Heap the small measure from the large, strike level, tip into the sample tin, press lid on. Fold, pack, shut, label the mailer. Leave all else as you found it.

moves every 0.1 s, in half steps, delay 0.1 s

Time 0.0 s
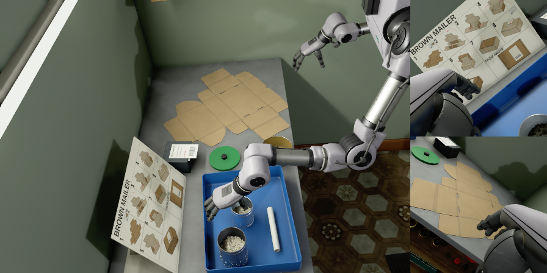C545 R577773617500600500400500504096t515488623i526605624m505606625r484606622l460602603e683720619 L480773438500600500600500496096t515512623i526395624m505394625r484394622l460398603e582734453

hold
R477496501499500502500 L501488523504494501500
R443490501501500504500 L503468562511484506500
R420484500502498507500 L503452587516478509500
R415478498501498509500 L509446589519474512500
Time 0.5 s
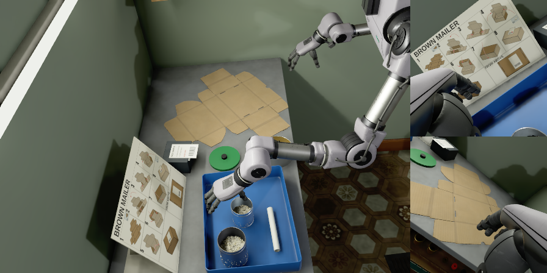C545 R569772617498600500400498504096t515488623i526605624m505606625r484606622l460602603e678725618 L480769447497600505600503504096t515512623i526395624m505394625r484394622l460398603e583736457

R418474495499498508500 L517442579521472513500
R420470493500496506500 L520442569522472511500
R421466489500494506500 L521442557522472511500
R420462487498494508500 L524442550522472511500
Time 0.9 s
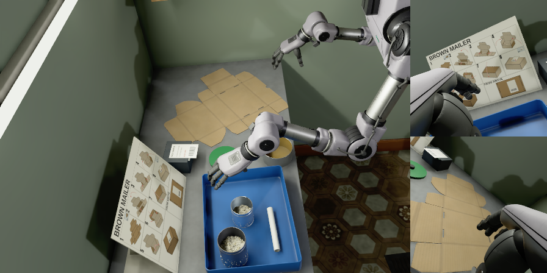C545 R549765615492600500400492500096t515488623i526605624m505606625r484606622l460602603e655741612 L484754465483597520595511529096t515512623i526395624m505394625r484394622l460398603e590742471

R426460487498494508500 L527444540522474509500
R430456488499492508500 L529446533524474510500
R432450484499492508500 L531446527524472512500
R432448482498492508500 L533448521524472512500
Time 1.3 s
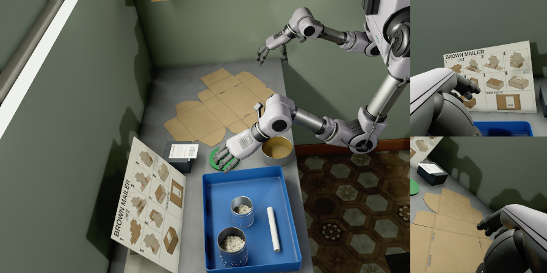C545 R535757613487599498401487495096t515488623i526605624m505606625r484606622l460602603e641746609 L489743472471591529587512547096t515512623i526395624m505394625r484394622l460398603e593744478

R435446481498490508500 L533450515522472509500
R438442482499488508500 L534452511522474509500
R441438481499488508500 L537454508524474510500
R445438480499488508500 L539456504524474510500
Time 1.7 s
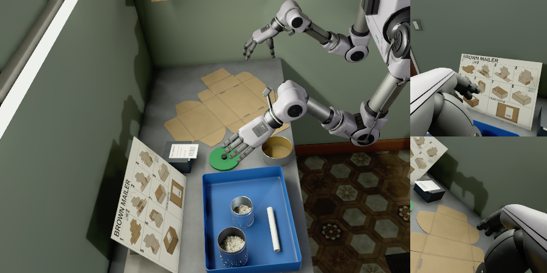C545 R521745609481598496403481488096t515488623i526605624m505606625r484606622l460602603e621748606 L496732476457583537574509566096t515512623i526395624m505394625r484394622l460398603e597746487

R449434477501488509500 L540458498524474510500
R452432478501488509500 L539460496524474510500
R466450483500490506500 L529472495517480507500
R485478493 L513488498508492502500
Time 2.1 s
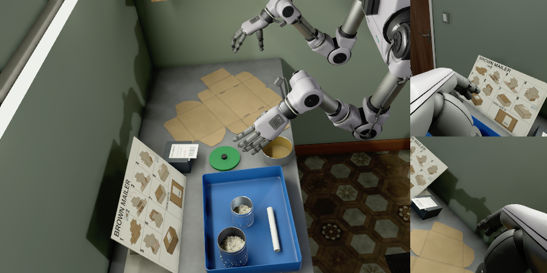C545 R509730603476597495406475478096t515488623i526605624m505606625r484606622l460602603e600745601 L504722475442571540558501582096t515512623i526395624m505394625r484394622l460398603e602746495

R498496499499500502500
L500500500
R500500500
hold
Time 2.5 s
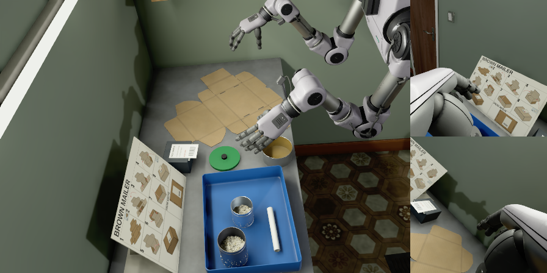C545 R509729603475597494406474478096t515488623i526605624m505606625r484606622l460602603e599745601 L505722476442571541557500582096t515512623i526395624m505394625r484394622l460398603e602746495

hold
hold
Lr500502500
Lr502525500l502510504
Lr505555484l508539504
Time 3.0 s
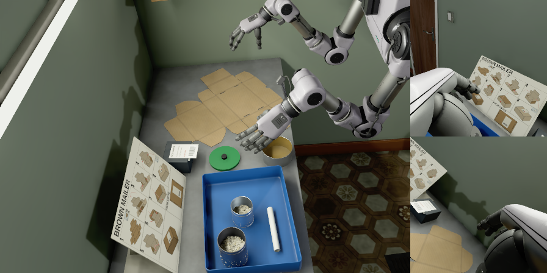C545 R509729603475597494406474478096t515488623i526605624m505606625r484606622l460602603e599745601 L505722476442571541558500582096t515512623i526395624m505394625r484395622l460398603e602746495

Lr505560458l512561483
Lr502539446l510552455
Lr500512463l504525457
Lr500502483l500503475
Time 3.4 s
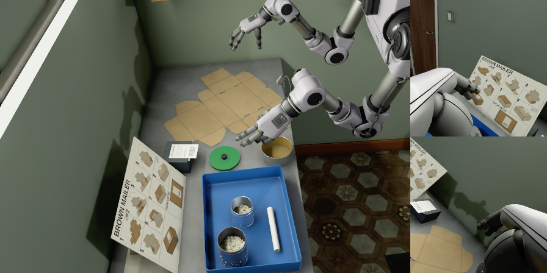C545 R509729603475597494406474478096t515488623i526605624m505606625r484606622l460602603e599745601 L505722476442571541558500582096t515512623i526395624m505394625r489459571l473464569e602746495

Lr500501495l500500493
Lr500501497l500500495 B499501500
B492504497
B481509493
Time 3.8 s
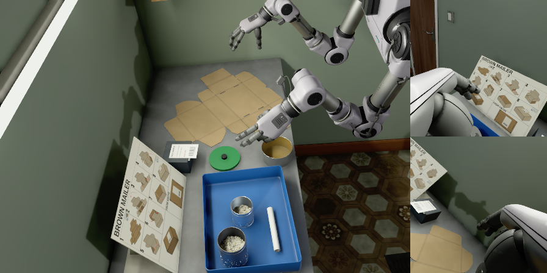C545 R509729603475597494406474478096t515488623i526605624m505606625r484606622l460602603e599745601 L505722476442571541558500582096t515512623i526395624m505394625r489460566l473463561e602746495

B468515488
B457521484
B450524482
L501500498 B445526480
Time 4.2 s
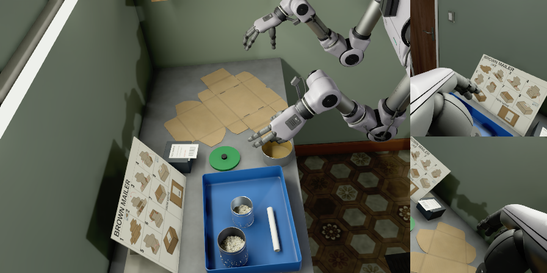C545 R530729599474597495405474483096t515488623i526605624m505606625r484606622l460602603e620745593 L519722472444571544561500579096t515512623i526395624m505394625r489460566l473462559e617746487

B447526481
B449525481
B456522484
B465517487
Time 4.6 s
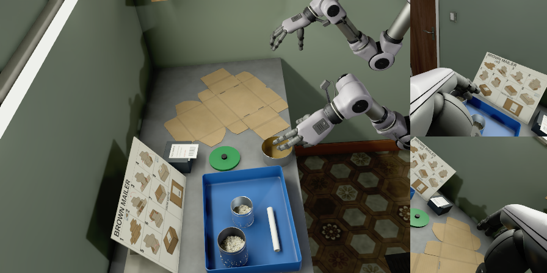C545 R552729594474597497404474488096t515488623i526605624m505606625r484606622l460602603e639745584 L536722467447571546565500576096t515512623i526395624m505394625r489460566l473462559e632746479

B478511492
B490504496
hold
hold
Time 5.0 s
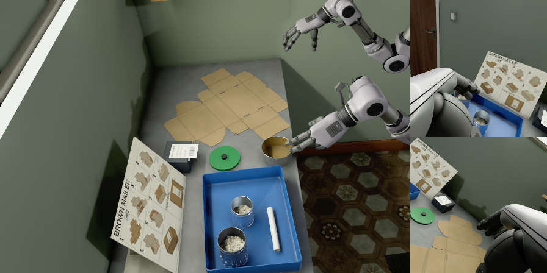C545 R562729591474597497404474490096t515488623i526605624m505606625r484606622l460602603e651745578 L542722465448571547567500574096t515512623i526395624m505394625r489460566l473462559e641746473

hold
hold
hold
hold
R500502500 L500502500
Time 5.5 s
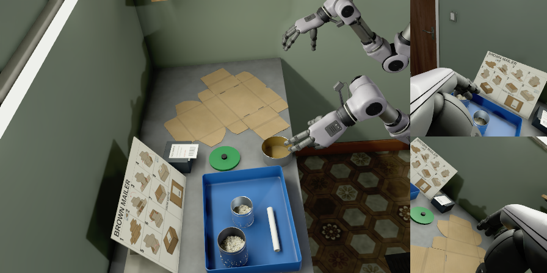C545 R561729592474597497404474490096t515488623i526605624m505606625r484606622l460602603e651745579 L542722465448571547567500574096t515512623i526395624m505394625r489460566l473462559e641746473

R500510500e500510500 L500510500e500510500
R500520500e500520500 L500520500e500520500
R500530500e498532499 L500530500e498532499
R500540500e500540500 L500540500e500540500
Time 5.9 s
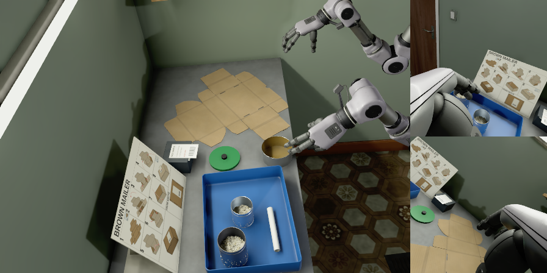C545 R561733591474597497404474490096t515488623i526605624m505606625r484606622l460602603e651749578 L542726465448571547567500574096t515512623i526395624m505394625r489460566l473462559e641750473

R500550500e504546499 L500550500e504544499
R500554500e509546499 L500554500e509546499
R500546500e504542499 L500546500e504542499
R500542500e500542500 L500542500e500542500
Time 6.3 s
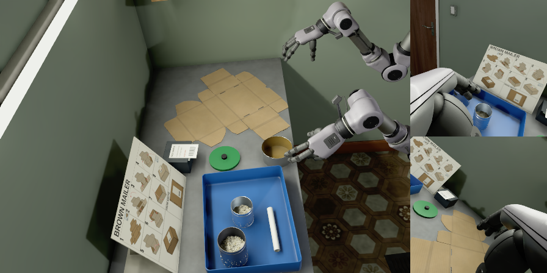C545 R561743591474597497404474490096t515488623i526605624m505606625r484606622l460602603e652756578 L542736465448571547567500574096t515512623i526395624m505394625r489460566l473462559e642757473

R500540500e500542500 L500540500e498542499
R500542500e500544500 L500542500e500542500
R500542500e500542500 L500542500e500540500
R500540500e498542499 L500540500e500542500
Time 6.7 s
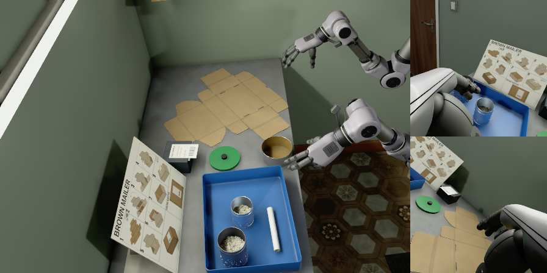C545 R561753591474597497404474490096t515488623i526605624m505606625r484606622l460602603e652768578 L542746465448571547567500574096t515512623i526395624m505394625r489460566l473462559e642769473

R500540500e500540500 L500540500e500540500
R500538500e498540499 L500538500e500540500
R500544500e500542500 L500544500e502542501
R500542500e500542500 L500542500e500542500
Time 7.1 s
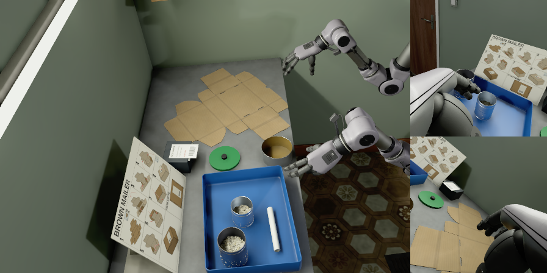C545 R562761591474597497404474490096t515488623i526605624m505606625r484606622l460602603e652774578 L542754465448571547567500574096t515512623i526395624m505394625r489460566l473462559e642775473

R500540500e500542500 L500540500e498542499
R500538500e498540499 L500538500e497540501
R500540500e500540500 L500542500e500542500
R500540500e498540499 L500540500e500540500
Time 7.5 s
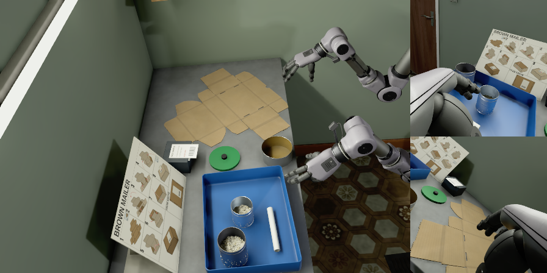C545 R561771591474597497404474490096t515488623i526605624m505606625r484606622l460602603e652786578 L542764465448571547567500574096t515512623i526395624m505394625r489460566l473462559e642787473

R500538500e497540501 L500538500e497540501
R500534500e493540502 L500532500e493540502
R500522500e491532501 L500522500e489532503
R500512500e494518500 L500512500e493518502
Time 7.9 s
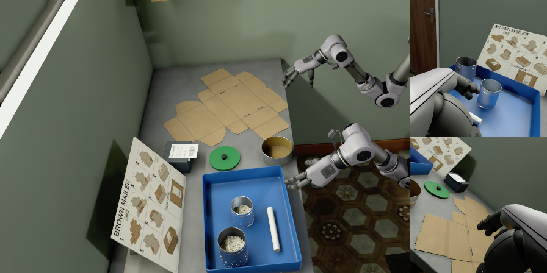C545 R562778591474597497404474490096t515488623i526605624m505606625r484606622l460602603e651794578 L542771465448571547567500574096t515512623i526395624m505394625r489460566l473462559e641795473

hold
hold
hold
hold
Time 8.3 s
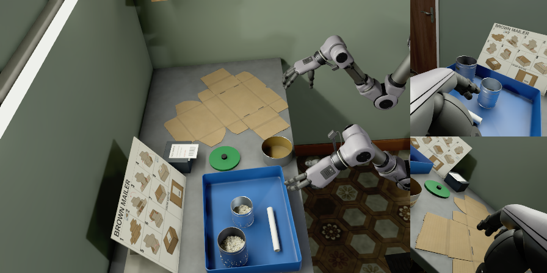C545 R561778591474597497404474490096t515488623i526605624m505606625r484606622l460602603e651794578 L542771465448571547567500574096t515512623i526395624m505394625r489460566l473462559e641795473

L496502494
L473506466
L448508433
L436508412
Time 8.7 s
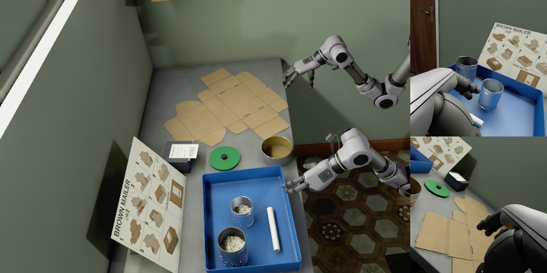C545 R562778592474597497404474490096t515488623i526605624m505606625r484606622l460602603e651794579 L537772459448571547567499574096t515512623i526395624m505394625r489460566l473462559e637796456

L436508412
L438512417
L440510418
L438510413
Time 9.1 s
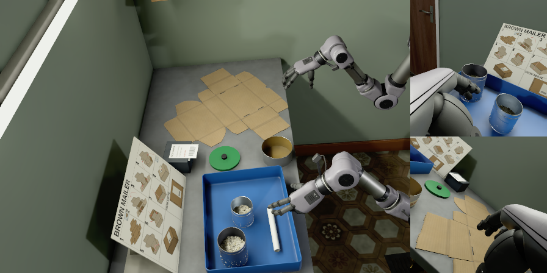C545 R562778592474597497404474490096t515488623i526605624m505606625r484606622l460602603e651794579 L523775440448571548567499574096t515512623i526395624m505394625r489460566l473462559e633787425

L438508413
L437510417
L436512418
L433514420
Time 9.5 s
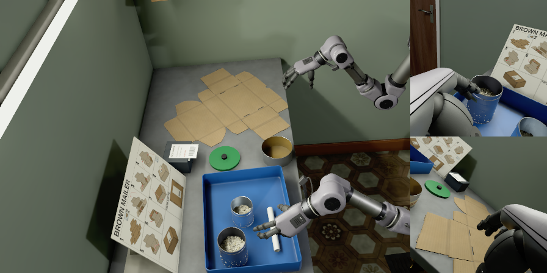C545 R562779591474597497404474490096t515488623i526605624m505606625r484606622l460602603e651794579 L511777424448571548567499574096t515512623i526395624m505394625r489460566l473462559e629779413

L433516422
L430518423
L434520432
L457514459
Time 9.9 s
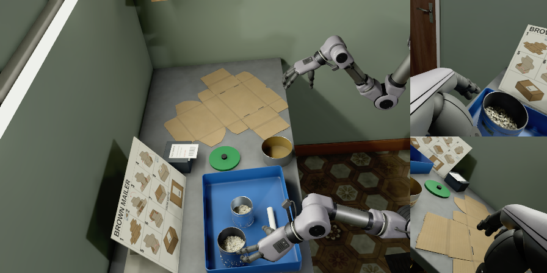C545 R562779591474597497404474490096t515488623i526605624m505606625r484606622l460602603e651794578 L497780407448571548567499574096t515512623i526395624m505394625r489460566l473462559e619772412

L485506487
hold
hold
hold
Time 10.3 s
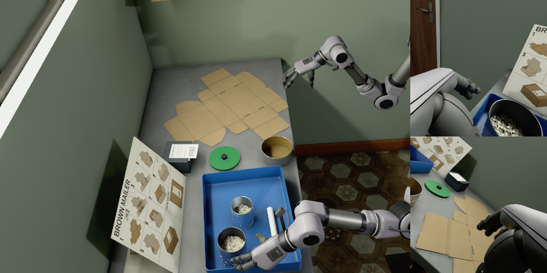C545 R562779591474597497404474490096t515488623i526605624m505606625r484606622l460602603e651794578 L493781404448571548567499574096t515512623i526395624m505394625r489460566l473462559e614770413

hold
L497500501
hold
hold
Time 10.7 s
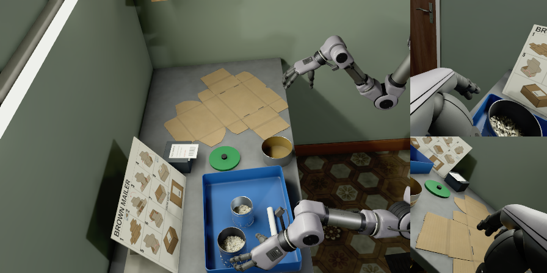C545 R562779591474597497404474490096t515488623i526605624m505606625r484606622l460602603e651794578 L493781404448571547567500574096t515512623i526395624m505394625r489460566l473462559e613770414

L498500499
hold
hold
L487520515
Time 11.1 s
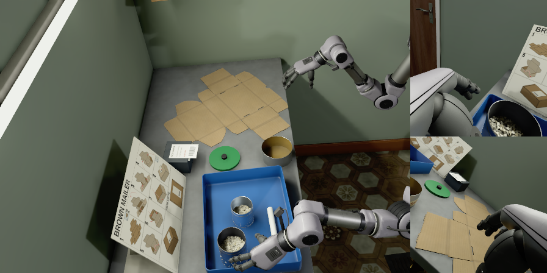C545 R561778591474597497404474490096t515488623i526605624m505606625r484606622l460602603e651794578 L493781404448571547567500574096t515512623i526395624m505394625r489460566l473462559e613770414

L474538527
L470544534499500502500
L472540529
L476536524
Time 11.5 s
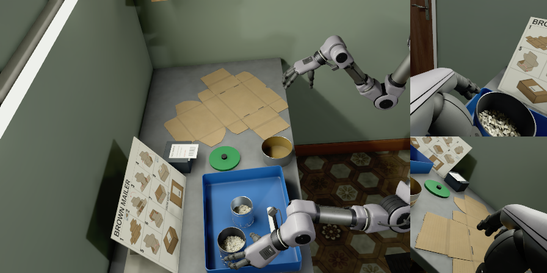C545 R561778592474597497404474490096t515488623i526605624m505606625r484606622l460602603e651794578 L487789409447571547567500574096t515512623i526395624m505394625r489460566l473462559e609772421

L479530520
L481526519
L487520515
L493512508
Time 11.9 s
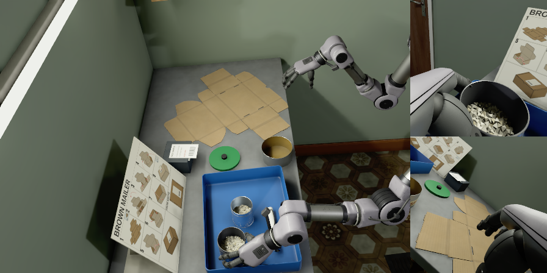C545 R561778591474597497404474490096t515488623i526605624m505606625r484606622l460602603e651794578 L483795414447571547567500574096t515512623i526394624m505394625r489460566l473462559e604773429

hold
hold
Lm500502500
Lm500505500
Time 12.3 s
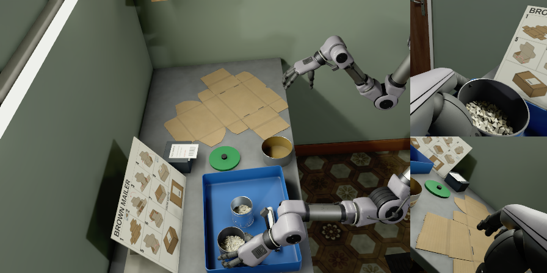C545 R561779591474597497404474490096t515488623i526605624m505606625r484606622l460602603e651794578 L482796414447571547567501574096t515512623i526393624m505394625r489460566l473462559e604773429

Lm500508500
Lm500510500
Lm500511500
Lt500486504i499508503m500504501r500500499l500500499
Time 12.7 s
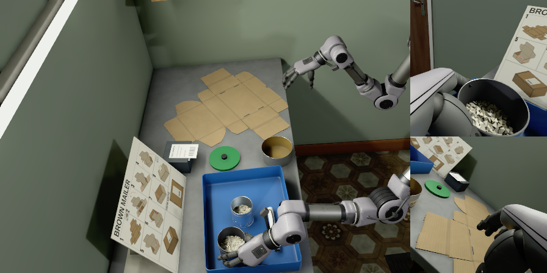C545 R561779591474597497404474490096t515488623i526605624m505606625r484606622l460602603e651794578 L482796414447571547567501574096t515512623i526393624m505403625r489460566l473462559e604773429

Lt501470504i499516504m500509500r500500497l500500497
Lt501457503i499521504m500515499
Lt501462502i499518504m500518499r500500497
Lt501460500i499520502m500523497r500500497l500500498
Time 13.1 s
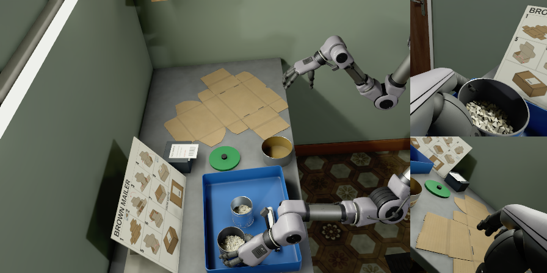C545 R562779591474597497404474490096t515488623i526605624m505606625r484606622l460602603e651794578 L483796414447571547567500574088t515505625i525400626m505405626r489460563l473462557e604773429

L497500501t502460500i499520502l500500498
L499492502t502458499i498521502m500520497r500500497l500500498
L499482502t502458499i499519502r500499497l500500498
L498474499
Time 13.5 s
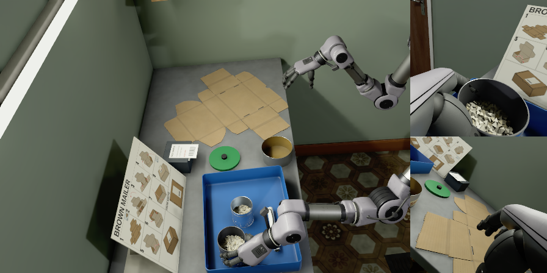C545 R562779592474597497404474490096t515488623i526605624m505606625r484606622l460602603e651794578 L483795415448571547567500574085t512504625i525403626m505405625r489460559l473462554e604773429

L497470497t504458499m500521498r500499498l500499498
L499476496
Lr500499498l500499498
L500496500
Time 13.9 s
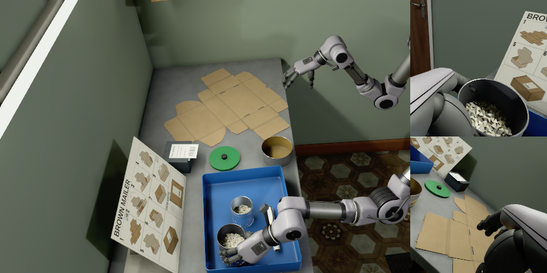C545 R562778591474597497404474490096t515488623i526605624m505606625r484606622l460602603e651794578 L483791414447571547567501574085t511504625i525403626m505405625r488459557l473461552e604772428

hold
Lr500499499l500499499
hold
hold
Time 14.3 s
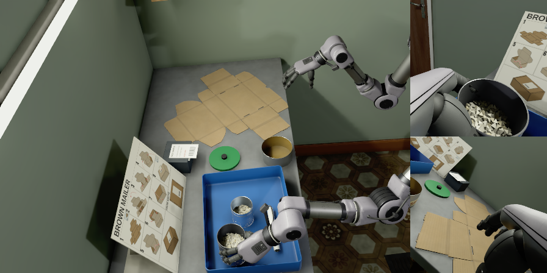C545 R562778592474597497404474490096t515488623i526605624m505606625r484606622l460602603e651794578 L483791414447571547567500574085t511504625i525403626m505405625r488458556l472461551e604772428

hold
L511484506486500498500
L525472514471500493500
L532466519465500493500
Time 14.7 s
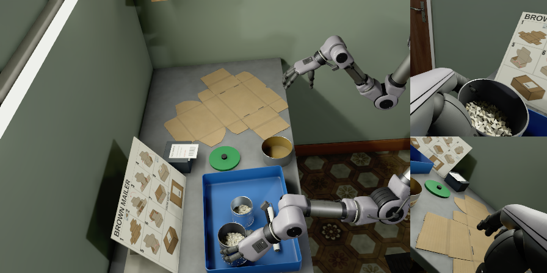C545 R562779591474597497404474490096t515488623i526605624m505606625r484606622l460602603e651794578 L485789415449576540567506574085t511504625i525403626m505405625r488457556l472460551e605774430

L531466516465500493500
L529468516465500493500
L529466516465500493500
L528468517463502492500
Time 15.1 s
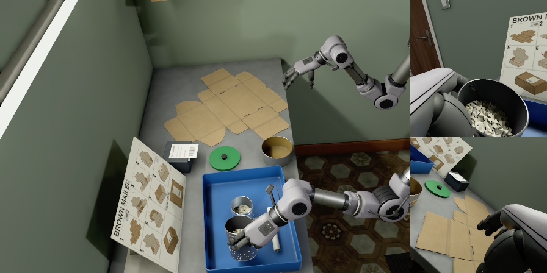C545 R562779591474597497404474490096t515488623i526605624m505606625r484606622l460602603e651794578 L492782418453586518567522570085t511504625i525403626m505405625r488457556l472460551e607777434

L527470519463502490500
L521474519465500491500
L514476521465500493500
L505482525463500492500
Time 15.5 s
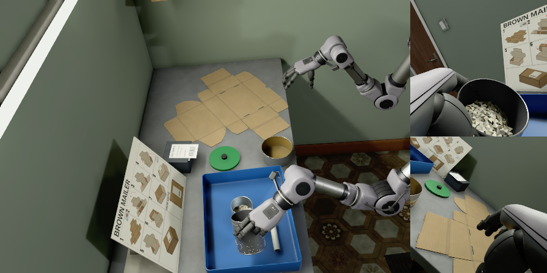C545 R562779591474597497404474490096t515488623i526605624m505606625r484606622l460602603e651794578 L497778421458591497569534564085t512504625i525403626m505405625r488457556l472460551e607779440

L498488527463500492500
L495490528465500493500
L493488527465500493500
L493490527465500493500
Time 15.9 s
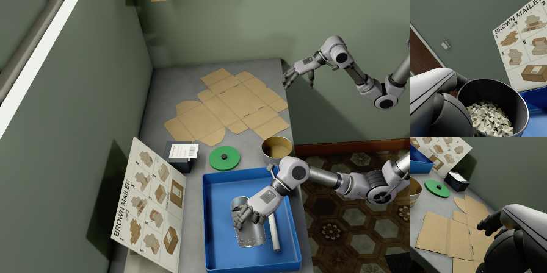C545 R562779591474597497404474490096t515488623i526605624m505606625r484606622l460602603e651794578 L497775426463589473572546553085t513504625i525403626m505405625r488457556l472460551e605780451

L493492527465500493500
L494492525465500493500
L494492525465500493500
L495494523465500493500
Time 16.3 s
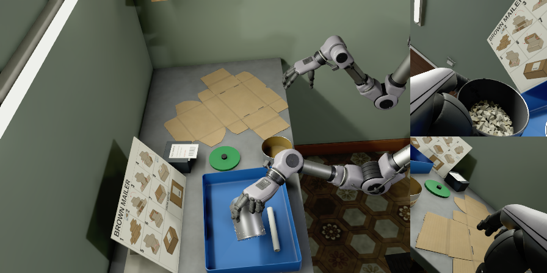C545 R562779592474597497404474490096t515488623i526605624m505606625r484606622l460602603e651794578 L496774431469579448575554538085t513504625i525403626m505405625r488457556l472460551e604779463

L495496523465500493500
L495496522465500493500
L493494521465500493500
L494494519466502493500
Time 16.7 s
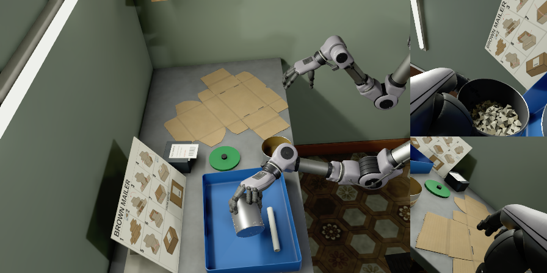C545 R562779592474597497404474490096t515488623i526605624m505606625r484606622l460602603e651794578 L495773435473567431578558525085t514504625i525403626m505406625r488457556l472460551e604779467

L494496519470502495500
L496498518474500496500
L497496516476500496500
L496496513480500496500
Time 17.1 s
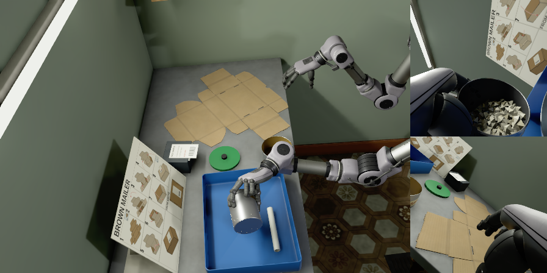C545 R562779591474597497404474490096t515488623i526605624m505606625r484606622l460602603e651794578 L494772439475552418580558512083t514504625i525404626m505408626r488457556l472460551e604779469

L496498511482500496500t502458498i499519501m500518498
L496496511482500496500
L496502511484500497500t503477493i499514498m500509498
L498506512486500498500t499521500i500499498m500494502r500502507l501502506
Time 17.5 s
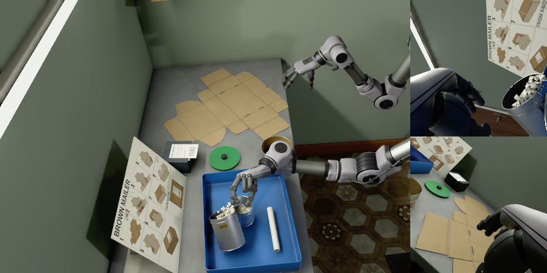C545 R561778591474597497404474490096t515488623i526605624m505606625r484606622l460602603e651794578 L493770441476540411582557504021t516462623i523424627m505427623r488457556l472460551e603778471

L499504508487500496500t499529501i501492498m500489502
L499502504t499531502i501487499m500485502
Lt500519500i501488499m500488500r500501505l500500505
L500500500i501492500m500492500l500500503
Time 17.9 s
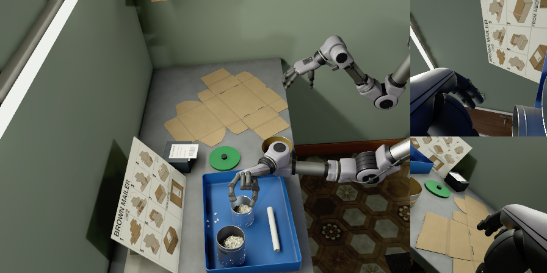C545 R561779591474597497404474490096t515488623i526605624m505606625r484606622l460602603e651794578 L493771442477535409583556501060t515490624i524415625m505415625r489459562l473462557e603778471

hold
Lr500500501
hold
hold
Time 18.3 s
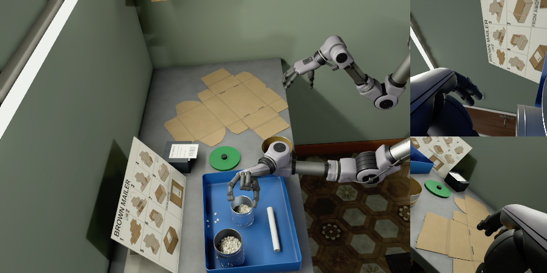C545 R561779591474597497404474490096t515488623i526605624m505606625r484606622l460602603e651794578 L493771442477535409583556501073t515497624i525409625m505409625r489460566l473462559e603778471

hold
hold
L500502487516500503500t500501500i500499500m500499500
L498502474532500506500t500505500i500496500m500495500
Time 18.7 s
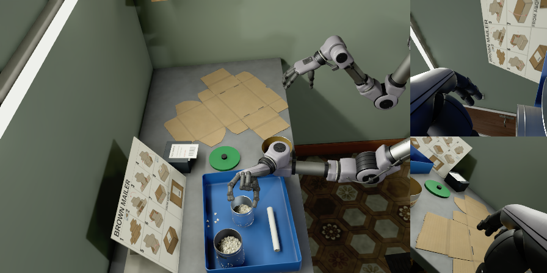C545 R561779591474597497404474490096t515488623i526605624m505606625r484606622l460602603e651794578 L493771442477536410583556501073t515497624i525409625m505409625r489460566l473462559e603778471

L497500470535500507500t500508500i501492500m500492500
L498500472537500508500t500510500i501493501m500489500
L500502473537500508500t500511499i501492500m500489500
L499504470537500508500i501493499
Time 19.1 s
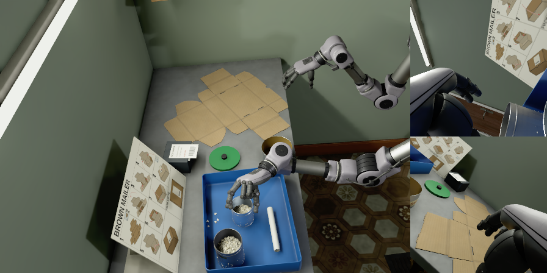C545 R561778591474597497404474490096t515488623i526605624m505606625r484606622l460602603e651794579 L493772435474561425579558519095t515509624i525399626m505398625r489460566l473462559e602778468

L500504468535500507500
L500502468535498507500
L499502470535498507500
L499502470537500510500
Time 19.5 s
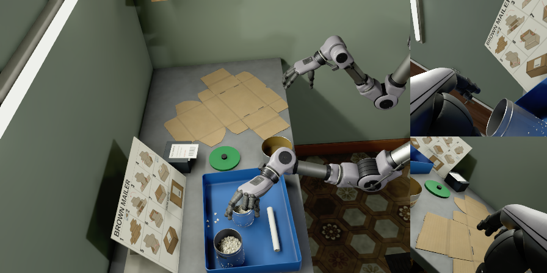C545 R561779591474597497404474490096t515488623i526605624m505606625r484606622l460602603e651794579 L492774430471575441576556533096t515512623i526394624m505394625r489460566l473462559e602778464

L500504468537500508500
L500506466537500508500
L498504468537500508500
L500506468535500507500
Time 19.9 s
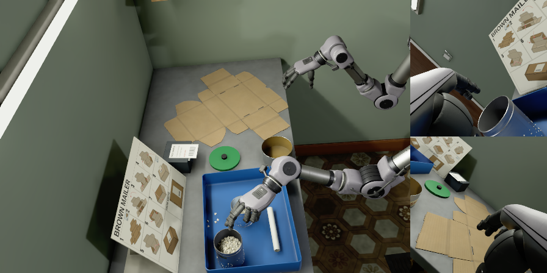C545 R561779591474597497404474490096t515488623i526605624m505606625r484606622l460602603e651794579 L492775424465587465573549548096t515512623i526394624m505394625r489460566l473462559e601777456

L500504468535500507500
L500506466537500508500
L500506468537500508500
L500506468537500508500
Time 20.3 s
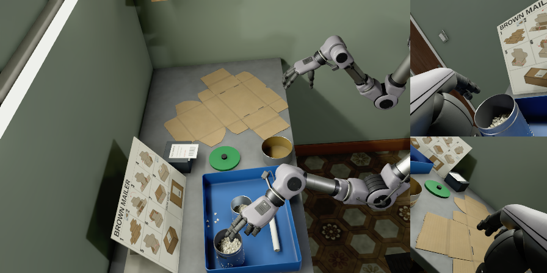C545 R561779591474597497404474490096t515488623i526605624m505606625r484606622l460602603e651794579 L492777418460591489570538560096t515512623i526394624m505394625r489460566l473462559e602777445

L500508468537500508500
L500508466537500508500
L500506466535500507500
L500508466535500507500
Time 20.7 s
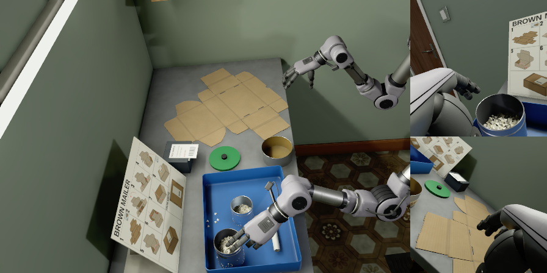C545 R562779591474597497404474490096t515488623i526605624m505606625r484606622l460602603e651794579 L491779411454587518568522570096t515512623i526394624m505394625r489460566l473462559e606774430

L500510468537500508500
L500510468537500508500
L500508468537500508500
L499508470533500509500
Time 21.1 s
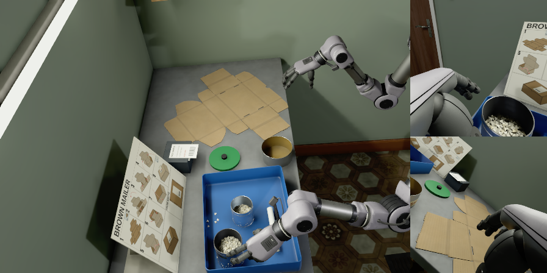C545 R562779591474597497404474490096t515488623i526605624m505606625r484606622l460602603e651794579 L491780406450578538567508573096t515512623i526394624m505394625r489460566l473462559e609772421

L500506481522498505500
L500502494
hold
L500500500
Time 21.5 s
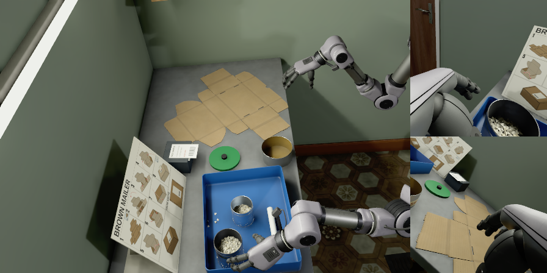C545 R562779591474597497404474490096t515488623i526605624m505606625r484606622l460602603e651794578 L491781403447571547567500574096t515512623i526394624m505394625r489460566l473462559e611770415

hold
hold
L502500501
L502502501
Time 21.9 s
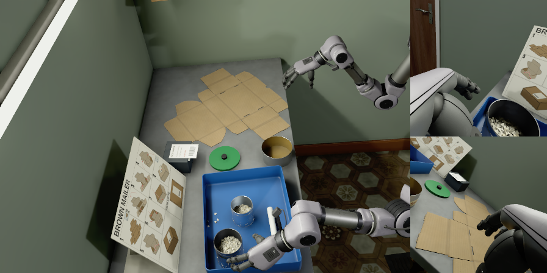C545 R561779591474597497404474490096t515488623i526605624m505606625r484606622l460602603e651794578 L491781403447571547567500574096t515512623i526394624m505394625r489460566l473462559e611770415

L503502499
hold
hold
hold
L483520513
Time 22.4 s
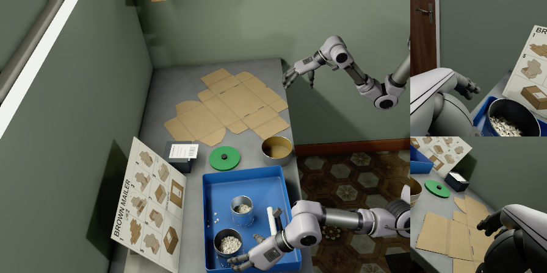C545 R561779591474597497404474490096t515488623i526605624m505606625r484606622l460602603e651794578 L491781403447571547567500574096t515512623i526394624m505394625r489460566l473462559e611770415

L469540526500502500500
L464544533
L468540528
L474536523
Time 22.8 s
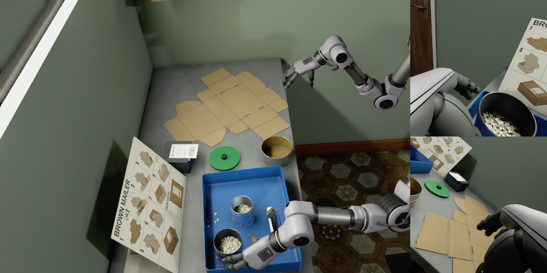C545 R561778592474597497404474490096t515488623i526605624m505606625r484606622l460602603e651794578 L485789408448571548568500574096t515512623i526394624m505394625r489460566l473462559e605771424

L477530520
L479526519
L482520515
L491514508
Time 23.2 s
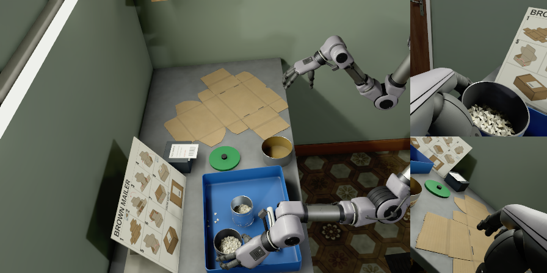C545 R562779591474597497404474490096t515488623i526605624m505606625r484606622l460602603e651794578 L481794412448571548568500574096t515512623i526394624m505394625r489460566l473462559e601770429

hold
hold
Lt500498501i500504502m500501500
Lt500495502m500505500
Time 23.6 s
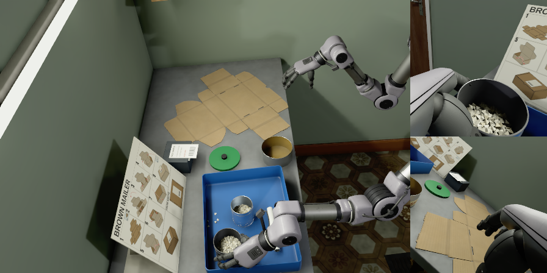C545 R561779591474597497404474490096t515488623i526605624m505606625r484606622l460602603e651794578 L479796413448571547567500574096t515512623i526394624m505394625r489460566l473462559e600770430

Lt500494501m500508500
Lt500499500i500501500m500511500
Lt500501500i500499500m500511500
Lt500483503i500507502m500504500r500500499
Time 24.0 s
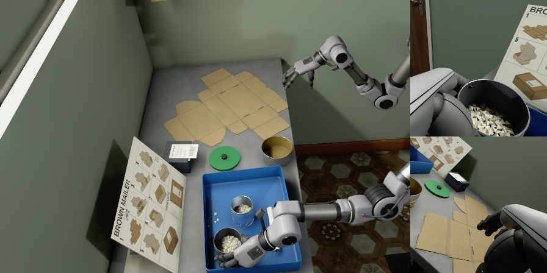C545 R561779591474597497404474490096t515488623i526605624m505606625r484606622l460602603e651794578 L479796413448571547567500574095t515510623i526396625m505404625r489460566l473462559e600770430

Lt501465504i499514503m500508500r500500497l500500498
Lt502453501i499520504m500514499
Lm500515499r500500497l500500497
L501504503i499519503r500500497
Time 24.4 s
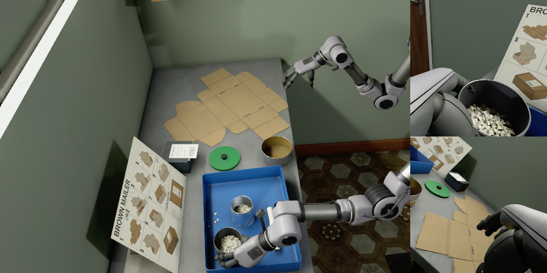C545 R561779591474597497404474490096t515488623i526605624m505606625r484606622l460602603e651794578 L479796413448571548567500574089t515507624i525399626m505407625r489460563l473462558e600770430

L501502503i499518503l500500498
L501494503i499518503r500500497l500500498
L502484501
L500476500i499517503r500499497l500499498
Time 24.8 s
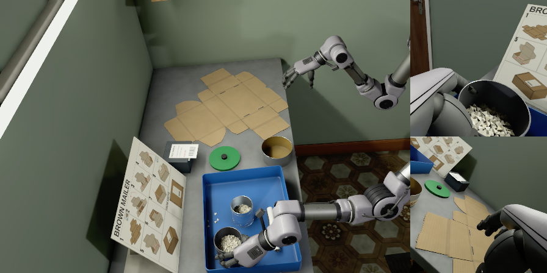C545 R562779592474597497404474490096t515488623i526605624m505606625r484606622l460602603e651794578 L480795413448571548567499574088t512507624i525400626m505407625r489460559l473462554e600770430

L499472497t507457501i499517503l500499498
L497480497
L499488497i499517503r500499499l500499498
hold
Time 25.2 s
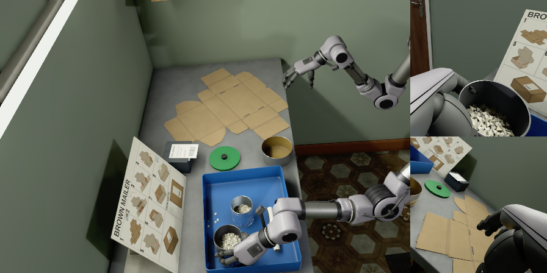C545 R562778591474597497404474490096t515488623i526605624m505606625r484606622l460602603e651794578 L480791413448571548567500574089t513507624i525400626m505407626r488459557l473461552e600769430

hold
Lt507456500r500499499l500499499
hold
L498496499
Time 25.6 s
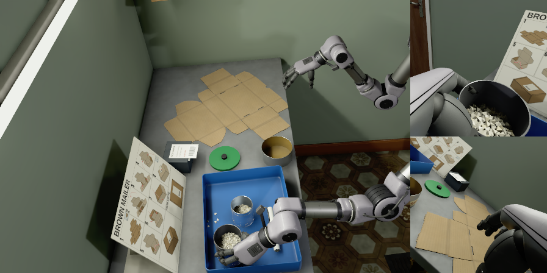C545 R562779591474597497404474490096t515488623i526605624m505606625r484606622l460602603e651794578 L480791413448571548567500574088t514507624i525400626m505407626r488458556l472460551e600769429

hold
L498494499
hold
hold
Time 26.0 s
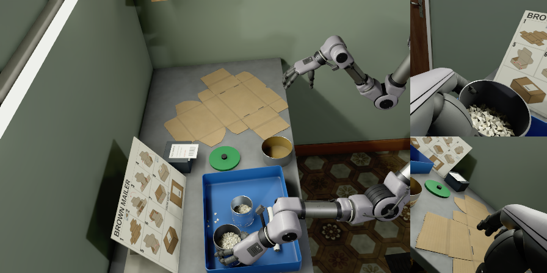C545 R562779591474597497404474490096t515488623i526605624m505606625r484606622l460602603e651794578 L479791413448571548567500574088t514507624i525400626m505407626r488458556l472460551e600769430

L499498497
L501478503502496501500
L508444513501490503500t507456500i499516503m499513499r500499500
L515422526499484502500
L519424538500482500500
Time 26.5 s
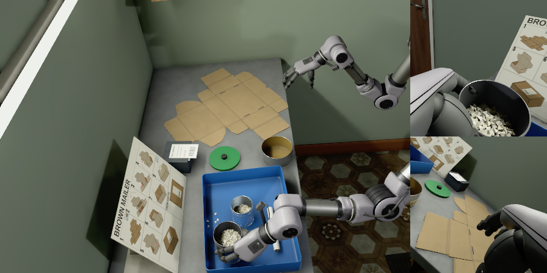C545 R562779591474597497404474490096t515488623i526605624m505606625r484606622l460602603e651794578 L481783415445570545564500577088t515507624i525400626m505407626r488457556l472460551e601771430

L522428549500482500500
L523438558500482500500
L527450567500482500500
L529462574500482500500
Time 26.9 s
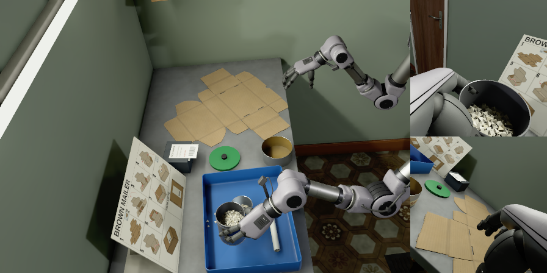C545 R562779591474597497404474490096t515488623i526605624m505606625r484606622l460602603e651794578 L486769425439570536552501585088t515507624i525400626m505408626r488457556l472460551e601774440

L530474577503482499500
L532484582503482499500
L531492581504484499500
L528496583508484496500
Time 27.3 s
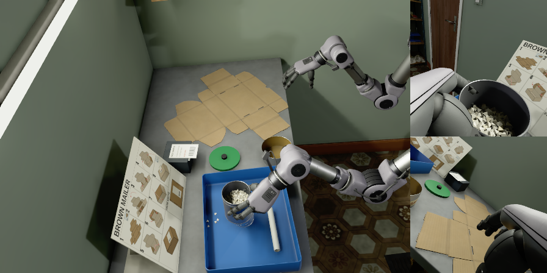C545 R562779591474597497404474490096t515488623i526605624m505606625r484606622l460602603e651794578 L492765442435570528540500592088t515507624i525400626m505408626r488457556l472460551e602778458

L522500576513484494500
L516502574520486492500
L513506571524486491500
L510506566525484489500
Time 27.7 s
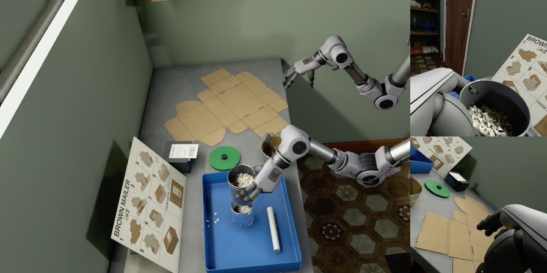C545 R562779591474597497404474490096t515488623i526605624m505606625r484606622l460602603e651794578 L497765456434570528530490595088t515507624i525400626m505408626r488457556l472460551e602777471

L510508560527486488500
L507508551529488488500
L505510537531490489500
L503512524529492488500
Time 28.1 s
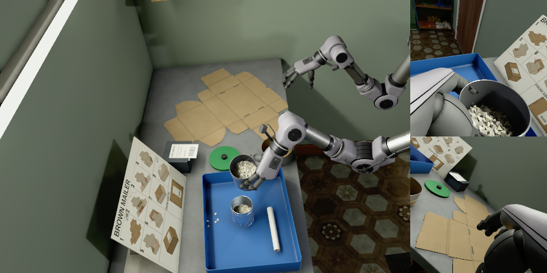C545 R562779592474597497404474490096t515488623i526605624m505606625r484606622l460602603e651794578 L499768471437569536516466593088t515507624i525400626m505407626r488457556l472460551e600773481

L503512511531494487500
L501512503531496487500
L499512497531496487500t504457501i499515503m499513500
L499512497531498489500
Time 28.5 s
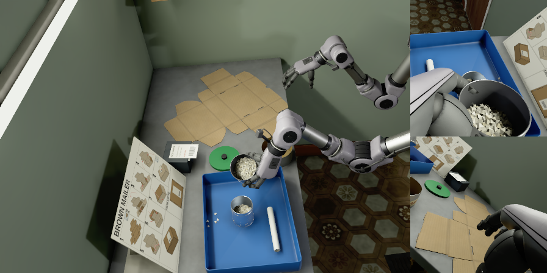C545 R562779591474597497404474490096t515488623i526605624m505606625r484606622l460602603e651794578 L500771474441564549508445583088t515507624i525400626m505407626r488457556l472460551e597772476

L497512495533498490500
L498510493533498490500t502456498i499521503m500516498
L497506491533500490500
L497506489533500490500
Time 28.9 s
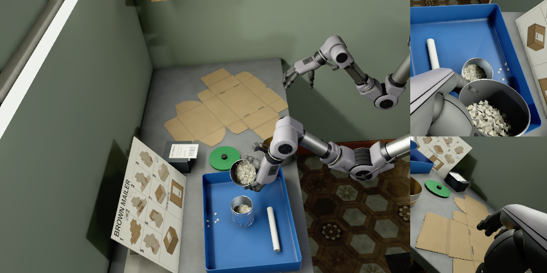C545 R562779591474597497404474490096t515488623i526605624m505606625r484606622l460602603e651794579 L499774473445556562501426568086t513504625i525400626m505405626r488457556l472460551e595772466

L498504487532500491500
L497504489532500491500
L495504488534500492500
L494502486534502492500
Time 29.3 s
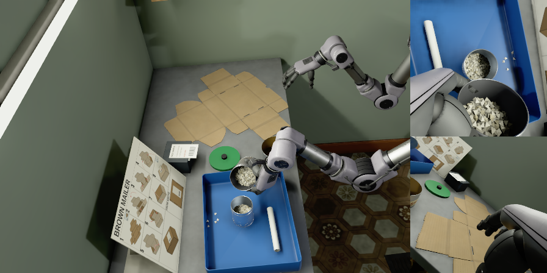C545 R562779591474597497404474490096t515488623i526605624m505606625r484606622l460602603e651794579 L499775472448543574495412548085t511503625i525401626m505404625r488457556l472460551e595771455

L495500484533502490500
L495500482533500490500
L495500484532500491500
L495500482532500491500
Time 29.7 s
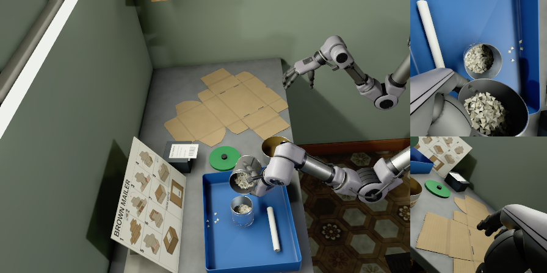C545 R562779591474597497404474490096t515488623i526605624m505606625r484606622l460602603e651794579 L498775469451530582489405528085t512503625i525401626m505404625r488457556l472460551e595770446

L495498484532500493500
L495496484527500494500
L496498486523500493500
L497498491521502494500
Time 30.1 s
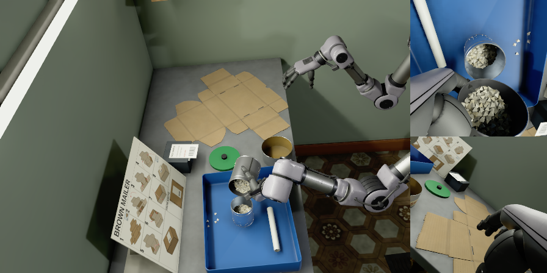C545 R562779591474597497404474490096t515488623i526605624m505606625r484606622l460602603e651794579 L497774466452514586484402507085t512503625i525401626m505404625r488457556l472460551e595767436

L497498491518502495500
L497496491516500497500
L497496491516500497500
L497496491516500497500
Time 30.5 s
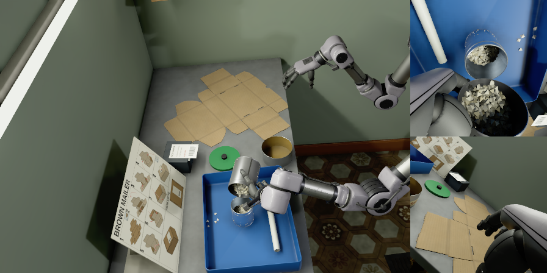C545 R562779591474597497404474490096t515488623i526605624m505606625r484606622l460602603e651794578 L497773464453503588480402493085t512503625i525401626m505404625r488457556l472460551e595765431

L496496492514500496500
L496498492511500497500
L498498493511500497500
L498498493511500497500
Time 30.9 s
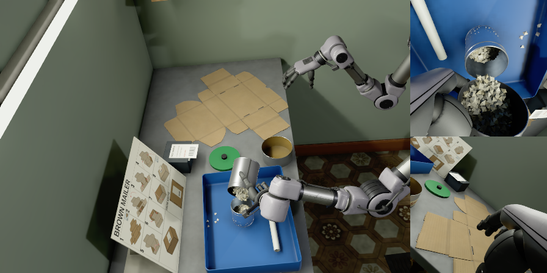C545 R562779591474597497404474490096t515488623i526605624m505606625r484606622l460602603e651794578 L496773462453496588477404483085t512503625i525401626m505404625r488457556l472460551e595763429

L498496493509500497500
L496496492509500497500
L497496495509500499500
hold
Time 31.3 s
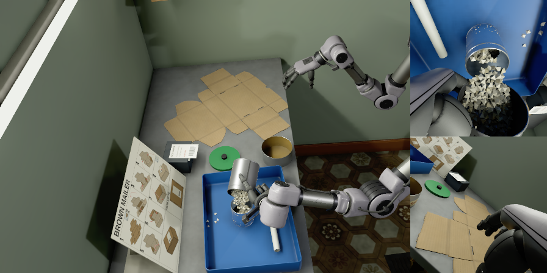C545 R562779591474597497404474490096t515488623i526605624m505606625r484606622l460602603e651794578 L496773461452492588475406477085t512503625i525401626m505404625r488457556l472460551e594762428

hold
hold
hold
hold
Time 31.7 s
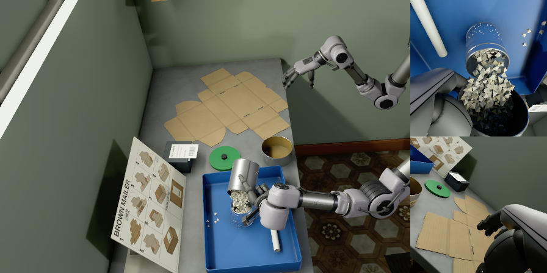C545 R562779591474597497404474490096t515488623i526605624m505606625r484606622l460602603e651794578 L496773461452490587475406476085t512503625i525401626m505404625r488457556l472460551e594762428

hold
hold
hold
hold
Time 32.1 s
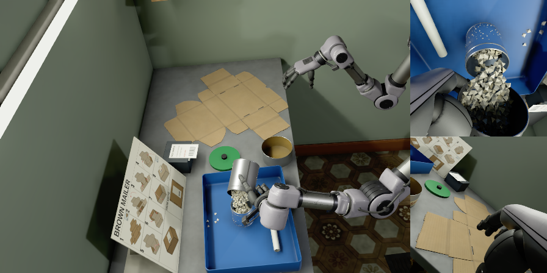C545 R562779591474597497404474490096t515488623i526605624m505606625r484606622l460602603e651794578 L496773461452490587475406476085t512503625i525401626m505404625r488457556l472460551e594762428

hold
hold
L499500502
hold
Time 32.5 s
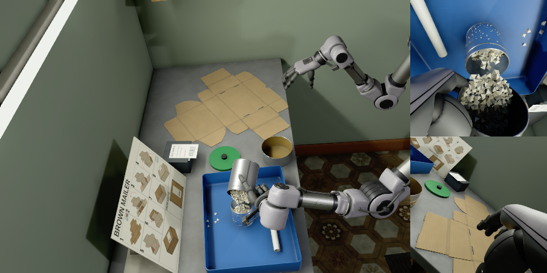C545 R562779591474597497404474490096t515488623i526605624m505606625r484606622l460602603e651794578 L496772461452490587475406476085t512503625i525401626m505404625r488457556l472460551e594762428

hold
hold
hold
hold
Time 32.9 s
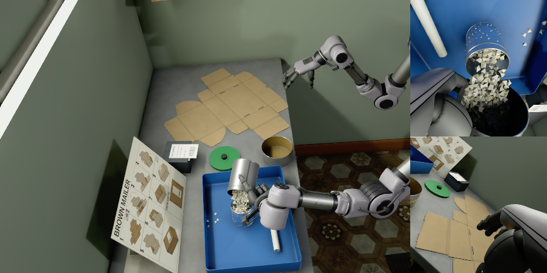C545 R562779591474597497404474490096t515488623i526605624m505606625r484606622l460602603e651794578 L496773461452490587475406476085t512503625i525401626m505404625r488457556l472460551e594762428

hold
hold
hold
hold
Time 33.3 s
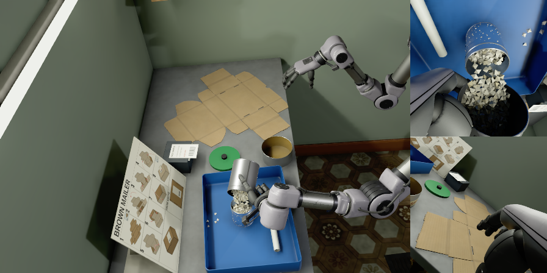C545 R562779591474597497404474490096t515488623i526605624m505606625r484606622l460602603e651794578 L496773461452490587475406476085t512503625i525401626m505404625r488457556l472460551e594762428

hold
hold
hold
hold
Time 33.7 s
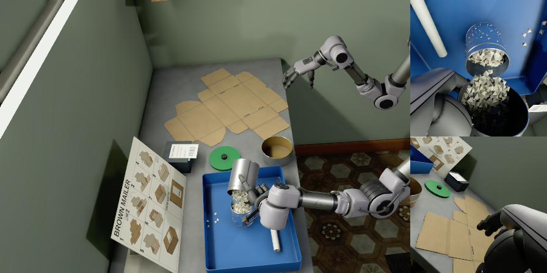C545 R562779591474597497404474490096t515488623i526605624m505606625r484606622l460602603e651794578 L496773461452490587475406476085t512503625i525401626m505404625r488457556l472460551e594762428

hold
hold
hold
hold
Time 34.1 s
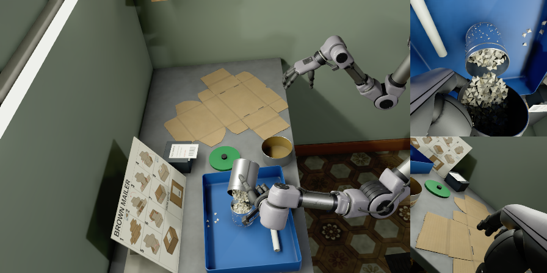C545 R562779591474597497404474490096t515488623i526605624m505606625r484606622l460602603e651794578 L496773461452490587475406476085t512503625i525401626m505404625r488457556l472460551e594762428

hold
hold
hold
hold
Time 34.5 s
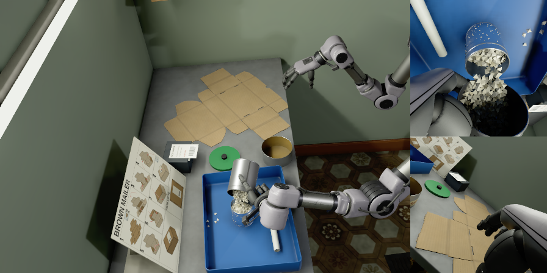C545 R562779591474597497404474490096t515488623i526605624m505606625r484606622l460602603e651794578 L496773461452490587475406476085t512503625i525401626m505404625r488457556l472460551e594762428

hold
hold
hold
hold
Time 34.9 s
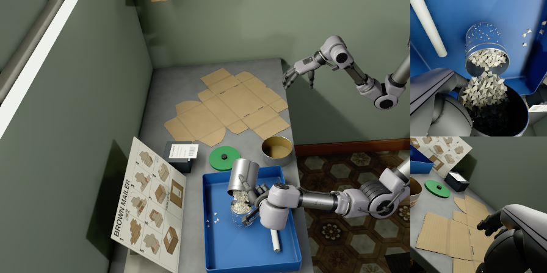C545 R562779591474597497404474490096t515488623i526605624m505606625r484606622l460602603e651794578 L496773461452490587475406476085t512503625i525401626m505404625r488457556l472460551e594762428

hold
hold
hold
hold
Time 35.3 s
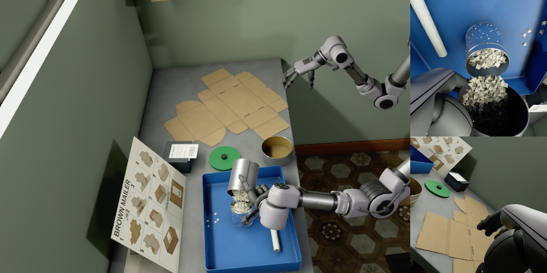C545 R562779591474597497404474490096t515488623i526605624m505606625r484606622l460602603e651794578 L496773461452490587475406476085t512503625i525401626m505404625r488457556l472460551e594762428

hold
hold
hold
hold
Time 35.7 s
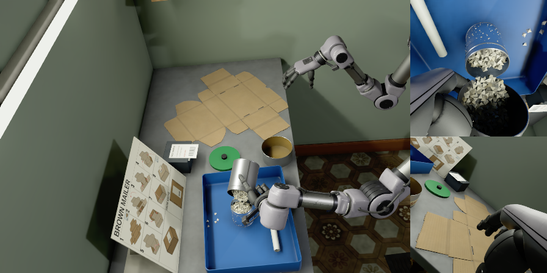C545 R562779591474597497404474490096t515488623i526605624m505606625r484606622l460602603e651794578 L496773461452490587475406476085t512503625i525401626m505404625r488457556l472460551e594762428

hold
hold
hold
hold
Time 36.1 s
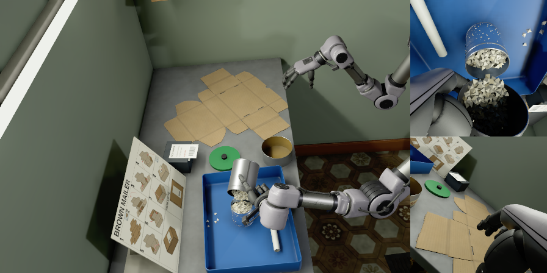C545 R562779591474597497404474490096t515488623i526605624m505606625r484606622l460602603e651794578 L496773461452490587475406476085t512503625i525401626m505404625r488457556l472460551e594762428

hold
hold
hold
hold
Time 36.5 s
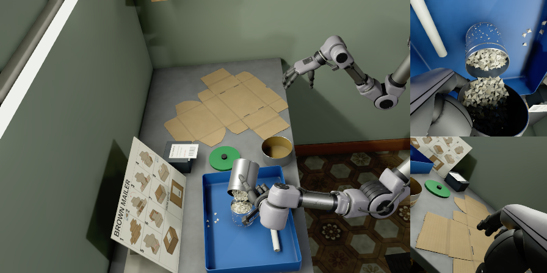C545 R562779591474597497404474490096t515488623i526605624m505606625r484606622l460602603e651794578 L496773461452490587475406476085t512503625i525401626m505404625r488457556l472460551e594762428

hold
hold
hold
hold
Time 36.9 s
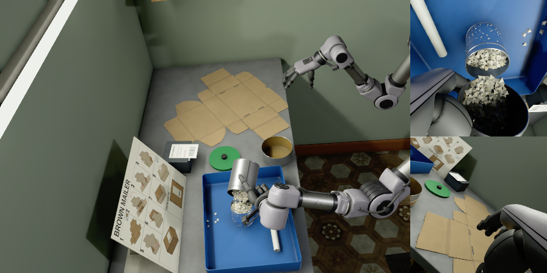C545 R562779591474597497404474490096t515488623i526605624m505606625r484606622l460602603e651794578 L496773461452490587475406476085t512503625i525401626m505404625r488457556l472460551e594762428

hold
hold
hold
hold
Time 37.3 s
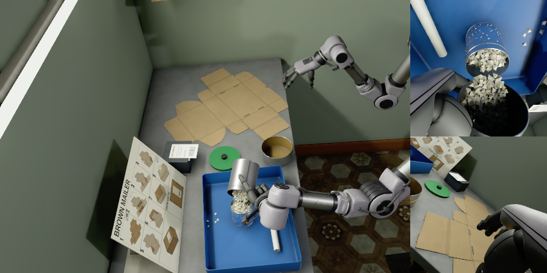C545 R562779591474597497404474490096t515488623i526605624m505606625r484606622l460602603e651794578 L496773461452490587475406476085t512503625i525401626m505404625r488457556l472460551e594762428

hold
hold
hold
hold
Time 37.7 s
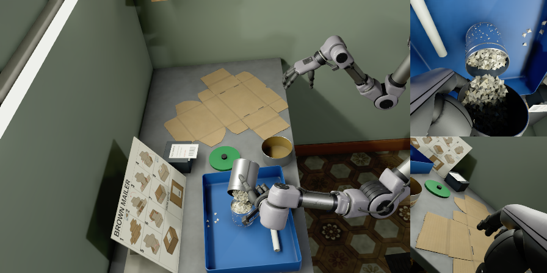C545 R562779591474597497404474490096t515488623i526605624m505606625r484606622l460602603e651794578 L496773461452490587475406476085t512503625i525401626m505404625r488457556l472460551e594762428

hold
hold
hold
hold
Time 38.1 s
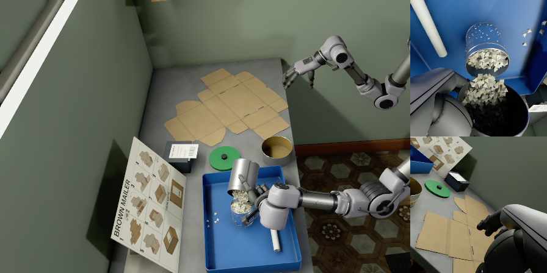C545 R562779591474597497404474490096t515488623i526605624m505606625r484606622l460602603e651794578 L496773461452490587475406476085t512503625i525401626m505404625r488457556l472460551e594762428

hold
hold
hold
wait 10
L499498497504500499500
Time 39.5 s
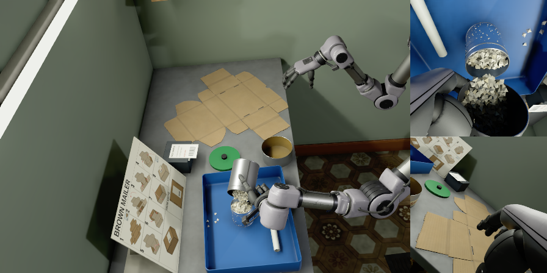C545 R562779591474597497404474490096t515488623i526605624m505606625r484606622l460602603e651794578 L496773461452490587475406476085t512503625i525401626m505404625r488457556l472460551e594762428

L497498495507500498500
L496496492509500497500
L498496493509500497500
L497498495509500497500
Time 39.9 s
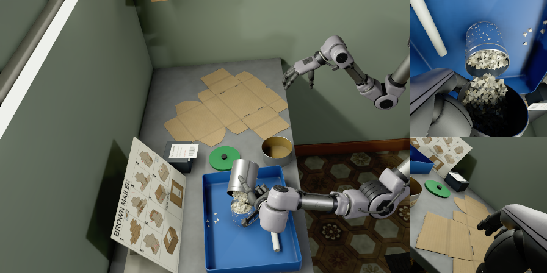C545 R562779591474597497404474490096t515488623i526605624m505606625r484606622l460602603e651794578 L496772460452486587473408471085t512503625i525401626m505404625r488457556l472460551e594761427

L497498495509500497500
L497496495511500497500
L497496495509500499500
L499498497504500499500
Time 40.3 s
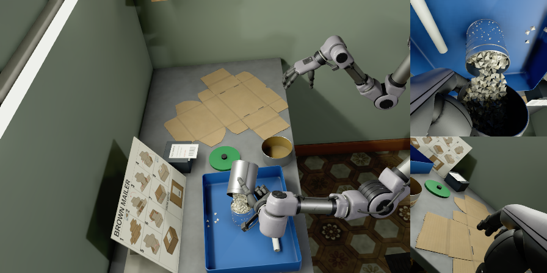C545 R562779591474597497404474490096t515488623i526605624m505606625r484606622l460602603e651794578 L495772459452481586471411464085t512503625i525401626m505404625r488457556l472460551e593759427

hold
hold
hold
hold
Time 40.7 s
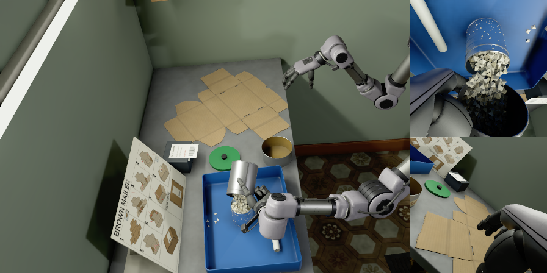C545 R562779591474597497404474490096t515488623i526605624m505606625r484606622l460602603e651794578 L495772459452481585471411464085t512503625i525401626m505404625r488457556l472460551e593759427

hold
hold
hold
hold
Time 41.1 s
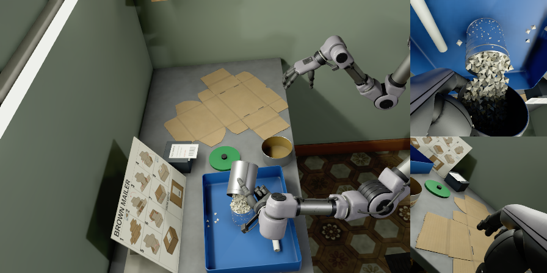C545 R562779591474597497404474490096t515488623i526605624m505606625r484606622l460602603e651794578 L495772459452481585471411464085t512503625i525401626m505404625r488457556l472460551e593759427

hold
hold
hold
hold
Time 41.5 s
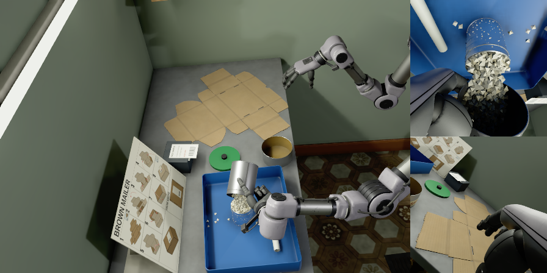C545 R562779591474597497404474490096t515488623i526605624m505606625r484606622l460602603e651794578 L495772459452481585471411464085t512503625i525401626m505404625r488457556l472460551e593759427

hold
hold
hold
hold
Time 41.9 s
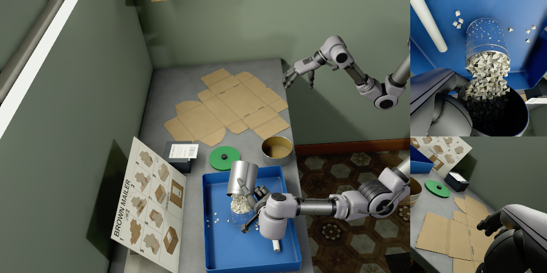C545 R562779591474597497404474490096t515488623i526605624m505606625r484606622l460602603e651794578 L495772459452481585471411464085t512503625i525401626m505404625r488457556l472460551e593759427

hold
hold
hold
hold
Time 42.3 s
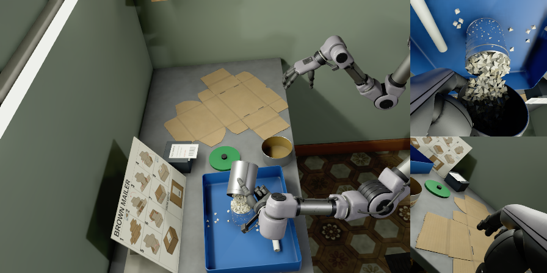C545 R562779591474597497404474490096t515488623i526605624m505606625r484606622l460602603e651794578 L495772459452481585471411464085t512503625i525401626m505404625r488457556l472460551e593759427

hold
hold
hold
hold
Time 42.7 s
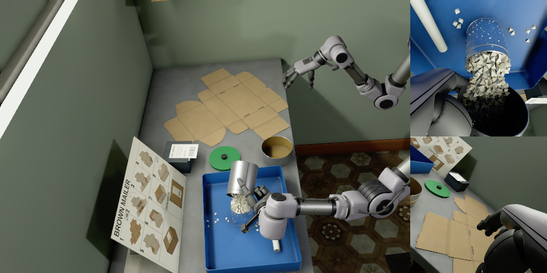C545 R562779591474597497404474490096t515488623i526605624m505606625r484606622l460602603e651794578 L495772459452481585471411464085t512503625i525401626m505404625r488457556l472460551e593759427

hold
hold
hold
hold
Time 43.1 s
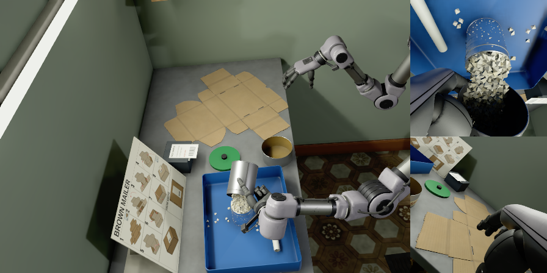C545 R562779591474597497404474490096t515488623i526605624m505606625r484606622l460602603e651794578 L495772459452481585471411464085t512503625i525401626m505404625r488457556l472460551e593759427

hold
hold
hold
hold
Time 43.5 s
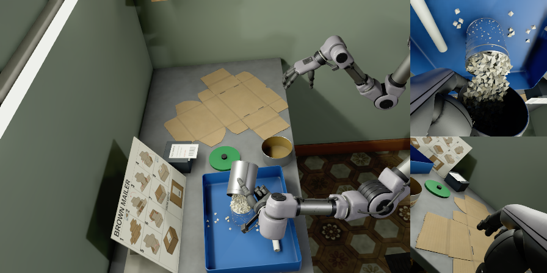C545 R562779591474597497404474490096t515488623i526605624m505606625r484606622l460602603e651794578 L495772459452481585471411464085t512503625i525401626m505404625r488457556l472460551e593759427

hold
hold
hold
hold
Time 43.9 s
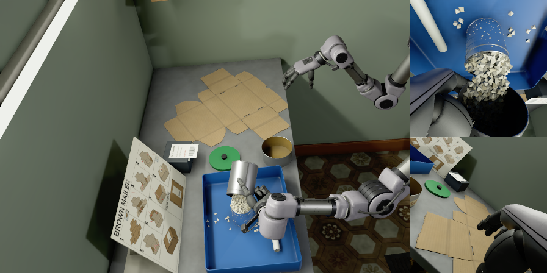C545 R562779591474597497404474490096t515488623i526605624m505606625r484606622l460602603e651794578 L495772459452481585471411464085t512503625i525401626m505404625r488457556l472460551e593759427

hold
hold
hold
hold
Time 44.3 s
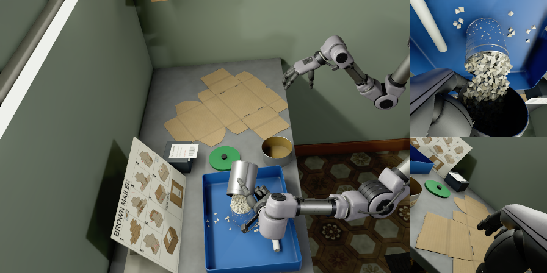C545 R562779591474597497404474490096t515488623i526605624m505606625r484606622l460602603e651794578 L495772459452481585471411464085t512503625i525401626m505404625r488457556l472460551e593759427

hold
hold
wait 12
L499498497
L497496495
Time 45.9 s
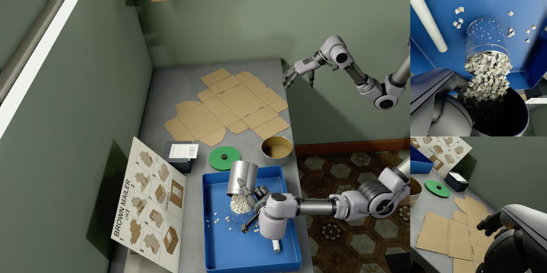C545 R562779591474597497404474490096t515488623i526605624m505606625r484606622l460602603e651794578 L495772458452481585471411464085t512503625i525401626m505404625r488457556l472460551e593759427

L498496493
L497496495
L497494495
L497494495500502500500
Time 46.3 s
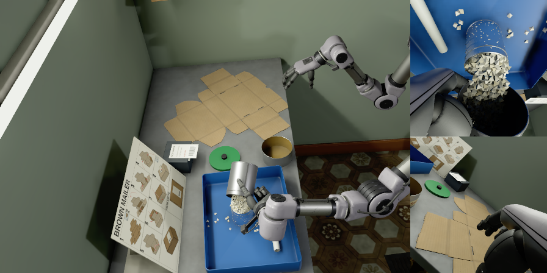C545 R562779591474597497404474490096t515488623i526605624m505606625r484606622l460602603e651794578 L495771457452481585471411464085t512503625i525401626m505404625r488457556l472460551e592758426

L497496495
L497496495499500502500
L498496499495500503500
L501496503491500503500
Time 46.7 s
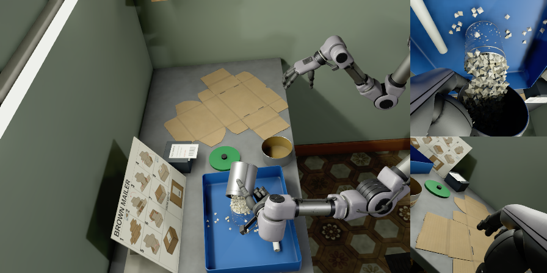C545 R562779591474597497404474490096t515488623i526605624m505606625r484606622l460602603e651794578 L495770456453482586472410466085t512503625i525401626m505404625r488457556l472460551e592757426

L500496506489500503500
L502496507489500503500
L503496511484500505500
L502498513479500508500
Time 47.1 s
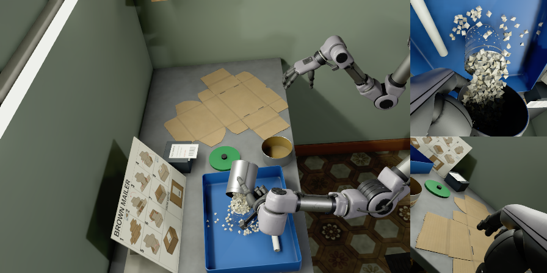C545 R562779591474597497404474490096t515488623i526605624m505606625r484606622l460602603e651794578 L495770458453488587474407473085t512503625i525401626m505404625r488457556l472460551e592758427

L503498516477500507500
L505498518477500507500
L505498518474500508500
L506500521472500508500
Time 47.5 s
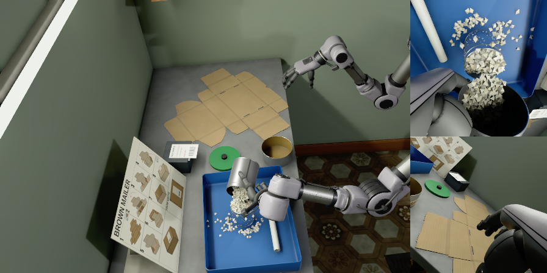C545 R562779591474597497404474490096t515488623i526605624m505606625r484606622l460602603e651794578 L496771461453504588480402493085t512503625i525401626m505404625r488457556l472460551e594763431

L505498523470500507500
L505498523470500509500
L503498522467500510500
L505500523467500510500
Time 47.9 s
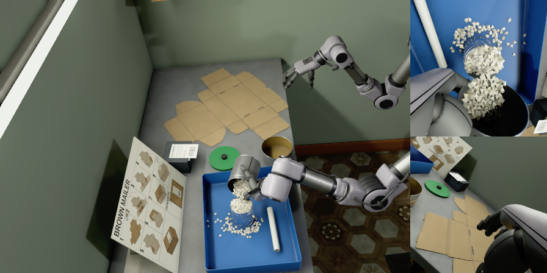C545 R561779591474597497404474490096t515488623i526605624m505606625r484606622l460602603e651794578 L497771465453519586486402514085t512503625i525401626m505404625r488457556l472460551e594766436

L507498525468500509500
L505500523470500509500
L503498516481500507500
hold
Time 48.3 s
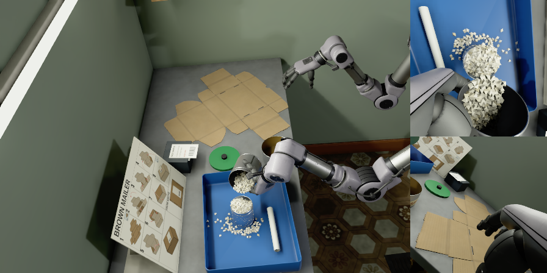C545 R562779592474597497404474490096t515488623i526605624m505606625r484606622l460602603e651794578 L498772470451535580492407536085t512503625i525401626m505404625r488457556l472460551e594769447

hold
hold
hold
hold
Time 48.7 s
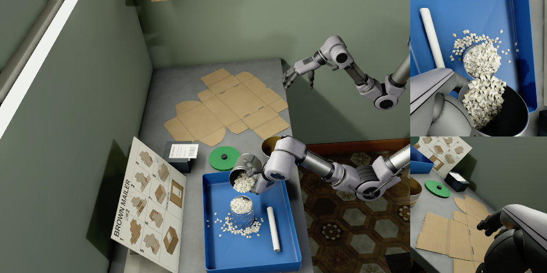C545 R562779591474597497404474490096t515488623i526605624m505606625r484606622l460602603e651794578 L499772470451535580493407537085t512503625i525401626m505404625r488457556l472460551e594769449

hold
L499496504486500504500
L501494509472500508500
L503492516467500510500
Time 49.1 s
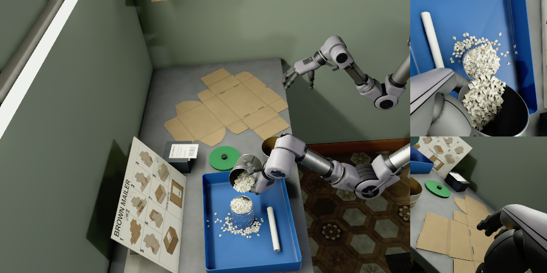C545 R562779591474597497404474490096t515488623i526605624m505606625r484606622l460602603e651794578 L499772470450540577494410543085t512503625i525401626m505404625r488457556l472460551e593769451

L503494516467498510500
L502492513467498510500
L503492511468500509500
L501490511468500509500
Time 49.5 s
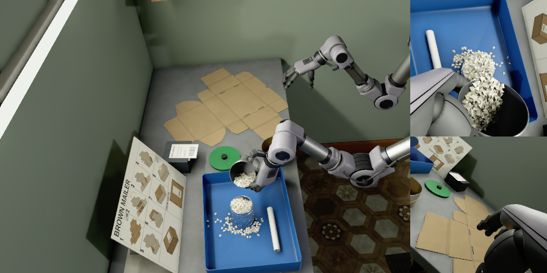C545 R562779591474597497404474490096t515488623i526605624m505606625r484606622l460602603e651794578 L499771473446553565500423563085t512503625i525401626m505404625r488457556l472460551e594770463

L501486509467498510500
L502482507465498510500
L501482504467500510500
L499478502467500510500
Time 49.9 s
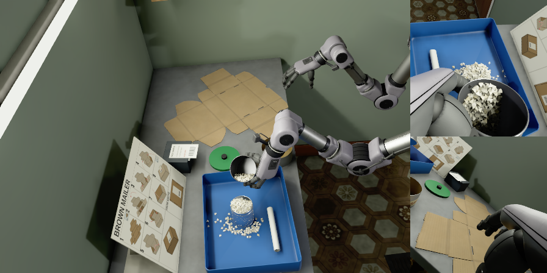C545 R562779592474597497404474490096t515488623i526605624m505606625r484606622l460602603e651794578 L499768474442565549506443582085t512503625i525401626m505404625r488457556l472460551e596770477

L501478498467500510500
L501478490468498509500
L503482478468496509500
L505484466468494509500
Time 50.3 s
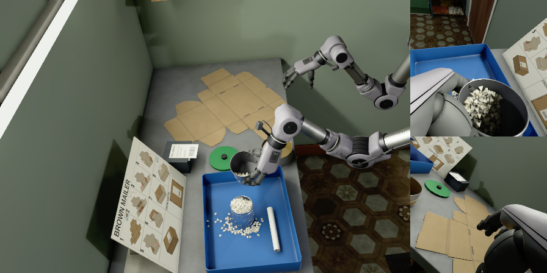C545 R562778592474597497404474490096t515488623i526605624m505606625r484606622l460602603e651794578 L500764471437571531508466594085t512503625i525401626m505404625r488457556l472460551e598770483

L506488454468492509500
L508488442470490509500
L509490433470488507500
L510492430475486505500
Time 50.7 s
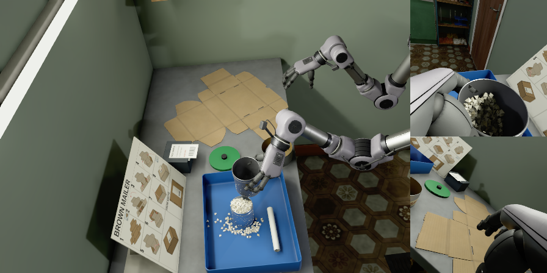C545 R562779592474597497404474490096t515488623i526605624m505606625r484606622l460602603e651794578 L501762460432572512503486599085t512503625i525401626m505404625r488457556l472460551e600772482

L512494424482484505500
L514498418486480504500
L514502416491476501500
L514504412496474501500
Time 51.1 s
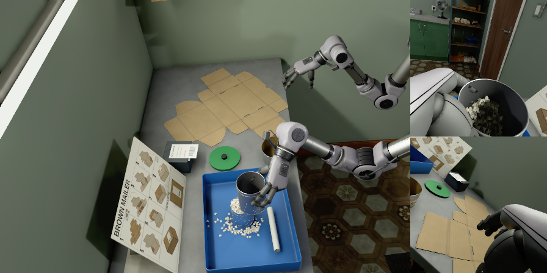C545 R562779591474597497404474490096t515488623i526605624m505606625r484606622l460602603e651794579 L504761442430571494490499600085t512503625i525401626m505404625r488457556l472460551e601775474

L514502416500474500500
L511502445500482500500
hold
L500500500
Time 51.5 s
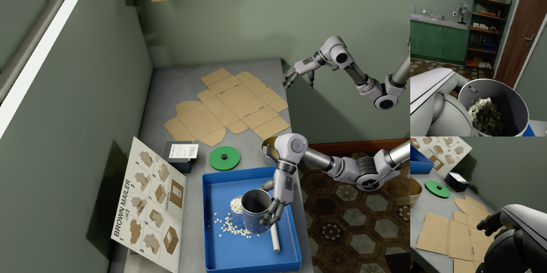C545 R562779591474597497404474490096t515488623i526605624m505606625r484606622l460602603e651794578 L506762428431571483476500597085t512503625i525401626m505404625r488457556l472460551e599776463

hold
hold
B503499500
B513495500
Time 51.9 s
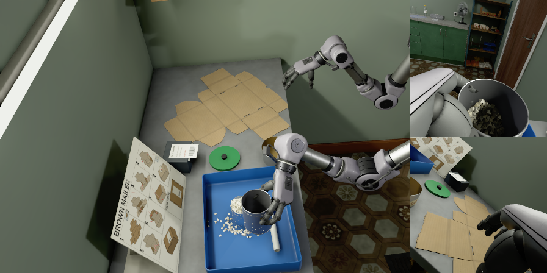C545 R562779591474597497404474490096t515488623i526605624m505606625r484606622l460602603e651794578 L506762428431571483476500597085t512503625i525401626m505404625r488457556l472460551e599776463

B527489500
B538484501
B540483501
B532486501
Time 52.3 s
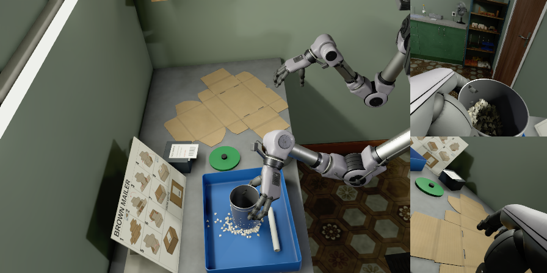C545 R550778598474597497404474490096t515488623i526605624m505606625r484606622l460602603e642794584 L495762434431571483476500597085t512503625i525401626m505404625r488457556l472460551e590776468

B517492500
hold
hold
hold
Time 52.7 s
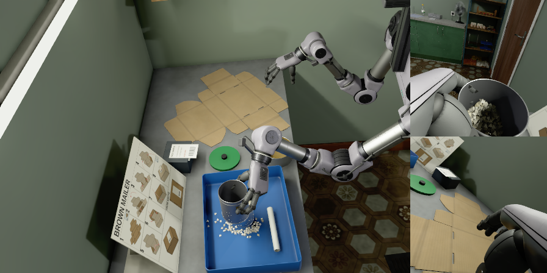C545 R545779602475597497404474489096t515488623i526605624m505606625r484606622l460602603e634794589 L490762438432571483475500597085t512503625i525401626m505404625r488457556l472460551e582776474

hold
hold
hold
hold
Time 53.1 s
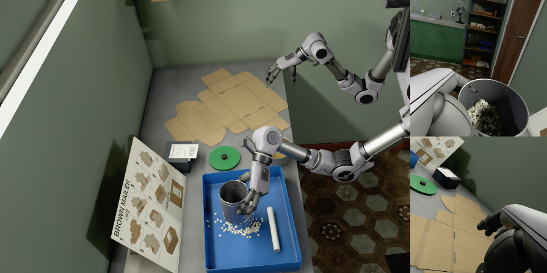C545 R544779602474597497404474490096t515488623i526605624m505606625r484606622l460602603e634794589 L489762438431571483475500597085t512503625i525401626m505404625r488457556l472460551e582776473

hold
hold
hold
L490506478502486501500
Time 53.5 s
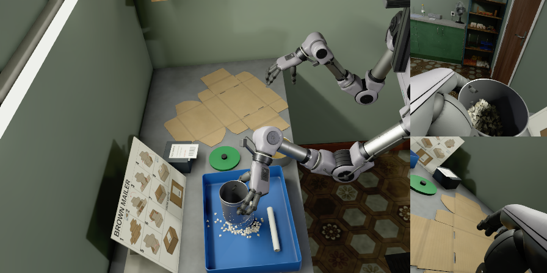C545 R544779602474597497404474490096t515488623i526605624m505606625r484606622l460602603e634794589 L489762438431571483475500597085t512503625i525401626m505404625r488457556l472460551e582776473

L482514457503470503500
L477516448503464503500
L478520451501466503500
L479530453502468501500
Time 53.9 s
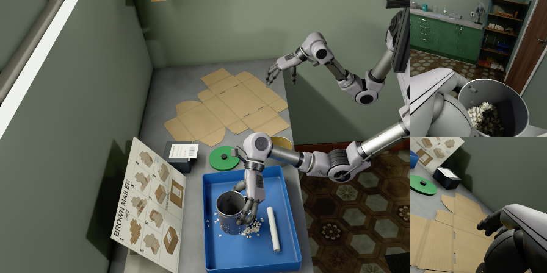C545 R544779602474597497404474490096t515488623i526605624m505606625r484606622l460602603e634794589 L486765429435570470456497590085t512503625i525401626m505404625r488457556l472460551e578771471

L482540457504468501500
L486554464501472503500
L490566472499478502500
L493574481500482500500
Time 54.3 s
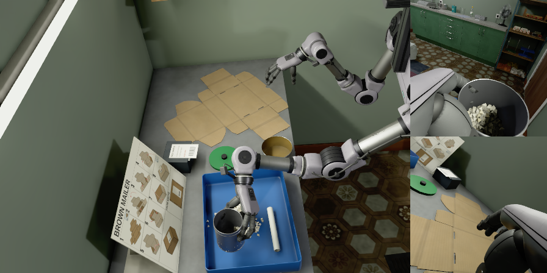C545 R544779602474597497404474490096t515488623i526605624m505606625r484606622l460602603e634794589 L482778419443570456436496576085t512503625i525401626m505404625r488457556l472460551e571763468

L495570488502488501500
L497558495502494501500
L501548498500496500500
L500536500
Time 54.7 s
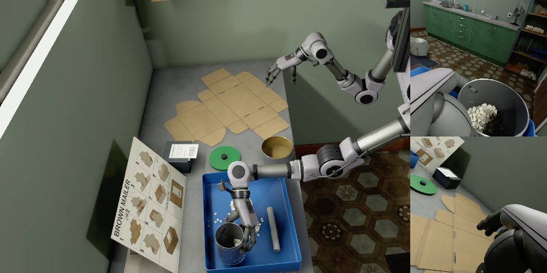C545 R544779602474597497404474490096t515488623i526605624m505606625r484606622l460602603e634794589 L482790417446570453431495572085t512503625i525401626m505404625r488457556l472460551e569761468

L498524499t504468500i499515502m500514499
L498512499t501489501i500505501m500505500
L500502500t500501500i500499500m500499500
Li500498500
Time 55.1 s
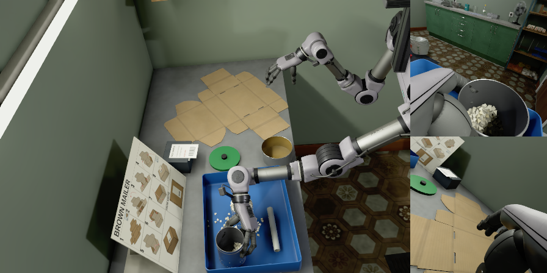C545 R544779602474597497404474490096t515488623i526605624m505606625r484606622l460602603e634794589 L482795417446570453431495572088t511505624i525401626m505404625r488457556l472460551e569761468

Li500499500m500499500
Lt501499501i500499500m500499500
Lt501501500i500498499m500497500
Lt502504499i500497499m500492500r500501503l500501502
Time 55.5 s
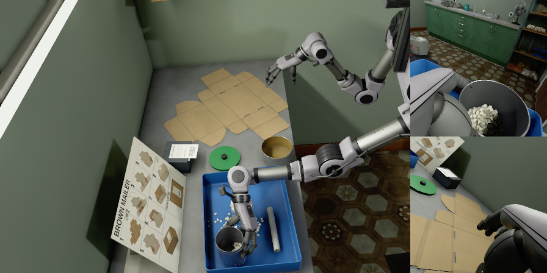C545 R544779602474597497404474490096t515488623i526605624m505606625r484606622l460602603e634794589 L482795417446570453431495572093t511508624i526398626m505403625r488457556l472460551e569761468

Lt504504499i500498499m500491500r500502506l500501504
Lt504504499i500496499r500503507l500501504
Lt504502500i501495498r500502506l500501505
Lt501500500i501494498r500501504l500501504
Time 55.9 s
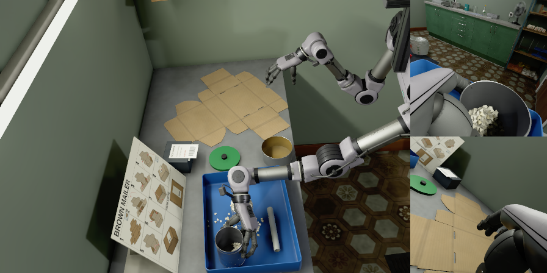C545 R544779602474597497404474490096t515488623i526605624m505606625r484606622l460602603e634794589 L482795417446570453431495572096t515513623i526397625m505394625r489460563l473461555e569761468

Li500497499r500500503l500501504
hold
Li500501500r500500501
hold
hold
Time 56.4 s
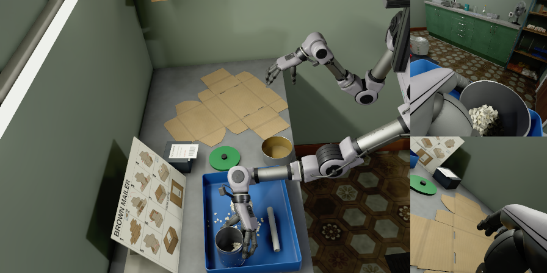C545 R544779602474597497404474490096t515488623i526605624m505606625r484606622l460602603e634794589 L482795417446570453431495572096t515512623i526394624m505393625r489460566l473462559e569761468

hold
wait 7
L502496501
L515480513
L529464526
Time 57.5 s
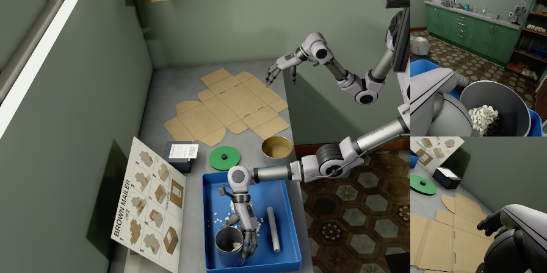C545 R544779602474597497404474490096t515488623i526605624m505606625r484606622l460602603e634794589 L482794417446570453431495572096t515512623i526395624m505393625r489460566l473462559e570763468

L540458532501504498500
L541458528501506498500t500493501i499506501m500502500
L548462522500510500500t500489501i499509501m500505500
L554468515498518499500t500487501i499512501m500509500
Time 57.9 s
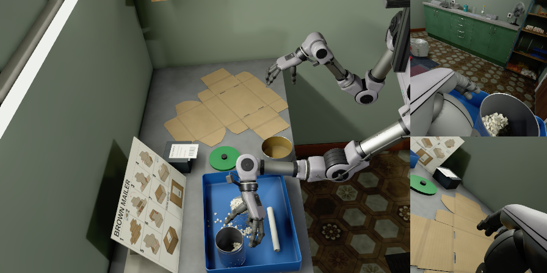C545 R544779602474597497404474490096t515488623i526605624m505606625r484606622l460602603e634794589 L491785424445570455433495574096t515509623i526398625m505394625r489460566l473462559e579773470

L556478508497524497500t500488500i499511500m500511500
L551486504497528495500t499489500i499511500m500511500
L540492500496532492500t500489500i499510500m500511500
L530496499495534490500i499510500m500511500
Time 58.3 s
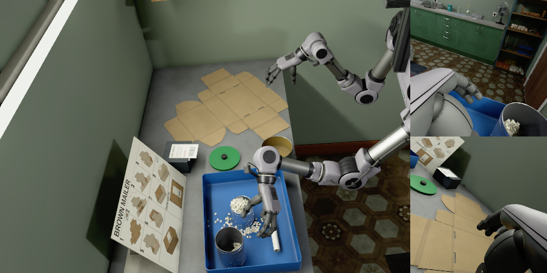C545 R544779602474597497404474489096t515488623i526605624m505606625r484606622l460602603e634794589 L502780426439571465448497586069t515494624i524413625m505407625r489460566l473462559e592783466

L520502498493532489500t500494500i499505500m500511500
L511506497492532487500t500496500i500505500m500506500
L507506498492532487500t500496500m500505500
L507506498492534487500i500502500m500501500
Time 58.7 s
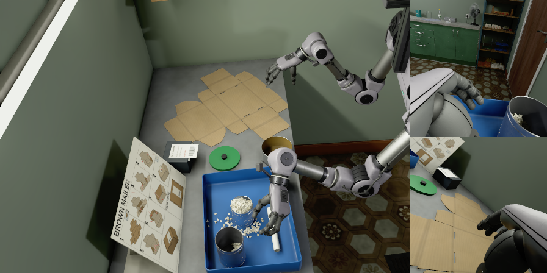C545 R544778602474597497404474490096t515488623i526605624m505606625r484606622l460602603e634794589 L506781426438575477471506596052t515486624i523421625m505418625r489460566l473462559e599787462

L507506498492534487500t501486498i499507499m500508498r500500498l500500499
L509506497492532487500t500499500i500501500m500502500r500501500l500500501
L507506498492532487500t500492500i500504500m500505500r500500499l500500499
L507506498492532487500t499506501i500497500m500498501r500500501l500500501
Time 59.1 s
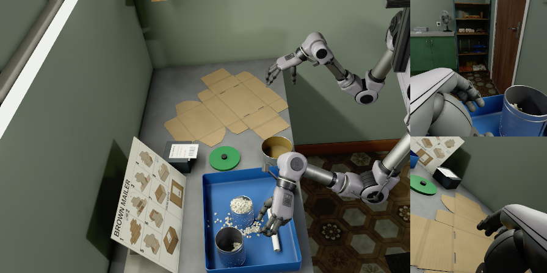C545 R544779602474597497404474490096t515488623i526605624m505606625r484606622l460602603e634794589 L507782426442580487497514599040t516479623i523425625m505423625r489460565l473462559e606790456

L507506498492532487500i500498500
L507506498492532487500
L507506498494532487500
L507504498494532487500
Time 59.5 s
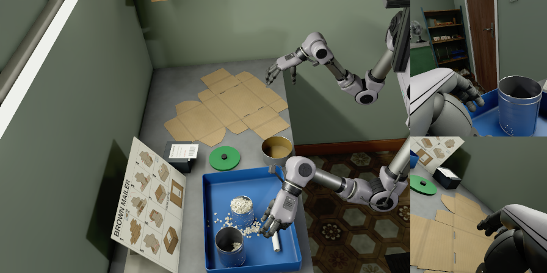C545 R544779602474597497404474490096t515488623i526605624m505606625r484606622l460602603e634794589 L509784426447585494519519596045t515483624i523423625m505422625r489460566l473462560e610790450

L507506498492532487500
L507506498492532487500
L506506500492532485500
L506506500492534485500
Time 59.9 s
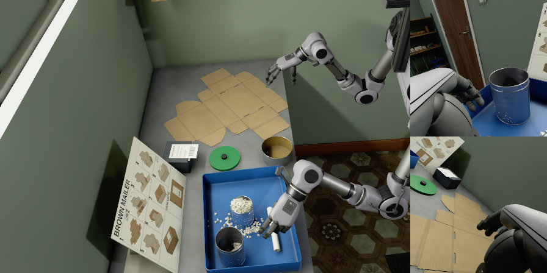C545 R544779602474597497404474490096t515488623i526605624m505606625r484606622l460602603e634794589 L510785426455589501543521588046t515484624i523423625m505422625r489460566l473462560e614789441

L506506500494534487500
L507506498494532487500
L507504498492532487500
L504504499492532487500
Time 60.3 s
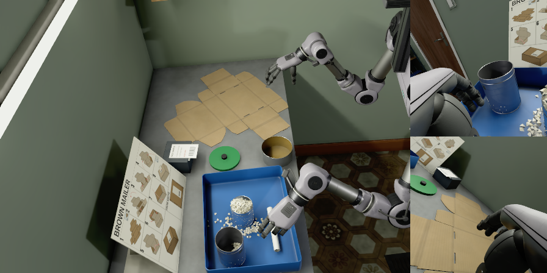C545 R544779602474597497404474490096t515488623i526605624m505606625r484606622l460602603e634794589 L513787426467594505568520570046t515484624i523423625m505422625r489460566l473462560e618784428

L506506500494532487500
L506506500494532487500
L506506500492532487500
L506506500492532485500
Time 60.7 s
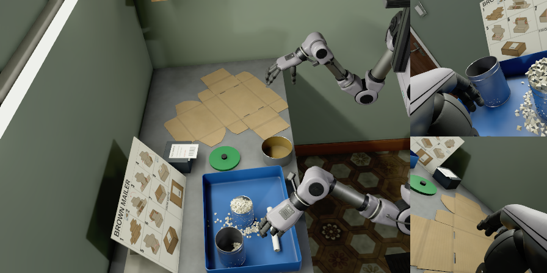C545 R544779602474597497404474490096t515488623i526605624m505606625r484606622l460602603e634794589 L514788426478597506585516551046t515484624i523423625m505422625r489460566l473462560e620779419

L506506502492532485500
L504506499492534487500
L504506499494532487500
L506506500494532487500
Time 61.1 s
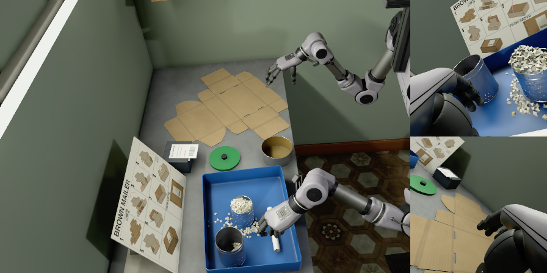C545 R544779602474597497404474490096t515488623i526605624m505606625r484606622l460602603e634794589 L516790426488599504595510530046t515484624i523423625m505422625r489460566l473462560e620774414

L506506502492532487500
L506506502494530487500
L504504501496518492500
L501500498499506497500
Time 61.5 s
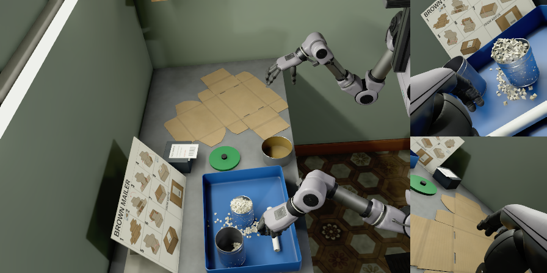C545 R544779602474597497404474490096t515488623i526605624m505606625r484606622l460602603e634794589 L517791426499600500600501507046t515484624i523423625m505422625r489460566l473462560e618770410

L500500500
hold
L499504502t500498500i500501500m500501500
L499526502t500495500i500504500m500505500
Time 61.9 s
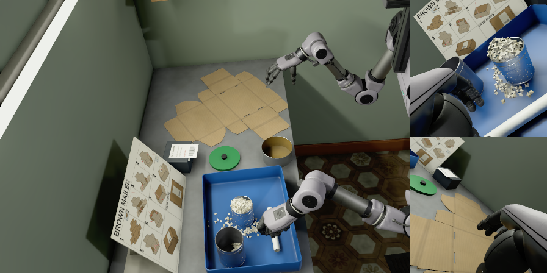C545 R544779602474597497404474490096t515488623i526605624m505606625r484606622l460602603e634794589 L518792426500600500600500504046t515484624i523423625m505422625r489460566l473462560e618770410

L499550502
L499556504t500496500i500504500m500505500
L499552504t500496500i500504500m500504500
L499544502t501492499i500504500m500504499r500500499l500500499
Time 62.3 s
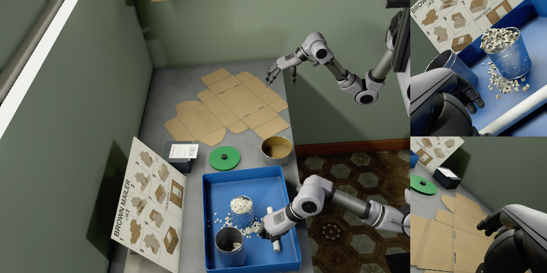C545 R544779602474597497404474490096t515488623i526605624m505606625r484606622l460602603e634794589 L517801427500600500600500504036t515479624i523427625m505427625r489460566l473462560e620776416

L500538500t500501500i500500501m500501500r500500501l500501500
L500530500t500499500i500501500m500501500r500500501
L500524500t501488497i499507498m500507498r500500499l500500499
L500514500t500500501i500501499m500500501r500500499l500499500
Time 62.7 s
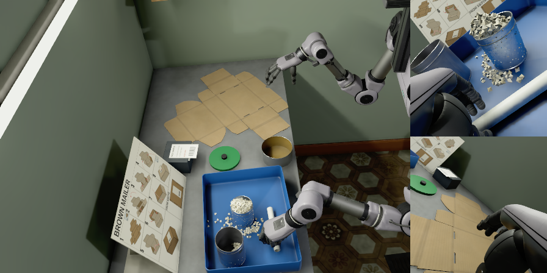C545 R544779602474597497404474490096t515488623i526605624m505606625r484606622l460602603e634794589 L517808427500600500600500504032t515476624i523429626m505430625r489460566l473463559e621778419

Lm500499501r500500499
Lr500500501l500500501
Lt499500500i500499501m500502500
Lt500495500i500503501m500505500
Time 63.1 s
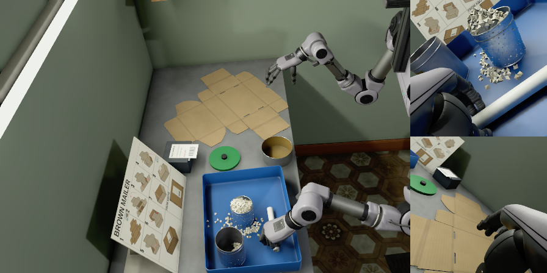C545 R544778602474597497404474490096t515488623i526605624m505606625r484606622l460602603e634794589 L517810427500600500600500504029t515474625i523430625m505431625r489460565l473462559e621779419

Lt500494500m500505500
Lt500494500i500505500m500505500
Lt500495500i499506500m500505500
Lt500499500i499506500m500503500
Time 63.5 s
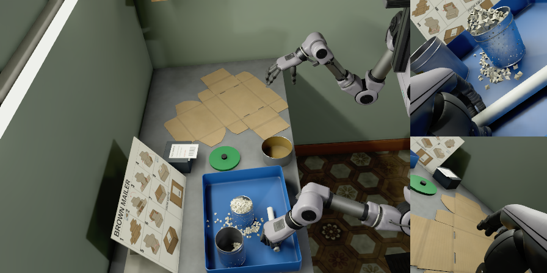C545 R544779602474597497404474490096t515488623i526605624m505606625r484606622l460602603e634794589 L517810427500600500600500504021t515470625i522433626m505436626r489460566l473462560e621779419

L500502500i499506500m500500499
Lt501491498i500504499m500504498
Lt502477492i499510496m500511495r500500498l500500498
Lt504464484i499516493m500517493r500500497
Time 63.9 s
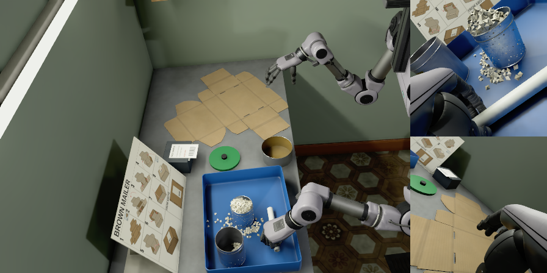C545 R544778602474597497404474490096t515488623i526605624m505606625r484606622l460602603e634794589 L517810427500600500600500504018t515470625i522438626m505437625r489460566l473462560e621779419

L500494500500498500500t505460481i499518493m500518492l500500497
L499460497502492501500r500500497
L498424493500484500500t505463482r500500497l500500498
L498410487500476500500i498519492m500518491l500500498
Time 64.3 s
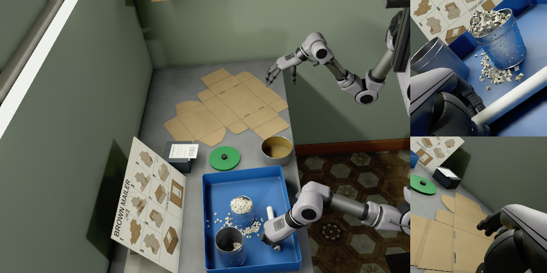C545 R544779602474597497404474490096t515488623i526605624m505606625r484606622l460602603e634794589 L517804427500600500600500508014t514467624i522438625m505438625r489460562l473462557e619776417

L498416487500468500500r500500497l500500498
L495428488499464504500
L492444491496464505500t506464482r500499497l500499498
L489458494496464507500
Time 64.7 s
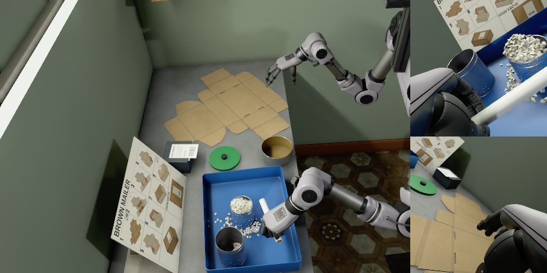C545 R544779602474597497404474490096t515488623i526605624m505606625r484606622l460602603e634794589 L516787424498600499595502531014t514467624i522438625m505438625r489460559l473462555e613775418

L488470498495466509500
L485480501493466510500r500499498l500499498
L482484503493464510500
L477488507493464508500
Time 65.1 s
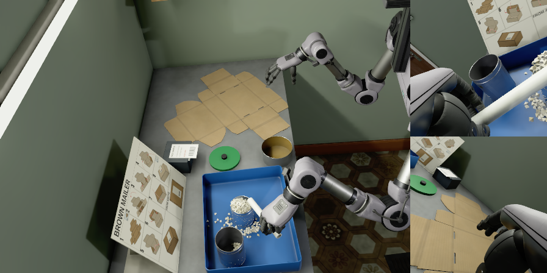C545 R544779602474597497404474490096t515488623i526605624m505606625r484606622l460602603e634794589 L513781423491599494583510554014t514467624i522438625m505438625r488458557l473461552e605781432

L470492509493464508500
L458500518494464506500
L450506526495464503500
L448514532497468501500
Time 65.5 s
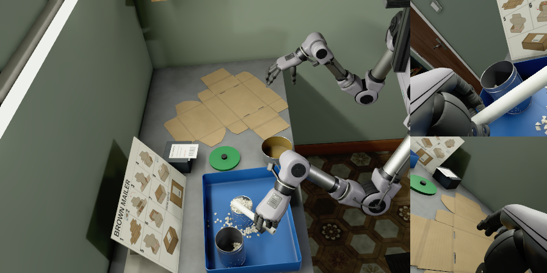C545 R544779602474597497404474490096t515488623i526605624m505606625r484606622l460602603e634794589 L507779424488599489567516572014t514467624i522438625m505438625r488458556l472461552e597782446

L452520533498474499500
L468528528498480499500
L484532522498488499500
L494522513
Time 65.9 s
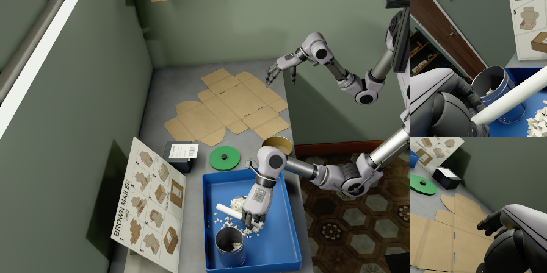C545 R544778602474597497404474490096t515488623i526605624m505606625r484606622l460602603e634794589 L498784431491599485550517585014t514467624i522438625m505438625r488458556l472461552e587779463

hold
L500500500
Lt507464482r500499500l500499499
hold
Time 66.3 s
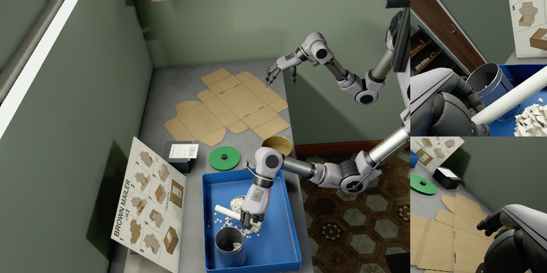C545 R544778602474597497404474490096t515488623i526605624m505606625r484606622l460602603e634794589 L497786432492598485549517585014t514467624i522438625m505438625r488458556l472461552e587779464

hold
L500500500
hold
hold
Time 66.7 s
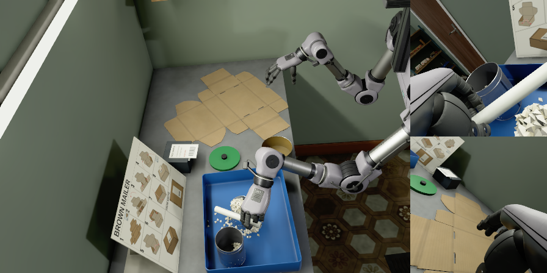C545 R544779602474597497404474490096t515488623i526605624m505606625r484606622l460602603e634794589 L497786432492598485550517585014t515467624i522438625m505438625r488457556l472460551e587779464

L504506506502502501500
L509510511501506503500
L512508514
L510506514
L508504515
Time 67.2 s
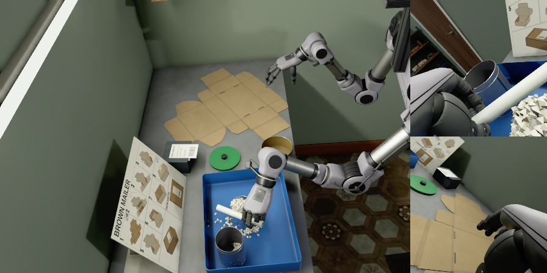C545 R544779602474597497404474490096t515488623i526605624m505606625r484606622l460602603e634794589 L499788435490598486552517584014t516467624i522438625m505438625r488457556l472460551e590782465

L508502515
L510502516
L511502518
L511502518501500498500
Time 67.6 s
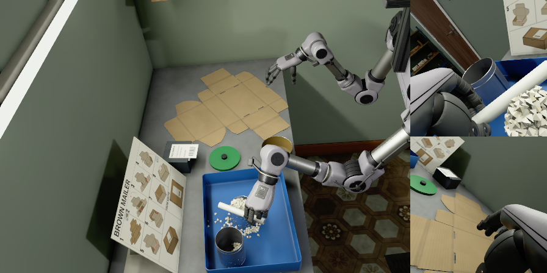C545 R544779602474597497404474490096t515488623i526605624m505606625r484606622l460602603e634794589 L501788437490598486552518584014t516467624i522438625m505438625r488457556l472460551e591783467

L511500518
L511500518
L510500520t503464483m500517492
L510500520
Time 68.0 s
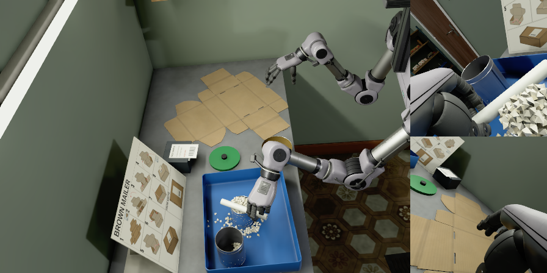C545 R544779602474597497404474490096t515488623i526605624m505606625r484606622l460602603e634794589 L503788441491599486552517584014t516467624i522437625m505438625r488457556l472460551e592784470

L510500520
L511500518
L511502518
L511502518
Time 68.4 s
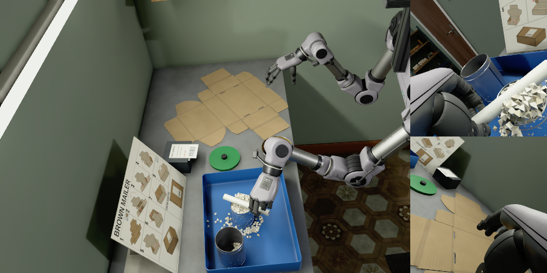C545 R544779602474597497404474490096t515488623i526605624m505606625r484606622l460602603e634794589 L506788446491599486552517584014t515467624i522438625m505438625r488457556l472460551e594785475

L510502520
L510500520
L513500519
L511500518
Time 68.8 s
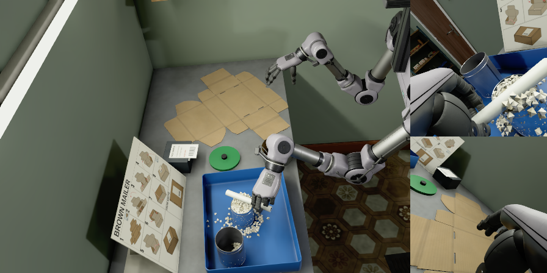C545 R544779602474597497404474490096t515488623i526605624m505606625r484606622l460602603e634794589 L508788450491599486552517584014t515467624i522438625m505438625r488457556l472460551e596786479

L511500518
L511500518
L509498518
L508490515
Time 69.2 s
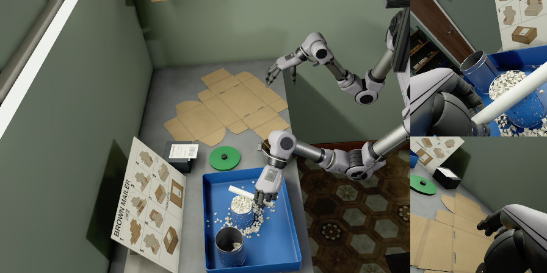C545 R544779602474597497404474490096t515488623i526605624m505606625r484606622l460602603e634794589 L510788454491599486552517584014t515467624i522438625m505438625r488457556l472460551e598786482

L506486513
L504490508
hold
hold
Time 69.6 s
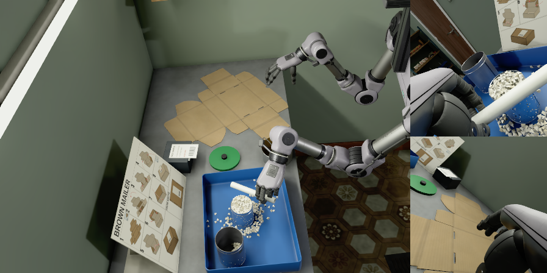C545 R544778602474597497404474490096t515488623i526605624m505606625r484606622l460602603e634794589 L512786456491599486552517584014t514467624i522438625m505438625r488457556l472460551e598786485

hold
hold
L499504497501500503500
L498508493501502504500
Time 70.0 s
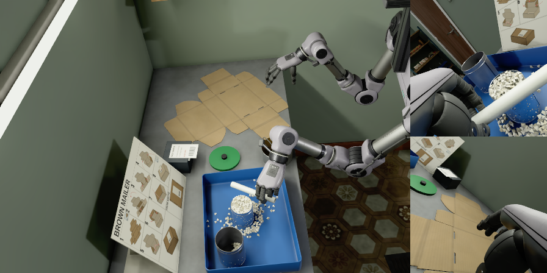C545 R544779602474597497404474490096t515488623i526605624m505606625r484606622l460602603e634794589 L512786456491599486552517584014t514467624i522438625m505438625r488457556l472460551e598786485

L495508488
L492504485
L490502484
L490502484
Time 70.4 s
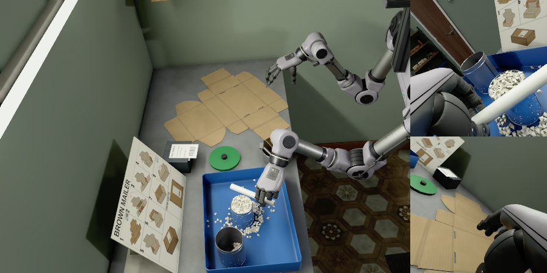C545 R544779602474597497404474490096t515488623i526605624m505606625r484606622l460602603e634794589 L510788454489598486552518583014t514467624i522438625m505438625r488457556l472460551e598786481

L490502484
L490502484
L489500482
L489500482
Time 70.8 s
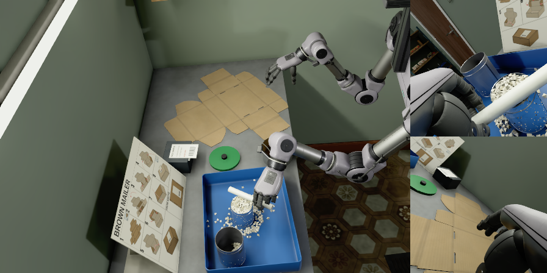C545 R544779602474597497404474490096t515488623i526605624m505606625r484606622l460602603e634794589 L508788451489598486552518583014t514467624i522438625m505438625r488457556l472460551e597786479

L489500482
L490500480
L489498482
L489498482
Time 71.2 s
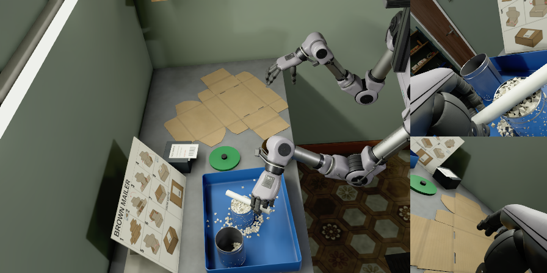C545 R544779602474597497404474490096t515488623i526605624m505606625r484606622l460602603e634794589 L506788447489598486552517584014t514467624i522438625m505438625r488457556l472460551e595785475

L489500482
L490500480t506464482i498520492
L490500480
L489500482
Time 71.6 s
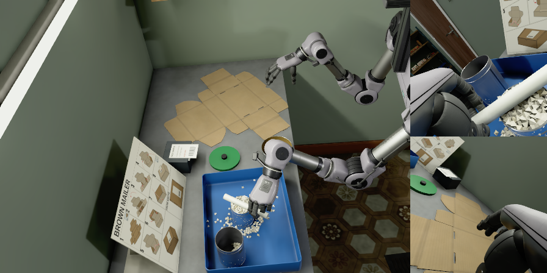C545 R544779602474597497404474490096t515488623i526605624m505606625r484606622l460602603e634794589 L504788442489598486552518583014t514467624i522438625m505438625r488457556l472460551e594784471

L489500482
L489500482
L489500482
L490498480
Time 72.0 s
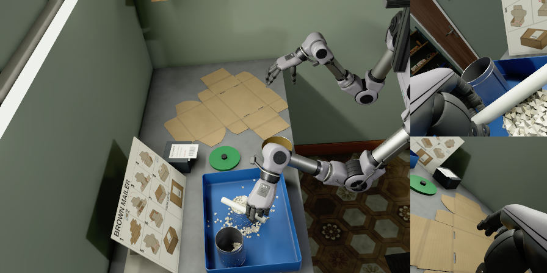C545 R544779602474597497404474490096t515488623i526605624m505606625r484606622l460602603e634794589 L501788438489598486552517583014t514467624i522438625m505438625r488457556l472460551e591783466

L489498482
L490498484
L492490485
L492484487
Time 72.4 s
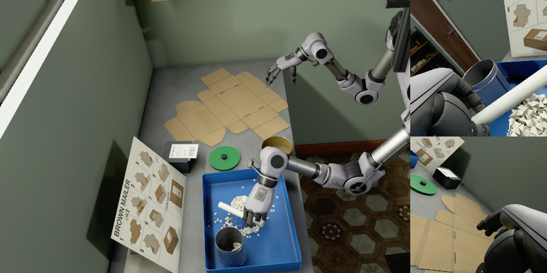C545 R544779602474597497404474490096t515488623i526605624m505606625r484606622l460602603e634794589 L499788435489598486552518583014t514467624i522438625m505438625r488457556l472460551e590782464

hold
L499496497
hold
hold
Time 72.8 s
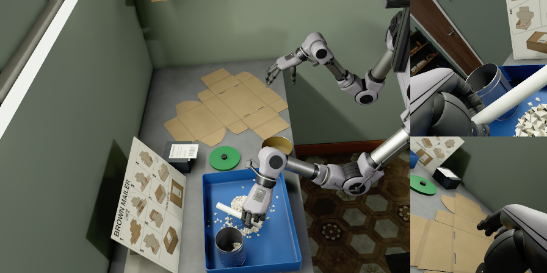C545 R544778602474597497404474490096t515488623i526605624m505606625r484606622l460602603e634794589 L498786433489598486552518583014t514467624i522438625m505438625r488457556l472460551e589781463

hold
Lt507464482
L508496496501506498500
L521488488503520497500
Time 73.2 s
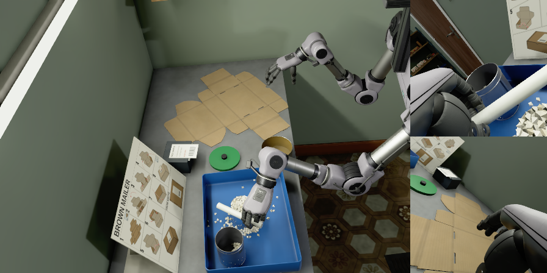C545 R544778602474597497404474490096t515488623i526605624m505606625r484606622l460602603e634794589 L498786433489598486553517583014t515467624i522438625m505438625r488457556l472460551e589781462

L530484480504530495500
L532490479504534495500
L531494481504534493500
L531498483504532493500
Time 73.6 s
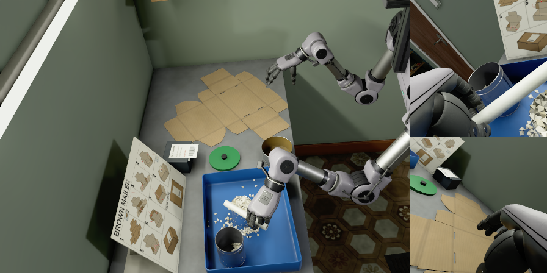C545 R544779602474597497404474489096t515488623i526605624m505606625r484606622l460602603e634794589 L504784429490599490568514572014t516467624i522438625m505438625r488457556l472460551e595783453

L529502482504532493500
L527508481504532493500
L526510483505532491500
L526512483505534491500
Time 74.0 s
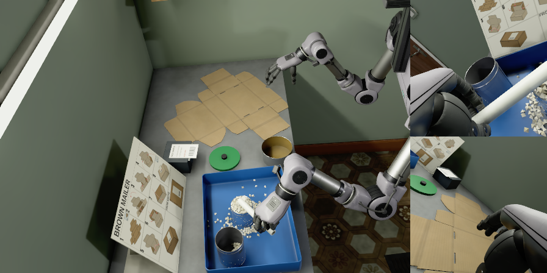C545 R544778602474597497404474489096t515488623i526605624m505606625r484606622l460602603e634794589 L510784426493600495584508554014t516467624i522438625m505438625r488457556l472460551e603782436

L524518485506532494500
L519526487506532496500
L516540490504532495500
L511552493503532497500
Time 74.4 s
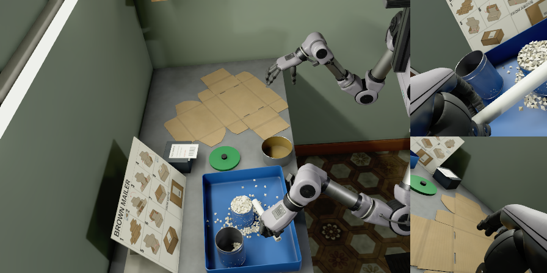C545 R544779602474597497404474490096t515488623i526605624m505606625r484606622l460602603e634794589 L516789423499600499596502528014t516467624i522438625m505438625r488457556l472460551e615774415

L506560496503530499500
L501560498502524501500
L498554499502516501500
L500546500502510501500t504464483m500517493
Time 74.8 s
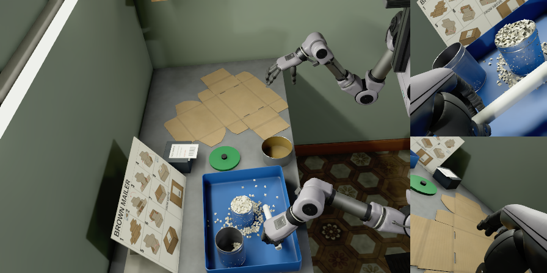C545 R544779602474597497404474490096t515488623i526605624m505606625r484606622l460602603e634794589 L517802422500600500600500508014t516467624i522438625m505438625r488457556l472460551e621773413

L500536500500506500500
L500530500
L500522500t502481493i499511496m500509496
Lt501500500i500500501m500501499
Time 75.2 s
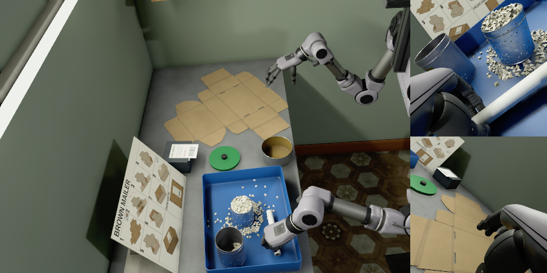C545 R544779602474597497404474490096t515488623i526605624m505606625r484606622l460602603e634794589 L517809422500600501600500504014t515467624i522438625m505438626r488457556l472460551e622776415

Lt501500500i500499500m500500499
Lt501500500i500499500m500499500
Lt500499500m500499500
Lt500500499i500499500m500499500
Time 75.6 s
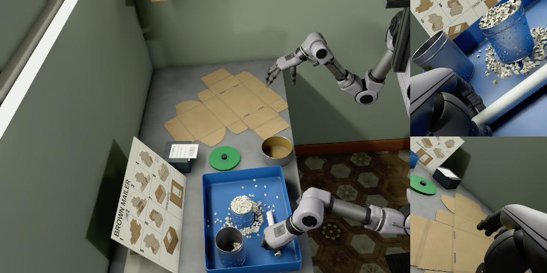C545 R544779602474597497404474490096t515488623i526605624m505606625r484606622l460602603e634794589 L517810422500600500600500504019t515470625i522436626m505436625r488457556l472460551e622776415

Lt500504499i500495499m500495499
Lt500509499i501491499m500491499r500502505l500501504
Lt500507500i501493500m500494500r500501505l501503505
Lt500504500i500497500m500498500r500501505l501502506
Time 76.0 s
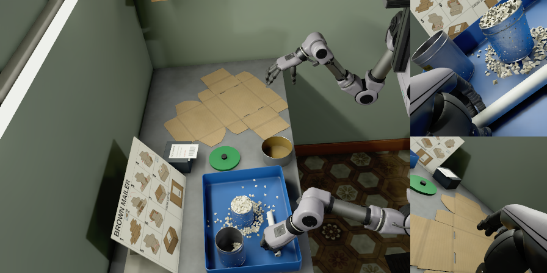C545 R544779602474597497404474490096t515488623i526605624m505606625r484606622l460602603e634794589 L517810422500600500600500505026t515473624i522432625m505432625r488458557l472460551e622776415

Lt500500501i500501500r500501505l500501505
Lt500499500i500502500m500501500r500501505
Lr500501504l500500502
Ll500500501
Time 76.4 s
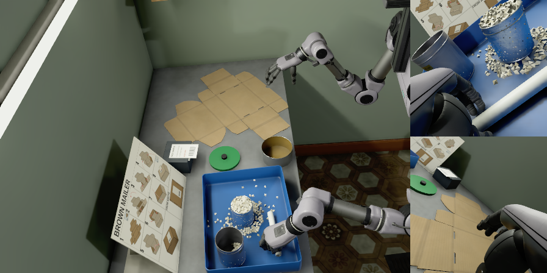C545 R544779602474597497404474490096t515488623i526605624m505606625r484606622l460602603e634794589 L517810422500600500600500505033t515477624i523429625m505430625r489460564l473462558e622776415

hold
hold
L500470500499502502500t500504500i500496500m500496500
L502438501500502506500t500503500i500497500m500497500
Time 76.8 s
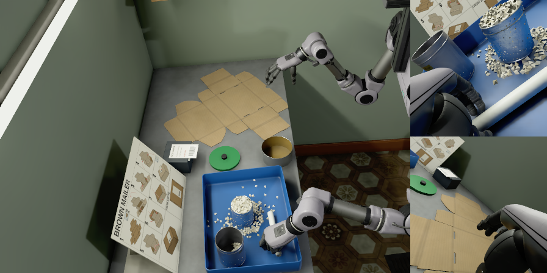C545 R544779602474597497404474490096t515488623i526605624m505606625r484606622l460602603e634794589 L517810422500600501600500504032t515476624i523430625m505430625r489460566l473462559e622776415

L503418499501500511500t500506500i501495500m500495500
L504416499502498513500t500507500i501493500m500493500
L504426501504496514500t500510500i501490500m500490500
L500438506510494516500t500511500i501489500m500489500
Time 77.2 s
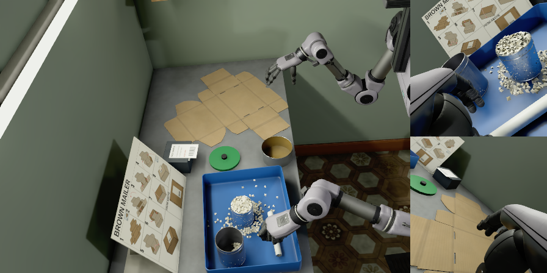C545 R544779602474597497404474489096t515488623i526605624m505606625r484606622l460602603e634794589 L518792422491600501600509505046t515483624i523423625m505423625r489460566l473462559e624765404

L494460511517492512500t500512500i501489500m500489500
L489478513522488509500t500512500i501489500m500489500
L485492514527484509500t500512500i501489500m500489500
L482502515530482510500t500511500i501491500m500489500
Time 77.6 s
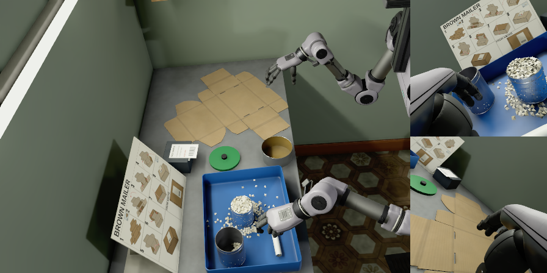C545 R544779602474597497404474490096t515488623i526605624m505606625r484606622l460602603e634794589 L515784425481597515597516516078t515500624i525407625m505407625r489460566l473462559e626754396

L482506515531482508500t500511499i501491500m500489500
L482506517529484507500t500509499i501493500m500490500
L482506517529484507500i500495499
L484508518529482507500i500497499
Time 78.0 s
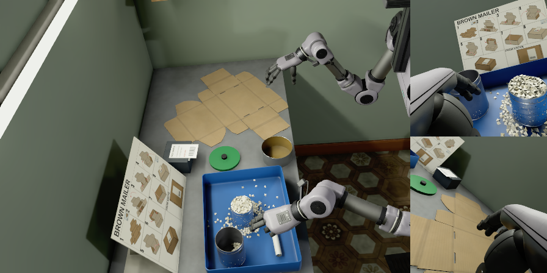C545 R544778602474597497404474490096t515488623i526605624m505606625r484606622l460602603e634794589 L511785430473590534593516532096t515512623i526396625m505394625r489460566l473462559e626761400

L484506518529482507500
L484508518531482508500
L482508517531482508500
L484508518531482508500
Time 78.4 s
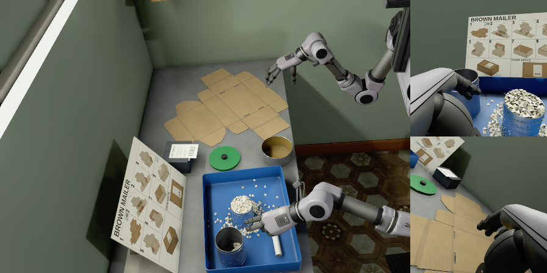C545 R544779602474597497404474490096t515488623i526605624m505606625r484606622l460602603e634794589 L507787434463579549587511548096t515512623i526397625m505394625r489460566l473462559e626768406

L484506518529482507500
L484508518529482507500
L484508518529484507500
L486506518527484507500
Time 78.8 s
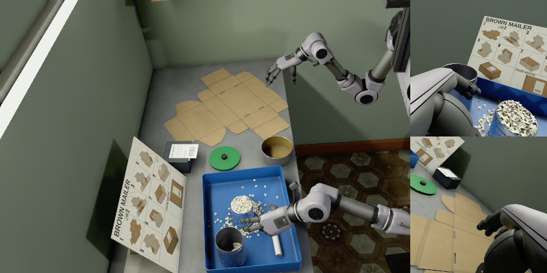C545 R544778602474597497404474490096t515488623i526605624m505606625r484606622l460602603e634794589 L503787438452565559580504560096t515512623i526397625m505394625r489460566l473462559e626776414

L490504511518490504500
hold
hold
hold
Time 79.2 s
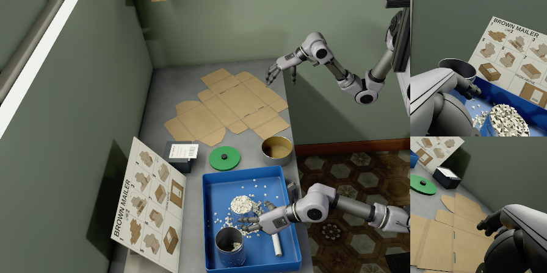C545 R544778602474597497404474490096t515488623i526605624m505606625r484606622l460602603e634794589 L501788440448559562577500564096t515512623i526397625m505394625r489460566l473462559e626778417

L487518515t500494501i500501500m500502500
L474532529500498500500i500503500m500505500
L469534536i500502500m500505500
L473532533t500497501i500496499m500501500
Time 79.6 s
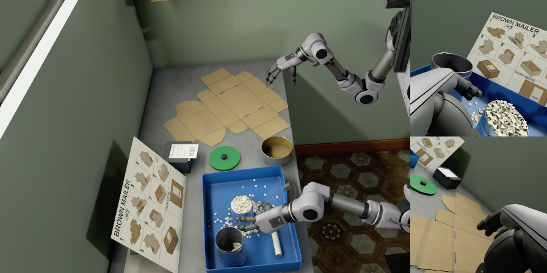C545 R544778602474597497404474490096t515488623i526605624m505606625r484606622l460602603e634794589 L497793445448559562576500564091t515506624i525404627m505398625r489460566l473462559e622784427

L477530526t500491502i500498500m500503501r500500499l500500499
L479524525t500501500i500497498m500502500r500500501l500500501
L483520522t500502500m500502500r500500501
L484518518t500505499r500500501l500500501
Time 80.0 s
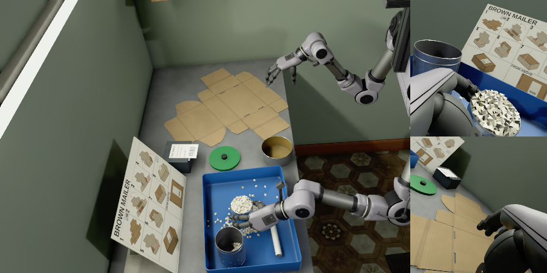C545 R544778602474597497404474490096t515488623i526605624m505606625r484606622l460602603e634794589 L492799451448559562576500564089t515505625i525401626m505400625r489460566l473462560e617788438

L491510510
hold
hold
Lt500499500i500503500m500501500
Lt500495500i499506500m500505500
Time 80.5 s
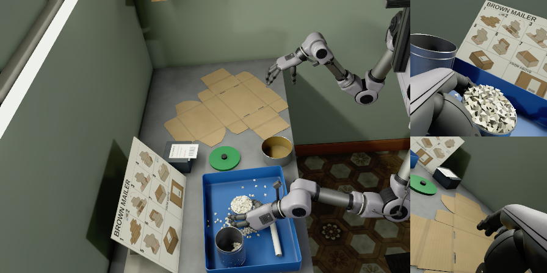C545 R544779602474597497404474490096t515488623i526605624m505606625r484606622l460602603e634794589 L491800452448559562576500565091t515506624i525401625m505400625r489460567l473462560e616789440

Lt500492500i499509500m500508500
Lt500490500i499510500m500511500
Lt500489500i499506500m500511500
Lt500501500i499506500m500505500
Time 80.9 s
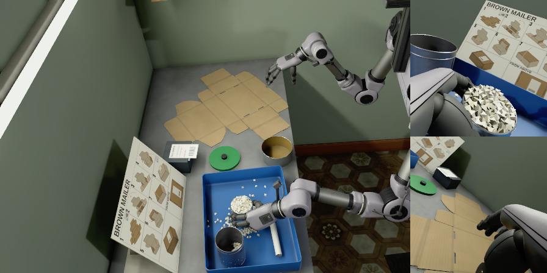C545 R544779602474597497404474490096t515488623i526605624m505606625r484606622l460602603e634794589 L491800452448559562576500565073t515498624i524411625m505410625r489460567l473462560e616789440

Lt500493501r500500499
Lt501477500i499512500m500509499r500500497l500500498
Lt502461495i499517499m500516497
Lt502457494i498520499m500518497r500500497l500500497
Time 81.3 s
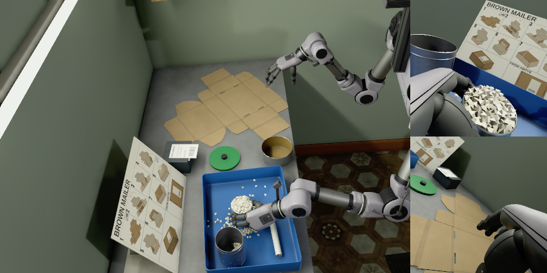C545 R544779602474597497404474490096t515488623i526605624m505606625r484606622l460602603e634794589 L491800452448559562576500565071t515498625i524412625m505411625r489460565l473462559e616789440

L500498500t502458493i498521498m500519496r500500497
L501488498i498522498r500500497l500500498
L501474498t503459493r500500497l500500498
L498454499t504459493m500520496r500500497l500500498
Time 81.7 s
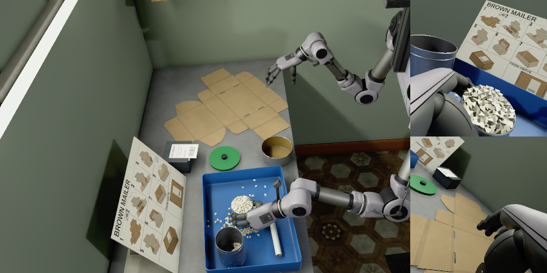C545 R544779602474597497404474490096t515488623i526605624m505606625r484606622l460602603e634794589 L492799452448559562576500565070t512496625i524412625m505411625r489460561l473462556e616789440

L498438499
L498434499m500521496r500499497l500499498
L500436500
L500438500
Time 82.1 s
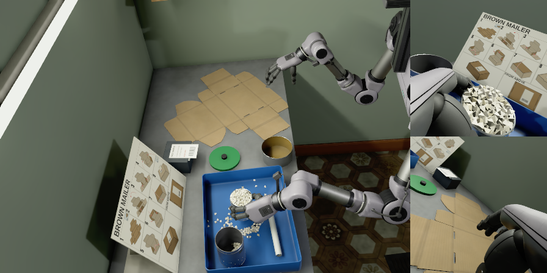C545 R544779602474597497404474490096t515488623i526605624m505606625r484606622l460602603e634794589 L492785452448559561576500565070t512496625i524412625m505411625r488459557l473461553e613786436

L498440499r500499499l500499498
L498460499
hold
hold
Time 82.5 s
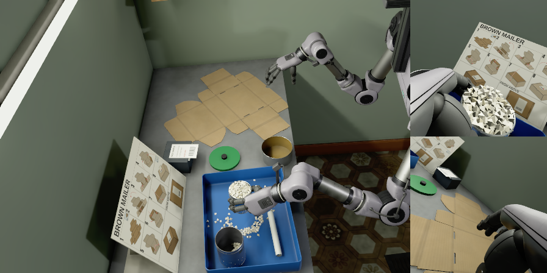C545 R544779602474597497404474490096t515488623i526605624m505606625r484606622l460602603e634794589 L491777452448559562576500565069t512496625i524412625m505411625r488458556l472460552e610784434

hold
hold
hold
B499496500
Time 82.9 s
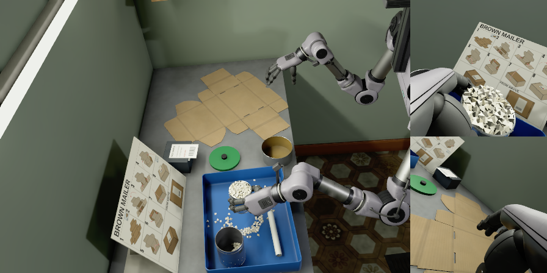C545 R544779602474597497404474490096t515488623i526605624m505606625r484606622l460602603e634794589 L491777452448559562576500565069t512496625i524412625m505411625r488458556l472460552e611784434

B499485499
B498471497
L501500509 B497459496
B496449495
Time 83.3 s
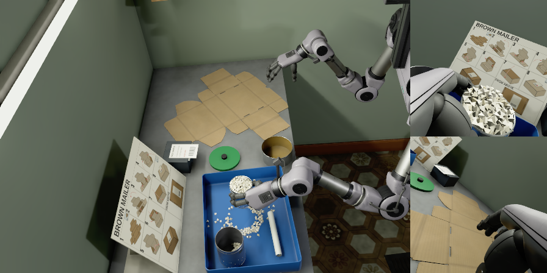C545 R547779610474597497404474490096t515488623i526605624m505606625r484606622l460602603e635794595 L493777460448559562577500564069t512496625i524412625m505411625r488458556l472460552e612784440

B496442494
B496437494
B495437494
B495442494
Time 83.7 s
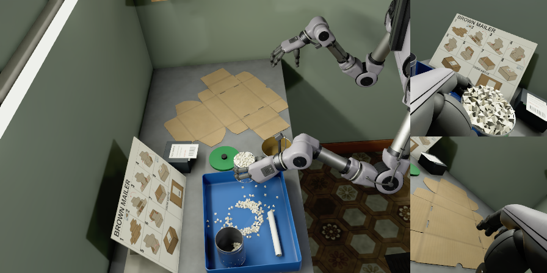C545 R554778638474597498404474492096t515488623i526605624m505606625r484606622l460602603e642794619 L498777489449559563578500563069t512496625i524412625m505411625r488458556l472460552e616784464

L500496494499500502500 B496447495
B497455496
B498466497
L497496495 B499478498
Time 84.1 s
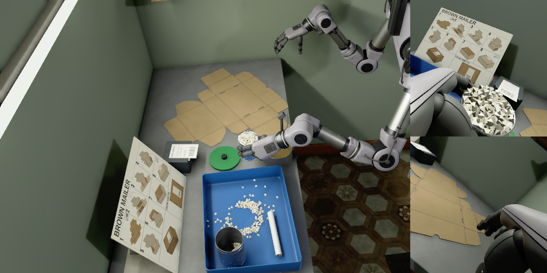C545 R561778663474597498404474493096t515488623i526605624m505606625r484606622l460602603e650794646 L503777515450559564579501562069t512496625i524412625m505411625r488458556l472460552e621784492

hold
hold
hold
hold
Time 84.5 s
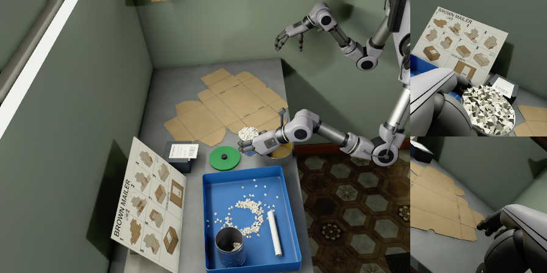C545 R562779664474597498404474493096t515488623i526605624m505606625r484606622l460602603e651794648 L503777516450559563579501562069t512496625i524412625m505411625r488458556l472460552e621784494

hold
hold
hold
hold
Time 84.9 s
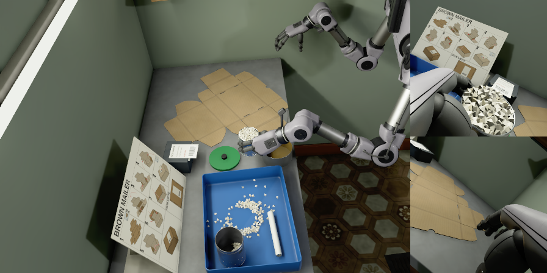C545 R562779664474597498404474493096t515488623i526605624m505606625r484606622l460602603e651794648 L503777516450559564579501562069t512496625i524412625m505411625r488458556l472460552e621784493

hold
hold
hold
L531502483500498500500
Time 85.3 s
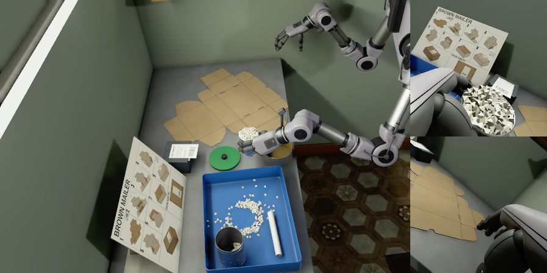C545 R562779664474597498404474493096t515488623i526605624m505606625r484606622l460602603e651794648 L503777516450559564579501562069t512496625i524412625m505411625r488458556l472460552e621784493

L560508469
L576512461501498498500
L573510463501496498500
L570506464
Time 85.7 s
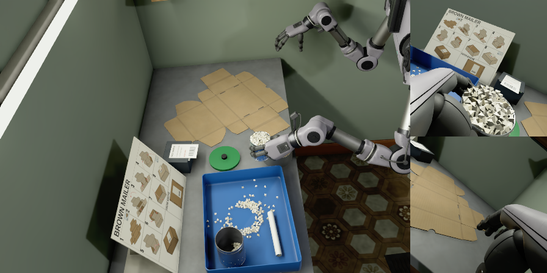C545 R562779664474597498404474493096t515488623i526605624m505606625r484606622l460602603e651794648 L517779509448559562577500564069t512496624i524412625m505411625r488458556l472460552e637778475

L565506468500498500500
L542504482
hold
L497498501
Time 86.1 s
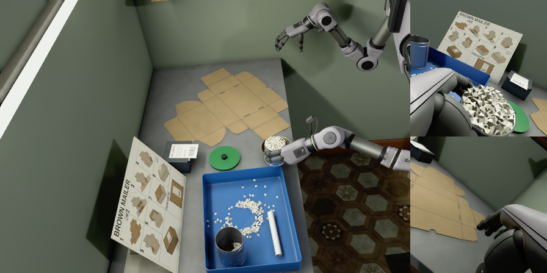C545 R562779664474597498404474493096t515488623i526605624m505606625r484606622l460602603e651794648 L527780505448559561576500565069t512496624i524412625m505411625r488458556l472460552e646765461

hold
hold
hold
hold
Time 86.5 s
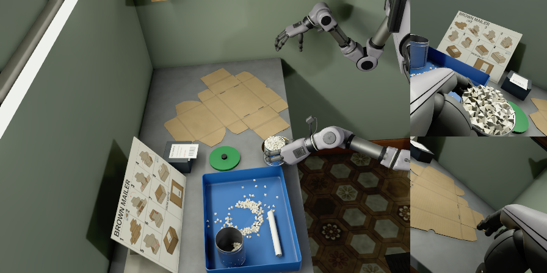C545 R562779664474597498404474493096t515488623i526605624m505606625r484606622l460602603e651794648 L526780504448559562576500565069t512496624i524412625m505411625r488458556l472460552e646765461

L497498501
hold
hold
hold
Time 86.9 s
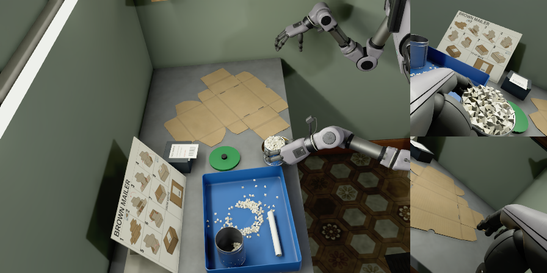C545 R562779664474597498404474493096t515488623i526605624m505606625r484606622l460602603e651794648 L526780505448559562576500565069t512496624i524412625m505411625r488458556l472460552e646765461

L498498499
hold
hold
hold
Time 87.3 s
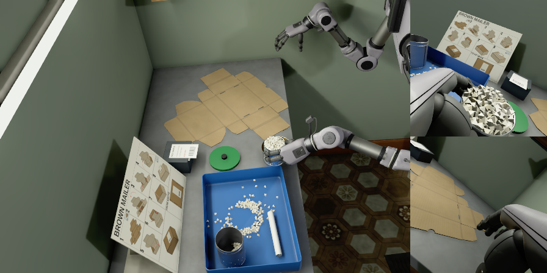C545 R562779664474597498404474493096t515488623i526605624m505606625r484606622l460602603e651794648 L526780505448559562576500565069t512496624i524412625m505411625r488458556l472460552e646766461

L500494506487500502500
L502490513473502506500
L501488517468502507500
L500490513467500506500
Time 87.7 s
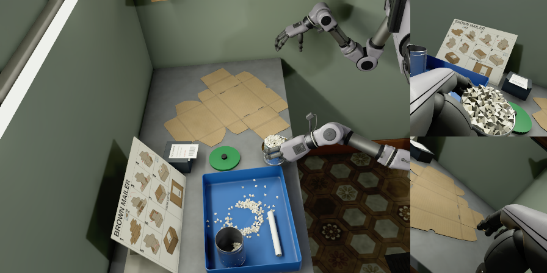C545 R562779664474597498404474493096t515488623i526605624m505606625r484606622l460602603e651794648 L526780506447565554577510563069t512496624i524412625m505411625r488458556l472460552e646770466

L501490509467500506500
L500492506467500506500
L499494504467500506500
L499494504467500506500
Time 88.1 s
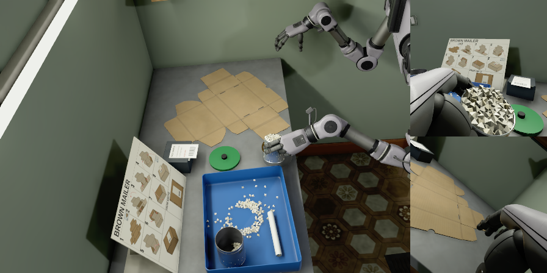C545 R562779664474597498404474493096t515488623i526605624m505606625r484606622l460602603e651794648 L526778507443575534576531557069t512496624i524412625m505411625r488458556l472460552e644784482

L501494503468500507500
L501496503468500507500
L499498504468500507500
L499500504467500506500
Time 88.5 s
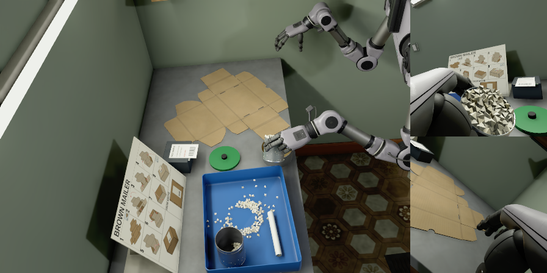C545 R562779664474597498404474493096t515488623i526605624m505606625r484606622l460602603e651794648 L526778507440578518574546549069t512496625i524412625m505411625r488458556l472460552e644788490

L501500504468500507500
L502500507468500507500
L502504507469500505500
L499506508469500505500
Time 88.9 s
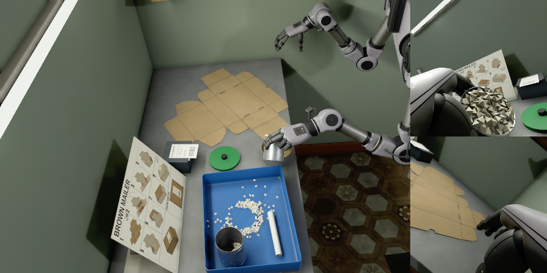C545 R562779664474597498404474493096t515488623i526605624m505606625r484606622l460602603e651794648 L527779508437578499572559536070t513496625i524412625m505411625r488458556l472460552e645793501

L501504509468500507500
L501506509468500507500
L501508509471500505500
L501510511471500505500
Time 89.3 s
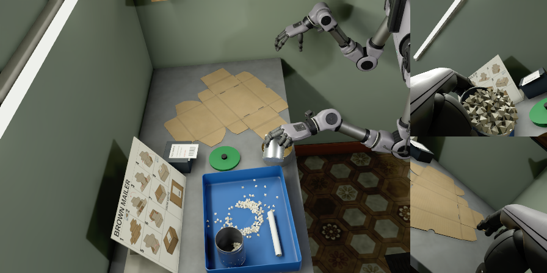C545 R562779664474597498404474493096t515488623i526605624m505606625r484606622l460602603e651794648 L527780509434572479569570519070t513496625i524413625m505411625r488458556l472460552e648796512

L503508511468500507500
L502508513468500507500
L502508513469502505500
L501508515469502505500
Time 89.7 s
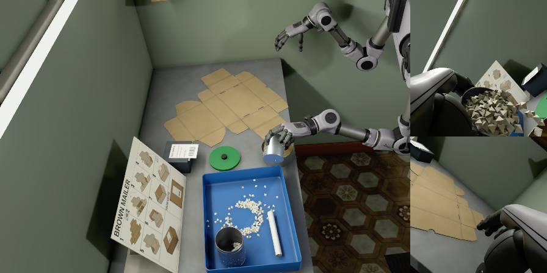C545 R562779664474597498404474493096t515488623i526605624m505606625r484606622l460602603e651794648 L527782511431563464566575505070t513497625i524413625m505411625r488458556l472460552e651797516

L503506516468500507500
L503506516468500507500
L503504516468500507500
L501502515469502505500
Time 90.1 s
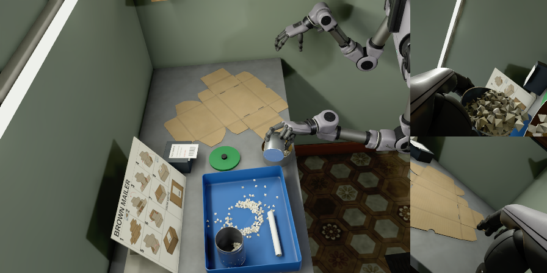C545 R562779664474597498404474493096t515488623i526605624m505606625r484606622l460602603e651794648 L528783514429550451563576486070t514497625i524413625m505411625r488458556l472460552e653797517

L501502515469502505500
L501502515468500507500
L503500518468500507500
L503500518469502505500
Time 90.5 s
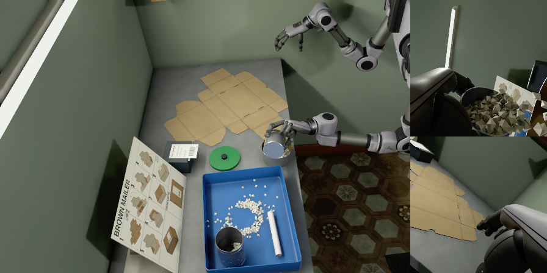C545 R562779664474597498404474493096t515488623i526605624m505606625r484606622l460602603e651794648 L528783517427534441560574469070t514497625i524413625m505411625r488458556l472460552e654797516

L501500515469502505500
L501500515468500507500
L503500516468500507500
L501502515471500505500
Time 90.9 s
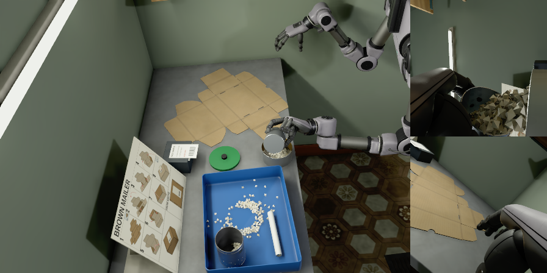C545 R562779664474597498404474493096t515488623i526605624m505606625r484606622l460602603e651794648 L529783521426516435557567452070t514497625i524413625m505411625r488458556l472460552e655797515

L501500509482502503500
hold
hold
hold
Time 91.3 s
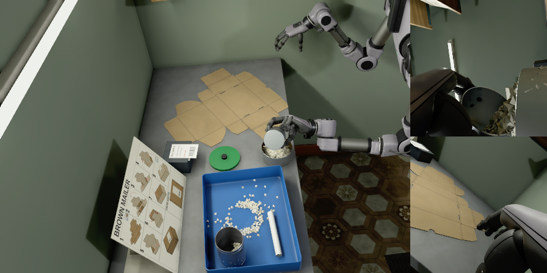C545 R562779664474597498404474493096t515488623i526605624m505606625r484606622l460602603e651794648 L529782522425508434555562444070t514496625i524413625m505411625r488458556l472460552e655797513

hold
hold
hold
hold
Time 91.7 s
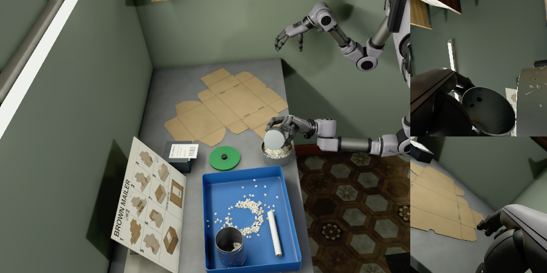C545 R562779664474597498404474493096t515488623i526605624m505606625r484606622l460602603e651794648 L529782522425508434555562445069t514496625i524413625m505411625r488458556l472460552e655797513

hold
hold
hold
hold
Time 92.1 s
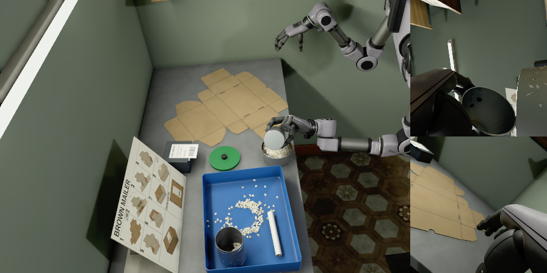C545 R562779664474597498404474493096t515488623i526605624m505606625r484606622l460602603e651794648 L529782522425508434555562445069t514496625i524413625m505411625r488458556l472460552e655797513

hold
hold
hold
hold
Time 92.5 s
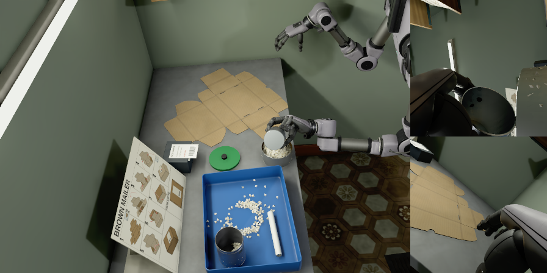C545 R562779664474597498404474493096t515488623i526605624m505606625r484606622l460602603e651794648 L529782522425508434555562445069t514496625i524413625m505411625r488458556l472460552e655797513

hold
hold
hold
L497492489513498498500
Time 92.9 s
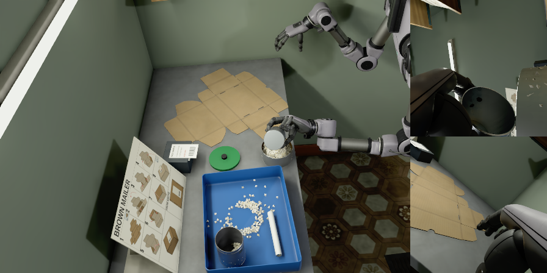C545 R562779664474597498404474493096t515488623i526605624m505606625r484606622l460602603e651794648 L529782522425508434555562445069t514496625i524413625m505411625r488458556l472460552e655797513

L497486478529498495500
L497482476535500495500
L498484474536500493500
L496484473536500493500
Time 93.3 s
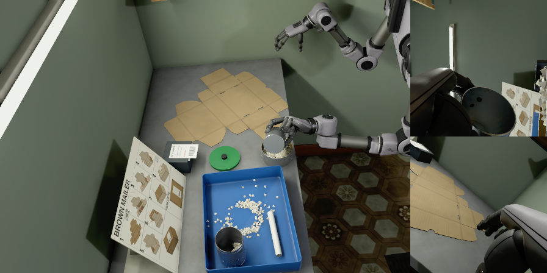C545 R562779664474597498404474493096t515488623i526605624m505606625r484606622l460602603e651794648 L528780517426527438559571461069t514496625i524413625m505411625r488458556l472460552e654797514

L496482473535498495500
L495480469535498495500
L492480466535498495500
L489480463535500495500
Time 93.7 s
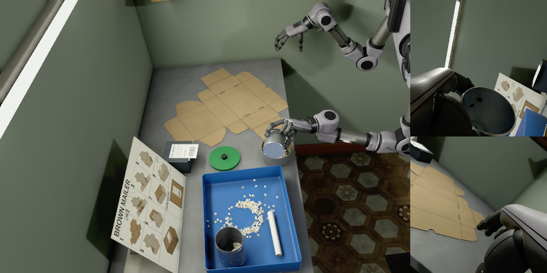C545 R562779664474597498404474493096t515488623i526605624m505606625r484606622l460602603e651794648 L527777511428546448562576481069t514496625i524413625m505411625r488458556l472460552e652797514

L489480461533500494500
L490480459536498493500
L488480458536498493500
L488480458535500495500
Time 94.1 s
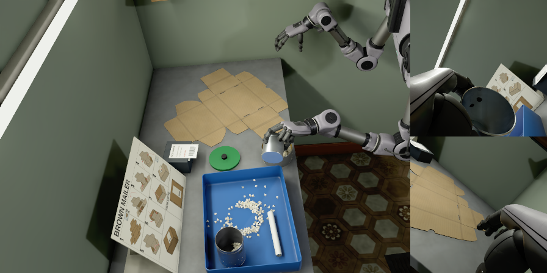C545 R562779664474597498404474493096t515488623i526605624m505606625r484606622l460602603e651794648 L525774504430560460565576499069t514496625i524413625m505411625r488458556l472460552e648795508

L489480456535500495500
L489480456533498494500
L489480456534498492500
L488482458534500492500
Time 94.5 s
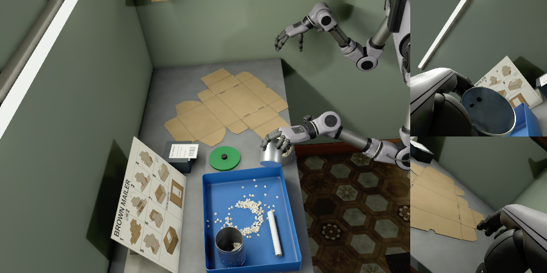C545 R562779664474597498404474493096t515488623i526605624m505606625r484606622l460602603e651794648 L523771495433571478569570519069t514496625i524413625m505411625r488458556l472460552e643789491

L488484458533500494500
L487486456533498494500
L482488457535500495500
L476494457536500493500
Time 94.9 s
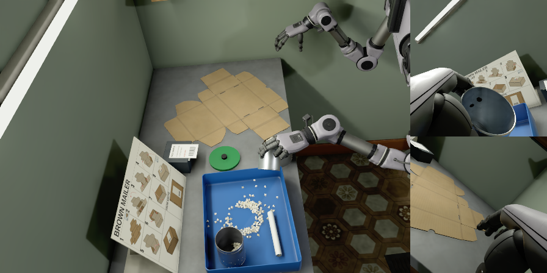C545 R562779664474597498404474493096t515488623i526605624m505606625r484606622l460602603e651794648 L520768487437578498572559536069t513496625i524413625m505411625r488458556l472460552e641773469

L470498455534500492500
L464506455533498494500
L458512453535498495500
L454516454535500495500
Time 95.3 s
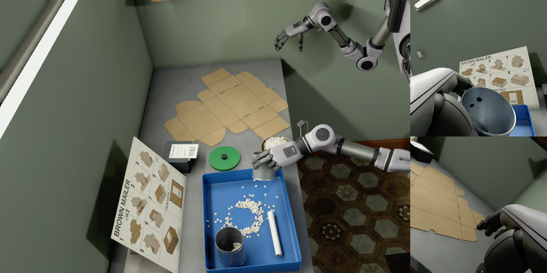C545 R562779664474597498404474493096t515488623i526605624m505606625r484606622l460602603e651794648 L513769478441579519575544550069t513496625i524413625m505411625r488458556l472460552e638755455

L452516453533500494500t505458492i498522498r500499499l500499499
L452518453535500495500
L453518456535500495500
L454520454533498494500
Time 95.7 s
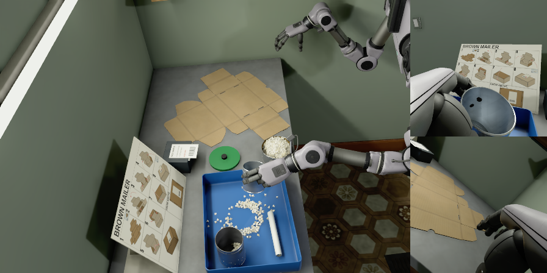C545 R562779664474597498404474493096t515488623i526605624m505606625r484606622l460602603e651794648 L502773467445572543577523560069t513496624i524413625m505411625r488457555l472460551e629757459

L453520456532498493500
L457526457531500495500
L462532461527500496500
L472542464518500495500
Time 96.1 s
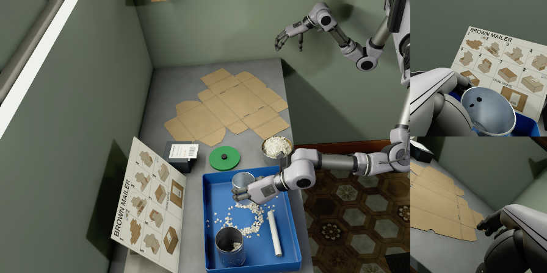C545 R561778664474597498404474493096t515488623i526605624m505606625r484606622l460602603e651794648 L494778459447563557577507563069t513496624i524413625m505411625r488457555l472459551e620758463

L481552469514500496500
L490558474
L497560478
L499554485
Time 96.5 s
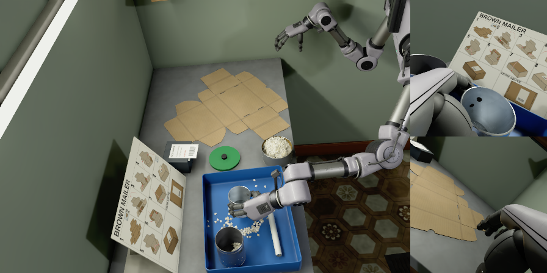C545 R562779664474597498404474493096t515488623i526605624m505606625r484606622l460602603e651794648 L490790453449559563577500563069t513496624i524413625m505411625r488457555l472459551e610759470

L499546489
L499536496
L499530497500498500500t504468497i499517499m500516498
L499516497t501489500i500506500m500505499
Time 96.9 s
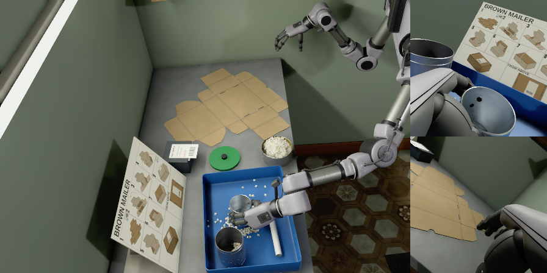C545 R562779664474597498404474493096t515488623i526605624m505606625r484606622l460602603e651794648 L490798452449559562577500563069t513496624i524413625m505411625r488457555l472459551e608760473

Lt500501500i500499500m500499500
hold
L500502500i500499500m500499500
Lt500499500i500499500m500499500
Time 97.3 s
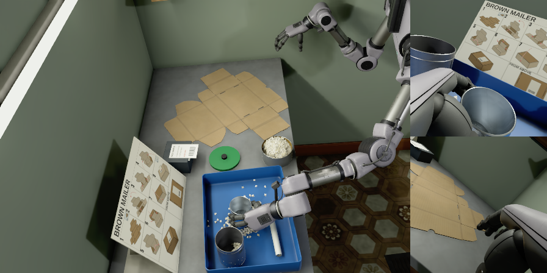C545 R562779664474597498404474493096t515488623i526605624m505606625r484606622l460602603e651794648 L490800451448559562577500564074t513499624i524411625m505410625r488457555l472459551e607760473

Lt500501500i500497500m500497500
Lt500506500i501493500m500493500r500501503l500501502
Lt501509500i501491500m500491500r500501505l501502505
Li501492500m500492500r500501506l501503506
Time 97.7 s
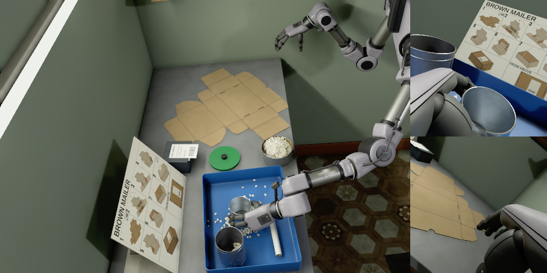C545 R562779664474597498404474493096t515488623i526605624m505606625r484606622l460602603e651794648 L490800451448559562577500564082t513503624i525406625m505405625r488458557l472460552e607760474

Lt501503500m500496500r500501505l500502506
Lt501499500i500499500m500499500r500501505
Lm500501500r500501504l500500503
Lr500501503
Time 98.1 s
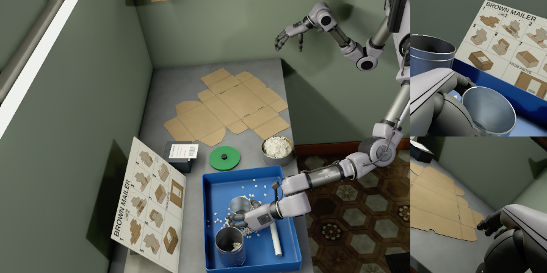C545 R562779664474597498404474493096t515488623i526605624m505606625r484606622l460602603e651794648 L490800451448559562577500564092t515507624i525400625m505399625r489459564l473463558e607760474

hold
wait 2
L517478480
L534458465t500497500i500503500m500502500
L537444470t500493500i499506500m500505500
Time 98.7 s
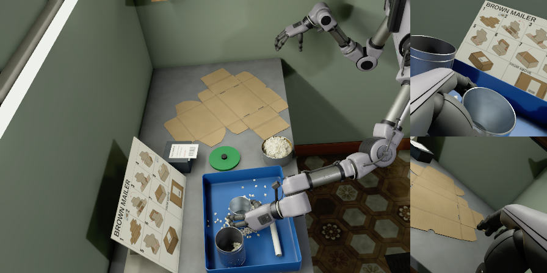C545 R561778664474597498404474493096t515488623i526605624m505606625r484606622l460602603e651794648 L491798450448559562577500564091t515506624i525400625m505400625r489460566l473463560e608760472

L530436491t500490500i499509500m500508500
L520438515498504499500t500489500i499510500m500510500
L513442531494508498500t500489500i499510500m500511500
L504454539490512499500t500489500i499511500m500511500
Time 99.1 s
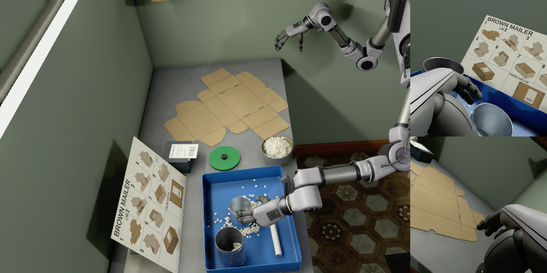C545 R562779664474597498404474493096t515488623i526605624m505606625r484606622l460602603e651794648 L498784448449560562578501563070t515495624i524411625m505410625r489460566l473463560e621753460

L496468545485516500500t500489500i499511500m500511500
L488482549480522498500t500489500i499511500m500511500
L484492549476526496500t500497500i500502500m500502500
L484494549476526496500t501485498i499507499m500507498r500500498l500500498
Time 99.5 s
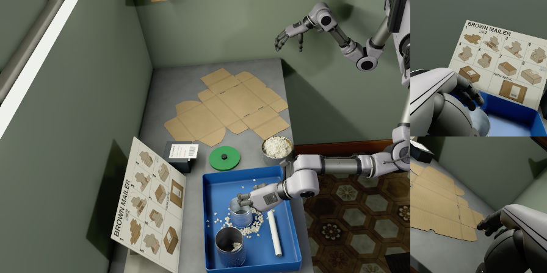C545 R562779664474597498404474493096t515488623i526605624m505606625r484606622l460602603e651794648 L498778457457568560584506554046t515483624i523423625m505422625r489460566l473463560e619753460

L484496549477526495500t500501500i500502500m500502500r500500501l500500499
L484496549476526496500t500499500m500504500r500500501l500500501
L484496549476526496500t500492499i500505500m500505500r500500499l500499500
L486498550474526496500t500501500i500500501m500501500r500499500l500500501
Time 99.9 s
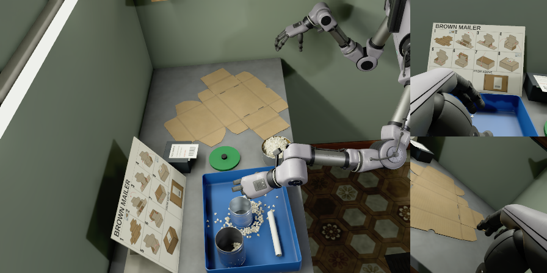C545 R562778664474597498404474493096t515488623i526605624m505606625r484606622l460602603e650794648 L494778469472580552594512532037t515479624i523427625m505426625r489460566l473463559e609758469

L484498549474526496500i500499500r500500501
L484496549474526496500r500500501
L484496549476524496500
L485496552476526496500
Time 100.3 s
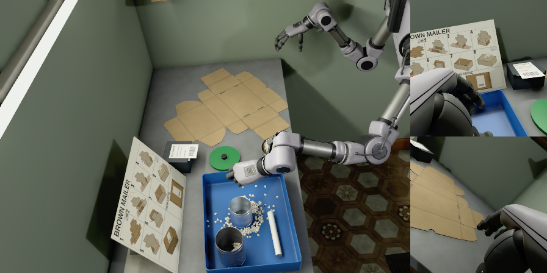C545 R562779664474597498404474493096t515488623i526605624m505606625r484606622l460602603e651794648 L491777479483590540598514511037t515479624i523427625m505427625r489460566l473463560e600759479

L485498552475526494500
L485498552474526496500
L486498550476524496500
L486498550474524496500
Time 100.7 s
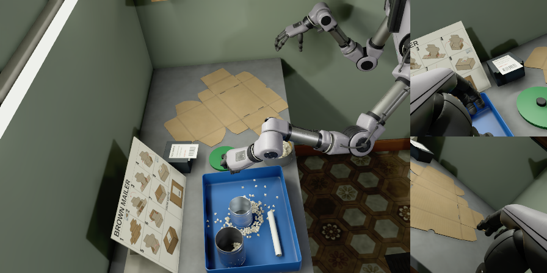C545 R561778664474597498404474493096t515488623i526605624m505606625r484606622l460602603e650794648 L489777489492597525599511490037t515479624i523427625m505427625r489460566l473463560e591759491

L485498552474526496500
L485500554477524495500
L484506556480522496500
L480516561484518497500
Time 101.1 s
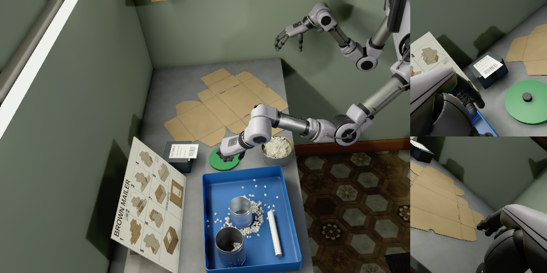C545 R562778664474597498404474493096t515488623i526605624m505606625r484606622l460602603e651794648 L486777500499600508595504470037t515479624i523427625m505427625r489460566l473463560e583757504

L477526564488512498500
L475536572492506499500
L472544575
L469548578
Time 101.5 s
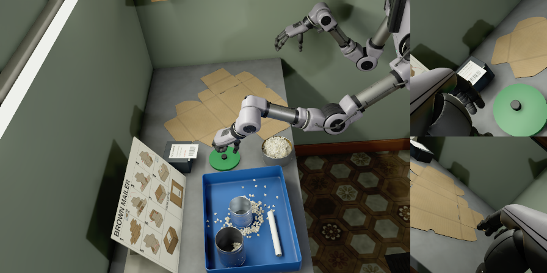C545 R562779664474597498404474493096t515488623i526605624m505606625r484606622l460602603e650794648 L481784514500600500593500463037t515479624i523427625m505427625r489460566l473463560e578755518

L470548574
L483530547
L495510515
hold
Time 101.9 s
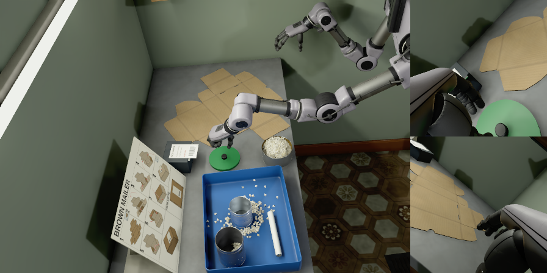C545 R561778664474597498404474493096t515488623i526605624m505606625r484606622l460602603e651794648 L476792527500600500593500463037t515479624i523427625m505427625r489460566l473463560e576753526

hold
L500500500500502500500
hold
L498512499
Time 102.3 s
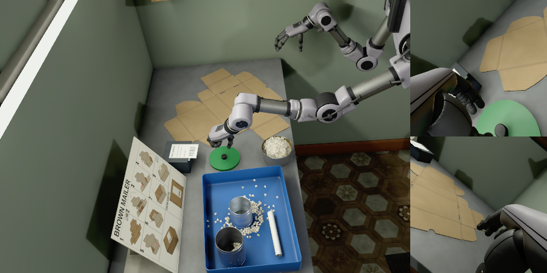C545 R562778664474597498404474493096t515488623i526605624m505606625r484606622l460602603e651794648 L476792527500600500592500462037t515479624i523427625m505427625r489460566l473463560e576753525

L498534499t500493500i500503500m500503500r500500499l500500499
L499550502t500499500i500501500m500501500r500501500l500500499
L499556504t500496500i500502500m500502500r500500499
L499552502499500502500t500502500m500500501r500500501l500500501
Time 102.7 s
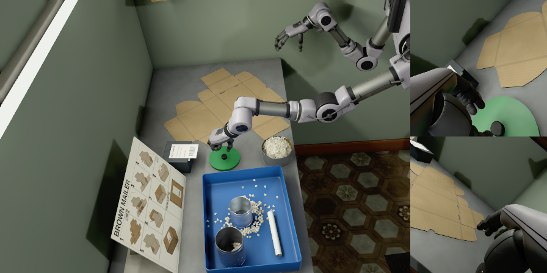C545 R562779664474597498404474493096t515488623i526605624m505606625r484606622l460602603e651794648 L475798527500600500592500462032t515476624i523428625m505429625r489460566l473463559e577753526

L499544502l500500501
L500532500
L500520500
L498512499
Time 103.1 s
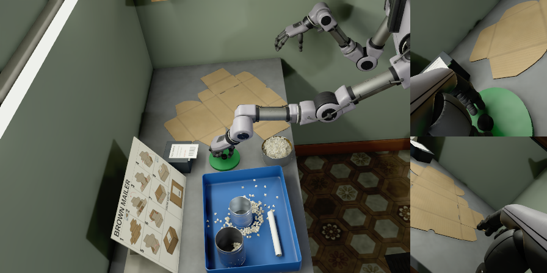C545 R562779664474597498404474493096t515488623i526605624m505606625r484606622l460602603e651794648 L475808527500600500592500462034t515477624i523429625m505429626r489460566l473463560e577753527

L500512500
L502514501i500499500m500499500
Lt499499501m500498500
hold
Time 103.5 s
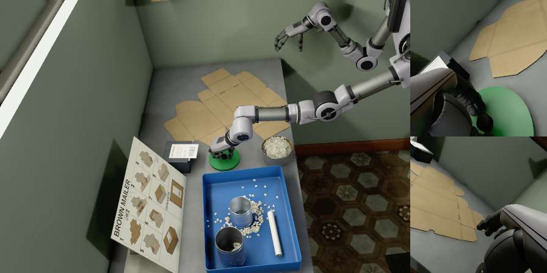C545 R561778664474597498404474493096t515488623i526605624m505606625r484606622l460602603e651794648 L475808527499600500592500462035t516479624i523429625m505430625r489460566l473463560e576752527

Lt499498501m500498500
Lt498497500
L506512500m500501500
L506504500m500501500
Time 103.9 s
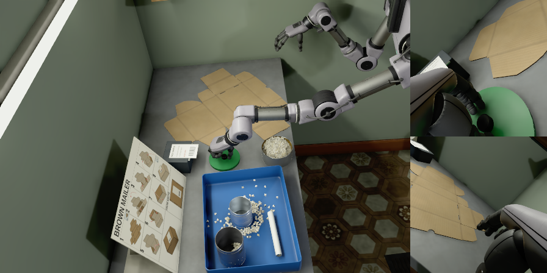C545 R561779664474597498404474493096t515488623i526605624m505606625r484606622l460602603e651794648 L475808527500600500592500462036t516479625i523428625m505428625r489460566l473463560e576752527

L504500499t499495500i500503500m500503500
Lt500494500i500504500m500505500
Lt500494500i500504500m500505500
Lt500494500i500504500m500505500
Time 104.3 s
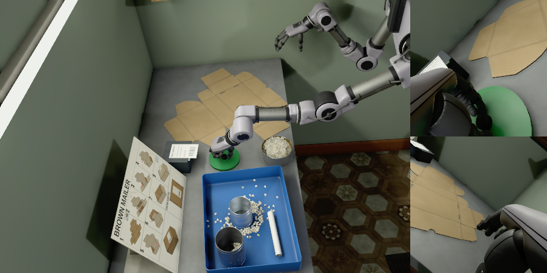C545 R562779664474597498404474493096t515488623i526605624m505606625r484606622l460602603e651794648 L475808527500600500592500462026t515474625i522432625m505433625r489460566l473463560e576753527

Lt500494500i500504500m500505500
Lt500494499i500504500m500505500
Lt501500499i500504500m500505500
Li500499500m500503500
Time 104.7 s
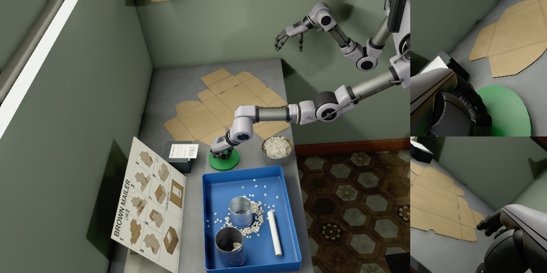C545 R562778664474597498404474493096t515488623i526605624m505606625r484606622l460602603e651794648 L475808527500600500592500462019t514470625i522435625m505437626r489460566l473463560e576753527

Lt502484495i500506498m500506497r500500498l500500499
Lt503469489i499512496m500510494r500500497l500500497
Lt503468488i499514495m500511494
Lt503474490r500500497
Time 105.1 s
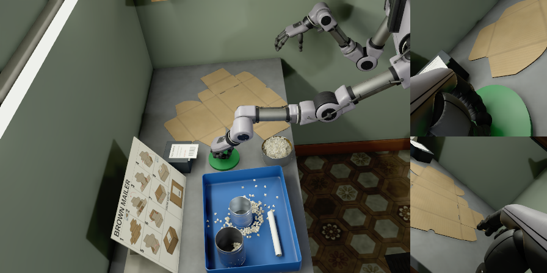C545 R562779664474597498404474493096t515488623i526605624m505606625r484606622l460602603e651794648 L475808527500600500592500462015t515467624i522435625m505439625r489460564l473462558e576753527

L500492500r500500497l500500498
L500478500l500500498
L506454500r500500497l500500498
L523428499l500500498
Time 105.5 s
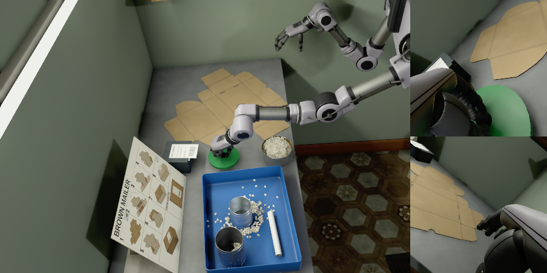C545 R562779664474597498404474493096t515488623i526605624m505606625r484606622l460602603e651794648 L475805527500600500592500462015t514467624i522435625m505439625r489460561l473463555e577754526

L543420497t504474489i499515495m500512494r500499497l500499498
L560430496t504470487i499517494m500514493r500499497l500499498
L573446494t505467485i498519493m500516492l500499498
L584462493t505466484i498520493r500499498l500499498
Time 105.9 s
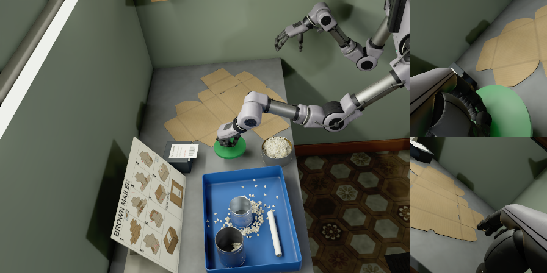C545 R562778664474597498404474493096t515488623i526605624m505606625r484606622l460602603e651794648 L485789527499600500593501462014t514467624i522435625m505439625r488459557l473462553e583763523

L592472494
L597480493r500498499l500499499
L597484493
L590490493
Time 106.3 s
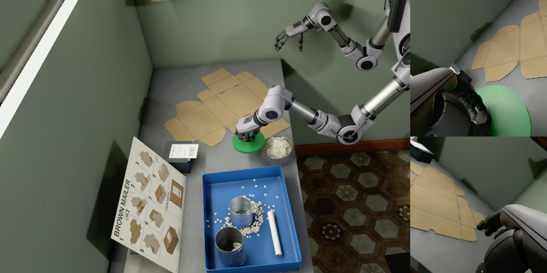C545 R562778664474597498404474493096t515488623i526605624m505606625r484606622l460602603e651794648 L506783526498600499593501462014t514466624i522435625m505439625r488457556l472461551e595775516

L583494495
L577500495
L556504497
L526504498
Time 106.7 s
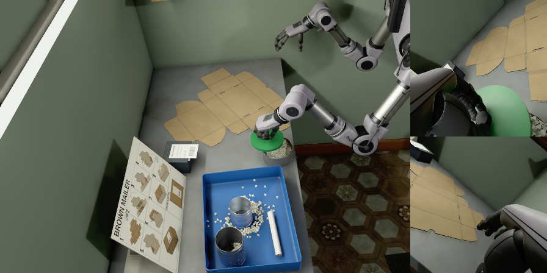C545 R562779664474597498404474493096t515488623i526605624m505606625r484606622l460602603e651794648 L524783525499600499592501462014t514466624i522435625m505439625r488457556l472460551e610783506

L504500499
Lt505473489i499516494m500513494l500499499
Lt504476491i499515495m500511495
hold
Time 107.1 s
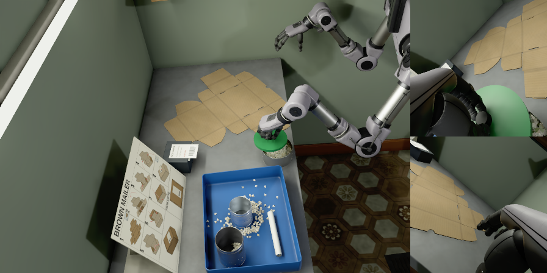C545 R561778664474597498404474493096t515488623i526605624m505606625r484606622l460602603e651794648 L525783524499600500592500462014t514466624i522435625m505439625r488457556l472460551e610783505

hold
L501502498
hold
hold
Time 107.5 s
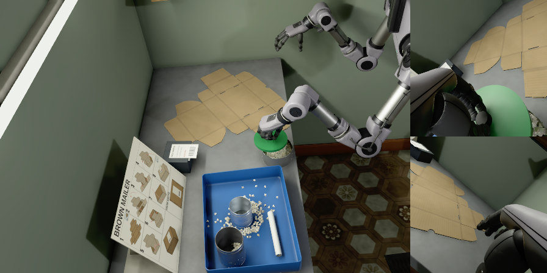C545 R562779664474597498404474493096t515488623i526605624m505606625r484606622l460602603e651794648 L525783524500600500592500462015t514467624i522435625m505439625r488457556l472459550e610783505

hold
hold
L515514500
L527528500
L528534498501498498500
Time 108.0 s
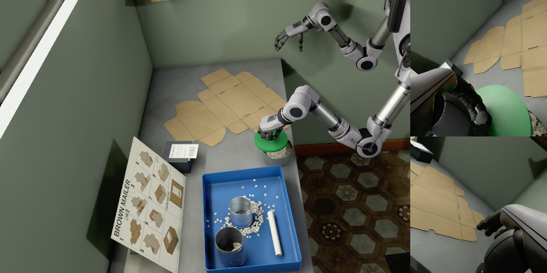C545 R561778664474597498404474493096t515488623i526605624m505606625r484606622l460602603e651794648 L526784524500600500592500462015t514467624i522435625m505439625r488457556l472459550e612784505

L519532500
L510526501
L506524500
L503518499
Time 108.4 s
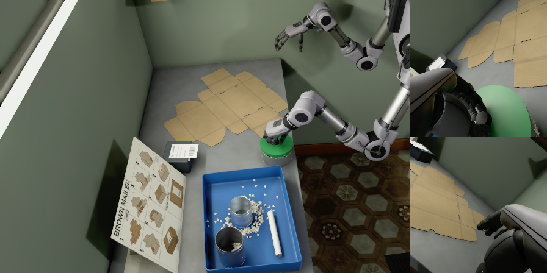C545 R562778664474597498404474493096t515488623i526605624m505606625r484606622l460602603e651794648 L530791524500600500593500463015t514467624i522435625m505439625r488457556l472459550e619787503

L500514500
L498510499
L500508500
L500506500
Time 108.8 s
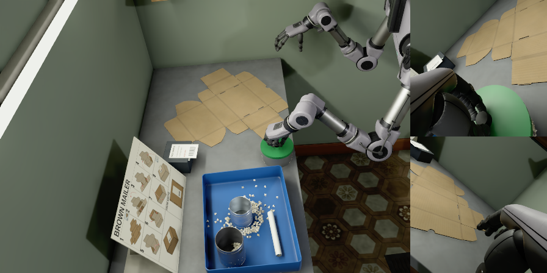C545 R562778664474597498404474493096t515488623i526605624m505606625r484606622l460602603e651794648 L531794524500600500593500463015t514467624i522435625m505439625r488457556l472459550e620788503

L500502500
hold
hold
hold
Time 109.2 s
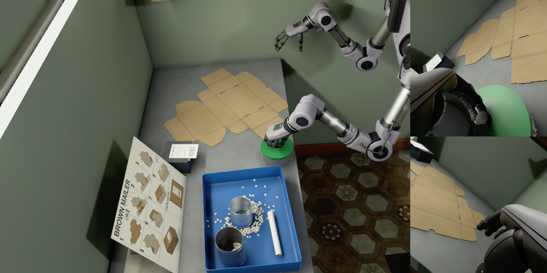C545 R562779664474597498404474493096t515488623i526605624m505606625r484606622l460602603e651794648 L531795524500600500593500463015t514467624i522435625m505439625r488457556l472459550e621788503

hold
L500504500
L500510500
L500514500
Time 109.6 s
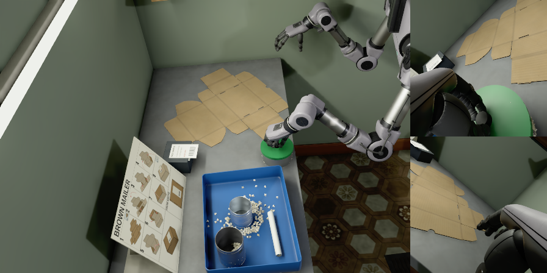C545 R562779664474597498404474493096t515488623i526605624m505606625r484606622l460602603e651794648 L531795524500600500593500463015t514467624i522435625m505439625r488457556l472459550e621788503

L500518500t505472489i499517494m500512495
L502520501t505469486i498518493m500514494
Lt505464482m500515492
hold
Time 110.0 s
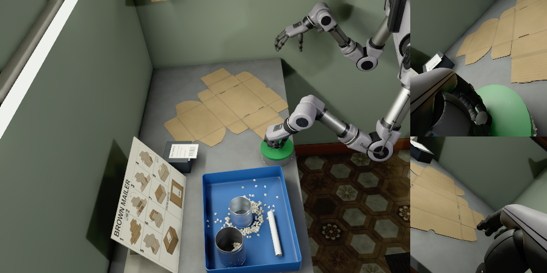C545 R561779664474597498404474493096t515488623i526605624m505606625r484606622l460602603e651794648 L530796524500600500593500463014t515467624i522436625m505440625r488457556l472459550e621788504

hold
hold
L506500502
L506498500
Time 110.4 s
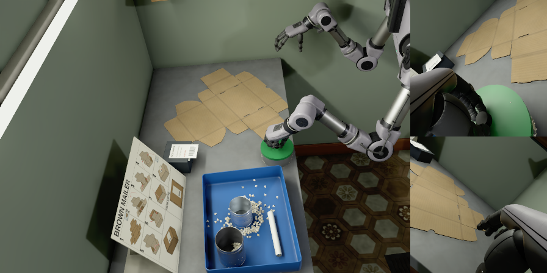C545 R561779664474597498404474493096t515488623i526605624m505606625r484606622l460602603e651794648 L530796524500600500593500463014t514467624i522436625m505440624r488457556l472459550e621788504

L493494496t505468485i499517494
L475488492t504472488i499515495m500513494
L465482491t504473489i499514495m500512494
L465482493t505470487i499516494m500514493
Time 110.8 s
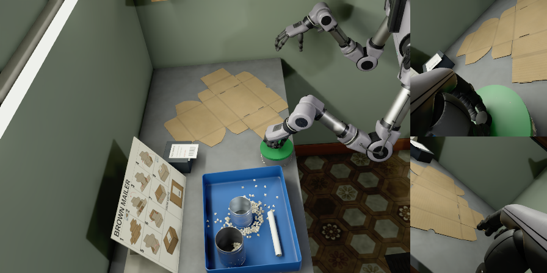C545 R562779664474597498404474493096t515488623i526605624m505606625r484606622l460602603e650794648 L529795523501600500593499463014t514466624i522435625m505439625r488457556l472459550e619787503

L478488497t505467484i499518493m500516492
L494492500t505465483i498519493
hold
hold
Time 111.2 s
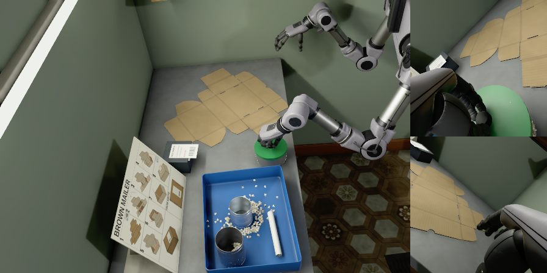C545 R562778664474597498404474493096t515488623i526605624m505606625r484606622l460602603e651794648 L524793522501600500593500463014t514466624i522435625m505439625r488457556l472459550e615785504

hold
hold
hold
L469498492
L437500486
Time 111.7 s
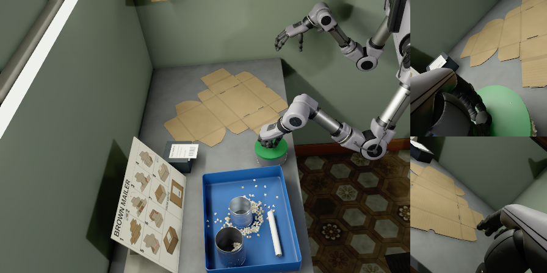C545 R562779664474597498404474493096t515488623i526605624m505606625r484606622l460602603e651794648 L525793522500600500593500463014t514466624i522435625m505439625r488457556l472459550e615785504

L423496486
L425498486
L425500484
L428500483t506466484m500517491
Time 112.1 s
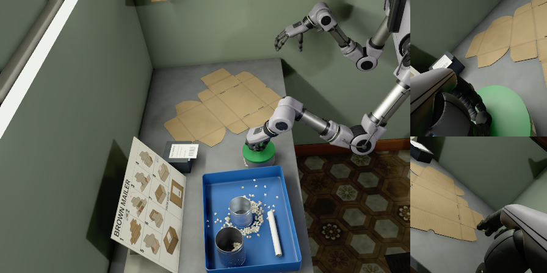C545 R562778664474597498404474493096t515488623i526605624m505606625r484606622l460602603e651794648 L510793519501600500593499463014t514466624i522435625m505439625r488457556l472459550e604780507

L425498484
L429498486
L457504490
L485514495t504474489i499515495m500513494
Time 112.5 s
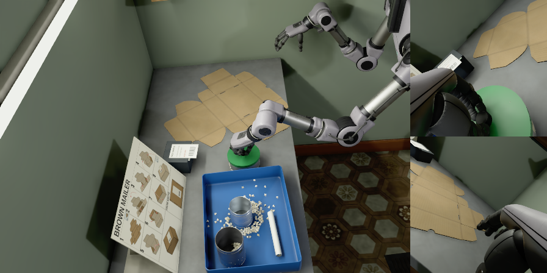C545 R562778664474597498404474493096t515488623i526605624m505606625r484606622l460602603e651794648 L495794516501600500593499462014t514466624i522435625m505439625r488457556l472459550e592771512

L500512500t501491497i500505499m500505498
Lt500501500i500499500m500499500
hold
L500502500i500499500m500499500
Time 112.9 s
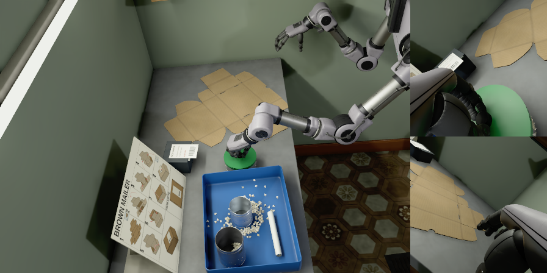C545 R562779664474597498404474493096t515488623i526605624m505606625r484606622l460602603e651794648 L493795516500600500593500463016t514468624i522435625m505439625r488457556l472459550e591770512

Lt500499500i500499500m500499500
Lt500502500i500497500m500497500
Lt500508500i501492500m500492500r500501503l500501503
Lt501511500i501490500m500490500r500502506l500501504
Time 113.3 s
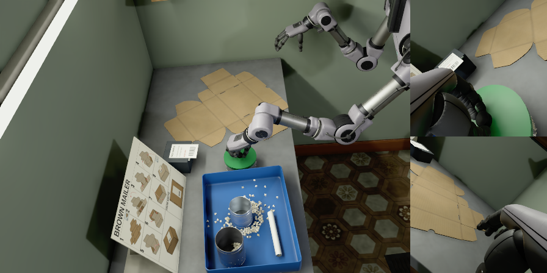C545 R562779664474597498404474493096t515488623i526605624m505606625r484606622l460602603e651794648 L493795516500600500593500463021t514470624i522432625m505436625r488457556l472459550e591770512

Lt501511500i501491500m500494500r500503507l500501505
Lt501509500i501494500r500502506l500501505
Li500496500r500501504l500501504
Lt500499500i500502500r500500503l500502504
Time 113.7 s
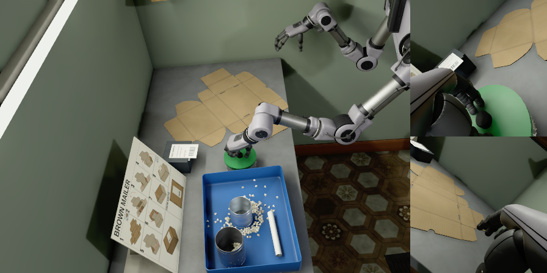C545 R562779664474597498404474493096t515488623i526605624m505606625r484606622l460602603e651794648 L493796516500600500593500463040t515480624i523423625m505428625r489460563l473461555e591770512

Lt500496500i500504500
hold
Li500504500
Lt500492499m500504499
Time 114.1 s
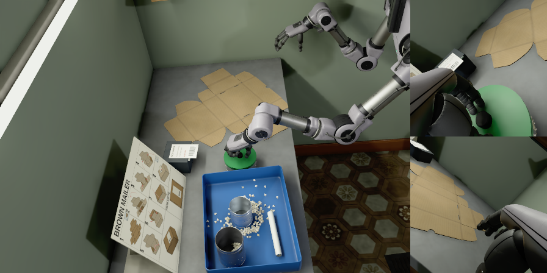C545 R562778664474597498404474493096t515488623i526605624m505606625r484606622l460602603e651794648 L493796516500600500593500463038t515480624i523425625m505428625r489460566l473463559e591770512

Lt501482496i499508498m500509497r500500497l500500498
Lt502474493i499512498m500512496
Lt500505501i500501500m500496501r500500501l500500501
Lt499513503i500496502m500492503
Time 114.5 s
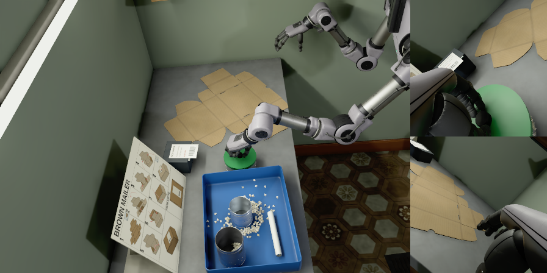C545 R562779664474597498404474493096t515488623i526605624m505606625r484606622l460602603e651794648 L493796516500600500593500463017t516466622i522432624m505436623r489460563l473463558e591770512

Lt499516503m500491503
L500500500t499508501i500496501m500497501
hold
L500498500t500502500i500497500
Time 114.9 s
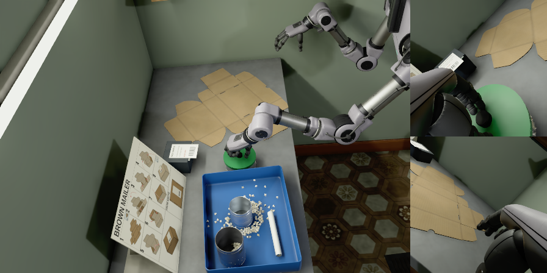C545 R562779664474597498404474493096t515488623i526605624m505606625r484606622l460602603e651794648 L493795516500600500593500463036t515480625i523429626m505428625r489460566l473463560e591770512

L500484500t500503500i501493500m500496500
L500464500t501500500i500497500m500498500
L500450500t500502500i500497500m500496500
L498442499t500505500i500496500m500494500
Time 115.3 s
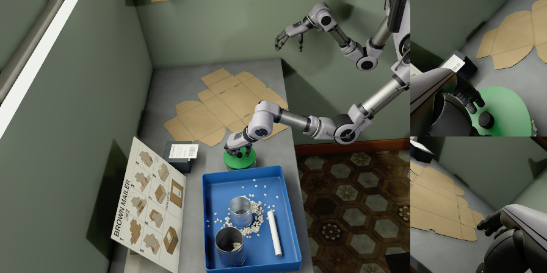C545 R562779664474597498404474493096t515488623i526605624m505606625r484606622l460602603e651794648 L493790516500600500593500463042t515482625i523424626m505425626r489460566l473463560e589769512

L500438500t500509500i501492500m500491500
L500436500t500511500i501490500m500489500
L500458500t500512500i501489500m500489500
Lt500512500i501489500m500489500
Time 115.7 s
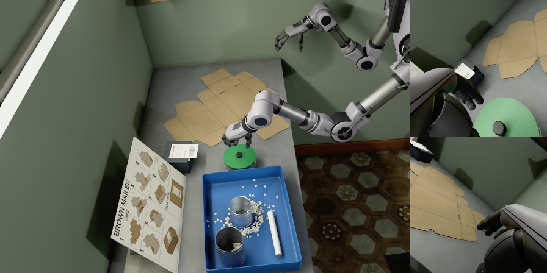C545 R562779664474597498404474493096t515488623i526605624m505606625r484606622l460602603e651794648 L493779516500600500593500463058t515489625i524417626m505417626r489460566l473463560e587765512

Lt500512500i501489500m500489500
Lt500511500i501491500m500489500
Lt500511499i501490499m500489500
Lt500508498i501492498m500491499
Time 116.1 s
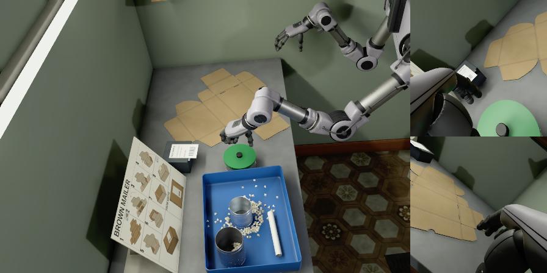C545 R562779664474597498404474493096t515488623i526605624m505606625r484606622l460602603e651794648 L493777516500600500593500463090t515506625i525401626m505401626r489460566l473463560e586764512

hold
L499498502
Li500499500m500499500
hold
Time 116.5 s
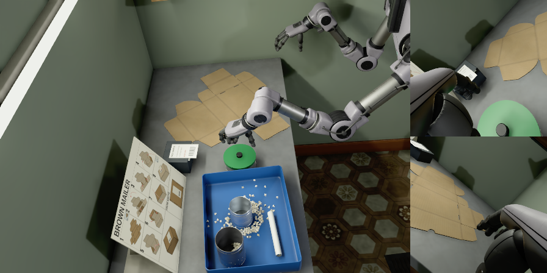C545 R562779664474597498404474493096t515488623i526605624m505606625r484606622l460602603e651794648 L493777516500600500593500463096t515512623i526395624m505394625r489460566l473463560e586764512

hold
Li500502501
Lt511493502i500496498m500498500
Lt542469500i502484492m500488498r500502512l500500503
Lt559438485i503474485m500475494r499485541l500496522
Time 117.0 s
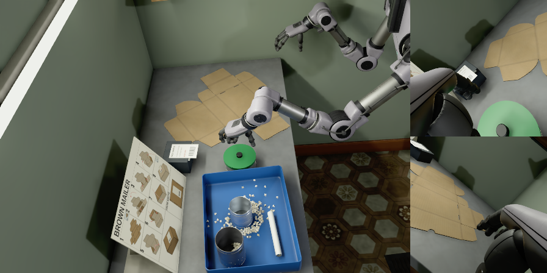C545 R562779664474597498404474493096t515488623i526605624m505606625r484606622l460602603e651794648 L493777516500600500593500463096t516511623i526394624m505393625r489460566l473463560e586764512

Lt547415464i504468478m500462483r495437552l494465543
Lt504412452i503474479m500467481r491397520l486428531
Li502485485m500480485r492411492l484425507
Lt479471483i500497497m500493493r496462485
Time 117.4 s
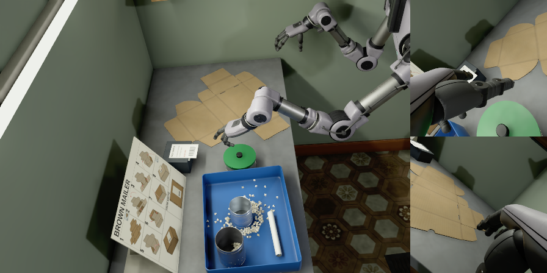C545 R562779664474597498404474493096t515488623i526605624m505606625r484606622l460602603e651794648 L493777516500600500593500463053t580427592i530363604m505355611r485404622l467432604e586764512

Lt493495498m500503502r499494494
Lt494504508i499511510m500542522r502519512l499497498
Lt490512515i498520516m500593508r506568511l507531513
Lt481518516i497526518m500603463r508597477l515572499
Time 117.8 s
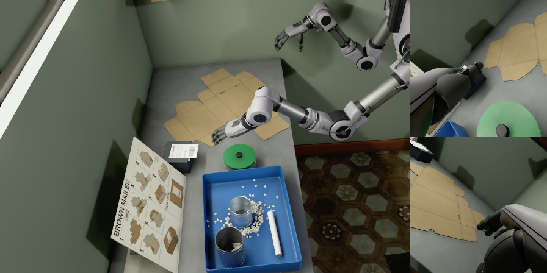C545 R562779664474597498404474493096t515488623i526605624m505606625r484606622l460602603e651794648 L493777516500600500593500463026t560400578i530361603m505358612r481366607l457384591e586764512

Lt479515511i498518511m500569442r506578444l515576468
Lt485512507i499511505r502534446l509548453
Lt492505502i499506502l502513466
Lt497504502m500500493r500500493
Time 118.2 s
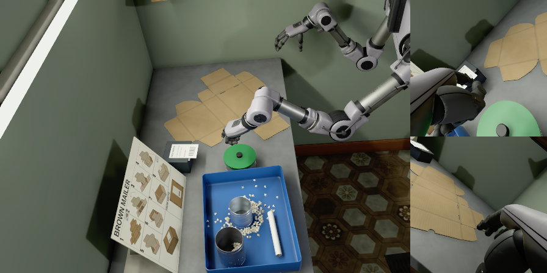C545 R562779664474597498404474493096t515488623i526605624m505606625r484606622l460602603e651794648 L493777516500600500593500463000t537418594i527387620m505461572r489464568l474464570e586764512

Lt497502501m500499495r500499495l500500495
Rt511507502i501505498m500502500 Ll500499496
Rt543533499i502515493m500510498r499506498l500501499 Lt499501499
Rt559563483i503530481m500524494r499515495l499506496
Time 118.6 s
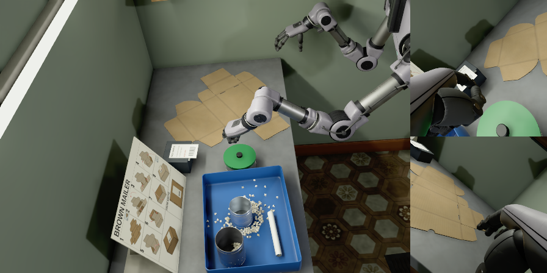C545 R562779664474597498404474493096t521491624i526608624m505607625r484606622l460602603e651794648 L493777516500600500593500463000t533422596i526390621m505460564r489463559l473464555e586764512

Rt546586463i503529479m500538483r497528485l497514489 Lt500500499
Rt502587452i503524478m500535480r497530480l496517486
Rt484557466i501511488m500517488l497515487
Rt482525486i500504496m500508492r499507494
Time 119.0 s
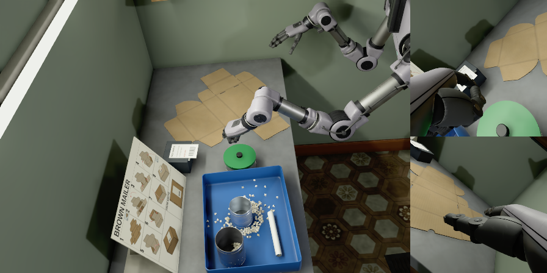C545 R562779664474597498404474493051t580574591i529637604m505644611r481633609l458612596e651794648 L493777516500600500593500463000t533422595i526390621m505460564r489462559l473464555e586764512

Rt489506499i500501499m500498501r500499501l499504495
Rt493496507i499492508m500467519r502484512l500499501
Rt489489513i498480515m500411511r507431517l507466516
Rt482482516i497475518m500395468r509401482l515427501
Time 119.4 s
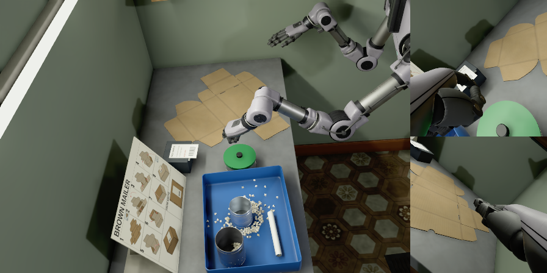C545 R562778664474597498404474493026t558600578i530639602m505643611r481637605l457618590e651794648 L493777516500600500593500463000t533422595i526390621m505460564r489462559l473464555e586764512

Rt479481514i498485510m500428440r506417449l516423469
Rt483489505i499489505m500475448r502463441l509452452
Rt491495501i499493503l502486465
Rt497498501m500500494
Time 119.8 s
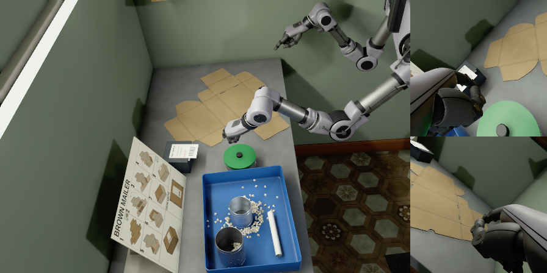C545 R562779664474597498404474493000t535580595i527614620m505540567r489537565l473536564e651794648 L493777516500600500593500463000t533422595i526390621m505460564r489462559l473464555e586764512

Rt499499501r500501497l500500495
Rt499499501l500501496 B493498503
Rt499499499r500500499 B479494509
B466490515
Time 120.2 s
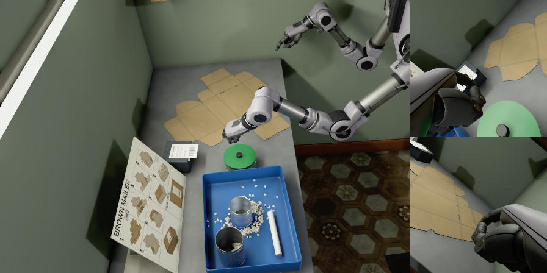C545 R562778664474597498404474493000t533579595i526611621m505540564r489538559l473536556e651794648 L493776515500600500593500463000t533422595i526390621m505460564r489462559l473464555e587764512

B461489517
B466490514
B482495507
hold
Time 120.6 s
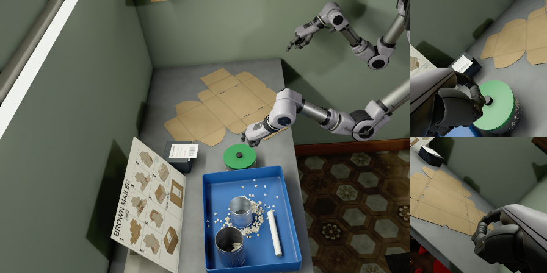C545 R576779660475597497404474489000t532578594i526611621m505540564r489537559l473536555e665794648 L515777509501600500595499467000t533422595i526390621m505460564r489462559l473464555e607764509

hold
L496498499
hold
hold
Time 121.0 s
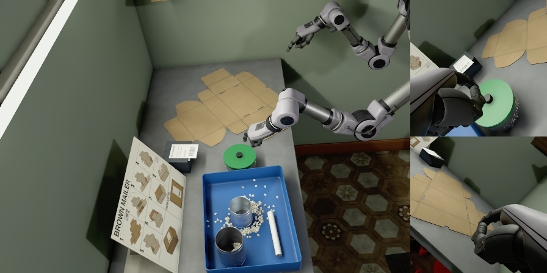C545 R574778660474597497404474489000t532578594i526611621m505540564r489537559l473536555e665794648 L513776508500600500595500467000t533422595i526390621m505460564r489462559l473464555e607764509

hold
R462514509499504496500 L491516541501504504500
R427530518500508494500 L486534584504508508500
R409532527501510492500 L481540603506508508500
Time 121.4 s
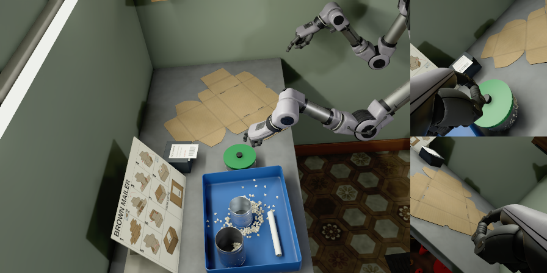C545 R572780660476597497404475490000t532578594i526611621m505540564r489537559l473536555e662794648 L513778511499600500594501466000t533422595i526390621m505460564r489462559l473464555e607765512

R410532526501510492500 L482538601505508510500
R411534522501510492500 L485540598503508509500
R413536522502510492500 L486540596503508509500
R410536524502512494500 L484540602505508510500
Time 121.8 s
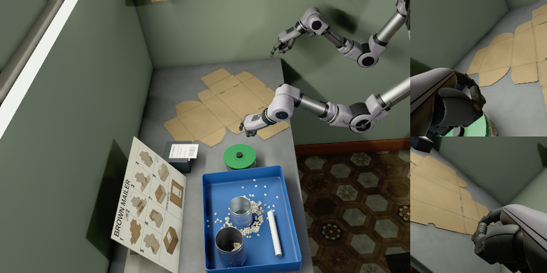C545 R551788666483599498401483497000t532578594i526611621m505540564r489537559l473536555e645786648 L508788536492600504591509460000t533422595i526390621m505460564r489462559l473464555e609770530

R412532524502512494500 L483538599505508510500
R413532522500510494500 L484538596503510509500
R413534522500510494500 L484538596503510509500
R415532523502510494500 L483538598505508510500
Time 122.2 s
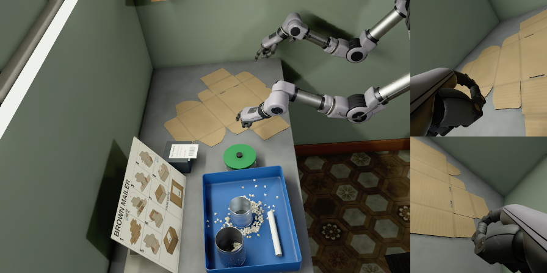C545 R534795671488599499401488504000t532578594i526611621m505540564r489537559l473536555e635779648 L505795555486599508588516455000t533422595i526390621m505460564r489462559l473464555e610770540

R419530522502510494500 L482540601505508510500
R429526519502508494500 L483538598505508510500
R443522515501506496500 L486534590505508510500
R466512508 L490522556
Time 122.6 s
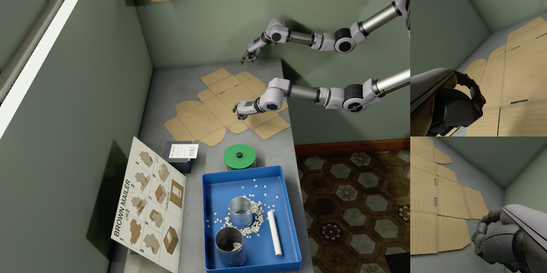C545 R517802675494600500401494510000t532578594i526611621m505540564r489537559l473536555e620765650 L501803577480597512584523450000t533422595i526390621m505460564r489462559l473464555e610767551

R489506503502502501500
hold
L501500496
hold
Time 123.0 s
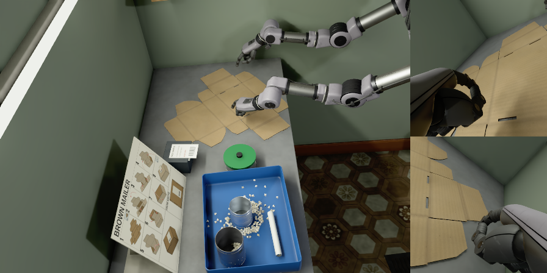C545 R513804676495600501401495512000t532578594i526611621m505540564r489537559l473536555e616759650 L500806584478597513582526449000t533422595i526390621m505460564r489462559l473464555e609765554

hold
R497498501
L500500500
R499498502
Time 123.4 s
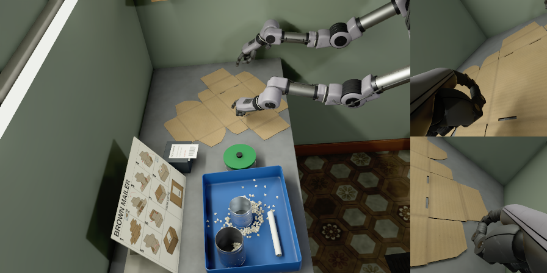C545 R513803676495600501401495512000t532578594i526611621m505540564r489537559l473536555e616759650 L500806584478597514582526449000t533422595i526390621m505460564r489462559l473464555e609765554

hold
hold
hold
R501520503 L495522503
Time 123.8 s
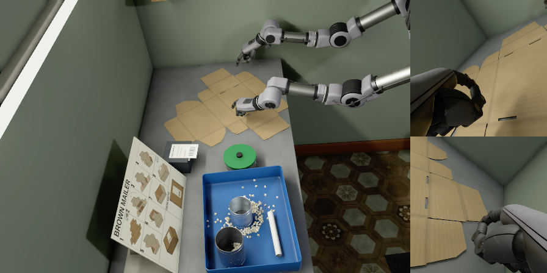C545 R513803677495600501401495512000t532578594i526611621m505540564r489537559l473536555e616759650 L500806584478597514582526449000t533422595i526390621m505460564r489462559l473464555e609765554

R501540503500502500500 L492542504
R501544503 L496544501
R500536500 L500536500
R500522500 L500524500
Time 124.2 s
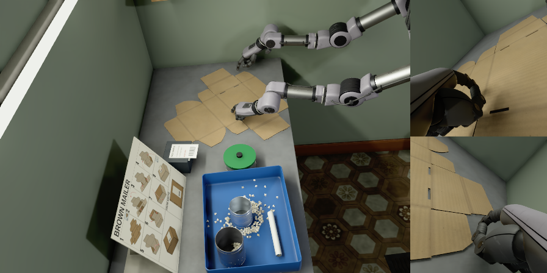C545 R513811677495600501401495513000t532578594i526611621m505540564r489537559l473536555e616759651 L499815585478597514582526449000t533422595i526390621m505460564r489462559l473464555e607763554

R500514500 L500518500
R500510500 L500514500
R501506498 L501514498
R506504494 L503514499
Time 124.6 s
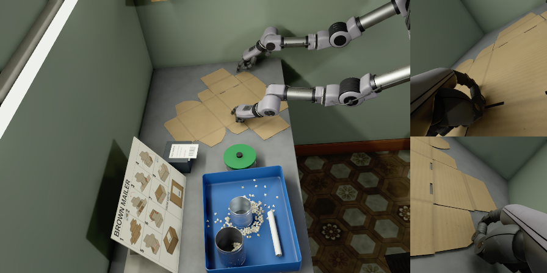C545 R513813677495600501401494513000t532578594i526611621m505540564r489537559l473536555e616759650 L498817585477596514582527449000t533422595i527388620m505460564r489462559l473464555e606762554

R513502487
R521502486500498500500i500499500
R533502490501496498500i500498500
R542502493501494498500 Li500503502
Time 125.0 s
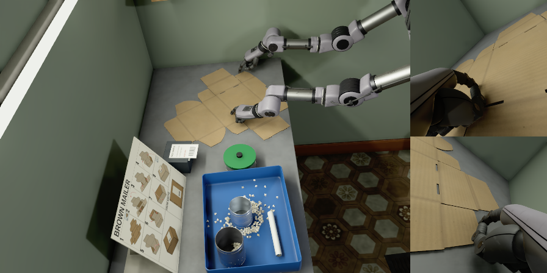C545 R516814675494600501401494512000t532578594i527612621m505540564r489537559l473536555e619763649 L498817585476596515581528449000t533422595i527387620m505460564r489462559l473464555e607762554

R549502491503492499500i500497501
R556502489503490499500 Li499505503
R559502485503490499500i500497502 Li499506503
R562502482503490499500 Li499508503
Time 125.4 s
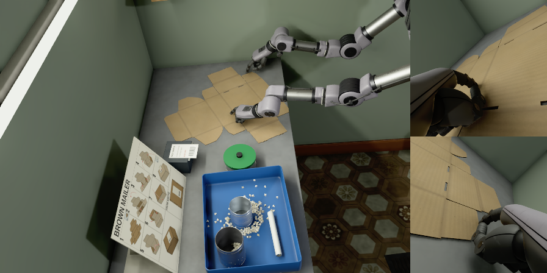C545 R527813673494600503400494506000t532578594i527611620m505540564r489537559l473536555e629774648 L498817585477596515582528449000t533422595i527385620m505460564r489462559l473464555e606762554

R564502478503490497500i500496502 Li499509503
R565504475501488496500
R561502473501488496500 Li499508503
R559502473503490497500
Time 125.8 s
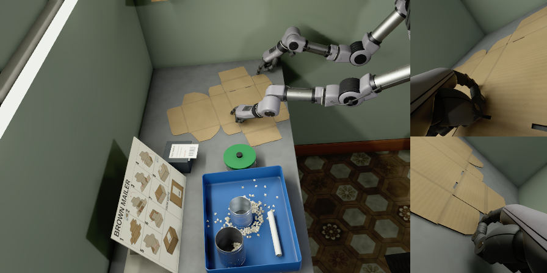C545 R542813668494600505400494497000t532578594i526610622m505540564r489537559l473536555e643785644 L498817585476596515581528449000t533422595i527388621m505460564r489462559l473464555e606762554

R556504470503490497500 Li499508503
R548504469503490499500
R543502472503492499500
R535502476501494496500
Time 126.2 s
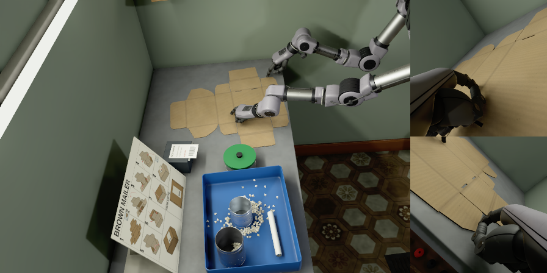C545 R552813662494600507401494491000t532578594i526610622m505540564r489537559l473536555e652790639 L498817585476596515581528449000t533422595i527389621m505460564r489462559l473464555e606762554

R527502481501494496500i500498500 L507510498i499508502
R515502499 L505494497
R508502513 L509476499
R504502514 L520458498499506497500
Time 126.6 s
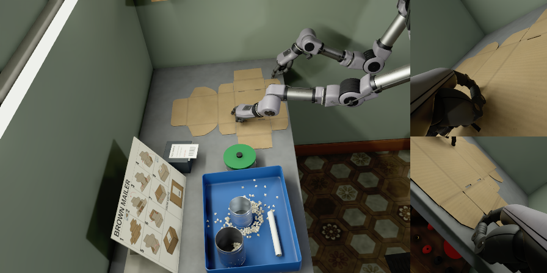C545 R556813661495600507401496489000t532578594i526610621m505540564r489537559l473536555e654791638 L499814584477596514582527449000t533422595i526396623m505460564r489462559l473464555e607763554

L533450496499512496500i500497499
Ri500498501 L556462491499518496500i501494499
L573480488502524494500i501494498
R502502501 L586494488504530493500
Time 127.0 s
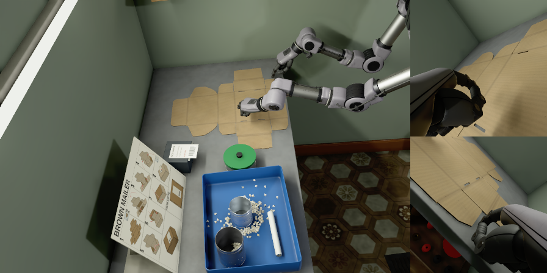C545 R556813662495600507401496489000t532578594i526609622m505540564r489537559l473536555e654791639 L507807583480597516577525441000t533422595i526392622m505460564r489462559l473464555e613770553

Ri500499500 L591498485504532493500
L593500484502534494500
L595500486502534492500
L595500486502534492500
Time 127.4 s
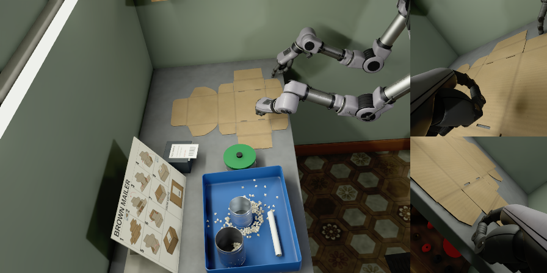C545 R556813662495600507401496489000t532578594i526609621m505540564r489537559l473536555e654791639 L530806580489597522560524424000t533422595i526390621m505460564r489462559l473464555e625782547

Ri500498501 L588500486504532493500
L557500491504520495500
hold
Ri500499501
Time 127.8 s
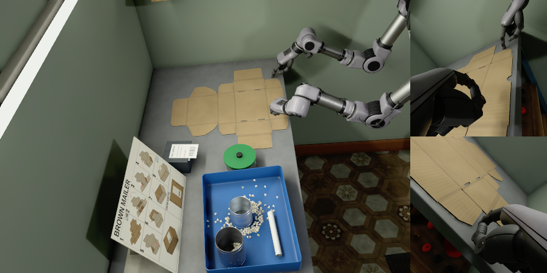C545 R556813662495600507401496489000t532578594i526610621m505540564r489537559l473536555e654791639 L542806579495597525549524416000t533422595i526390621m505460564r489462559l473464555e631786544

hold
hold
hold
L502502501
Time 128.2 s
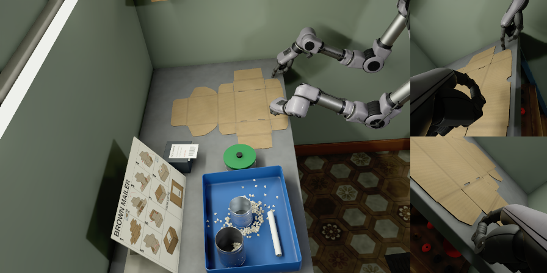C545 R556813662495600507401496489000t532578594i526610622m505540564r489537559l473536555e654791639 L542806579496597525549524416000t533422595i526390621m505460564r489462559l473464555e631786544

L503502499
hold
hold
hold
R489502509501492498500i500500499 L506522508498496499500
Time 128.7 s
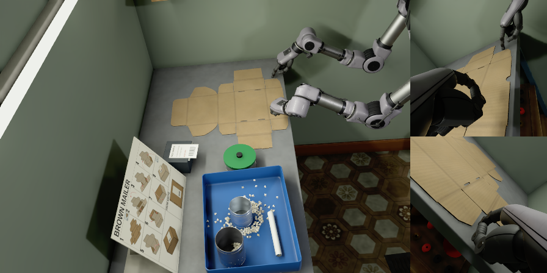C545 R556813662495600507401496489000t532578594i526610622m505540564r489537559l473536555e654791639 L542806579496597525549524416000t533422595i526390621m505460564r489462559l473464555e631786543

R480502517501488498500 L512542514498490499500
R486502517501492498500i500501500 L510544514
R494502506i500499501 L504538506
R498502499i500499501 L499528497
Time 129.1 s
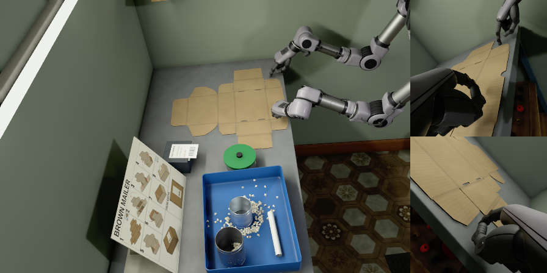C545 R553813665495600507402496483000t532578594i527611621m505540564r489537559l473536555e651790643 L544814581495597524553523418000t533422595i526390621m505460564r489462559l473464555e635788546

L499524497
L500520500i500501501
R501502498 L502522501i500502501
R500504485 L503522499i500502501
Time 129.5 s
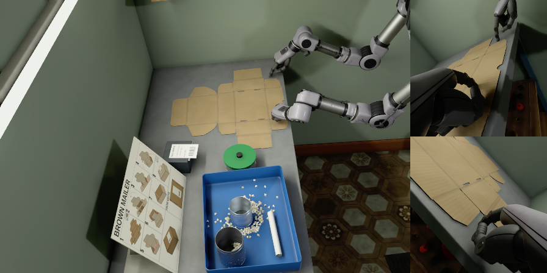C545 R553813664495600507402496483000t532578594i526610622m505540564r489537559l473536555e652790643 L543817581494597525552524418000t533422595i527386619m505460564r489462559l473464555e636788545

R502504475 L504522499i500504502
R502502480
R502502492 Li499508504
Li499509504
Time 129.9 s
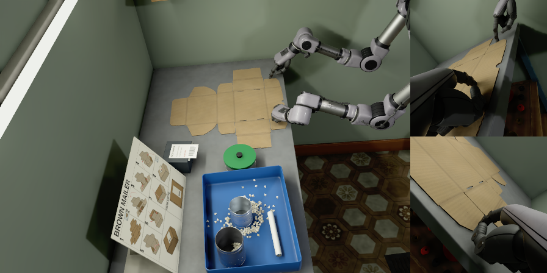C545 R553813661495600507401496484000t532578594i526610622m505540564r489537559l473536555e651790640 L543818581493596527552526419000t533422595i527382618m505460564r489462559l473464555e636789544

Li499510504
R504504495496496499500 Li499511505
R503506497484496499500i500500499 Li499511505
R503508499469496498500 Li499512505
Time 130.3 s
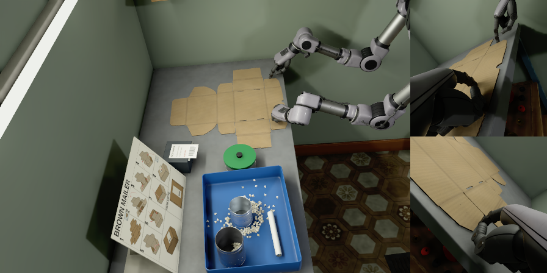C545 R552813661494600503401495484000t532578594i526610622m505540564r489537559l473536555e652790642 L543818581493596527552527419000t533422595i527384618m505460564r489462559l473464555e636789544

R503508499463496498500 Li499513505
R503508499463494498500i500501500 Li499514506
R503508499465494499500 Li498514506
R503504497466496500500 Li498515506
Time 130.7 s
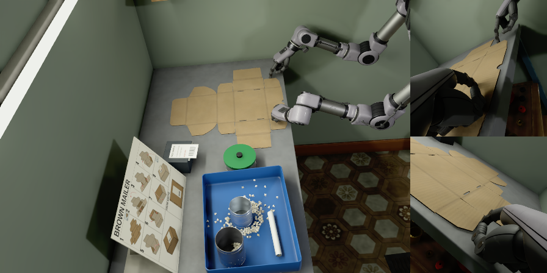C545 R552815662495597476402491483000t532578594i526609621m505540564r489537559l473536555e653789655 L543818581493596528552527419000t533422595i527385620m505460564r489462559l473464555e636789544

R504498493473498500500i500500501 Li498517506
R503494490481496500500i500501500 Li498518506
R504490489489496501500
R503486484 Li498518505
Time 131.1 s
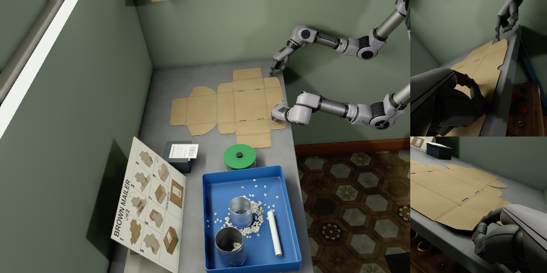C545 R552813662496593463402489485000t532578594i526609622m505540564r489537559l473536555e654788661 L543817581493596528552528419000t533422595i527387621m505460564r489462559l473464555e636789544

R503478478502496501500
R501472471508492502500i500501499
R500468466512490502500
R500468466514488502500 Li498518505
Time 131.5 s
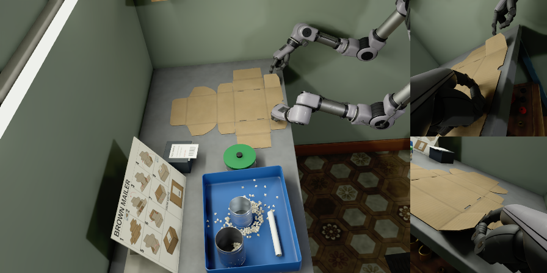C545 R552808658495594466402488482000t532578594i526610621m505540564r489537559l473536555e653789659 L543817581493596528552528419000t533422595i527388620m505460564r489462559l473464555e636789544

R500472468514486502500
R498476466513484504500i500500501 Li498520505
R496484465513480504500
R496492465511476504500 Li498520505
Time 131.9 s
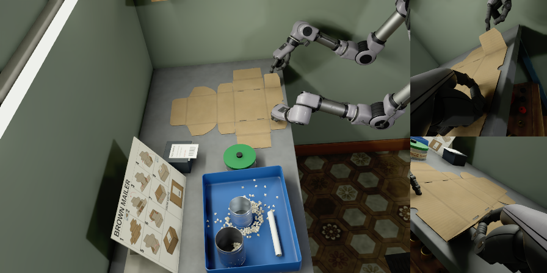C545 R551802651495597477406488469000t532578594i526611621m505540564r489537559l473536555e648788650 L543817581493596528552528419000t533422595i527388620m505460564r489462559l473464555e636789544

R495500463509476505500 Li498521506
R495508463507476504500i500501499
R495514465504472506500i500502499 Li498521506
R492518466502470507500i500501499 Li498522506
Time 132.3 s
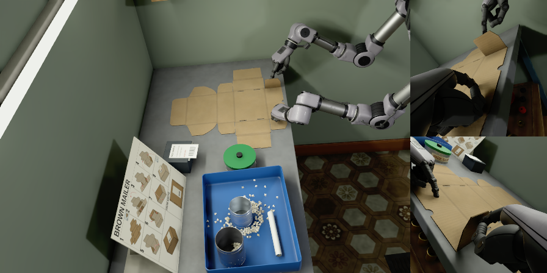C545 R549803643495598481414486451000t532578594i526610621m505540564r489537559l473536555e644786645 L543817581493596528552527419000t533422595i527388620m505460564r489462559l473464555e636789544

R493524470498472506500
R492530472497474503500 Li498522506
R494534479497478503500 Li498523506
R497536484497484503500
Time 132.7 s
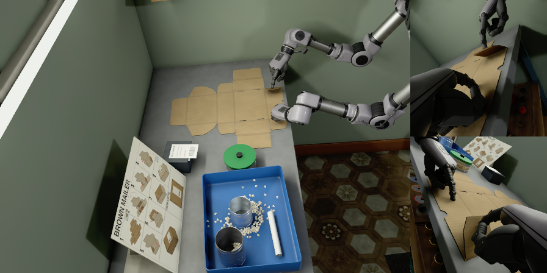C545 R547809637495598479426483436000t532578594i527611621m505540564r489537559l473536555e641784644 L543817582493596528552528419000t533422595i527389621m505460564r489462559l473464555e636789544

R499536489495488503500i500499501
R501534492495490503500
R501528496 Li498523506
R505524497
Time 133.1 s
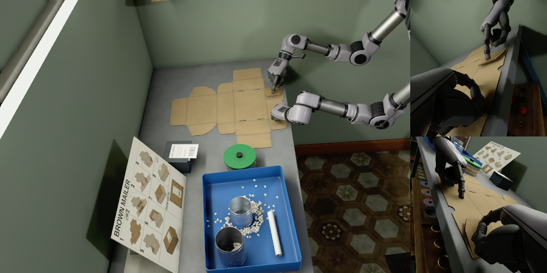C545 R546814636494597475431478431000t532578594i527612621m505540564r489537559l473536555e641784646 L542817582492596528552528419000t533422595i526390621m505460564r489462559l473464555e636789544

R506524496 Li498523505
hold
Ri500496502
Ri500495502
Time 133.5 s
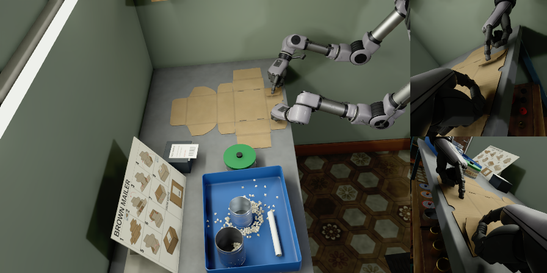C545 R546815636493596474432476431000t532578594i527613620m505540564r489537559l473536555e641784647 L542817582492596528552528419000t533422595i526391622m505460564r489462559l473464555e636789544

L509522490
L507504490489506494500
R506518496i499494502 L504484487489508496500i498521504
Ri499492503 L507478473492494493500i498519504
Ri499491504 L510484461495476490500i499510502
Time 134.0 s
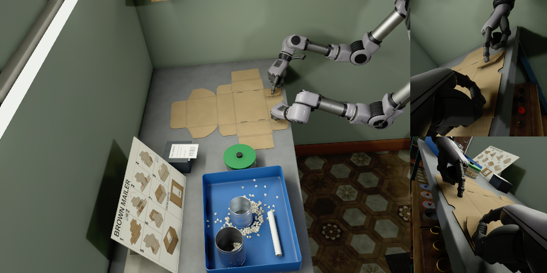C545 R546815636493596473432476431000t532578594i527616619m505540564r489537559l473536555e641784647 L543815581494596526550526417000t533422595i525401624m505460564r489462559l473464555e635788544

Ri499491504 L513488458499470491500i500501500
Ri499490504 L512486458501468492500i501488498
Ri499489504 L511486453499468491500i502482496
Ri499488504 L510488455496470492500i502484496
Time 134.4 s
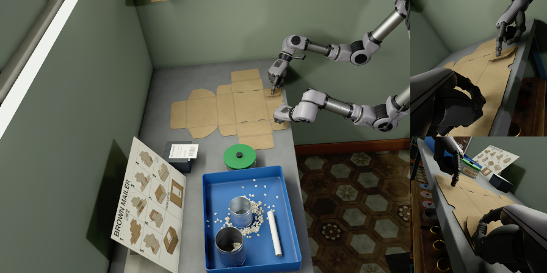C545 R546815636493596473431476431000t532578594i527616619m505540564r489537559l473536555e641784647 L545811571495597524570521431000t533422595i525404625m505460564r489462559l473464555e641791541

Ri499487505 L512492456491472495500i501490497
Ri499487505 L515496454485476495500
L515500452478480497500
Ri499485505 L515502448473484498500
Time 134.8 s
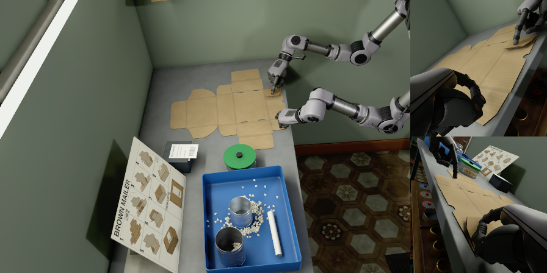C545 R546815636493596473431476432000t532578594i527615619m505540564r489537559l473536555e641784647 L547809561495599515583513445000t533422595i526390622m505460564r489462559l473464555e645793541

Ri498484505 L515504448469486498500
Ri498483505 L513506454469488498500
Ri498483505 L509512471480492498500
L506516489492498499500
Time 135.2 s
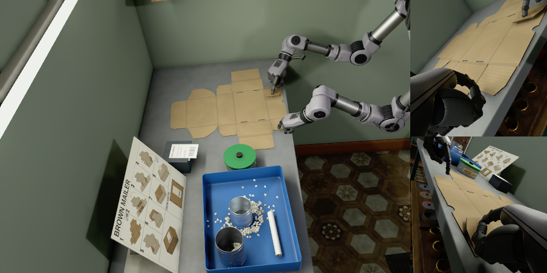C545 R546815636493596473431476432000t532578594i527613620m505540564r489537559l473536555e641784647 L550810551495600496588503452000t533422595i526390621m505460564r489462559l473464555e646793544

Ri498483505 L503514499
Ri498482505 L503510503
L504504514
L503502524
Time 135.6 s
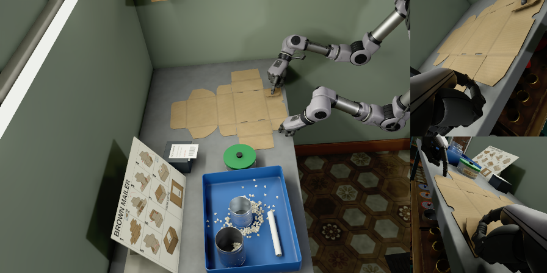C545 R546815635493596473431476432000t532578594i527612620m505540564r489537559l473536555e641784647 L550812549495600493588501453000t533422595i526390621m505460564r489462559l473464555e647793544

Ri498482506 L502502520
Ri498481506 L503504509
Li500496499
Li501495498
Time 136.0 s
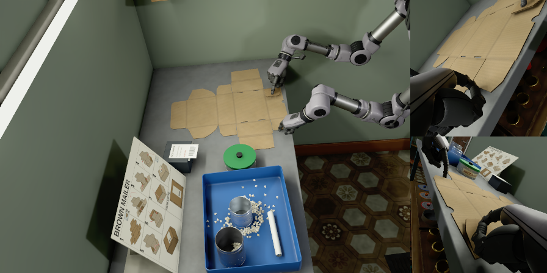C545 R545815635492596473431475432000t532578594i526611621m505540564r489537559l473536555e641784647 L550812552494600493589502454000t533422595i526393623m505460564r489462559l473464555e648792548

L505506504503502499500
L504510501515504499500
L503514499530504497500i501494498
L503516497537504497500i501493497
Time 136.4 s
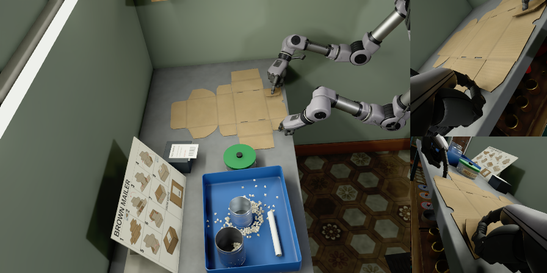C545 R545815635492596473431475432000t532578594i526610621m505540564r489537559l473536555e641784647 L550813552495600504588507453000t533422595i526393622m505460564r489462559l473464555e648794541

Ri498482504 L504514499536504499500
L504514501538504500500i501493497
L503510503534504498500
L504504506527502500500
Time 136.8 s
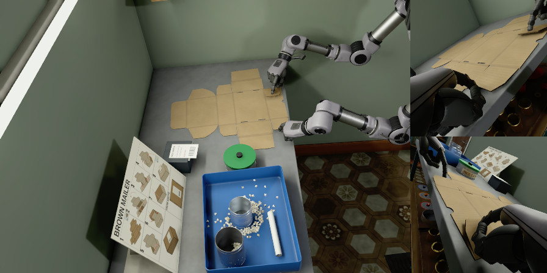C545 R545815635492596473431475432000t532578594i526609621m505540564r489537559l473536555e641784647 L550816552495596526587517454000t533422595i526392622m505460564r489462559l473464555e650795528

L504496508519502500500
L505490512511502499500
L502484513i501493498
Ri498484504 L502476520497504501500
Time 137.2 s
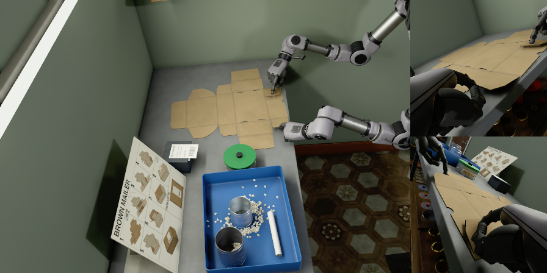C545 R545815635492596473431475432000t532578594i526609621m505540564r489537559l473536555e641784647 L550814553495593537588521457000t533422595i526391621m505460564r489462559l473464555e651795521

L502470526493506502500
L500466527489508503500
L500464527485510501500i500499499
Ri498483505 L498468531484512503500i500500499
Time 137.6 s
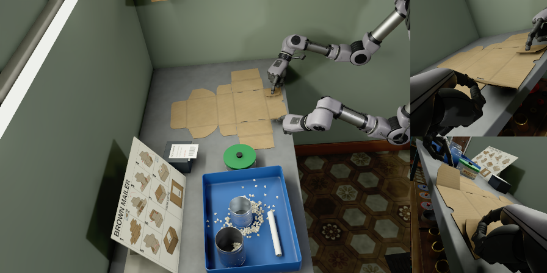C545 R545815635492596473431475432000t532578594i526610621m505540564r489537559l473536555e641784647 L549807557495595531585520452000t533422595i527385620m505460564r489462559l473464555e648795527

L498476533486514504500i500501500
L497482535486518504500
L495490536488520505500
L492498537492522504500i500502501
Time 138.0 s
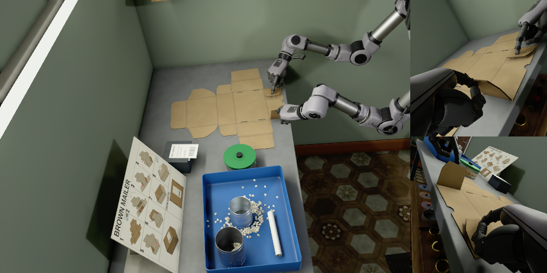C545 R545815636492596473431475432000t532578594i527611621m505540564r489537559l473536555e641784647 L548802564495597522579517441000t533422595i527386620m505460564r489462559l473464555e643792539

Ri498482505 L492506537494522504500i500502501
L492512537496524505500i500503501
L493518535496528505500
L491524533501526504500i500502500
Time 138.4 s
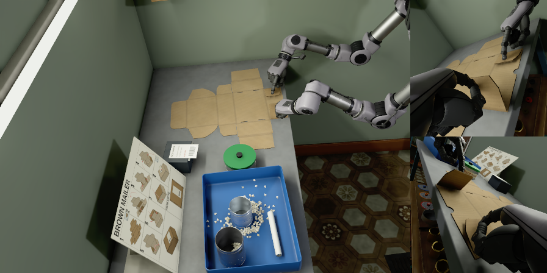C545 R545815636492596473431475432000t532578594i526610621m505540564r489537559l473536555e641784647 L546804572495598519567517427000t533422595i527389621m505460564r489462559l473464555e638789545

L491530529503522505500i500501500
L493534521503520503500
L495536515503516503500i500501500
L496536511505512504500
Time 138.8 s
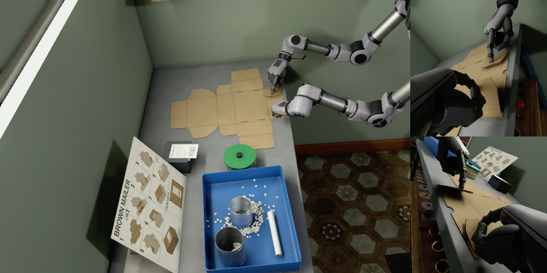C545 R545815636492596473431475432000t532578594i526610621m505540564r489537559l473536555e641784647 L543811579495598521552521417000t533422595i526391621m505460564r489462559l473464555e634787545

L499532508506508502500
L501520503i500501501
hold
hold
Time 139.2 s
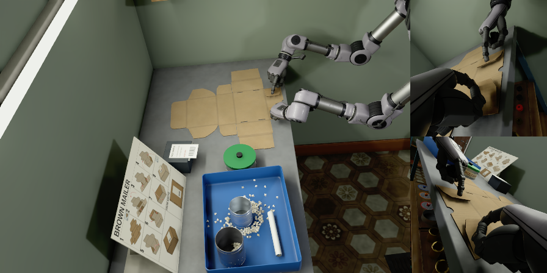C545 R545815635492596473431475432000t532578594i526610622m505540564r489537559l473536555e641784647 L542814580494597525548525416000t533422595i526391621m505460564r489462559l473464555e633787544

Li500500501
R510518501 L506506500i500499500
R511496504509504492500 L508490496494496498500
R512472508511508491500 L507472490493492496500i500499500
R513456519513512492500i499485503 L509458480491490495500
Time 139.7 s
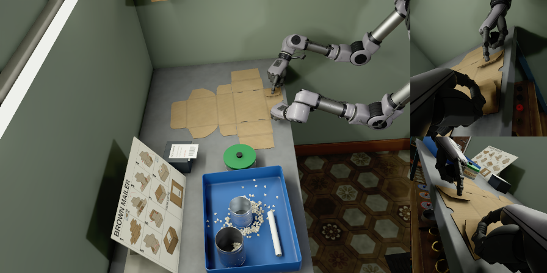C545 R546814636493596474430476432000t532578594i526606623m505540564r489537559l473536555e641784646 L543814579494597524549524416000t533422595i526390621m505460564r489462559l473464555e634788544

R508452526511516493500i499493501 L507454471490486497500
R508460534510520495500i500498500 L508460463490482497500i500499500
R510470541510522495500i501509498 L512470456491478495500i500501500
R512482546508524494500i501514497 L512484449491478495500i500501500
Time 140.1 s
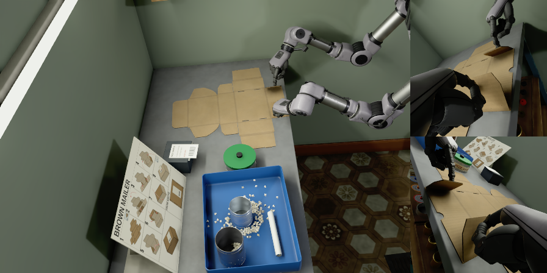C545 R548804643495598483421485441000t532578594i525591626m505540564r489537559l473536555e642785646 L545804572495598517560517422000t533422595i527389622m505460564r489462559l473464555e635788544

R510486547508524496500i501513497 L511486447490478497500i500501500
R509460538508524496500i501511497 L510458457492478498500
R507432525505522497500 L509434473497480497500
R502446513503514499500 L504448489499488497500
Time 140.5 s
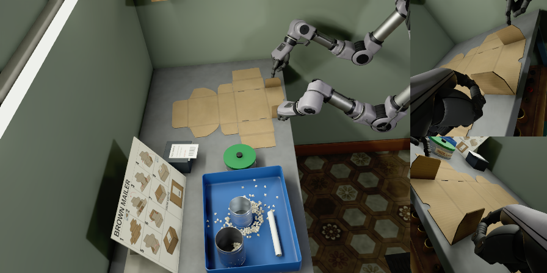C545 R551797652495599489411491456000t532578594i526608622m505540564r489537559l473536555e642785648 L548797562495599511572512432000t533422595i526390622m505460564r489462559l473464555e636789542

R501482503 L501480498498496499500
hold
hold
hold
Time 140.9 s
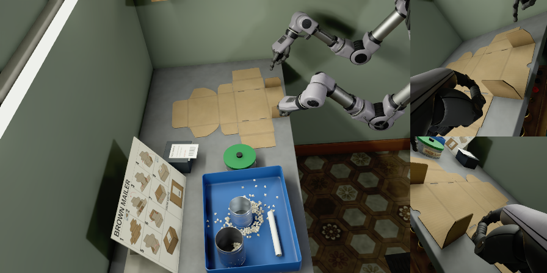C545 R551792653495599489409491459000t532578594i526610622m505540564r489537559l473536555e642784648 L548792561495599510575511435000t533422595i526390622m505460564r489462559l473464555e635788543

hold
L497500501
hold
hold
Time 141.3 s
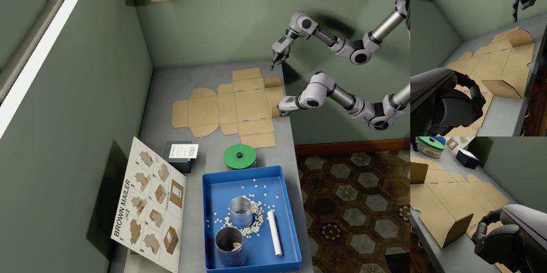C545 R551792653495599490409491459000t532578594i526610622m505540564r489537559l473536555e642784648 L548792561495599510575510435000t533422595i526390622m505460564r489462559l473464555e635788543

hold
B501500501
B510498505
R498500499 B524495513
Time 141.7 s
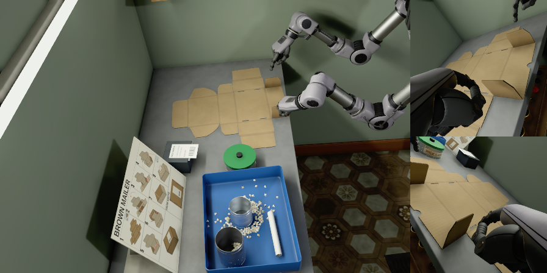C545 R550793652495599489409491459000t532578594i526610622m505540564r489537559l473536555e640784648 L547792560495599510575510435000t533422595i526390622m505460564r489462559l473464555e633788543

B537493521
B540492523
B533493518
B517496509
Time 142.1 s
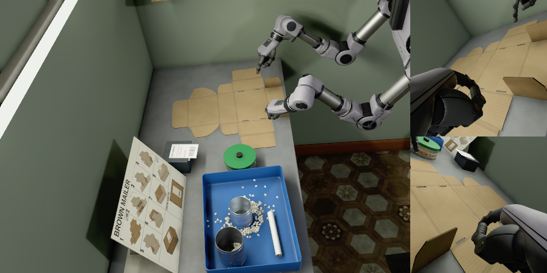C545 R531792649495599489412491454000t532578594i526610622m505540564r489537559l473536555e625784650 L533791557494599510579511439000t533422595i526390622m505460564r489462559l473464555e624788544

hold
hold
R503502499
L496498501
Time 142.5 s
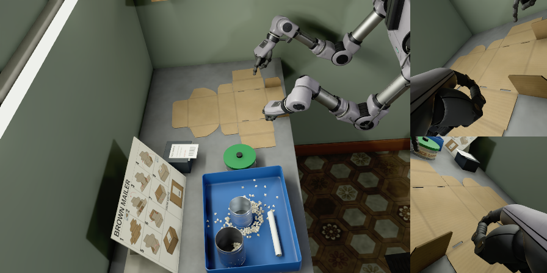C545 R530792648496599489412491453000t532578594i526610622m505540564r489537559l473536555e620784650 L533792557494599510579510440000t533422595i526390622m505460564r489462559l473464555e620788545

hold
hold
R475508511504506499500 L470512520504500501500
R446516523506512500500 L439522539506500500500
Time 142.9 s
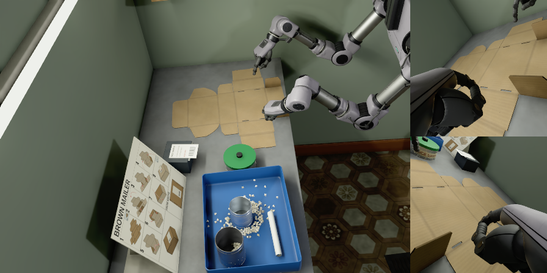C545 R529792649496599490412491453000t532578594i526610622m505540564r489537559l473536555e620784650 L532792557494599510579511440000t533422595i526390622m505460564r489462559l473464555e620788545

R431518530508516501500 L423524549508502501500
R433518531510516501500 L426524548508502501500
R441520527510516501500 L433526546508500501500
R439522527510516503500 L428528546508500502500
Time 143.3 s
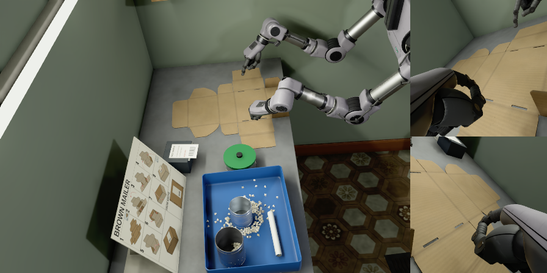C545 R515797655496600496407495463000t532578594i526610622m505540564r489537559l473536555e613779650 L516798568495599516579514440000t533422595i526390622m505460564r489462559l473464555e612783549

R436518528510516503500 L426526548508500502500
R434518527510516501500 L426524548508500502500
R437518526510516501500 L428524546508500502500
R444518524510514503500 L436522542508500502500
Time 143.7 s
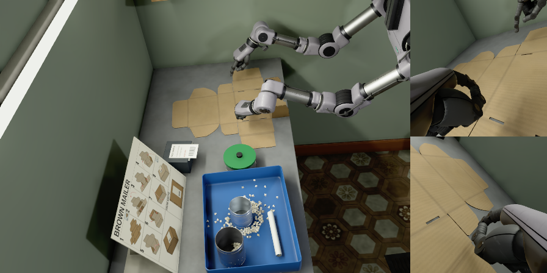C545 R502801661495600503404496473000t532578594i526610622m505540564r489537559l473536555e604771650 L501803578495598521578517440000t533422595i526390622m505460564r489462559l473464555e602774551

R465512516506510502500 L460514525
hold
R500502500 L500502500
hold
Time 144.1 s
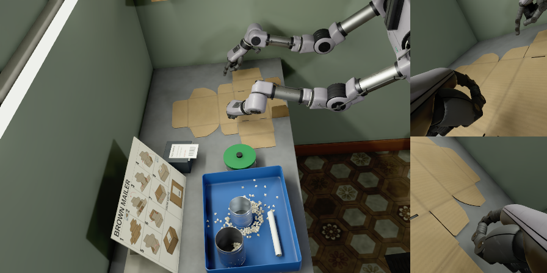C545 R496803664495600506402497479000t532578594i526610622m505540564r489537559l473536555e599764650 L494806582494597524578519441000t533422595i526390622m505460564r489462559l473464555e594766552

R500504500 L499504502
R499520502501498503500 L499520504
R499538502 L503540503499500502500
R502542501 L504544501
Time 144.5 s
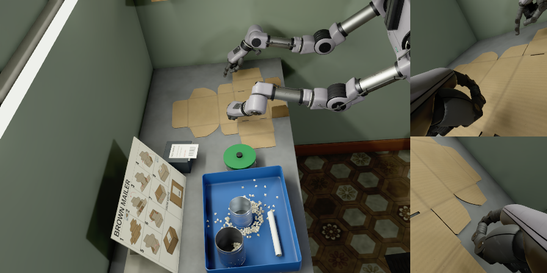C545 R495807664494600507402496478000t532578594i526610622m505540564r489537559l473536555e599765650 L494810583494597524578520441000t533422595i526390622m505460564r489462559l473464555e595767552

R500534500 L502538501
R500524500 L498528499
R500514500 L498522499
R500510500 L500520500
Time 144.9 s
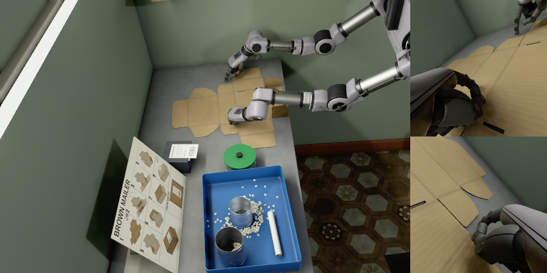C545 R495812664494600507402496478000t532578594i526610622m505540564r489537559l473536555e600766650 L494816583493597524578521441000t533422595i527388621m505460564r489462559l473464555e595767552

R501506498 L503524499
R500504487 L504524499
R502504475 L504524499
R504502480 Li499506502
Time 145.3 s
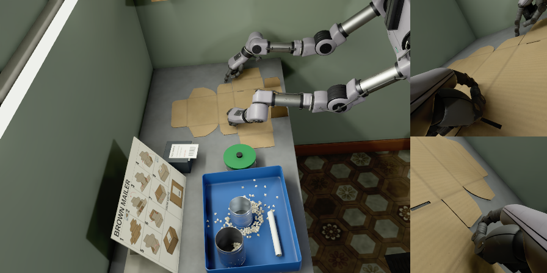C545 R495813661494600507403495478000t532578594i526611621m505540564r489537559l473536555e600766648 L493817583491596526577524441000t533422595i527383619m505460564r489462559l473464555e595767551

Li499508503
hold
L508518501
Li499508503
R504504495498498499500 Li499509504
R504506495484498499500 Li499510504
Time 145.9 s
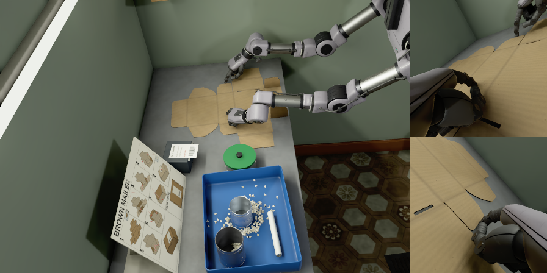C545 R495813661494600507402495479000t532578594i526610621m505540564r489537559l473536555e600767647 L493818583490596526577524441000t533422595i527384618m505460564r489462559l473464555e595767551

R504508495470496497500 Li499511505
R505510497463494497500i500500499
R504510495461494496500 Li499512505
R504510495463494497500 Li499513505
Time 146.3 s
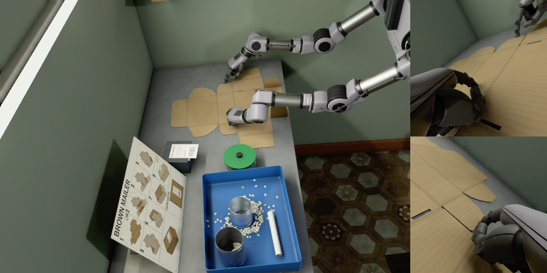C545 R495814661495599486402492479000t532578594i526610621m505540564r489537559l473536555e599764655 L492817583490596526577524441000t533422595i527386620m505460564r489462559l473464555e595767551

R504506493465496497500i500499500 Li499514505
R505500491473496500500i500501500 Li498515505
R506494489481496500500 Li498515505
R506490487i500500501
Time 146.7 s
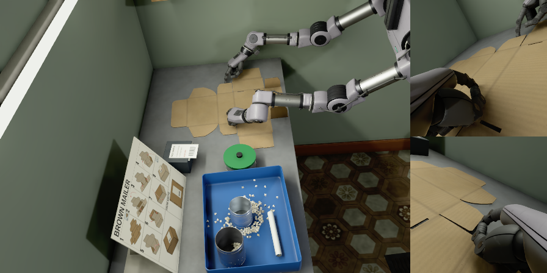C545 R495814661496594467403489480000t532578594i526609621m505540564r489537559l473536555e597760660 L492817583490596527577525442000t533422595i527388620m505460564r489462559l473464555e595767551

R506486483 Li498515505
R506478475503496499500 Li498515505
R506472468506496500500 Li498516505
R505470458510494501500i500501499
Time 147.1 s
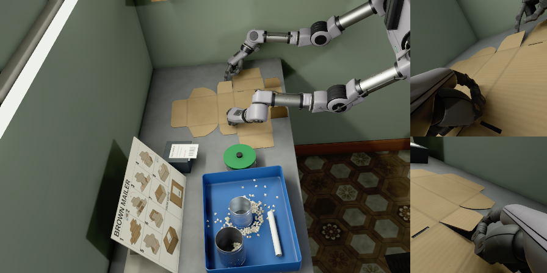C545 R495809660495594465402488481000t532578594i526609622m505540564r489537559l473536555e599763659 L492817584489596527577525442000t533422595i527389621m505460564r489462559l473464555e595767551

R507476452511494499500
R509480446513494498500
R511490447514492496500
R508498442513490494500i500499501
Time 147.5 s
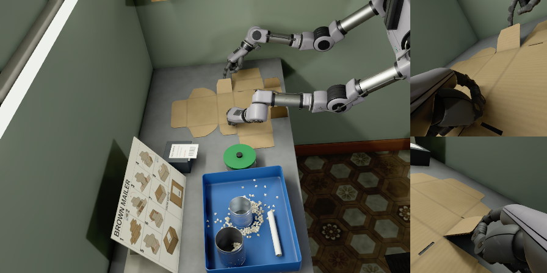C545 R495802654492596472403487481000t532578594i527611621m505540564r489537559l473536555e600766654 L492817584489596527578525442000t533422595i526390622m505460564r489462559l473464555e595767551

R509510440511492493500
R511520440511492493500i500499501
R511528445509492490500i500497502
R510534451507494490500i499495503
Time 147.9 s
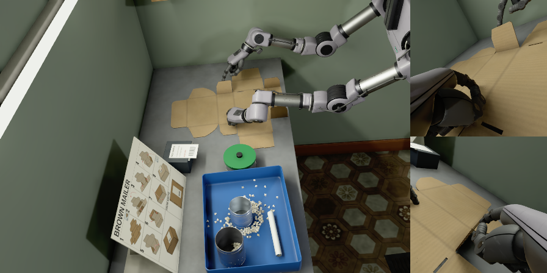C545 R495799644491597478404485476000t532578594i527618618m505540564r489537559l473536555e601767646 L492817583489596527578525442000t533422595i526390621m505460564r489462559l473464555e595767551

R509534459505496491500i499491504
R504524461501496496500i499492503
R505530466499496497500i499493502 Li498516504
R507534473496496499500i499494502
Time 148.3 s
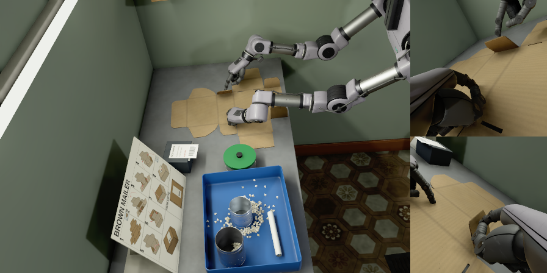C545 R496806633495598480404489472000t532578594i526610621m505540564r489537559l473536555e601767639 L492817583489596527577525442000t533422595i527389621m505460564r489462559l473464555e595767551

R507536479496496499500
R504534487496498499500
R505532491496498499500i500499500
R506528496i500501500 Li498516504
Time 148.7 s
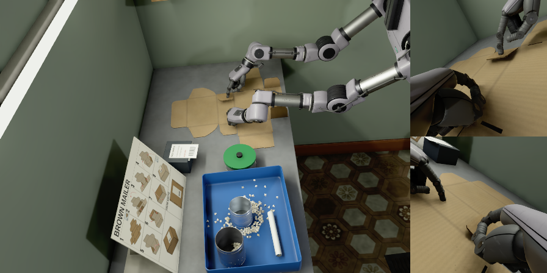C545 R496812629495597477405489471000t532578594i526606623m505540564r489537559l473536555e601767639 L492817583490596527578525442000t533422595i527389621m505460564r489462559l473464555e595767551

R508530496499500497500 Li498516504
R509530497i500503499
Li498517505
Ri500501500
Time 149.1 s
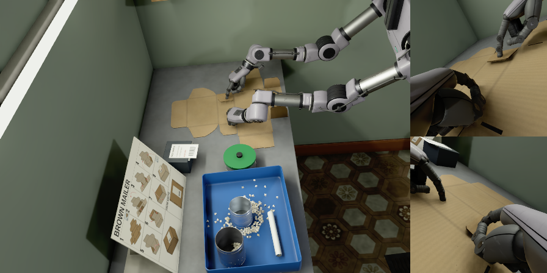C545 R495813629493596474406485471000t532578594i526609622m505540564r489537559l473536555e601768639 L492817583489596527578525442000t533422595i526390621m505460564r489462559l473464555e595767551

hold
L513522498i498517505
L514504496
L515484492493500489500
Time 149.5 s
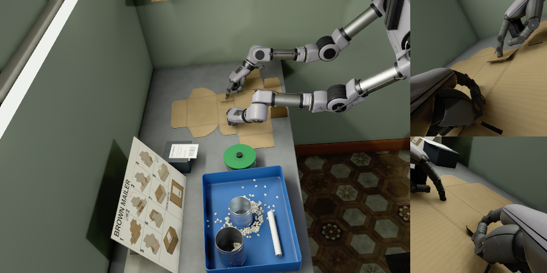C545 R495813629492596474406484471000t532578594i526610621m505540564r489537559l473536555e602768640 L492816583490596526578524442000t533422595i526390621m505460564r489462559l473464555e595767551

L516476469495490490500
L512478443497478491500i499511502
R506518496 L512482430497474491500i500498500
L511484432494476492500i501489498
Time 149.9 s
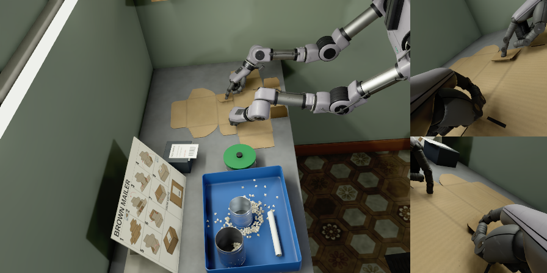C545 R496814629492596474405485471000t532578594i527614620m505540564r489537559l473536555e601768640 L495812576493597524585518450000t533422595i525407626m505460564r489462559l473464555e599772549

Ri499495502 L510490436489478494500i501487497
Ri499494502 L510494442482482496500i501491497
Ri499493503 L510498444478488497500i501493497
Ri499492503 L508502448473490498500
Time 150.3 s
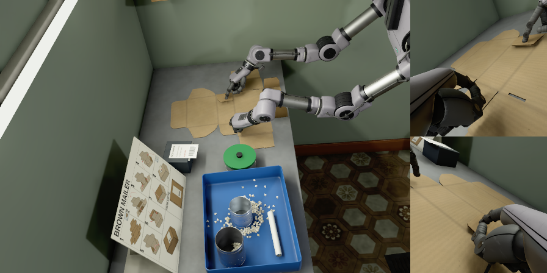C545 R496814629492596474405485471000t532578594i527614620m505540564r489537559l473536555e601768640 L497810564493599516591512461000t533422595i526395623m505460564r489462559l473464555e601775547

L508504448472492497500
Ri499491503 L508506454472494497500
L507512471482496498500
Ri499490504 L506518489
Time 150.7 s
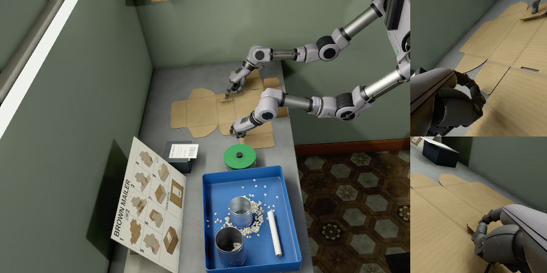C545 R495814629492596474405485471000t532578594i527613620m505540564r489537559l473536555e601768640 L498810552495600496594504466000t533422595i526390621m505460564r489462559l473464555e602775548

L503516497
Ri499490504 L502508501
Ri499489504 L500504513
L501504523
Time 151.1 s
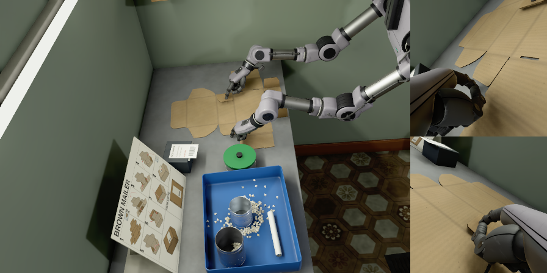C545 R495814629492596474405485471000t532578594i527612621m505540564r489537559l473536555e601768640 L498813551495600493594503466000t533422595i526390621m505460564r489462559l473464555e603776548

Ri499489503 L502504520i500499500
L503504509500500500500
Ri499489503 L506504506
hold
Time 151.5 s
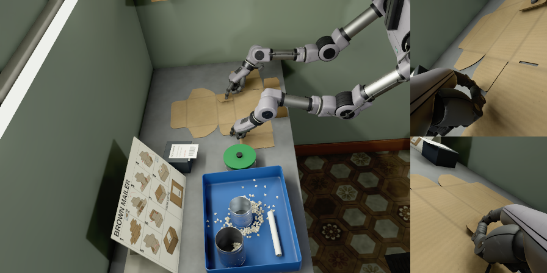C545 R495814629492596474405484472000t532578594i527611621m505540564r489537559l473536555e601768640 L498813553494600492595503468000t533422595i526392622m505460564r489462559l473464555e603776550

Ri499489504 Li500497499
L504504506503504499500i500496498
L505508504515504499500
L504512501530504499500
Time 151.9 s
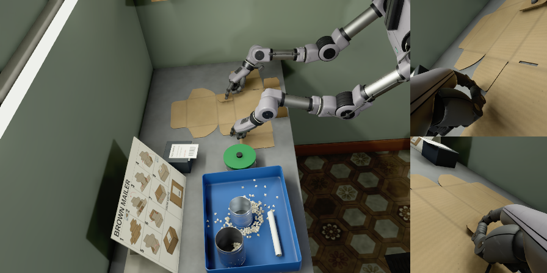C545 R495813629492596474405484472000t532578594i527611621m505540564r489537559l473536555e601768640 L498813553494600496595504468000t533422595i526392622m505460564r489462559l473464555e603776548

Ri499489504 L504514499537506502500i501495498
L504514501539506502500
Ri499488504 L505510504537504502500
L504508506534504500500
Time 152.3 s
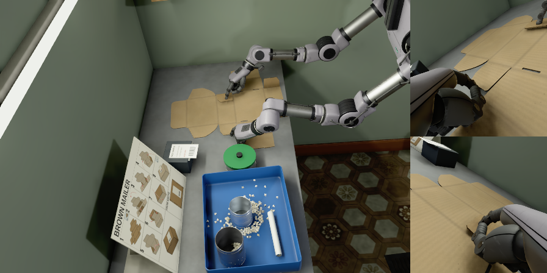C545 R495813629492596474405484472000t532578594i527611621m505540564r489537559l473536555e601768640 L498815553493598520594513468000t533422595i526391621m505460564r489462559l473464555e604778541

Ri499489503 L504502508527504500500
L503496509519504500500i501495498
Ri499489503 L504490514
L503484518
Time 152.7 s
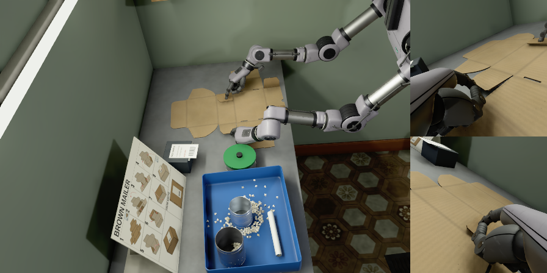C545 R495813629492596474405484472000t532578594i526611621m505540564r489537559l473536555e601768640 L498815553493593536594519470000t533422595i526391621m505460564r489462559l473464555e604779534

L503478524497504501500
L503470530494506500500
L500466532489506501500i500496499
Ri499487504 L499466529487506500500
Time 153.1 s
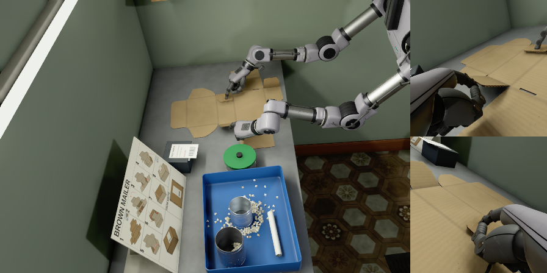C545 R495814629492596474405484471000t532578594i527611621m505540564r489537559l473536555e601768640 L498808558493594532593518468000t533422595i527387620m505460564r489462559l473464555e603778539

L500470534485508501500i500499500
L499474535485508501500
L498482537487510502500
L498490539489512501500
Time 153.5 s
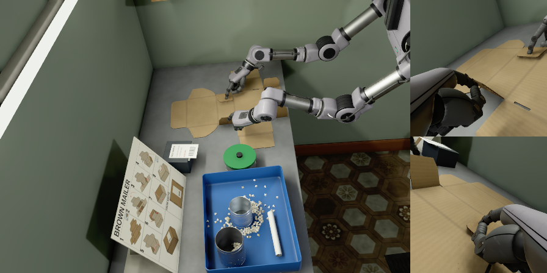C545 R495813629492596474405485471000t532578594i527611621m505540564r489537559l473536555e601768640 L497803564493597524591516462000t533422595i527386620m505460564r489462559l473464555e601775545

Ri499487504 L497498541491512501500i500501501
L497506541493514502500i500502501
Ri499487504 L498512539497516503500i500501501
Ri499486504 L497518537499516504500i500501500
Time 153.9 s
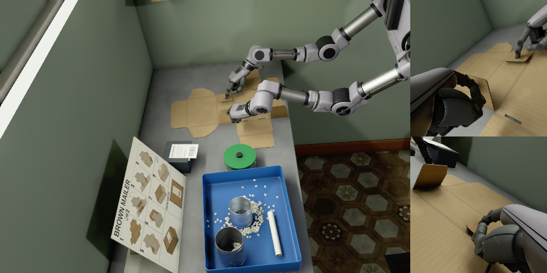C545 R495813629492596474405484471000t532578594i527611621m505540564r489537559l473536555e601768639 L495803574494598519586515451000t533422595i527387621m505460564r489462559l473464555e598771552

L496524532501514503500
L497532530503512503500i500501500
L499536523503510503500
L501536517504510501500i500502500
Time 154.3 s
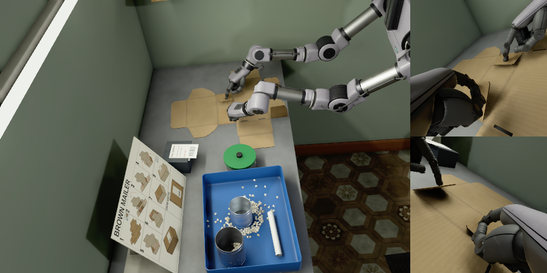C545 R495813629492596474405484471000t532578594i526610621m505540564r489537559l473536555e601768639 L494808580493598520581517444000t533422595i527388621m505460564r489462559l473464555e597769553

L501534509504508501500
L501532504504504501500i500502500
L503520503
Ri499486504 L504510499i500503501
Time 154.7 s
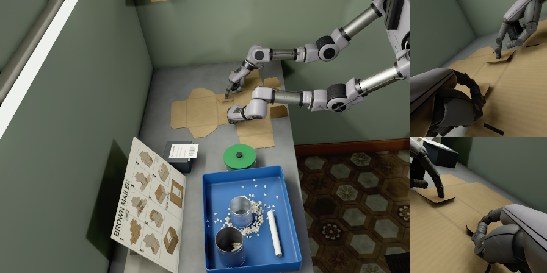C545 R495813629492596474405484471000t532578594i526610621m505540564r489537559l473536555e601767639 L493814583493597524578520441000t533422595i526390621m505460564r489462559l473464555e595767552

L506510500501500498500i500503501
Li500502501
hold
R513518498i499486505 L507506498497500497500
R512498502505498491500 L508490494495498496500i500503502
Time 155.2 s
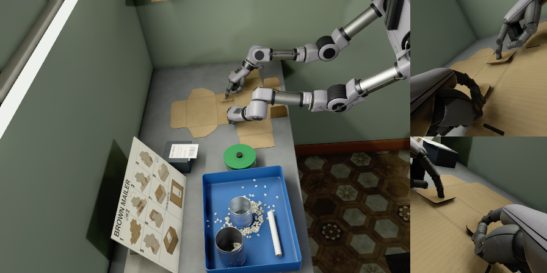C545 R495813629492596474405484471000t532578594i526610621m505540564r489537559l473536555e601768639 L493814583492597525578522441000t533422595i526390621m505460564r489462559l473464555e595767551

R512474508507500492500 L508472488493496496500
R508458520511502493500i499488503 L507460479492494498500i500502501
R500452532510502495500i500497500 L505454470492492498500
R497460541509502497500i500503499 L506462462490490497500
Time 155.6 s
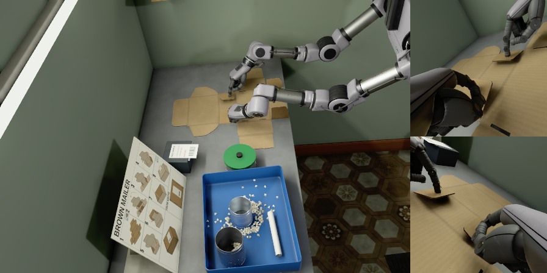C545 R497807632495598479405489471000t532578594i525596626m505540564r489537559l473536555e601767640 L495808579493598521580518443000t533422595i526392622m505460564r489462559l473464555e596769552

R499472550511504499500i501511497 L506470456490488497500i500498499
R500486552511504499500i501512496 L507484452490488497500
R502498551507510498500 L510498451493484496500
R516522516496540492500 L524526478504464493500
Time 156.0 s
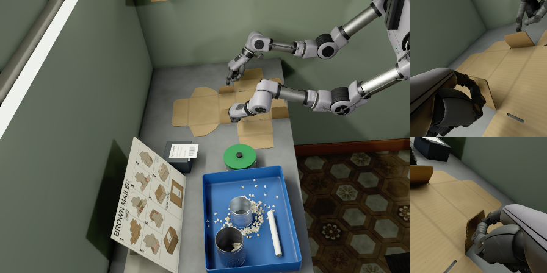C545 R496802642495599485404491473000t532578594i526605623m505540564r489537559l473536555e600766643 L496802570493599514585513448000t533422595i526391622m505460564r489462559l473464555e598770550

R533546477485568487500i500502499 L539550510515448492500
R538560466487554489500i500501500 L542564520513462494500
R525554481 L527556515
R511532493 L513532513500498500500
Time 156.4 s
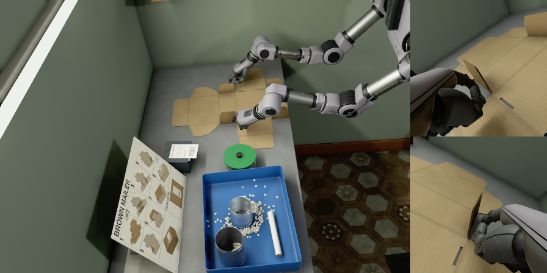C545 R502810641497598480400498507000t532578594i526610621m505540564r489537559l473536555e606773637 L503811569494598519596511474000t533422595i526390621m505460564r489462559l473464555e607778554

R514512496 L514512509
R527508496501496503500 L523506499500504500500
R537508497501490503500 L530506491499510502500
R544506500501484503500 L534504486499514502500
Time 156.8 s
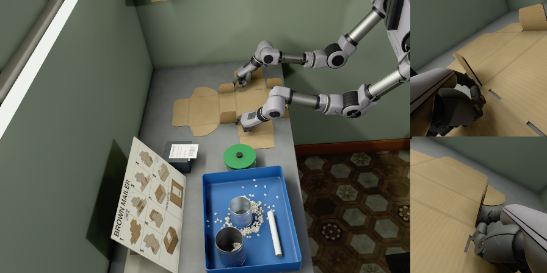C545 R505814640495598481400496508000t532578594i527612621m505540564r489537559l473536555e611777635 L506815571493598519596511474000t533422595i527389621m505460564r489462559l473464555e612781555

R552506502501480503500i500497501 L541504484499518502500
R560506503501476503500 L548504482497520501500
R564506504501474504500i500496501 L550502481497520501500i500503501
R562506503501474504500 L548502480499520502500
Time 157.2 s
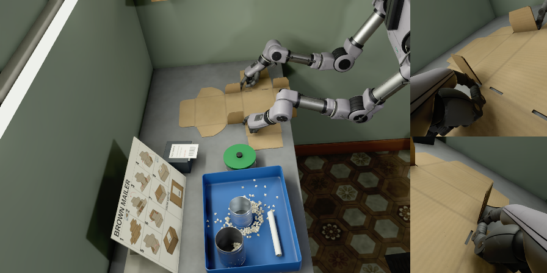C545 R517814640494598481401493492000t532578594i527612621m505540564r489537559l473536555e623785637 L516815567493598518591513461000t533422595i527388621m505460564r489462559l473464555e620787551

R562506503501474503500i500496502 L548504480499520502500
R558506502501476503500i500496502 L548504482499520502500i500503501
R554506503499478502500 L543504482500518500500i500503502
R546506500499482502500 L536502486500516500500
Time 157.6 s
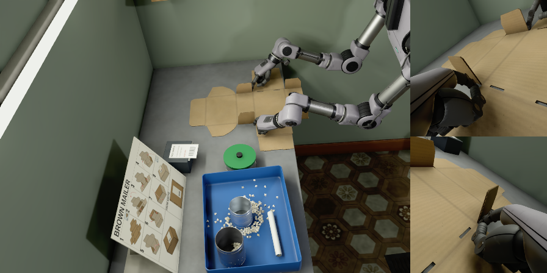C545 R529815641493598482404489474000t532578594i527611621m505540564r489537559l473536555e632791641 L526816563494598519584515448000t533422595i527389621m505460564r489462559l473464555e626791545

R535504501502486501500i500495501 L527502488500512500500
R515498507 L510496489i500503501
R498484512499496497500 L492484487i500502501
R492450518i500496502 L488448486
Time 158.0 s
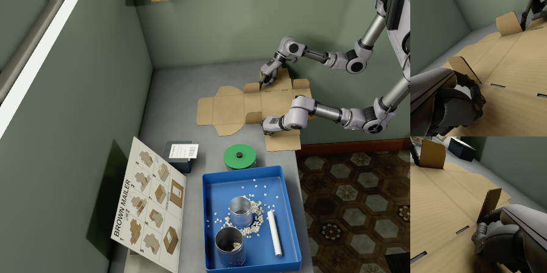C545 R535815642494598481407488466000t532578594i526609621m505540564r489537559l473536555e634792644 L530815560495598519580516443000t533422595i526390622m505460564r489462559l473464555e627792541

R494416519i500501500 L495416484
R504400514i500503499 L503400484i500499499
R513404511 L511404487
R510440507 L509440492
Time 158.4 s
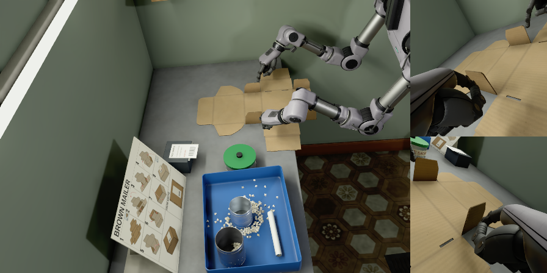C545 R534800645494598481407488466000t532578594i526608622m505540564r489537559l473536555e630790647 L529800557495598519580516443000t533422595i526391622m505460564r489462559l473464555e623790539

R503478503i500501500 L504480499
L502498501
R501502498500500500500 L500500500
hold
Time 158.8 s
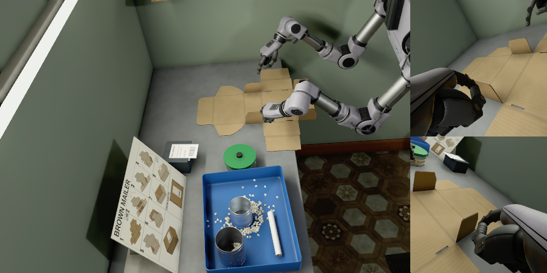C545 R536792646494598481407488466000t532578594i526610621m505540564r489537559l473536555e627789648 L530792557495598519580515443000t533422595i526390621m505460564r489462559l473464555e620789538

hold
Lt500507508i500501501m500501505
Lt497527523i500502502m500499524r500500501
R500500500 Lt490562532i500504503m500474553r500499504l500500501
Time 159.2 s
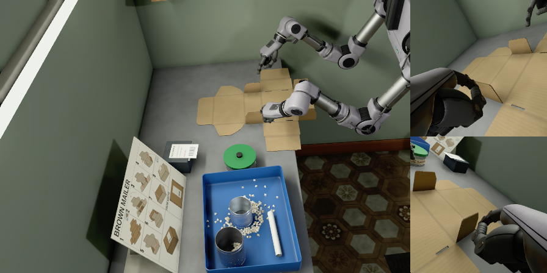C545 R536792646494598481407488466000t532578594i526610621m505540564r489537559l473536555e628789648 L530792557495598519580515443000t533429603i526390622m505462571r489462559l473464555e620789538

Lt486572523m500441555r500499505l500499503
Lt486560508m500442536r500499505l500499504
Lt490539496m500460510r500498504l500499504
Lm500480500
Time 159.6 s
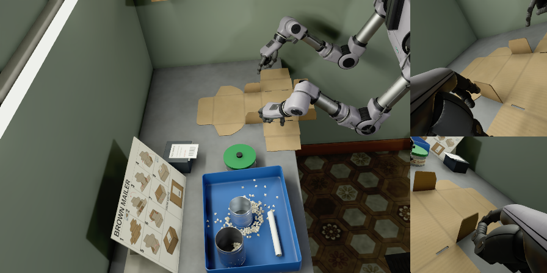C545 R536792646494598481407488466000t532578594i526610621m505540564r489537559l473536555e628789648 L530792557495598519580515443089t517503626i526395625m505404626r489461564l473463558e620789538

hold
hold
hold
Rt500491511i500499501m500499507
Rt496464528i500498502m500502529r500501502
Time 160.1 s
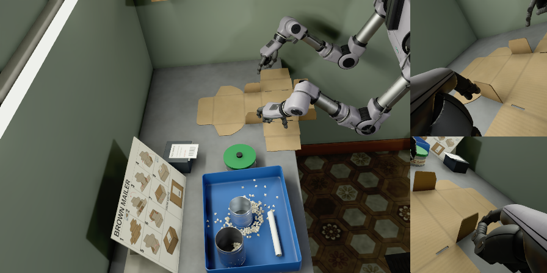C545 R536792646494598481407488466000t532578595i526610621m505540564r489537559l473536555e628789648 L530792556495598519580515443096t515512623i526395625m505394626r489460566l473463560e620789538

Rt489435531i500496503m500527554r500501504l500501502
Rt486424518m500559552r500501505l500501504
Rt486442503m500557532r500501505
Rt491467496m500538508r500502504l500501503
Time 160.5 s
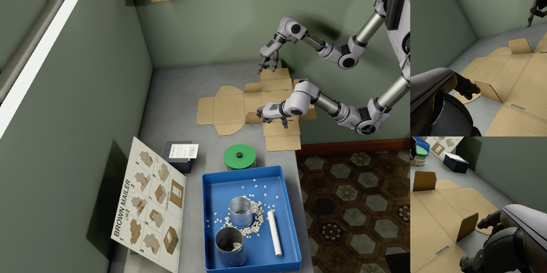C545 R536792646494598481407488466049t524521627i526607624m505562617r489538562l473537556e628789648 L530792557495598519580515443096t515513623i526395625m505394626r489460566l473463560e620789538

Rm500519500
hold
hold
Rm500502500 B496499499
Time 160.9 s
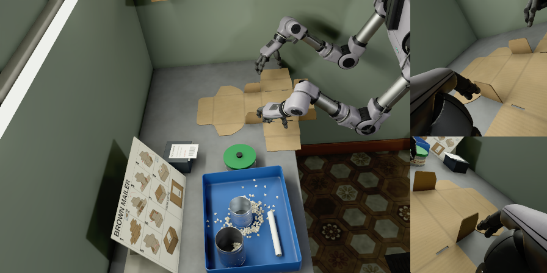C545 R536792646494598481407488466096t515488623i526605625m505604625r489540566l473538559e628789648 L530792557495598519580515443096t515513623i526395625m505394626r489460566l473463560e620789538

B484496496
B472493493
B468491492
B475493494
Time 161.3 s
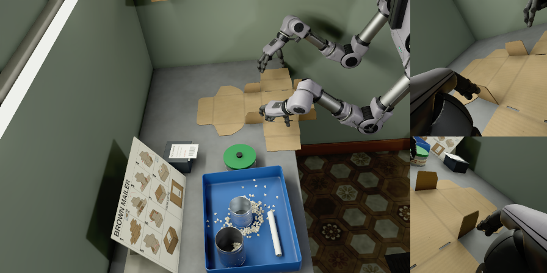C545 R545792649494598481406488467096t515488623i526605625m505606625r489540566l473538559e638788651 L538792560495598519580515441096t515513623i526395625m505394626r489460566l473463560e629789541

hold
hold
hold
hold
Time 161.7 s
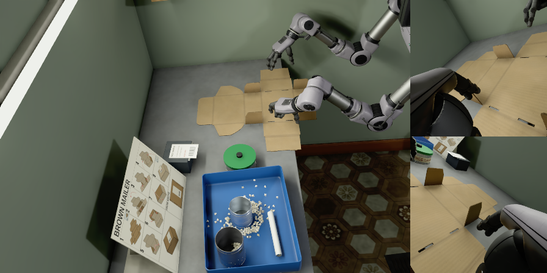C545 R550792651494598481406488468096t515488623i526605625m505606625r489540566l473538559e642789651 L543792562495598519579515441096t515513623i526395625m505394626r489460566l473463560e632789542

hold
hold
hold
hold
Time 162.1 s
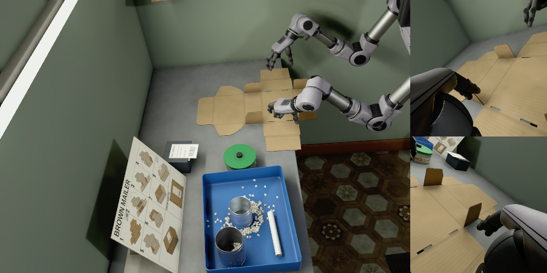C545 R550792651494598481406488468096t515488623i526605625m505606625r489540566l473538559e641789651 L542792562496598519579515441096t515513623i526395625m505394626r489460566l473463560e631789542

hold
hold
R497502489502490501500t500502501i500497501m500497500 L525498506498508512500t500498501i500503501m500502500
R493504477504478501500t500505501i499494501m500494500 L553498513498516527500t500495502i499505501m500505500
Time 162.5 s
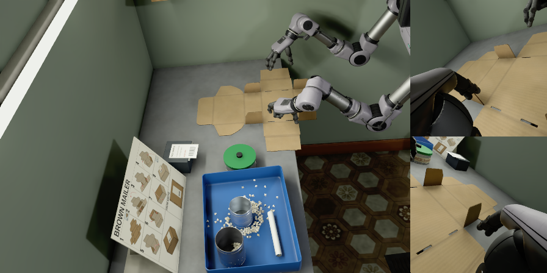C545 R550792651494598481406488468096t515488623i526605625m505606625r489540566l473538559e641789651 L542792562495598519579515441096t515513623i526395625m505394626r489460566l473463560e631789542

R494508473506474502500t500509501i499491500m500491500 L565502515498520531500i499505501
R494508473506476502500t500511501i499491500m500490500 L565506515499520529500t500495501i500502500m500504500
R492506472504476501500t500511501m500495500 L558506515499520529500t500495500m500504500
R490504472504474501500i500500499m500495500 L556508516498520531500t500495500i500497498m500504500
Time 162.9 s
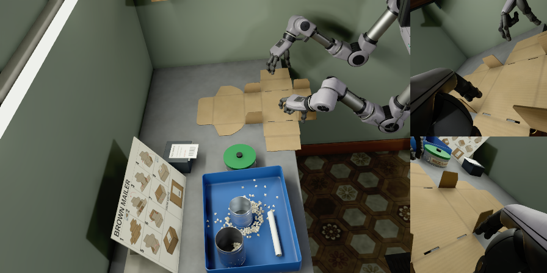C545 R548793646496599484413488452086t515495624i525594626m505597625r489540566l473538559e638787649 L554792565478596519566529431091t515507624i525404627m505399626r489460566l473463560e647795544

R492506472506474502500i500498500m500496500 L556512516499520529500t500496500i500496498m500504500
R494506473506476500500t500499500i500496500m500494500r500500499l500500499 L556516516499520529500t499495500m500504500
R493506470506476502500t500495499i500499500m500499500r500499500l500500501 L555518513498522531500t499495500i501491498m500504500
R492506472504476501500t500499499i500499500m500499500r500499500l500500501 L552520515499522529500m500504500
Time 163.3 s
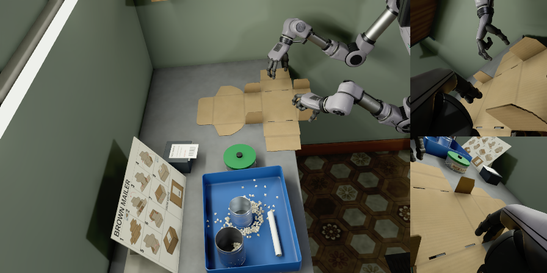C545 R546795639498599488425490434073t515502626i524590626m505590625r489540566l473538559e633784644 L567795569457587523544542421081t515500625i525405627m505404626r489460566l473463560e669798543

R494506473504474501500t500499499r500500501 L549522516499520529500t500496500m500505500
R492506472506474502500t500502499 L547526517498520531500t500496500m500505500
R492506472506476502500t500510501i500495500m500495500r500501499l500500499 L547530517498520531500t500496500m500505500
R492504472504476501500t501523500i499488500m500489499r500500497l500500497 L543530516499518529500t500496500m500505500
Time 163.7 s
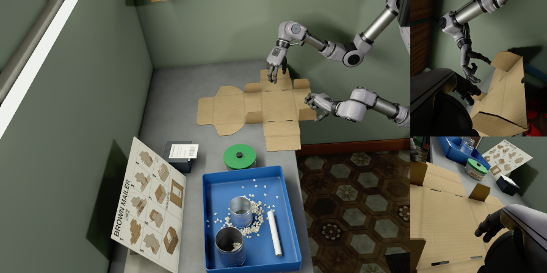C545 R545796634499600490437492422075t515501625i524590626m505591625r489540566l473538560e630781642 L576799572444578528524548416077t515496625i526398626m505409626r489460566l473463560e682797541

R494506473504474499500t500502500i500501500m500501500r500500499l500500499 L541534517499518529500t500496500m500505500
R493506475506476502500t500493499r500500501 L536538520498520531500t500496500m500505500
R492506472506476502500 L531542521496520532500t500496500m500505500
R493506470506476502500l500500501 L527542521497518530500t500497500m500505500
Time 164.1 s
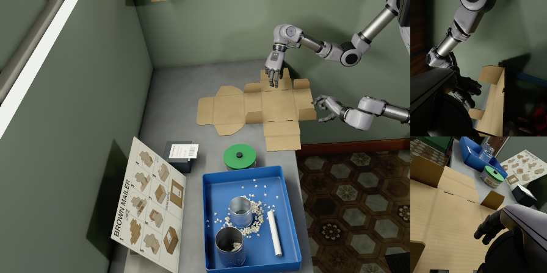C545 R544798627499600494455495411067t515507625i524589626m505589625r489540566l473538559e625777637 L585806577431562537498549413069t515491625i526398626m505416626r489460566l473463560e696794535

R492506472506474502500 L519544525497518530500t500497500m500505500
R492506472504474501500 L513544525498518533500t500497500m500505500
R492506472504476501500 L507542525498518533500t500497500m500506500
R492504472506476502500 L500538527497518530500t500497500m500506500
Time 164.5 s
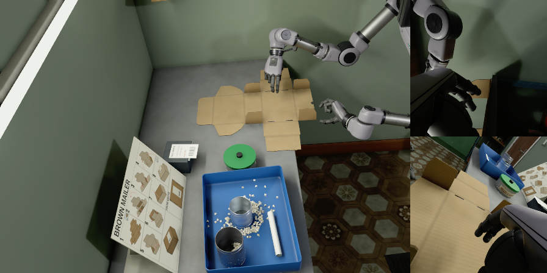C545 R542799622499600498471498404072t515503624i524590626m505590625r489540566l473538560e622773634 L588814582424548544478545413063t515488625i526398626m505421626r489460566l473463560e697794533

R494506473506474502500 L493534527497520530500t500497500m500506500
R493510477504476501500 L487528527497518528500t500497500m500506500
R495528484502486501500 L486518517498512518500m500506500
R500546494 L489506507t500497500m500506500
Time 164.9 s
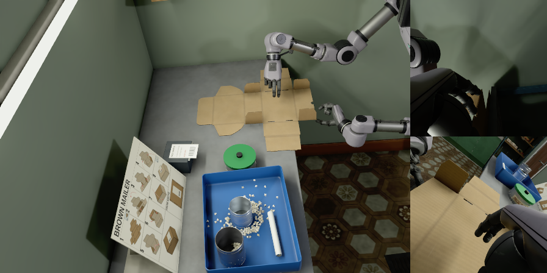C545 R540801616498600501490501400072t515503624i524590626m505590625r489540566l473538560e617768631 L586821588421530554456534417055t515484625i526398626m505430626r489460566l473463560e690796533

R503548499 L492500499t500497500m500506500
R502536501 L492498499t500497500m500506500
R501524498 L487498500t500497500m500506500
R502518494 L487498500t500497500m500506500
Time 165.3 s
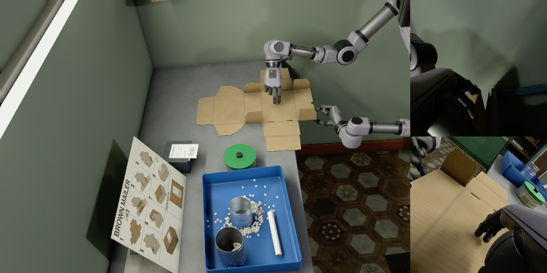C545 R541810615499600501491501400072t515503624i524590626m505590625r489540566l473538560e619769631 L585821589421529555455534417049t515481625i526398626m505436626r489460566l473463560e688796533

R504520493 L490498499t500497500m500506500
R507524492 L492498499t500497500m500506500
R508526494i500503500m500502501 Lt500497500m500506500
Lt500496500m500506500
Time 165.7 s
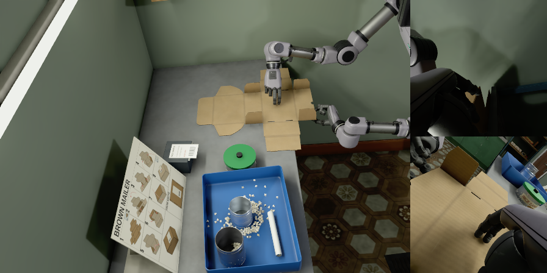C545 R541810614498600499491499400071t515503624i524587625m505589625r489540566l473538560e619770631 L582821589421529555455534417042t515478625i526398626m505444626r489460566l473463560e686796534

Ri500505500 Lt500496500
Ri501506500m500503501 Lt500496500
Ri501507500 Lt500496500
Lt500496500
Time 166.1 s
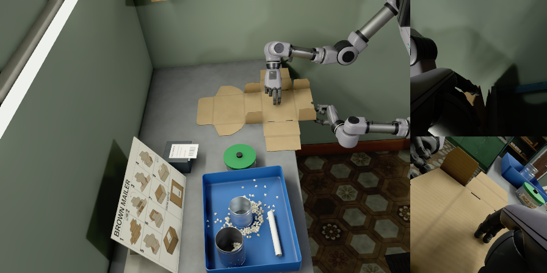C545 R541810614498600499491499400071t515502624i524587625m505589625r489540566l473538560e619770631 L582821589421529555455534417035t515473625i526398626m505449626r489460566l473463560e686797534

Ri501508500m500504501 L504500495t500496500
L507500492t500496500
Ri501509499 Lt500496500
Ri501509499 L506500496t500496500
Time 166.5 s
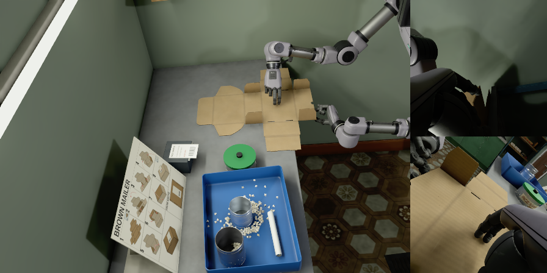C545 R541810615498600499491499400071t515503624i524588626m505590625r489540566l473538560e619770631 L582821589421529555455534417031t515469625i526398626m505449626r489460566l473463560e686796533

Ri501510499 Lt500496500
Rt499501501i500505500m500504501 Lt500496500
Ri500497501m500506502 Lt500496500
Ri499494501m500507502 Lt500496500
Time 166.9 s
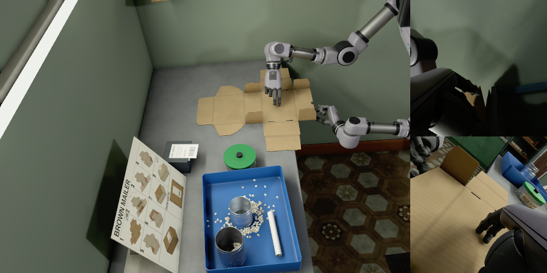C545 R540811614497600500491500400077t515501624i525597625m505588624r489540566l473538560e620770630 L582821588421529555455534417026t515464625i526398626m505449626r489460566l473463560e686796533

Ri500498501m500505502 Lt500496500
Rt500510500i500494501m500499501r500500499l500500499 Lt500496500
Rt501520499i499489501m500494500r500500497l500500497 Lt500496500
Rt501531498i499484501m500488499 Lt500492497i500504501m500504497l500500499
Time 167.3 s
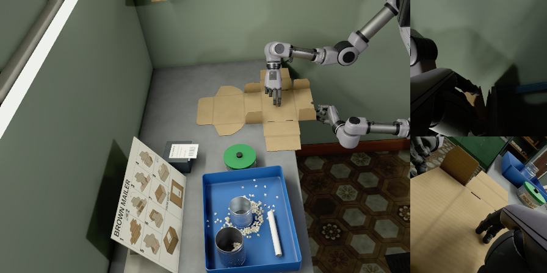C545 R540811614497600500491500400076t515501625i525597625m505588624r489540566l473538559e620770630 L582821588421529555455534417021t515459625i526398626m505449626r489460566l473463560e686796533

Ri499484501r500500497 Lt500499500i500499500m500500499l500499500
Rt502521499m500496500r500500497l500500498 Lt500499500i500501500l500499500
Rt501507499i499488500m500505501l500500498 Li500499499l500500501
Rt501497500i499492500m500508501r500500497l500500498 L503500499i500500499m500501500
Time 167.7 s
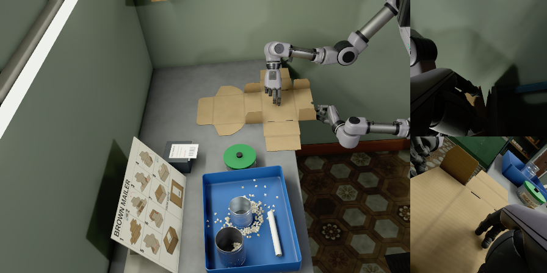C545 R540810614497600501491501400054t514517625i525594626m505577624r489540562l473538556e619770630 L582821589421529555455534417018t516457624i525401626m505449625r489460566l473462559e686796533

Rt501495500i499493500m500508501r500500497l500500498 L498494499498500499500
Rt501494501i500496501l500501498 L496484501498500493500i500496498
Rt501494501m500504501r500501499 L499468502499500483500i501495498
Rt501493500i500498500r500501501l500501500 L501454503500500475500t501486494i500499500m500507496r500500499l500500498
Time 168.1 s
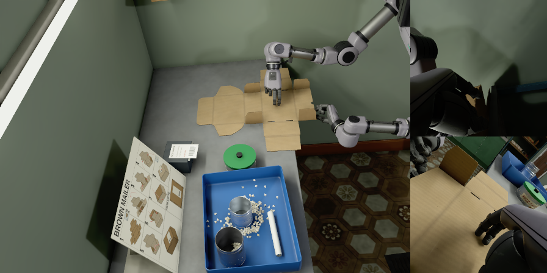C545 R540810613498600501491500400060t514514624i525591625m505585625r489540559l473538554e619770630 L581819588422531554456534417015t516457625i525405627m505449626r489460566l473462560e686797534

Rt501492500i500498500m500504500r500501502l500500502 L493446502499500470500t503473486i500507501m500513492r500500497l500500497
Rr500500503 L485446501500500468500t504468481i499513502m500516490
Rt501492500r500499503l500499503 L475446500498500466500t501484491i500506501m500511494r500500497l500500497
Rt501491500i500499500r500499503 L468450500499500464500t499504502i501497499m500502499r500500497
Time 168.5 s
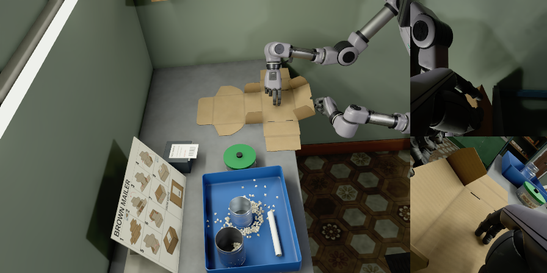C545 R540810613497600501491500400061t514513624i525591625m505587625r488541561l473538555e619770630 L579808589432549555465543417000t519432612i524413629m505458620r489460563l473462557e680797538

Rl500500502 L462456500498500461500t497519511i501488498m500496503l500500498
Rr500500502 L458464501498498461500t497522511i501486497m500493504r500500497l500500498
Rl500500501 L455472502498498461500i501491498r500499497l500500498
L455478502498500461500r500499498l500499498
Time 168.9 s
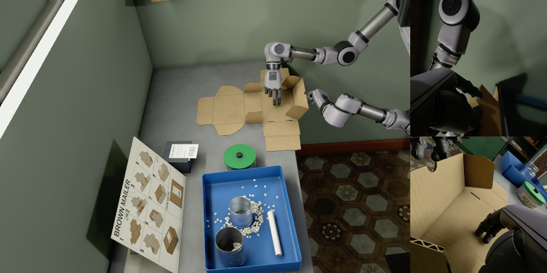C545 R540810613497600501491500400062t514513624i525591625m505588625r489540563l473538557e619770630 L573800589446565554476549416000t518444619i525403627m505457621r489460560l473462555e669798541

L455484502499500464500r500499500l500499499
Rl500500501 L468484502499500470500l500499500
Rr500500501 L493478502r500500501l500500501
L509464499i500499500m500495503r500500501
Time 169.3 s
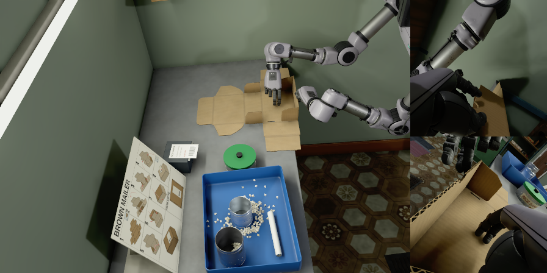C545 R540810613497600501491500400062t514513624i525591625m505588625r489540564l473538558e619770630 L564796589466578553490553416006t517450622i525402627m505456622r488459559l473461553e652796542

L513446492t498511502i499510501m500489503r500501503l500500503
L492440485497500497500t498519503i498520501m500482503r500501505l500501504
L454464481488502492500t498522502i497529498m500480502r500501506l500501505
L420490481480504489500
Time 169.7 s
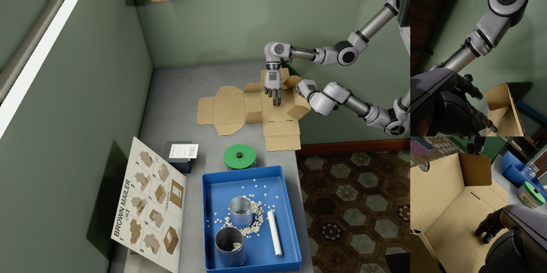C545 R540810613497600501491500400062t514513624i525591625m505588625r489540565l473538558e619770630 L563785587467579551492551415018t516462624i524416628m505443625r489460563l473462557e643794539

L409500483476502488500
L411500484475502488500
L411500482475502488500
L413500483476502488500
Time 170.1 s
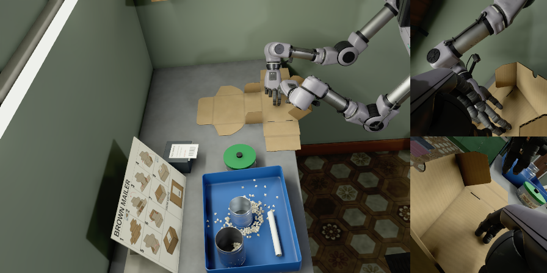C545 R540810613497600501491500400062t514513624i525591625m505588625r489540565l473538558e619770630 L546785583475589539493538408025t515473624i522432625m505433625r489460566l473463559e626785541

L411500482476500488500
L415502483476500488500
L423502486478502491500
L430502488480502491500
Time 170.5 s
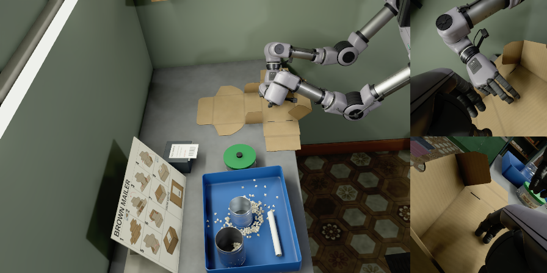C545 R540810613497600501491500400062t514513624i525591625m505588624r489540565l473538558e619770630 L524785577486597522495521402026t515473624i522433625m505433625r489460566l473463559e601763544

L444502490483500494500
L459502491487500496500
L482502496
hold
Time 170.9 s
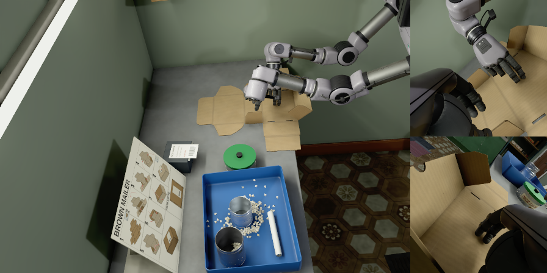C545 R540810613497600501491500400062t514513624i525591625m505588624r489540565l473538558e619770630 L513785575491599511495511401026t515473624i522433625m505433625r489460566l473463559e592747546

hold
L504504501
L501516503
L500542506499500502500
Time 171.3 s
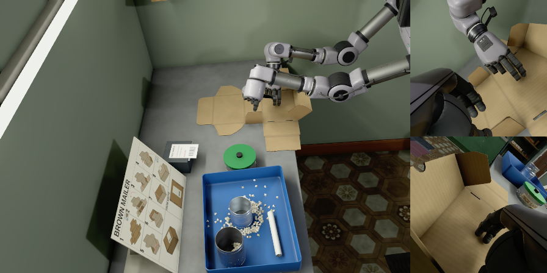C545 R540810613497600501491500400062t514513624i525591625m505588624r489540565l473538558e619770630 L513785575490599511495510401026t515473624i522433625m505433625r489460566l473463559e592748546

L499560510
L499558510
L498542506
L501528503
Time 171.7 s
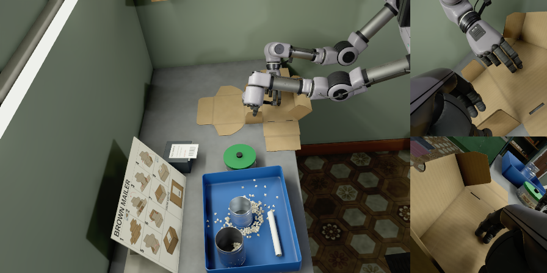C545 R540810613497600501491500400062t514513624i525591625m505588624r489540565l473538558e619770630 L512795576490599511495510401026t515473624i522433625m505433625r489460566l473463559e592747547

L504518501
L504510501
hold
hold
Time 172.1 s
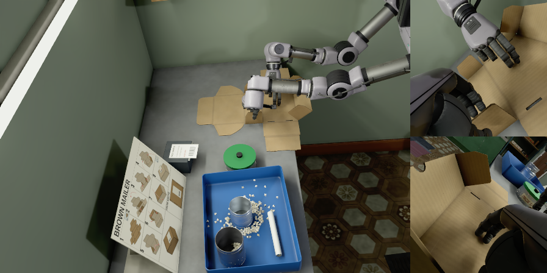C545 R540810613497600501491500400062t514513624i525591625m505588624r489540565l473538558e619770630 L511799577490599511495510401026t515473624i522433625m505433625r489460566l473463559e591746547

L504504501t500498500i500502500m500503500
Lt500496500i500504500m500505500
Li500504500
Lt500497500i500504500m500505500
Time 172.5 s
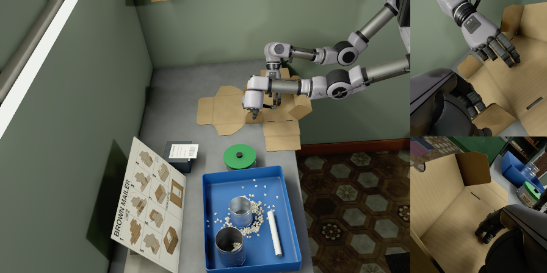C545 R540810613497600501491500400062t514513624i525591625m505588624r489540565l473538558e619770630 L511799577490599511495510401022t515472624i522434625m505435625r489460566l473463559e591745547

Lt500497500i500504500m500505500
Li500504500m500505500
Lt500497500i500505500m500505500
Lt500497500i500505500m500505500
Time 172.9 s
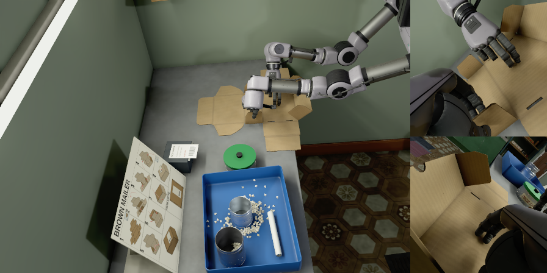C545 R540810613497600501491500400062t514513624i525591625m505588624r489540565l473538558e619770630 L511799577489599511495510401013t515468624i522439625m505441625r489460566l473463559e591745547

Lt500497500i500505500m500505500
Lt500497500i500505500m500505500
Lt500497500i500505500
Lt500496501i500505500
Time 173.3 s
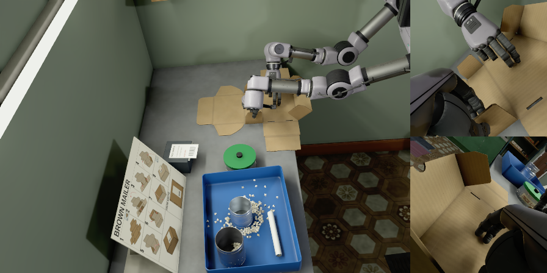C545 R540810613497600501491500400062t514513624i525591625m505588624r489540565l473538558e619770630 L511799577489599511495510401004t515465624i521445625m505447626r489460566l473463559e591745547

Lt500498499i500501499m500502499
Lt501490496i500504497m500506496r500500498l500500498
Lt502482492i499508496m500510494r500500497
Lt502479491i499509496m500511494l500500497
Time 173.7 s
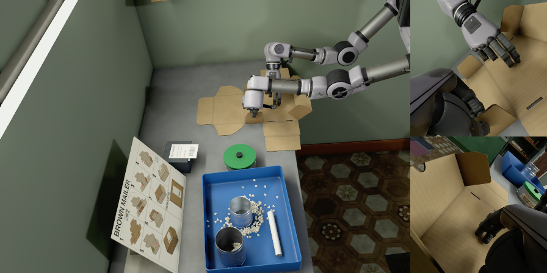C545 R540810613497600501491500400062t514513624i525591625m505588624r489540565l473538558e619770630 L511799577489599511495510401000t515463624i521448624m505449625r489460565l473462559e591745547

L506500500501500504500r500500497
L515496500500500513500i499509496r500500497l500500498
L523494501500500519500m500511494l500500498
L527494500501500523500r500500497l500500498
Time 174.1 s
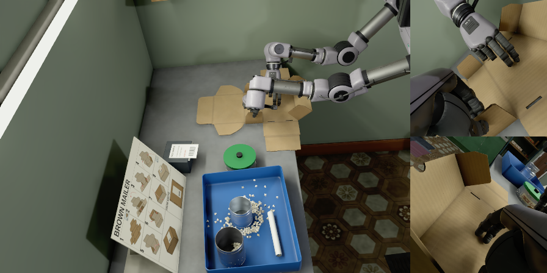C545 R540810613497600501491500400062t514513624i525591625m505588624r489540565l473538558e619770630 L512798577483598511494510401000t515462623i521449624m505449625r489460561l473463556e597757547

L528496498502500528500
L530498499503500530500t503481492r500499497l500499498
L530502499503500530500
L532504500502500528500
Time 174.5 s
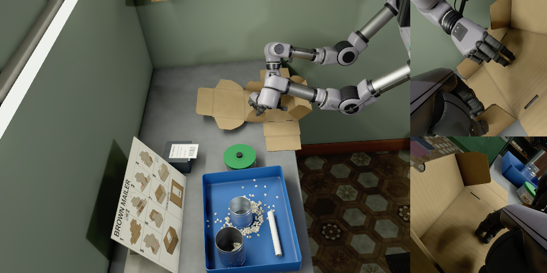C545 R540810613498600501491500400062t514513624i525591625m505588624r489540565l473538558e619770630 L516797576462592512492509401000t515462623i521449624m505449625r488459558l473462554e610772547

L532508500501500523500r500499499l500499498
L534512500501500517500
L535514501499500508500
L535518501r500499499l500499499
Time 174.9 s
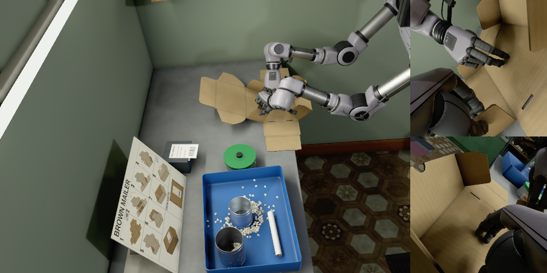C545 R540810613498600501491500400062t514513624i525591625m505588624r489540565l473538558e619770630 L520796576448584512491509401000t514462623i521449624m505449625r488458557l472461552e617779548

L536522499
L534526498500500494500t505480492i499508497
L532528500501500492500
L529530501499502489500
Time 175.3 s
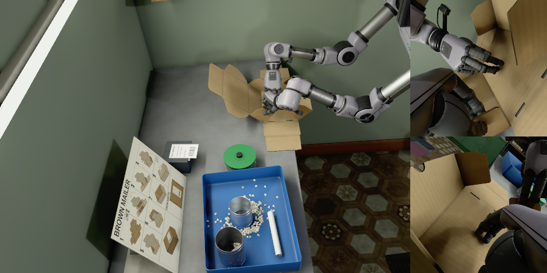C545 R540810613498600501491500400062t515513624i525591625m505588624r489540565l473538558e619770630 L526797576446584512491509401000t512462623i521449624m505450624r488457556l472460551e623783548

L529534501t507480492
L525536500499500491500
L525536500499500491500t505480492i499509496m500510495
L521536500501500492500
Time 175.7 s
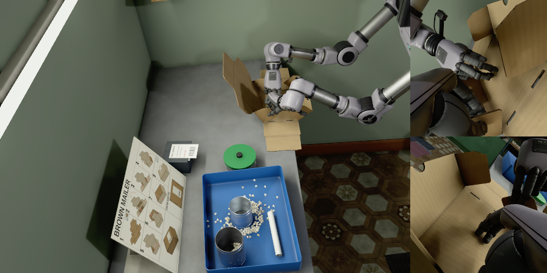C545 R540810613497600501491500400062t515513624i525591625m505588624r489540565l473538558e619770630 L530800576449585512490509401000t513462623i521449625m505449624r488457556l472460551e626785549

L517536499
L513532500
L510530501
L508528501
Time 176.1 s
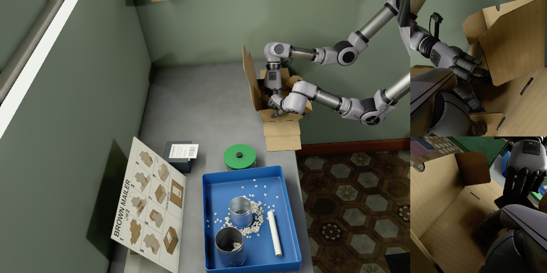C545 R540810613497600501491500400062t514512624i525591625m505588624r489540565l473538558e619770630 L533803576451586513490509401000t513461623i521449625m505449624r488457556l472460551e628786548

R508520509 L506524500
R506506514 L502520501
R503488518t501502500i499493500m500488500
R500468513t501514499i499488500m500483499r500500498l500500499
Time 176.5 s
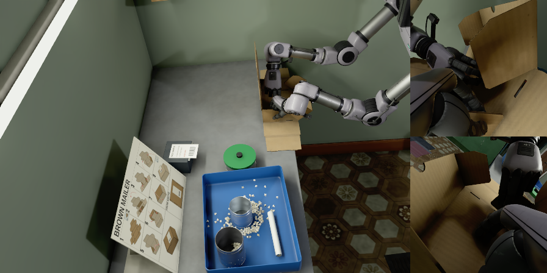C545 R540810614498600501491501400068t515508624i525592625m505590625r489540565l473538558e619770631 L534804575451586513490509401000t513461623i521449625m505449624r488457556l472460551e629787548

R503448505499500504500t501524498i499486500m500481498r500500497l500500498
R519442506492496512500t501523497i499488500m500487498
R532450510488494517500t499495501i500499501m500502502r500500503l500500502
R524476510493496510500t499491501i500500501m500503502
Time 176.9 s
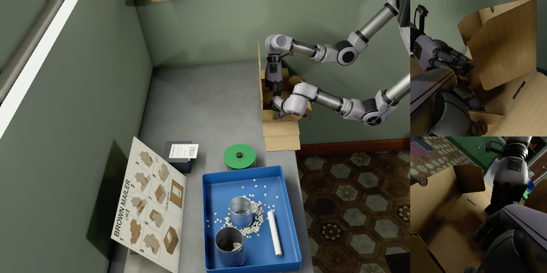C545 R543799617492600498492497400026t516531622i523575625m505569623r489540562l473538557e622773631 L534805576451586513490509401000t513461623i521449625m505449624r488457556l472460551e629787548

Rt499493502i500498500m500500502
Rt500503500i499494499m500495500r500500501
Ri499494499m500495500
Rt500504500i500495500m500497500
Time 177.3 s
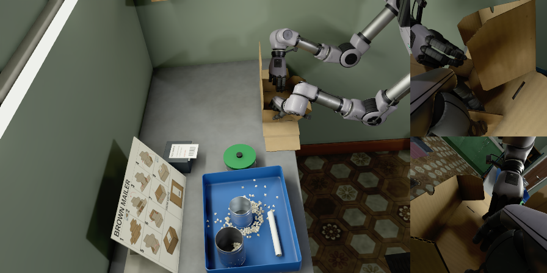C545 R544797617489599495494494400035t515522624i523574625m505570625r489540566l473538559e623774632 L534805576451586513490509401000t513461623i521449625m505449624r488457556l472460551e629787548

Ri500496500 L502500501500500500500
Rt500499500i500499500
Rt501508498i500497499m500495498r500500498l500500499
Rt501517496i499493499m500491497r500500497l500500497
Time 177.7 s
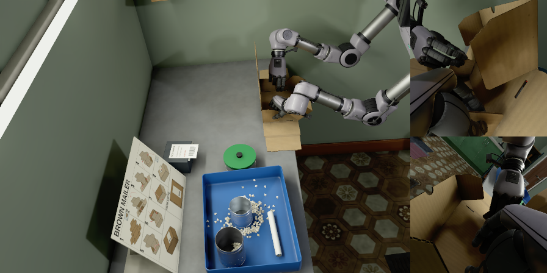C545 R544797617489599495494494400028t515525624i522569625m505567625r489540566l473538560e623774632 L534804576450586513490509401000t513461623i521449625m505449625r488457556l472460551e629787548

Rt502522494i499490498m500490496r500500497
Rt501514496m500494498r500500497 L500512500499500496500
Rt499487504i500504502m500508503r500500502l500500502 L498518499500500494500
Ri501507502 L496518499500500494500
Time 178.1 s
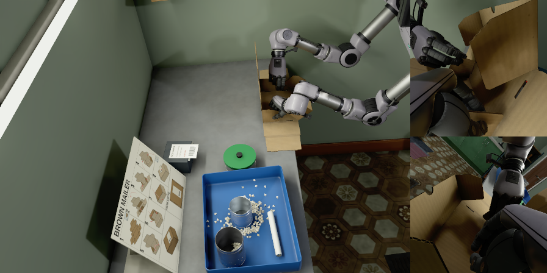C545 R544797617489599495494494400000t517545619i522560623m505558622r489540563l473538557e623774632 L534805576451586513491509401000t513461623i521449625m505449625r488457556l472460551e629787548

R500500500
R511488506498498508500 L498512499
R527468513493496517500t500498500
R543458522488494524500
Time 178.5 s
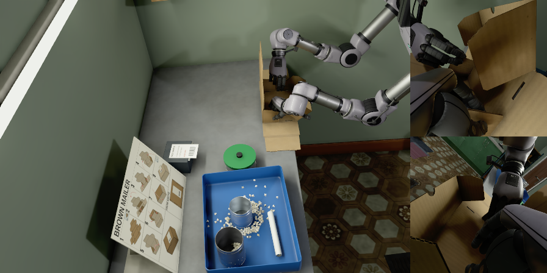C545 R545796618487599494494494400025t515527625i522567625m505567625r489540565l473538559e624775632 L534805576452587513491509401000t513461623i521449625m505449624r488457556l472460551e628786548

R553456532487494527500
R559466538488494525500
R570474544485494527500
R567486540486494525500
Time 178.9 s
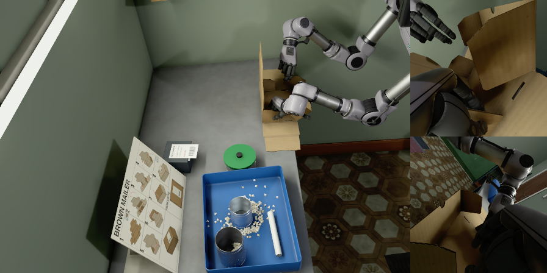C545 R555787623468594485500484401026t515527625i522567625m505567626r489540566l473538559e634784638 L534805576452587513490509401000t513461623i521449625m505449624r488457556l472460551e628786548

R559494532488492525500
R543498518489494520500
R521500507493496510500
hold
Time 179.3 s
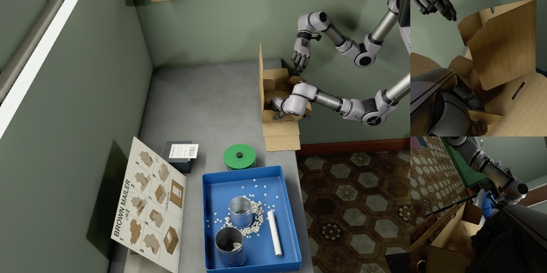C545 R567784630452584475509476403026t515527625i522567625m505568626r489540566l473538559e651792654 L534805576452587513491509401000t513461623i521449625m505449624r488457556l472460551e628786548

hold
Lt504481493
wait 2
R502502501
hold
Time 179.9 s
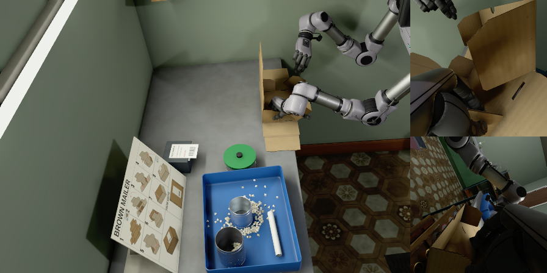C545 R567784630452584474509475403026t515527625i522567625m505568626r489540566l473538559e651792655 L534805576452587513491509401000t513461623i521449625m505449624r488457556l472460551e628786548

R502500501
hold
hold
R489518494
R476534488503500499500
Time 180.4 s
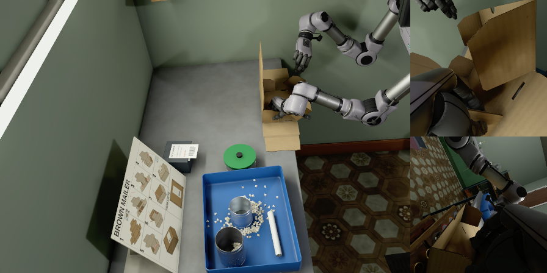C545 R567784630452584474509475403026t515527625i522567625m505568626r489540566l473538559e651792655 L534805576452587513491509401000t513461623i521449625m505449624r488457556l472460551e628786548

R477536486
R482530490
R489522494
R494512498
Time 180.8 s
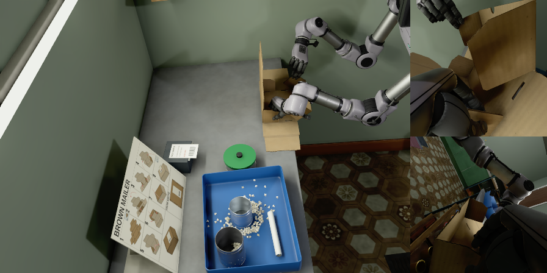C545 R562792627453584475509476403026t515527625i522567625m505568626r489540566l473538559e649792649 L534805576452587513491509401000t513461623i521449625m505449624r488457556l472460551e628786548

R498506499
hold
hold
Rt500503500i500499500m500498500
Rt500506500i500495500m500495500
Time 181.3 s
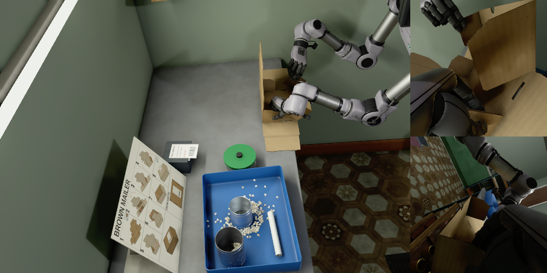C545 R562793627453584475509476403026t515527625i522567625m505567626r489540566l473538559e649792649 L534805576452587513491509401000t513461623i521449625m505449624r488457556l472460551e628786548

Rm500494500
Rt500505500i500495500m500494500
Rt500505500i500495500m500494500
Rt500505500i500495500m500494500
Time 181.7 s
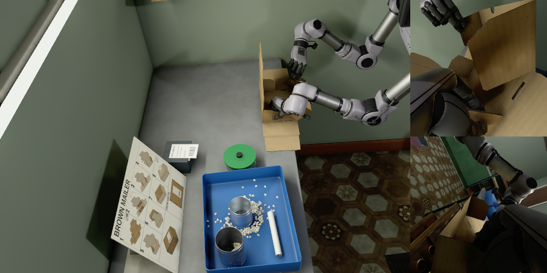C545 R562793627453584475509476403014t515533625i522562625m505561626r489540566l473538559e649792649 L534805576452587513491509401000t513461623i521449625m505449624r488457556l472460551e628786548

Rt500505500i500495500m500494500
Rt500505500i500495500m500494500
Rt500505500i500495500m500494500
Rt500500499i499495500m500499499
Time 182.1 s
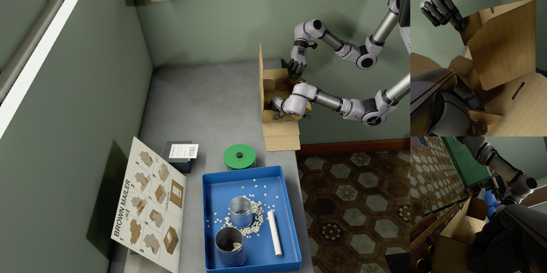C545 R562793627453584475509476403002t515538625i521555626m505555627r489540566l473538559e649792649 L534805576452587513491509401000t513461623i521449625m505449624r488457556l472460551e628786548

R500502500t501507498i500498499m500496498
Rt502516494i500495497m500492495r500500498l500500499
Rt503524491i499492496m500489494r500500497l500500497
Rt503524490i499491496m500487493
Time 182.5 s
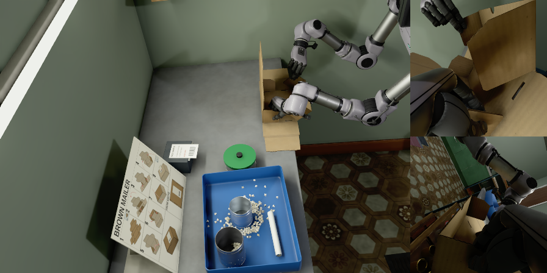C545 R562793627453584475509477403000t515540624i521553625m505554626r489540564l473538558e649792649 L534805576452587513491509401000t513461623i521449625m505449624r488457556l472460551e628786548

R498500499499500497500r500500497
R487500500498500487500i499491496r500500497l500500498
R476500503498500474500l500500498
R472502503498500468500r500500497l500500498
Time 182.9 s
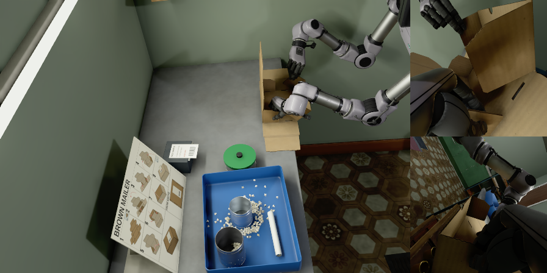C545 R559793627461588474507475403000t514540624i521553625m505554626r489541560l473538555e644790650 L534805576452587513491509401000t513461623i521449625m505449624r488457556l472460551e628786548

R472504503498500466500l500501498
R472506503498500466500
R472510503498500466500r500501498l500501498
R473512504498500466500
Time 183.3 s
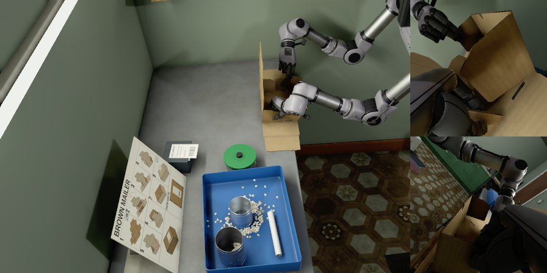C545 R555794628482595473501473404000t514541624i521553625m505554626r488541558l473539553e634785651 L534805576452587513491509401000t513461623i521449625m505449624r488457556l472460551e629786548

R473514504500502466500
R473516504500502466500t504521491i499490496r500501499l500501499
R476520503498500466500
R476522503498500466500
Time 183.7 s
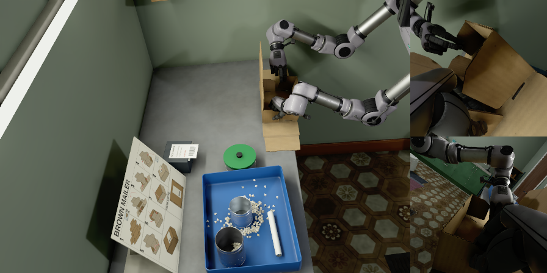C545 R549797629507596472494473404000t515541624i521553625m505554626r488542557l472540552e623776652 L534805576452587513491509401000t513461623i521449625m505449624r488457556l472460551e629786548

R479526501500500468500
R484528499499500470500
R488528498499502477500
R496520499500502487500
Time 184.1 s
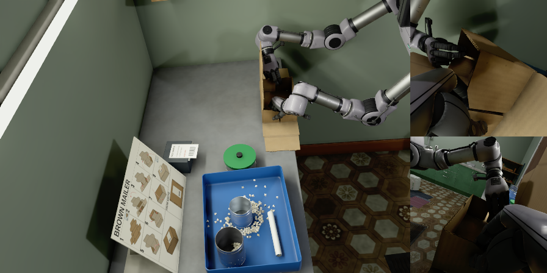C545 R545800629530591471488473404000t515541624i521553625m505554626r488542556l472540551e609760653 L534805576452587513491509401000t513461623i521449625m505449624r488457556l472460551e629786548

hold
R506520500t503522491r500501499
hold
hold
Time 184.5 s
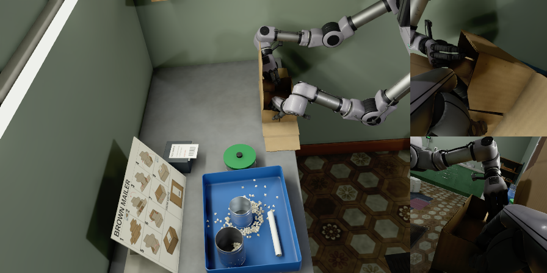C545 R544800629529591471488474404000t515541624i521553625m505554626r488543555l472540551e609759653 L534805576452587513491509401000t513461623i521449625m505449624r488457556l472460551e628786548

R506518500 L500510500
R506516500 L500508500t503485495i499507497m500508496
Lt501495499i500502499m500503499
Lt500501500i500499500m500499500
hold
Lt500501500i500499500m500499500
Li500499500m500499500
Lt500502500i500497500m500497500
Lt501507500i501491500m500491500r500501502l500501502
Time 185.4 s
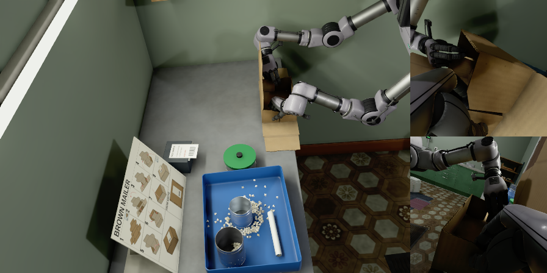C545 R544800629530591471488474404000t515541624i521553625m505554626r488543555l472540551e609759653 L534805576452587513491509401002t512464624i521447625m505447625r488457555l472460551e628786548

Lt502513500i501488500m500488500r500501505l501502505
Lt502510500i501489500m500489500r501504508l501503506
Lt502505501i501493501r500502511l500501505
Lt501499501l500500504
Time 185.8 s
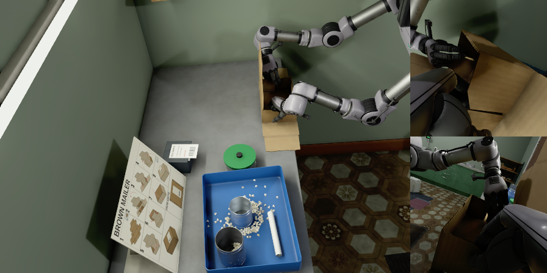C545 R544800629530591471488474404000t515541624i521553625m505554626r488543555l472540551e609759653 L534805576452587513491509401026t514475624i522434625m505434625r489461561l473463557e628786548

L502506501r500500508
L513490498r500500509
L523470495r500499508l500500501
L528454492r500499501
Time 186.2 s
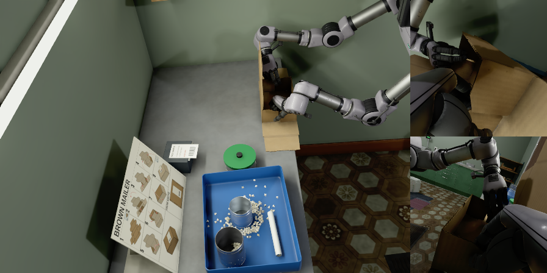C545 R544800629529591471488474404000t515541624i521553625m505554626r488543555l472540551e609759653 L536802575453587513491509401025t515473625i522433626m505433625r489460571l473462559e629787548

R507516498 L527450488499500502500t500501500i500499500m500499501r500500496
L521454467500502513500t500504500i500496500m500495501r500500495
L515464442500504525500t500508500i501492500m500492501
L519486426500506532500t500510500i501490500m500490500
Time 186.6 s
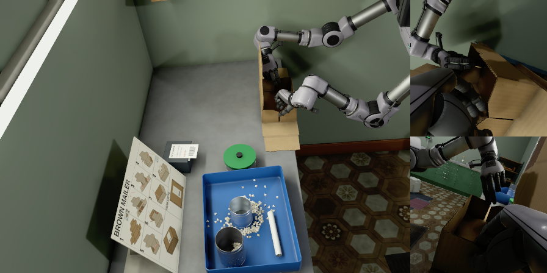C545 R544800629530591471488474404000t515541624i521554625m505554626r488543555l472540551e609759653 L540792570447584513489509401030t515476625i522431626m505430626r489460567l473462559e631788546

L531510422500506534500t500512500i501489500m500489500r500500499
L541532425500508534500i501492500m500491500
L549546427500508534500
L553554433500508534500
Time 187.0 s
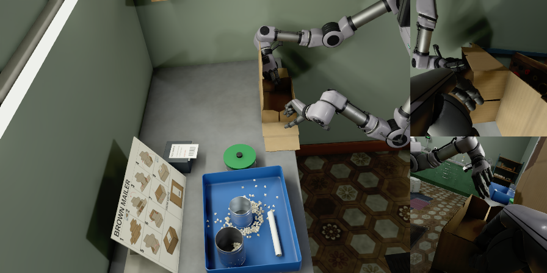C545 R544800629530591471488474404000t515541624i521553625m505554626r488543555l472540551e609759653 L546795554428568516483504402054t515488625i524419626m505418626r489460566l473462559e645793523

L556558438498508533500
L556562442498506533500
L551560447496504532500
L541562446493500534500
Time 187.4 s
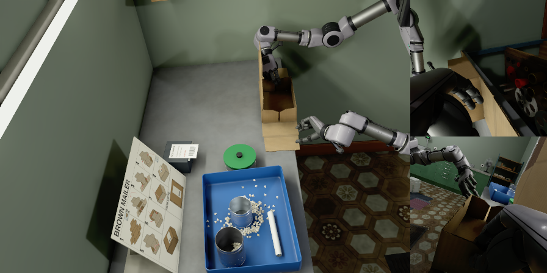C545 R544800629530591471488474404000t515541624i521553625m505554626r488543555l472540551e609759653 L557806542415549518478498403056t515489625i524418626m505417626r489460566l473462559e668789498

L530558447492496531500
L516558442491490529500
L506556443490486526500
L502536463493490517500
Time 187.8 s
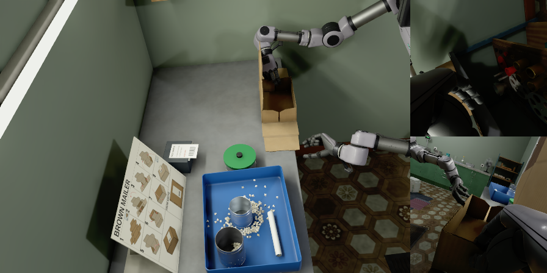C545 R544800629530591471488474404000t515541624i521553625m505554626r488543555l472540551e609759653 L562818530405530512484488402056t515489625i524418626m505417626r489460566l473462559e680781487

L500514485
L501502496
hold
hold
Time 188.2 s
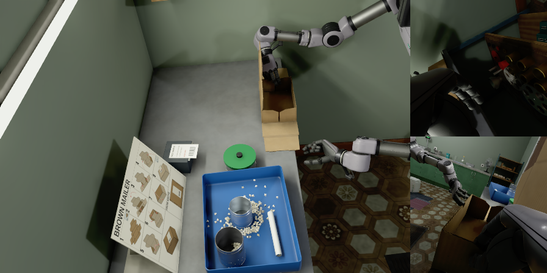C545 R544800629530591471488474404000t515541624i521553625m505554626r488543555l472540551e609759653 L562821526404525508488485402056t515489625i524418626m505417626r489460566l473462559e682781486

hold
L502500501
L501502503
hold
hold
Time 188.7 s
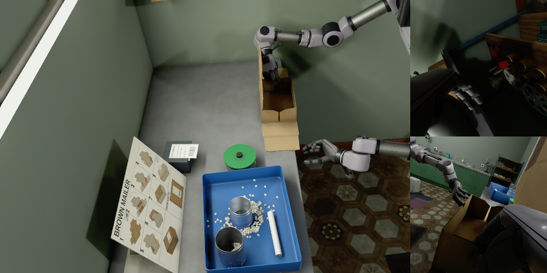C545 R544800629530591471488474404000t515541624i521553625m505554626r488543555l472540551e609759653 L561821527404525508488485402056t515489625i524418626m505417626r489460566l473462559e682781486

L503500499
hold
R506514500501500496500
R504510499501500498500
R504506499500500500500
hold
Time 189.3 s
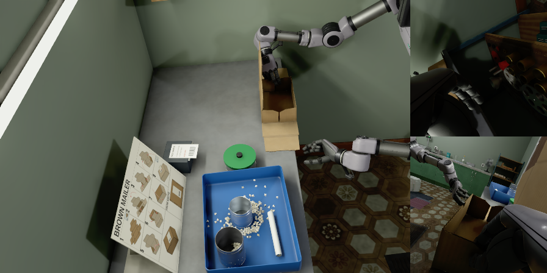C545 R544800629529591472488474404000t515541624i521554625m505554626r488543555l472540551e609759653 L562821527404525508488485402056t515489625i524418626m505417626r489460566l473462559e682781487

hold
R503506499
R503504499
hold
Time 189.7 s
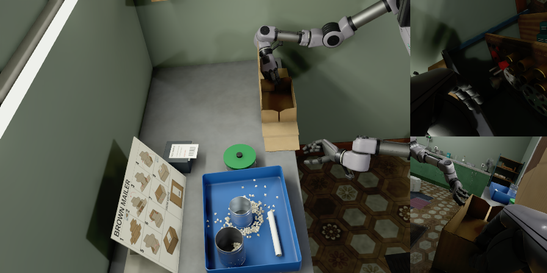C545 R544800629529591472488474404000t515541624i521554625m505554626r488543555l472540551e609759653 L562821527404525508488485402056t515489625i524418626m505417626r489460566l473462559e682781487

hold
hold
L470494497499502502500
L442488496
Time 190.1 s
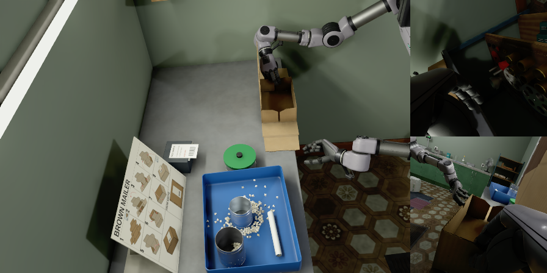C545 R545800629529591472488474404000t515541624i521554625m505554626r488543555l472540551e609759653 L560820527404525509487484402056t515489625i524418626m505417626r489460566l473462559e680782487

L450484499
L479482500
R503500499 L500502500m500501500
hold
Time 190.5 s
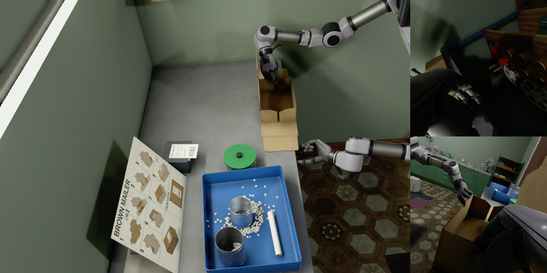C545 R545800629529591472488474404000t515541624i521554625m505554626r488543555l472540551e609759653 L555819527403524509487484402057t515489625i524418626m505417626r489460566l473462560e676783489

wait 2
R500504500
R500506500 Lm500499500
R503508499 L501500498500494500500
R504512499t503522490m500489494 L501500498500488500500
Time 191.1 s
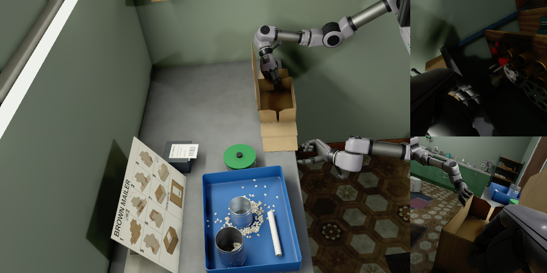C545 R545799629529591472488474404000t515541624i521554625m505554625r488543555l472540551e609759653 L554819527403524509487484402057t515489625i524418626m505417626r489460566l473462560e676783489

L503498499500486500500
L504496499500488500500
L503492499502492501500
L498484499
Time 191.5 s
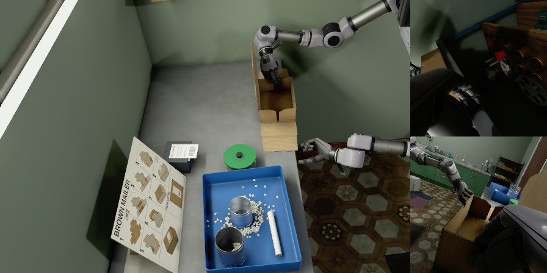C545 R545800629528592472488474404000t515541624i521554625m505554626r488543555l472540551e609760653 L555818526403524500497485401057t515489625i524418626m505417626r489460566l473462560e679786493

L492464499504506501500
L489448503508512501500
L485442508514514496500
L484446516519514493500
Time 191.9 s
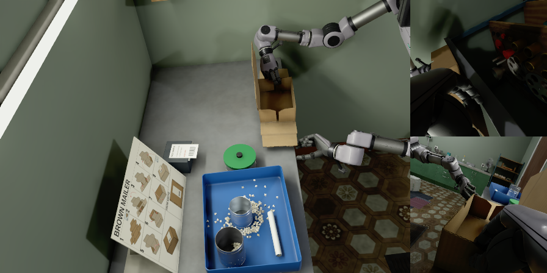C545 R545800629528592472488474404000t515541624i521554625m505554625r488543555l472540551e609760653 L553810527403524506491489401057t515489625i524418626m505417626r489460566l473462560e677783488

L490448526521514492500m500500499
L496450532521514488500
L500454540521512481500
L500458544521510475500
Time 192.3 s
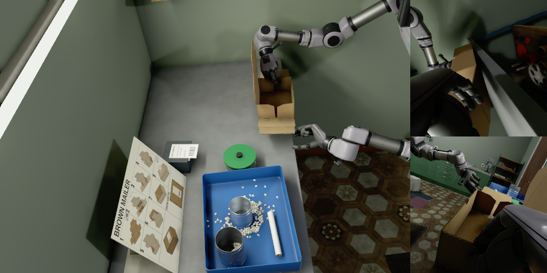C545 R544800630528592472488474404000t515541624i521553625m505554625r488543555l472540551e609760653 L551798534408532521481508402056t515489625i524418626m505419625r489460566l473462560e669779482

L503466549519510468500
L503470549518510464500m500497501
L503478549519508460500
L505484550517506459500m500496501
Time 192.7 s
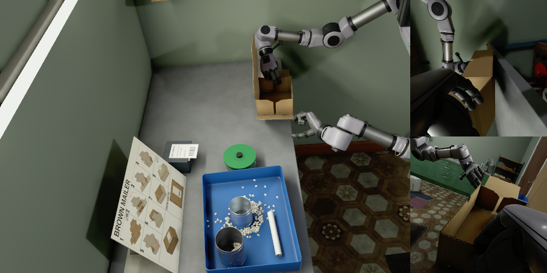C545 R545800630528592472488474404000t515541624i521553625m505554625r488543555l472540551e609760653 L552792544418548531478524405055t515489625i524418626m505419625r489460566l473462560e663781486

L506488548513502460500m500495501
L504490547509500459500
L505494544507498458500m500495501
L504496539505494459500
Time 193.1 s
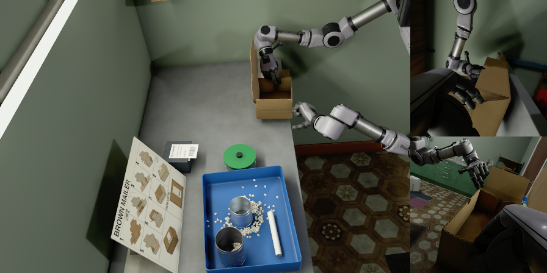C545 R544800629529591472488474404000t515541624i521553625m505553625r488543555l472540551e609760653 L553791555436567538487538409056t515489625i524418626m505417625r489460566l473462560e655787498

L502494532500494460500
L499494523498494461500
Rm500490495 L496492513493492462500
L491490508490492465500
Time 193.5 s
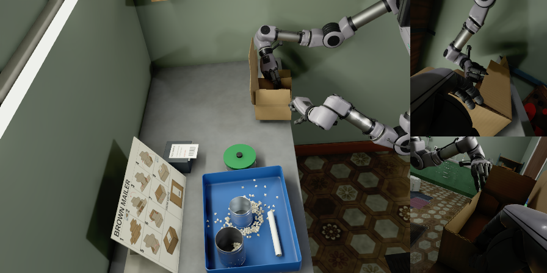C545 R545800629529591472488474404000t515541624i521554625m505553625r488543555l472540551e609760653 L554790561457583535503540408057t515489625i524418626m505416626r489460566l473462560e647791510

L488486505489490469500
Rm500491496 L487486502488490473500
L494492500m500498500
L498498499497498495500
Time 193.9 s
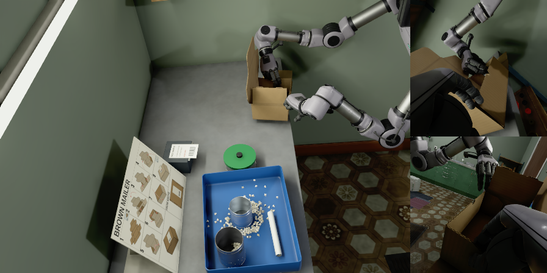C545 R545800629529591471488474404000t516541624i521555625m505552625r488543555l472540551e609760653 L552787561474593527516531406058t515489625i524418626m505415626r489460566l473462560e636789520

Ri499487495m500493497 Lm500502500
hold
hold
hold
L502504501
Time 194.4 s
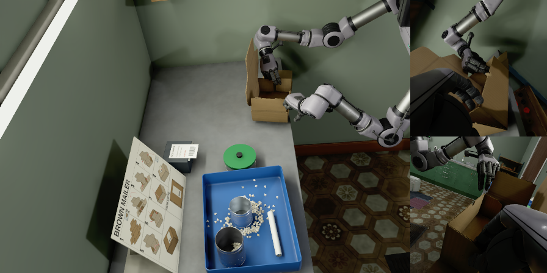C545 R544800629529591471488474404000t516541624i521555625m505552625r488543555l472540551e609760653 L552787561475593526517531406057t515489625i524418626m505416626r489460566l473462559e635789521

Rt501522490i499487494
hold
hold
L499506483t500499500i500502500m500503500
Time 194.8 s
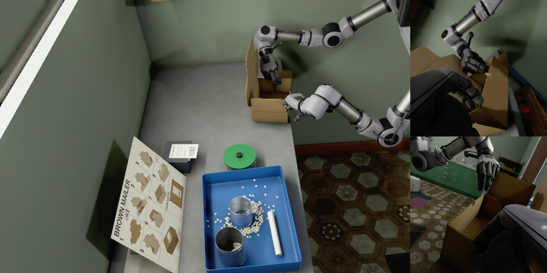C545 R545800629529591471488474404000t516541624i521555625m505552625r488543555l472540551e609760653 L552788561475593526517531406057t515489625i524418626m505416626r489460566l473462559e635789521

L500510466t500498499i500501499m500502499
L503510453t500490499i500505500m500505499r500500498l500500499
L508506450t501485498i499507499m500507498r500500497l500500497
L518494449t501480497i499511499m500511498r500500497
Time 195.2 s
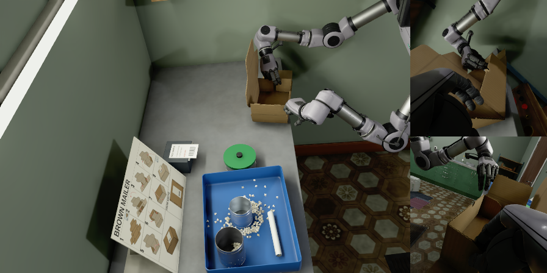C545 R544800629529591471488474404000t516541624i521555625m505552625r488543555l472540551e609760653 L552789552475593526517531406044t515481624i523422625m505422625r489460564l473462558e638787509

L525480455500502500500t501480496i499512498m500512498r500500497
Rt500521491i499486494m500494497 L517484474t501484496i499511498m500511498r500500497l500500498
L507496490t499509503i500497501m500497502r500500503l500500503
Lt499513504i500497502m500497503
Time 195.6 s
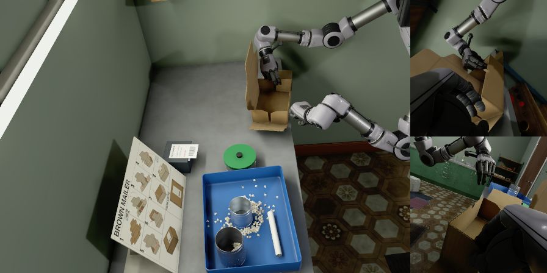C545 R544800629529591471488474404000t516542624i521556625m505552625r488543555l472540551e609760653 L555786546475593526516530406012t516462620i522435623m505434623r489460561l473462556e641783498

hold
Lr500500502
L491500510497504503500t500499500i500502500m500502500
L467500536493512510500t500496499m500502499
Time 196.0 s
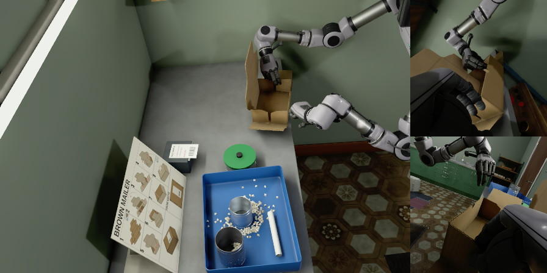C545 R545800629529591471488474404000t516542624i521556625m505552625r488543555l472540551e609760653 L555786546475593526516530406031t515476624i523430625m505429626r489460566l473462560e641783498

L447502561488520517500t500491498i500504499m500504498r500500498l500500499
L441502571487524521500t500501500i500501500m500501500r500500499l500501500
L439502571485524520500t500496499i500503499m500503499l500500499
L439506571485524520500t501492498i500505499m500505499r500499498l500500498
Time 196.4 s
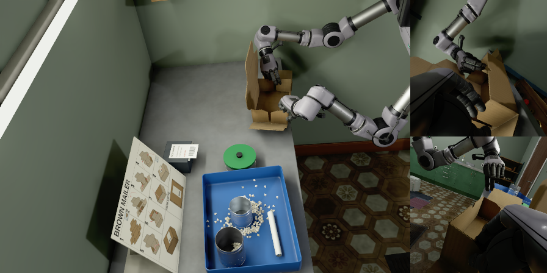C545 R545800629529591472488474404000t516542624i521556625m505552625r488543555l472540551e609760653 L544787559466591523498524403024t515471623i522433625m505432625r489460565l473463559e629785518

L441518567485526520500t501488497i499506498m500506498r500500497
L447534552485524520500t500505502i500498501m500498501r500500501l500500501
L452544537488520519500
Rt499521491i499484494m500494498 L466546521r500500503
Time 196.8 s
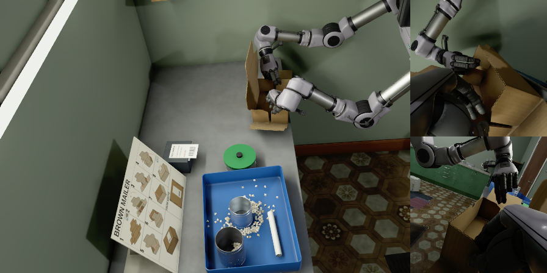C545 R545800629529591472488474404000t516542624i521556625m505552625r488543555l472540551e609760653 L529793572456587521475510404020t515470624i522434625m505434625r489460565l473463559e616779541

L477544512
L486538506
L488530505
L492520504
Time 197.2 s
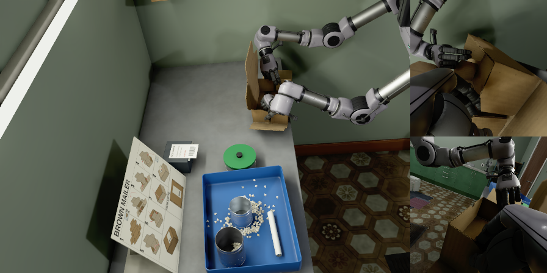C545 R544800629529591471488474404000t515542624i521556626m505552626r488543555l472540551e609760653 L525801574455587520474509404026t515473625i522433625m505433625r489460566l473462559e615778543

L495512503
L500506500
hold
hold
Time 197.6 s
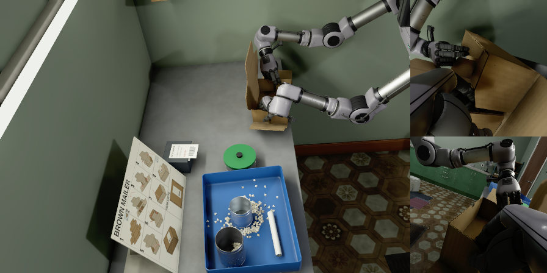C545 R544800629529591471488474404000t515542624i521556626m505552626r488543555l472540551e609760653 L524802575455587520475509404026t515473625i522433625m505432625r489460566l473462559e615777544

Lt500495500i500503500m500502500
Lt500493500i500505500m500505500
Li499505500
Lt500494500i499506500m500505500
Lt500495500i499506500m500505500
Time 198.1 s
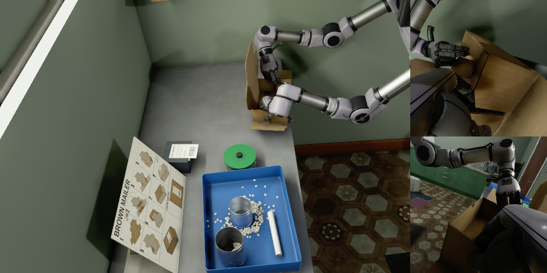C545 R544800629529591471488474404000t515542624i521556626m505552626r488543555l472540551e609760653 L524802575455587520475509404016t515468625i522437625m505436625r489460566l473462559e615777544

Lt500494500i499506500m500505500
Lt500494500i499506500m500505500
Lt500494500i499506500m500505500
Li500505499m500505500
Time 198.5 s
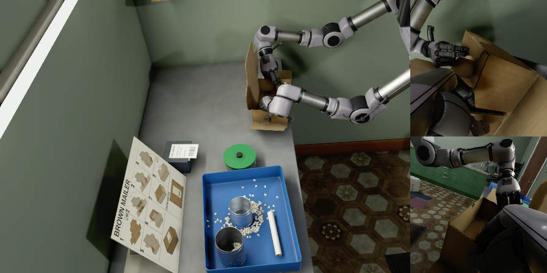C545 R544800629529591471488474404000t515542624i521556626m505552626r488543555l472540551e609760653 L524802575455587520475509404003t515462625i521444626m505442625r489460566l473462559e615778543

Rt499520491i499484492 Lt500498499i500502499m500505500
Lt500494498i500504499m500501499
Lt501485494i499508497m500504497r500500498l500500498
Lt502477491i499512496m500508495r500500497
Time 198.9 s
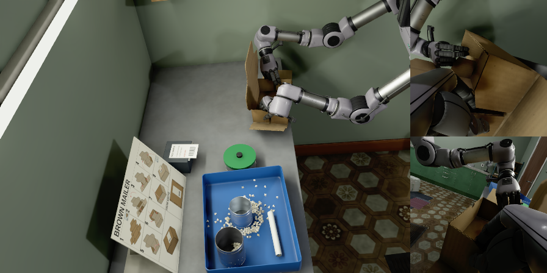C545 R544800629529591471488474404000t515542624i521556625m505552625r488543555l472540551e609760653 L524802575455587520475509404000t515461625i521446626m505446626r489460566l473462559e615778543

Lt503475489i499514494m500510494l500500497
Lm500510495r500500497
L508502501500498500500r500500497l500500498
L517504499500494500500l500500498
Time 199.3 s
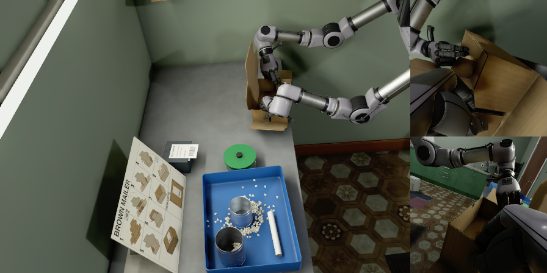C545 R545800629529591471488474404000t515542624i521556625m505552625r488543555l472540551e609760653 L524802575455587520475509404000t514459624i521447626m505446625r489460562l473462556e615778544

L527506500500490500500r500500497l500500498
L531504502500488500500
R504512499 L535504503500486500500t504477490r500499497l500499498
L533506502498486499500
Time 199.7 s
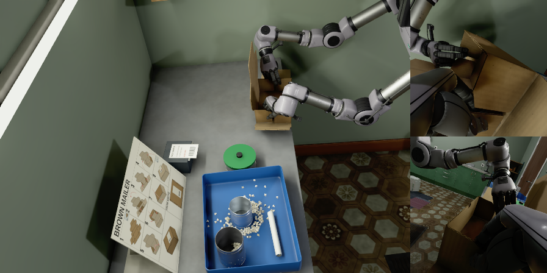C545 R545800629529592472488474404000t515542624i521555625m505553626r488543555l472540551e609760653 L528803575454587517481509402000t514459624i521447626m505446625r489460559l473462554e620782545

L529506501498488499500
Rt502520492i499485494m500490495 L523504501500492500500i499514494r500499498l500499498
R504512499 L516502501501494498500
L510502501
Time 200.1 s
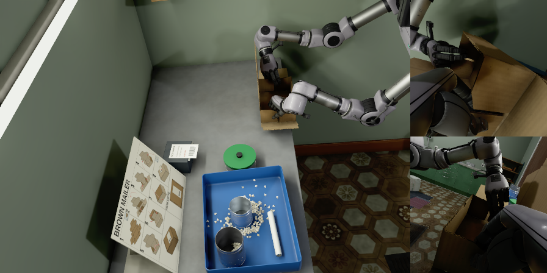C545 R544800629528592472488474404000t513542624i521554624m505555627r488543555l472540551e609760653 L534803575452587513490509401000t514459624i521447626m505446625r488459557l473461552e628786548

L504502501500498500500
hold
hold
Lt503485495i499509497m500506498r500499500l500499500
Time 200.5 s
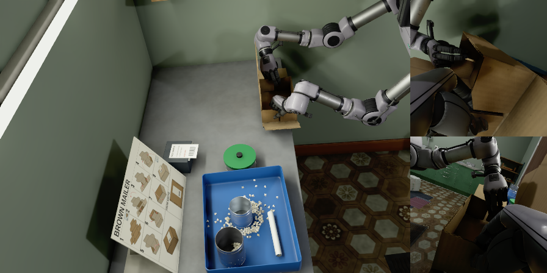C545 R544800629528592472489474404000t513542624i521554625m505555627r488543555l472540551e609760653 L535803575452587512492509401000t515459625i521446626m505446625r488458556l472461551e629787548

Lt500497499i500501499m500501499r500499500l500499500
Lt500501500i500499500m500499500r500501500l500501500
Lr500501500l500501500
Rt504520491i499487494m500489494 L503502499t500501500i500499500m500499500
Lm500499500
Lt500504500i500496500m500496500
Lt501508499i501493499m500492500r500501504l500501503
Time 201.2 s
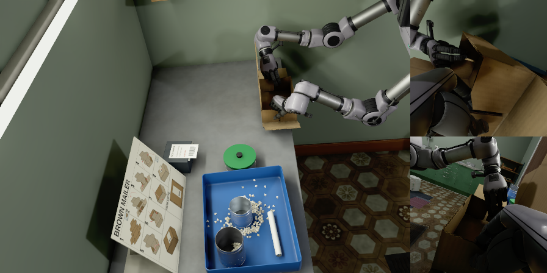C545 R544800629528592472489474404000t514542624i521554625m505555627r488543555l472540551e609760653 L535804575452587512492509401002t514461625i521444626m505444625r488458556l473461551e629787548

Lt501511499i501490499m500489500r500501505l500501505
Lt501510500i501491500m500490501r500501505l500502505
Lt500506500m500494500r500501506l500501505
Lm500499500r500501505
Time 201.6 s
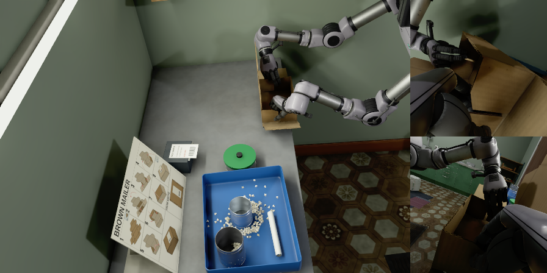C545 R544800629528592472489474404000t514542624i521554625m505555627r488543555l472540551e609760653 L535804575452587512492509401022t515471624i522435625m505433625r489459560l473462556e629787548

Li500499500r500500504
Ll500499501
L507492498
L518472495
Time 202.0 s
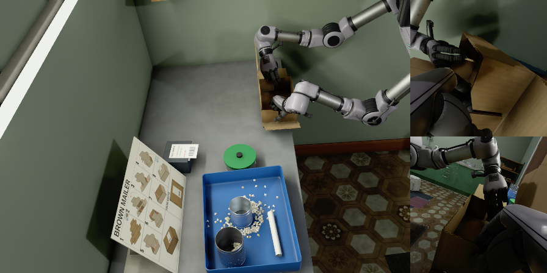C545 R544800629528592472489474404000t514542624i521554625m505555627r488543555l472540551e609760653 L535803575452587512492509401026t515474624i522433626m505432625r489460566l473462559e629787548

L527456494
L530450493
L537450483501502504500t500503500i500497500m500497500
Rt505520492m500488494 L553454460503502518500t500507500i501494500m500494500
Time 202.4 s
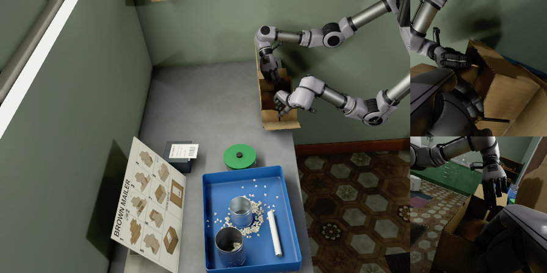C545 R544800629528592472489474404000t514542624i521554625m505555627r488543555l472540551e609760653 L541794574451587512492509401026t515474624i522432626m505432625r489460566l473462559e631788548

L570466440505502531500t500510500i501491500m500491500
L582484434503502537500t500511500i501489500m500489500
L583504438501502536500t500510500i501490500m500490500
L577526445499500535500
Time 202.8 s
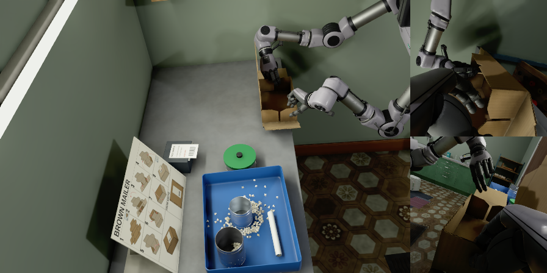C545 R544800629528592472489474404000t515541624i521553625m505555626r488543555l472540551e609760653 L555787562433573514489508401048t515484624i523422626m505422625r489460566l473462559e652796528

L566544444497500537500
L546556443497502537500
L522558438497504537500
L501556433495504536500
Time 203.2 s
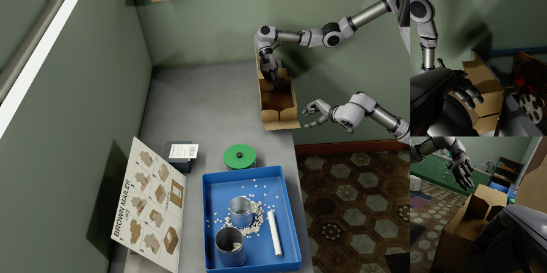C545 R544800629528592472489474404000t515541624i521553625m505554626r488543555l472540551e609760653 L566794552418556513487504401057t515489624i524417626m505417625r489460566l473462559e674793509

L490548425495500536500
L487538416497494537500
L490528421498490531500
L494514454499494516500
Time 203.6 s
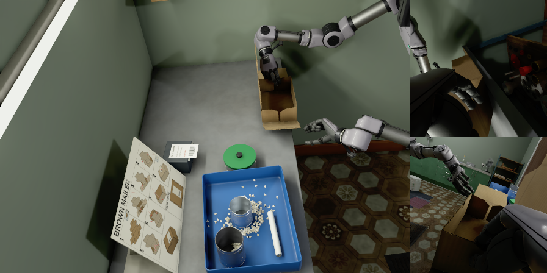C545 R544800629528592472489474404000t515541624i521553625m505554626r488543555l472540551e609760653 L563804534405530511488497401057t515489624i524417626m505417625r489460566l473462559e683777482

L498504487
hold
hold
hold
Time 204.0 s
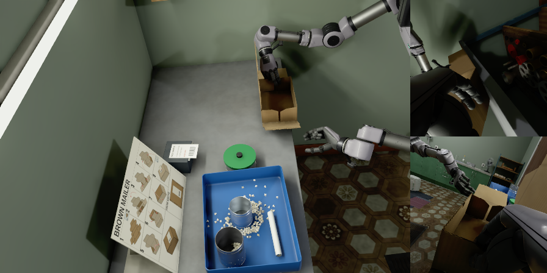C545 R544800630528592472489474404000t515541624i521553625m505554626r488543555l472540551e609760653 L562805530404526509490496401057t515489624i524417626m505417625r489460566l473462559e683775480

hold
L504498501
hold
L503500499
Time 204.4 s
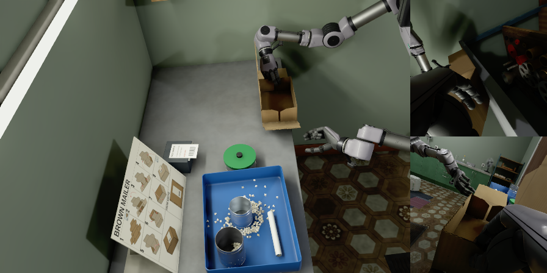C545 R544800629528592472489474404000t515541624i521553625m505554626r488543555l472540551e609760653 L563804530404526509490496401057t515489624i524417626m505417625r489460566l473462559e683775480

Ri499488495m500488493
hold
L500500500
L475500500
L445500501500498500500
L448484511507502498500
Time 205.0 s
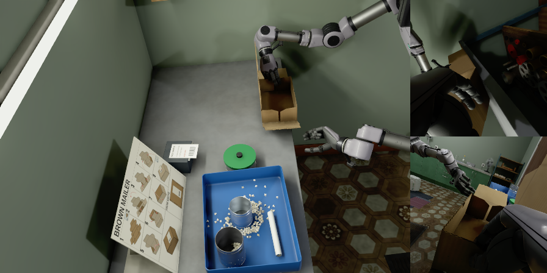C545 R544800629528592472489474404000t515541624i521553625m505555626r488543555l472540551e609760653 L561805530404526509489496401057t515489624i524417626m505417625r489460566l473462559e681777481

L479464525515510492500
L498456531518512483500
L502456540521510475500
L502464547520508471500
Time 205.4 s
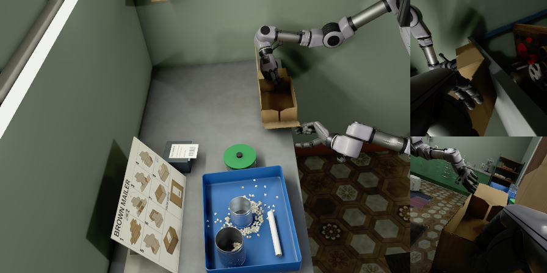C545 R544800629528592472489474404000t515541624i521553625m505555626r488543555l472540551e609760653 L554797536407533518484507402057t515489624i524417626m505417625r489460566l473462559e671780484

L502468551521510467500
L501478549520508462500
L501482549517506459500
L503486549515504459500
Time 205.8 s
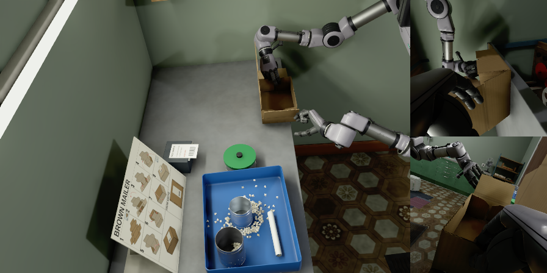C545 R544800629528592472489474404000t515541624i521553625m505555626r488543555l472540551e609760653 L554792547420552529483527405057t515489624i524417626m505417625r489460566l473462559e663786493

L504490547513502458500
L505492544511498459500
L504494539507496460500
L504494533502494461500
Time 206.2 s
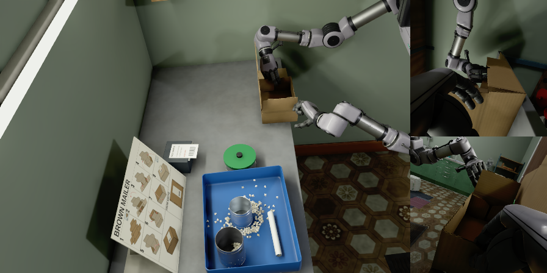C545 R544800629528592472489474404000t515541624i521553625m505555626r488543555l472540551e609760653 L555791556436569535491539408057t515489624i524417626m505417625r489460566l473462559e657790503

L505494525500494460500m500500501
L501492515495492463500
L496490507493492464500
L490488505492492466500m500499500
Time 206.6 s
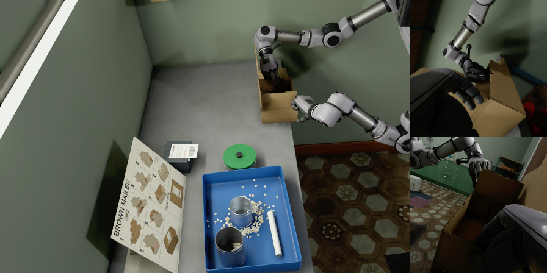C545 R544800629528592472489474404000t515541624i521553625m505555626r488543555l472540551e609760653 L556789562459586531509538408057t515489624i524417626m505418626r489460566l473462559e646792517

L489486503489492469500m500498500
L494488500492494480500
Rt505520491m500487493
L503500499498500499500
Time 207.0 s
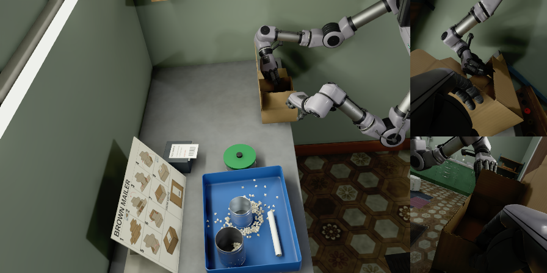C545 R544800630528592472489474404000t515541624i521553625m505554626r488543555l472540551e609760653 L555787562474593525519531407057t515489624i524417626m505418626r489460566l473462559e638791523

Lm500499499
Lm500499499
hold
hold
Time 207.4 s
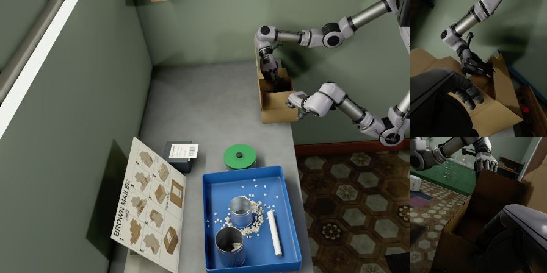C545 R544800629528592472489474404000t515541624i521553625m505554626r488543555l472540551e609760653 L555787562474593524519530407057t515489624i524417626m505417625r489460566l473462559e638791523

Rt506524489i499487494m500485491 L491484522496502494500t500502500i500497500m500495500
Rt507532483i499482491m500481488 L480470544492506487500t500501500i500498500m500496500
Rt507533482m500480488 L479480552495514488500t500501500i500499500
Rt507534482 L486504544500520494500t500499500i500499499m500501500
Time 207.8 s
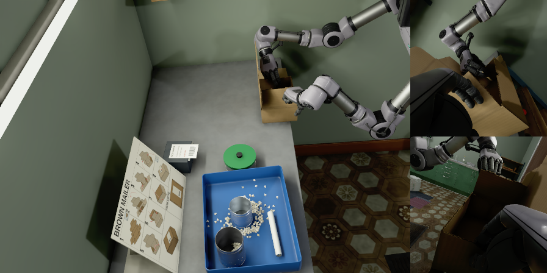C545 R544800630528592472489474404000t515542624i521553624m505554626r488543555l472540551e609760653 L552783568480595522518526405059t515490624i524419625m505414625r489460566l473462559e632789532

R506510496500500494500m500480488 L489522534503524497500i500495500m500502501
R507508498499500491500 L488530532502524501500t500498500i500499500
R506508500499500489500 L486530529497522503500t500495500i500500501m500504500
R506508502501500490500 L488528525494520504500t500495500i500502501m500505500
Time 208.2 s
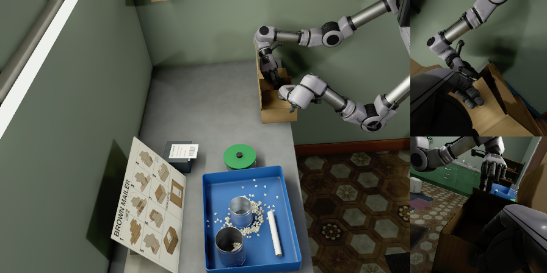C545 R545800629531591472488474404000t515542624i521553625m505554626r488543555l472540551e608758653 L549788576485596526500526403054t515489624i523423625m505416626r489460566l473462559e624785541

R504508499501502492500 L492524512494512504500t500495500m500505499
R505510497500502494500 L498520499496504501500t500496500m500505500
R505510497 L501516496i500502500m500502500
L500514494496500501500t501489498i499508498m500505499r500500498l500500499
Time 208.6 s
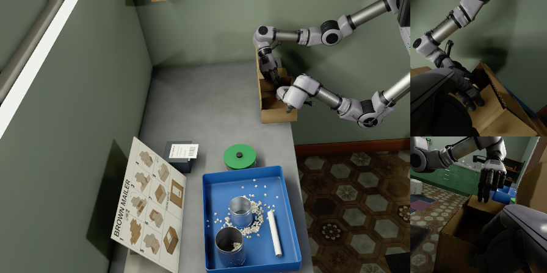C545 R545799630533590472488475404000t515542624i521553625m505554626r488543555l472540551e607757653 L548792577486596524494523403046t515483624i523423626m505422625r489460566l473462559e623784543

L502514494495498503500t502477495i499515497m500510497r500500497l500500497
L501512496495498503500t503466489i498521495m500517495
L504514495495498503500t502472490i498520495m500515496r500500497
L503512497495500503500t502484495i499514497m500508499r500500497l500500498
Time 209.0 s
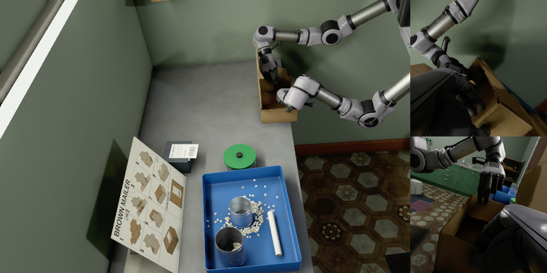C545 R545799630533590472488475404000t515542624i521553625m505554626r488543555l472540551e607757653 L548795576484596521495520402017t516466621i522432624m505435622r489460563l473462556e624784544

L504512501493500502500t502487497i499512498m500505500l500500498
L504514501493500502500t502486496i499513497m500506499r500500497l500500498
L504516499493498502500t502489497i499511497m500505499l500499498
L504518499493498502500t502489497i499511497r500499497l500499498
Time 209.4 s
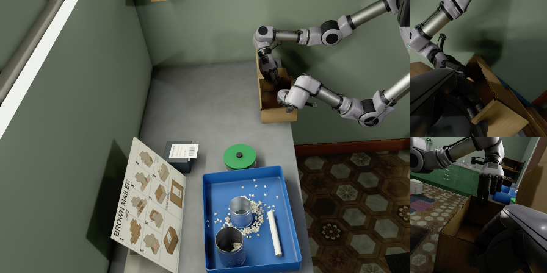C545 R545799629533590472488475404000t515542624i521553625m505554626r488543555l472540551e607757653 L548796575481597516495516401009t515461620i522437624m505438622r489460559l473462554e625785546

L506518502491498501500t503485495i499514496m500507498l500499498
L506516502491498501500t504484494m500507498
L506518500490498499500t504480492i499516495m500510497r500499499l500499499
L507520498490500499500t504477491i499517495
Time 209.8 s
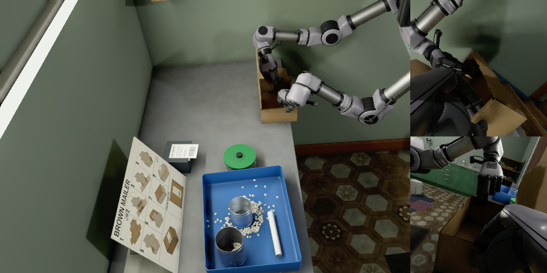C545 R545799630533590472488475404000t515542624i521553625m505554626r488543555l472540551e607757653 L548796575479597511496510401008t515462621i522438624m505439622r488459557l472461552e626785550

L506522500490500499500t504476490i499517494m500511497r500499499l500499499
L506526500490498499500t504475489i499518494m500511496
L506530502488498498500t504474488i499518493
L506532502489498496500
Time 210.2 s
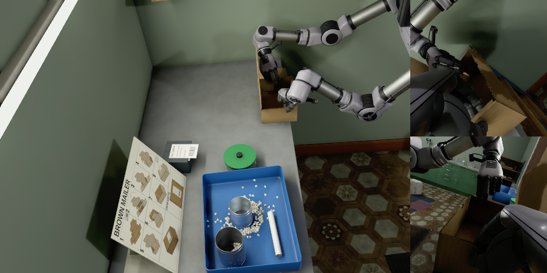C545 R544799630533590472488475404000t515542624i521553625m505554626r488543555l472540551e607757653 L548796576478597505497504400008t514462621i522439625m505440622r488458556l472460551e626784554

L506534502489498496500
L505538504489498496500
L505540504489498496500
L505542504
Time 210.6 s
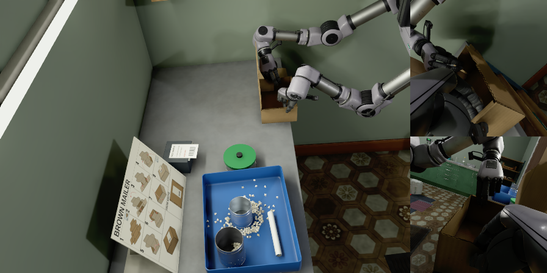C545 R544799629533590472488475404000t515542624i521553625m505554626r488543555l472540551e607757653 L548796576478597499498499400008t514464622i522441624m505441621r488458556l472460551e626783557

L506542500503502497500
L506540496514504496500
Rt508533482m500480487 L504538493518506495500
L504536493518506495500
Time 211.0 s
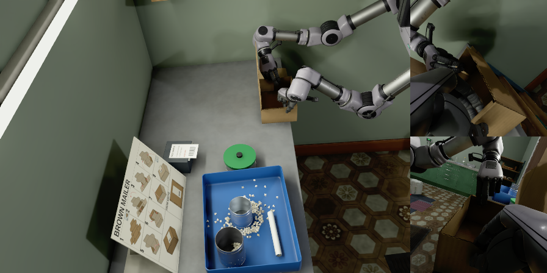C545 R544799629533590472488474404000t515542624i521553625m505554626r488543555l472540551e607757653 L548796576478597505497504400008t514465622i522441623m505441621r488458556l472460551e626784556

L506536496512504495500
hold
hold
R506508500
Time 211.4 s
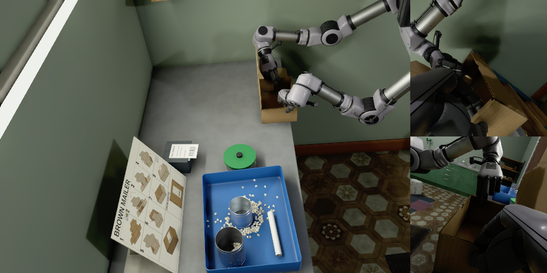C545 R544799630533590472488474404000t515542624i521553624m505554626r488543555l472540551e607757653 L548796576478597513495512401008t514463622i522440624m505441622r488458556l472460551e626785549

hold
R504506499501502492500
R504504499
hold
hold
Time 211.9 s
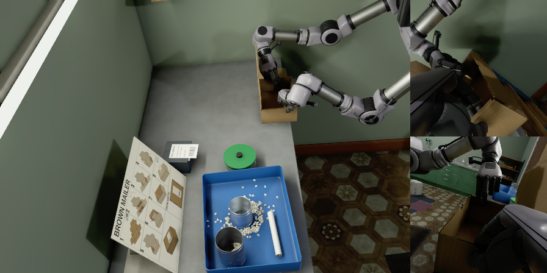C545 R544799630534590472487475404000t515541624i521553624m505554626r488543555l472540551e607756653 L548796576478597513495512401008t514463621i522440624m505441622r488458556l472460551e626785549

hold
L505534504490498497500
L506532506486496498500
L507530504
L506526502501502496500
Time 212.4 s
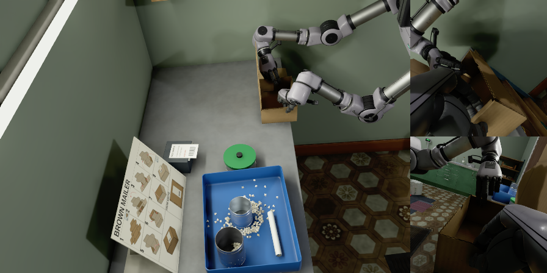C545 R544799630534590472487475404000t515541624i521553624m505554626r488543555l472540551e607756653 L548796576477597508497507400008t514464622i522440624m505441622r488458556l472460551e627785553

R507504498497500495500 L504524499506504496500
L504522499508504496500
hold
R504506499
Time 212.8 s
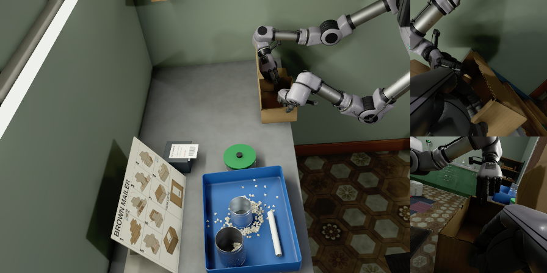C545 R545799629534589471488474404000t515541624i521553624m505554626r488543555l472540551e607756654 L548796576479597513495512401008t514463622i522440624m505441622r488458556l472460551e626785549

hold
hold
hold
L504512501501500498500
L503504499500500500500
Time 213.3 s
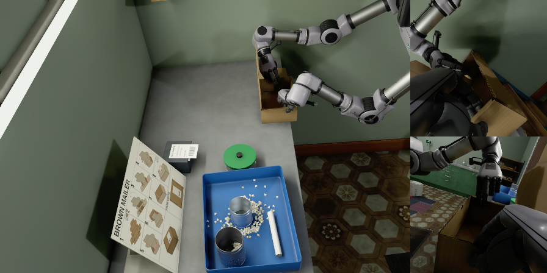C545 R545799629534589472488474404000t515541624i521553624m505554626r488543555l472540551e606756654 L548796576479597513495512401008t514463622i522440624m505441622r488458556l472460551e626785549

L501500498
L501500498
L501500498
hold
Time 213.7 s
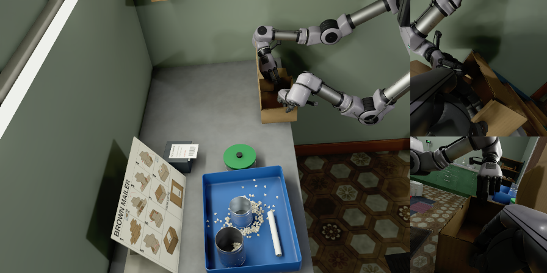C545 R545799630535589471487474404000t515541624i521553624m505554625r488543555l472540551e606755654 L548796575479597513495512401008t514462622i522439625m505440623r488458556l472460551e626785548

hold
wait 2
L503502503496500499500t502486494i499509497m500506497
L506504508492500499500t500501500i500501500m500501500
L505514510487498500500i500499500m500499500
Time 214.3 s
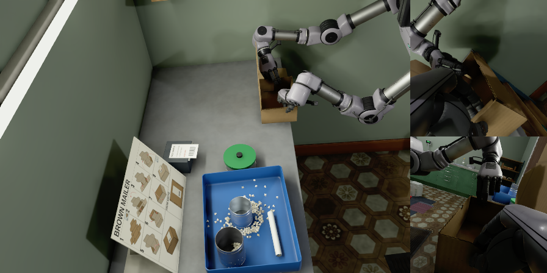C545 R545799629535589471487474404000t515541624i521553624m505554625r488543555l472540551e606755654 L548796576479597510495509401009t514464622i522440625m505440623r488458556l472460551e626784551

R504506499 L503524509484496499500
L504528508484498499500t500498499i500498500m500498500
L503524503487498500500t501498499m500498500
L504522501490498499500t501500499i500496500m500494500
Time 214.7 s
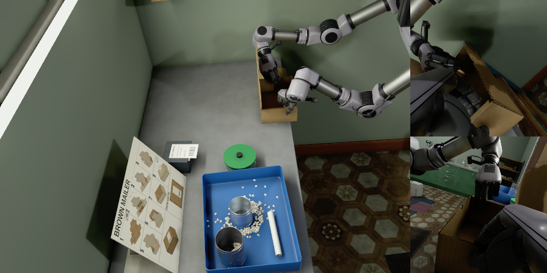C545 R545799630535589472487474404000t515541624i521553624m505554625r488543555l472540551e606755654 L548799577478598500497499400017t513469623i522436625m505438623r488458556l472460551e627783558

L504520501492498499500t502506500i501492500m500490501r500502505l500501504
L502512501494500500500t502508501i501491500m500488502r500503506
Lt502509502i501493500m500494502r500502507l500501504
Lt501504501i500496500m500499501r500500505l500501504
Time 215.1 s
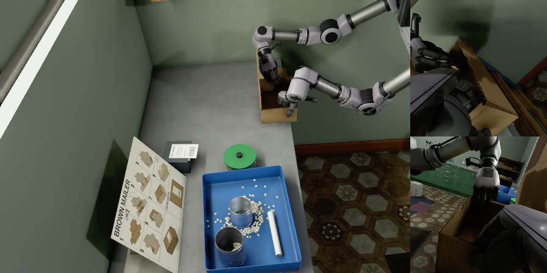C545 R545799630535589471487474404000t515541624i521553625m505553625r488543555l472540551e606755654 L548802577479598495498495400035t515476624i523426625m505426625r489460562l473461555e628783560

L501502498t500501501m500503501r500500504l500501504
Lm500503500
Li500502500m500503500l500501502
L501502498i500504500
L499504497m500503500
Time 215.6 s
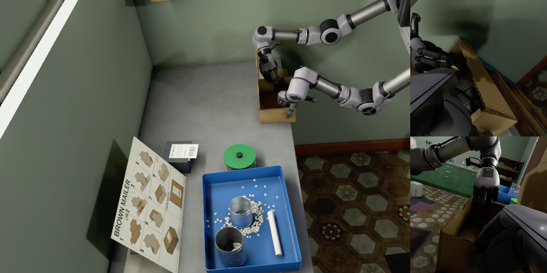C545 R545799630535589471487474404000t516541624i521553625m505553625r488543555l472540551e606755654 L548802577479598495498495400036t515477624i523425625m505428626r489460566l473462559e628783560

Li500503501m500503500
Lt500498499i500499500
Lt500499500i500502500
Lm500501499
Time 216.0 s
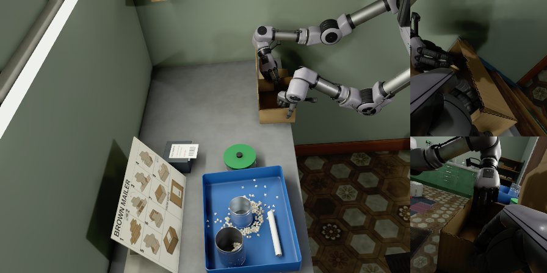C545 R545799630535589471487474404000t516541624i521553625m505553625r488543555l472540551e606755654 L548802577479598495498495400033t515476624i523428625m505430626r489460566l473463559e627783560

L501500496t500501500i500505500
Rt507534481m500482489 L500500494503504499500t500494499i500503500m500504499
L499500491507506498500t501490498i500504499m500506499r500499498l500500498
L499500489511504499500t501493499i500502499m500504499
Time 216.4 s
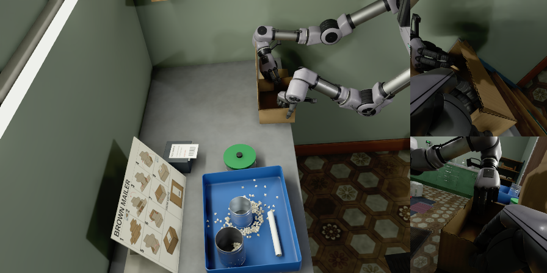C545 R545799630535589471487474404000t516542624i521554625m505553625r488543555l472540551e606755654 L548802576479598498495497400029t515474624i523430625m505432625r489460565l473463559e627783557

L499498491513504500500t501493499i500504499m500505499r500499498
L498498493513504500500t500494499i500504499m500505498r500500498l500499498
L498498493515502499500t500493498i500505499m500506498
L501498492515502499500t501492498i500505499m500506498
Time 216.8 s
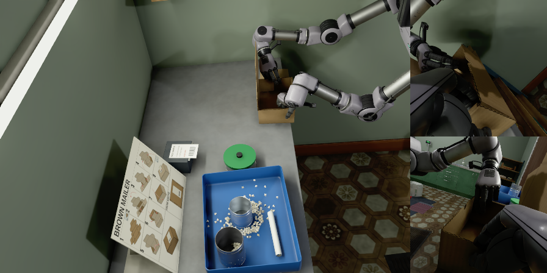C545 R545799630535589471487474404000t516542624i521554625m505553625r488543555l472540551e606755654 L547802575480598508493507400022t515471624i522433625m505434625r489459563l473462556e626785550

L502498494511502499500t501491498i500505499m500506498r500500499l500500499
Lt501491498i500505499m500507498
Lt501490498i500505499m500507498r500500499
Lt502489497i500505499m500507498
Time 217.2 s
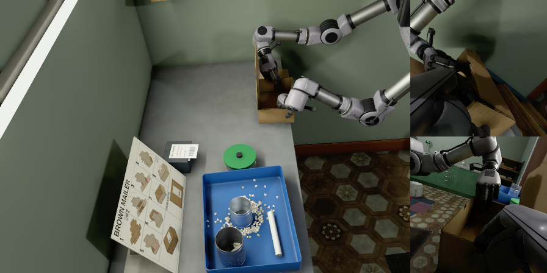C545 R545799629535589471487474404000t516542624i521554625m505553625r488543555l472540551e606755654 L547801575480597513492512401017t515468623i522436624m505437624r489459561l473462555e626785547

Lt502488496i500506499m500508497r500499499l500500499
Lt502486496i500507499m500509497r500499499
Lt502485495
Lt502483495i499508498m500510496r500500499l500499499
Lt502481494m500511496
Lt503480493i499509497m500512495r500500499
hold
Ri498481490m500483490 L502498501t503478492i499510497m500513495r500500499l500500499
hold
Lt503476491i499511497m500514494
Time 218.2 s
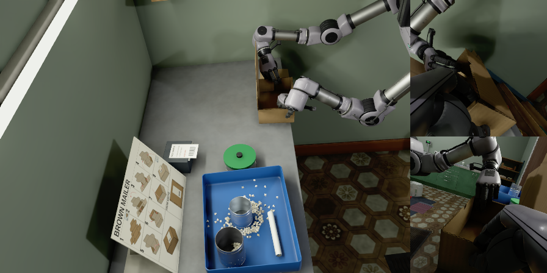C545 R545799630535589471487474404000t516542624i521554625m505553625r488543555l472540551e606755654 L547801575480597513492512401015t514468624i522437625m505438625r488458559l473461553e626785547

Lt504474490i499511496r500499499
hold
L501500498502500501500t504472489i499512496m500515493
L500498494509502499500
L497498489515504499500t504471487i499513495m500516492r500500499l500499499
L498498487519504500500
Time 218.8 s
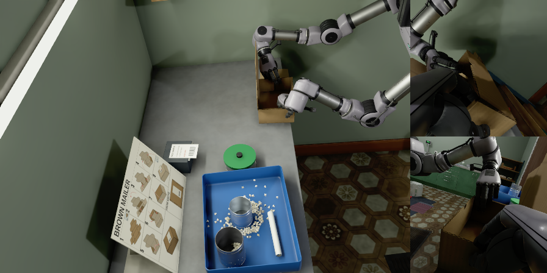C545 R545799630535589471487474404000t516542624i521554625m505553625r488543555l472540551e606755654 L547801574481597517491516402015t514467624i522437625m505437625r488458558l473461553e626785545

L500498487517504499500t505470486i499515494m500518490
L501498492511502499500
Rt505534482m500484491 Lt505471486i499517493m500520489r500499499l500500499
hold
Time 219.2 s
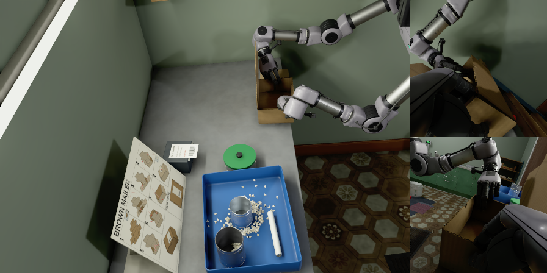C545 R545799629535589471487474404000t516542624i521554625m505552625r488543555l472540551e606755654 L547800573481595526489525404012t515465623i522437625m505437625r488457557l472460552e626786537

hold
hold
hold
hold
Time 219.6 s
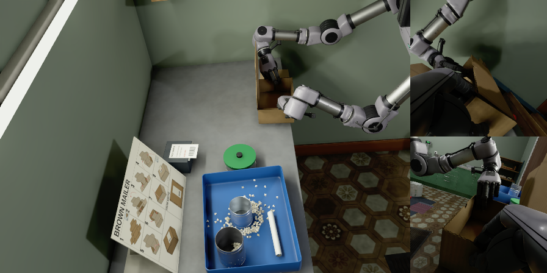C545 R545799629535589471487474404000t516542624i521554625m505553625r488543555l472540551e606755654 L547801573481595526489525404012t515464623i522438624m505438625r488456557l472460551e626786537

L502500501503500499500
L503502503500498500500
L510502507494496500500
L517502514490494499500
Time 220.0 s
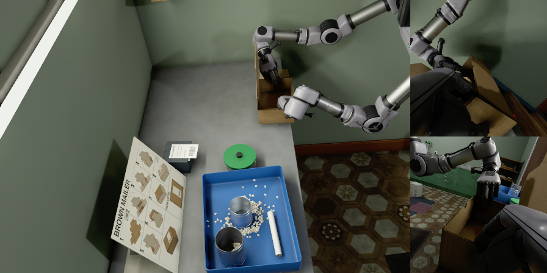C545 R545799629535589471487474404000t515542624i521554625m505553625r488543555l472540551e606755654 L547801573481595525490524403011t515464623i522438624m505438625r488457556l472460551e626786538

L518502514489494501500
L513500513489494501500t502483494i499508498m500511496
L507500511487494500500t500498499i500500501m500500501
L503500509485496500500t499500500i500498501m500498501
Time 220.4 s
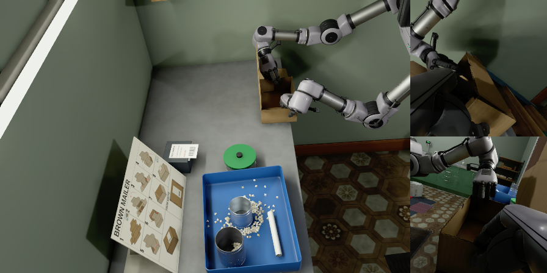C545 R545799629535589471487474404000t515542624i521554625m505554626r488543555l472540551e606755654 L550801575479597515495514401012t515466623i522439624m505440624r488457556l472460551e629787547

R504510499502502501500 L501500509485498500500t500499499m500497500
R505512497501502503500 L500502506487498500500t500499499i500497500
R507514498499502502500 L501502504487498500500m500498500
R507514498499500502500 L501502504487498500500t500499499i500497499m500497500
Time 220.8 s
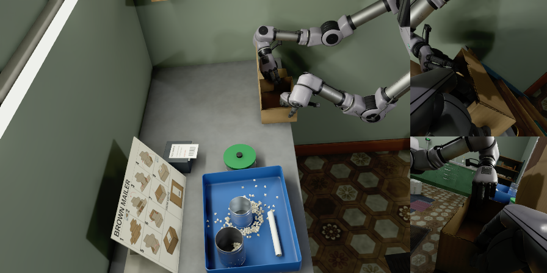C545 R545799629532590472487475404000t515542624i521554625m505554626r488543555l472540551e607757653 L550801576479598506496505400019t515470624i522436625m505437625r488457556l472460551e629786552

R509514499 L501500503t500498499
Lt500497499m500498500
Lt500496499i500499500m500499500
Lt500498500i500498501m500501500r501503510l501502508
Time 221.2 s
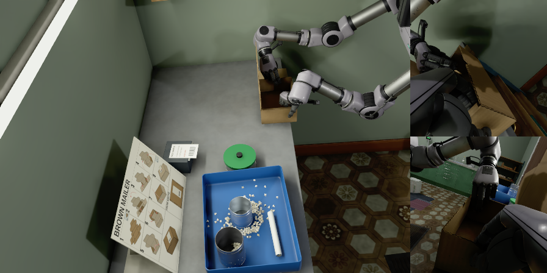C545 R545800629531591472488474404000t515542624i521554625m505554626r488543555l472540551e608759653 L550801576479598502497501400023t515471623i522433624m505434625r488457556l472460551e629785556

Lt501493499i500502500m500504499r500503508l501502507
Lt501486497i500506499m500507498r500501503l500501503
L506502500t501484495m500508497r500500497l500500498
Rt507533481m500481489 Lt501487496m500506498
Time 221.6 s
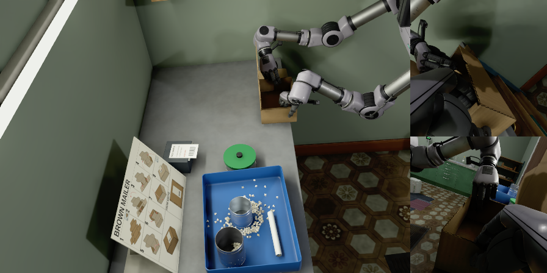C545 R545800629531591472488474404000t515542624i521554625m505554626r488543555l472540551e608759653 L550801576479598502497501400018t515469623i522435624m505436624r489459562l473462557e629785556

Lt501492498i500501500m500503499r500500497l500500498
Lt501496500i500499501m500501500r500499497l500499498
Lt501498500i500498501l500499498
Lt500499500m500500501r500499499
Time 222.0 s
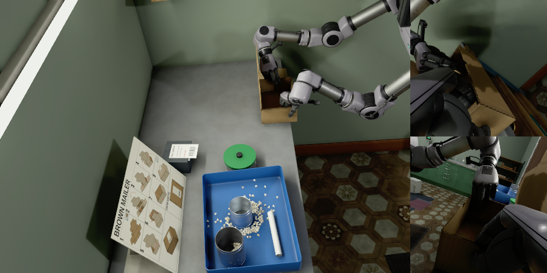C545 R545800629531591472488474404000t515542623i521554625m505554626r488543555l472540551e608759653 L550801576479598501497501400018t515469624i522435625m505437624r488459558l473461554e629785556

Li500498500r500500501
Lt500499500r500500502l500500501
Lm500500499r500501503l500500502
L502502501499500497500t500499500m500500499r500500502
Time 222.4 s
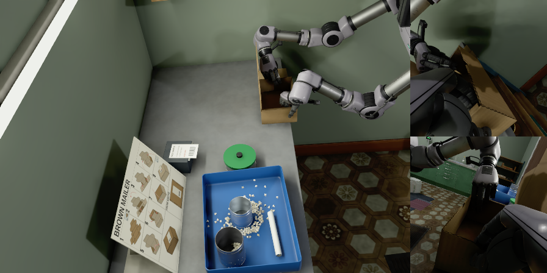C545 R545800629531591472488474404000t515542623i521554625m505554626r488543555l472540551e608759653 L550801576479598502497501400022t515471624i522433625m505436625r488459560l473461554e629785556

L499502502494498487500t500499500m500500501r500500499l500500499
L497502503485496481500m500500501
L497504503483498482500t500500499m500499500
L499504502483498486500i500499500
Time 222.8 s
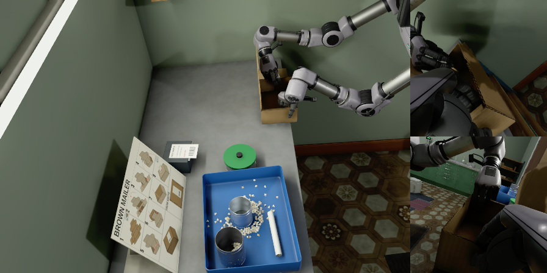C545 R545800629531591472488474404000t515542623i521554625m505554626r488543555l472540551e608759653 L550801576488599495498494400024t515473625i522433625m505435626r488459559l473461553e626783558

L502502501490498493500t500500499i500498500m500498500
L502500501495500496500t500501500i500498500m500497501
Lt500501500i500499500
Li500501500m500499500r500501507l500501507
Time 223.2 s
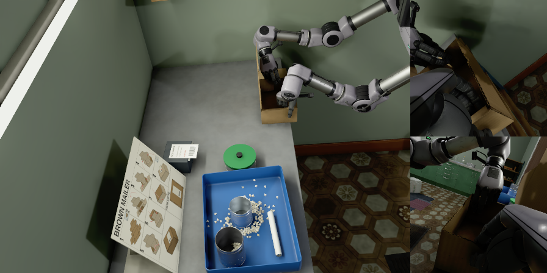C545 R545800629531591472488474404000t515542623i521554625m505554626r488543555l472540551e608759653 L550802576493599488498488401027t515474624i522431625m505432625r488459559l473461553e623780561

Li500503500
hold
L503504497t500499500i500499500m500501500
Lt501485496i500505498m500508497r500500499l500500499
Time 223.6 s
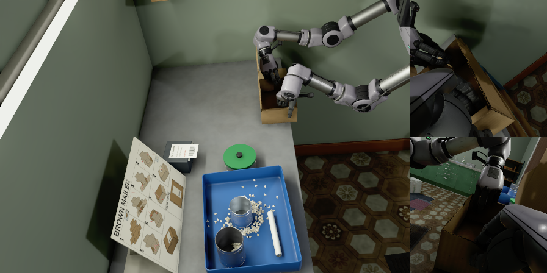C545 R545800629531591472488474404000t515542623i521554625m505554626r488543555l472540551e608759653 L550802576493599488498488401027t515474624i522432625m505432625r489460566l473462560e623780561

Lt502475492i499510497m500512495r500500497l500500497
Rt508533482 Lt502479494m500510496
L504500501t502480494m500507498r500500497l500500498
L504500501504500501500t503478492i500505499m500506498r500500497l500500498
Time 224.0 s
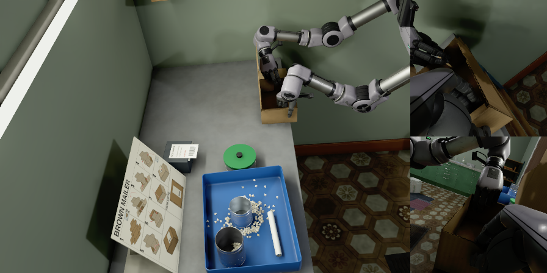C545 R545800629531591472488474404000t515542624i521554625m505554626r488543555l472540551e608759653 L550802576493599488498488401016t515469623i522438623m505438623r489459563l473462557e623780561

L504500499513500500500t503477492i500506499m500508498l500500498
L504500495520500498500t503476491i499508498m500509497r500500497l500500498
L502498494523502499500t503475490i499510497m500511496r500499497l500499498
L502498494523502499500t503474490i499511497m500511496l500499498
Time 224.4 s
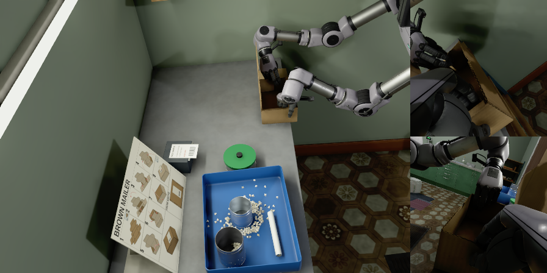C545 R545800629531591472488474404000t515542624i521554625m505554626r488543555l472540551e608759653 L550802575493600500497500400013t515467623i522438624m505439624r488458559l473462554e623782554

L502498492523500499500t503474489m500512495
L502498492523500499500t503473488i499512496m500513494r500500499l500499498
L504498495515500499500t503472488i499513496m500514494
Lt504470487i499514495m500515493
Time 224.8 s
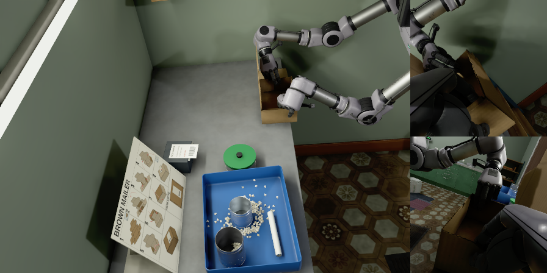C545 R545800629531591472488474404000t515542624i521554625m505554626r488543555l472540551e608759653 L550801575494599514496513401011t515465623i522439624m505439625r488457558l472461552e624784546

L503500499
Lt505468485i499514494m500515492r500500499
hold
hold
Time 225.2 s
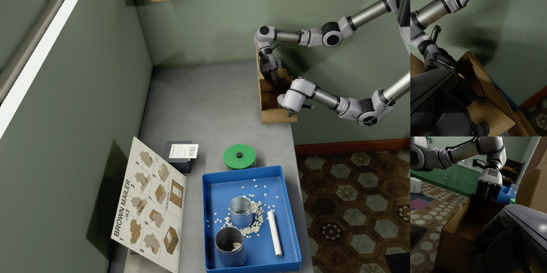C545 R545800629531591472488474404000t515542624i521554625m505554626r488543555l472540551e608759653 L550801575494599514496514401010t515465623i522440624m505440625r488457557l472460552e624784546

hold
hold
Lt505468484i499514494m500516492r500501499l500499499
hold
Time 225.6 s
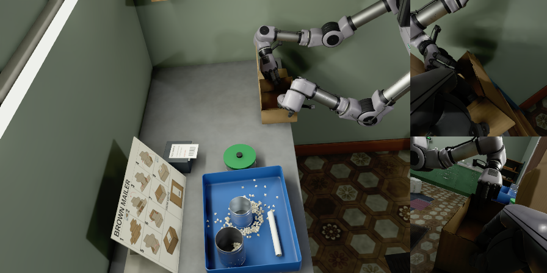C545 R545800629531591472488474404000t515542624i521554625m505554626r488543555l472540551e608759653 L550801575494599514496513401010t515465623i522440624m505440625r488456557l472460552e624784546

hold
hold
hold
hold
L503500497506500513500
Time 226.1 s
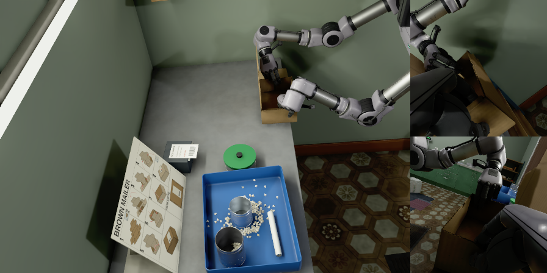C545 R545800629531591472488474404000t515542624i521554625m505554626r488543555l472540551e608759653 L550801575494599514496513401009t515465623i522441624m505441625r488456557l472459551e624784546

L504500495512500527500
L506502494515502530500
L506502496518502529500t504468485i499514495m500515492
Rt506532483m500480488 L505502497513502519500
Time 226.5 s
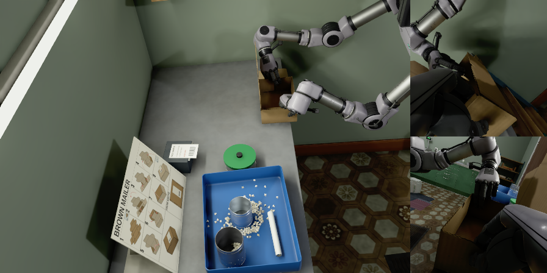C545 R545800630531591472488474404000t516542624i521554625m505554626r488543555l472540551e608759653 L550801574476595522492520402003t515461622i521443623m505443624r488457556l472459551e632789540

hold
Lt504471485i499515494m500517490
L502500501
hold
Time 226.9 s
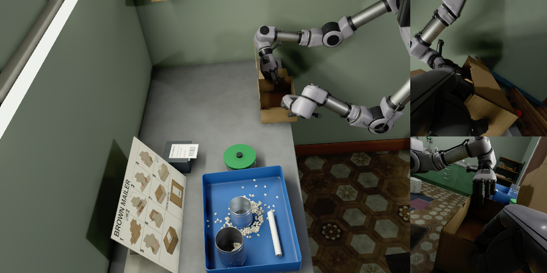C545 R545800629530591472488474404000t515542624i521554624m505554626r488543555l472540551e609759653 L550801574471592525490523403003t515460622i521442624m505442625r488457556l472459551e633790539

hold
L500504506478494489500t503476489i499513495m500515492
L499506510462488481500t502479491i499511496m500513493
L498512512471492486500t502481492i499510496m500512493
L502524507t502481492i500507497m500510494
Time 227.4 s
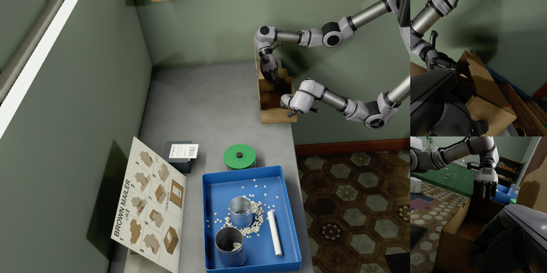C545 R545800629530591472488474404000t515542624i521554624m505554626r488543555l472540551e609759653 L549801574478597509496508400004t515462623i521443624m505443624r488457556l472459551e629786550

L504528501t502481493i500505499m500508496
L506532502t503482493i500506498
L506536502i500506498m500507497
L506540500t502483494
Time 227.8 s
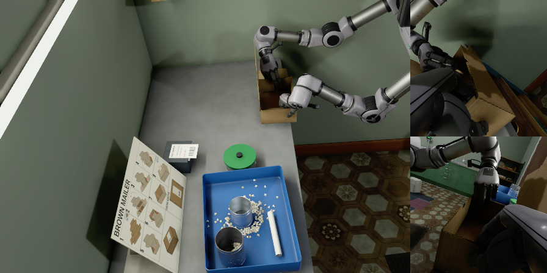C545 R545800629530591472488474404000t515542624i521554624m505554626r488543555l472540551e609759653 L549802574477597506496506400004t515462623i521443624m505443623r488457555l472459551e630786552

L506540500
Lt502483494i500505499m500506498
Li500504499
Lr500500501
L506534500
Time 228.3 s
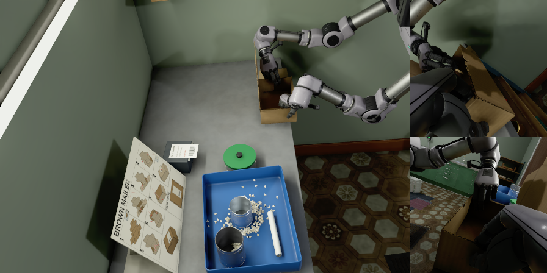C545 R545800629530591472488474404000t515542624i521554624m505554626r488543555l472540551e609759653 L549803574476597506496505400004t515463623i521444624m505444623r488457555l472459551e630787552

L500518500
L494502500501500492500t502487496i500503499m500504499
L492498499t501496499i500501500m500502500
Lt500501500i500501500m500500499r500500499
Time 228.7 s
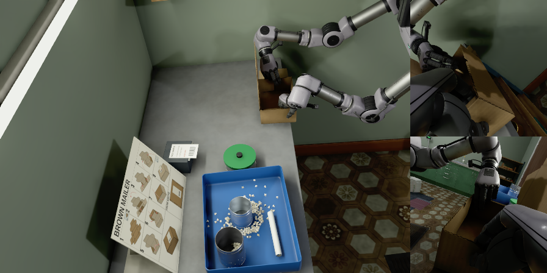C545 R545800629530591472488474404000t515542624i521554624m505554626r488543555l472540551e609759653 L548802574479597506496505400005t515463623i521443624m505443624r488457556l472459551e628786551

Li500500499m500500499r500500499
Lt500500499i500499499m500499499
Lt500500499i500498500m500499500
Lt500502500i500497501m500497500
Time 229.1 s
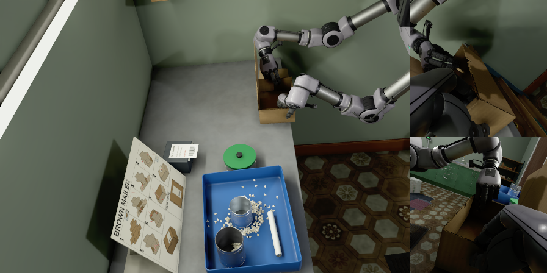C545 R545800629531591472488474404000t515542624i521554624m505553626r488543555l472540551e608759653 L548802574479598506496506400009t515466623i521442623m505442623r488457555l472459551e627785551

Lt500506500i501494501m500494501r500501503l500501502
Lt500508501i501493501m500493501r500501505l501502505
Lt500506501i501494501m500494502r500500507l501503505
Li500496501r500501505l500502506
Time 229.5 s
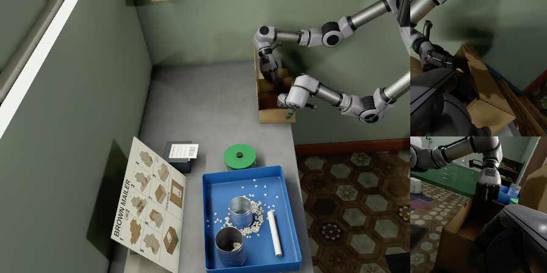C545 R545800629531591472488474404000t515542624i521554625m505553626r488543555l472540551e608759653 L548802574479598506496506400021t515472624i522436625m505436624r488458558l473461554e627785551

Lm500498501r500501505
L504498499i500498500m500498500l500500503
L504476501503502499500t501502500i500497500m500497500r500501503
L502450501506502500500t501501500i500499500m500499500r500502504
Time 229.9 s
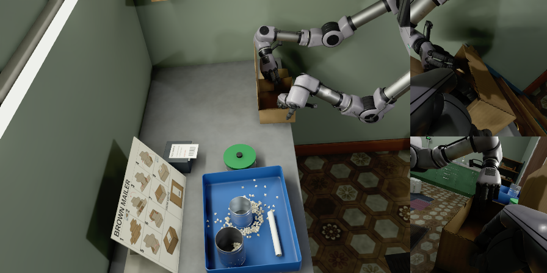C545 R545800629531591472488474404000t515542624i521554625m505553626r488543555l472540551e608759653 L548800575480598507495507400027t515474624i522432625m505432625r489459564l473463559e626785551

R507512498 L497432501506502500500t500504500i500496500m500496500r500501502
Rt505525488i499485493m500485491 L491436510504500495500t500501500i500499500m500499500
R507510498t502509497i500495498m500495497 L470466549490492478500t500505500i500495500m500495500
Rt500499500i500501500m500501500 L454506584478488464500t500507500i501493500m500493500
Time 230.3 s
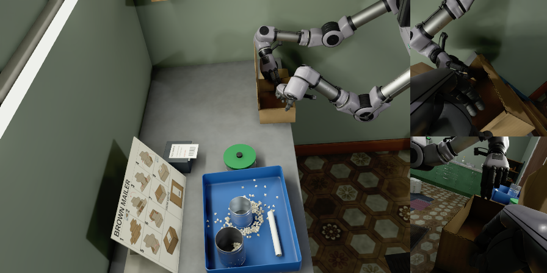C545 R545800629531591472488474404000t515542624i521554625m505554626r488543555l472540551e608759653 L546788576482598509496509400032t515477624i523430625m505430625r489460566l473462559e622782550

R506508502 L462546578482492471500t500510500i501490500m500490500
Rt500499500 L480576542491496489500m500493500
R506506496i500500499m500500499 L496586511
R503504497500500500500t500497500i500502500m500503500 L501578503i500499500
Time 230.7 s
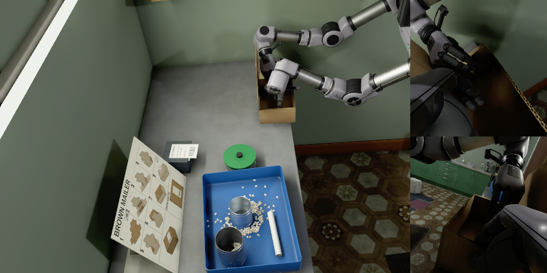C545 R545800629531591472488474404001t515539624i521556625m505555626r488543555l472540551e608759653 L539801589499600498502498400051t515486624i523420625m505420625r489460566l473462559e614772563

R502502501t500493500i501508500m500508499r500499503l500499502 L500556500
R502498501499500502500t500487500i501512500m500512499r500497506l501497504 L502542501
R503484499499500510500i501511500r500498507l501498507 L503528503
R504472499498502520500i500505500m500505500r500498506 L504520506
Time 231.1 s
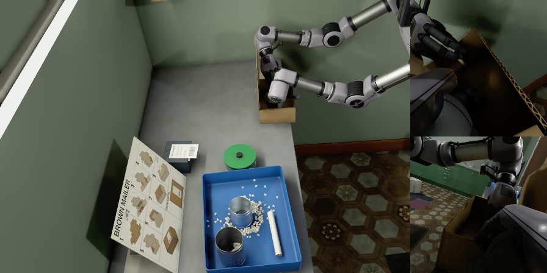C545 R545798629528592471489474404023t515529624i522567625m505566625r489541561l473537555e610761653 L539810590499600499502499400052t515487624i523420625m505420625r489460566l473462559e616774562

R506466500498502525500i500501501r500499505l500500504 L504520506
R508466502498502525500 L507526504
R508466502496500524500r500500502 L507526504i500496501
R513472506496502524500t500498500i500502500m500502500 L508526502m500498501
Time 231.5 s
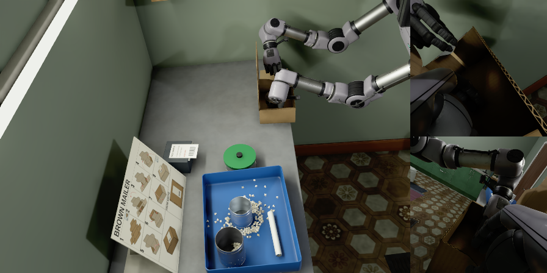C545 R545791629510595470493470405027t515526624i522568626m505567625r489540565l473537559e616769654 L540810591498600500502500400051t515488624i523424625m505421625r489460566l473462559e616774563

R532484525497510528500t500494501i501505500m500506501 Lt500498500i501494501m500497501
R552502546497516530500t500491501i501509500m500509501 Lt500497500i501493501
R561514551497518530500t500489500i501510500m500511500 Li501492501m500496501
R559520544497520530500t500489500i501510500m500510500 Lt500497500i501491501
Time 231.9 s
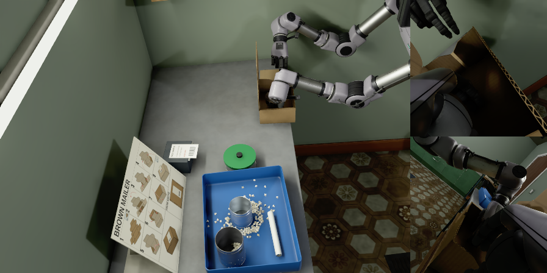C545 R553790636485594469490467406043t515518625i523576626m505576626r489540566l473537559e633782662 L540810591498600500502500400051t515489624i523424625m505421625r489460566l473462559e616774563

R553530536497520530500 Lt500496500
R551540531498518531500 Li501490501m500496501
R550554527498520531500
R546564521498520531500 Lt500496501i501489502
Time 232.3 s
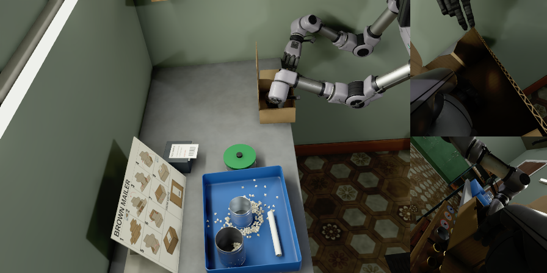C545 R563797643460587471485463408057t515511625i524582626m505582626r489540566l473537559e658791672 L540810590498600500502500400051t515488624i523423625m505420625r489460566l473462559e616774563

R542576520500518532500 Lm500496502
R538582520500518532500 Li501488501
R533582521498518531500 Lt500496500m500497501
R532584523498520533500 Li501487501
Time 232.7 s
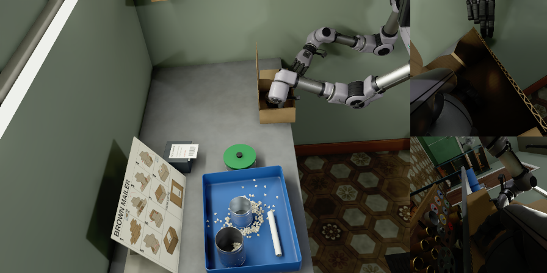C545 R569814647437575478481458411057t515511625i524582626m505583626r489540566l473537559e682794674 L539810590498600500502500400051t515487625i523422626m505419626r489460566l473462559e616774562

R524576524498520533500 Li501487500
R517566524500522532500 Li501486500
R510548522501522530500 Lt500497499m500498500
R507534519499522529500 Li501486500m500499500
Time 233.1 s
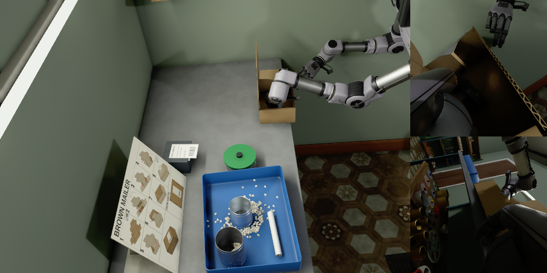C545 R572827651419557489478452415057t515511625i524582626m505583626r489540566l473537559e694793674 L539810590498600500502500400051t515486625i523421626m505418626r489460566l473462559e616774562

R499518516500524527500 Lt500498499
R494506513502524526500 Li501486500
R496500507503514516500 Lt500499500i501485500m500500501
hold
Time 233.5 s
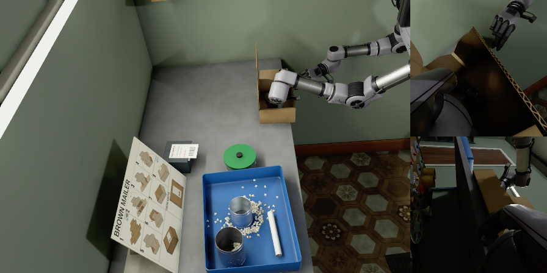C545 R571829654410543502474448418057t515511625i524582626m505583626r489540566l473537559e696793673 L539810590498600500502500400050t515485624i523421625m505418625r489460566l473462559e616774562

R503498503499500502500 Lt500500501i501485500
Li502484500
hold
Lt499500500m500500501
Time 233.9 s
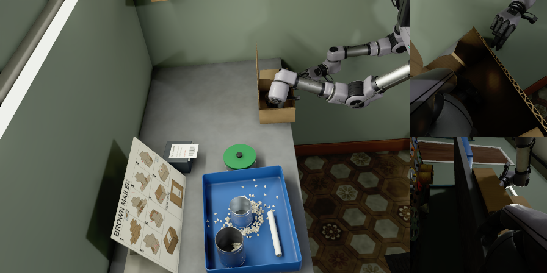C545 R570829654409542503474448419057t515511625i524582626m505583626r489540566l473537559e697793673 L539810590498600500502500400053t515486625i524417626m505419625r489460566l473462559e616774562

R503500503
R504500506 Li501489499m500500501
R506500506 Li501490500m500499500
Lt499500500m500499500
Lt500495500i500504500m500501500
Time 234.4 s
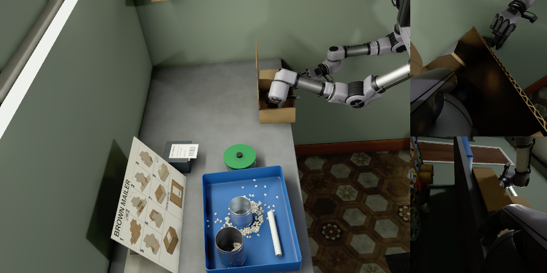C545 R571829655409542503474448419057t515511625i524582626m505583626r489540566l473537559e697792674 L539810591498600499502500400058t515488624i525409625m505421625r489460566l473462559e616774563

Lt500487499i499510500m500504499r500500497l500500498
Lt501480497i499515499m500508498
R487498500502502501500 Lt501477497i499516500m500509499r500500497l500500497
R461494498502506501500 Lm500505499r500500497
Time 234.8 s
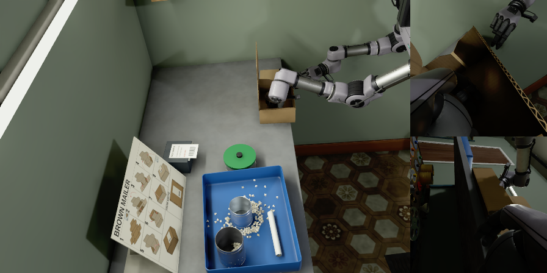C545 R570828655409541503474448418057t515511625i524582626m505583626r489540566l473537559e696793673 L539810591498600499502499400044t515479623i524411625m505428623r489460563l473462557e616774563

R453490497502508501500 Lt501491498i499515500m500500501r500500497l500500498
R473488498 Lt499515502i499509501m500493502r500500504l500500503
R496484499501500498500 Lt499520503i499507501m500491502r500500505
R503482503501500496500 Lt499517502i499509501m500492501
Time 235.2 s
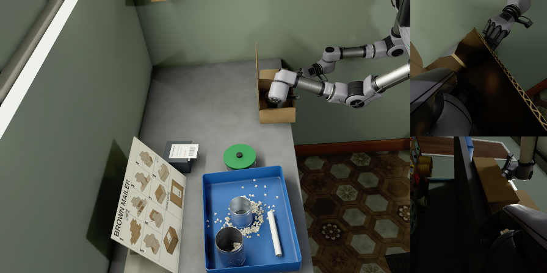C545 R563826655409541507471449419057t515511625i524582626m505583626r489540566l473537559e691795669 L539811592498600502502502400037t516472622i524414625m505426625r489460563l473463557e616774563

R504488501 Lt499517502i499509500m500494500
Lt499517501i499510500m500496500
Lt499517501m500497500
Lt500518501i499511500m500500501
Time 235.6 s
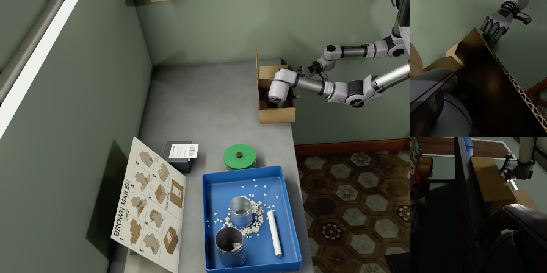C545 R563824656410542507471450419057t515511625i524582626m505582626r489540566l473537559e692795669 L539810593498600501502501400050t515482623i524416625m505418625r489460566l473462559e616774563

Rm500501500 L503502497500500500500t500516501i499511500m500501500
Rm500502499 Lt500515501i499512500
Lt500506500m500501500
Lt500495500i500502499
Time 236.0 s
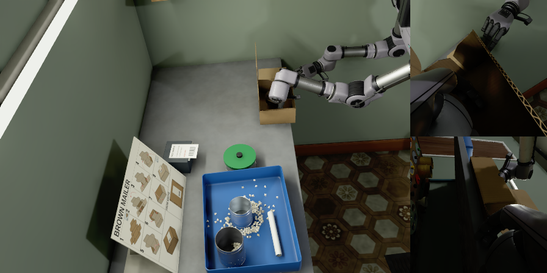C545 R563824655410542507470450419058t515510625i524582626m505583625r489540566l473537559e692795669 L540810592498600501502501400060t515498625i523426626m505419625r489460566l473462559e616774563

Lt500491500i500500499
Lt500490500i500497500
R500498500 L503510499498500499500t500490500i501494501
R499490504499500497500m500500501 L504522495496502499500t500491500i501494501
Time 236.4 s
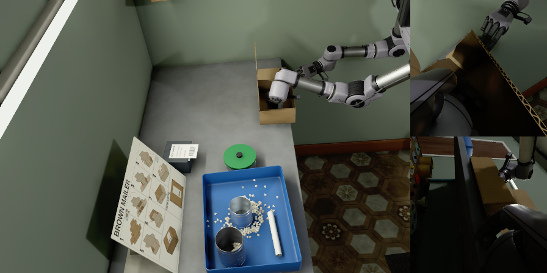C545 R563824655410542507470450419058t515510625i524582626m505583625r489540566l473537559e692795669 L540810592498600500502501400055t515492624i523426625m505419625r489460566l473462559e616774563

R498478506500500494500 L504528493494502498500t500491500i501494501
R500464506502498488500 Li501493500m500501500
R501450503500494485500 Lt500493499m500502500
R499444497498492480500 Li501493500
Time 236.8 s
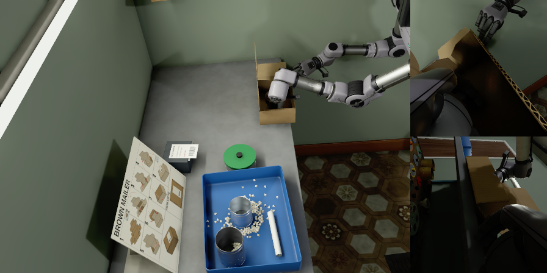C545 R563817656413549504469452418057t515510625i524582626m505582625r489540566l473537559e692795668 L539810591498600499501499400051t515486624i523423625m505417625r489460566l473462559e616773563

R496438494495488475500 L507528498i501493501m500504501
R493436489497484472500m500502500
R492438485498480468500 Lt500496500i501492502m500505501
R490442480496480465500m500503500 Lm500505501
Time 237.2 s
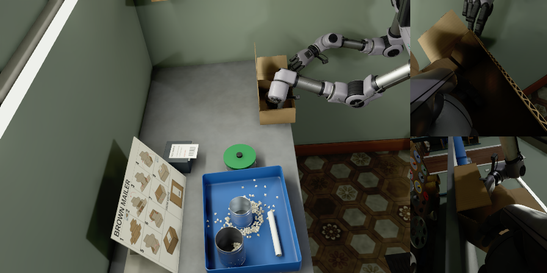C545 R562805653425565494470457415057t515510625i524582626m505582625r489540566l473537559e684795671 L539810591498600500501500400050t515485624i523423625m505417625r489460566l473462559e616774563

R485442474495480463500 Li501490501m500505501
R485444468494480460500m500503500 Lt500498500m500506500
R486448464494482460500 Li501489501
R486456464496484461500m500502500 Lt500499501i501488501
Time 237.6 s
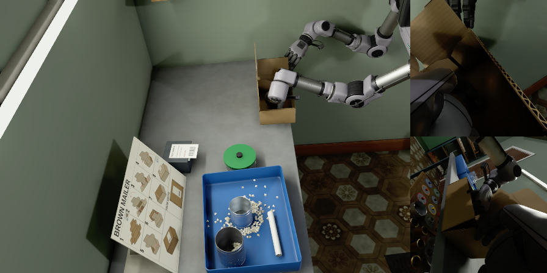C545 R560794647444581483471462412058t515510625i524582626m505583625r489540566l473537559e669794671 L539810591498600500501500400049t515484624i523423625m505418625r489460566l473462559e616774563

R485466470498484461500 Li501487501
R483472482501486465500 Lt500501501
R487482494502490475500 Li501488500m500500501
R496492499502494488500 Lt500504500m500497500
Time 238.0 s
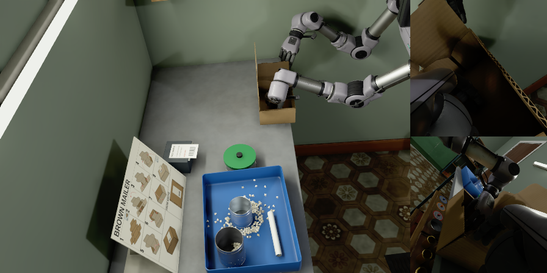C545 R557788642470593478471469409058t515510625i524582626m505584625r489540566l473537559e645788665 L539810591498600499501499400045t515482625i523421625m505424625r489460566l473462559e616774563

Rm500500499 Lt500505500i501488500m500496500
Lt500506500i501487501m500495500
hold
Rm500500501 Lt500507500i501487501m500496501
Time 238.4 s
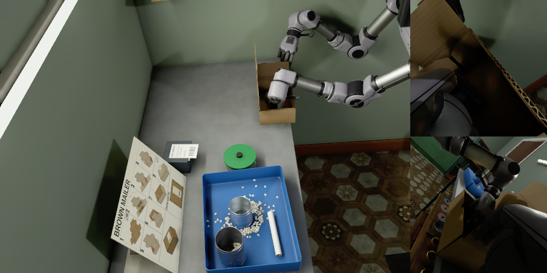C545 R556787642472593478472470409058t515510625i524582626m505583624r489540566l473537559e644788665 L539810591498600499501499400047t515483624i523421625m505421625r489460566l473462559e616773563

Lt500506500
R504502501 L508530501496498501500i501487500m500500501
Lm500500501
Li501486500m500501500
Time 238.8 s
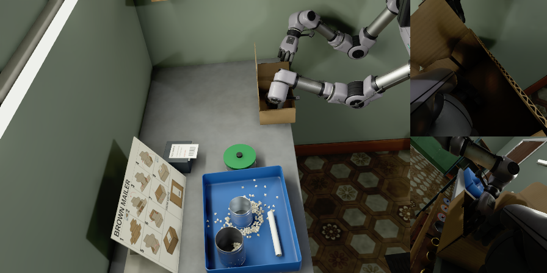C545 R557787642472593478472470409058t515510625i524582626m505583625r489540566l473537559e644788665 L539810591498600500501500400053t515488624i523421625m505419625r489460566l473462559e616774562

hold
Lt499502500
R501498496t500498500i500503500m500503500
R485484476504494493500m500504500 Lt499501500
R468470456506486487500t500499500i500502500m500503500 Li501485500
R467478452504480489500m500502500
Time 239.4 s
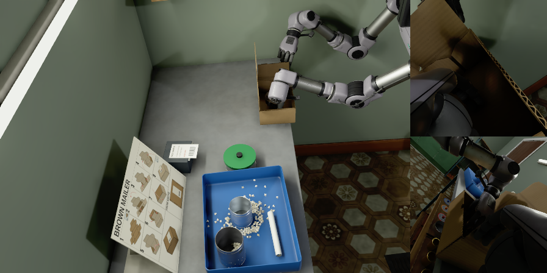C545 R554785638475594478474472408061t515509625i524583626m505585625r489540566l473537559e636785658 L539810591498600500501500400053t515488624i523421625m505419625r489460566l473462559e616774562

R481502460500476494500i500501500m500499500
R490522467499476497500t500501500m500498500 Lt499501500
R486530470500476500500i500499500 L508528502t499500500i501485500
R485530474504478501500t500504500m500495500 Li501484500
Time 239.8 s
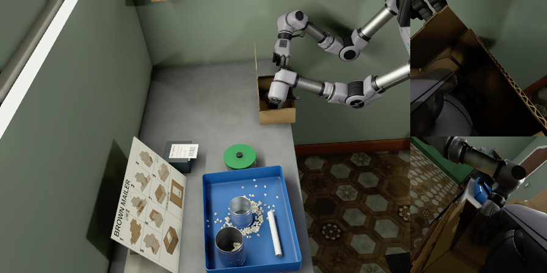C545 R550785631482595476487473405058t515509625i523578625m505585625r489540566l473537559e629781653 L539810591498600500501500400053t515488624i523421625m505419625r489460566l473462559e616774562

R486528479505480504500i500498500m500495500
R493524489505488504500t500504500m500495500
R500520500506496502500t500504500m500495500 Lt499500501
R504518508t500504500 Lm500502501
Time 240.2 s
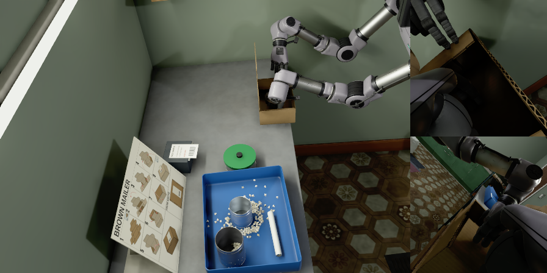C545 R547791626484596476501476403050t515513625i523577625m505579626r489540566l473537559e625778648 L539810590498600500501500400053t515487624i523420625m505419625r489460566l473462559e616774562

R504516508503502499500i500498500m500498499
R504516508504502499500t501515497i499491499m500493498r500500498l500500499 Lt499500500
R504514506506500502500t502528493i499483497m500486496r500500497l500500497 Lm500502500
R505512504506500502500t504537487i498478495m500482494r500500497 Li501486500
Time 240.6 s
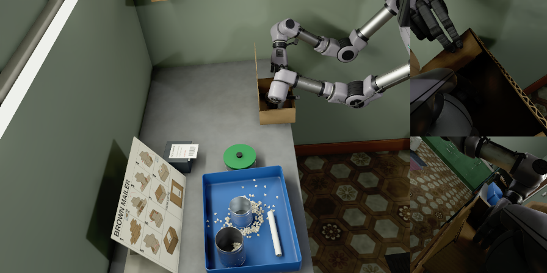C545 R547794627484596478500478402037t515523624i523576625m505573624r489540565l473537559e626778647 L539810591498600500501500400054t515487625i524418625m505420625r489460566l473462559e616774563

R504512506506502502500t502522493i499483496m500489497r500500497 Li501487500
R505512504506502502500t502519494i499487497m500492498r500500497l500500498
R506512500508500502500t503517495i499489498m500492499l500500498
R506514500508500502500t503517494i499488497m500490498r500500497l500500498 Li501487500
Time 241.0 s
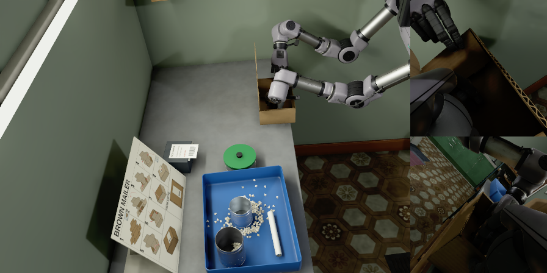C545 R547796628482597483500482402013t515536621i522564624m505563622r489540561l473538556e627779646 L539810591498600500501500400054t515488625i524418625m505420625r489460566l473462559e616774562

R507516498508502501500t502510497i499492498m500494499 Lt498498499
R508522494515504499500t501502499i500499499m500499499r500500501l500500501 Li501488500
R507526490523504499500t500498501i500502500m500502500
R508530488529504495500m500502500 Lt500499500
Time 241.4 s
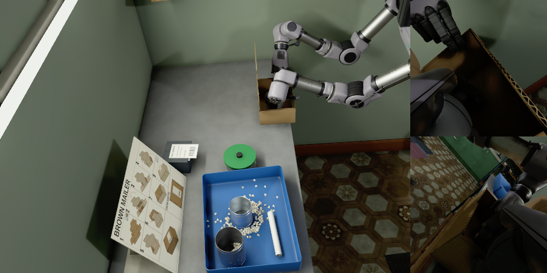C545 R547797628480598492498491400011t514536621i522563623m505561622r489540560l473537555e627779640 L539810591498600500501500400052t514486624i524419625m505420625r489460566l473462559e616774562

R507522490530506493500t501498502i500503501m500503502r500500506l500500504 Lm500500501
R506510496520504496500t503514497i500494499m500496500r500500503l500500502 Li501489501
R505506497t505529489i499487497m500489497r500501499l500501499
Rt506534485i499485496m500486495r500500497 Lt501500501
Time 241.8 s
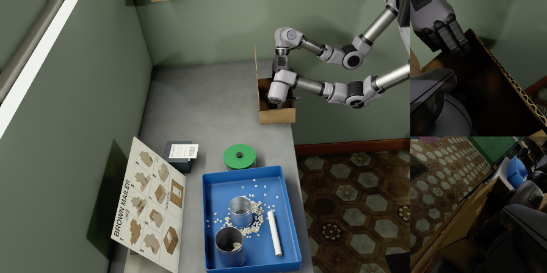C545 R548800627483598509495508400016t514533623i522564624m505563623r489540564l473537558e627777632 L539810591498600500501500400051t514486624i524418626m505420626r489460566l473462559e616774562

Rt506533484i499485495m500486494r500500497 Lt501501500m500500499
Rm500485494r500500497l500500498 Lt501501500
R504506501500500500500t506533484l500501498 Li501489500m500499500
R505506504490498505500r500501497 Lm500499500
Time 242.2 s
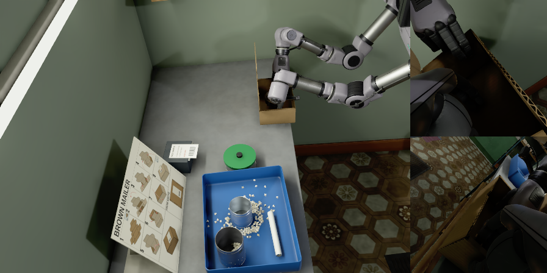C545 R548800627483598509495508400014t514534623i522563624m505563624r489540560l473538554e627777632 L539810591498600501501501400051t515486624i524419626m505421625r489460566l473462559e616774562

R506504508479496512500r500501497l500501498
R507504511474494515500
R507504511472492514500
R506504508473492512500m500485493r500501499l500501498 Li501490499
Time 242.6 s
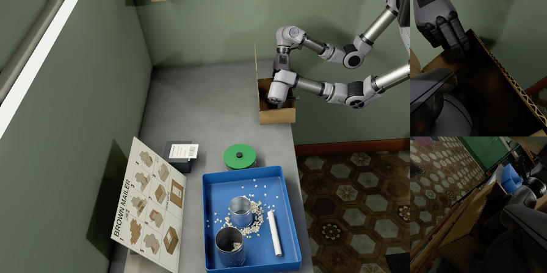C545 R548800628474596494499493400011t514537622i522563624m505562624r488541557l472539552e631782642 L539810591498600501501501400052t515486624i524419626m505420625r489460566l473462559e616774562

R506502506474492508500t506528486i499485494
R505500504483496507500
R504500499492498504500t505527487i499487496m500485493r500501500 Lt501501501
Li501491501
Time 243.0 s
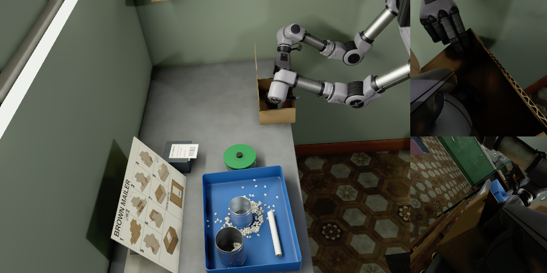C545 R548800629469593479503480402004t514541621i522559623m505559623r488542556l472540551e633784648 L539810591498600500501500400052t515487624i524419625m505420625r489460566l473462559e616774562

Lm500500501
Rm500485492
hold
R503500497501500496500t505525488i499488495m500486492
R502504492517506487500t505521490i499490496m500488493 Lm500499501
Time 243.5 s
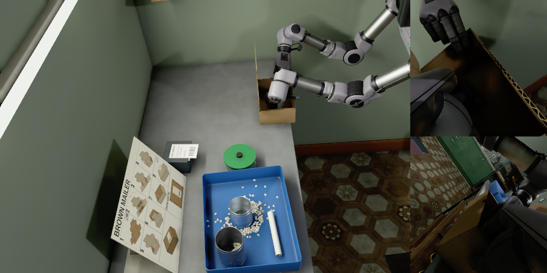C545 R548800629469593479504479402003t514541621i522559624m505559624r488543556l472540550e633784648 L539810591498600500501500400052t515487625i524419625m505420625r489460566l473462559e616774563

R501510490530510478500t504518492i499491497m500489494
R501520490524506483500t504516493i499492497m500490495 Lt501500500
R504530493t504516494i500494498m500492496 Li501491501m500498501
R506536496t503515494m500494498
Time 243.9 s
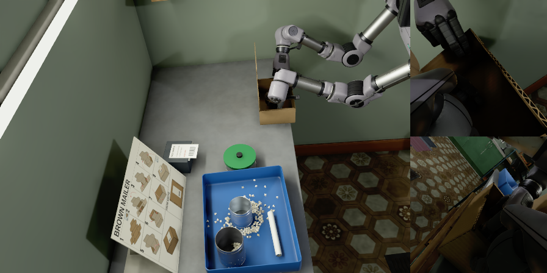C545 R548801629478597494498494400004t514540621i521558624m505558622r488543556l472540550e629780640 L539810591498600500501500400052t515487625i524420625m505421625r489460566l473462559e616774563

R506538496t503515495m500495499
R507536498t503515495
R507540498i500496499 Lm500497500
Lt501499500
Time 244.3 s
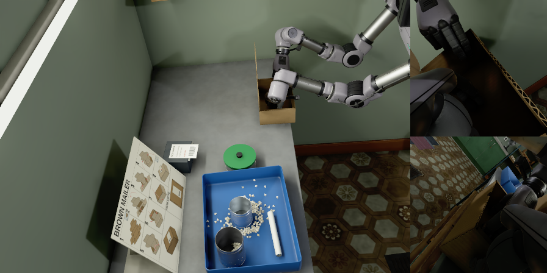C545 R547803628477597495499494400005t514538622i521558623m505557622r488544555l472540550e630781640 L539810591498600500501500400052t515487625i524420626m505421626r489460566l473462559e616774562

Rt503515495m500496499 Lm500497500
Lm500498500
hold
R509534499m500497499
R507516498t502515495 L509526499
R507500498 L509524499
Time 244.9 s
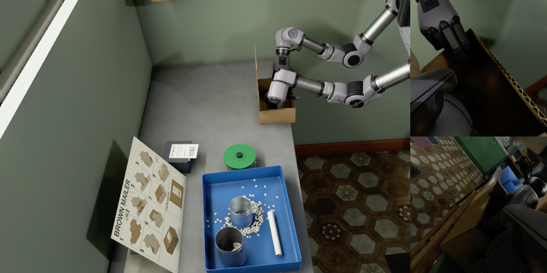C545 R547803628476597495499495400005t515538622i521558624m505557623r488543555l472540550e630781639 L539810591498600500501500400053t515487625i524420626m505418625r489460566l473462559e616774562

R501496498 L504524499i501491500m500501500
R492498498 L496524499
R484498499m500495498 L485524501m500502500
R473498500 L475522500t500499499
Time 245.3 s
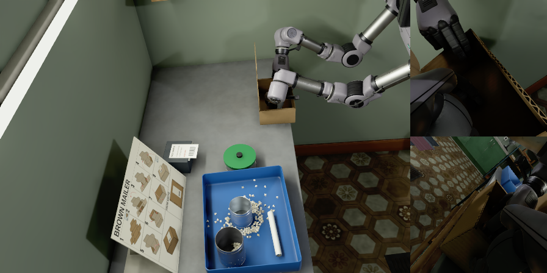C545 R547802628479598495498495400005t515538623i521558624m505558623r488543556l472540550e628780640 L539810591499600500501500400053t516487625i524419625m505418625r489460566l473462559e615773562

R465498499 L468522500m500501500
R465498499 L466522500t498499499i501494500
R469498498 L468522500t498500500
R475500498 L475522500i500495501m500500501
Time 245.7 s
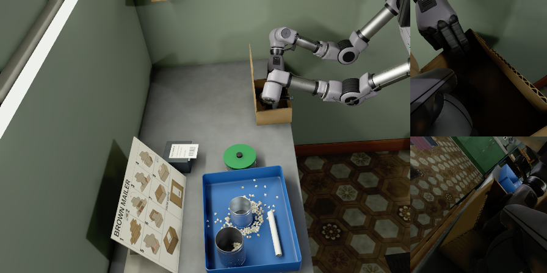C545 R540802629480598495498495400005t514538623i521558624m505558623r488543556l472540550e622775642 L532810591499600500500500400053t516486624i524417625m505420625r489460566l473462559e607766561

R484498497t503516494i500495498m500494497 L484522499i500496501
R490498497 L492522498t499501501i500497501
L499524497
Rt502512496i500496499m500495498 L507524498i500498501
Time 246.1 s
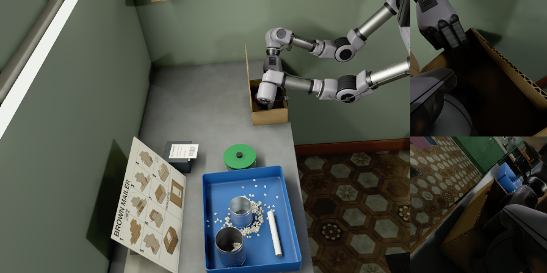C545 R537802629480598495498495400005t514538623i521558624m505558623r488543556l472540550e620773642 L528810592498600500501500400053t515486624i524416625m505421625r489460566l473462559e605763560

Rt501504499i500499500m500498500 Li500499501m500498501
Rt500499500i500501500m500501500 Lt499500501i500500501
Lt499500500
R501500498i500501500m500501500 L508526496i500501500m500498500
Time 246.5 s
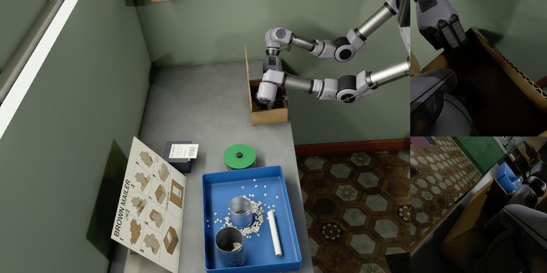C545 R537802629479598495498494400007t515537623i521558624m505558624r488543556l472540550e620773642 L528810592498600500501500400053t515487625i524417626m505421626r489460566l473462559e606764560

Rt500500499i500502500m500501500
Rt499498499i500504500m500503500 Lt499501500i500502500m500497500
Rt500493500i501506500m500506500r500499503l500499502 Li500503500
Rt500491501i500505501m500506501r500498506l501498505 Li500504500
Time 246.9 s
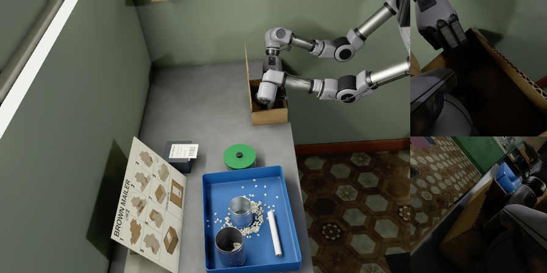C545 R536802629479598495498494400011t515534623i522560624m505560624r488543556l472540550e620773642 L528810592498600500501500400053t515487625i524416625m505420625r489460566l473462559e606764560

Rt501493501i500504501r500497507l501498506
R502498501i500503501m500503501r500498506l500498506 Li500505501
R504476499496500499500t500497501i500504501m500504501r500499504l500499504
R507452498494500500500 Li499506501
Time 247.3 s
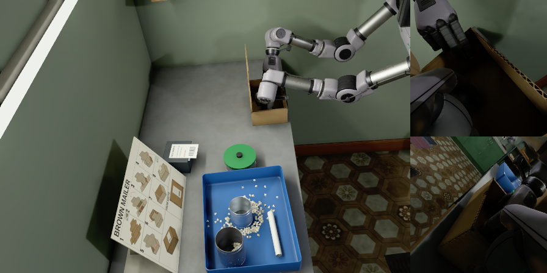C545 R536801628479598494498494400026t515526624i522567625m505567625r489540564l473538557e619772642 L528810592498600500501500400054t515487625i524417625m505419625r489460566l473462559e606764561

R501434496494498500500t500495500i501506500m500506500r500500502l500500501
R495432496494500498500t500503500i500497500m500498500l500500501 Lt499499499
R482444503490512493500t500506500i499494500m500495500 Li499506500m500501500
R477466512485524487500t500505500i500495500m500496500
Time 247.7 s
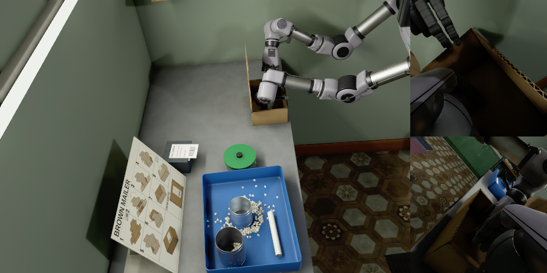C545 R535787628480597490497489401030t515524624i522569626m505570625r489540566l473537559e615768644 L528810592498600500501500400055t515488624i524418626m505418626r489460566l473462559e606764560

R477472520486530485500t500505500i500495500m500495500
R481470521487530483500t500504500i499494500m500495500 Li499506499m500501500
R482464524487532483500t500504500
R483460526486532485500t500504500i499494500m500495500 Lt500498501m500501500
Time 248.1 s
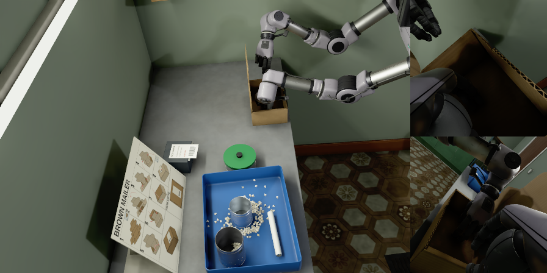C545 R530780632489598483474481405017t515531624i522562626m505563625r489540566l473537559e612764650 L528810592498600501501501400054t514488624i524419625m505419625r489460566l473462559e606764560

R483458528486532485500t500504500i499494500m500495500 Li499507500
R481456527486530485500t500504500i499494500m500495500 Lm500501500
R476454528486530485500t500504500i499493499m500495500
R474456527486530485500t500505500m500495500 Lt501498500
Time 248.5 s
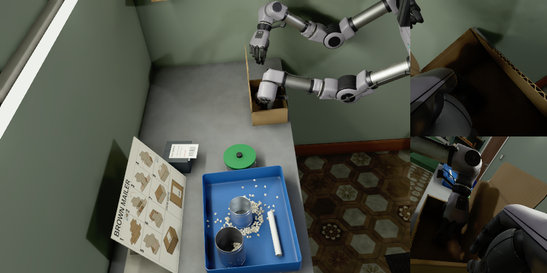C545 R526770638495597475450476417006t515535624i521555626m505557625r489540566l473537559e609760657 L528810592498600500501500400054t514487625i524419625m505419625r489460566l473462559e606764561

R470458528486532485500t500505500m500495500 Li499508500
R467462525486532485500t500505500i500499500m500495500 Lt501498500m500501500
R462468521486530485500t500502500m500499500
R458474518486530485500t501507498i500496499m500497499r500500499l500500499 Lt501497500
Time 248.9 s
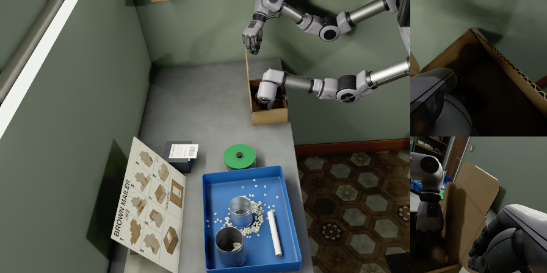C545 R519761643499594466432475431000t515539625i521551625m505552625r489540566l473537559e606754660 L528810592498600500501500400053t514487624i524418625m505420625r489460566l473462559e606764561

R455482515485530487500t502514495i499492497m500494497r500500497l500500498 Li499509500
R455490511486532485500t502520492i499489496m500491495l500500497 Lm500501501
R458502505488532486500t501512496i499493498m500495498r500500497
R458512499488532486500t501503499i500497499m500501500r500500497l500500498 Lt502497500
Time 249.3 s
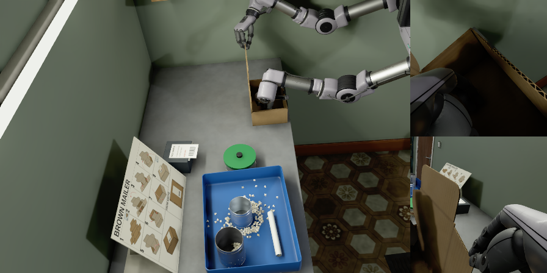C545 R509757646502590456416478451000t515543624i521551626m505549624r489540564l473537558e602745661 L528810592498600500501500400053t514487624i524418625m505420625r489460566l473462559e606764561

R463528492488530486500t501502499i500498499r500500497l500500498 Li499509500
R465542485488532486500t500502499i500499499r500501498l500501498 Li499510500m500499500
R474564477488532486500m500499500r500501500l500501499
R482576471488530486500l500501501 Lt502496500
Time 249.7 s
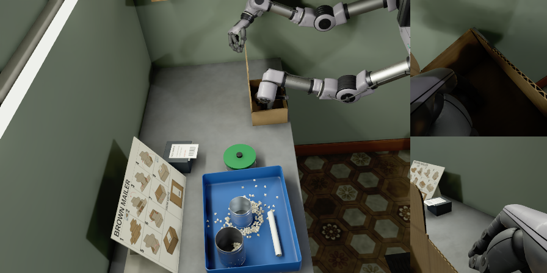C545 R499762644500584446404486478000t514540624i521549625m505550624r489541560l473538555e600742658 L528810592498600500501500400053t515487624i524419626m505421625r489460566l473462559e606764561

R494554479492518491500r500500501
Rl500500501
Rt501504499i500501500r500500501
Rr500500501l500500501
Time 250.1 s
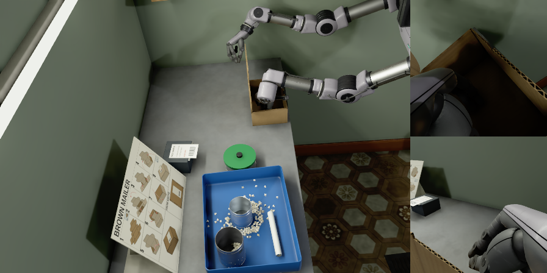C545 R497771641498581442401490489000t514540624i521549625m505549625r489541561l473538556e601744656 L528810592498600500501500400053t515487624i524419626m505420625r489460566l473462559e606764561

R503504497 Li499511500
Ri500502500 Li499511499
Rt500504498r500500501
Ri500502500
hold
Rt501505499i500501500r500500499
R508504496t501505499l500500499
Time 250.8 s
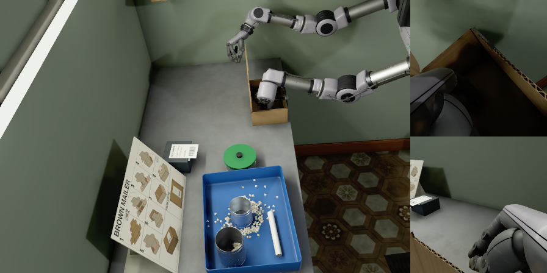C545 R497771641498582442401490489000t514539624i521549625m505549625r489541563l473539557e601745655 L528810592498600500501500400052t515487624i524419625m505420625r489460566l473462559e606764561

R514506494502498501500r500500498
R535506501503496505500 Li499511499
R561504513501494511500t501504498i500502500l500500499
R582506514500490519500i500502500
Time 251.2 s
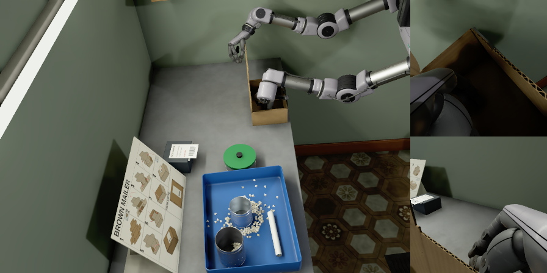C545 R500771641497582443401488487000t514540624i521549625m505549625r489541561l473538556e604750655 L528810592498600500501500400052t516487624i524420625m505420625r489460566l473462559e606764561

R594510503500486527500i500502500 Lt500497499
R591512485503482537500i500502500
R583514472511478545500i500502500
R563512460514476553500i500502500 Lt500498500
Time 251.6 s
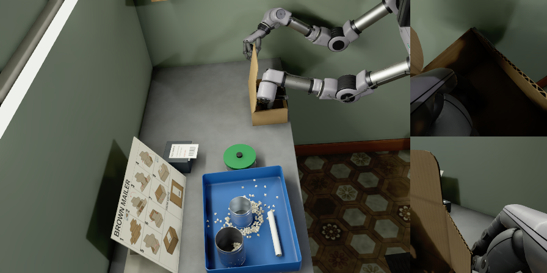C545 R517772642486582444407469479000t514540624i521549625m505549625r489541561l473538555e620772658 L528810592498600500501500400050t516486624i523421625m505420625r489460566l473462559e606764561

R548510448516474555500t501505499i500500499m500499500
R530506440518476556500t502513496i500496498m500495498 Lt500499501i499509500
R516504432521476559500t503520492i499492496m500492495r500501498l500501498
R495504429521478557500t503521492i499493496r500501497
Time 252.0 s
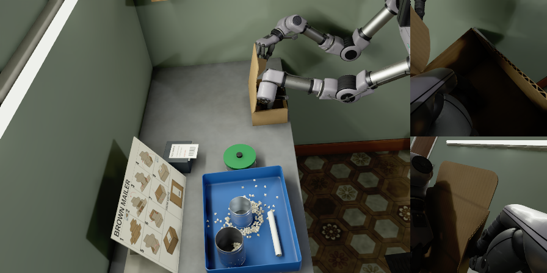C545 R527773631458577451436437456000t514540624i520548625m505548624r489541561l473539555e634785651 L528810593498600500501500400050t515485624i523421625m505420625r489460566l473462559e606764561

R477506434520480555500i499493496l500501498 Lt499500500i499508500m500499500
R465508445523480554500m500494497r500501497l500501498
R459510457526482550500l500501498 Lt499501500
R455510469526486544500t503519493i500495497m500495497r500501498
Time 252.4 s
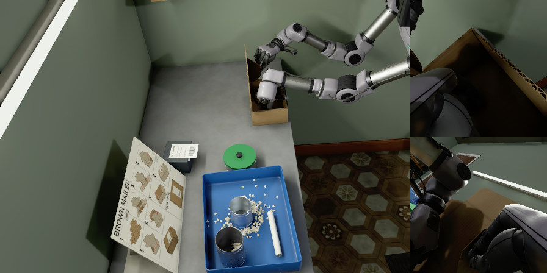C545 R520774619436563455473428437000t513541624i520547624m505547624r488542557l472540552e631782646 L528810592498600500502500400050t515485624i523421625m505419625r489460566l473462559e606764561

R457514478521490538500t502509497i500500499m500500499r500501498l500501498 Lt499501500i499507500
R469512486514494528500t501503499i500503500m500503501l500500499 Lt499502500
R483506493r500499502l500499501
Ri500502500r500498504l500498503 Li499506499
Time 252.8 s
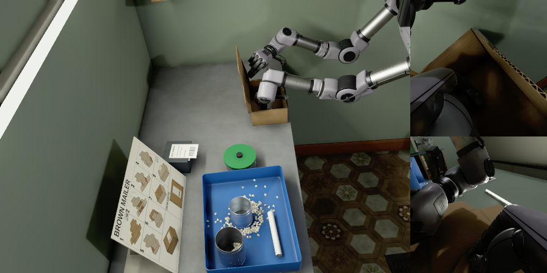C545 R511775615425551459494433426000t514540624i521549625m505548624r488543555l472541550e626778646 L528810593498600500502500400050t515485624i523421625m505419625r489460566l473462559e606764561

R501502498i500502500r500498504l500499503
Ri500502500r500499503l500499503
Ri500502500 Lt499503500i499506500m500501500
Ri500502500 Li499505500
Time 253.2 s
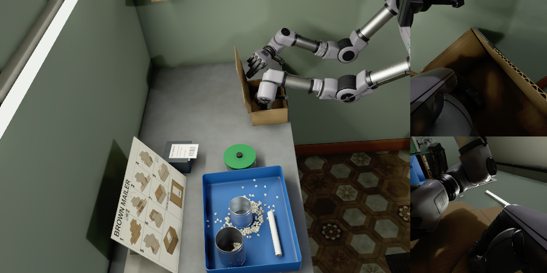C545 R511775615425551459494433426000t514540624i521549625m505549624r488541560l473539555e626778646 L528810593498600500502500400051t515486624i523421625m505419625r489460566l473462559e606764561

Ri500502500 Lt499503501
Ri500502500
Ri500502500 Lt499504501i500504501
Rt500503498i500502500
Ri500503500m500500501
Ri500503500 Lt499505500
Ri500503500 Li500503500
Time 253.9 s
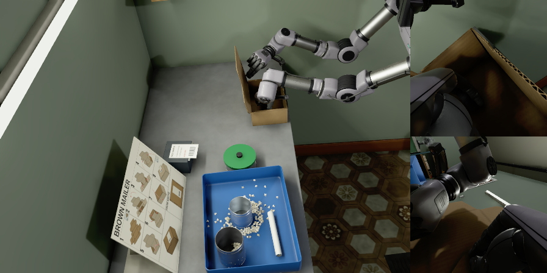C545 R511775615425551459494433426000t513539623i521549625m505549624r488541560l473539555e626778646 L528810592498600500502500400050t515485625i523421626m505420625r489460566l473462559e606764561

Ri500503500
Ri500503500 Lt499506500
Ri500503500
Ri500503500 Li500503500
Ri500503500 Li500502500
Ri500503500m500499500
Ri500503500 Lt498507499
Ri500503500 Li500502501
R534502511i500503500 L506512494498502499500
R577502529i500503500 L503496499500502500500t500501500
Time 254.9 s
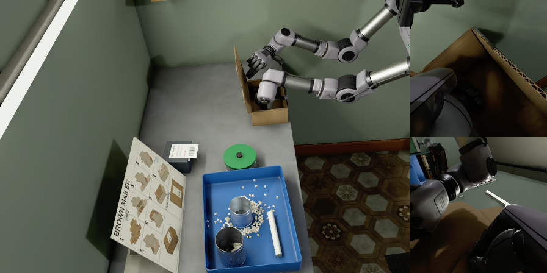C545 R511775615425551459494433426000t513539623i521549625m505548624r488541560l473539555e628780646 L528810592498600500501500400057t514491624i524420625m505420625r489460566l473462559e606764560

R591496544i500502500 L508462502t501494501i500505500m500504500
R576486552 L514420502t501489500i500505499m500505500
R564476556 L511398497t501487500i499506499
R562476556i500503500 L513396492t501495500m500505500
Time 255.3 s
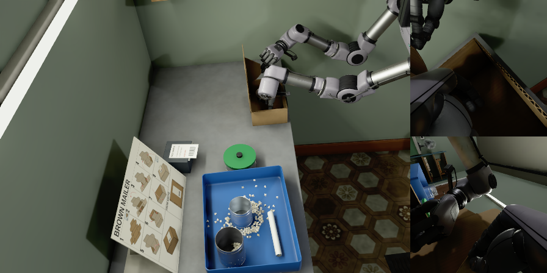C545 R527774624425552459494433426000t513539623i521549625m505548625r488541560l473539555e639787652 L530802592498600500501500400049t514487624i523424626m505423625r489460566l473462559e606764561

R547484538i500503500 L507426465503492499500t501497500m500504500
Ri500503500 L492464426504480499500t500501500i500499500m500500501
Ri500503500 L482486400506474502500t500494499i500502500m500502499r500500499l500500499
R497500497i500503500 L481490395506472506500t500499500i500501500m500501500r500500499l500500501
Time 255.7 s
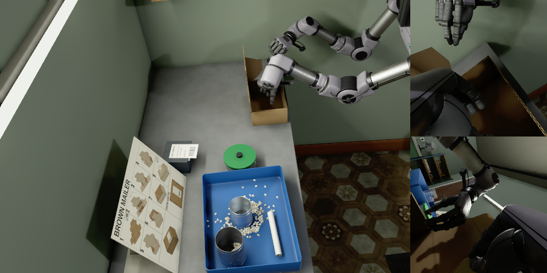C545 R537771632425552459494433426000t513539623i521549625m505548625r488541560l473539555e646790662 L530786581497600502511502401038t515480624i523428625m505427626r489460566l473462559e605766553

Ri500503500 L483494402506470506500t500498500i500501500l500500501
Ri500503500 L480496405505470504500t501492499i500504499m500505499r500500499l500500499
Ri500503500 L472496403503470503500t500500501i500499500m500501500r500500501l500500499
Ri500503500 L464494402501468503500m500499500
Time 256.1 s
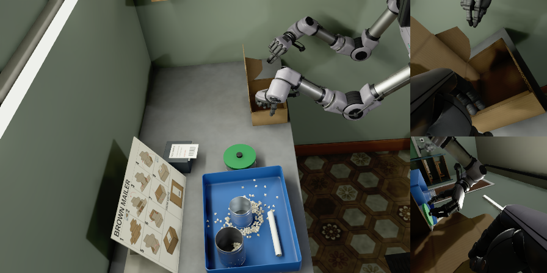C545 R536770632425552459494433426000t513539623i521549625m505548625r488541560l473539555e646790662 L526784560492600505532507405029t516475624i522431625m505430625r489460565l473462559e607770536

Ri500503500 L457494411500468500500t499504501l500500501
Ri500503500 L449496418500468500500
Ri500503500 L439496422499468497500
Ri500503500 L435498427497470495500
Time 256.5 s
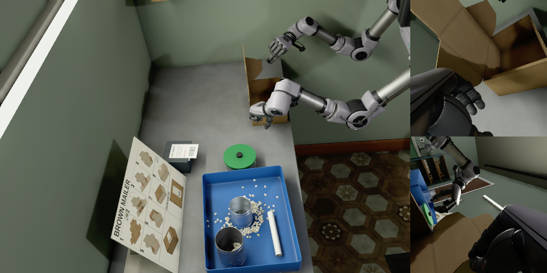C545 R536771632425551459494433426000t513539623i521549625m505548625r488541560l473539555e646790662 L517783543491600504551508414034t515478625i523428625m505428625r489460566l473462559e605767527

Ri500503500 L433496428497468497500
R500500500t501504499i500503500 L430496429498468499500
Ri500503500 L431496427498468499500
Ri500503500 L432496425500468500500
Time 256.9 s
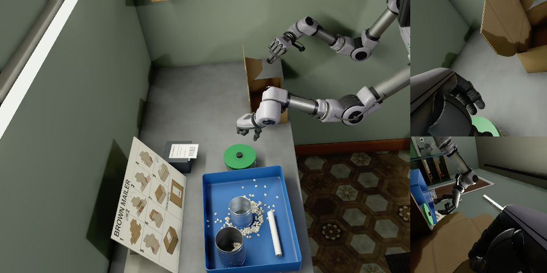C545 R536771632425551459494433426000t513539623i521549625m505548625r488541560l473539555e646790662 L501783525494600501572505431035t515478625i523428625m505428625r489460566l473462560e594751522

L451496449499476502500
Ri500502500 L480498479
Ri500502500
hold
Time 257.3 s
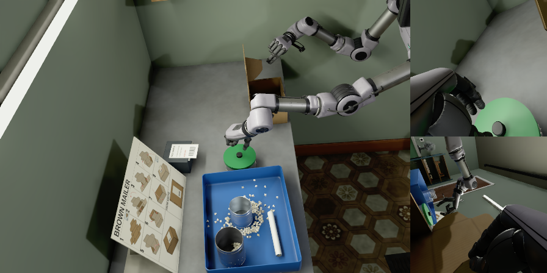C545 R536770632425551459494433426000t514539623i521549625m505548625r488541560l473539555e646790662 L493782516494600501581505441035t515478625i523428625m505428625r489460566l473462560e591742521

Ri500503500
Ri500503500
Ri500503500 L499500502
R496500499i500503500 L497500503
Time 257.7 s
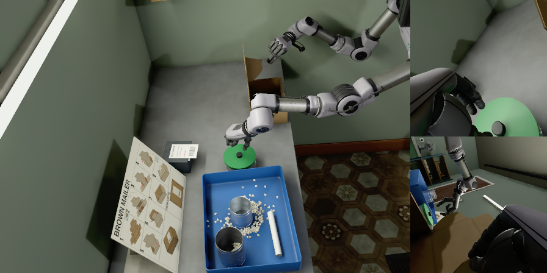C545 R536770632425551459494433426000t514539623i521549625m505548625r488541560l473539555e646790662 L493782516494600500581505441035t515478625i523428625m505428625r489460566l473462560e591742521

Ri500503500
Ri500503500
R500500500i500503500
Ri500503500 L500500500
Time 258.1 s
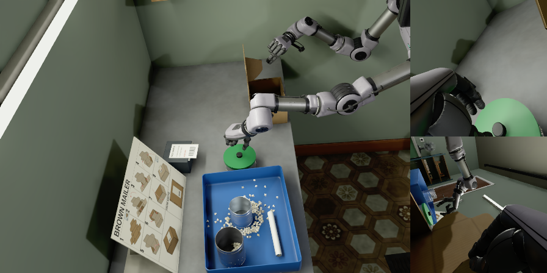C545 R536770632425551459494433426000t514539623i521549625m505548625r488541560l473539555e646789662 L493782516494600500580505441035t515478625i523428625m505428625r489460566l473462560e590741521

Ri500503500 L498502499500498500500
Ri500503500 L498524499
Ri500503500 L497546501500496500500
Ri500503500 L499550502
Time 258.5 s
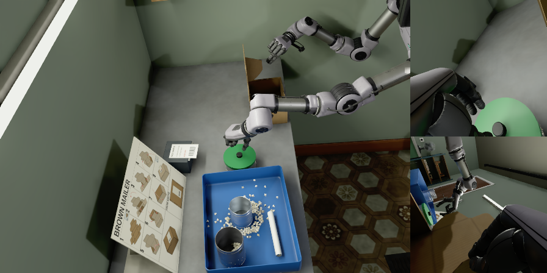C545 R536770632425551459494433426000t514539623i521549625m505548625r488541560l473539555e646789662 L492784516494600500581505442035t515478625i523428625m505428625r489460566l473462560e590741522

Ri500503500 L499544502
Ri500503500 L497534501
Ri500503500 L498526499
Ri500503500 L500514500
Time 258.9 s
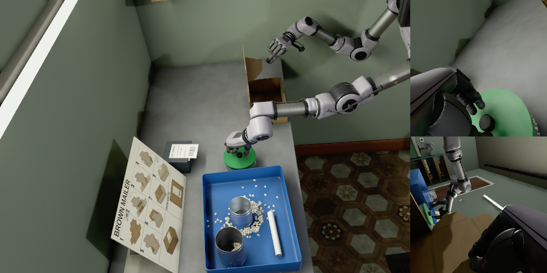C545 R536770632425551459494433426000t514539623i521549625m505548625r488541560l473539555e646789662 L492794516494600500582505443035t515478625i523428625m505428625r489460566l473462560e590740523

Ri500503500 L500506500500498500500
Ri500503500
Ri500503500 Lt500497499i500501500m500501500
Ri500503500 Lt500494499i500504500m500504500
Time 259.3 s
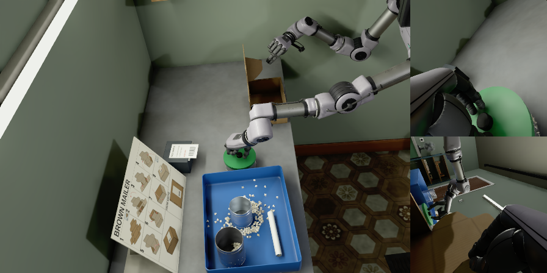C545 R536770632425551459494433426000t514539623i521549625m505548625r488541560l473539555e646789662 L492795516494600500582505443035t515478625i523428625m505428625r489460566l473462560e590740523

Ri500502500 Lt500494500
Lt500496500i500504500m500504500
Ri500503500 Lt500496500i500504500m500504500
Ri500503500 Lt500495500i500504500m500504500
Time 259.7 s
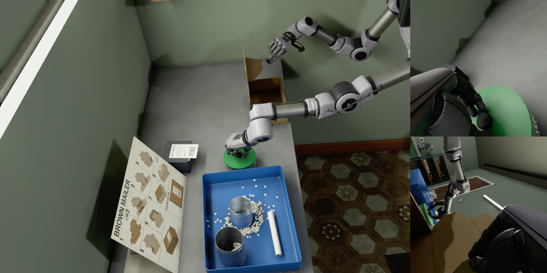C545 R536770632425551459494433426000t514539623i521549625m505548625r488541560l473539555e646789662 L492795516494600500582505443027t515475625i522433625m505433625r489460566l473462560e590740523

Ri500503500 Li500504500m500504500
Ri500503500 Lt500494500i500504500m500504500
Ri500503500 Lt500494499i500499500m500504500
Ri500503500 Lt501493499m500504500
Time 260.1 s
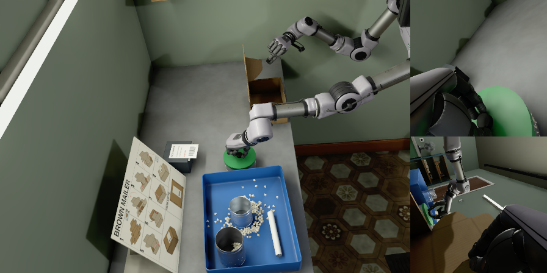C545 R536770632425551459494433426000t514539623i521549625m505548625r488541560l473539555e646789662 L492795516494600500582505443019t514471625i522435625m505438625r489460566l473462560e590740523

Ri500503500 Lt501498499m500505500
Ri500503500 Lt501492498i500504499m500503499r500500499
Ri500503500 Lt502478493i499511497m500509495r500500497l500500498
Ri500503500 Lt504465485i499517494m500514492
Ri500503500 L502500501t505463482i499518493m500516491r500500497l500500497
Ri500503500 L501488503t505464483r500500497
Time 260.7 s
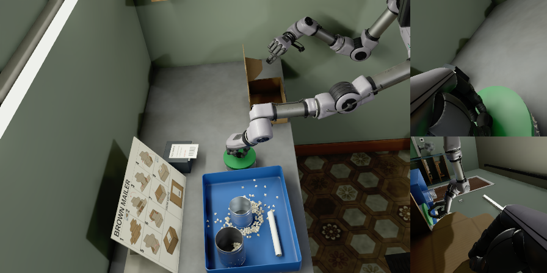C545 R536770632425551459494433426000t514539623i521549625m505548625r488541560l473539555e646789662 L492795516494600500582505443015t514468624i522436625m505440625r489460564l473462558e590740523

Ri500503500 L499476502i498519493l500500498
Ri500503500 L498476499t505466484m500516492r500500497l500500498
Ri500503500 L497484497r500500497l500500498
Ri500503500
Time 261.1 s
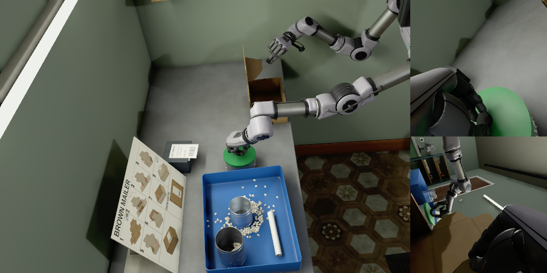C545 R536770632425552459494433426000t514539623i521549625m505548625r488541560l473539555e646789662 L492792516494600500582505443014t514467624i522436625m505440625r489460560l473462555e591742522

Ri500503500 Lr500499497l500499498
Ri500503500
Ri500503500
Ri500503500 L500486506500502500500m500517491r500499499l500499498
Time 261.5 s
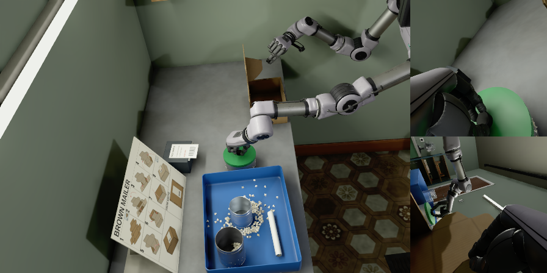C545 R536770632425552459494433426000t514539623i521549625m505548625r488541560l473539555e646789662 L492792516494600500582505443014t514467624i522436625m505440625r488459557l473462553e590742522

Ri500503500 L506454521500504500500
Ri500503500 L512424533501508503500
Ri500503500 L519414540502510501500
Ri500503500 L526422542500512500500
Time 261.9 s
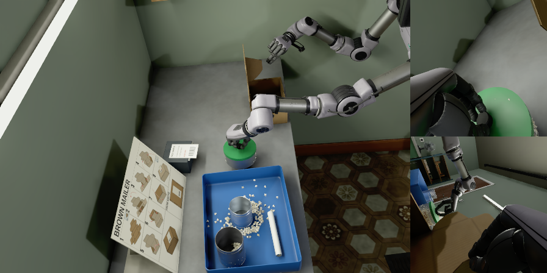C545 R536770632425552459494433426000t514539623i521549625m505548625r488541560l473539555e646789662 L494783520493600500580506441014t514467624i522436625m505440625r488458556l472461552e592746523

Ri500503500 L535438543500514500500
Ri500503500 L548456547501518498500
Ri500503500 L561472553501524498500
Ri500503500 L568486556501526498500
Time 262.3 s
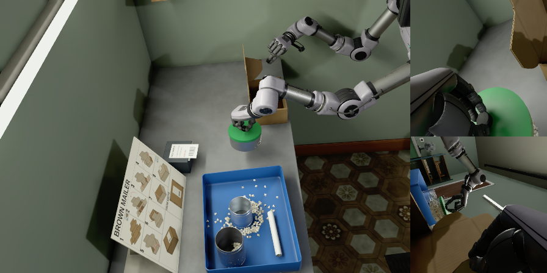C545 R536770632425552459494433426000t514539623i521549625m505548625r488541560l473539555e646789662 L503769531493600501572506431014t514467624i522436625m505440625r488458556l472461552e596754526

Ri500503500 L576494558501528498500
Ri500503500 L576498558503528499500
Ri500503500 L578498559503530499500
Ri500503500 L571498561501530498500
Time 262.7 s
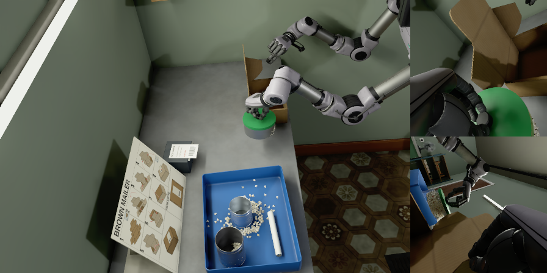C545 R536770632425552459494433426000t514539623i521549625m505548625r488541560l473539555e646789662 L519768544493600502557506418014t514467624i522436625m505440625r488458556l472461552e602765529

Ri500502500 L558498567501528498500t507467484i498520492r500499499l500499499
L541500574501528498500
Ri500503500 L526500582501528498500
Ri500503500 L512500588501526498500
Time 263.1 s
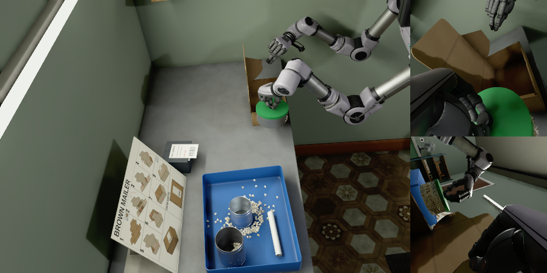C545 R536770632425552459494433426000t514539623i521549625m505548625r488541560l473539555e646789662 L531769559494600503538506408014t515467624i522436625m505441625r488457555l472460551e605768540

Ri500503500 L499498594501526498500
Ri500503500 L492498596501526498500
Ri500503500 L490498591500524500500
Ri500503500 L489500587502522501500
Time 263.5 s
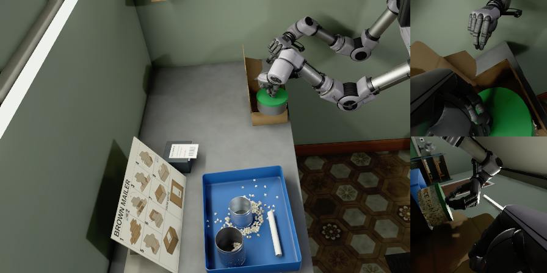C545 R536770632425552459494433426000t514539623i521549625m505548625r488541560l473539555e646789662 L531769576495600504522505403013t515467624i522436625m505441625r488457555l472460551e603764552

Ri500503500 L489500579502520501500
Ri500503500 L490498570500518500500
Ri500503500 L489498568500518500500
Ri500503500 L490498558502516501500
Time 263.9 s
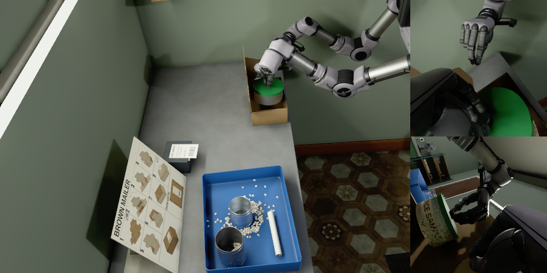C545 R536770632425551459494433426000t514539623i521549625m505548625r488541560l473539555e646789662 L528770595497600505505505400013t515467624i522436625m505441625r488457555l472460551e600754565

Ri500503500 L495498530
R500500500i500503500
Ri500503500 L500498500500500500500
Ri500503500
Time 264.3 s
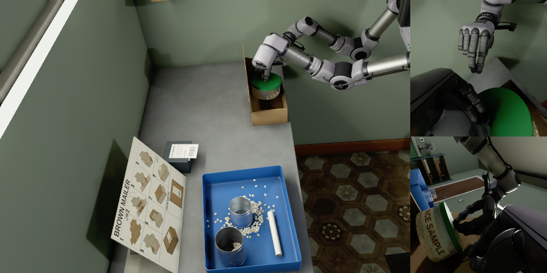C545 R536770632425552459494433426000t514539623i521549625m505548625r488541560l473539555e646789662 L528770601497600506500506400013t515467624i522436625m505441625r488457555l472460551e600751566

Ri500503500
Ri500503500
Ri500503500
Ri500503500
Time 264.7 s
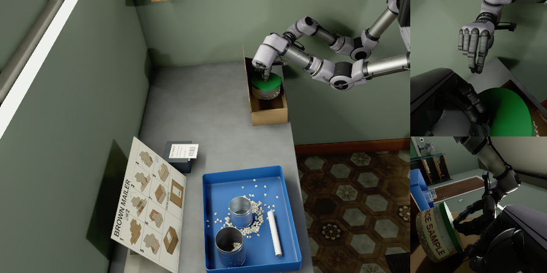C545 R536770632425552459494433426000t514539623i521549625m505548625r488541560l473539555e646789662 L527770601497600506500506400013t515467624i522436625m505441625r488457555l472460551e600751567

Ri500503500
Ri500503500 L498500499
Ri500502500 L498516499500502500500t505467485i498521492
L500536500497504501500
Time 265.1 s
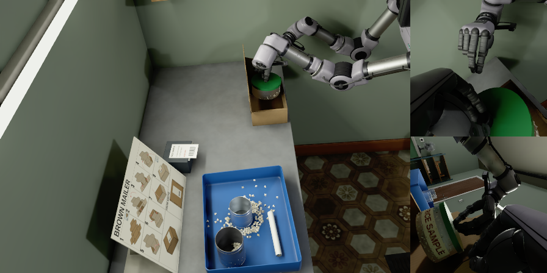C545 R536770632425552459494433426000t514539623i521549625m505548625r488541560l473539555e646789662 L527770601497600506500506400013t515467624i522436625m505441625r488457555l472460551e600751566

Ri500503500 L500554500
Ri500503500 L498564499
Ri500503500 L496566499
Ri500503500 L496560499
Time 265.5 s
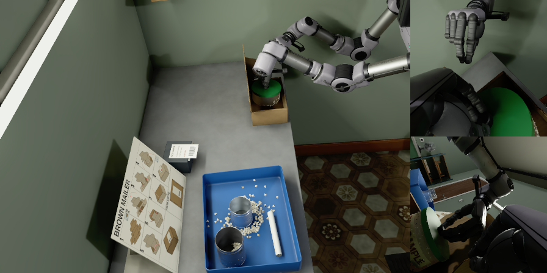C545 R536770632425552459494433426000t514539623i521549625m505548625r488541560l473539555e646789662 L527781601496600505498505400013t515467624i522436625m505441625r488457555l472460551e601755566

Ri500503500 L498546499
Rt500504499i500503500 L498534499
Ri500503500 L497522501
Ri500503500 L497516501t503475490i499516494m500512494
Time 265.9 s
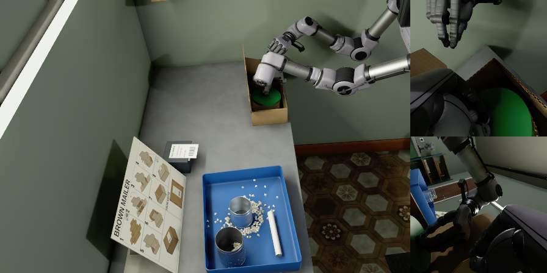C545 R536770632425552459494433426000t514539623i521549625m505548625r488541560l473539555e646789662 L527793601496600505498505400013t515467624i522436625m505441625r488457555l472460551e603758565

Ri500503500 Lt501491497i500506498m500504498
Ri500502500 Lt500499500i500499500m500499500
Ri500502500 Lt500500499
Lt500500499i500499500m500499500
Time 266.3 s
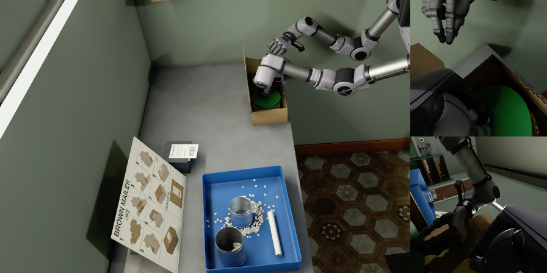C545 R536770632425551459494433426000t513539624i521549625m505548625r488541560l473539555e646789662 L526794601496600505498505400016t515469624i522435625m505440625r488457555l472460551e603758565

Li500499500m500499500
Ri500503500 Lt500502500i500497500m500497500
Ri500503500 Lt500507500i501493500m500491500r500501503l500501502
Ri500503500 Lt501511501i501492500m500487500r500503506l500501504
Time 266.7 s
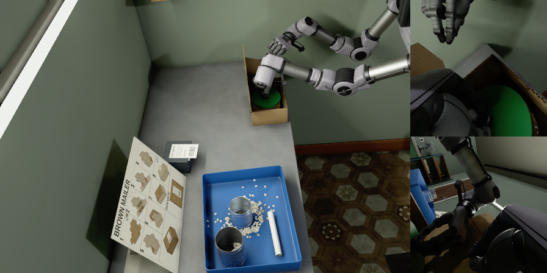C545 R536770632425551459494433426000t513539624i521549625m505548625r488541560l473539555e646789662 L526795601496600505498505400019t515470623i522433625m505439625r488457555l472460551e603758565

Ri500503500 Lt501511501i500495500m500491500r500502508l500501505
Ri500502500 Lt501509501i500499500m500496501r500502506l500501505
Ri500502500 L501502498t500507501i500502500m500501501r500500505l500501504
L501498498l500501504
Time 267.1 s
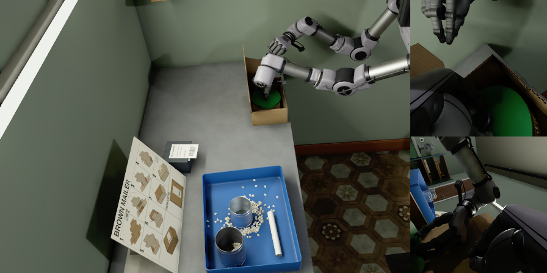C545 R536770632425551459494433426000t513539624i521549625m505548625r488541560l473539555e646789662 L527794602496600505498505400037t516479624i523426625m505427625r489460564l473461556e603758565

L503474499m500501500r500500502
R501502498i500505501m500500499 L504446495503498499500t500499500m500502500
R499506491501498496500t500501499i501507501m500503500r500500502l500500501 L507444479506488496500t500494500i500504500m500505500
R499510483503496490500t500495500i501505500m500508501r500499504l500499503 L509454459509476490500m500505500
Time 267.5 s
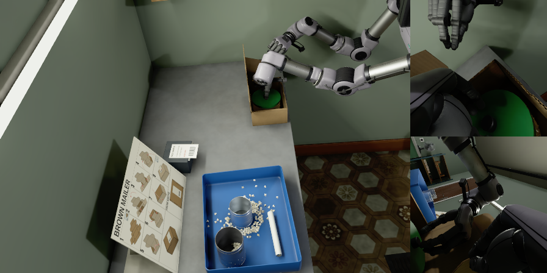C545 R536771632425552459494433426000t513540624i521549625m505549624r488541560l473539555e646789661 L527787601497600506500506400038t515482625i523428625m505429626r489460566l473462560e603758564

R499512477504496489500t500491501i501514502m500511501r500499505l500499504 L508462448513468487500t500494500i500504500m500506500
R499514479504496489500i501512501r500499504l500499504 L504458442513466487500t500494500i500504500m500506500
R498512480504496489500i501508500 L499456445513468487500t500494500i500504500m500506500
R497512482506496487500t501499500m500502500 L494452446514470490500t500495500i500504500m500506500
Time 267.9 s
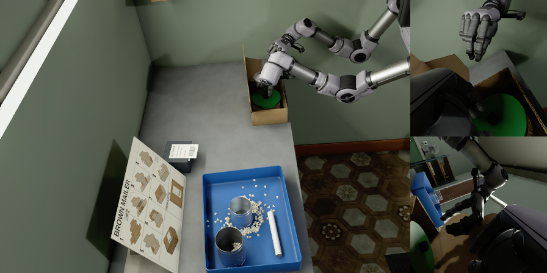C545 R536774627431559458491435424014t513532624i522562627m505559625r489540565l473537559e643789656 L529778590502599514524513404024t515474625i522433625m505437626r489460566l473462560e604764556

R496512480506496489500 L490452446514470490500t500494500i500504500m500506500
R497514478504496489500t501501500 L484450445513468487500t500495500i500504500m500506500
R499512479504496489500i500499500 L475450446513468487500t500494499i500504500m500506499
R498512480504496489500 L468450448512468489500t500494499i500505500m500506499
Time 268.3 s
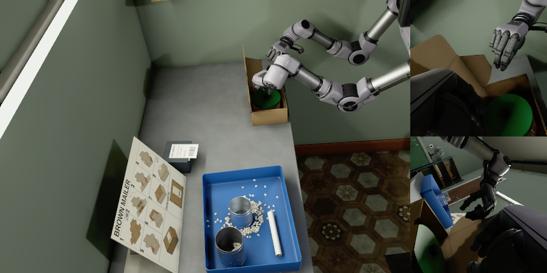C545 R535777623438566458488439422015t514532624i522562626m505561625r489540566l473537560e639788651 L526767578506597525547519414012t515468625i522438625m505444626r489460566l473462560e602764544

R498512480504496489500t501501500i500499499 L460452454512468489500t500495500i500505500
R498514480504494489500 L453456457512468489500i500505500m500503500
R496514480504494489500 L447464464512468489500t500497500i500505500
R495512482504496489500 L443472469510468489500t500495500i500505500
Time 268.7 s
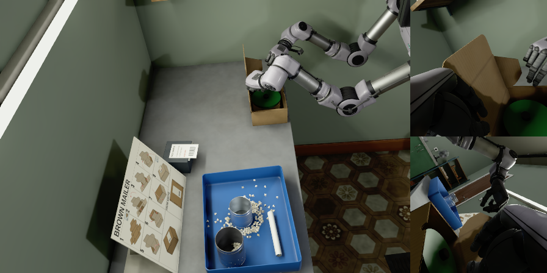C545 R535780618445572457486442420013t515533624i522561625m505561625r489540566l473537560e636786647 L517757569507593535568521429001t515463625i521444625m505449625r489460566l473462560e597757537

R498514480504496489500 L440486477510468489500t500495500i500505500
R498514480506496489500 L438500482510466489500t500498500i500501500
R497512482506496489500 L445518489510468489500t501490497i500506498m500504498r500500499l500500499
R498512480504496487500 L452532493510468489500t502478490i499512495m500510494r500500497l500500497
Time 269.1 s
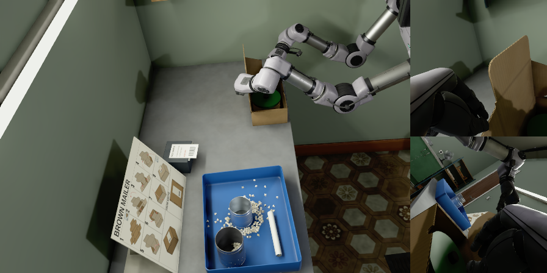C545 R535783614452578458484446417013t515533624i522561625m505561625r489540566l473537560e633784642 L504755564507589544584519449000t515459625i521447626m505450625r489460566l473462560e593751535

R498512480504496487500 L461546496511468487500t503474488i499514494m500512493
R497512482504496489500 L473556498511468487500t502484493i499510496m500507496r500500497
R497512482504496489500 L484564499512468489500t501494497i500505498m500502499r500500497l500500498
R497514484504496489500 L492566499512470489500t500500499i500502499m500499501r500500497l500500498
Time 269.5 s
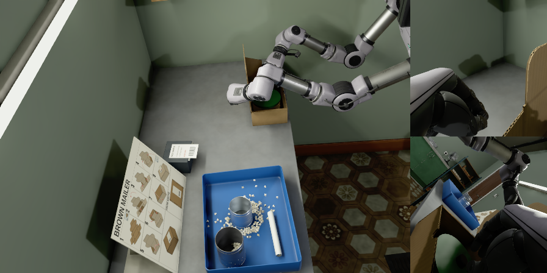C545 R534786610461583459482450415013t515533624i522561625m505561625r489540566l473537560e630781639 L497764563504585553595513472000t515456623i521448625m505452624r489460563l473462557e595754537

R499524489 L498542499506482494500m500499501r500500497l500500498
R499536496 L498514499r500499498l500499498
R500532500 L500502500500498500500
R499520502 Lr500499500l500499500
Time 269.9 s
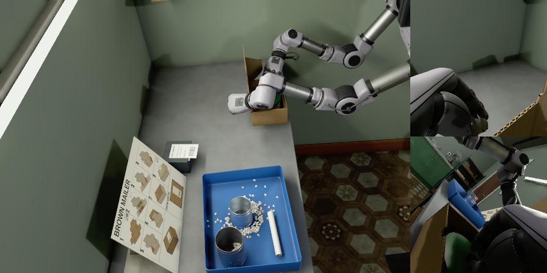C545 R534791608465585460481452415013t515533624i522561625m505561625r489540566l473537560e630781638 L496771563501582557598510483000t515458623i521448625m505451625r489460559l473462554e597757537

R500514500
R501516498 Lr500500501l500500501
hold
R501512496t500495502 Lr500500501
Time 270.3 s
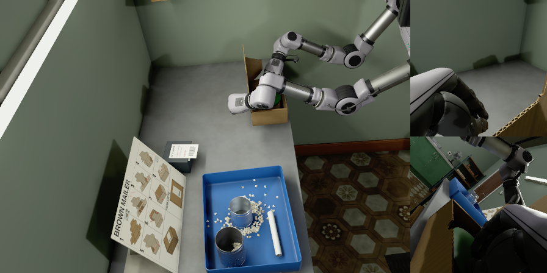C545 R534794609465585460481452414009t515537623i522561625m505561625r489540566l473537560e630781638 L496771563501582557598510484000t515458623i521448625m505451625r488459559l473461554e597757537

Rt500494502 L501500498
Rt500493503
Rt500491503
Rt500490503
Rt500489502
Rt500488502 L501500496
hold
Rt500487503
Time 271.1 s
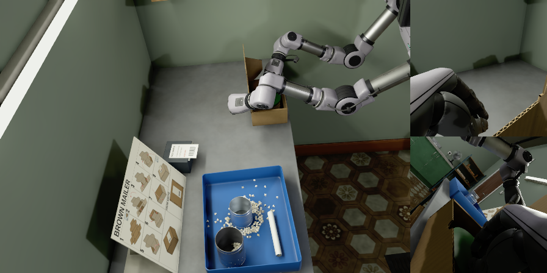C545 R534794609465585460481452414009t515537623i522561625m505561625r489540566l473537560e630781638 L496771563501582557598510484000t515458623i521448625m505451625r488459560l473461555e597757537

hold
Rt500486503
L507500498
Rt499485503 L520500496500498500500
Rt499485503 L539502489501498503500
Rt499485503 L557500479501502509500
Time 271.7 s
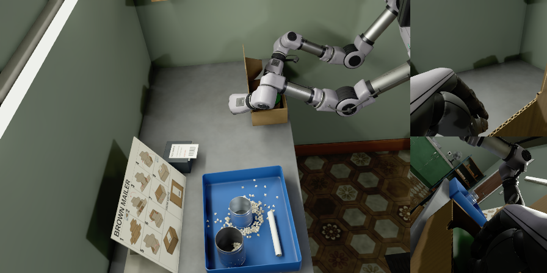C545 R534793608465584460481452415010t516536624i522561625m505561625r489540566l473537560e630781638 L498771563500582557598510485000t515458623i521448625m505451625r488459560l473461555e600762536

Rt499484503 L576502480501508517500
L590506493500514525500
Rt499484503 L592510509497518535500t500497500
L579510521492520546500
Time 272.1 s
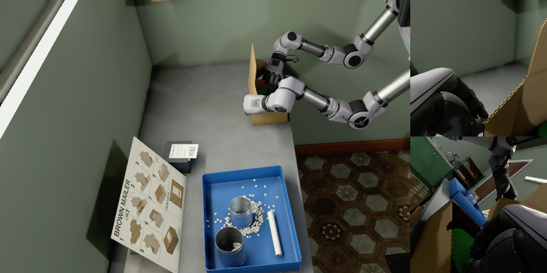C545 R534793608465584460481451415011t515535624i522561625m505561625r489540566l473537560e630781638 L514772560491582557594525478000t515458623i521448625m505451625r488459560l473461555e616779530

Rt499484503 L564510535487522553500
Rt499483502 L548508547485524554500
L532506557484524558500t502485494i499510496m500507496
L517502564481524559500t504472486i499517493m500513492r500500499
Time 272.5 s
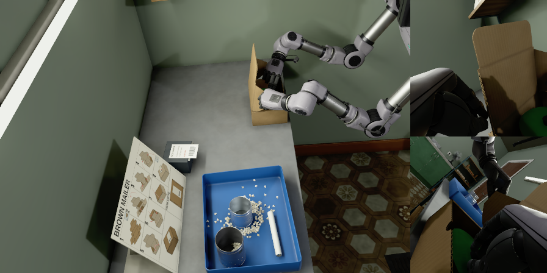C545 R534793608464584460481451415011t515534624i522561625m505561625r489540566l473537560e630781638 L526773567468580551573555460000t515458624i521447625m505451625r488459560l473461555e630788535

Rt499483503 L499502567479522558500t505466480i498520490m500516489r500499498l500500498
Rt499483503 L480504567479522558500t505467481m500514491r500499497
Rt499482503 L465506556479518552500l500499498
L456506545475516551500r500499498l500499498
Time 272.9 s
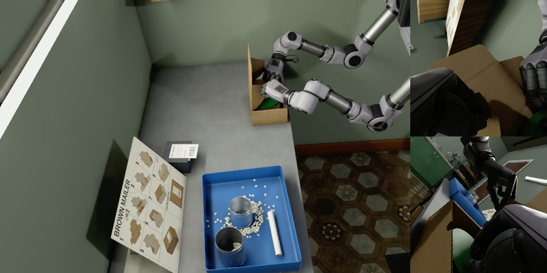C545 R534793608464584460481451415011t515535624i522561625m505561625r489540566l473537560e630781638 L524773579446570547542571443000t515455623i521449625m505454623r488458558l473461553e632789543

L456508532475514546500t505469481i499518491r500499498
L455512523478512543500t504476487i499514494m500509495r500499498l500499498
Rt499481503 L462512513484508531500t502484491i499510496m500505497r500499498l500499498
L479506506493504515500t501492496i500505498m500501500r500499498
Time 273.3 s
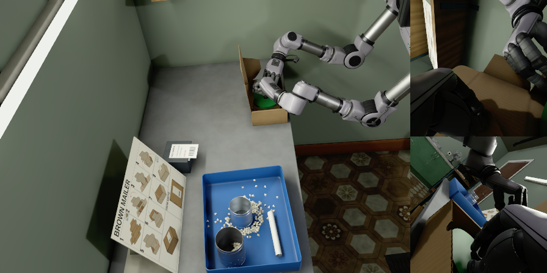C545 R534793608464584460481451415012t515534624i522561625m505561625r489540566l473537560e630781638 L514774587428555543510569428000t515455623i521448625m505454623r488457556l472460551e626785545

Rt499481502 L493502502t500501499i500501500m500496502r500499498l500499498
Lt500502499i500500501r500500501l500500501
L500502500m500496502r500501503l500501503
Lr500502504l500502504
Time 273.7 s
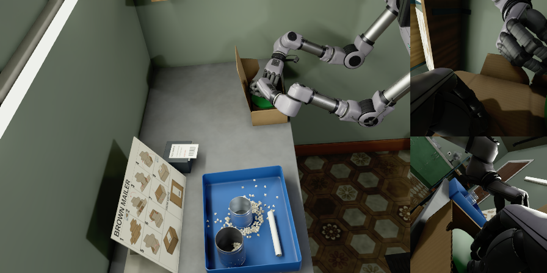C545 R534793608464584460481451415012t515534624i522561625m505561625r489540566l473537560e630781638 L511775588426552542504567426000t515458622i521447626m505453624r488456555l472459550e624784545

Li500501499r500502504
Li500501499l500501502
Li500501499r500501502
hold
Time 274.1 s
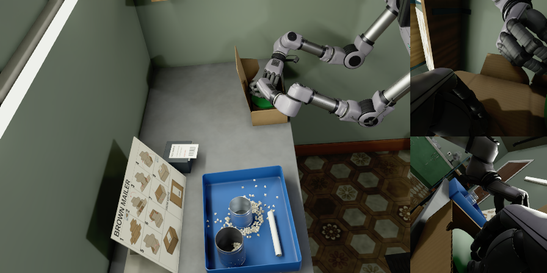C545 R534793608464584460481451415012t515533624i522561625m505561625r489540566l473537560e630781638 L511775588426552542504567426000t516458622i521447626m505452624r488458559l473461553e624784545

Ll500500501
Rt500482503 Lt499499500i500502499
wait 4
Rt500483503 Lm500498501
hold
Li500503499
hold
Lt499499500
hold
R502510501501498498500t500482502 L524500491
R503496499501496498500 L566500471
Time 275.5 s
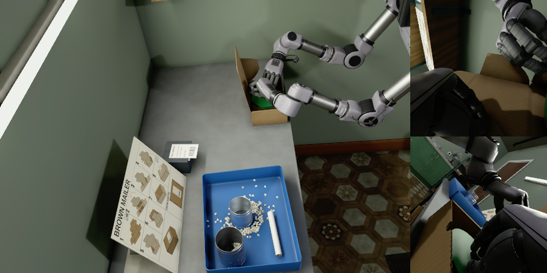C545 R534793608464584460481451415012t515534624i522561625m505561625r489540566l473537560e630781638 L511775588426552542504567426000t515458622i521448625m505452624r488459560l473461555e624784545

R508480501 L588498455
R518466508t499488501 L580488448
R522456511t500501500 L566478444
R520454511t500512499 L561476442
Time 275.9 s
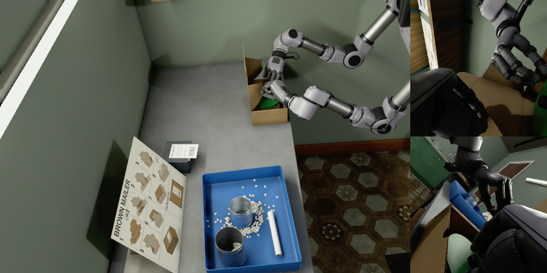C545 R536789609466585459482452414028t515518626i522561625m505561625r489540566l473537560e630781638 L526774579426552542505567426000t515458622i521448625m505451624r488459560l473461555e637791538

R512452516497506501500t500509498i500505500m500505500 L548482457
R498446527491520501500t500503498i501508500m500509500 L526492479
R481444538489530501500t500494499i501511501m500511500
R475444545489534503500t500490500i501511501m500512500
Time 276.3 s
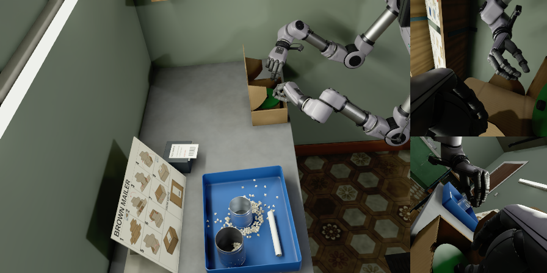C545 R538776613461583460474448418026t515526624i522567625m505567625r489540566l473537560e631782641 L536770570426552542504567426000t515458622i521448625m505451624r488459560l473461555e644793525

R472442548489534503500t500491500i501510500m500510500
R473446550487534502500t500494500 Li500503499m500500501
R470446553487534502500
R467446557489534503500 Lm500501500
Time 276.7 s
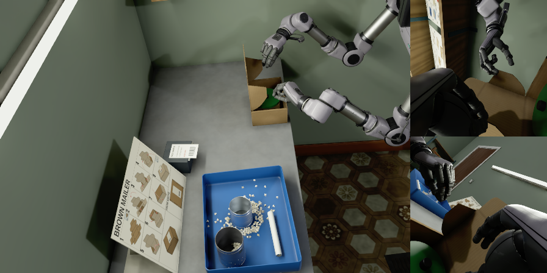C545 R532765623452579463458442430046t515517624i523577625m505578625r489540566l473537560e631782644 L536770570426552542504567426000t515458622i521448625m505451625r488459560l473461555e644793525

R466448559489534503500 Lt499498500
R468450561489534503500
R465450564489536503500
R465452564489536503500
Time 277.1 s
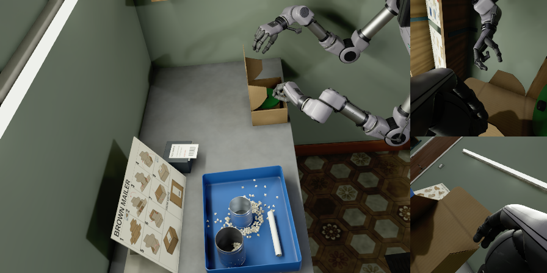C545 R525754636442576469443436448048t515516624i523578625m505578625r489540566l473537560e628780649 L536770570426552542504567426000t515458623i521448625m505451625r488459560l473461555e644793525

R463452564488534505500
R463454564489534503500
R462456566489534503500
R462454566489536503500
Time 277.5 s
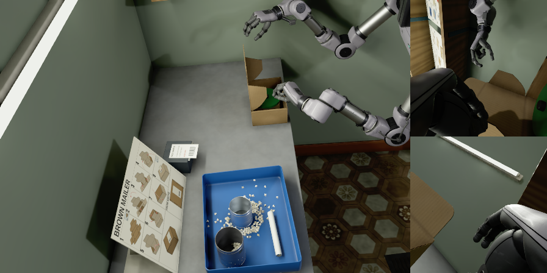C545 R516743650434572478434431470048t515516624i523578625m505578625r489540566l473537560e623776653 L536770570426552542504567426000t515458623i521448625m505451625r488459560l473461555e644793525

R463454564489536503500
R460454565489536503500
R460452567489536501500
R458450566491536501500
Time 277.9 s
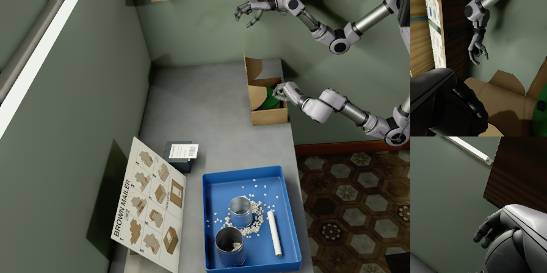C545 R507731667429569491430428498048t515516624i523578625m505578625r489540566l473537560e615767655 L536770570426552542504567426000t515458623i521448625m505451625r488459560l473461555e644793525

R467462550493528502500
R484484522
hold
hold
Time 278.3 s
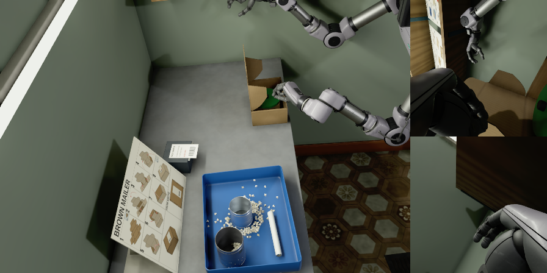C545 R501725676427569498432428512048t515516624i523578625m505578625r489540566l473537560e611762656 L536770570426552542504567426000t515458623i521448625m505451625r488459560l473461555e644793525

R500500500
B499504504
B496516514
B492531528
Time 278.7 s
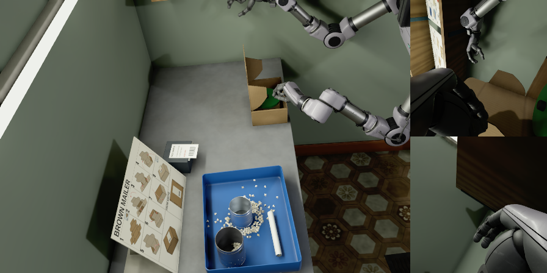C545 R501724674427569498432428511048t515516624i523578625m505578625r489540566l473537560e610762652 L536770569425552542505567426000t515458623i521448625m505451625r488459560l473461555e646793522

B488544540
B486550546
B487548544
B490538535
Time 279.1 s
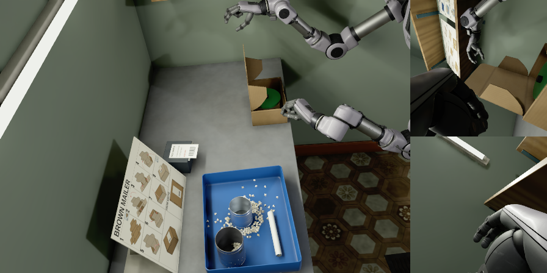C545 R496725637428569491431428504048t515516624i523578625m505578625r489540566l473537560e608762630 L542770536421552534512567427000t515458623i521448625m505451625r488459560l473461555e655793504

B494523521
hold
R498498508500500500500
hold
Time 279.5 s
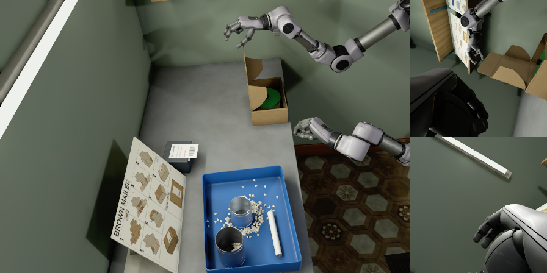C545 R496725611429569486431428499048t515516624i523578625m505578625r489540566l473537560e607762612 L549770514419552528518567428000t515458623i521448625m505451625r488459560l473461555e663793490

R500500500
hold
hold
hold
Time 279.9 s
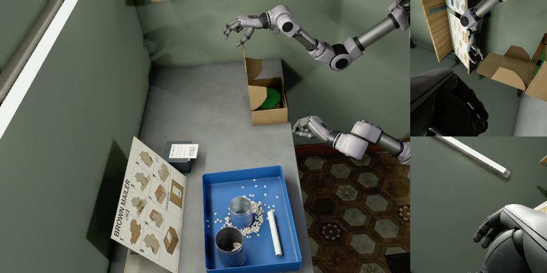C545 R496725613429569486431428500048t515516624i523578625m505578625r489540566l473537560e607762613 L549770516419552528517567428000t515458623i521448625m505451625r488459560l473461555e663793491

Lt499498500
hold
hold
R499516497
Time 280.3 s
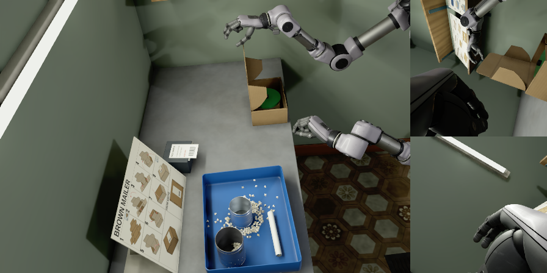C545 R496725613429569486431428500048t515516624i523578625m505578625r489540566l473537560e607762613 L549770516419552528517567428000t515458623i521448625m505451625r488459560l473461555e663793491

R499530496
R501530496
R507518498499502502500
R534506500499502508500
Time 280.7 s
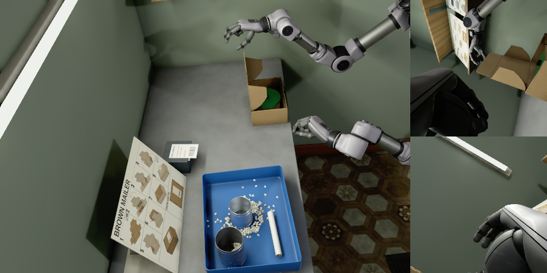C545 R496730612429569486431428500048t515516624i523578625m505578625r489540566l473537560e609765613 L549770516419552528517567428000t515458623i521448625m505451625r488459560l473461555e663793491

R563502499501500517500t500499500i500501500m500501500
R578506498501498523500t500498500
R578512500499500523500
R571522500499500516500t500494500i500502500m500502500
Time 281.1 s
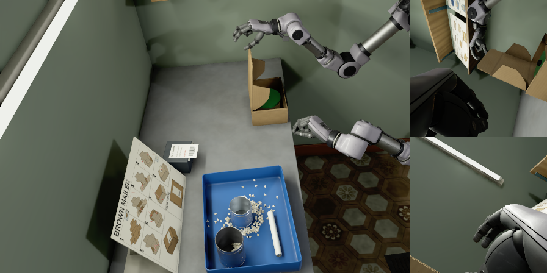C545 R507730612421560487439421500047t515517624i523579625m505579625r489540566l473537560e618775612 L549770516419552529517567428000t515458623i521448625m505451625r488459560l473461555e663793491

R561532499499498508500t500494500i500501500m500501500
R551544498500498500500t500488500i500504500m500503500
R540554498499500489500t500489500i500499500m500499500
R526562498499500477500t499483500i500502500m500502500
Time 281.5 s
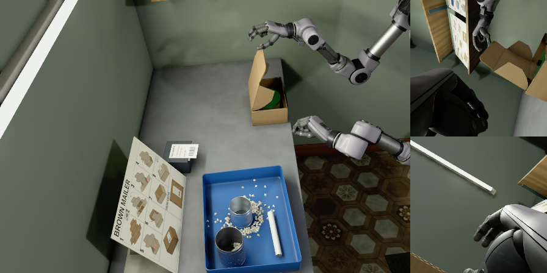C545 R522734613417554486445416500045t516521624i524581625m505581625r489540566l473537560e633786611 L548770516419552529517567428000t515458623i521448625m505451625r488459560l473461555e663793491

R513558498499500470500t499487500i500498500m500498500
R503548499501500465500t499487500i500502500m500502500
R492542498500500460500t499492500
R484538499500498456500t499489499i500505500m500506500
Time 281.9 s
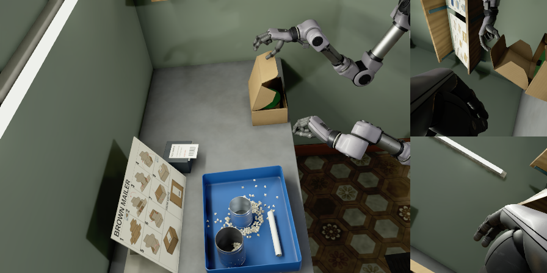C545 R525745613430570486429429500057t515509624i524581625m505581625r489540566l473537560e633785611 L549770516419552528517567428000t515458623i521448625m505451625r488459560l473461555e663793491

R479538500500500454500t500488499i501508500m500508500
R479536501500500454500t500488498i501508500m500508500
R483534501501500456500t500494499i500502500m500502500
R491532501500500460500t500499500i500499500
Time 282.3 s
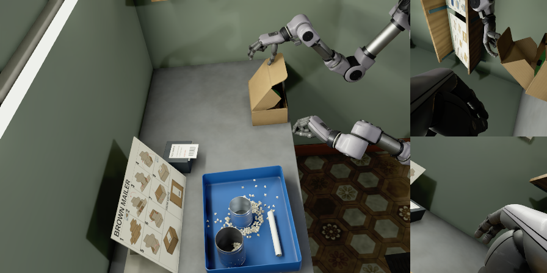C545 R522754612457589486410457500076t515498624i524589625m505589625r489540566l473537560e622778612 L548770516419552528517567428000t515458623i521448625m505451625r488459560l473461555e663793491

R498530499500500466500t500503501
R502518501502500482500t500504501
Rt500506500
R501502498500500500500t499505500
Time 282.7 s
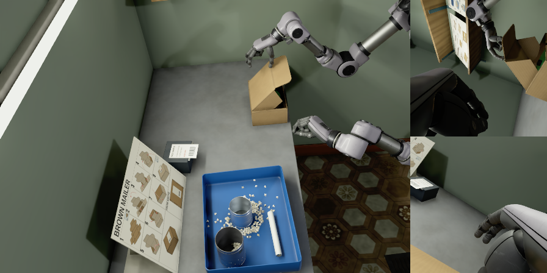C545 R522760613480597486402479500075t515498624i524588625m505588625r489540566l473537560e615772612 L548770516419552528517567428000t515458623i521448625m505451625r488459560l473461555e663793491

Rt499506500
Rt499506501
R502492501499500508500t500506501i500497500m500497500
R511470499500500521500t500504501i500499500m500499500
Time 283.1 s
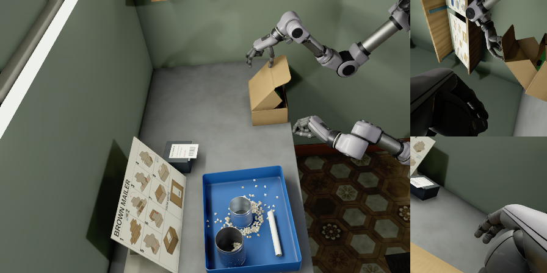C545 R522760612480597486402480500072t515501624i524588625m505588625r489540566l473537560e615771612 L549770516419552528517567428000t515458623i521448625m505451625r488459560l473461555e663793491

R519450500500500534500t500508500i500496500m500497499r500500499l500500499
R521440499500502538500t501514499i499493500m500493499r500500497l500500497
R527442500501502536500i499492500
R542448501500500534500t501518498i499489499m500489499r500500497
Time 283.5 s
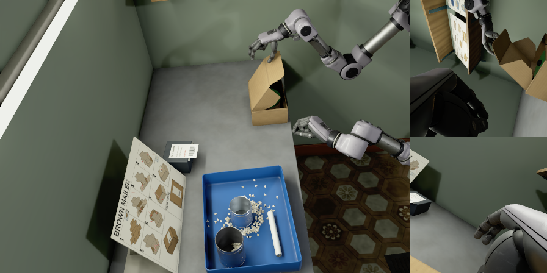C545 R525750612461591486408461501057t515512624i524584625m505584625r489540565l473537559e619775611 L549770516419552528517567428000t515458623i521448625m505451625r488459560l473461555e663793491

R557452499500498534500t501516497i499488498m500488498r500500497l500500498
R561456499500500534500t500515497i499488498m500488498l500500498
R555468499499500529500t500507499i499492500m500492500r500500497l500500498
R545490498500500525500t499490503i500504502m500503503r500500502l500500502
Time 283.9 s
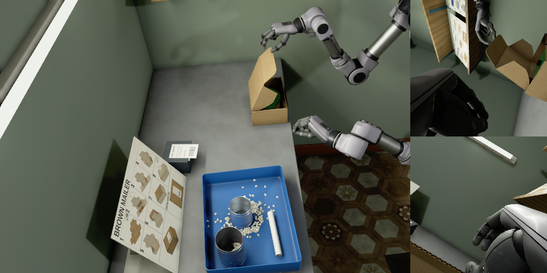C545 R535739612439578487421439501023t516532622i523569624m505570623r489540561l473537556e628782608 L549770516419552529517567428000t515458623i521448625m505451625r488459560l473461555e663793491

R536510499500498521500t499489503i500503502m500502502r500500506l500500504
R534520498500498519500t499491502m500502501r500500506l500500504
R528518498500500515500
R515510499499500508500
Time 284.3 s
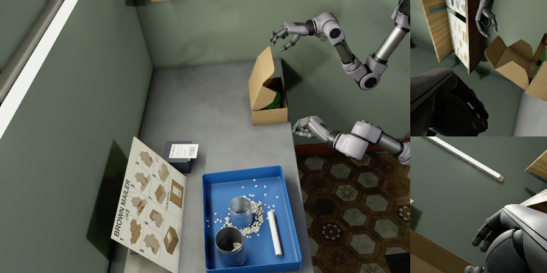C545 R543739612427567486432427500031t515524624i523571625m505571625r489540565l473537559e640789606 L549770516419552529517567428000t515458623i521448625m505451625r488459560l473461555e663793491

hold
hold
hold
R475514500
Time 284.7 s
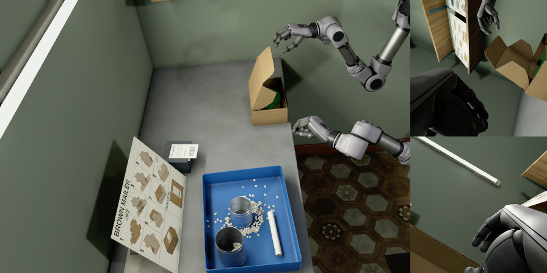C545 R545740612425564486435424500032t515524624i523570626m505570625r489540566l473537559e644791606 L548770516419552528517567428000t515458623i521448625m505451625r488459560l473461555e663793491

R451526503501500498500
R451530503
R466526502
R484518499
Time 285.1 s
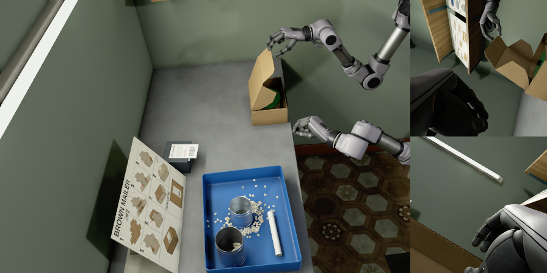C545 R536745613425565486434425500032t515524624i523570626m505570625r489540566l473537559e643790609 L548770516419552528517567428000t515458623i521448625m505451625r488459560l473461555e663793491

hold
hold
Rt500501500i500498500m500499500
Rt500505500i499494500m500495500
hold
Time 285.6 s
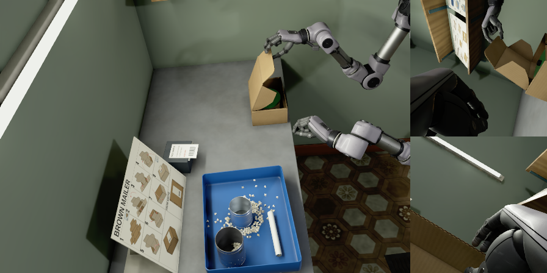C545 R535746612425565486434425500031t515524624i523570626m505570625r489540566l473537559e643791610 L549770516419552528517567428000t515458623i521448625m505451625r488459560l473461555e663793491

Ri499494500m500495500
Rt500504500i499494500m500495500
Ri499494500m500495500
Rt500504500i499494500m500495500
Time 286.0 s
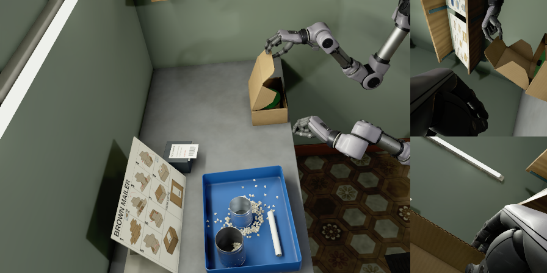C545 R535746612425565486434425500020t515529624i522562626m505564625r489540566l473537559e643791609 L549770516419552528517567428000t515458623i521448625m505451625r488459560l473461555e663793491

Rt500504500i499494499m500495500
Rt500504500i499493499m500495500
Rt500504500i499494500m500495500
Rt500504500m500495500
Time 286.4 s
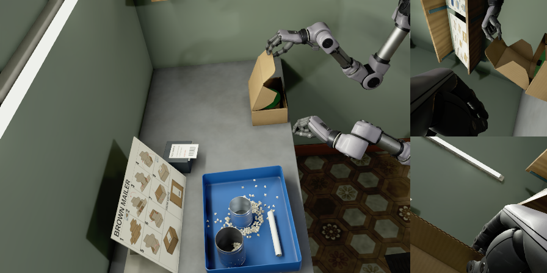C545 R535746612425565486434425500007t515534624i521554625m505557625r489540566l473537559e643791609 L549770516419552528517567428000t515458623i521448625m505451625r488459560l473461555e663793491

Rt500504500i500497500m500495500
R498502499t500504500m500496500
R496508501499500508500t500502499i500496498m500499499
R492516499499500516500t501508497i499493498m500497498r500500498l500500499
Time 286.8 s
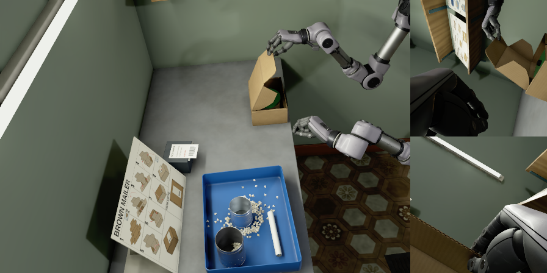C545 R535746612425565486434425500001t515537625i521552626m505553626r489540566l473537559e643791609 L549770516419552528517567428000t515458623i521448625m505451625r488459560l473461555e663793491

R485526500500500521500t501514494i499490496m500494496r500500497l500500497
R479530500500500525500t501516494i499489496
R473536500500500527500m500493497r500500497
R470542501500500527500t502516494i499491496m500495497r500500497l500500498
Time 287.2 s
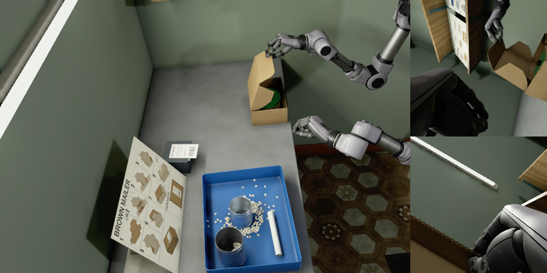C545 R532749612416553486447416500000t515538624i521550625m505551624r489540563l473537557e649793611 L549770516419552528517567428000t515458623i521448625m505451625r488459560l473461555e663793491

R473544500501500523500l500500498
R475544500500500519500m500495498r500500497l500500498
R475540500500502513500i499493497m500496498l500501498
R475538500m500495498r500501497l500501498
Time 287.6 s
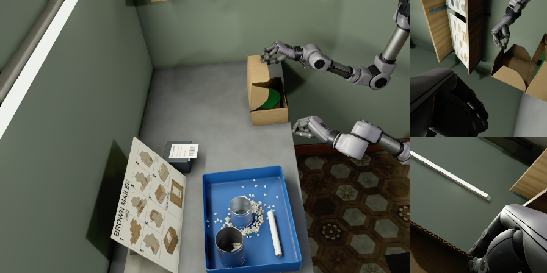C545 R526756612407535486465406501000t515536624i521549625m505552624r489540560l473537554e652794613 L549770516419552528517567428000t515458623i521448625m505451625r488459560l473461555e663793491

R483530501500500500500
Rr500501498l500501498
Lt500498499
hold
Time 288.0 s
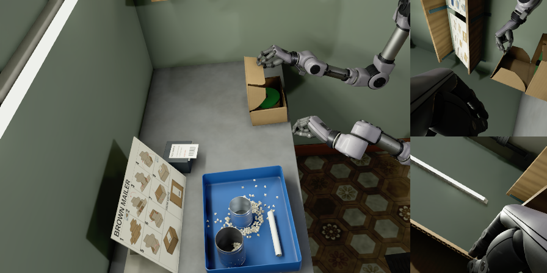C545 R523759612406531487469405501003t514534625i521550625m505554624r488541557l473539552e651794613 L548770516419552528517567428000t515458623i521448625m505451625r488459560l473461555e663793491

Rt504520493r500501499l500501499
hold
hold
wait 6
R504506499501500490500i499493497m500494498r500501500
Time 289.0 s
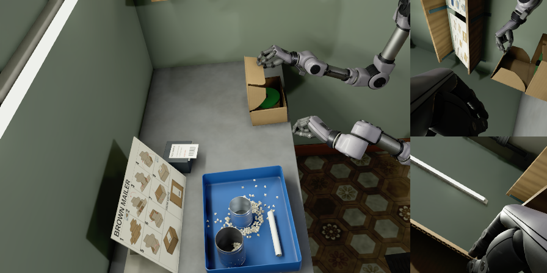C545 R523759612406531487469405501003t515534625i521550625m505554624r488542556l472540551e651794613 L548770516419552528517567428000t515458623i521448625m505451625r488459560l473461555e663793491

R513496500501500484500t503516495i500495498m500496499
R521482500501500477500t501505499i500498500m500499500
R525472500500500475500t500499500i500501500m500501500r500499500
R525464500498500472500
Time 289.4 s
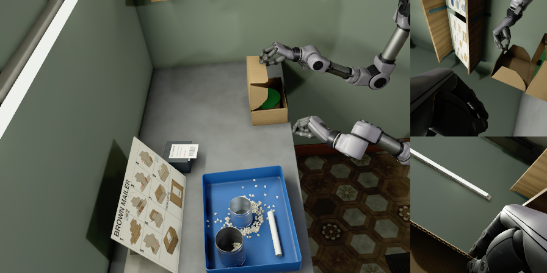C545 R527755612410542487457410501003t515533625i521550625m505553624r488543556l472540551e651794612 L549770516419552528517567428000t515458623i521448625m505451625r488459560l473461555e663793491

R525462500500500475500t500499500i500502501m500503500
R542460501500500481500t500499500
R554454501500500487500i500504501
R521436500501500490500t500496499i501506501m500504500
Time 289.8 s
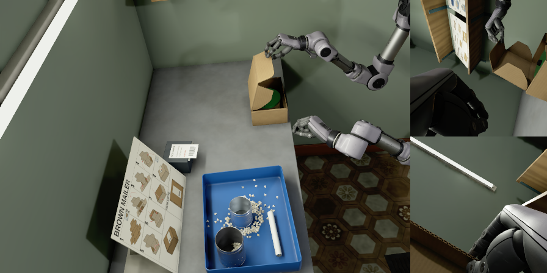C545 R536747612417555487445417501006t514531625i521550625m505555624r488542556l472540551e649793609 L548770516419552528517567428000t515458623i521448625m505451625r488459560l473461555e663793491

R468420500501500492500t500500499i501507502m500502501r500499504l500499503
R440432504501500492500t500498500i501511501m500506501r500499505l500499504
R440462504500500494500t501496500i501509499m500508501r500499505l500499505
R451498501499500496500t500492500i501512499m500511500r500499506l500499505
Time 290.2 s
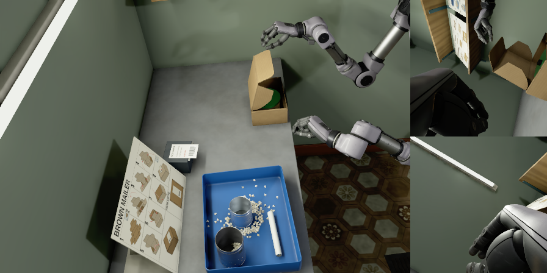C545 R528734613421559487440420501013t514530624i521556627m505560625r488541560l473539554e635787610 L548770516419552528517567428000t515458623i521448625m505451625r488459560l473461555e663793491

R461520498499500496500t500490500i501514499m500512500r500499505l500499504
R475518498t500489500i501515500m500512500l500499503
Rt500489500i501513500m500512501r500500502
R499502502t500490500i501510500m500509500
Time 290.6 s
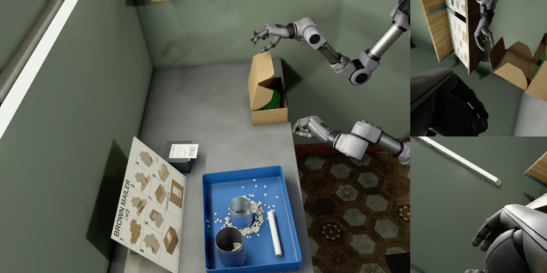C545 R521736613422561487438421501040t515518624i523572625m505574625r489540565l473538559e630784611 L548770516419552528517567428000t515458623i521448625m505451625r488459560l473461555e663793491

Rt500495500m500504500
Rt500499500m500501500
R507508498i500501500
R523524499502498501500i500501500m500501500
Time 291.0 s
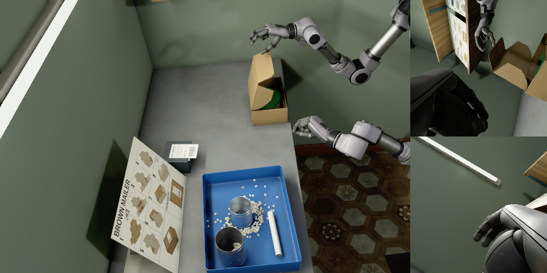C545 R522737613422561487438421501053t515512624i523580625m505580625r489540566l473538559e630784611 L549770516419552528517567428000t515458623i521448625m505451625r488459560l473461555e663793491

R540540498t500498500i500503500m500503500
R552552500499498496500
R551554499499500489500i500503500
R540556500500500481500t500495500i500504500m500504500
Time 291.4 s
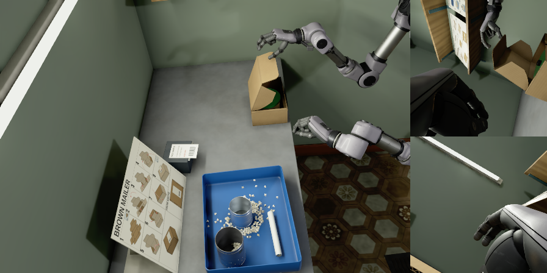C545 R532747613424564486436424500057t515512624i524583625m505583625r489540566l473538559e642790611 L549770516419552529517567428000t515458623i521448625m505451625r488459560l473461555e663793491

R519554500500500475500i500502500m500502500
R500552500500500468500t500491500i500505500m500505500
R490546499501500465500t501495500i500501500m500501500
R485542500501500465500t501496500i500501500m500501500
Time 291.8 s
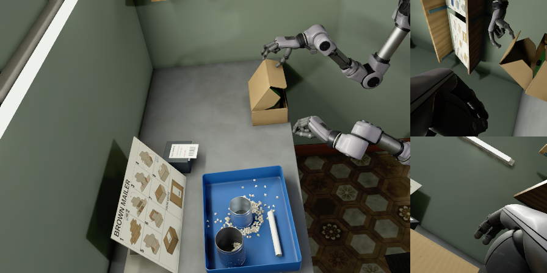C545 R534759613440579486421439500067t515505624i524587625m505587625r489540566l473538559e641790611 L549770516419552528517567428000t515458623i521448625m505451625r488459560l473461555e663793491

R487538500500500468500t500504500i500496500m500496500
R491536501500500475500t500505500
R498534499500500485500t500508500i500495500m500495500
R506534500501500498500t500505500i500495500m500495500
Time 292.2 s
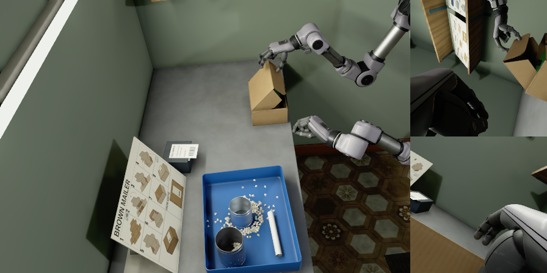C545 R533767613456589486411455500061t515508624i524583625m505583625r489540566l473538559e637788612 L548770516419552528517567428000t515458623i521448625m505451625r488459560l473461555e663793491

R515538499500500513500t500505500i500495500m500495500
R525544500499500529500t500501500i500499500m500499500
R525540500500500534500t500507500i500498500m500498499r500500499
R515524499500500521500t500507500r500500498l500500499
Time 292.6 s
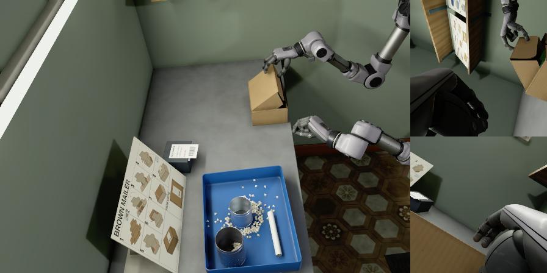C545 R537774613445583486417445500054t515510624i523579625m505580625r489540566l473538559e646792612 L549770516419552529517567428000t515458623i521448625m505451625r488459560l473461555e663793491

Rt500508500i500496500m500497500l500500498
Rt500507500i500496500m500496500r500501498
R498500499t500506500i500495500m500495500
Rt500498500i500501500m500501500r500500502l500500502
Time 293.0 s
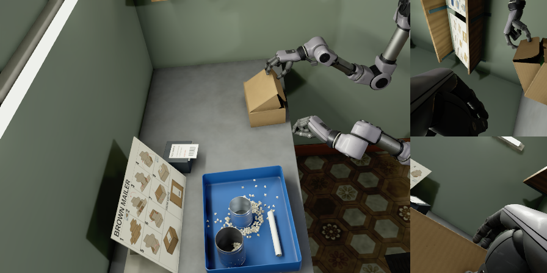C545 R538775613441579486420440500041t515520624i523575625m505575625r489541563l473538557e653795612 L548770516419552528517567428000t515458623i521448625m505451625r488459560l473461555e663793491

Rt500496500
Rt500495500
hold
Rt500497500i500501500
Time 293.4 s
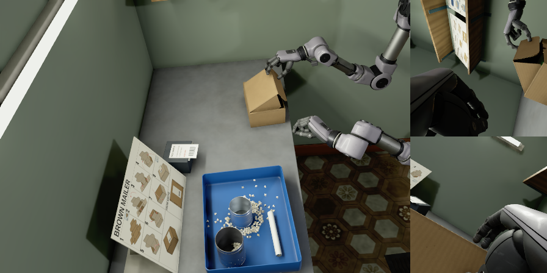C545 R538775613440579486420440500047t515516624i523577625m505578625r489540566l473538559e653795612 L549770516419552528517567428000t515458623i521448625m505451625r488459560l473461555e663793491

R501486498500496506500t501494500i500504500m500504500
R499466496498490514500t501497501i500501500m500501501
R498448493496488518500t501494500i500504500m500504500
R496434492494492517500t501497500i500501500m500501500
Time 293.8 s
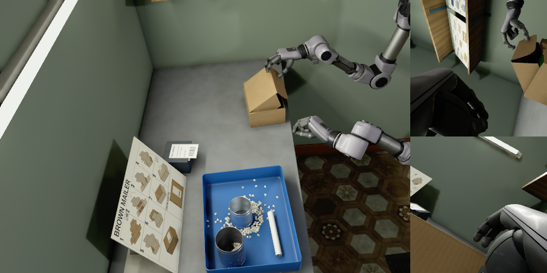C545 R538770612436575483424435497053t515512624i523579625m505580625r489540566l473538559e653795614 L549770516419552528517567428000t515458623i521448625m505451625r488459560l473461555e663793491

R492420487493494517500t501494500i500505500m500504500
R485410481493494517500t500497500i500502500m500501500
R487422475495494515500t500497500i500502500m500502500
R493442475496496513500t500501500
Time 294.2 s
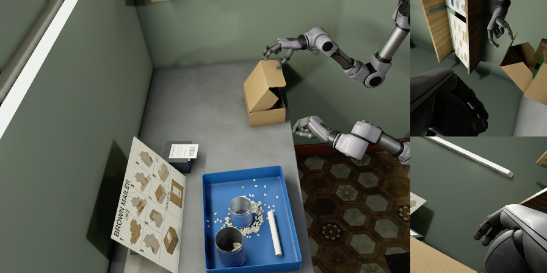C545 R535750608428565476434425496061t515507624i524583626m505583625r489540566l473538559e645792613 L548770516419552528517567428000t515458623i521448625m505451625r488459560l473461555e663793491

R500468481t500503500
hold
hold
hold
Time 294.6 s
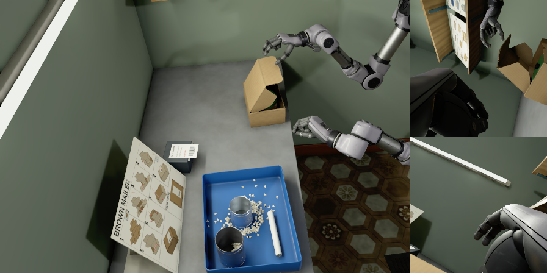C545 R535746605426563474436423497059t516509624i524583626m505583625r489540566l473538559e643791609 L549770516419552528517567428000t515458623i521448625m505451625r488459560l473461555e663793491

R503516503500498500500
R507532504498496499500t499499500i500502500m500502500
R520548504499498497500
R528558503499500496500i500502500
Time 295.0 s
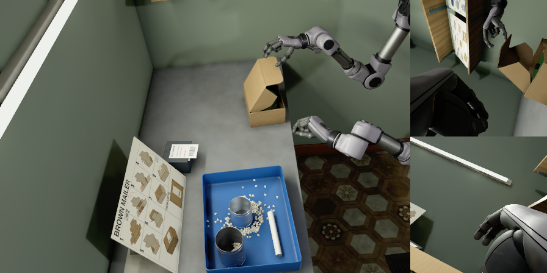C545 R537752606427563473435424496060t515509624i524584626m505585625r489540566l473538559e648793612 L548770516419552528517567428000t515458623i521448625m505451625r488459560l473461555e663793491

R523562499501500492500t500496500i500503500m500503500
R509562499502500488500i500501500m500501500
R496556501502500486500t500496500i500502500m500502500
R488550498504502482500t501500500i500499500m500498500
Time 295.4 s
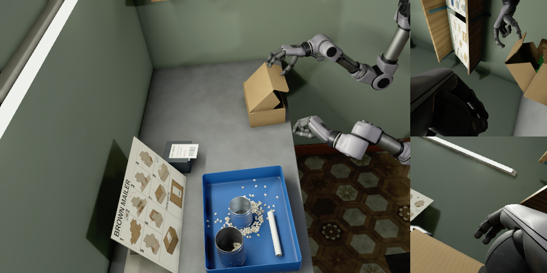C545 R540764606432568474430428496065t515507624i524586626m505587625r489540566l473538559e655795612 L549770516419552528517567428000t515458623i521448625m505451625r488459560l473461555e663793491

R482544498504504480500t500504500
R478540497504504482500t500512500i500495500m500495500r500500498l500500498
R482536498504502489500t501524497i499489499m500490498r500500497
R488534498504502495500t502527496i499486499m500487498l500500497
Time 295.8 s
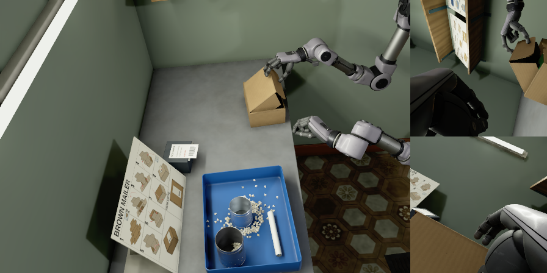C545 R536775606441578477421439495051t515516624i524581625m505581625r489540564l473538558e652794610 L549770516419552528517567428000t515458623i521448625m505451625r488459560l473461555e663793491

R494528498505504504500t502527494i499485498m500485497r500500497
R499524497503504509500t499489501i500503500m500503501r500500503l500500502
R501512498501502509500t498480502i501507501m500506502l500500503
Rt499476502i501510501m500509502
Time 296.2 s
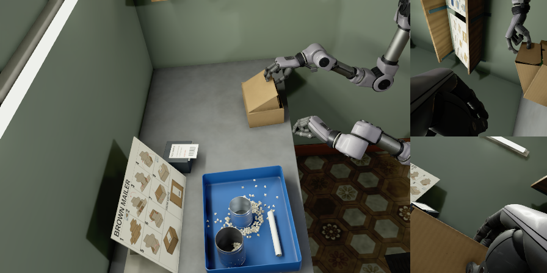C545 R536779605438576480423436496035t516525623i523575625m505576624r489540564l473538558e655795609 L549770516419552528517567428000t515458623i521448625m505451625r488459560l473461555e663793491

Rt499484500i500503500m500503500
hold
Rm500498500
Rt500500501m500499500
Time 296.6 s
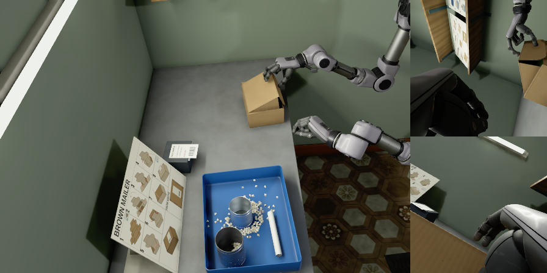C545 R536779605437575480424436496062t515504624i524581625m505581625r489540566l473538559e655795608 L549770516419552528517567428000t515458623i521448625m505451625r488459560l473461555e663793491

Rt500503500
Rt500505501
Rt500507500
Rt500508500
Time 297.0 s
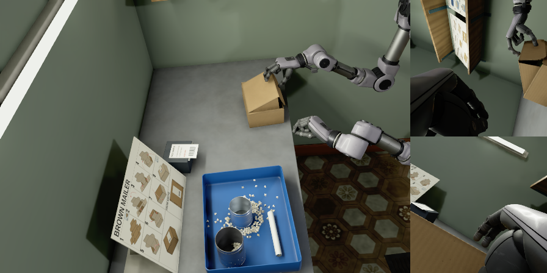C545 R536779605438576480424436496059t515506624i524581625m505580625r489540566l473538559e656795608 L549770516419552528517567428000t515458623i521448625m505451625r488459560l473461555e663793491

Rt500508500
Rt500507500
Rt500506500
hold
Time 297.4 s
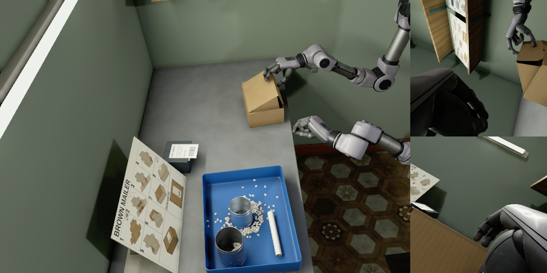C545 R536779606438576480424436496053t515512624i524581625m505580625r489540566l473538559e656795608 L549770516419552528517567428000t515458623i521448625m505451625r488459560l473461555e663793491

hold
R510490501498498506500t499500500i500502500m500503500 L488512530501514492500t499499500i500502500m500500499r500500501
R520472502496496511500i500501500m500502500 L478522560501526484500t499510502i501492502m500489502r500500502l500501502
R515440505495494515500t500495500i500505500m500505500 L474526576500532481500t499526502i502474502m500477502r500501504l500501504
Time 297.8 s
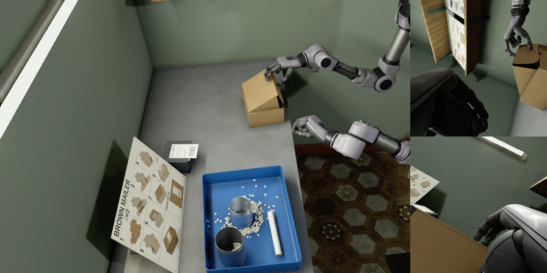C545 R538777605435573478426433496053t514514624i524582625m505582625r489540566l473538559e658795609 L547773522425556536514566426000t515459623i521446626m505449625r489459561l473461555e657792495

R503414503493494515500t500497500i500501500m500501500 L475526576500532479500t500531501i503467500m500468501r500501505l500501504
R491402501493494515500t500495500i500502500m500502500 L476526574500532479500t500526499i502477498m500477499
R485406500496496513500t501497500i500499500m500499500 L477526572500532481500i501489498m500484499
R485424500499498510500 L476526574500532481500t500506500m500493499l500500501
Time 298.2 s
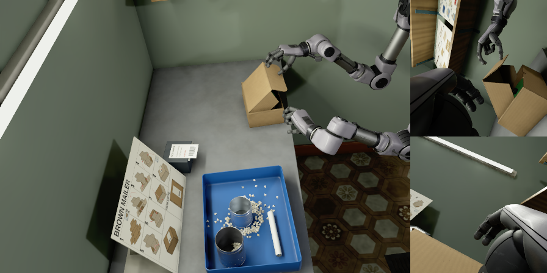C545 R537759606429566474433426496058t515511624i524584625m505584625r489540566l473538559e653794612 L543778537442565550507565424056t514489624i524417626m505420626r489460566l473462559e647788502

R488448498498498506500t501500500 L474526574500530479500
R494474500t500501500 L474526574500530479500t501500500
R497492501499500502500 L477526572500530481500
L477526570502530482500
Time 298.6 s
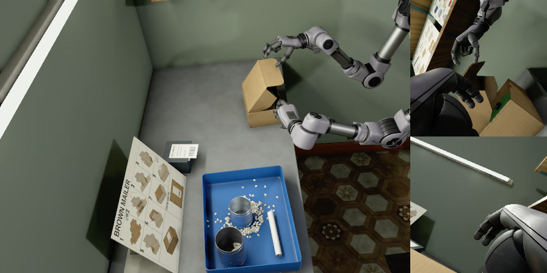C545 R535750606427563473436424496059t515510624i524583625m505583625r489540566l473538559e645792613 L538784554465571561499565424062t515492624i524415626m505414625r489460566l473462560e632779510

L480526563501526484500
L488534536499516489500
L498544512
L503540499
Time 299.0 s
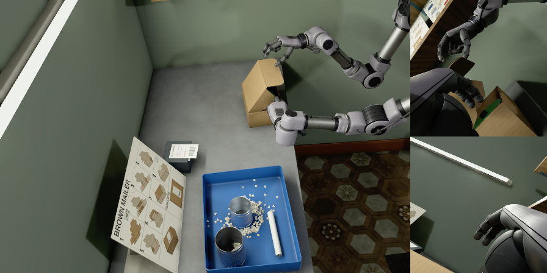C545 R535750606427562473436423496058t515510624i524583625m505583625r489540566l473538559e645792612 L535792565483573566493566425062t515492624i524415626m505414625r489460566l473462560e618764514

L503528499
L498516499
L498512499
L500510500
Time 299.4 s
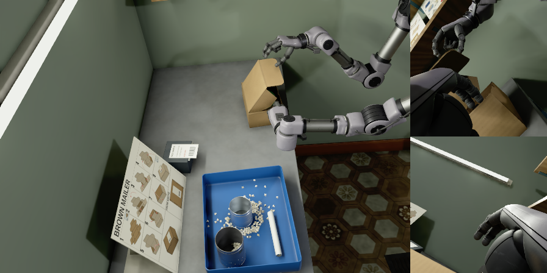C545 R535750606427562473436423496058t515510624i524583625m505583625r489540566l473538559e645792612 L535797565483573566493566425063t515492624i524414626m505414625r489460566l473462560e618763514

L500512500
Li500502500
Li500504500
hold
Li499506500
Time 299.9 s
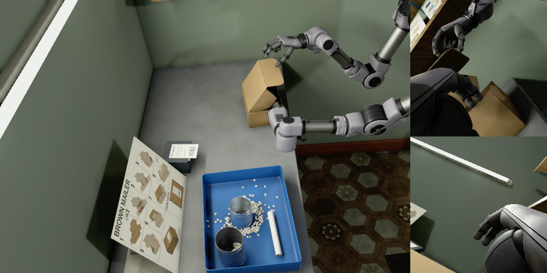C545 R535750606427562473436423496058t515510624i524583625m505583625r489540566l473538559e645792612 L535797565483573567493567426064t515492624i524412625m505414625r489460566l473462560e617763513

Lm500502500
Li499507500
hold
R502500501 Li499507500
Li499507500m500502500
Li499508500
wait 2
R508516501 L501516496i499508500
R515532500501498498500t500498500i500502500m500502500 L502522494
R518542502 L504522495i499509500
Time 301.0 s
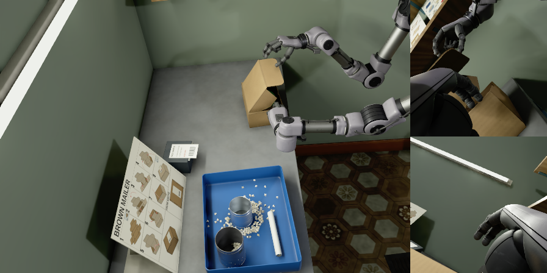C545 R536751606427562473436423496058t515510624i524583625m505583625r489540566l473538559e647792613 L535797565483572567493567426064t515492624i524412625m505413625r489460566l473462560e617762513

R518548502499498496500 Li499512501m500505500
R512552502501500492500t500496500i500503500m500503500 Li499513501m500506500
R502552501502500488500t499497500i500501500m500501500 Li499514501
R490548499503502484500t499497500i500502500m500502500 Li499515500m500507500
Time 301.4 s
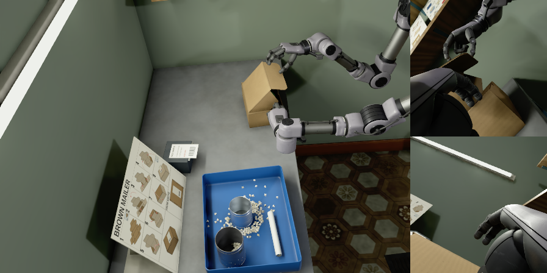C545 R539761606429565472433426495062t516508624i524585625m505586625r489540566l473538559e654795614 L535798564482572568493568427066t515492624i524410625m505411625r489460566l473462560e617762513

R484544499504502482500t499500500i500499500m500499500 Li498516500m500508500
R480540498504502480500
R480538498506504483500i500498500m500498500 Li498517500m500509499
R484532497506504489500t500505500i500496500m500496500
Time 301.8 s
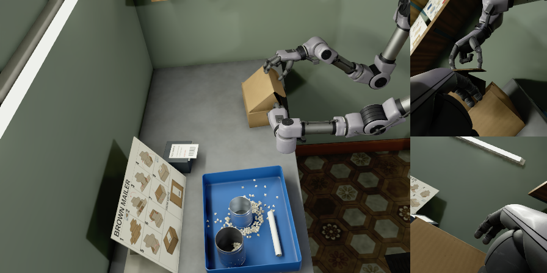C545 R536771606438574474424435494065t515506624i524586625m505586625r489540566l473538559e652794613 L535798564483571568493568427065t515492624i524411625m505412626r489460566l473462560e617762513

R490528497504504493500t500509500i500496500r500500499l500500499 Li498517499m500509499
R496522499504502501500t501521499i499490500m500491499r500500497l500500498 Li498518499m500509499
R498516499504502508500t502534493i499483498m500484496l500500497
Rt502533492i499483497m500484496r500500497 Lm500509499
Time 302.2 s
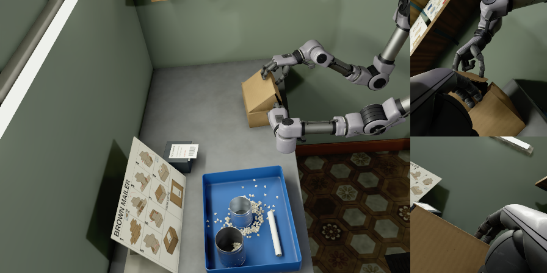C545 R533777606441578479421439494053t515513624i524581625m505581625r489540565l473538558e651794610 L535797564483571568492568427064t515492624i524413625m505413625r489460566l473462560e617762513

R501504498t499491500i500504500m500504501r500500502l500500502 Li498518499
Rt499479503i501510501
Rt499474503i501512502m500511503
Rt499482501i500504501m500504501 Li498518499
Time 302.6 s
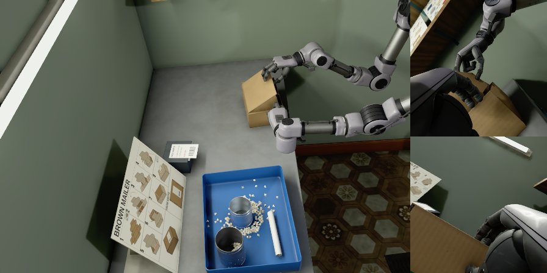C545 R533778606439577480422437494043t515520624i523578625m505578625r489540565l473538559e652794610 L535797564483571568492568427063t515492624i524413625m505414625r489460566l473462560e617762513

Ri500499500m500500499
Rt499496499m500498499 Li498519499
Rt500501500 Lm500509499
Rt500504500
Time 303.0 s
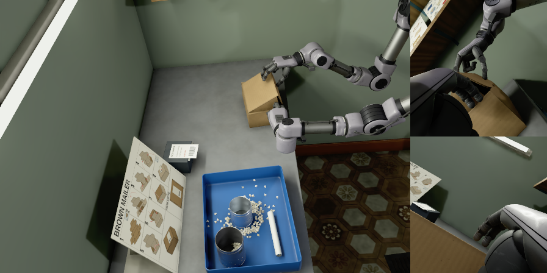C545 R533778606440577480422437494064t515503624i524581626m505581625r489540566l473538559e652794610 L535797564483571568492568427063t515492624i524413625m505414625r489460566l473462560e617762513

Rt500506500 Li498519499
Rt500507500
Rt500508500 Li498519499
Rt500507500
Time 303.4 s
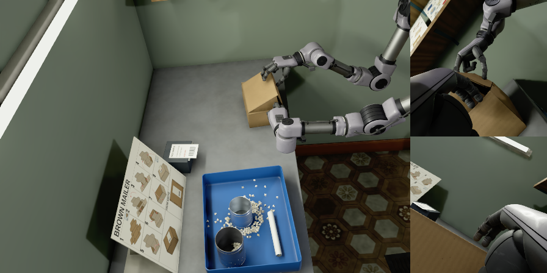C545 R533778606440577480422437494059t515507624i524581626m505581625r489540566l473538559e652794610 L535797565483571568492568427063t515492624i524414625m505415625r489460566l473462560e617762513

Rt500507500 Li498520499
Rt500506500
Rt500505500
hold
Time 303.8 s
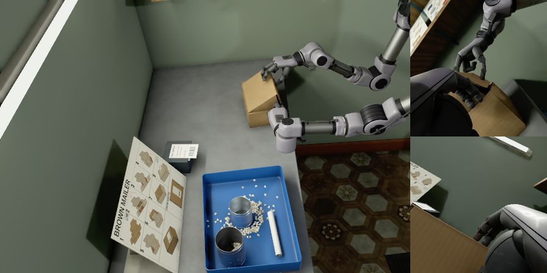C545 R533778606440577480422437494054t515512624i524581626m505581625r489540566l473538559e652794610 L535797565483571568492568427062t515492624i524414625m505415625r489460566l473462560e617762513

hold
hold
R503512499
R506520500t500501500 Lm500507499
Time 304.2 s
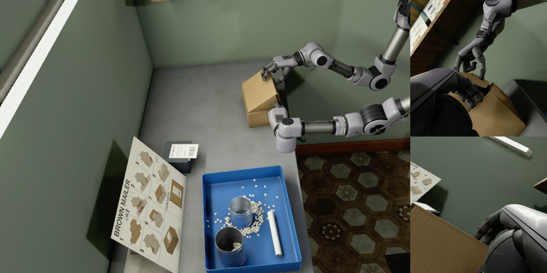C545 R533778606439577480422437494051t515515624i524581626m505581625r489540566l473538559e652794610 L535797565483571568492568427062t515492624i524414626m505415625r489460566l473462560e617762513

R506524500
R508524501501500498500t499498501i500501500m500501501 L504520495
R521524513502502492500t499497501 L502506494496498499500
R534524526502502486500m500501500 L501490492500500500500
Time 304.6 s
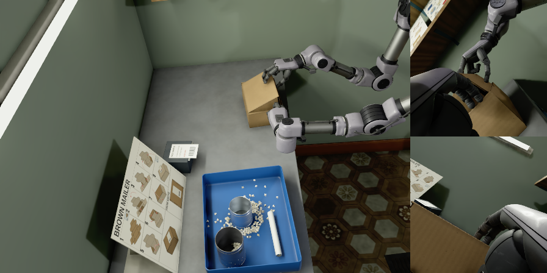C545 R535783606441578480421438494053t515514625i524581626m505582626r489540566l473538559e655795610 L535797565483571568493568427062t515492624i524415626m505416625r489460566l473462560e617762513

R533524521502502482500t500495500i500504500m500503500 L505472472m500503500
R525526508503500478500m500502499 L515456454i499508499m500496501
R515528500502500480500i500503499 L535444438i501488501m500494501
R510530501501500484500i500501500 L557442428i502483501m500494500
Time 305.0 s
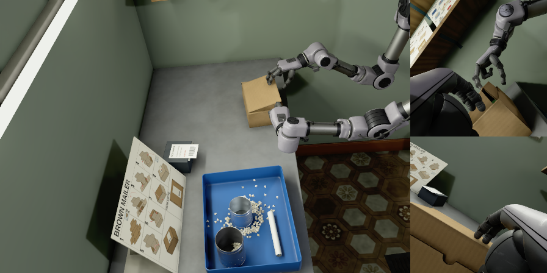C545 R541788610452586482414450493063t515509625i524586626m505588626r489540566l473538559e657796614 L537789558483571568492568427051t515492624i522432625m505419625r489460566l473462560e619766510

R508530501501500490500i500499500 L575448432i501485500
R506528500502500492500i500499500m500497499 L580456440
R502520501i500499500 L565470456
R500512500m500496500 L541484476i500499500
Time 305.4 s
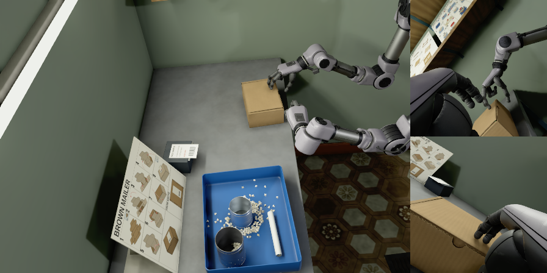C545 R543794610458589483410456493063t515508625i524585625m505587625r489540566l473538559e658796614 L554778543482572567493567426062t515492624i524415625m505414625r489460566l473462560e634780500

R497508501 L530488485
R500506500 L527490488
L518494491
L507498498
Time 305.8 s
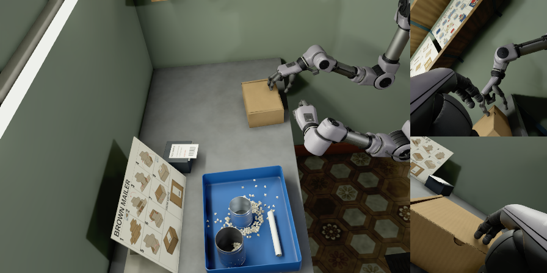C545 R543795610457589483411456493063t515508625i524585625m505586625r489540566l473538559e658796614 L559776540482571568493568427063t515492624i524414625m505414625r489460566l473462560e638783496

Rm500497501
hold
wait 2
R500508500499500497500
hold
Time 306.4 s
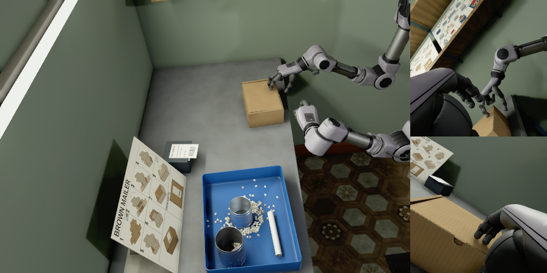C545 R543795610457589483411455493062t515508625i524585625m505586625r489540566l473538559e658796614 L559776540483571568492568427063t515492624i524414625m505414625r489460566l473462560e638783496

hold
R502494501
R503478499
R508448501m500499500
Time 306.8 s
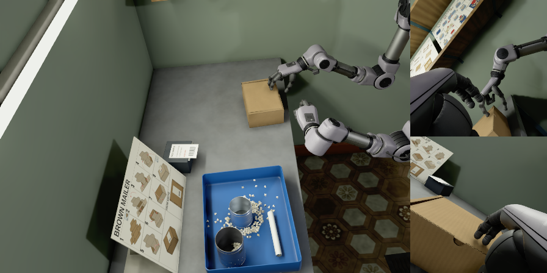C545 R543794610458589483410456493062t515508625i524585625m505584626r489540566l473538559e658796614 L559776540483571568492568427063t515492624i524414625m505414625r489460566l473462560e638783496

R510430501500502500500i500498500m500498500
R485440508503514505500t500503500i500495500m500495500
R452464512507524511500t500507500i499492500m500491500 L500502500
R437476513508530513500t500510500i499490500m500490500
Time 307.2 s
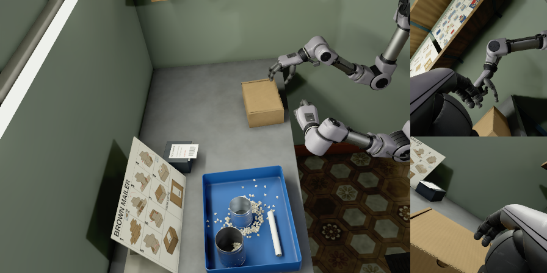C545 R540781612453588489412453500054t515511625i524581625m505579626r489540566l473538559e651793609 L559776540483571568492568427063t515492624i524414625m505414625r489460566l473462560e638783496

R433478512508530513500t500510500i499489500m500489500
R432478514510530516500t500510500i499490500m500494500
R434478515510530516500t500509500i500495500m500495500
R432478514510532516500t500504500i500497500
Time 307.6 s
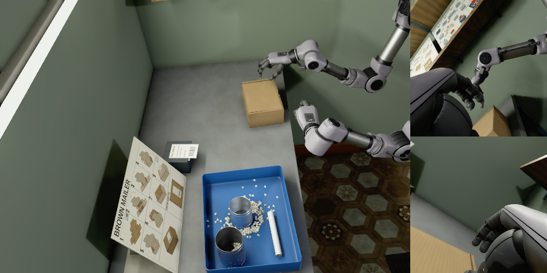C545 R527777615445583503418445514033t515521625i522570626m505569626r489540566l473538559e644790603 L559776540483571568492568427063t515492624i524414625m505414625r489460566l473462560e638783496

R433478512510532514500
R431478511510532516500t501505498i500496499m500497498r500500499l500500499
R433478512510530516500t500502500i500499500m500500499r500500501l500499500
R435480513510528514500t500501500l500500501
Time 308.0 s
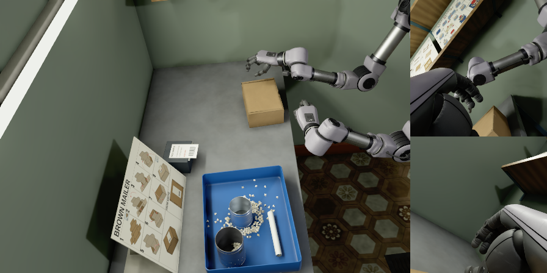C545 R512772619440577522429436529025t515527624i522567625m505566625r489540565l473538559e634784600 L559776540483571568492568427063t515492624i524414625m505414625r489460566l473462560e638783496

R444482511508524513500m500501501r500500501l500500501
R467488506505514510500
hold
hold
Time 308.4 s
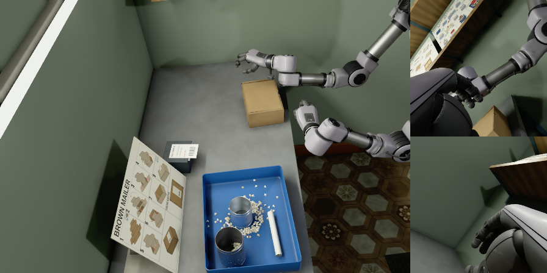C545 R502768621438571535439429535026t515526625i522567625m505567625r489540567l473538560e624778601 L559776540483571568492568427063t515492624i524414625m505414625r489460566l473462560e638783496

hold
B501500501
R498500499 B506501509
B514504523
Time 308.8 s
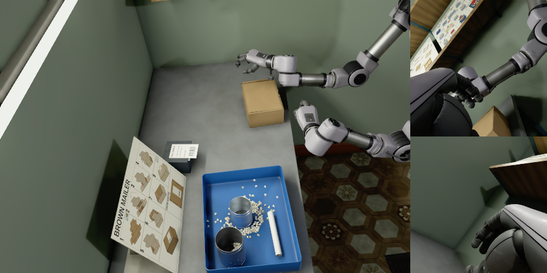C545 R502768620438570534438429534026t515526625i522567625m505567625r489540567l473538560e624778601 L559776540483571568493568427063t515492624i524414625m505414625r489460566l473462560e638783496

R497498497 B524507539
B533510553
B540512563
B543514568
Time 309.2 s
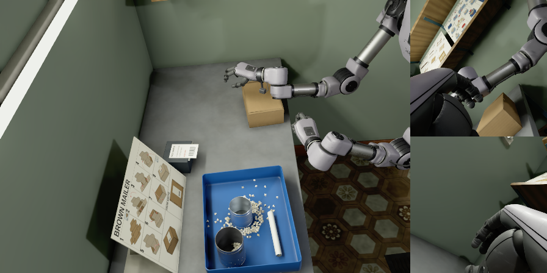C545 R486768591434570526435429526026t515526625i522567625m505567625r489540567l473538560e611778590 L552776519474571565502568427063t515492624i524414625m505414625r489460566l473462560e637783488

B543514568
B540513565
B535511557
B528508545
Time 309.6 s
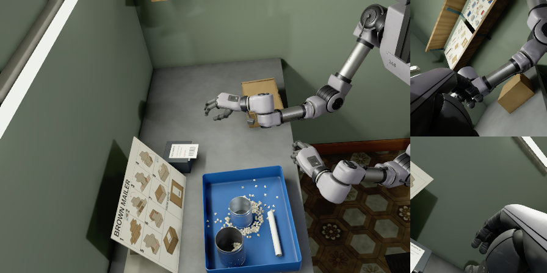C545 R466768541430570513431429513026t515526625i522567625m505567625r489540567l473538560e590778565 L546776483461571559517568429063t515492624i524414625m505414625r489460566l473462560e636783470

B519505530
B509503515
hold
hold
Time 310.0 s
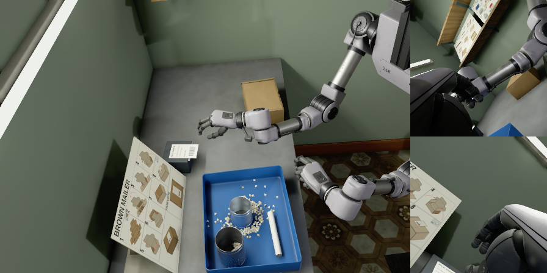C545 R462768521429571507430429507026t515526625i522567625m505567625r489540567l473538560e581778551 L547776469457571556522568430063t515492624i524414625m505414625r489460566l473462560e637783461

hold
hold
hold
hold
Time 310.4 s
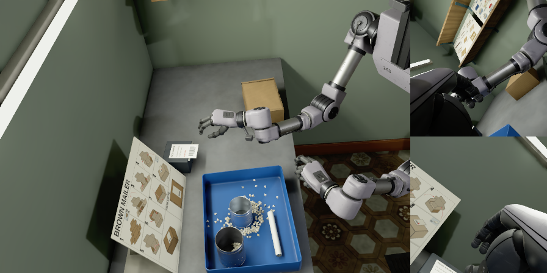C545 R462768522429570507430429507026t515526625i522567625m505567625r489540567l473538560e582778552 L547776470457571556522568430063t515492624i524414625m505414625r489460566l473462560e637783461

hold
hold
R499528504499502502500
R499558508501502504500
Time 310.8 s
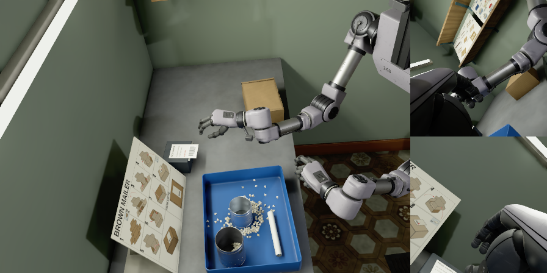C545 R462768522429570507430429508026t515526625i522567625m505567625r489540567l473538560e582778552 L547776470457571556522568430063t515492624i524414625m505414625r489460566l473462560e637783461

R498574508503502505500
R491576503502500507500
R482568503499500508500
R476562503499500508500
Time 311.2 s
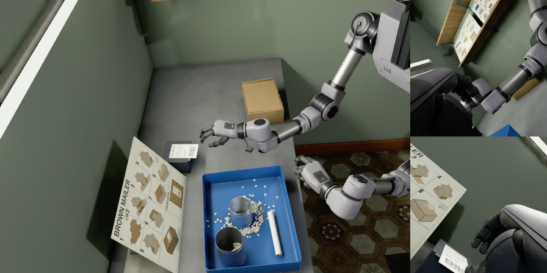C545 R461784523426567509433426507026t515526625i522567625m505567625r489540567l473538560e582781557 L547776470457571556522568430063t515492624i524414625m505414625r489460566l473462560e637783461

R469548505500498506500
R467532506
R465520504
R465512504
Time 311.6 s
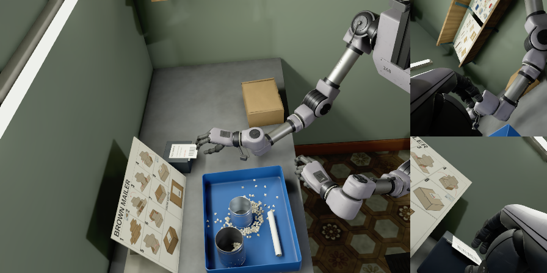C545 R453794524424564509436423507026t515526625i522567625m505567625r489540567l473538560e574777561 L547776470457571556522568430063t515492624i524414625m505414625r489460566l473462560e637783461

R470506503
R476502503
R487500502
hold
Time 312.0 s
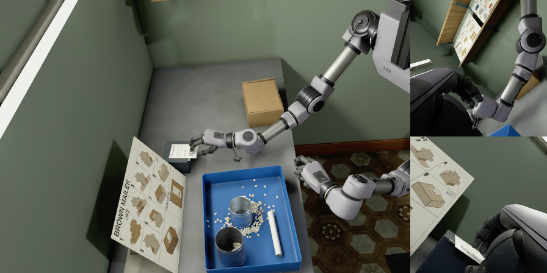C545 R448794524424564509436423507026t515526625i522567625m505567625r489540567l473538560e569772561 L547776470457571556522568430063t515492624i524414625m505414625r489460566l473462560e637783461

hold
Rt500503500i500498500m500498500
Rt500506500i499495500m500495500
Ri499495500m500495500
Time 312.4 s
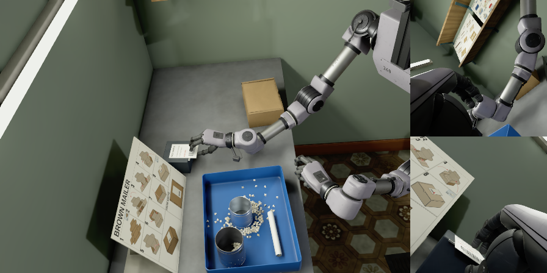C545 R448794524424564508436423507024t515527625i522566625m505566625r489540567l473538560e569772561 L547776470457571556522568430063t515492624i524414625m505414625r489460566l473462560e637783461

Rt500505500i499494500m500495500
Rt500505500i499494500m500495500
Rt500505500i499494500m500495500
Rt500505500i499494500m500495500
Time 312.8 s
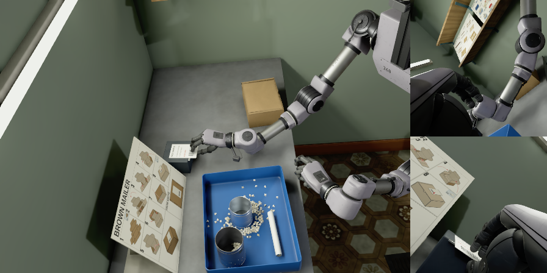C545 R448794524424564508436424507010t515534625i521559626m505560625r489540567l473538560e569773561 L547776470457571556522568430063t515492624i524414625m505414625r489460566l473462560e637783461

Rt500505500i499494500m500495500
Rt500505500i499494500m500495500
Rt500506499i500499499m500494499
Rt501507498i500495498m500497498r500500499l500500499
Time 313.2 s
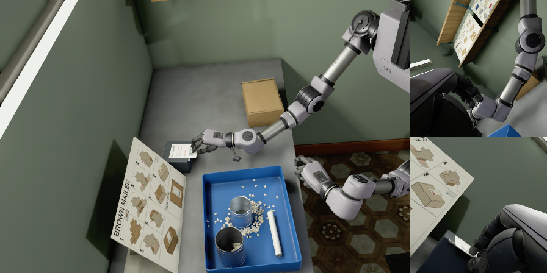C545 R448794524424564508436423507004t515536626i521554627m505555626r489540567l473538560e569773561 L547776470457571556522568430063t515492624i524414625m505414625r489460566l473462560e637783461

Rt501511496i500494497m500496497r500500498l500500498
Rr500500497
R504498499m500495497r500500497l500500498
R511494499t501509497i499493498m500494497r500500497l500500498
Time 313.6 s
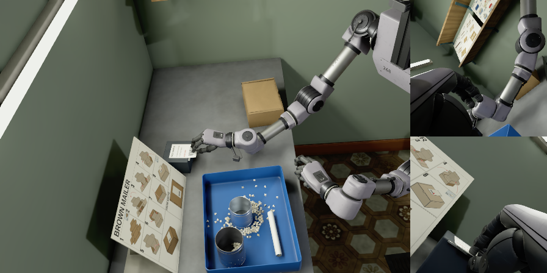C545 R448794524424564508436423507001t515539624i521554626m505555625r489540564l473538558e569773561 L547776470457571556522568430063t515492624i524414625m505414625r489460566l473462560e637783461

R522490497t501509497i499492497r500500497l500500498
R533484496t501509497i499491497m500494498r500501498l500500498
R539472496499502502500t501510497m500495498r500501498l500501498
R539458496501502504500t502512496i499492497r500501498
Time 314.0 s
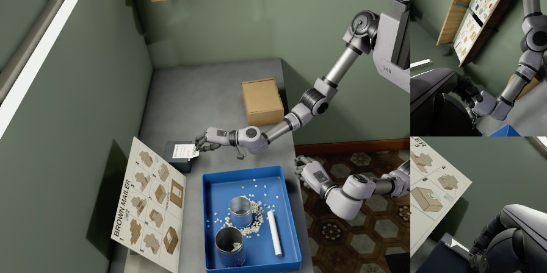C545 R454790524424564508436423507000t515541624i521552625m505553625r488541561l473538555e576778560 L547776470457571556522568430063t515492624i524414625m505414625r489460566l473462560e637783461

R542446495501500509500
R542438495502500513500t502514495i499490496m500494497r500501498l500501498
R540428494501500515500
R533424496503500518500t502516494i499489496m500493497
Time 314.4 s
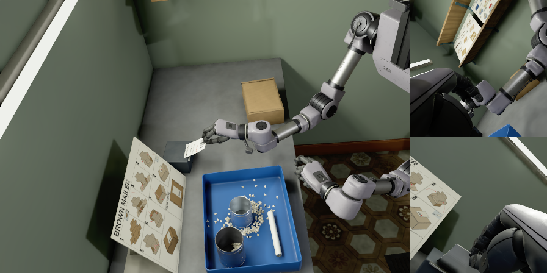C545 R463776523419558509443418507000t515541624i521552625m505552624r488542558l473539553e584783559 L547776470457571556522568430063t515492624i524414625m505414625r489460566l473462560e637783461

R526422498503500518500t502517493m500492496r500500499l500501499
R520432498501500515500t502519492i499488495r500500498l500501499
R509458499
R503486499
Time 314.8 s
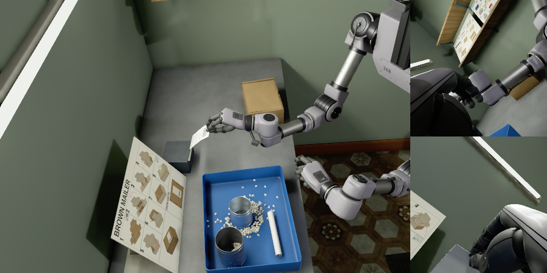C545 R467762522413549510451413506000t514541624i521551625m505552624r488542557l472540552e586783558 L547776470457571556522568430063t515492624i524414625m505414625r489460566l473462560e637783461

hold
hold
B499500500
B491499498
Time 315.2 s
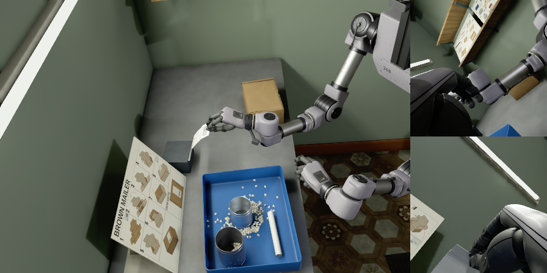C545 R467762522413549510452413506000t514541624i521551625m505552624r488542556l472540552e587783557 L547776470457571556522568430063t515492624i524414625m505414625r489460566l473462560e637783461

B478498494
B463498490
B451497487
B443497485
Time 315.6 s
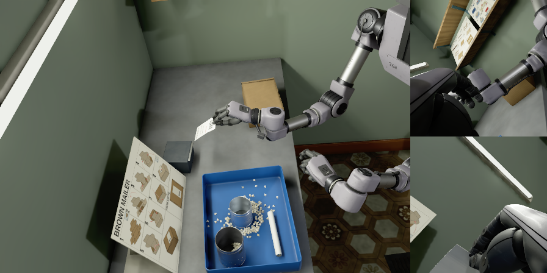C545 R479762535414549512452413507000t514541624i521551625m505552624r488542556l472540552e599783567 L557776480459571557520568429063t515492624i524414625m505414625r489460566l473462560e647783470

B443497485
B448497486
B458497488
B472498492
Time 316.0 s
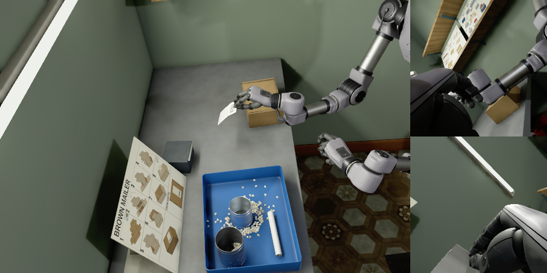C545 R499763555414549515452413509000t514541624i521551625m505552624r488542556l472540552e620783581 L575777497461571558517568429063t515492624i524414625m505414625r489460566l473462560e663783482

B486499496
hold
hold
hold
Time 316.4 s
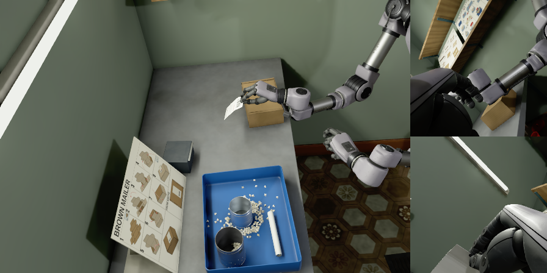C545 R501762557414549516452413509000t514541624i521551625m505552624r488542556l472540552e623783584 L577776499461571559517568429063t515492624i524414625m505414625r489460566l473462560e666783484

hold
hold
hold
hold
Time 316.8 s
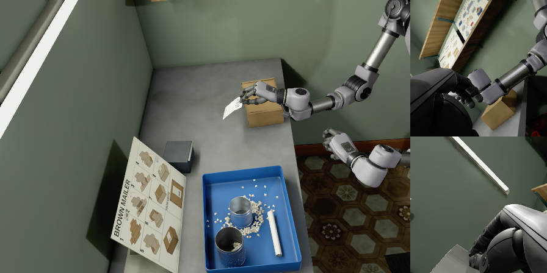C545 R501762557414549516452413509000t514541624i521551625m505552624r488542556l472540552e623783583 L576776499461571559517568429063t515492624i524414625m505414625r489460566l473462560e665783484

R515502532500496500500
R530504562500490500500
R538506577500488500500
R537506575500490500500t503520492r500501499l500500499
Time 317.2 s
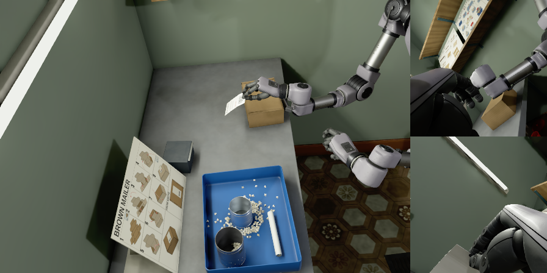C545 R506763568413549511451413507000t514541624i521551625m505552624r488542556l472540552e628789592 L576776499462571559517568429063t515492624i524414625m505414625r489460566l473462560e665783484

R537504575500490500500
R537504575500488500500
R537504575502490501500
R537504575502490501500
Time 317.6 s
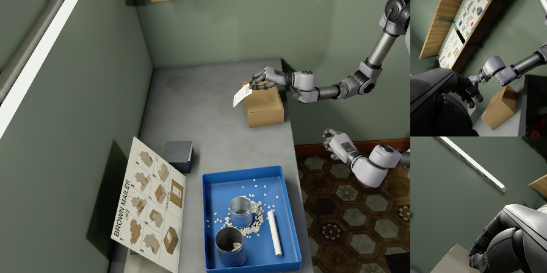C545 R513764581413549504451413503000t514541624i521551625m505552624r488543555l472540551e634793605 L576776499462571559517568429063t515492624i524414625m505414625r489460566l473462560e665783484

R537504575500490500500
R535504574500490500500
R536506577500490500500
R534504570499490502500
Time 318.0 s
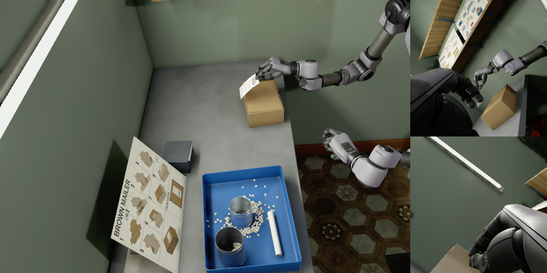C545 R522765599413549496451413498000t514541624i521551625m505552624r488543555l472540551e643792637 L576776499462571559517568429063t515492624i524414625m505414625r489460566l473462560e665783484

R520502542
R506500514500498500500
hold
hold
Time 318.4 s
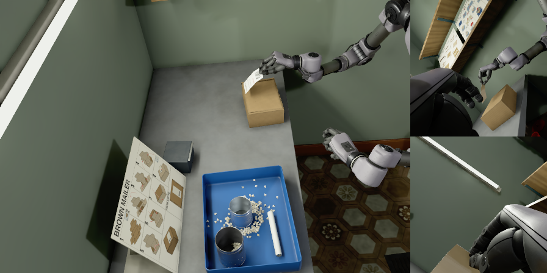C545 R525765605413548493452412497000t514541624i521551625m505552624r488543555l472540551e644787649 L576776499461571559517568429063t515492624i524414625m505414625r489460566l473462560e665783484

hold
hold
R507516498
R515532499
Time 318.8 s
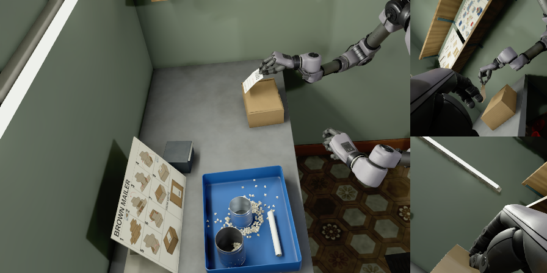C545 R525766605413548494452412497000t514541624i521551625m505552624r488543555l472540551e645787649 L576776499461571559517568429063t515492624i524414625m505414625r489460566l473462560e665783484

R516540501
R514538502502500501500
R518538502
R525540500
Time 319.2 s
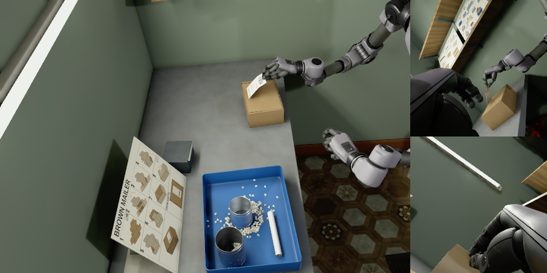C545 R528773605413548495452412496000t514541624i521551625m505552624r488543555l472540551e648787651 L576776499462571559517568429063t515492624i524414625m505414625r489460566l473462560e665783484

R529542501
R527542502
R522538503
R518532502
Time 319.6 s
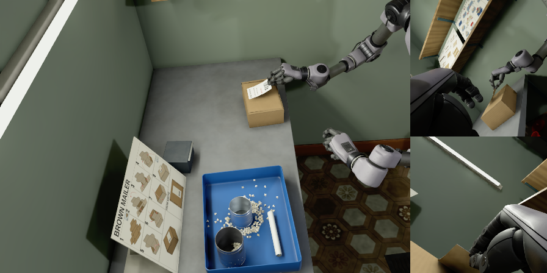C545 R535783605412548495452412496000t514541624i521551625m505552624r488543555l472540551e655786654 L576776499462571559517568429063t515492624i524414625m505414625r489460566l473462560e665783484

R515524500
R508516501499500497500t503515494i499491496m500495498
R499504502500502487500t501505498i500497499m500498499
R493494502501502477500t500499500i500501500m500501500
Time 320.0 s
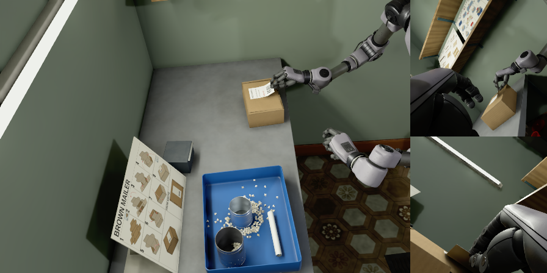C545 R536787606414552495449414497000t515541624i521552625m505552625r488543555l472540551e657787653 L576776499461571559517568429063t515492624i524414625m505414625r489460566l473462560e665783484

R494490500503500472500
R494492500502500469500
R494496500502500467500
R492496499505500466500t499499500i500501500m500501500
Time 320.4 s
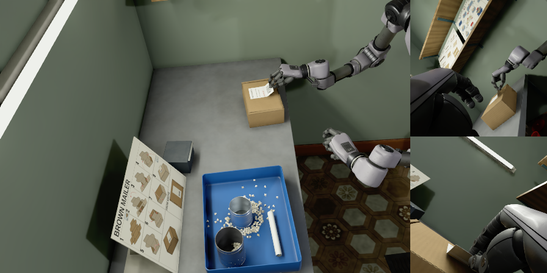C545 R535786606428569495431428496000t515540624i521553626m505553625r488543555l472540551e656791645 L576776499461571559517568429063t515492624i524414625m505414625r489460566l473462560e665783484

R494498498504500468500t499495500i501506500m500506500r500500501
R494498498502500467500t500497500i500504500m500502500r500499503l500499502
R496498499502500467500t500494500i501505500m500504500l500499503
R496496501505500466500i500502500m500501500r500498504l500499504
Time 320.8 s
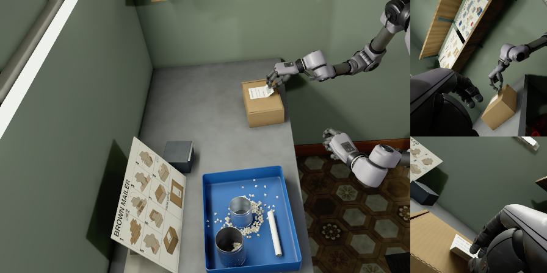C545 R535786605447585496416447494006t514536624i521557626m505557625r488542558l472539553e648791642 L576776499461571559517568429063t515492624i524414625m505414625r489460566l473462560e665783484

R496498501503500463500t501493500i500504500m500505501r500499505l500499504
R496500499503502463500t501496500i500502500m500503501r500499505l500499504
R498500499504502461500t501493500i500505500m500506501r500499505l500499504
R496500499503500459500t501490500i501507500m500507500
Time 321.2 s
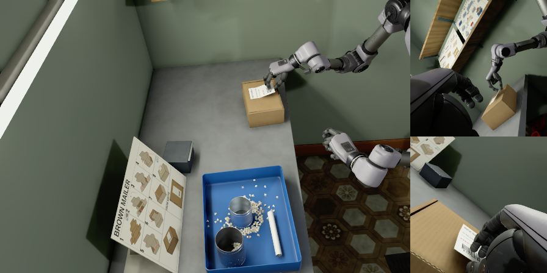C545 R535787605468595498405468494014t515531624i522561626m505561625r489541563l473538557e638790640 L576776499461571559517568429063t515492624i524414625m505414625r489460566l473462560e665783484

R477496499503500459500t501486499i501510500m500510500r500499502
R452492499502500461500t500484499i501511500m500511500r500500501
R432498495502500475500t499493500i501509500m500509500r500500501
R428508494501500492500t499499501
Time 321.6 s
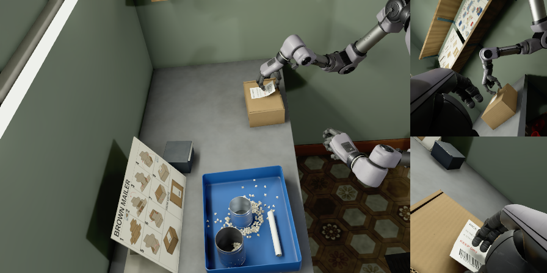C545 R527786605498600500400498493044t515515623i523573625m505574626r489540566l473538559e617782630 L576776499461571559517568429063t515492624i524414625m505414625r489460566l473462560e666783484

R451518497t500503501
R473522500
R489522501
R496520501t500501500
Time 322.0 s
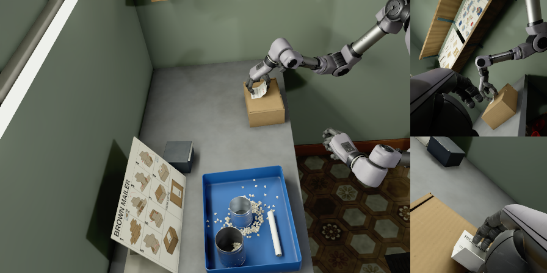C545 R519790604499600500400499493043t515517624i523576625m505576625r489540566l473538559e613781626 L576776499461571559517568429063t515492624i524414625m505414625r489460566l473462560e665783484

R500518500
R504516501
R508506501i500504501m500503501
R514496502
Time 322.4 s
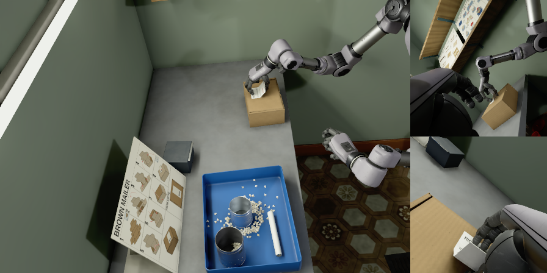C545 R519790604497600499400497493041t515518624i523573625m505574625r489540566l473538559e613781626 L576776499461571559517568429063t515492624i524414625m505414625r489460566l473462560e665783484

R533492502m500502501
R545494504m500501500
R537508503i500499500m500499500
R518518502
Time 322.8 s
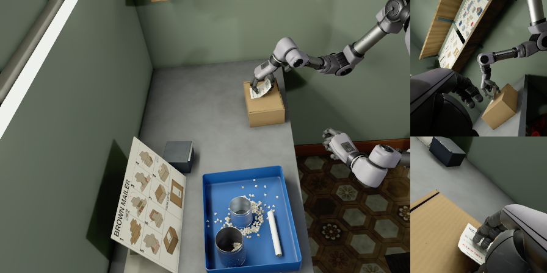C545 R526789605498600500400498493044t515518624i523577626m505577626r489540566l473538559e617783628 L576776499462571559517568429063t515492624i524414625m505414625r489460566l473462560e665783484

R506516500
R504516499
hold
hold
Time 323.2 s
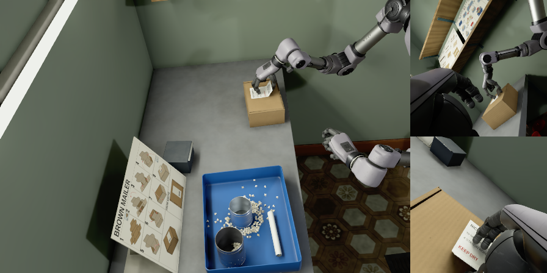C545 R527790605496600500400496493043t515518624i523575625m505576625r489540566l473538559e619784630 L576776499461571559517568429063t515492624i524414625m505414625r489460566l473462560e665783484

hold
R504512499
R504508499
R504504499
R504500499501500496500i500500499
R503496499
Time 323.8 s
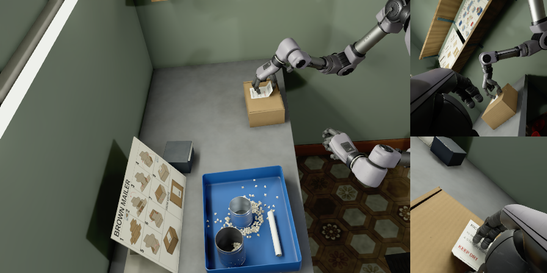C545 R527790605497600500400497493043t515518624i523576626m505576625r489540566l473538559e619784630 L576776499461571559517568429063t515492624i524414625m505414625r489460566l473462560e665783484

R500488500500500500500t500498500i500501500m500501500
R502466501499500508500t500495500i500505501m500505500
R506444502500500515500t500498500i500502501m500502500
R512442502499500516500t500496500i500504500m500504500
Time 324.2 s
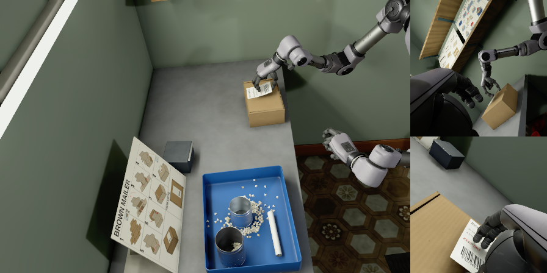C545 R528785605494600500400494493048t515516624i523579626m505578626r489540566l473538559e618783630 L576776499461571559517568429063t515492624i524414625m505414625r489460566l473462560e665783484

R518448502499500516500t500494500i501505500m500506500
R521452500499500516500t500490500i501509500m500509500
R521450500499500516500t500490500i501510500m500510500
R521452500499500516500
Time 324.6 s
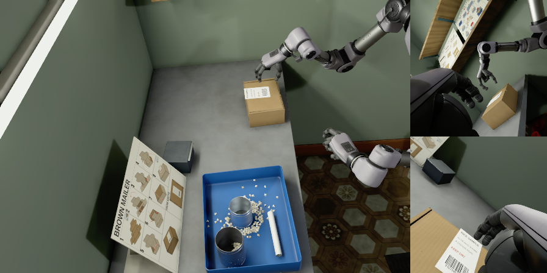C545 R531772605479598499402479494066t515507624i524587626m505587626r489540566l473538559e620783635 L576776499462571559517568429063t515492624i524414625m505414625r489460566l473462560e665783484

R520452502499500516500
R518452502499500516500
R518456502499500516500
R513472500
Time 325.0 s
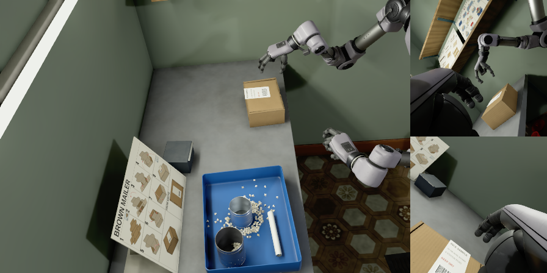C545 R535761605467594498406467494073t515503624i524591626m505591626r489540566l473538559e622782640 L576776499461571559517568429063t515492624i524414625m505414625r489460566l473462560e665783484

hold
hold
R498500499
B501500499
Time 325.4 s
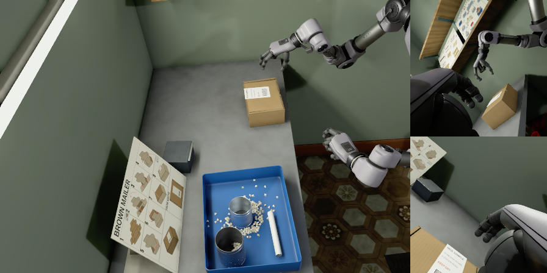C545 R536760605466594498406466494073t515503624i524591626m505591626r489540566l473538559e621782640 L576776499461571559517568429063t515492624i524414625m505414625r489460566l473462560e665783484

B502500491
B504499475
B507498458
B510497445
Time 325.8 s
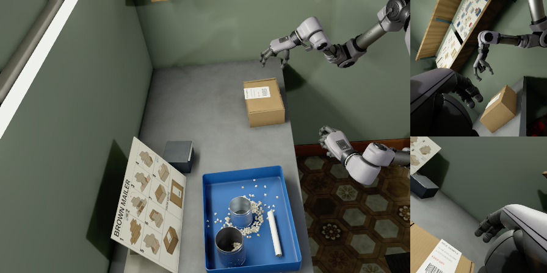C545 R537760616466594500406466500073t515503624i524591626m505591626r489540566l473538559e625782644 L571776507466571561512568428063t515492624i524414625m505414625r489460566l473462560e658783486

B512496437
B512496435
B511496437
B509497447
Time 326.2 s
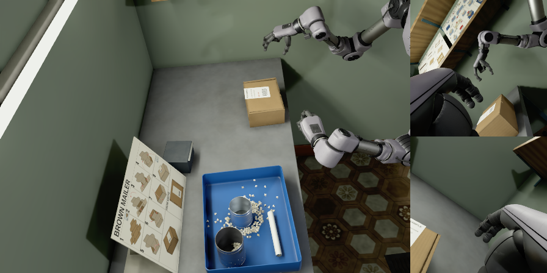C545 R544760645467594507408466518073t515503624i524591626m505591626r489540566l473538559e636782656 L556776532478571567498568427063t515492624i524414625m505414625r489460566l473462560e639783494

B507498459
B505499475
hold
hold
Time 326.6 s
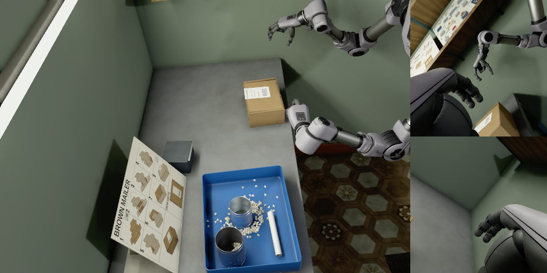C545 R549760657468594510410466526073t515503624i524591626m505591626r489540566l473538559e642782660 L552776543484571568492568427063t515492624i524414625m505414625r489460566l473462560e630783498

hold
hold
hold
hold
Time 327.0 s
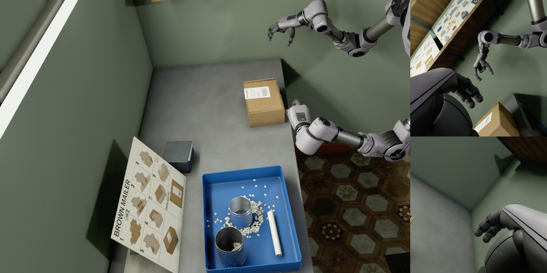C545 R549760656468594510409466526073t515503624i524591626m505591626r489540566l473538559e642782660 L552776542483571568492568427063t515492624i524414625m505414625r489460566l473462560e631783498

hold
R470514469498494487500t500503500i500498500m500497500 L482504530501500503500t500496500i500504500m500503500
R440526439497490472500t500505500i500495500m500494500 L464508560503502505500t500494500i499506500m500505500
R423528420496486467500t500505500i499492500m500491500 L451506566502502507500
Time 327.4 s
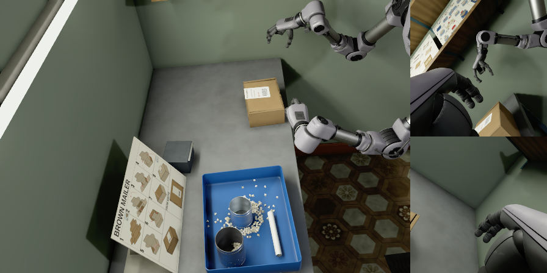C545 R544763650477597507406476523068t515505624i524589626m505588626r489540566l473538559e630784645 L549777549483570569490569428057t515489624i524418625m505417625r489460566l473462560e628781504

R423528419496484465500t500505500i500496500m500495500 L453508567502500507500t500495500i500505500m500505500
R429532420498484466500t500505500i500496500m500495500 L458512571504500508500t500496500i500505500m500505500
R430532423498486466500i500496500 L458512571504500508500t500496500i500505500m500505500
R428532422496484467500t500502500i500499500 L455510569502500507500t500496500i500505500m500505500
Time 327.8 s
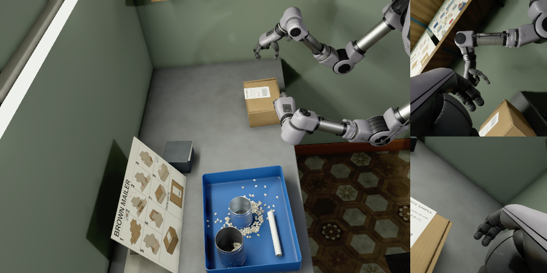C545 R529770633502600504401502512056t515511624i524583626m505581626r489540566l473538559e611774621 L539779564480567571486570430046t515484624i523424625m505423625r489460566l473462560e621775515

R428530422495484469500t500509500i500496500m500495499r500500499l500500499 L455510569502500507500t500496500i500505500m500504500
R432530424497486472500t500502500i500499500m500500499r500500501l500500501 L458510566502500507500i500504500m500504500
R433532420495488475500t500506499i500496499m500497499r500500499l500499500 L460510565502500507500t500496500i500504500m500504500
R436534418495490482500t500497500i500500499m500502501r500500501l500500501 L460508559502500507500i500504500m500504500
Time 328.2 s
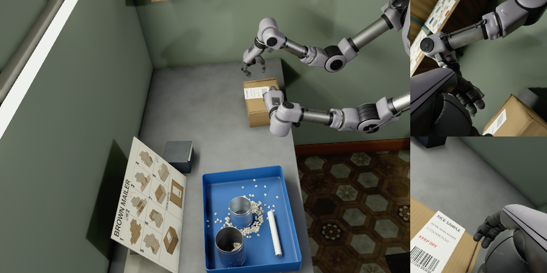C545 R517776618523597502403523502049t515516624i523580626m505579625r489540566l473538559e601762612 L530781577478565572483570431037t515480624i523429625m505427625r489460566l473462560e615768521

R445534423495492488500i500501500m500501501 L464510552503500505500t500496500i500504500m500504500
R469536452497496495500 L480524529t500496500i500504500m500504500
R488538484m500501500 L495540509t500496500i500504500m500504500
R500530500 L503538499t500496500i500504500m500504500
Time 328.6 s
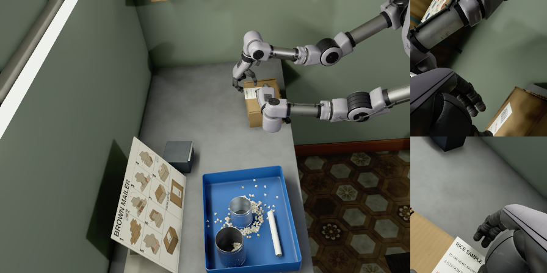C545 R507783604531595502405531496052t515514624i524581625m505580626r489540566l473538560e593748604 L524785586477564573480571432028t515476624i522433625m505432625r489460566l473462560e606755524

L501524498t500497500i500504500m500504500
L501520498t501500501i500504500m500504500
L504522501500500500500t500502502i500504500m500504500
L508518502t500504502i500504500m500504500
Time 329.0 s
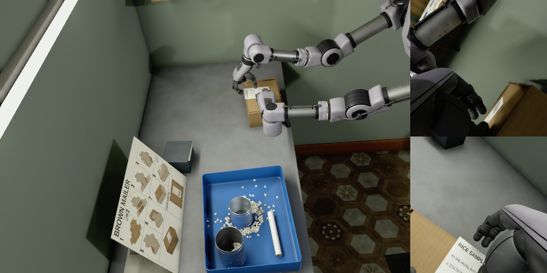C545 R507786604530595501405531496052t515514624i524581625m505580626r489540567l473538560e594749604 L524790585476564573480571432007t514461621i522439625m505438625r489460566l473462560e602748522

Lt501505503i500505500m500504500
Lt501505503i500505500m500504500
Lt501505503i500505500m500505500
Lt501504503i500505500m500505500
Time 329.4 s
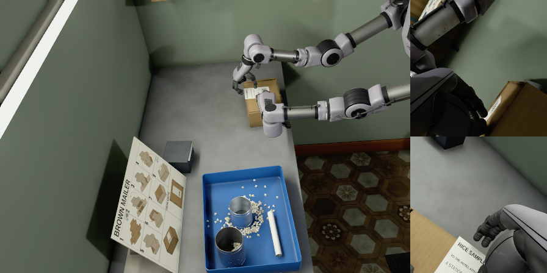C545 R507786604530595501405530496052t515514624i524581625m505580626r489540567l473538560e594749604 L524790585476564573480570432000t514458622i521444625m505442625r489460566l473462560e602748522

Lt501503502i500505500m500505500
Lt501502502m500505500
R504508501 L506510502t501501502
R506520502499498497500 L506514502e492482498
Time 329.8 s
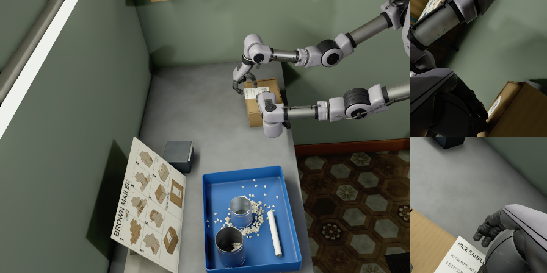C545 R507786604530595501405530496052t515514624i524581625m505580626r489540567l473538560e594750604 L524791585476563573480571432000t513455623i521446626m505447626r489460566l473462560e602748522

R508528502 L506516502t502503501i500505499e490474499
R505522504 Lt503492497i499511496m500510495r500500498l500500498e494486500
R508514502 Lt505481490i498518492m500517491r500500497e502500501
R510508503 Lt506472484i498523489m500521488r500500497l500500497
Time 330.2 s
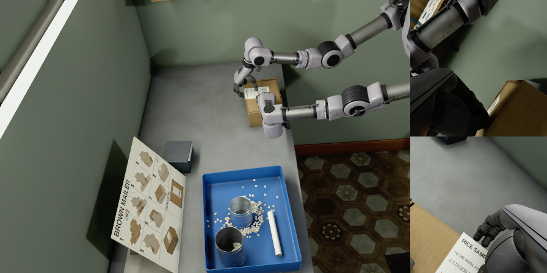C545 R508790605531595501405531495052t515514624i524581625m505580626r489540567l473538560e595751605 L524791585476563573480571432000t513452622i521447626m505447626r489460565l473462559e600745521

R510504501 Lt506473483i498521489m500519488r500500497
Lt506476486i498521491m500518489r500500497l500500498
Lt505481490i499518493m500515491l500500498
R502500501 Lt505486493i499515494m500513493r500500497l500500498
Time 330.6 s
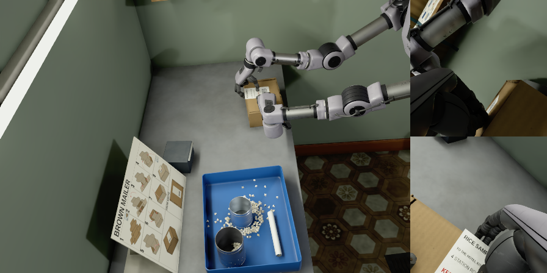C545 R510791605531595501405531495052t515514624i524581625m505580626r489540567l473538560e596753605 L525792585476563573480571432000t513451621i521449626m505448626r489460561l473462556e600745521

Lt504491497i499511496m500510495r500499498l500500498
R502498501 Lt504496499i499508497m500508496l500499499
R503494499 Lt503500501i500505499m500505498r500499501l500499500
R503490499502502501500 Lr500500503l500500501
R504488499i500499500 Ll500500502
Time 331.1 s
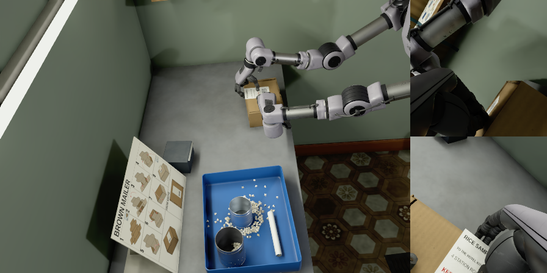C545 R510790605531595501405531496053t515514624i524581626m505581626r489540567l473538560e596753604 L525791585476563574480571432000t513452622i521448626m505448627r488459559l473461554e600745521

R506490500 Lt503499500m500506497
R508492502 Lt503498499m500507496l500500501
R510494501 Lt503497499
R510494501 Lt503496498i499509496m500508495
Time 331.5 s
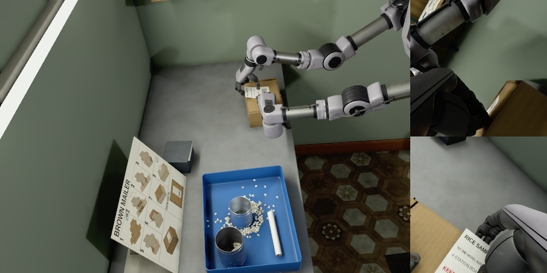C545 R510788605531595502405531496052t515513624i524581626m505581626r489540567l473538560e596754604 L525791585476563574480571432000t513452622i521447626m505447627r489459562l473461556e600745521

R513498500 Lt503494498m500509495
R512498502 Li499510496l500500499
R510500501 Lt503492497m500510495r500500499
R504500501 Lt504492497i499512496m500511495
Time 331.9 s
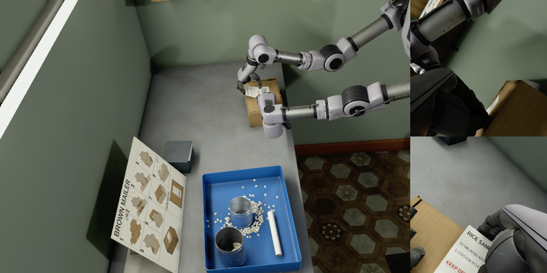C545 R513787605531595502405531496052t515513624i524580626m505581626r489540567l473538560e598756604 L525791585476563573480571432000t513452621i521447626m505447626r489459562l473462556e600745521

Lt504491496i499513495
Lt503495499i499510497m500509496
Rt500502500i500498500m500498500 Lt503501501i499507498m500506497
R497502501t500503500i500499500r500500499 Lr500500501l500500501
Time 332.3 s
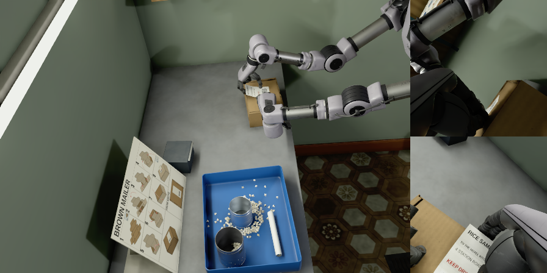C545 R513787605531595502405531496052t515513624i524580626m505581626r489540567l473538560e598756604 L525791585476563573480571432000t513452622i521448626m505448627r489459561l473462555e600745521

R496502501500498500500t500511499i500495500m500494499r500500498l500500498 Li500505498m500505497
R496502501t500502500i500497500m500497500r500500499l500499500 Lt503500500i500506498m500506497r500500502
R496502501t500503500i500495500m500495500 Lt503498499m500507496r500500501
R496502499t500503500i499494500m500495500r500500501l500500501 Lt503496499i499507497m500508496
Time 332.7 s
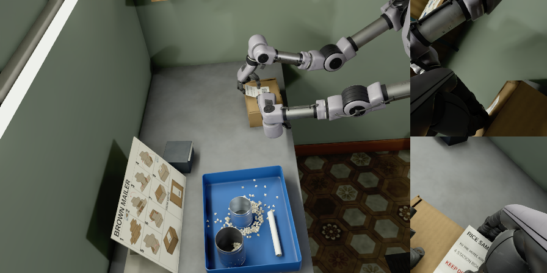C545 R512787605531595502405531495042t515520624i523576626m505576625r489540565l473537559e597755604 L525791585476563574480571432000t513452622i521448626m505447627r489459562l473462556e600745521

R496502499t500504500m500495500 Lt503495499i499508497r500500499
R494502498t500504500i499494500m500495500 Lt503494498m500509495
R494502500t500503500i499494500m500495500 Lt503496499i499509497m500509496l500500499
R496502501t500504500i499494500m500495500 Lt503500500i499507498m500507497
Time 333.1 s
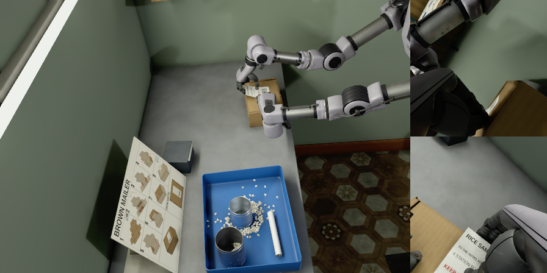C545 R511787605531595502405531495033t515523624i523571626m505571625r489540566l473538560e596754604 L525791585476563574480571432000t512452622i521448626m505447626r489459562l473462556e600745521

R496502501t500505500i499494500m500495500 Lr500500501l500500501
R496502501i499494500m500495500 Ll500500501
R496502499t500505500i499494500m500495500
R496502499t500504500i500495500m500495500
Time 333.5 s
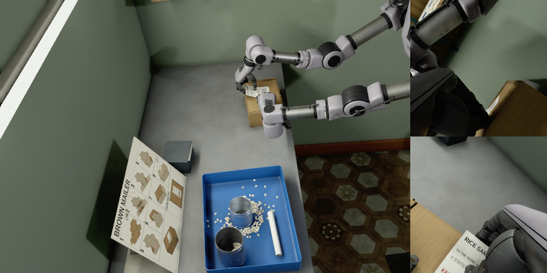C545 R509788605531595502405531495020t515528624i522562626m505564625r489540566l473538560e595752604 L525791585476563574480571432000t513452622i521448626m505447627r489459562l473462556e600745521

R494502498t500504500i500495500m500495500
R494502500t500504500i499494500m500495500
R496502501t500504500i499493500m500495500
Rt500504500i499494499m500495500
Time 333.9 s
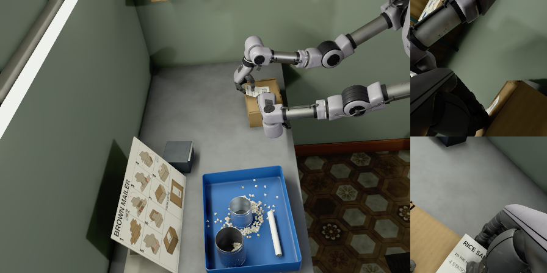C545 R508788604531595502405531495011t515532624i521557626m505558625r489540566l473538560e595750604 L525791585476563574480571432000t513452622i521448626m505447627r489459562l473462556e600745521

Rt500505500m500495500
Rt500505500m500495500
Rt500508498i500495499m500497498r500500499l500500499
Rt502519492i499489496m500493495r500500497l500500497
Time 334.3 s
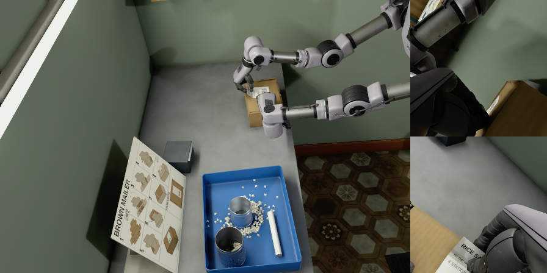C545 R508788604531595502405531496001t515536625i521551625m505552626r489540566l473538560e594750604 L525791585476563574480571432000t513452622i521448626m505447627r489459562l473462556e600745521

Rt503529486i499484493m500489492
R500500500499500502500t504531484i499485492m500489493r500500497
R502496501499500504500t504531484i499485492r500500497l500500498 Lt503498500i499508497
R506494500500500506500t505532484i499483492m500488494l500500498 Lt504497499m500508496
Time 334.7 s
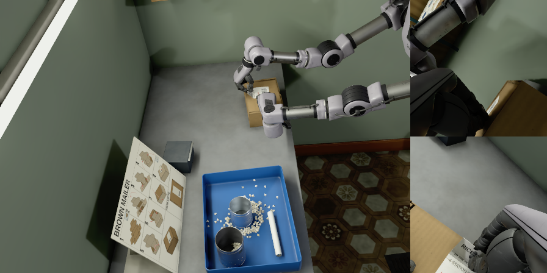C545 R508788604531595502405531495000t515538624i521548625m505549623r489540563l473538557e595751604 L524791585476563573480571432000t512453622i521449626m505447627r489459562l473462556e600745521

R511494499499500508500t505531484r500500497l500500498 Lt503499501i499507498m500507497
R513492500498502508500m500488493r500501497l500500498 Lt503499500
R513494500498502506500
R511492499500500506500r500501497l500501498 Lt503501501i500504498m500505497
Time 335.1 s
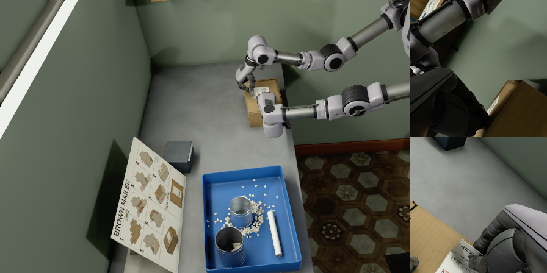C545 R510787604526597501404526496000t515539623i521548625m505548623r489540559l473538555e598756604 L525791585476563574480571432000t512452622i521448626m505447627r489459562l473462556e600745521

R513496500500500506500 Lt503499500i500505497m500506496
R515496500500500506500 Lt503497499i499507497m500507496
R514496502500500506500r500501499l500501498 Lt503496499i499508497m500508496
R510494501501500504500 Lt503495498i499509497m500509495r500500499
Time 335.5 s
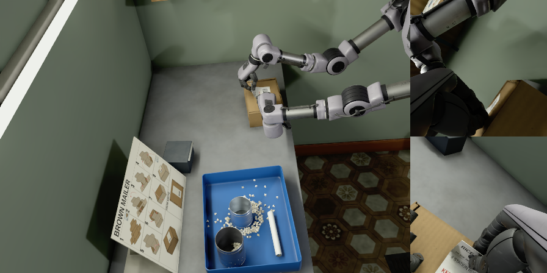C545 R512785604520598500402520496000t515539623i520548625m505548623r488541556l473539553e601761603 L524791585476563573480571432000t513451622i521447626m505447627r489459562l473462556e600745521

R510492501501500504500 Lt504494498m500510495l500500499
R510492501500500506500 Lt503497499i499510497m500510496
R510494501498500506500 Lt503501501i499508498m500507497
R510492501499500504500 Lr500500501
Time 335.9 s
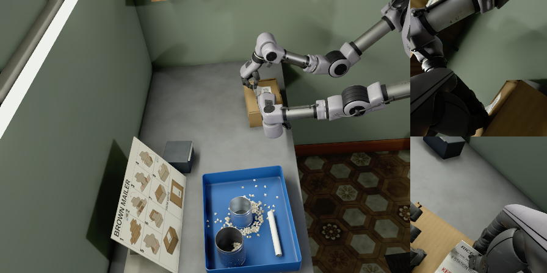C545 R514784604516599500401516496000t515539623i520548625m505548623r488542556l472539551e604764603 L525791585476563573480571432000t513451622i521447626m505447627r489459561l473462556e600745521

R508492501501500504500 Ll500500501
hold
Lt503501501i500504498m500506497
Lt503497499i499509497m500508496
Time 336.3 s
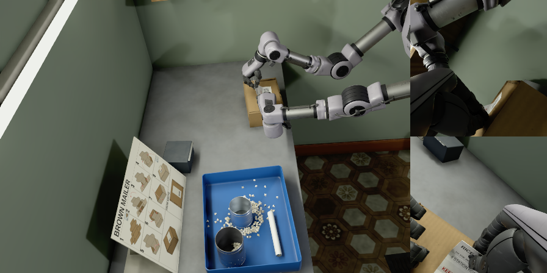C545 R515782604513599500401513496000t515539623i520548625m505548623r488542556l472539551e605765602 L525791585476563574480571432000t512452622i521448626m505447627r489459562l473462556e600745521

Lt503500500i500505498m500506497
R501504503499500497500 Lt503499500m500506496
R504510501501498492500 Lt503500500i499507497m500507496
R504516501501498490500i499482491m500490494r500501500l500501500
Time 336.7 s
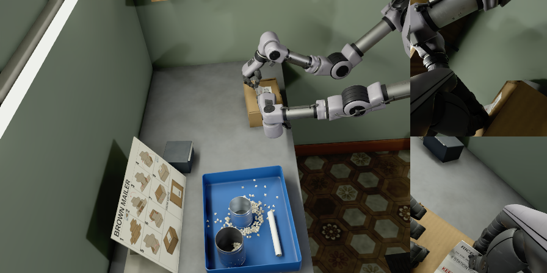C545 R515783604515599500401515496000t515539623i520548625m505548623r488542556l472539551e604765603 L525791585476563574480571432000t512452622i521448626m505447627r489459562l473462556e600745521

R504518501501500490500
R504520501501500490500
R502518501501500492500 Lm500507497
R500514500500500494500
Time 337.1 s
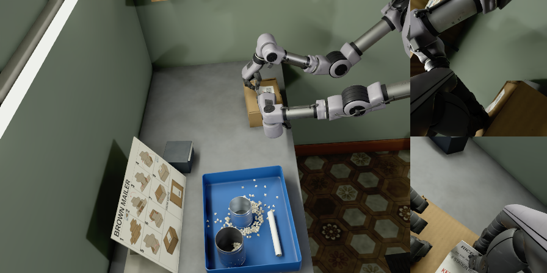C545 R515786605521598501402521495000t515539623i520548625m505548623r488543556l472540551e603764603 L525791585476563574480571432000t512453622i521449626m505447627r489459562l473462556e600745521

hold
hold
R507506498500500513500
R509510497498500525500
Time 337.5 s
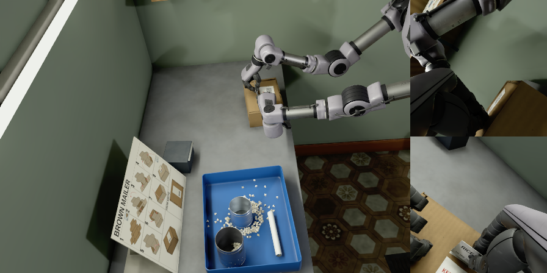C545 R515788605524597501403524495000t515539623i520548625m505548623r488543556l472540551e602763603 L525791585476563574480571432000t512453622i521449626m505447627r489459562l473462556e600745521

R510512495498500531500
R508516494498500531500
R508518494499500529500
R509520497498500527500
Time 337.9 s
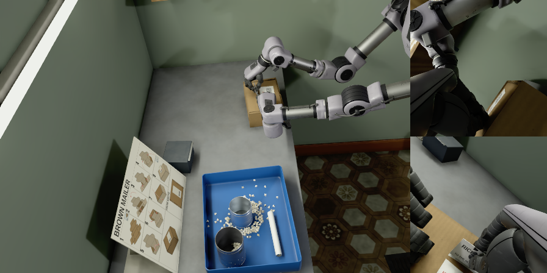C545 R515788605503600500400503496000t514539623i520548625m505548623r488543556l472540551e611772602 L524791586476563574480571432000t512453622i521450626m505448627r489459562l473462556e600745521

R506522496497500516500i499483492m500489493
R504526495
hold
R504528495
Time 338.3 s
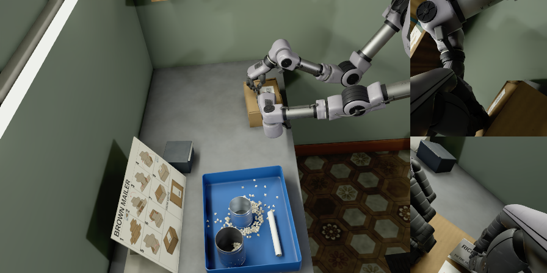C545 R515788605490599499401490496000t514538623i520548625m505548622r488543556l472540551e617777601 L525791586476563574480571432000t512453622i521450625m505447627r489459562l473462556e600745521

hold
hold
R501522496
R501518496
R503512497
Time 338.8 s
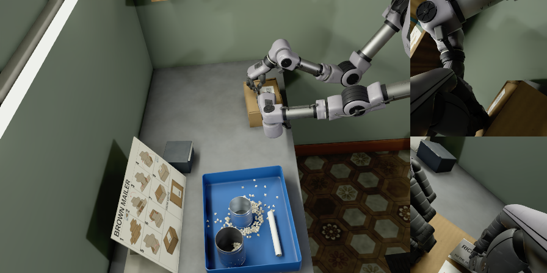C545 R516788605490600499401490496000t514538623i520548625m505548622r488543556l472540551e616777601 L524791586476563574480571432000t512453622i521450625m505447627r489459562l473462556e600745521

R503506499t504525489i499487494m500492495
R504506499t501509497i500496498m500497498
R507506498t500499500i500501500m500500499
R511506499m500501500
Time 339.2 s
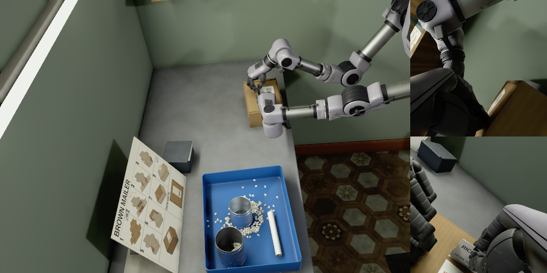C545 R516788605490600499401490496000t514538623i521549625m505549622r488543556l472540551e617777601 L524791586476563574480571432000t512453622i521450625m505447627r489459562l473462556e600745521

R513506500t500498500
R513504500i500501500m500501501
R513504500t500498500i500502500m500503501
R510504501t500494500i501509500m500510502r500499502l500499502
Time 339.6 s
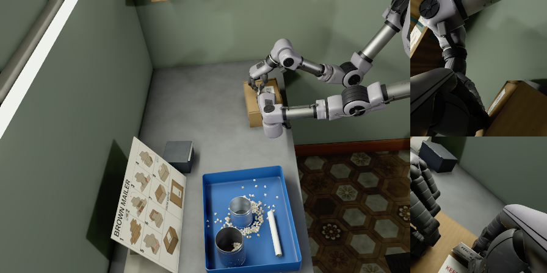C545 R518788605490600499401490496000t514535623i521551625m505549622r488543556l472540551e619779601 L525791586476563574480571432000t512453622i521450625m505447627r489459562l473462556e600745521

R508504501501500498500t501490500i501515500m500517502r500499505l501498505
R506504500t501489501i502520499m500523503r500499505l501497506
R506504500t501491501i501514500m500525503r500499505l500499505
R508506501501500498500i501506500m500520502r500499505l500500504
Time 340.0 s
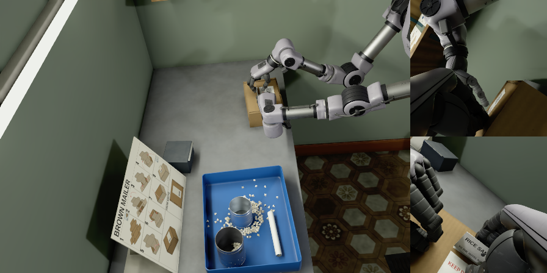C545 R519788605491600500401491496027t515525624i522567625m505567624r488542561l473538556e619779601 L524791586476563574480571432000t512453622i521450625m505447627r489459562l473462556e600745521

R508504501t500499500m500512501r500499504
R506506500499500497500t500497500i500501500m500504501r500499503
R508508501499500496500t500494500i500505500m500498500
R508508501t500495500m500496500
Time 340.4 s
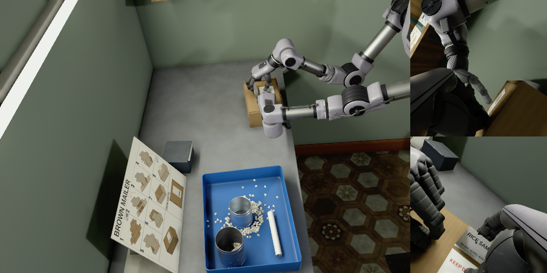C545 R520788605492600499400492496041t515522624i523574625m505581625r489541565l473538559e620779601 L524791586476563574480571432000t512453622i521450625m505447627r489459562l473462556e600745521

R508508501501500496500i500503500m500496500
R507510498
R506512496i500498500
R504512495
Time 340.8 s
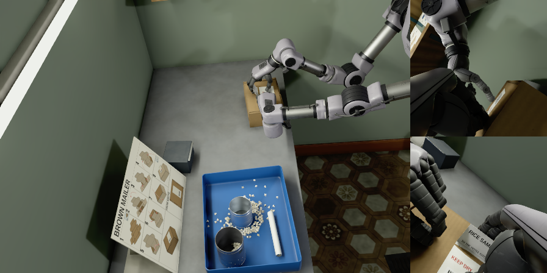C545 R521789605493600500400493496046t515518624i524580625m505577625r489540566l473538559e620779601 L524791586476563574480571432000t512453622i521450625m505447627r489459562l473462556e600745521

R504512495t500497500i500499500m500502500
R502512494i500498501m500503500
R499512496
R499510496t500495500i500500501m500505500
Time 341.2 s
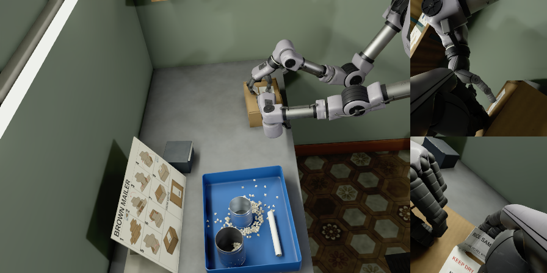C545 R521790605493600500400493497050t515515624i524582626m505579625r489540566l473538559e620779600 L524791586476563574480571432000t512453622i521450625m505447627r489459562l473462556e600745521

R499510496t500491500i500504500m500507500
R497510497t501487500i501510500m500510500
R497508497t501482500i501515499m500511500
R497508497t501480499i502517498
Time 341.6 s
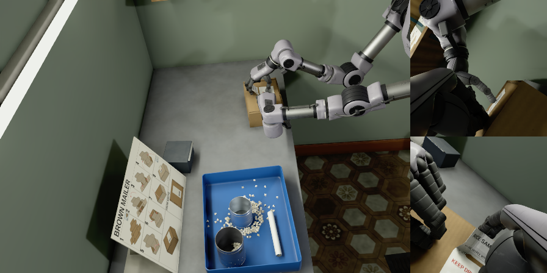C545 R519790604494600500400494496065t515508624i524587626m505589625r489540566l473538559e618778601 L524791586476563574480571432000t512453622i521450625m505447627r489459562l473462556e600745521

R497508497t501482498i501510498
R496506499t501490498i500500499
R496504501t500499500i500497501m500499500
R496504501t500512502i500494501m500496500r500500499l500500499
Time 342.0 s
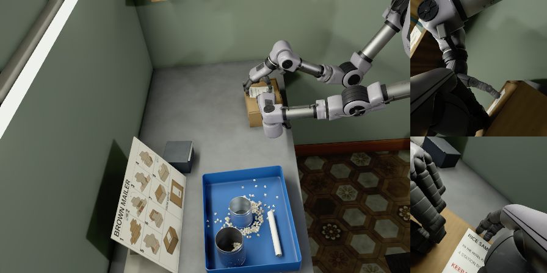C545 R518790604494600500400494496088t515491623i525596625m505593625r489540566l473538559e618778601 L525791586476563574480571432000t512453622i521450625m505447627r489459562l473462556e600745521

R496502501t500520503i499493502m500494500r500500497l500500497
Rt500524502i499492501m500493500
Rt500505501i500502500m500504500r500500501l500500501
Rm500506500
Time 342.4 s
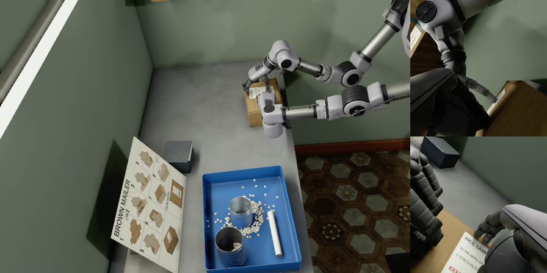C545 R517790604494600500400494496070t515503625i524588626m505587625r489540563l473538557e617777601 L525791586476563574480571432000t512453622i521450625m505447627r489459562l473462556e600745521

Rt500497499r500500503
R503508499t500499499i500500499m500501500
R506508500t500502500i500499500m500497500
R509506499t501511501i500495501m500492500r500500498l500500499
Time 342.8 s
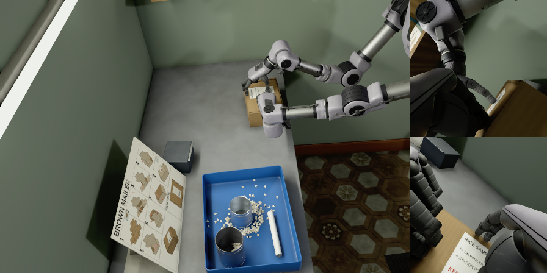C545 R517790604494600500400494496076t515502624i525592625m505593625r489540566l473538559e617777601 L524791586476563574480571432000t512453622i521450625m505447627r489459562l473462556e600745521

R513506500t501523500i499489501m500486499r500500497l500500497
R515506500t502534496i499482500m500482498
R516508501t503536494i499483498m500484497r500500497
R515508500t502525493i499486497m500489498r500500497l500500498
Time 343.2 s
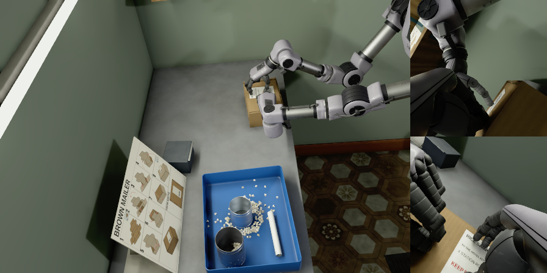C545 R519790604494600500400494496037t515525624i523578626m505576624r489540563l473538556e618778601 L525791586476563574480571432000t512453622i521450625m505447627r489459562l473462556e600745521

R513502500500500500500t499480502i501505500m500507502r500500503l500500503
R511498499501500496500t498480505i500504501m500504503
R504496501t498479504i501508501m500507502
R497498501499500497500t499491501i500502500
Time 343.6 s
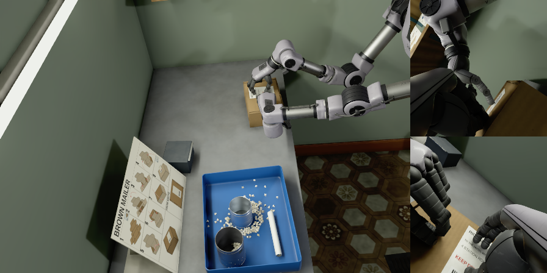C545 R522790604495600500400495496041t515521624i523577626m505576625r489540565l473538559e619779600 L525791586476563574480571432000t512453622i521450625m505447627r489459562l473462556e600745521

R496498501499500497500t500495500i500501500
R496496499t500498500
R498498499501500498500
hold
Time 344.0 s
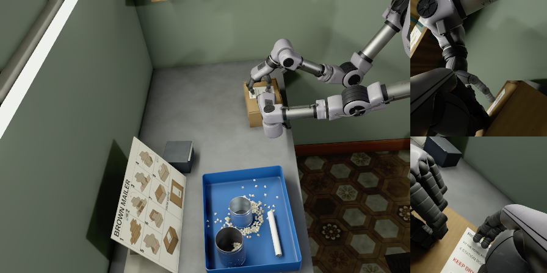C545 R520789604497600500400497496048t515515624i523578626m505578625r489540566l473538559e618778600 L525791586476563574480571432000t512453622i521450625m505447627r489459562l473462556e600745521

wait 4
R503502499
hold
R503502499
hold
hold
R494504506501504498500t500502500i500498500m500498500
R488508511501506498500t500504500
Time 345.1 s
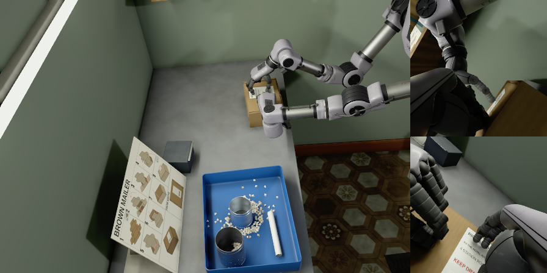C545 R520789604497600500400497496048t515515624i523578626m505578625r489540566l473538559e617777600 L525791586476563574480571432000t512453622i521450625m505447627r489459562l473462556e600745521

R491512510t501512498i500494499m500495499r500500498l500500499
R499516502t500502500i500499500m500499500r500499500l500499500
R502516501t500499500i500501500
R504516499t500496501i500503501r500500501
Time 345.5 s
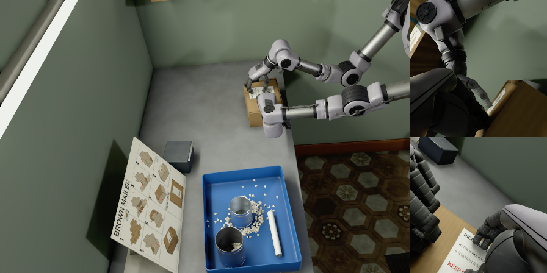C545 R518790605497600500400497499037t515522624i523574625m505574625r489540565l473538559e616777601 L524791586476563574480571432000t512453622i521450625m505447627r489459562l473462556e600745521

Rt500495501
R506516500m500502501
R508506501t500494501i500505501
R516496501
R534494500i500505500
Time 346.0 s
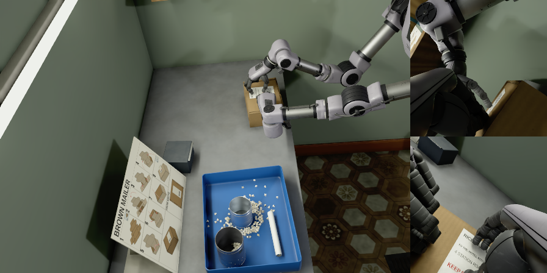C545 R518790605497600500400497499042t515519624i523574625m505576625r489540566l473537559e616777601 L524791586476563574480571432000t512453622i521450626m505447627r489459562l473462556e600745521

R546496500t500501500i500501500
R538508500i500498500m500499500
R521518500t500502500
R506516500 L504506501e506508502
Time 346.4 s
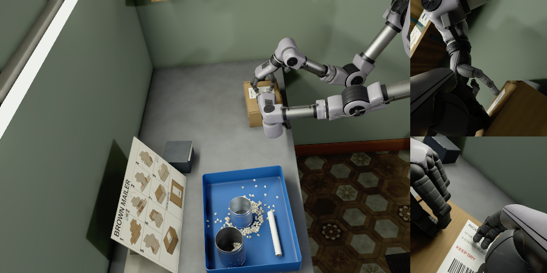C545 R526790605497600500400497499045t515517625i523577626m505576626r489540566l473537559e622781600 L525791586476563574480571432000t512453622i521450625m505447627r489459562l473462556e600745521

R504516499 L502502501501498498500e504506501
Rt500502499i500498499 L502498501503498499500e492478498
L503492497504498499500i500501500m500505497
Ri500497499 L502486492504496499500t503500500i500500499m500503497r500500501l500500501
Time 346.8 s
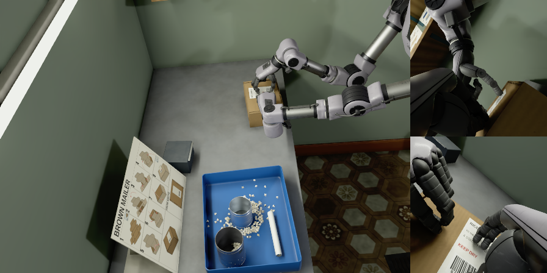C545 R526790605497600500400497499045t515517625i523577626m505576626r489540566l473537559e622780600 L524791586476563574480571433000t512454622i521450625m505448627r489459562l473462556e600743521

Ri500499500m500499500 L500480487504496499500t503502501i500498500m500501498r500501503l500501502
Rt500507499i500498500m500497499r500500499 L497478482506496500500t502507502i500498499m500496499r500501503l500501503
R504512499t501512499i500496500m500494499r500500497l500500498 L499486485506498500500t502511502i501491500m500493499r500500503
Rt501516498i500494500m500493499 Li501491501
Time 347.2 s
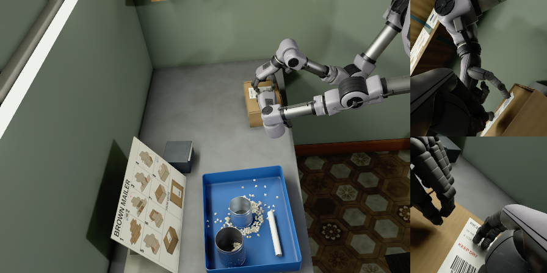C545 R526790605497600500400497499044t515516624i523575625m505576625r489540566l473537559e622781600 L524787584473560576482574435000t513456623i521449626m505447626r489460565l473462558e596732519

Rt501511498r500500497l500500497 Li501493500
Rt500502500i500496500m500500501r500500497
Rt499488502i500502500m500506501r500500503l500500503
Ri500503500
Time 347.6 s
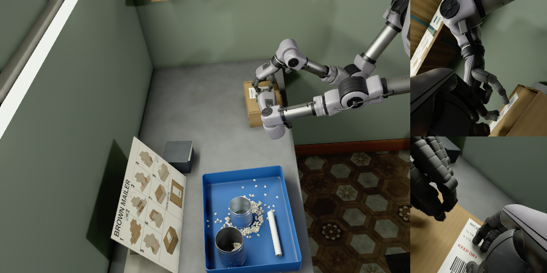C545 R526790605496600500400496499026t516531622i523573625m505569624r489540562l473537556e622781600 L524786583473559576482575436010t515466624i521441625m505441625r489460566l473463559e596732518

Ri500503500
Rt499492501i500503501m500503501
R503500499500500500500t499492501
Rt499491501i500503501
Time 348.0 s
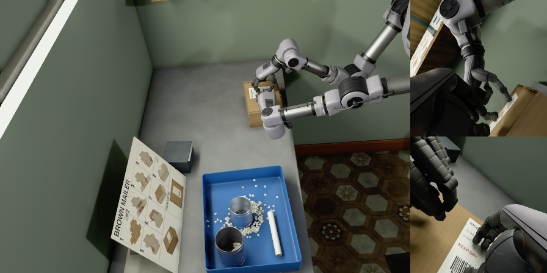C545 R526790605497600500400497499037t515523624i523574625m505575625r489540566l473537560e622781600 L524786583473559576482575436010t515466624i522441625m505441625r489460566l473463559e596732518

R500502500t500496500m500501500
Rt501500500i500500499
hold
Rt500502500m500499500 L501500498i500499500m500499500
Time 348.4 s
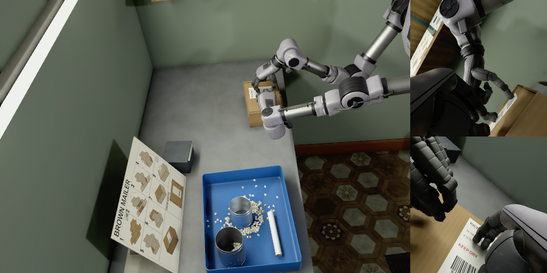C545 R526790605496600500400496499046t515515624i523577625m505576625r489540566l473537560e622781600 L524786583473559576482575436010t515466624i522441625m505441625r489460566l473463559e596732518

R500504500501500498500t500503500i500499500 L496494486503498499500t500502500i500497500m500497500
R500506500501500496500 L495492484504498499500
Rt500503500 L499496491502500501500
R502508501
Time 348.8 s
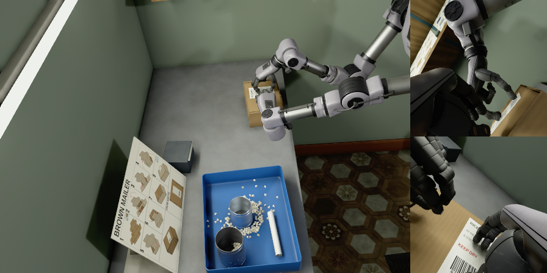C545 R526790605498600500400498499043t515518624i523576625m505575625r489540566l473537560e622780600 L523785580473558577483576437014t514468624i522438625m505438625r489460566l473463559e596732517

Rt500501500
Rt500499500
Ri500500501
Rm500501500
R502500501500500500500
hold
R500502500
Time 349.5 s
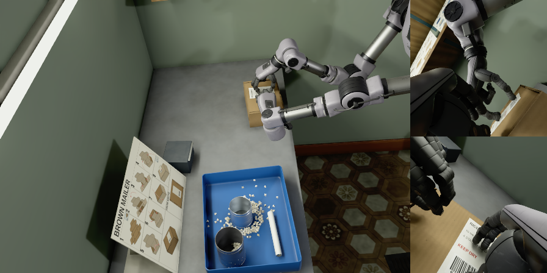C545 R526790605497600500400497499043t515518624i523575626m505576625r489540566l473537560e622780600 L523785581473558577483576437015t514468624i522438625m505438625r489460566l473463559e596732517

hold
hold
R502502501501500498500 L498498493502500501500t501503500i500497500m500497500
R503502499i500501499 L499498491
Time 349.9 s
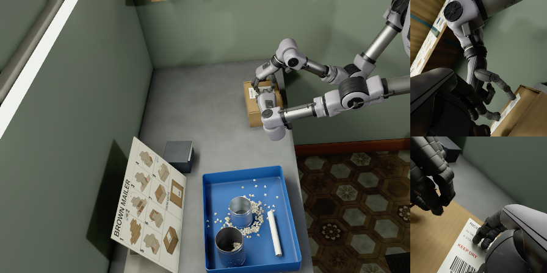C545 R526790605497600500400497499043t515518624i523575626m505576625r489540566l473537560e622780600 L523785581473557577483576437015t514468624i522438625m505438625r489460566l473463559e596732517

Li500498500
Lt500501500
hold
hold
R500498500m500499500 L500496500
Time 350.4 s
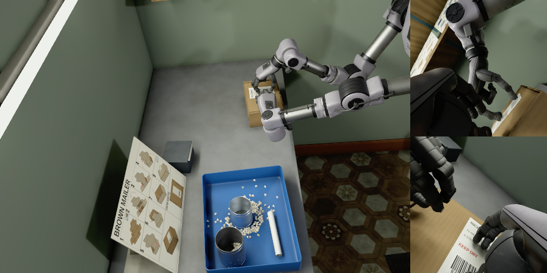C545 R526790605498600500400498499044t515518624i523576625m505576625r489540566l473537560e622780599 L523785580473557578483576438021t515471624i522435625m505435625r489460566l473463559e596732516

R500486500e499486502 L500486500e500484500
R500470500e499468502 L500470500e500470500
R499456502e499456502 L500456500e500456500
R499450502e496454501 L500450500e498450499
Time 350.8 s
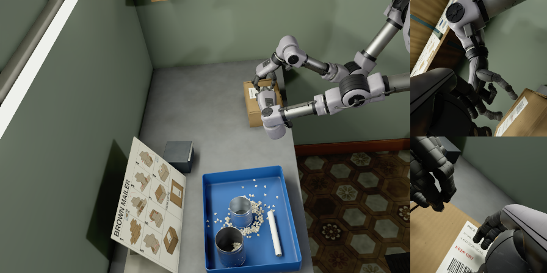C545 R527785605498600500400498499043t515518624i523576625m505575625r489540566l473537560e621777599 L523780580473557578483576438021t515471624i522435625m505435625r489460566l473463559e596728516

R500446500e494452500 L500446500e498448499
R500450500e496454499 L500452500e500454500
R500454500e498454499 L500456500e500458500
R500458500e500456500 L502458501e500458500
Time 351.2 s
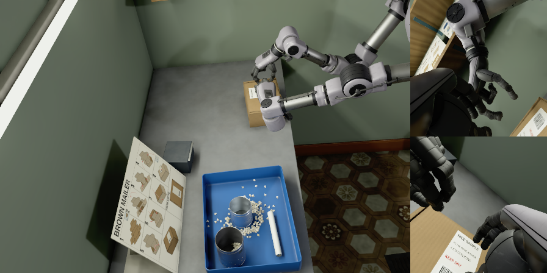C545 R526774605498600500400498499043t515518624i523576625m505575625r489540566l473537560e621767599 L523769580473557578483577438021t515471624i522435625m505435625r489460566l473463559e595717516

R500456500e498454499 L502454501e500456500
R500456500e498456499 L500456500e500456500
R500460500e500456500 L500460500e500458500
R500476500e504466501 L500476500e502476501
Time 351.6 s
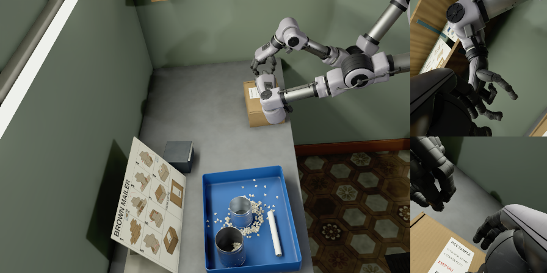C545 R526765605498600500400498499043t515518624i523576625m505575625r489540566l473537560e621757599 L523759580473557578483576438021t515471624i522435625m505435625r489460566l473463559e595707516

hold
hold
hold
hold
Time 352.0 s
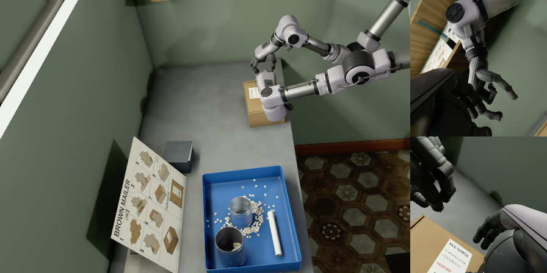C545 R527763605498600500400498499043t515518624i523576625m505575625r489540566l473537560e622753600 L523758580473557578483576438021t515471624i522435625m505435625r489460566l473463559e596705516

hold
R533500509498500512500t500498500i500502500m500503500 Lt500502500i500498500m500498500
R564500516498500525500t500494500i501505500m500507500 Lt500506500i501495500m500495500
R572504519498500525500t500491500i501509500m500510500 Lt500509500i501491500m500491500
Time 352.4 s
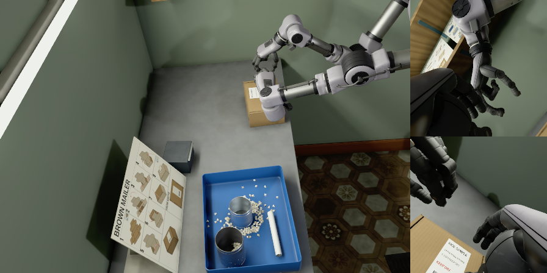C545 R530763607492600500400492499045t515517624i523577625m505577625r489540566l473537560e625755599 L523757580473557578483576438023t515472624i522434625m505434625r489460566l473463559e596705516

R542502512499500516500t500489500i501511500m500511500 Lt500511500i501489500m500490500
R513498506t500489500i501511500m500511500 Lt500511500i501489500m500489500
Rt500488500i501511500m500511500 Lt500512500i501489500m500489500
Lt500512500i501489500m500489500
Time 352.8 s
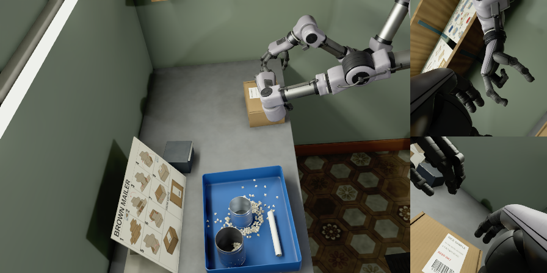C545 R538763609482598499402482499074t515502625i525592625m505592625r489540566l473537560e637762599 L523757580473557578483576438051t515486625i523420625m505420625r489460566l473463559e596705516

Lt500511500i501489500m500489500
hold
hold
R498498499 Li500499500
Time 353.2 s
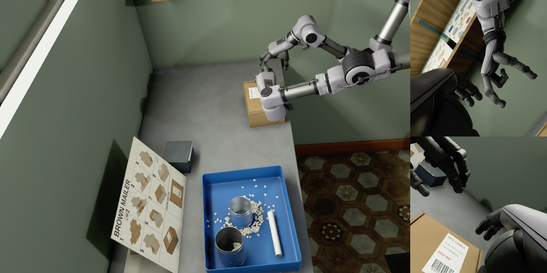C545 R538763609482598499402482499083t515497624i525596625m505596625r489540566l473537560e637762599 L523757580473557578483576438072t515496625i524409625m505409625r489460566l473463559e596705516

hold
hold
hold
hold
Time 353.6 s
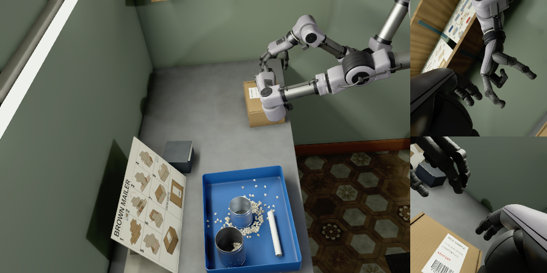C545 R538763609482598499402482499083t515497624i525596625m505596625r489540566l473537560e637761599 L523757580473557578483576438073t515497625i525409625m505409625r489460566l473463559e596705516

hold
hold
hold
hold
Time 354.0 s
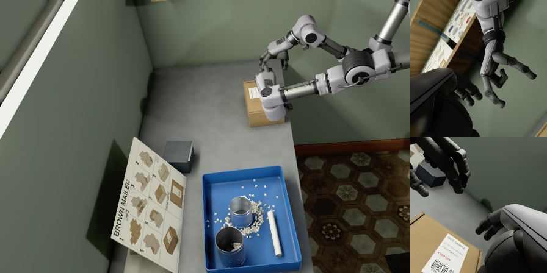C545 R538763609482598499402482499083t515497624i525596625m505596625r489540566l473537560e637761599 L523757580473557578483576438073t515497625i525409625m505409625r489460566l473463559e596705516

hold
hold
hold
hold
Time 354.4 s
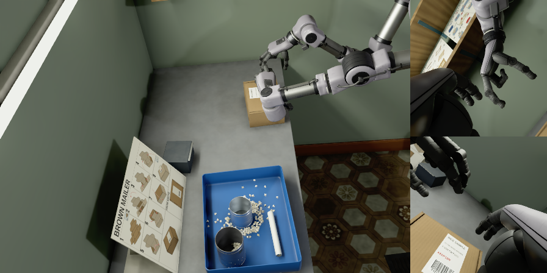C545 R538763609482598499402482499083t515497624i525596625m505596625r489540566l473537560e637761599 L523757580473557578483576438073t515497625i525409625m505409625r489460566l473463559e596705516

done
